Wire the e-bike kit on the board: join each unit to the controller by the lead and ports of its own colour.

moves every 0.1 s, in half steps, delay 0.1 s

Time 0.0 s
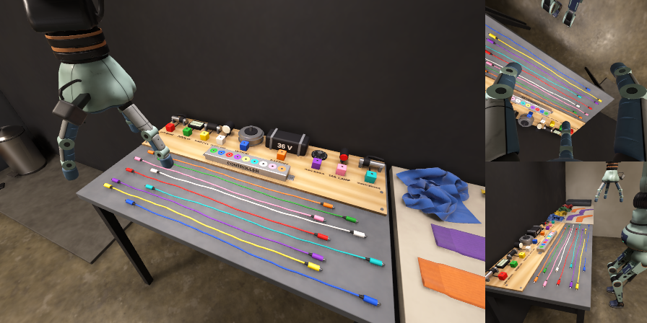C539 R447552331500600501406499534142t500418647i571541647m429541647e472470250

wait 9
R504502500500502500500t500501500i499500500m501500500
R528508501499516498500t500512500i490494500m510494500
R554514502497530499500
R574520503497544499500t500510499i491495499m509495499
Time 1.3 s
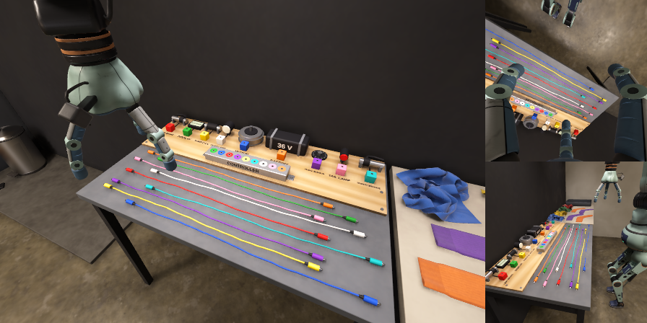C539 R453554331500600500410500544128t500428647i562536647m438536647e472470249

R588524502497556499500t500507499i491495499m509495499
R591524500497560499500t500506500i490495500m510495500
R593526499498562496500t500505500i490494500m510494500
R590526498498564496500t500506500i489494500m511494500
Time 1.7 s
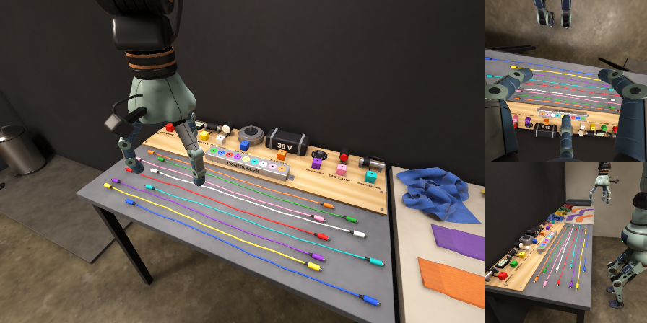C539 R473560331499600498438501579106t500436647i551530647m449530647e471470250

R585524497498562496500t500507500i490494500m510494500
R585524492498562496500t500508500i490494500m510494500
R584524491501562497500t500509500i490494495m510494495
R581524490501564497500t500509500i490494492m510494492
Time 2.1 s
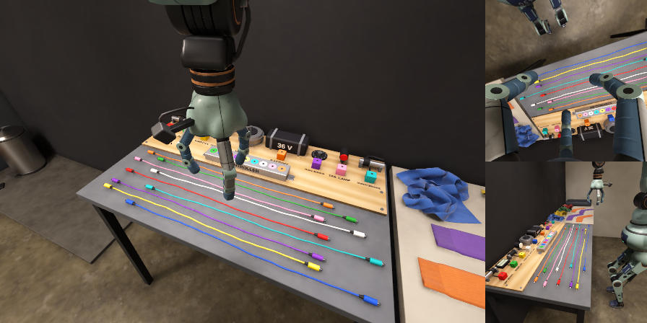C539 R492565329499600497481503598080t500446647i539523646m461523646e471470254

R581522490498562496500t500509500i488493487m512493487
R580524488498562496500t500511495i490494490m510494490
R584524486501562497500t500512492i490494494m510494494
R582524483501562497500t500512489i491495498m509495498
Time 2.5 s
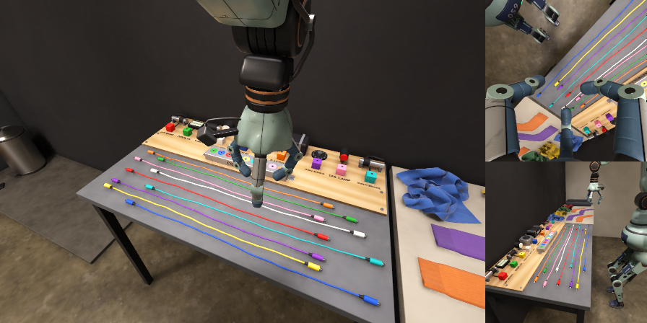C539 R509570327498600497528503596050t500460642i525515633m475515633e474471259

R585526481501564497500t500513491i495497500m505497500
R586528478501562497500t500510494i497498500m503498500
R588526477500562496500t500507497
R590526473500562496500t500505499
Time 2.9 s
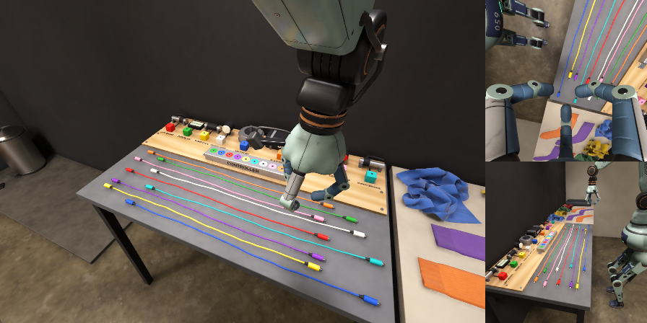C539 R526575323498600499565503576033t500472633i520511633m480511633e479472263

R595530469501562497500t500504500
R595530466501560497500t500496501i497498499m503498499
R596530463500558496500t500502500i499500500m501500500
R582526466500546496500
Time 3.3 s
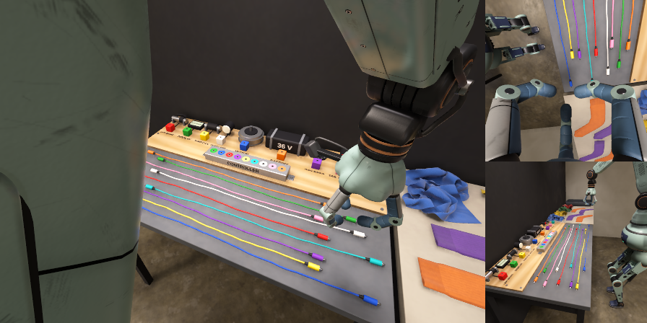C539 R549582315499600500594501533030t500474633i518510632m482510632e491476269

R564522472501534497500
R535512485499518498500i501500500m499500500
R511504496499506498500
hold
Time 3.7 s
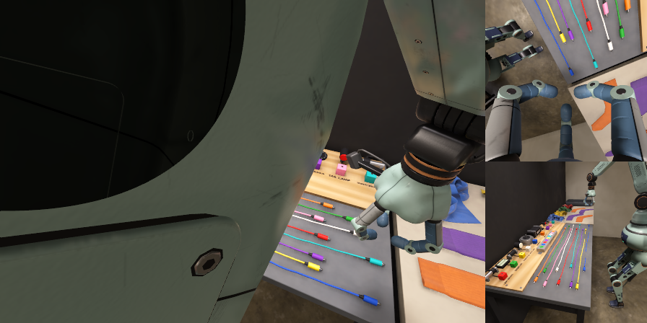C539 R558585311500600500598500517028t500478633i519511632m481511632e496478270

hold
hold
B503503499
B508508498
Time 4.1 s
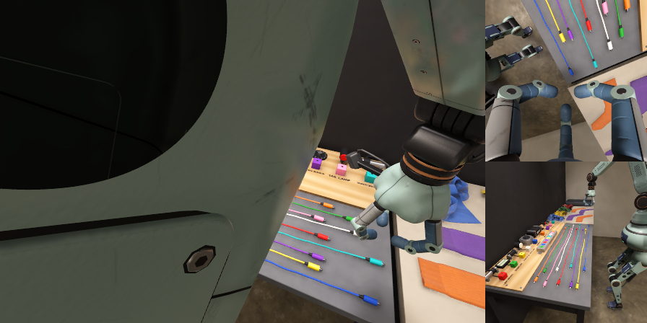C539 R558585311500600500598500517028t500478633i519511632m481511632e496478270

B514515497
R496500505 B519520496
B524525494
B528529493
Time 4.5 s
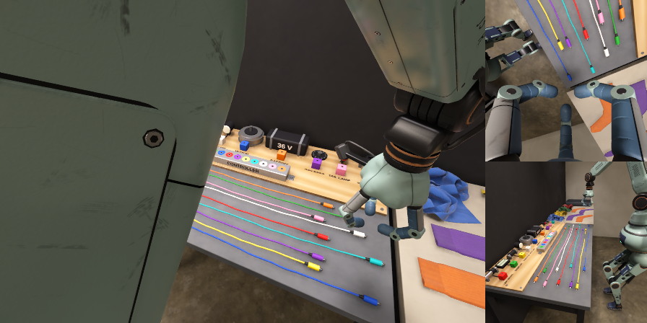C539 R554585320500600500599500516028t500478633i519511632m481511632e491478280

B531532493
B532534493
B533535492
B533535492
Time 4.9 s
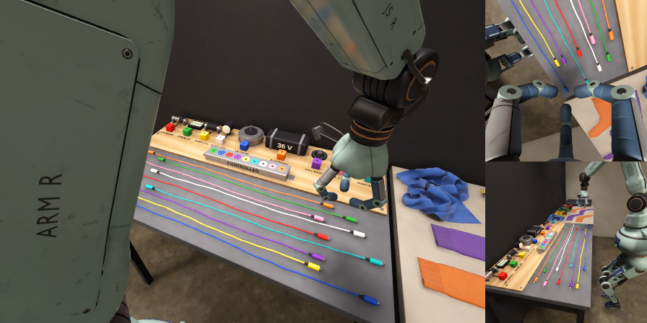C539 R546585336500600500599500514028t500478633i519511632m481511632e483478298

B533533492
B531531493
B527529493
B524526494
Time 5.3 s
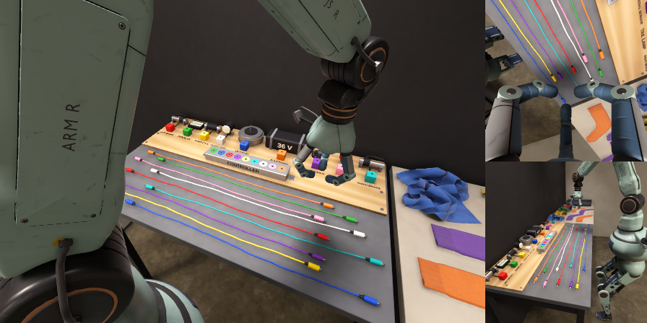C539 R541585351500600500599500512028t500478633i519511632m481511632e477478311

B519520495
B515515497
B509509498
B504504499
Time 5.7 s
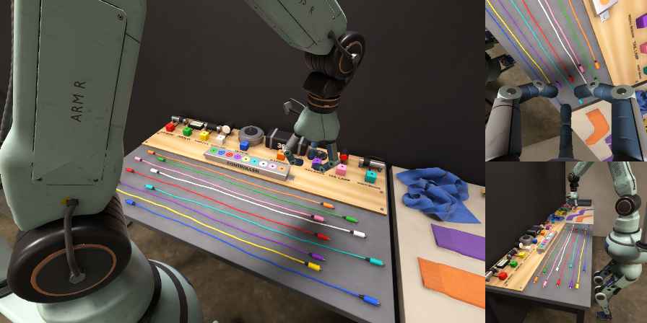C539 R537585361500600500599500511028t500478633i519511632m481511632e472478324

hold
hold
hold
hold
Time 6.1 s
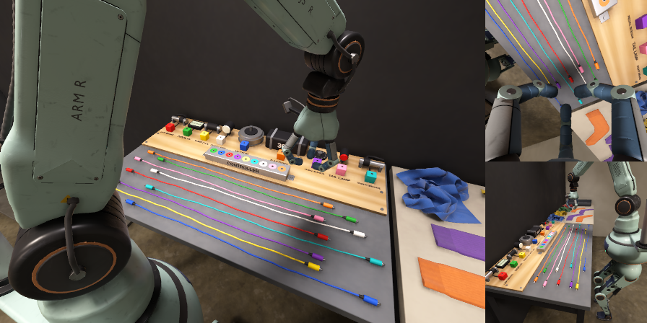C539 R537585360500600500599500511028t500478633i519511632m481511632e472478324

R523524502498502501500
R547552503498504504500
R572576504498504504500
R583588504500506500500
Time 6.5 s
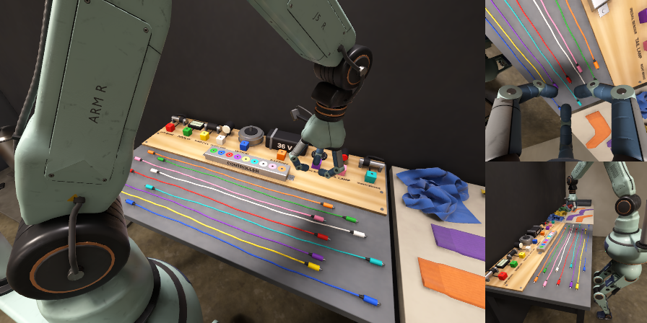C539 R546595361498600498600502508028t500478633i519511632m481511632e483485329

R588598503
R589600502501504497500
R585600502502504496500
R576596503
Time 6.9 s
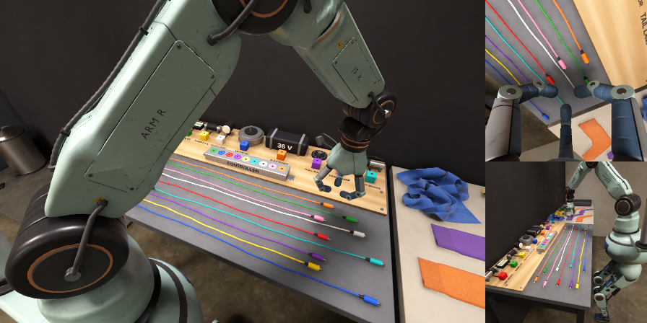C539 R565617362498600499600502505028t500478633i519511632m481511632e502502334

R559578503502500496500
R542560502
R520532501
hold
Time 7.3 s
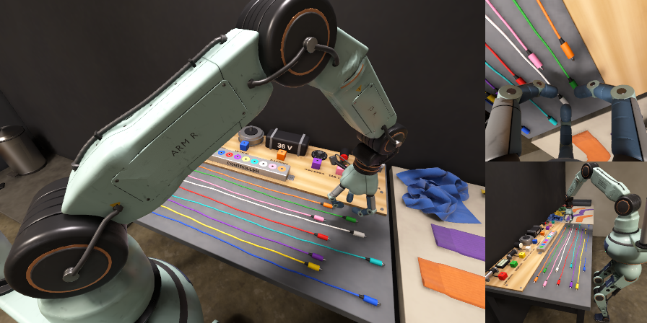C539 R574629362499600500600501505028t500478633i519511632m481511632e510513336

hold
hold
R497514502499506498500
R494530506500508500500
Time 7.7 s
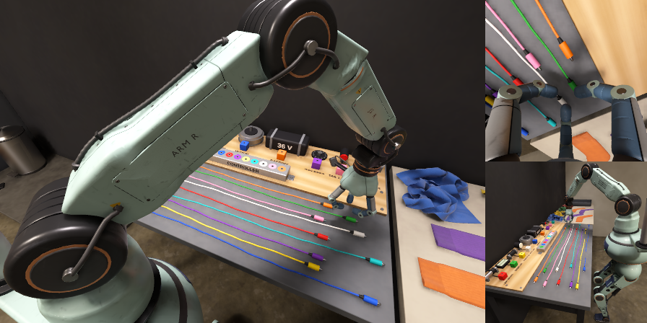C539 R574631362500600500600500503028t500478633i519511632m481511632e511514336

R493538507500508500500
R493538504500508500500
R497532502
R498528501
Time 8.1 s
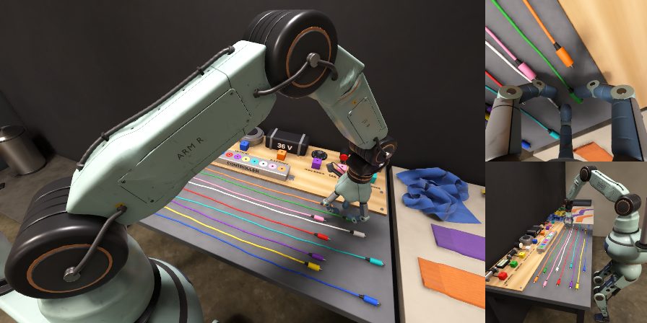C539 R573639363500600500600500498028t500478633i519511632m481511632e513519338

R500522500
R502516499
hold
hold
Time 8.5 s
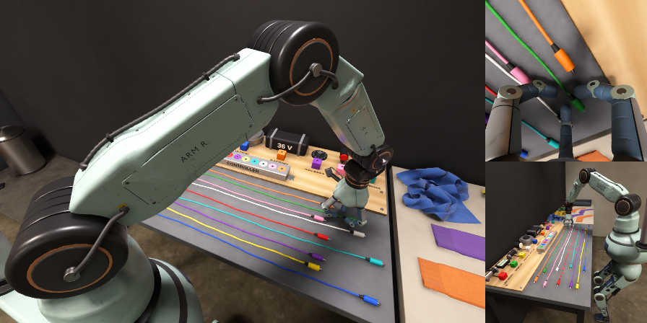C539 R573642363500600500600500498028t500478633i519511632m481511632e514521339

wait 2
R500502500
R500506500
R498506501
R498506501
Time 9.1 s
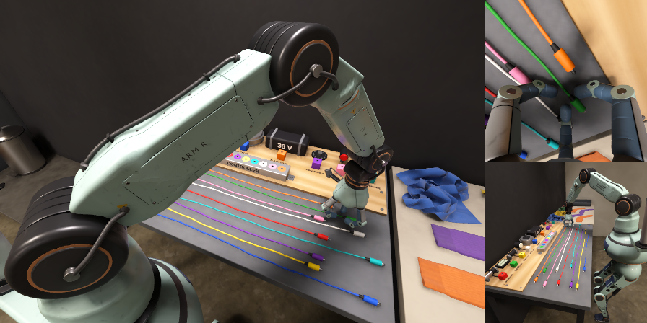C539 R573643363500600500600500498028t500478633i519511632m481511632e514521339

R500506500
R502508499
R500508500
R500506500
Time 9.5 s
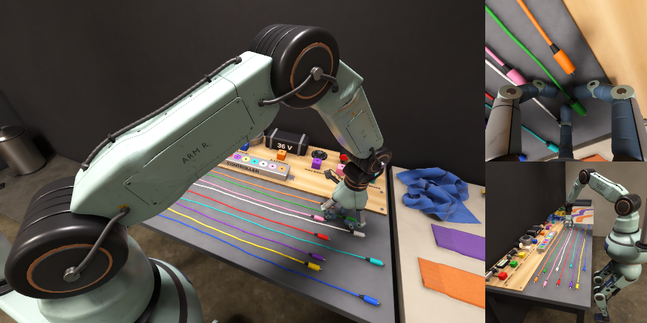C539 R573644363500600500600500498028t500478633i519511632m481511632e515522339

R500506500
R500508500
R500500500
Ri500501501m500501501
hold
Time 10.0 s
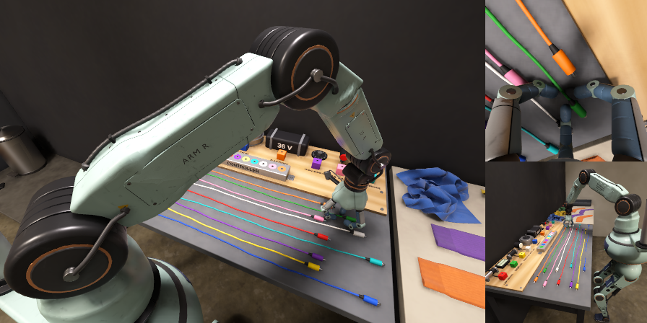C539 R573645363500600500600500498028t500478633i519511632m481511632e515523339

hold
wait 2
R499504498500502500500
Rt500505500i496498500m504497500
hold
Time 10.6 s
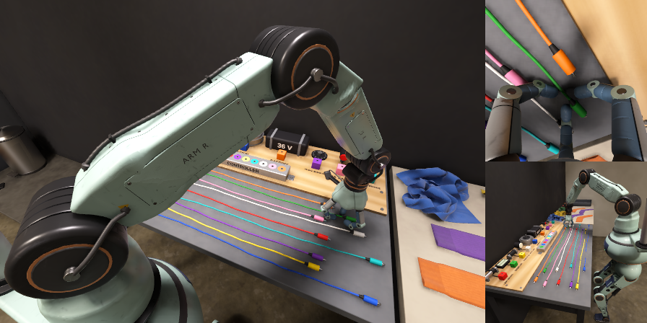C539 R572645363500600500600500497028t500478633i519511632m481511632e515522339

R500504500t500505500i496497500m504497500
Rt500504500i496498500m504498500
R500504500i496498500m504498500
Rt500503500i496498500m504498500
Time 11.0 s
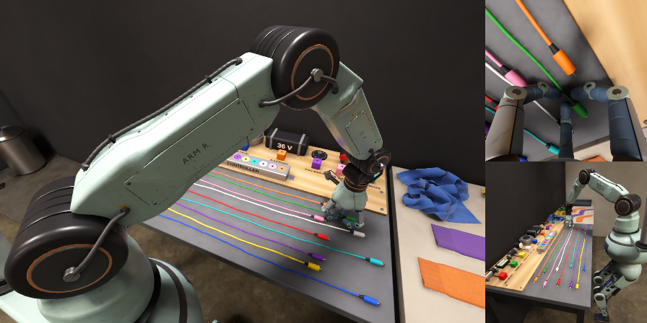C539 R572645363500600500600500497016t500484632i514508632m486508632e515522339

Rt500503501i497498501m504498501
Rt500504501i497498501m504498501
Rt500504500i501500500m504498500
Rt500505500m505498500
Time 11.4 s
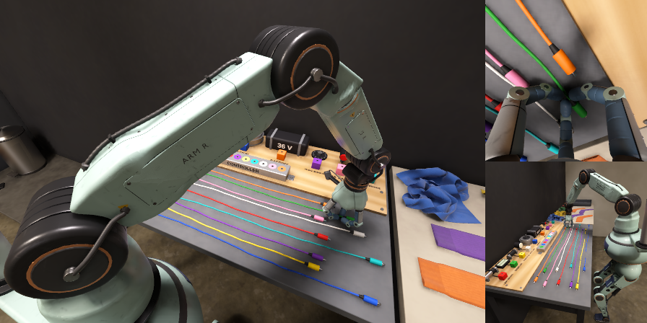C539 R572645363500600500600500497008t500488633i511507633m491505633e515522339

Rt500505500m505498500
Rt500505500m504498500
Rt500505500m505498500
Rt500505500m505497500
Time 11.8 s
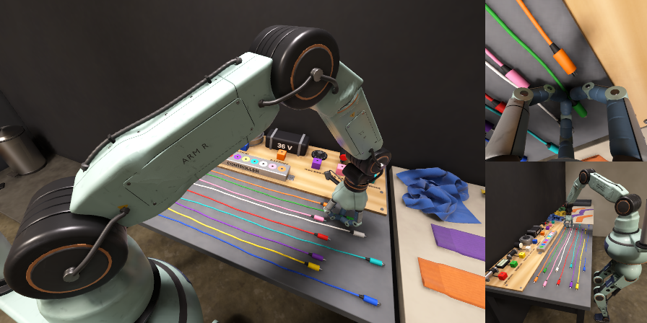C539 R572645363500600500600500497005t500492633i513508633m493504633e515522339

Rt500506499
Rt500507499m506496499
Rt500505496i495497497m506496495
Rt500511491i487492491m514490487
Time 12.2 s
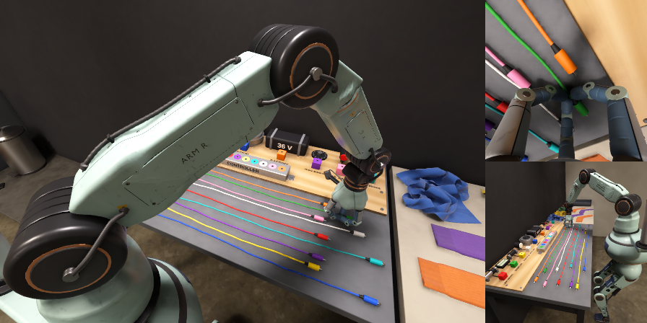C539 R572644363500600500600500497003t500494634i514508633m495505635e514522339

Rt500516485i480488483m520486478
Rt500518485i479488482m522486477
R501506502t500517486
Rm522486478
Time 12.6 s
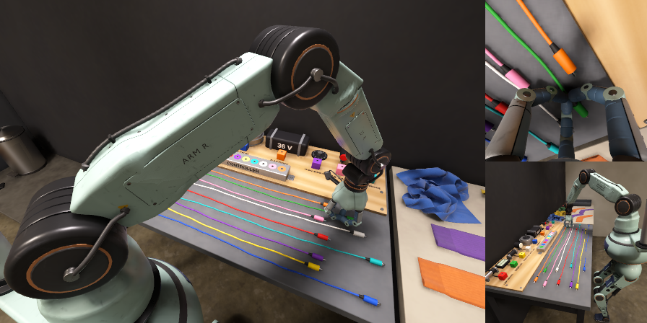C539 R572645363500600500600500497000t500496632i510507631m495504633e515522339

hold
hold
R499480503
R496450505502500499500
R485418510508504502500t500515488i483489485m520487480
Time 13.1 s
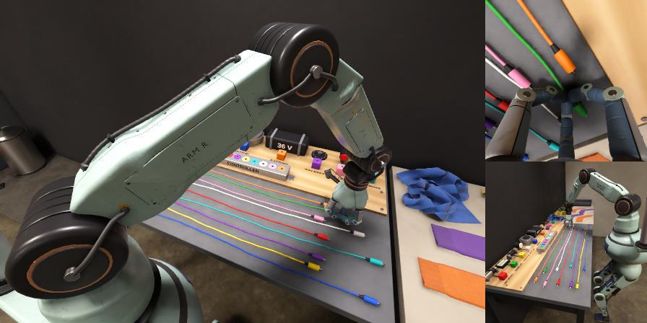C539 R572642363500600500600500497000t500496632i510507631m495504633e514521339

R473402513514510507500t500512491i487492490m516489486
R464392521522514512500t500509494i491494494m513491490
R450394530527514516500t500511492i488493491m515490487
R433408541532514524500t500513490i486491488m517489484
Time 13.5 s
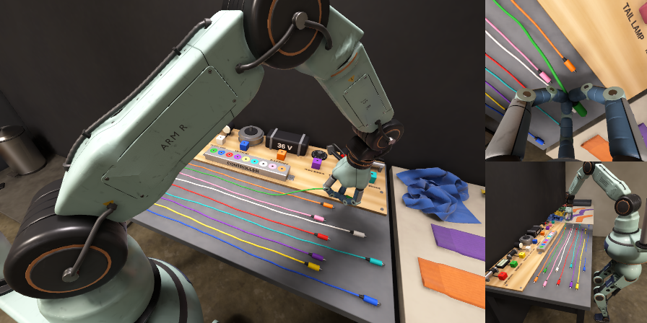C539 R564617368494599516599508489000t500495633i511507632m495504634e504503333

R418430550537514531500t500514489i484490487m519488482
R406458558539514539500t500516487i482489484m521487479
R399482561540512543500t500517485i481488482m522486477
R396496564543514548500t500517486
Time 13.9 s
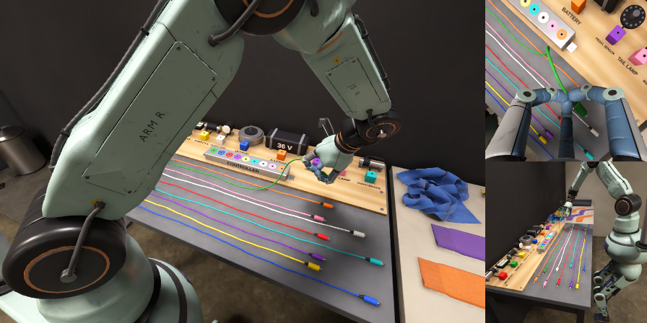C539 R546607379476588540593532485000t500496633i510507632m495504633e499497330

R393502567544518553500
R392504565544520553500
R392506565542522551500
R392506565539524549500
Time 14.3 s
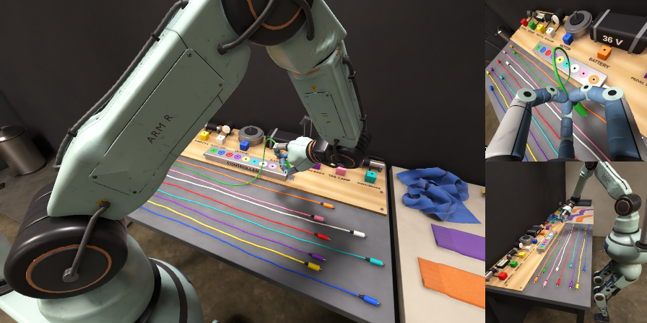C539 R520606396454554571570571491000t500496633i510507632m495504633e502502334

R390506566535524547500
R387506565530524540500
R387506565528522532500
R390506566522518524500
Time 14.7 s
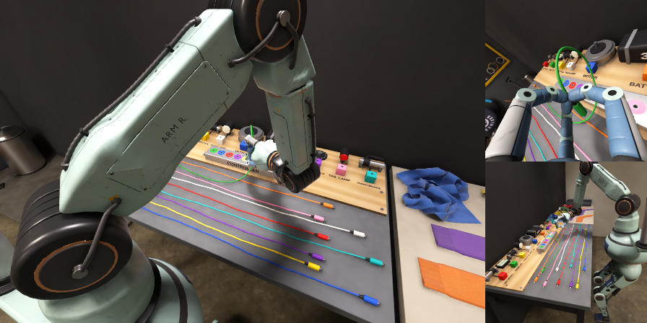C539 R496606411457522588545589500000t500496633i510507632m495504633e501509346

R389508567519514519500
R391514563518508512500
R395522565514506507500
R417532570511504502500
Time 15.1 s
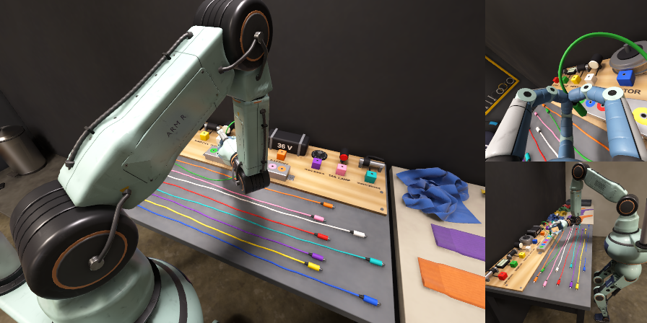C539 R473608426462506592536593508000t500496633i510507632m495504633e490518363

R442536573509502499500
R466528565
R478514550
R488506526
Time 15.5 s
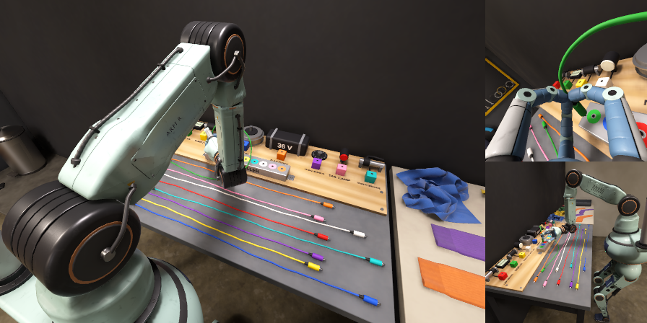C539 R464614440463503593536592512000t500496633i510507632m495504633e481526373

R497502509t500515488i483489485m521487480
Rt500511491i487492490m516489486
Rt500508494i492494494m512492490
hold
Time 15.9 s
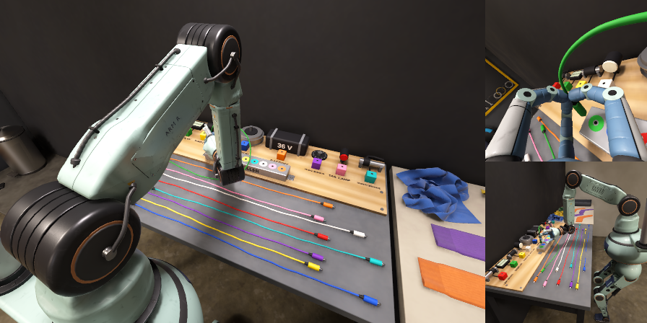C539 R463614441463503593536592512000t500495633i511507632m495504634e481526374

hold
hold
hold
hold
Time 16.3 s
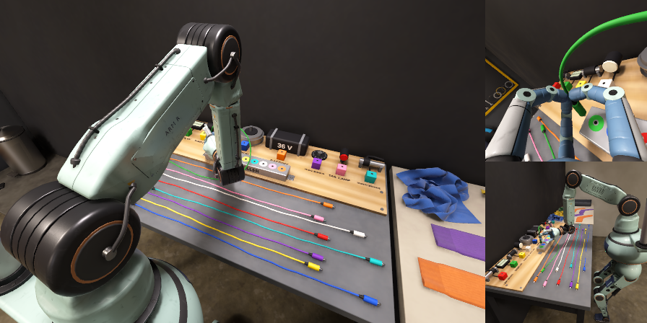C539 R463614441463503593537592512000t500495633i511507632m495504634e481526374

R502502499502500499500
R502506499501500497500
R503510498
R503510498501500497500
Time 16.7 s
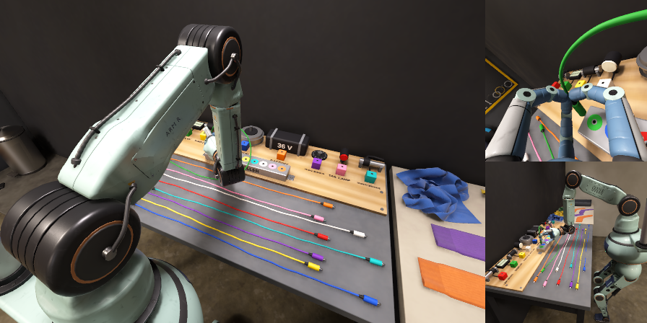C539 R464615441463503593538592512000t500495633i511507632m495504634e481527374

R503510498500500496500
R503508501500500496500
R503508501500500496500
R502510499
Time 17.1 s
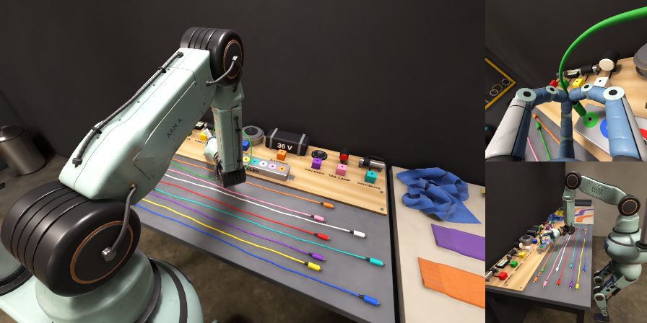C539 R464617440463504593541591512000t500495633i511507632m495504634e482528374

R502510499501500497500
R502508499501500497500
R500508500
R497510502499500498500
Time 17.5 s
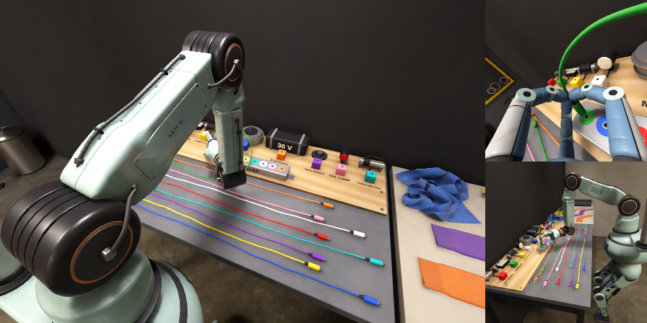C539 R464619440463505593542590512000t500495633i511507632m495504634e482529375

R496510505
R497510502
R500510500
R500510500
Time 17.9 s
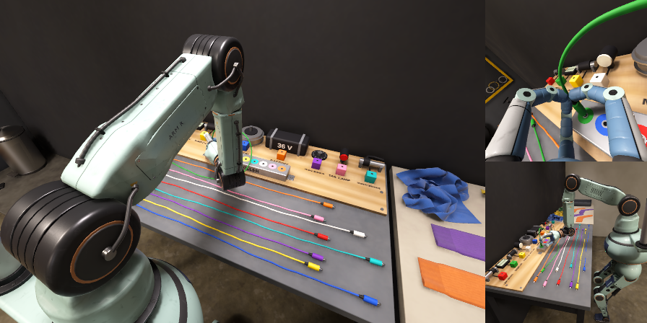C539 R464621441463505593542590512000t500495633i511507632m495504634e482532376

R500510500t500510493i489494492m513492489
R500512500t500512491i487493490m515491486
R502514499t500513490i485492488m517490484
R499516498t500515488i483491486m519489481
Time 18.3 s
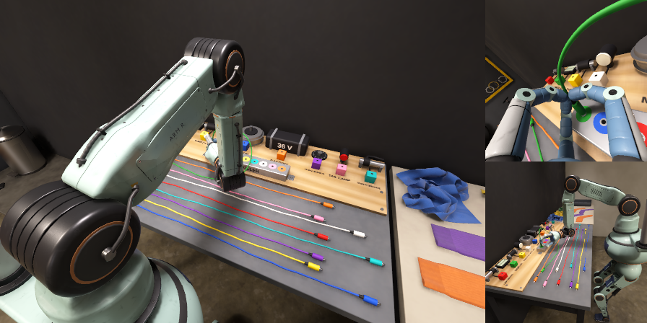C539 R464622441463505593543590512000t500495633i511506632m495503634e483533376

R499518498t500516487i482490484m521488479
R500520500t500518485i480490482m522488477
R500518500
R499520498m522488477
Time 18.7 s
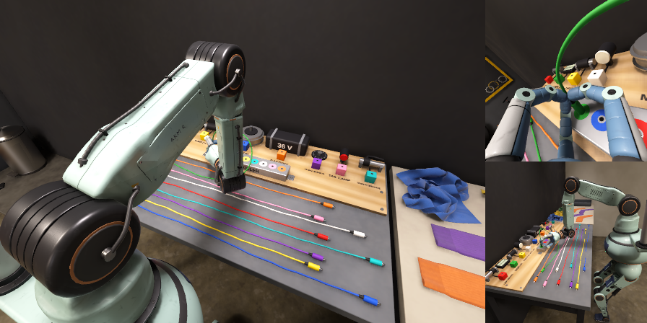C539 R464624441463505593543590512000t500494633i511505632m495502633e483535377

R499524498
R502526499
R502528499
R501502502500500500500
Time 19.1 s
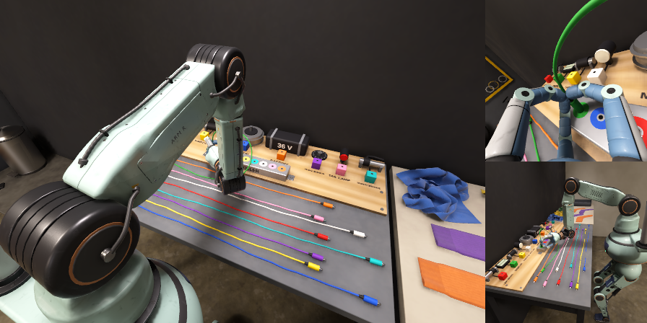C539 R464625440463504593543590513001t500492633i513501631m495500634e483536377

R501500502498500501500
Ri479494483
hold
hold
hold
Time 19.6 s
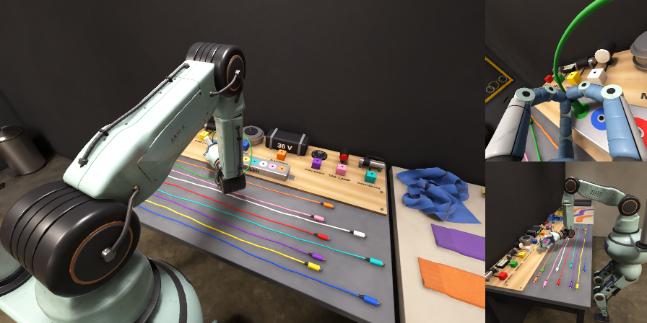C539 R464624441463505593542590512000t500494633i512502631m495502633e483535377

R502500499
R502494499i480492483
Rt500510491i486495489m514492485
Rt500495498i498502497m499501495
R502498499t500484500i507507501m488507499
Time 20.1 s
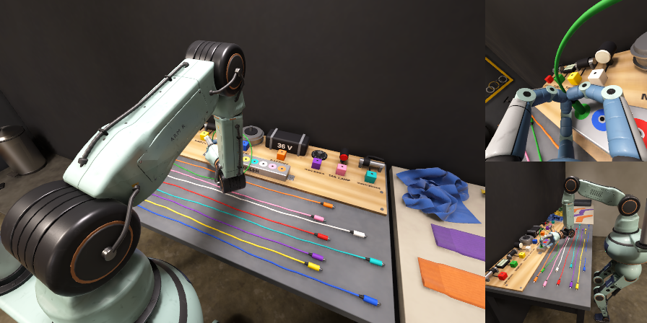C539 R464624441463505593542590512000t500495633i512503631m495503633e483534376

Rt500482501i508508502m486508500
Rt500485501i507507502m487508501
Rt500495500i503503501m492506501
Rt500500499m494505501
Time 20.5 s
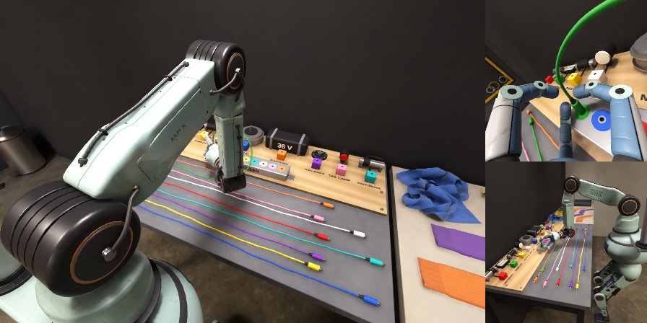C539 R464623440463505593542590512028t500476633i519511633m482509631e483534376

Rt500502500m496505502
Rm496505502
hold
Rm497506502
hold
R501502497m498506503
R510496479
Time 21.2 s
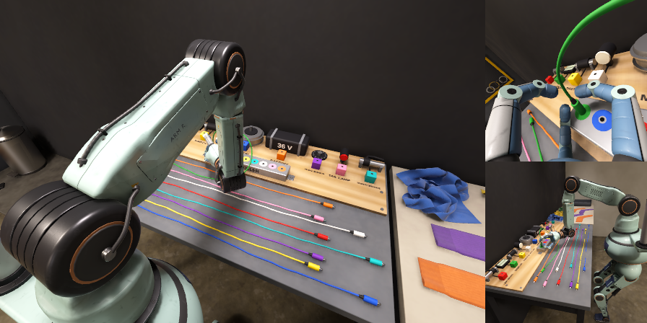C539 R464623440463505593542590512029t500478633i520511633m480510632e483533376

R524490456499502498500m498506502
R543486430493502500500m500502500
R560484412489502502500m502497499
R573488399484502501500m502496499
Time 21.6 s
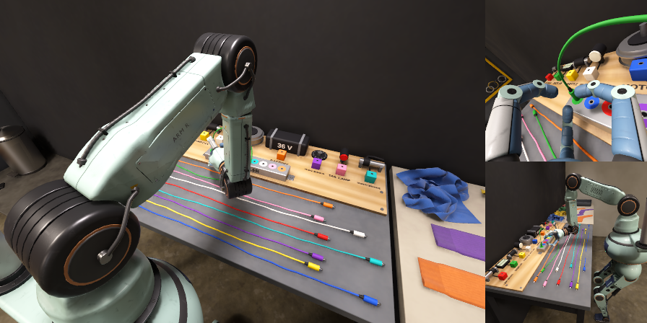C539 R471621429465509593542590508032t500478633i519511633m479515634e488530371

R579494397480500499500m502496499
R584496394479496497500
R584498394478494492500
R585498393479492485500
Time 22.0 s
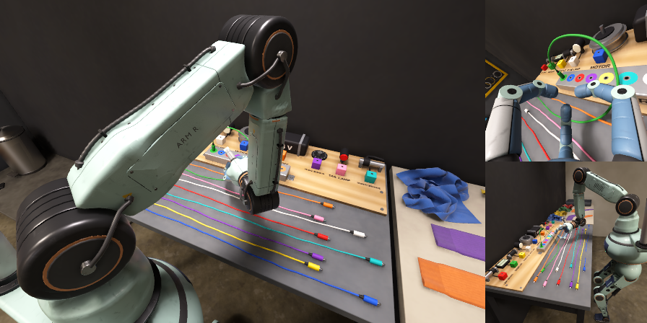C539 R488620406465522591544590495029t500478633i519511633m480511633e503521354

R583496396480488480500
R585496395477482472500
R583498396474478467500
R585498395471476462500
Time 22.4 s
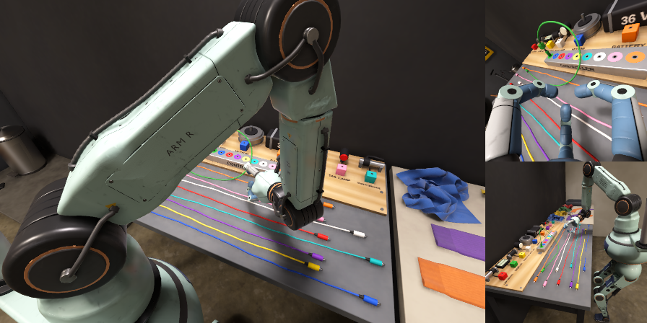C539 R506620383462542582560579487029t500478633i519511633m481511633e510510333

R587496394467474460500
R585496395465472456500
R586496397462470456500
R584496398460472457500
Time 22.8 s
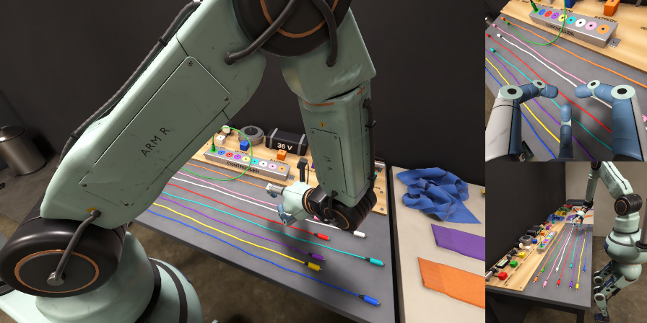C539 R526620356466574558585550485029t500478633i519511633m481511633e505498319

R586496397460472457500
R584498398460474459500
R585498395461476461500
R586500397464480466500
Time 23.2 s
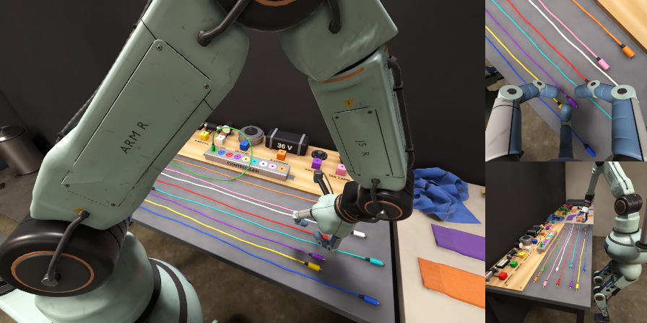C539 R545620333484594529598519493029t500478633i519511633m481511633e501493314

R584504398466482470500
R580520403468484476500
R572536413472486482500
R554546436481490489500
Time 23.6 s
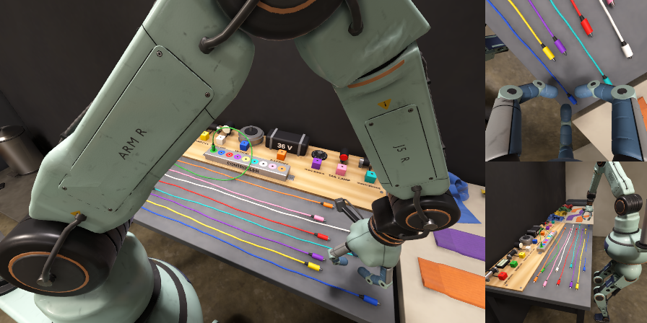C539 R562624311498600507600502503029t500478633i519511633m481511633e506496310

R536546460487492494500
R518530479
hold
hold
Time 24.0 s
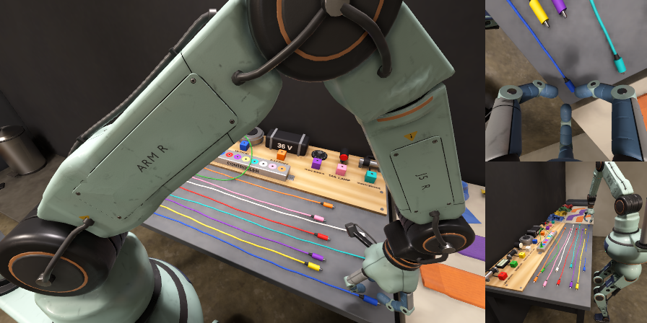C539 R567630305500600501600500506029t500478633i519511633m481511633e511501309

hold
R494516502499498498500
R485534503499496498500
R485544503500496500500
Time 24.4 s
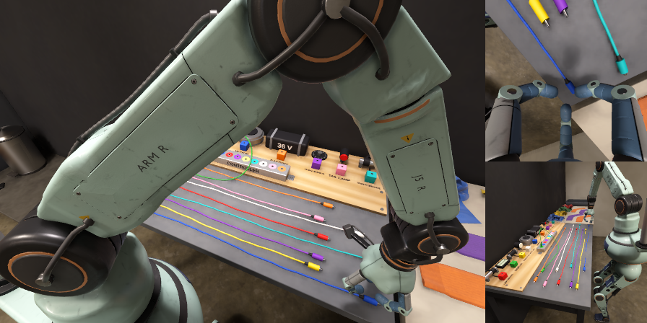C539 R566633306501600500600499507029t500478633i519511633m481511633e511502309

R487546501500496500500
R491544501
R496538500
R500526500
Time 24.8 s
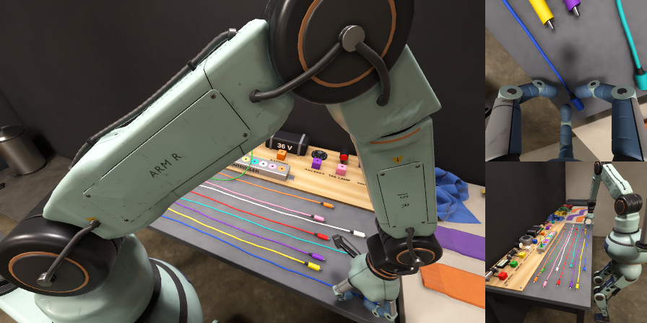C539 R563642306501600500600499509029t500478633i519511633m481511633e515507310

R500520500
hold
Rt500504500i496498500m504498500
R500506500
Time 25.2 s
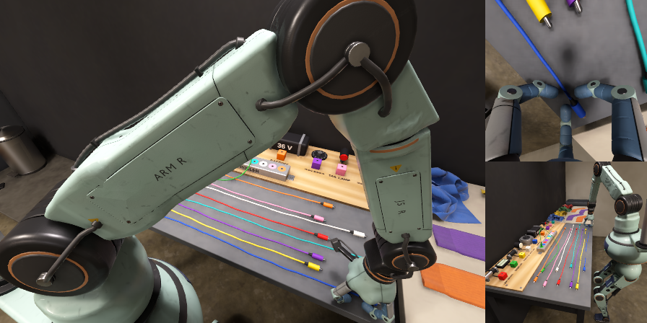C539 R563645306501600500600499509027t500479632i519511632m482510632e517509310

hold
Rt500503501i496498501m504498501
hold
Rt500503501i497498501m504498501
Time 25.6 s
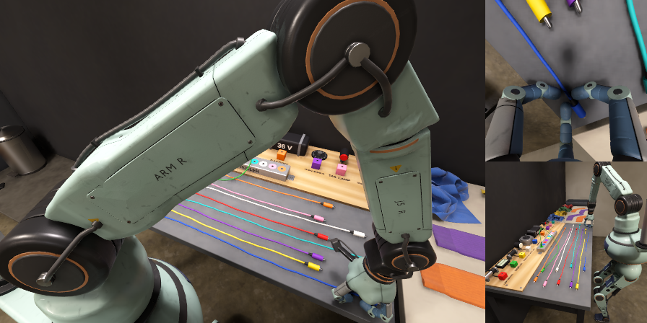C539 R563645306501600500600499509016t500484632i514508632m486508632e517509310

Rt500503501i496498501m504498501
Rt500504500i496498500m504498500
Rt500504500i496498500m504498500
Rt500504500i501500500m504498500
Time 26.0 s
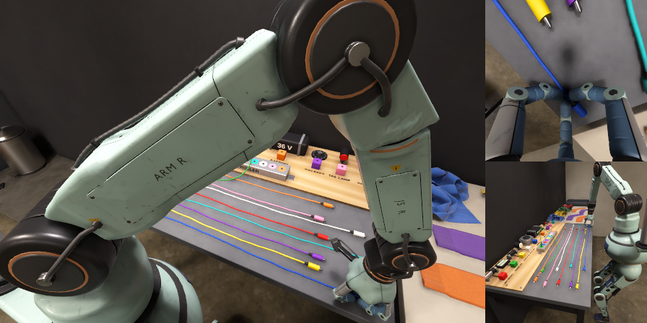C539 R563645306501600500600499509010t500487632i511507632m490506632e517509310

R500506500t500504500m504498500
Rt500504500m504498500
Rt500504501m504498501
Rt500504501m504498501
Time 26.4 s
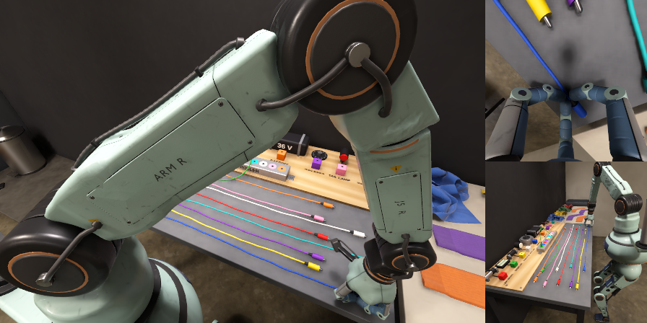C539 R563645306501600500600499509005t500492632i513507632m493503632e517509310

Rt500504500m504498500
Rt500505500m501500500
Rt500506499
hold
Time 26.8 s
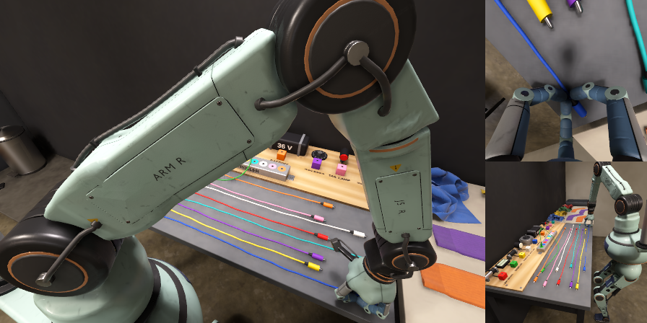C539 R563645306501600500600499509004t500494633i513508633m493505633e517509310

Rt500506499
Rt500503498i496497498m504497497
Rt500509493i488492491m512492490
Rt500515488i481488484m519488482
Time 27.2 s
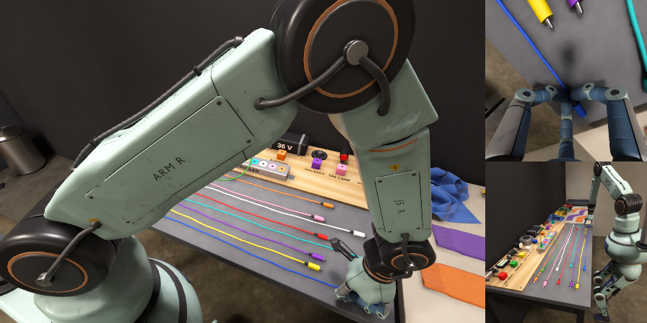C539 R563645306501600500600499509003t500495633i512508632m493505633e517509310

Rt500517486i480488481m521487479
Rt500515488i482488483m520488481
hold
Ri483489484
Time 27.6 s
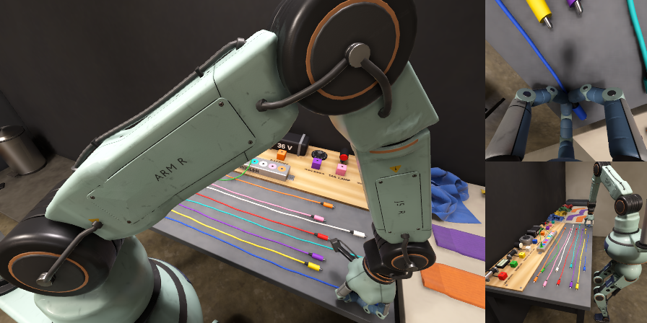C539 R563645306501600500600499509000t500496631i509507631m494504631e517509310

hold
hold
Rm519488482
hold
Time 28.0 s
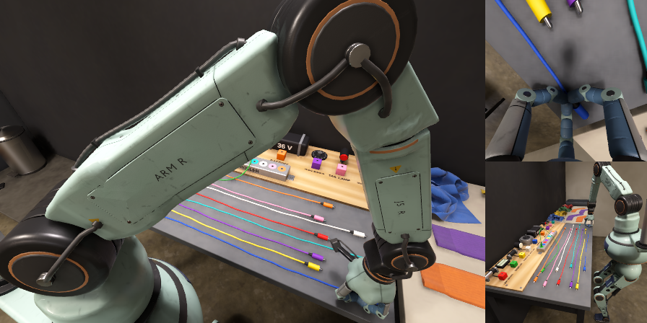C539 R563645306501600500600499509000t500497631i508506631m494504631e517509310

hold
hold
R499476503
R497444507
R489412516504506500500t500511492i488492489m516490487
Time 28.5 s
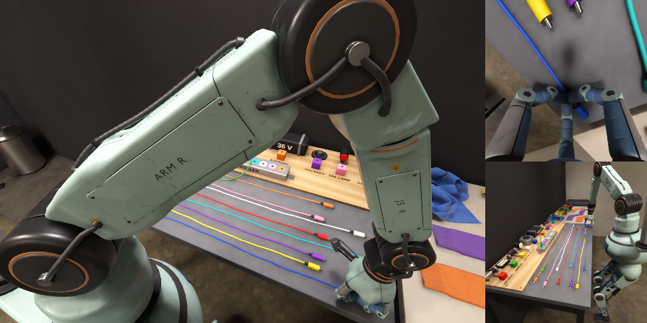C539 R563642306501600500600499509000t500497631i508506631m494504631e514505310

R480394527511512498500t500508495i493495493m511492492
R468386539516514499500t500507495i493495494
R458390553523518502500t500509494i491494492m513492490
R447412572529518508500t500511492i488492490m515490488
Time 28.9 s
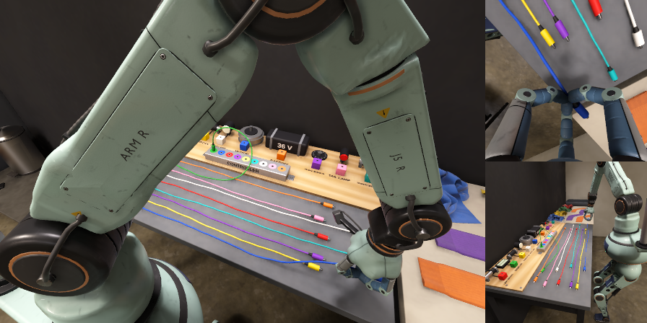C539 R558619314503600509600497500000t500496632i509506631m494504631e497489311

R436436589533516514500t500512491i486491488m516489486
R429464600537514524500t500514489i485490485m518488483
R427488604537514531500t500515488i483489483m520487481
R425500608540516536500
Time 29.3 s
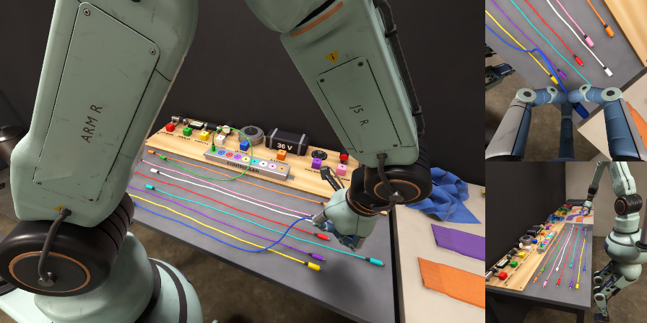C539 R545607331496595530599508490000t500497631i508506631m494505631e489484312

R425502605542516539500
R423504606542516542500
R423504606542518542500
R422504608541518545500
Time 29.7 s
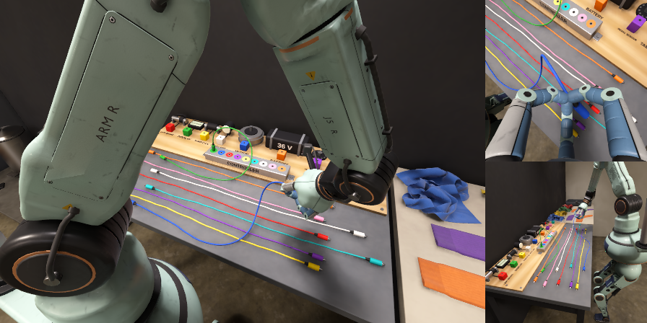C539 R526607358474576560589542485000t500497631i508506631m495505631e494489318

R423506606539518546500
R425506605537516543500
R423506606534512538500
R420506609530510535500
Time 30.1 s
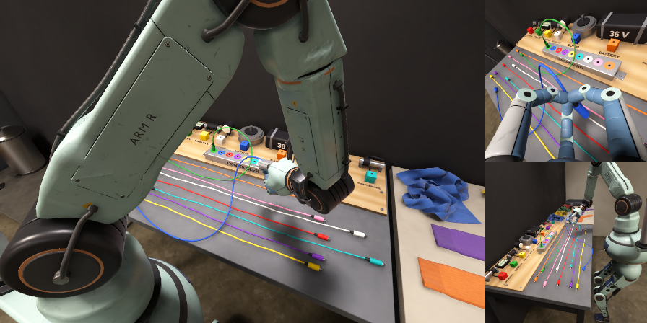C539 R509607382463546581570571491000t500497631i508506631m495505631e501499329

R420506609528508532500
R420506609526504526500
R421508610526502521500
R423512606525500517500
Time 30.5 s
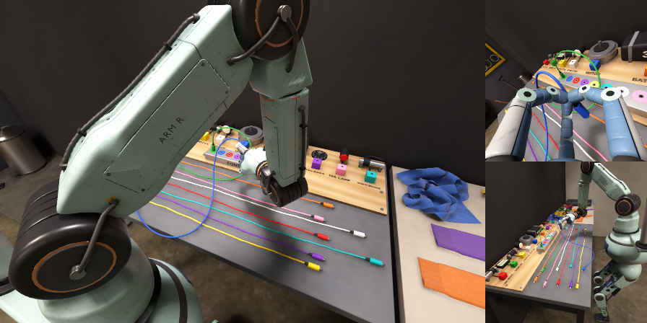C539 R492607406459521589553585505000t500497631i508506631m495505631e500510347

R423520606522496512500
R434532600517496508500
R445540588512498507500
R457534573
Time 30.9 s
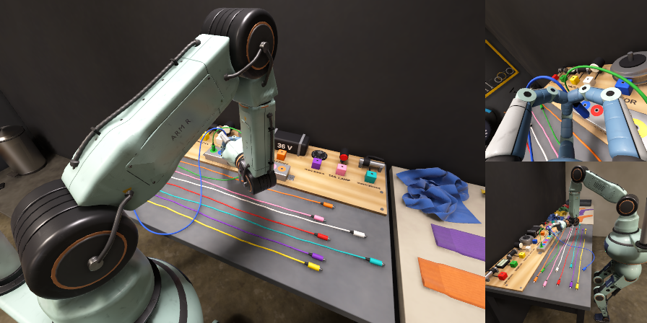C539 R478610426456505589546587517000t500497631i508506631m495505631e495521362

R471520554
R483510530
Rt500514489i485490486m518488483
Rt500510493i490493491m514490489
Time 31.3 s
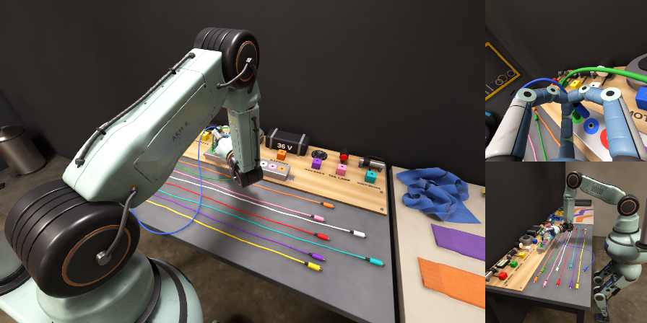C539 R471614438455502589544587520000t500497631i508506631m495505631e489528370

Rt500507495i494495494m510493493
hold
hold
hold
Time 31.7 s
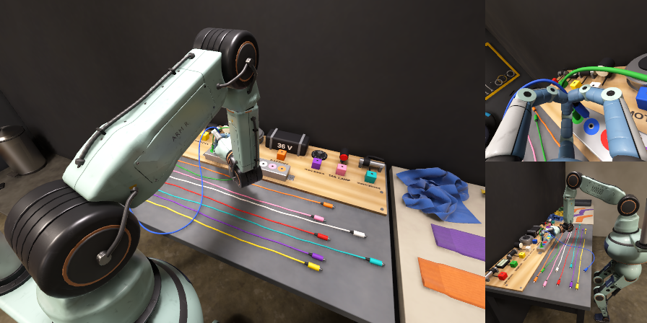C539 R471614438455502589544588520000t500496632i508506631m495505632e489528370

Rm510492492
Rt500508494i492494493m511492492
R500502500m511492491
R502504499500500504500t500509494m512492491
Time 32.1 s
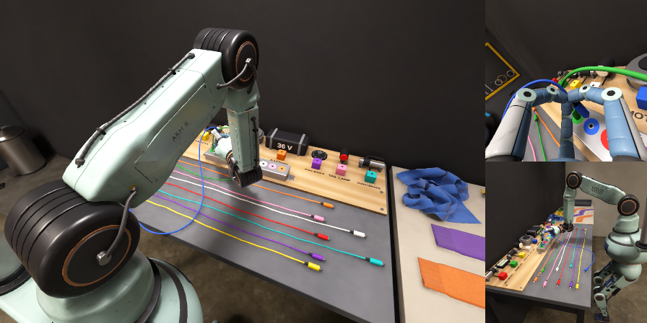C539 R471614438455502590544588520000t500496632i509506632m495505632e489528370

R503508498498500508500i491494492
R503510498497500509500t500509493i491493492m512491490
R502508499497502507500t500510493i490493491m513491489
R502508499497502507500
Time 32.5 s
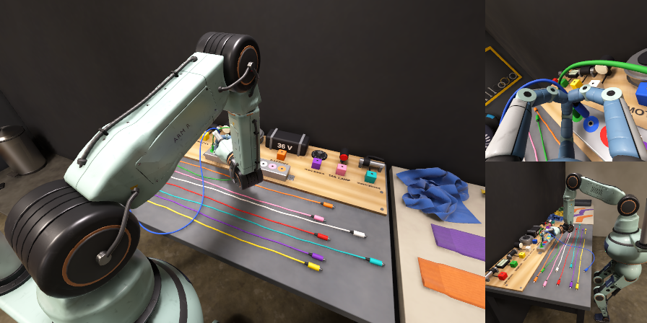C539 R472616437455501590539590518000t500496632i508506631m495505632e490530370

R502510499498500508500t500510492
R503510498498500508500t500511492i489492490m514490488
R502510499499500506500
R498508501i488492489m515490487
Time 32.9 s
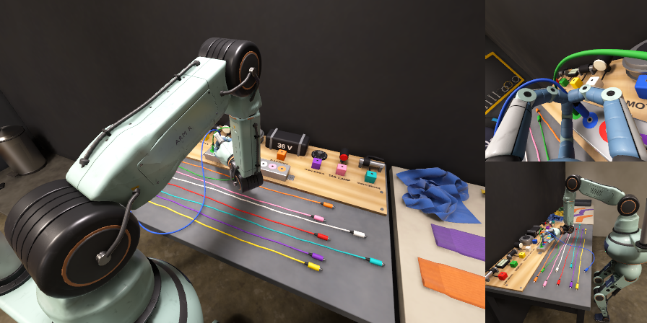C539 R472618437456500590535592517000t500497632i508506631m495505632e491532371

R495510503t500511491
R495510503m515489487
R498510501
R502510499
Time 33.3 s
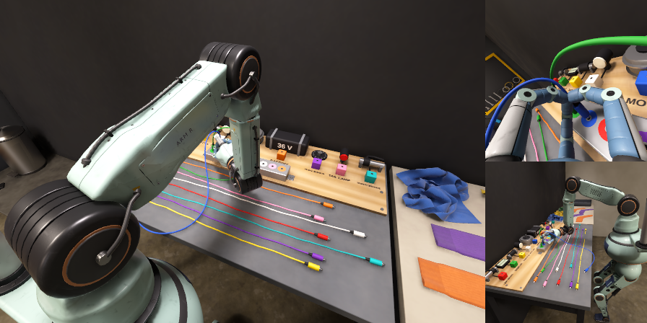C539 R472620438456500590534593517000t500497632i508506631m495505632e491535372

R502510499t500512491
R500512500t500513490i486491487m517488485
R500514500t500515488i484490485m519488482
R500516500t500516487i483489483m520487480
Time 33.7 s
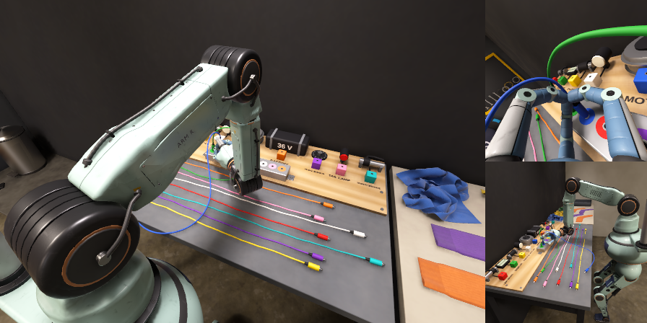C539 R472621437456500590534592517000t500496632i508506631m495505632e491536372

R500516500
R500516500
R500520500
R500522500
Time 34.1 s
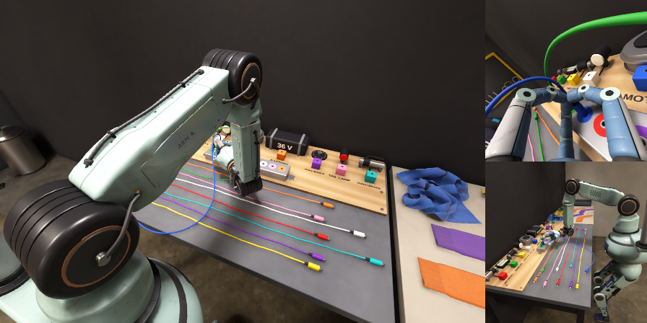C539 R472623437456499590534592518000t500495632i508503631m495503632e491538373

R500524500
R500524500
R502526499
R502528499t500518486
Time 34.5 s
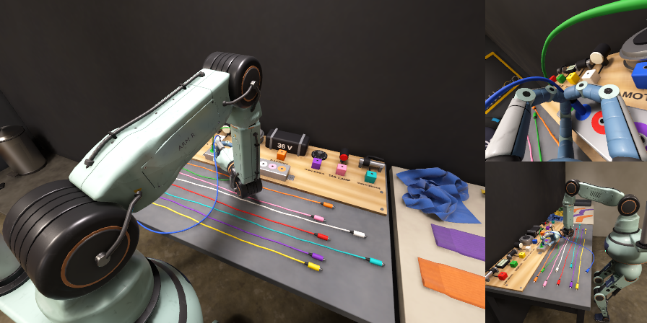C539 R472624437456500590534592517000t500494633i510498631m495502632e491539373

R502500503
hold
R501502502m521489479
hold
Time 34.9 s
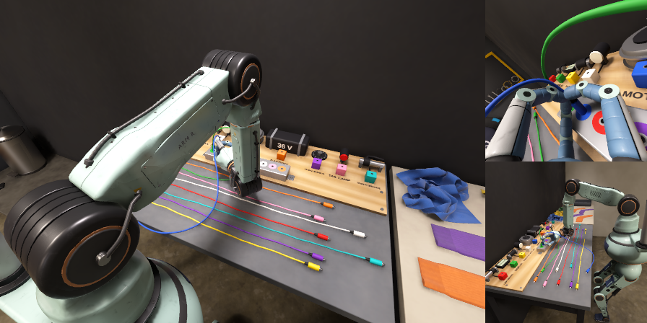C539 R472624437456501590534593516000t500495633i511499631m495503633e491538373

hold
hold
hold
R503500501
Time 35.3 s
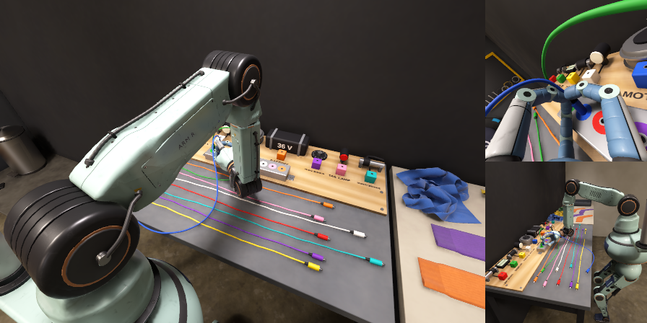C539 R472624437456500590534592517000t500496633i511499631m495504633e491538373

R503496501i480495484m520488479
Rt500509491i486498489m513491486
Rt500494497i498505497m498500495
Rt500483501i507510502m487506500
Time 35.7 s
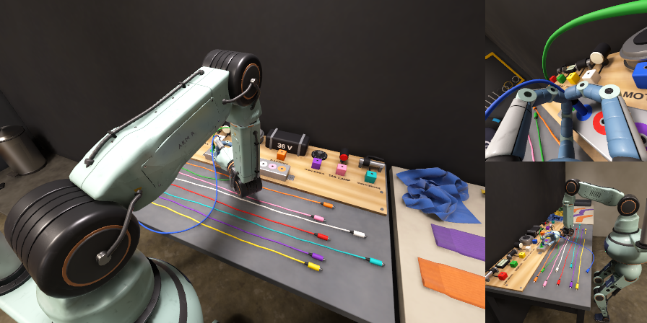C539 R472624437456500590534593516000t500496632i511500630m495504632e491538373

Rt500481502i509512503m487507501
Rt500483502i509509504m489507503
Rt500493500i504505502m492506502
Rt500499500i501501501
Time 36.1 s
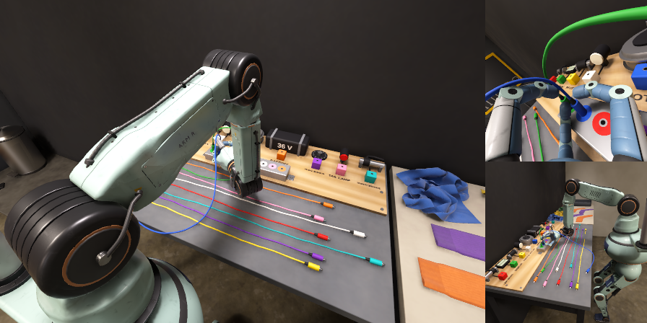C539 R472623437456500590534593517028t500476633i520511633m483508632e491538372

Rt500502500i499500500m495506502
Rt500502500
Rm497506502
Rm497506502
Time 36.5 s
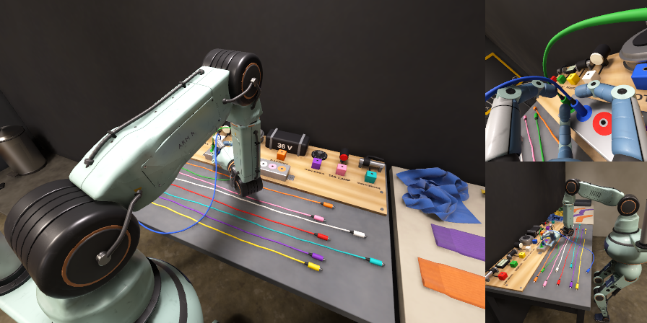C539 R472623437456500590534593516029t500478633i519512633m480509632e491537372

Rm497507502
R501502497m498507502
R511496481
R528490458500500500500
R549486435493498500500m500503501
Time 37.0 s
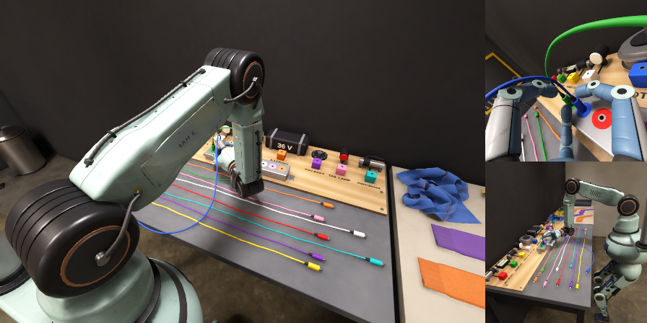C539 R474622434456500590534593516031t500478633i519512633m479514634e492537371

R566486417484496498500m502497499
R578488407477492494500m502496499
R588492403471486485500t500501500m502496499
R592494403466480477500
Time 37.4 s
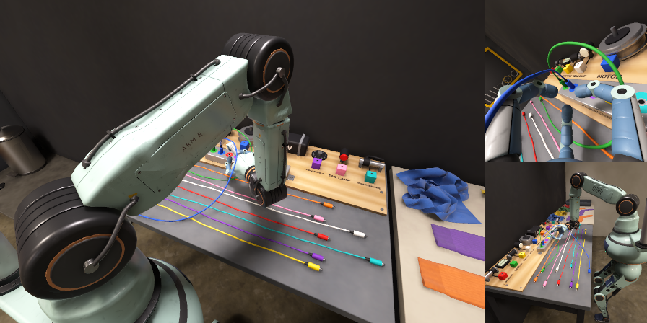C539 R491620413452517586539592503030t500478633i519512633m480512633e506524353

R590494404462474467500
R589492405458470458500
R586494409457470452500
R585494414455472448500t500499500
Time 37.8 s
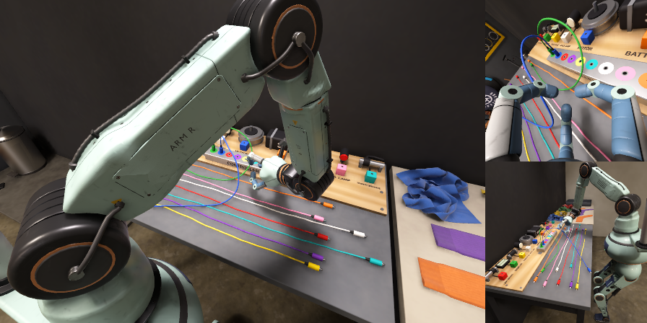C539 R508620394447550569560579490028t500479633i519512633m481511633e507512341

R580494417455474445500
R582494416454474444500
R582494414454476444500
R586496411458478446500
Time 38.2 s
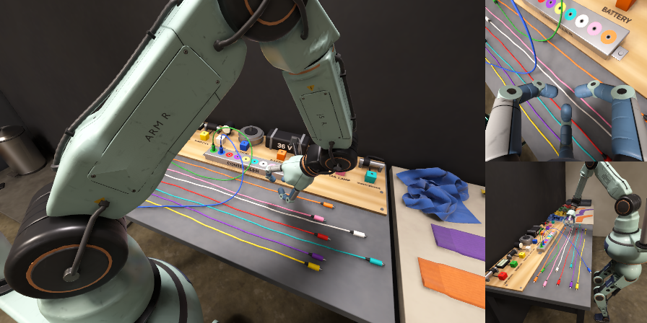C539 R528620372468589533591539483029t500478633i519512633m481511633e498497332

R585502410460480449500
R584518413465484456500
R574536423471488466500
R554546444477490479500
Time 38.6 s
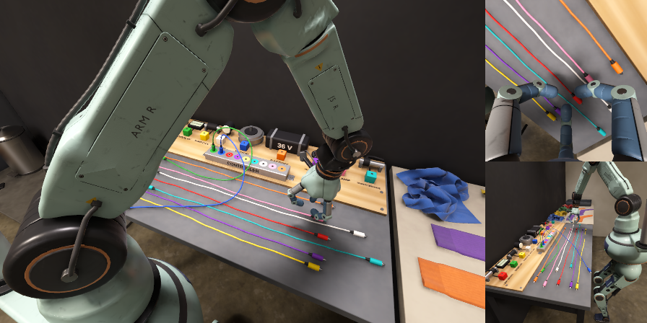C539 R546624353495600507599506489029t500478633i519512633m481511633e497495330

R536544463485492488500
R518528484491496494500
hold
hold
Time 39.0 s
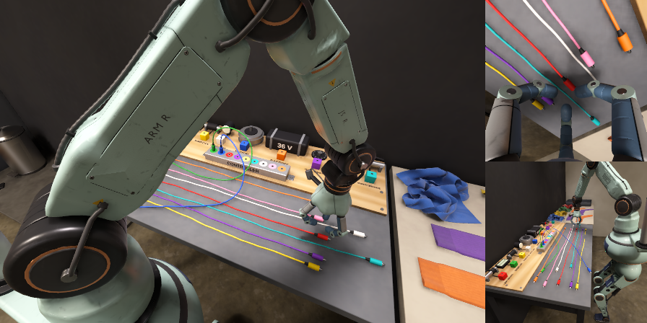C539 R551630348500600500600500492029t500478633i519512633m481511633e501499331

hold
R486514504500492500500
R475528509500482500500
R473538513500478500500
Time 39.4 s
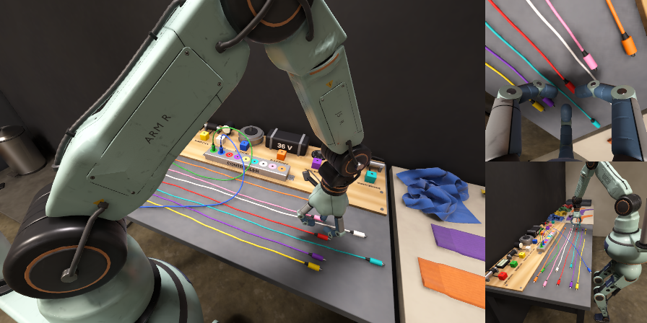C539 R548633348500600500600500499029t500478633i519512633m481511633e501500332

R476540511500478500500
R483542506
R494536502
R500530500
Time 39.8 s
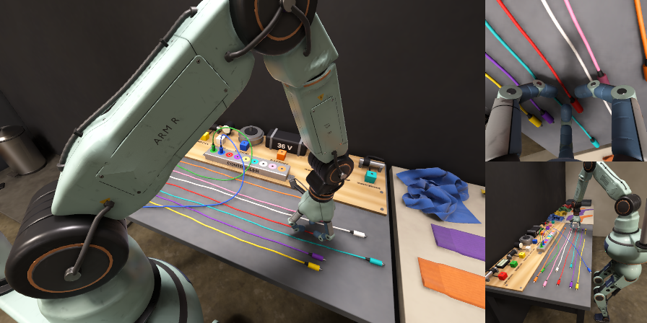C539 R545641350500600499600500509029t500478633i519512633m481511633e503503335

R500522500
R499512498
R498504494
R499500487
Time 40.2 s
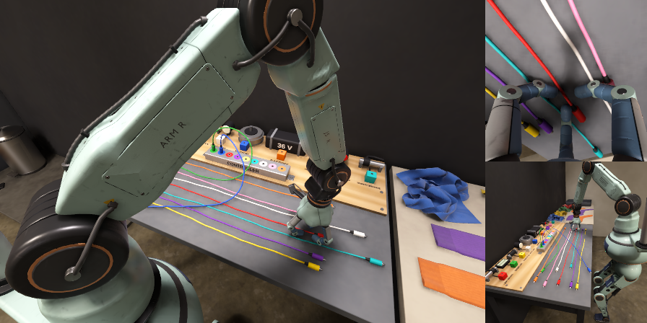C539 R545645350500600500600500508029t500478633i519511633m481511633e505506336

R499500484i500499500
R503502491
R508502497500498500500
R512504500
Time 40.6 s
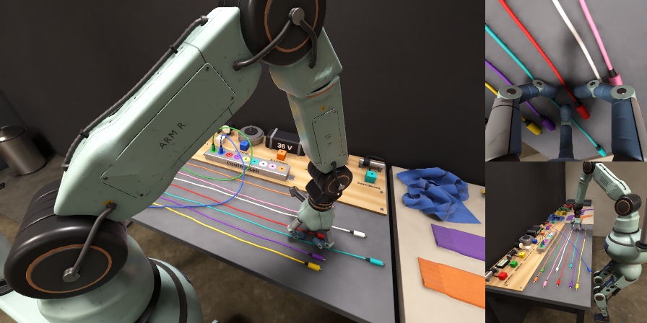C539 R545645347500600500600500508028t500478633i519510632m481511633e505506335

R513506501i500501500
hold
Ri500502501
hold
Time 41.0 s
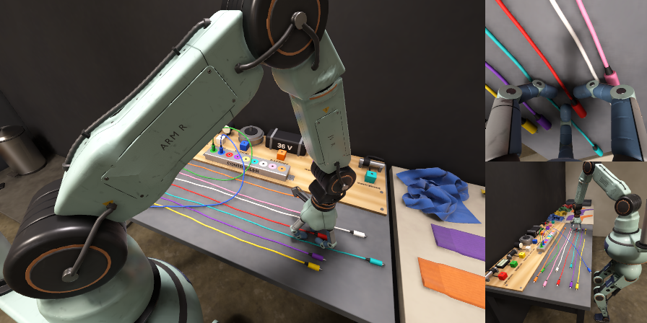C539 R547645348500600500600500509027t500478632i519510632m482510632e506507335

Rt500505501i496499501m504498501
hold
Ri496498500
Rt500504500i496498500m504498500
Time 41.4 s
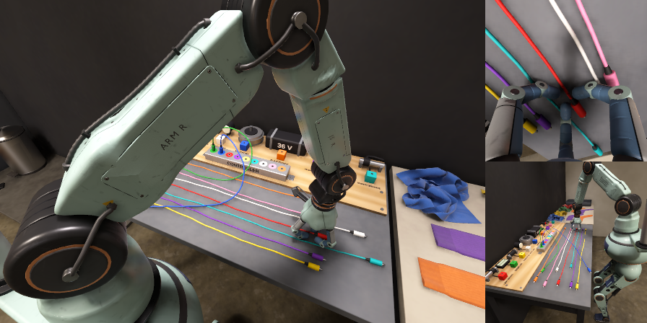C539 R547645348500600500600500509019t500482633i515509632m485508632e506507335

Rt500504500i496498500m504498500
Ri496498500m504498500
Rt500504500i496498500m504498500
Rt500504500i501500500m504498500
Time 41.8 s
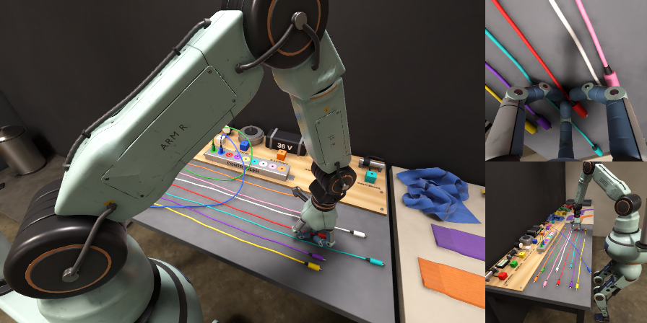C539 R547645348500600500600500509011t500486632i512507632m489506632e506507335

Rt500504500m504498500
Rt500504500m504498500
Rt500504501i501500501m504498501
Rt500504501m504498501
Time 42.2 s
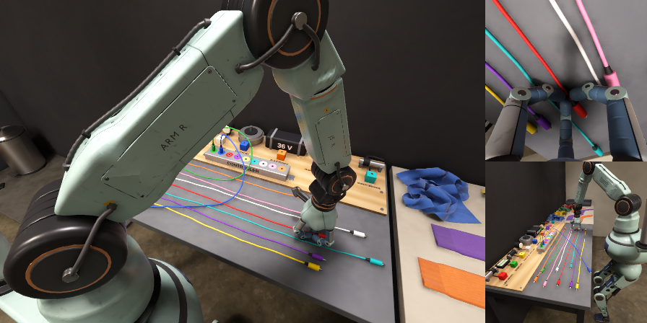C539 R547645347500600500600500509005t500491632i513508632m493504632e506507335

Rt500504501m504498501
Rt500505500m505498500
Rt500506499m505497499
Rt500507499m506496499
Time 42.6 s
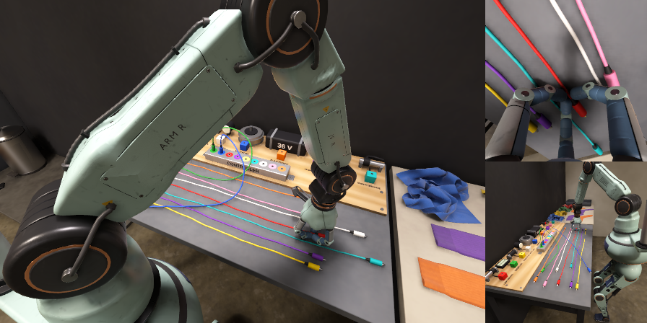C539 R547645347500600500600500509005t500493634i514508633m493504634e506507335

hold
hold
Rt500506495i494496496m507495494
Rt500513490i486492490m515490486
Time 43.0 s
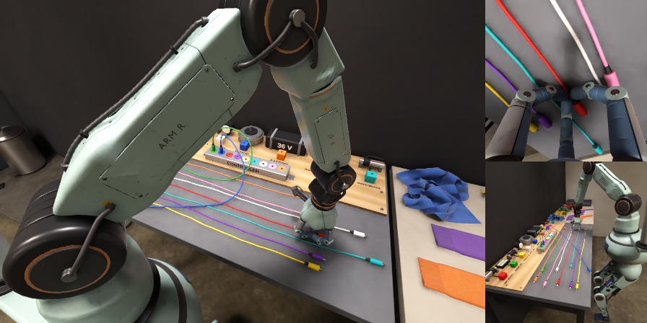C539 R547644347500600500600500509004t500494635i514508633m493505635e506506335

Rt500518484i480488482m522486477
Rt500518485i480488482m522486477
R501506502
Rm522487478
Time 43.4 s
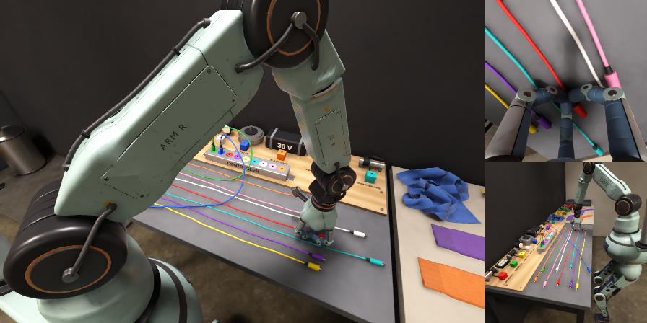C539 R547645347500600500600500509000t500496632i510507631m494504633e506507335

hold
hold
R498478504i482488484
R495446508503502501500
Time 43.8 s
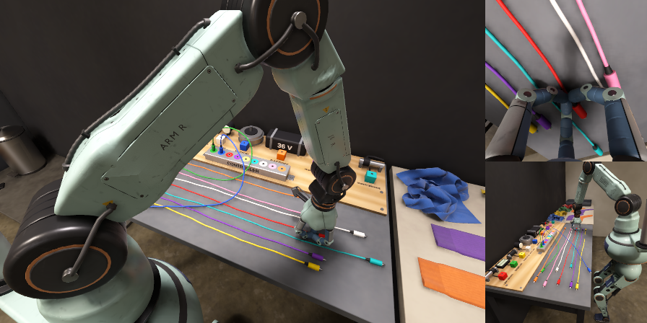C539 R547643348500600500600500509000t500496632i510507631m495504633e505506335

R488416515507506503500t500515488i484489486m520487481
R479398523513512506500t500512491i488492490m516490486
R469388537522520512500t500509494i491494494m513491490
R459392548532526520500t500511492i489492491m515490487
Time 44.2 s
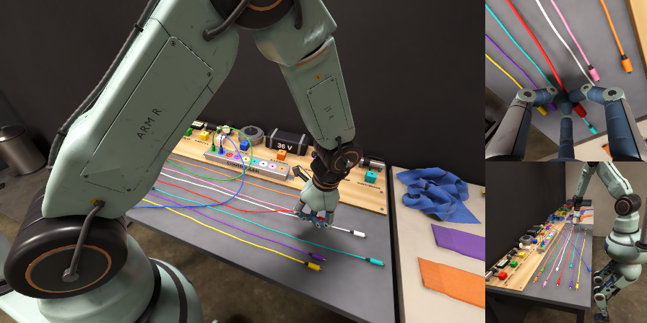C539 R542622353496599510600504500000t500496633i510507632m494504633e494492329

R444412565538526530500t500513490i487491489m517489485
R435436580544524538500t500514488i485490486m519488482
R430466588545522547500t500516487i483489485m521487480
R428488587546522553500t500517485i481488482m522486477
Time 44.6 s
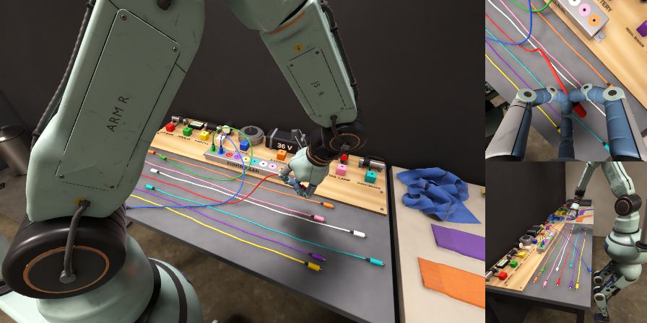C539 R528607370476588541594532487000t500496633i510507632m494504633e489487326

R429500586547522555500
R430506583547522555500i482488483
R427508585547524555500
R424506589548526552500
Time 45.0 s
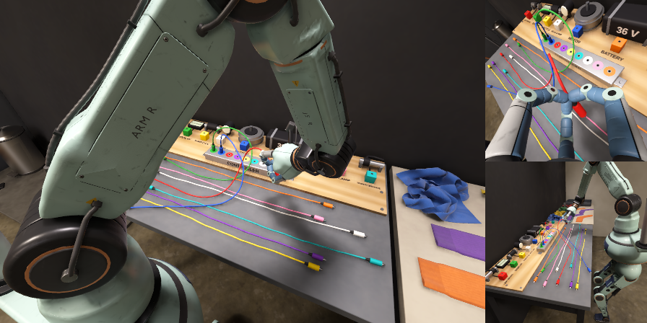C539 R514607387457559568575566490000t500496633i510507631m494504633e496494330

R422508593545526547500
R414510599543524544500
R412516600538520533500
R416524599532516524500
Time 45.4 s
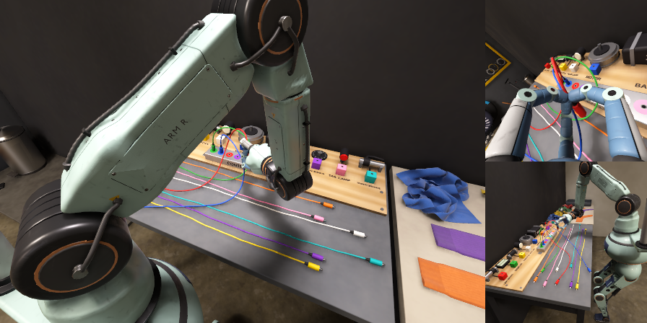C539 R494607411458516590546588506000t500496633i510507631m494504633e502513348

R432536594527512516500
R446542587522508508500
R463534572512504504500
R473520553
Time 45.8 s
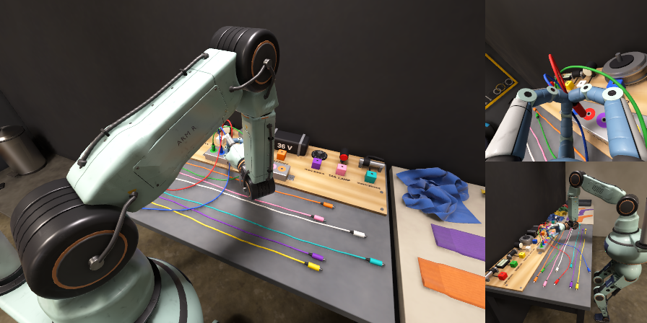C539 R482613430463498593540590518000t500496633i510507631m494504633e496528365

R485510529
R494504509t500515487i484489485m521487480
Rt500512491i488492490m516490486
R500500500t500508494i492494494m512492490
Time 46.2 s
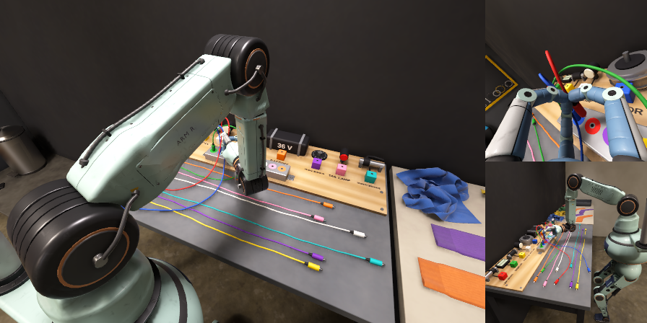C539 R480614434463498593540590518000t500496633i510507631m494504633e494530368

hold
R502504499499500498500
R502508499498500497500
R502510499497500495500
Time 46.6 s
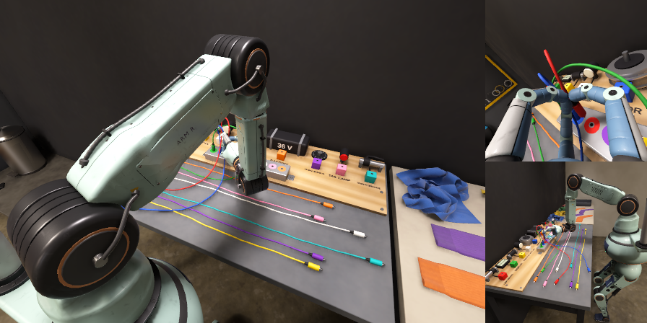C539 R481615434463499593541590517000t500496633i511507632m494504634e494530367

R501510497
R501510497496500498500
R502510499496500498500
R502510499498500497500
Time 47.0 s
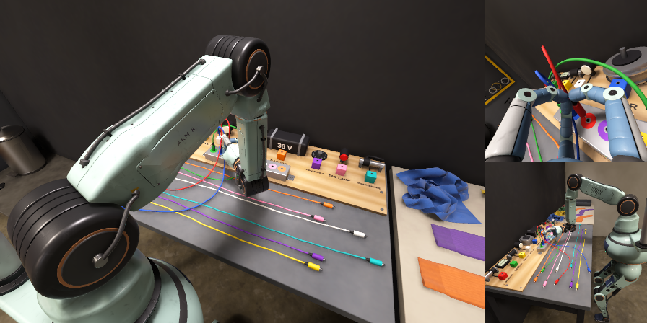C539 R481617433463502593543589515000t500496633i511507632m494504634e494530367

R500510500498500497500
R497508502
R495508503
R497510502
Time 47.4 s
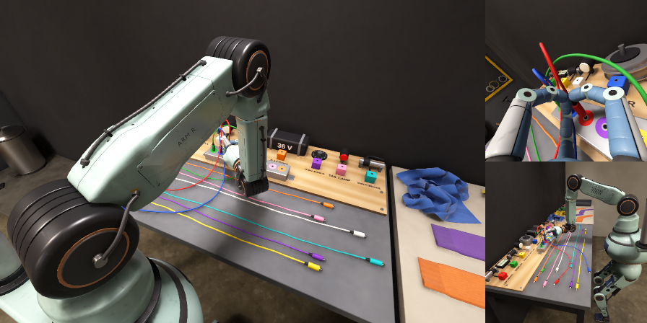C539 R480619433463504593544589514000t500496633i511507632m494504634e494531368

R499510503
R499510503
R500512500
R501514497t500511492i489493492m515492488
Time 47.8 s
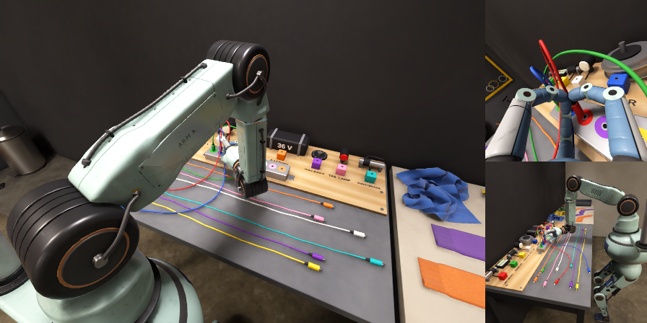C539 R480621434463503593544588514000t500495634i511506632m494503634e494533368

R502516499t500513490i487492489m517491485
R500518500t500515488i484492487m518491483
R500520500t500517486i482492485m520490481
R500522500t500519485i481492483m522490479
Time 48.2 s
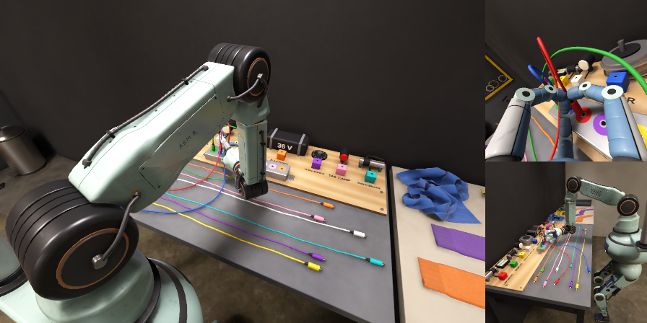C539 R480622433463503593544588515000t500493634i512503632m494500633e495534369

R500526500i480492483m523490478
R499528503
R500500504t500519486i481495485m521492480
Rt500517488i483498488m518494484
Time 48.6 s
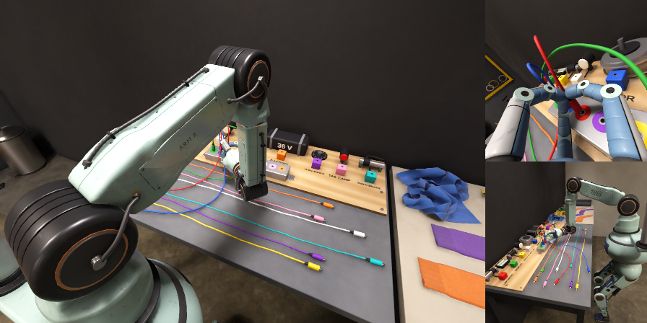C539 R480622433463504593544589514001t500493634i512501631m494500633e495534368

Rt500514491i487499491m515495487
Ri487497491m516492487
Rt500513490i486496490m516492486
Rt500514489i485496489m517491485
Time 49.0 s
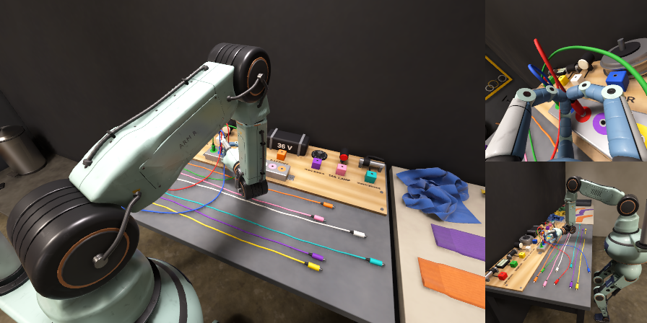C539 R480622433463504593544589514000t500495634i512503632m494502633e495534369

Rm518491484
Rt500515488i484495488
R499504503m519490483
R499510503i483494487m519490482
R500514500t500516487i482494486m520489481
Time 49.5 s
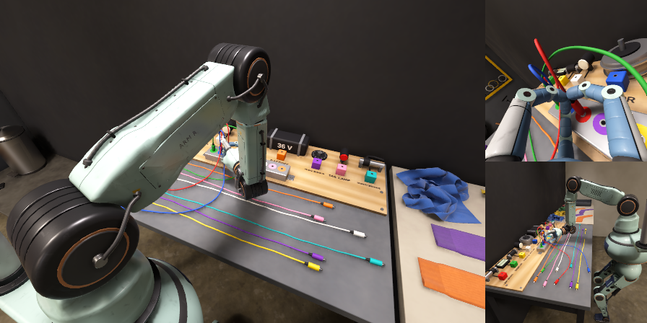C539 R480622434463504593544589514000t500495634i512503631m494502633e495534369

R500516500
R501518502t500517486i481494485m521489480
R501520502i481493484m522489479
R501522502t500518485i480493484
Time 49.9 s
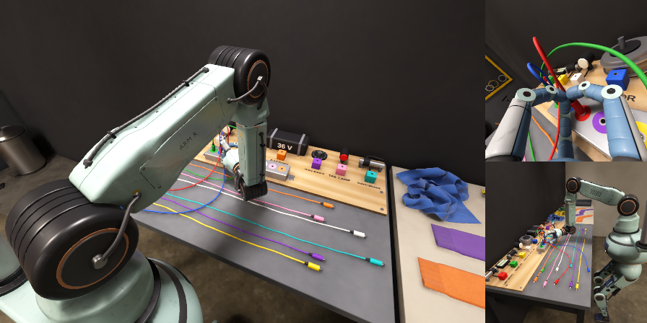C539 R480624433463504593544589514000t500495634i512502631m494502633e495535369

R504522502t500519484i480493483m522489477
R502524503
R502528503
R502532503
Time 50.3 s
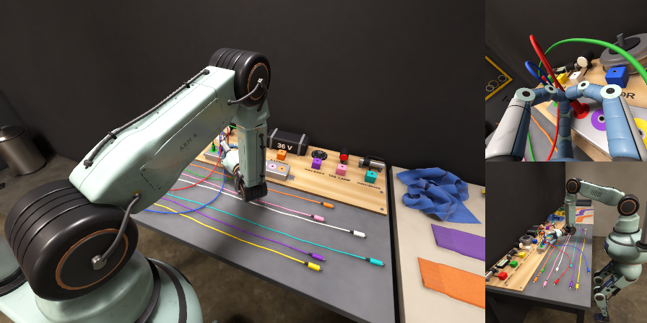C539 R480625433463504593544589514000t500493634i512501631m494500633e495537369

R502534503
R500502504
hold
hold
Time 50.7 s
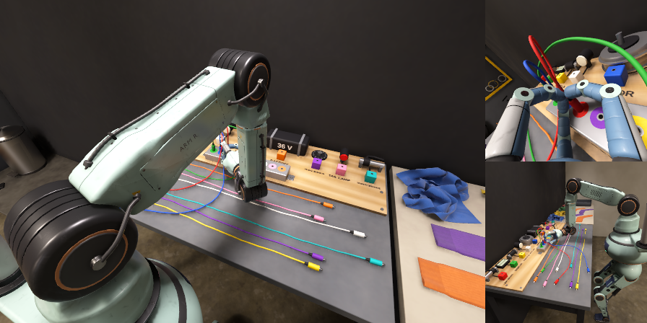C539 R480624433463505593544589512000t500494634i512501631m494501633e495535369

hold
hold
hold
R502500503
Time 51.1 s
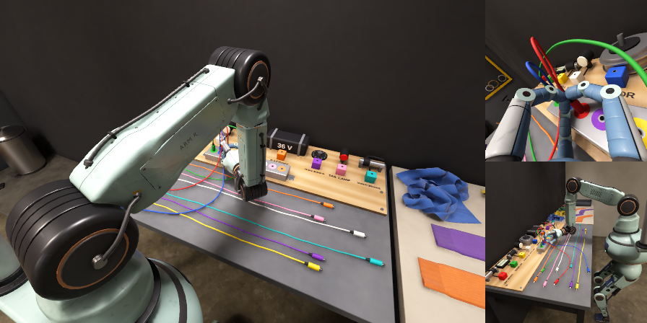C539 R480624433463505593544589513000t500494634i512501631m494501633e495536369

R502494503t500519485i481493484m522490478
R502494503t500510490i487496489m515493485
Rt500495496i499502497m500501495
R502498503t500484500i507507501m489507499
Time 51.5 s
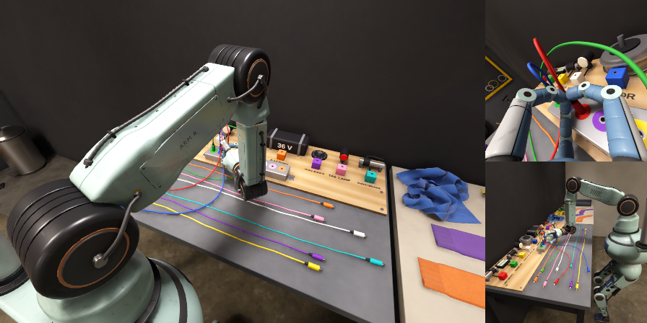C539 R480624433463505593544589513000t500495633i512502631m494503633e495535369

Rt500482502i508509503m487509501
Rt500484502i508508503m486511503
Rt500489500i503504501m488510503
Ri501501500m490510503
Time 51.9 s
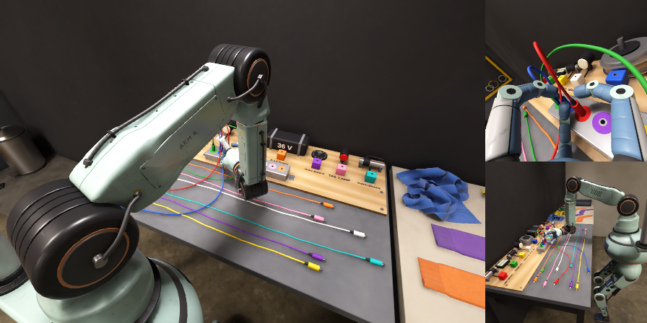C539 R480623434463504593544589514028t500475633i520512633m483506631e495534369

Rt500497499m491511503
Rt500497500i493495496m505502499
Rt500506497i485491490m515495492
Rt500513494i480488484m522491486
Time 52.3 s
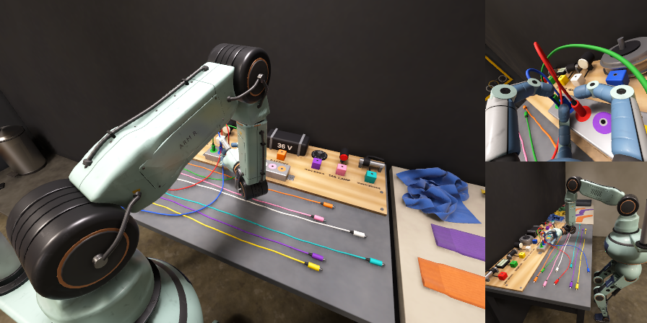C539 R480623433463504593544589513028t500472632i516509631m482507630e495534369

Rt500516492i483490488m521492488
Rt500509496i489494495m511496497
Rt500501502i493497500m504501504
Rt500497504i496500502m501503505
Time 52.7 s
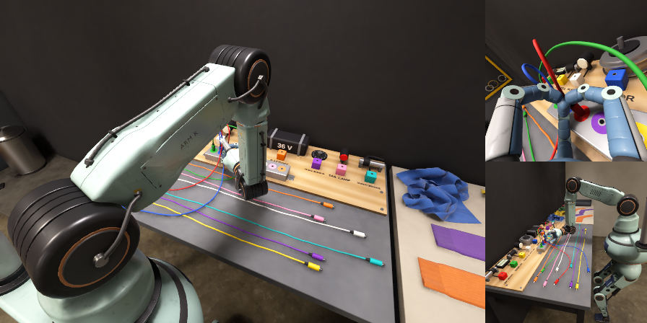C539 R481623434463504593544589514003t500485627i508503628m496498625e495535369

Rt500494505i500502504m497505507
Rt500496504i500501503
Ri499500502m498504504
Rt500501501
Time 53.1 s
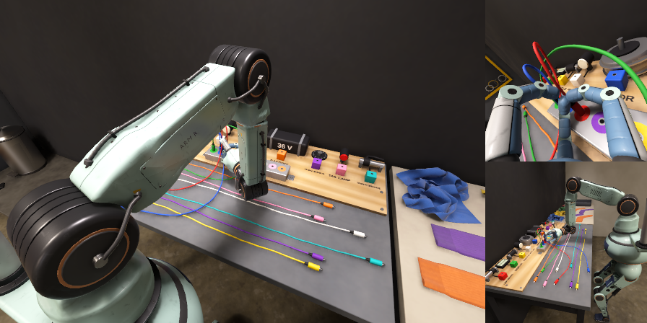C539 R481623433463504593544589514006t500480632i508505632m496499628e495535369

Rm499504504
hold
R498502501i500500499m497505504
R500502500t500497500i506504500m489509504
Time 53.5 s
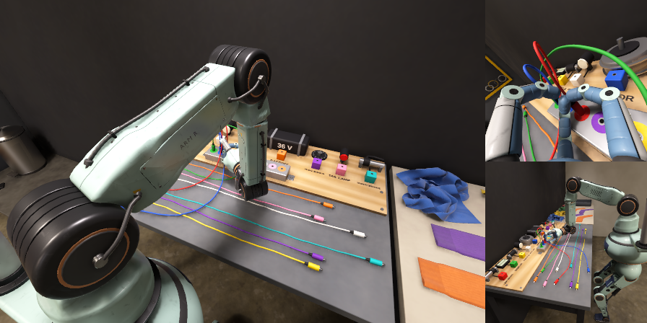C539 R481623433463504593544589514005t500481633i508505633m497499629e495535369

R499500498t500494500i512507500m483513503
Rt500493500i513508500m481513504
Rm482513504
Ri505503500
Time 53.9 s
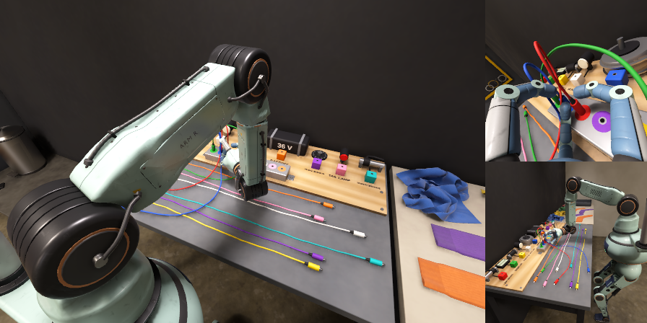C539 R480623433463504593544589514029t500475633i519511632m483508631e495535369

Rt500494502i497498499m501502500
R501504502t500501499i488493494m512495495
Rt500511493i479488488m522490489
Rt500514492i480489488m521490488
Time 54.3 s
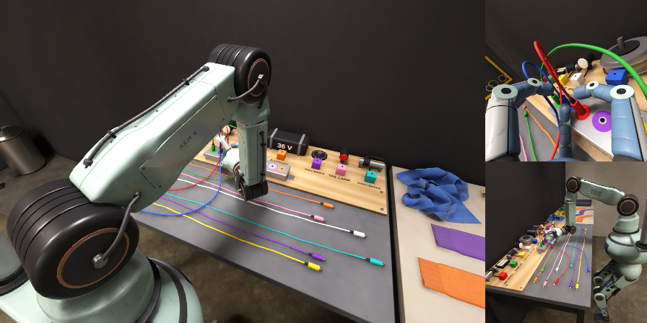C539 R481623433463504593544589514017t500476631i511507627m489506627e495535368

Rt500508496i490494496m511494496
Rt500495505i513508507m487510508
Rt500490506i515511507m483513507
hold
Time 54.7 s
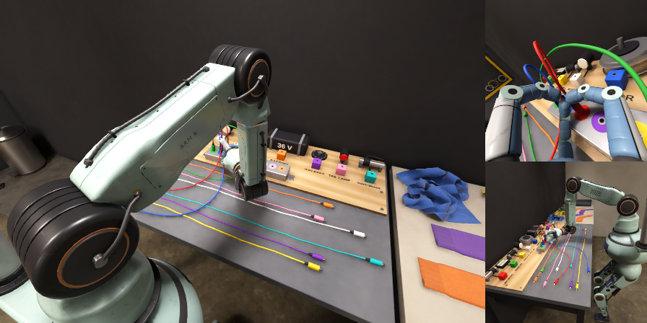C539 R481623433463504593544589514020t500478631i515508631m486507630e495535369

Rm490507502
Rm493507502
hold
Rm494507503
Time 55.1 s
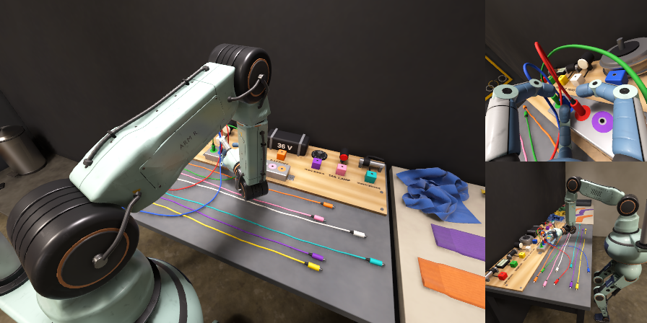C539 R481623433463504593544589514034t500474632i522513633m479510631e495534368

Rm494508503
R500500496t500498500i502501500m493509503
R505484478m492510502
R505462463498494501500i502501500m494509502
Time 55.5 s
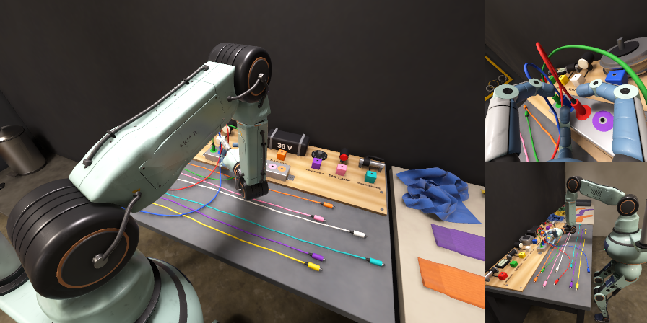C539 R481622432463504593544589513038t500473632i523513633m475514633e495534368

R492430458487476509500m499501500
R476412459473456513500m503496499
R455416460454440506500m504495499
R443436463438432492500
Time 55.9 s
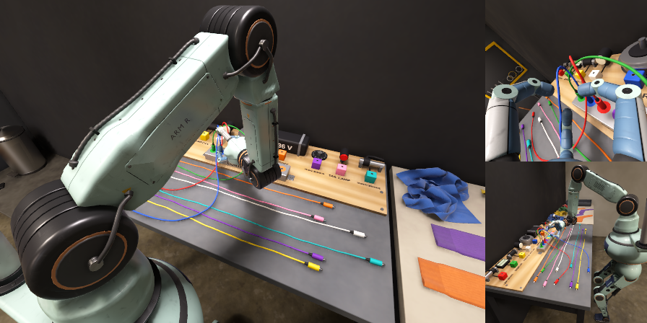C539 R475605422438518577536593506042t500472632i524514633m474516633e493512356

R437456465429436474500
R435474466429444456500
R432484465432450439500
R431492463446456428500t500505500i495497500m504497500
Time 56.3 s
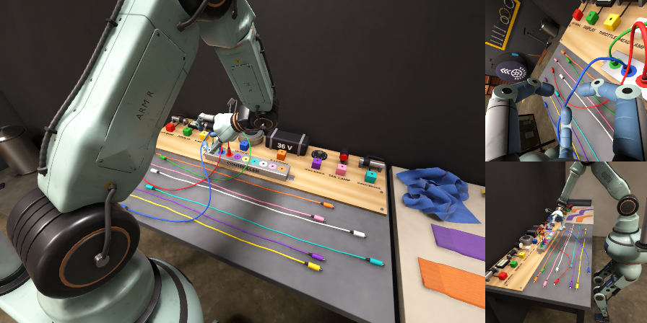C539 R462600413427561531558579483041t500472632i524514633m475515633e479496351

R427494461467454419500
R422494460486446419500m505497500
R422494460507434429500t500499500i498499499m502499499
R424496459518422443500t500504497i492496495m508496495
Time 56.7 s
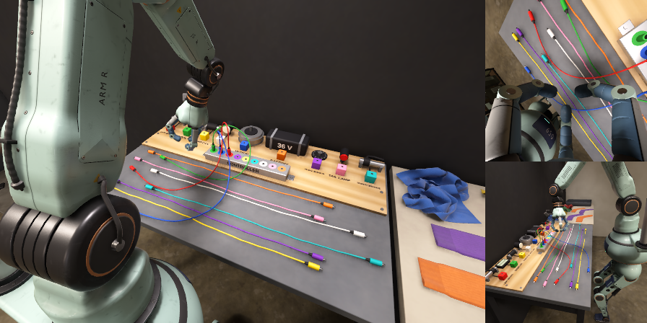C539 R445600403475597496597525507030t500476632i519511633m480512633e451481342

R431498459522412460500t500499500i498499499m502499499
R437498462520406475500t500505498i493496496m508495496
R444500465516404485500t500500502i504502503m497501503
R448502467512404490500m497502502
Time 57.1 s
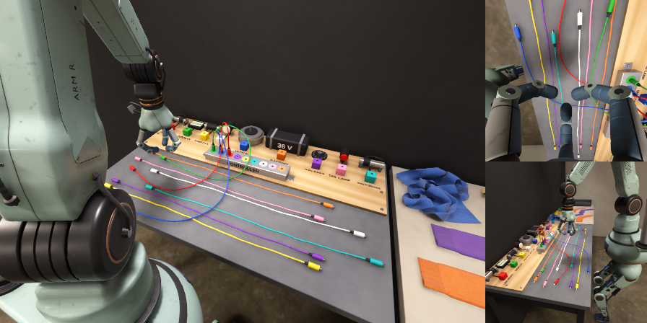C539 R431600395499600505571498570020t500479631i514508630m486508630e443476332

R451504468509402492500i505503503
R453508468506400494500
R456514472503402493500
R457520473501404494500
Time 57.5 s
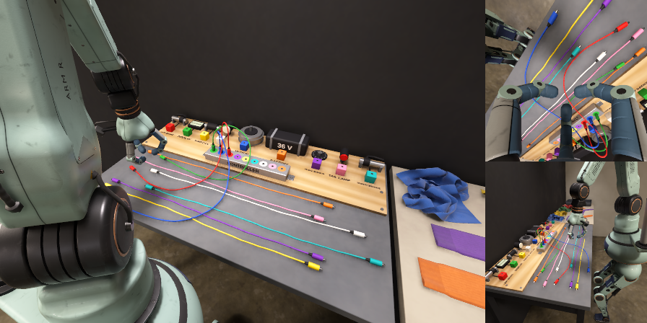C539 R421602388500600510504490599028t500478633i519511633m482511632e440474328

R457528473500400493500
R459534474498402494500
R460540476497400492500
R462546477496402493500
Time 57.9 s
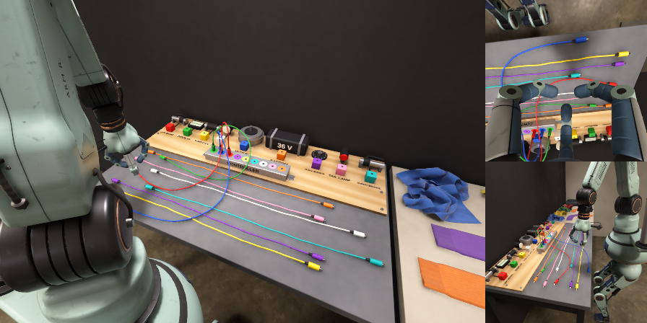C539 R412609382499600509435493575028t500478633i519511633m481511632e436476332

R464556478494402494500
R466560481494404494500
R466564481492404495500
R468562480492414495500
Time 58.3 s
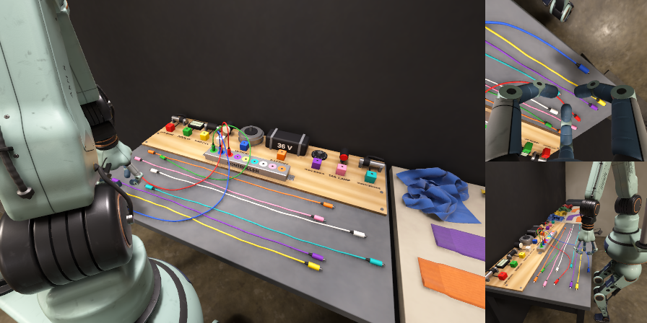C539 R404622378500600503401499512028t500478633i519511633m481511632e428482343

R472554482493430497500
R480540487494450499500
R491520494498476501500
R499504498500494500500
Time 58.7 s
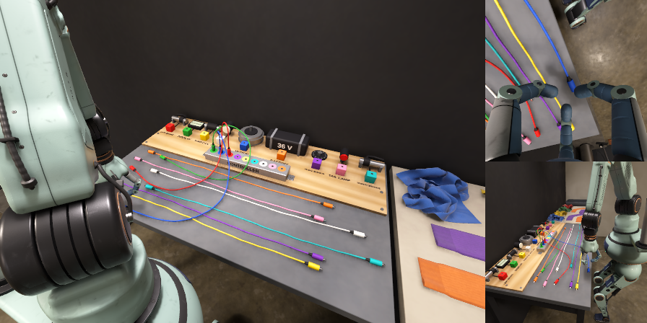C539 R399631375501600500404501474028t500478633i519511633m481511632e421488350

R500500500500500500500
hold
R500500500
R502504499500504500500
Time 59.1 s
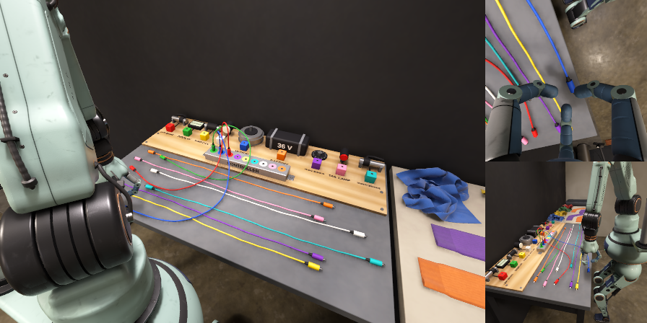C539 R399631375501600500404501474028t500478633i519511633m481511632e421488350

R508520495500510500500
R513534494500516500500
R513542494500520500500
R511546495500518500500
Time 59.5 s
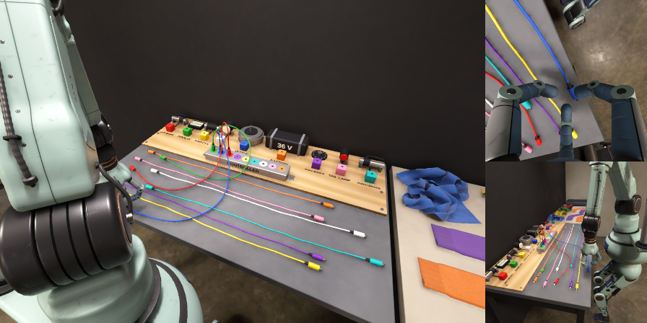C539 R401636374501600500402501482028t500478633i519511633m481511632e420490353

R505540497500510500500
R502534499
R500526500
R500516500
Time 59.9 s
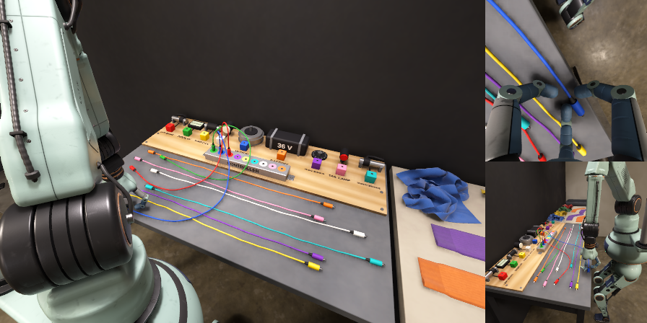C539 R402645373501600499401501489028t500478633i519511633m481511632e417498361

R500508500
Rt500505501i496498501m503498501
Rt500505501
Rm503498501
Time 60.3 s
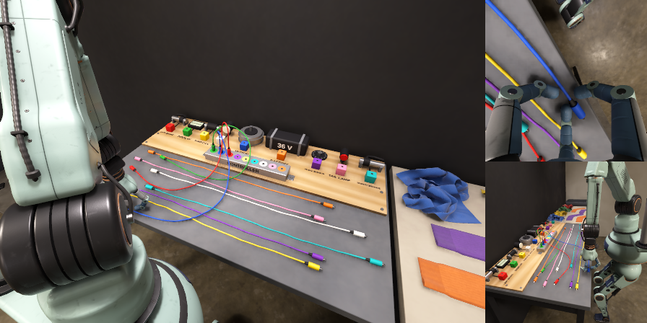C539 R402645373501600500401500489022t500482632i516510632m483510632e417498361

Rt500503501i496497501m503498501
Rt500503501m503498501
Ri496498501m503498501
Rt500503500i496498500m504498500
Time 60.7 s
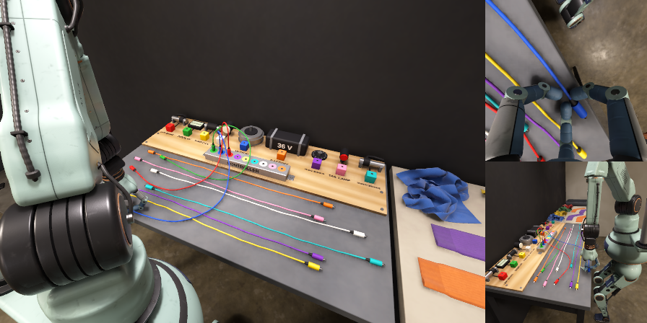C539 R402645373501600500401500489015t500485632i513508632m486508632e417498361

Rt500504500i496498500
Ri500500501m504498500
Rt500504501i501500501m503498501
Rt500504501m503498501
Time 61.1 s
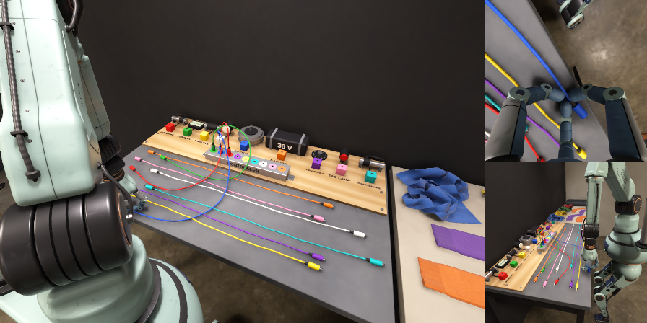C539 R402645373501600499401501489008t500489632i511507632m490506632e417498361

Rt500504501m504498501
Rt500504501
Rt500504500m504498500
Rt500505500m504498500
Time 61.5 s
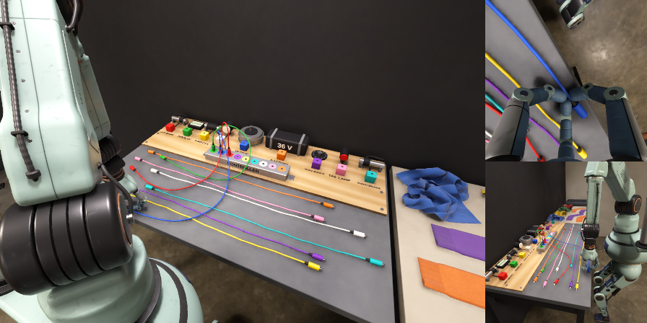C539 R402645373501600500401500489004t500493633i512507632m492504632e417498361

Rt500499500m504498500
Rt500499500m504498500
Ri500499500m504498500
Rm504498500
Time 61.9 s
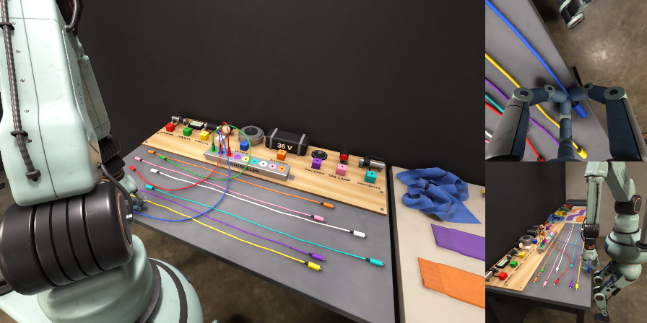C539 R402645373500600500401500489003t500492632i512507632m494502632e417498361

Rm502500500
Rt500504497i494497496m506498496
Rt500510493i486492490m514493489
Rt500515488i480488482m520490481
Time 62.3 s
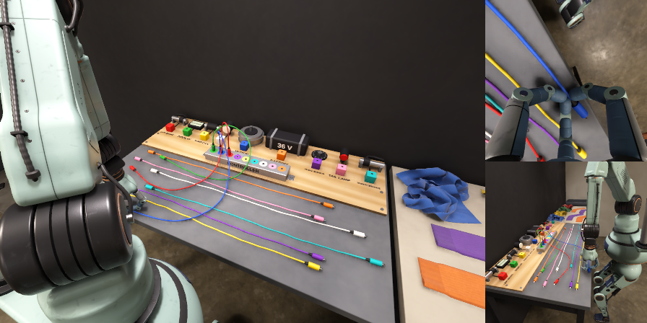C539 R402645373501600499401500489002t500493632i512507632m495502632e417498361

Rm520489481
hold
hold
R501488502
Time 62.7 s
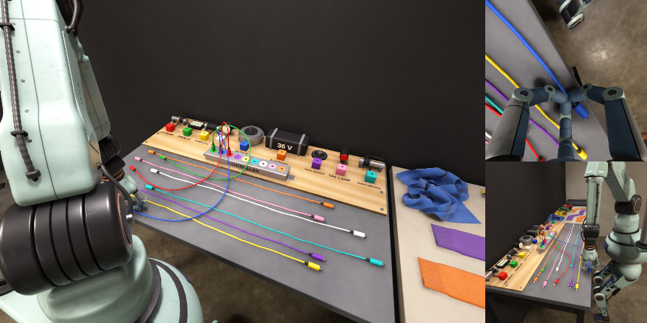C539 R402646373501600499401501489000t500493631i510506631m495502631e417498361

R502468503
R510440508502498499500
R516414514506496498500
R526396521512490497500
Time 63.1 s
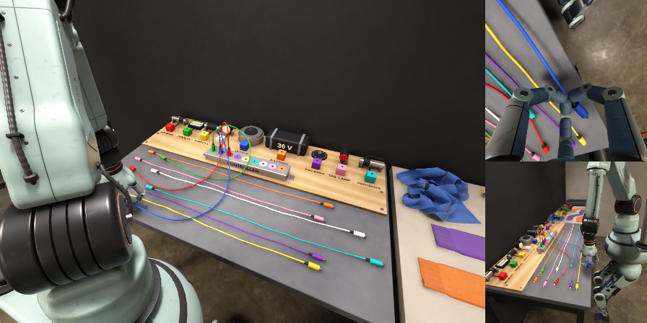C539 R404636375501600501401501488000t500493631i510506631m495502631e420493356

R535388528519482493500
R541386533523480488500
R543386537522478483500
R549394542521478477500
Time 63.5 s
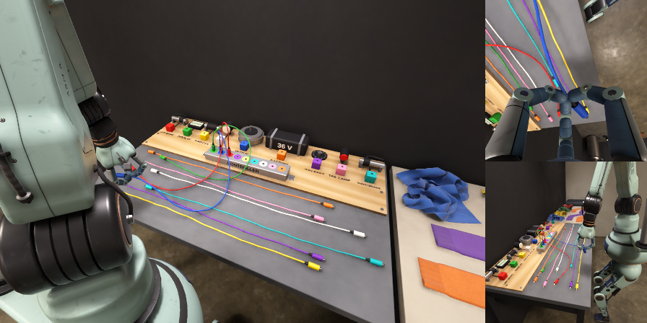C539 R413608382507598518404512474000t500493631i510506631m495502631e435475330

R557400551521480470500
R568424565517486463500
R580448577510490456500
R587474584501492450500
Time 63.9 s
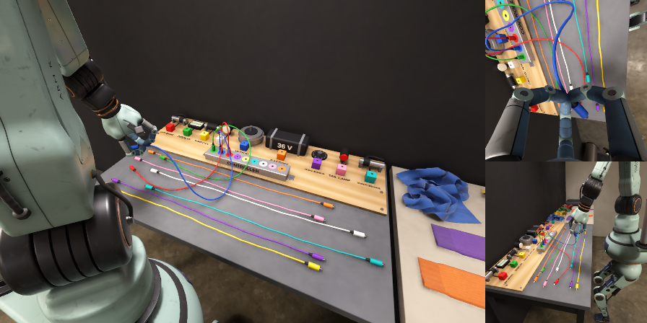C539 R428591396529591531414539466000t500493631i510506631m495502631e439473323

R590492587493494445500
R592502591491496442500
R591506589494498442500
R592506588494498442500
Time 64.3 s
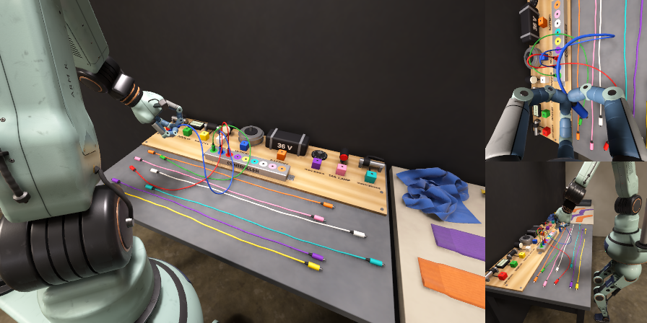C539 R449589414562574527438567460000t500493631i510506631m495502631e434481342

R594508587494498442500
R595508589494500442500
R593508590496502446500
R592510588500506448500
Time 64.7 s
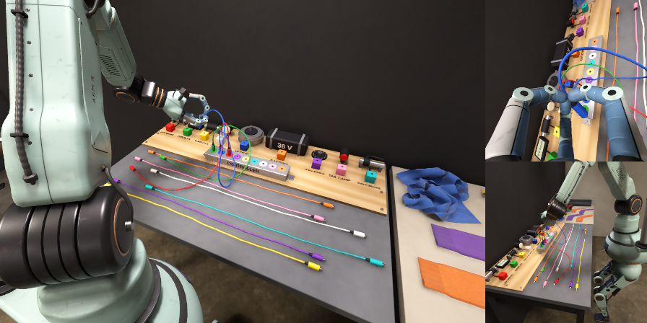C539 R471589433586545523468584456000t500493631i510506631m495502631e432496363

R597510588504508450500
R595512589507510452500
R594520587511510455500
R582548576510510460500
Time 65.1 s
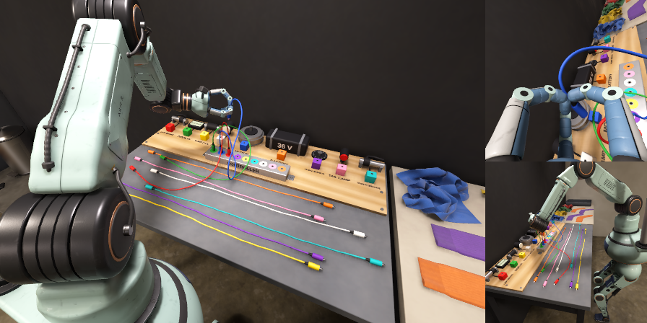C539 R492590451598512515495592461000t500493631i510506631m495502631e438521381

R566576558508508464500
R533596522504504476500
R505602490500498488500
R491584475
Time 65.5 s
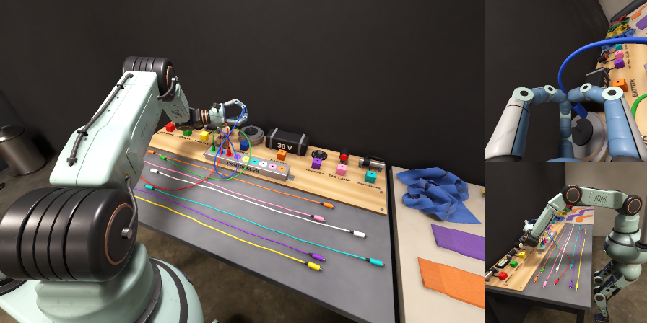C539 R500607457599494511509593464000t500493631i510506631m495502631e441548390

R489562476
R493532485
R497512495
hold
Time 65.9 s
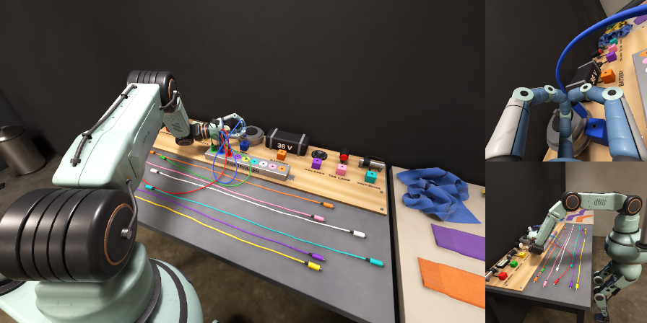C539 R499615454599494512510593464000t500493631i510506631m495502631e440552391

hold
R500502500
hold
hold
R499504498498500501500
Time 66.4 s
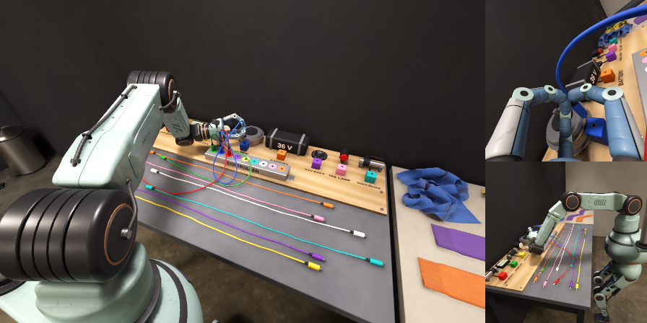C539 R499615454599494512510593464000t500493631i510506631m495502631e440553391

R499510498499500503500
R497510499498500504500
R497510499498500504500
R497510499499500506500
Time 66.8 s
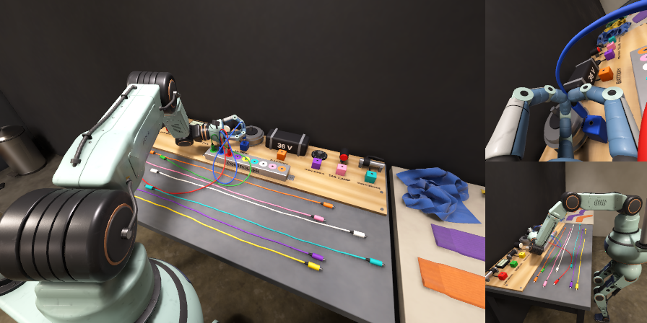C539 R498617454599496512508592462000t500493631i510506631m495502631e440553391

R499510498
R500510500499500503500
R503510501499500503500
R504508502
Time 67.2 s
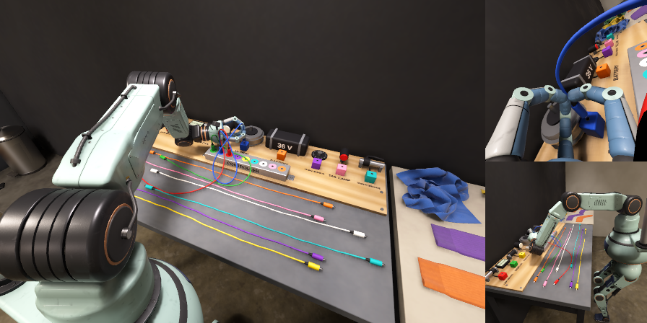C539 R498619454599500512505592462000t500493631i510506631m495502631e440553391

R504508502
R504510502499500503500
R501510502499500506500
R500510500498500508500
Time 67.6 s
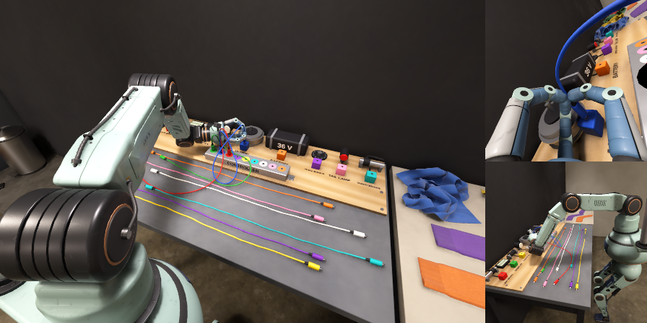C539 R499621454599501511503592461000t500493631i510506631m495502631e441554391

R499512498498500508500
R499516498499500506500
R498518501
R500520500499500503500
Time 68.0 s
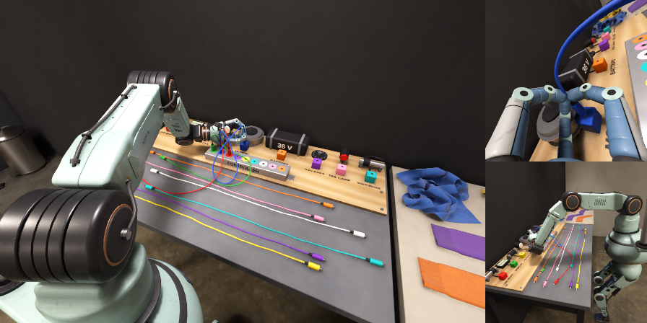C539 R499622454599506511499592461000t500493631i510505631m495501631e441553391

R500522500
R500522500i481492484
R500524500t500516488
R500522500
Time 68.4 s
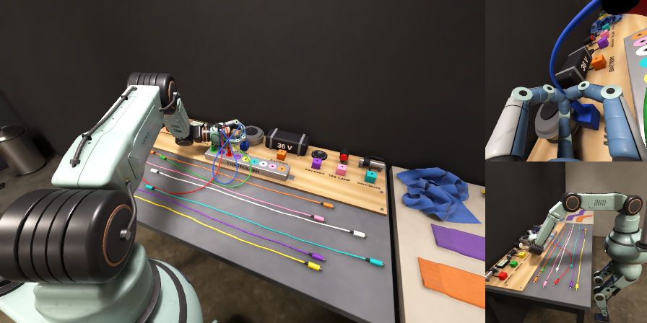C539 R499624454599507511498592461001t500492632i511501631m495500631e440555391

R500522500
R500526500
R499530498
R499532498
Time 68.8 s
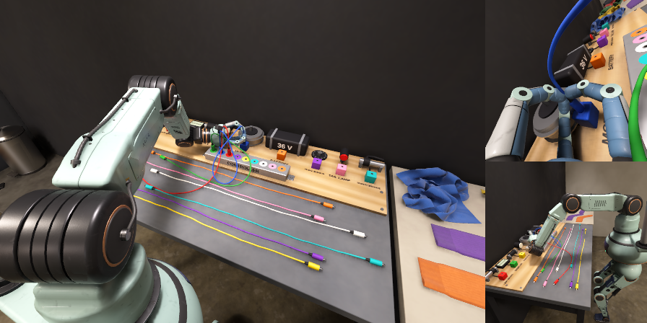C539 R499625454599507511498592461002t500491632i513498630m495499632e440556391

R499534498
R501502502
hold
hold
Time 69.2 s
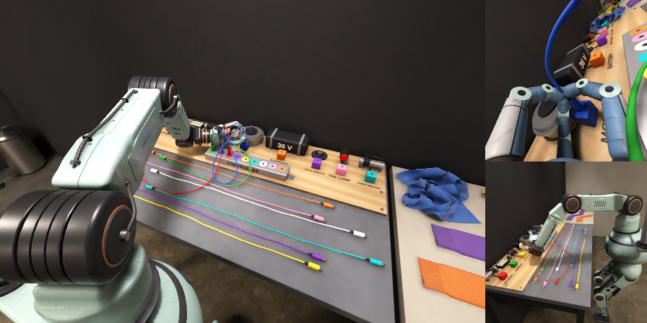C539 R499625454599508511497592461003t500491632i513498631m495499632e440555391

Rt500517488
hold
Rm521491480
R501504497t500517487
R501498497
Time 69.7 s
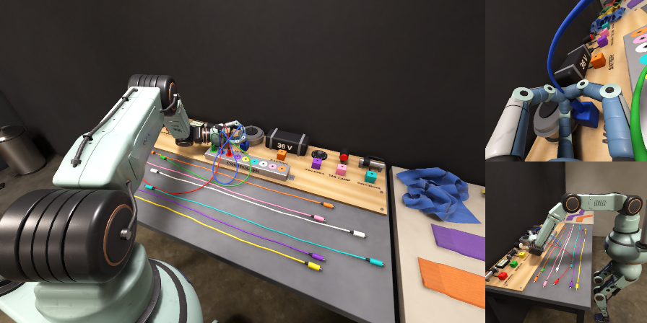C539 R499625454599507511498592461001t500492632i513499631m495500632e440554391

R502496499t500514489i481495485m519491482
Rt500504494i489500492m508497490
Rt500490500i502507499m493506498
R499498498t500484502i507510502m487509501
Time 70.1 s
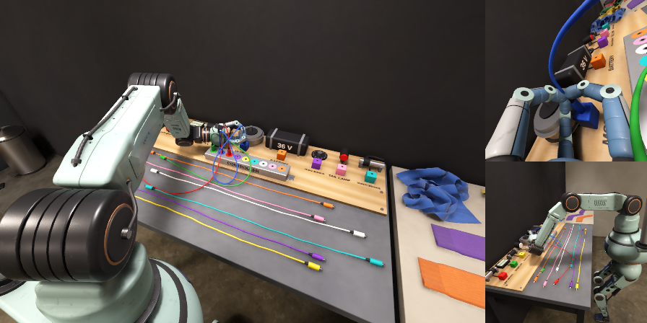C539 R499624454599507511498592461001t500493631i512500630m494502631e440554391

Rt500483503i508511503m487510502
Rt500490501i506508503m487510503
R501504502t500498499i502503501m489509503
Rm489509504
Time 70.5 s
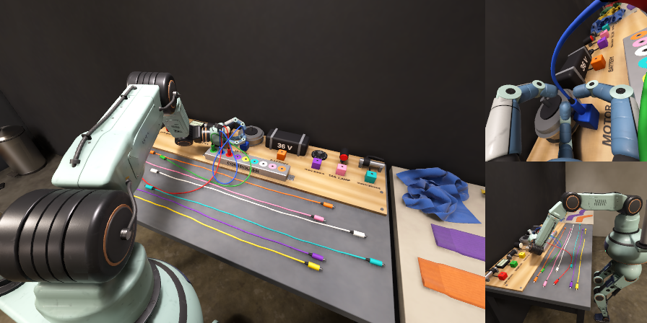C539 R498623454599507512498592461026t500476633i520511633m486507629e440553391

Rt500502500m488509505
Rt500501500m488509505
Rm487510506
Rm487510506
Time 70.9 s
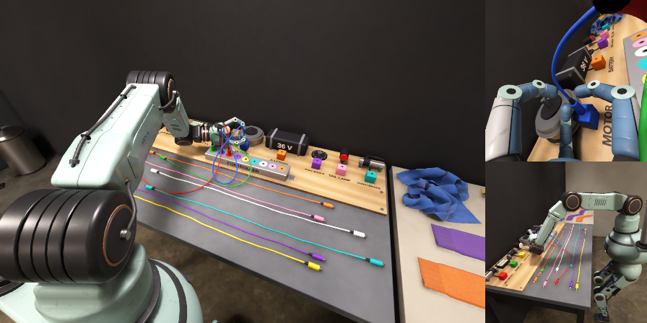C539 R498623454599508512498592461026t500478633i519511633m484509630e440552391

Rm486510506
R494502502m486510506
R476490496m485511506
R470466483494506506500m487510506
R485436462482516524500m499501501
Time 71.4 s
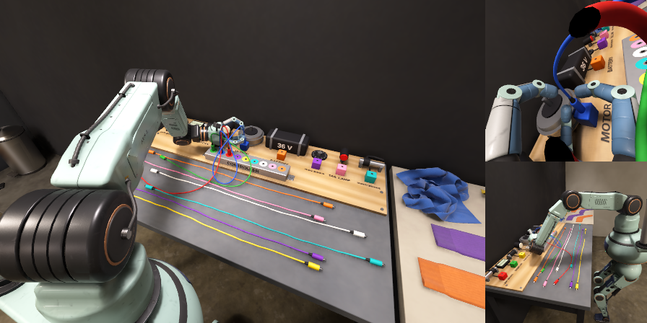C539 R495621453599508512497592460036t500478633i519511633m473517636e438547390

R509428437472524544500m508494497
R532448413464530566500m510492496
R543470401466532584500i500499500
R548484400476530592500
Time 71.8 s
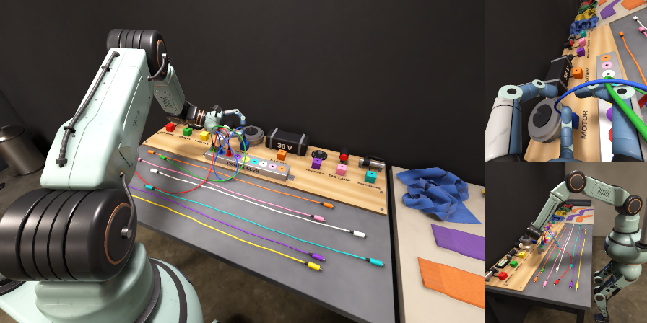C539 R497611440593537493465577447032t500478632i519511633m477514634e442526384

R549492399492528595500
R550494394511528595500
R554492389530538583500
R555494386541556564500
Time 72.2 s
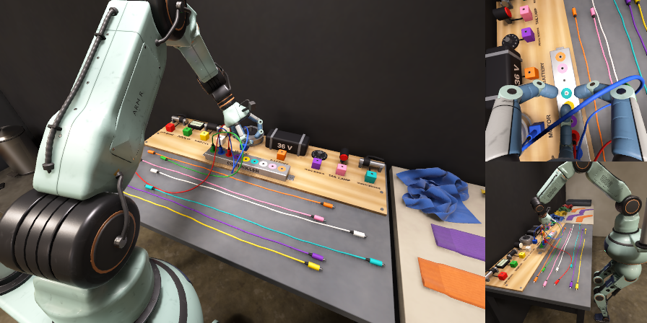C539 R506610417546585475416532455028t500478632i519511633m480511633e461503367

R550498389542572542500
R545498397536584527500
R540500407528590513500i500501500
R536500412518596505500
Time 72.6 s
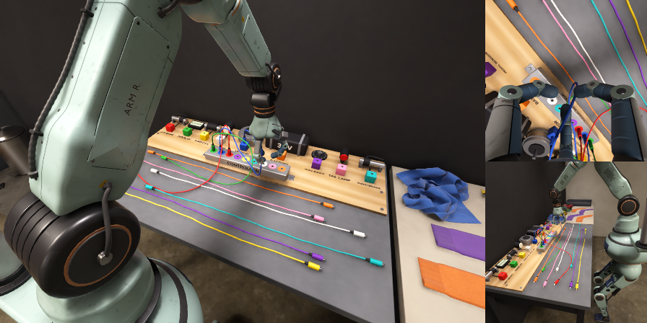C539 R517610392503600495402504517029t500478632i519510633m480511633e475488343

R532500420511596502500m501500499
R531500426506598501500
R528500429502596499500m501500500
R527500431502594499500
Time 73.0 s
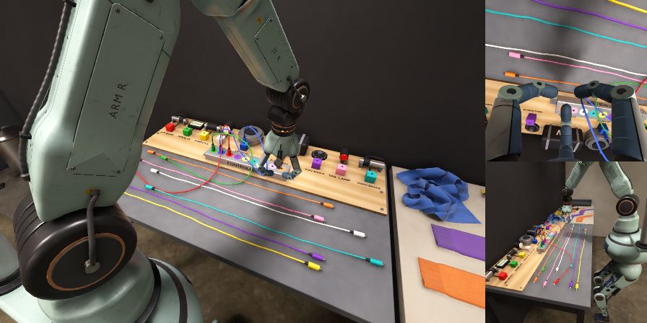C539 R524610375501600503439498579028t500478632i519511633m481511632e477484334

R528500429502596499500
R528500429503596498500
R530504428503596498500
R531510426503596501500
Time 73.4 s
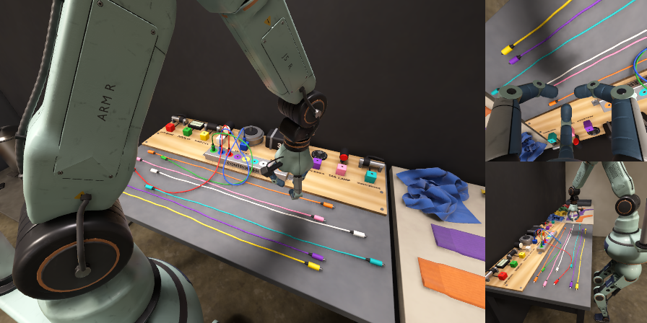C539 R530610359504600504507496600028t500478632i519511633m481511633e478482328

R531520426503596501500
R531532426501596502500
R529548431499592506500
R526562438498588508500
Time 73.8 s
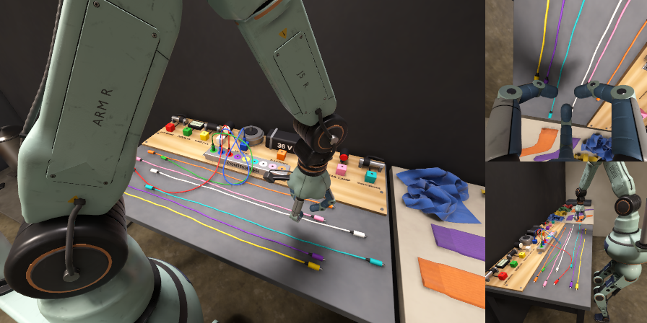C539 R537615343505600503572494570028t500478632i519511633m481511633e486485324

R523568447497578507500
R519562459496562505500
R510546472498542504500
R504522488498518501500
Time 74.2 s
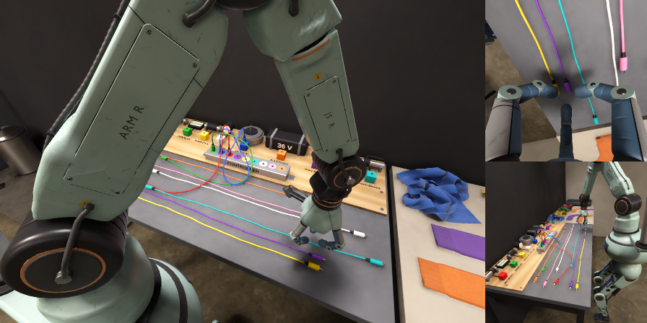C539 R541628333500600500596500527028t500478632i519511633m481511633e496492324

hold
R498498501500500500500
hold
R500500500
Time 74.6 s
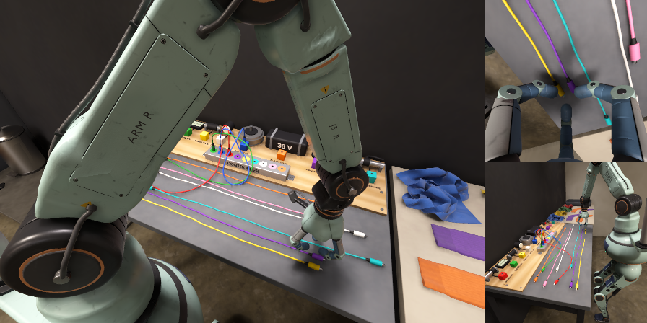C539 R542631331499600500598501519028t500478632i519511633m481511633e498494324

R498508501498494501500
R492522505495486503500
R488536508493480504500
R488544508493478504500
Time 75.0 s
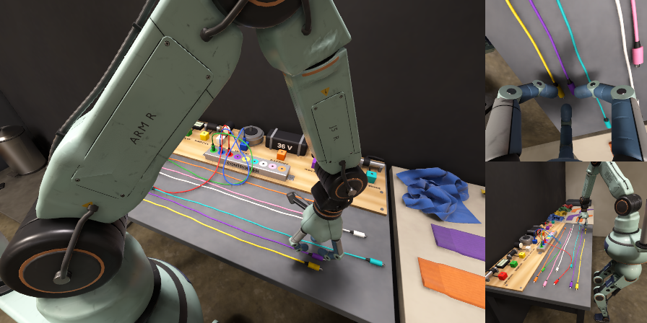C539 R541634332498600498597503525028t500478632i519511633m481511633e501497326

R491544504495482503500
R495538503496490500500
R498530501
R500522500500500500500
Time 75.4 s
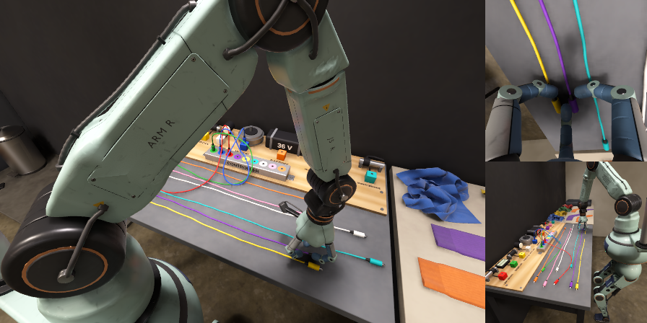C539 R539643333497600493593506535028t500478632i519511633m481511633e505502330

R500516500503500501500t500501500i498499499m502499499
R500508500506500498500t500506497i492495495m508495495
R499506498508502495500t500512493i485491490m515491489
R499504498508502495500t500515490i481488485m519489484
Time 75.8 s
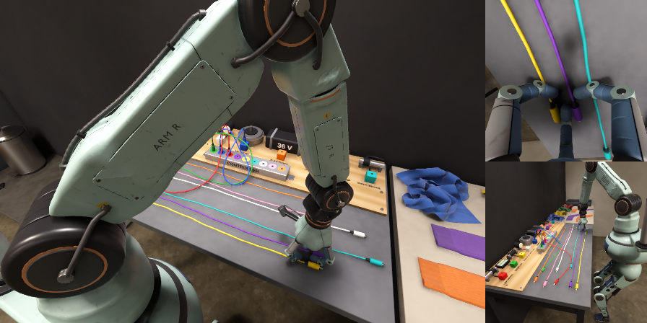C539 R539645333498600496593504535019t500481631i515509630m486508630e506503329

R499502498505500497500t500512493i484491489m515491489
Rt500506498i491495496m508496497
Rt500501503i495499501m504500502
Rt500499504i499501503m501502504
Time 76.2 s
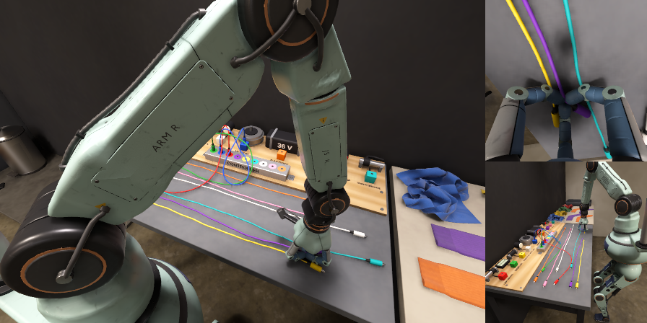C539 R539646333500600499594500535003t500490626i509503626m492502625e506503328

Rt500502501i495499500m504500501
Rt500505498i491497496m507498497
Rt500508496i488495493m510496494
Rt500509494i486494491m512495491
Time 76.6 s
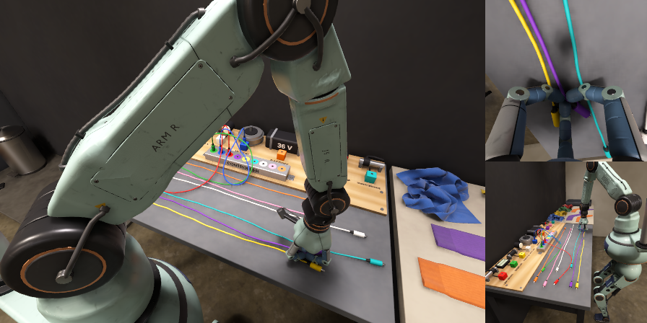C539 R539645333500600500594500535003t500490630i509503629m492503629e506503328

Rt500511493i484493489m515493490
Rt500512492i482492487m516492488
Rt500512491i481492485m517492486
Rt500512491i481491485m518492486
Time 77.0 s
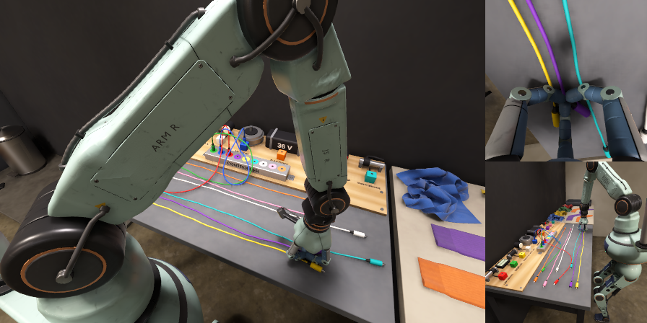C539 R539645333500600500594500535000t500493630i509502629m492502629e506503328

hold
hold
Rt500512491
R500496500
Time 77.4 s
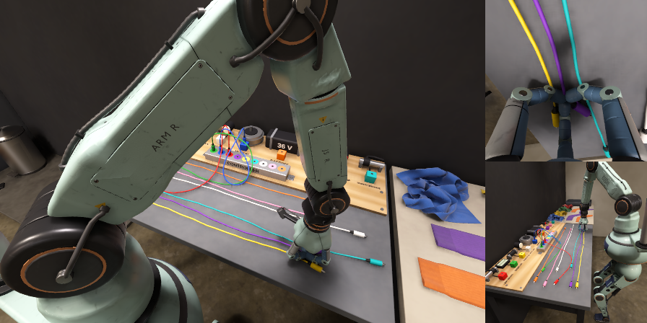C539 R539645333500600500594500535000t500493630i509502629m493502629e506503328

R499472503i480491485
R495444508503502501500t500510493i483492488m516493488
R489414519507510500500t500507495i488495492m512495492
R483392532512520504500t500504498i492497496m508497496
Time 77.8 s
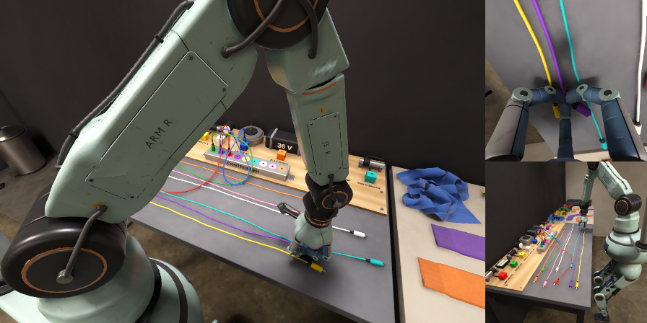C539 R538637334500600501594500534000t500494630i506502630m494502630e498494326

R477388546520530509500t500505497i490496494m510496494
R470394560529538515500t500507495i488495492m512495492
R459416581533540526500t500510493i486493489m514493489
R452442600538538537500t500511492i484492487m516492487
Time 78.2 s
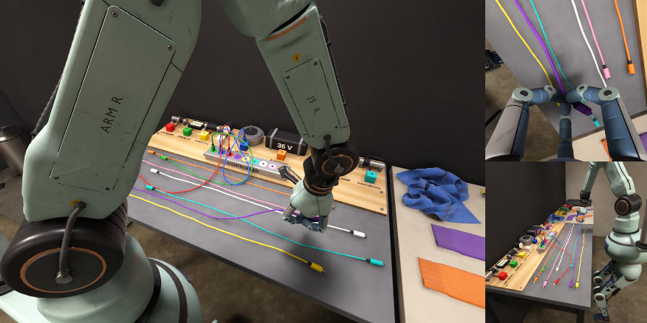C539 R532613346495598518599503511000t500493631i507502631m494502631e484483322

R451470608539536549500t500512491i482491485m518491485
R451490605537534554500t500514489i480490483m519490482
R453500601538530559500
R452504600536530560500m520490482
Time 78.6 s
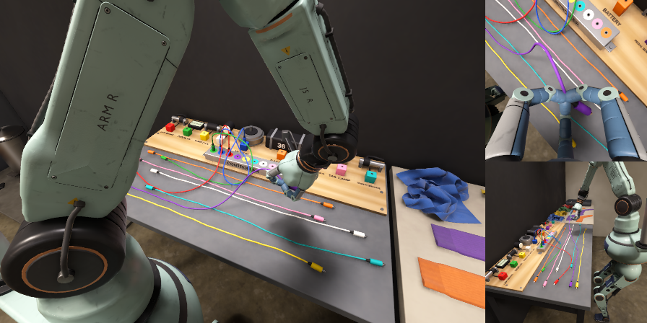C539 R521607369470583548592538490000t500494631i506502631m494502631e490488325

R452506600536528560500
R450508604536526563500i480490482
R448508607535524561500
R446510611533520559500
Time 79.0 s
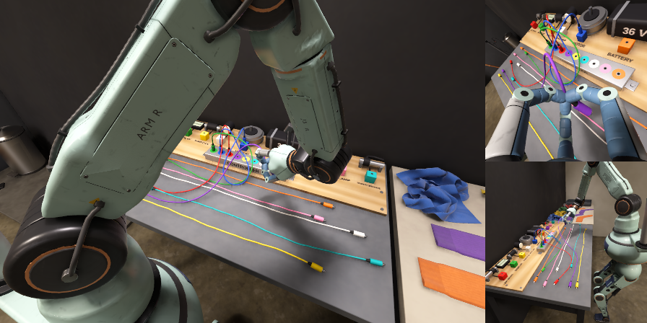C539 R509607392452549572563577490000t500494631i506502631m494502631e501502335

R443516615533516555500
R441526614530512547500
R443538603524508537500
R448544588517504527500
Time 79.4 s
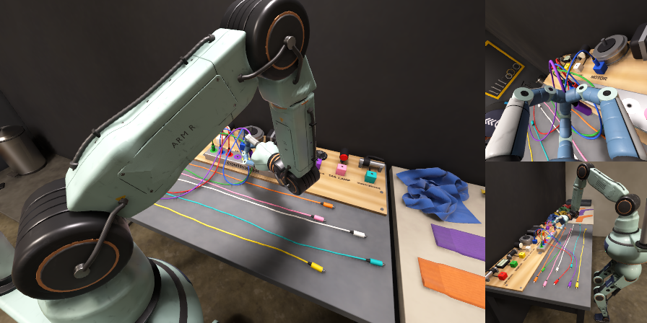C539 R497609417447512584530595505000t500494631i506502631m494502631e504522353

R459534569510502515500
R469518548
R482508524t500512491i482491485m517491485
Rt500511492i484492487m516492487
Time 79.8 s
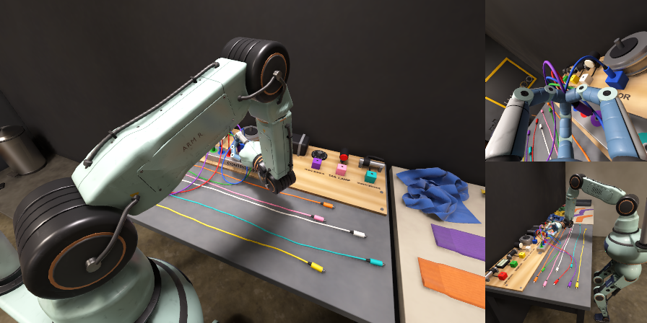C539 R489615431447502585521597510000t500494631i506502631m494502631e501531362

R500504500t500507495i488495492m511495492
Rt500506496i490496494m510496494
Rm510496493
hold
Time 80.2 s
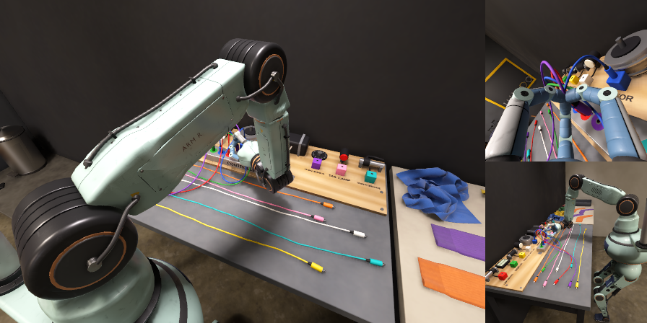C539 R488615431448502585521597510000t500493632i507502632m494502632e501531362

Rt500507495
hold
hold
hold
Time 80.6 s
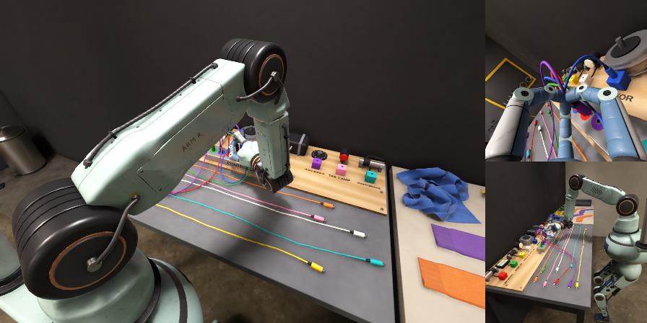C539 R488615431448502585521597510000t500493632i507502632m494502632e501531362

R503504501498500501500
R504508500498500504500
R505510497496500505500
R505508497496500505500
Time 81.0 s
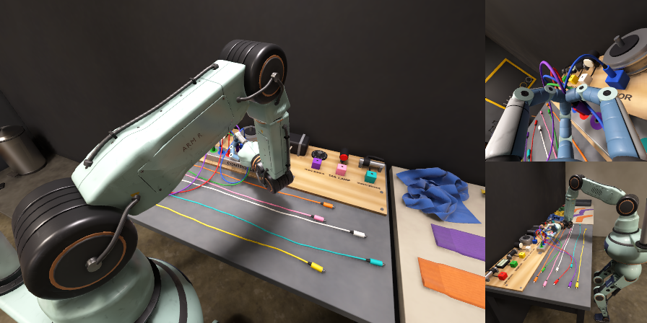C539 R489616431448503585519598509000t500493632i507502632m494502632e502532362

R505508497496500505500
R503510498498500504500
R500510500
R497510502
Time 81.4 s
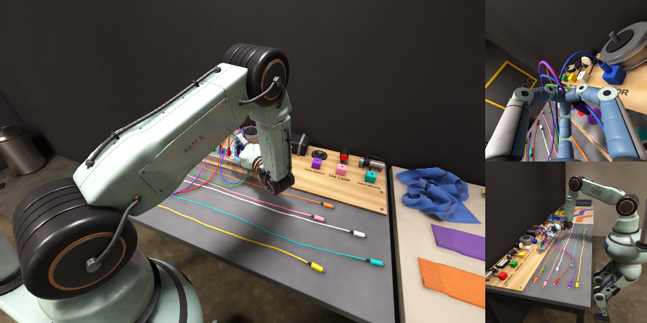C539 R490618430447503585516598507000t500493632i507502632m494502632e503534362

R495508503
R496508500
R497510499
R500510500
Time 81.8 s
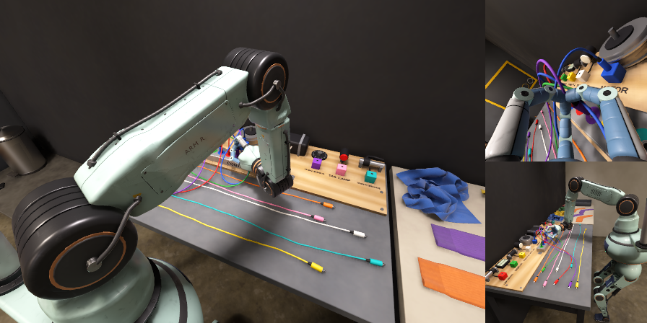C539 R489620430447503585516598507000t500493632i507502632m494502632e503535363

R503512501i489495492m511495492
R502512499t500509493i487494490m513494490
R500514500498500501500t500511492i484493488m515493488
R500516500t500513490i483492485m517492485
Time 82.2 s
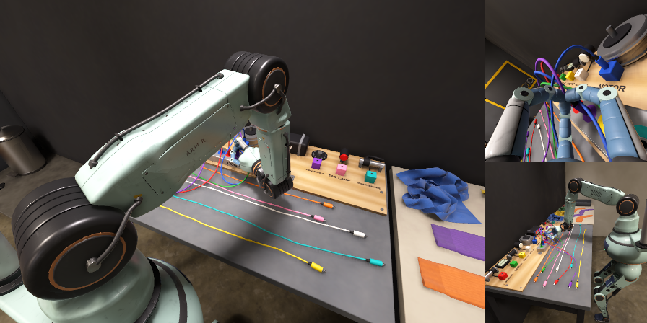C539 R489621430447503585516598507000t500493632i507502632m494501632e503537363

R500516500t500514489i481492483m519492483
R500516500t500516488i479491481m520491481
R500516500
R500520500
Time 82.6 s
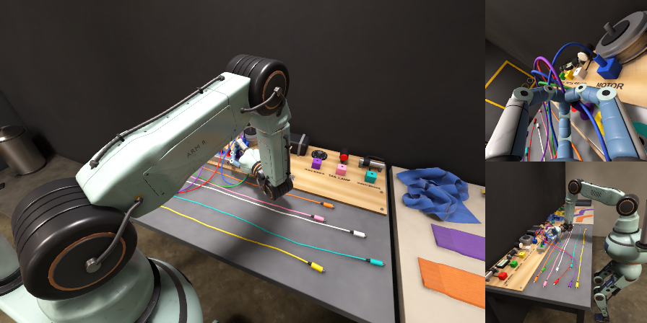C539 R489623430447503585516599507000t500492632i506500631m494500632e503538363

R500524500
R500526500t500517487
R500528500
R500530500
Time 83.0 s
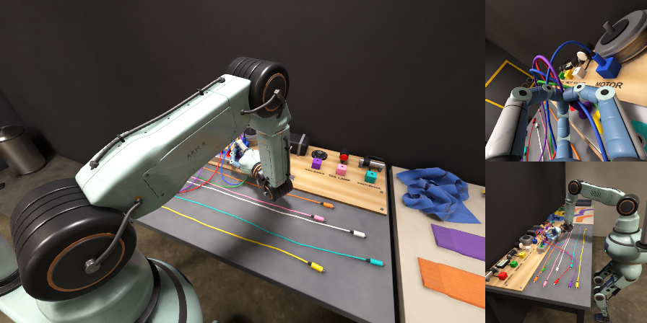C539 R489624430447503585516598507000t500490632i507498631m493497632e503540363

R501500502498500501500
hold
hold
hold
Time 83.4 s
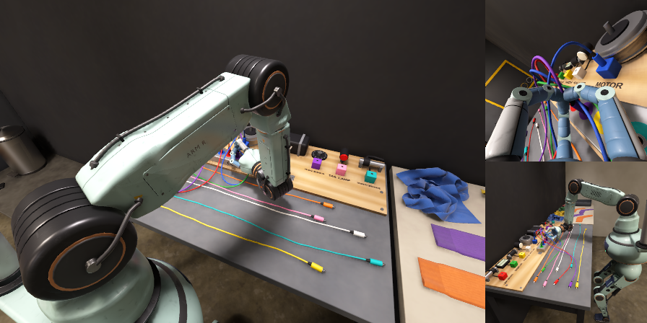C539 R489624430447503585516598506000t500491632i507499632m494499632e503538363

hold
hold
R500500500
R500496500t500517487i480492481m520492481
R500496500t500510491i487496487m513496487
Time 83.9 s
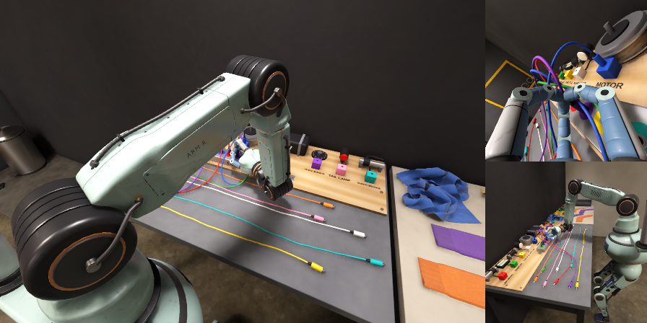C539 R489623430447503585516599506000t500492632i507500632m494500632e503538363

Rt500496497i501504496m499504496
Rt500486501i511510500m488510500
Rt500484503i513511502m486511502
Rt500486502i511511503
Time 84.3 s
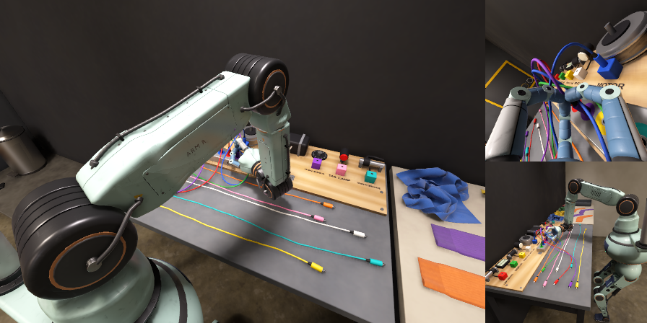C539 R489623430447503585516599506012t500484632i513505630m489506630e503538363

Rt500496500i509508502m495503501
Ri506505502
Rt500502500
Ri501502501
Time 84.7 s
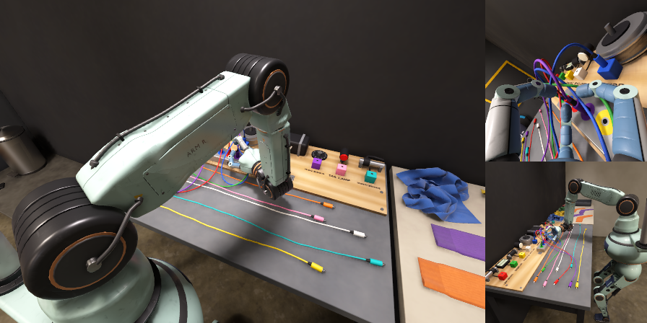C539 R489623430447503585516599506032t500477633i522514633m481511632e503538363

Ri500501501
Ri499500501
Ri498499501
R502500496i498499500
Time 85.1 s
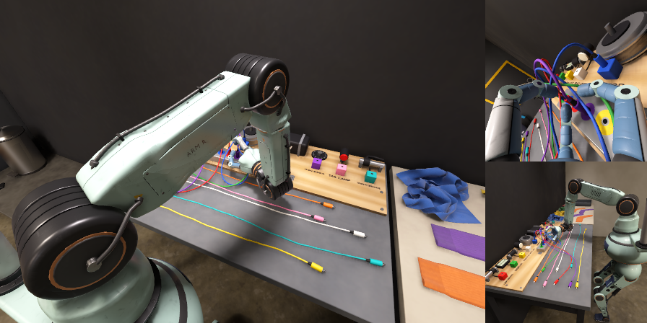C539 R489623430447503585516599506031t500478633i522514634m481511632e503538363

R512494478i498498500
R524486456
R537484428492500495500i499499499
R548486405484500486500i499499499
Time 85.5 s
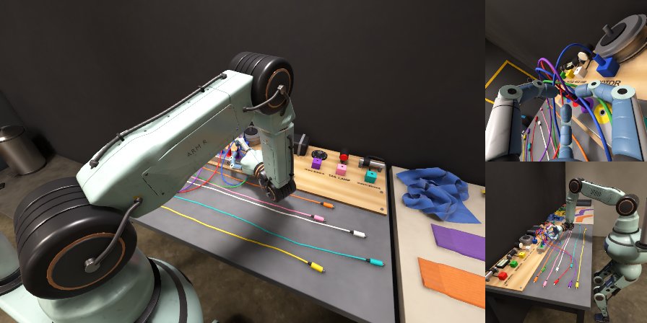C539 R493621423448504585516598506029t500478633i520512633m481511632e507533357

R553488390477496475500
R555492382470488465500
R555494382468482454500
R556494383467476445500
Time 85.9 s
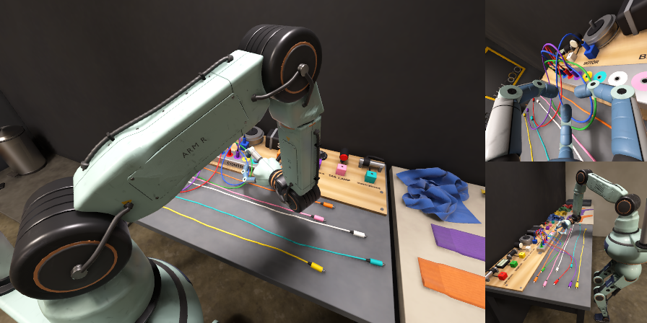C539 R504620399448530580537592489029t500478633i519511633m481511632e510516339

R552496388465470442500
R547496396465468442500
R546496401467466441500
R546496401465464442500
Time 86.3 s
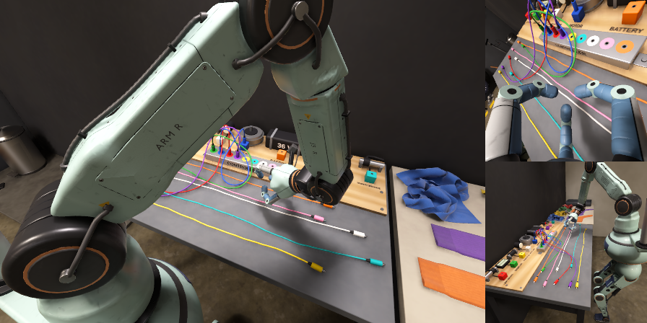C539 R515620375455569557574564481029t500478633i519511633m481511632e502499329

R547498399464462445500
R547498396465462446500
R550500389465462446500
R551504387467464452500
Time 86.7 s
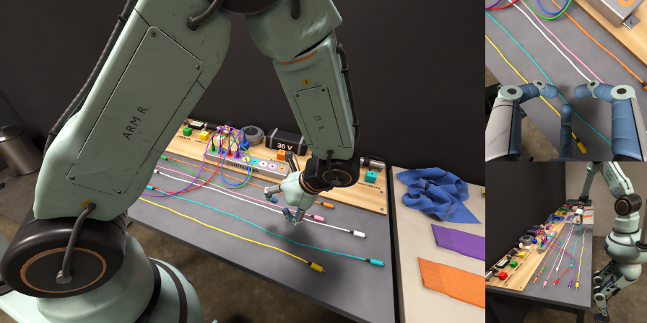C539 R526620351478593528597525494029t500478633i519511633m481511632e492488323

R551520391469468463500
R548536400473474472500
R536546427479480485500
R522546453484486494500
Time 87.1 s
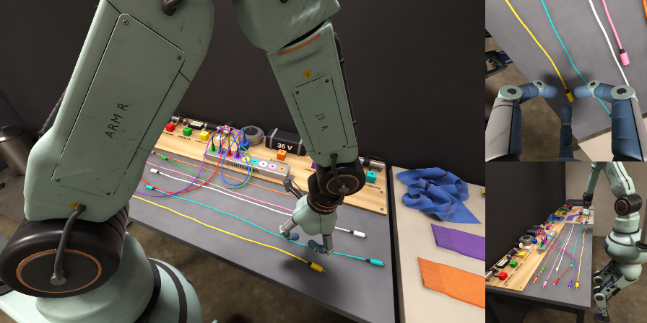C539 R537625328498600506599501513029t500478633i519511633m481511632e495489320

R512530478491492497500
hold
hold
hold
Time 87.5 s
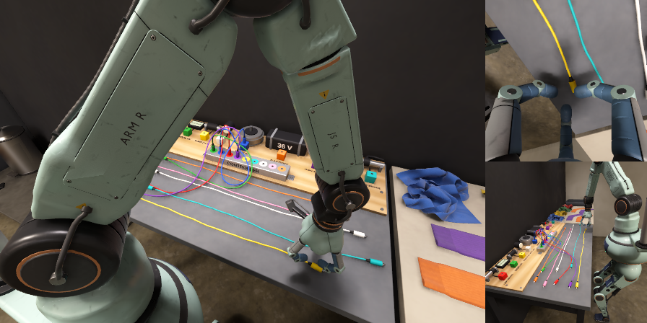C539 R539630324499600500598501518029t500478633i519511633m481511632e498492320

R496518505500512500500
R493536512500522500500
R493544512500526500500
R494546509500526500500
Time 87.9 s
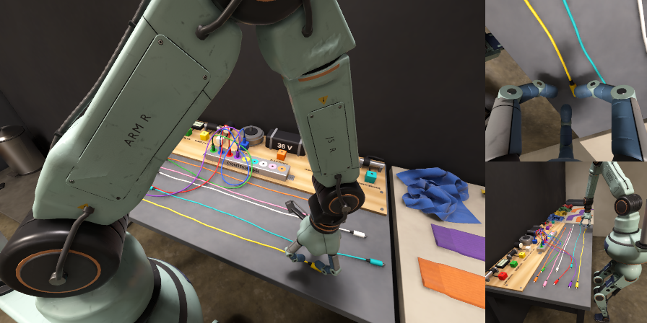C539 R538635325499600500600501507029t500478633i519511633m481511632e501496322

R498542504499516498500
R499534503
R501526502
R500518500
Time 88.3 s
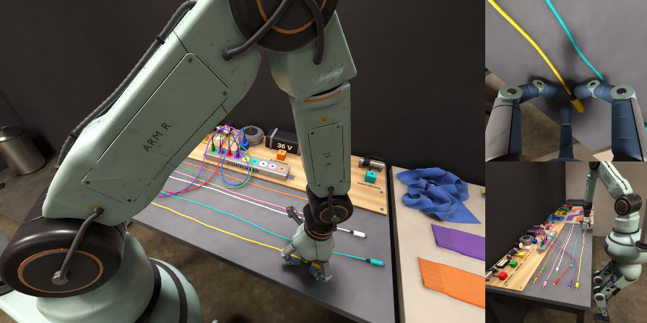C539 R538643326500600500600500497029t500478633i519511633m481511632e505500324

R500510500
hold
Rm500500501
Rt500504501i497498501m503498501
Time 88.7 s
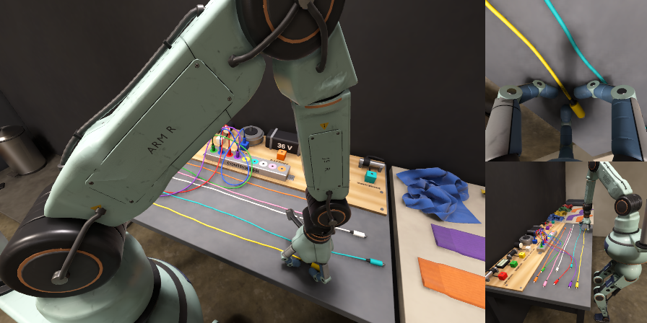C539 R538645326500600500600500497028t500478632i519511632m481511632e507502325

hold
Ri496498501m504498501
Rt500503500i496498500m504498500
Rt500503500i496498500m504498500
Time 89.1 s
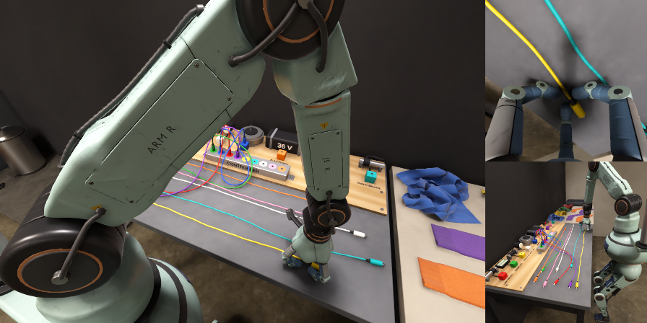C539 R538645326500600500600500497019t500483632i515509632m485509632e506502325

Rt500503500i496498500m504498500
Rt500503501i497498501m503498501
Rt500503501i497498501m503498501
Rt500504501i501501501m504498501
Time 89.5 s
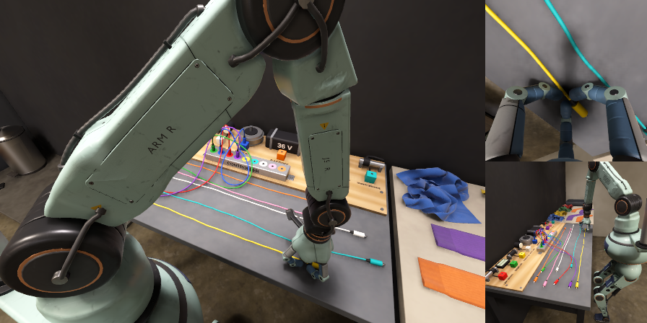C539 R538645326500600500600500497011t500486632i512507632m488507632e506502325

Rt500504500m504498500
Rt500504500m504498500
Rt500504500m504498500
R500504500t500504501m504498501
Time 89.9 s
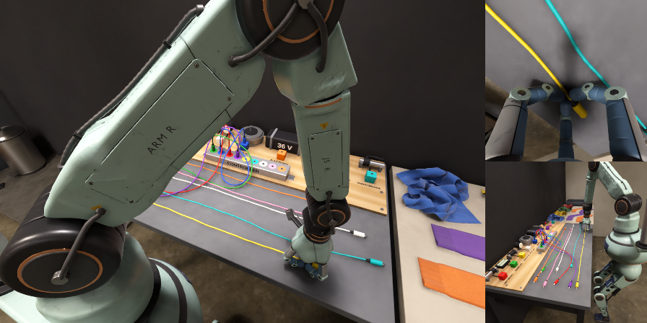C539 R538645326500600500600500497006t500491632i512507632m492504632e507502325

Rt500504501m504498501
Rt500505500m504498500
Rt500505500m505497500
Rt500506499
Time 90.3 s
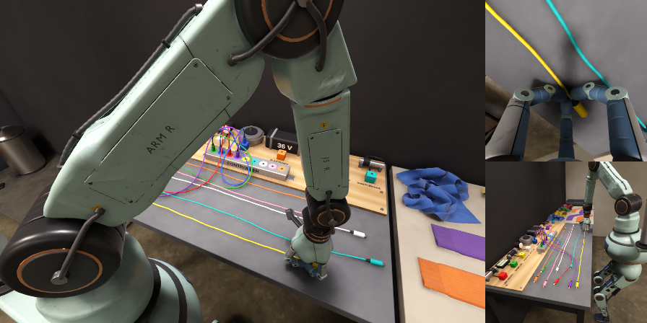C539 R537645326500600500600500497005t500493633i513508633m494505633e506501325

Rt500506499m505496499
Rt500506498m506495498
Rt500508494i491494494m510493492
Rt500514488i483489486m517488483
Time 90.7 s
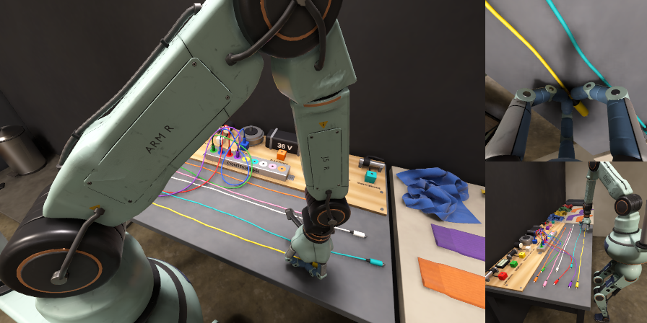C539 R537645326500600500600500497004t500494634i514509633m495505634e506501325

Rt500518484i478487480m521486476
Rt500517486i480488482m521486478
hold
hold
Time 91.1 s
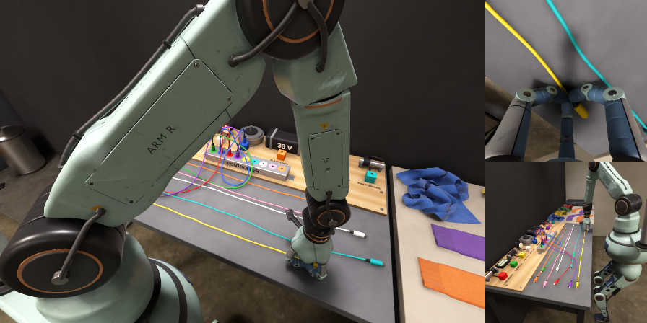C539 R538645326500600500600500497000t500496632i510507631m496504632e506502325

hold
hold
hold
hold
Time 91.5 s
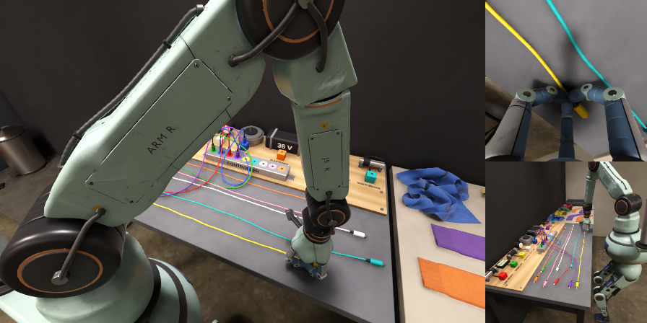C539 R538645326500600500600500497000t500496632i510507631m496504632e506502325

R499478503
R498448508503502501500
R492418517507506500500t500513490i485490488m517488484
R487400528511512502500t500510493i489492491m514490488
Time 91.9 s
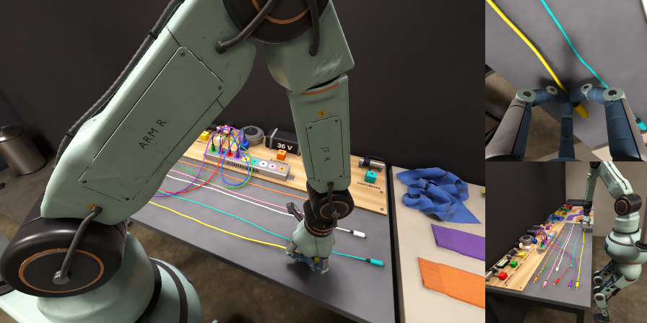C539 R537638327500600501600500496000t500496632i510507631m496504632e503498324

R481392541520520506500t500512491i487491489m516489486
R477392557530526509500t500514490i485490487m518488483
R469410577538526518500t500515488i483489485m519487481
R462434593543524530500t500516486i481488482m521486478
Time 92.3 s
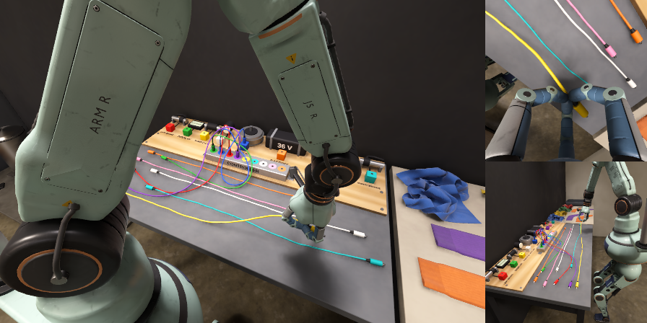C539 R531612341495597523597510479000t500496632i510507632m496504633e483482319

R460464604547522539500
R459486607548520545500
R458498608550520548500
R458504605550522548500
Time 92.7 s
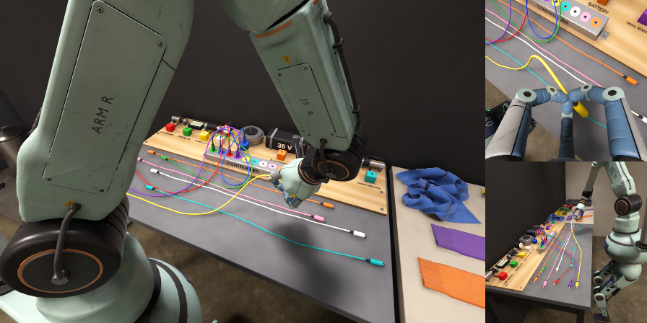C539 R521607365473579556585547474000t500496632i510507632m496504633e490486321

R458506605551522550500
R456508609553520549500
R454508613551518546500
R452510617548516541500
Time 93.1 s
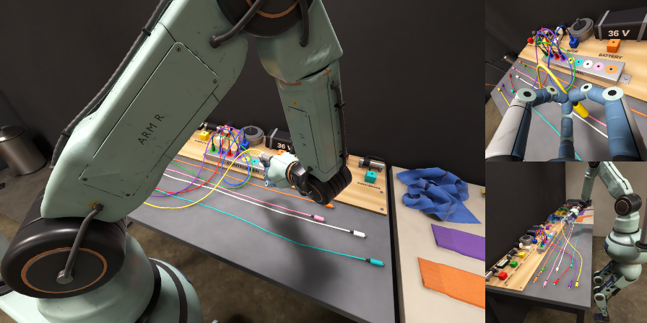C539 R511607389461541583559580488000t500496632i510507632m496504633e503501331

R450516618545514533500
R452524614541510526500
R456534605531506518500
R460540593522504512500
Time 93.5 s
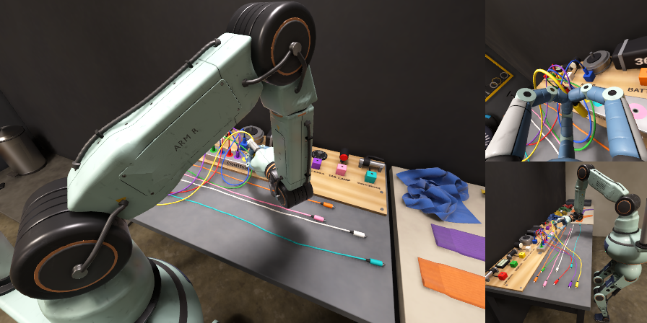C539 R501610414462508592541591509000t500496632i510507632m496504633e507521349

R468532573513504506500
R477520553
R487508528
Rt500515488i483489485m519487481
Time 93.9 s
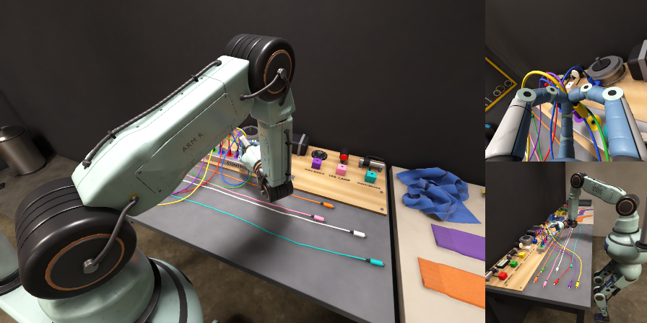C539 R496614426463501593539591514000t500496632i510507632m496504633e503529359

R500502500t500511492i488492490m515489487
Rt500508495i492494494m511492491
hold
hold
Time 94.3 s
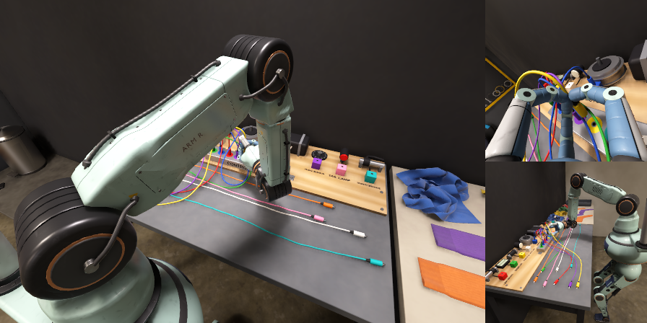C539 R496614426463501593539591514000t500495633i511507632m495504633e503529359

hold
hold
hold
hold
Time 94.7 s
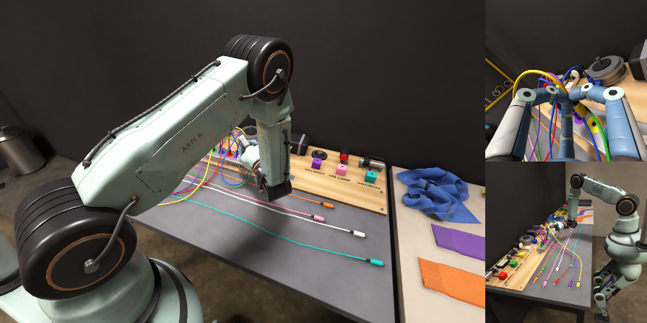C539 R496614426463501593539591514000t500495633i511507632m495504634e503529359

hold
hold
Rt500509494
hold
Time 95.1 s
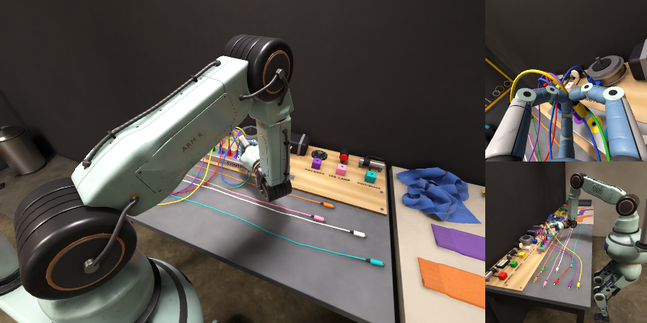C539 R496614426463501593539591514000t500495633i511507632m495504634e503529359

hold
hold
hold
hold
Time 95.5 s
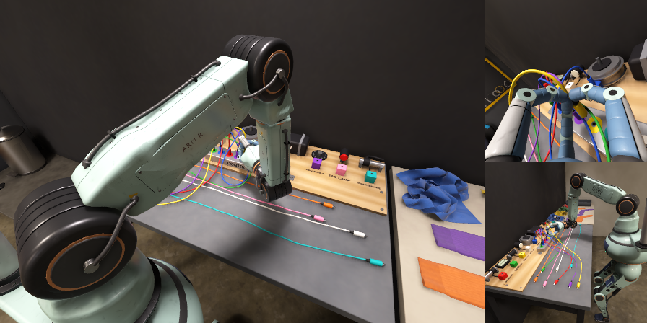C539 R496614426463501593539591514000t500495633i511507632m495504634e503529359

hold
hold
hold
hold
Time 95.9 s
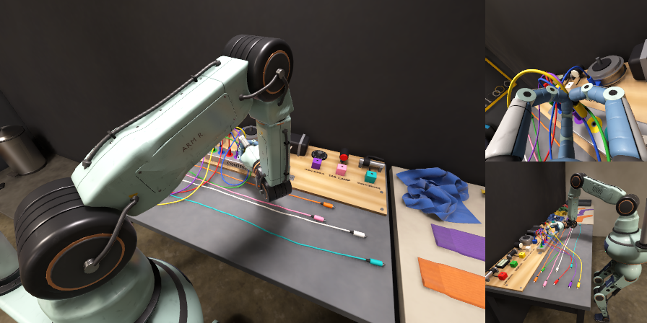C539 R496614426463501593539591514000t500495633i511507632m495504634e503529359

hold
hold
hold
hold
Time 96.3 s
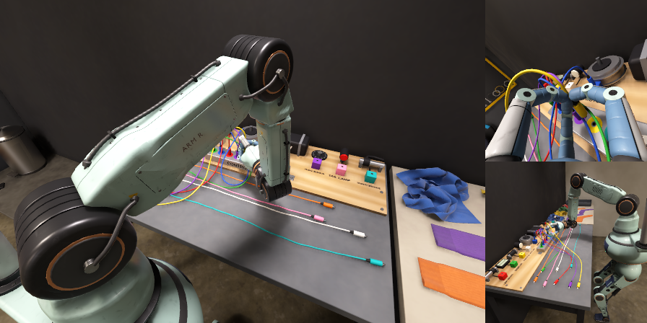C539 R496614426463501593539591514000t500495633i511507632m495504634e503529359

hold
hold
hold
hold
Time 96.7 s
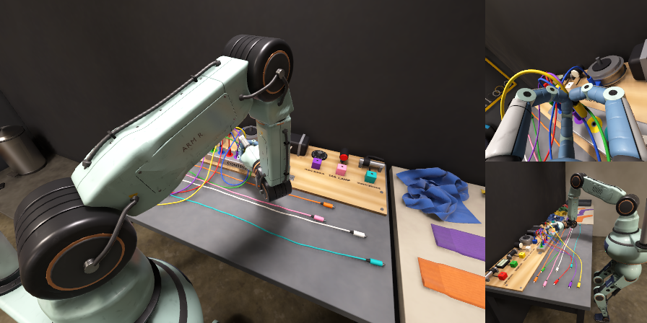C539 R496614426463501593539591514000t500495633i511507632m495504634e503529359

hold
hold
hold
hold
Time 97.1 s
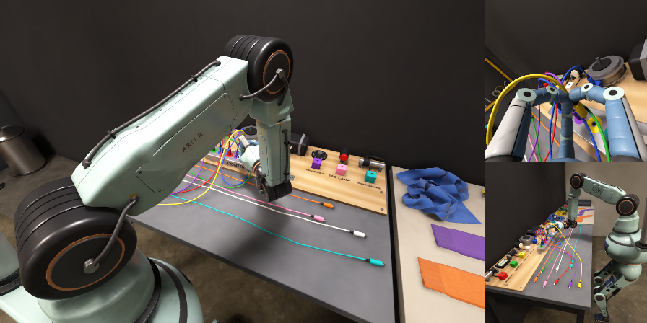C539 R496614426463501593539591514000t500495633i511507632m495504634e503529359

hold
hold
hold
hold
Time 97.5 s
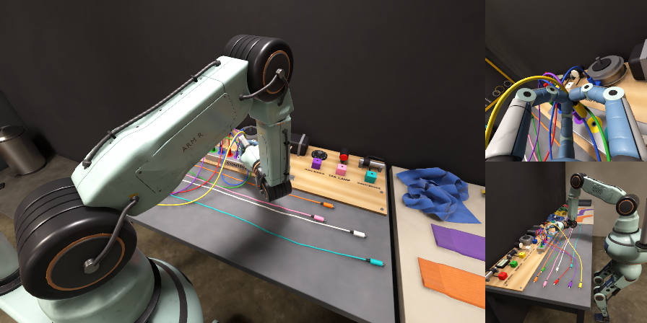C539 R496614426463501593539591514000t500495633i511507632m495504634e503529359

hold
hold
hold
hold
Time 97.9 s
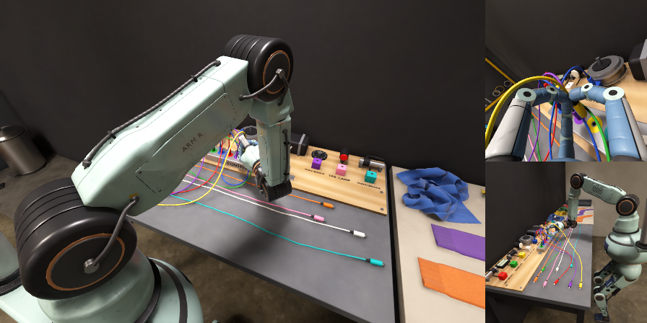C539 R496614426463501593539591514000t500495633i511507632m495504634e503529359

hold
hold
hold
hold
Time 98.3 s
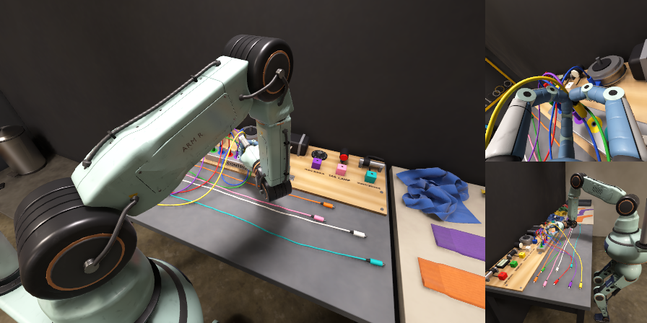C539 R496614426463501593539591514000t500495633i511507632m495504634e503529359

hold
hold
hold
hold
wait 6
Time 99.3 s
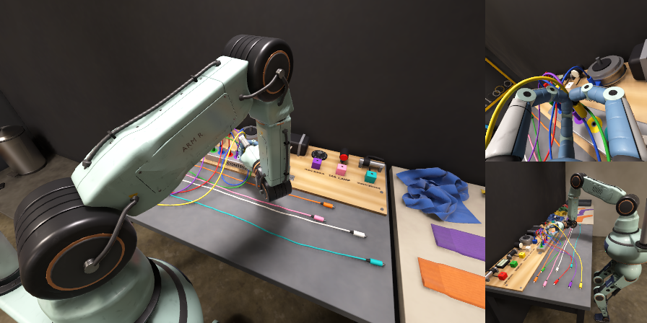C539 R496614426463501593539591514000t500495633i511507632m495504634e503529359

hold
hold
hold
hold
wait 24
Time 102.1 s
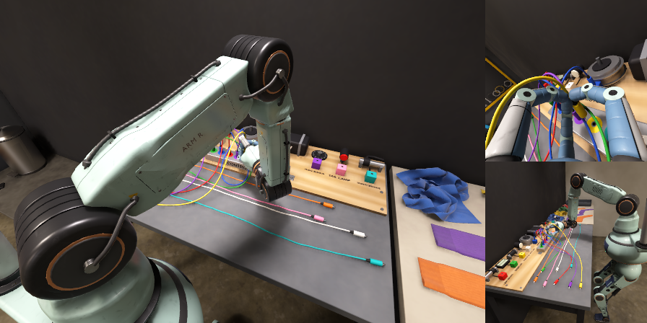C539 R496614426463501593539591514000t500495633i511507633m495504634e503529359

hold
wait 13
R500504500502500499500
R502508499504500500500
R502510496504500500500
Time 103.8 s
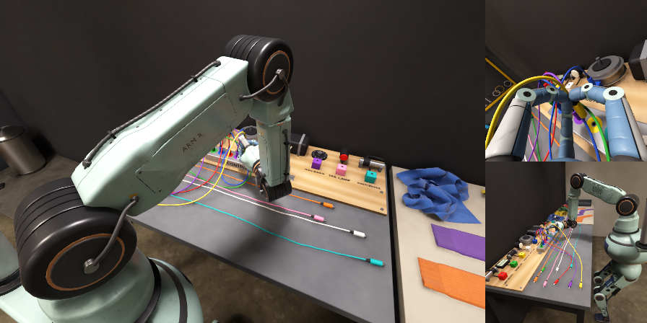C539 R496615426463501593539591514000t500495633i511507633m495504634e503529359

R502512496503500498500
R502510499505500497500
R502510499506500498500
R502510499504500500500
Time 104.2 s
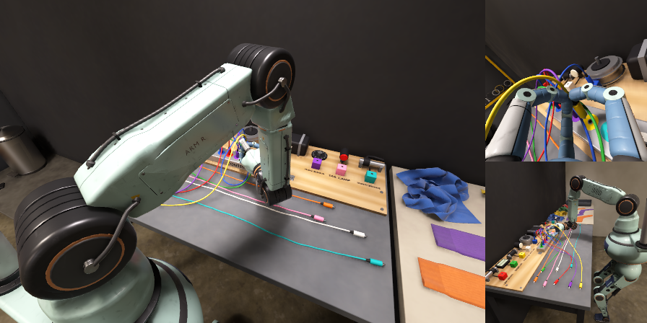C539 R497617426463498593541589518000t500495633i511507633m495504634e505534360

R502510499503500498500
R500510500503500498500
R498510501
R497508502
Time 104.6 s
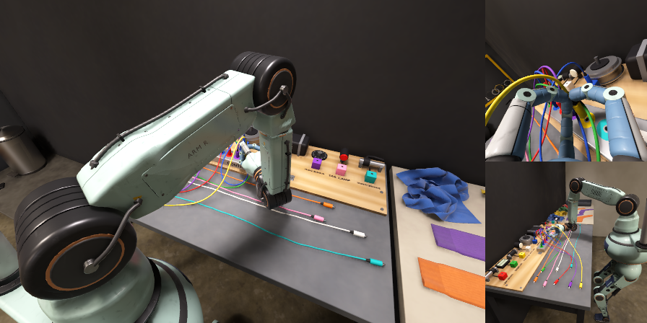C539 R497619426463496593542589521000t500495633i511507633m495504634e506537360

R497508502
R498510501497500499500
R500510500493500497500
R500510500492500495500
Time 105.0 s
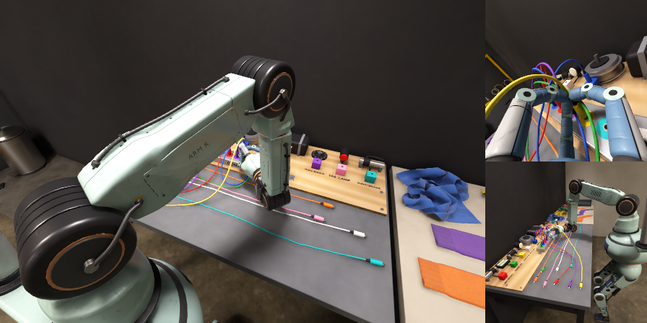C539 R497621426463497593542589520000t500495633i511507633m495504634e506537360

R500510500491500497500t500510493i489493492m513491489
R500512500t500511491i487492489m515490486
R500514500t500513490i485491488m517489484
R502516499t500515488i483490485m518488481
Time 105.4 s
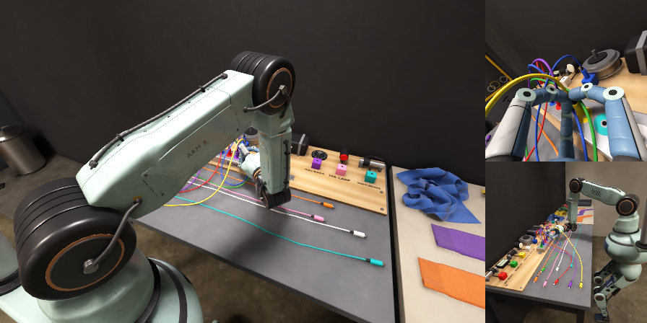C539 R497622426463502593544588516000t500495633i511507633m495504634e505536360

R502516499t500516487i482490484m520488480
R499516498t500518485i480489481m522487477
R500518500
R500522500
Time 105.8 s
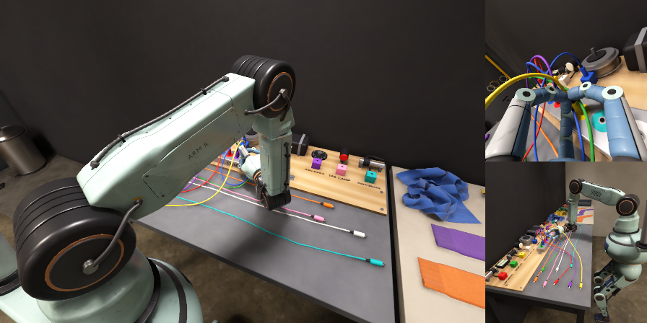C539 R497624426463502593544588516000t500494633i512504632m496503634e506538360

R500524500
R500528500i479492482
R502502503
R499500503
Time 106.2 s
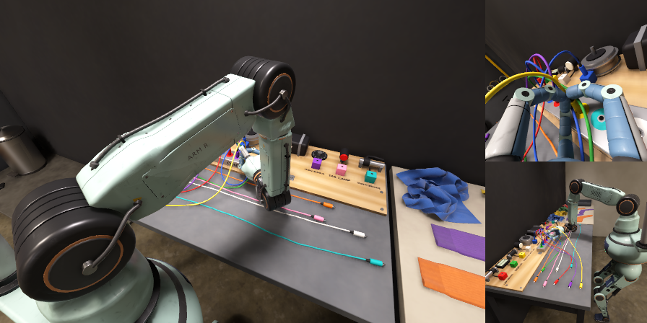C539 R497625426463502593544589515000t500493634i513501632m496500634e506538360

hold
hold
hold
hold
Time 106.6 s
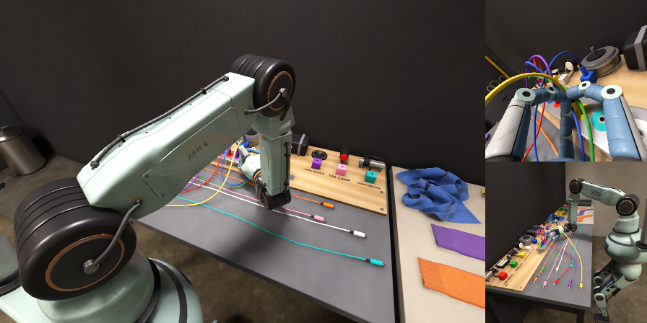C539 R497624426463502593544589515000t500494633i512502632m496502634e506538360

hold
R500500500
R500496500t500518485i480492482m521488477
R500496500t500510490i485495488m514492484
Rt500495496i497502496m498500494
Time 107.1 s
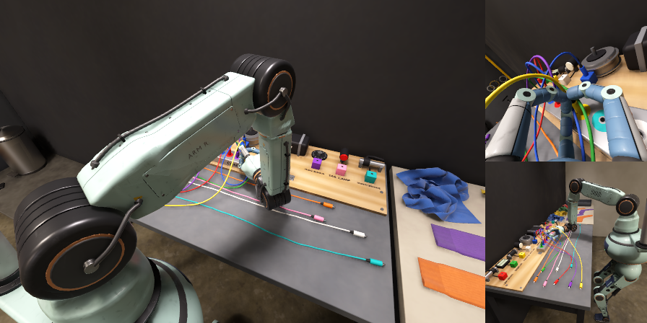C539 R497624426463503593544589515000t500495633i512503632m496503634e505537360

Rt500484500i506507501m487507499
Rt500482502i507508502m486508500
Rt500484502i508507502m487508502
Rt500494500i504503501m490507502
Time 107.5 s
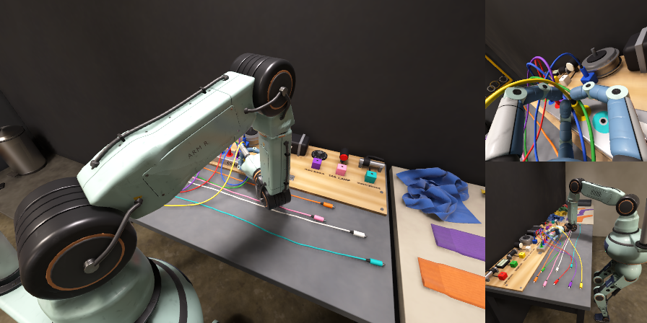C539 R497623426463502593544589515022t500480633i517510632m485507631e505537360

Rm492507502
Rt500501500i499499500m494507503
Rt500502500m495508503
hold
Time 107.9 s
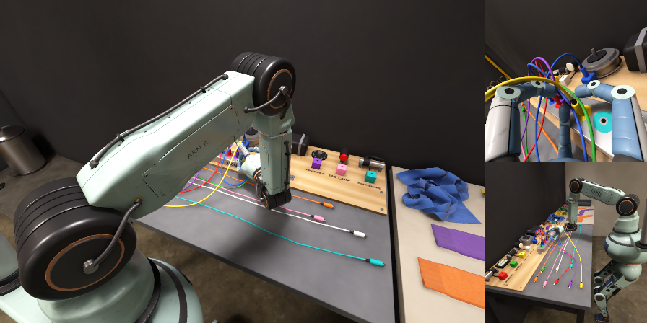C539 R497623426463502593544589515029t500477633i519511633m480508631e505536360

Rm496509503
hold
R502502499m497509503
R510498482m497510503
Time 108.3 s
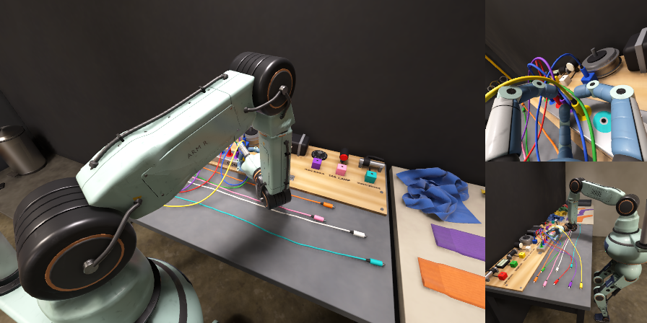C539 R497623426463503593543589515029t500478632i519511633m479510632e505536360

R523492462
R541488438495500496500
R556486421488498493500m502498499
R570488412484494486500m503494498
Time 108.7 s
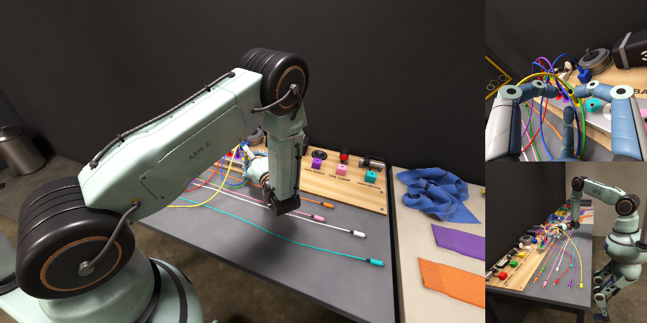C539 R505620413463507593546588511032t500478632i519511633m478518634e512531350

R578494407481490479500m503494498
R582496406477484472500m502496499
R586494404472480463500
R582494406468476458500
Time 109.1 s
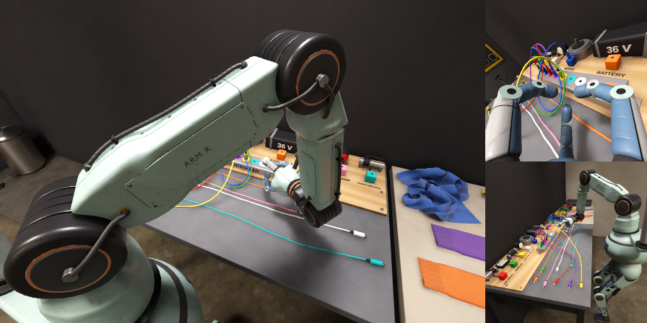C539 R523620392458531585563578503029t500478632i519511633m481512633e517520333

R582494409465472453500
R583496411463470450500
R581496412460470449500
R576496415459470451500
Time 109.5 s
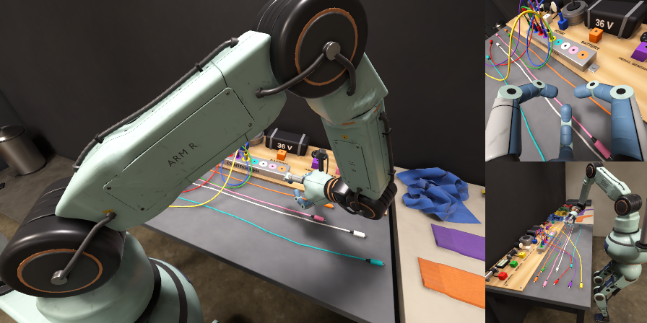C539 R540620372460565564585552501028t500478632i519511633m481511633e514510324

R578494414456470450500
R580494413457472452500
R580496413459474455500
R584500408458474458500
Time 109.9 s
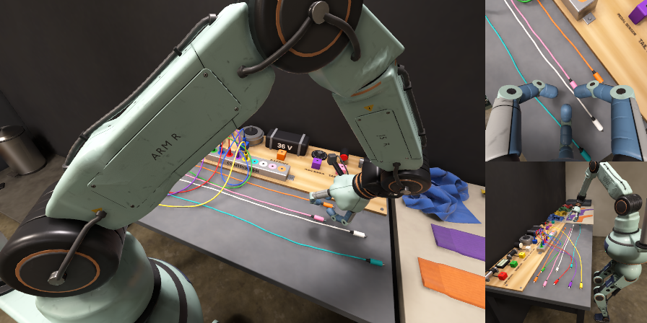C539 R555620354475590537597524507028t500478632i519511633m481511633e510504322

R581506412462476463500
R574522419466480470500
R565538427470484476500
R551546446479488485500
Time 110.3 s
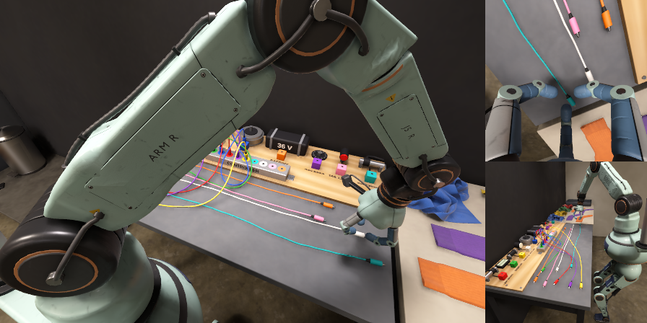C539 R572623335495599509598503520028t500478632i519511633m481511633e510503320

R532544468485490491500
R515528486
hold
R500500500
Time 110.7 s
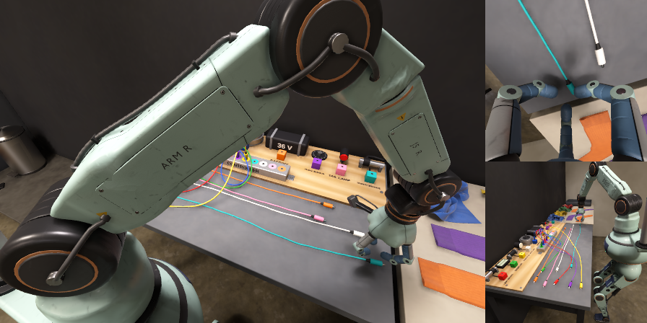C539 R578630328500600500597500525028t500478632i519511633m481511633e515509320

hold
R500502500
R496518500500502500500
R492534498500504500500
R492542498500504500500
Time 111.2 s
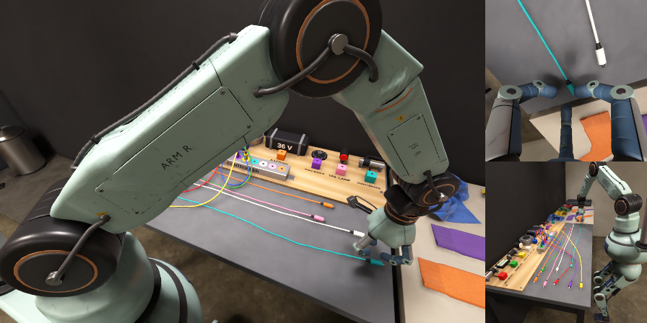C539 R577633328500600500597500524028t500478632i519511633m481511633e516511320

R494546499500504500500
R497542499500504500500
R498534501
R500526500
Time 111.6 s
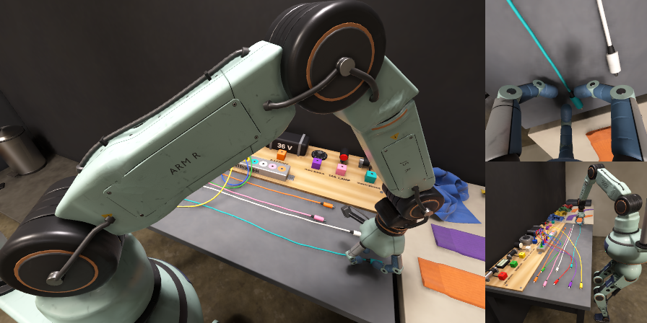C539 R576642328500600500598500521028t500478632i519511633m481511633e519516321

R500520500
hold
hold
Rt500504500i496498500m504498500
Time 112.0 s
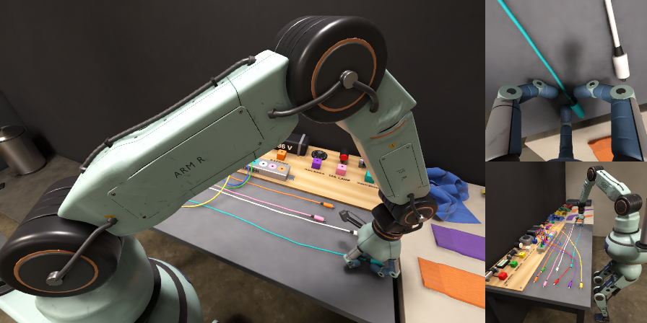C539 R577645328500600500598500521028t500478632i518510632m481511632e520517321

hold
Rt500504500
Rt500503501i496498501m504498501
Rt500503501i496498501
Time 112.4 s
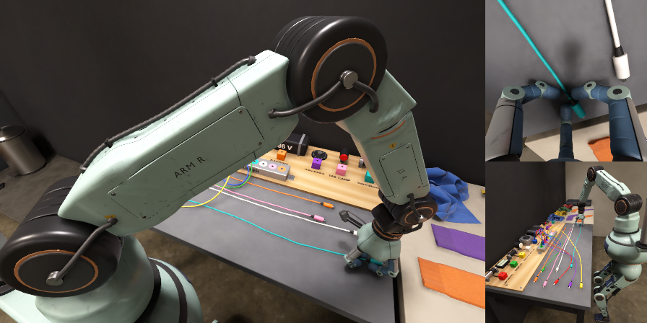C539 R577645328500600500598500521019t500483632i514508632m485509632e520517321

Rt500503500m504498500
Rt500504500i496498500m504497500
Rt500504500i500501500m504497500
R499504498t500504500i501500500m504498500
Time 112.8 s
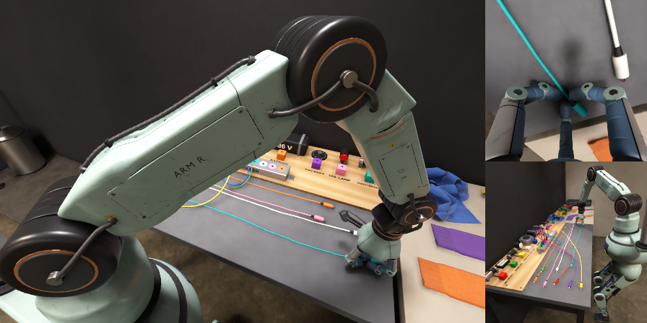C539 R577645328500600500598500521011t500486633i512507633m488506632e519517321

Rt500505500m504498500
Rt500504500m504498500
Rt500504500m504498500
Rt500504500m504498500
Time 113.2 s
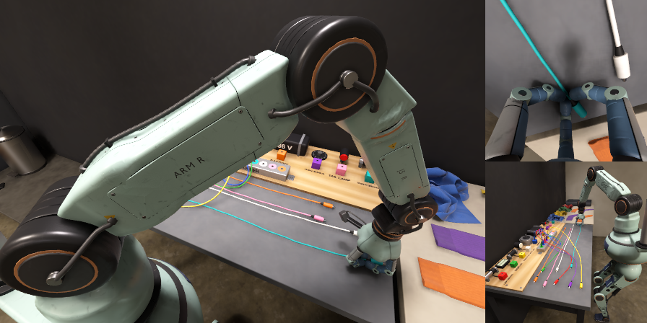C539 R577645328500600500598500521005t500491632i513507632m493504632e520517321

Rt500505500m504498500
Rt500505500m505498500
Rt500506500
Rt500506499m506497499
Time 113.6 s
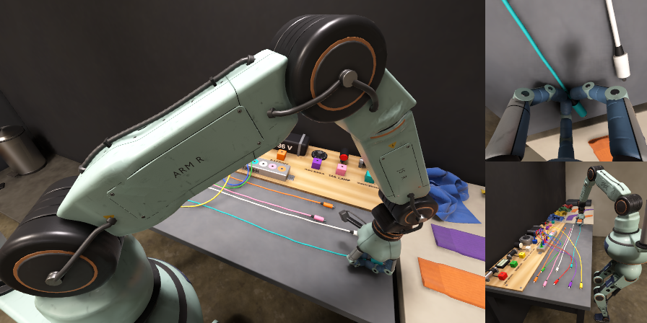C539 R576644327500600500598500521005t500493634i514508633m493504634e519517321

Rt500507498m506496498
Rt500505496i495497497m506496495
Rt500512491i486492490m515491487
Rt500517485i480488483m521487478
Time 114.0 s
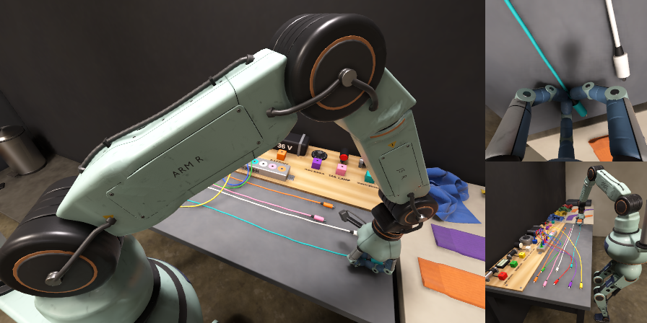C539 R576644327500600500598500521003t500494634i512507633m493505634e519517321

Rt500518484i479488481m523486476
Rt500515487i483489485m520488481
Rt500516486i482488483m521487479
hold
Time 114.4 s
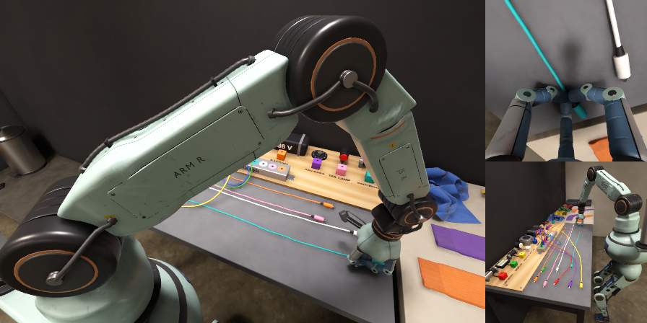C539 R576645328500600500598500521000t500496632i510507631m495503632e519517321

hold
hold
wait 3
R499478503
R497450507
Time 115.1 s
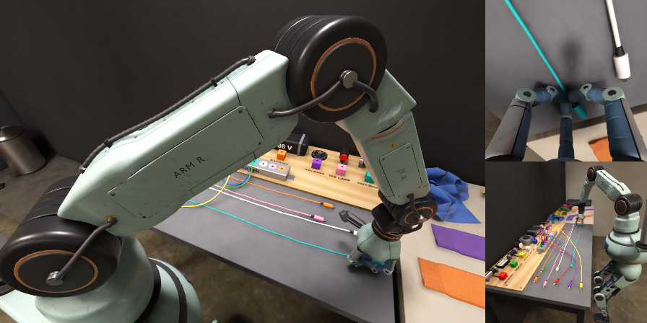C539 R576645328500600500598500521000t500496632i510507631m494503632e519516321

R488420515506504501500t500515488i483490486m520488482
R481402522511510502500t500512491i488492490m516491487
R471392533518518505500t500509494i491494494m513493491
R463394543525524510500t500511492i489493491m515491488
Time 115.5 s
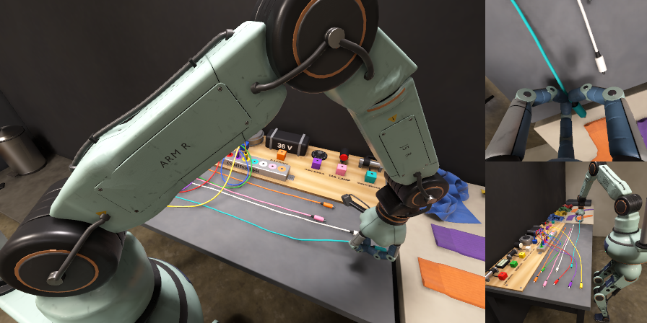C539 R573626332499600506599500516000t500496633i510507631m494503633e509503319

R451408560535524518500t500513490i487492489m517490485
R441432574540522524500t500514488i484491487m519489483
R431460585542522535500t500516487i483490485m520488481
R426482593546522542500t500517485i481489483m522487478
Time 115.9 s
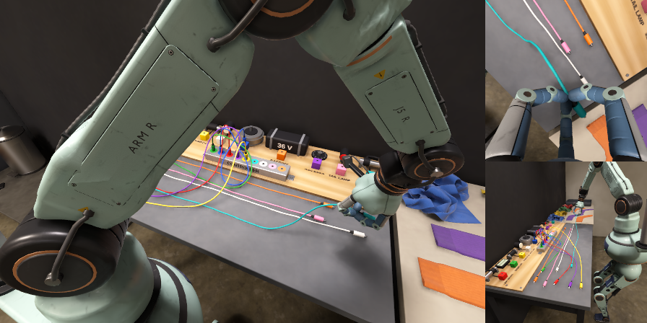C539 R561608346489594532599512500000t500496633i510506632m494503633e502495318

R425498594546524546500
R427502590545522547500
R427504590546522549500
R427506590547524551500
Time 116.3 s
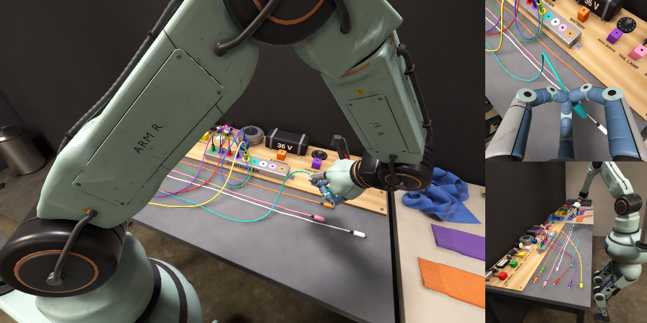C539 R545607367469571563589545493000t500496633i510506631m494504633e506500320

R424508592544522550500
R421508596542520551500
R420508597539518546500
R420508597535516544500
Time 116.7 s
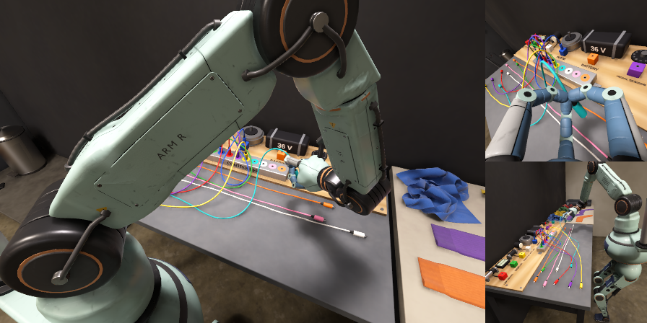C539 R528607388461534586566575500000t500496633i510506631m494504633e512511329

R420516597529512538500
R421526596525510531500
R437534591519506521500
R452536584515502512500
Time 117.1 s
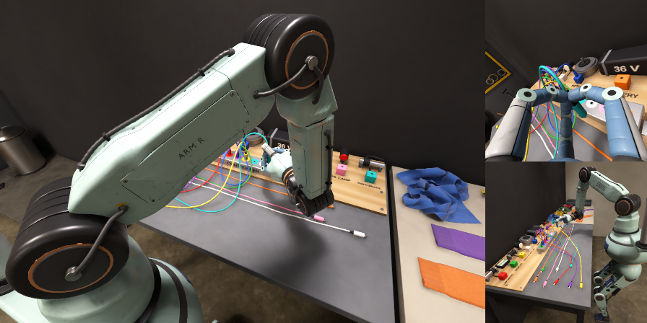C539 R511609409463506593545588512000t500496633i510506631m494504633e511524346

R466528569509500506500
R476518551
R487508528
Rt500515487i483490485m520488481
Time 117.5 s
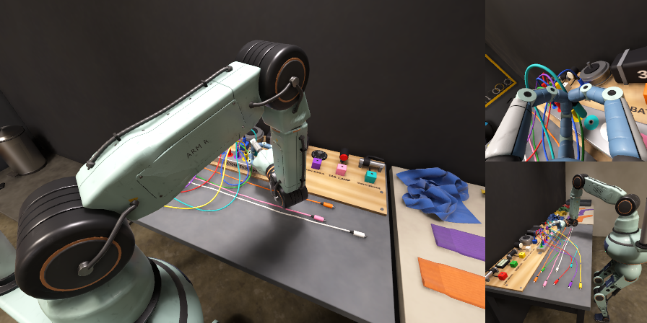C539 R505614423463500593542589517000t500496633i510506631m494504633e508531354

Rt500512490i488492490m516490486
Rt500509494i492495494m512493491
R498500501
hold
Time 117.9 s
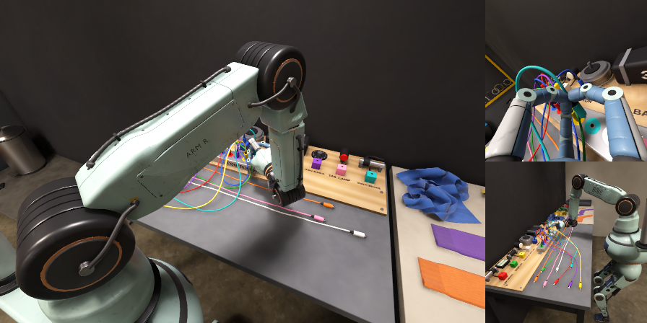C539 R505614423463500593542589517000t500496634i511507632m494504633e508531355

Rt500509493
hold
hold
R502502499
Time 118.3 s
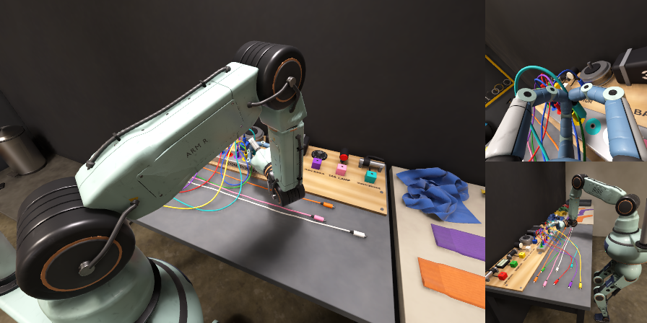C539 R505614423463500593542589517000t500495634i511507632m494504633e508531355

R502506499
R502510499
R502510499
R503510498
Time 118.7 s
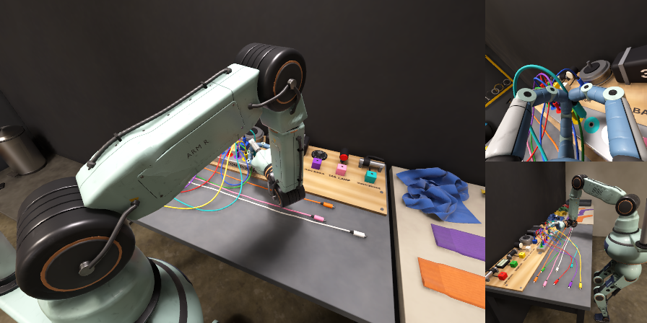C539 R505616423463500593542589517000t500495634i511507632m494504633e508532355

R503510498
R502510499
R501510497
R499510498
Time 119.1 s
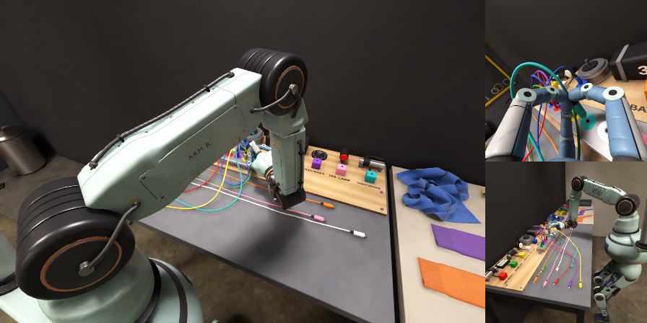C539 R506618422463500593542589517000t500495634i511507632m494504633e509534355

R498508501
R498508504
R498510504498500501500
R497510502
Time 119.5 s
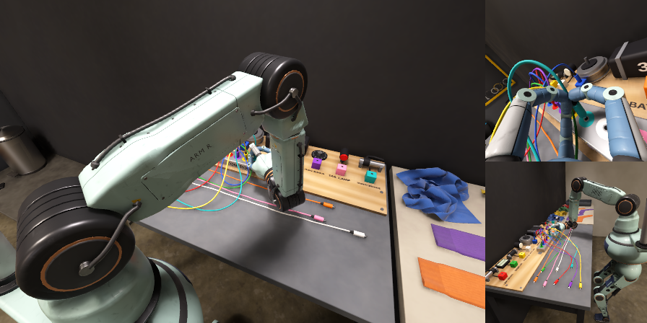C539 R505620423463500593542589517000t500495634i511507632m494504633e509536355

R498510501497500499500
R500510500496500498500
R502510499496500498500t500510492i489494492m513492489
R502512499t500512490i487493490m515491487
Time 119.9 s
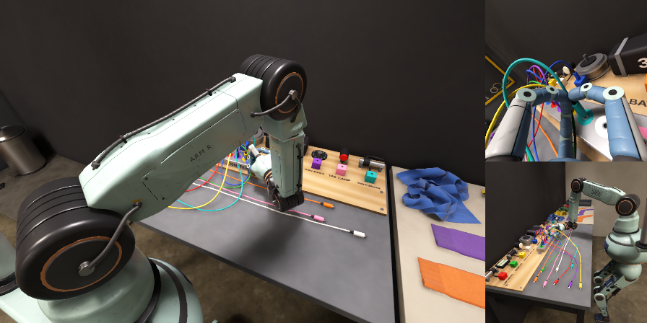C539 R505621423463502593542589515000t500495634i511506632m494503633e510536356

R500514500497500499500t500514489i485492488m517490485
R500516500t500516487i484491486m519490482
R499518498t500517486i482491484m521489480
R499520498t500519484i480490482m522489478
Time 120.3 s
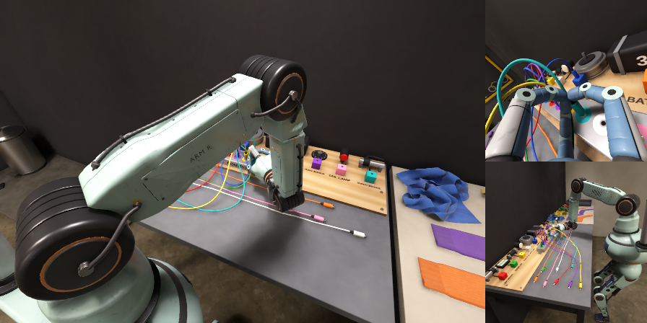C539 R505623423463503593543589514000t500494634i511505632m494502633e510537356

R500522500m522489478
R500524500
R500524500
R500526500
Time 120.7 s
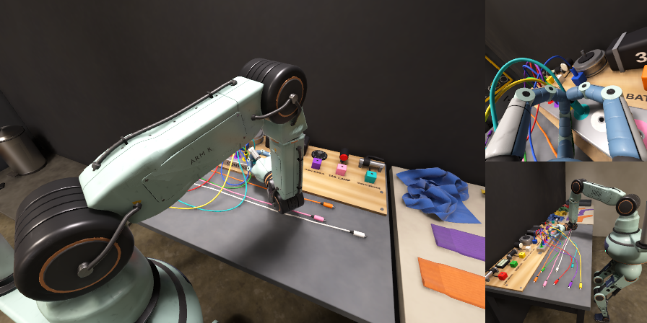C539 R505624422463503593543589514000t500494634i511503632m494501633e510538356

R498528501
R502502503
R500500504
hold
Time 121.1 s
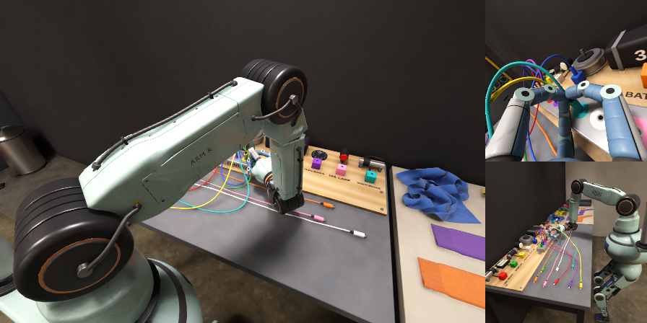C539 R505624422463504593543590513000t500493634i511501632m494500633e510538356

hold
hold
hold
hold
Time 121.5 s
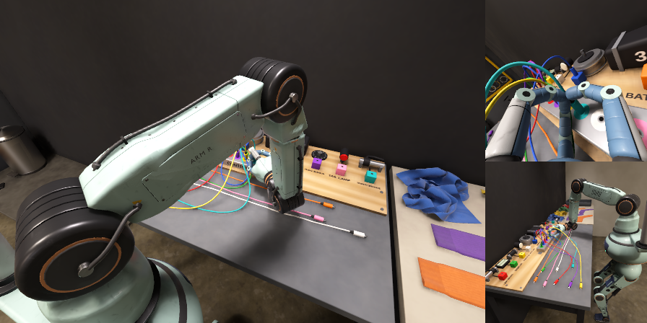C539 R505624422463504593542590513000t500494634i511502632m494501633e510538356

hold
hold
hold
hold
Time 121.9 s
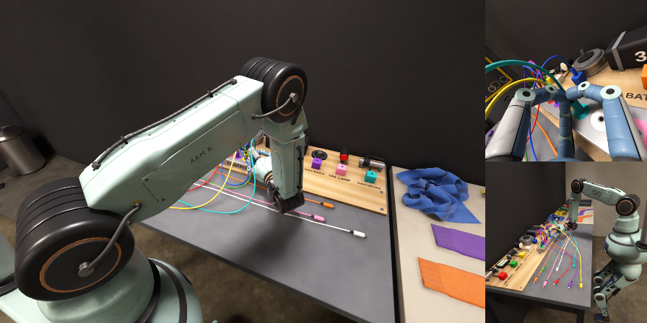C539 R505624422463504593542590513000t500494634i511502632m494501633e510538356

R499500503
R499494503t500519485i481492483
Rt500511490i486495489m515493485
Rt500495496i498502497m499501495
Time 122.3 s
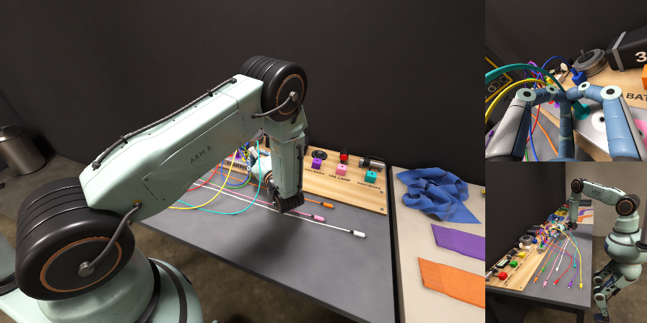C539 R505623422463504593542590513000t500495633i511503631m494503633e510537356

R501498502t500484500i507507501m488507499
Rt500482501i508508501m486509500
Rt500484501i509507502m486511502
Rt500495500i504503501m488510503
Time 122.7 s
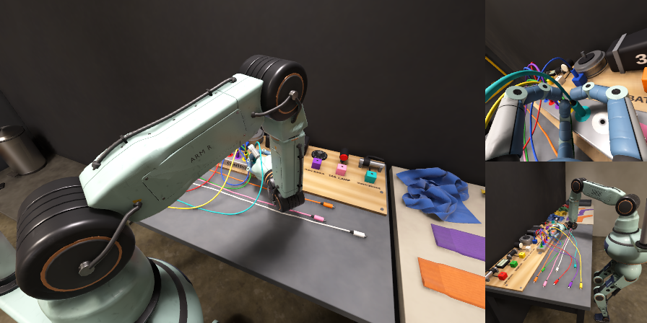C539 R505623423463504593543589514021t500479633i517510632m486505630e510536355

Rt500500499m490510503
Rt500502500i499499500m491510504
Rm492510504
Rt500501500m493511504
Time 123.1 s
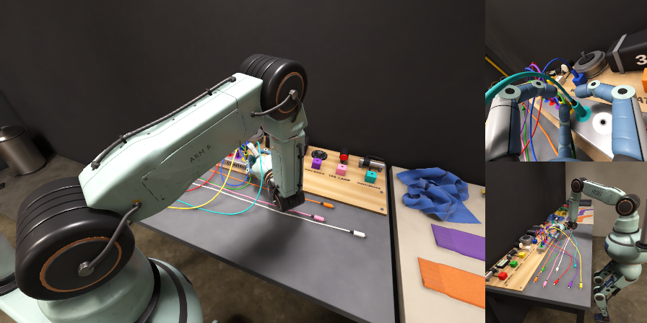C539 R505622423463504593542590513028t500477632i519512633m481508630e510536355

hold
Rm494511504
Rm495511504
Rm495512504
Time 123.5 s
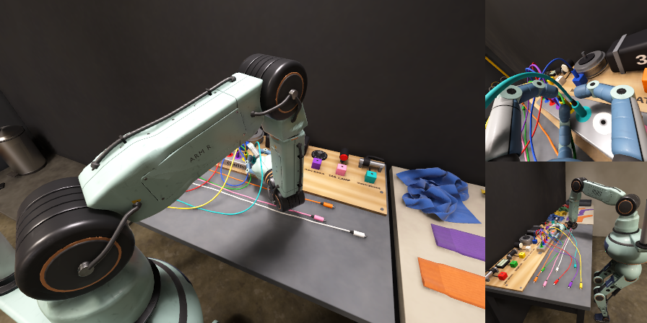C539 R505622423463504593542590513028t500478633i519511632m480509632e510536355

R502506496
R512500478m496512503
R528492456499500498500
R554488429493498493500
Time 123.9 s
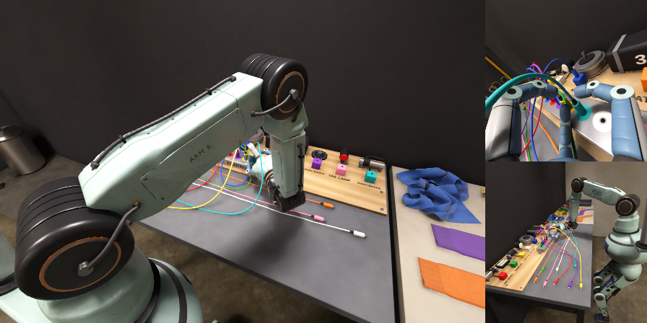C539 R507622420463504593542590513031t500478633i519511632m478514634e512535352

R574488412486492485500m499504500
R590488407475482473500m503494498
R595492408467476464500m504491497
R596494409461470454500m504492498
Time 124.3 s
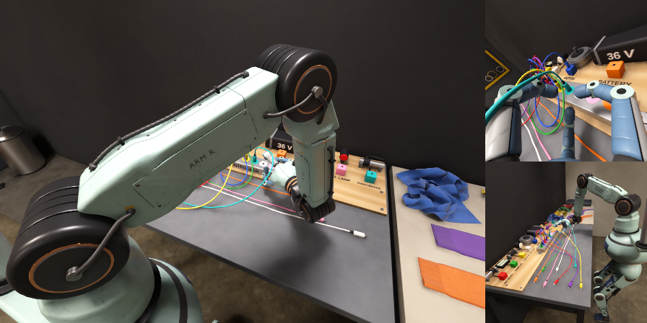C539 R523620401457523588554584505032t500478632i519511632m478517634e517524336

R591496415458468449500
R586494423455470448500
R579494427453472449500
R579494427451472446500
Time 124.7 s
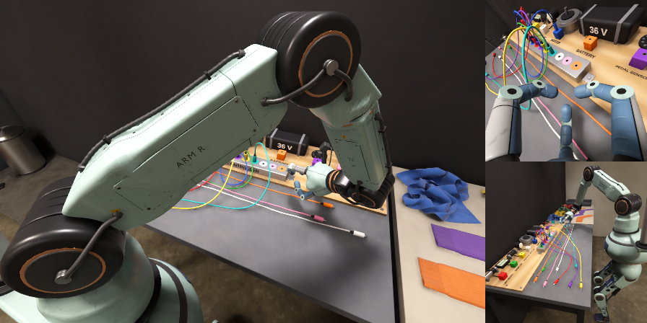C539 R543620382456563564581559497028t500478632i519511632m481512633e514513328

R579496427449472447500
R583498423450474449500
R587504420451474450500
R585520421456476457500
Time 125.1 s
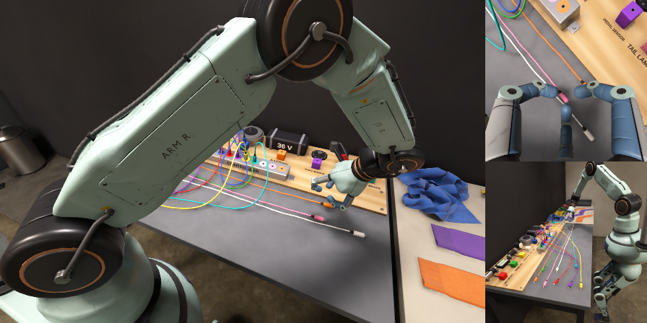C539 R559620366475591533596527499028t500478632i519511632m481511633e510508328

R574538431463480464500
R556548447472486475500
R534544468481490486500
R515530486
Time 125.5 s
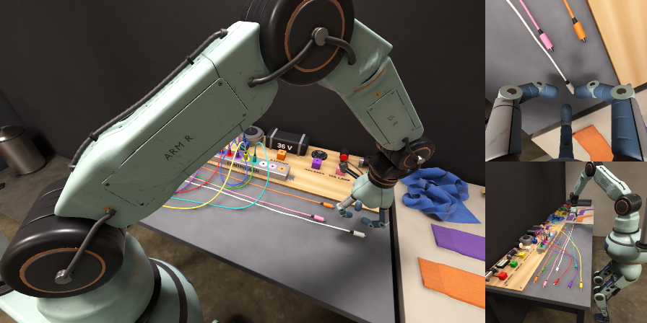C539 R576627350497600505600503509028t500478632i519511632m481511633e512510328

hold
hold
hold
hold
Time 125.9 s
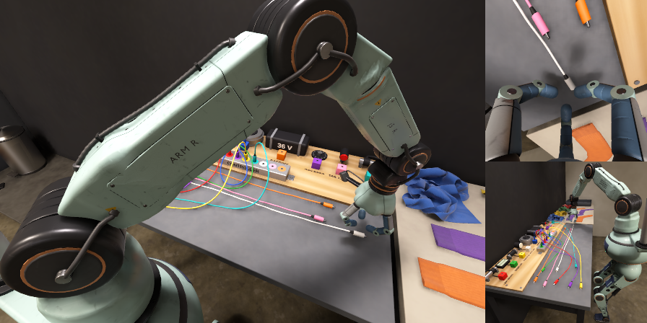C539 R578630348499600501599501511028t500478632i519511632m481511633e514513329

R498504501
R491516504500498500500
R482530505
R480542506500496500500
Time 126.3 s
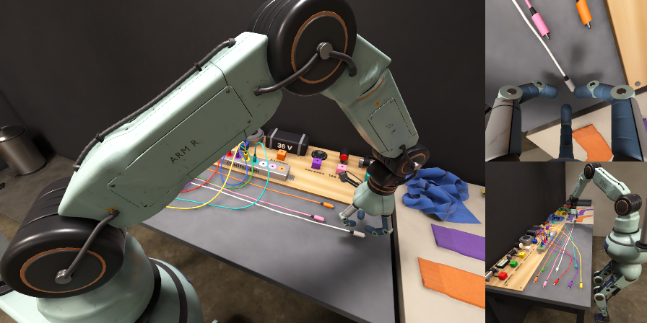C539 R576633349499600501599501512028t500478632i519511632m481511633e514514330

R483546506
R488542503500498500500
R496536500
R500528500
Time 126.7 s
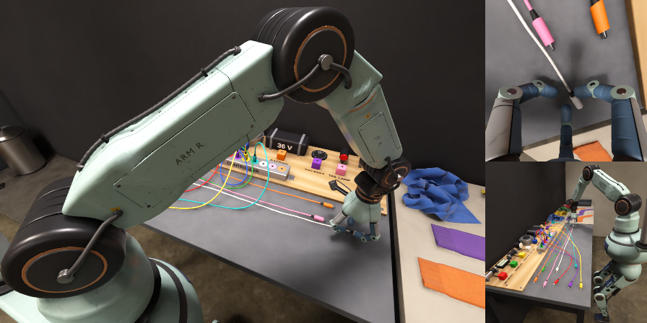C539 R573641349499600501599501514028t500478632i519511632m481511633e515517332

R500520500
R500510500
hold
Rt500504500i496498500m504498500
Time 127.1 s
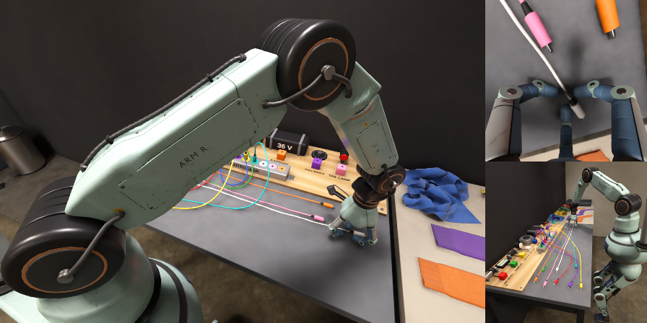C539 R574645349500600501599500514028t500478632i519511632m481511632e516519332

hold
hold
Rt500503501i496498501m503498501
Rt500503501m503498501
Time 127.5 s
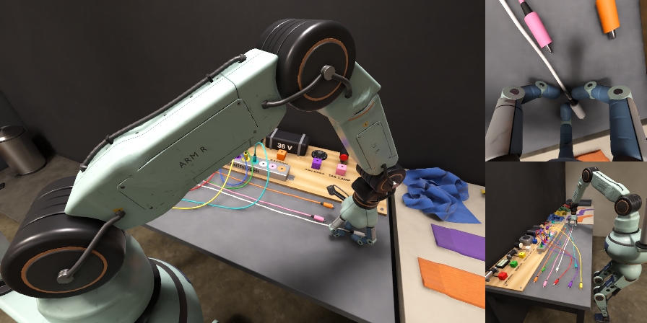C539 R573645350500600501599500514020t500482632i515509632m484509632e516519332

Rt500503501i496498501m503498501
Rt500504500i496498500m504498500
Rt500504500i496498500m504498500
Rt500504500i501500500m504498500
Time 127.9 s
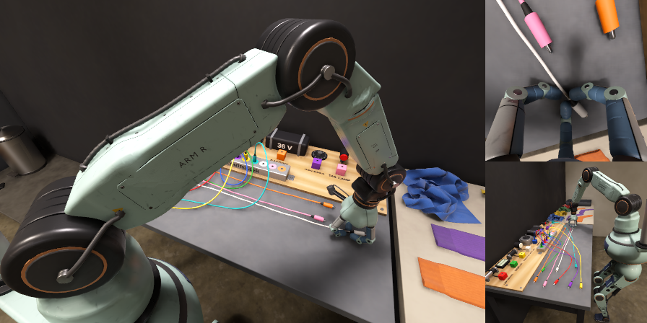C539 R573645350500600501599500514013t500485632i512507632m487507632e516519332

Rt500504500i501500500m504498500
Rt500504500m504498500
Rt500504500m504498500
Rt500504501m504498501
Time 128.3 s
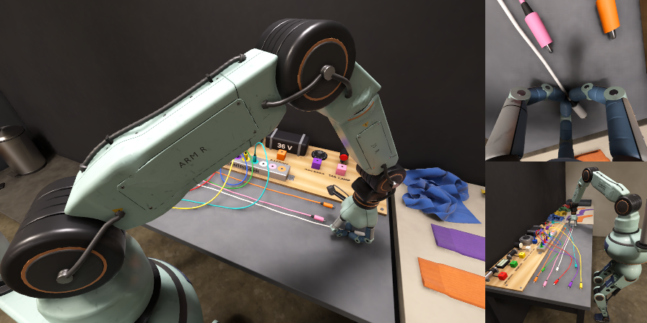C539 R573645349500600501599500514007t500490632i512507632m491505632e516519332

Rt500504500
Rt500505500m504498500
Rt500505500m505497500
Rt500506500
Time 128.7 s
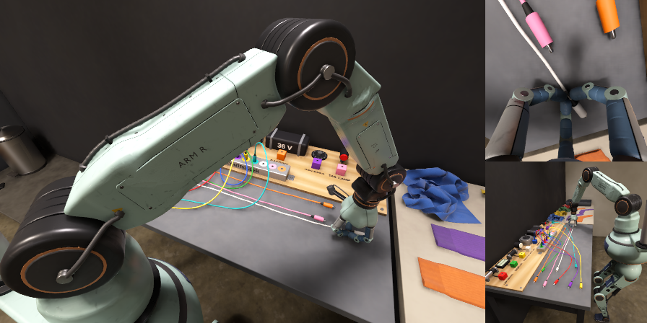C539 R573645349500600501599500514004t500493633i513508633m493504633e516519332

Rt500506499m506497499
Rt500507498m506496498
Rt500503498m503498498
Rt500509493i490494493m511493491
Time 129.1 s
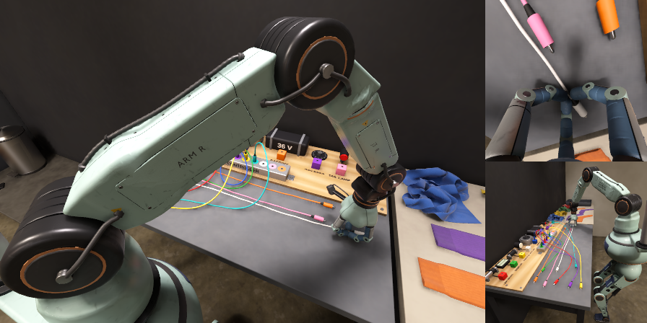C539 R573644349500600501599500514004t500494635i513508633m493505635e516519332

Rt500515487i483489486m519489482
Rt500519484i479487480m523486476
Ri481488483m522487479
Rt500517486
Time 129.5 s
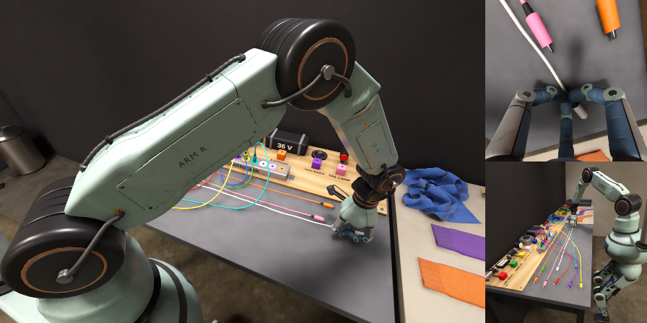C539 R573645349500600501599500514000t500496632i510507631m495503632e516519332

hold
hold
hold
hold
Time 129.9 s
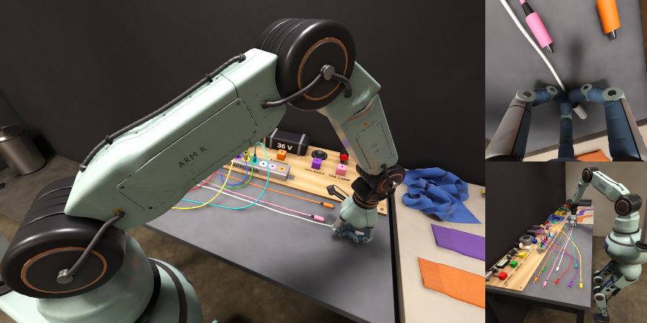C539 R573645349500600501599500514000t500496632i510507631m494503632e516519332

hold
hold
R497478502m522487479
R494446506501502502500
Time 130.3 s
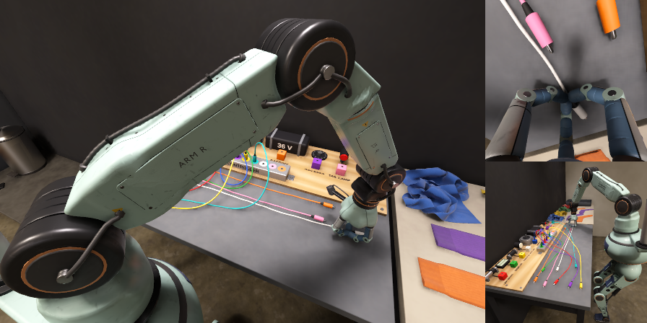C539 R573645349500600501599500514000t500496632i510507631m494504633e516518332

R488412515508508505500t500515487i484489485m520488481
R476392522519518511500t500513490i486491489m517490485
R465386534532526520500t500514488i484490486m519489482
R454392546542528528500t500516487i483489484m521488480
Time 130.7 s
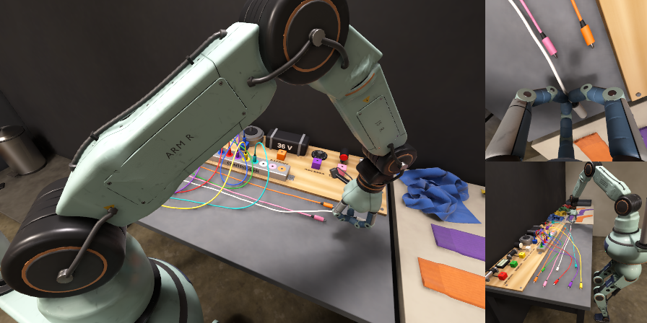C539 R569625354495599511600505505000t500496633i510507631m494504633e508505328

R439414561548528538500t500517486i482488483m522487479
R430442572551526546500
R427470575551524550500
R429492574552522552500
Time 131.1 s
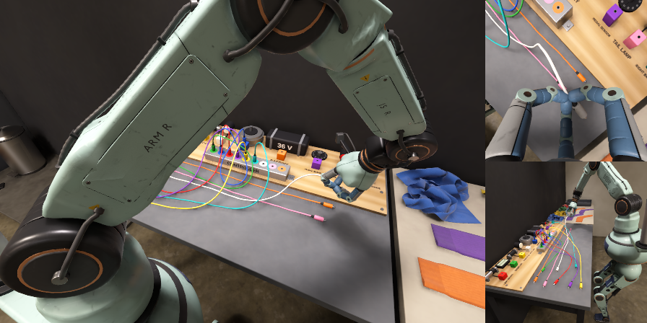C539 R555608368474585547594533492000t500496633i510507631m494504633e506501324

R429502574552522555500
R431506573551522553500
R426508577551522553500
R421508580548522552500
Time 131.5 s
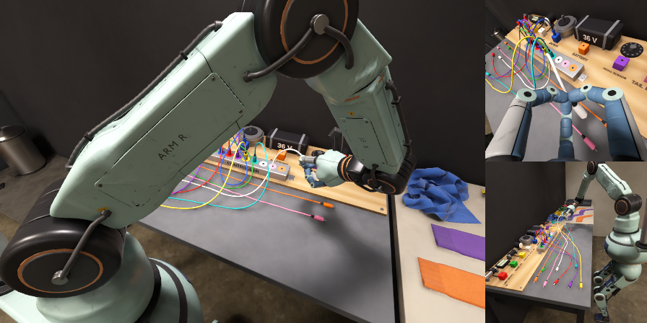C539 R541607383459553574576565496000t500496633i509507631m494504633e511508326

R413514587545522552500
R411522591542520547500
R422534593533514536500
R442542587521508522500
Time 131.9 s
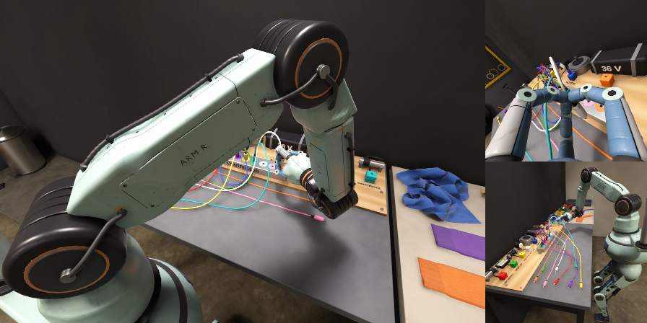C539 R523608402460509591548587512000t500496633i509507631m494504633e516522337

R461534573512504511500
R474520555
R485508531
Rt500513489i486490488m518489484
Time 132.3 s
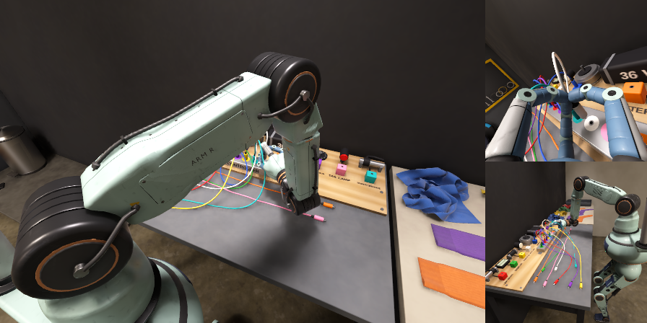C539 R513614419463496593539590520000t500496633i509507631m494504633e512534351

Rt500510493i491493493m514492490
Rt500508494i492494494m512493491
hold
hold
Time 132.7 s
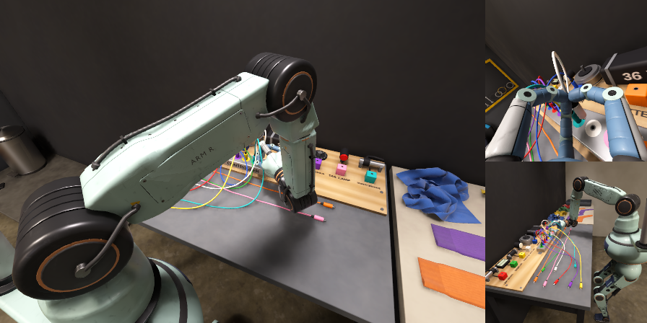C539 R513614420463496593539590519000t500496633i510507632m494504633e512534351

hold
hold
hold
R500502500
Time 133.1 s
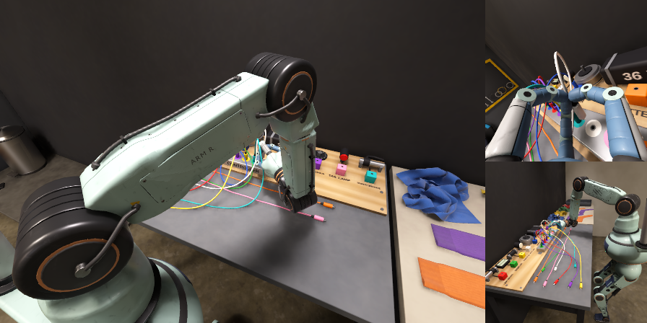C539 R513614420463496593539590519000t500495633i510507632m494503633e512534351

R502506499499500498500
R501508497498500497500
R501510497
R502510496499500498500
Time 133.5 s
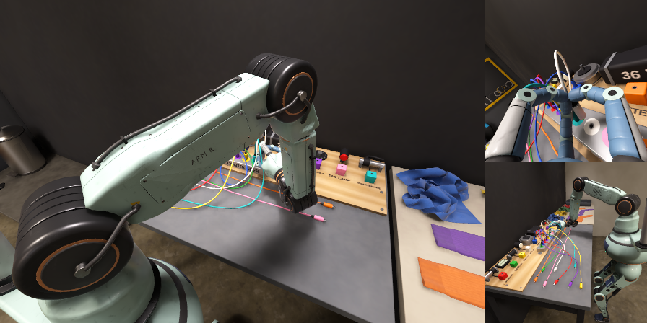C539 R513616419463497593540590519000t500495633i510507632m494503633e513535351

R503510498498500497500
R502508499t500509493
R501508497499500498500
R499508498499500498500
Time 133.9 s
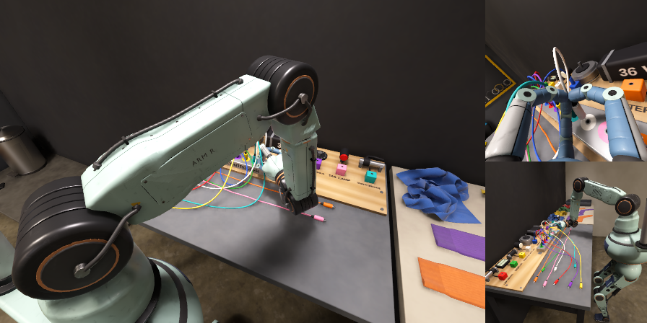C539 R514618419463499593542589518000t500495633i510507632m494504633e513536351

R498508501499500498500
R498510504
R498510504
R497510502497500499500
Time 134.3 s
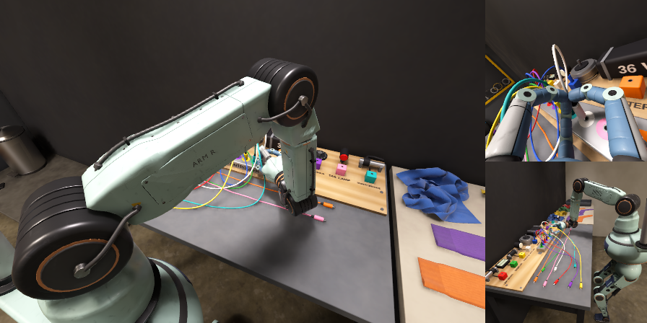C539 R513620419463500593542589517000t500495633i510507632m494504633e513538351

R498508501494500499500
R500508500493500497500t500510493i491494493m513492490
R502512499491500497500t500512491i488493491m515491487
R502512499492500495500t500513489i486491489m517490485
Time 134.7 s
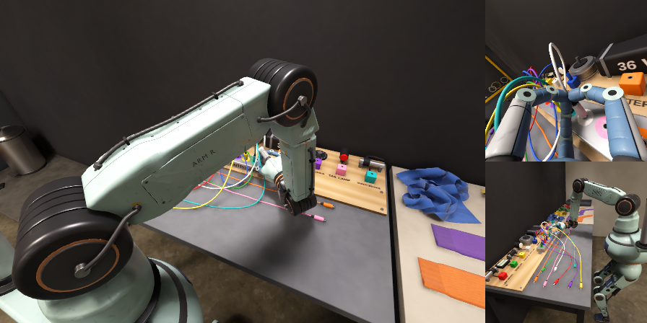C539 R513621419463503593544589515000t500495634i510507632m494503633e513537351

R500514500t500515488i485491487m519490483
R499516498498500501500t500517486i483490485m521489480
R499518498t500518485i481489483m522488478
R500516500
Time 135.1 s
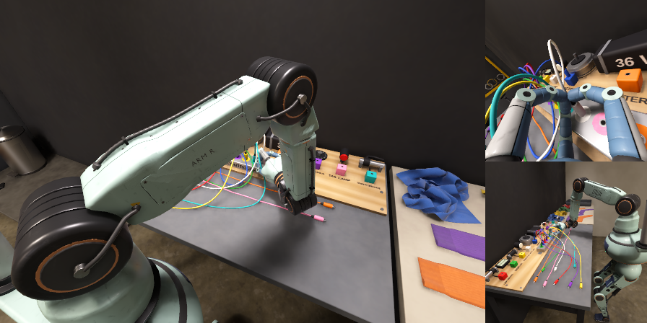C539 R513623419463506593545589512000t500495633i510505631m494502633e513537351

R500518500i482490483
R499522498
R497524499
R497524499
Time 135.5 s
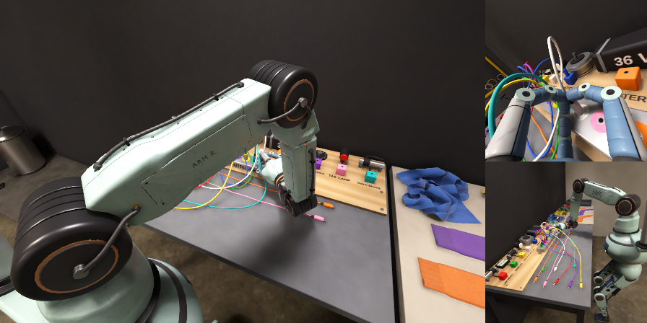C539 R514624419463506593545588512000t500494634i511502631m494500633e514538351

R498526501
R498530501
R499502503
Rt500521484
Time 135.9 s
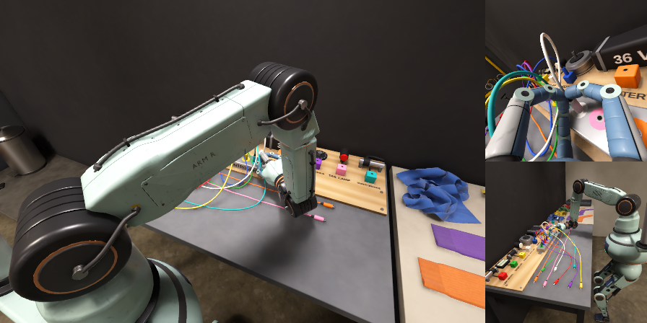C539 R514625419463507593545589511002t500492634i512499631m494499633e513537351

hold
hold
hold
hold
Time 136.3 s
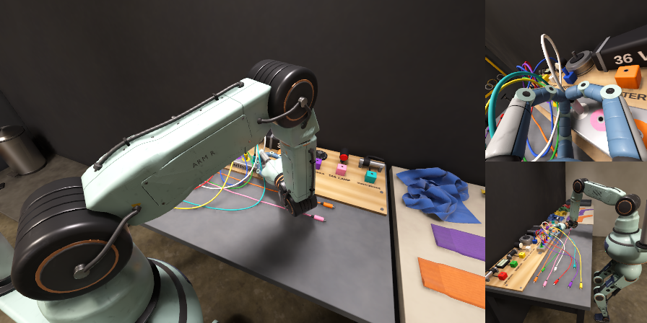C539 R513624419463506593545589512000t500494634i512501631m494501633e513538351

R498500501
R498494501i481493484
Rt500511490i487496489m515493485
Rt500495496i499502497m499501495
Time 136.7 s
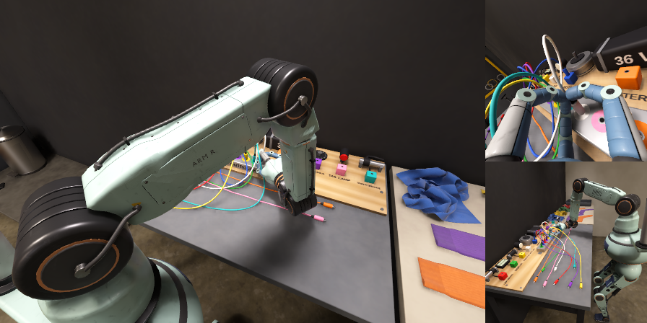C539 R513624419463507593545589511000t500495633i511502631m494503633e513537351

Rt500484500i507507501m488507499
R500498500t500482502i507510503m487509501
Rt500485501i507509503m488508502
Rt500495500i504504502m491507502
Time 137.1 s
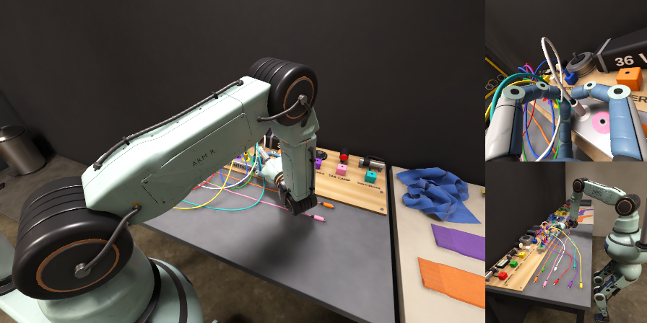C539 R513623419463506593545589512025t500478633i518511632m484507631e513536351

Rt500500499i501500500m493507502
Rm494507502
Rm495508502
hold
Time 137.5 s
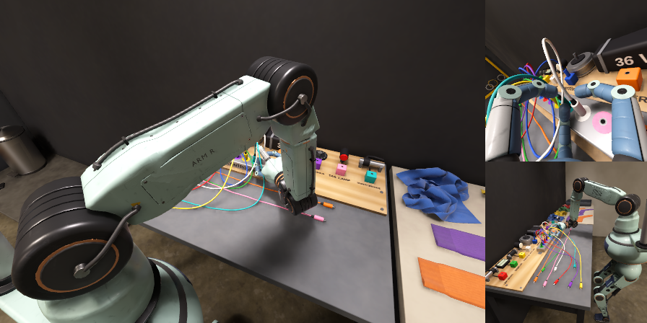C539 R513623419463507593544589511028t500478632i519511632m481508631e513536351

Rm496508503
Rm496509503
R501504497
R508498483m497509503
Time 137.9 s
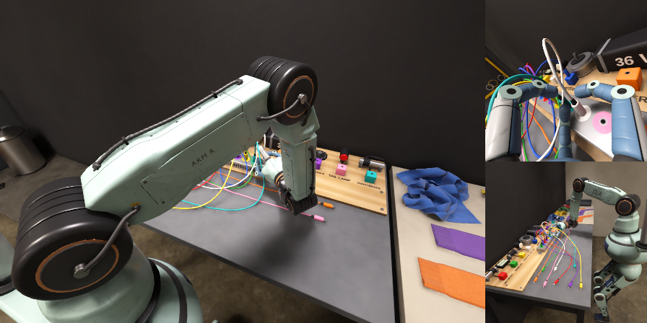C539 R513623419463507593544589511028t500478632i519511632m480509632e513536351

R519492464499500498500
R536486441490494492500m499506502
R547484425481486486500m502498500
R550486423469478475500m503495498
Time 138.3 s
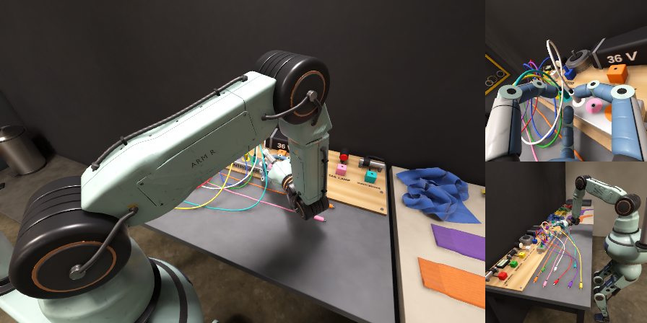C539 R520620407460515590549587507032t500478632i519511632m478517635e516530342

R551490427459472467500m503494498
R545492437456470462500
R542494444454470458500
R539496449455472455500
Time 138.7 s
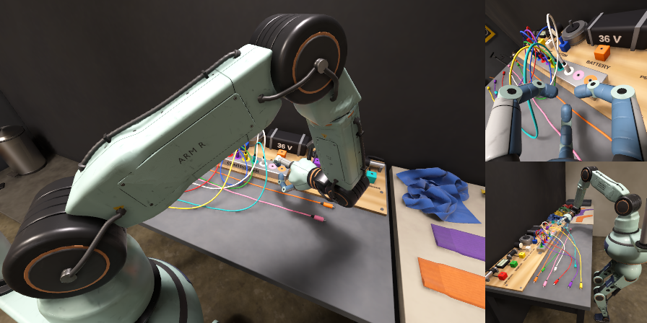C539 R530620392452553570570571494029t500478632i519511632m481512633e513515334

R539494449455472453500
R537496450455474453500
R537498450455474453500
R539502449458474453500
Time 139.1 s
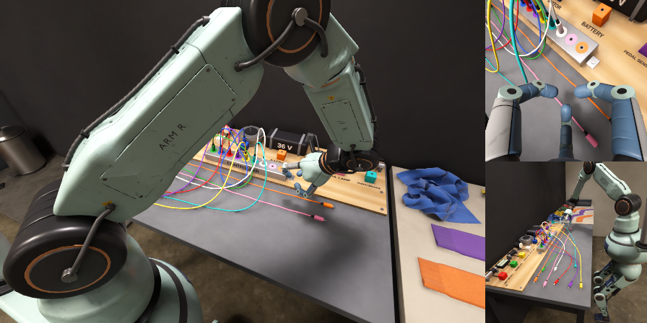C539 R538620380466585539591540492029t500478632i519511632m481511633e504504334

R541508445460472452500
R541522442462472456500
R540534443465474461500
R532540458473478470500
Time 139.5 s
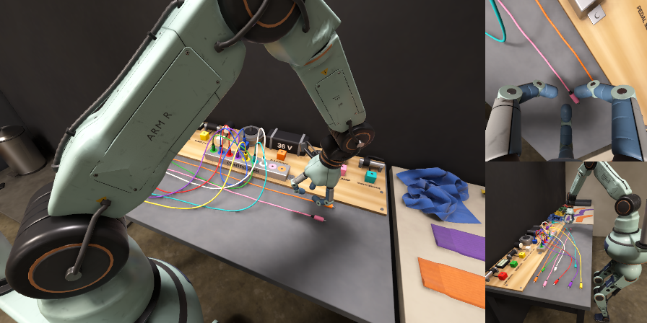C539 R548625366491599509600508504029t500478632i519511632m481511633e499500336

R521538470481484481500
R511526484489492490500
hold
hold
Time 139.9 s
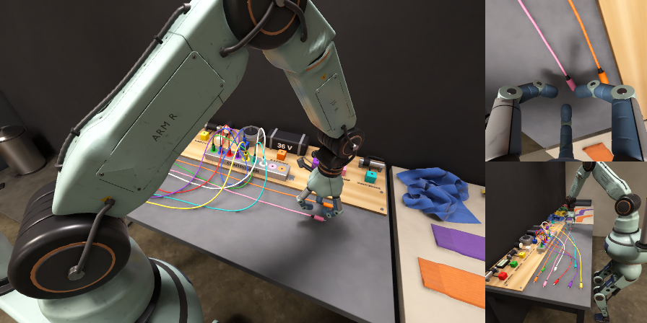C539 R551630362500600500599500511029t500478632i519511632m481511633e500502337

hold
R492516503
R485534507
R484544508
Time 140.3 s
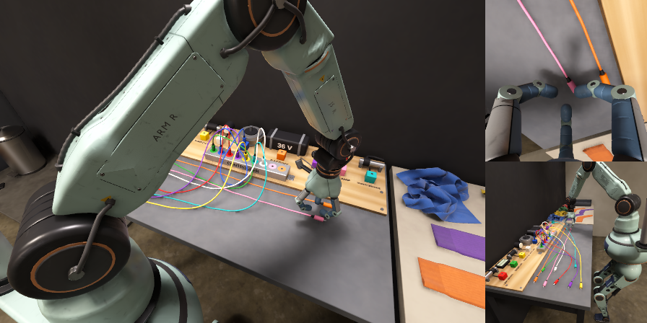C539 R550633363500600500599500511029t500478632i519511632m481511633e500503338

R487546506
R492540503
R497536499
R500526500
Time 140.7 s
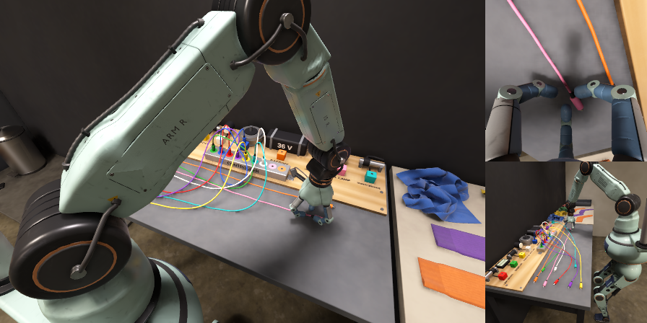C539 R548643364500600500599500511029t500478632i519511632m481511633e504509342

R500520500
hold
hold
Rt500504500i496498500m504498500
hold
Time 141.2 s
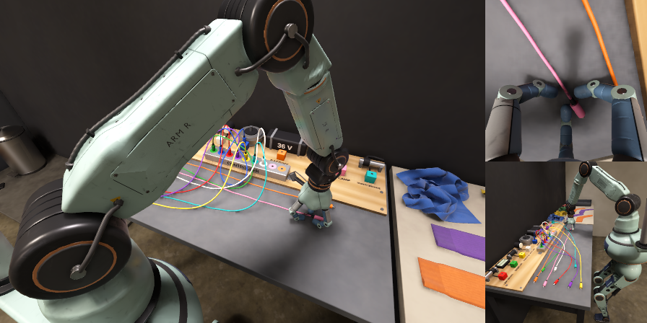C539 R548645364500600500599500511028t500478632i519511632m481511632e505510342

Rt500504500m504498500
R500502500t500504500i496498500m504497500
hold
Rt500503500i496498500m504498500
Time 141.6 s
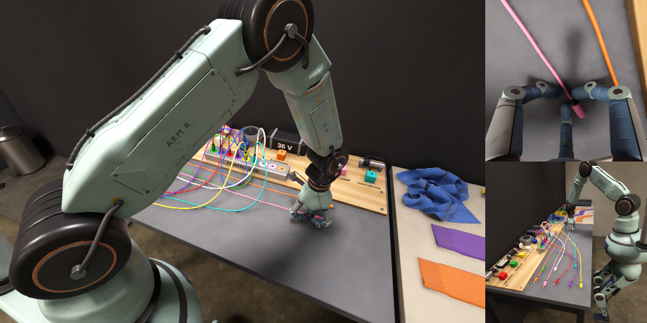C539 R548645364500600500599500511017t500483632i514508632m486508632e505511342

Rt500504500i496498500m504498500
hold
Rt500504500i499499500m504498500
Rt500504500i501500500m504498500
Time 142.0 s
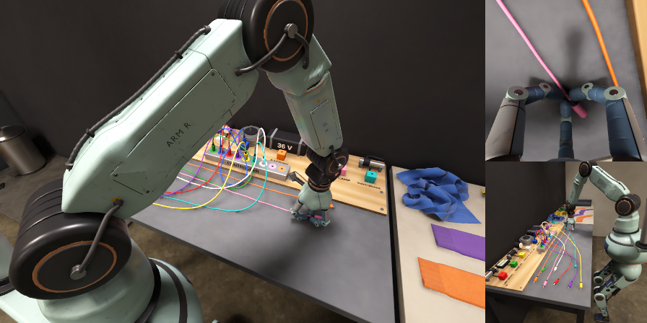C539 R548645364500600500599500511010t500487632i511507632m490506632e505510342

Rt500504500
Rt500504500m504498500
Rt500504500m504498500
Rt500505500m504498500
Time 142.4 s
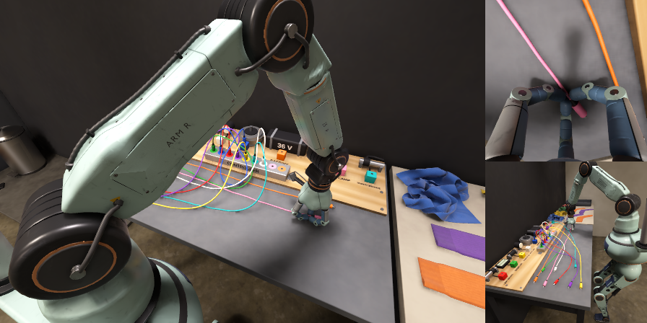C539 R548645364500600500599500511005t500491633i513507632m493504632e505510342

Rt500505500m505498500
Rt500506500m505497500
Rt500506499m505496499
Rt500507498m506495498
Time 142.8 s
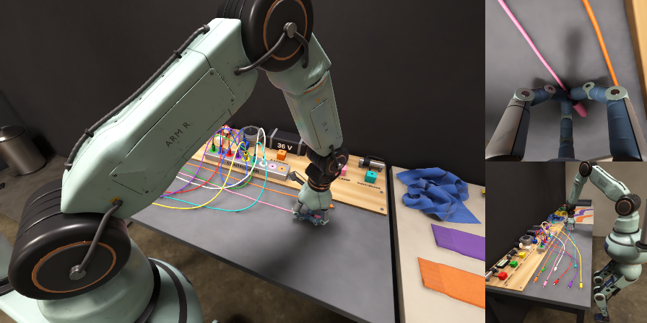C539 R548644364500600500599500511004t500494634i514508633m494505635e504510342

Rt500508493i491495494m510493491
Rt500514488i483490487m517488483
Rt500518484i478487481m522486476
hold
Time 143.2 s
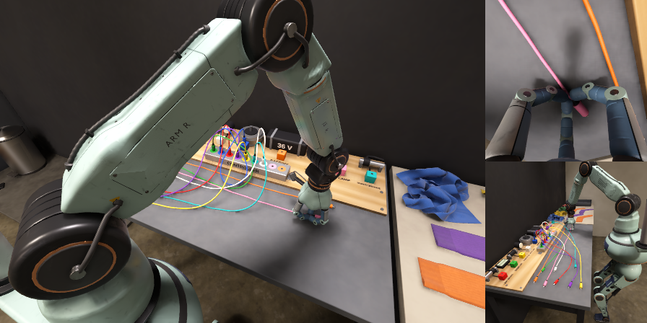C539 R548645364500600500599500511000t500495633i511507632m495504633e504510342

hold
hold
hold
hold
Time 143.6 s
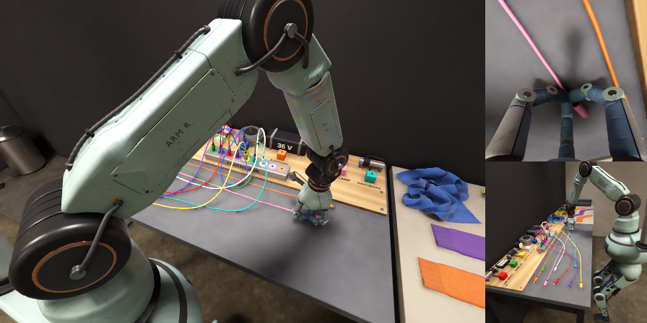C539 R548645364500600500599500511000t500496633i510507631m495504633e504510342

hold
R499480503
R497452507500502500500
R493422514506510506500t500515487i483489485m520487480
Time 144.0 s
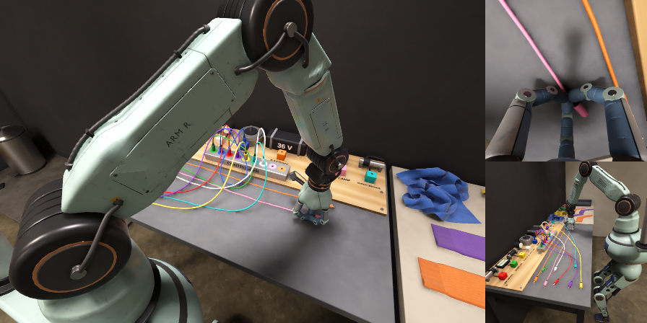C539 R548642364500600500599500511000t500496633i510506631m496504633e502507341

R489406519514520515500t500512491i487492490m516489486
R487406525525528527500m515489486
R485412531534534535500t500513490i485491489m517488484
R482426535540536541500t500515488i483490486m519487481
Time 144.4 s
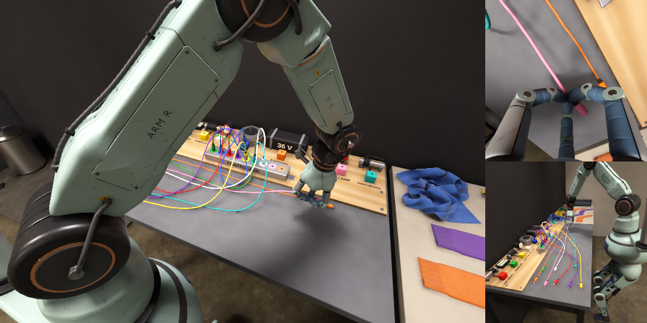C539 R545622369487598515599513495000t500496633i511506632m495504633e498498334

R480440539544532543500t500516486i481489483m521486478
R478456543545528545500t500517486m522486477
R475468547548526545500
R473480551549524547500
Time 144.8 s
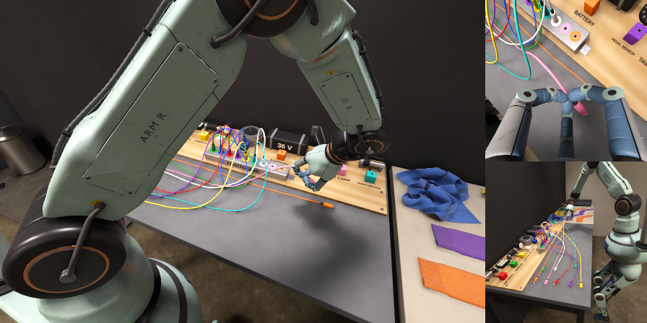C539 R540611377469584545589542483000t500496633i510506631m495504633e501498330

R473490553548522545500
R471502554548522545500
R466510558550522544500
R464522562550524544500
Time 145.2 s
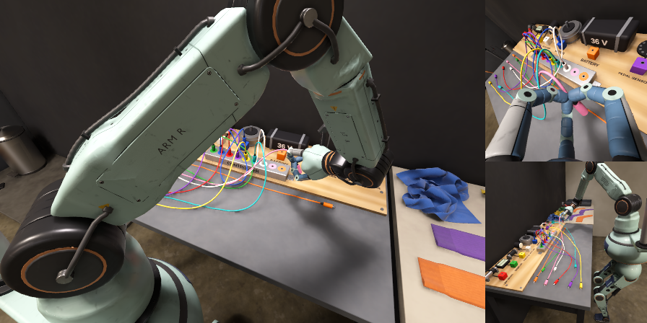C539 R533607390456549575567574491000t500496633i510506631m496504633e509508329

R462530567547524543500
R462536574541520533500
R465536575529514519500
R470528564516508511500
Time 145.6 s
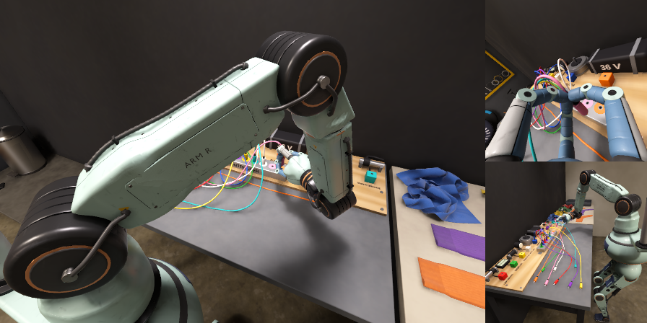C539 R526611405460509591543590510000t500496633i510506631m496505633e517526338

R478514547505502504500
R487506525
Rt500513489i485491488m518488483
R500502500t500510492i489493492m513490488
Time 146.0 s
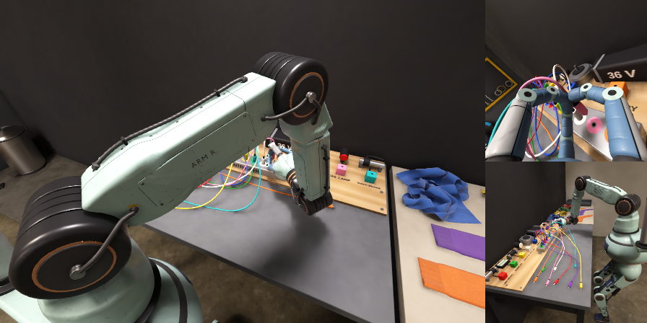C539 R521614416463500593539591515000t500496633i510506631m496505633e515533346

Rt500508494i491495494m512491490
hold
Rm512492490
hold
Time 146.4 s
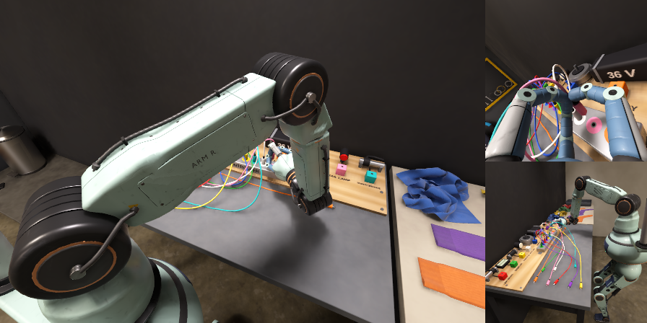C539 R521614416463500593539591515000t500496633i511507632m495504634e515533346

hold
hold
R500502500
R502504499498500501500
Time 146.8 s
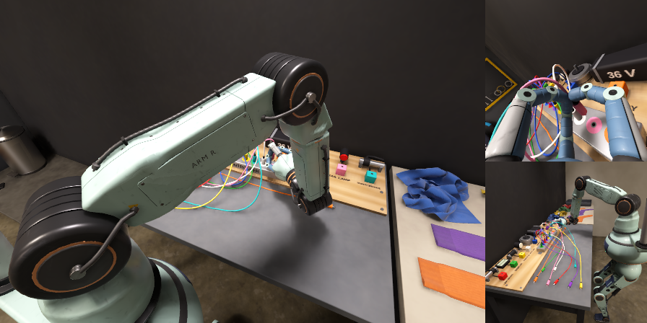C539 R521614416463500593539591515000t500496633i511507632m495504634e515533346

R502508499496500500500
R501510497
R502510496496500500500
R503510498496500500500
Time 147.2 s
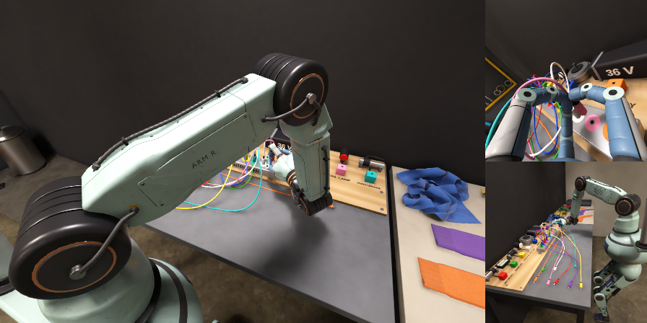C539 R521616415463502593539591513000t500496633i511507632m495504634e516534346

R502508499496500500500
R501508497
R501510497497500499500
R500510500497500499500
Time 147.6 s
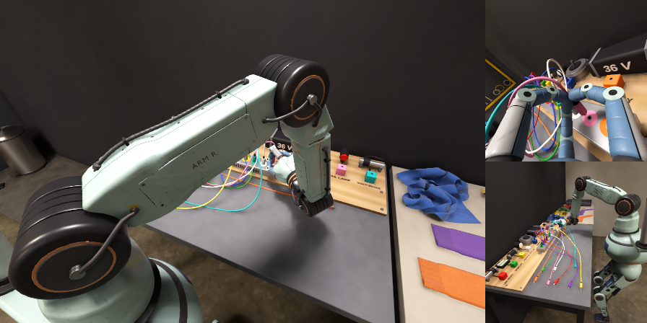C539 R522618415463504593538592511000t500496633i511507632m495504634e516534346

R499510503
R498510504
R497510502
R498508501
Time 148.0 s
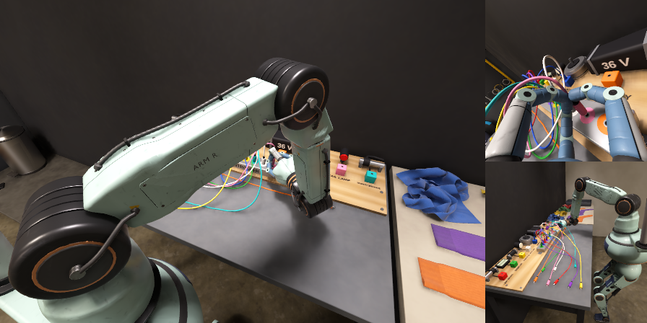C539 R522620415463506593539592510000t500496633i511507632m495504634e516536346

R498510501
R500512500t500511492i488493492m514491488
R500514500t500513490i486492489m516490485
R499516498t500514489i484491488m518489483
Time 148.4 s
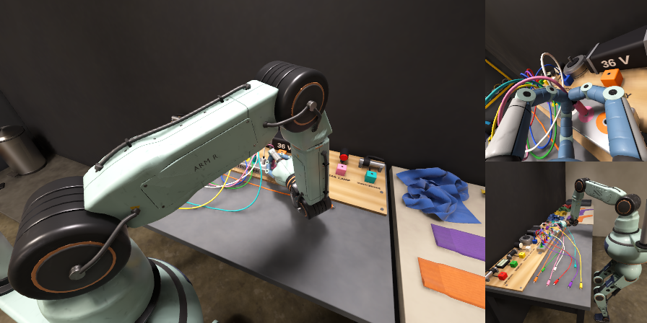C539 R522622415463505593539592510000t500495634i511506632m495503634e517537347

R500518500t500516487i482491485m520488480
R500518500t500518485i481490483m521488478
R498520501i480491483m522488477
R498522501
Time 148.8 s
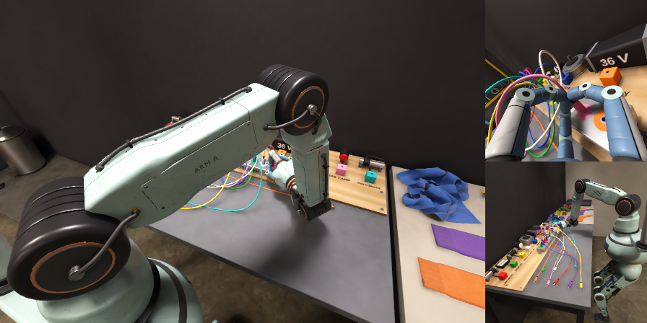C539 R522623415463505593539591511000t500494634i511503631m495501633e517539347

R500524500
R500520500498500501500t500519485
R498524501
R498526501
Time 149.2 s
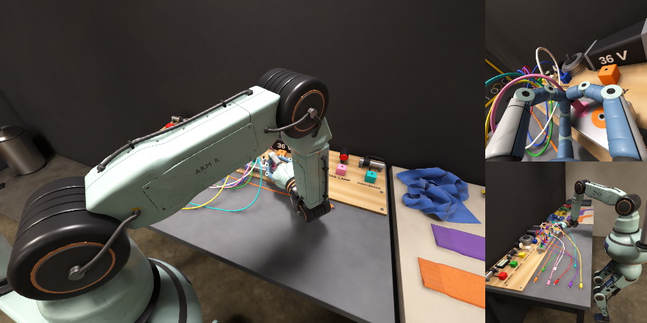C539 R522625415463505593539591510000t500493634i512502631m495501633e517540347

R500528500t500520484
R500530500
R501500502498500501500
Ri477497483
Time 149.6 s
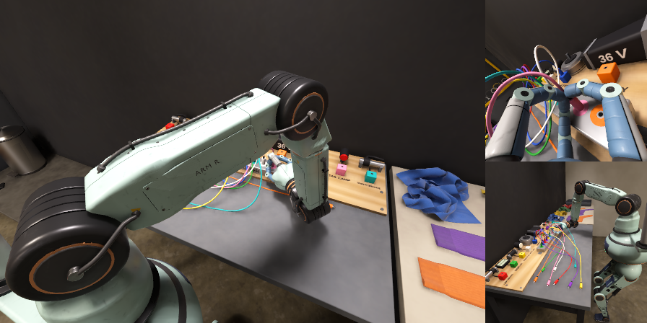C539 R522626415463506593539591510002t500492634i514498631m495499634e517540347

Rt500519486i479497485m521490479
R501506502t500519485i479496484m521489478
Ri478495483m522489477
Rt500519484
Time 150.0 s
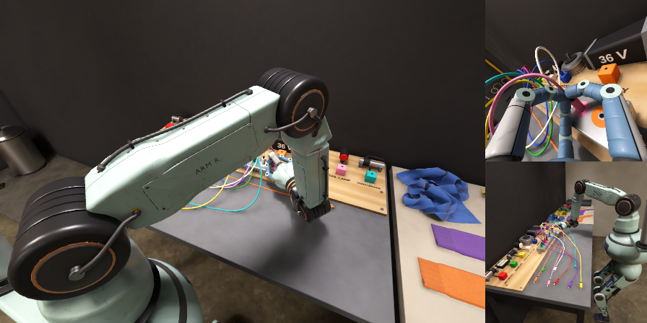C539 R522625415463506593539592510000t500494634i513500631m495502634e517540347

R498504501
R498498501
R500496500t500517485i481493484m521489478
Rt500506492i489497491m510494488
R500498500t500491499i501504499m494503497
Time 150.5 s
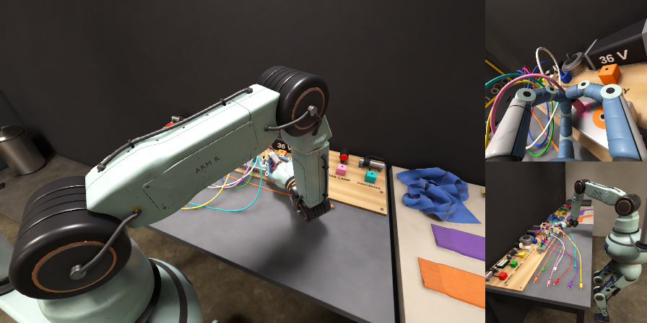C539 R521624415463506593539592510000t500495633i513501631m495503633e517539347

Rt500484499i507508501m486508499
Rt500482501i508509503m485509501
Rt500487501i506510502m488508502
Rt500496500i502505501
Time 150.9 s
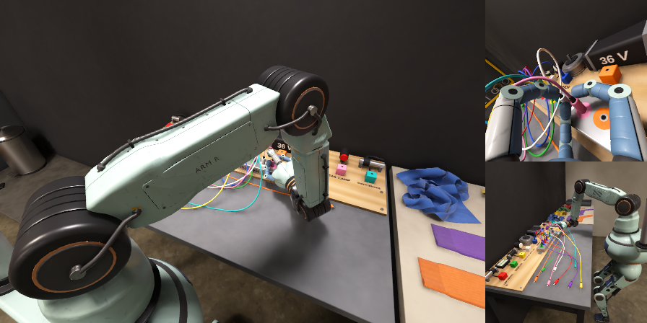C539 R521624415463506593539592510025t500478633i519508632m483508631e517539347

Rt500501499i499502500
Rt500502500
Rm497505502
hold
Rm497506502
Rm497506503
R506500494
R517494475m498506503
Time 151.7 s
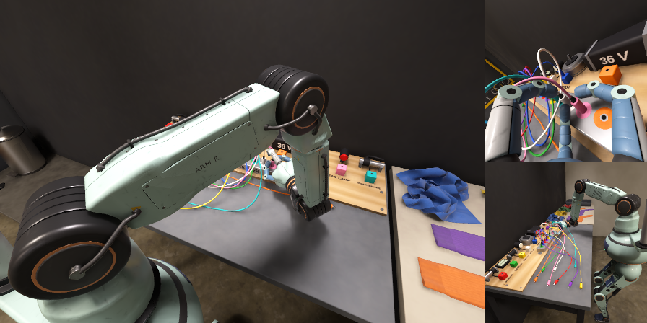C539 R521624415463506593539592510029t500478633i519511632m480510632e517538346

R532486453495496496500
R549482440482486483500m501500500
R560484435471476469500m502497498
R560488442462468460500
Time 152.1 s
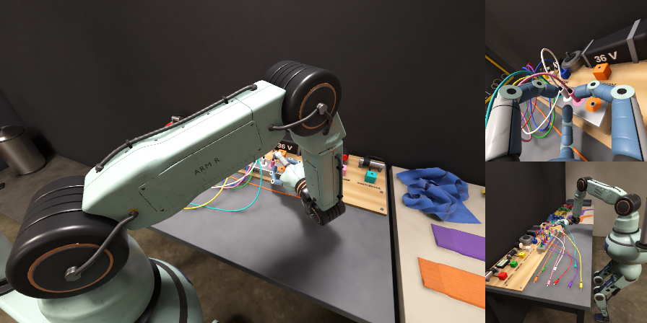C539 R528621406459514590543590506031t500478633i519511632m479515635e519534340

R556490454456466454500m501497499
R552492459451466450500
R546494464451468450500
R547494465452470448500
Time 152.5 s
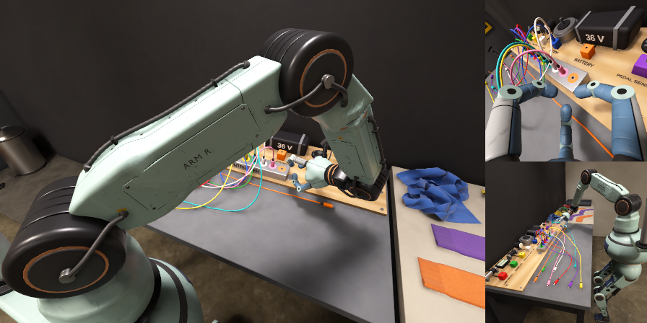C539 R541620393452559565573567493029t500478633i519511632m480511633e515518334

R545498466454472447500
R546504464453470445500
R544512462454470447500
R544522462459470451500
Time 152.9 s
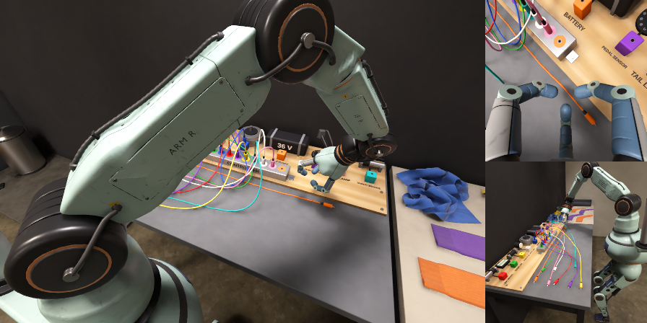C539 R551621385469589534593536493029t500478633i519511632m480511633e508511337

R544534465462472456500
R537542472470476465500
R523538480479482478500
R508522490489492490500
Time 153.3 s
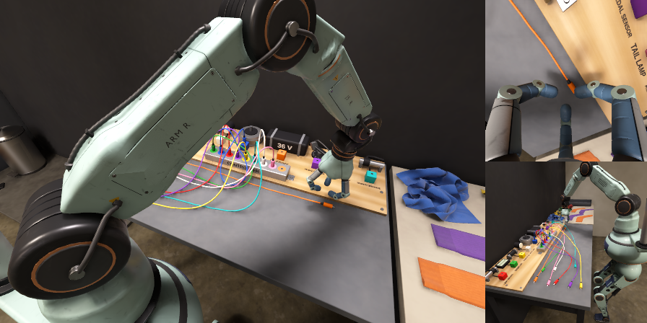C539 R562629376497600504600503509029t500478633i519511632m480511633e505511342

hold
R498502501499500498500
hold
hold
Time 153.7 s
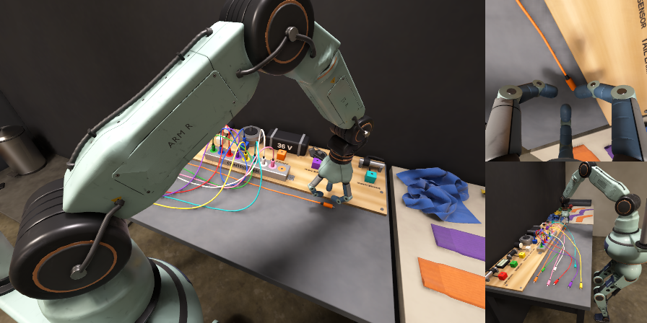C539 R562630375500600500599500511029t500478633i519511632m480511633e505511343

hold
R503516498509500496500
R507534496519500493500
R507542496522500490500
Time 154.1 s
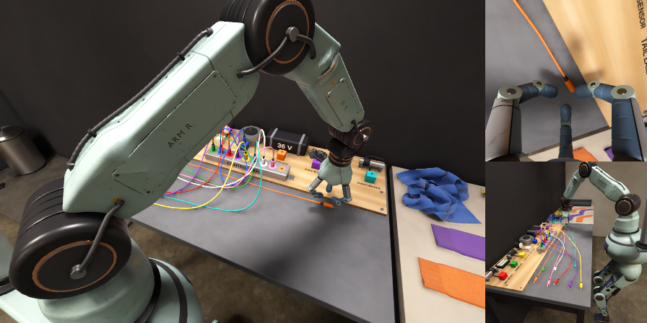C539 R563634375503600507599497511029t500478633i519511632m480511633e506512342

R505542497521500491500
R502538496
R501532497503500498500
R500524500
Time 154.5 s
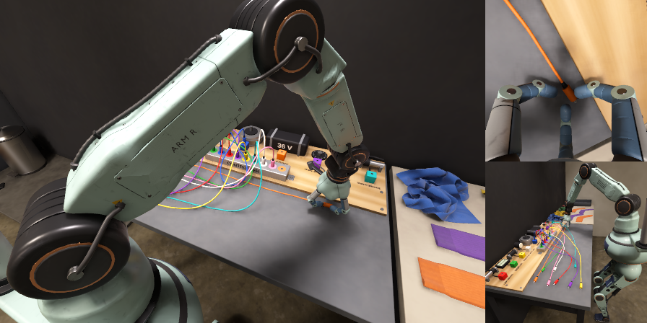C539 R564642374507599516599492510029t500478633i519511632m480511633e509515341

R500516500
R498510497493500504500
R495504492487500506500
R493504485483500506500
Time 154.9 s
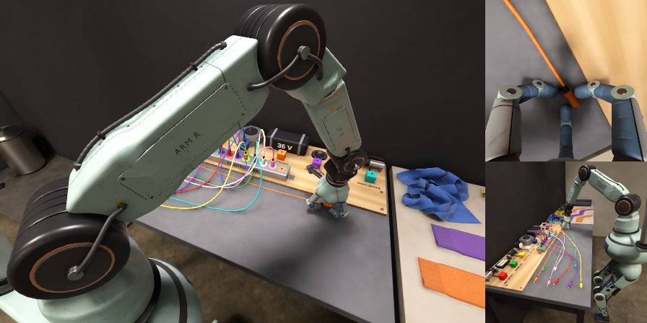C539 R564644373505599511599494511028t500478633i519511632m481511632e509517342

R492502484483500506500
R494504483485500507500i499499500
R497502488489500505500
R498486494
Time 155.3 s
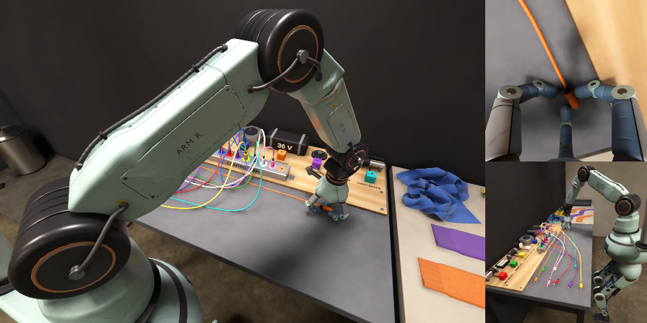C539 R562645370500600501599499511028t500478633i519511633m481511633e510518343

R497470499
R497458502
R495454503500502500500
R493456504
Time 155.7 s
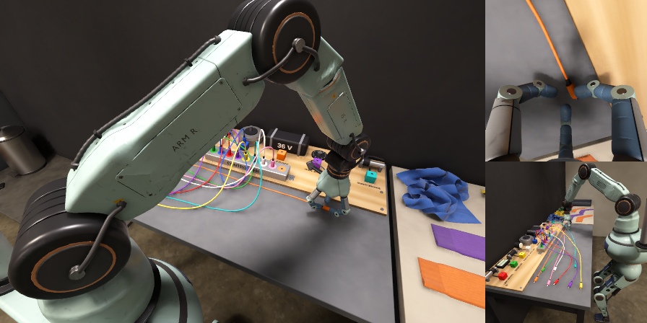C539 R561636370500600501599499510028t500478633i519511633m481511633e506513342

R493466504
R497480502
hold
R500498500
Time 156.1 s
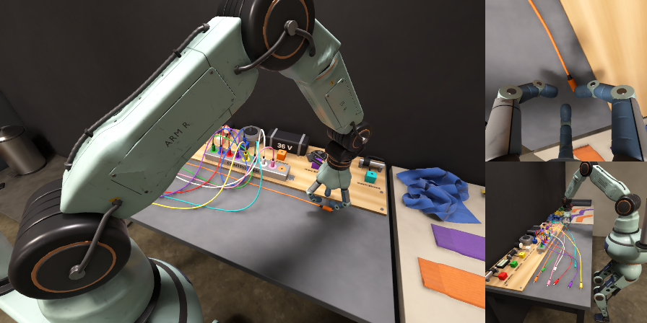C539 R560632371500600501599500510028t500478633i519511633m481511633e504510341

hold
R498502501500502500500
R493514507502506499500
R487528513505510497500
R485536514509512496500
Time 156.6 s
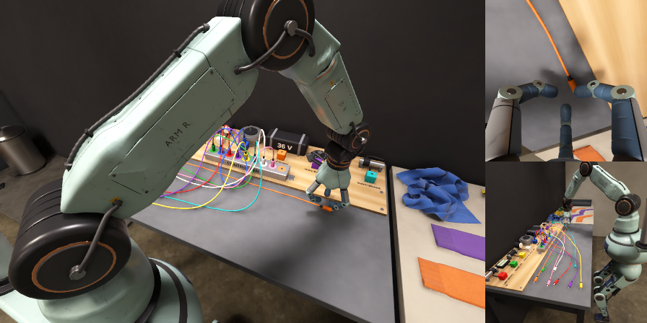C539 R559634372501600501600499507028t500478633i519511633m481511633e504510342

R486540511509510496500
R493538507505506497500
R497534502
R500526500
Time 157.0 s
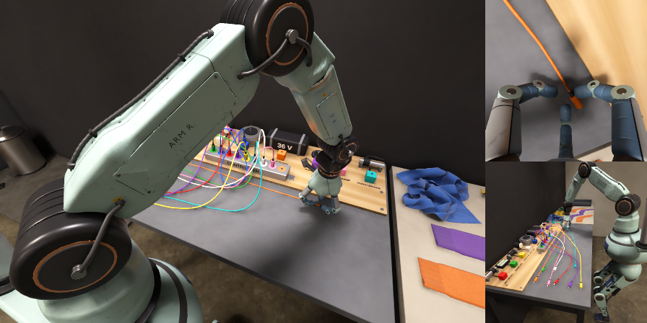C539 R557641374503600506600496501028t500478633i519511633m481511633e505513343

R500518500t500504500i496498500m504498500
R500508500497500502500t500504498i494497497m506497497
R500504500493500504500t500510494i487493491m513493491
R501504502492500505500t500514491i481489485m519489485
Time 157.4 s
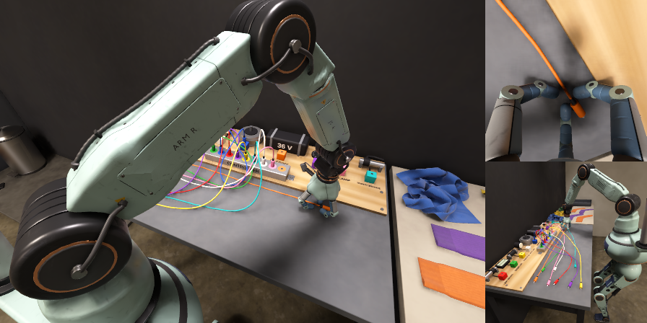C539 R557645374503600504600497501020t500481631i515509631m485508631e507516345

R503502501493500504500t500512493i485491488m516491488
Rt500507498i491494495m509496496
R500498500498500501500t500502501i494497499m504500501
Rt500499503i498499502m500503504
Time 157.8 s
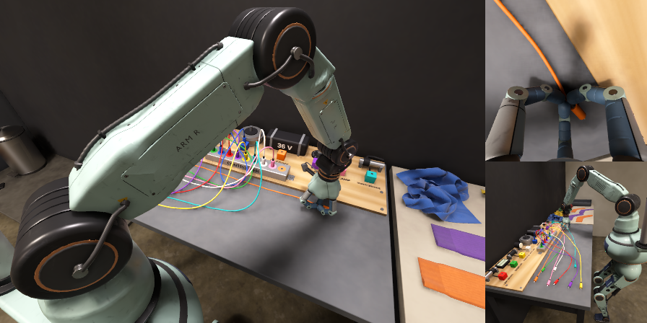C539 R557645374500600501600500501003t500490628i509505628m492501626e507518346

Rt500501501i497498500m502502502
Rt500504499i493496497m505500499
Rt500505498i492496496m506499498
R500502500
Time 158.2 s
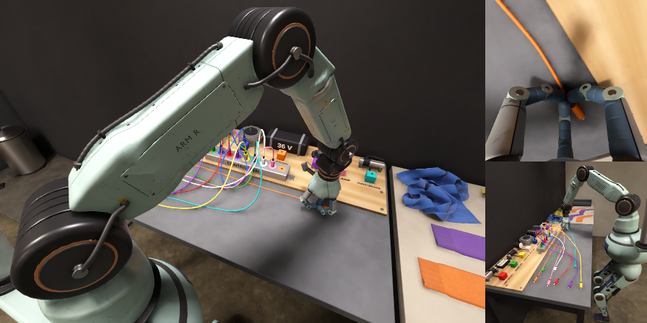C539 R557645374500600500600500501003t500490630i509505630m493501628e507518346

Rt500505497i492495495m507499497
Rt500507496i489494493m509498495
Rt500508495i487493491m511497493
Rt500510493i485492489m513495491
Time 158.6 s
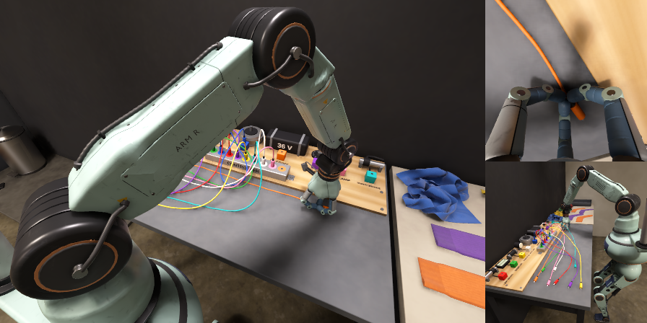C539 R557645374500600500600500501002t500491631i509505631m493501629e507518346

Rt500512492i483490487m515494489
Rt500513490i482489484m517493487
Rt500514490i481488483m518493486
R500500500t500514489i481488482m519492484
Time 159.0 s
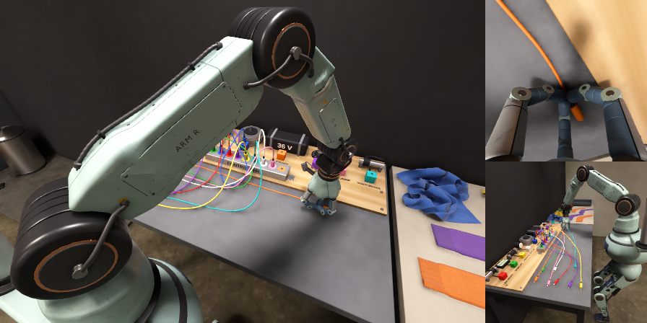C539 R557645374500600500600500501001t500492631i508505631m493501630e507518346

R498484501
R497460502i481488482
R494430506506506506500t500511492i484489486m516494488
R491410513514514515500t500508495i488492491m512497493
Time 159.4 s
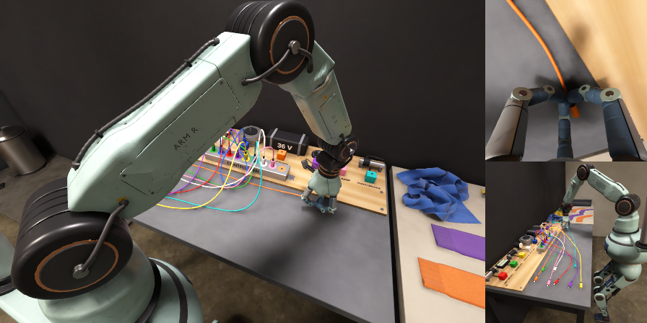C539 R557639374499600501600501500000t500492631i507506631m493501630e505512344

R488408515525522527500t500507495i489492491m511497493
R486416516534530538500t500509494i486491489m514496491
R485428517543530544500t500511492i484489486m516495488
R484440520547526543500t500512491i482488484m518494486
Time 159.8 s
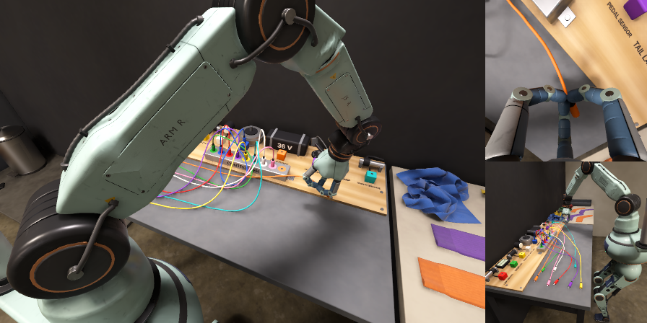C539 R553620378480595523596523485000t500492632i507506632m493500631e505505335

R480450525550522544500t500514489i480487481m520492483
R477460527550520544500t500515488i479487480m521492482
R473474532553520545500
R469486537554518544500
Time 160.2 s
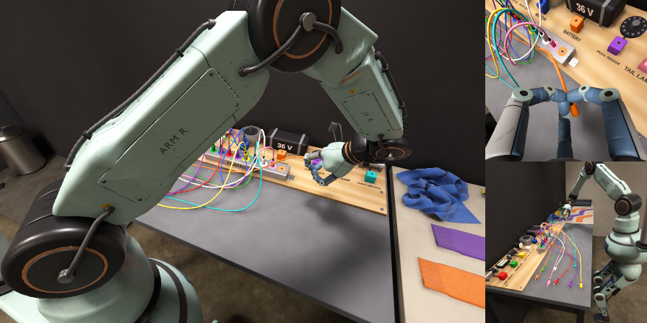C539 R548610384462575554583554484000t500493632i507506633m493500631e509507330

R466498539554518544500
R462508541551520543500
R462522544551522543500
R459534548550524541500
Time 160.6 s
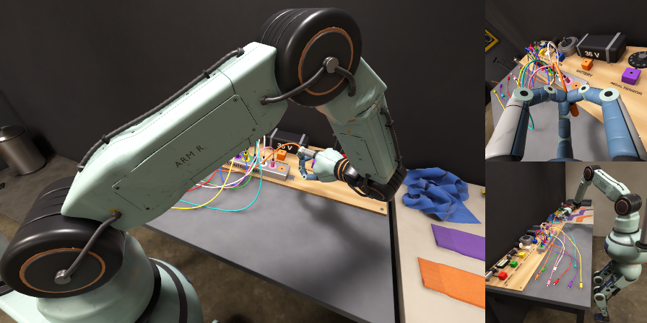C539 R540607394454529584557582503000t500493632i507506633m493501631e519523331

R462540555542520532500i479486479
R462536567532516520500
R469524563518510510500t500514489i481487482m519492484
R476514548t500515487i479486479m521491481
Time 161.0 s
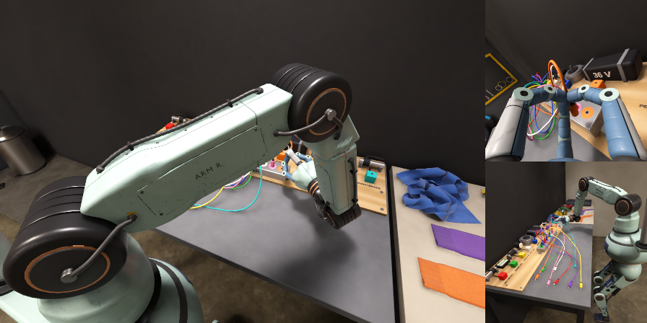C539 R532614408463495593541589521000t500493632i507506633m493501631e521539341

R488508529t500513490i482488483m518493485
R495504510500500500500t500509493i486491488m514496490
R500500500t500507495i489492491m511497493
hold
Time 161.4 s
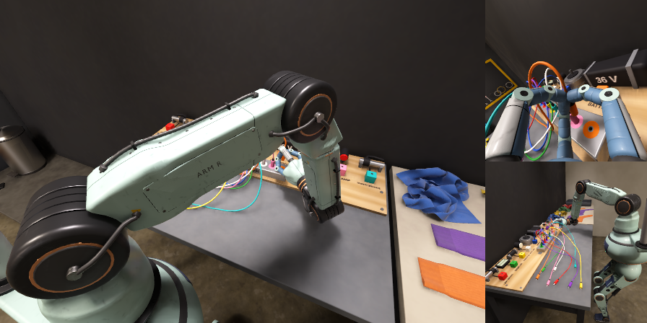C539 R530615413463494593541589522000t500493632i507506633m493500631e520540343

hold
hold
hold
hold
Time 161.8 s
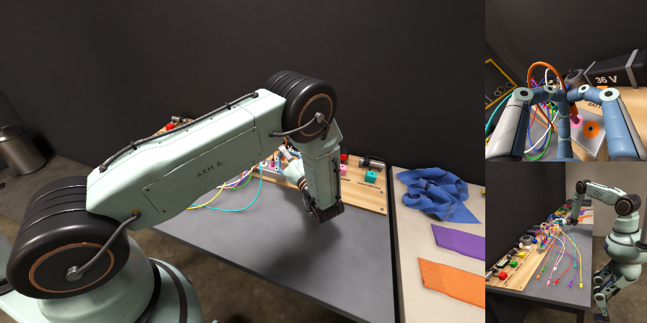C539 R530615413464494593541589522000t500493632i507506633m493500632e520540343

R500500500497506495500
R499498498495510489500
R499496498492516484500
R499496498490520480500
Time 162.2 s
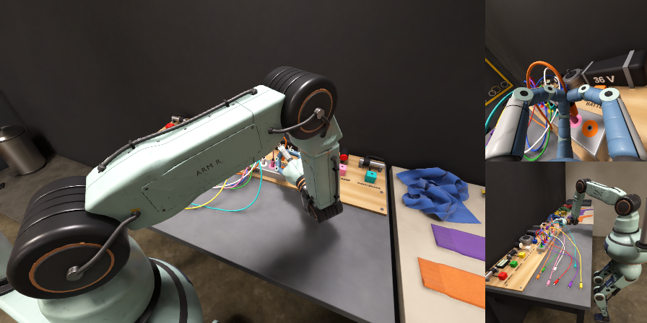C539 R530615413468498595547587517000t500493632i507506633m493500632e518535343

R497498499489520479500
R498498501488520477500
R498498501489520479500
R498500501489520479500
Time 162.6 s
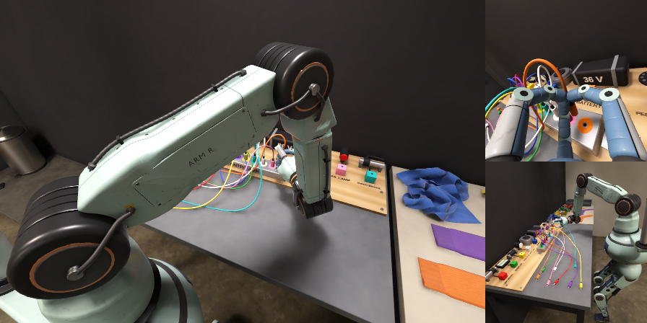C539 R530615413482509598560580504000t500493633i507506633m493500632e515528343

R498502501491516482500
R500500500494512487500
R500500500496508493500
hold
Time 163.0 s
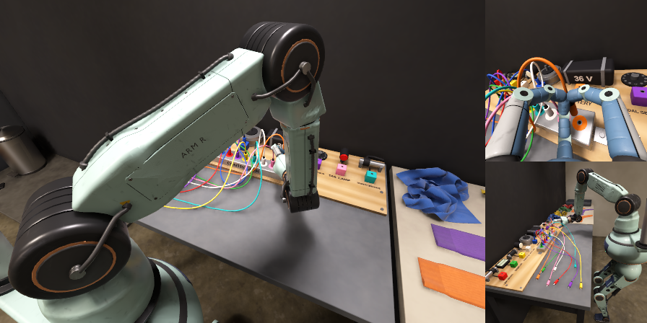C539 R530615413497517599570571490000t500493633i507506633m493500632e510521345

hold
hold
R501504497
R502508496502500499500
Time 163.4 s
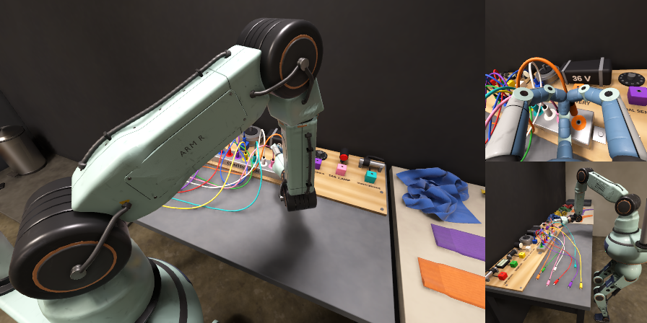C539 R530615413498517598570571489000t500493633i507506633m493500632e510521345

R502508496
R502508496
R502510496
R502510496
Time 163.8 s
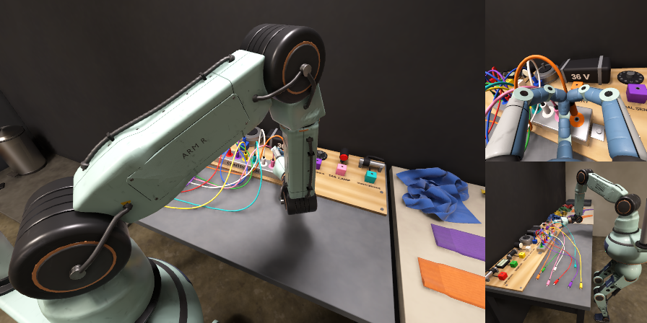C539 R531618412498517599570570490000t500493633i507506633m493500632e512523344

R501510497502500499500
R502510499
R501510502
R499510503
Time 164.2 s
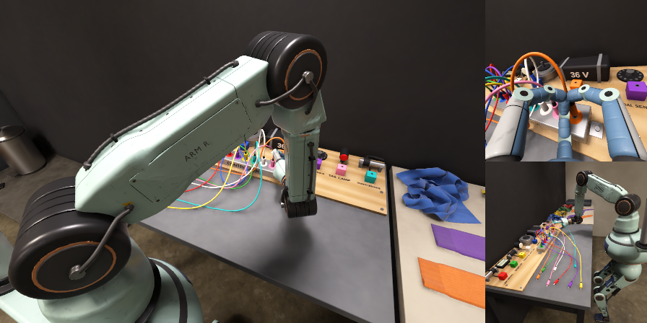C539 R531619411498516599571570490000t500493633i507506633m493500632e513525345

R499510503
R498510501
R500510500i489492491
R500514500t500505496i492494494m508500496
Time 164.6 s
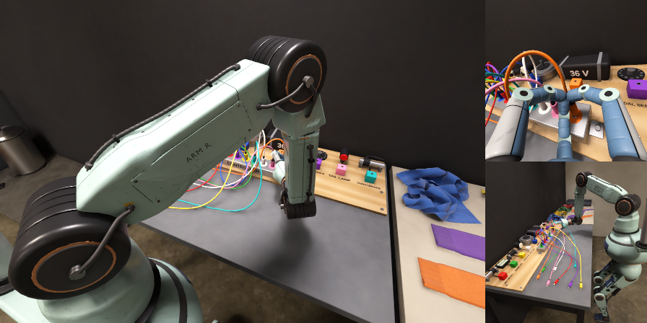C539 R531621412498516599571570491000t500492633i508505633m493500632e513527345

R500516500t500504497i494496495m506501497
R500518500
R500520500i492498495
R500518500
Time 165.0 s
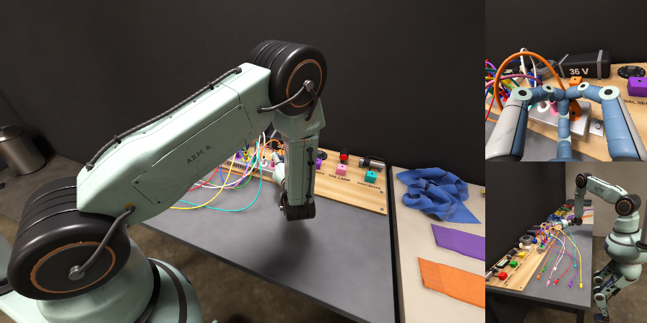C539 R531623412498516599571570490003t500490633i510502634m493500632e514529346

R502516499
R500520500m505501497
R501522502
R501524502
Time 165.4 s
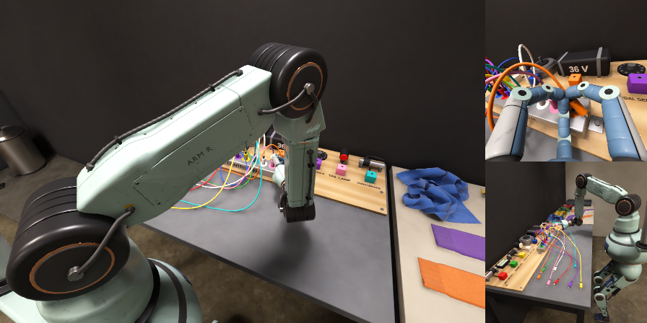C539 R531625411498517599571570490003t500489634i511501634m494498633e514530346

R500526504
R502528506
R503502505500500500500
R503500508502500499500
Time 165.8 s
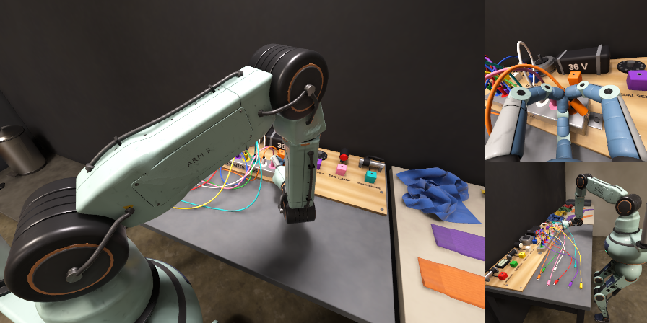C539 R531625410498520598570570488003t500489634i511501634m494499633e514528345

R501504509
hold
hold
hold
R500490500506500498500
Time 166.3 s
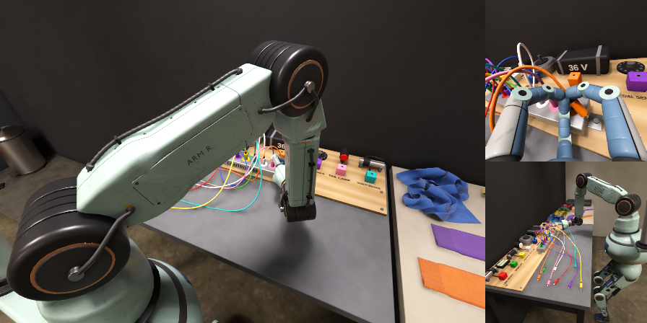C539 R531625411498518598570570488002t500490634i511502634m494500632e514529345

R501472487
R510468453503498501500
R521478422496494500500
R531492416480478499500
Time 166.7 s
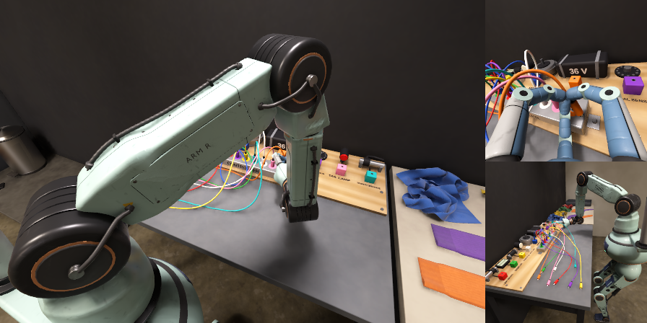C539 R532620404497517598571570490001t500492633i509504634m493502632e516524338

R541502424461460494500
R543506434449454488500
R540508443444456479500
R535508454441460471500
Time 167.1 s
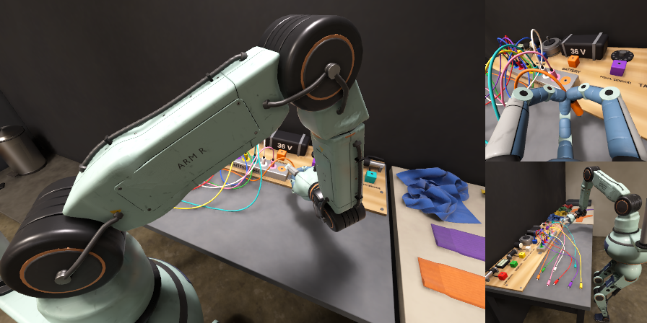C539 R540621388474545585578562491001t500492633i509504634m493502632e515515328

R532506458439462468500
R531506459440466465500
R531510459442468461500
R531516459442468459500
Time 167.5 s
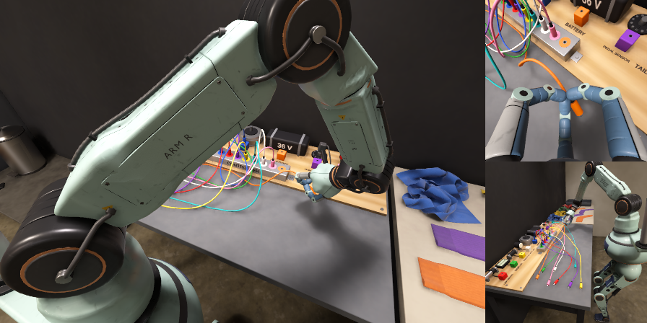C539 R547624377471582549592537491001t500492633i509504634m493502632e508507331

R529526460444468458500
R524544468450466459500
R518562479458468465500
R509562492476478477500
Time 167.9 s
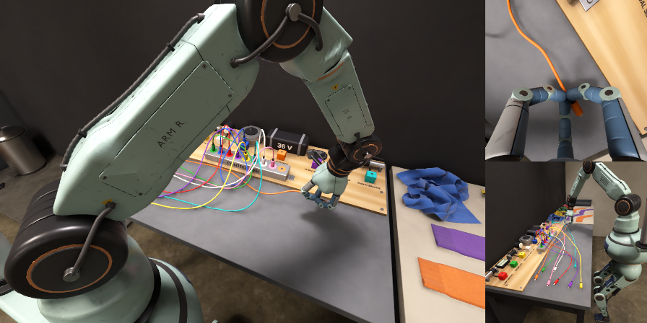C539 R552630368489599513599511503001t500492633i509504634m493502632e504506336

R503552498
R500530500
R500510500
hold
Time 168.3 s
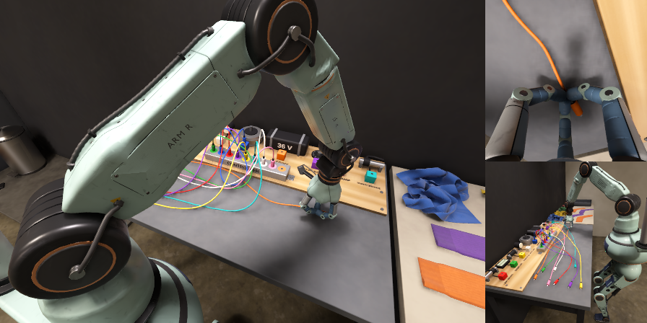C539 R554641366498600502599502512001t500492633i509504634m493502632e506511341

hold
hold
hold
R500502500
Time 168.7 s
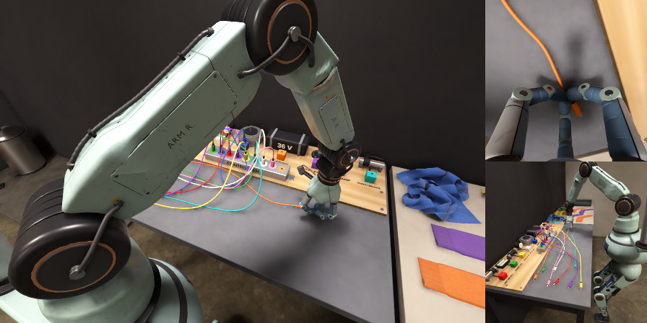C539 R554641366498600502599502512001t500492633i509504634m493502632e506511341

R500504500
R500508500
R500510500
R500508500
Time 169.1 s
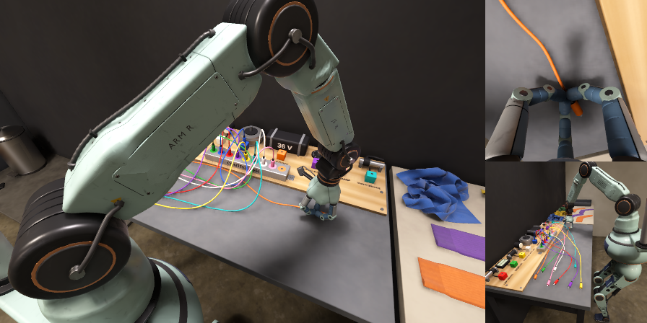C539 R554642366498600502599502512001t500492633i509504634m493502632e506512341

R500508500
R500510500
R500510500
R500510500
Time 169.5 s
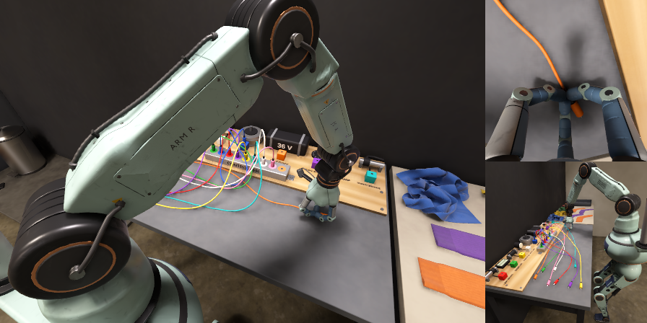C539 R554644366498600502599502512001t500492633i509504634m493501632e507513342

R500500500m506499497
Rt500505497i491496495
Ri491496494m507498496
Rt500504497i492497495m505499497
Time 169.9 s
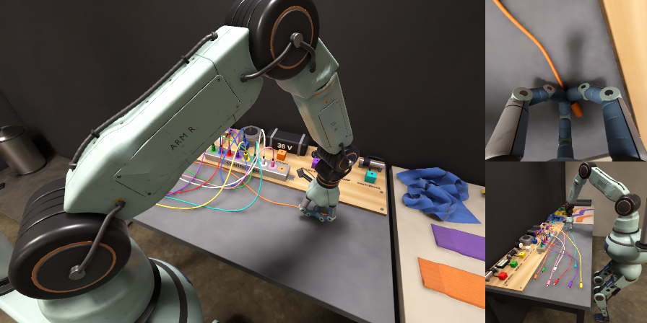C539 R554644366498600502599502512001t500492633i509504634m493502632e507513342

hold
hold
R500500500
Ri493497496
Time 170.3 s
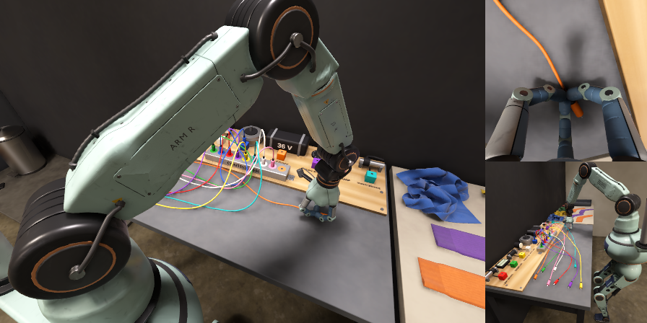C539 R554644366498600502599502512001t500492633i509504634m493502632e507513342

R500500500t500499499i497499497m501502499
Rt500492500i504504498m493506500
Rt500487501i509507499m488509501
Rt500488500i511506500m488509501
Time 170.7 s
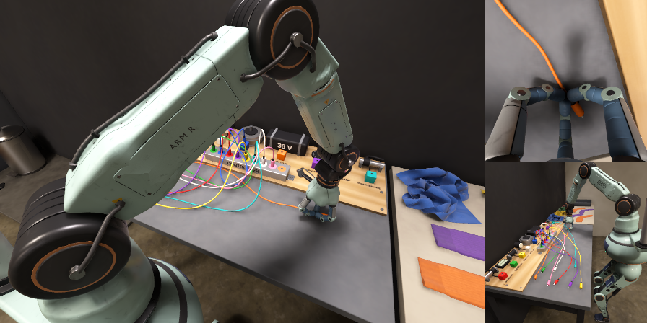C539 R554644366498600502599502512008t500487633i510506632m490504631e507513342

Ri507504501m493505501
hold
hold
R500498500
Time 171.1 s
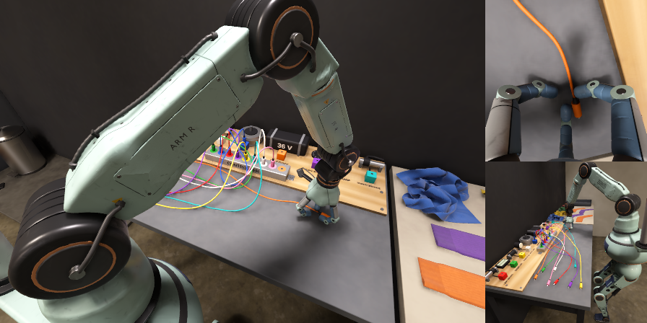C539 R554644366498600502599502512028t500478632i519511633m481511632e507513342

R500488500
R500478500
R503468498
R508460497
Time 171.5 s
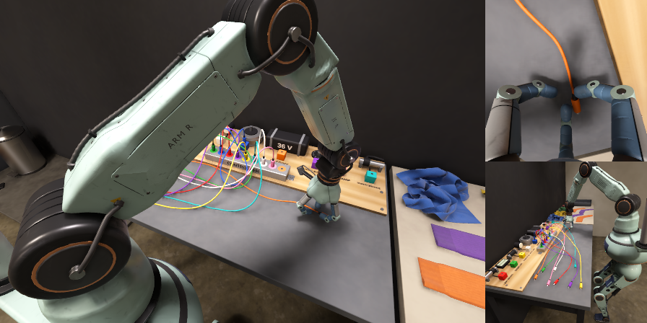C539 R554639366498600502599502512028t500478632i519511633m481511633e505510341

R509458496
R513462494
R513470494
R511478495
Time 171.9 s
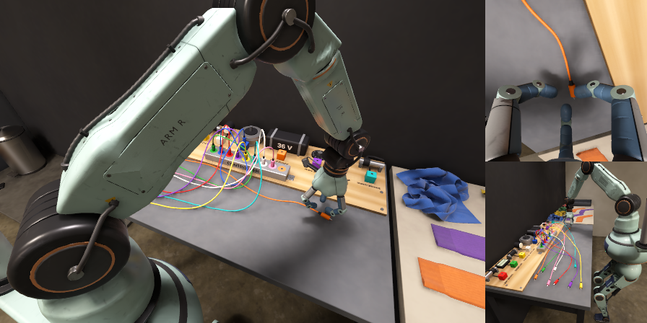C539 R556631365498600502599502512028t500478632i519511633m481511633e503506338

R506488498
hold
hold
hold
R496518505497518499500
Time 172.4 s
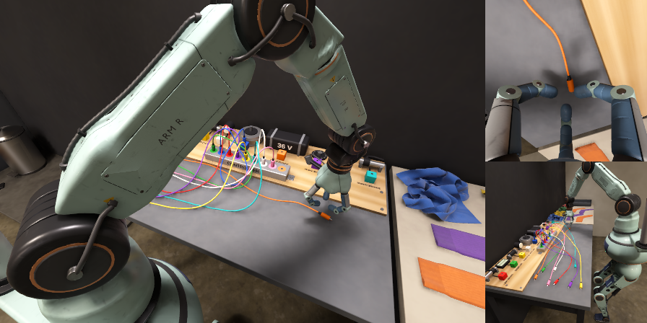C539 R557629365498600502599502512028t500478632i519511633m481511633e503505338

R492534510496534498500
R491544513496538498500
R492546510499534498500
R496542505499522498500
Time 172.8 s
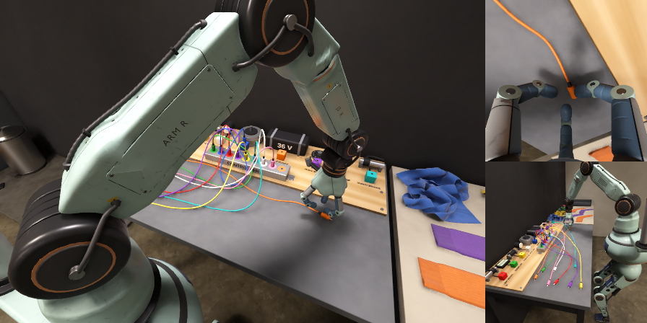C539 R556637367499600500599501489028t500478632i519511633m481511633e505510341

R498534501
R500526500
R500518500t500505500i496497500m504497500
R500510500
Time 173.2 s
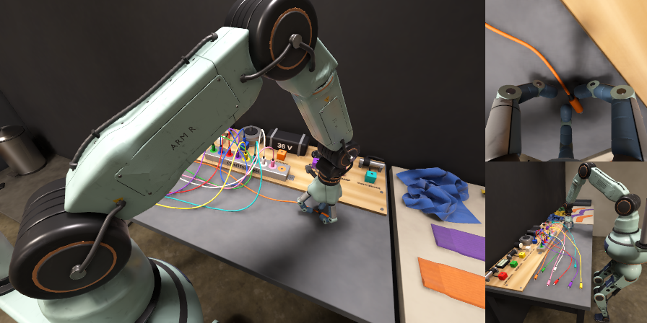C539 R555644367500600499598500483028t500478632i519511633m481511633e507514343

Rt500505500i495497500m504497500
Rt500504500i495498500m505498500
Rt500503500i495498500m505498500
Rt500504500i499500500m505498500
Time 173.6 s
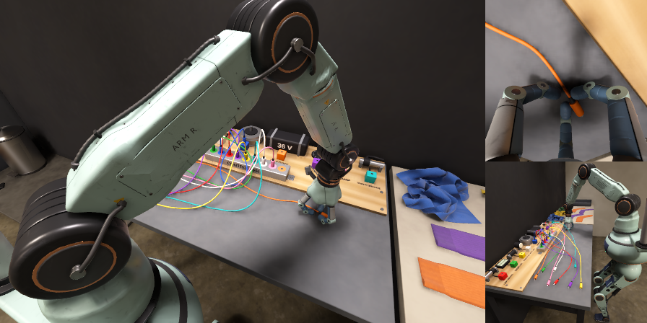C539 R555645367500600500599500483016t500484632i514508633m486508633e507514343

Rt500504500m500500499
Rt500504500
Rt500504500
Rt500504500
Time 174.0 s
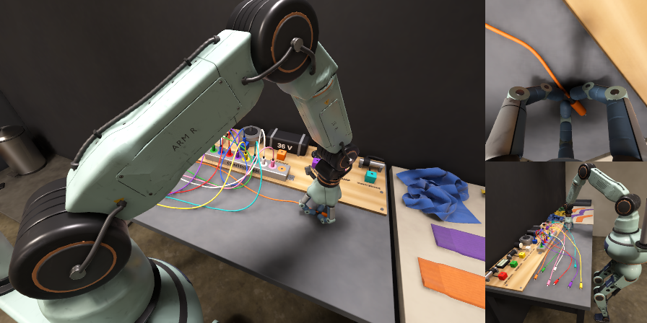C539 R555645367500600500599500483012t500489632i513508633m487507633e507514343

Rt500505500
Rt500505500
Rt500505500
Rt500505500
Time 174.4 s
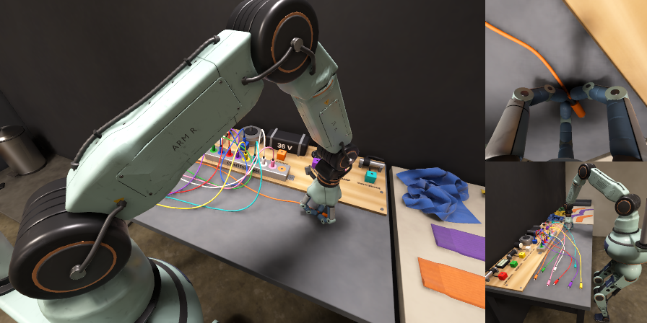C539 R555645367500600500599500483009t500493633i513508633m486507632e507514343

Rt500506499
Rt500506495i491494494m508496495
Rt500511490i483488487m516491488
Rt500515486i478485481m521488483
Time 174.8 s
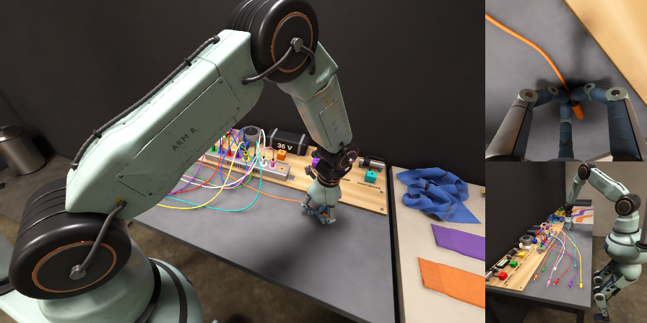C539 R555645367500600500599500483003t500498632i511509632m490506630e507514343

Rt500511491i484488487m514492490
Rt500508495i489491492m509495494
Rt500508494m510495493
Rt500509493i488490490
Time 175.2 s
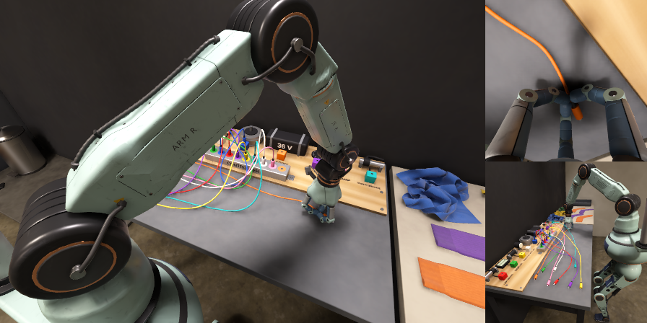C539 R555645367500600499599500483000t500498632i510508632m491504631e507514343

Ri487490490m511494492
Rm511494491
Rt500510492i486489489m512494491
hold
Ri486489488m513494490
Rt500511492i485489488m513493490
R500494500t500511491m513493489
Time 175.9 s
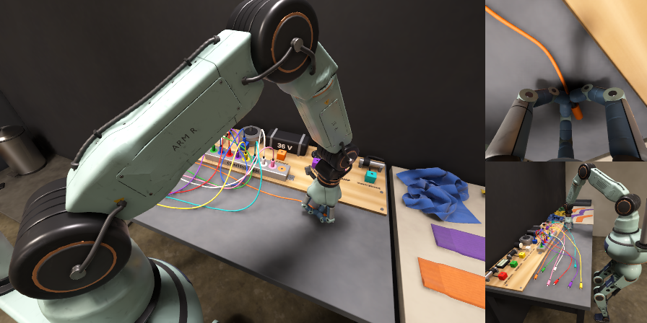C539 R555645367500600499599500483000t500498632i510508632m491504631e507514343

R498472501t500512491i485488487m514493489
R496446505504502502500t500512490i484488486
R491418513512508511500m514492488
R488402518525516520500t500513489i483487485m516492487
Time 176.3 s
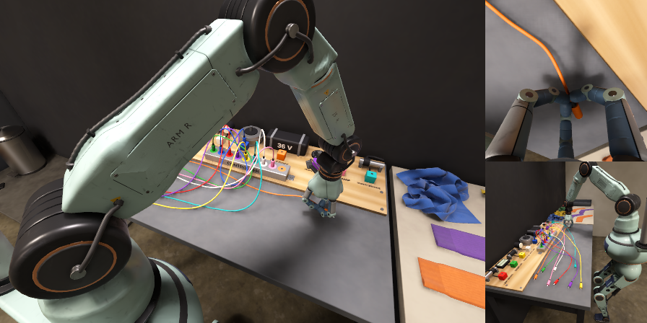C539 R554634369497600504598504480000t500499632i510508632m491504631e504508340

R482402521538520530500t500514488i481486483m517491485
R480412525550520537500t500515487i480486482m518490484
R479426530558520539500
R477442534560518538500
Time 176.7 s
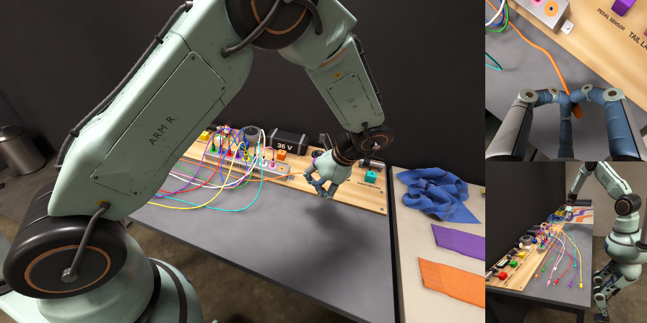C539 R550616374479592533591530473000t500499632i510509632m491504631e502501332

R472458542563516535500
R468472547565516534500m518490483
R463488550564518533500
R459502555563520531500
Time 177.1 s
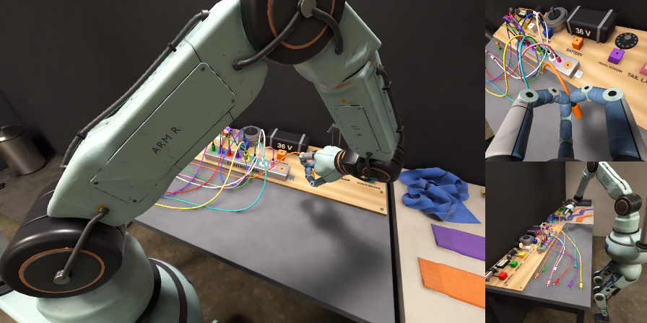C539 R543607384466561572577562484000t500499632i510509632m492504631e507503327

R455516560563524528500
R454528565560528526500
R462538574549526516500
R470540579535520506500
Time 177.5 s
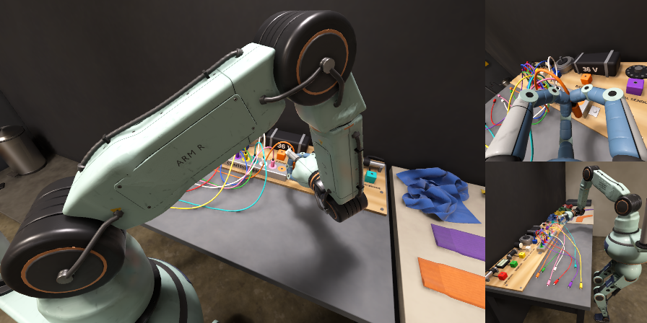C539 R533610401474514596562579505000t500499632i510509632m492504631e517522334

R478530569520512501500
R486516549
R493506526t500513489i482487484m516491486
Rt500510493i487489490m511494491
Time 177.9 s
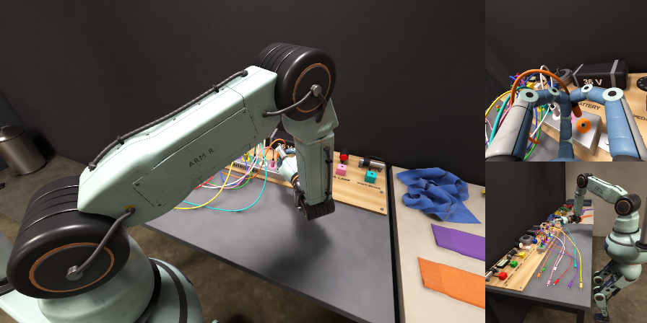C539 R530614412479505598562578509000t500499632i509509632m492504631e516529343

Rt500507495i491492493m508496494
hold
Ri490491492
hold
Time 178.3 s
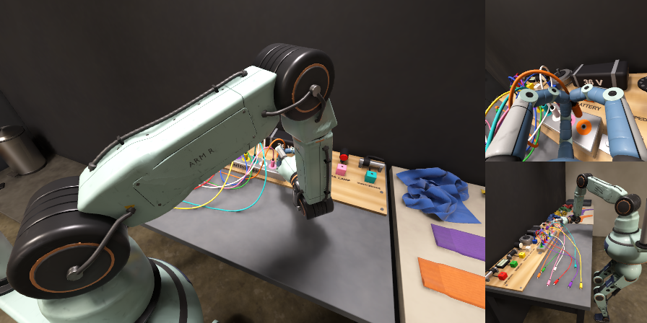C539 R530614412479505598562578509000t500498632i510508633m491504631e516529343

R500502500
R500506500497500499500
R500508500496500498500
R499508498496500498500
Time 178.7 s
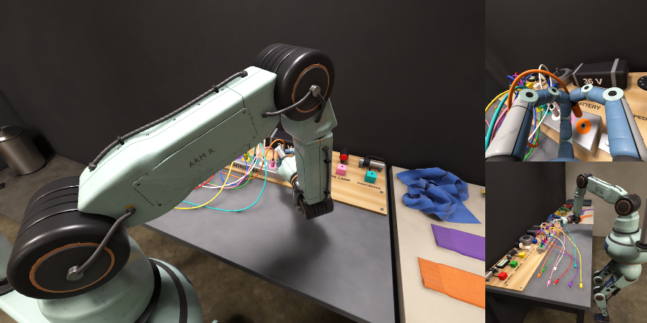C539 R530615412479506598562578508000t500498632i510508633m491504631e516529343

R501510497494500499500
R502510499494500499500
R500510500496500498500
R499510498495500496500
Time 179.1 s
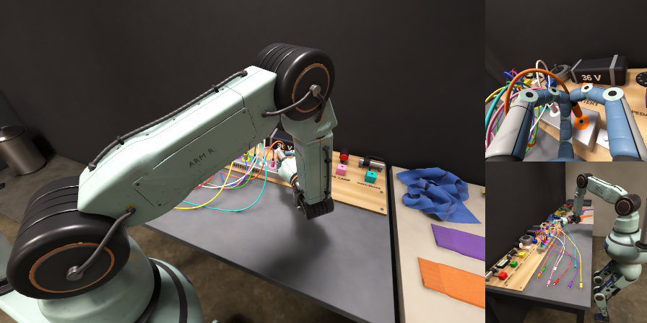C539 R530617412480510597563577505000t500498632i510508633m491504631e516529343

R499510498494500499500
R500508500
R499510503497500499500
R498510504
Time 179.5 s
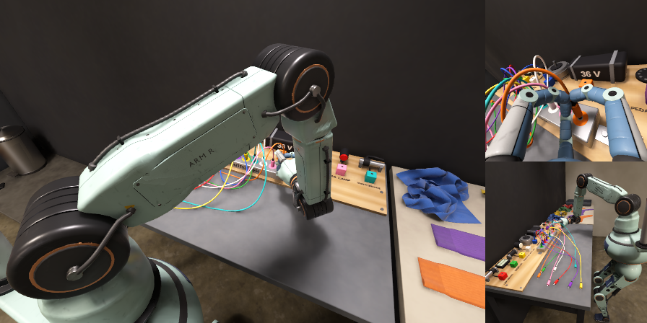C539 R530620412480513597564577503000t500498632i510508633m491504631e516530343

R498510504
R498510501
R500510500
R500512500t500510493i488491490m510495492
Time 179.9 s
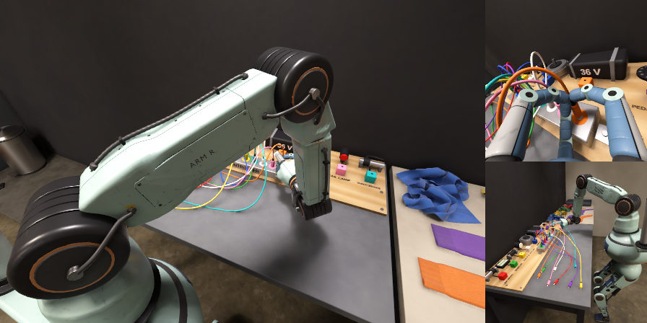C539 R530621412480513597564577503001t500498633i510508633m491504631e516531344

R500514500t500511491i486490488m512494490
R500516500t500513490i484488486m514493488
R500518500t500514488i482487484m516492486
R500520500t500516487i480487482m518491484
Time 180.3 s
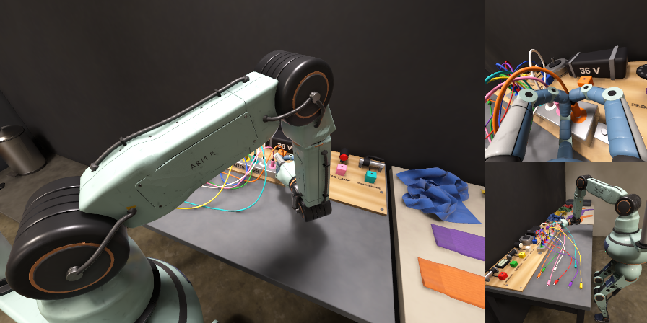C539 R530623412480513597564576503000t500497633i510507633m491503631e517532344

R500522500t500517486i479487480m519491483
R500522500
R499524503
R499528503t500518486
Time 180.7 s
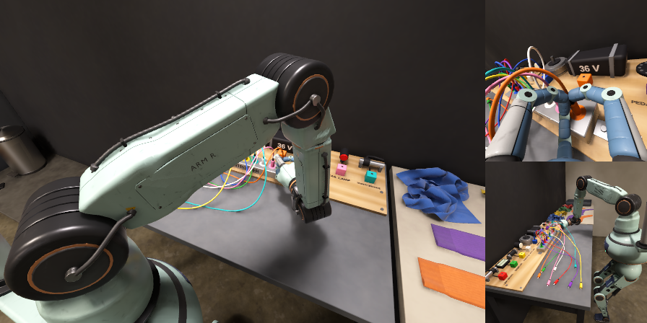C539 R530624412480514597564577502000t500496633i510506633m492501632e517533344

R502502503500500500500
R500502504
hold
hold
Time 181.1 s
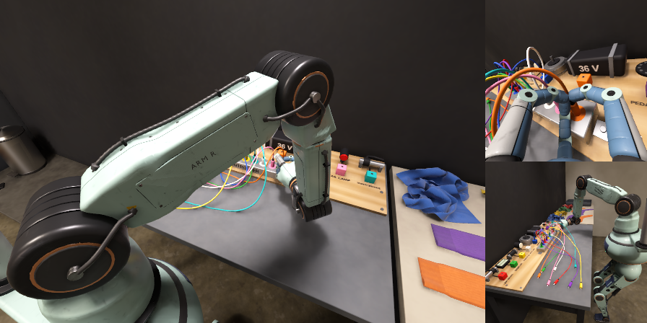C539 R530623412480515597564577502000t500497632i510507633m492502632e517532344

hold
hold
R497500502503500501500
R497494502
R499494503t500509491i486490487m512495488
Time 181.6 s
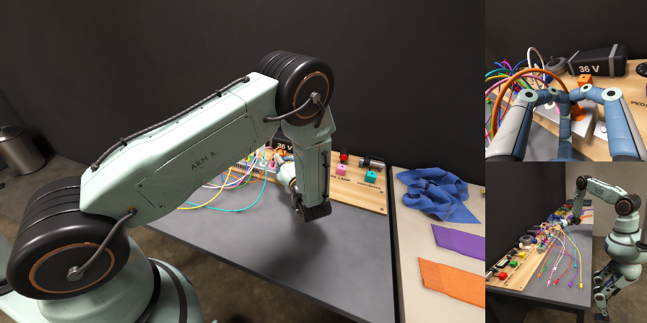C539 R530623412480514597564577502000t500498632i509508633m492503632e517532344

R500496500t500492498i499497496m500502497
Rt500481502i508502500m490507501
Rt500479502i510504501m490507502
Rt500482501i511504501m489508503
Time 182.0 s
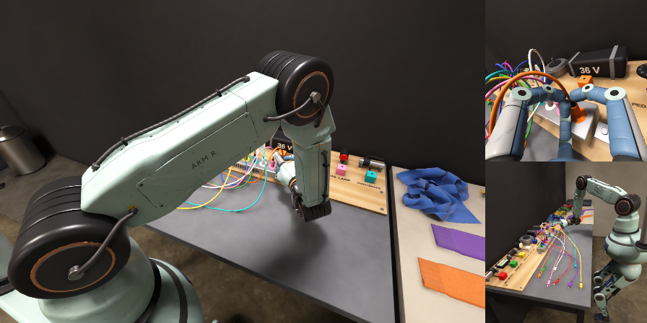C539 R530622412480513597564577503013t500486633i513509632m488506630e516532344

Rt500494499i505502501m492506502
Ri501501500m493506502
Rt500502500m494506502
Rm494507502
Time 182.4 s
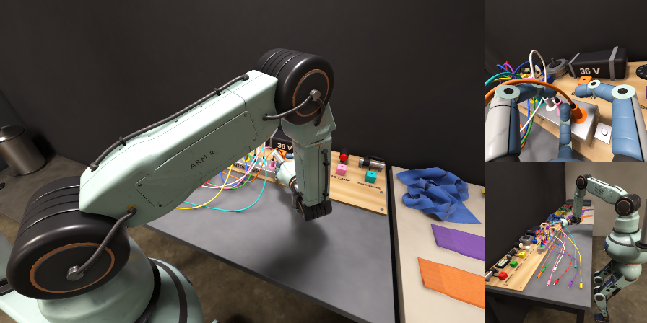C539 R530622412480513597564577503028t500477633i520512633m482509631e516531344

Rt500501500
Rt500501500m494507503
Rm495508503
R499504498
R501490483m495508503
R498470468500498500500m495508503
R487436465497490495500m499501501
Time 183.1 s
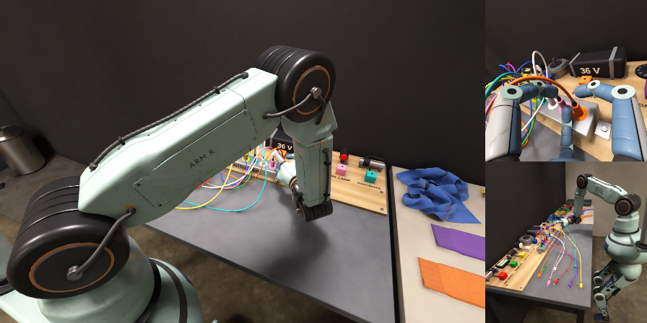C539 R530619409480514597564577503033t500478632i520512633m477516634e516528341

R467414474489478490500m503496499
R433414488477458486500m504495498
R404428498465442479500m503496498
R390454502456434472500
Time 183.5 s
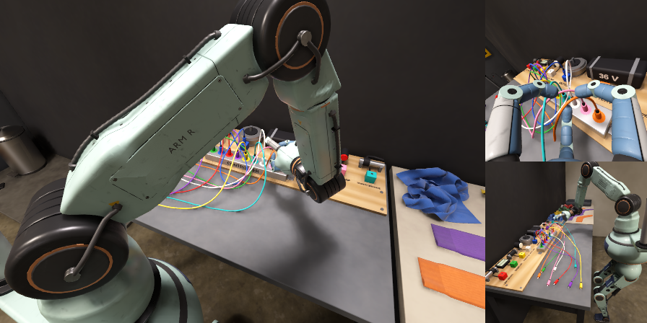C539 R516602405456532584570570509030t500478632i520512633m480514634e504506337

R385478503451430465500m501497499
R386488504453428457500m501496499
R392494506458430449500m501498500
R394496506466430443500
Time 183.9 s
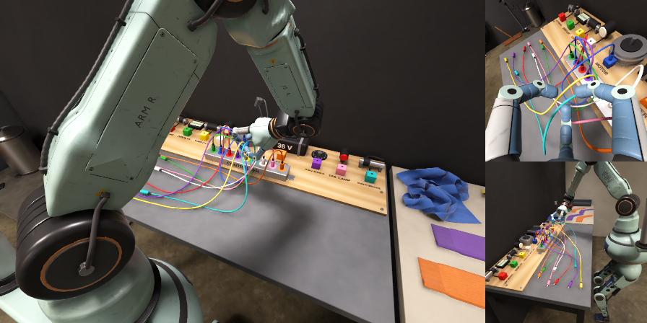C539 R490600404441572538581552528029t500478633i520512633m481511633e482491342

R394496506475430442500
R392496503486426442500
R393496500496420446500m500501500
R397498500504418455500
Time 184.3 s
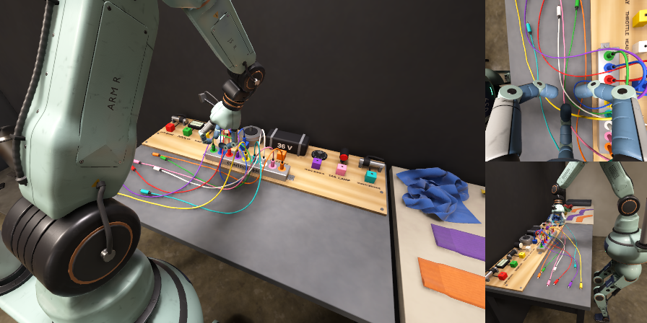C539 R468600404468595503571522567028t500478633i520512633m481511633e461483343

R400498500509414463500
R404500498510412472500
R405500497512410478500
R406500499512408485500
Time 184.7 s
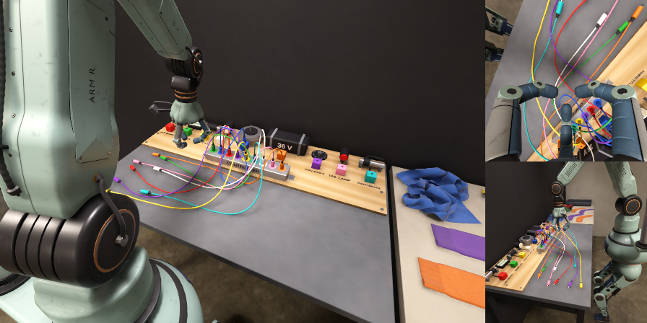C539 R447600404492600498517503598029t500478633i520512633m481511633e448480340

R409500499510406489500
R413500499510406494500
R415500498508406497500
R412500497506406498500
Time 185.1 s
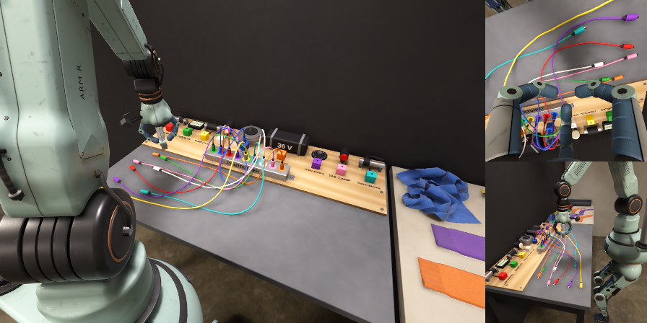C539 R430600404499600503456497590029t500478633i520512633m481511633e442479339

R413502499506406498500
R412504500506406498500
R409508499506406498500
R409520499503406498500
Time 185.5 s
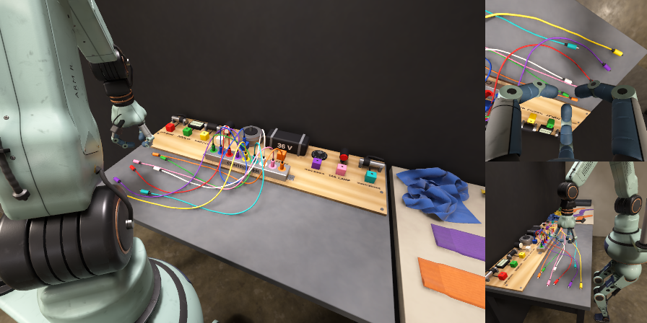C539 R408600404498600507405496530029t500478633i520512633m481511633e434480340

R409534499502406496500
R415556500500406496500
R419578500496406493500
R429590501494414494500
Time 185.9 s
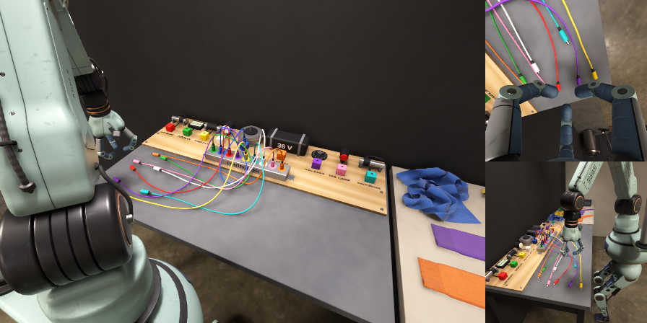C539 R391610404498600506405500468029t500478633i520512633m481511633e426484347

R440592498492424495500
R452578500495442496500
R467558500497460499500
R481532500498478501500
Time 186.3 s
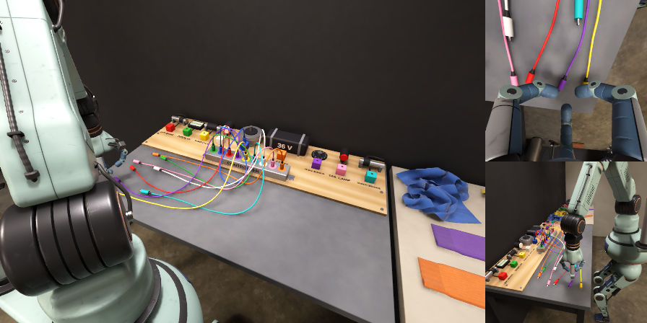C539 R378629404501600500435501424029t500478633i520512633m481511633e411499360

R494510499
hold
hold
R509516496500498500500
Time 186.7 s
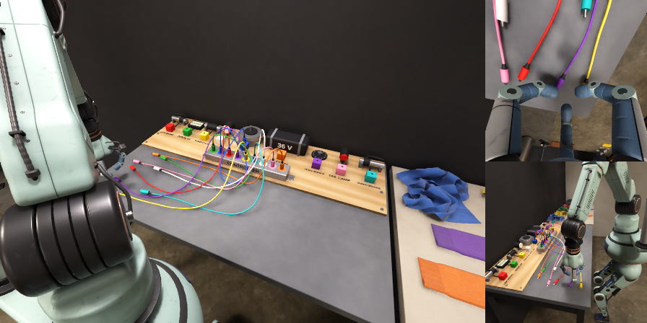C539 R377630403501600500438501422029t500478633i520512633m481511633e410500360

R517532494500494500500
R519542493500494500500
R516546495500496500500
R509542496
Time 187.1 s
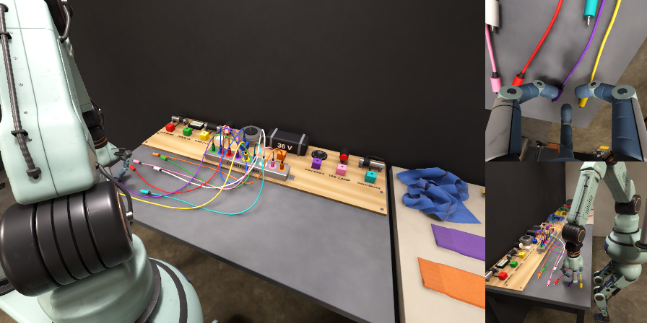C539 R381639402501600500441501419029t500478633i520512633m481511633e410504364

R503536498
R500526500
R500520500
R500510500
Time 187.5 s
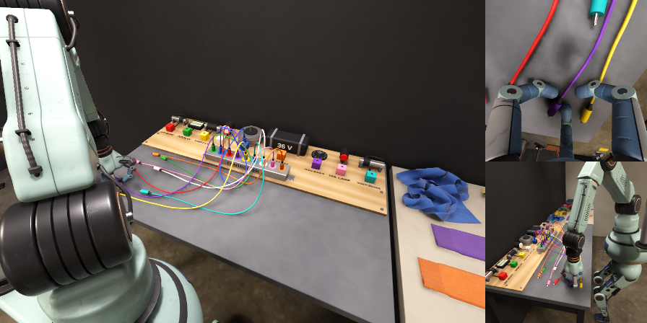C539 R381645402501600500441501419028t500478632i520512633m482511632e409508367

hold
hold
Rt500505500i496497500m503497500
hold
hold
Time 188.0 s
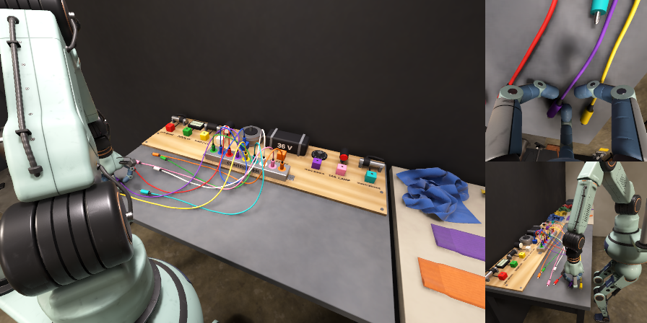C539 R381645402501600500441501419022t500482632i517510632m483510632e409508367

Rt500503501i496498501m503498501
Rt500503501i496498501m503498501
Rm504498501
Rt500504500i496498500m504498500
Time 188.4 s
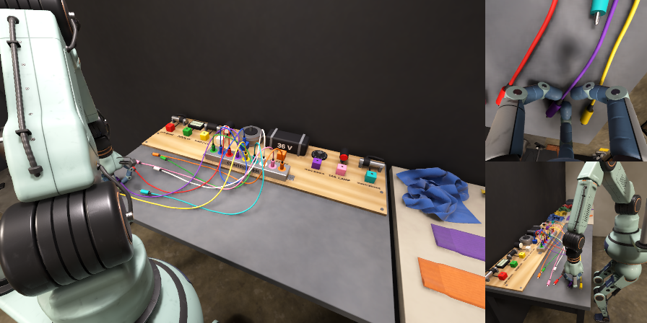C539 R381645402501600500441501419014t500485633i513507633m487507632e409508367

Rt500499500i496497500m504498500
Rt500499500i496497500m504498500
Ri496497500m504497500
Ri496498500m504498500
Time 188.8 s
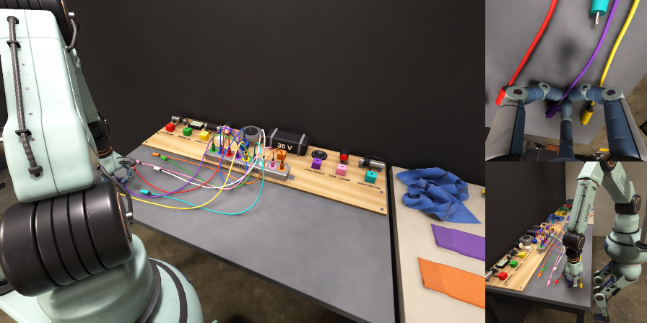C539 R381645402501600500441501419007t500485632i509505632m491505632e409508367

Ri496498500m504498500
Ri496498500m504498500
Ri496498500m504497500
Ri495498500m504497500
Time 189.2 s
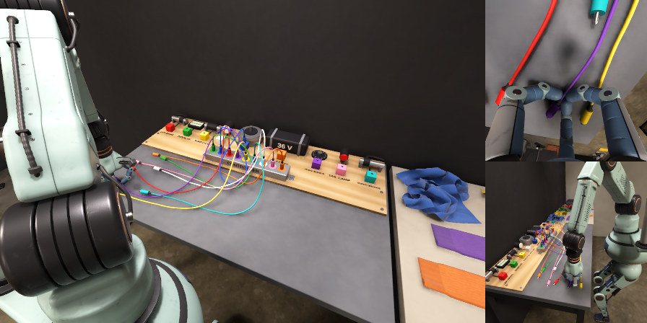C539 R381645402501600500441501419005t500485633i507503633m494504633e409508367

Rm505497500
Ri498500499
Rm506497499
Rt500508495i490495492m509495492
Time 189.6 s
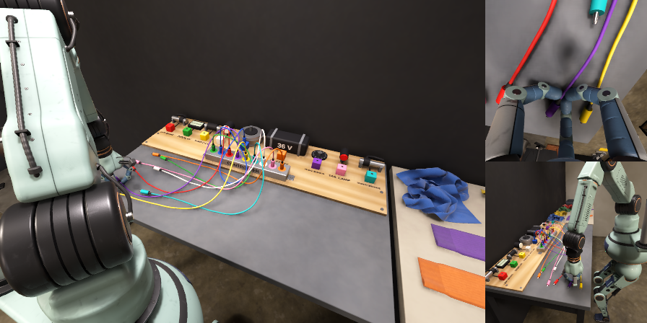C539 R381645402501600500441501419005t500484633i508503634m495503634e409508366

Rt500513491i482491484m516490484
Rt500517487i476488477m521488477
Rt500516489i478489479m519489480
hold
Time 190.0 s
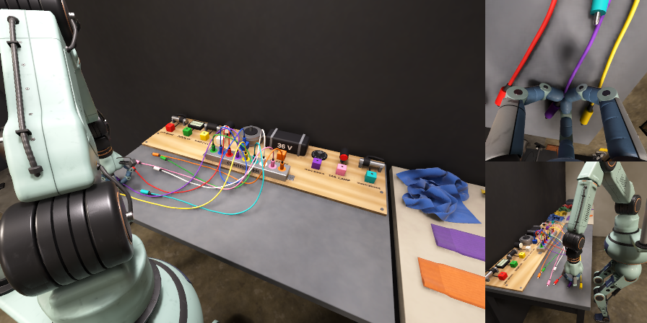C539 R381645402501600500441501419000t500487631i507502632m497502632e409508367

hold
hold
hold
hold
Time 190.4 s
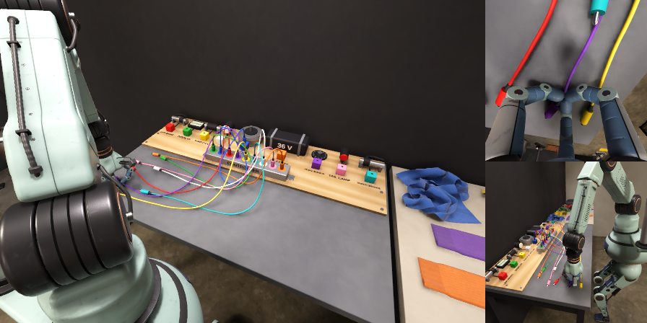C539 R381645402501600500441501419000t500488631i507502632m497502632e409508367

hold
Rm519489480
R509488499
R523466495
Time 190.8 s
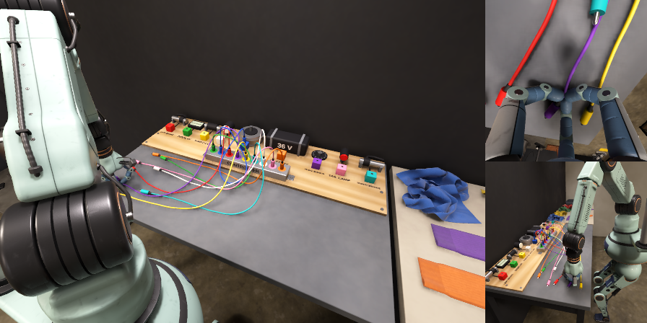C539 R381645402501600500441501419000t500488631i507502632m497502632e409508367

R547446489t500511492i481491485m516491485
R578440481t500508495i486494490m511493490
R601444476t500506496i488495492m509495492
R616450473t500508495i485493490m511493490
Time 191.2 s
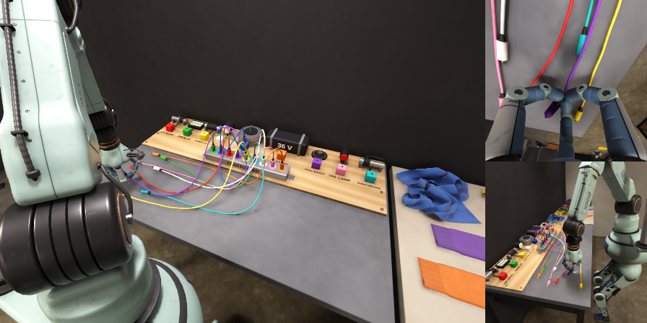C539 R398632398501600501441501419000t500487632i507502632m497502632e421495360

R622456471t500510493i483492487m513492487
R625460469t500512492i482491485m515491485
R627460468t500513491i480490483m517490483
R628460470t500515489i478489480m519489481
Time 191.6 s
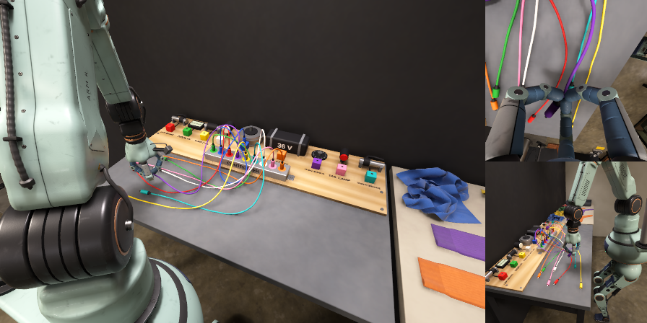C539 R425623391500600501441501419000t500487632i507502632m496502632e437485350

R623460473499510498500i477489479m520489480
R620456475499532498500t500515489
R608452480500558496500m520489479
R597450485501582494500
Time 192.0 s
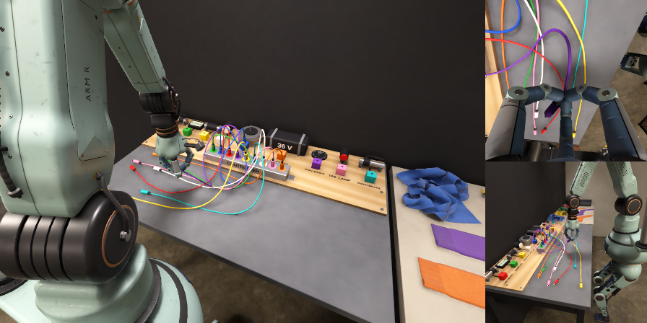C539 R448615386501600501428501430000t500488632i506502632m497502632e446480341

R586442492504596495500t500515489
R575432502507600496500
R568434513508600497500
R567444523509600499500
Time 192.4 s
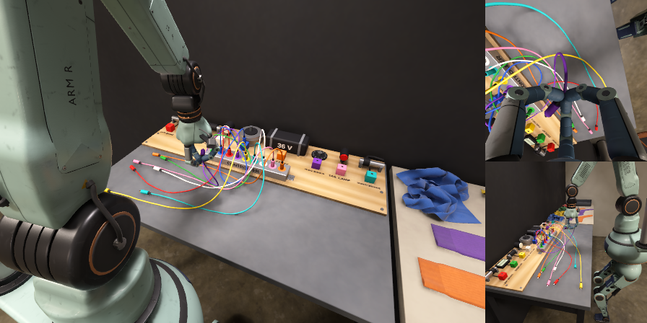C539 R468600386504600504400504503000t500488632i506502632m497502632e451474326

R570456531506598501500
R575468535501598502500
R578478536501600502500
R577486534501600502500
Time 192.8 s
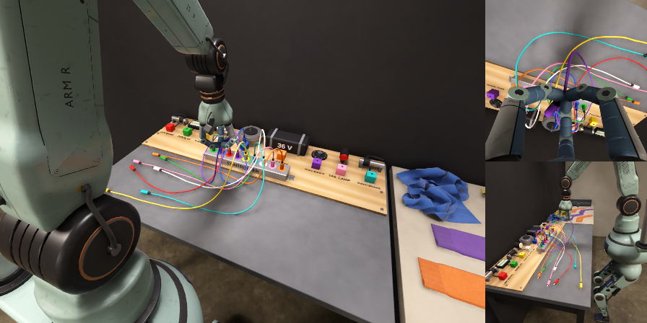C539 R482593392505600504423501563000t500488632i507502632m497502632e453475327

R577488534500600504500
R578492536500598507500
R582494535502596511500
R588496536504596517500
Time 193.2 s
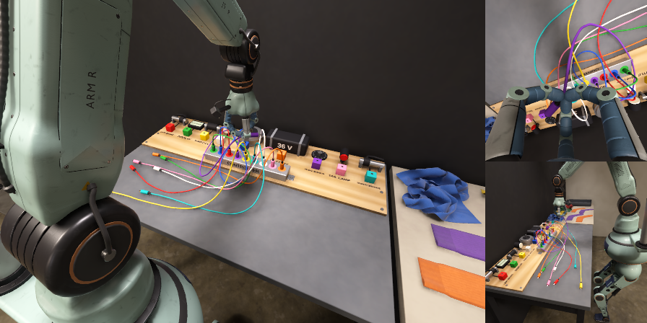C539 R499590399501600501487499599000t500488632i507502632m497502632e460479335

R594498539507594526500
R598500541514590536500
R603502541523582547500
R610504541536570555500
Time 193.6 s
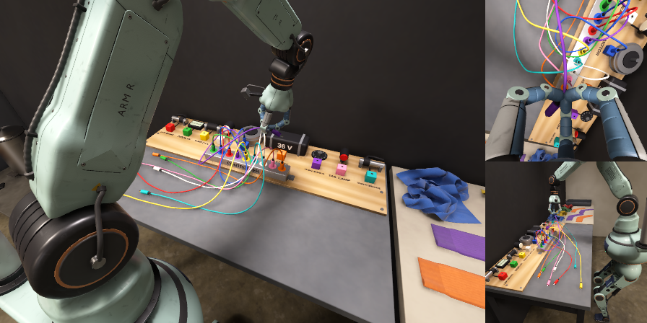C539 R519589408481597514554498584000t500488632i507501632m497502632e475488342

R613506542551558560500
R611508543566546555500
R611510543578538547500
R615514545588536536500
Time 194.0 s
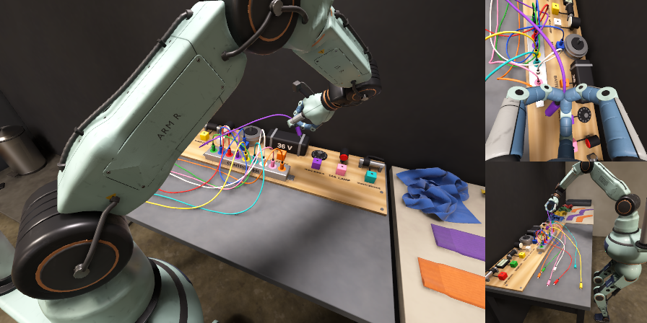C539 R545590420458562566585501553000t500488632i507501632m497502632e505510341

R615526545590536525500
R606546543586538516500
R574572526567534512500
R531600499543526511500
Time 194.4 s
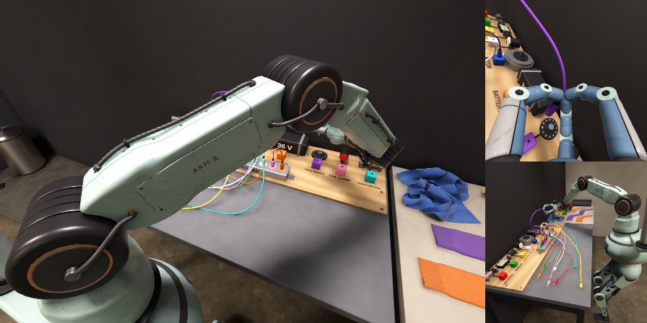C539 R567597429472508596596491528000t500488632i507501632m497502632e521541341

R498600482522514508500
R487580475
R490548480t500514490i478490481m518490482
R492522491500502500500t500510493i483492487m514492487
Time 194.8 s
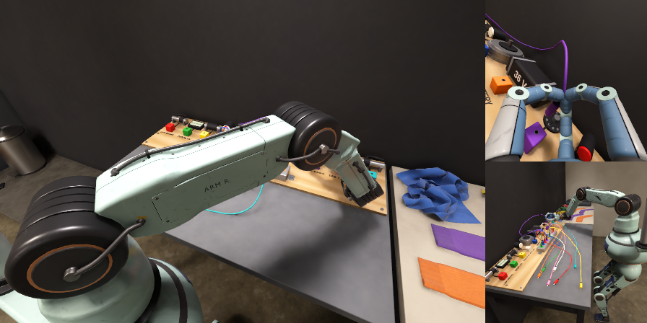C539 R567613425478497598597492521000t500488632i507501632m497502632e524553341

Rt500506496i487495492m510494492
R498500501
hold
Rt500508495
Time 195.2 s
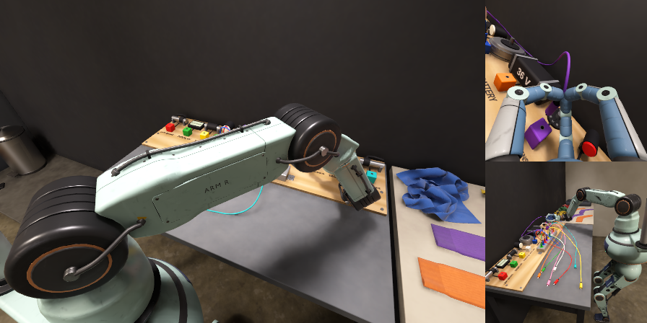C539 R566615424479497598598492521000t500487632i507501633m497502633e524554340

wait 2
Ri486495491
hold
R502504499497500499500
R503506498494500502500
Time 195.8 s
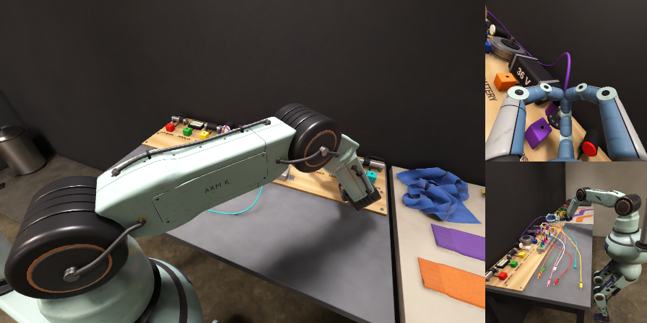C539 R567615424479498598597492521000t500487633i507501633m497502633e524554340

R503508498494500502500
R503508498493500500500
R503508498493500500500
R503508498494500502500
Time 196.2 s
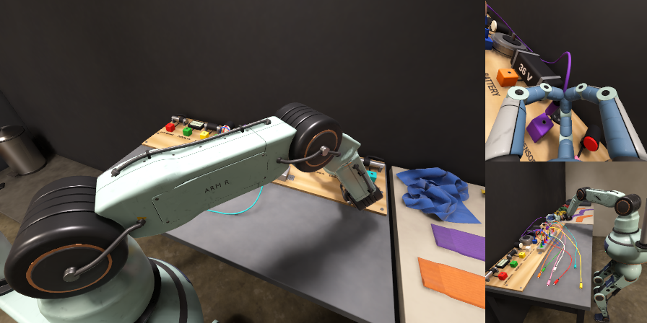C539 R567617424479503598598494521000t500487633i507501633m497502633e524553340

R503508498494500502500
R503506498494500502500
R503506501496500500500
R502508503497500499500
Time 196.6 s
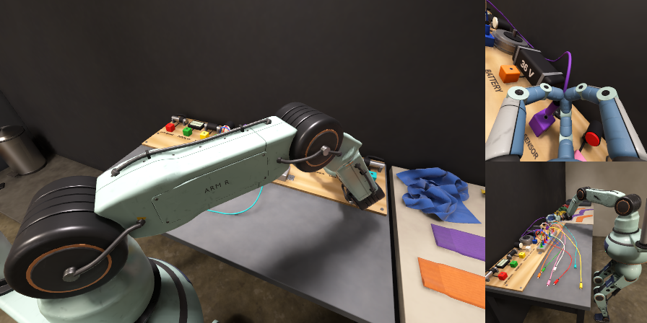C539 R568619423479507598598495521000t500487633i507501633m497502633e524553340

R500510504
R500510504
R499510503
R500510500
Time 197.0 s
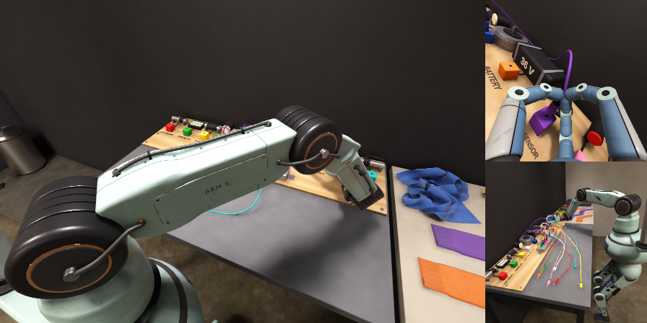C539 R568621424479507598598495521000t500487633i507501633m497502633e524555340

R500512500i485494489m511494490
R500514500t500510493i483493487m513493488
R500516500t500512492i481492485m515491486
R500518500t500513490i479491482m517490483
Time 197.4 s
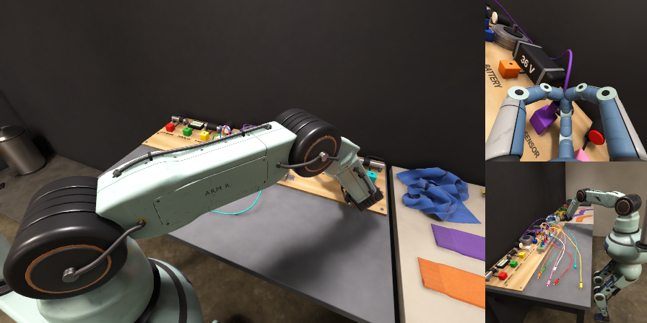C539 R568622424479507598598495521000t500487632i507501633m497502633e524557340

R499520498t500515489i478490480m519489481
R499524498t500516488i476489478m520488479
R498526501
R499524503
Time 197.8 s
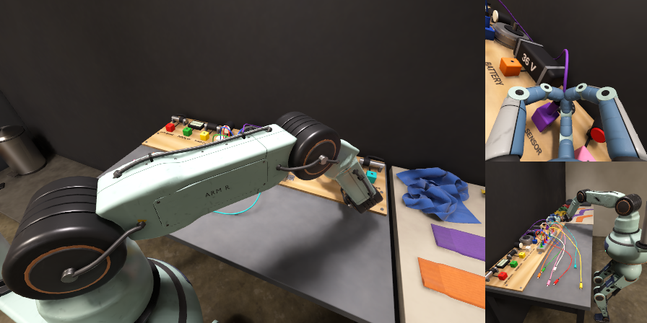C539 R568623424479507598598495521000t500488632i507501633m497502632e524558340

R500528500
R500530500
R501534502
R501536502
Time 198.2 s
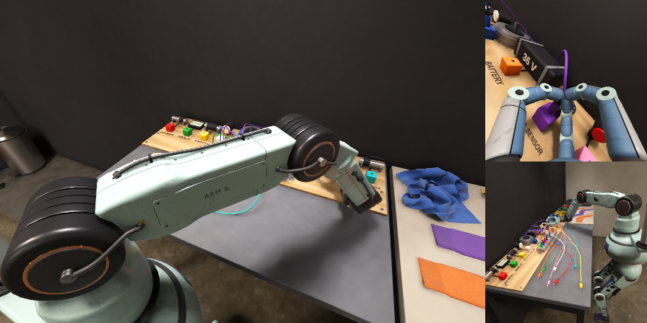C539 R568624424479507598598495521000t500487632i507501633m498503632e525559340

R504504502
hold
R502506503
hold
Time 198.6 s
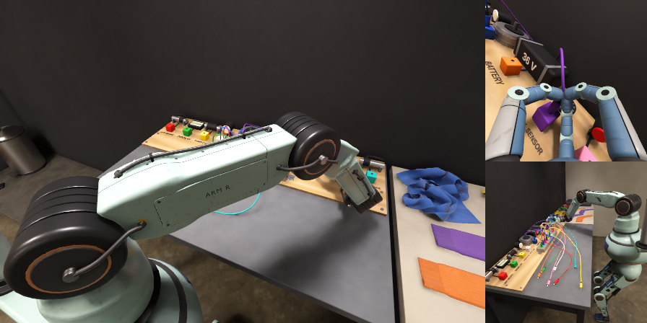C539 R568624424479508597598496521000t500487632i508500633m498503632e524558340

hold
hold
R501502502
R501496502i476490478
Rt500510491i484494485m511492486
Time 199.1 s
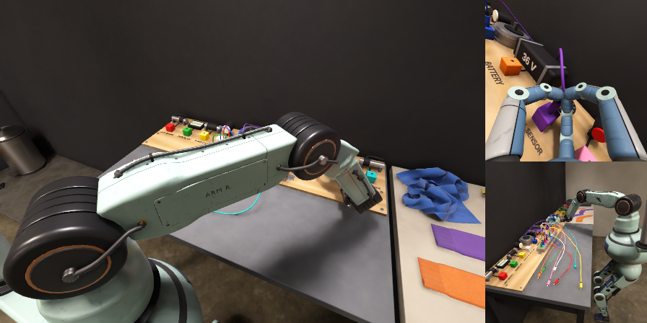C539 R568623424479507598598496521000t500487632i507500633m498503632e524557340

R500500500t500499497i499503495m496501496
Rt500491500i511510500m485509500
Rt500490502i513511501m483510502
Rt500490502i511509502
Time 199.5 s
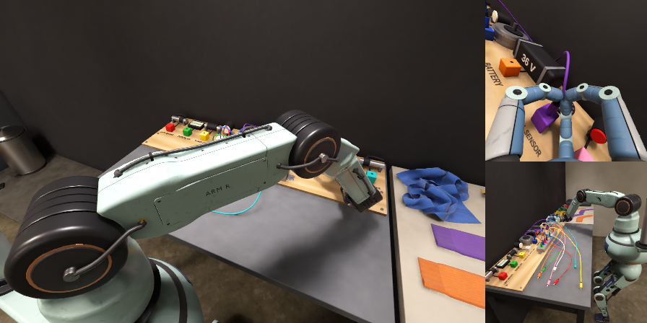C539 R568623424479507598598495521006t500485631i509503630m493504630e524557340

Rt500496501i505504501m494503501
Rt500499500m499501500
Rt500501500
hold
Rt500501500
hold
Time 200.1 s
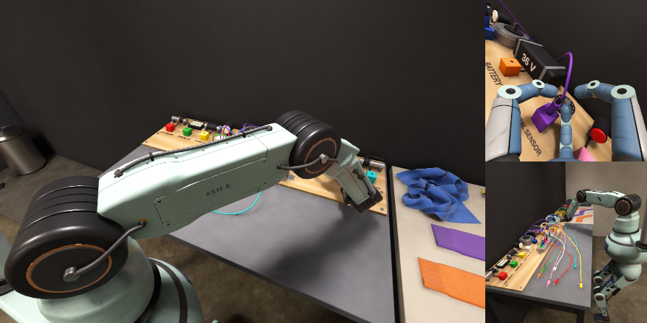C539 R568623424479507598598495521029t500478633i519511632m481511632e524557340

hold
R501482480
R498460463497498502500
R482430464485492507500
R460410478474486515500
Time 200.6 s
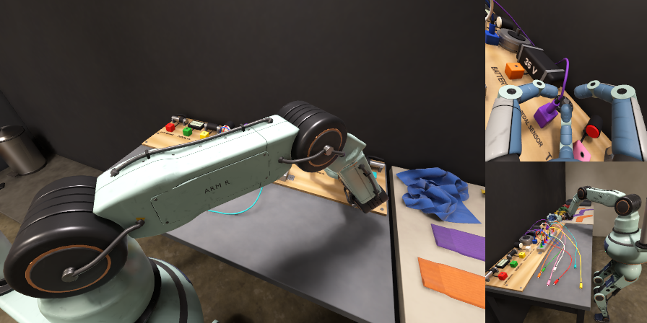C539 R567615418477511597597499523029t500478633i519511632m481511632e524546337

R425408494451478524500
R396426505431474530500
R379452509415476526500
R371478510407482517500
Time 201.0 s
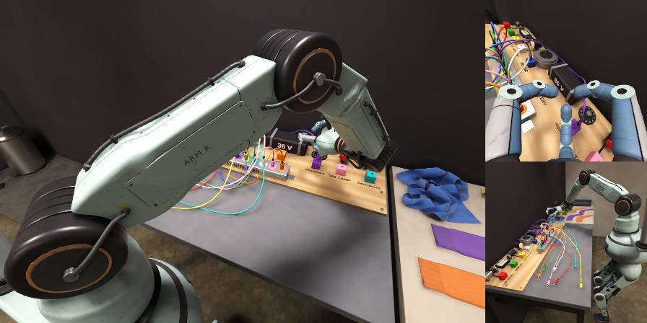C539 R549601417460540582591526532029t500478633i519511632m481511632e516523338

R370490512405490504500
R370494512407494489500
R367494512418492469500
R366494510434486457500
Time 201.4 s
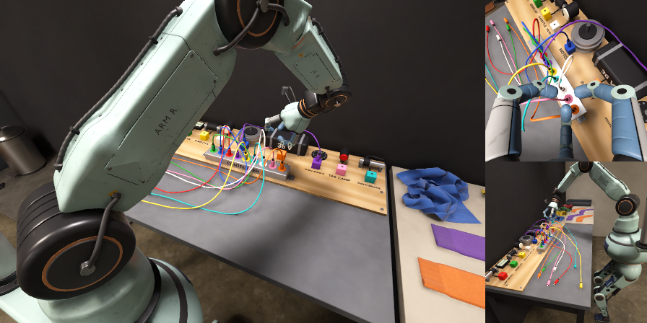C539 R518600419460586531592538511029t500478633i519511632m481511632e489501349

R362494511456470450500
R363496510475450450500
R365498508489428457500
R374498507499414469500
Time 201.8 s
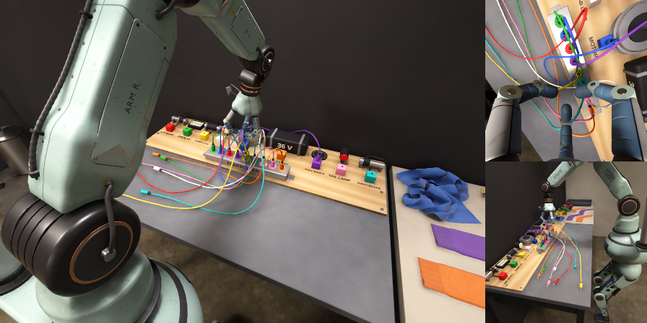C539 R488600420490599502592508539029t500478633i519511632m481511632e465490352

R386498504503406479500
R400500503504402488500
R410500504503402493500
R414500503504400495500
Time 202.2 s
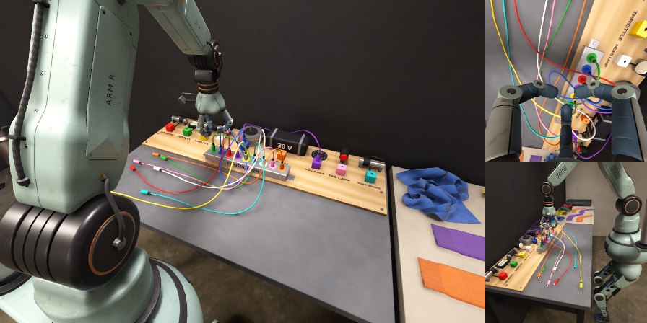C539 R466600421501600503543497590029t500478633i519511632m481511632e453486350

R416500502503400498500
R417500504503402498500
R417504504503404498500
R416510502503404498500
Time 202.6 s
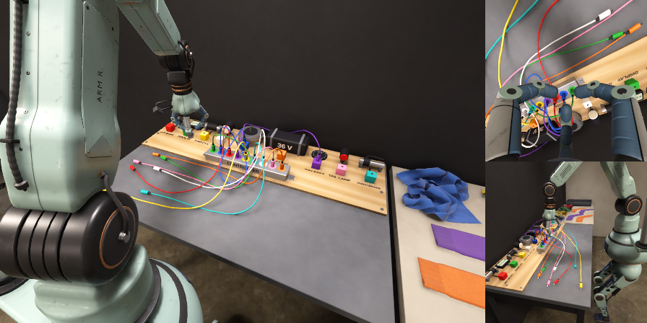C539 R447600421501600506469494595029t500478633i519511632m481511632e446485349

R416522502502402496500
R417534504501402497500
R418554503498400497500
R426570503495404496500
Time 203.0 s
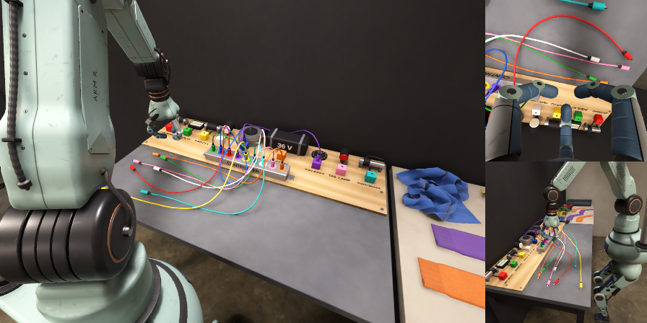C539 R429608422500600507412496548029t500478633i519511632m481511632e439488354

R431586504492406495500
R440592503492414498500
R452580503494430499500
R463560502497450499500
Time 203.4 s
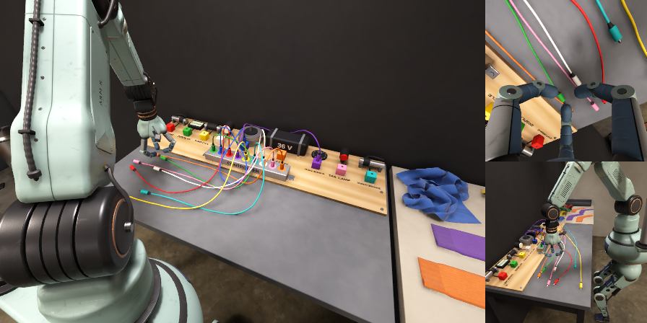C539 R415626423500600501401500487029t500478633i519511632m481511632e431499366

R480532499498474501500
R494510499500492500500
hold
hold
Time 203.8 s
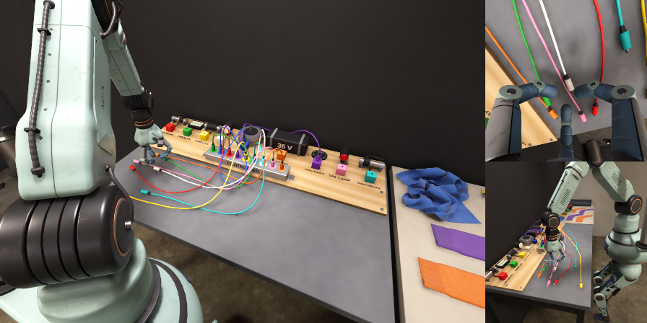C539 R413630422501600500403501475029t500478633i519511632m481511632e430502368

R511516498500494500500
R520532494500486500500
R522542493498482501500
R517544494500482500500
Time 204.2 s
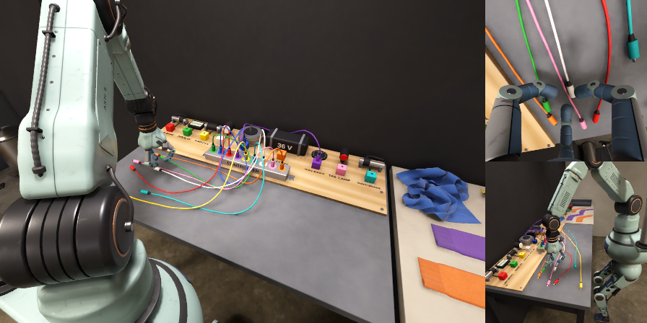C539 R416636422500600500406500466029t500478633i519511632m481511632e431505371

R509542496500490500500
R503536498
R500528500
R500520500
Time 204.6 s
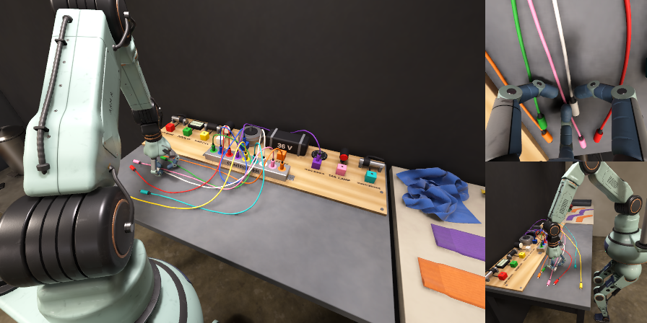C539 R417644421500600500408500462028t500478633i519511632m481511632e431509374

hold
R502508499500500500500m499500502
Rt500505500i496498500m497501502
hold
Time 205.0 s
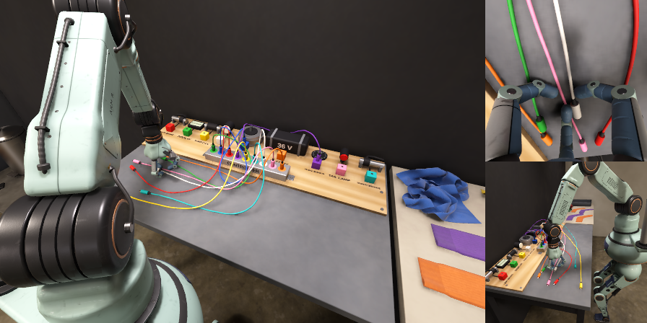C539 R417645422500600501408500462027t500479633i518511632m482511630e431510375

Ri496498500m497501503
Rt500504500i496498500m497501503
Ri496498500
Rt500504500i496497500
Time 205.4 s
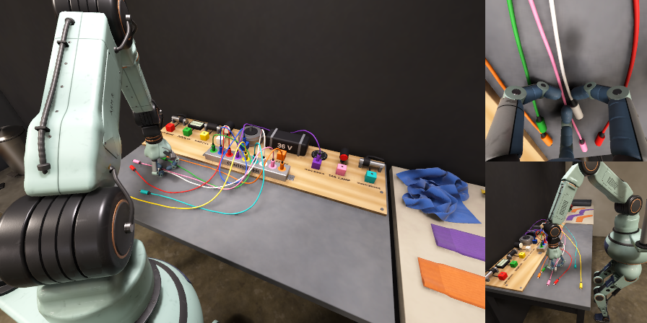C539 R417645421500600501408500462020t500485633i514508632m481512630e431510375

Rt500504500i496497500m497501503
Rt500504500i496497500
Rt500504500i496498500
Rt500504500i495498500m497501503
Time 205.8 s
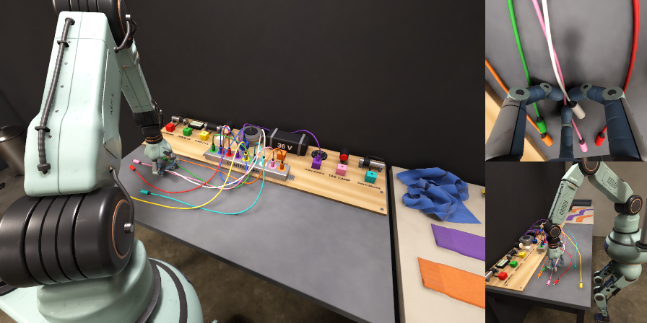C539 R417645421500600501408500462015t500488633i510506633m481512630e431510374

Rt500499500i495497500
Ri495497499
Rt500503498i496497497m500499501
Rt500510494i488493490m509494496
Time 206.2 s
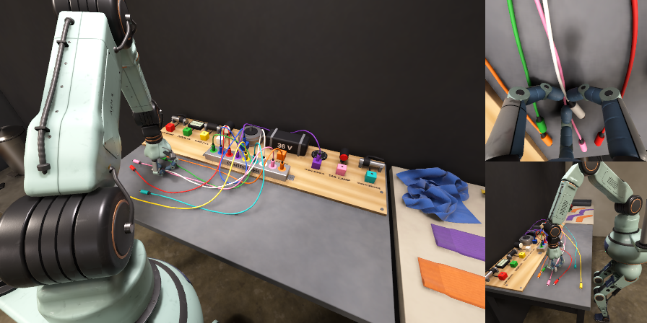C539 R417645421500600501408500462014t500488633i508504633m481512630e431510374

Rt500516489i482490482m516490490
Rt500516488i481488480m518489488
Rt500515489i481487481m514493492
R499502498m510497496
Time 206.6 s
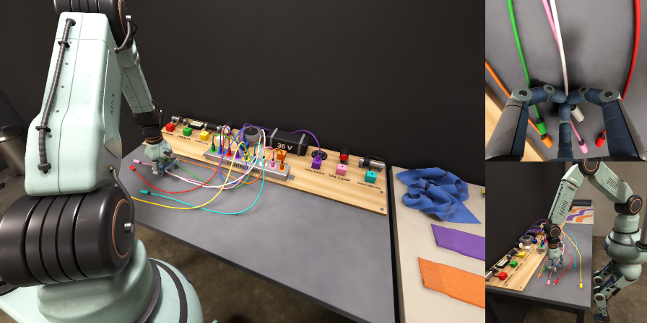C539 R417645421500600500408500462002t500492631i506506631m490503624e431511375

Rt500515489i480486481
Rm510497495
Rt500516488i479485480
hold
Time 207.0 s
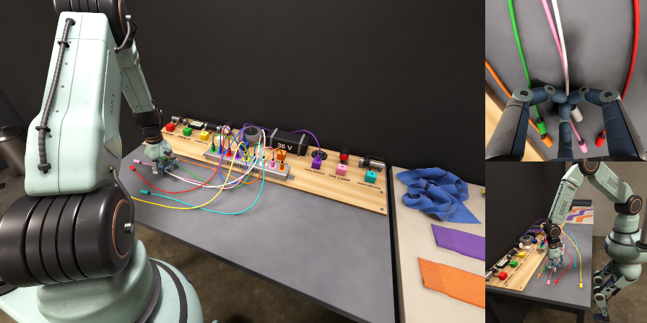C539 R417645421500600500408500462001t500493632i505507632m490503625e431511375

hold
Ri479483479m510497494
Rt500516488
hold
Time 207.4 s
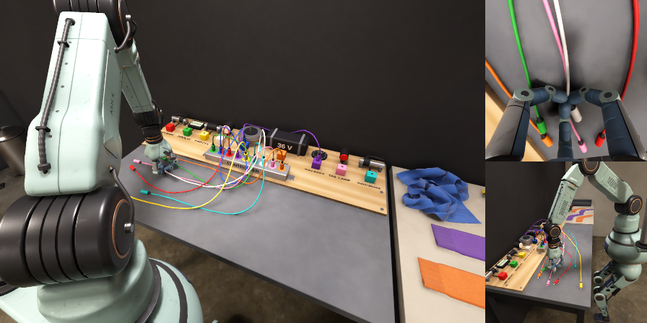C539 R417645421500600500408500462000t500494632i505507632m491503625e431511375

R499504498i478484479
Rt500512489i482486482m508498495
R499504498t500500495i494493492m501502501
Rt500488501i509502499m492507506
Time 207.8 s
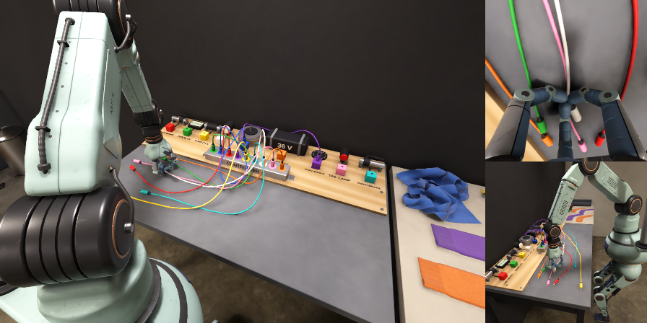C539 R417645421500600500408500462000t500493632i505507633m491502626e431510374

Rt500484502i514505500m490509507
Rt500484503i515505501m487511509
Rt500488501i511503501m489509506
Rt500492500i504501500m490508506
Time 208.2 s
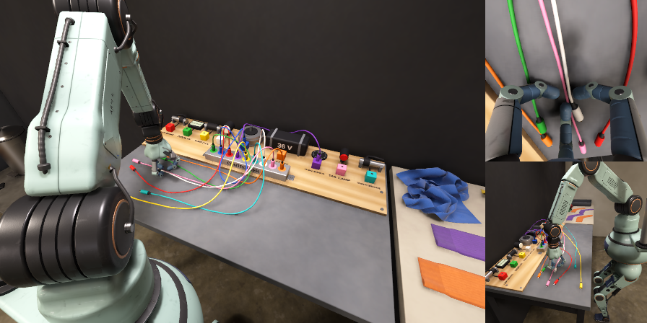C539 R417645421500600500408500462024t500479633i518511632m485508630e431510374

Ri500499500m491507506
R498496501t500501500i498499500m491507506
R497486502t500504500m490507506
R497472502i499500500m491505505
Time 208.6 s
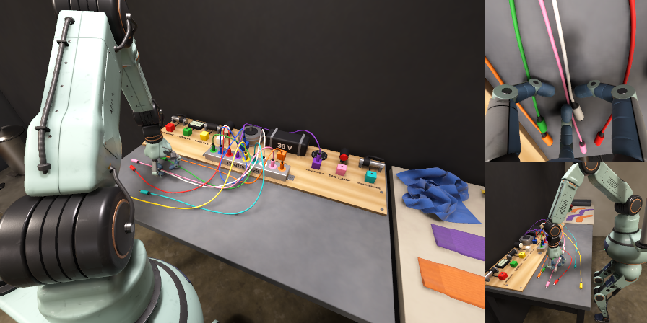C539 R417644421500600500407500462032t500474633i519511633m480513633e431510374

R494460502t500503500m497501502
R492456503m504496498
R489458505m507495497
R487464506m506496497
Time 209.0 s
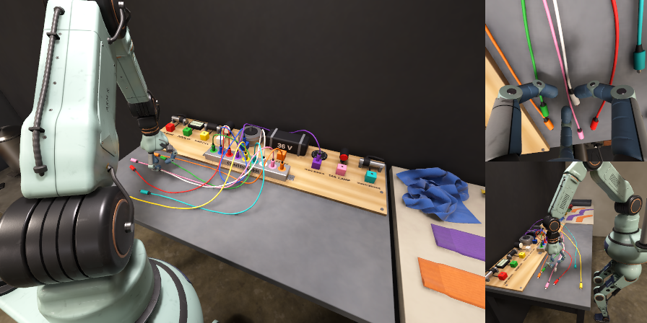C539 R415634422500600500407500462031t500478633i519511633m478513634e431504370

R487470506
R492482505
hold
hold
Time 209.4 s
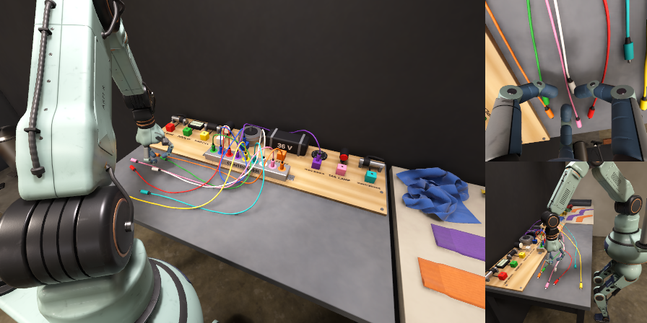C539 R414630423500600500407500462028t500478633i519511633m481511633e430502368

R500502500
R499516498500508500500
R500530496500516500500
R501538497500518500500
R501538497500516500500
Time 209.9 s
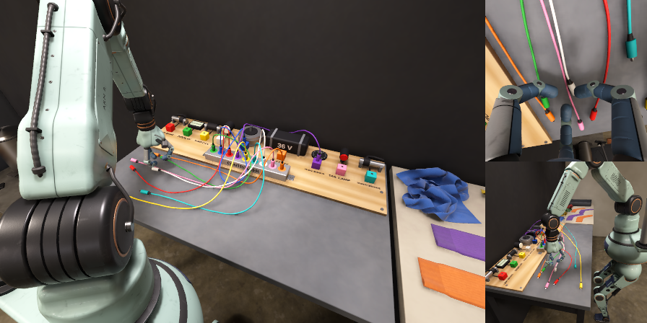C539 R414633422500600500405500468028t500478633i519511633m481511633e430504370

R500534500
R500528500
R500522500
R499516498
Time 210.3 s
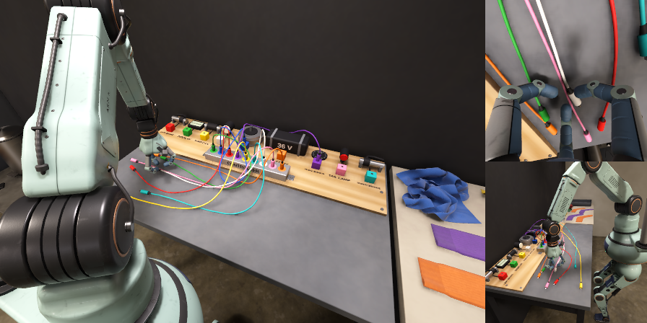C539 R414642422500600500403500474028t500478633i519511633m481511633e429509374

R498508494
R497502488
R495500484
R495500482
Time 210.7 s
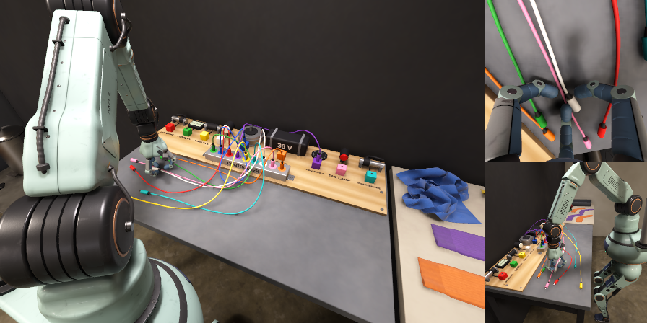C539 R413643421500600500403500474028t500478633i519511633m481511633e429509373

R495500482
R496500483
R496500483
R497498488
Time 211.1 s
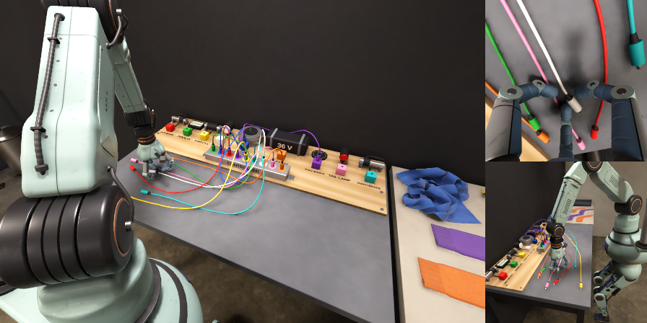C539 R412643417500600500403500474028t500478633i519511633m481511633e428508372

R498486494
R497474499
R495462503
R492458505
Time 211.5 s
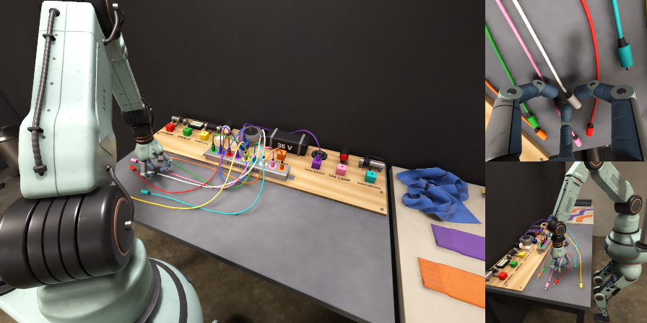C539 R412640416500600500403500474028t500478633i519511633m481511633e428505370

R487462506
R485472507
R491484504
hold
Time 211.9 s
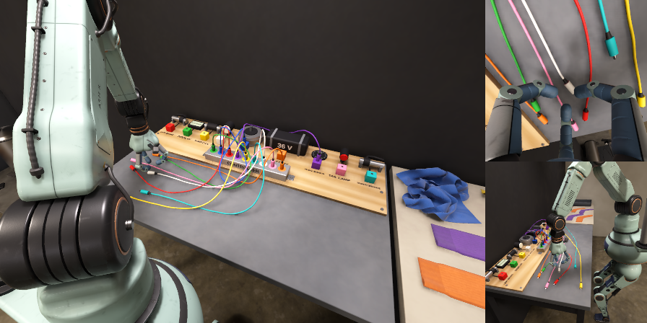C539 R409632417500600500403500474028t500478633i519511633m481511633e428501367

hold
hold
R513512499500496500500
R527524494500490500500
R529532493500488500500
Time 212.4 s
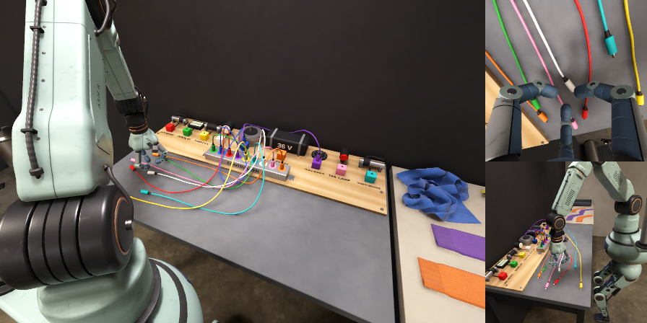C539 R411633416500600500404500472028t500478633i519511633m481511633e429502368

R523536492500488500500
R514538496
R506534498
R501526502
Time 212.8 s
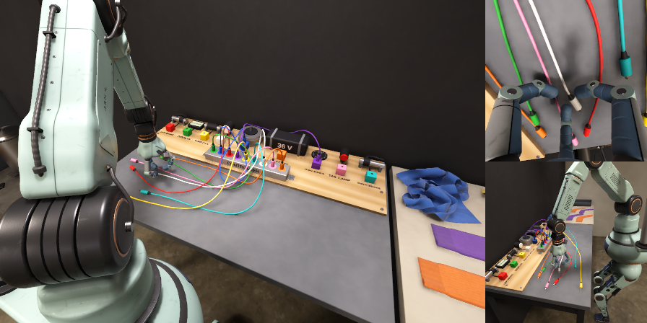C539 R415641415500600500406500466028t500478633i519511633m481511633e430506371

R500520500
R499510503
R498502508
R499500513
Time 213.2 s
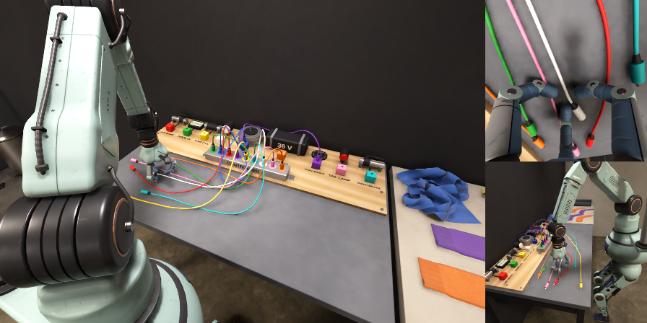C539 R415644416500600500406500466028t500478633i519511633m481511633e429508373

R497502514
R494502509
R491502501
R490504495
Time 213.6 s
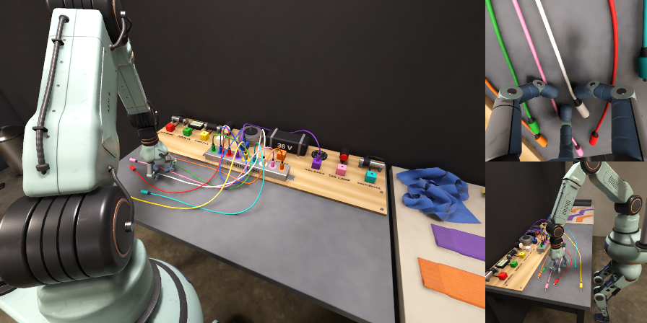C539 R414645418500600500406500466028t500478632i519511633m481511633e429509373

R490506495
R492506495
R496504498
hold
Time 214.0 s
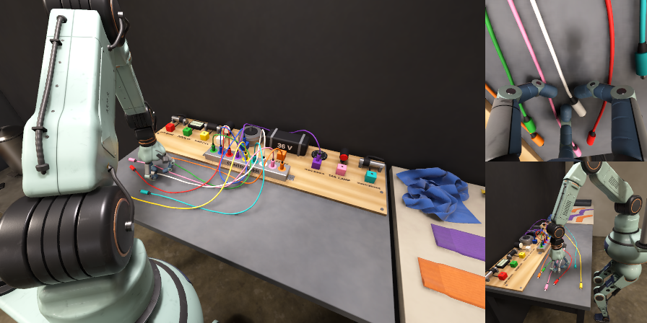C539 R413645417500600500406500466028t500477633i519511632m481511632e428509373

Rt500499500i496498500m504498500
hold
Ri496498500m504498500
Ri496498500m504498500
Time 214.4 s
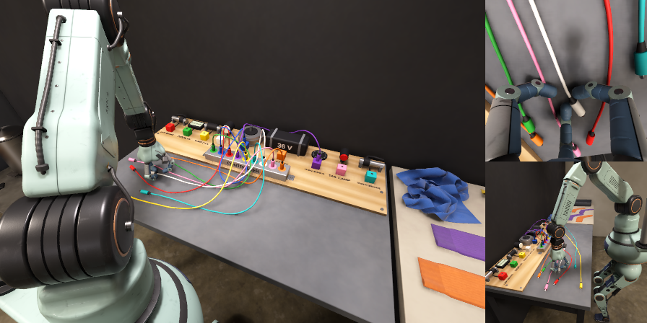C539 R412645417500600500406500466024t500476632i515509632m485509632e428509373

R500504500i496498500m504498500
Ri496498500m504498500
Rt500502500i499500500m501500500
Rt500509497i492495494m508496494
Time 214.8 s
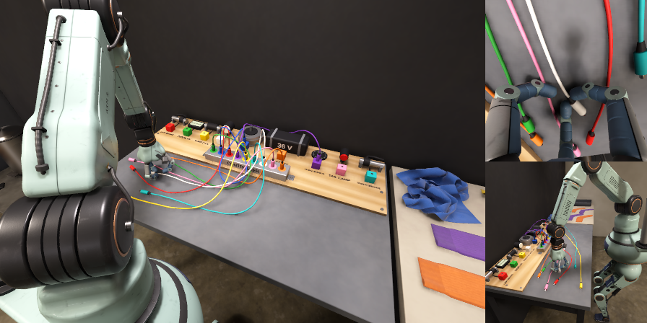C539 R412645417500600500406500466020t500476632i513507633m487507632e428509373

Rt500515492i484491487m516491487
Rt500517490i480489482m520489482
Rt500513493i482490485m517492487
Rt500508497i485493490m514496492
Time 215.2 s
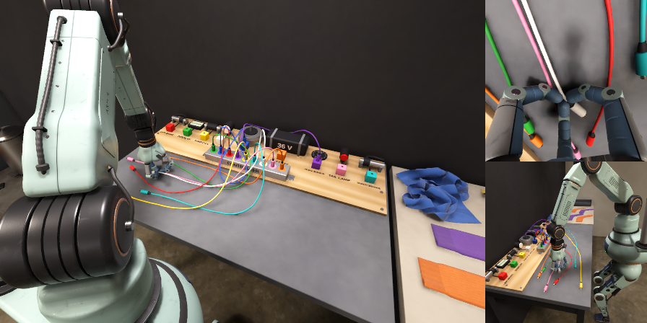C539 R412645417500600500406500466005t500487628i508504629m492501627e428509373

hold
Rt500509496i484492489m515495491
Ri483491488m516495490
R500496500t500508496i485492490m514496492
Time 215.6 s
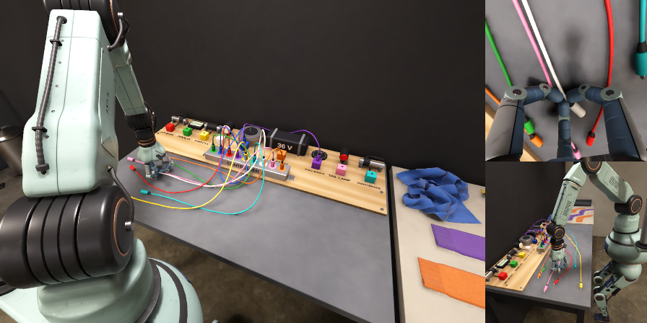C539 R412645417500600500406500466004t500487630i508504631m492501629e428509373

R502474503t500507496i486493490m514496492
R506446506502498499500t500507496i487493490m513496492
R515418512504494495500t500505498i489494493m511498495
R523396521507490488500
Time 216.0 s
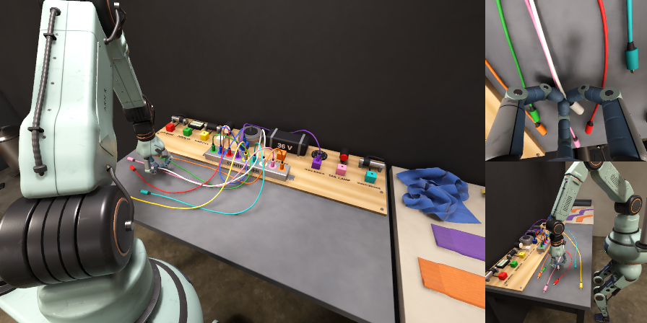C539 R414634419502600502407502464004t500487631i508504632m492500631e430502368

R533386529512484478500t500506497i488493491m512498493
R539382534515476469500t500508495i485492488m515496490
R541384538519474459500t500510494i483491486m517495488
R544386543522474453500t500511493i481489484m518494486
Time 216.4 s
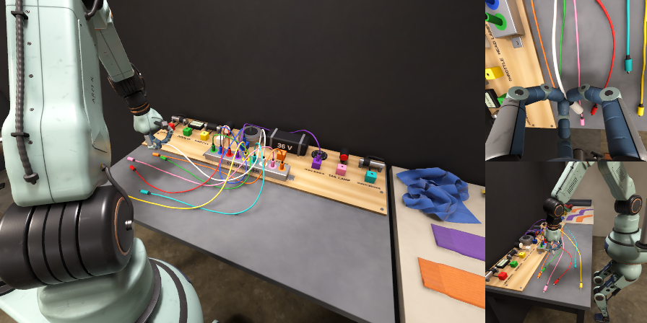C539 R423609426521597515416526452002t500489631i508505633m493498630e431490356

R555400552520478447500t500512492i479488482m519495485
R567422564520484442500t500512491i478487479m521494483
R580450577520486435500i478487479
R590476585519490430500i479488480m521494484
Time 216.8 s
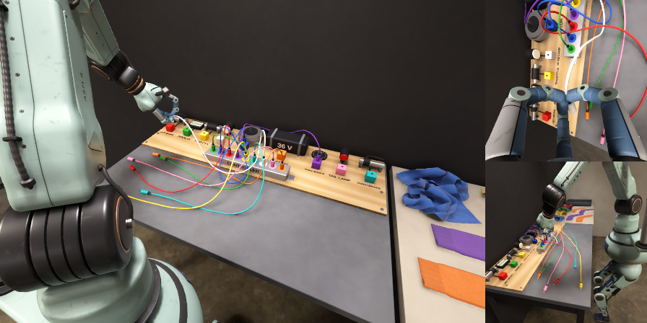C539 R438591439556577533443564448001t500491631i507504633m493498630e429490355

R592496588519492433500t500510493i480489483m520495486
R596506590522492434500t500509494i482490485m518496488
R597512588523494440500i483490486m517497489
R596518586524494444500t500507495i485492488m515498491
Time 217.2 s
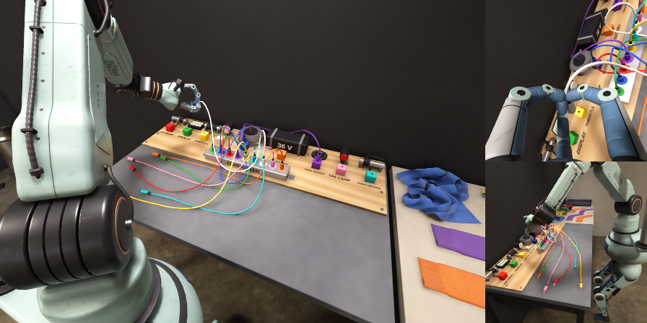C539 R460589458581538544481589458001t500490631i507504633m493497631e428506371

R586544575522492450500t500505497i488493491m512500494
R567574557516490459500t500502498i492495494m509502497
R536596522508490471500t500501499i493496495m508502498
R505600490502492484500t500502499
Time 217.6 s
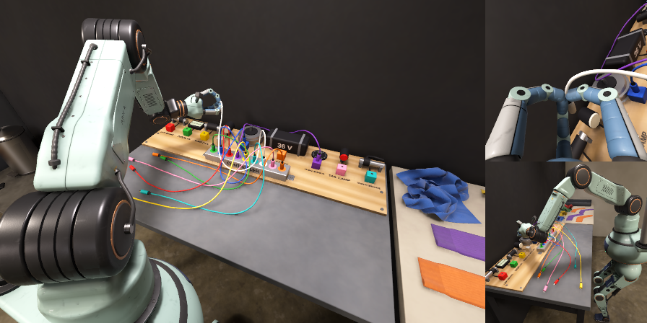C539 R474601471586508551510594468002t500489632i507504634m493498632e432529385

R493586474t500503498i492495494m509501497
R491558475499498498500t500504498i491494493m509501496
R495532484t500503498i492495494
Rm508502497
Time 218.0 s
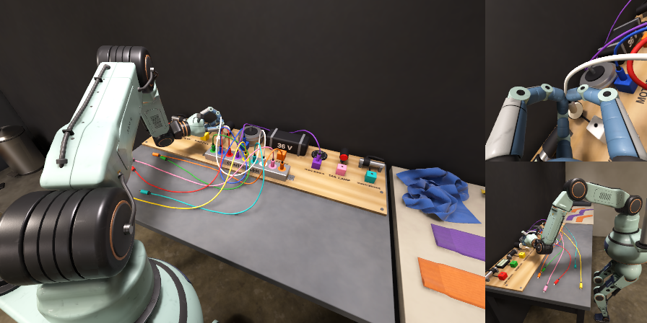C539 R473615466585505553514594468002t500489632i507505635m493498632e430538387

R500502500
R500502500
hold
hold
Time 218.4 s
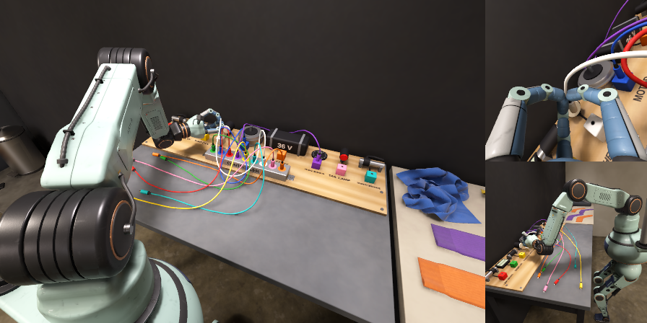C539 R473615466585506553514594468002t500489632i507505635m493498632e430539387

hold
hold
hold
Ri492494493m508501496
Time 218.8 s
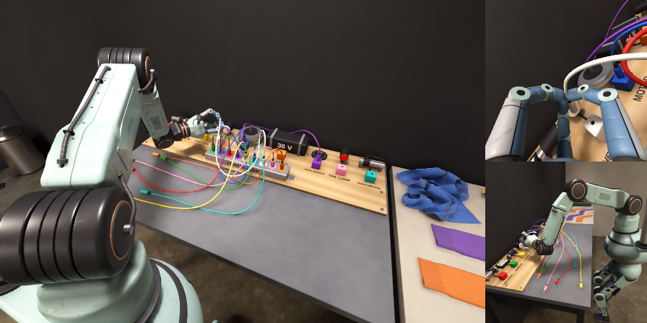C539 R473615466585506553514594468002t500489632i507505635m493498632e430539387

Rt500504498i491494493m509500496
Rt500504497i490493492m510500495
Rt500505497i489493491
Ri489493490m511499494
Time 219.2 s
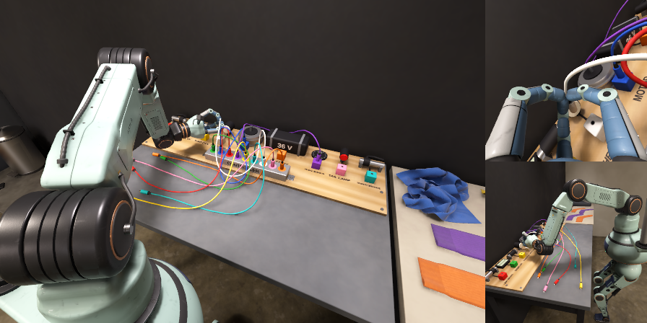C539 R473615466585506552514594468001t500490632i507505635m493498632e430539387

Rt500506496i488492489
Ri487492489m512499493
Rt500505497i489493491m511500495
Rt500502498i492495493m508501497
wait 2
Rt500504498i491494493
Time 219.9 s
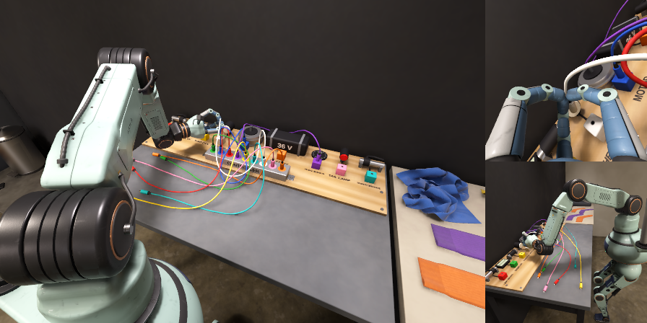C539 R473615466585506552514594468002t500489632i507505635m493498632e430539387

Ri490493492m509500496
Rt500505497i490493491m510500495
Ri489493490m511499494
Rt500506496i488492490
R496494498t500504497i490493491m510500495
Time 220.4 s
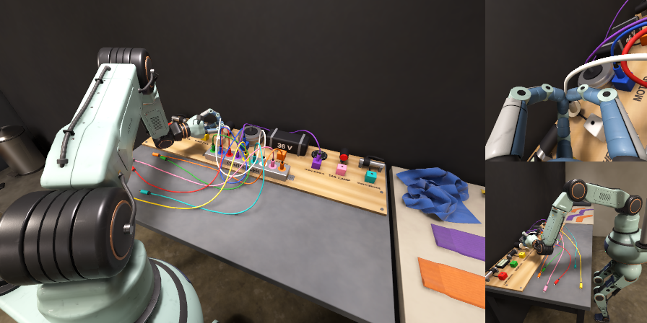C539 R473615466585506552514594468001t500490632i507505635m493498632e430539387

R488480493t500503498i492495493m508501497
R472476487499502503500
R447490480500506507500
R432504480500516519500i491494493
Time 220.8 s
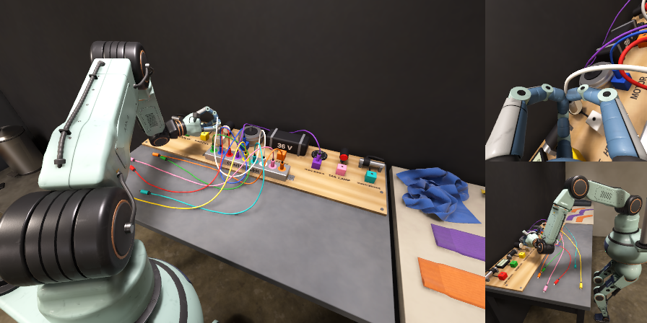C539 R466612463586508551511594467001t500490632i507505635m493498632e426534386

R436512486501528538500i492494493
R445516492502536551500
R453516494504538557500
R460514497504538562500
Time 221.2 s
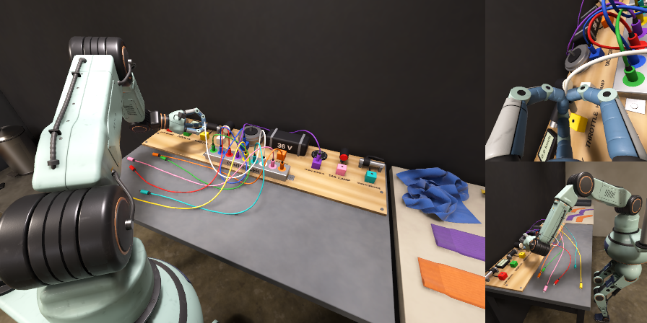C539 R454616460588537530471591471001t500490632i507505635m493498632e420531383

R463512498505536563500
R465514497504536562500
R469514496504534562500
R469516496503534564500
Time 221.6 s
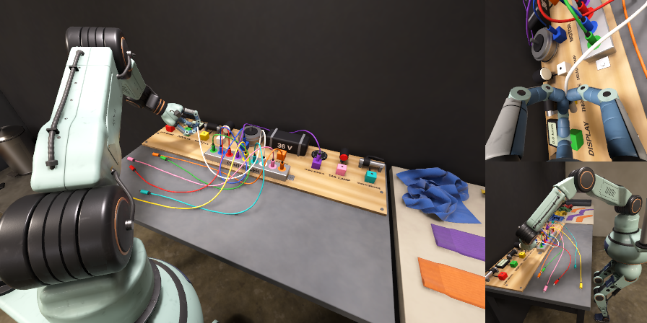C539 R446619459571570513432572486001t500490632i507505635m493498632e422528382

R468514495502534563500
R468518495504534562500
R465522494504536562500
R470530493503536560500
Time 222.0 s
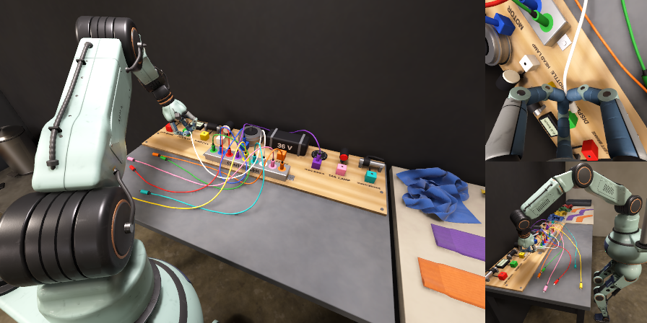C539 R436624458528596502405528512002t500489632i507505636m493498632e432523382

R482542495502534551500
R492552495499528539500
R498554497500516522500
R501542497
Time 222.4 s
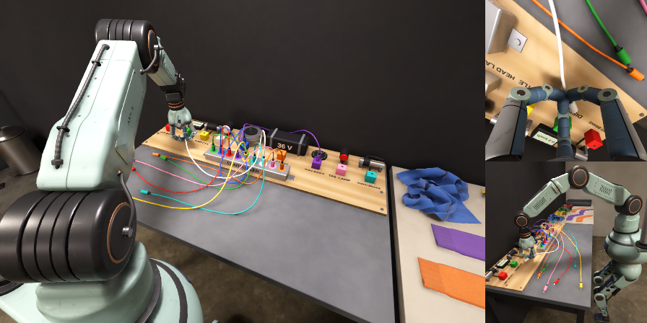C539 R433633458501600500405501531002t500489632i507505636m493498632e438525383

R501522497
hold
hold
hold
hold
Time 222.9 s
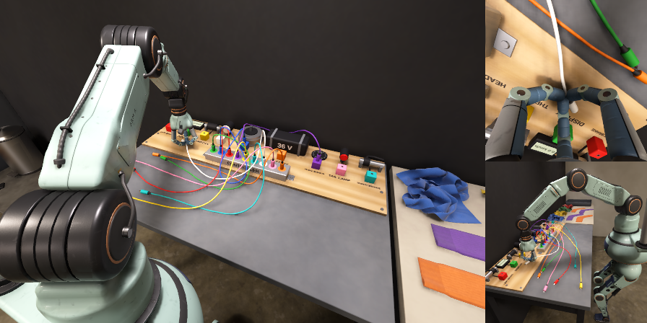C539 R433637457500600501405500531002t500489632i507505636m493498632e439528384

hold
R500502500
R500508500
R500510500
R500510500
R500512500
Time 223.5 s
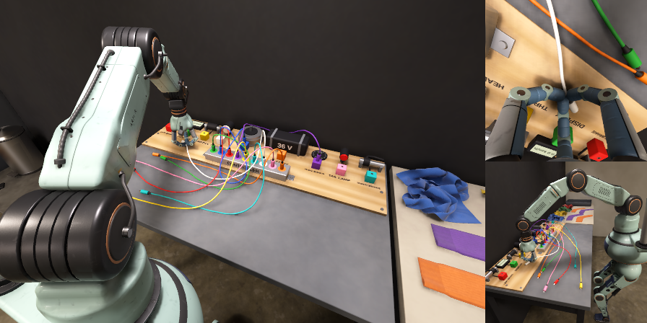C539 R433638457500600500405500531002t500489632i507505636m493498632e439529385

R500512500
R500512500
R500512500
R500512500i491494493
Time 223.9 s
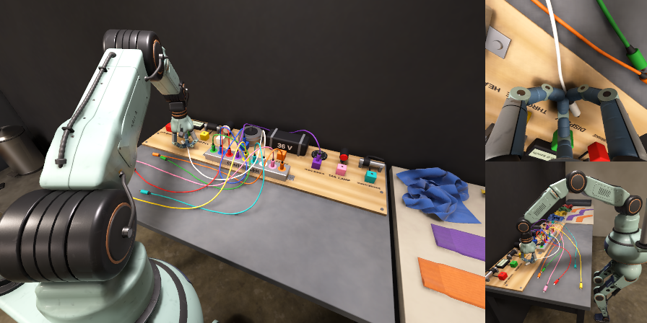C539 R433641458500600501405500531002t500489632i507505636m494498632e439530385

R500500500t500504497i490494492m509500496
Rt500505497i490493492
Ri489493491m510499495
Rt500506496i488492490m511499494
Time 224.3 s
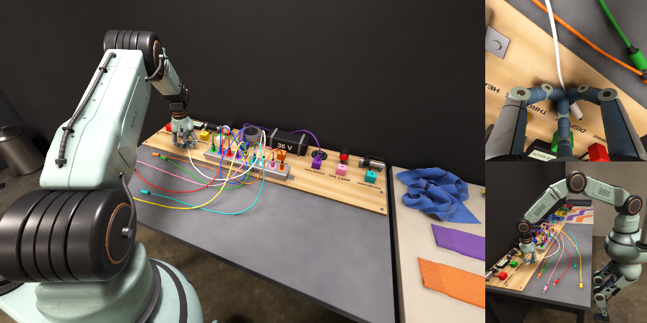C539 R433641458500600501405500531002t500489632i507505635m493498632e439530385

Rm512499493
Rt500507496i487492489m512498493
Rt500507495i486491488m513498492
Rt500507495i486491487m514498491
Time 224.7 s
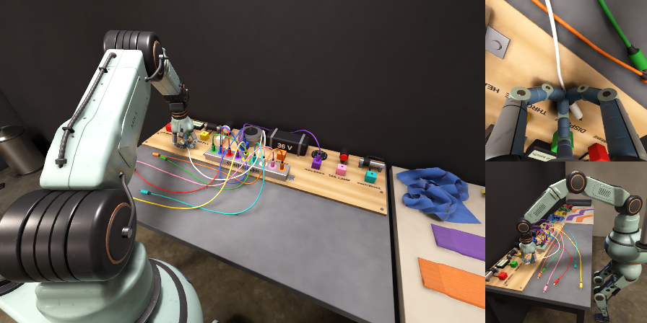C539 R433641458500600501405500531001t500490632i507505635m493498632e439530385

R500498500i485491487m513496491
Rt500504496i490493489m509498493
Rt500496499i501500495m498505498
Rt500489500i510505497m488510500
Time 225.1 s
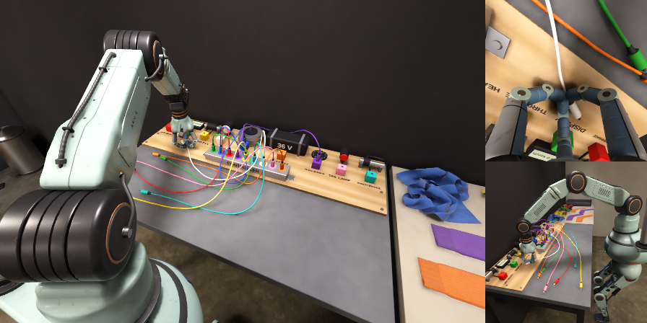C539 R433641458500600501405500531001t500490632i507505635m493498631e439530385

Rt500489501i513507499m487511502
Rm490510502
Ri506503501m496505501
hold
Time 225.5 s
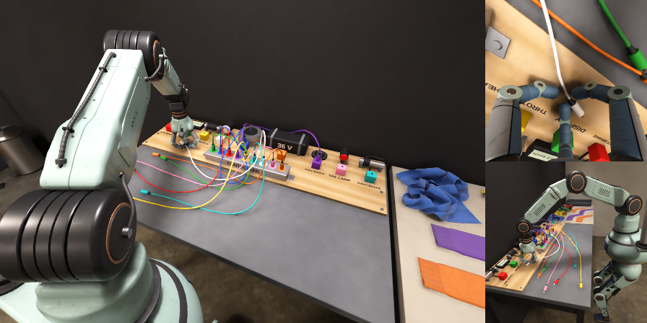C539 R433641458500600501405500531026t500479632i518511632m482510632e439530385

hold
R500490500
R498476501
R495464503
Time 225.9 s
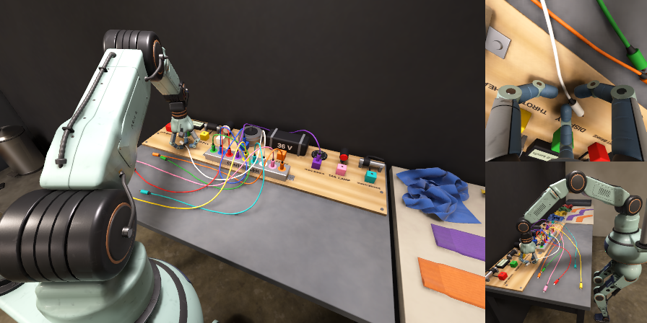C539 R433639458500600501405500531028t500478632i519511633m481511632e439529385

R491458508
R490462514
R490470514
R493484507
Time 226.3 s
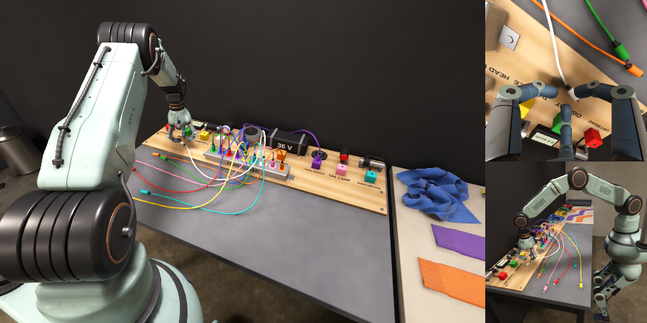C539 R431631460500600501405500531028t500478632i519511633m481511632e438526384

R498494504
hold
hold
R507514496498498501500
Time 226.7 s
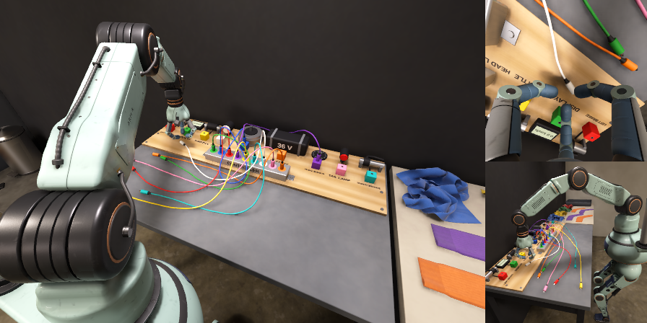C539 R430629460500600501405500531028t500478632i519511633m481511632e437526384

R515528493498496501500
R515536493500496500500
R509536496500496500500
R503532498
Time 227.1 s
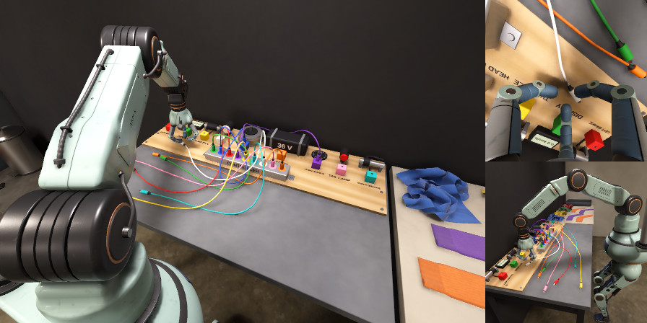C539 R433635459500600500404500529028t500478632i519511633m481511632e439529385

R502528499500498500500
R500522500
R500516500
hold
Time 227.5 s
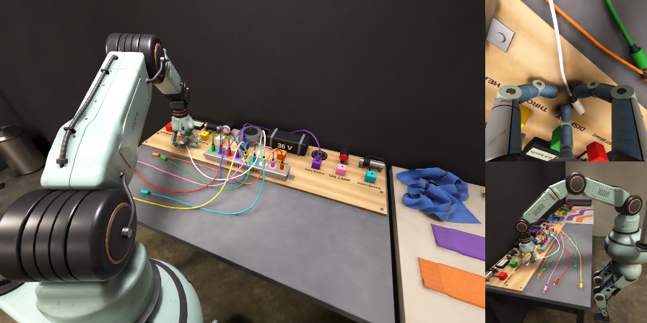C539 R433641459500600500404500528028t500478632i519511633m481511632e439532386

hold
R500500500t500505500i496498500m504498500
hold
Rt500505500i496497500m504498500
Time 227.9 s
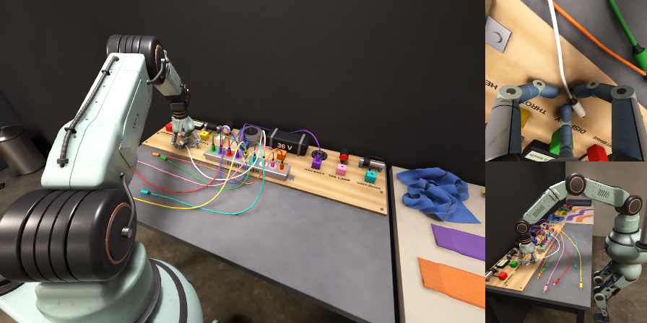C539 R433642459500600500404500528024t500480632i518510633m483510632e439532386

Rt500504500i496497500m504498500
Ri496497500m504498500
Rt500503500i495498500m504497500
Rt500504500i495498500m499500500
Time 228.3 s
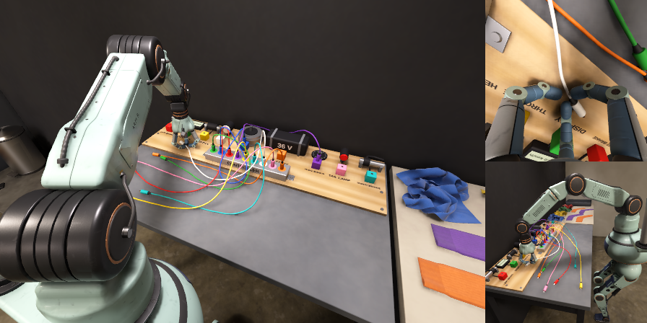C539 R433642459500600500404500528015t500485632i514507633m487508633e439532386

Rt500504500i500501500m499501500
Rt500504500
Rt500505500
Rt500505500
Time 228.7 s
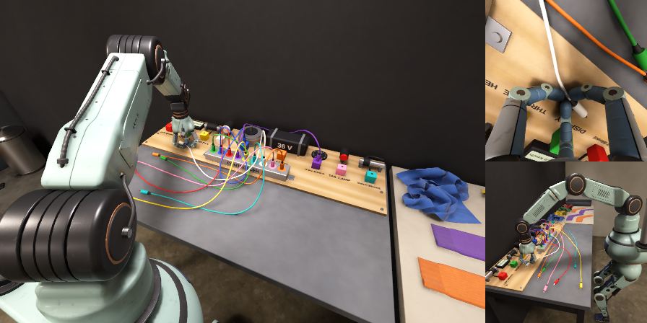C539 R433642459500600500404500528011t500490633i512507633m487508633e439532386

Rt500505500
Rt500505500
Rt500505500
Rt500506500
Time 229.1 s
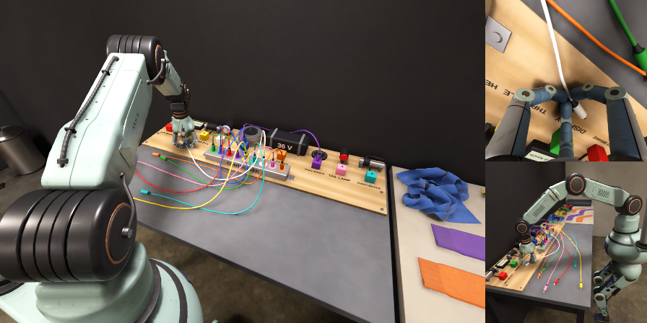C539 R433642459500600500404500528008t500495633i513509633m487508633e439532386

R500502500t500506495i491493494m508495495
Rt500511490i483488487m517490488
Rt500515485i478485480m521488482
Rt500515487m518489484
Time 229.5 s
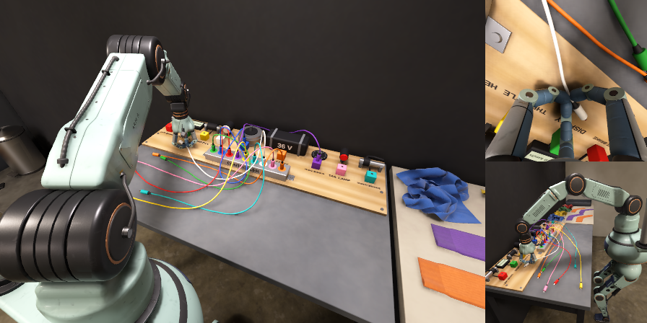C539 R433642459500600500404500528000t500498632i510508632m491505630e439533386

Rt500511491i485489487m514492489
Rt500507495i491492493m509495494
Rt500506497i493493495m507496496
Rt500506496
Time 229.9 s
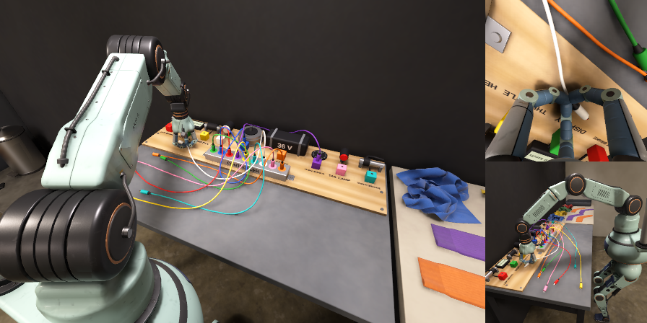C539 R433642459500600500404500528000t500499631i507507631m491505631e439533386

Ri492493493m508495494
Rt500507495
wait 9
Rt500505496i493494494m507496495
Rt500495499i500498497m500500498
Rt500483502i508503500m493504501
Rt500481502i511505501m490506502
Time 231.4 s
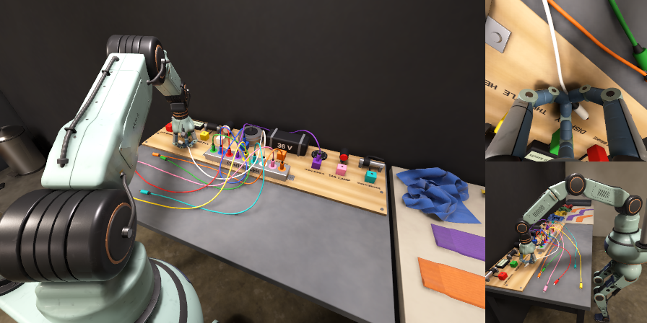C539 R433642459500600500404500528000t500497632i508506632m491505631e439533386

Rt500483501i509506501
R500500500t500488500i505503501
R500500500t500492499
Rm499501500
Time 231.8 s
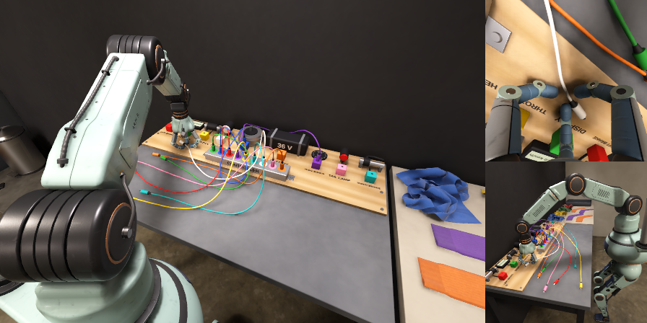C539 R433642459500600500404500528030t500475633i519511633m482510633e439532386

Rt500502500
Rt500505501
hold
hold
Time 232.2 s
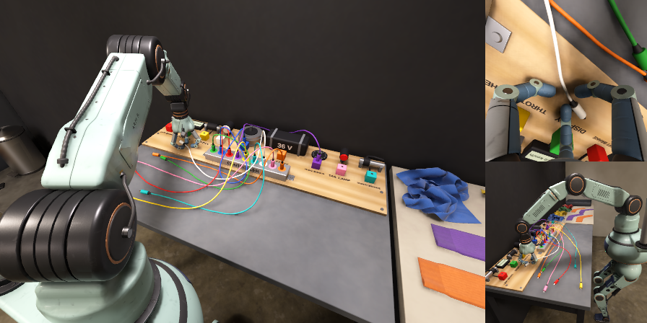C539 R433642459500600500404500528029t500476633i519511633m481511632e439532386

hold
R498480504500498500500
R497466509500494500500
R497484509
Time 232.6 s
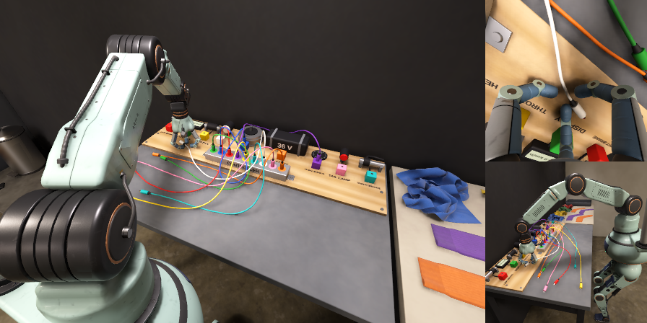C539 R433639460500600500404500527029t500478633i519511633m481511632e439531386

R498514504500496500500
R499524503
R500522500
R500512500
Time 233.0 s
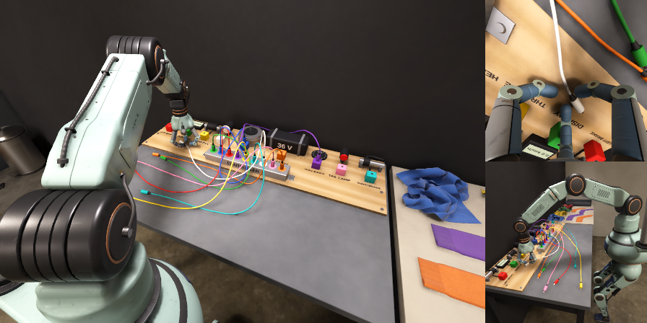C539 R433641461500600500403500524029t500478633i519511633m481511632e438534387

hold
Rt500504500i496497500m504498500
hold
Rt500504500i496497500m504498500
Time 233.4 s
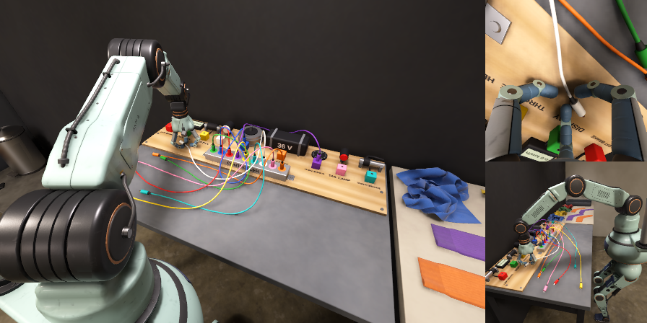C539 R432642461500600500403500524025t500480633i518510633m483510632e438534387

Rt500504500i496498500m504498500
Ri496498500m504498500
Rt500504500i496498500m504498500
Rt500504500i500501500m500500501
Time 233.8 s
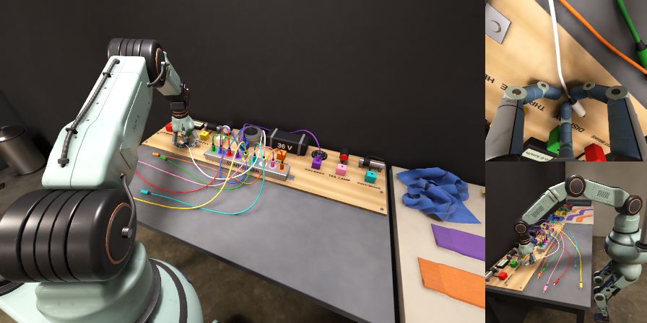C539 R432642461500600500403500524015t500485633i513507633m487508632e438534387

Rt500504500i501501500m499501500
Rt500504500m499501500
R500502500t500504500
Rt500504500
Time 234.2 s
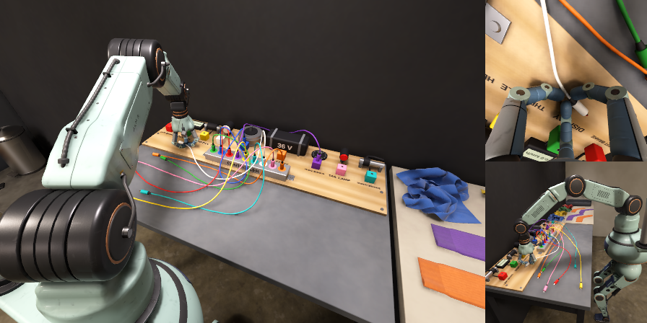C539 R433642461500600500403500524012t500490632i514508632m487508632e438534387

Rt500504500
Rt500504500
Rt500505500
Rt500505500
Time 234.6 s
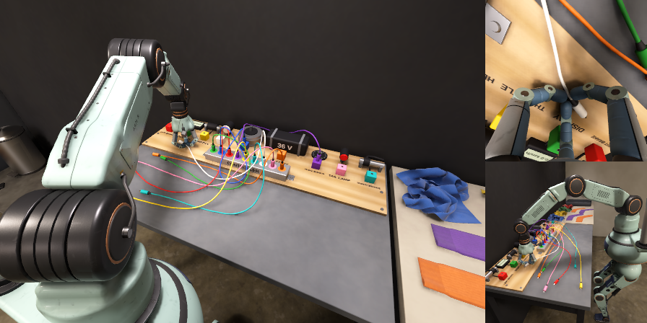C539 R433642460500600500403500524009t500494632i514508632m487508632e438534387

Rt500505500
Rt500503498i495496498m504497498
Rt500508493i487491491m513492491
Rt500514487i480487483m519489484
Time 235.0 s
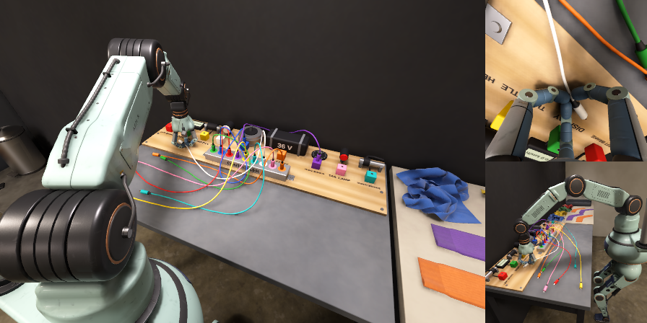C539 R433642460500600500403500524007t500498633i513509633m487508632e438534387

Rt500515487i480487482m518489484
Rt500514489i482488484m517490485
Rt500510493i488491490m513492490
Rt500506496i492493494m508494495
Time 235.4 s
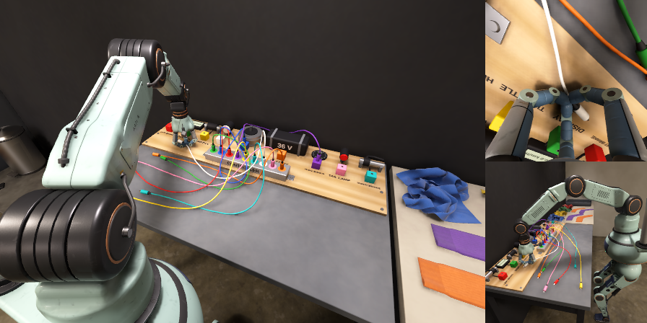C539 R432642461500600500403500524000t500500630i508507630m492506630e438534387

Rt500505497i494494496m507495496
hold
Rt500506496i493494494
hold
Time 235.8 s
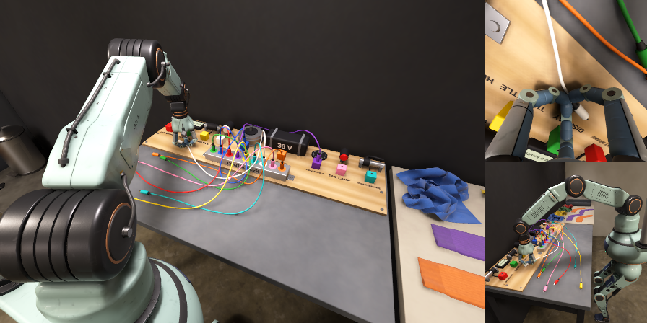C539 R432642461500600500403500524000t500499631i508507631m491506631e438534387

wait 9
Rt500504497i494495495m506496496
Rt500494499i501499498m500499498
Rt500483502i508503500m492504501
Rt500481501i509505501m490506502
Rt500483502i507505501
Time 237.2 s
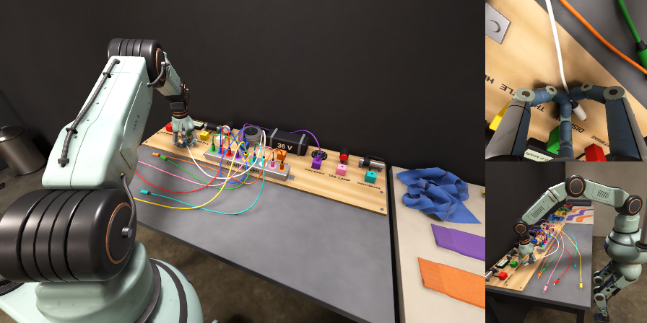C539 R432642461500600500403500524007t500492632i513507631m490505630e438534387

R500500500t500488500i504503501
Rt500492501
Rt500495500
Rt500501500m498501500
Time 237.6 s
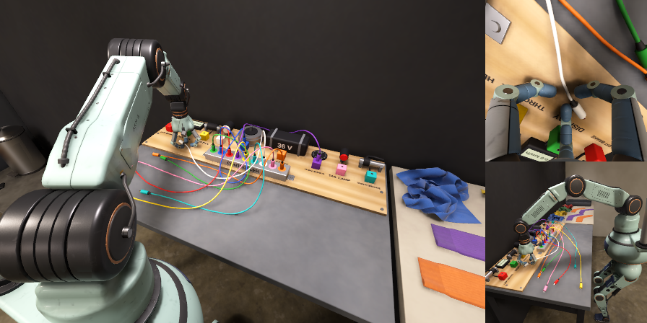C539 R432642461500600500403500524030t500474632i519511632m482511632e438534387

Rt500503500m498501501
Rt500505499i497498499m502499499
Rt500507497i493496496m507496496
Rt500509496i489493493m511493493
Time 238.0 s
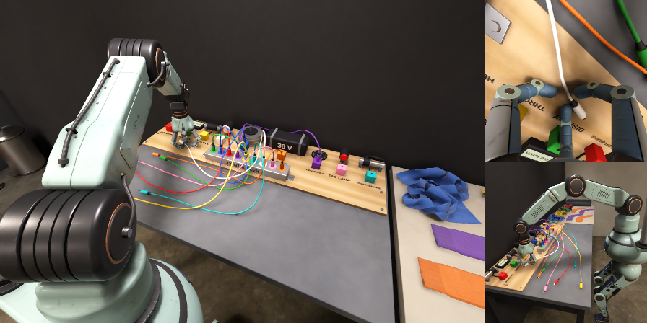C539 R432642461500600500403500524024t500478631i516510631m483510631e438534387

R498500504t500500501i503501501m498501501
R494500509
R492502510m493504505
R494504506i503502502
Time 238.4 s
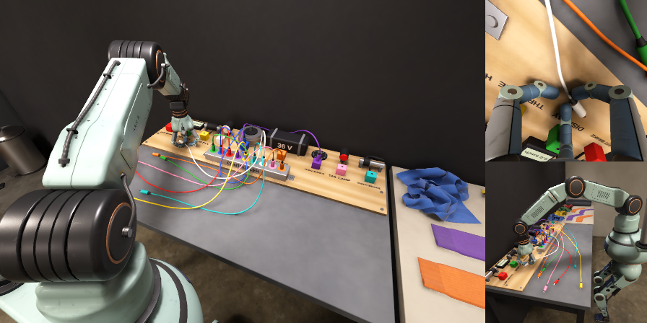C539 R431642462500600500403500524025t500479632i518510632m483510631e438536387

R497506502t500499501m498501501
Ri501501501m498502501
hold
Rt500505501i496499501m503499501
hold
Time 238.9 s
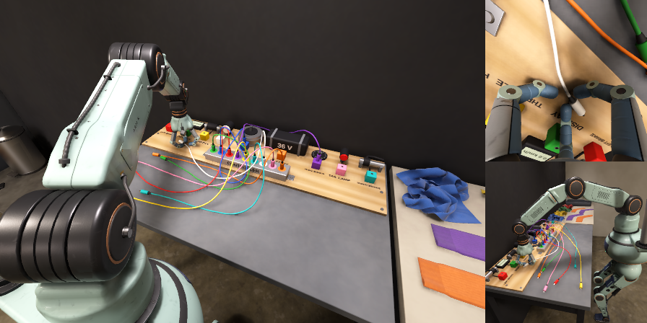C539 R431642462500600500403500524025t500479632i518510632m482510632e438536387

Ri496498501
Rt500503501i496498501m504498501
Rt500503501i496498501
Rt500503500i496498500m504498500
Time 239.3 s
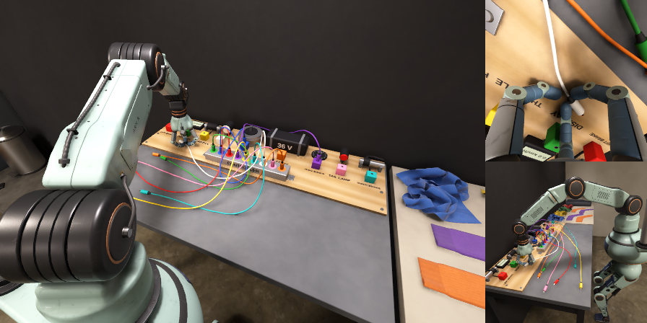C539 R431642462500600500403500524015t500485632i513508633m486508632e437536387

Rt500504500i501500500m500501500
Rt500504500m499501500
Rt500504500
R500506500t500504501
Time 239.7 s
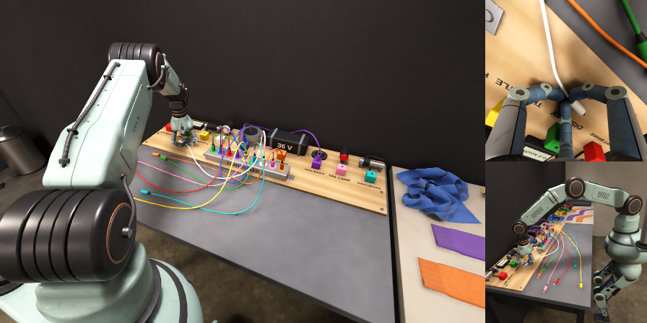C539 R431642462500600500403500524012t500489632i513508632m487508632e437536387

Rt500504501
Rt500504501
Rt500504501
Rt500504501
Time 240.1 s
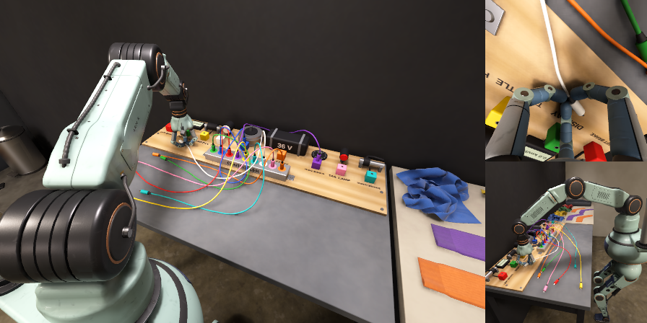C539 R431642462500600500403500524010t500493632i514508632m486508632e438536387

Rt500504501
Rt500502499i497498499m503498499
Rt500507494i488493492m511493493
Rt500513489i481489485m518489486
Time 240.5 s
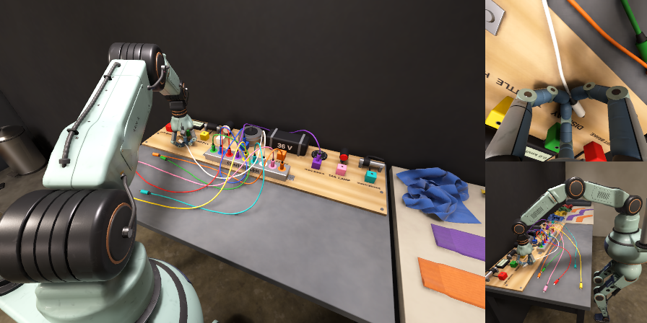C539 R431642462500600500403500524005t500497631i513508631m489506631e437537387

Rt500514488i480488483m518490484
Ri482488485m516492487
Rt500509494i487491490m512493491
Rt500508495i489493492m511494493
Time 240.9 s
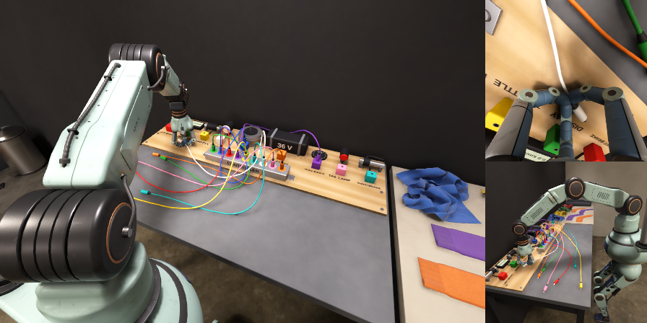C539 R431642462500600500403500524000t500500629i509506630m491505629e437537387

hold
Rt500509493i487492490m512493491
Rt500511492i485491488m514492489
Rt500512491i483490486m516491487
Rt500513490i483489485m517490486
hold
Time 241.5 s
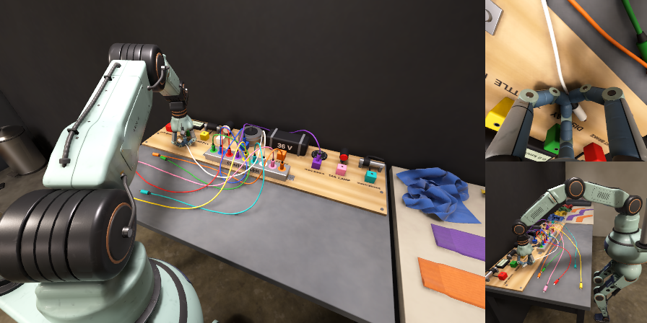C539 R431642462500600500403500524000t500500630i509506630m491506630e437537387

R500484500i482489485
R503460501
R507428503501492490500t500511491i485490487m515491488
R514406503501484480500t500509493i487492490m512492491
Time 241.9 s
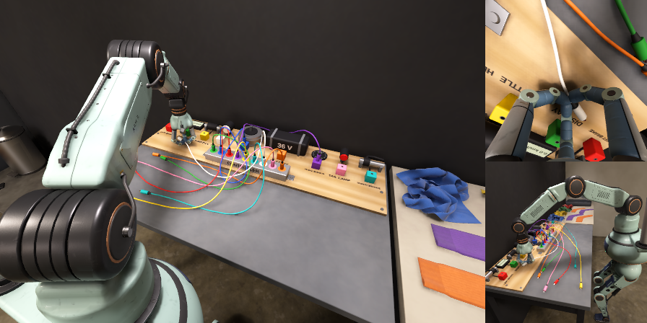C539 R432636462501600500403501523000t500500630i509506630m491505630e437532386

R518398505503474465500t500510492i486491489m514492489
R520402506504466450500t500512491i484490487m516491487
R520410506504464443500t500514488i482489484m518490484
R520414506503466438500m518489484
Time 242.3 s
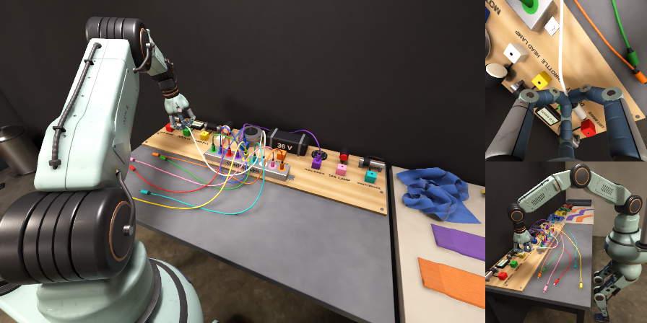C539 R436615464529596506404529503000t500500631i509506631m491505631e431521381

R522422505502468437500
R526426507502468437500
R534438509502470437500
R545448511501474435500
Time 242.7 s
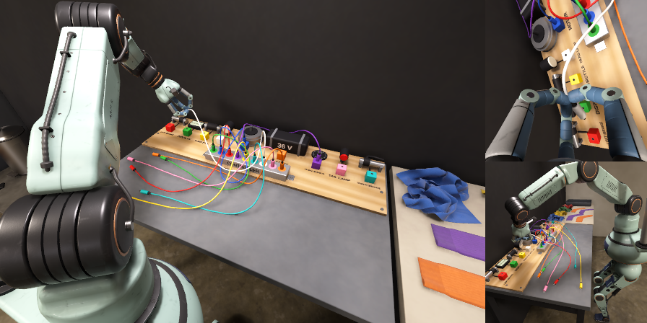C539 R443597465565573519428568484000t500500631i509506631m492505631e424516377

R558462513500476433500
R567478516497478433500
R578494518496480431500
R585508521494478432500
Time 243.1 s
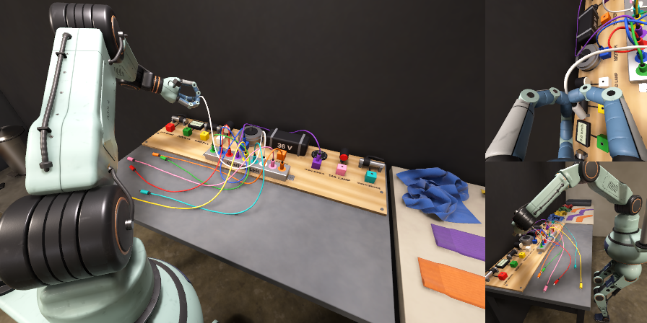C539 R457589469588535532472592474000t500500631i509506631m492505631e424521380

R580538517492476436500
R570570512487472439500
R541592497485476455500
R510598479488484474500
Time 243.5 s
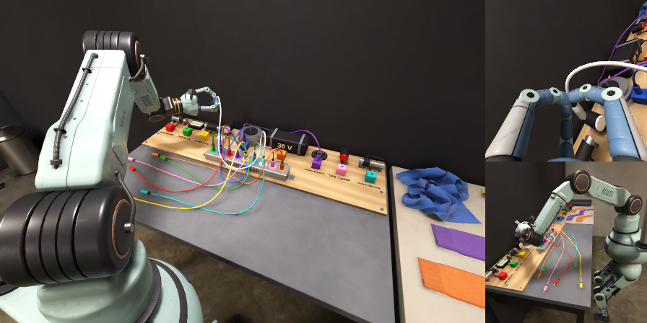C539 R473598472588497547521592466000t500500631i509506631m492505631e430537387

R493578474495492489500t500512490i484490487m516491487
R491558475t500510493i487491490m513492490
R495532484
R498514494t500510492
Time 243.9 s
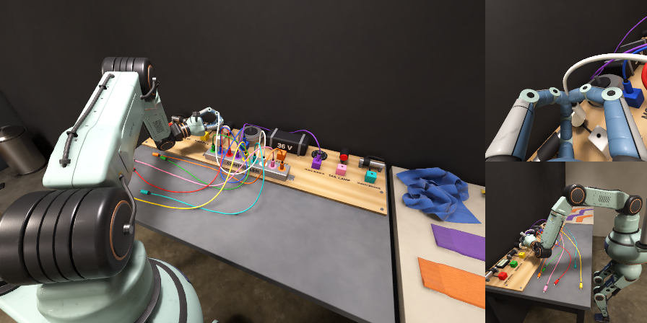C539 R472613467585492552530588464000t500500632i509506631m491505631e429546389

Ri486491489
R500500500
hold
hold
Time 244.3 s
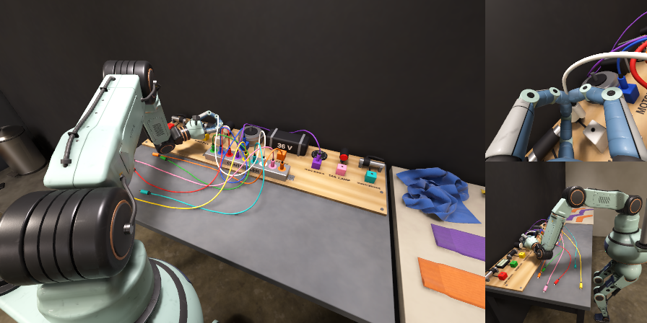C539 R472614467585492552530588464000t500500632i509506631m491505631e429546389

Rt500511491
hold
hold
hold
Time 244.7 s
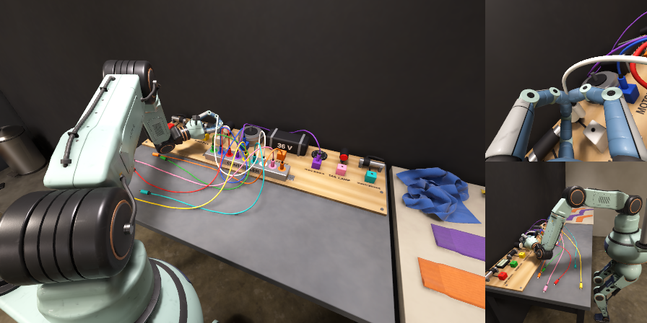C539 R472614467585492552530588464000t500500632i509506631m491505631e429546389

R499504498498500501500
R498508497495500503500
R498508497496500505500
R498508497498500504500
R499510498498500504500
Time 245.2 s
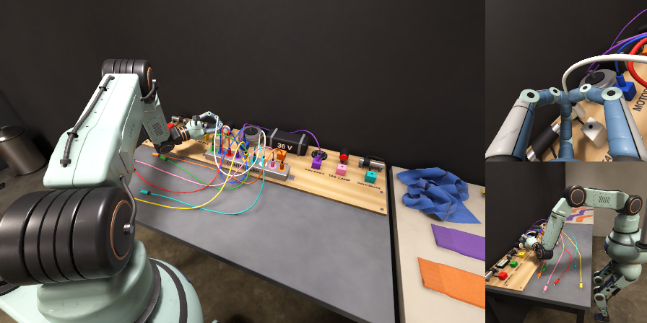C539 R472615467585495552528588462000t500500632i509506631m491505631e429545389

R499510498496500505500
R498508497496500505500
R498508497496500505500
R499508498
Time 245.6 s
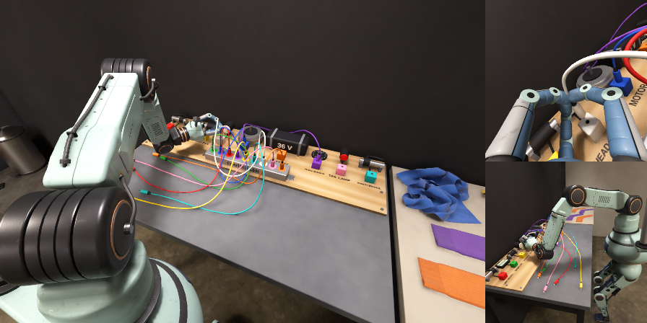C539 R471618466586500552525588460000t500500632i509506631m491505631e429544389

R500508500497500502500
R502510503
R503510505
R502510503
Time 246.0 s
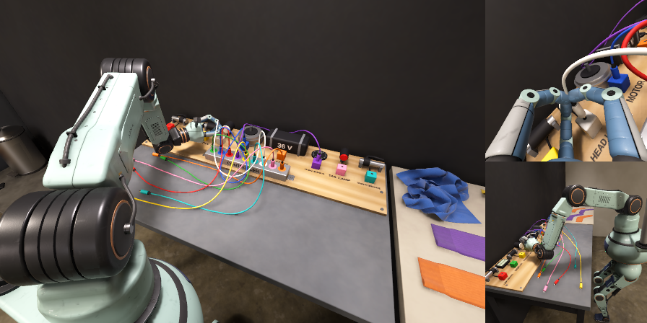C539 R471620466586502552523588458000t500500632i509506631m491505631e429545389

R501510502
R500510500
R499512498
R500514500t500512490i484490487m516491487
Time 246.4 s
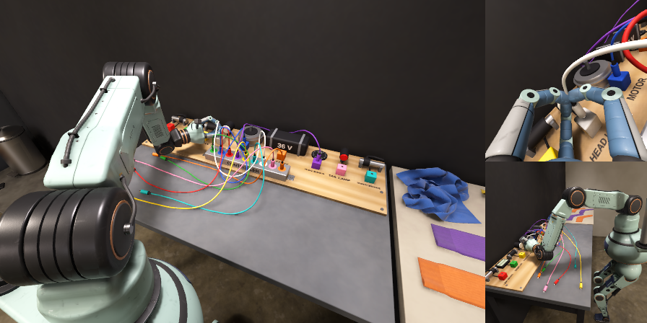C539 R471621466586502552523588458000t500500632i509506631m491505631e429547389

R500514500t500514488i482489485m517490485
R500516500t500515486i481488482m519489482
R500520500t500516486
R500518500
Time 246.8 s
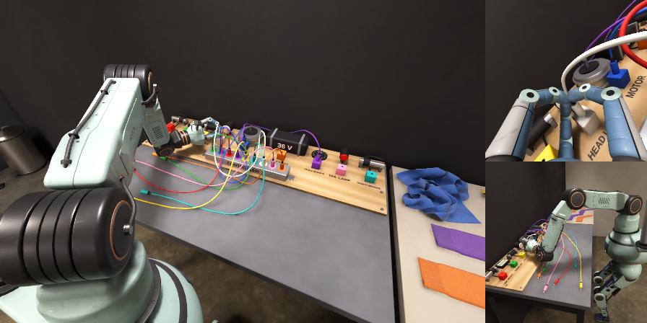C539 R471623466586502552523588458000t500499632i509505631m491504631e429549389

R499520498
R499524498
R500528500i480490482
R500530500
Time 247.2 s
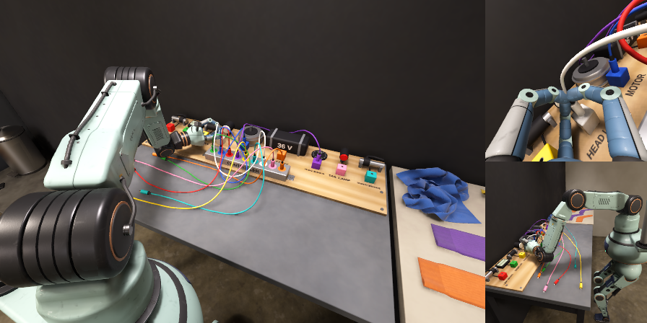C539 R471624466586501552524588459000t500498632i509503631m491503631e429550390

R500534500
R500504504500500500500m519492482
R501500502498500501500
hold
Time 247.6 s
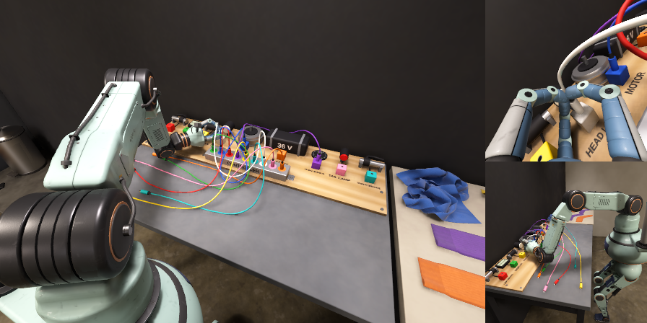C539 R471624466586502552523588459000t500498632i511501632m492503632e429550390

hold
hold
hold
R502500499
R502496499i479491482
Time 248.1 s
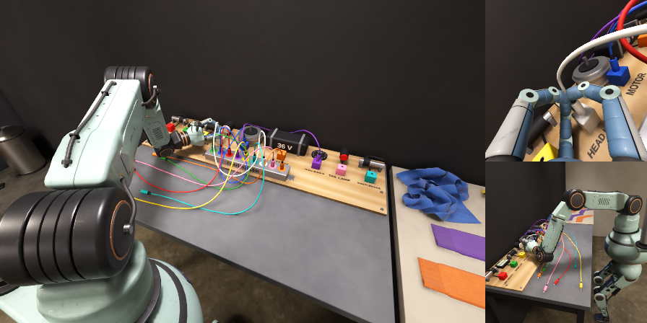C539 R471624467586502552523588459000t500499632i511502632m492504632e429549389

Rt500508491i485495488m512493488
R501498497t500491499i498502497m500500497
Rt500480501i507507501m490506501
Rt500478502i509509502m490507502
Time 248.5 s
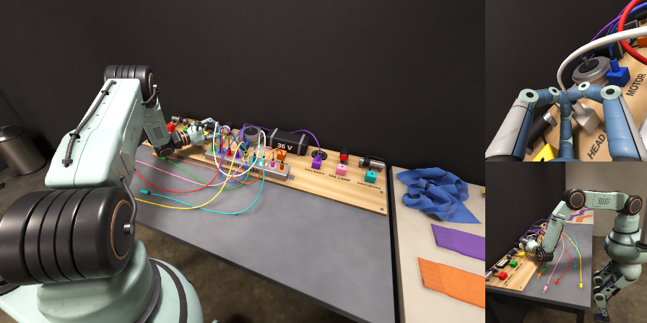C539 R471623466586502552523588458002t500496631i511503631m490504630e429549389

Rt500481502i509508502m491507503
Rt500494500i505504501
Rt500500499i501501500m498501500
Rt500503500
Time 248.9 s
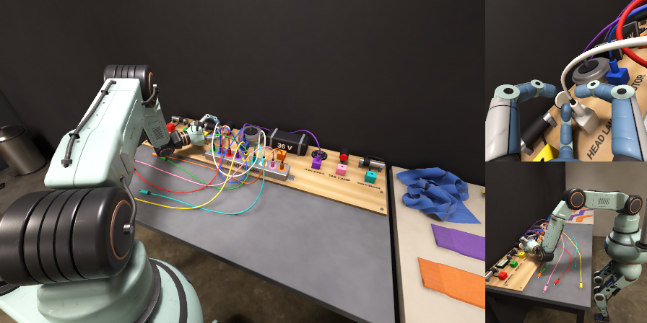C539 R471623466586502552523588458030t500476632i520512633m481511633e429548389

hold
hold
R480494487
R457486470498500501500
R432482453494500509500
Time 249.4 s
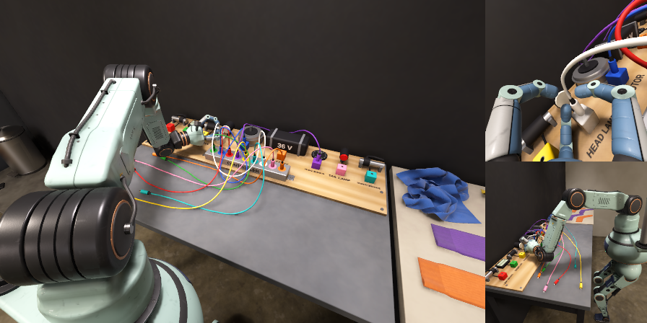C539 R468622464585502552523588458029t500478633i519512633m481511633e426545388

R416486440488500518500
R404488429485504529500
R399492420483510540500
R396494420483516551500
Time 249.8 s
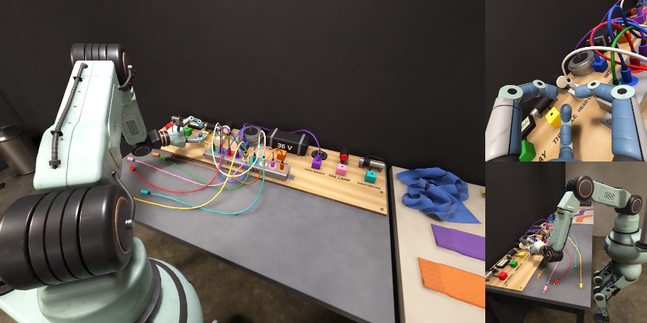C539 R449620451584521550508586450029t500478633i519512633m481511633e414528381

R396494420486520559500
R397494421489524564500
R398494423491528568500
R402494425492532569500
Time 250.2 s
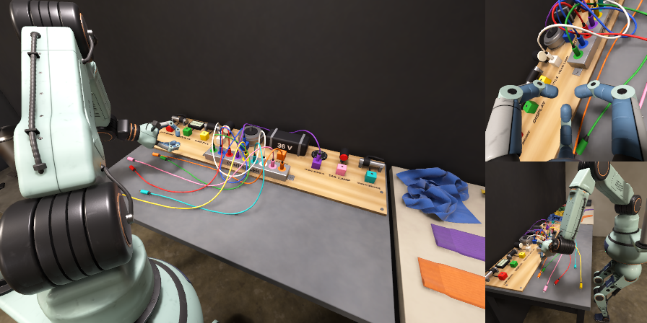C539 R427620433572559536465576445029t500478633i519511633m481511633e410510368

R405496426491534568500
R402496425491534568500
R401498424493534566500
R397500421492534562500
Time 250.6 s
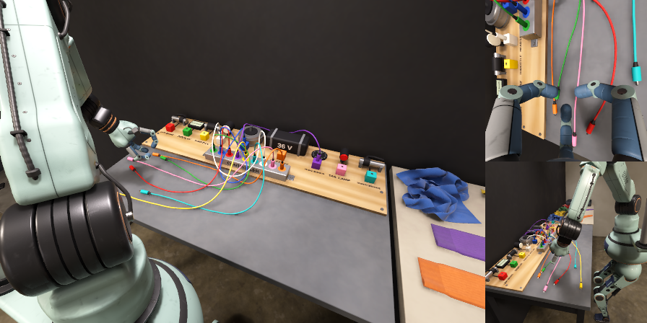C539 R408620418547586520427550454029t500478633i519511633m481511633e412500361

R399504420491534556500
R406520428489528545500
R414536437488524536500
R436546453487518525500
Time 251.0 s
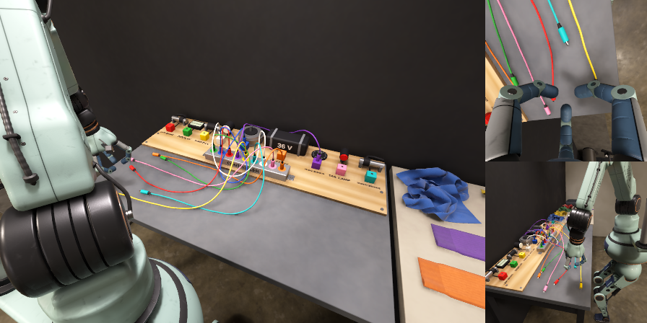C539 R383623399510599507404511474029t500478633i519511633m481511633e412494354

R460544471490512514500
R479530485494508509500
hold
hold
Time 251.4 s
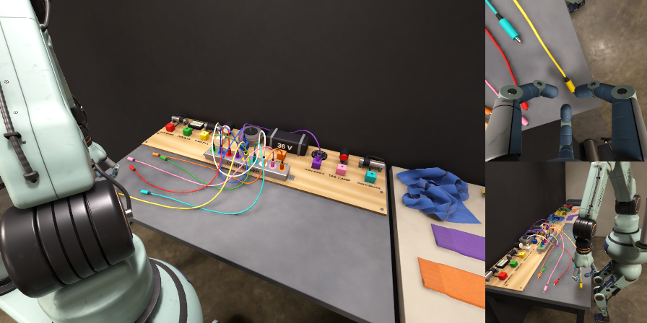C539 R375630393501600501402501481029t500478633i519511633m481511633e409497356

hold
R506516498500502500500
R514534496500504500500
R516544495500504500500
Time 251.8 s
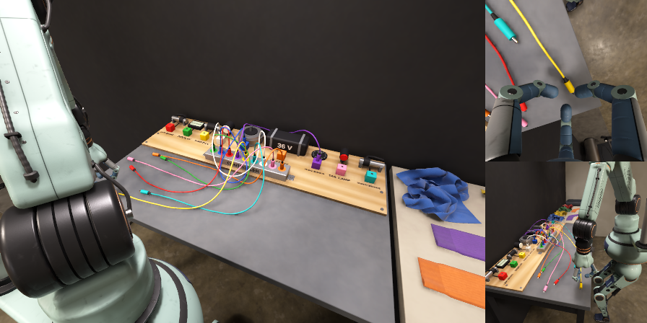C539 R376633393500600500402500483029t500478633i519511633m481511633e409499358

R511546495500504500500
R508544497
R503538498
R500528500
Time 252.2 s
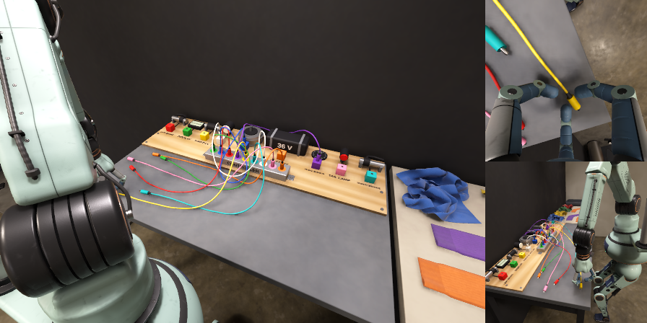C539 R378641392500600500401500485029t500478633i519511633m481511633e407503361

R500518500
R500510500
hold
Rt500504501i497498501m504498501
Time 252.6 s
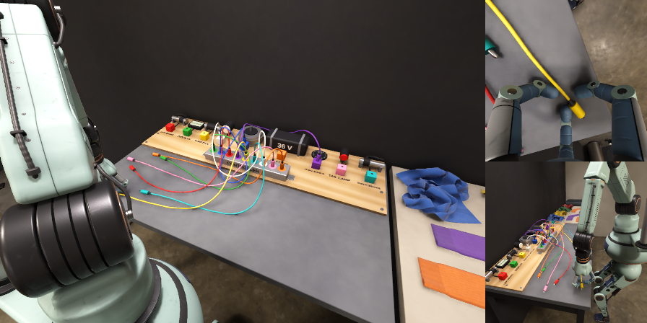C539 R378645392500600501401500485028t500479632i519511632m481511632e406506363

hold
Ri497498501
Rt500503501i496498501m504498501
Rt500503501i496498501m504498501
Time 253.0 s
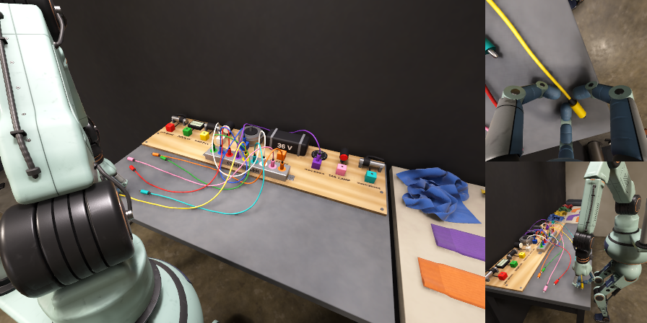C539 R378645392500600501401500485020t500483632i516509632m484509632e406506363

Rt500503500i496498500
Rt500504500i496498500m504498500
Ri496498500m504498500
Rt500504501i501500501m504498501
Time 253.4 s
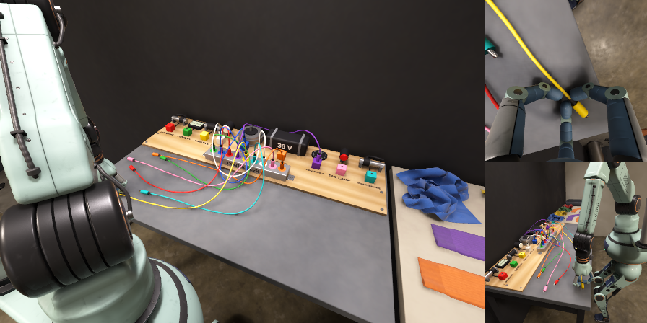C539 R378645392500600501401500485013t500486632i512507632m488507632e406506363

Rt500504501m504498501
Rt500504501m504498501
Rt500504500m504498500
Rt500504500m504498500
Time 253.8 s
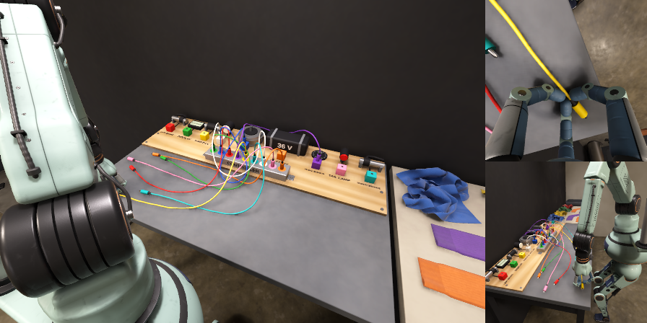C539 R378645392500600501401500485006t500491632i512507632m492505632e406506363

Rt500504500m504498500
Rt500504500
Rt500505500m505497500
Rt500505500
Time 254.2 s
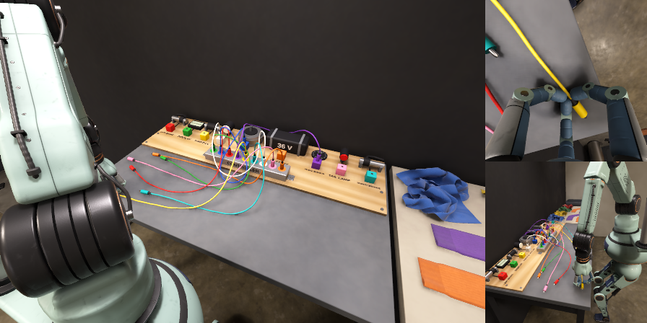C539 R378645392500600501401500485005t500493633i513508633m493504633e406505363

Rt500506499
Rt500506499m501499499
Rt500507494i491495494m510494492
Rt500513489i483490487m517489484
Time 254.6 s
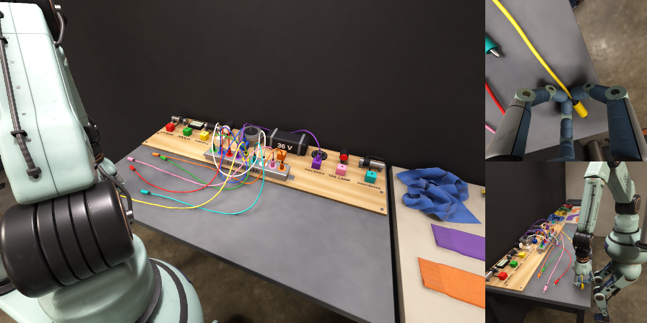C539 R378645392500600501401500485004t500495634i514508633m493505634e406505363

Rt500517485i479487480m523486477
Rt500516487i481488483m521487480
hold
hold
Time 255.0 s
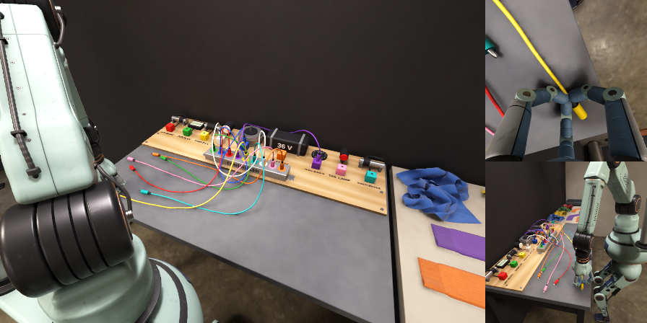C539 R378645392500600501401500485000t500496631i510507631m494504631e406506363

R503478501
R505446504
R513416516505492497500t500514489i484490486m520488483
R521396525509482492500t500510492i488492490m515491488
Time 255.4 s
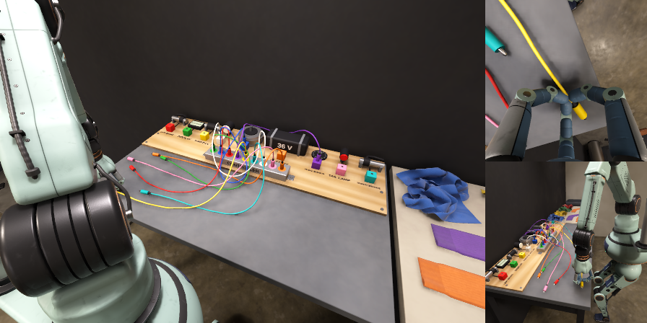C539 R378640393500600501401500485000t500496632i510507631m494504632e408502361

R531388537515470483500
R541390549519464474500t500512491i486491489m517490486
R554412565518462462500t500514489i484490486m519489483
R565438582517464453500t500515488i482489484m520488481
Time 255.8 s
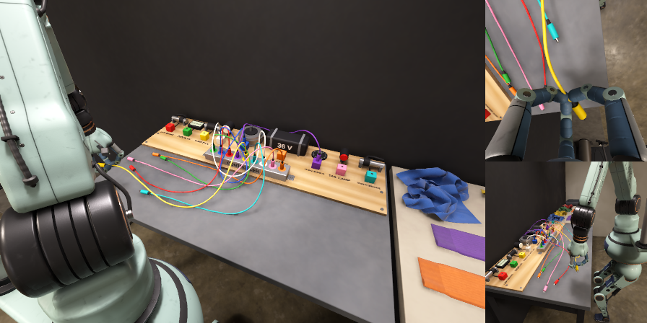C539 R386616400510599512407514466000t500496632i510507631m494504632e416489350

R572464594515466443500t500516487i482489483m521488480
R576488599514468436500
R574500597512470433500
R574504593511474431500
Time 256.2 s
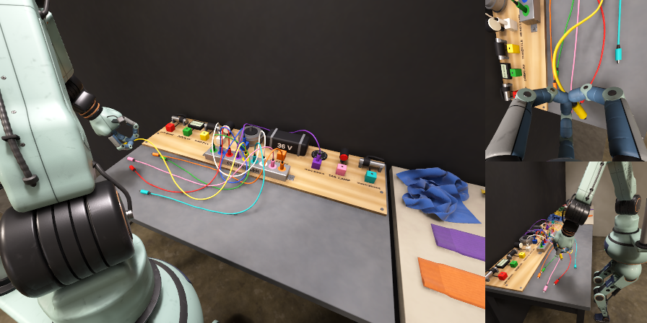C539 R404607422546583531436555447000t500496632i510507631m494504632e412496356

R578506595511476429500
R578508595514478429500
R580510598515482431500
R581510600517486434500
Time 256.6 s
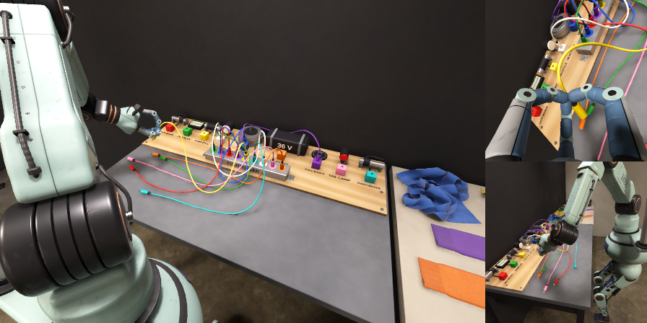C539 R422607443575549546481581445000t500496632i510507631m494504632e408514370

R585512602521490441500
R584516598524494449500
R582530587525498458500
R573542572522500471500
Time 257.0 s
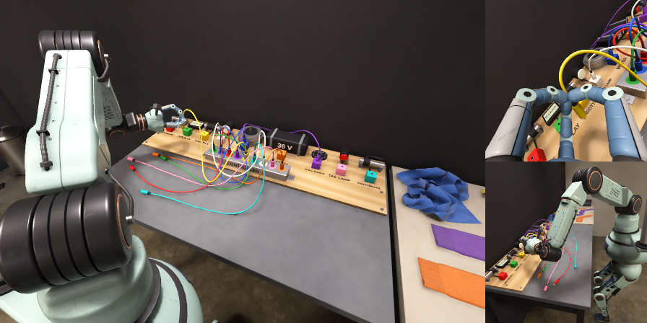C539 R440607465584508553518589457000t500496632i510507631m494504632e413539384

R560542552514500484500
R546534530
R526520514
Rt500514488i484489485m520488482
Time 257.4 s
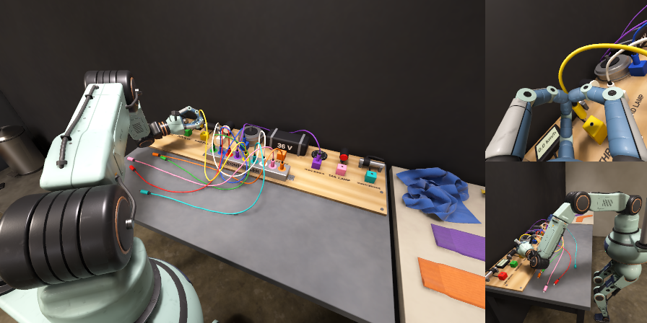C539 R452614475585495552527589464000t500496632i510507631m494504632e418553388

Rt500510492i488492490m516491487
R500502500t500507495i492495494m511493492
hold
hold
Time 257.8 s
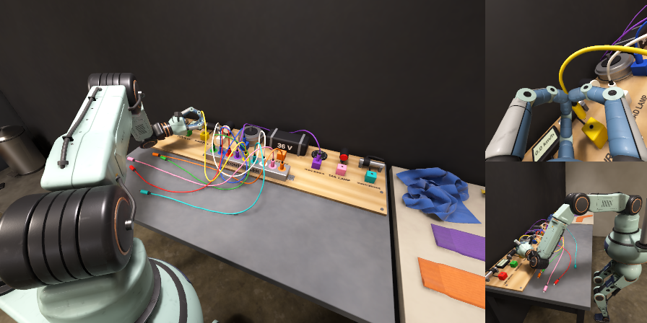C539 R452615475585495553527589464000t500496633i511507632m494504633e418553388

hold
hold
hold
R499504498497500499500
R499508498
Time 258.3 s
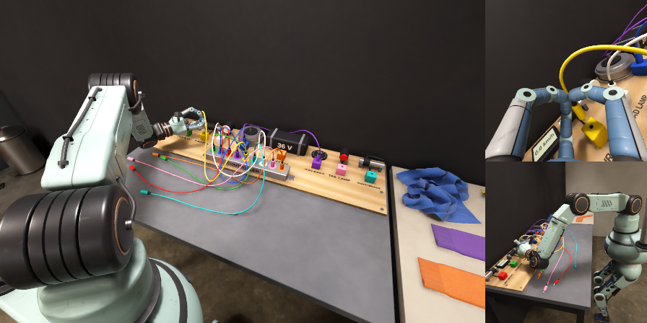C539 R452615475585495553527589464000t500496633i511507632m494504633e418553388

R496510498
R496510498498500501500
R496510498497500499500
R499510498497500499500
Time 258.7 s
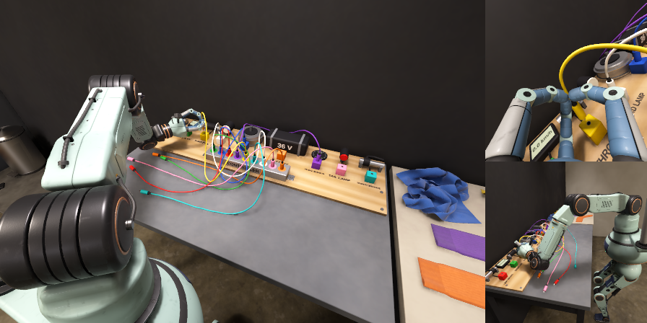C539 R452617475585496553527589463000t500496633i511507632m494504633e418554388

R500512500
R501510502498500501500
R502510503
R502508503
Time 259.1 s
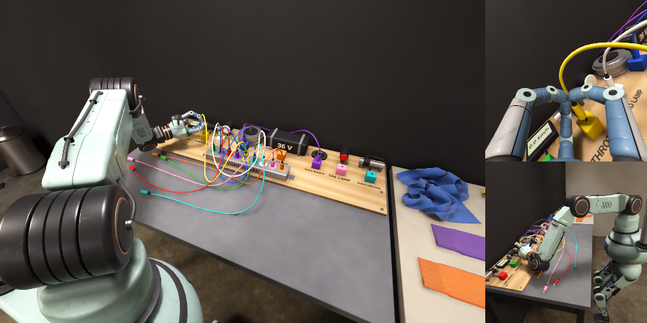C539 R452619475585497553527588462000t500496633i511507632m494504633e418555388

R502510503
R501510502
R500512500
R499512498i491494493m512493491
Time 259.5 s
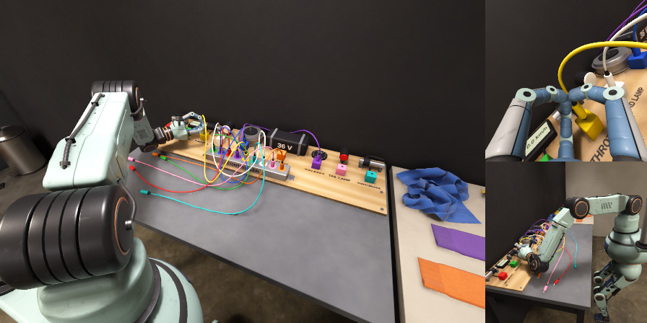C539 R452621475585497553527588462000t500495633i511507632m494503633e418558388

R499514498t500510492i488493491m514492489
R499516498t500512490i486492489m516491486
R499516498t500514489i484492487m518490484
R500518500t500516488i483491485m520489482
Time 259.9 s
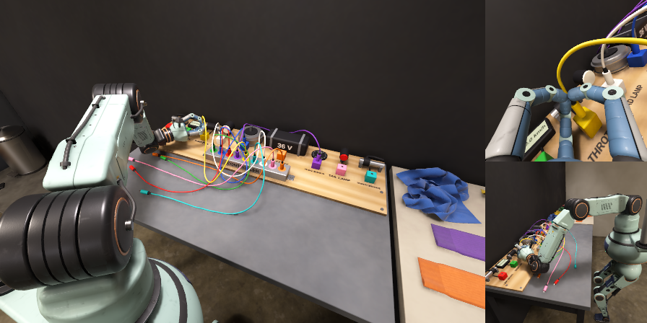C539 R452623475585497553527588462000t500495633i511505632m494503633e418559388

R500518500t500517486i481490483m521489479
R499520498m521489479
R500524500
R498526501
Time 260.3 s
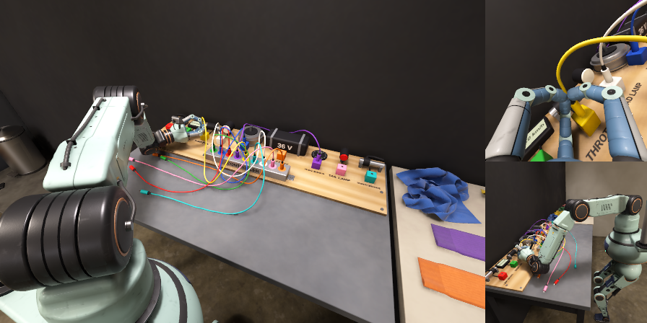C539 R452624475585497553527588462000t500494633i511504632m494501632e418561388

R498528501
R498530501
R500532500
R499534498
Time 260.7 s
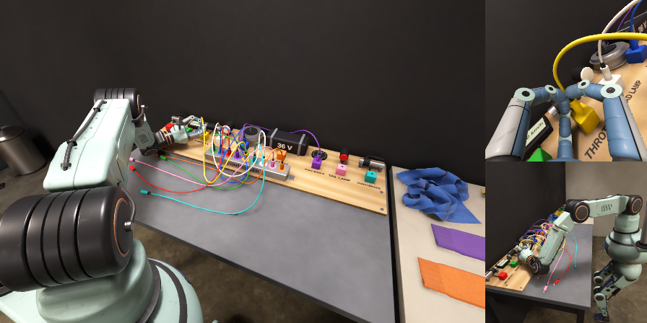C539 R452625475585497553527589462001t500494633i513500632m494501633e417562388

R499538498
R500502504500500500500
R501496502497500499500
R503500501499500498500t500515488i477500485m520491482
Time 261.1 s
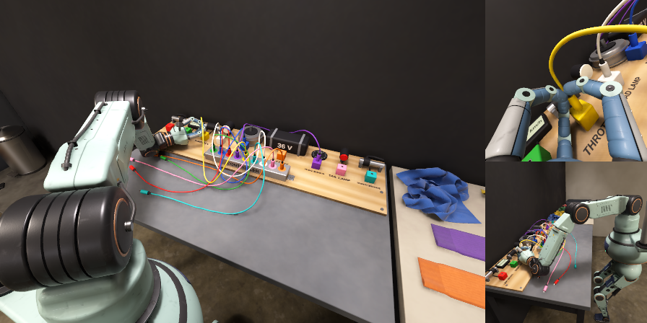C539 R451626475585497553526589462002t500496633i516496632m494500633e417563388

Rt500515488i476498484m521490481
Rt500515487i476498483m522490480
Rt500516486i475498482m523489479
R502504496i475497482
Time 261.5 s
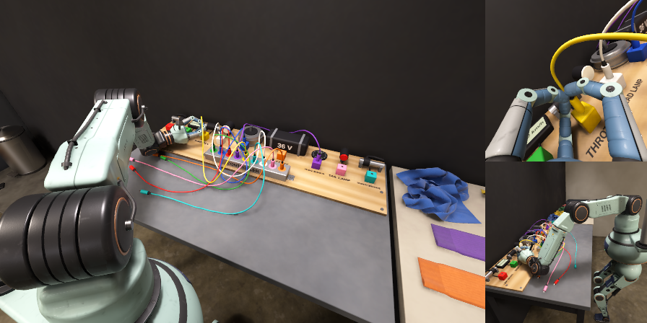C539 R451625476585497553527589462001t500497633i515497632m494502633e417562388

R504500495497500499500
R502498496i476496482m523489479
R503498498t500508491i481499487m516493486
R502498499t500493497i493505495m501501495
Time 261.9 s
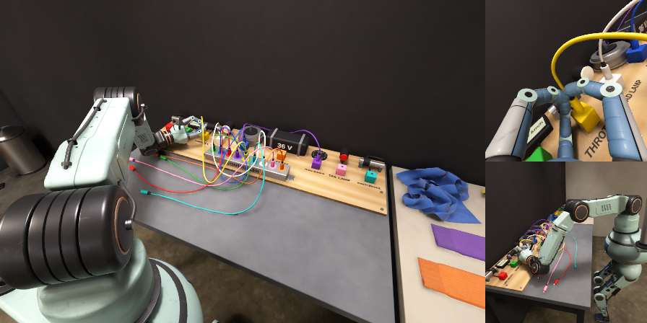C539 R451625475585497553527588462002t500497633i515497632m493502633e417561388

Rt500482501i503511500m490508500
Rt500481502i505511501m489509501
Rt500484502i507511502m490509502
Rt500495499i503506501m494505501
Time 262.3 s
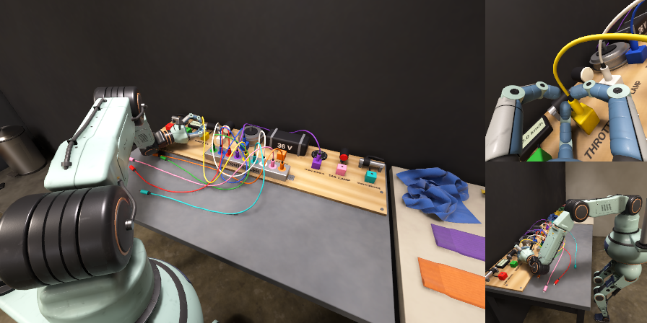C539 R452625475585497553527588461026t500478633i519509632m483510632e418561388

Rt500500499i500502500m498502500
Rt500502500i499500500
Rm500499500
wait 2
R482492488
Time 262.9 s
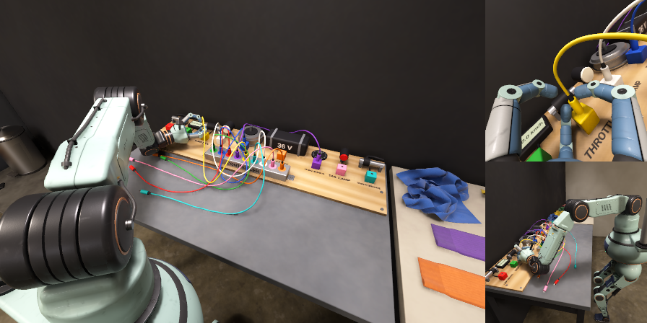C539 R452625475585497553527588461029t500478633i519511632m480511632e417561388

R462482474499502503500
R450474463494508516500
R447470455487514535500
R451476453485522550500
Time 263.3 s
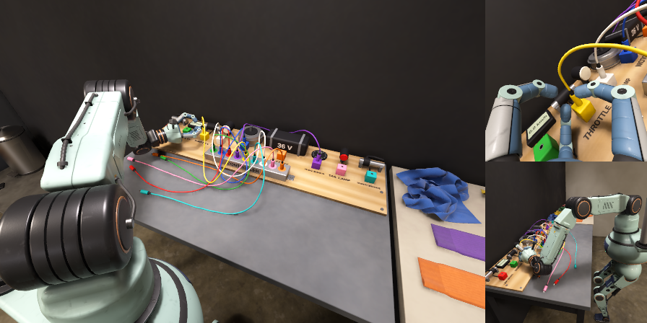C539 R443621469586506550518589458029t500478633i519511632m480511632e412548385

R456486454484528560500
R461494458487528565500
R461494461491530568500
R465496463493530566500
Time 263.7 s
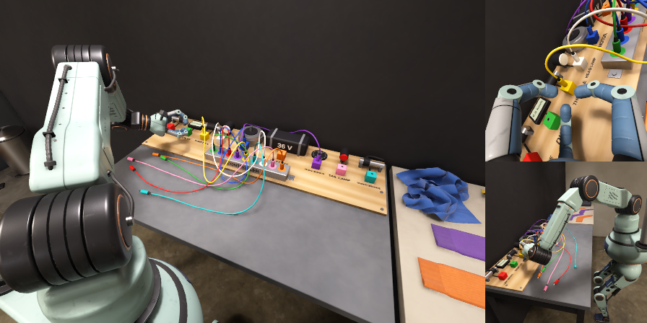C539 R434619459582548532471582451029t500478633i519511632m480511632e412529380

R468496466495530565500
R470500465496534567500
R470504465497534566500
R468508466498536563500
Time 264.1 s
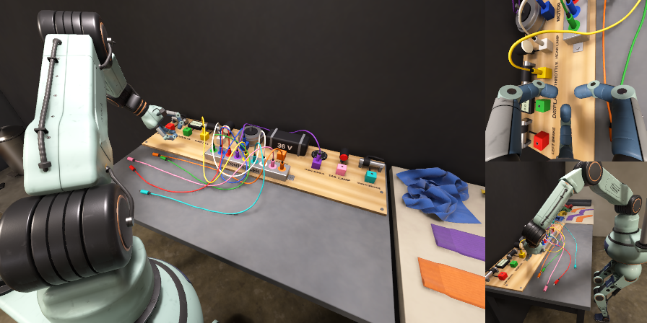C539 R427620451559579516431560458029t500478633i519511632m480511632e417519377

R470514465497538562500
R470524465498538556500
R471530466498540552500
R477534475495534541500
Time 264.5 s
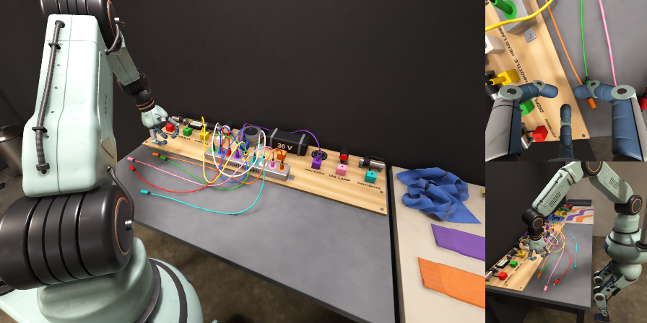C539 R418625442518598503403518484029t500478633i519511632m480511632e428510374

R484534482498526530500
R491522489499514517500
hold
hold
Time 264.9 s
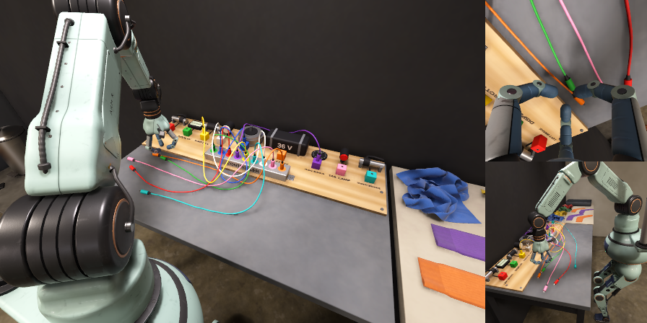C539 R415630438500600500400500500029t500478633i519511632m480511632e430511375

hold
R511514491500504500500
R520528480500506500500
R523536476500508500500
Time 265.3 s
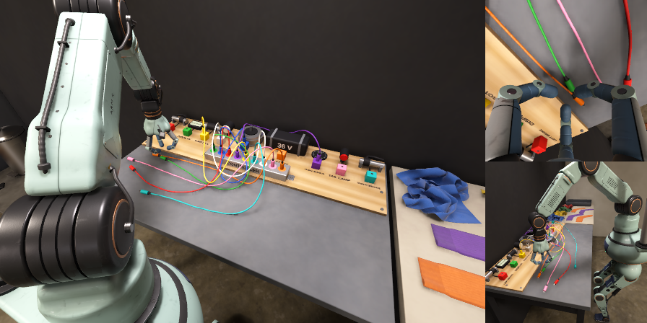C539 R416632437500600500400500501029t500478633i519511632m480511632e432511375

R519542478500508500500
R513542487
R506538494
R502530499
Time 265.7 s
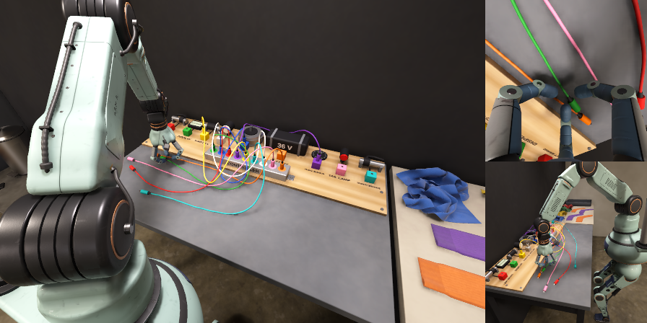C539 R420641433499600500400499506029t500478633i519511632m480511632e433514377

R500522500
R499512503m500501501
R503504508
R505502511
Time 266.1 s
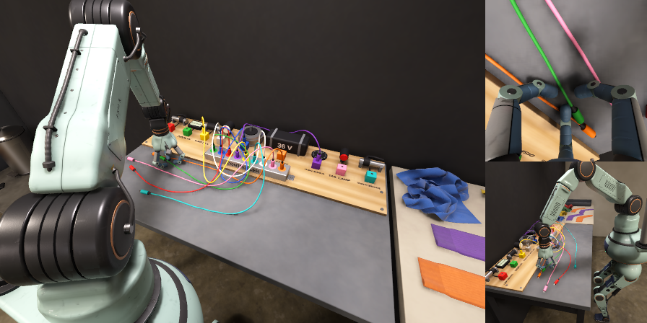C539 R420645434500600500400500505028t500478633i519511632m481510632e432516378

R504502514
R498502511
R492504505
R488504500
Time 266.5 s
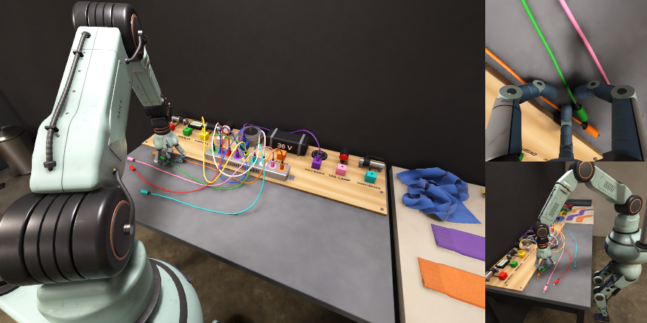C539 R420645436500600500400500505028t500478632i519511632m482511632e433518379

R487506499m499501501
R490506499
Ri500500501
Rt500504501i496498501m504498501
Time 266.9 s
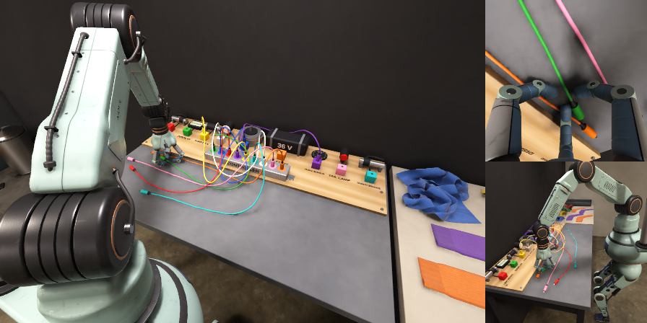C539 R418645436500600501400500505027t500478632i519511632m482510632e431518379

hold
Rt500504500i496498500
Rt500504500i496498500m504498500
Ri496498500m504498500
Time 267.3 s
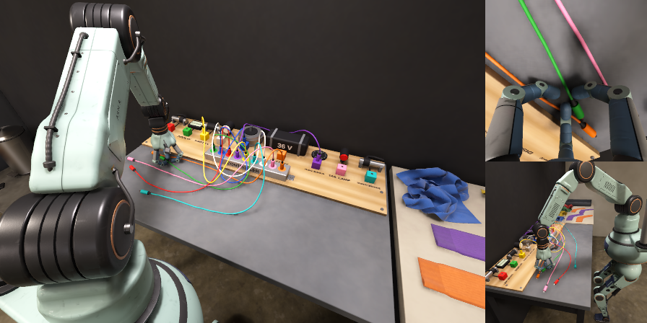C539 R418645436500600501400500505019t500482632i515508632m485508632e431518379

Rt500503500i496498500m504498500
Rt500504500i496498500m504498500
Ri496498500m504498500
Rt500504501i496498501m504498501
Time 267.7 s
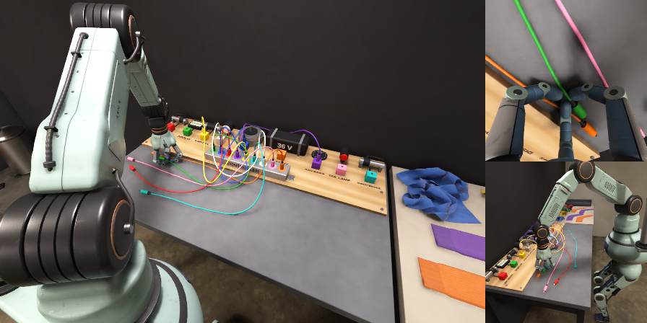C539 R418645436499600501400499505011t500487632i511506632m488506632e431518379

Rt500504500m504498500
Rt500505500i496497500m505498500
Rt500505500i495497500m505498500
Rt500505499i499499499m505498499
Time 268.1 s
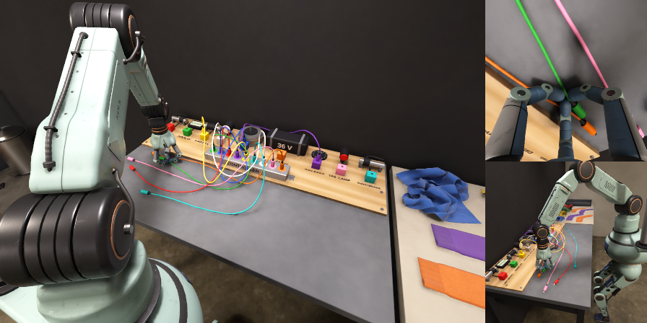C539 R418645436499600501400499505006t500490633i510506633m490505633e431518379

Rt500506499m506498499
Rt500501499m506497499
hold
Ri499499499m506497499
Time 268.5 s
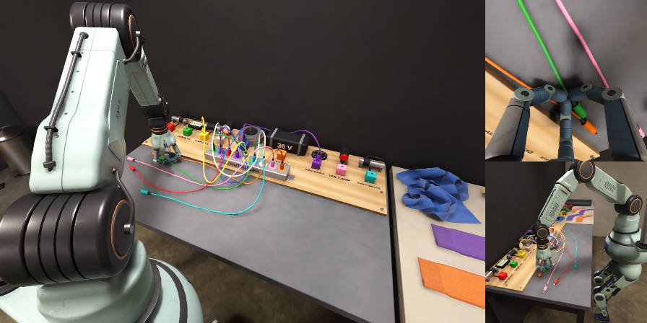C539 R418645436499600501400499505003t500493633i510507633m493503633e431518379

hold
Rm502500499
Rt500507495i490495493m509496492
Rt500513491i483490486m516492485
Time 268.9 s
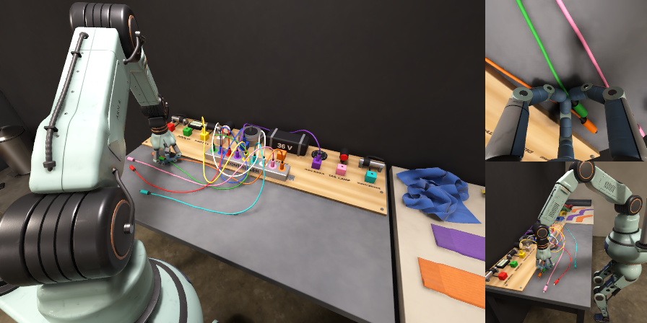C539 R418645436499600501400499505003t500492633i511507633m495502633e431518379

Rt500516487i479487480m521489478
Rt500515488i480488481m521489479
Ri481488482m520489480
hold
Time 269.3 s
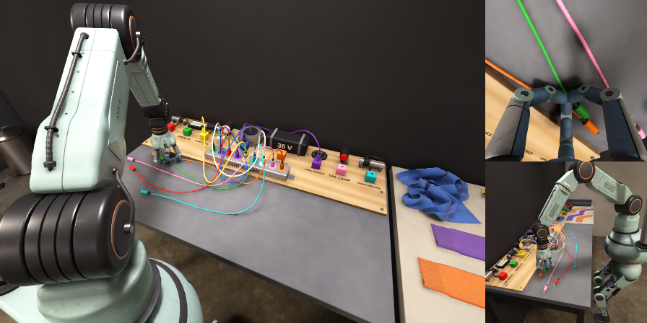C539 R418645436499600501400499505000t500494631i507505631m496503631e431518379

hold
hold
hold
hold
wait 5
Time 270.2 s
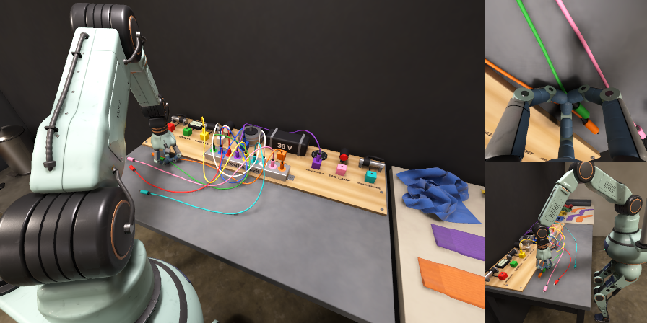C539 R418645436499600501400499505000t500494631i507505631m496503631e431518379

hold
hold
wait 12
R500480500
R500454504499498498500
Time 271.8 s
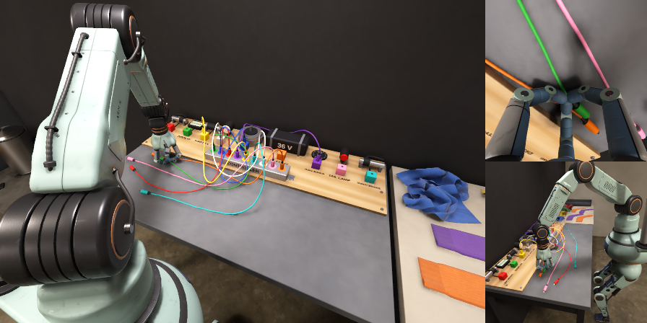C539 R418645436499600501400499505000t500494631i507505631m496503631e431518379

R501428513501486490500
R501416521503472479500
R500416526504462466500
R498424527503454457500
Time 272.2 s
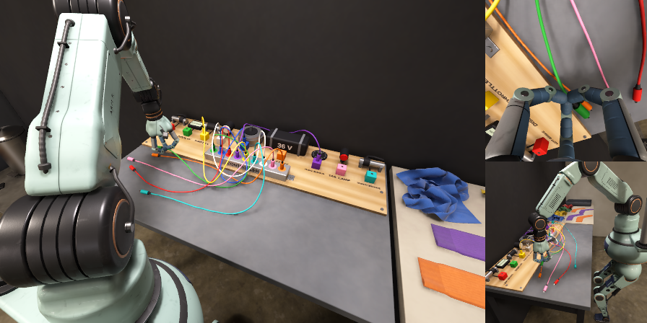C539 R419627440514599504402514487000t500494631i507505631m496503631e428510374

R499432532504454450500
R498442534505456449500
R501452538506460446500
R502460544506464444500
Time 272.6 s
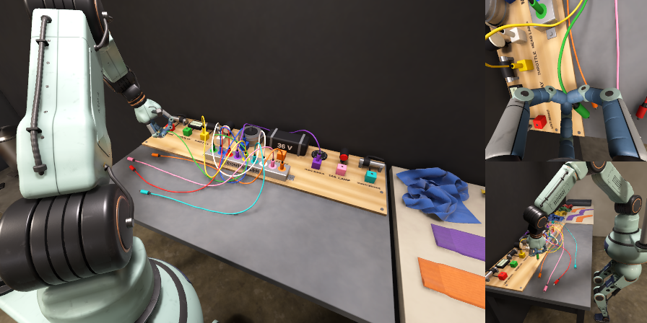C539 R420613448546587517423549459000t500494631i507505631m496503631e419510372

R502470551509466440500
R502478558512470438500
R502490563515474438500
R506500568517476437500
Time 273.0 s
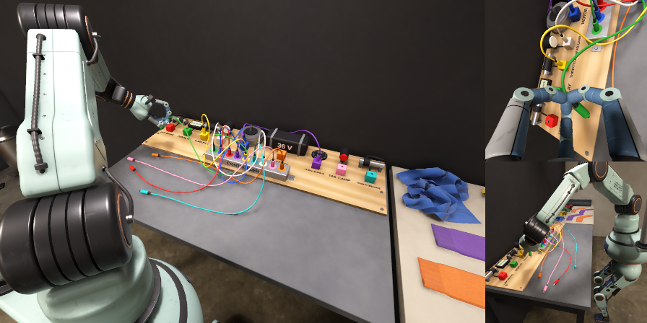C539 R421607461574557535463578450000t500494631i507505631m496503631e409522376

R507508574519480438500
R511514576526484440500i483489483
R522526571529488448500
R533538559526492459500
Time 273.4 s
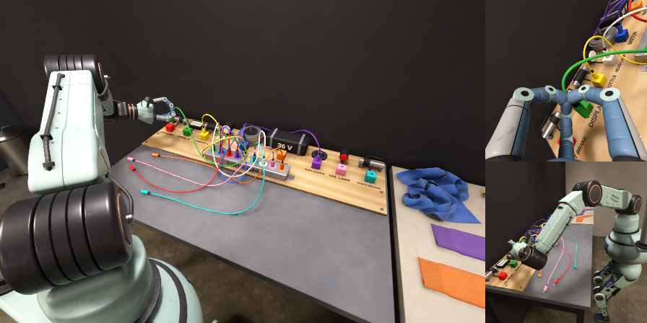C539 R423607475585521549501592461000t500494631i507505631m496503631e404540381

R539538542518496476500
R535528525
R522516512
R509508503
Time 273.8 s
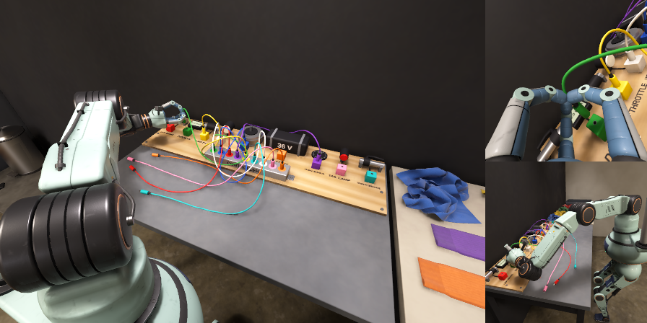C539 R431613483585503552515594470000t500494631i507505631m496503631e407563385

hold
hold
hold
hold
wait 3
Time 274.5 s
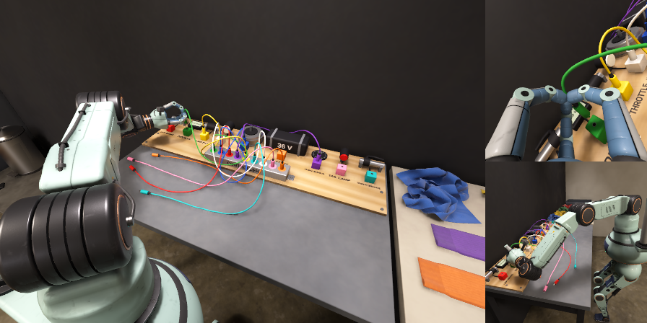C539 R431613483585503552515594471000t500494631i507505631m496503631e407563385

R500502500
R497506499
R497510499
R498510501502500499500
R498510501
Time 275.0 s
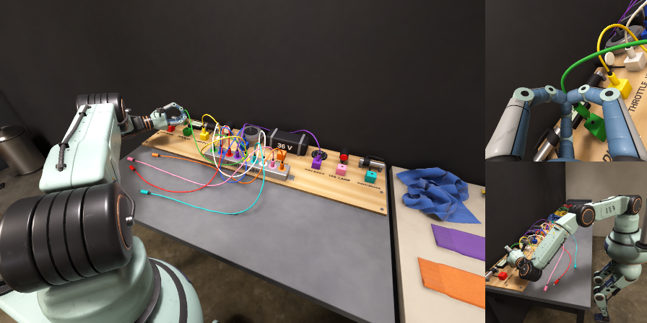C539 R431615483585503552515594471000t500494631i507505631m496503631e407564385

R497510499
R497510499502500499500
R498510501
R498510501
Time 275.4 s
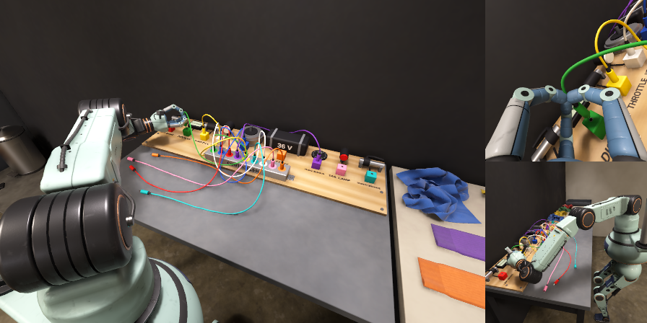C539 R430617484585501552516595472000t500494631i507505631m496503631e407568385

R501508502
R502508503
R502510506
R500510504
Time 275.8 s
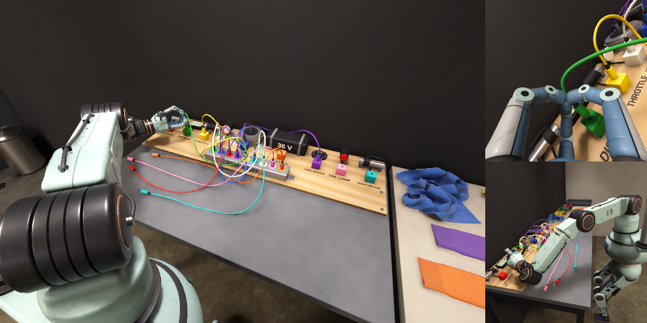C539 R431619484585501552516595472000t500494631i507505631m496503631e407570385

R501510502
R500510500
R499512498
R499514498t500514489
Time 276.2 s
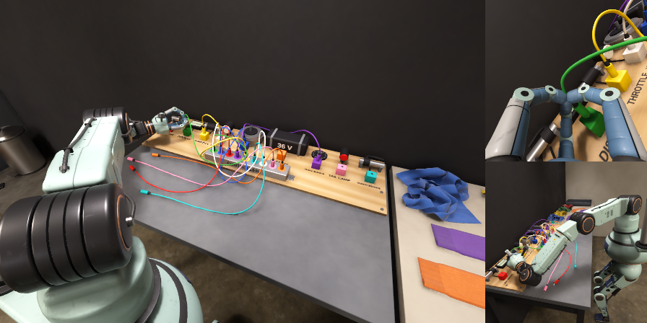C539 R431620484585501552516595472000t500494631i507505631m496503631e407574384

R500516500
R500518500
R500520500
R500522500
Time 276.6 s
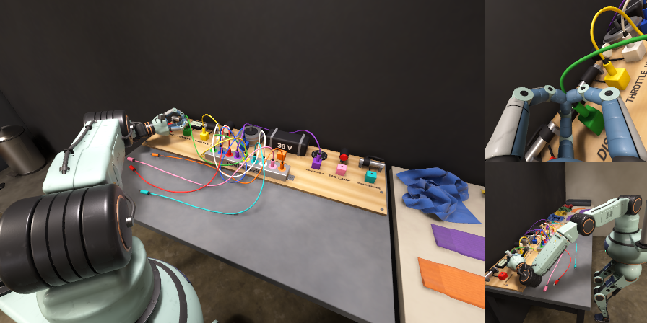C539 R430622484585501552516595472000t500493631i507504631m496502631e407576384

R502524499500500500500
R502524499
R499526498
R499528498
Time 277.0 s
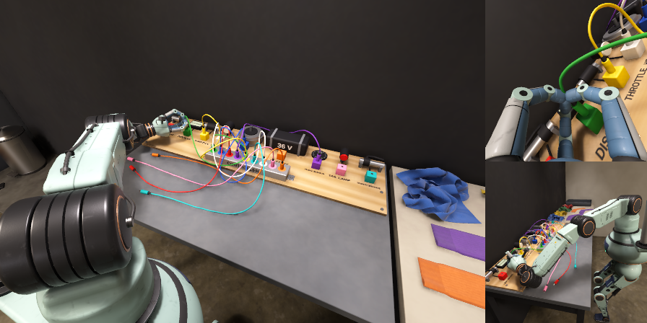C539 R430623484585501552516595473000t500492631i507502631m496500631e407579384

R499532498
R499534498
R501534497
R501534497
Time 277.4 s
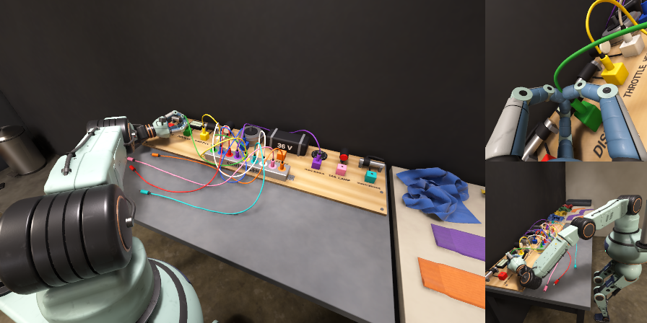C539 R430625485585501552515595473000t500492631i511496630m496500632e407581383

R500536496i479499484
R500536496
R500502504500500500500
hold
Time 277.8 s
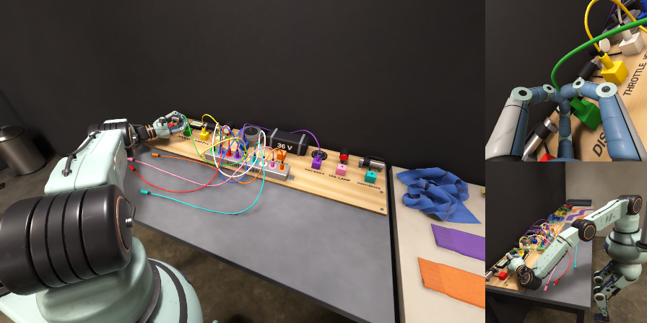C539 R430625485585501552515595473001t500492631i511493630m496500632e407583383

Rm520490480
hold
hold
hold
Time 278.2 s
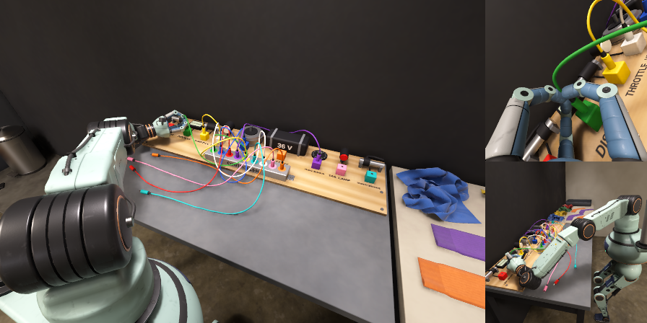C539 R430624485585501552515595474000t500494631i511495630m496502632e407582383

R500502500
R502498499i480497485
R501498497t500508493i485500489m512493487
Rt500494499i498506498m497501497
R500500500t500485501i508512502m486507500
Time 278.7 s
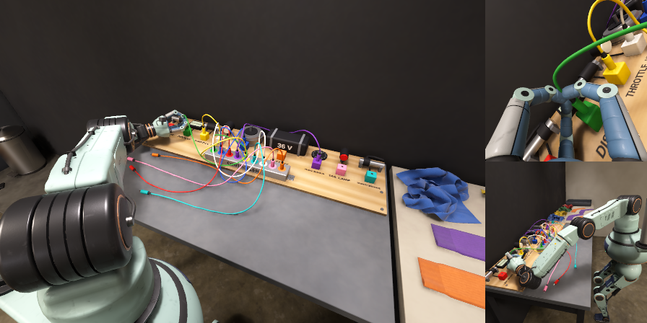C539 R430624485585501552515595473000t500494631i511496630m496503632e407580383

Rt500483503i510514504m485508502
Rt500484503i509513503m487508502
Rt500495501i504508502m494504502
Ri500503500m499501500
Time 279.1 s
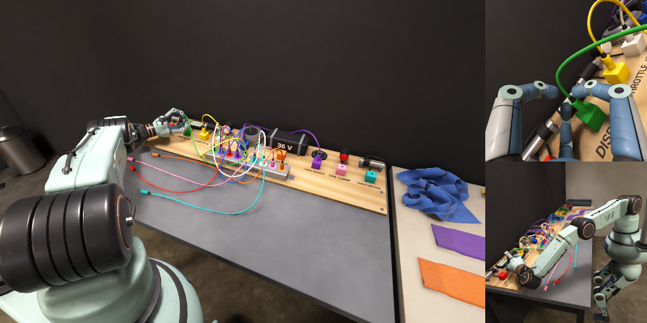C539 R430624485585501552515595473030t500476633i521510633m481511632e407581383

Rt500502500i498500500
hold
hold
R480492484
R461486466496500500500
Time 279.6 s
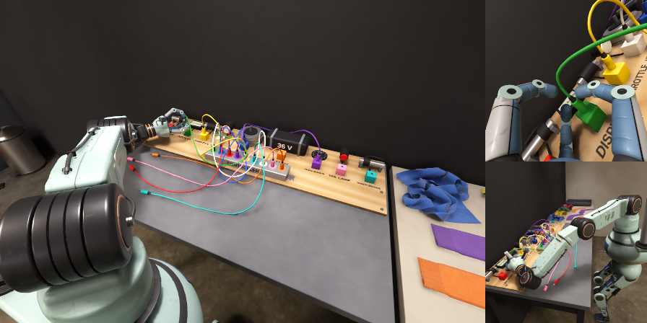C539 R430624485585501552515595473029t500478633i519512633m481511632e406578383

R448484448478498507500
R446486435460496516500
R445484421450498530500
R443486411445502545500
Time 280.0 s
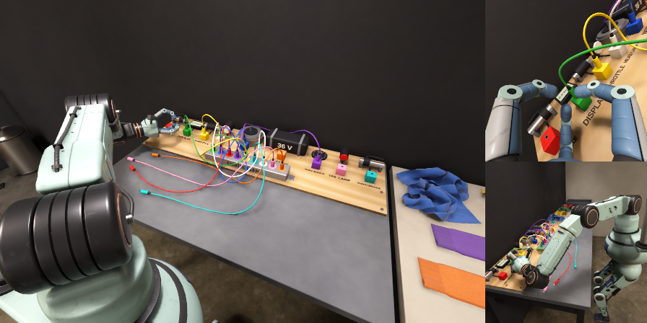C539 R418621473583518553509589455029t500478633i519511633m481511632e400551381

R444490413448506555500
R446492416454508561500
R449492417460510566500
R450494418462512570500
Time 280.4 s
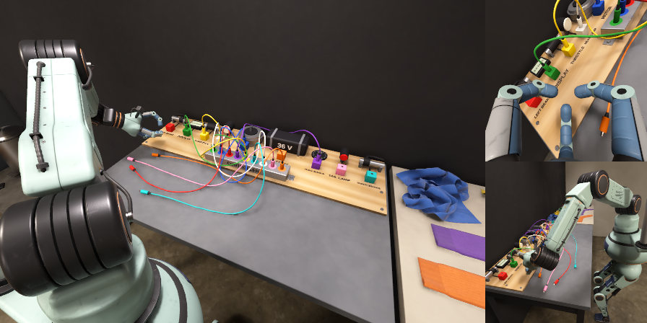C539 R406621453567565536476565428029t500478633i519511633m481511632e403523373

R449496417467514571500
R446500413472516571500
R444514410474518567500
R444532413477518560500
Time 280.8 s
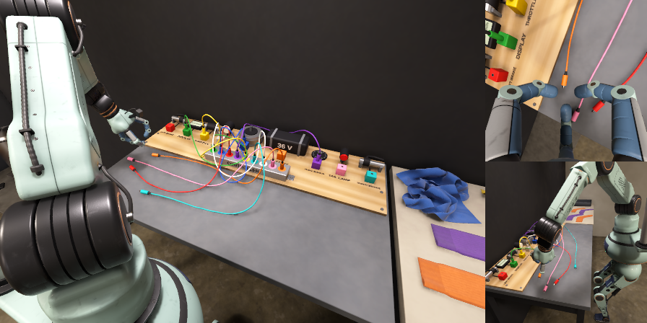C539 R395621437533593516448532421029t500478633i519511633m481511632e410509368

R458544434480516544500
R473544458487512528500
R485530481493506514500
hold
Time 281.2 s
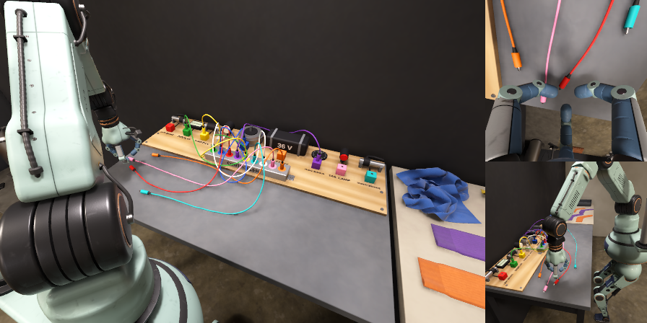C539 R385629421503600502434503425029t500478633i519511633m481511632e415506367

hold
hold
R509516492
R517534486
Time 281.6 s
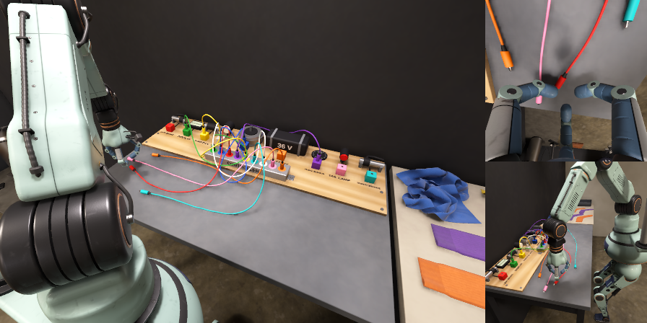C539 R384631421500600500433500426029t500478633i519511633m481511632e415506368

R519544485
R516546487
R511544491
R505538497
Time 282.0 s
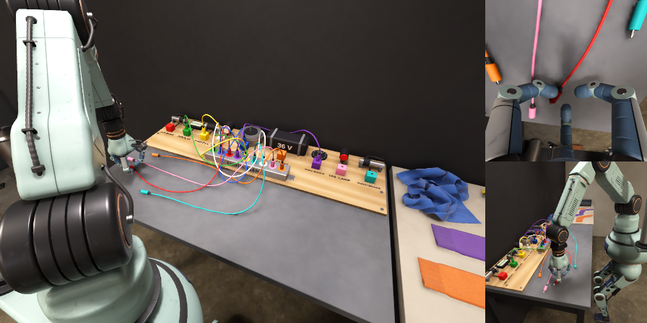C539 R388639418500600500433500426029t500478633i519511633m481511632e415509370

R502528499
R500522500
hold
Rt500504501i496497501m503498501
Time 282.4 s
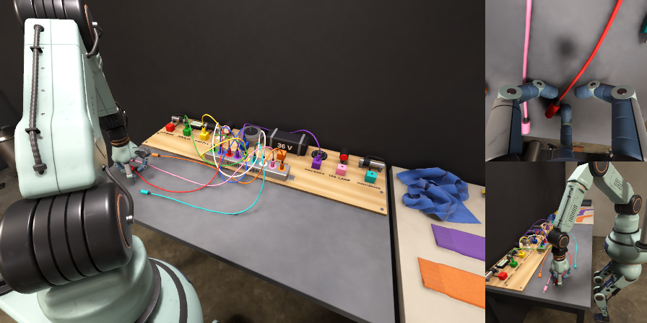C539 R389645417500600501433501426028t500478632i519511632m481511632e414513372

R499510498
Rm503498501
Rt500503501i497498501m503498501
R500510500t500503501i496498501m503498501
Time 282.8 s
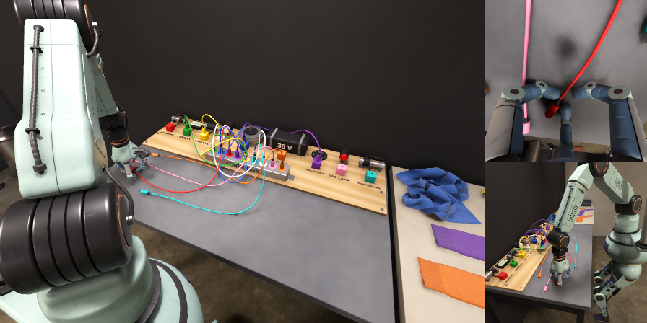C539 R389645417500600501433501426020t500482632i515509632m484509632e414513372

Rt500503501m503498501
Rt500503501i497498501m503498501
Rt500503501i497498501m503498501
Rt500503501i497498501m503498501
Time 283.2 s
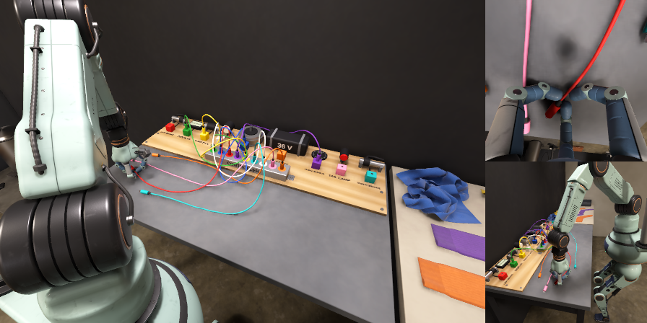C539 R389645417500600501433501426012t500486632i511507632m488507632e414513372

Rt500503501i496498501m503498501
Rt500504501m503498501
Rt500499501i496498501m504498501
Ri496497500m504497500
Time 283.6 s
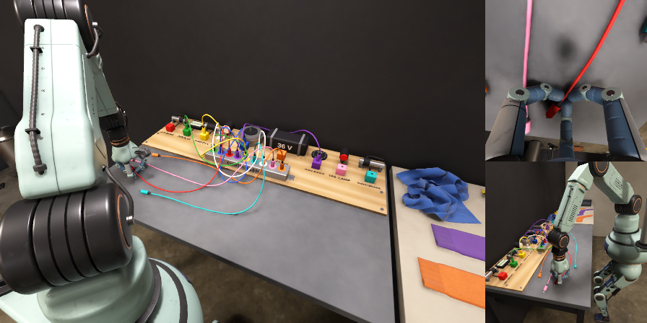C539 R389645417500600501433501426006t500488633i509506632m491506632e414513372

Ri501500500m504497500
Rm504497500
Ri501501500m504498500
hold
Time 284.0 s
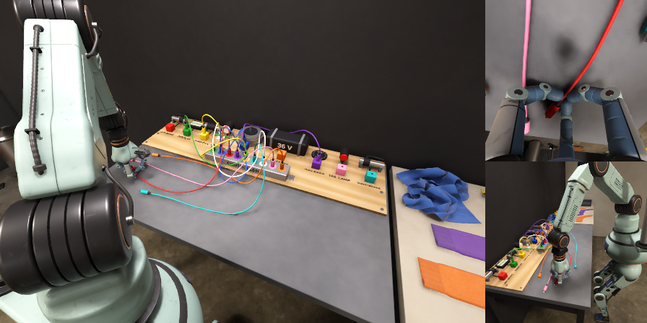C539 R389645417500600501433501426004t500487632i508505632m494504632e414513372

Rm504497501
Ri501500501
Rm500500501
Rt500506497i493496495m507495494
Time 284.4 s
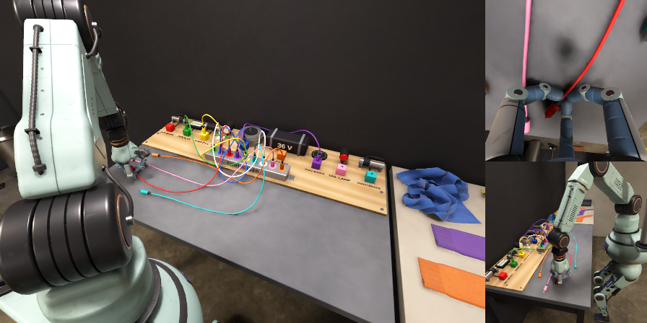C539 R388645417500600501433501426004t500486632i508505632m495504632e414513372

Rt500512493i485491488m514491487
Rt500516489i480488482m519488481
hold
hold
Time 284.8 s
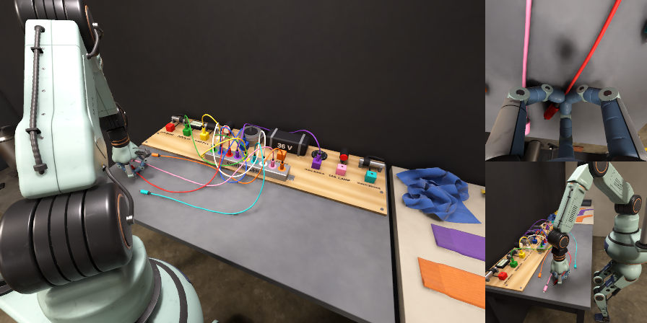C539 R389646417500600501433501426000t500491630i505502629m495501630e414513372

Ri483491485
hold
hold
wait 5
R499478503
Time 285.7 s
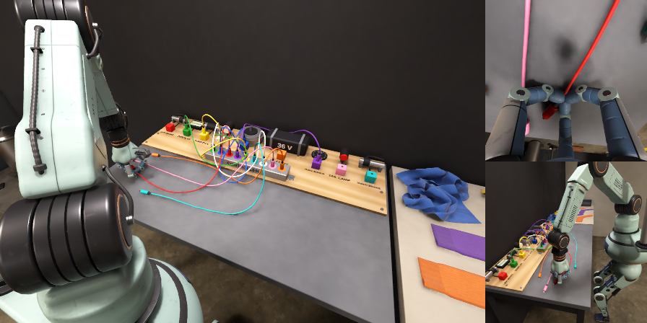C539 R389646417500600501433501426000t500491630i505502629m495501630e414513372

R500446507500498500500
R503416519506482494500t500512492i484492486m518492485
R506404527511464484500t500498502i500502502m500502502
R506404534514450474500t500501500i496499499m504500499
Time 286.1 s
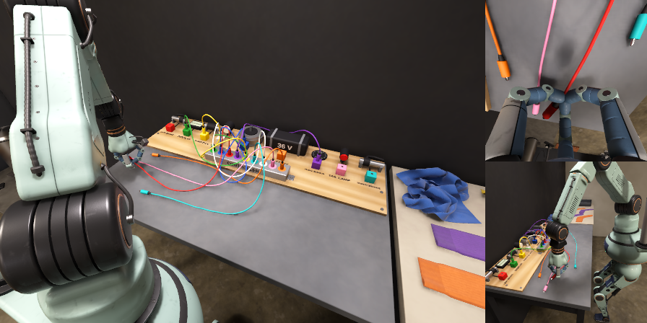C539 R390630421505600505444507417000t500490631i506502631m495501631e416504366

R505414542517442468500t500506497i492496495m509497494
R507428548516440461500t500512492i486492488m514492487
R507438555515440457500t500513490i484491485m517491484
R510456563515444453500t500514489i482490483m518490482
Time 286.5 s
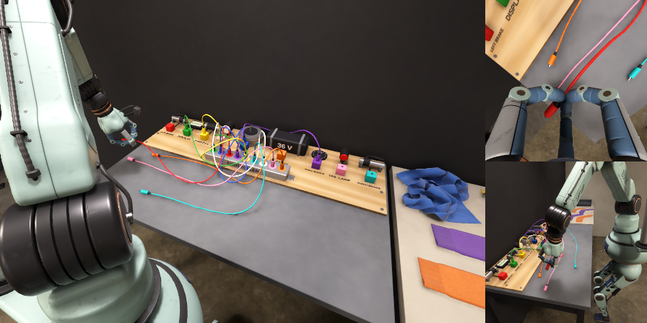C539 R392613432526594524490527404000t500490632i506503631m495502631e413500361

R510470567514448448500t500515489i480489482m520489481
R511482572512452445500
R512494573511454443500
R513502575511456440500
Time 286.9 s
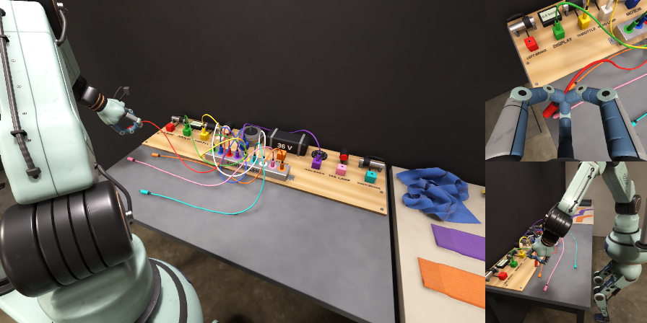C539 R395607448548576545537529412000t500492631i505502631m495501631e406507364

R512504578512460438500
R514506581511464436500
R516510585513466435500
R519512592519468433500
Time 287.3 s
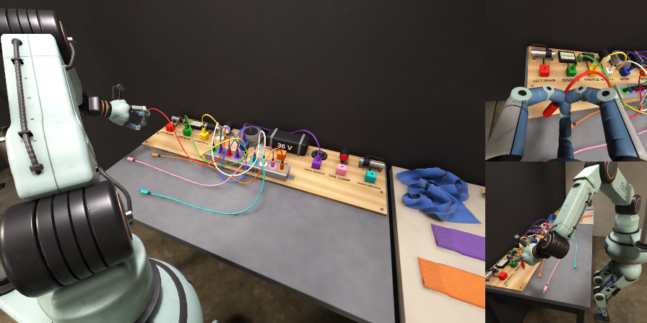C539 R398607464561549562566513426000t500491631i505502631m495501631e401519370

R523516602522472434500
R527528601526482440500
R531540592526488452500t500514489
R534540568518494472500
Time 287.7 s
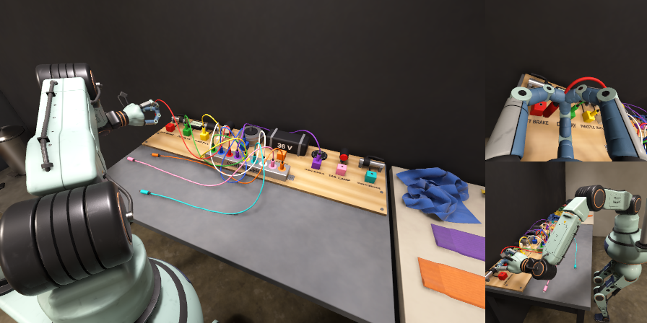C539 R403609485563509577577490437000t500491631i505502631m495501631e399544379

R534534545508496490500
R521520522
Rt500513490i482490484m519491483
Rt500509493i486493489m515493488
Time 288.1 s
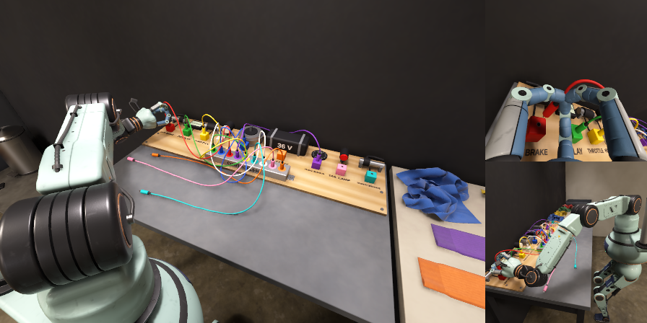C539 R408614494562500579578487439000t500491631i505502631m495501631e402563383

R500502500500500500500t500506496i491495494m511496493
hold
hold
Ri490495493
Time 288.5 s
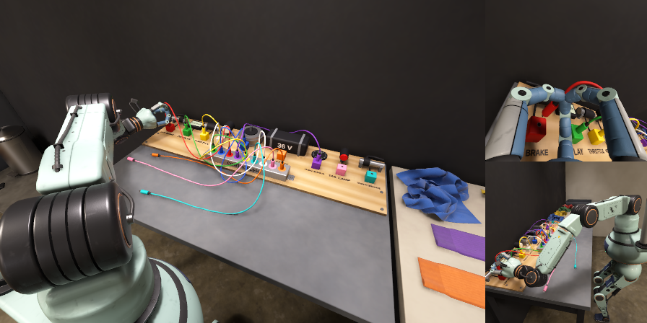C539 R408614494562499579578487439000t500491632i505502632m495501632e402563383

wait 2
R499504498499500498500
R499508498
R499510498497500499500
R501510497497500499500
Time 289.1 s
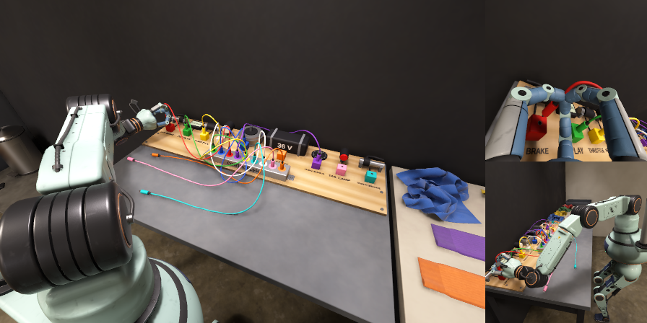C539 R408615494562500579578486439000t500491632i505502632m495501632e402564383

R500510496
R500512496499500498500
R502510499
R503510501497500499500
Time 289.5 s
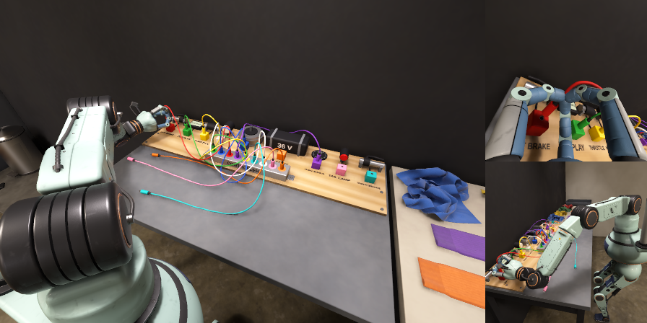C539 R408618493562500579578484439000t500491632i505502632m495501632e402566383

R504508502
R504508502
R503508501
R502510499
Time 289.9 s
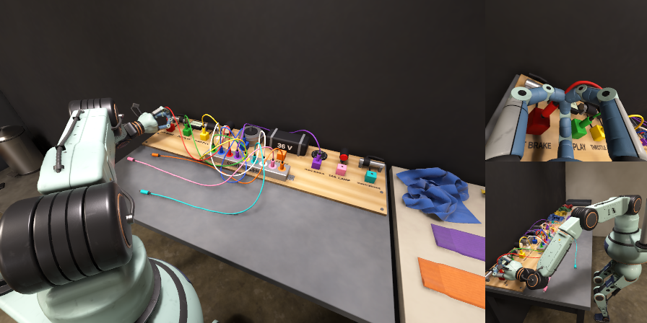C539 R409620493562501579578484439000t500491632i505502632m495501632e402567383

R500512500
R500514500t500508494i489494491m512495491
R500518500t500510493i486493489m514493488
R500518500t500512491i485492487m516492486
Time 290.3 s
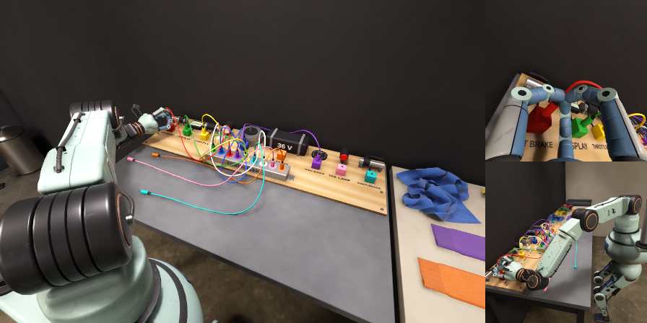C539 R409621493562500579578484439000t500491632i505503632m495501632e402569383

R500520500499500498500t500513490i483490485m518491484
R502524499t500514488i481489482m520490481
R502528499t500515488i480489481m521489480
R502524499
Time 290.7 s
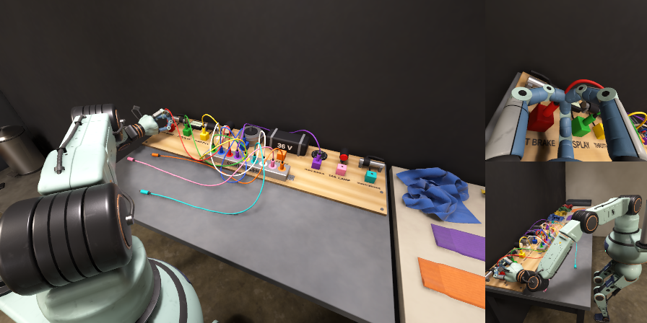C539 R409622493562500578577484439000t500491632i505502631m495501632e402570383

R501528497
R500532500
R500536500
R501540497
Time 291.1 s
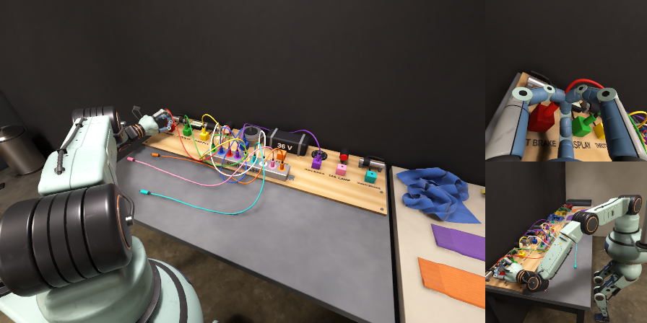C539 R409622493562499578577485438000t500492632i505503631m495502632e402573382

R499504503497500499500
R499504503t500515488
hold
hold
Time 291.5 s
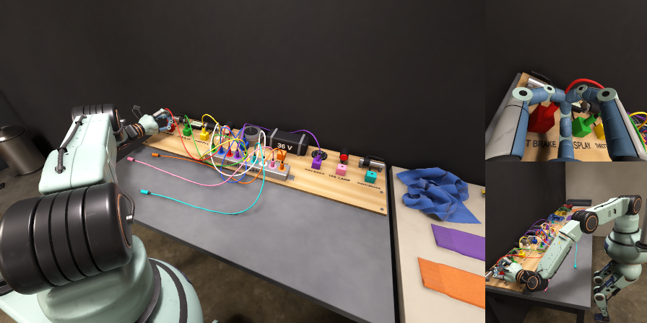C539 R409622494562500578578485439000t500492632i505503631m495502632e402571383

hold
hold
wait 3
R501502497497500499500
R501498497t500514488m521489480
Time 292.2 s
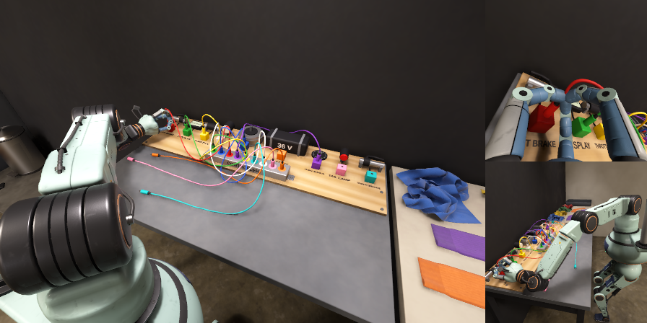C539 R409622494562500578578485439000t500492632i505503631m495502632e402570383

R502498499499500498500t500508492i487493488m514493487
R500498500t500496498i502501497m498502496
Rt500487502i513508501m487509501
Rt500487502i515509502m485510501
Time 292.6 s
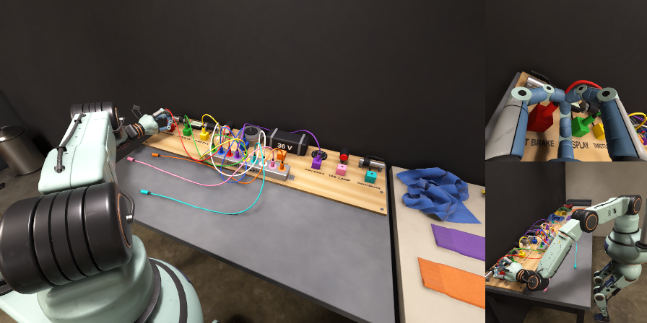C539 R409622493562501578577484439000t500490631i505503631m495501631e402569383

Rt500489501i516508503m487508502
Rt500496500i512506502m494504501
Rt500500499i508504501m499501500
hold
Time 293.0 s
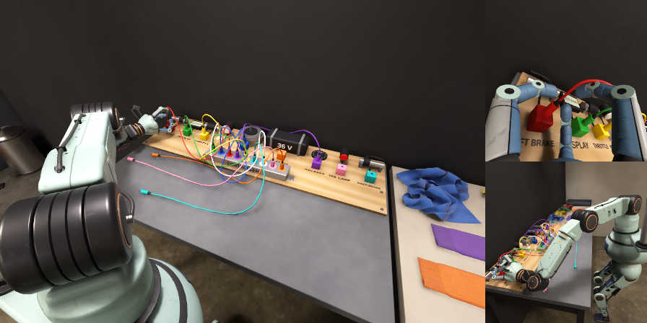C539 R409622493562501578577484439032t500476633i521513633m480511632e402569383

hold
Ri501500500
Ri500499500
Ri499499500
R500500496i498499501
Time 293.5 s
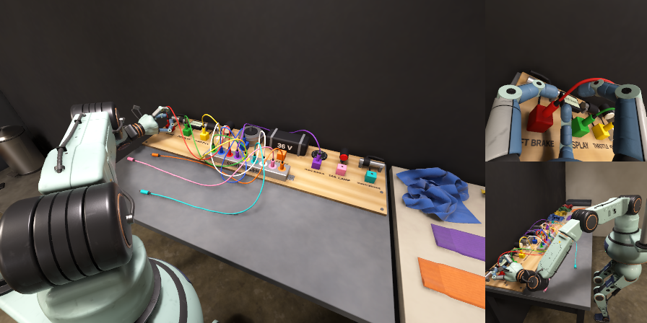C539 R409622493562501578577484439031t500478632i523513632m481511632e402569383

R491494479i498499501
R481486460498500501500i498498501
R480486436489500509500i498499500
R489488417482504521500
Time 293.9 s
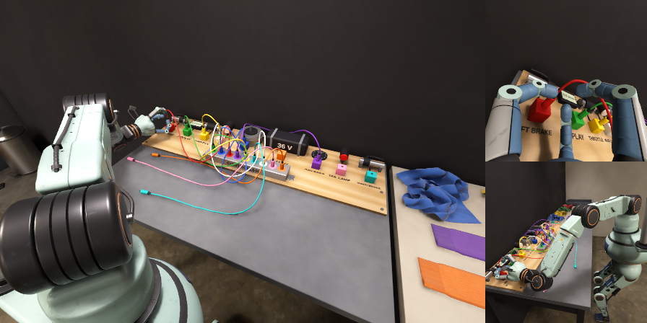C539 R406620487562502579578484439030t500478632i521511633m481511632e401563382

R498488401478512540500
R504492392478520555500
R507494396482528561500
R510496408487534561500
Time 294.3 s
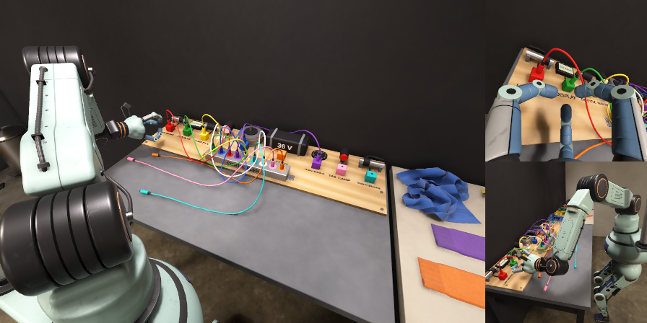C539 R406619463562537569573503432029t500478632i519511633m481511632e400529375

R508496416491538560500
R508498424496540560500
R507498429497544559500
R506498432498546556500
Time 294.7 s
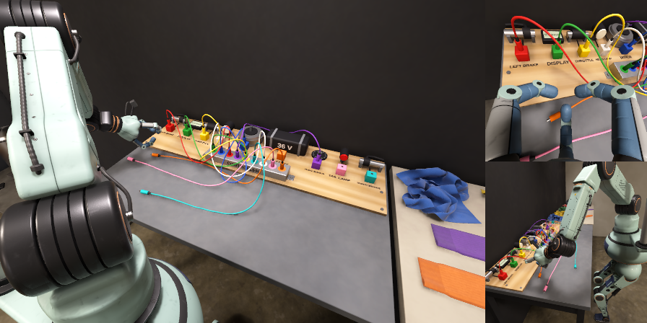C539 R408619445556566550544527415029t500478632i519511633m481511632e406512368

R505500435499548553500
R508500435499550550500
R508498435499554550500
R508498438499554546500
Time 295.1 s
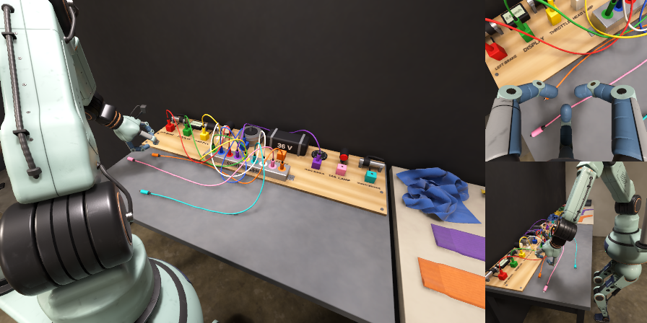C539 R409619430542585532499536407029t500478632i519511633m481511632e414501363

R507500436498556544500
R508500435498558542500
R509500432499560539500
R508502431499560539500
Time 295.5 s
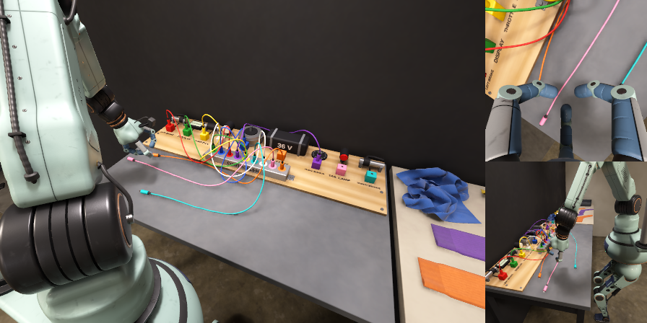C539 R410619418526594520456530415029t500478632i519511633m481511632e420495358

R507508426497562535500
R509514425493562530500
R508526428490560525500
R507536434490558521500
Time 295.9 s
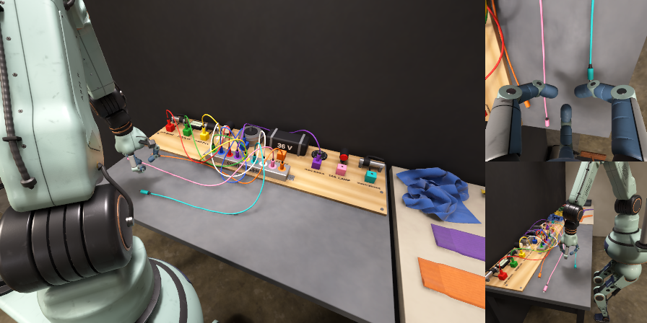C539 R411622401509599509418512445029t500478632i519511633m481511632e427488353

R505540449490546514500
R503538465489534509500
R503524482493518504500
hold
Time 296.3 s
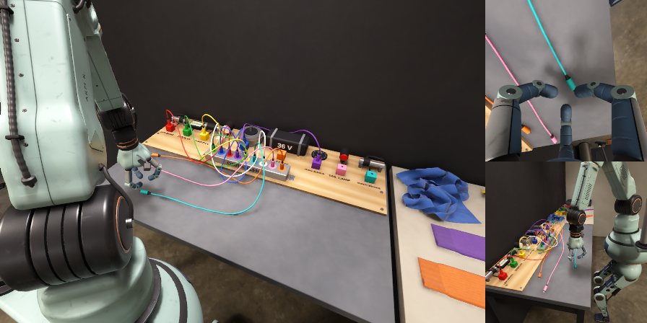C539 R412630391500600500404501473029t500478632i519511633m481511632e429490356

hold
hold
R508516497500502500500
R517534494
R520544494500504500500
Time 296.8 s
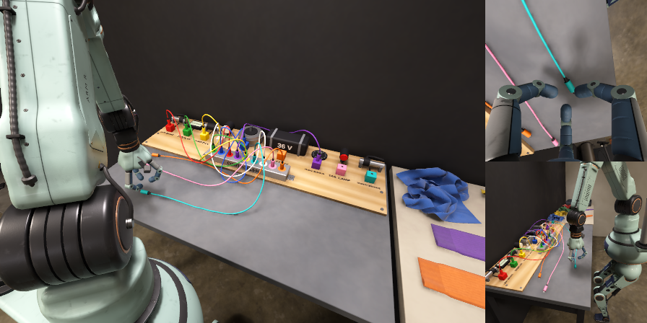C539 R413633390500600500403501474029t500478632i519511633m481511632e429492358

R517546496
R509544496
R503538498
R500528500
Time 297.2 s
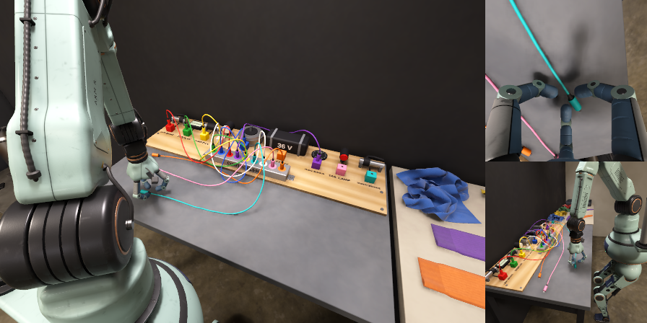C539 R416641389500600500403500476029t500478632i519511633m481511632e429497363

R500520500
R500510500
Rt500504501i496498501m503498501
hold
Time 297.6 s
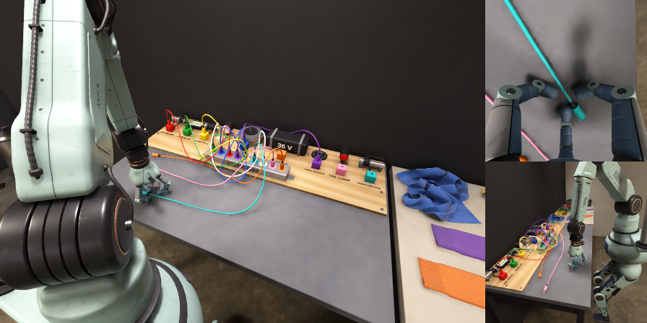C539 R416645389500600500403500476028t500478632i519511632m481511631e428500366

Rm503498501
Rt500503501i496498501m503498501
Rt500503501i496498501m504498501
Rt500503501i496498501
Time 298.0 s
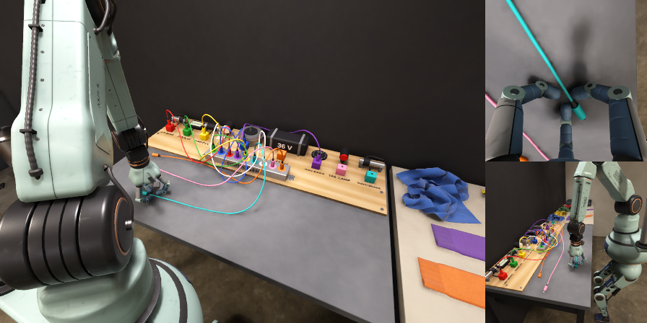C539 R416645389500600500403501476018t500483632i514508632m485509632e428500366

Rt500503501i496498501m504498501
Rt500504500i496497500m504498500
Rt500504500i496497500
Rt500504500i496497500m504498500
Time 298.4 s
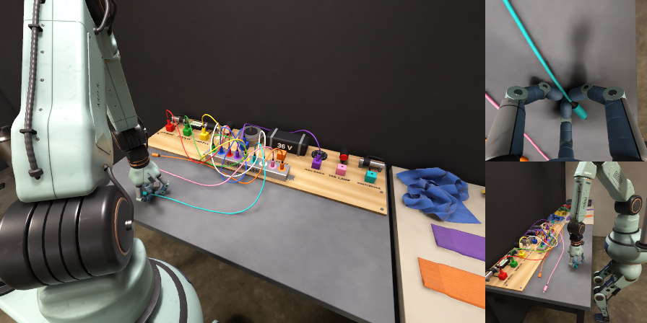C539 R416645389500600500403501476010t500487632i510506632m489506632e428500366

Rt500504500
Rt500504500i501500500m504498500
Rt500499500i501500500m504498500
Rt500499500m505498500
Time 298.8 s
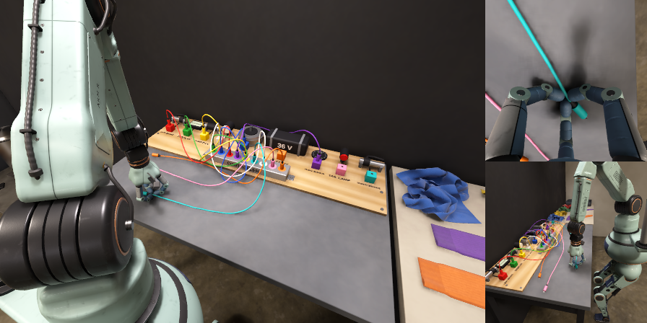C539 R416645389500600501403500476006t500490632i510506632m490505632e428500366

hold
Rt500503499i496498498m503499498
Rt500509494i488494491m510494491
Rt500514490i481490484m517491484
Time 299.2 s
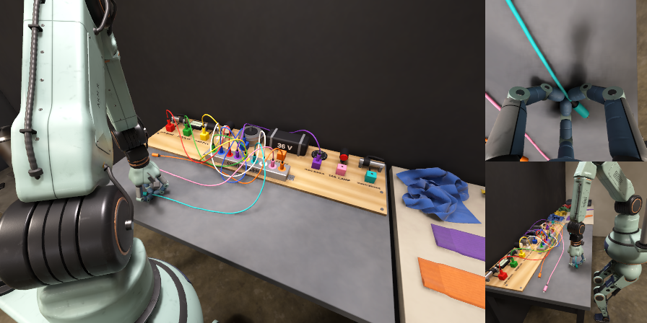C539 R416645389500600501403500476005t500489632i510506632m493504631e428500366

Rt500514490i481488483m518491483
Rm517492485
Ri482490485
Rm517492485
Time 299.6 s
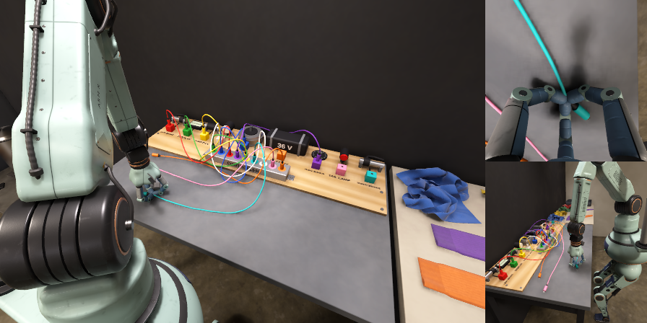C539 R416646389500600500403501476000t500493629i508505629m494502629e428501366

hold
Rt500510493i486492488m516492487
R500502500t500509494i488493490m514493489
R504494500t500508495i489493491m513494491
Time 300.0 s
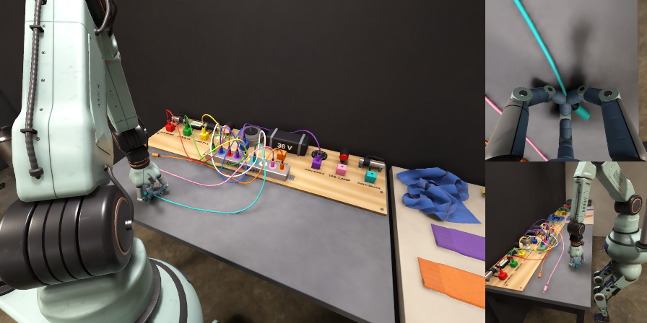C539 R416646389500600500403501476000t500493629i506504629m494502629e428500366

R518472495t500510494i487492489m515493489
R540452488t500508495i489493491m513494491
R571444478t500505497i493496495m509496495
R599444472
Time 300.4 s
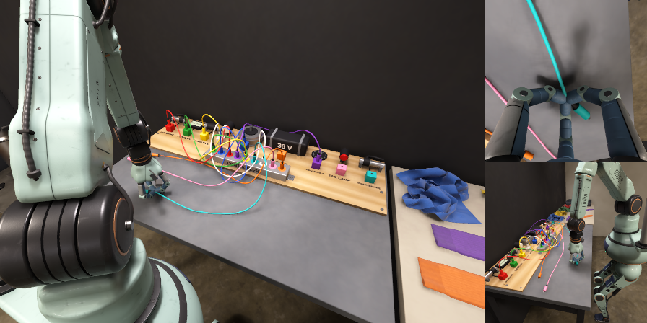C539 R422639388500600501403501476000t500493630i506504630m494502630e435493359

R614448467
R620456465498500501500t500507495i490494492m511495492
R626460464t500509494i488493490m513494490
R628462463t500511493i486492488m515493488
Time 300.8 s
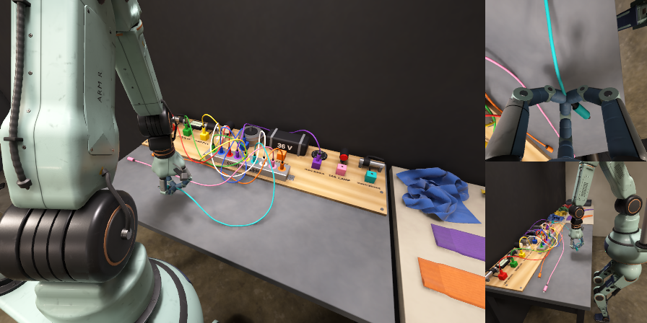C539 R448628380499600501403499476000t500493631i506504630m494502631e450484347

R627464464t500512491i484491486m517491485
R623466466499512498500t500513490i483489484m519490483
R614470470498546497500t500514489i482489483
R601474473498576494500
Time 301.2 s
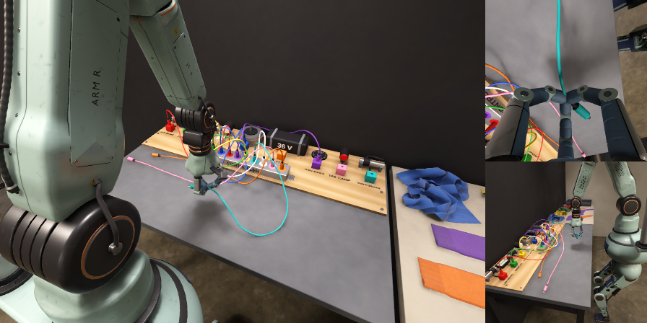C539 R474620373499600501401499484000t500494631i505504631m494502631e460480336

R592474476498594494500m520490482
R586472478500602496500
R578472481500600496500
R576472485500600496500
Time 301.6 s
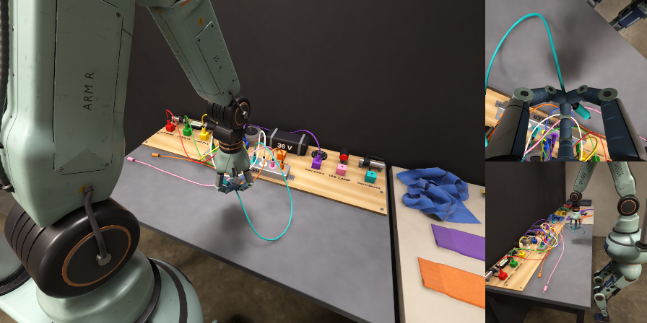C539 R494614367501600500414501552000t500494631i505504631m494502631e464478331

R574472497501600494500
R575476509502600496500
R576486515502600499500
R577494517502600499500
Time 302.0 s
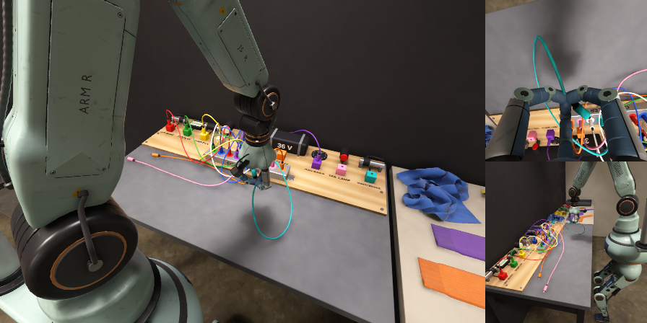C539 R511608367503600500474501596000t500494631i505504631m494502631e469480330

R577496517502600499500
R575496516500600500500
R575498516501600502500
R576500518504600502500
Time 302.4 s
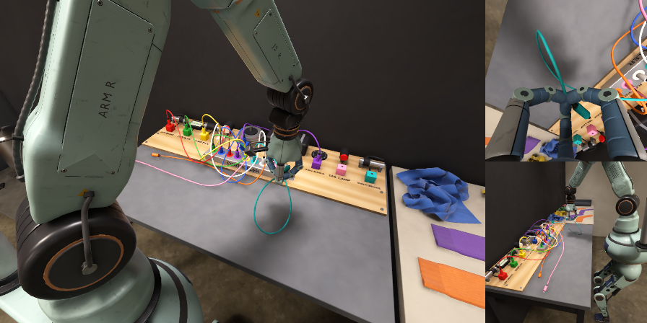C539 R527607371501600499548501588000t500494631i505504631m494502631e478485334

R576500518506598506500
R579500516508600509500
R578500514513598516500
R581500515519596521500
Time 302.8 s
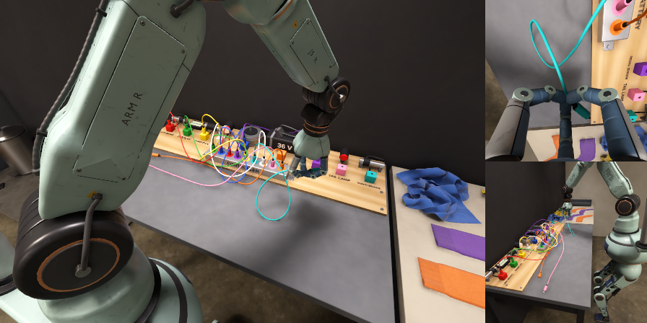C539 R544607374495600505595503531000t500494631i505504631m494502631e490493336

R581502515526590526500
R582502513535586532500
R584502512543582537500
R585504514550576541500
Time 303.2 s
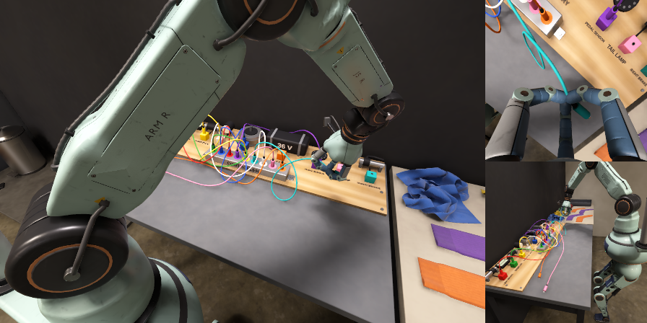C539 R562607378485593532591526469000t500494631i505504631m494502631e505503330

R587506517562570541500
R587508520569564537500
R591510523573560532500
R596512531579558527500
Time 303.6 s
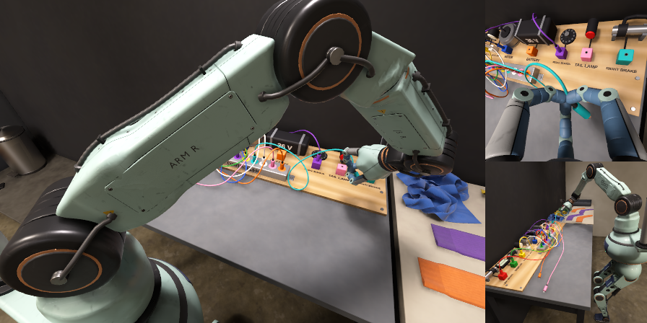C539 R581607383488563577555569452000t500494631i505504631m494502631e521520322

R607516541583558518500
R609522551578552510500
R601526564558536501500
R582528568536522496500
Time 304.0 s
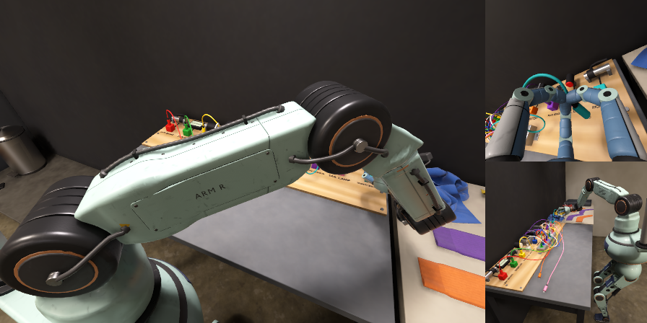C539 R604609393516512598531594483000t500494631i505504631m494502631e530549322

R554524565517512496500
R527520554
R511510531502502499500
Rm519490483
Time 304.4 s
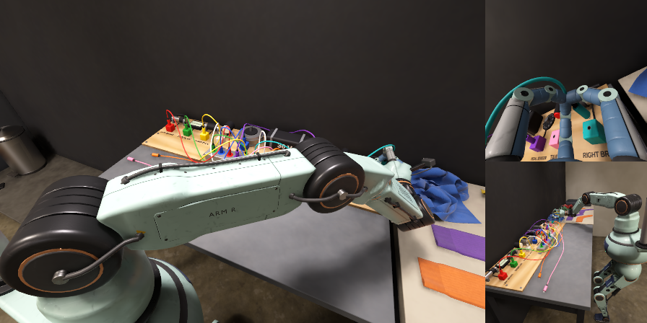C539 R615613405522501597532594492000t500494631i505504631m494502631e530566326

Rt500510493i487492489m515492488
Rt500506496i492494493m511495493
Ri493495494m510495494
Rt500506496
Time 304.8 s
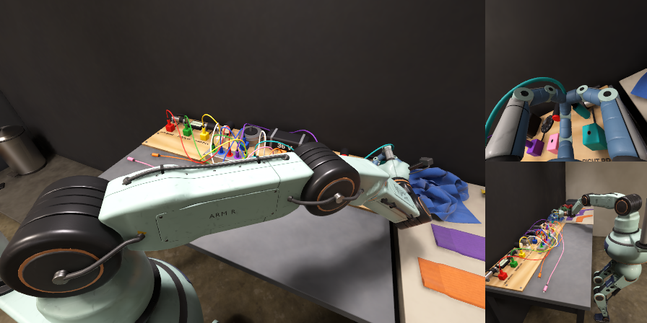C539 R615613406523500597532594492000t500494631i505504631m494502631e530566326

Ri492495494
hold
hold
hold
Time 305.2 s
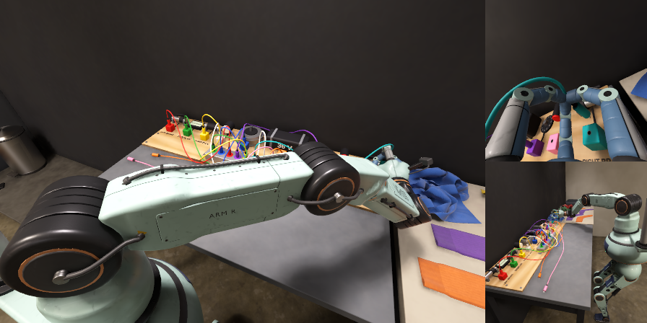C539 R615613406523501597532594492000t500494631i506504631m494502631e530566326

hold
R497502499
R496506498501500502500
R493508497504500502500
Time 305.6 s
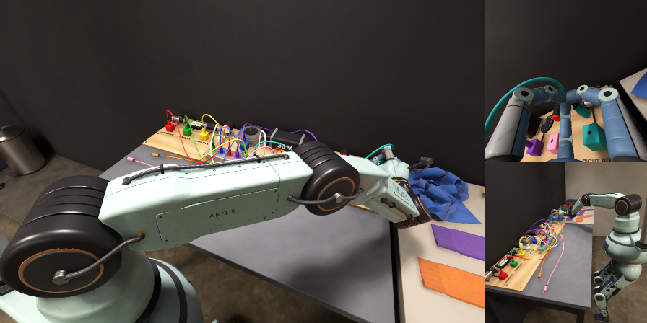C539 R615614406523501597532594492000t500494631i506504631m494502631e530566327

R492508495504500502500
R493506497502500503500
R493506497502500503500
R493506497
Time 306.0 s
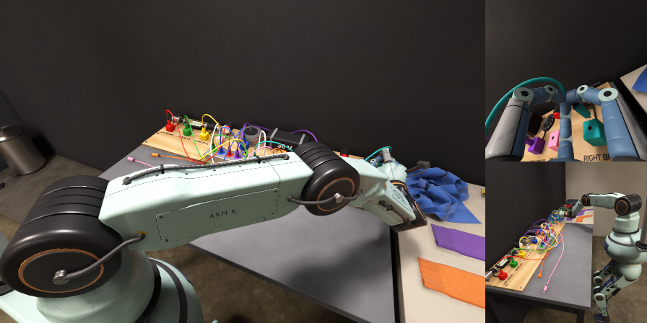C539 R613615405523499597530595494000t500493632i506504631m494502631e530566327

R493508497502500503500
R493506497
R493508497502500503500
R494506499
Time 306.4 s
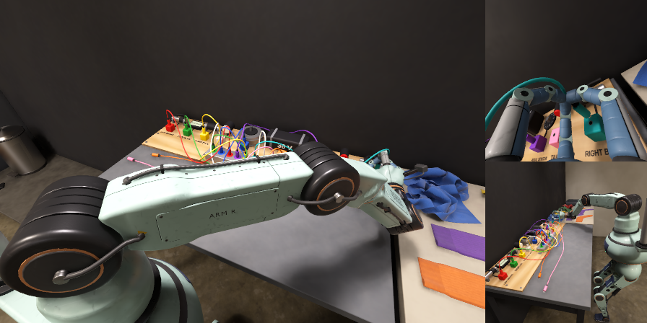C539 R612617404523498597528596496000t500493632i506504631m494502631e530566327

R494508499501500502500
R497508502
R498510504
R498510504
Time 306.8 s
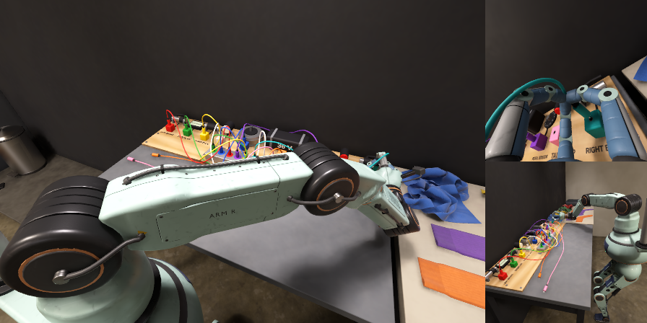C539 R611618405523497597527596496000t500494632i506504631m494502631e530567327

R498512501
R500510500
R500512500t500507495i491494492m511495492
R500514500t500509494i489493491m513494490
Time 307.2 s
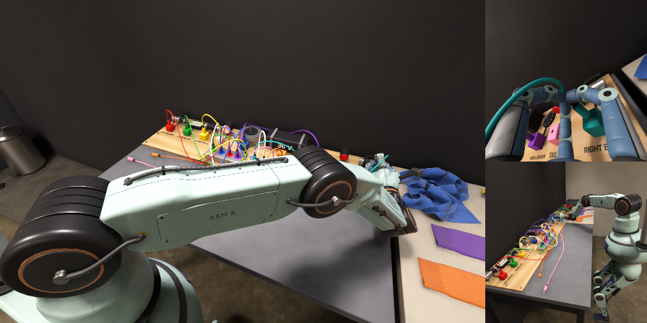C539 R611620405523497597527596497000t500493632i506503631m494502631e530569327

R499516498t500511492i487492488m515493488
R499520498t500513491i485492486m517492486
R500522500t500514489i483491484m519492483
R500524500t500516488i482490482m520491481
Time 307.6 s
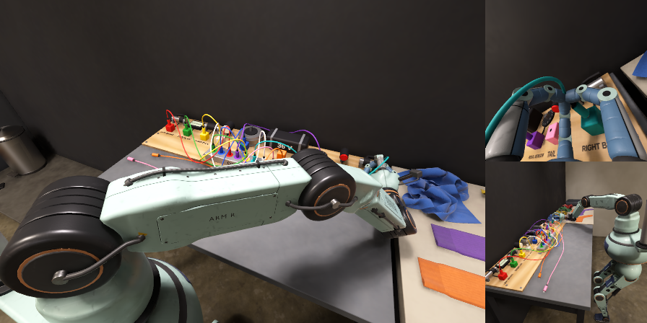C539 R611621405523497597527596497000t500493632i505502631m494501631e530571327

R498526501
R500524500
R499528498
R499532498
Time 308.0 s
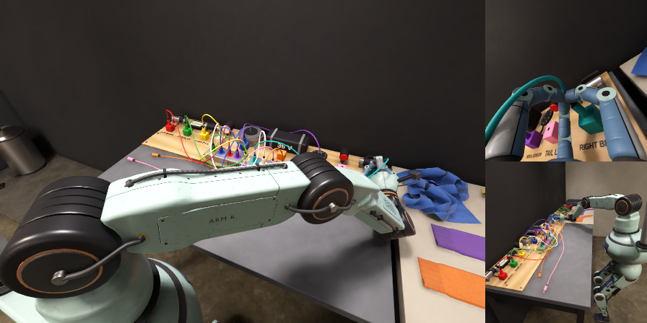C539 R611622405523497597528596497000t500492632i505501631m494500631e530572327

R499534498
R499538498499500503500
R497542499
R504504502500500500500
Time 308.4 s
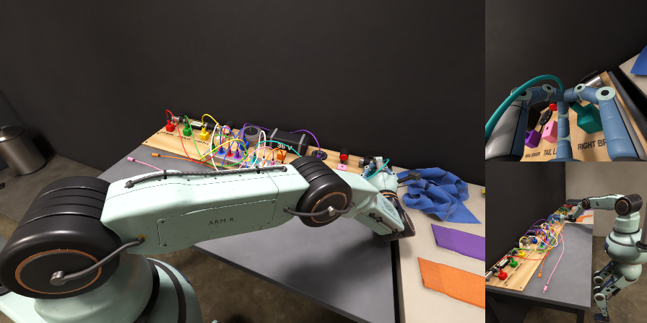C539 R611623405523496597528596497000t500490632i506499631m494498631e530574326

R501502502499500503500
hold
R500508500
Rm521492480
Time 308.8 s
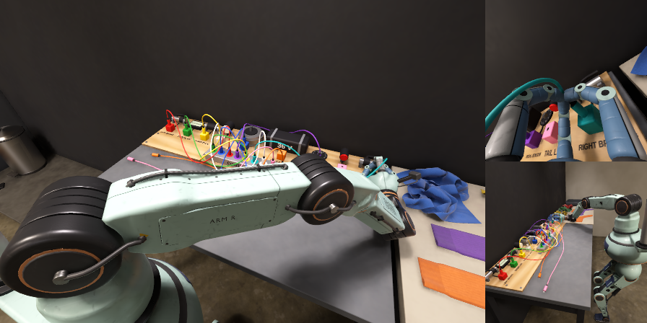C539 R611623405523496597527596497000t500492632i506500631m494500632e530573326

hold
hold
R499506498
R497500499
R500498500t500514490i484494485m517493484
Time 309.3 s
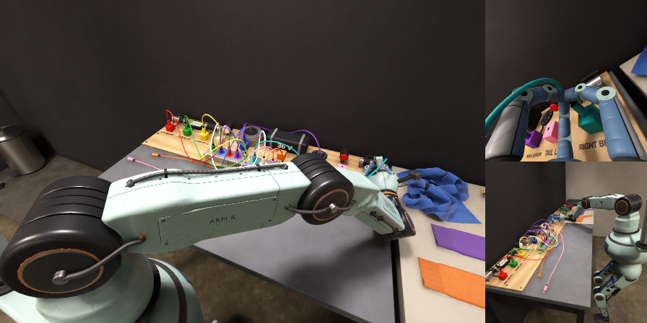C539 R610622405523496597527596497000t500492632i506501631m494500632e530572327

Rt500502496i496500494m505500493
Rt500489501i509508500m491508500
Rt500485502i512510501m487510501
Rt500484503i512510503m486511503
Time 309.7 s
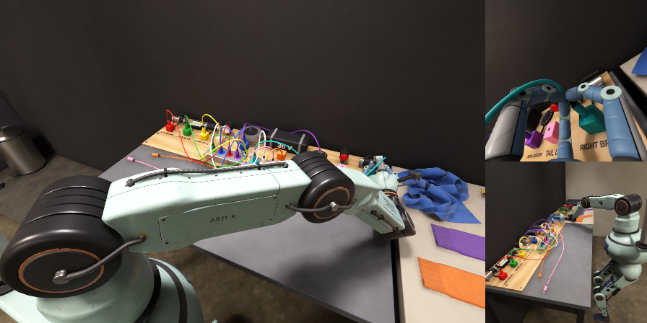C539 R611622405523496597527596497014t500484632i513506631m488506631e530572327

Rt500491501i507506502m491506502
Rt500498499i503502500m497502500
Rt500502499i499500500
Ri499499500m501499500
hold
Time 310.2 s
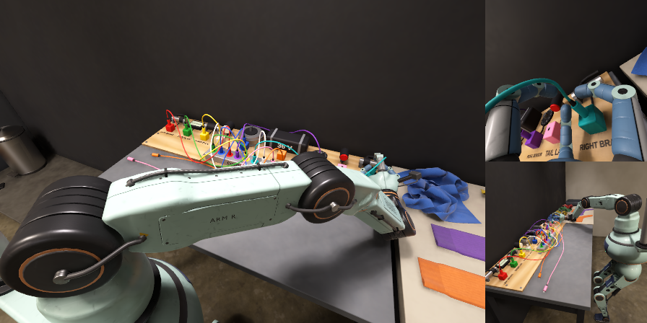C539 R611622405523496597527596497029t500478633i519511633m480511633e530572327

hold
R494494473
R488486441
R483482411
R479480394
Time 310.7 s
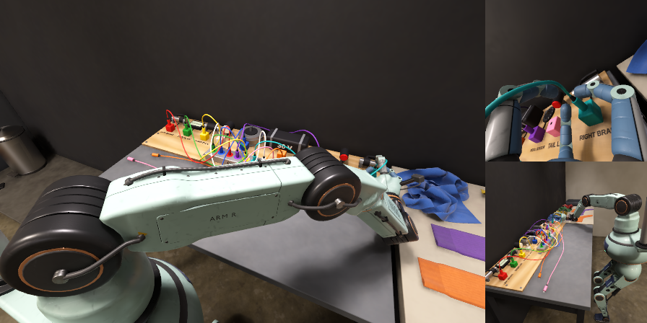C539 R610621399523496597527596497028t500478633i519511633m481511633e531566324

R474470381
R466456389497498502500
R447428432485488507500
R425408484472476511500t500499500
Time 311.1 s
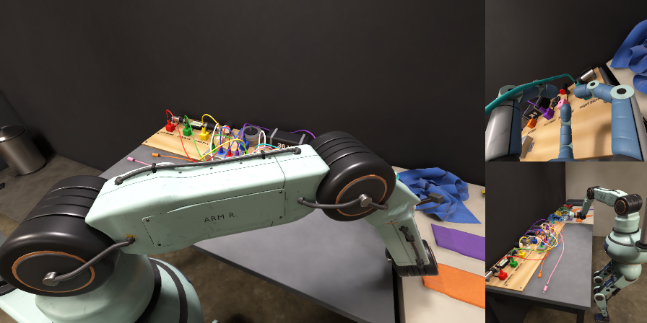C539 R602613373523499597526597495028t500479633i519511633m481511633e532543311

R403426520464468514500
R384454534459462514500
R377478539454458510500
R374488541448456505500
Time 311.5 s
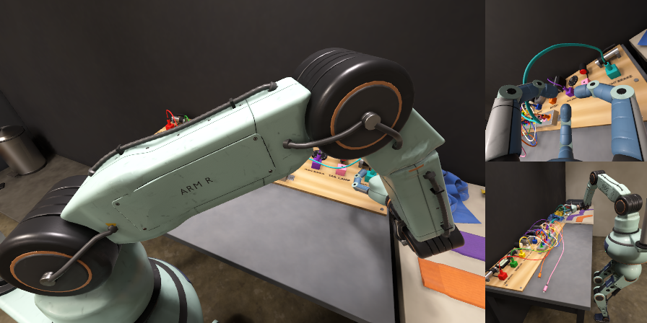C539 R583601376503523597520595477028t500478633i519511633m481511633e524522314

R372494545444452498500
R373496546444448491500
R373496546443444482500
R372494545442442473500
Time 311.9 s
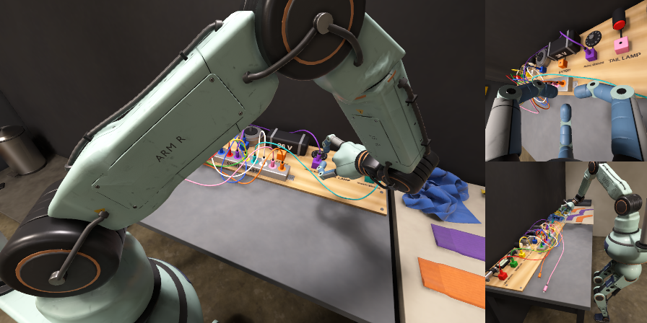C539 R551600386471563572538577448029t500478633i519511633m481511633e504501327

R372494545448438467500
R368494547453432461500
R368496547466426458500
R369498544476420459500
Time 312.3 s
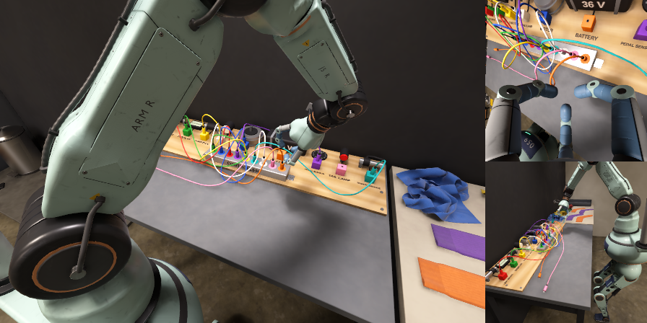C539 R526600393467588533573546450029t500478633i519511633m481511633e488492336

R368498542485414462500
R371498543491412468500
R370498541497406473500
R375498538499404479500
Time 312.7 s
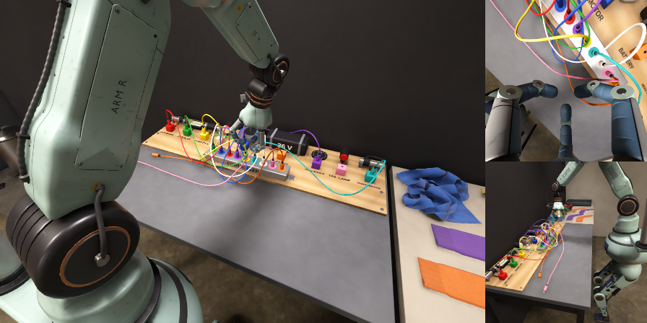C539 R494600403486599503598513511029t500478633i519511633m481511633e465485343

R378500536502402484500
R381500536503402491500
R382500535504402495500
R384500534504404500500
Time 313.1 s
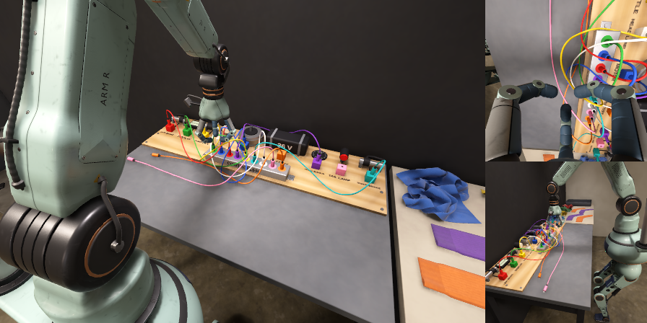C539 R471600410497600498572503570029t500478633i519511633m481511633e455484345

R384500534504402502500
R385500536504402502500
R381500536504400502500
R378502536504402502500
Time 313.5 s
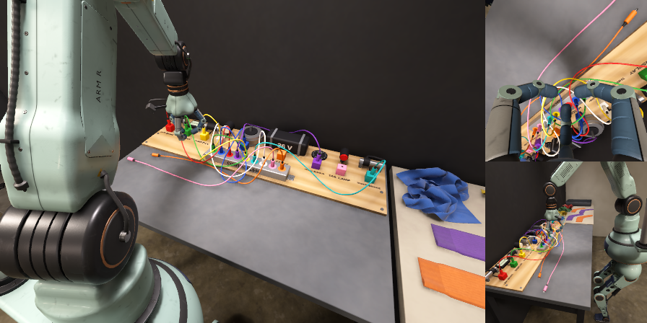C539 R442600419499600500496500600029t500478633i519511633m481511633e444486350

R375502538507402503500
R375504538508404502500
R375512538508408502500
R377524539506412501500
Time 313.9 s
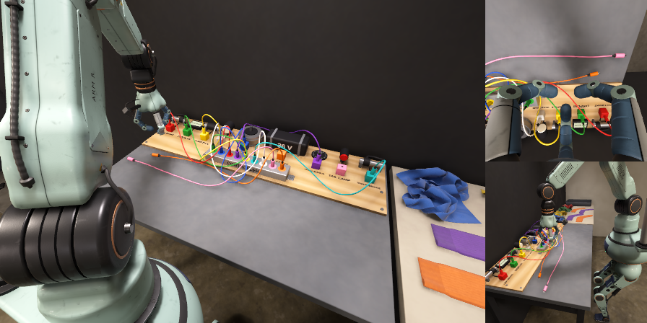C539 R418600426498600503436497577029t500478633i519511633m481511633e435489355

R387552535502418499500
R399578532499424498500
R417596527496436498500
R435600521496446498500
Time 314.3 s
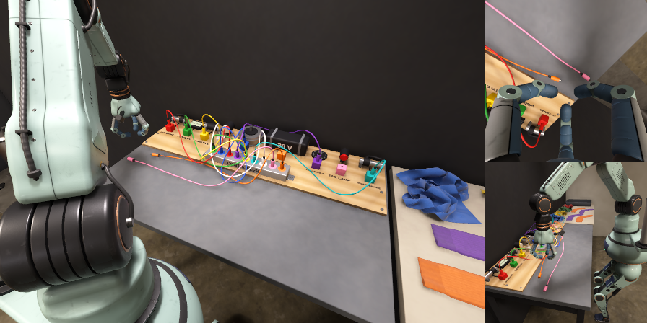C539 R390613435498600502402498519029t500478633i519511633m481511633e419506368

R450586515499458498500
R464566511500470500500
R483536506500484500500
R497514502
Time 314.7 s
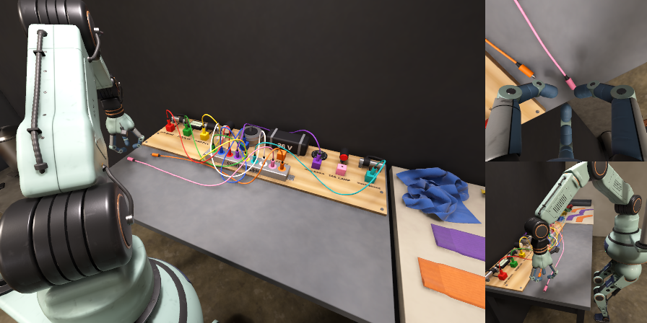C539 R380630438499600500401499490029t500478633i519511633m481511633e412518375

hold
hold
R500498500
hold
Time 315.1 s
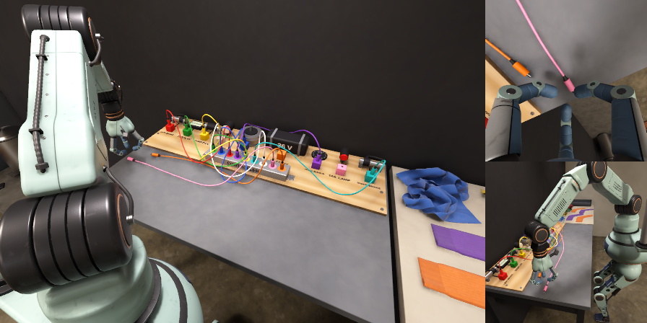C539 R380631438499600500401499489029t500478633i519511633m481511633e412518375

hold
R500498500
hold
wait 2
R509516499
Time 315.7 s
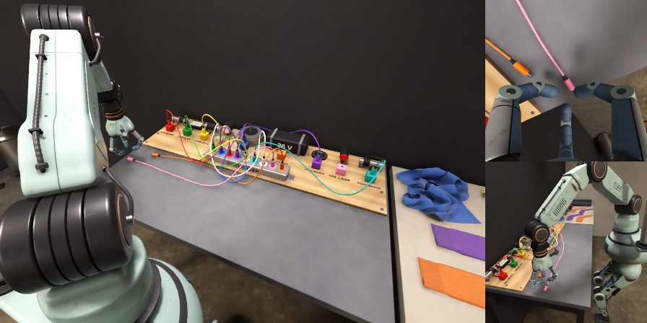C539 R380630438499600500401499489029t500478633i519511633m481511633e412518375

R519534497
R521546496500502500500
R517548496
R511544498
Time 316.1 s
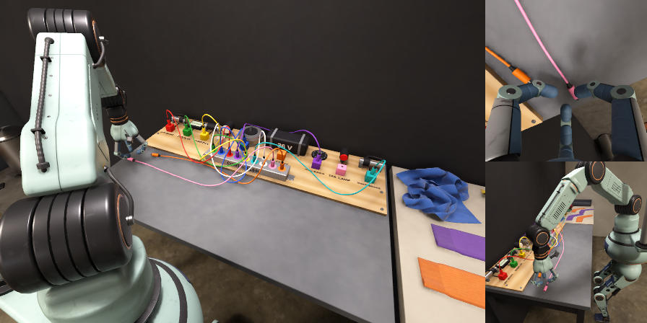C539 R383638437499600500401499490029t500478633i519511633m481511633e413522377

R504536500
R500528500
R500520500
hold
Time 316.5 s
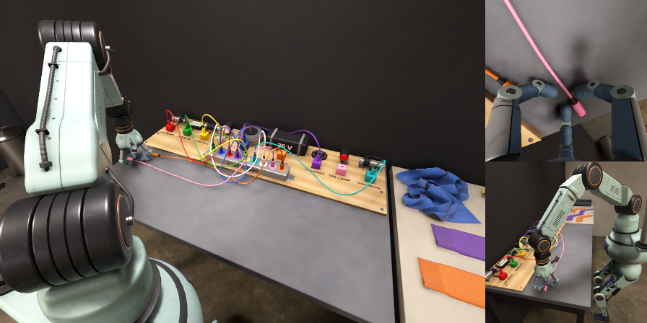C539 R384645437499600500400499490028t500478632i519511632m481511632e413525379

R501510497t500505501i496498501m504498501
hold
hold
Rt500503501i496498501m504498501
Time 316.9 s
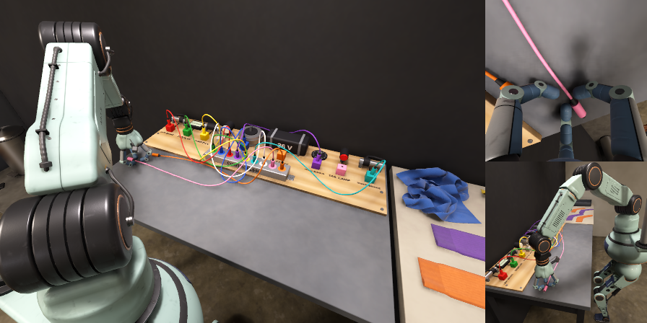C539 R384645437499600500400499490022t500482632i516510632m484509632e413525379

Rt500503501i496498501m504498501
Ri496498501
Rt500503500i496498500m504498500
Rt500504500i498499500m504498500
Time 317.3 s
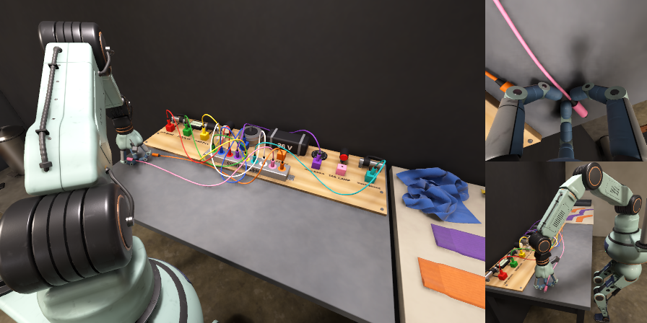C539 R384645437499600500400499490013t500485632i512507632m488507632e413525379

Ri501500500
Rt500504501m504498501
Rt500504501
Rm503498501
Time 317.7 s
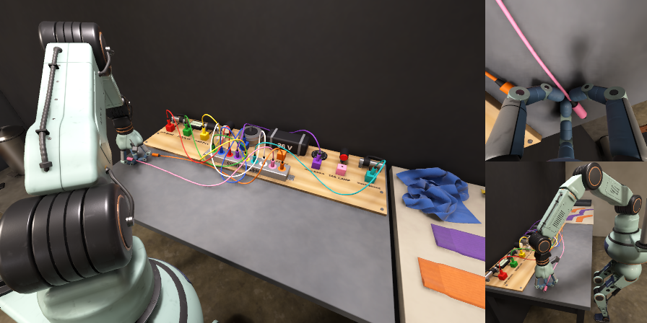C539 R384645437499600500400499490007t500490632i512507632m492505632e413525379

Rt500504501m504498501
Rt500504501
Rt500504500m504498500
Rt500505500m505497500
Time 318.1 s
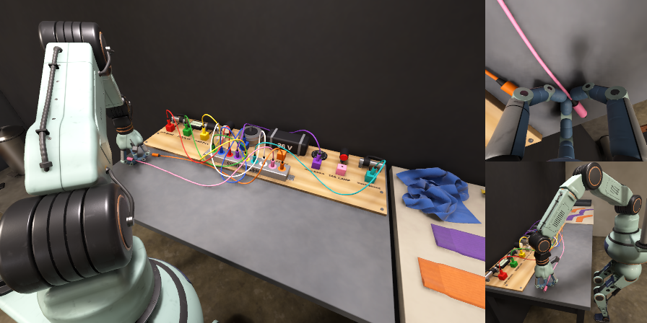C539 R385645437499600501400499490005t500492633i513508633m494504633e413525379

Rt500505500
Rt500506500
Rt500506499m501498499
Rt500504497i496497497m505496496
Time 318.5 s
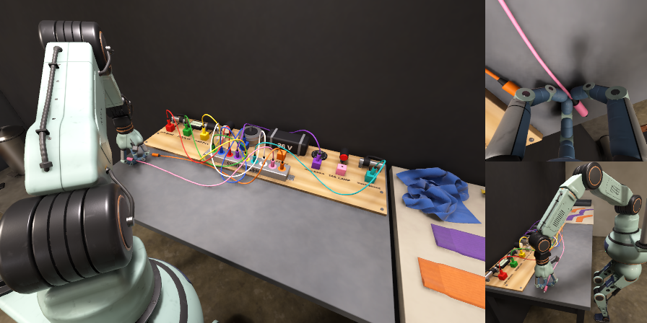C539 R385644437499600501400499490004t500494634i514508633m494505634e413525378

Rt500510492i487492491m513491489
Rt500515487i481488484m520487481
Rt500518486i479488482m522485478
Rt500516488m520487480
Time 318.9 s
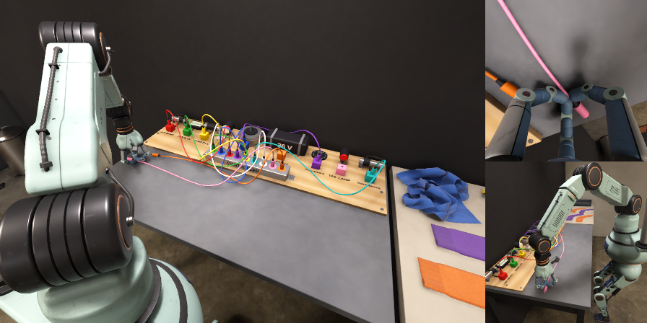C539 R384645437499600500400499490000t500496631i510507631m496504632e413525379

Ri482489484
hold
hold
hold
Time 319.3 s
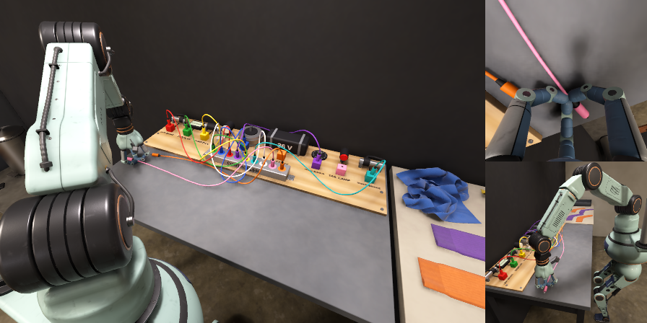C539 R385645437499600501400499490000t500496631i510507631m496504632e413525379

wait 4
R499486477
R502464451
R514448426
R532448406t500514489i484490486m519487482
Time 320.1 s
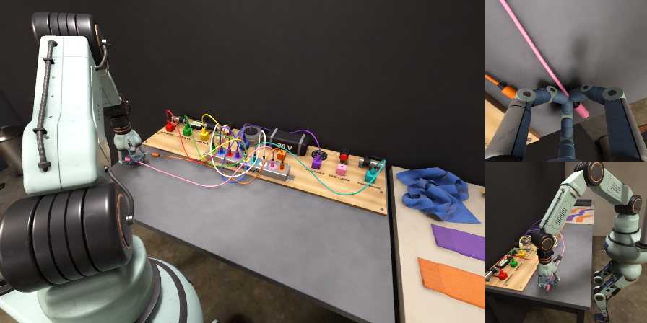C539 R385642432499600500400499490000t500496632i510507631m496504632e413519376

R559452400t500512491i486491488m517488485
R584460405t500514489i484490485m519487482
R601468416t500515487i482489483m520486479
R612470423497500499500
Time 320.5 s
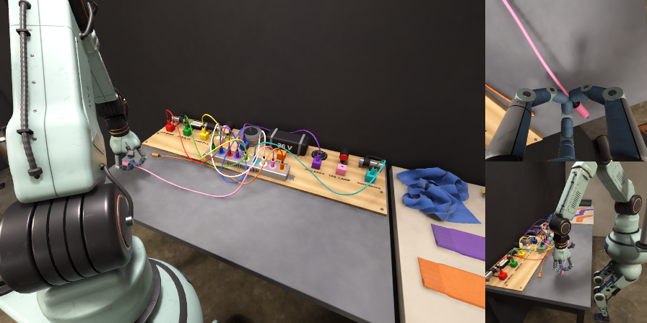C539 R399631409499600501400499490000t500496632i510507631m496504632e425497362

R618474431
R619476438
R620476439
R623476440497506499500
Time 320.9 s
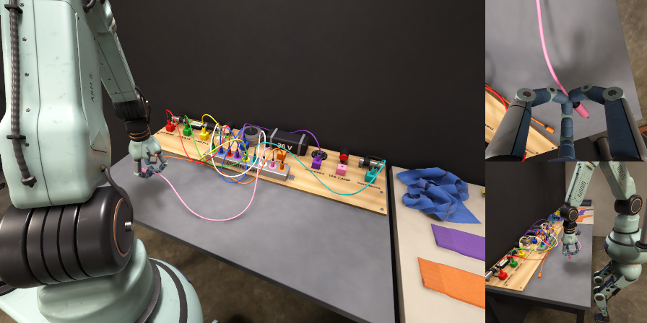C539 R422626396499600500400499490000t500496632i510507631m496504632e436488354

R622478443496530498500
R620480446492558495500
R612478452490580495500
R607478455490594492500
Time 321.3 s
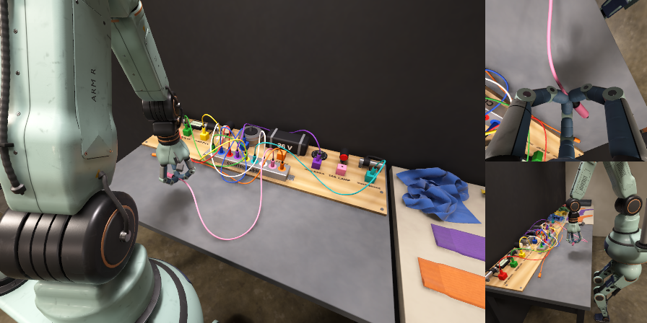C539 R451620382499600497402500520000t500496632i510507631m496504632e450481342

R600478459492600491500
R597476462492602491500
R593472467493602493500
R588470470495602492500
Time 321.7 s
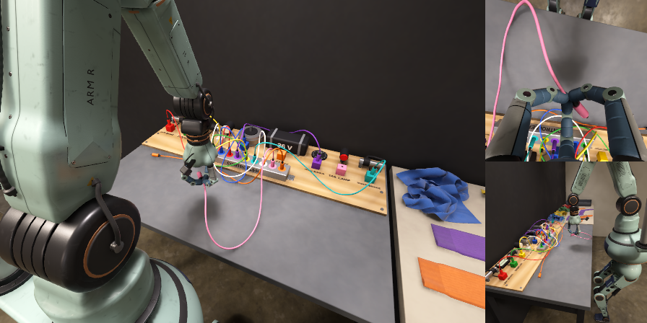C539 R472615373499600492441506581000t500496632i510507631m496504632e457478335

R585466474498600489500
R581458479500602488500
R576446489502602489500
R569438503505598490500
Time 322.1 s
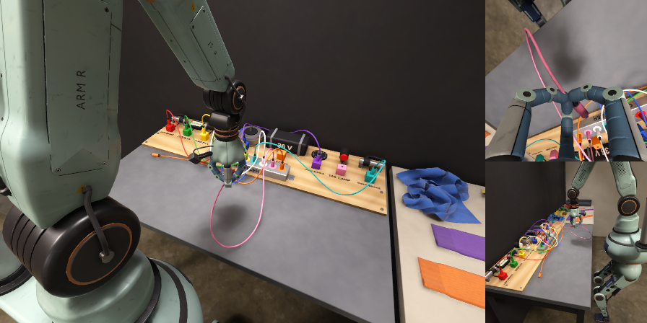C539 R490607368499600492515508599000t500496632i510507631m496504632e459476327

R572440523507598488500
R577448538507600493500
R584462548507600500500
R590474551509598506500
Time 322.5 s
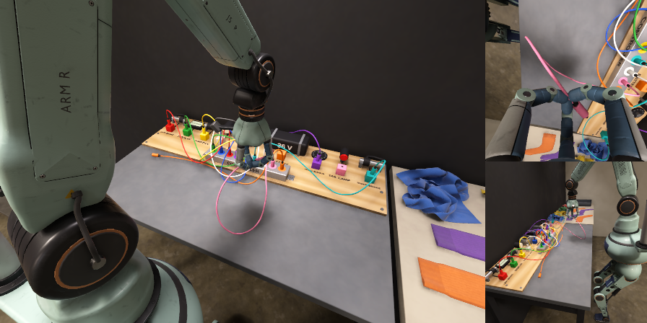C539 R506594373500600498578501562000t500496632i510507631m496504632e463476327

R598482556513598516500
R600488555517594522500
R608494557523592533500
R611498557532586539500
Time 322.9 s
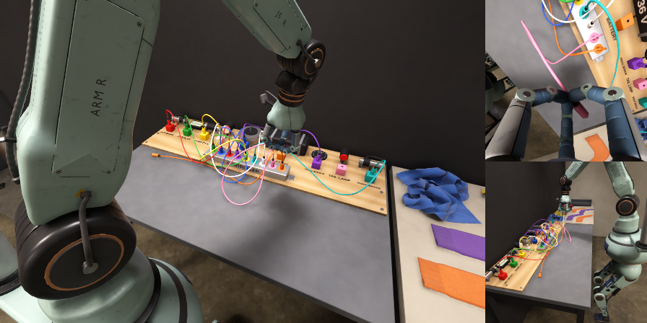C539 R528590386488599512599512495000t500496632i510506631m496504632e479485333

R613502558544574546500
R618504562556566550500
R621508562566558548500
R619508563574550541500
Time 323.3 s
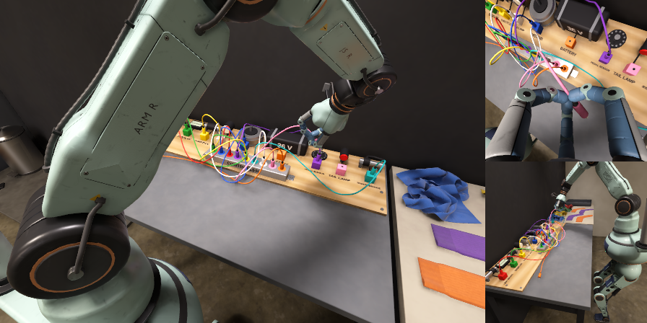C539 R552590400472580553573554458000t500496632i510506631m496504632e503502333

R620510565578542533500
R618516565575536523500
R614532562572530516500
R596548553565524508500
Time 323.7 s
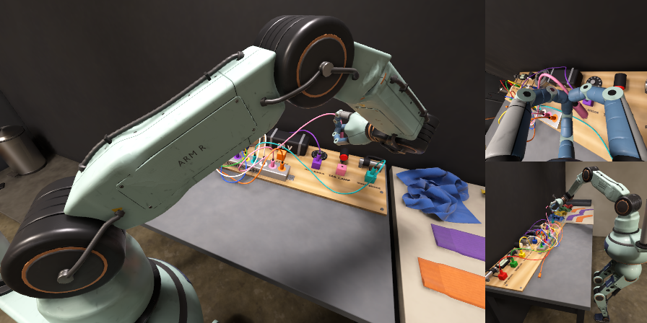C539 R578591415480533592546586479000t500496632i510506631m496504632e522531333

R555580522545518504500
R513602494523512502500
R491590479508506502500
R488566477t500514489i484490486m519487482
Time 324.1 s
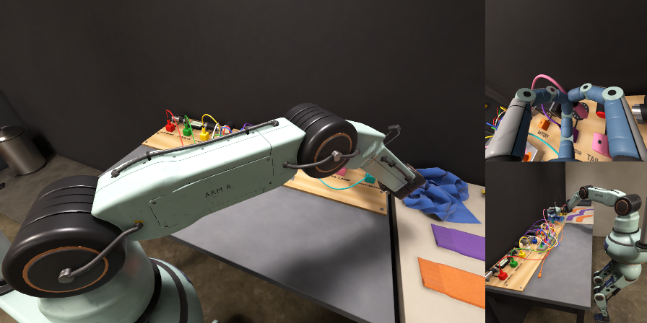C539 R588607418489506599542591499000t500496632i510506631m496504632e527555333

R493536485t500510492i488493490m515490487
R497514495t500507495i492495494m510492492
hold
hold
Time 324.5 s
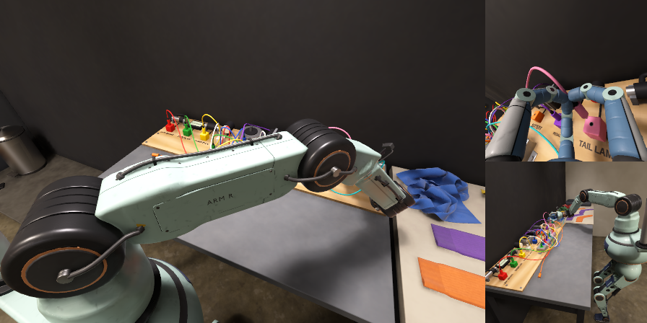C539 R587614415489506599542591499000t500495632i511506632m496504633e528557332

hold
hold
hold
hold
hold
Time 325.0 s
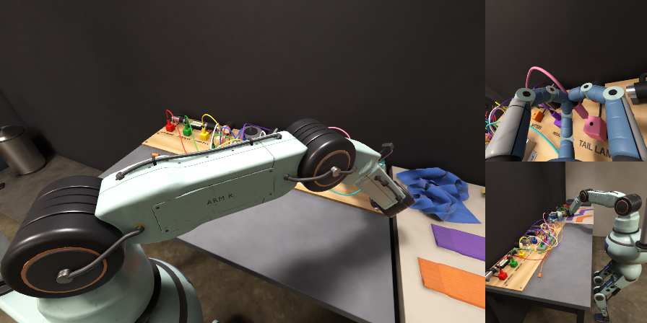C539 R587614415489506599542591499000t500495632i511506632m496504633e528557332

hold
hold
R499504498504500500500
R499508498507500500500
R501512497508500502500
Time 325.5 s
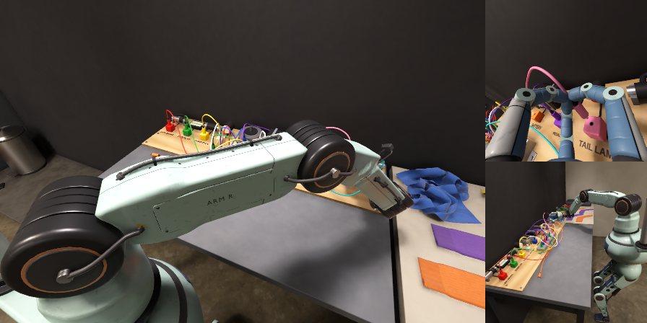C539 R587615415489504599542591501000t500495632i511506632m496504633e528559332

R501512497508500502500
R498510497509500499500
R498510497509500499500
R499510498507500500500
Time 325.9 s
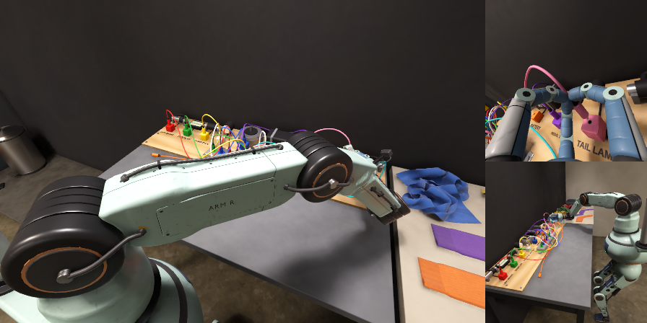C539 R586617414489497599542591507000t500495632i511506632m496504633e528565332

R499510498507500500500
R499510498
R498510501503502501500
R498510504
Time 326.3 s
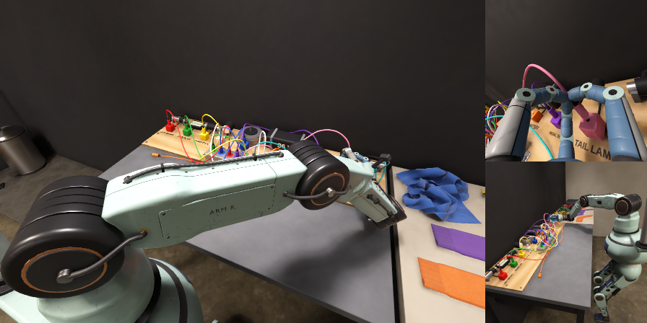C539 R586619414489494599542590510000t500495632i511506632m496504633e528568331

R496510505
R498508501
R500510500
R502512499t500509494i490495493m512492490
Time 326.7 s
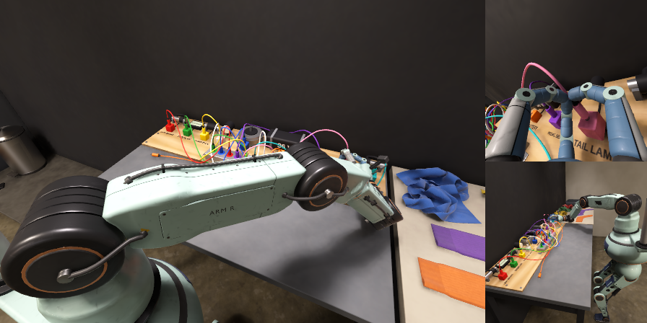C539 R586620415489493599542590510000t500495632i512506632m495504633e528570332

R502514499t500511493i488494491m514491488
R499516498t500512491i486493489m516490485
R499518498t500514489i484492487m517489483
R500520500t500515488i482491485m519488481
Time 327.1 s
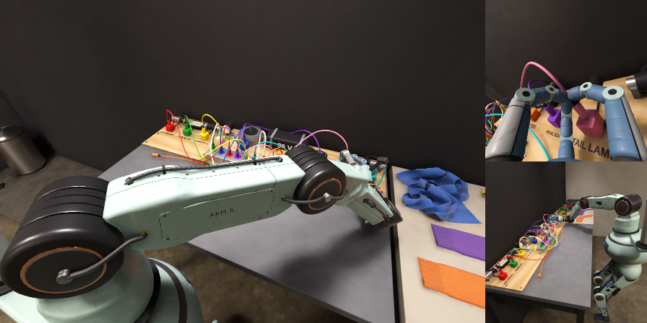C539 R586622414489493599542590511000t500495632i511504632m496503633e528572332

R502522499t500517486i481491483m521487478
R500526500
R500528500
R500526500
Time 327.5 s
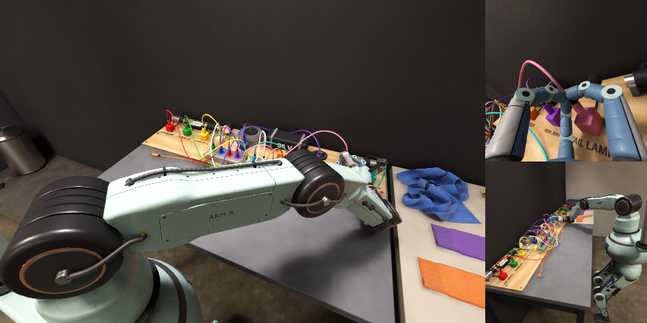C539 R586623414489493599542590511000t500494632i512502631m496503633e528574331

R501526497
R501528497
R501530497
R501534497
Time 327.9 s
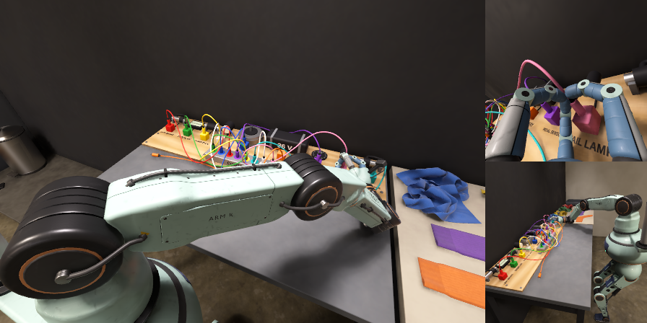C539 R586624415489493599543590511000t500493633i514499631m496501633e527576331

R501536497
R504504502500500500500
R503500501499500503500
hold
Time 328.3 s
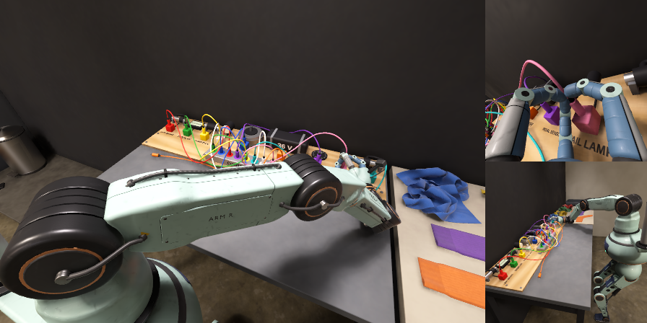C539 R586624415489494599543590511001t500494633i514498631m496502633e527576331

R502506499i478497484
hold
Rt500518486
hold
R502504496
R502500496i480495484
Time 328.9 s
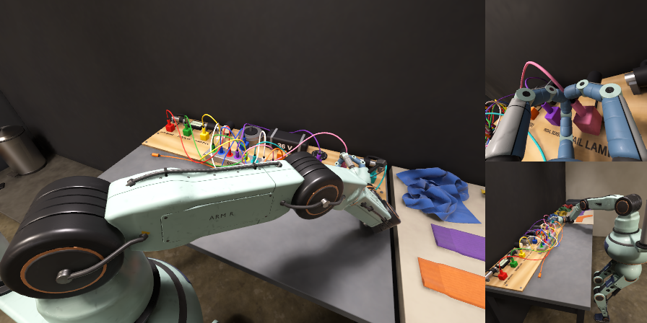C539 R586624415489493599542590511000t500495633i512499631m496503633e528575331

R503498498t500514488i483496486m517489482
Rt500500495i493502494m504496492
R502500496500500500500t500487500i504508501m490505499
Rt500483502i508510503m485507501
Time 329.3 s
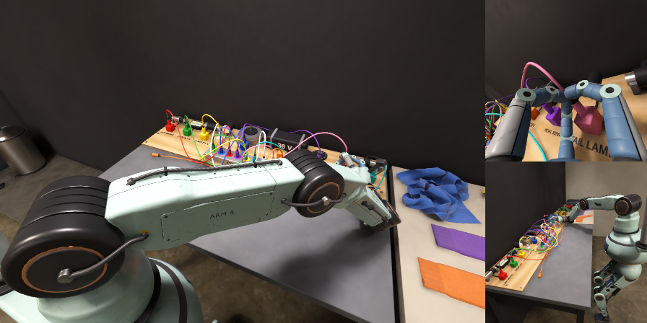C539 R586624415489493599541590511000t500495632i512499630m495504632e528574331

Rt500482503i508511504m486508502
Rt500492500i506510502m489507501
Rt500498499i502504500m496502500
Rt500502499m500501500
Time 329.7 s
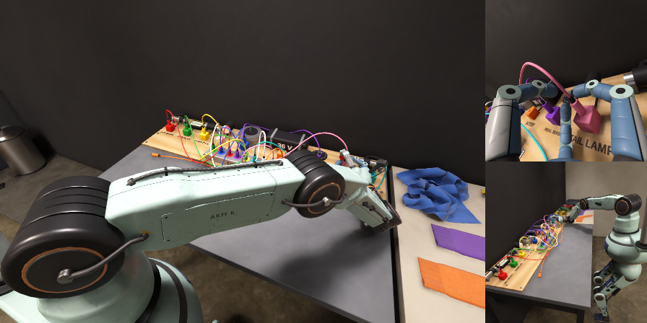C539 R586623414489493599541590511031t500476633i520512633m480512632e528574331

Ri499499500m502499501
Ri499499500m501499500
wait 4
R500502500
hold
hold
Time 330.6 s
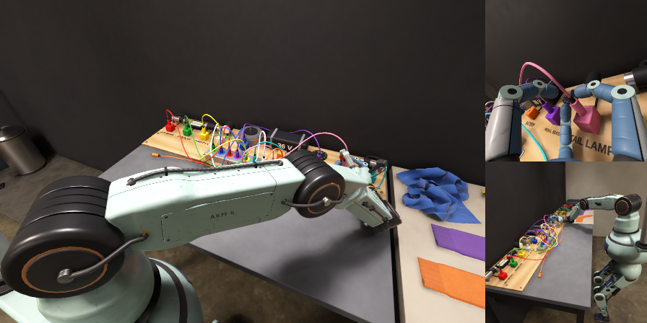C539 R586624414489493599541590511028t500478633i519511633m481511632e528574331

R501498497
R499488477
R496474457
R485442458491494501500
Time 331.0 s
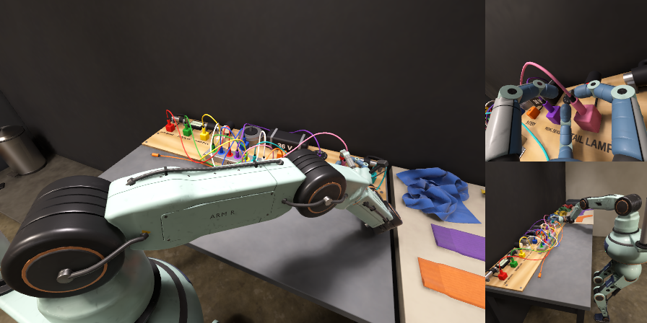C539 R586623412489493599541590511028t500478633i519511633m481511632e528572330

R466416470481488500500
R439408494467476500500
R413416516451464498500
R392440529438458492500
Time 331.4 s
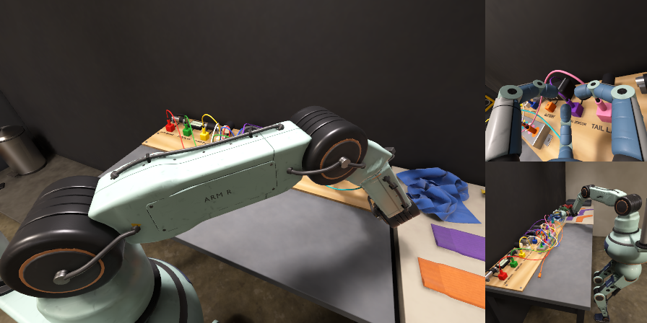C539 R576606406478511597541591499028t500478633i519511633m481511632e525538330

R380464532431454485500
R374482534427452476500
R371490536426450467500
R371494536433448455500
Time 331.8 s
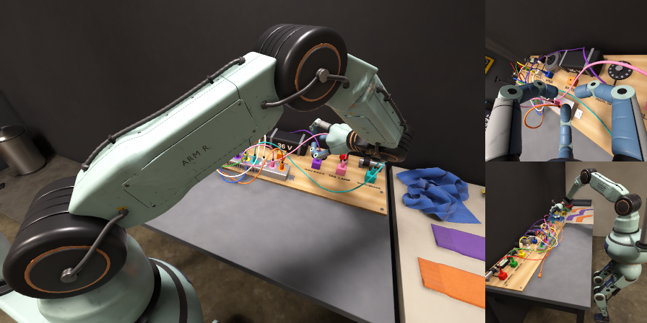C539 R549600412455559567557576471028t500478633i519511633m481511632e508514341

R371494536442444447500
R368494535456436443500
R368494535469428444500
R374496534482422450500
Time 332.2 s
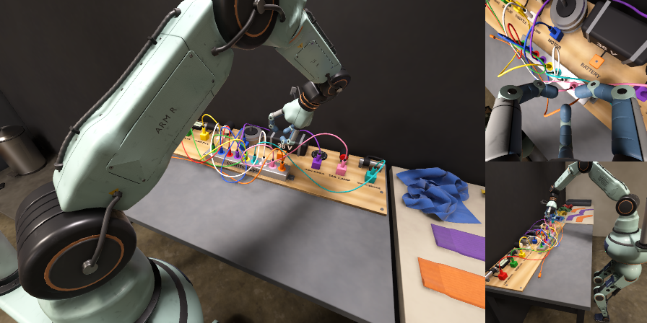C539 R521600418468593520592536482028t500478633i519511633m481511632e484500352

R379498530489414457500
R384498527496410467500
R389498527499408477500
R393498526501406483500
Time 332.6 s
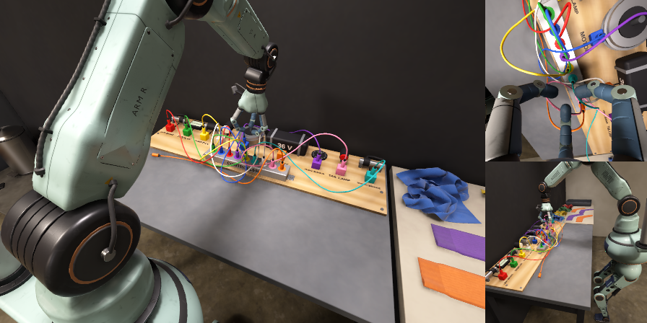C539 R498600424490599502593509534028t500478633i519511633m481511632e470495356

R398500523502406489500
R403500522502406496500
R404500521502404499500
R408502519503406501500
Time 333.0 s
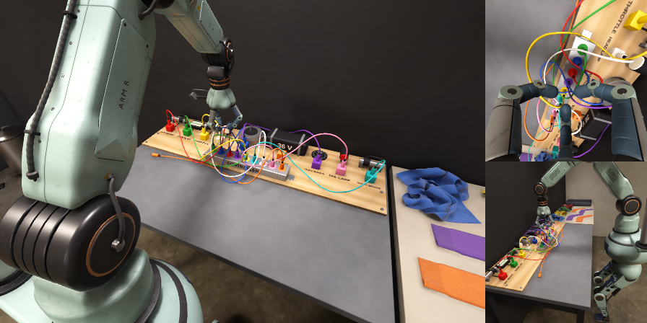C539 R473600430500600500539500592028t500478633i519511633m481511632e456492358

R406500520503406501500
R404500521504406500500
R403500522506404501500
R398502523504404500500
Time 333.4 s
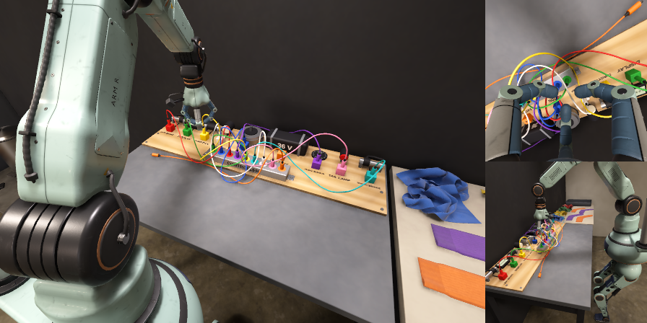C539 R452600434501600503469498595028t500478633i519511633m481511632e447492359

R398504523504404500500
R398514523504404500500
R398530523503406498500
R403556522501408497500
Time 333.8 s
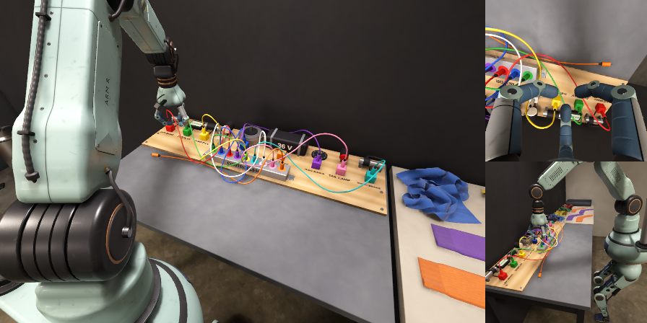C539 R429602439499600506413497549028t500478633i519511633m481511632e438496363

R409580521496410498500
R422594519494418499500
R436596515494430499500
R452582510497446499500
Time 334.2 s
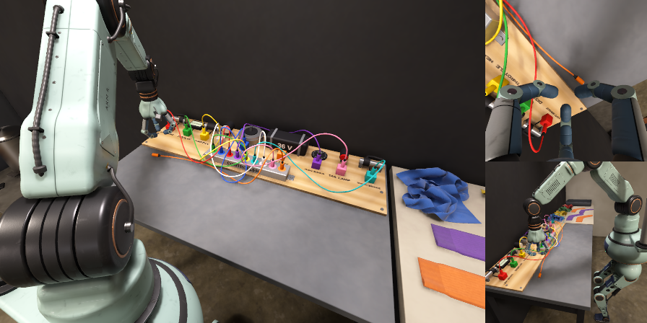C539 R411620444499600501401499487028t500478633i519511633m481511632e428511374

R467560507499462498500
R483534504500480500500
hold
R500500500
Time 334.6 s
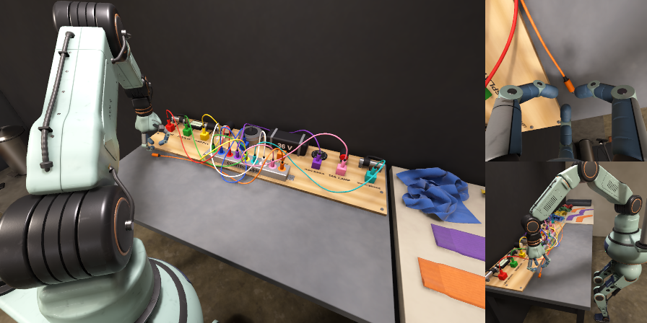C539 R404631445500600500407500464028t500478633i519511633m481511632e425517378

R500498500500500500500
R500500500
R502504499500502500500
R508516497500514500500
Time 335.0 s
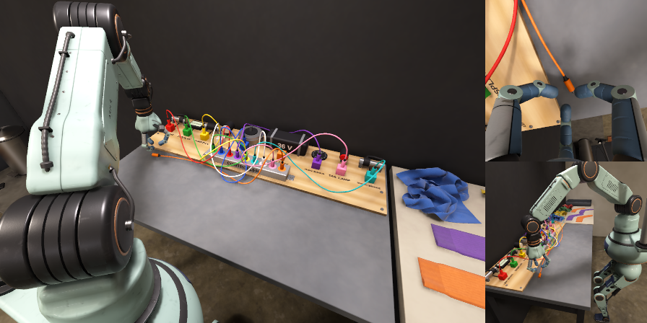C539 R404631445500600500407500464028t500478633i519511633m481511632e425517378

R513532499500528500500
R516542499500534500500
R513546499500532500500
R507542500500520500500
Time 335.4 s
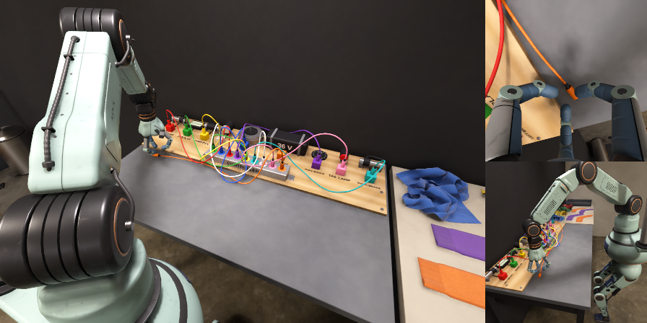C539 R407638445500600500401500483028t500478633i519511633m481511632e426522380

R503536501
R500526500
R499518498
R498510494
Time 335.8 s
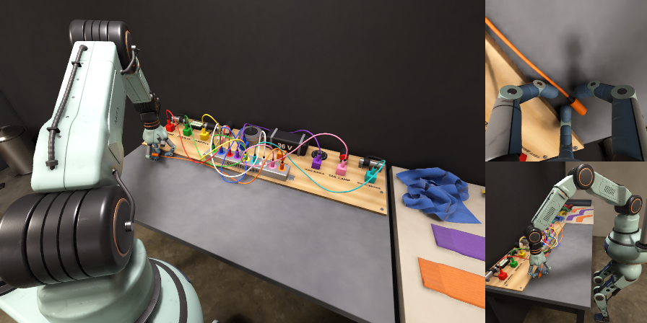C539 R408645445500600500401500489028t500479632i519511632m481511632e426525382

R495508489500500500500
R496494491t500499501
R498476497500498500500t500501500i497498499m504499499
R495456503500486500500t500499501i501500501m501501501
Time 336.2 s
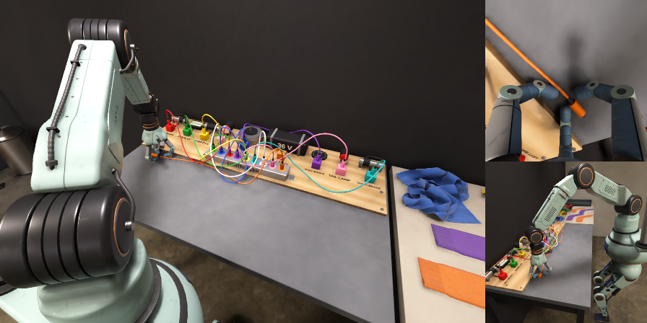C539 R407645443500600500401500489028t500479632i519511632m480510632e425524381

R491448504500476500500m500501501
R487452506500474500500i502501501
R486464504500478500500
R491480504
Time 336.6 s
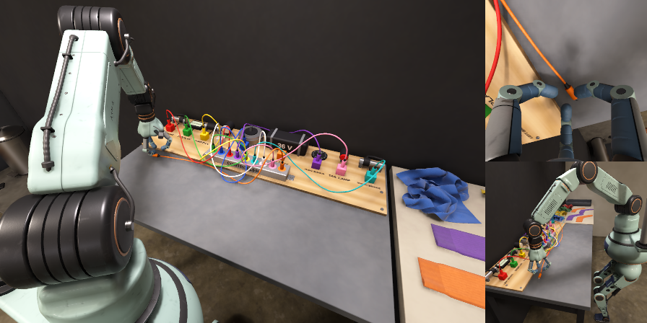C539 R405635444500600501403500475028t500478633i519511633m482511633e425519379

hold
hold
R506516501500506500500
R510532505500514500500
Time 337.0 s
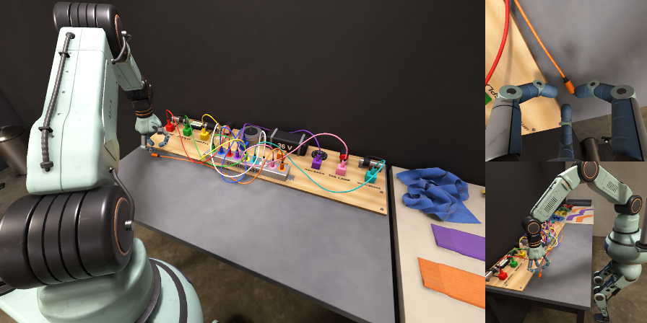C539 R404632445500600501404500470028t500478633i519511633m481511633e425518378

R512542507500518500500
R509544503500516500500
R506540501500510500500
R503532501
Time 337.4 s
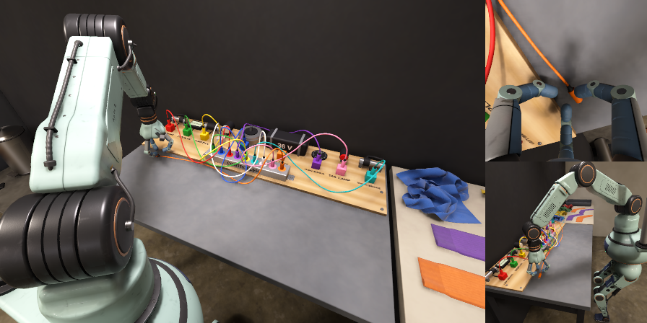C539 R406641446500600500402500481028t500478633i519511633m481511633e425523381

R500524500
R500520500
Rt500505500i495497500m504497500
Ri496498501m504498501
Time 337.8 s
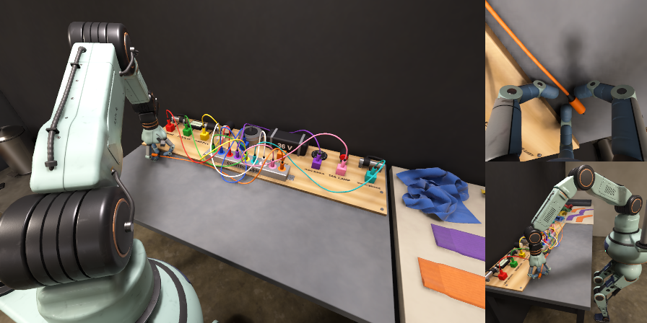C539 R406645445500600501401500483027t500479632i519511632m481511632e425526382

hold
Rt500503501i497498501m503498501
Ri497498501m503498501
Rt500502501i499500501m503498501
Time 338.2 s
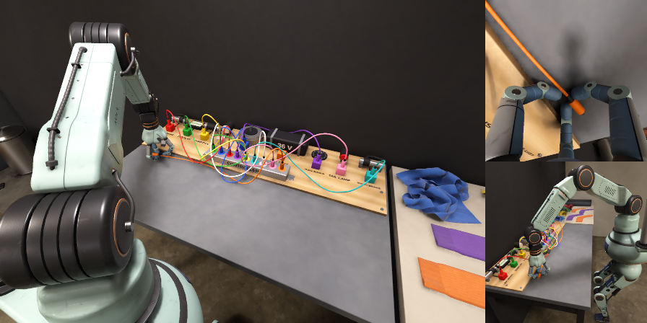C539 R406645446500600501402500483017t500485632i515508632m486509632e425526382

Rt500503501i501501501m499500501
Rt500503501
Rt500503501m498501501
Rt500503501
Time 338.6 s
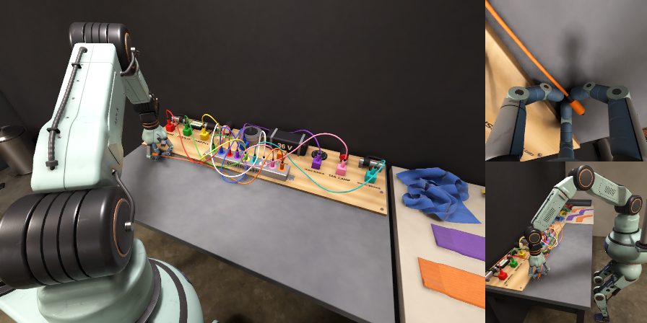C539 R406645446500600501402500482013t500489631i514508631m487508631e425526382

R500512500t500503501
Rt500503501
Rt500503501
Rt500503501
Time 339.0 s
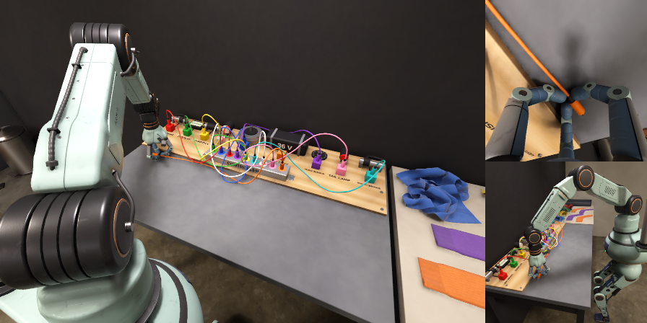C539 R407645446500600501402500482011t500492631i515509631m487509631e425526382

R499512498t500503501
Rt500503501
Rt500501499i497498499m502498499
Rt500506495i489493493m511493493
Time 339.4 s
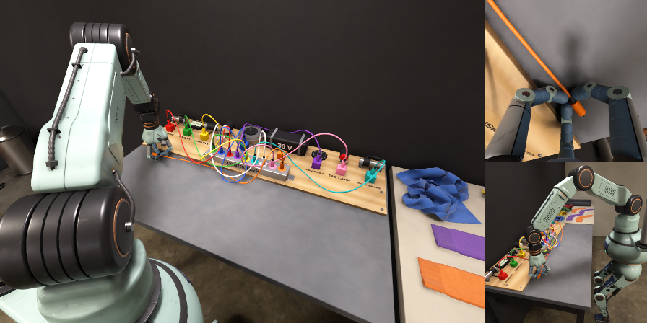C539 R407645446499600501402500482009t500496631i515509631m487509631e425526382

Rt500512490i482489486m518489486
Rt500513490i481489486m517490486
Rt500512492m514492488
hold
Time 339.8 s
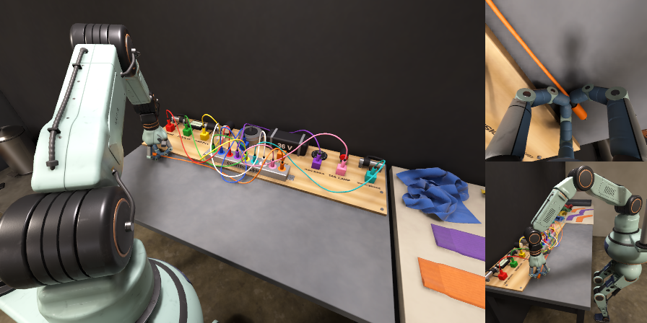C539 R407646446500600501402500482000t500498628i510508628m492505628e425527382

Rm515492488
hold
hold
Ri485488488
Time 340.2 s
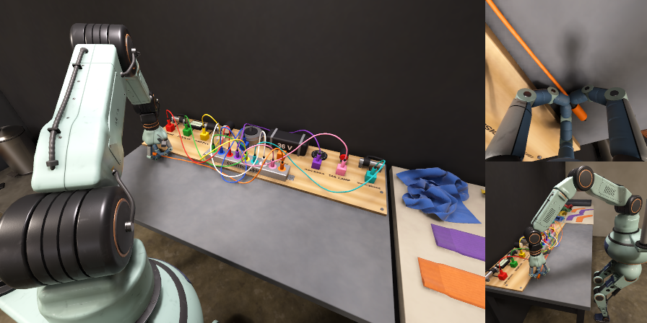C539 R407646446500600501402500482000t500498629i510508629m492505628e425526382

hold
Rt500512492
hold
Rm515491488
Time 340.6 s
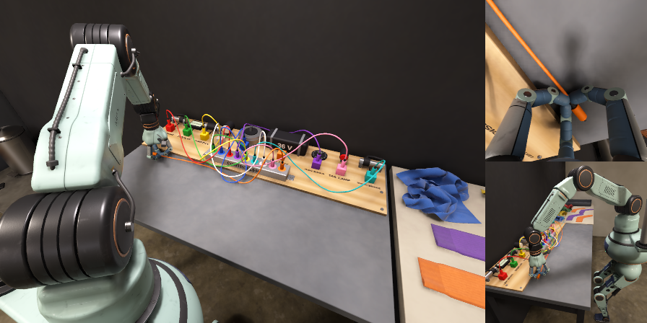C539 R407646446500600501402500482000t500499629i509506628m492505629e425526382

R497502492i485490488
R494484473t500512491m516490487
R495466448
R497454418t500511492i487492489m514491489
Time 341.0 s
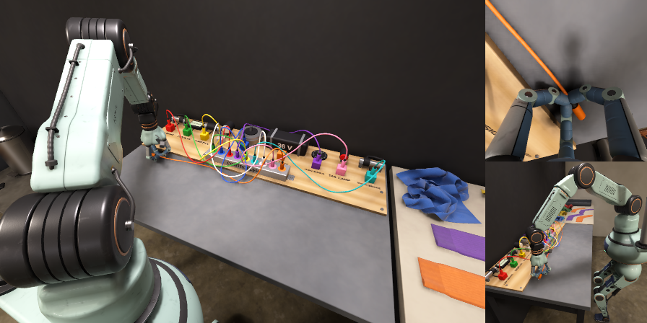C539 R406644442500600501402500482000t500499630i508506629m492505629e425524381

R501456395t500509494i489493492m512493491
R512462383t500511492i487491489m514492489
R529466379t500512490i484490487m516490486
R552468385t500513489i483489485m517490485
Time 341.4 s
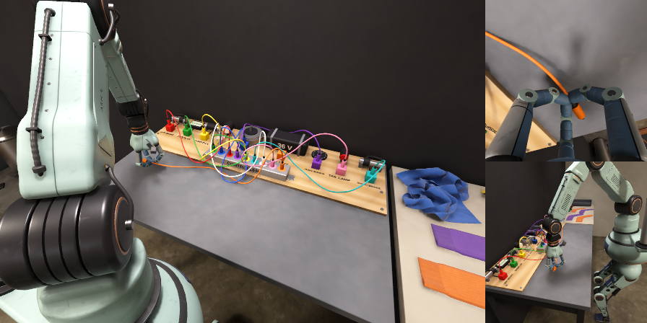C539 R408635419500600501402500482000t500499630i509506630m492505630e426506370

R575470399
R594472409
R603474417
R608474428497500499500t500514489
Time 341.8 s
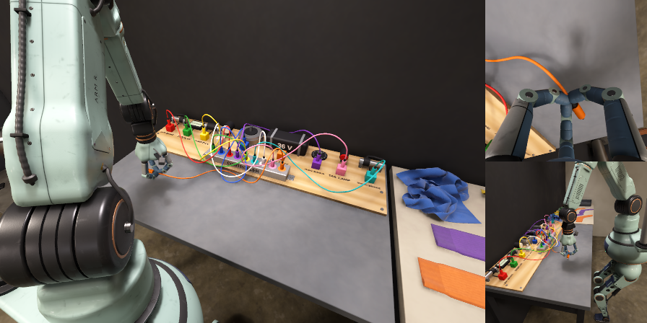C539 R427628395499600501402500482000t500499630i508506630m492505630e438489355

R613476435496510498500
R610478441493544497500
R602480451491576497500m518489484
R596480457490592495500
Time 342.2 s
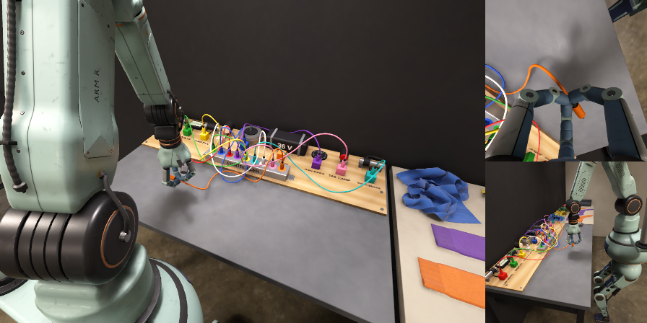C539 R451623382500600498401500513000t500500631i508506630m492505630e450483345

R591482460490596492500
R586482464492600491500i483489485
R584482467492600491500
R579480471493596493500
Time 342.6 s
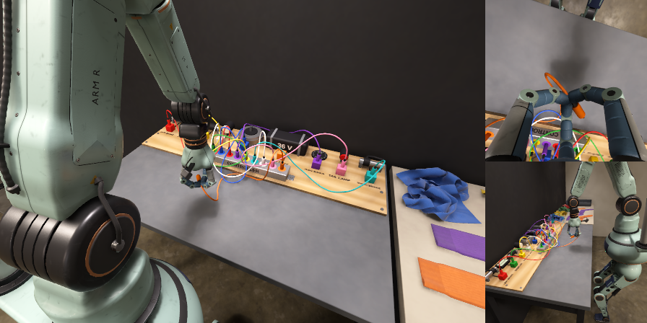C539 R470619374500600492435506576000t500500631i508506630m492505630e457480339

R574480471495596492500
R573478472495598489500
R572474475495596489500
R570470479498594489500
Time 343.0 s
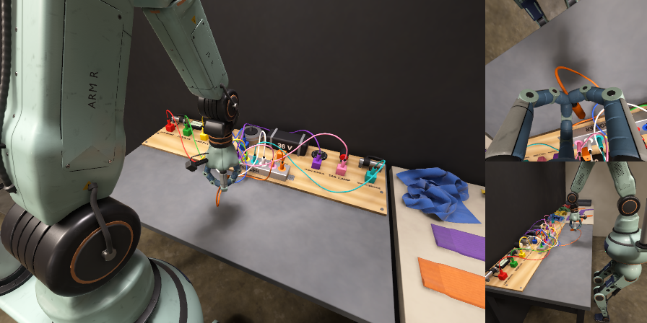C539 R484615368499599489494511599000t500500631i508506630m492505630e460479335

R567466483500594488500
R563456488501596487500
R557446504505596490500
R544436528507596493500
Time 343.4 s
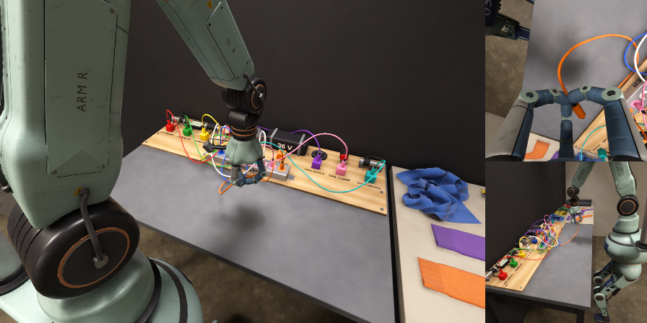C539 R500604366499600492569506572000t500500631i508506630m492505630e462477328

R537436554511594498500
R539448579514594510500
R546464594515590524500
R552478607519586540500
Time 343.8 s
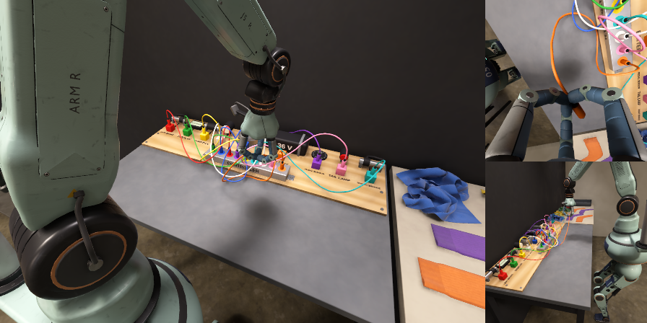C539 R509592382489599505599510510000t500500631i508506630m492505630e466478329

R553488608526576552500
R556496609538562559500
R554502610551550565500
R554508610563540564500
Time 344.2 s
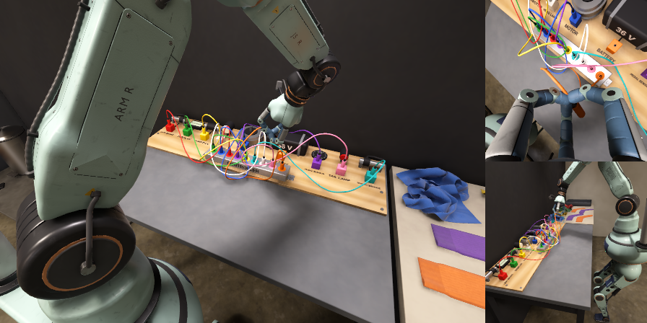C539 R519590406459582540580553474000t500500631i509506630m492505631e486492338

R554510610571534559500
R553514611577532550500
R553524611579532542500
R550544603574532533500
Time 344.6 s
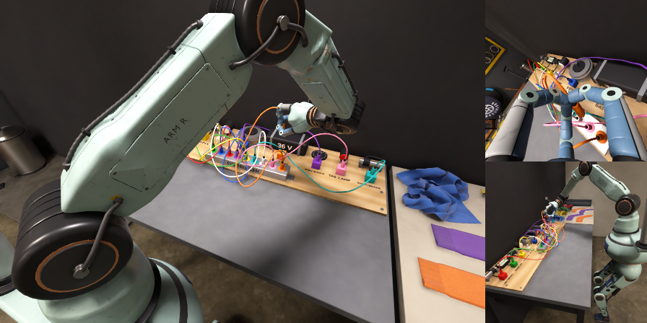C539 R530591432450528582548588499000t500500631i509506630m492505631e506516346

R538568580561530525500
R513592535537522517500
R494600494517514508500
R487584475
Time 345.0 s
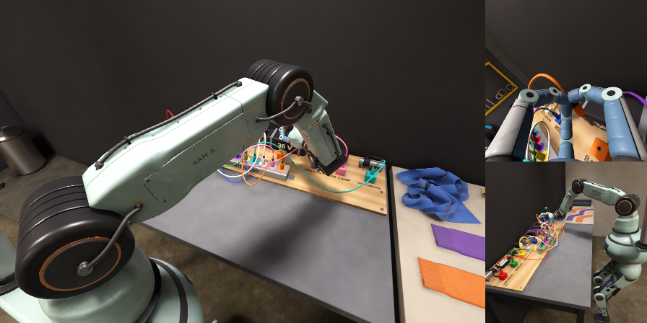C539 R535605442461497592537591518000t500500631i509506630m492505631e512538353

R488560477501502502500t500512491i485490488m516490487
R494530487t500510493i488492491m513492490
R498510497
Ri487492490
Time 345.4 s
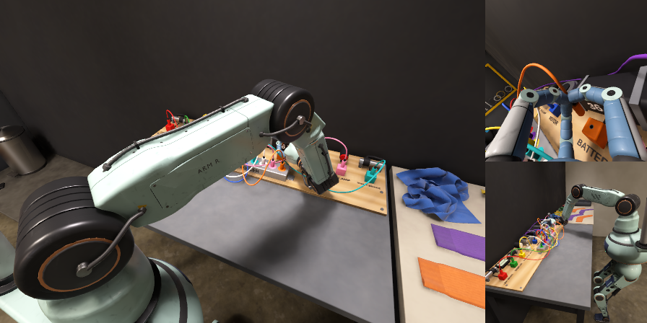C539 R534615438463495593537591519000t500500632i509506631m492505631e514547354

hold
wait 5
R499502498498500497500
R501504497495500492500
R501504497492500491500
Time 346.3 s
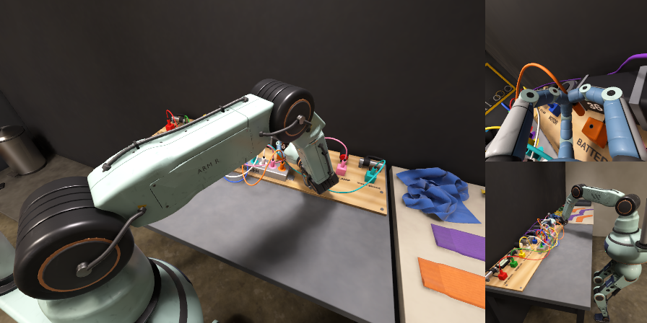C539 R534615438463497593538591518000t500500632i509506631m492506631e514546354

R501504497491500489500
R501504497491500489500
R501504497491500489500
R501506497491500489500
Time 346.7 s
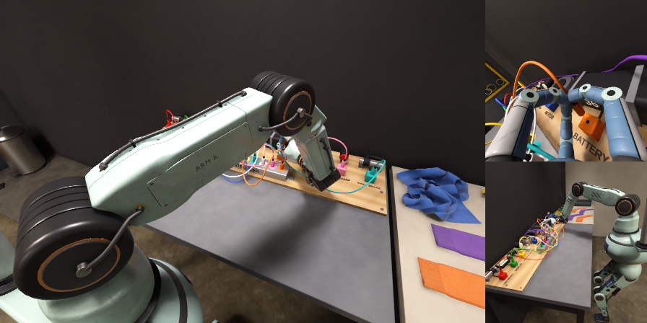C539 R534616438463505593545589513000t500500632i509506631m492506631e514543353

R501504497491500489500
R499506498492500491500
R497506499494500490500
R497508502
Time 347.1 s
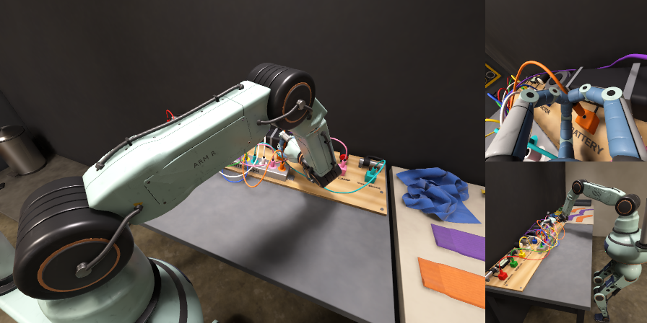C539 R534618437464515592552585507000t500500632i509506631m492506631e513538353

R498508504
R498510504
R497508502
R498510501
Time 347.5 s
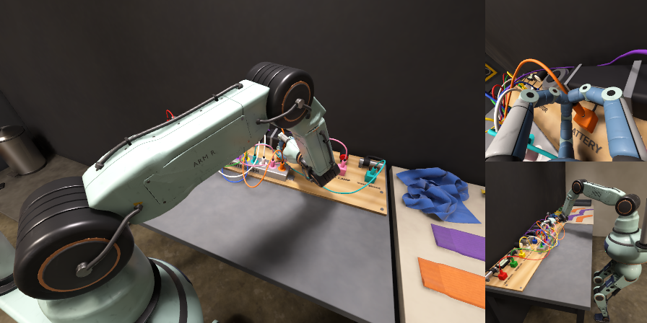C539 R533620438464516592554584506000t500500632i509506631m492506631e513539353

R500510500
R502510499
R501512497t500512490i485491488m515491487
R499516498498500501500t500513489i483490486m517490485
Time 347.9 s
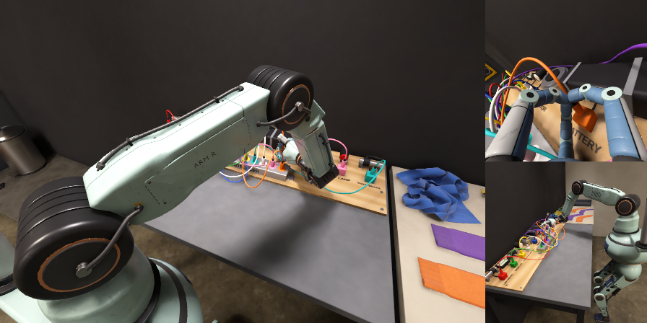C539 R533621438464516592554584506000t500499632i509506631m492505631e513541353

R500518500t500515487i482489484m519489483
R500520500i481489483
R499522498m519489482
R500518500500500500500
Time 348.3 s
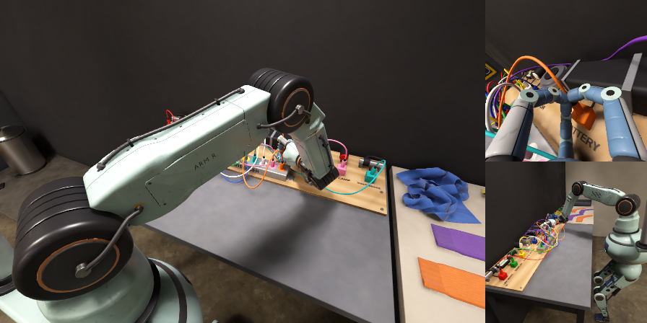C539 R533623437464517592554584505000t500499632i509505631m492505631e513542354

R500522500
R500526500
R500528500
R499532498
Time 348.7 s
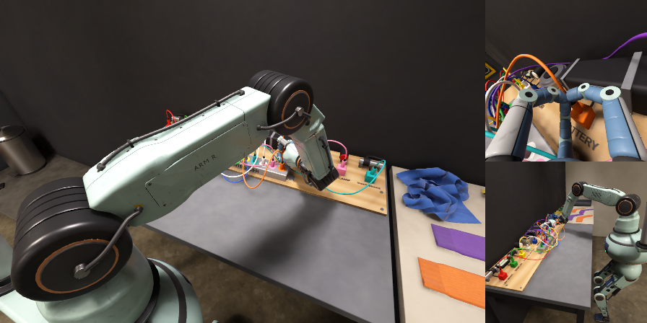C539 R533624437464517592554584506000t500497632i509503631m492503631e513543354

R499536498
R501502502
hold
hold
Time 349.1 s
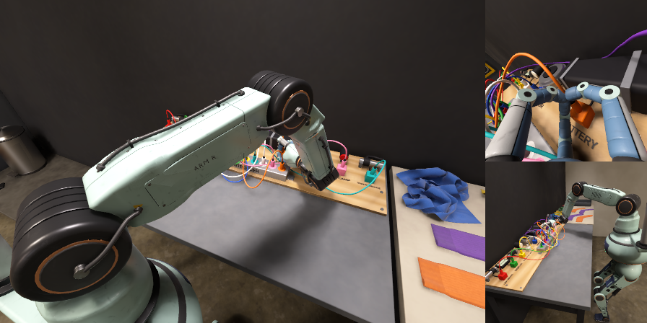C539 R533624437464518592554584505000t500498632i509503631m492503632e513542354

hold
Rt500517486
hold
R498504501
R497500499
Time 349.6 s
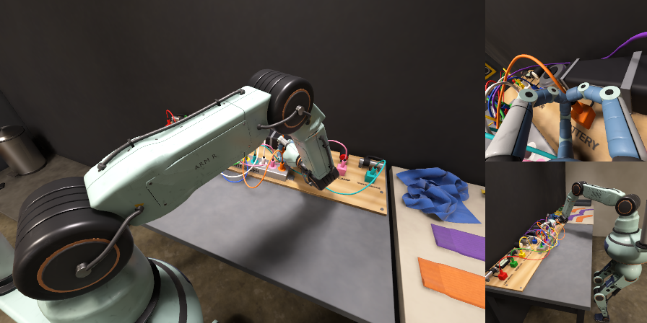C539 R533624437464517592554584505000t500498632i509503631m492503632e513542354

R497496499t500515487i482492484m518491483
R500496500t500504494i490497492m509496491
Rt500487500i503504499m496503498
Rt500480501i509507502m489507501
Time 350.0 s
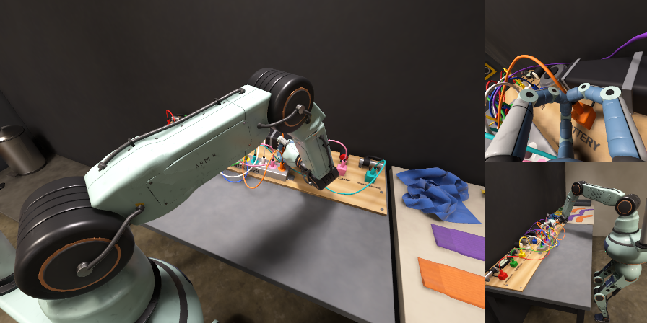C539 R533623437464517592553584505000t500498631i509503630m492504631e513542354

Rt500478502i511509503m488508502
Rt500486501i509505502m488508503
Rt500496500i504502501m491506502
Rt500501500i501500500
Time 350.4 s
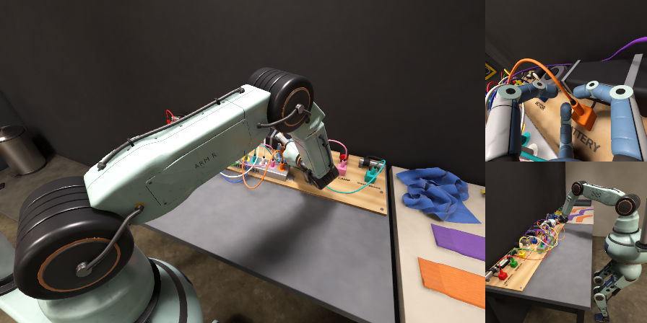C539 R533623438464517592554584506028t500476633i519511632m482510632e513542354

Ri499499500m495503501
Rt500502500
Rm497502501
hold
Rm498501501
R502502489
R508496476m499501500
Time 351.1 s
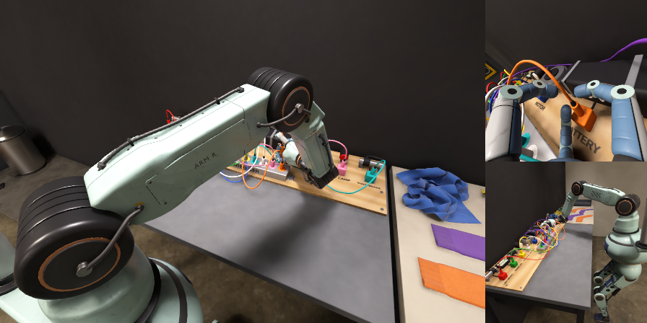C539 R533623438464517592554584505030t500478633i519511633m479512633e513541353

R515488460m499501500
R520482442m498501500
R526476429
R535464425
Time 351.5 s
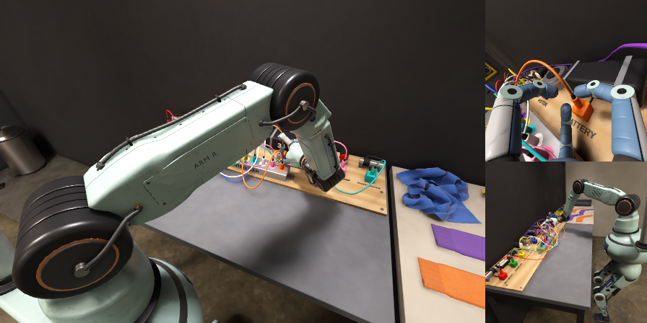C539 R536620431464517592554584505028t500478633i519511633m481511633e515538350

R538462426
R545462426m499500500
R549462428
R550464430m501499500
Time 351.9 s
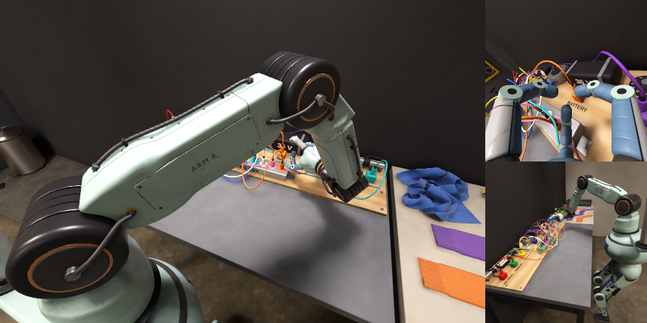C539 R544612415465517592554584505030t500478633i519511633m479512633e519531340

R549466433m502499500
R549466435
R542468444
R535474454
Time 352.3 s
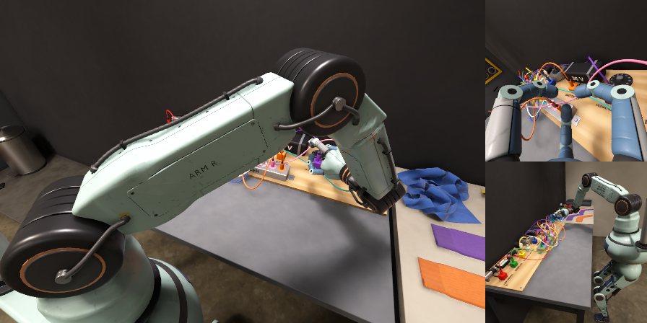C539 R555604400464517592554584505029t500478633i519511633m480512633e522528329

R523484469
R512492485
hold
hold
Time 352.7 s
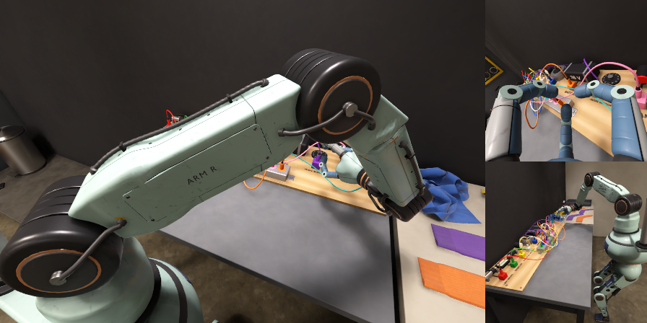C539 R560600393464517592554584505028t500478633i519511633m481511633e523527325

R498502501
hold
hold
hold
hold
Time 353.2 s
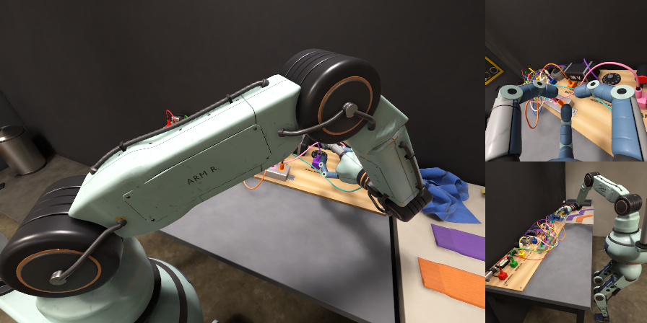C539 R560600393464517592554584505028t500478633i519511633m481511633e523527325

hold
hold
hold
hold
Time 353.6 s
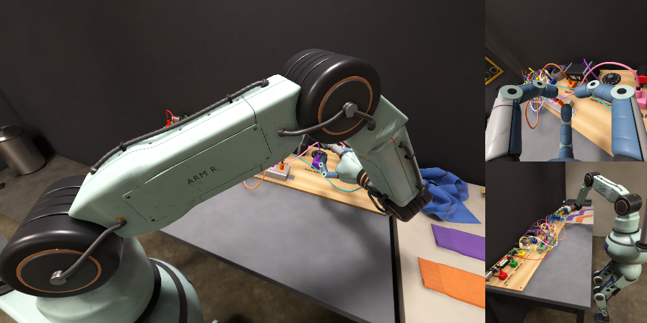C539 R560600393464517592554584505028t500478633i519511633m481511633e523527325

hold
hold
hold
hold
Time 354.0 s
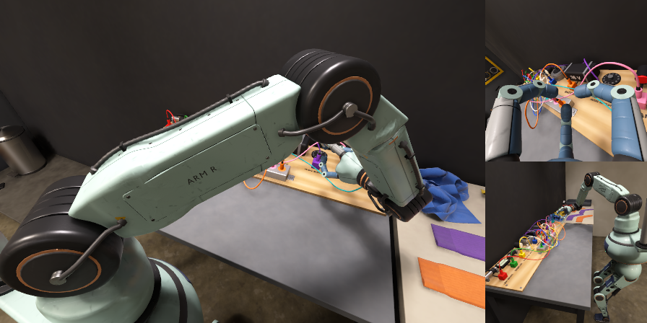C539 R560600393464517592554584505028t500478633i519511633m481511633e523527325

done
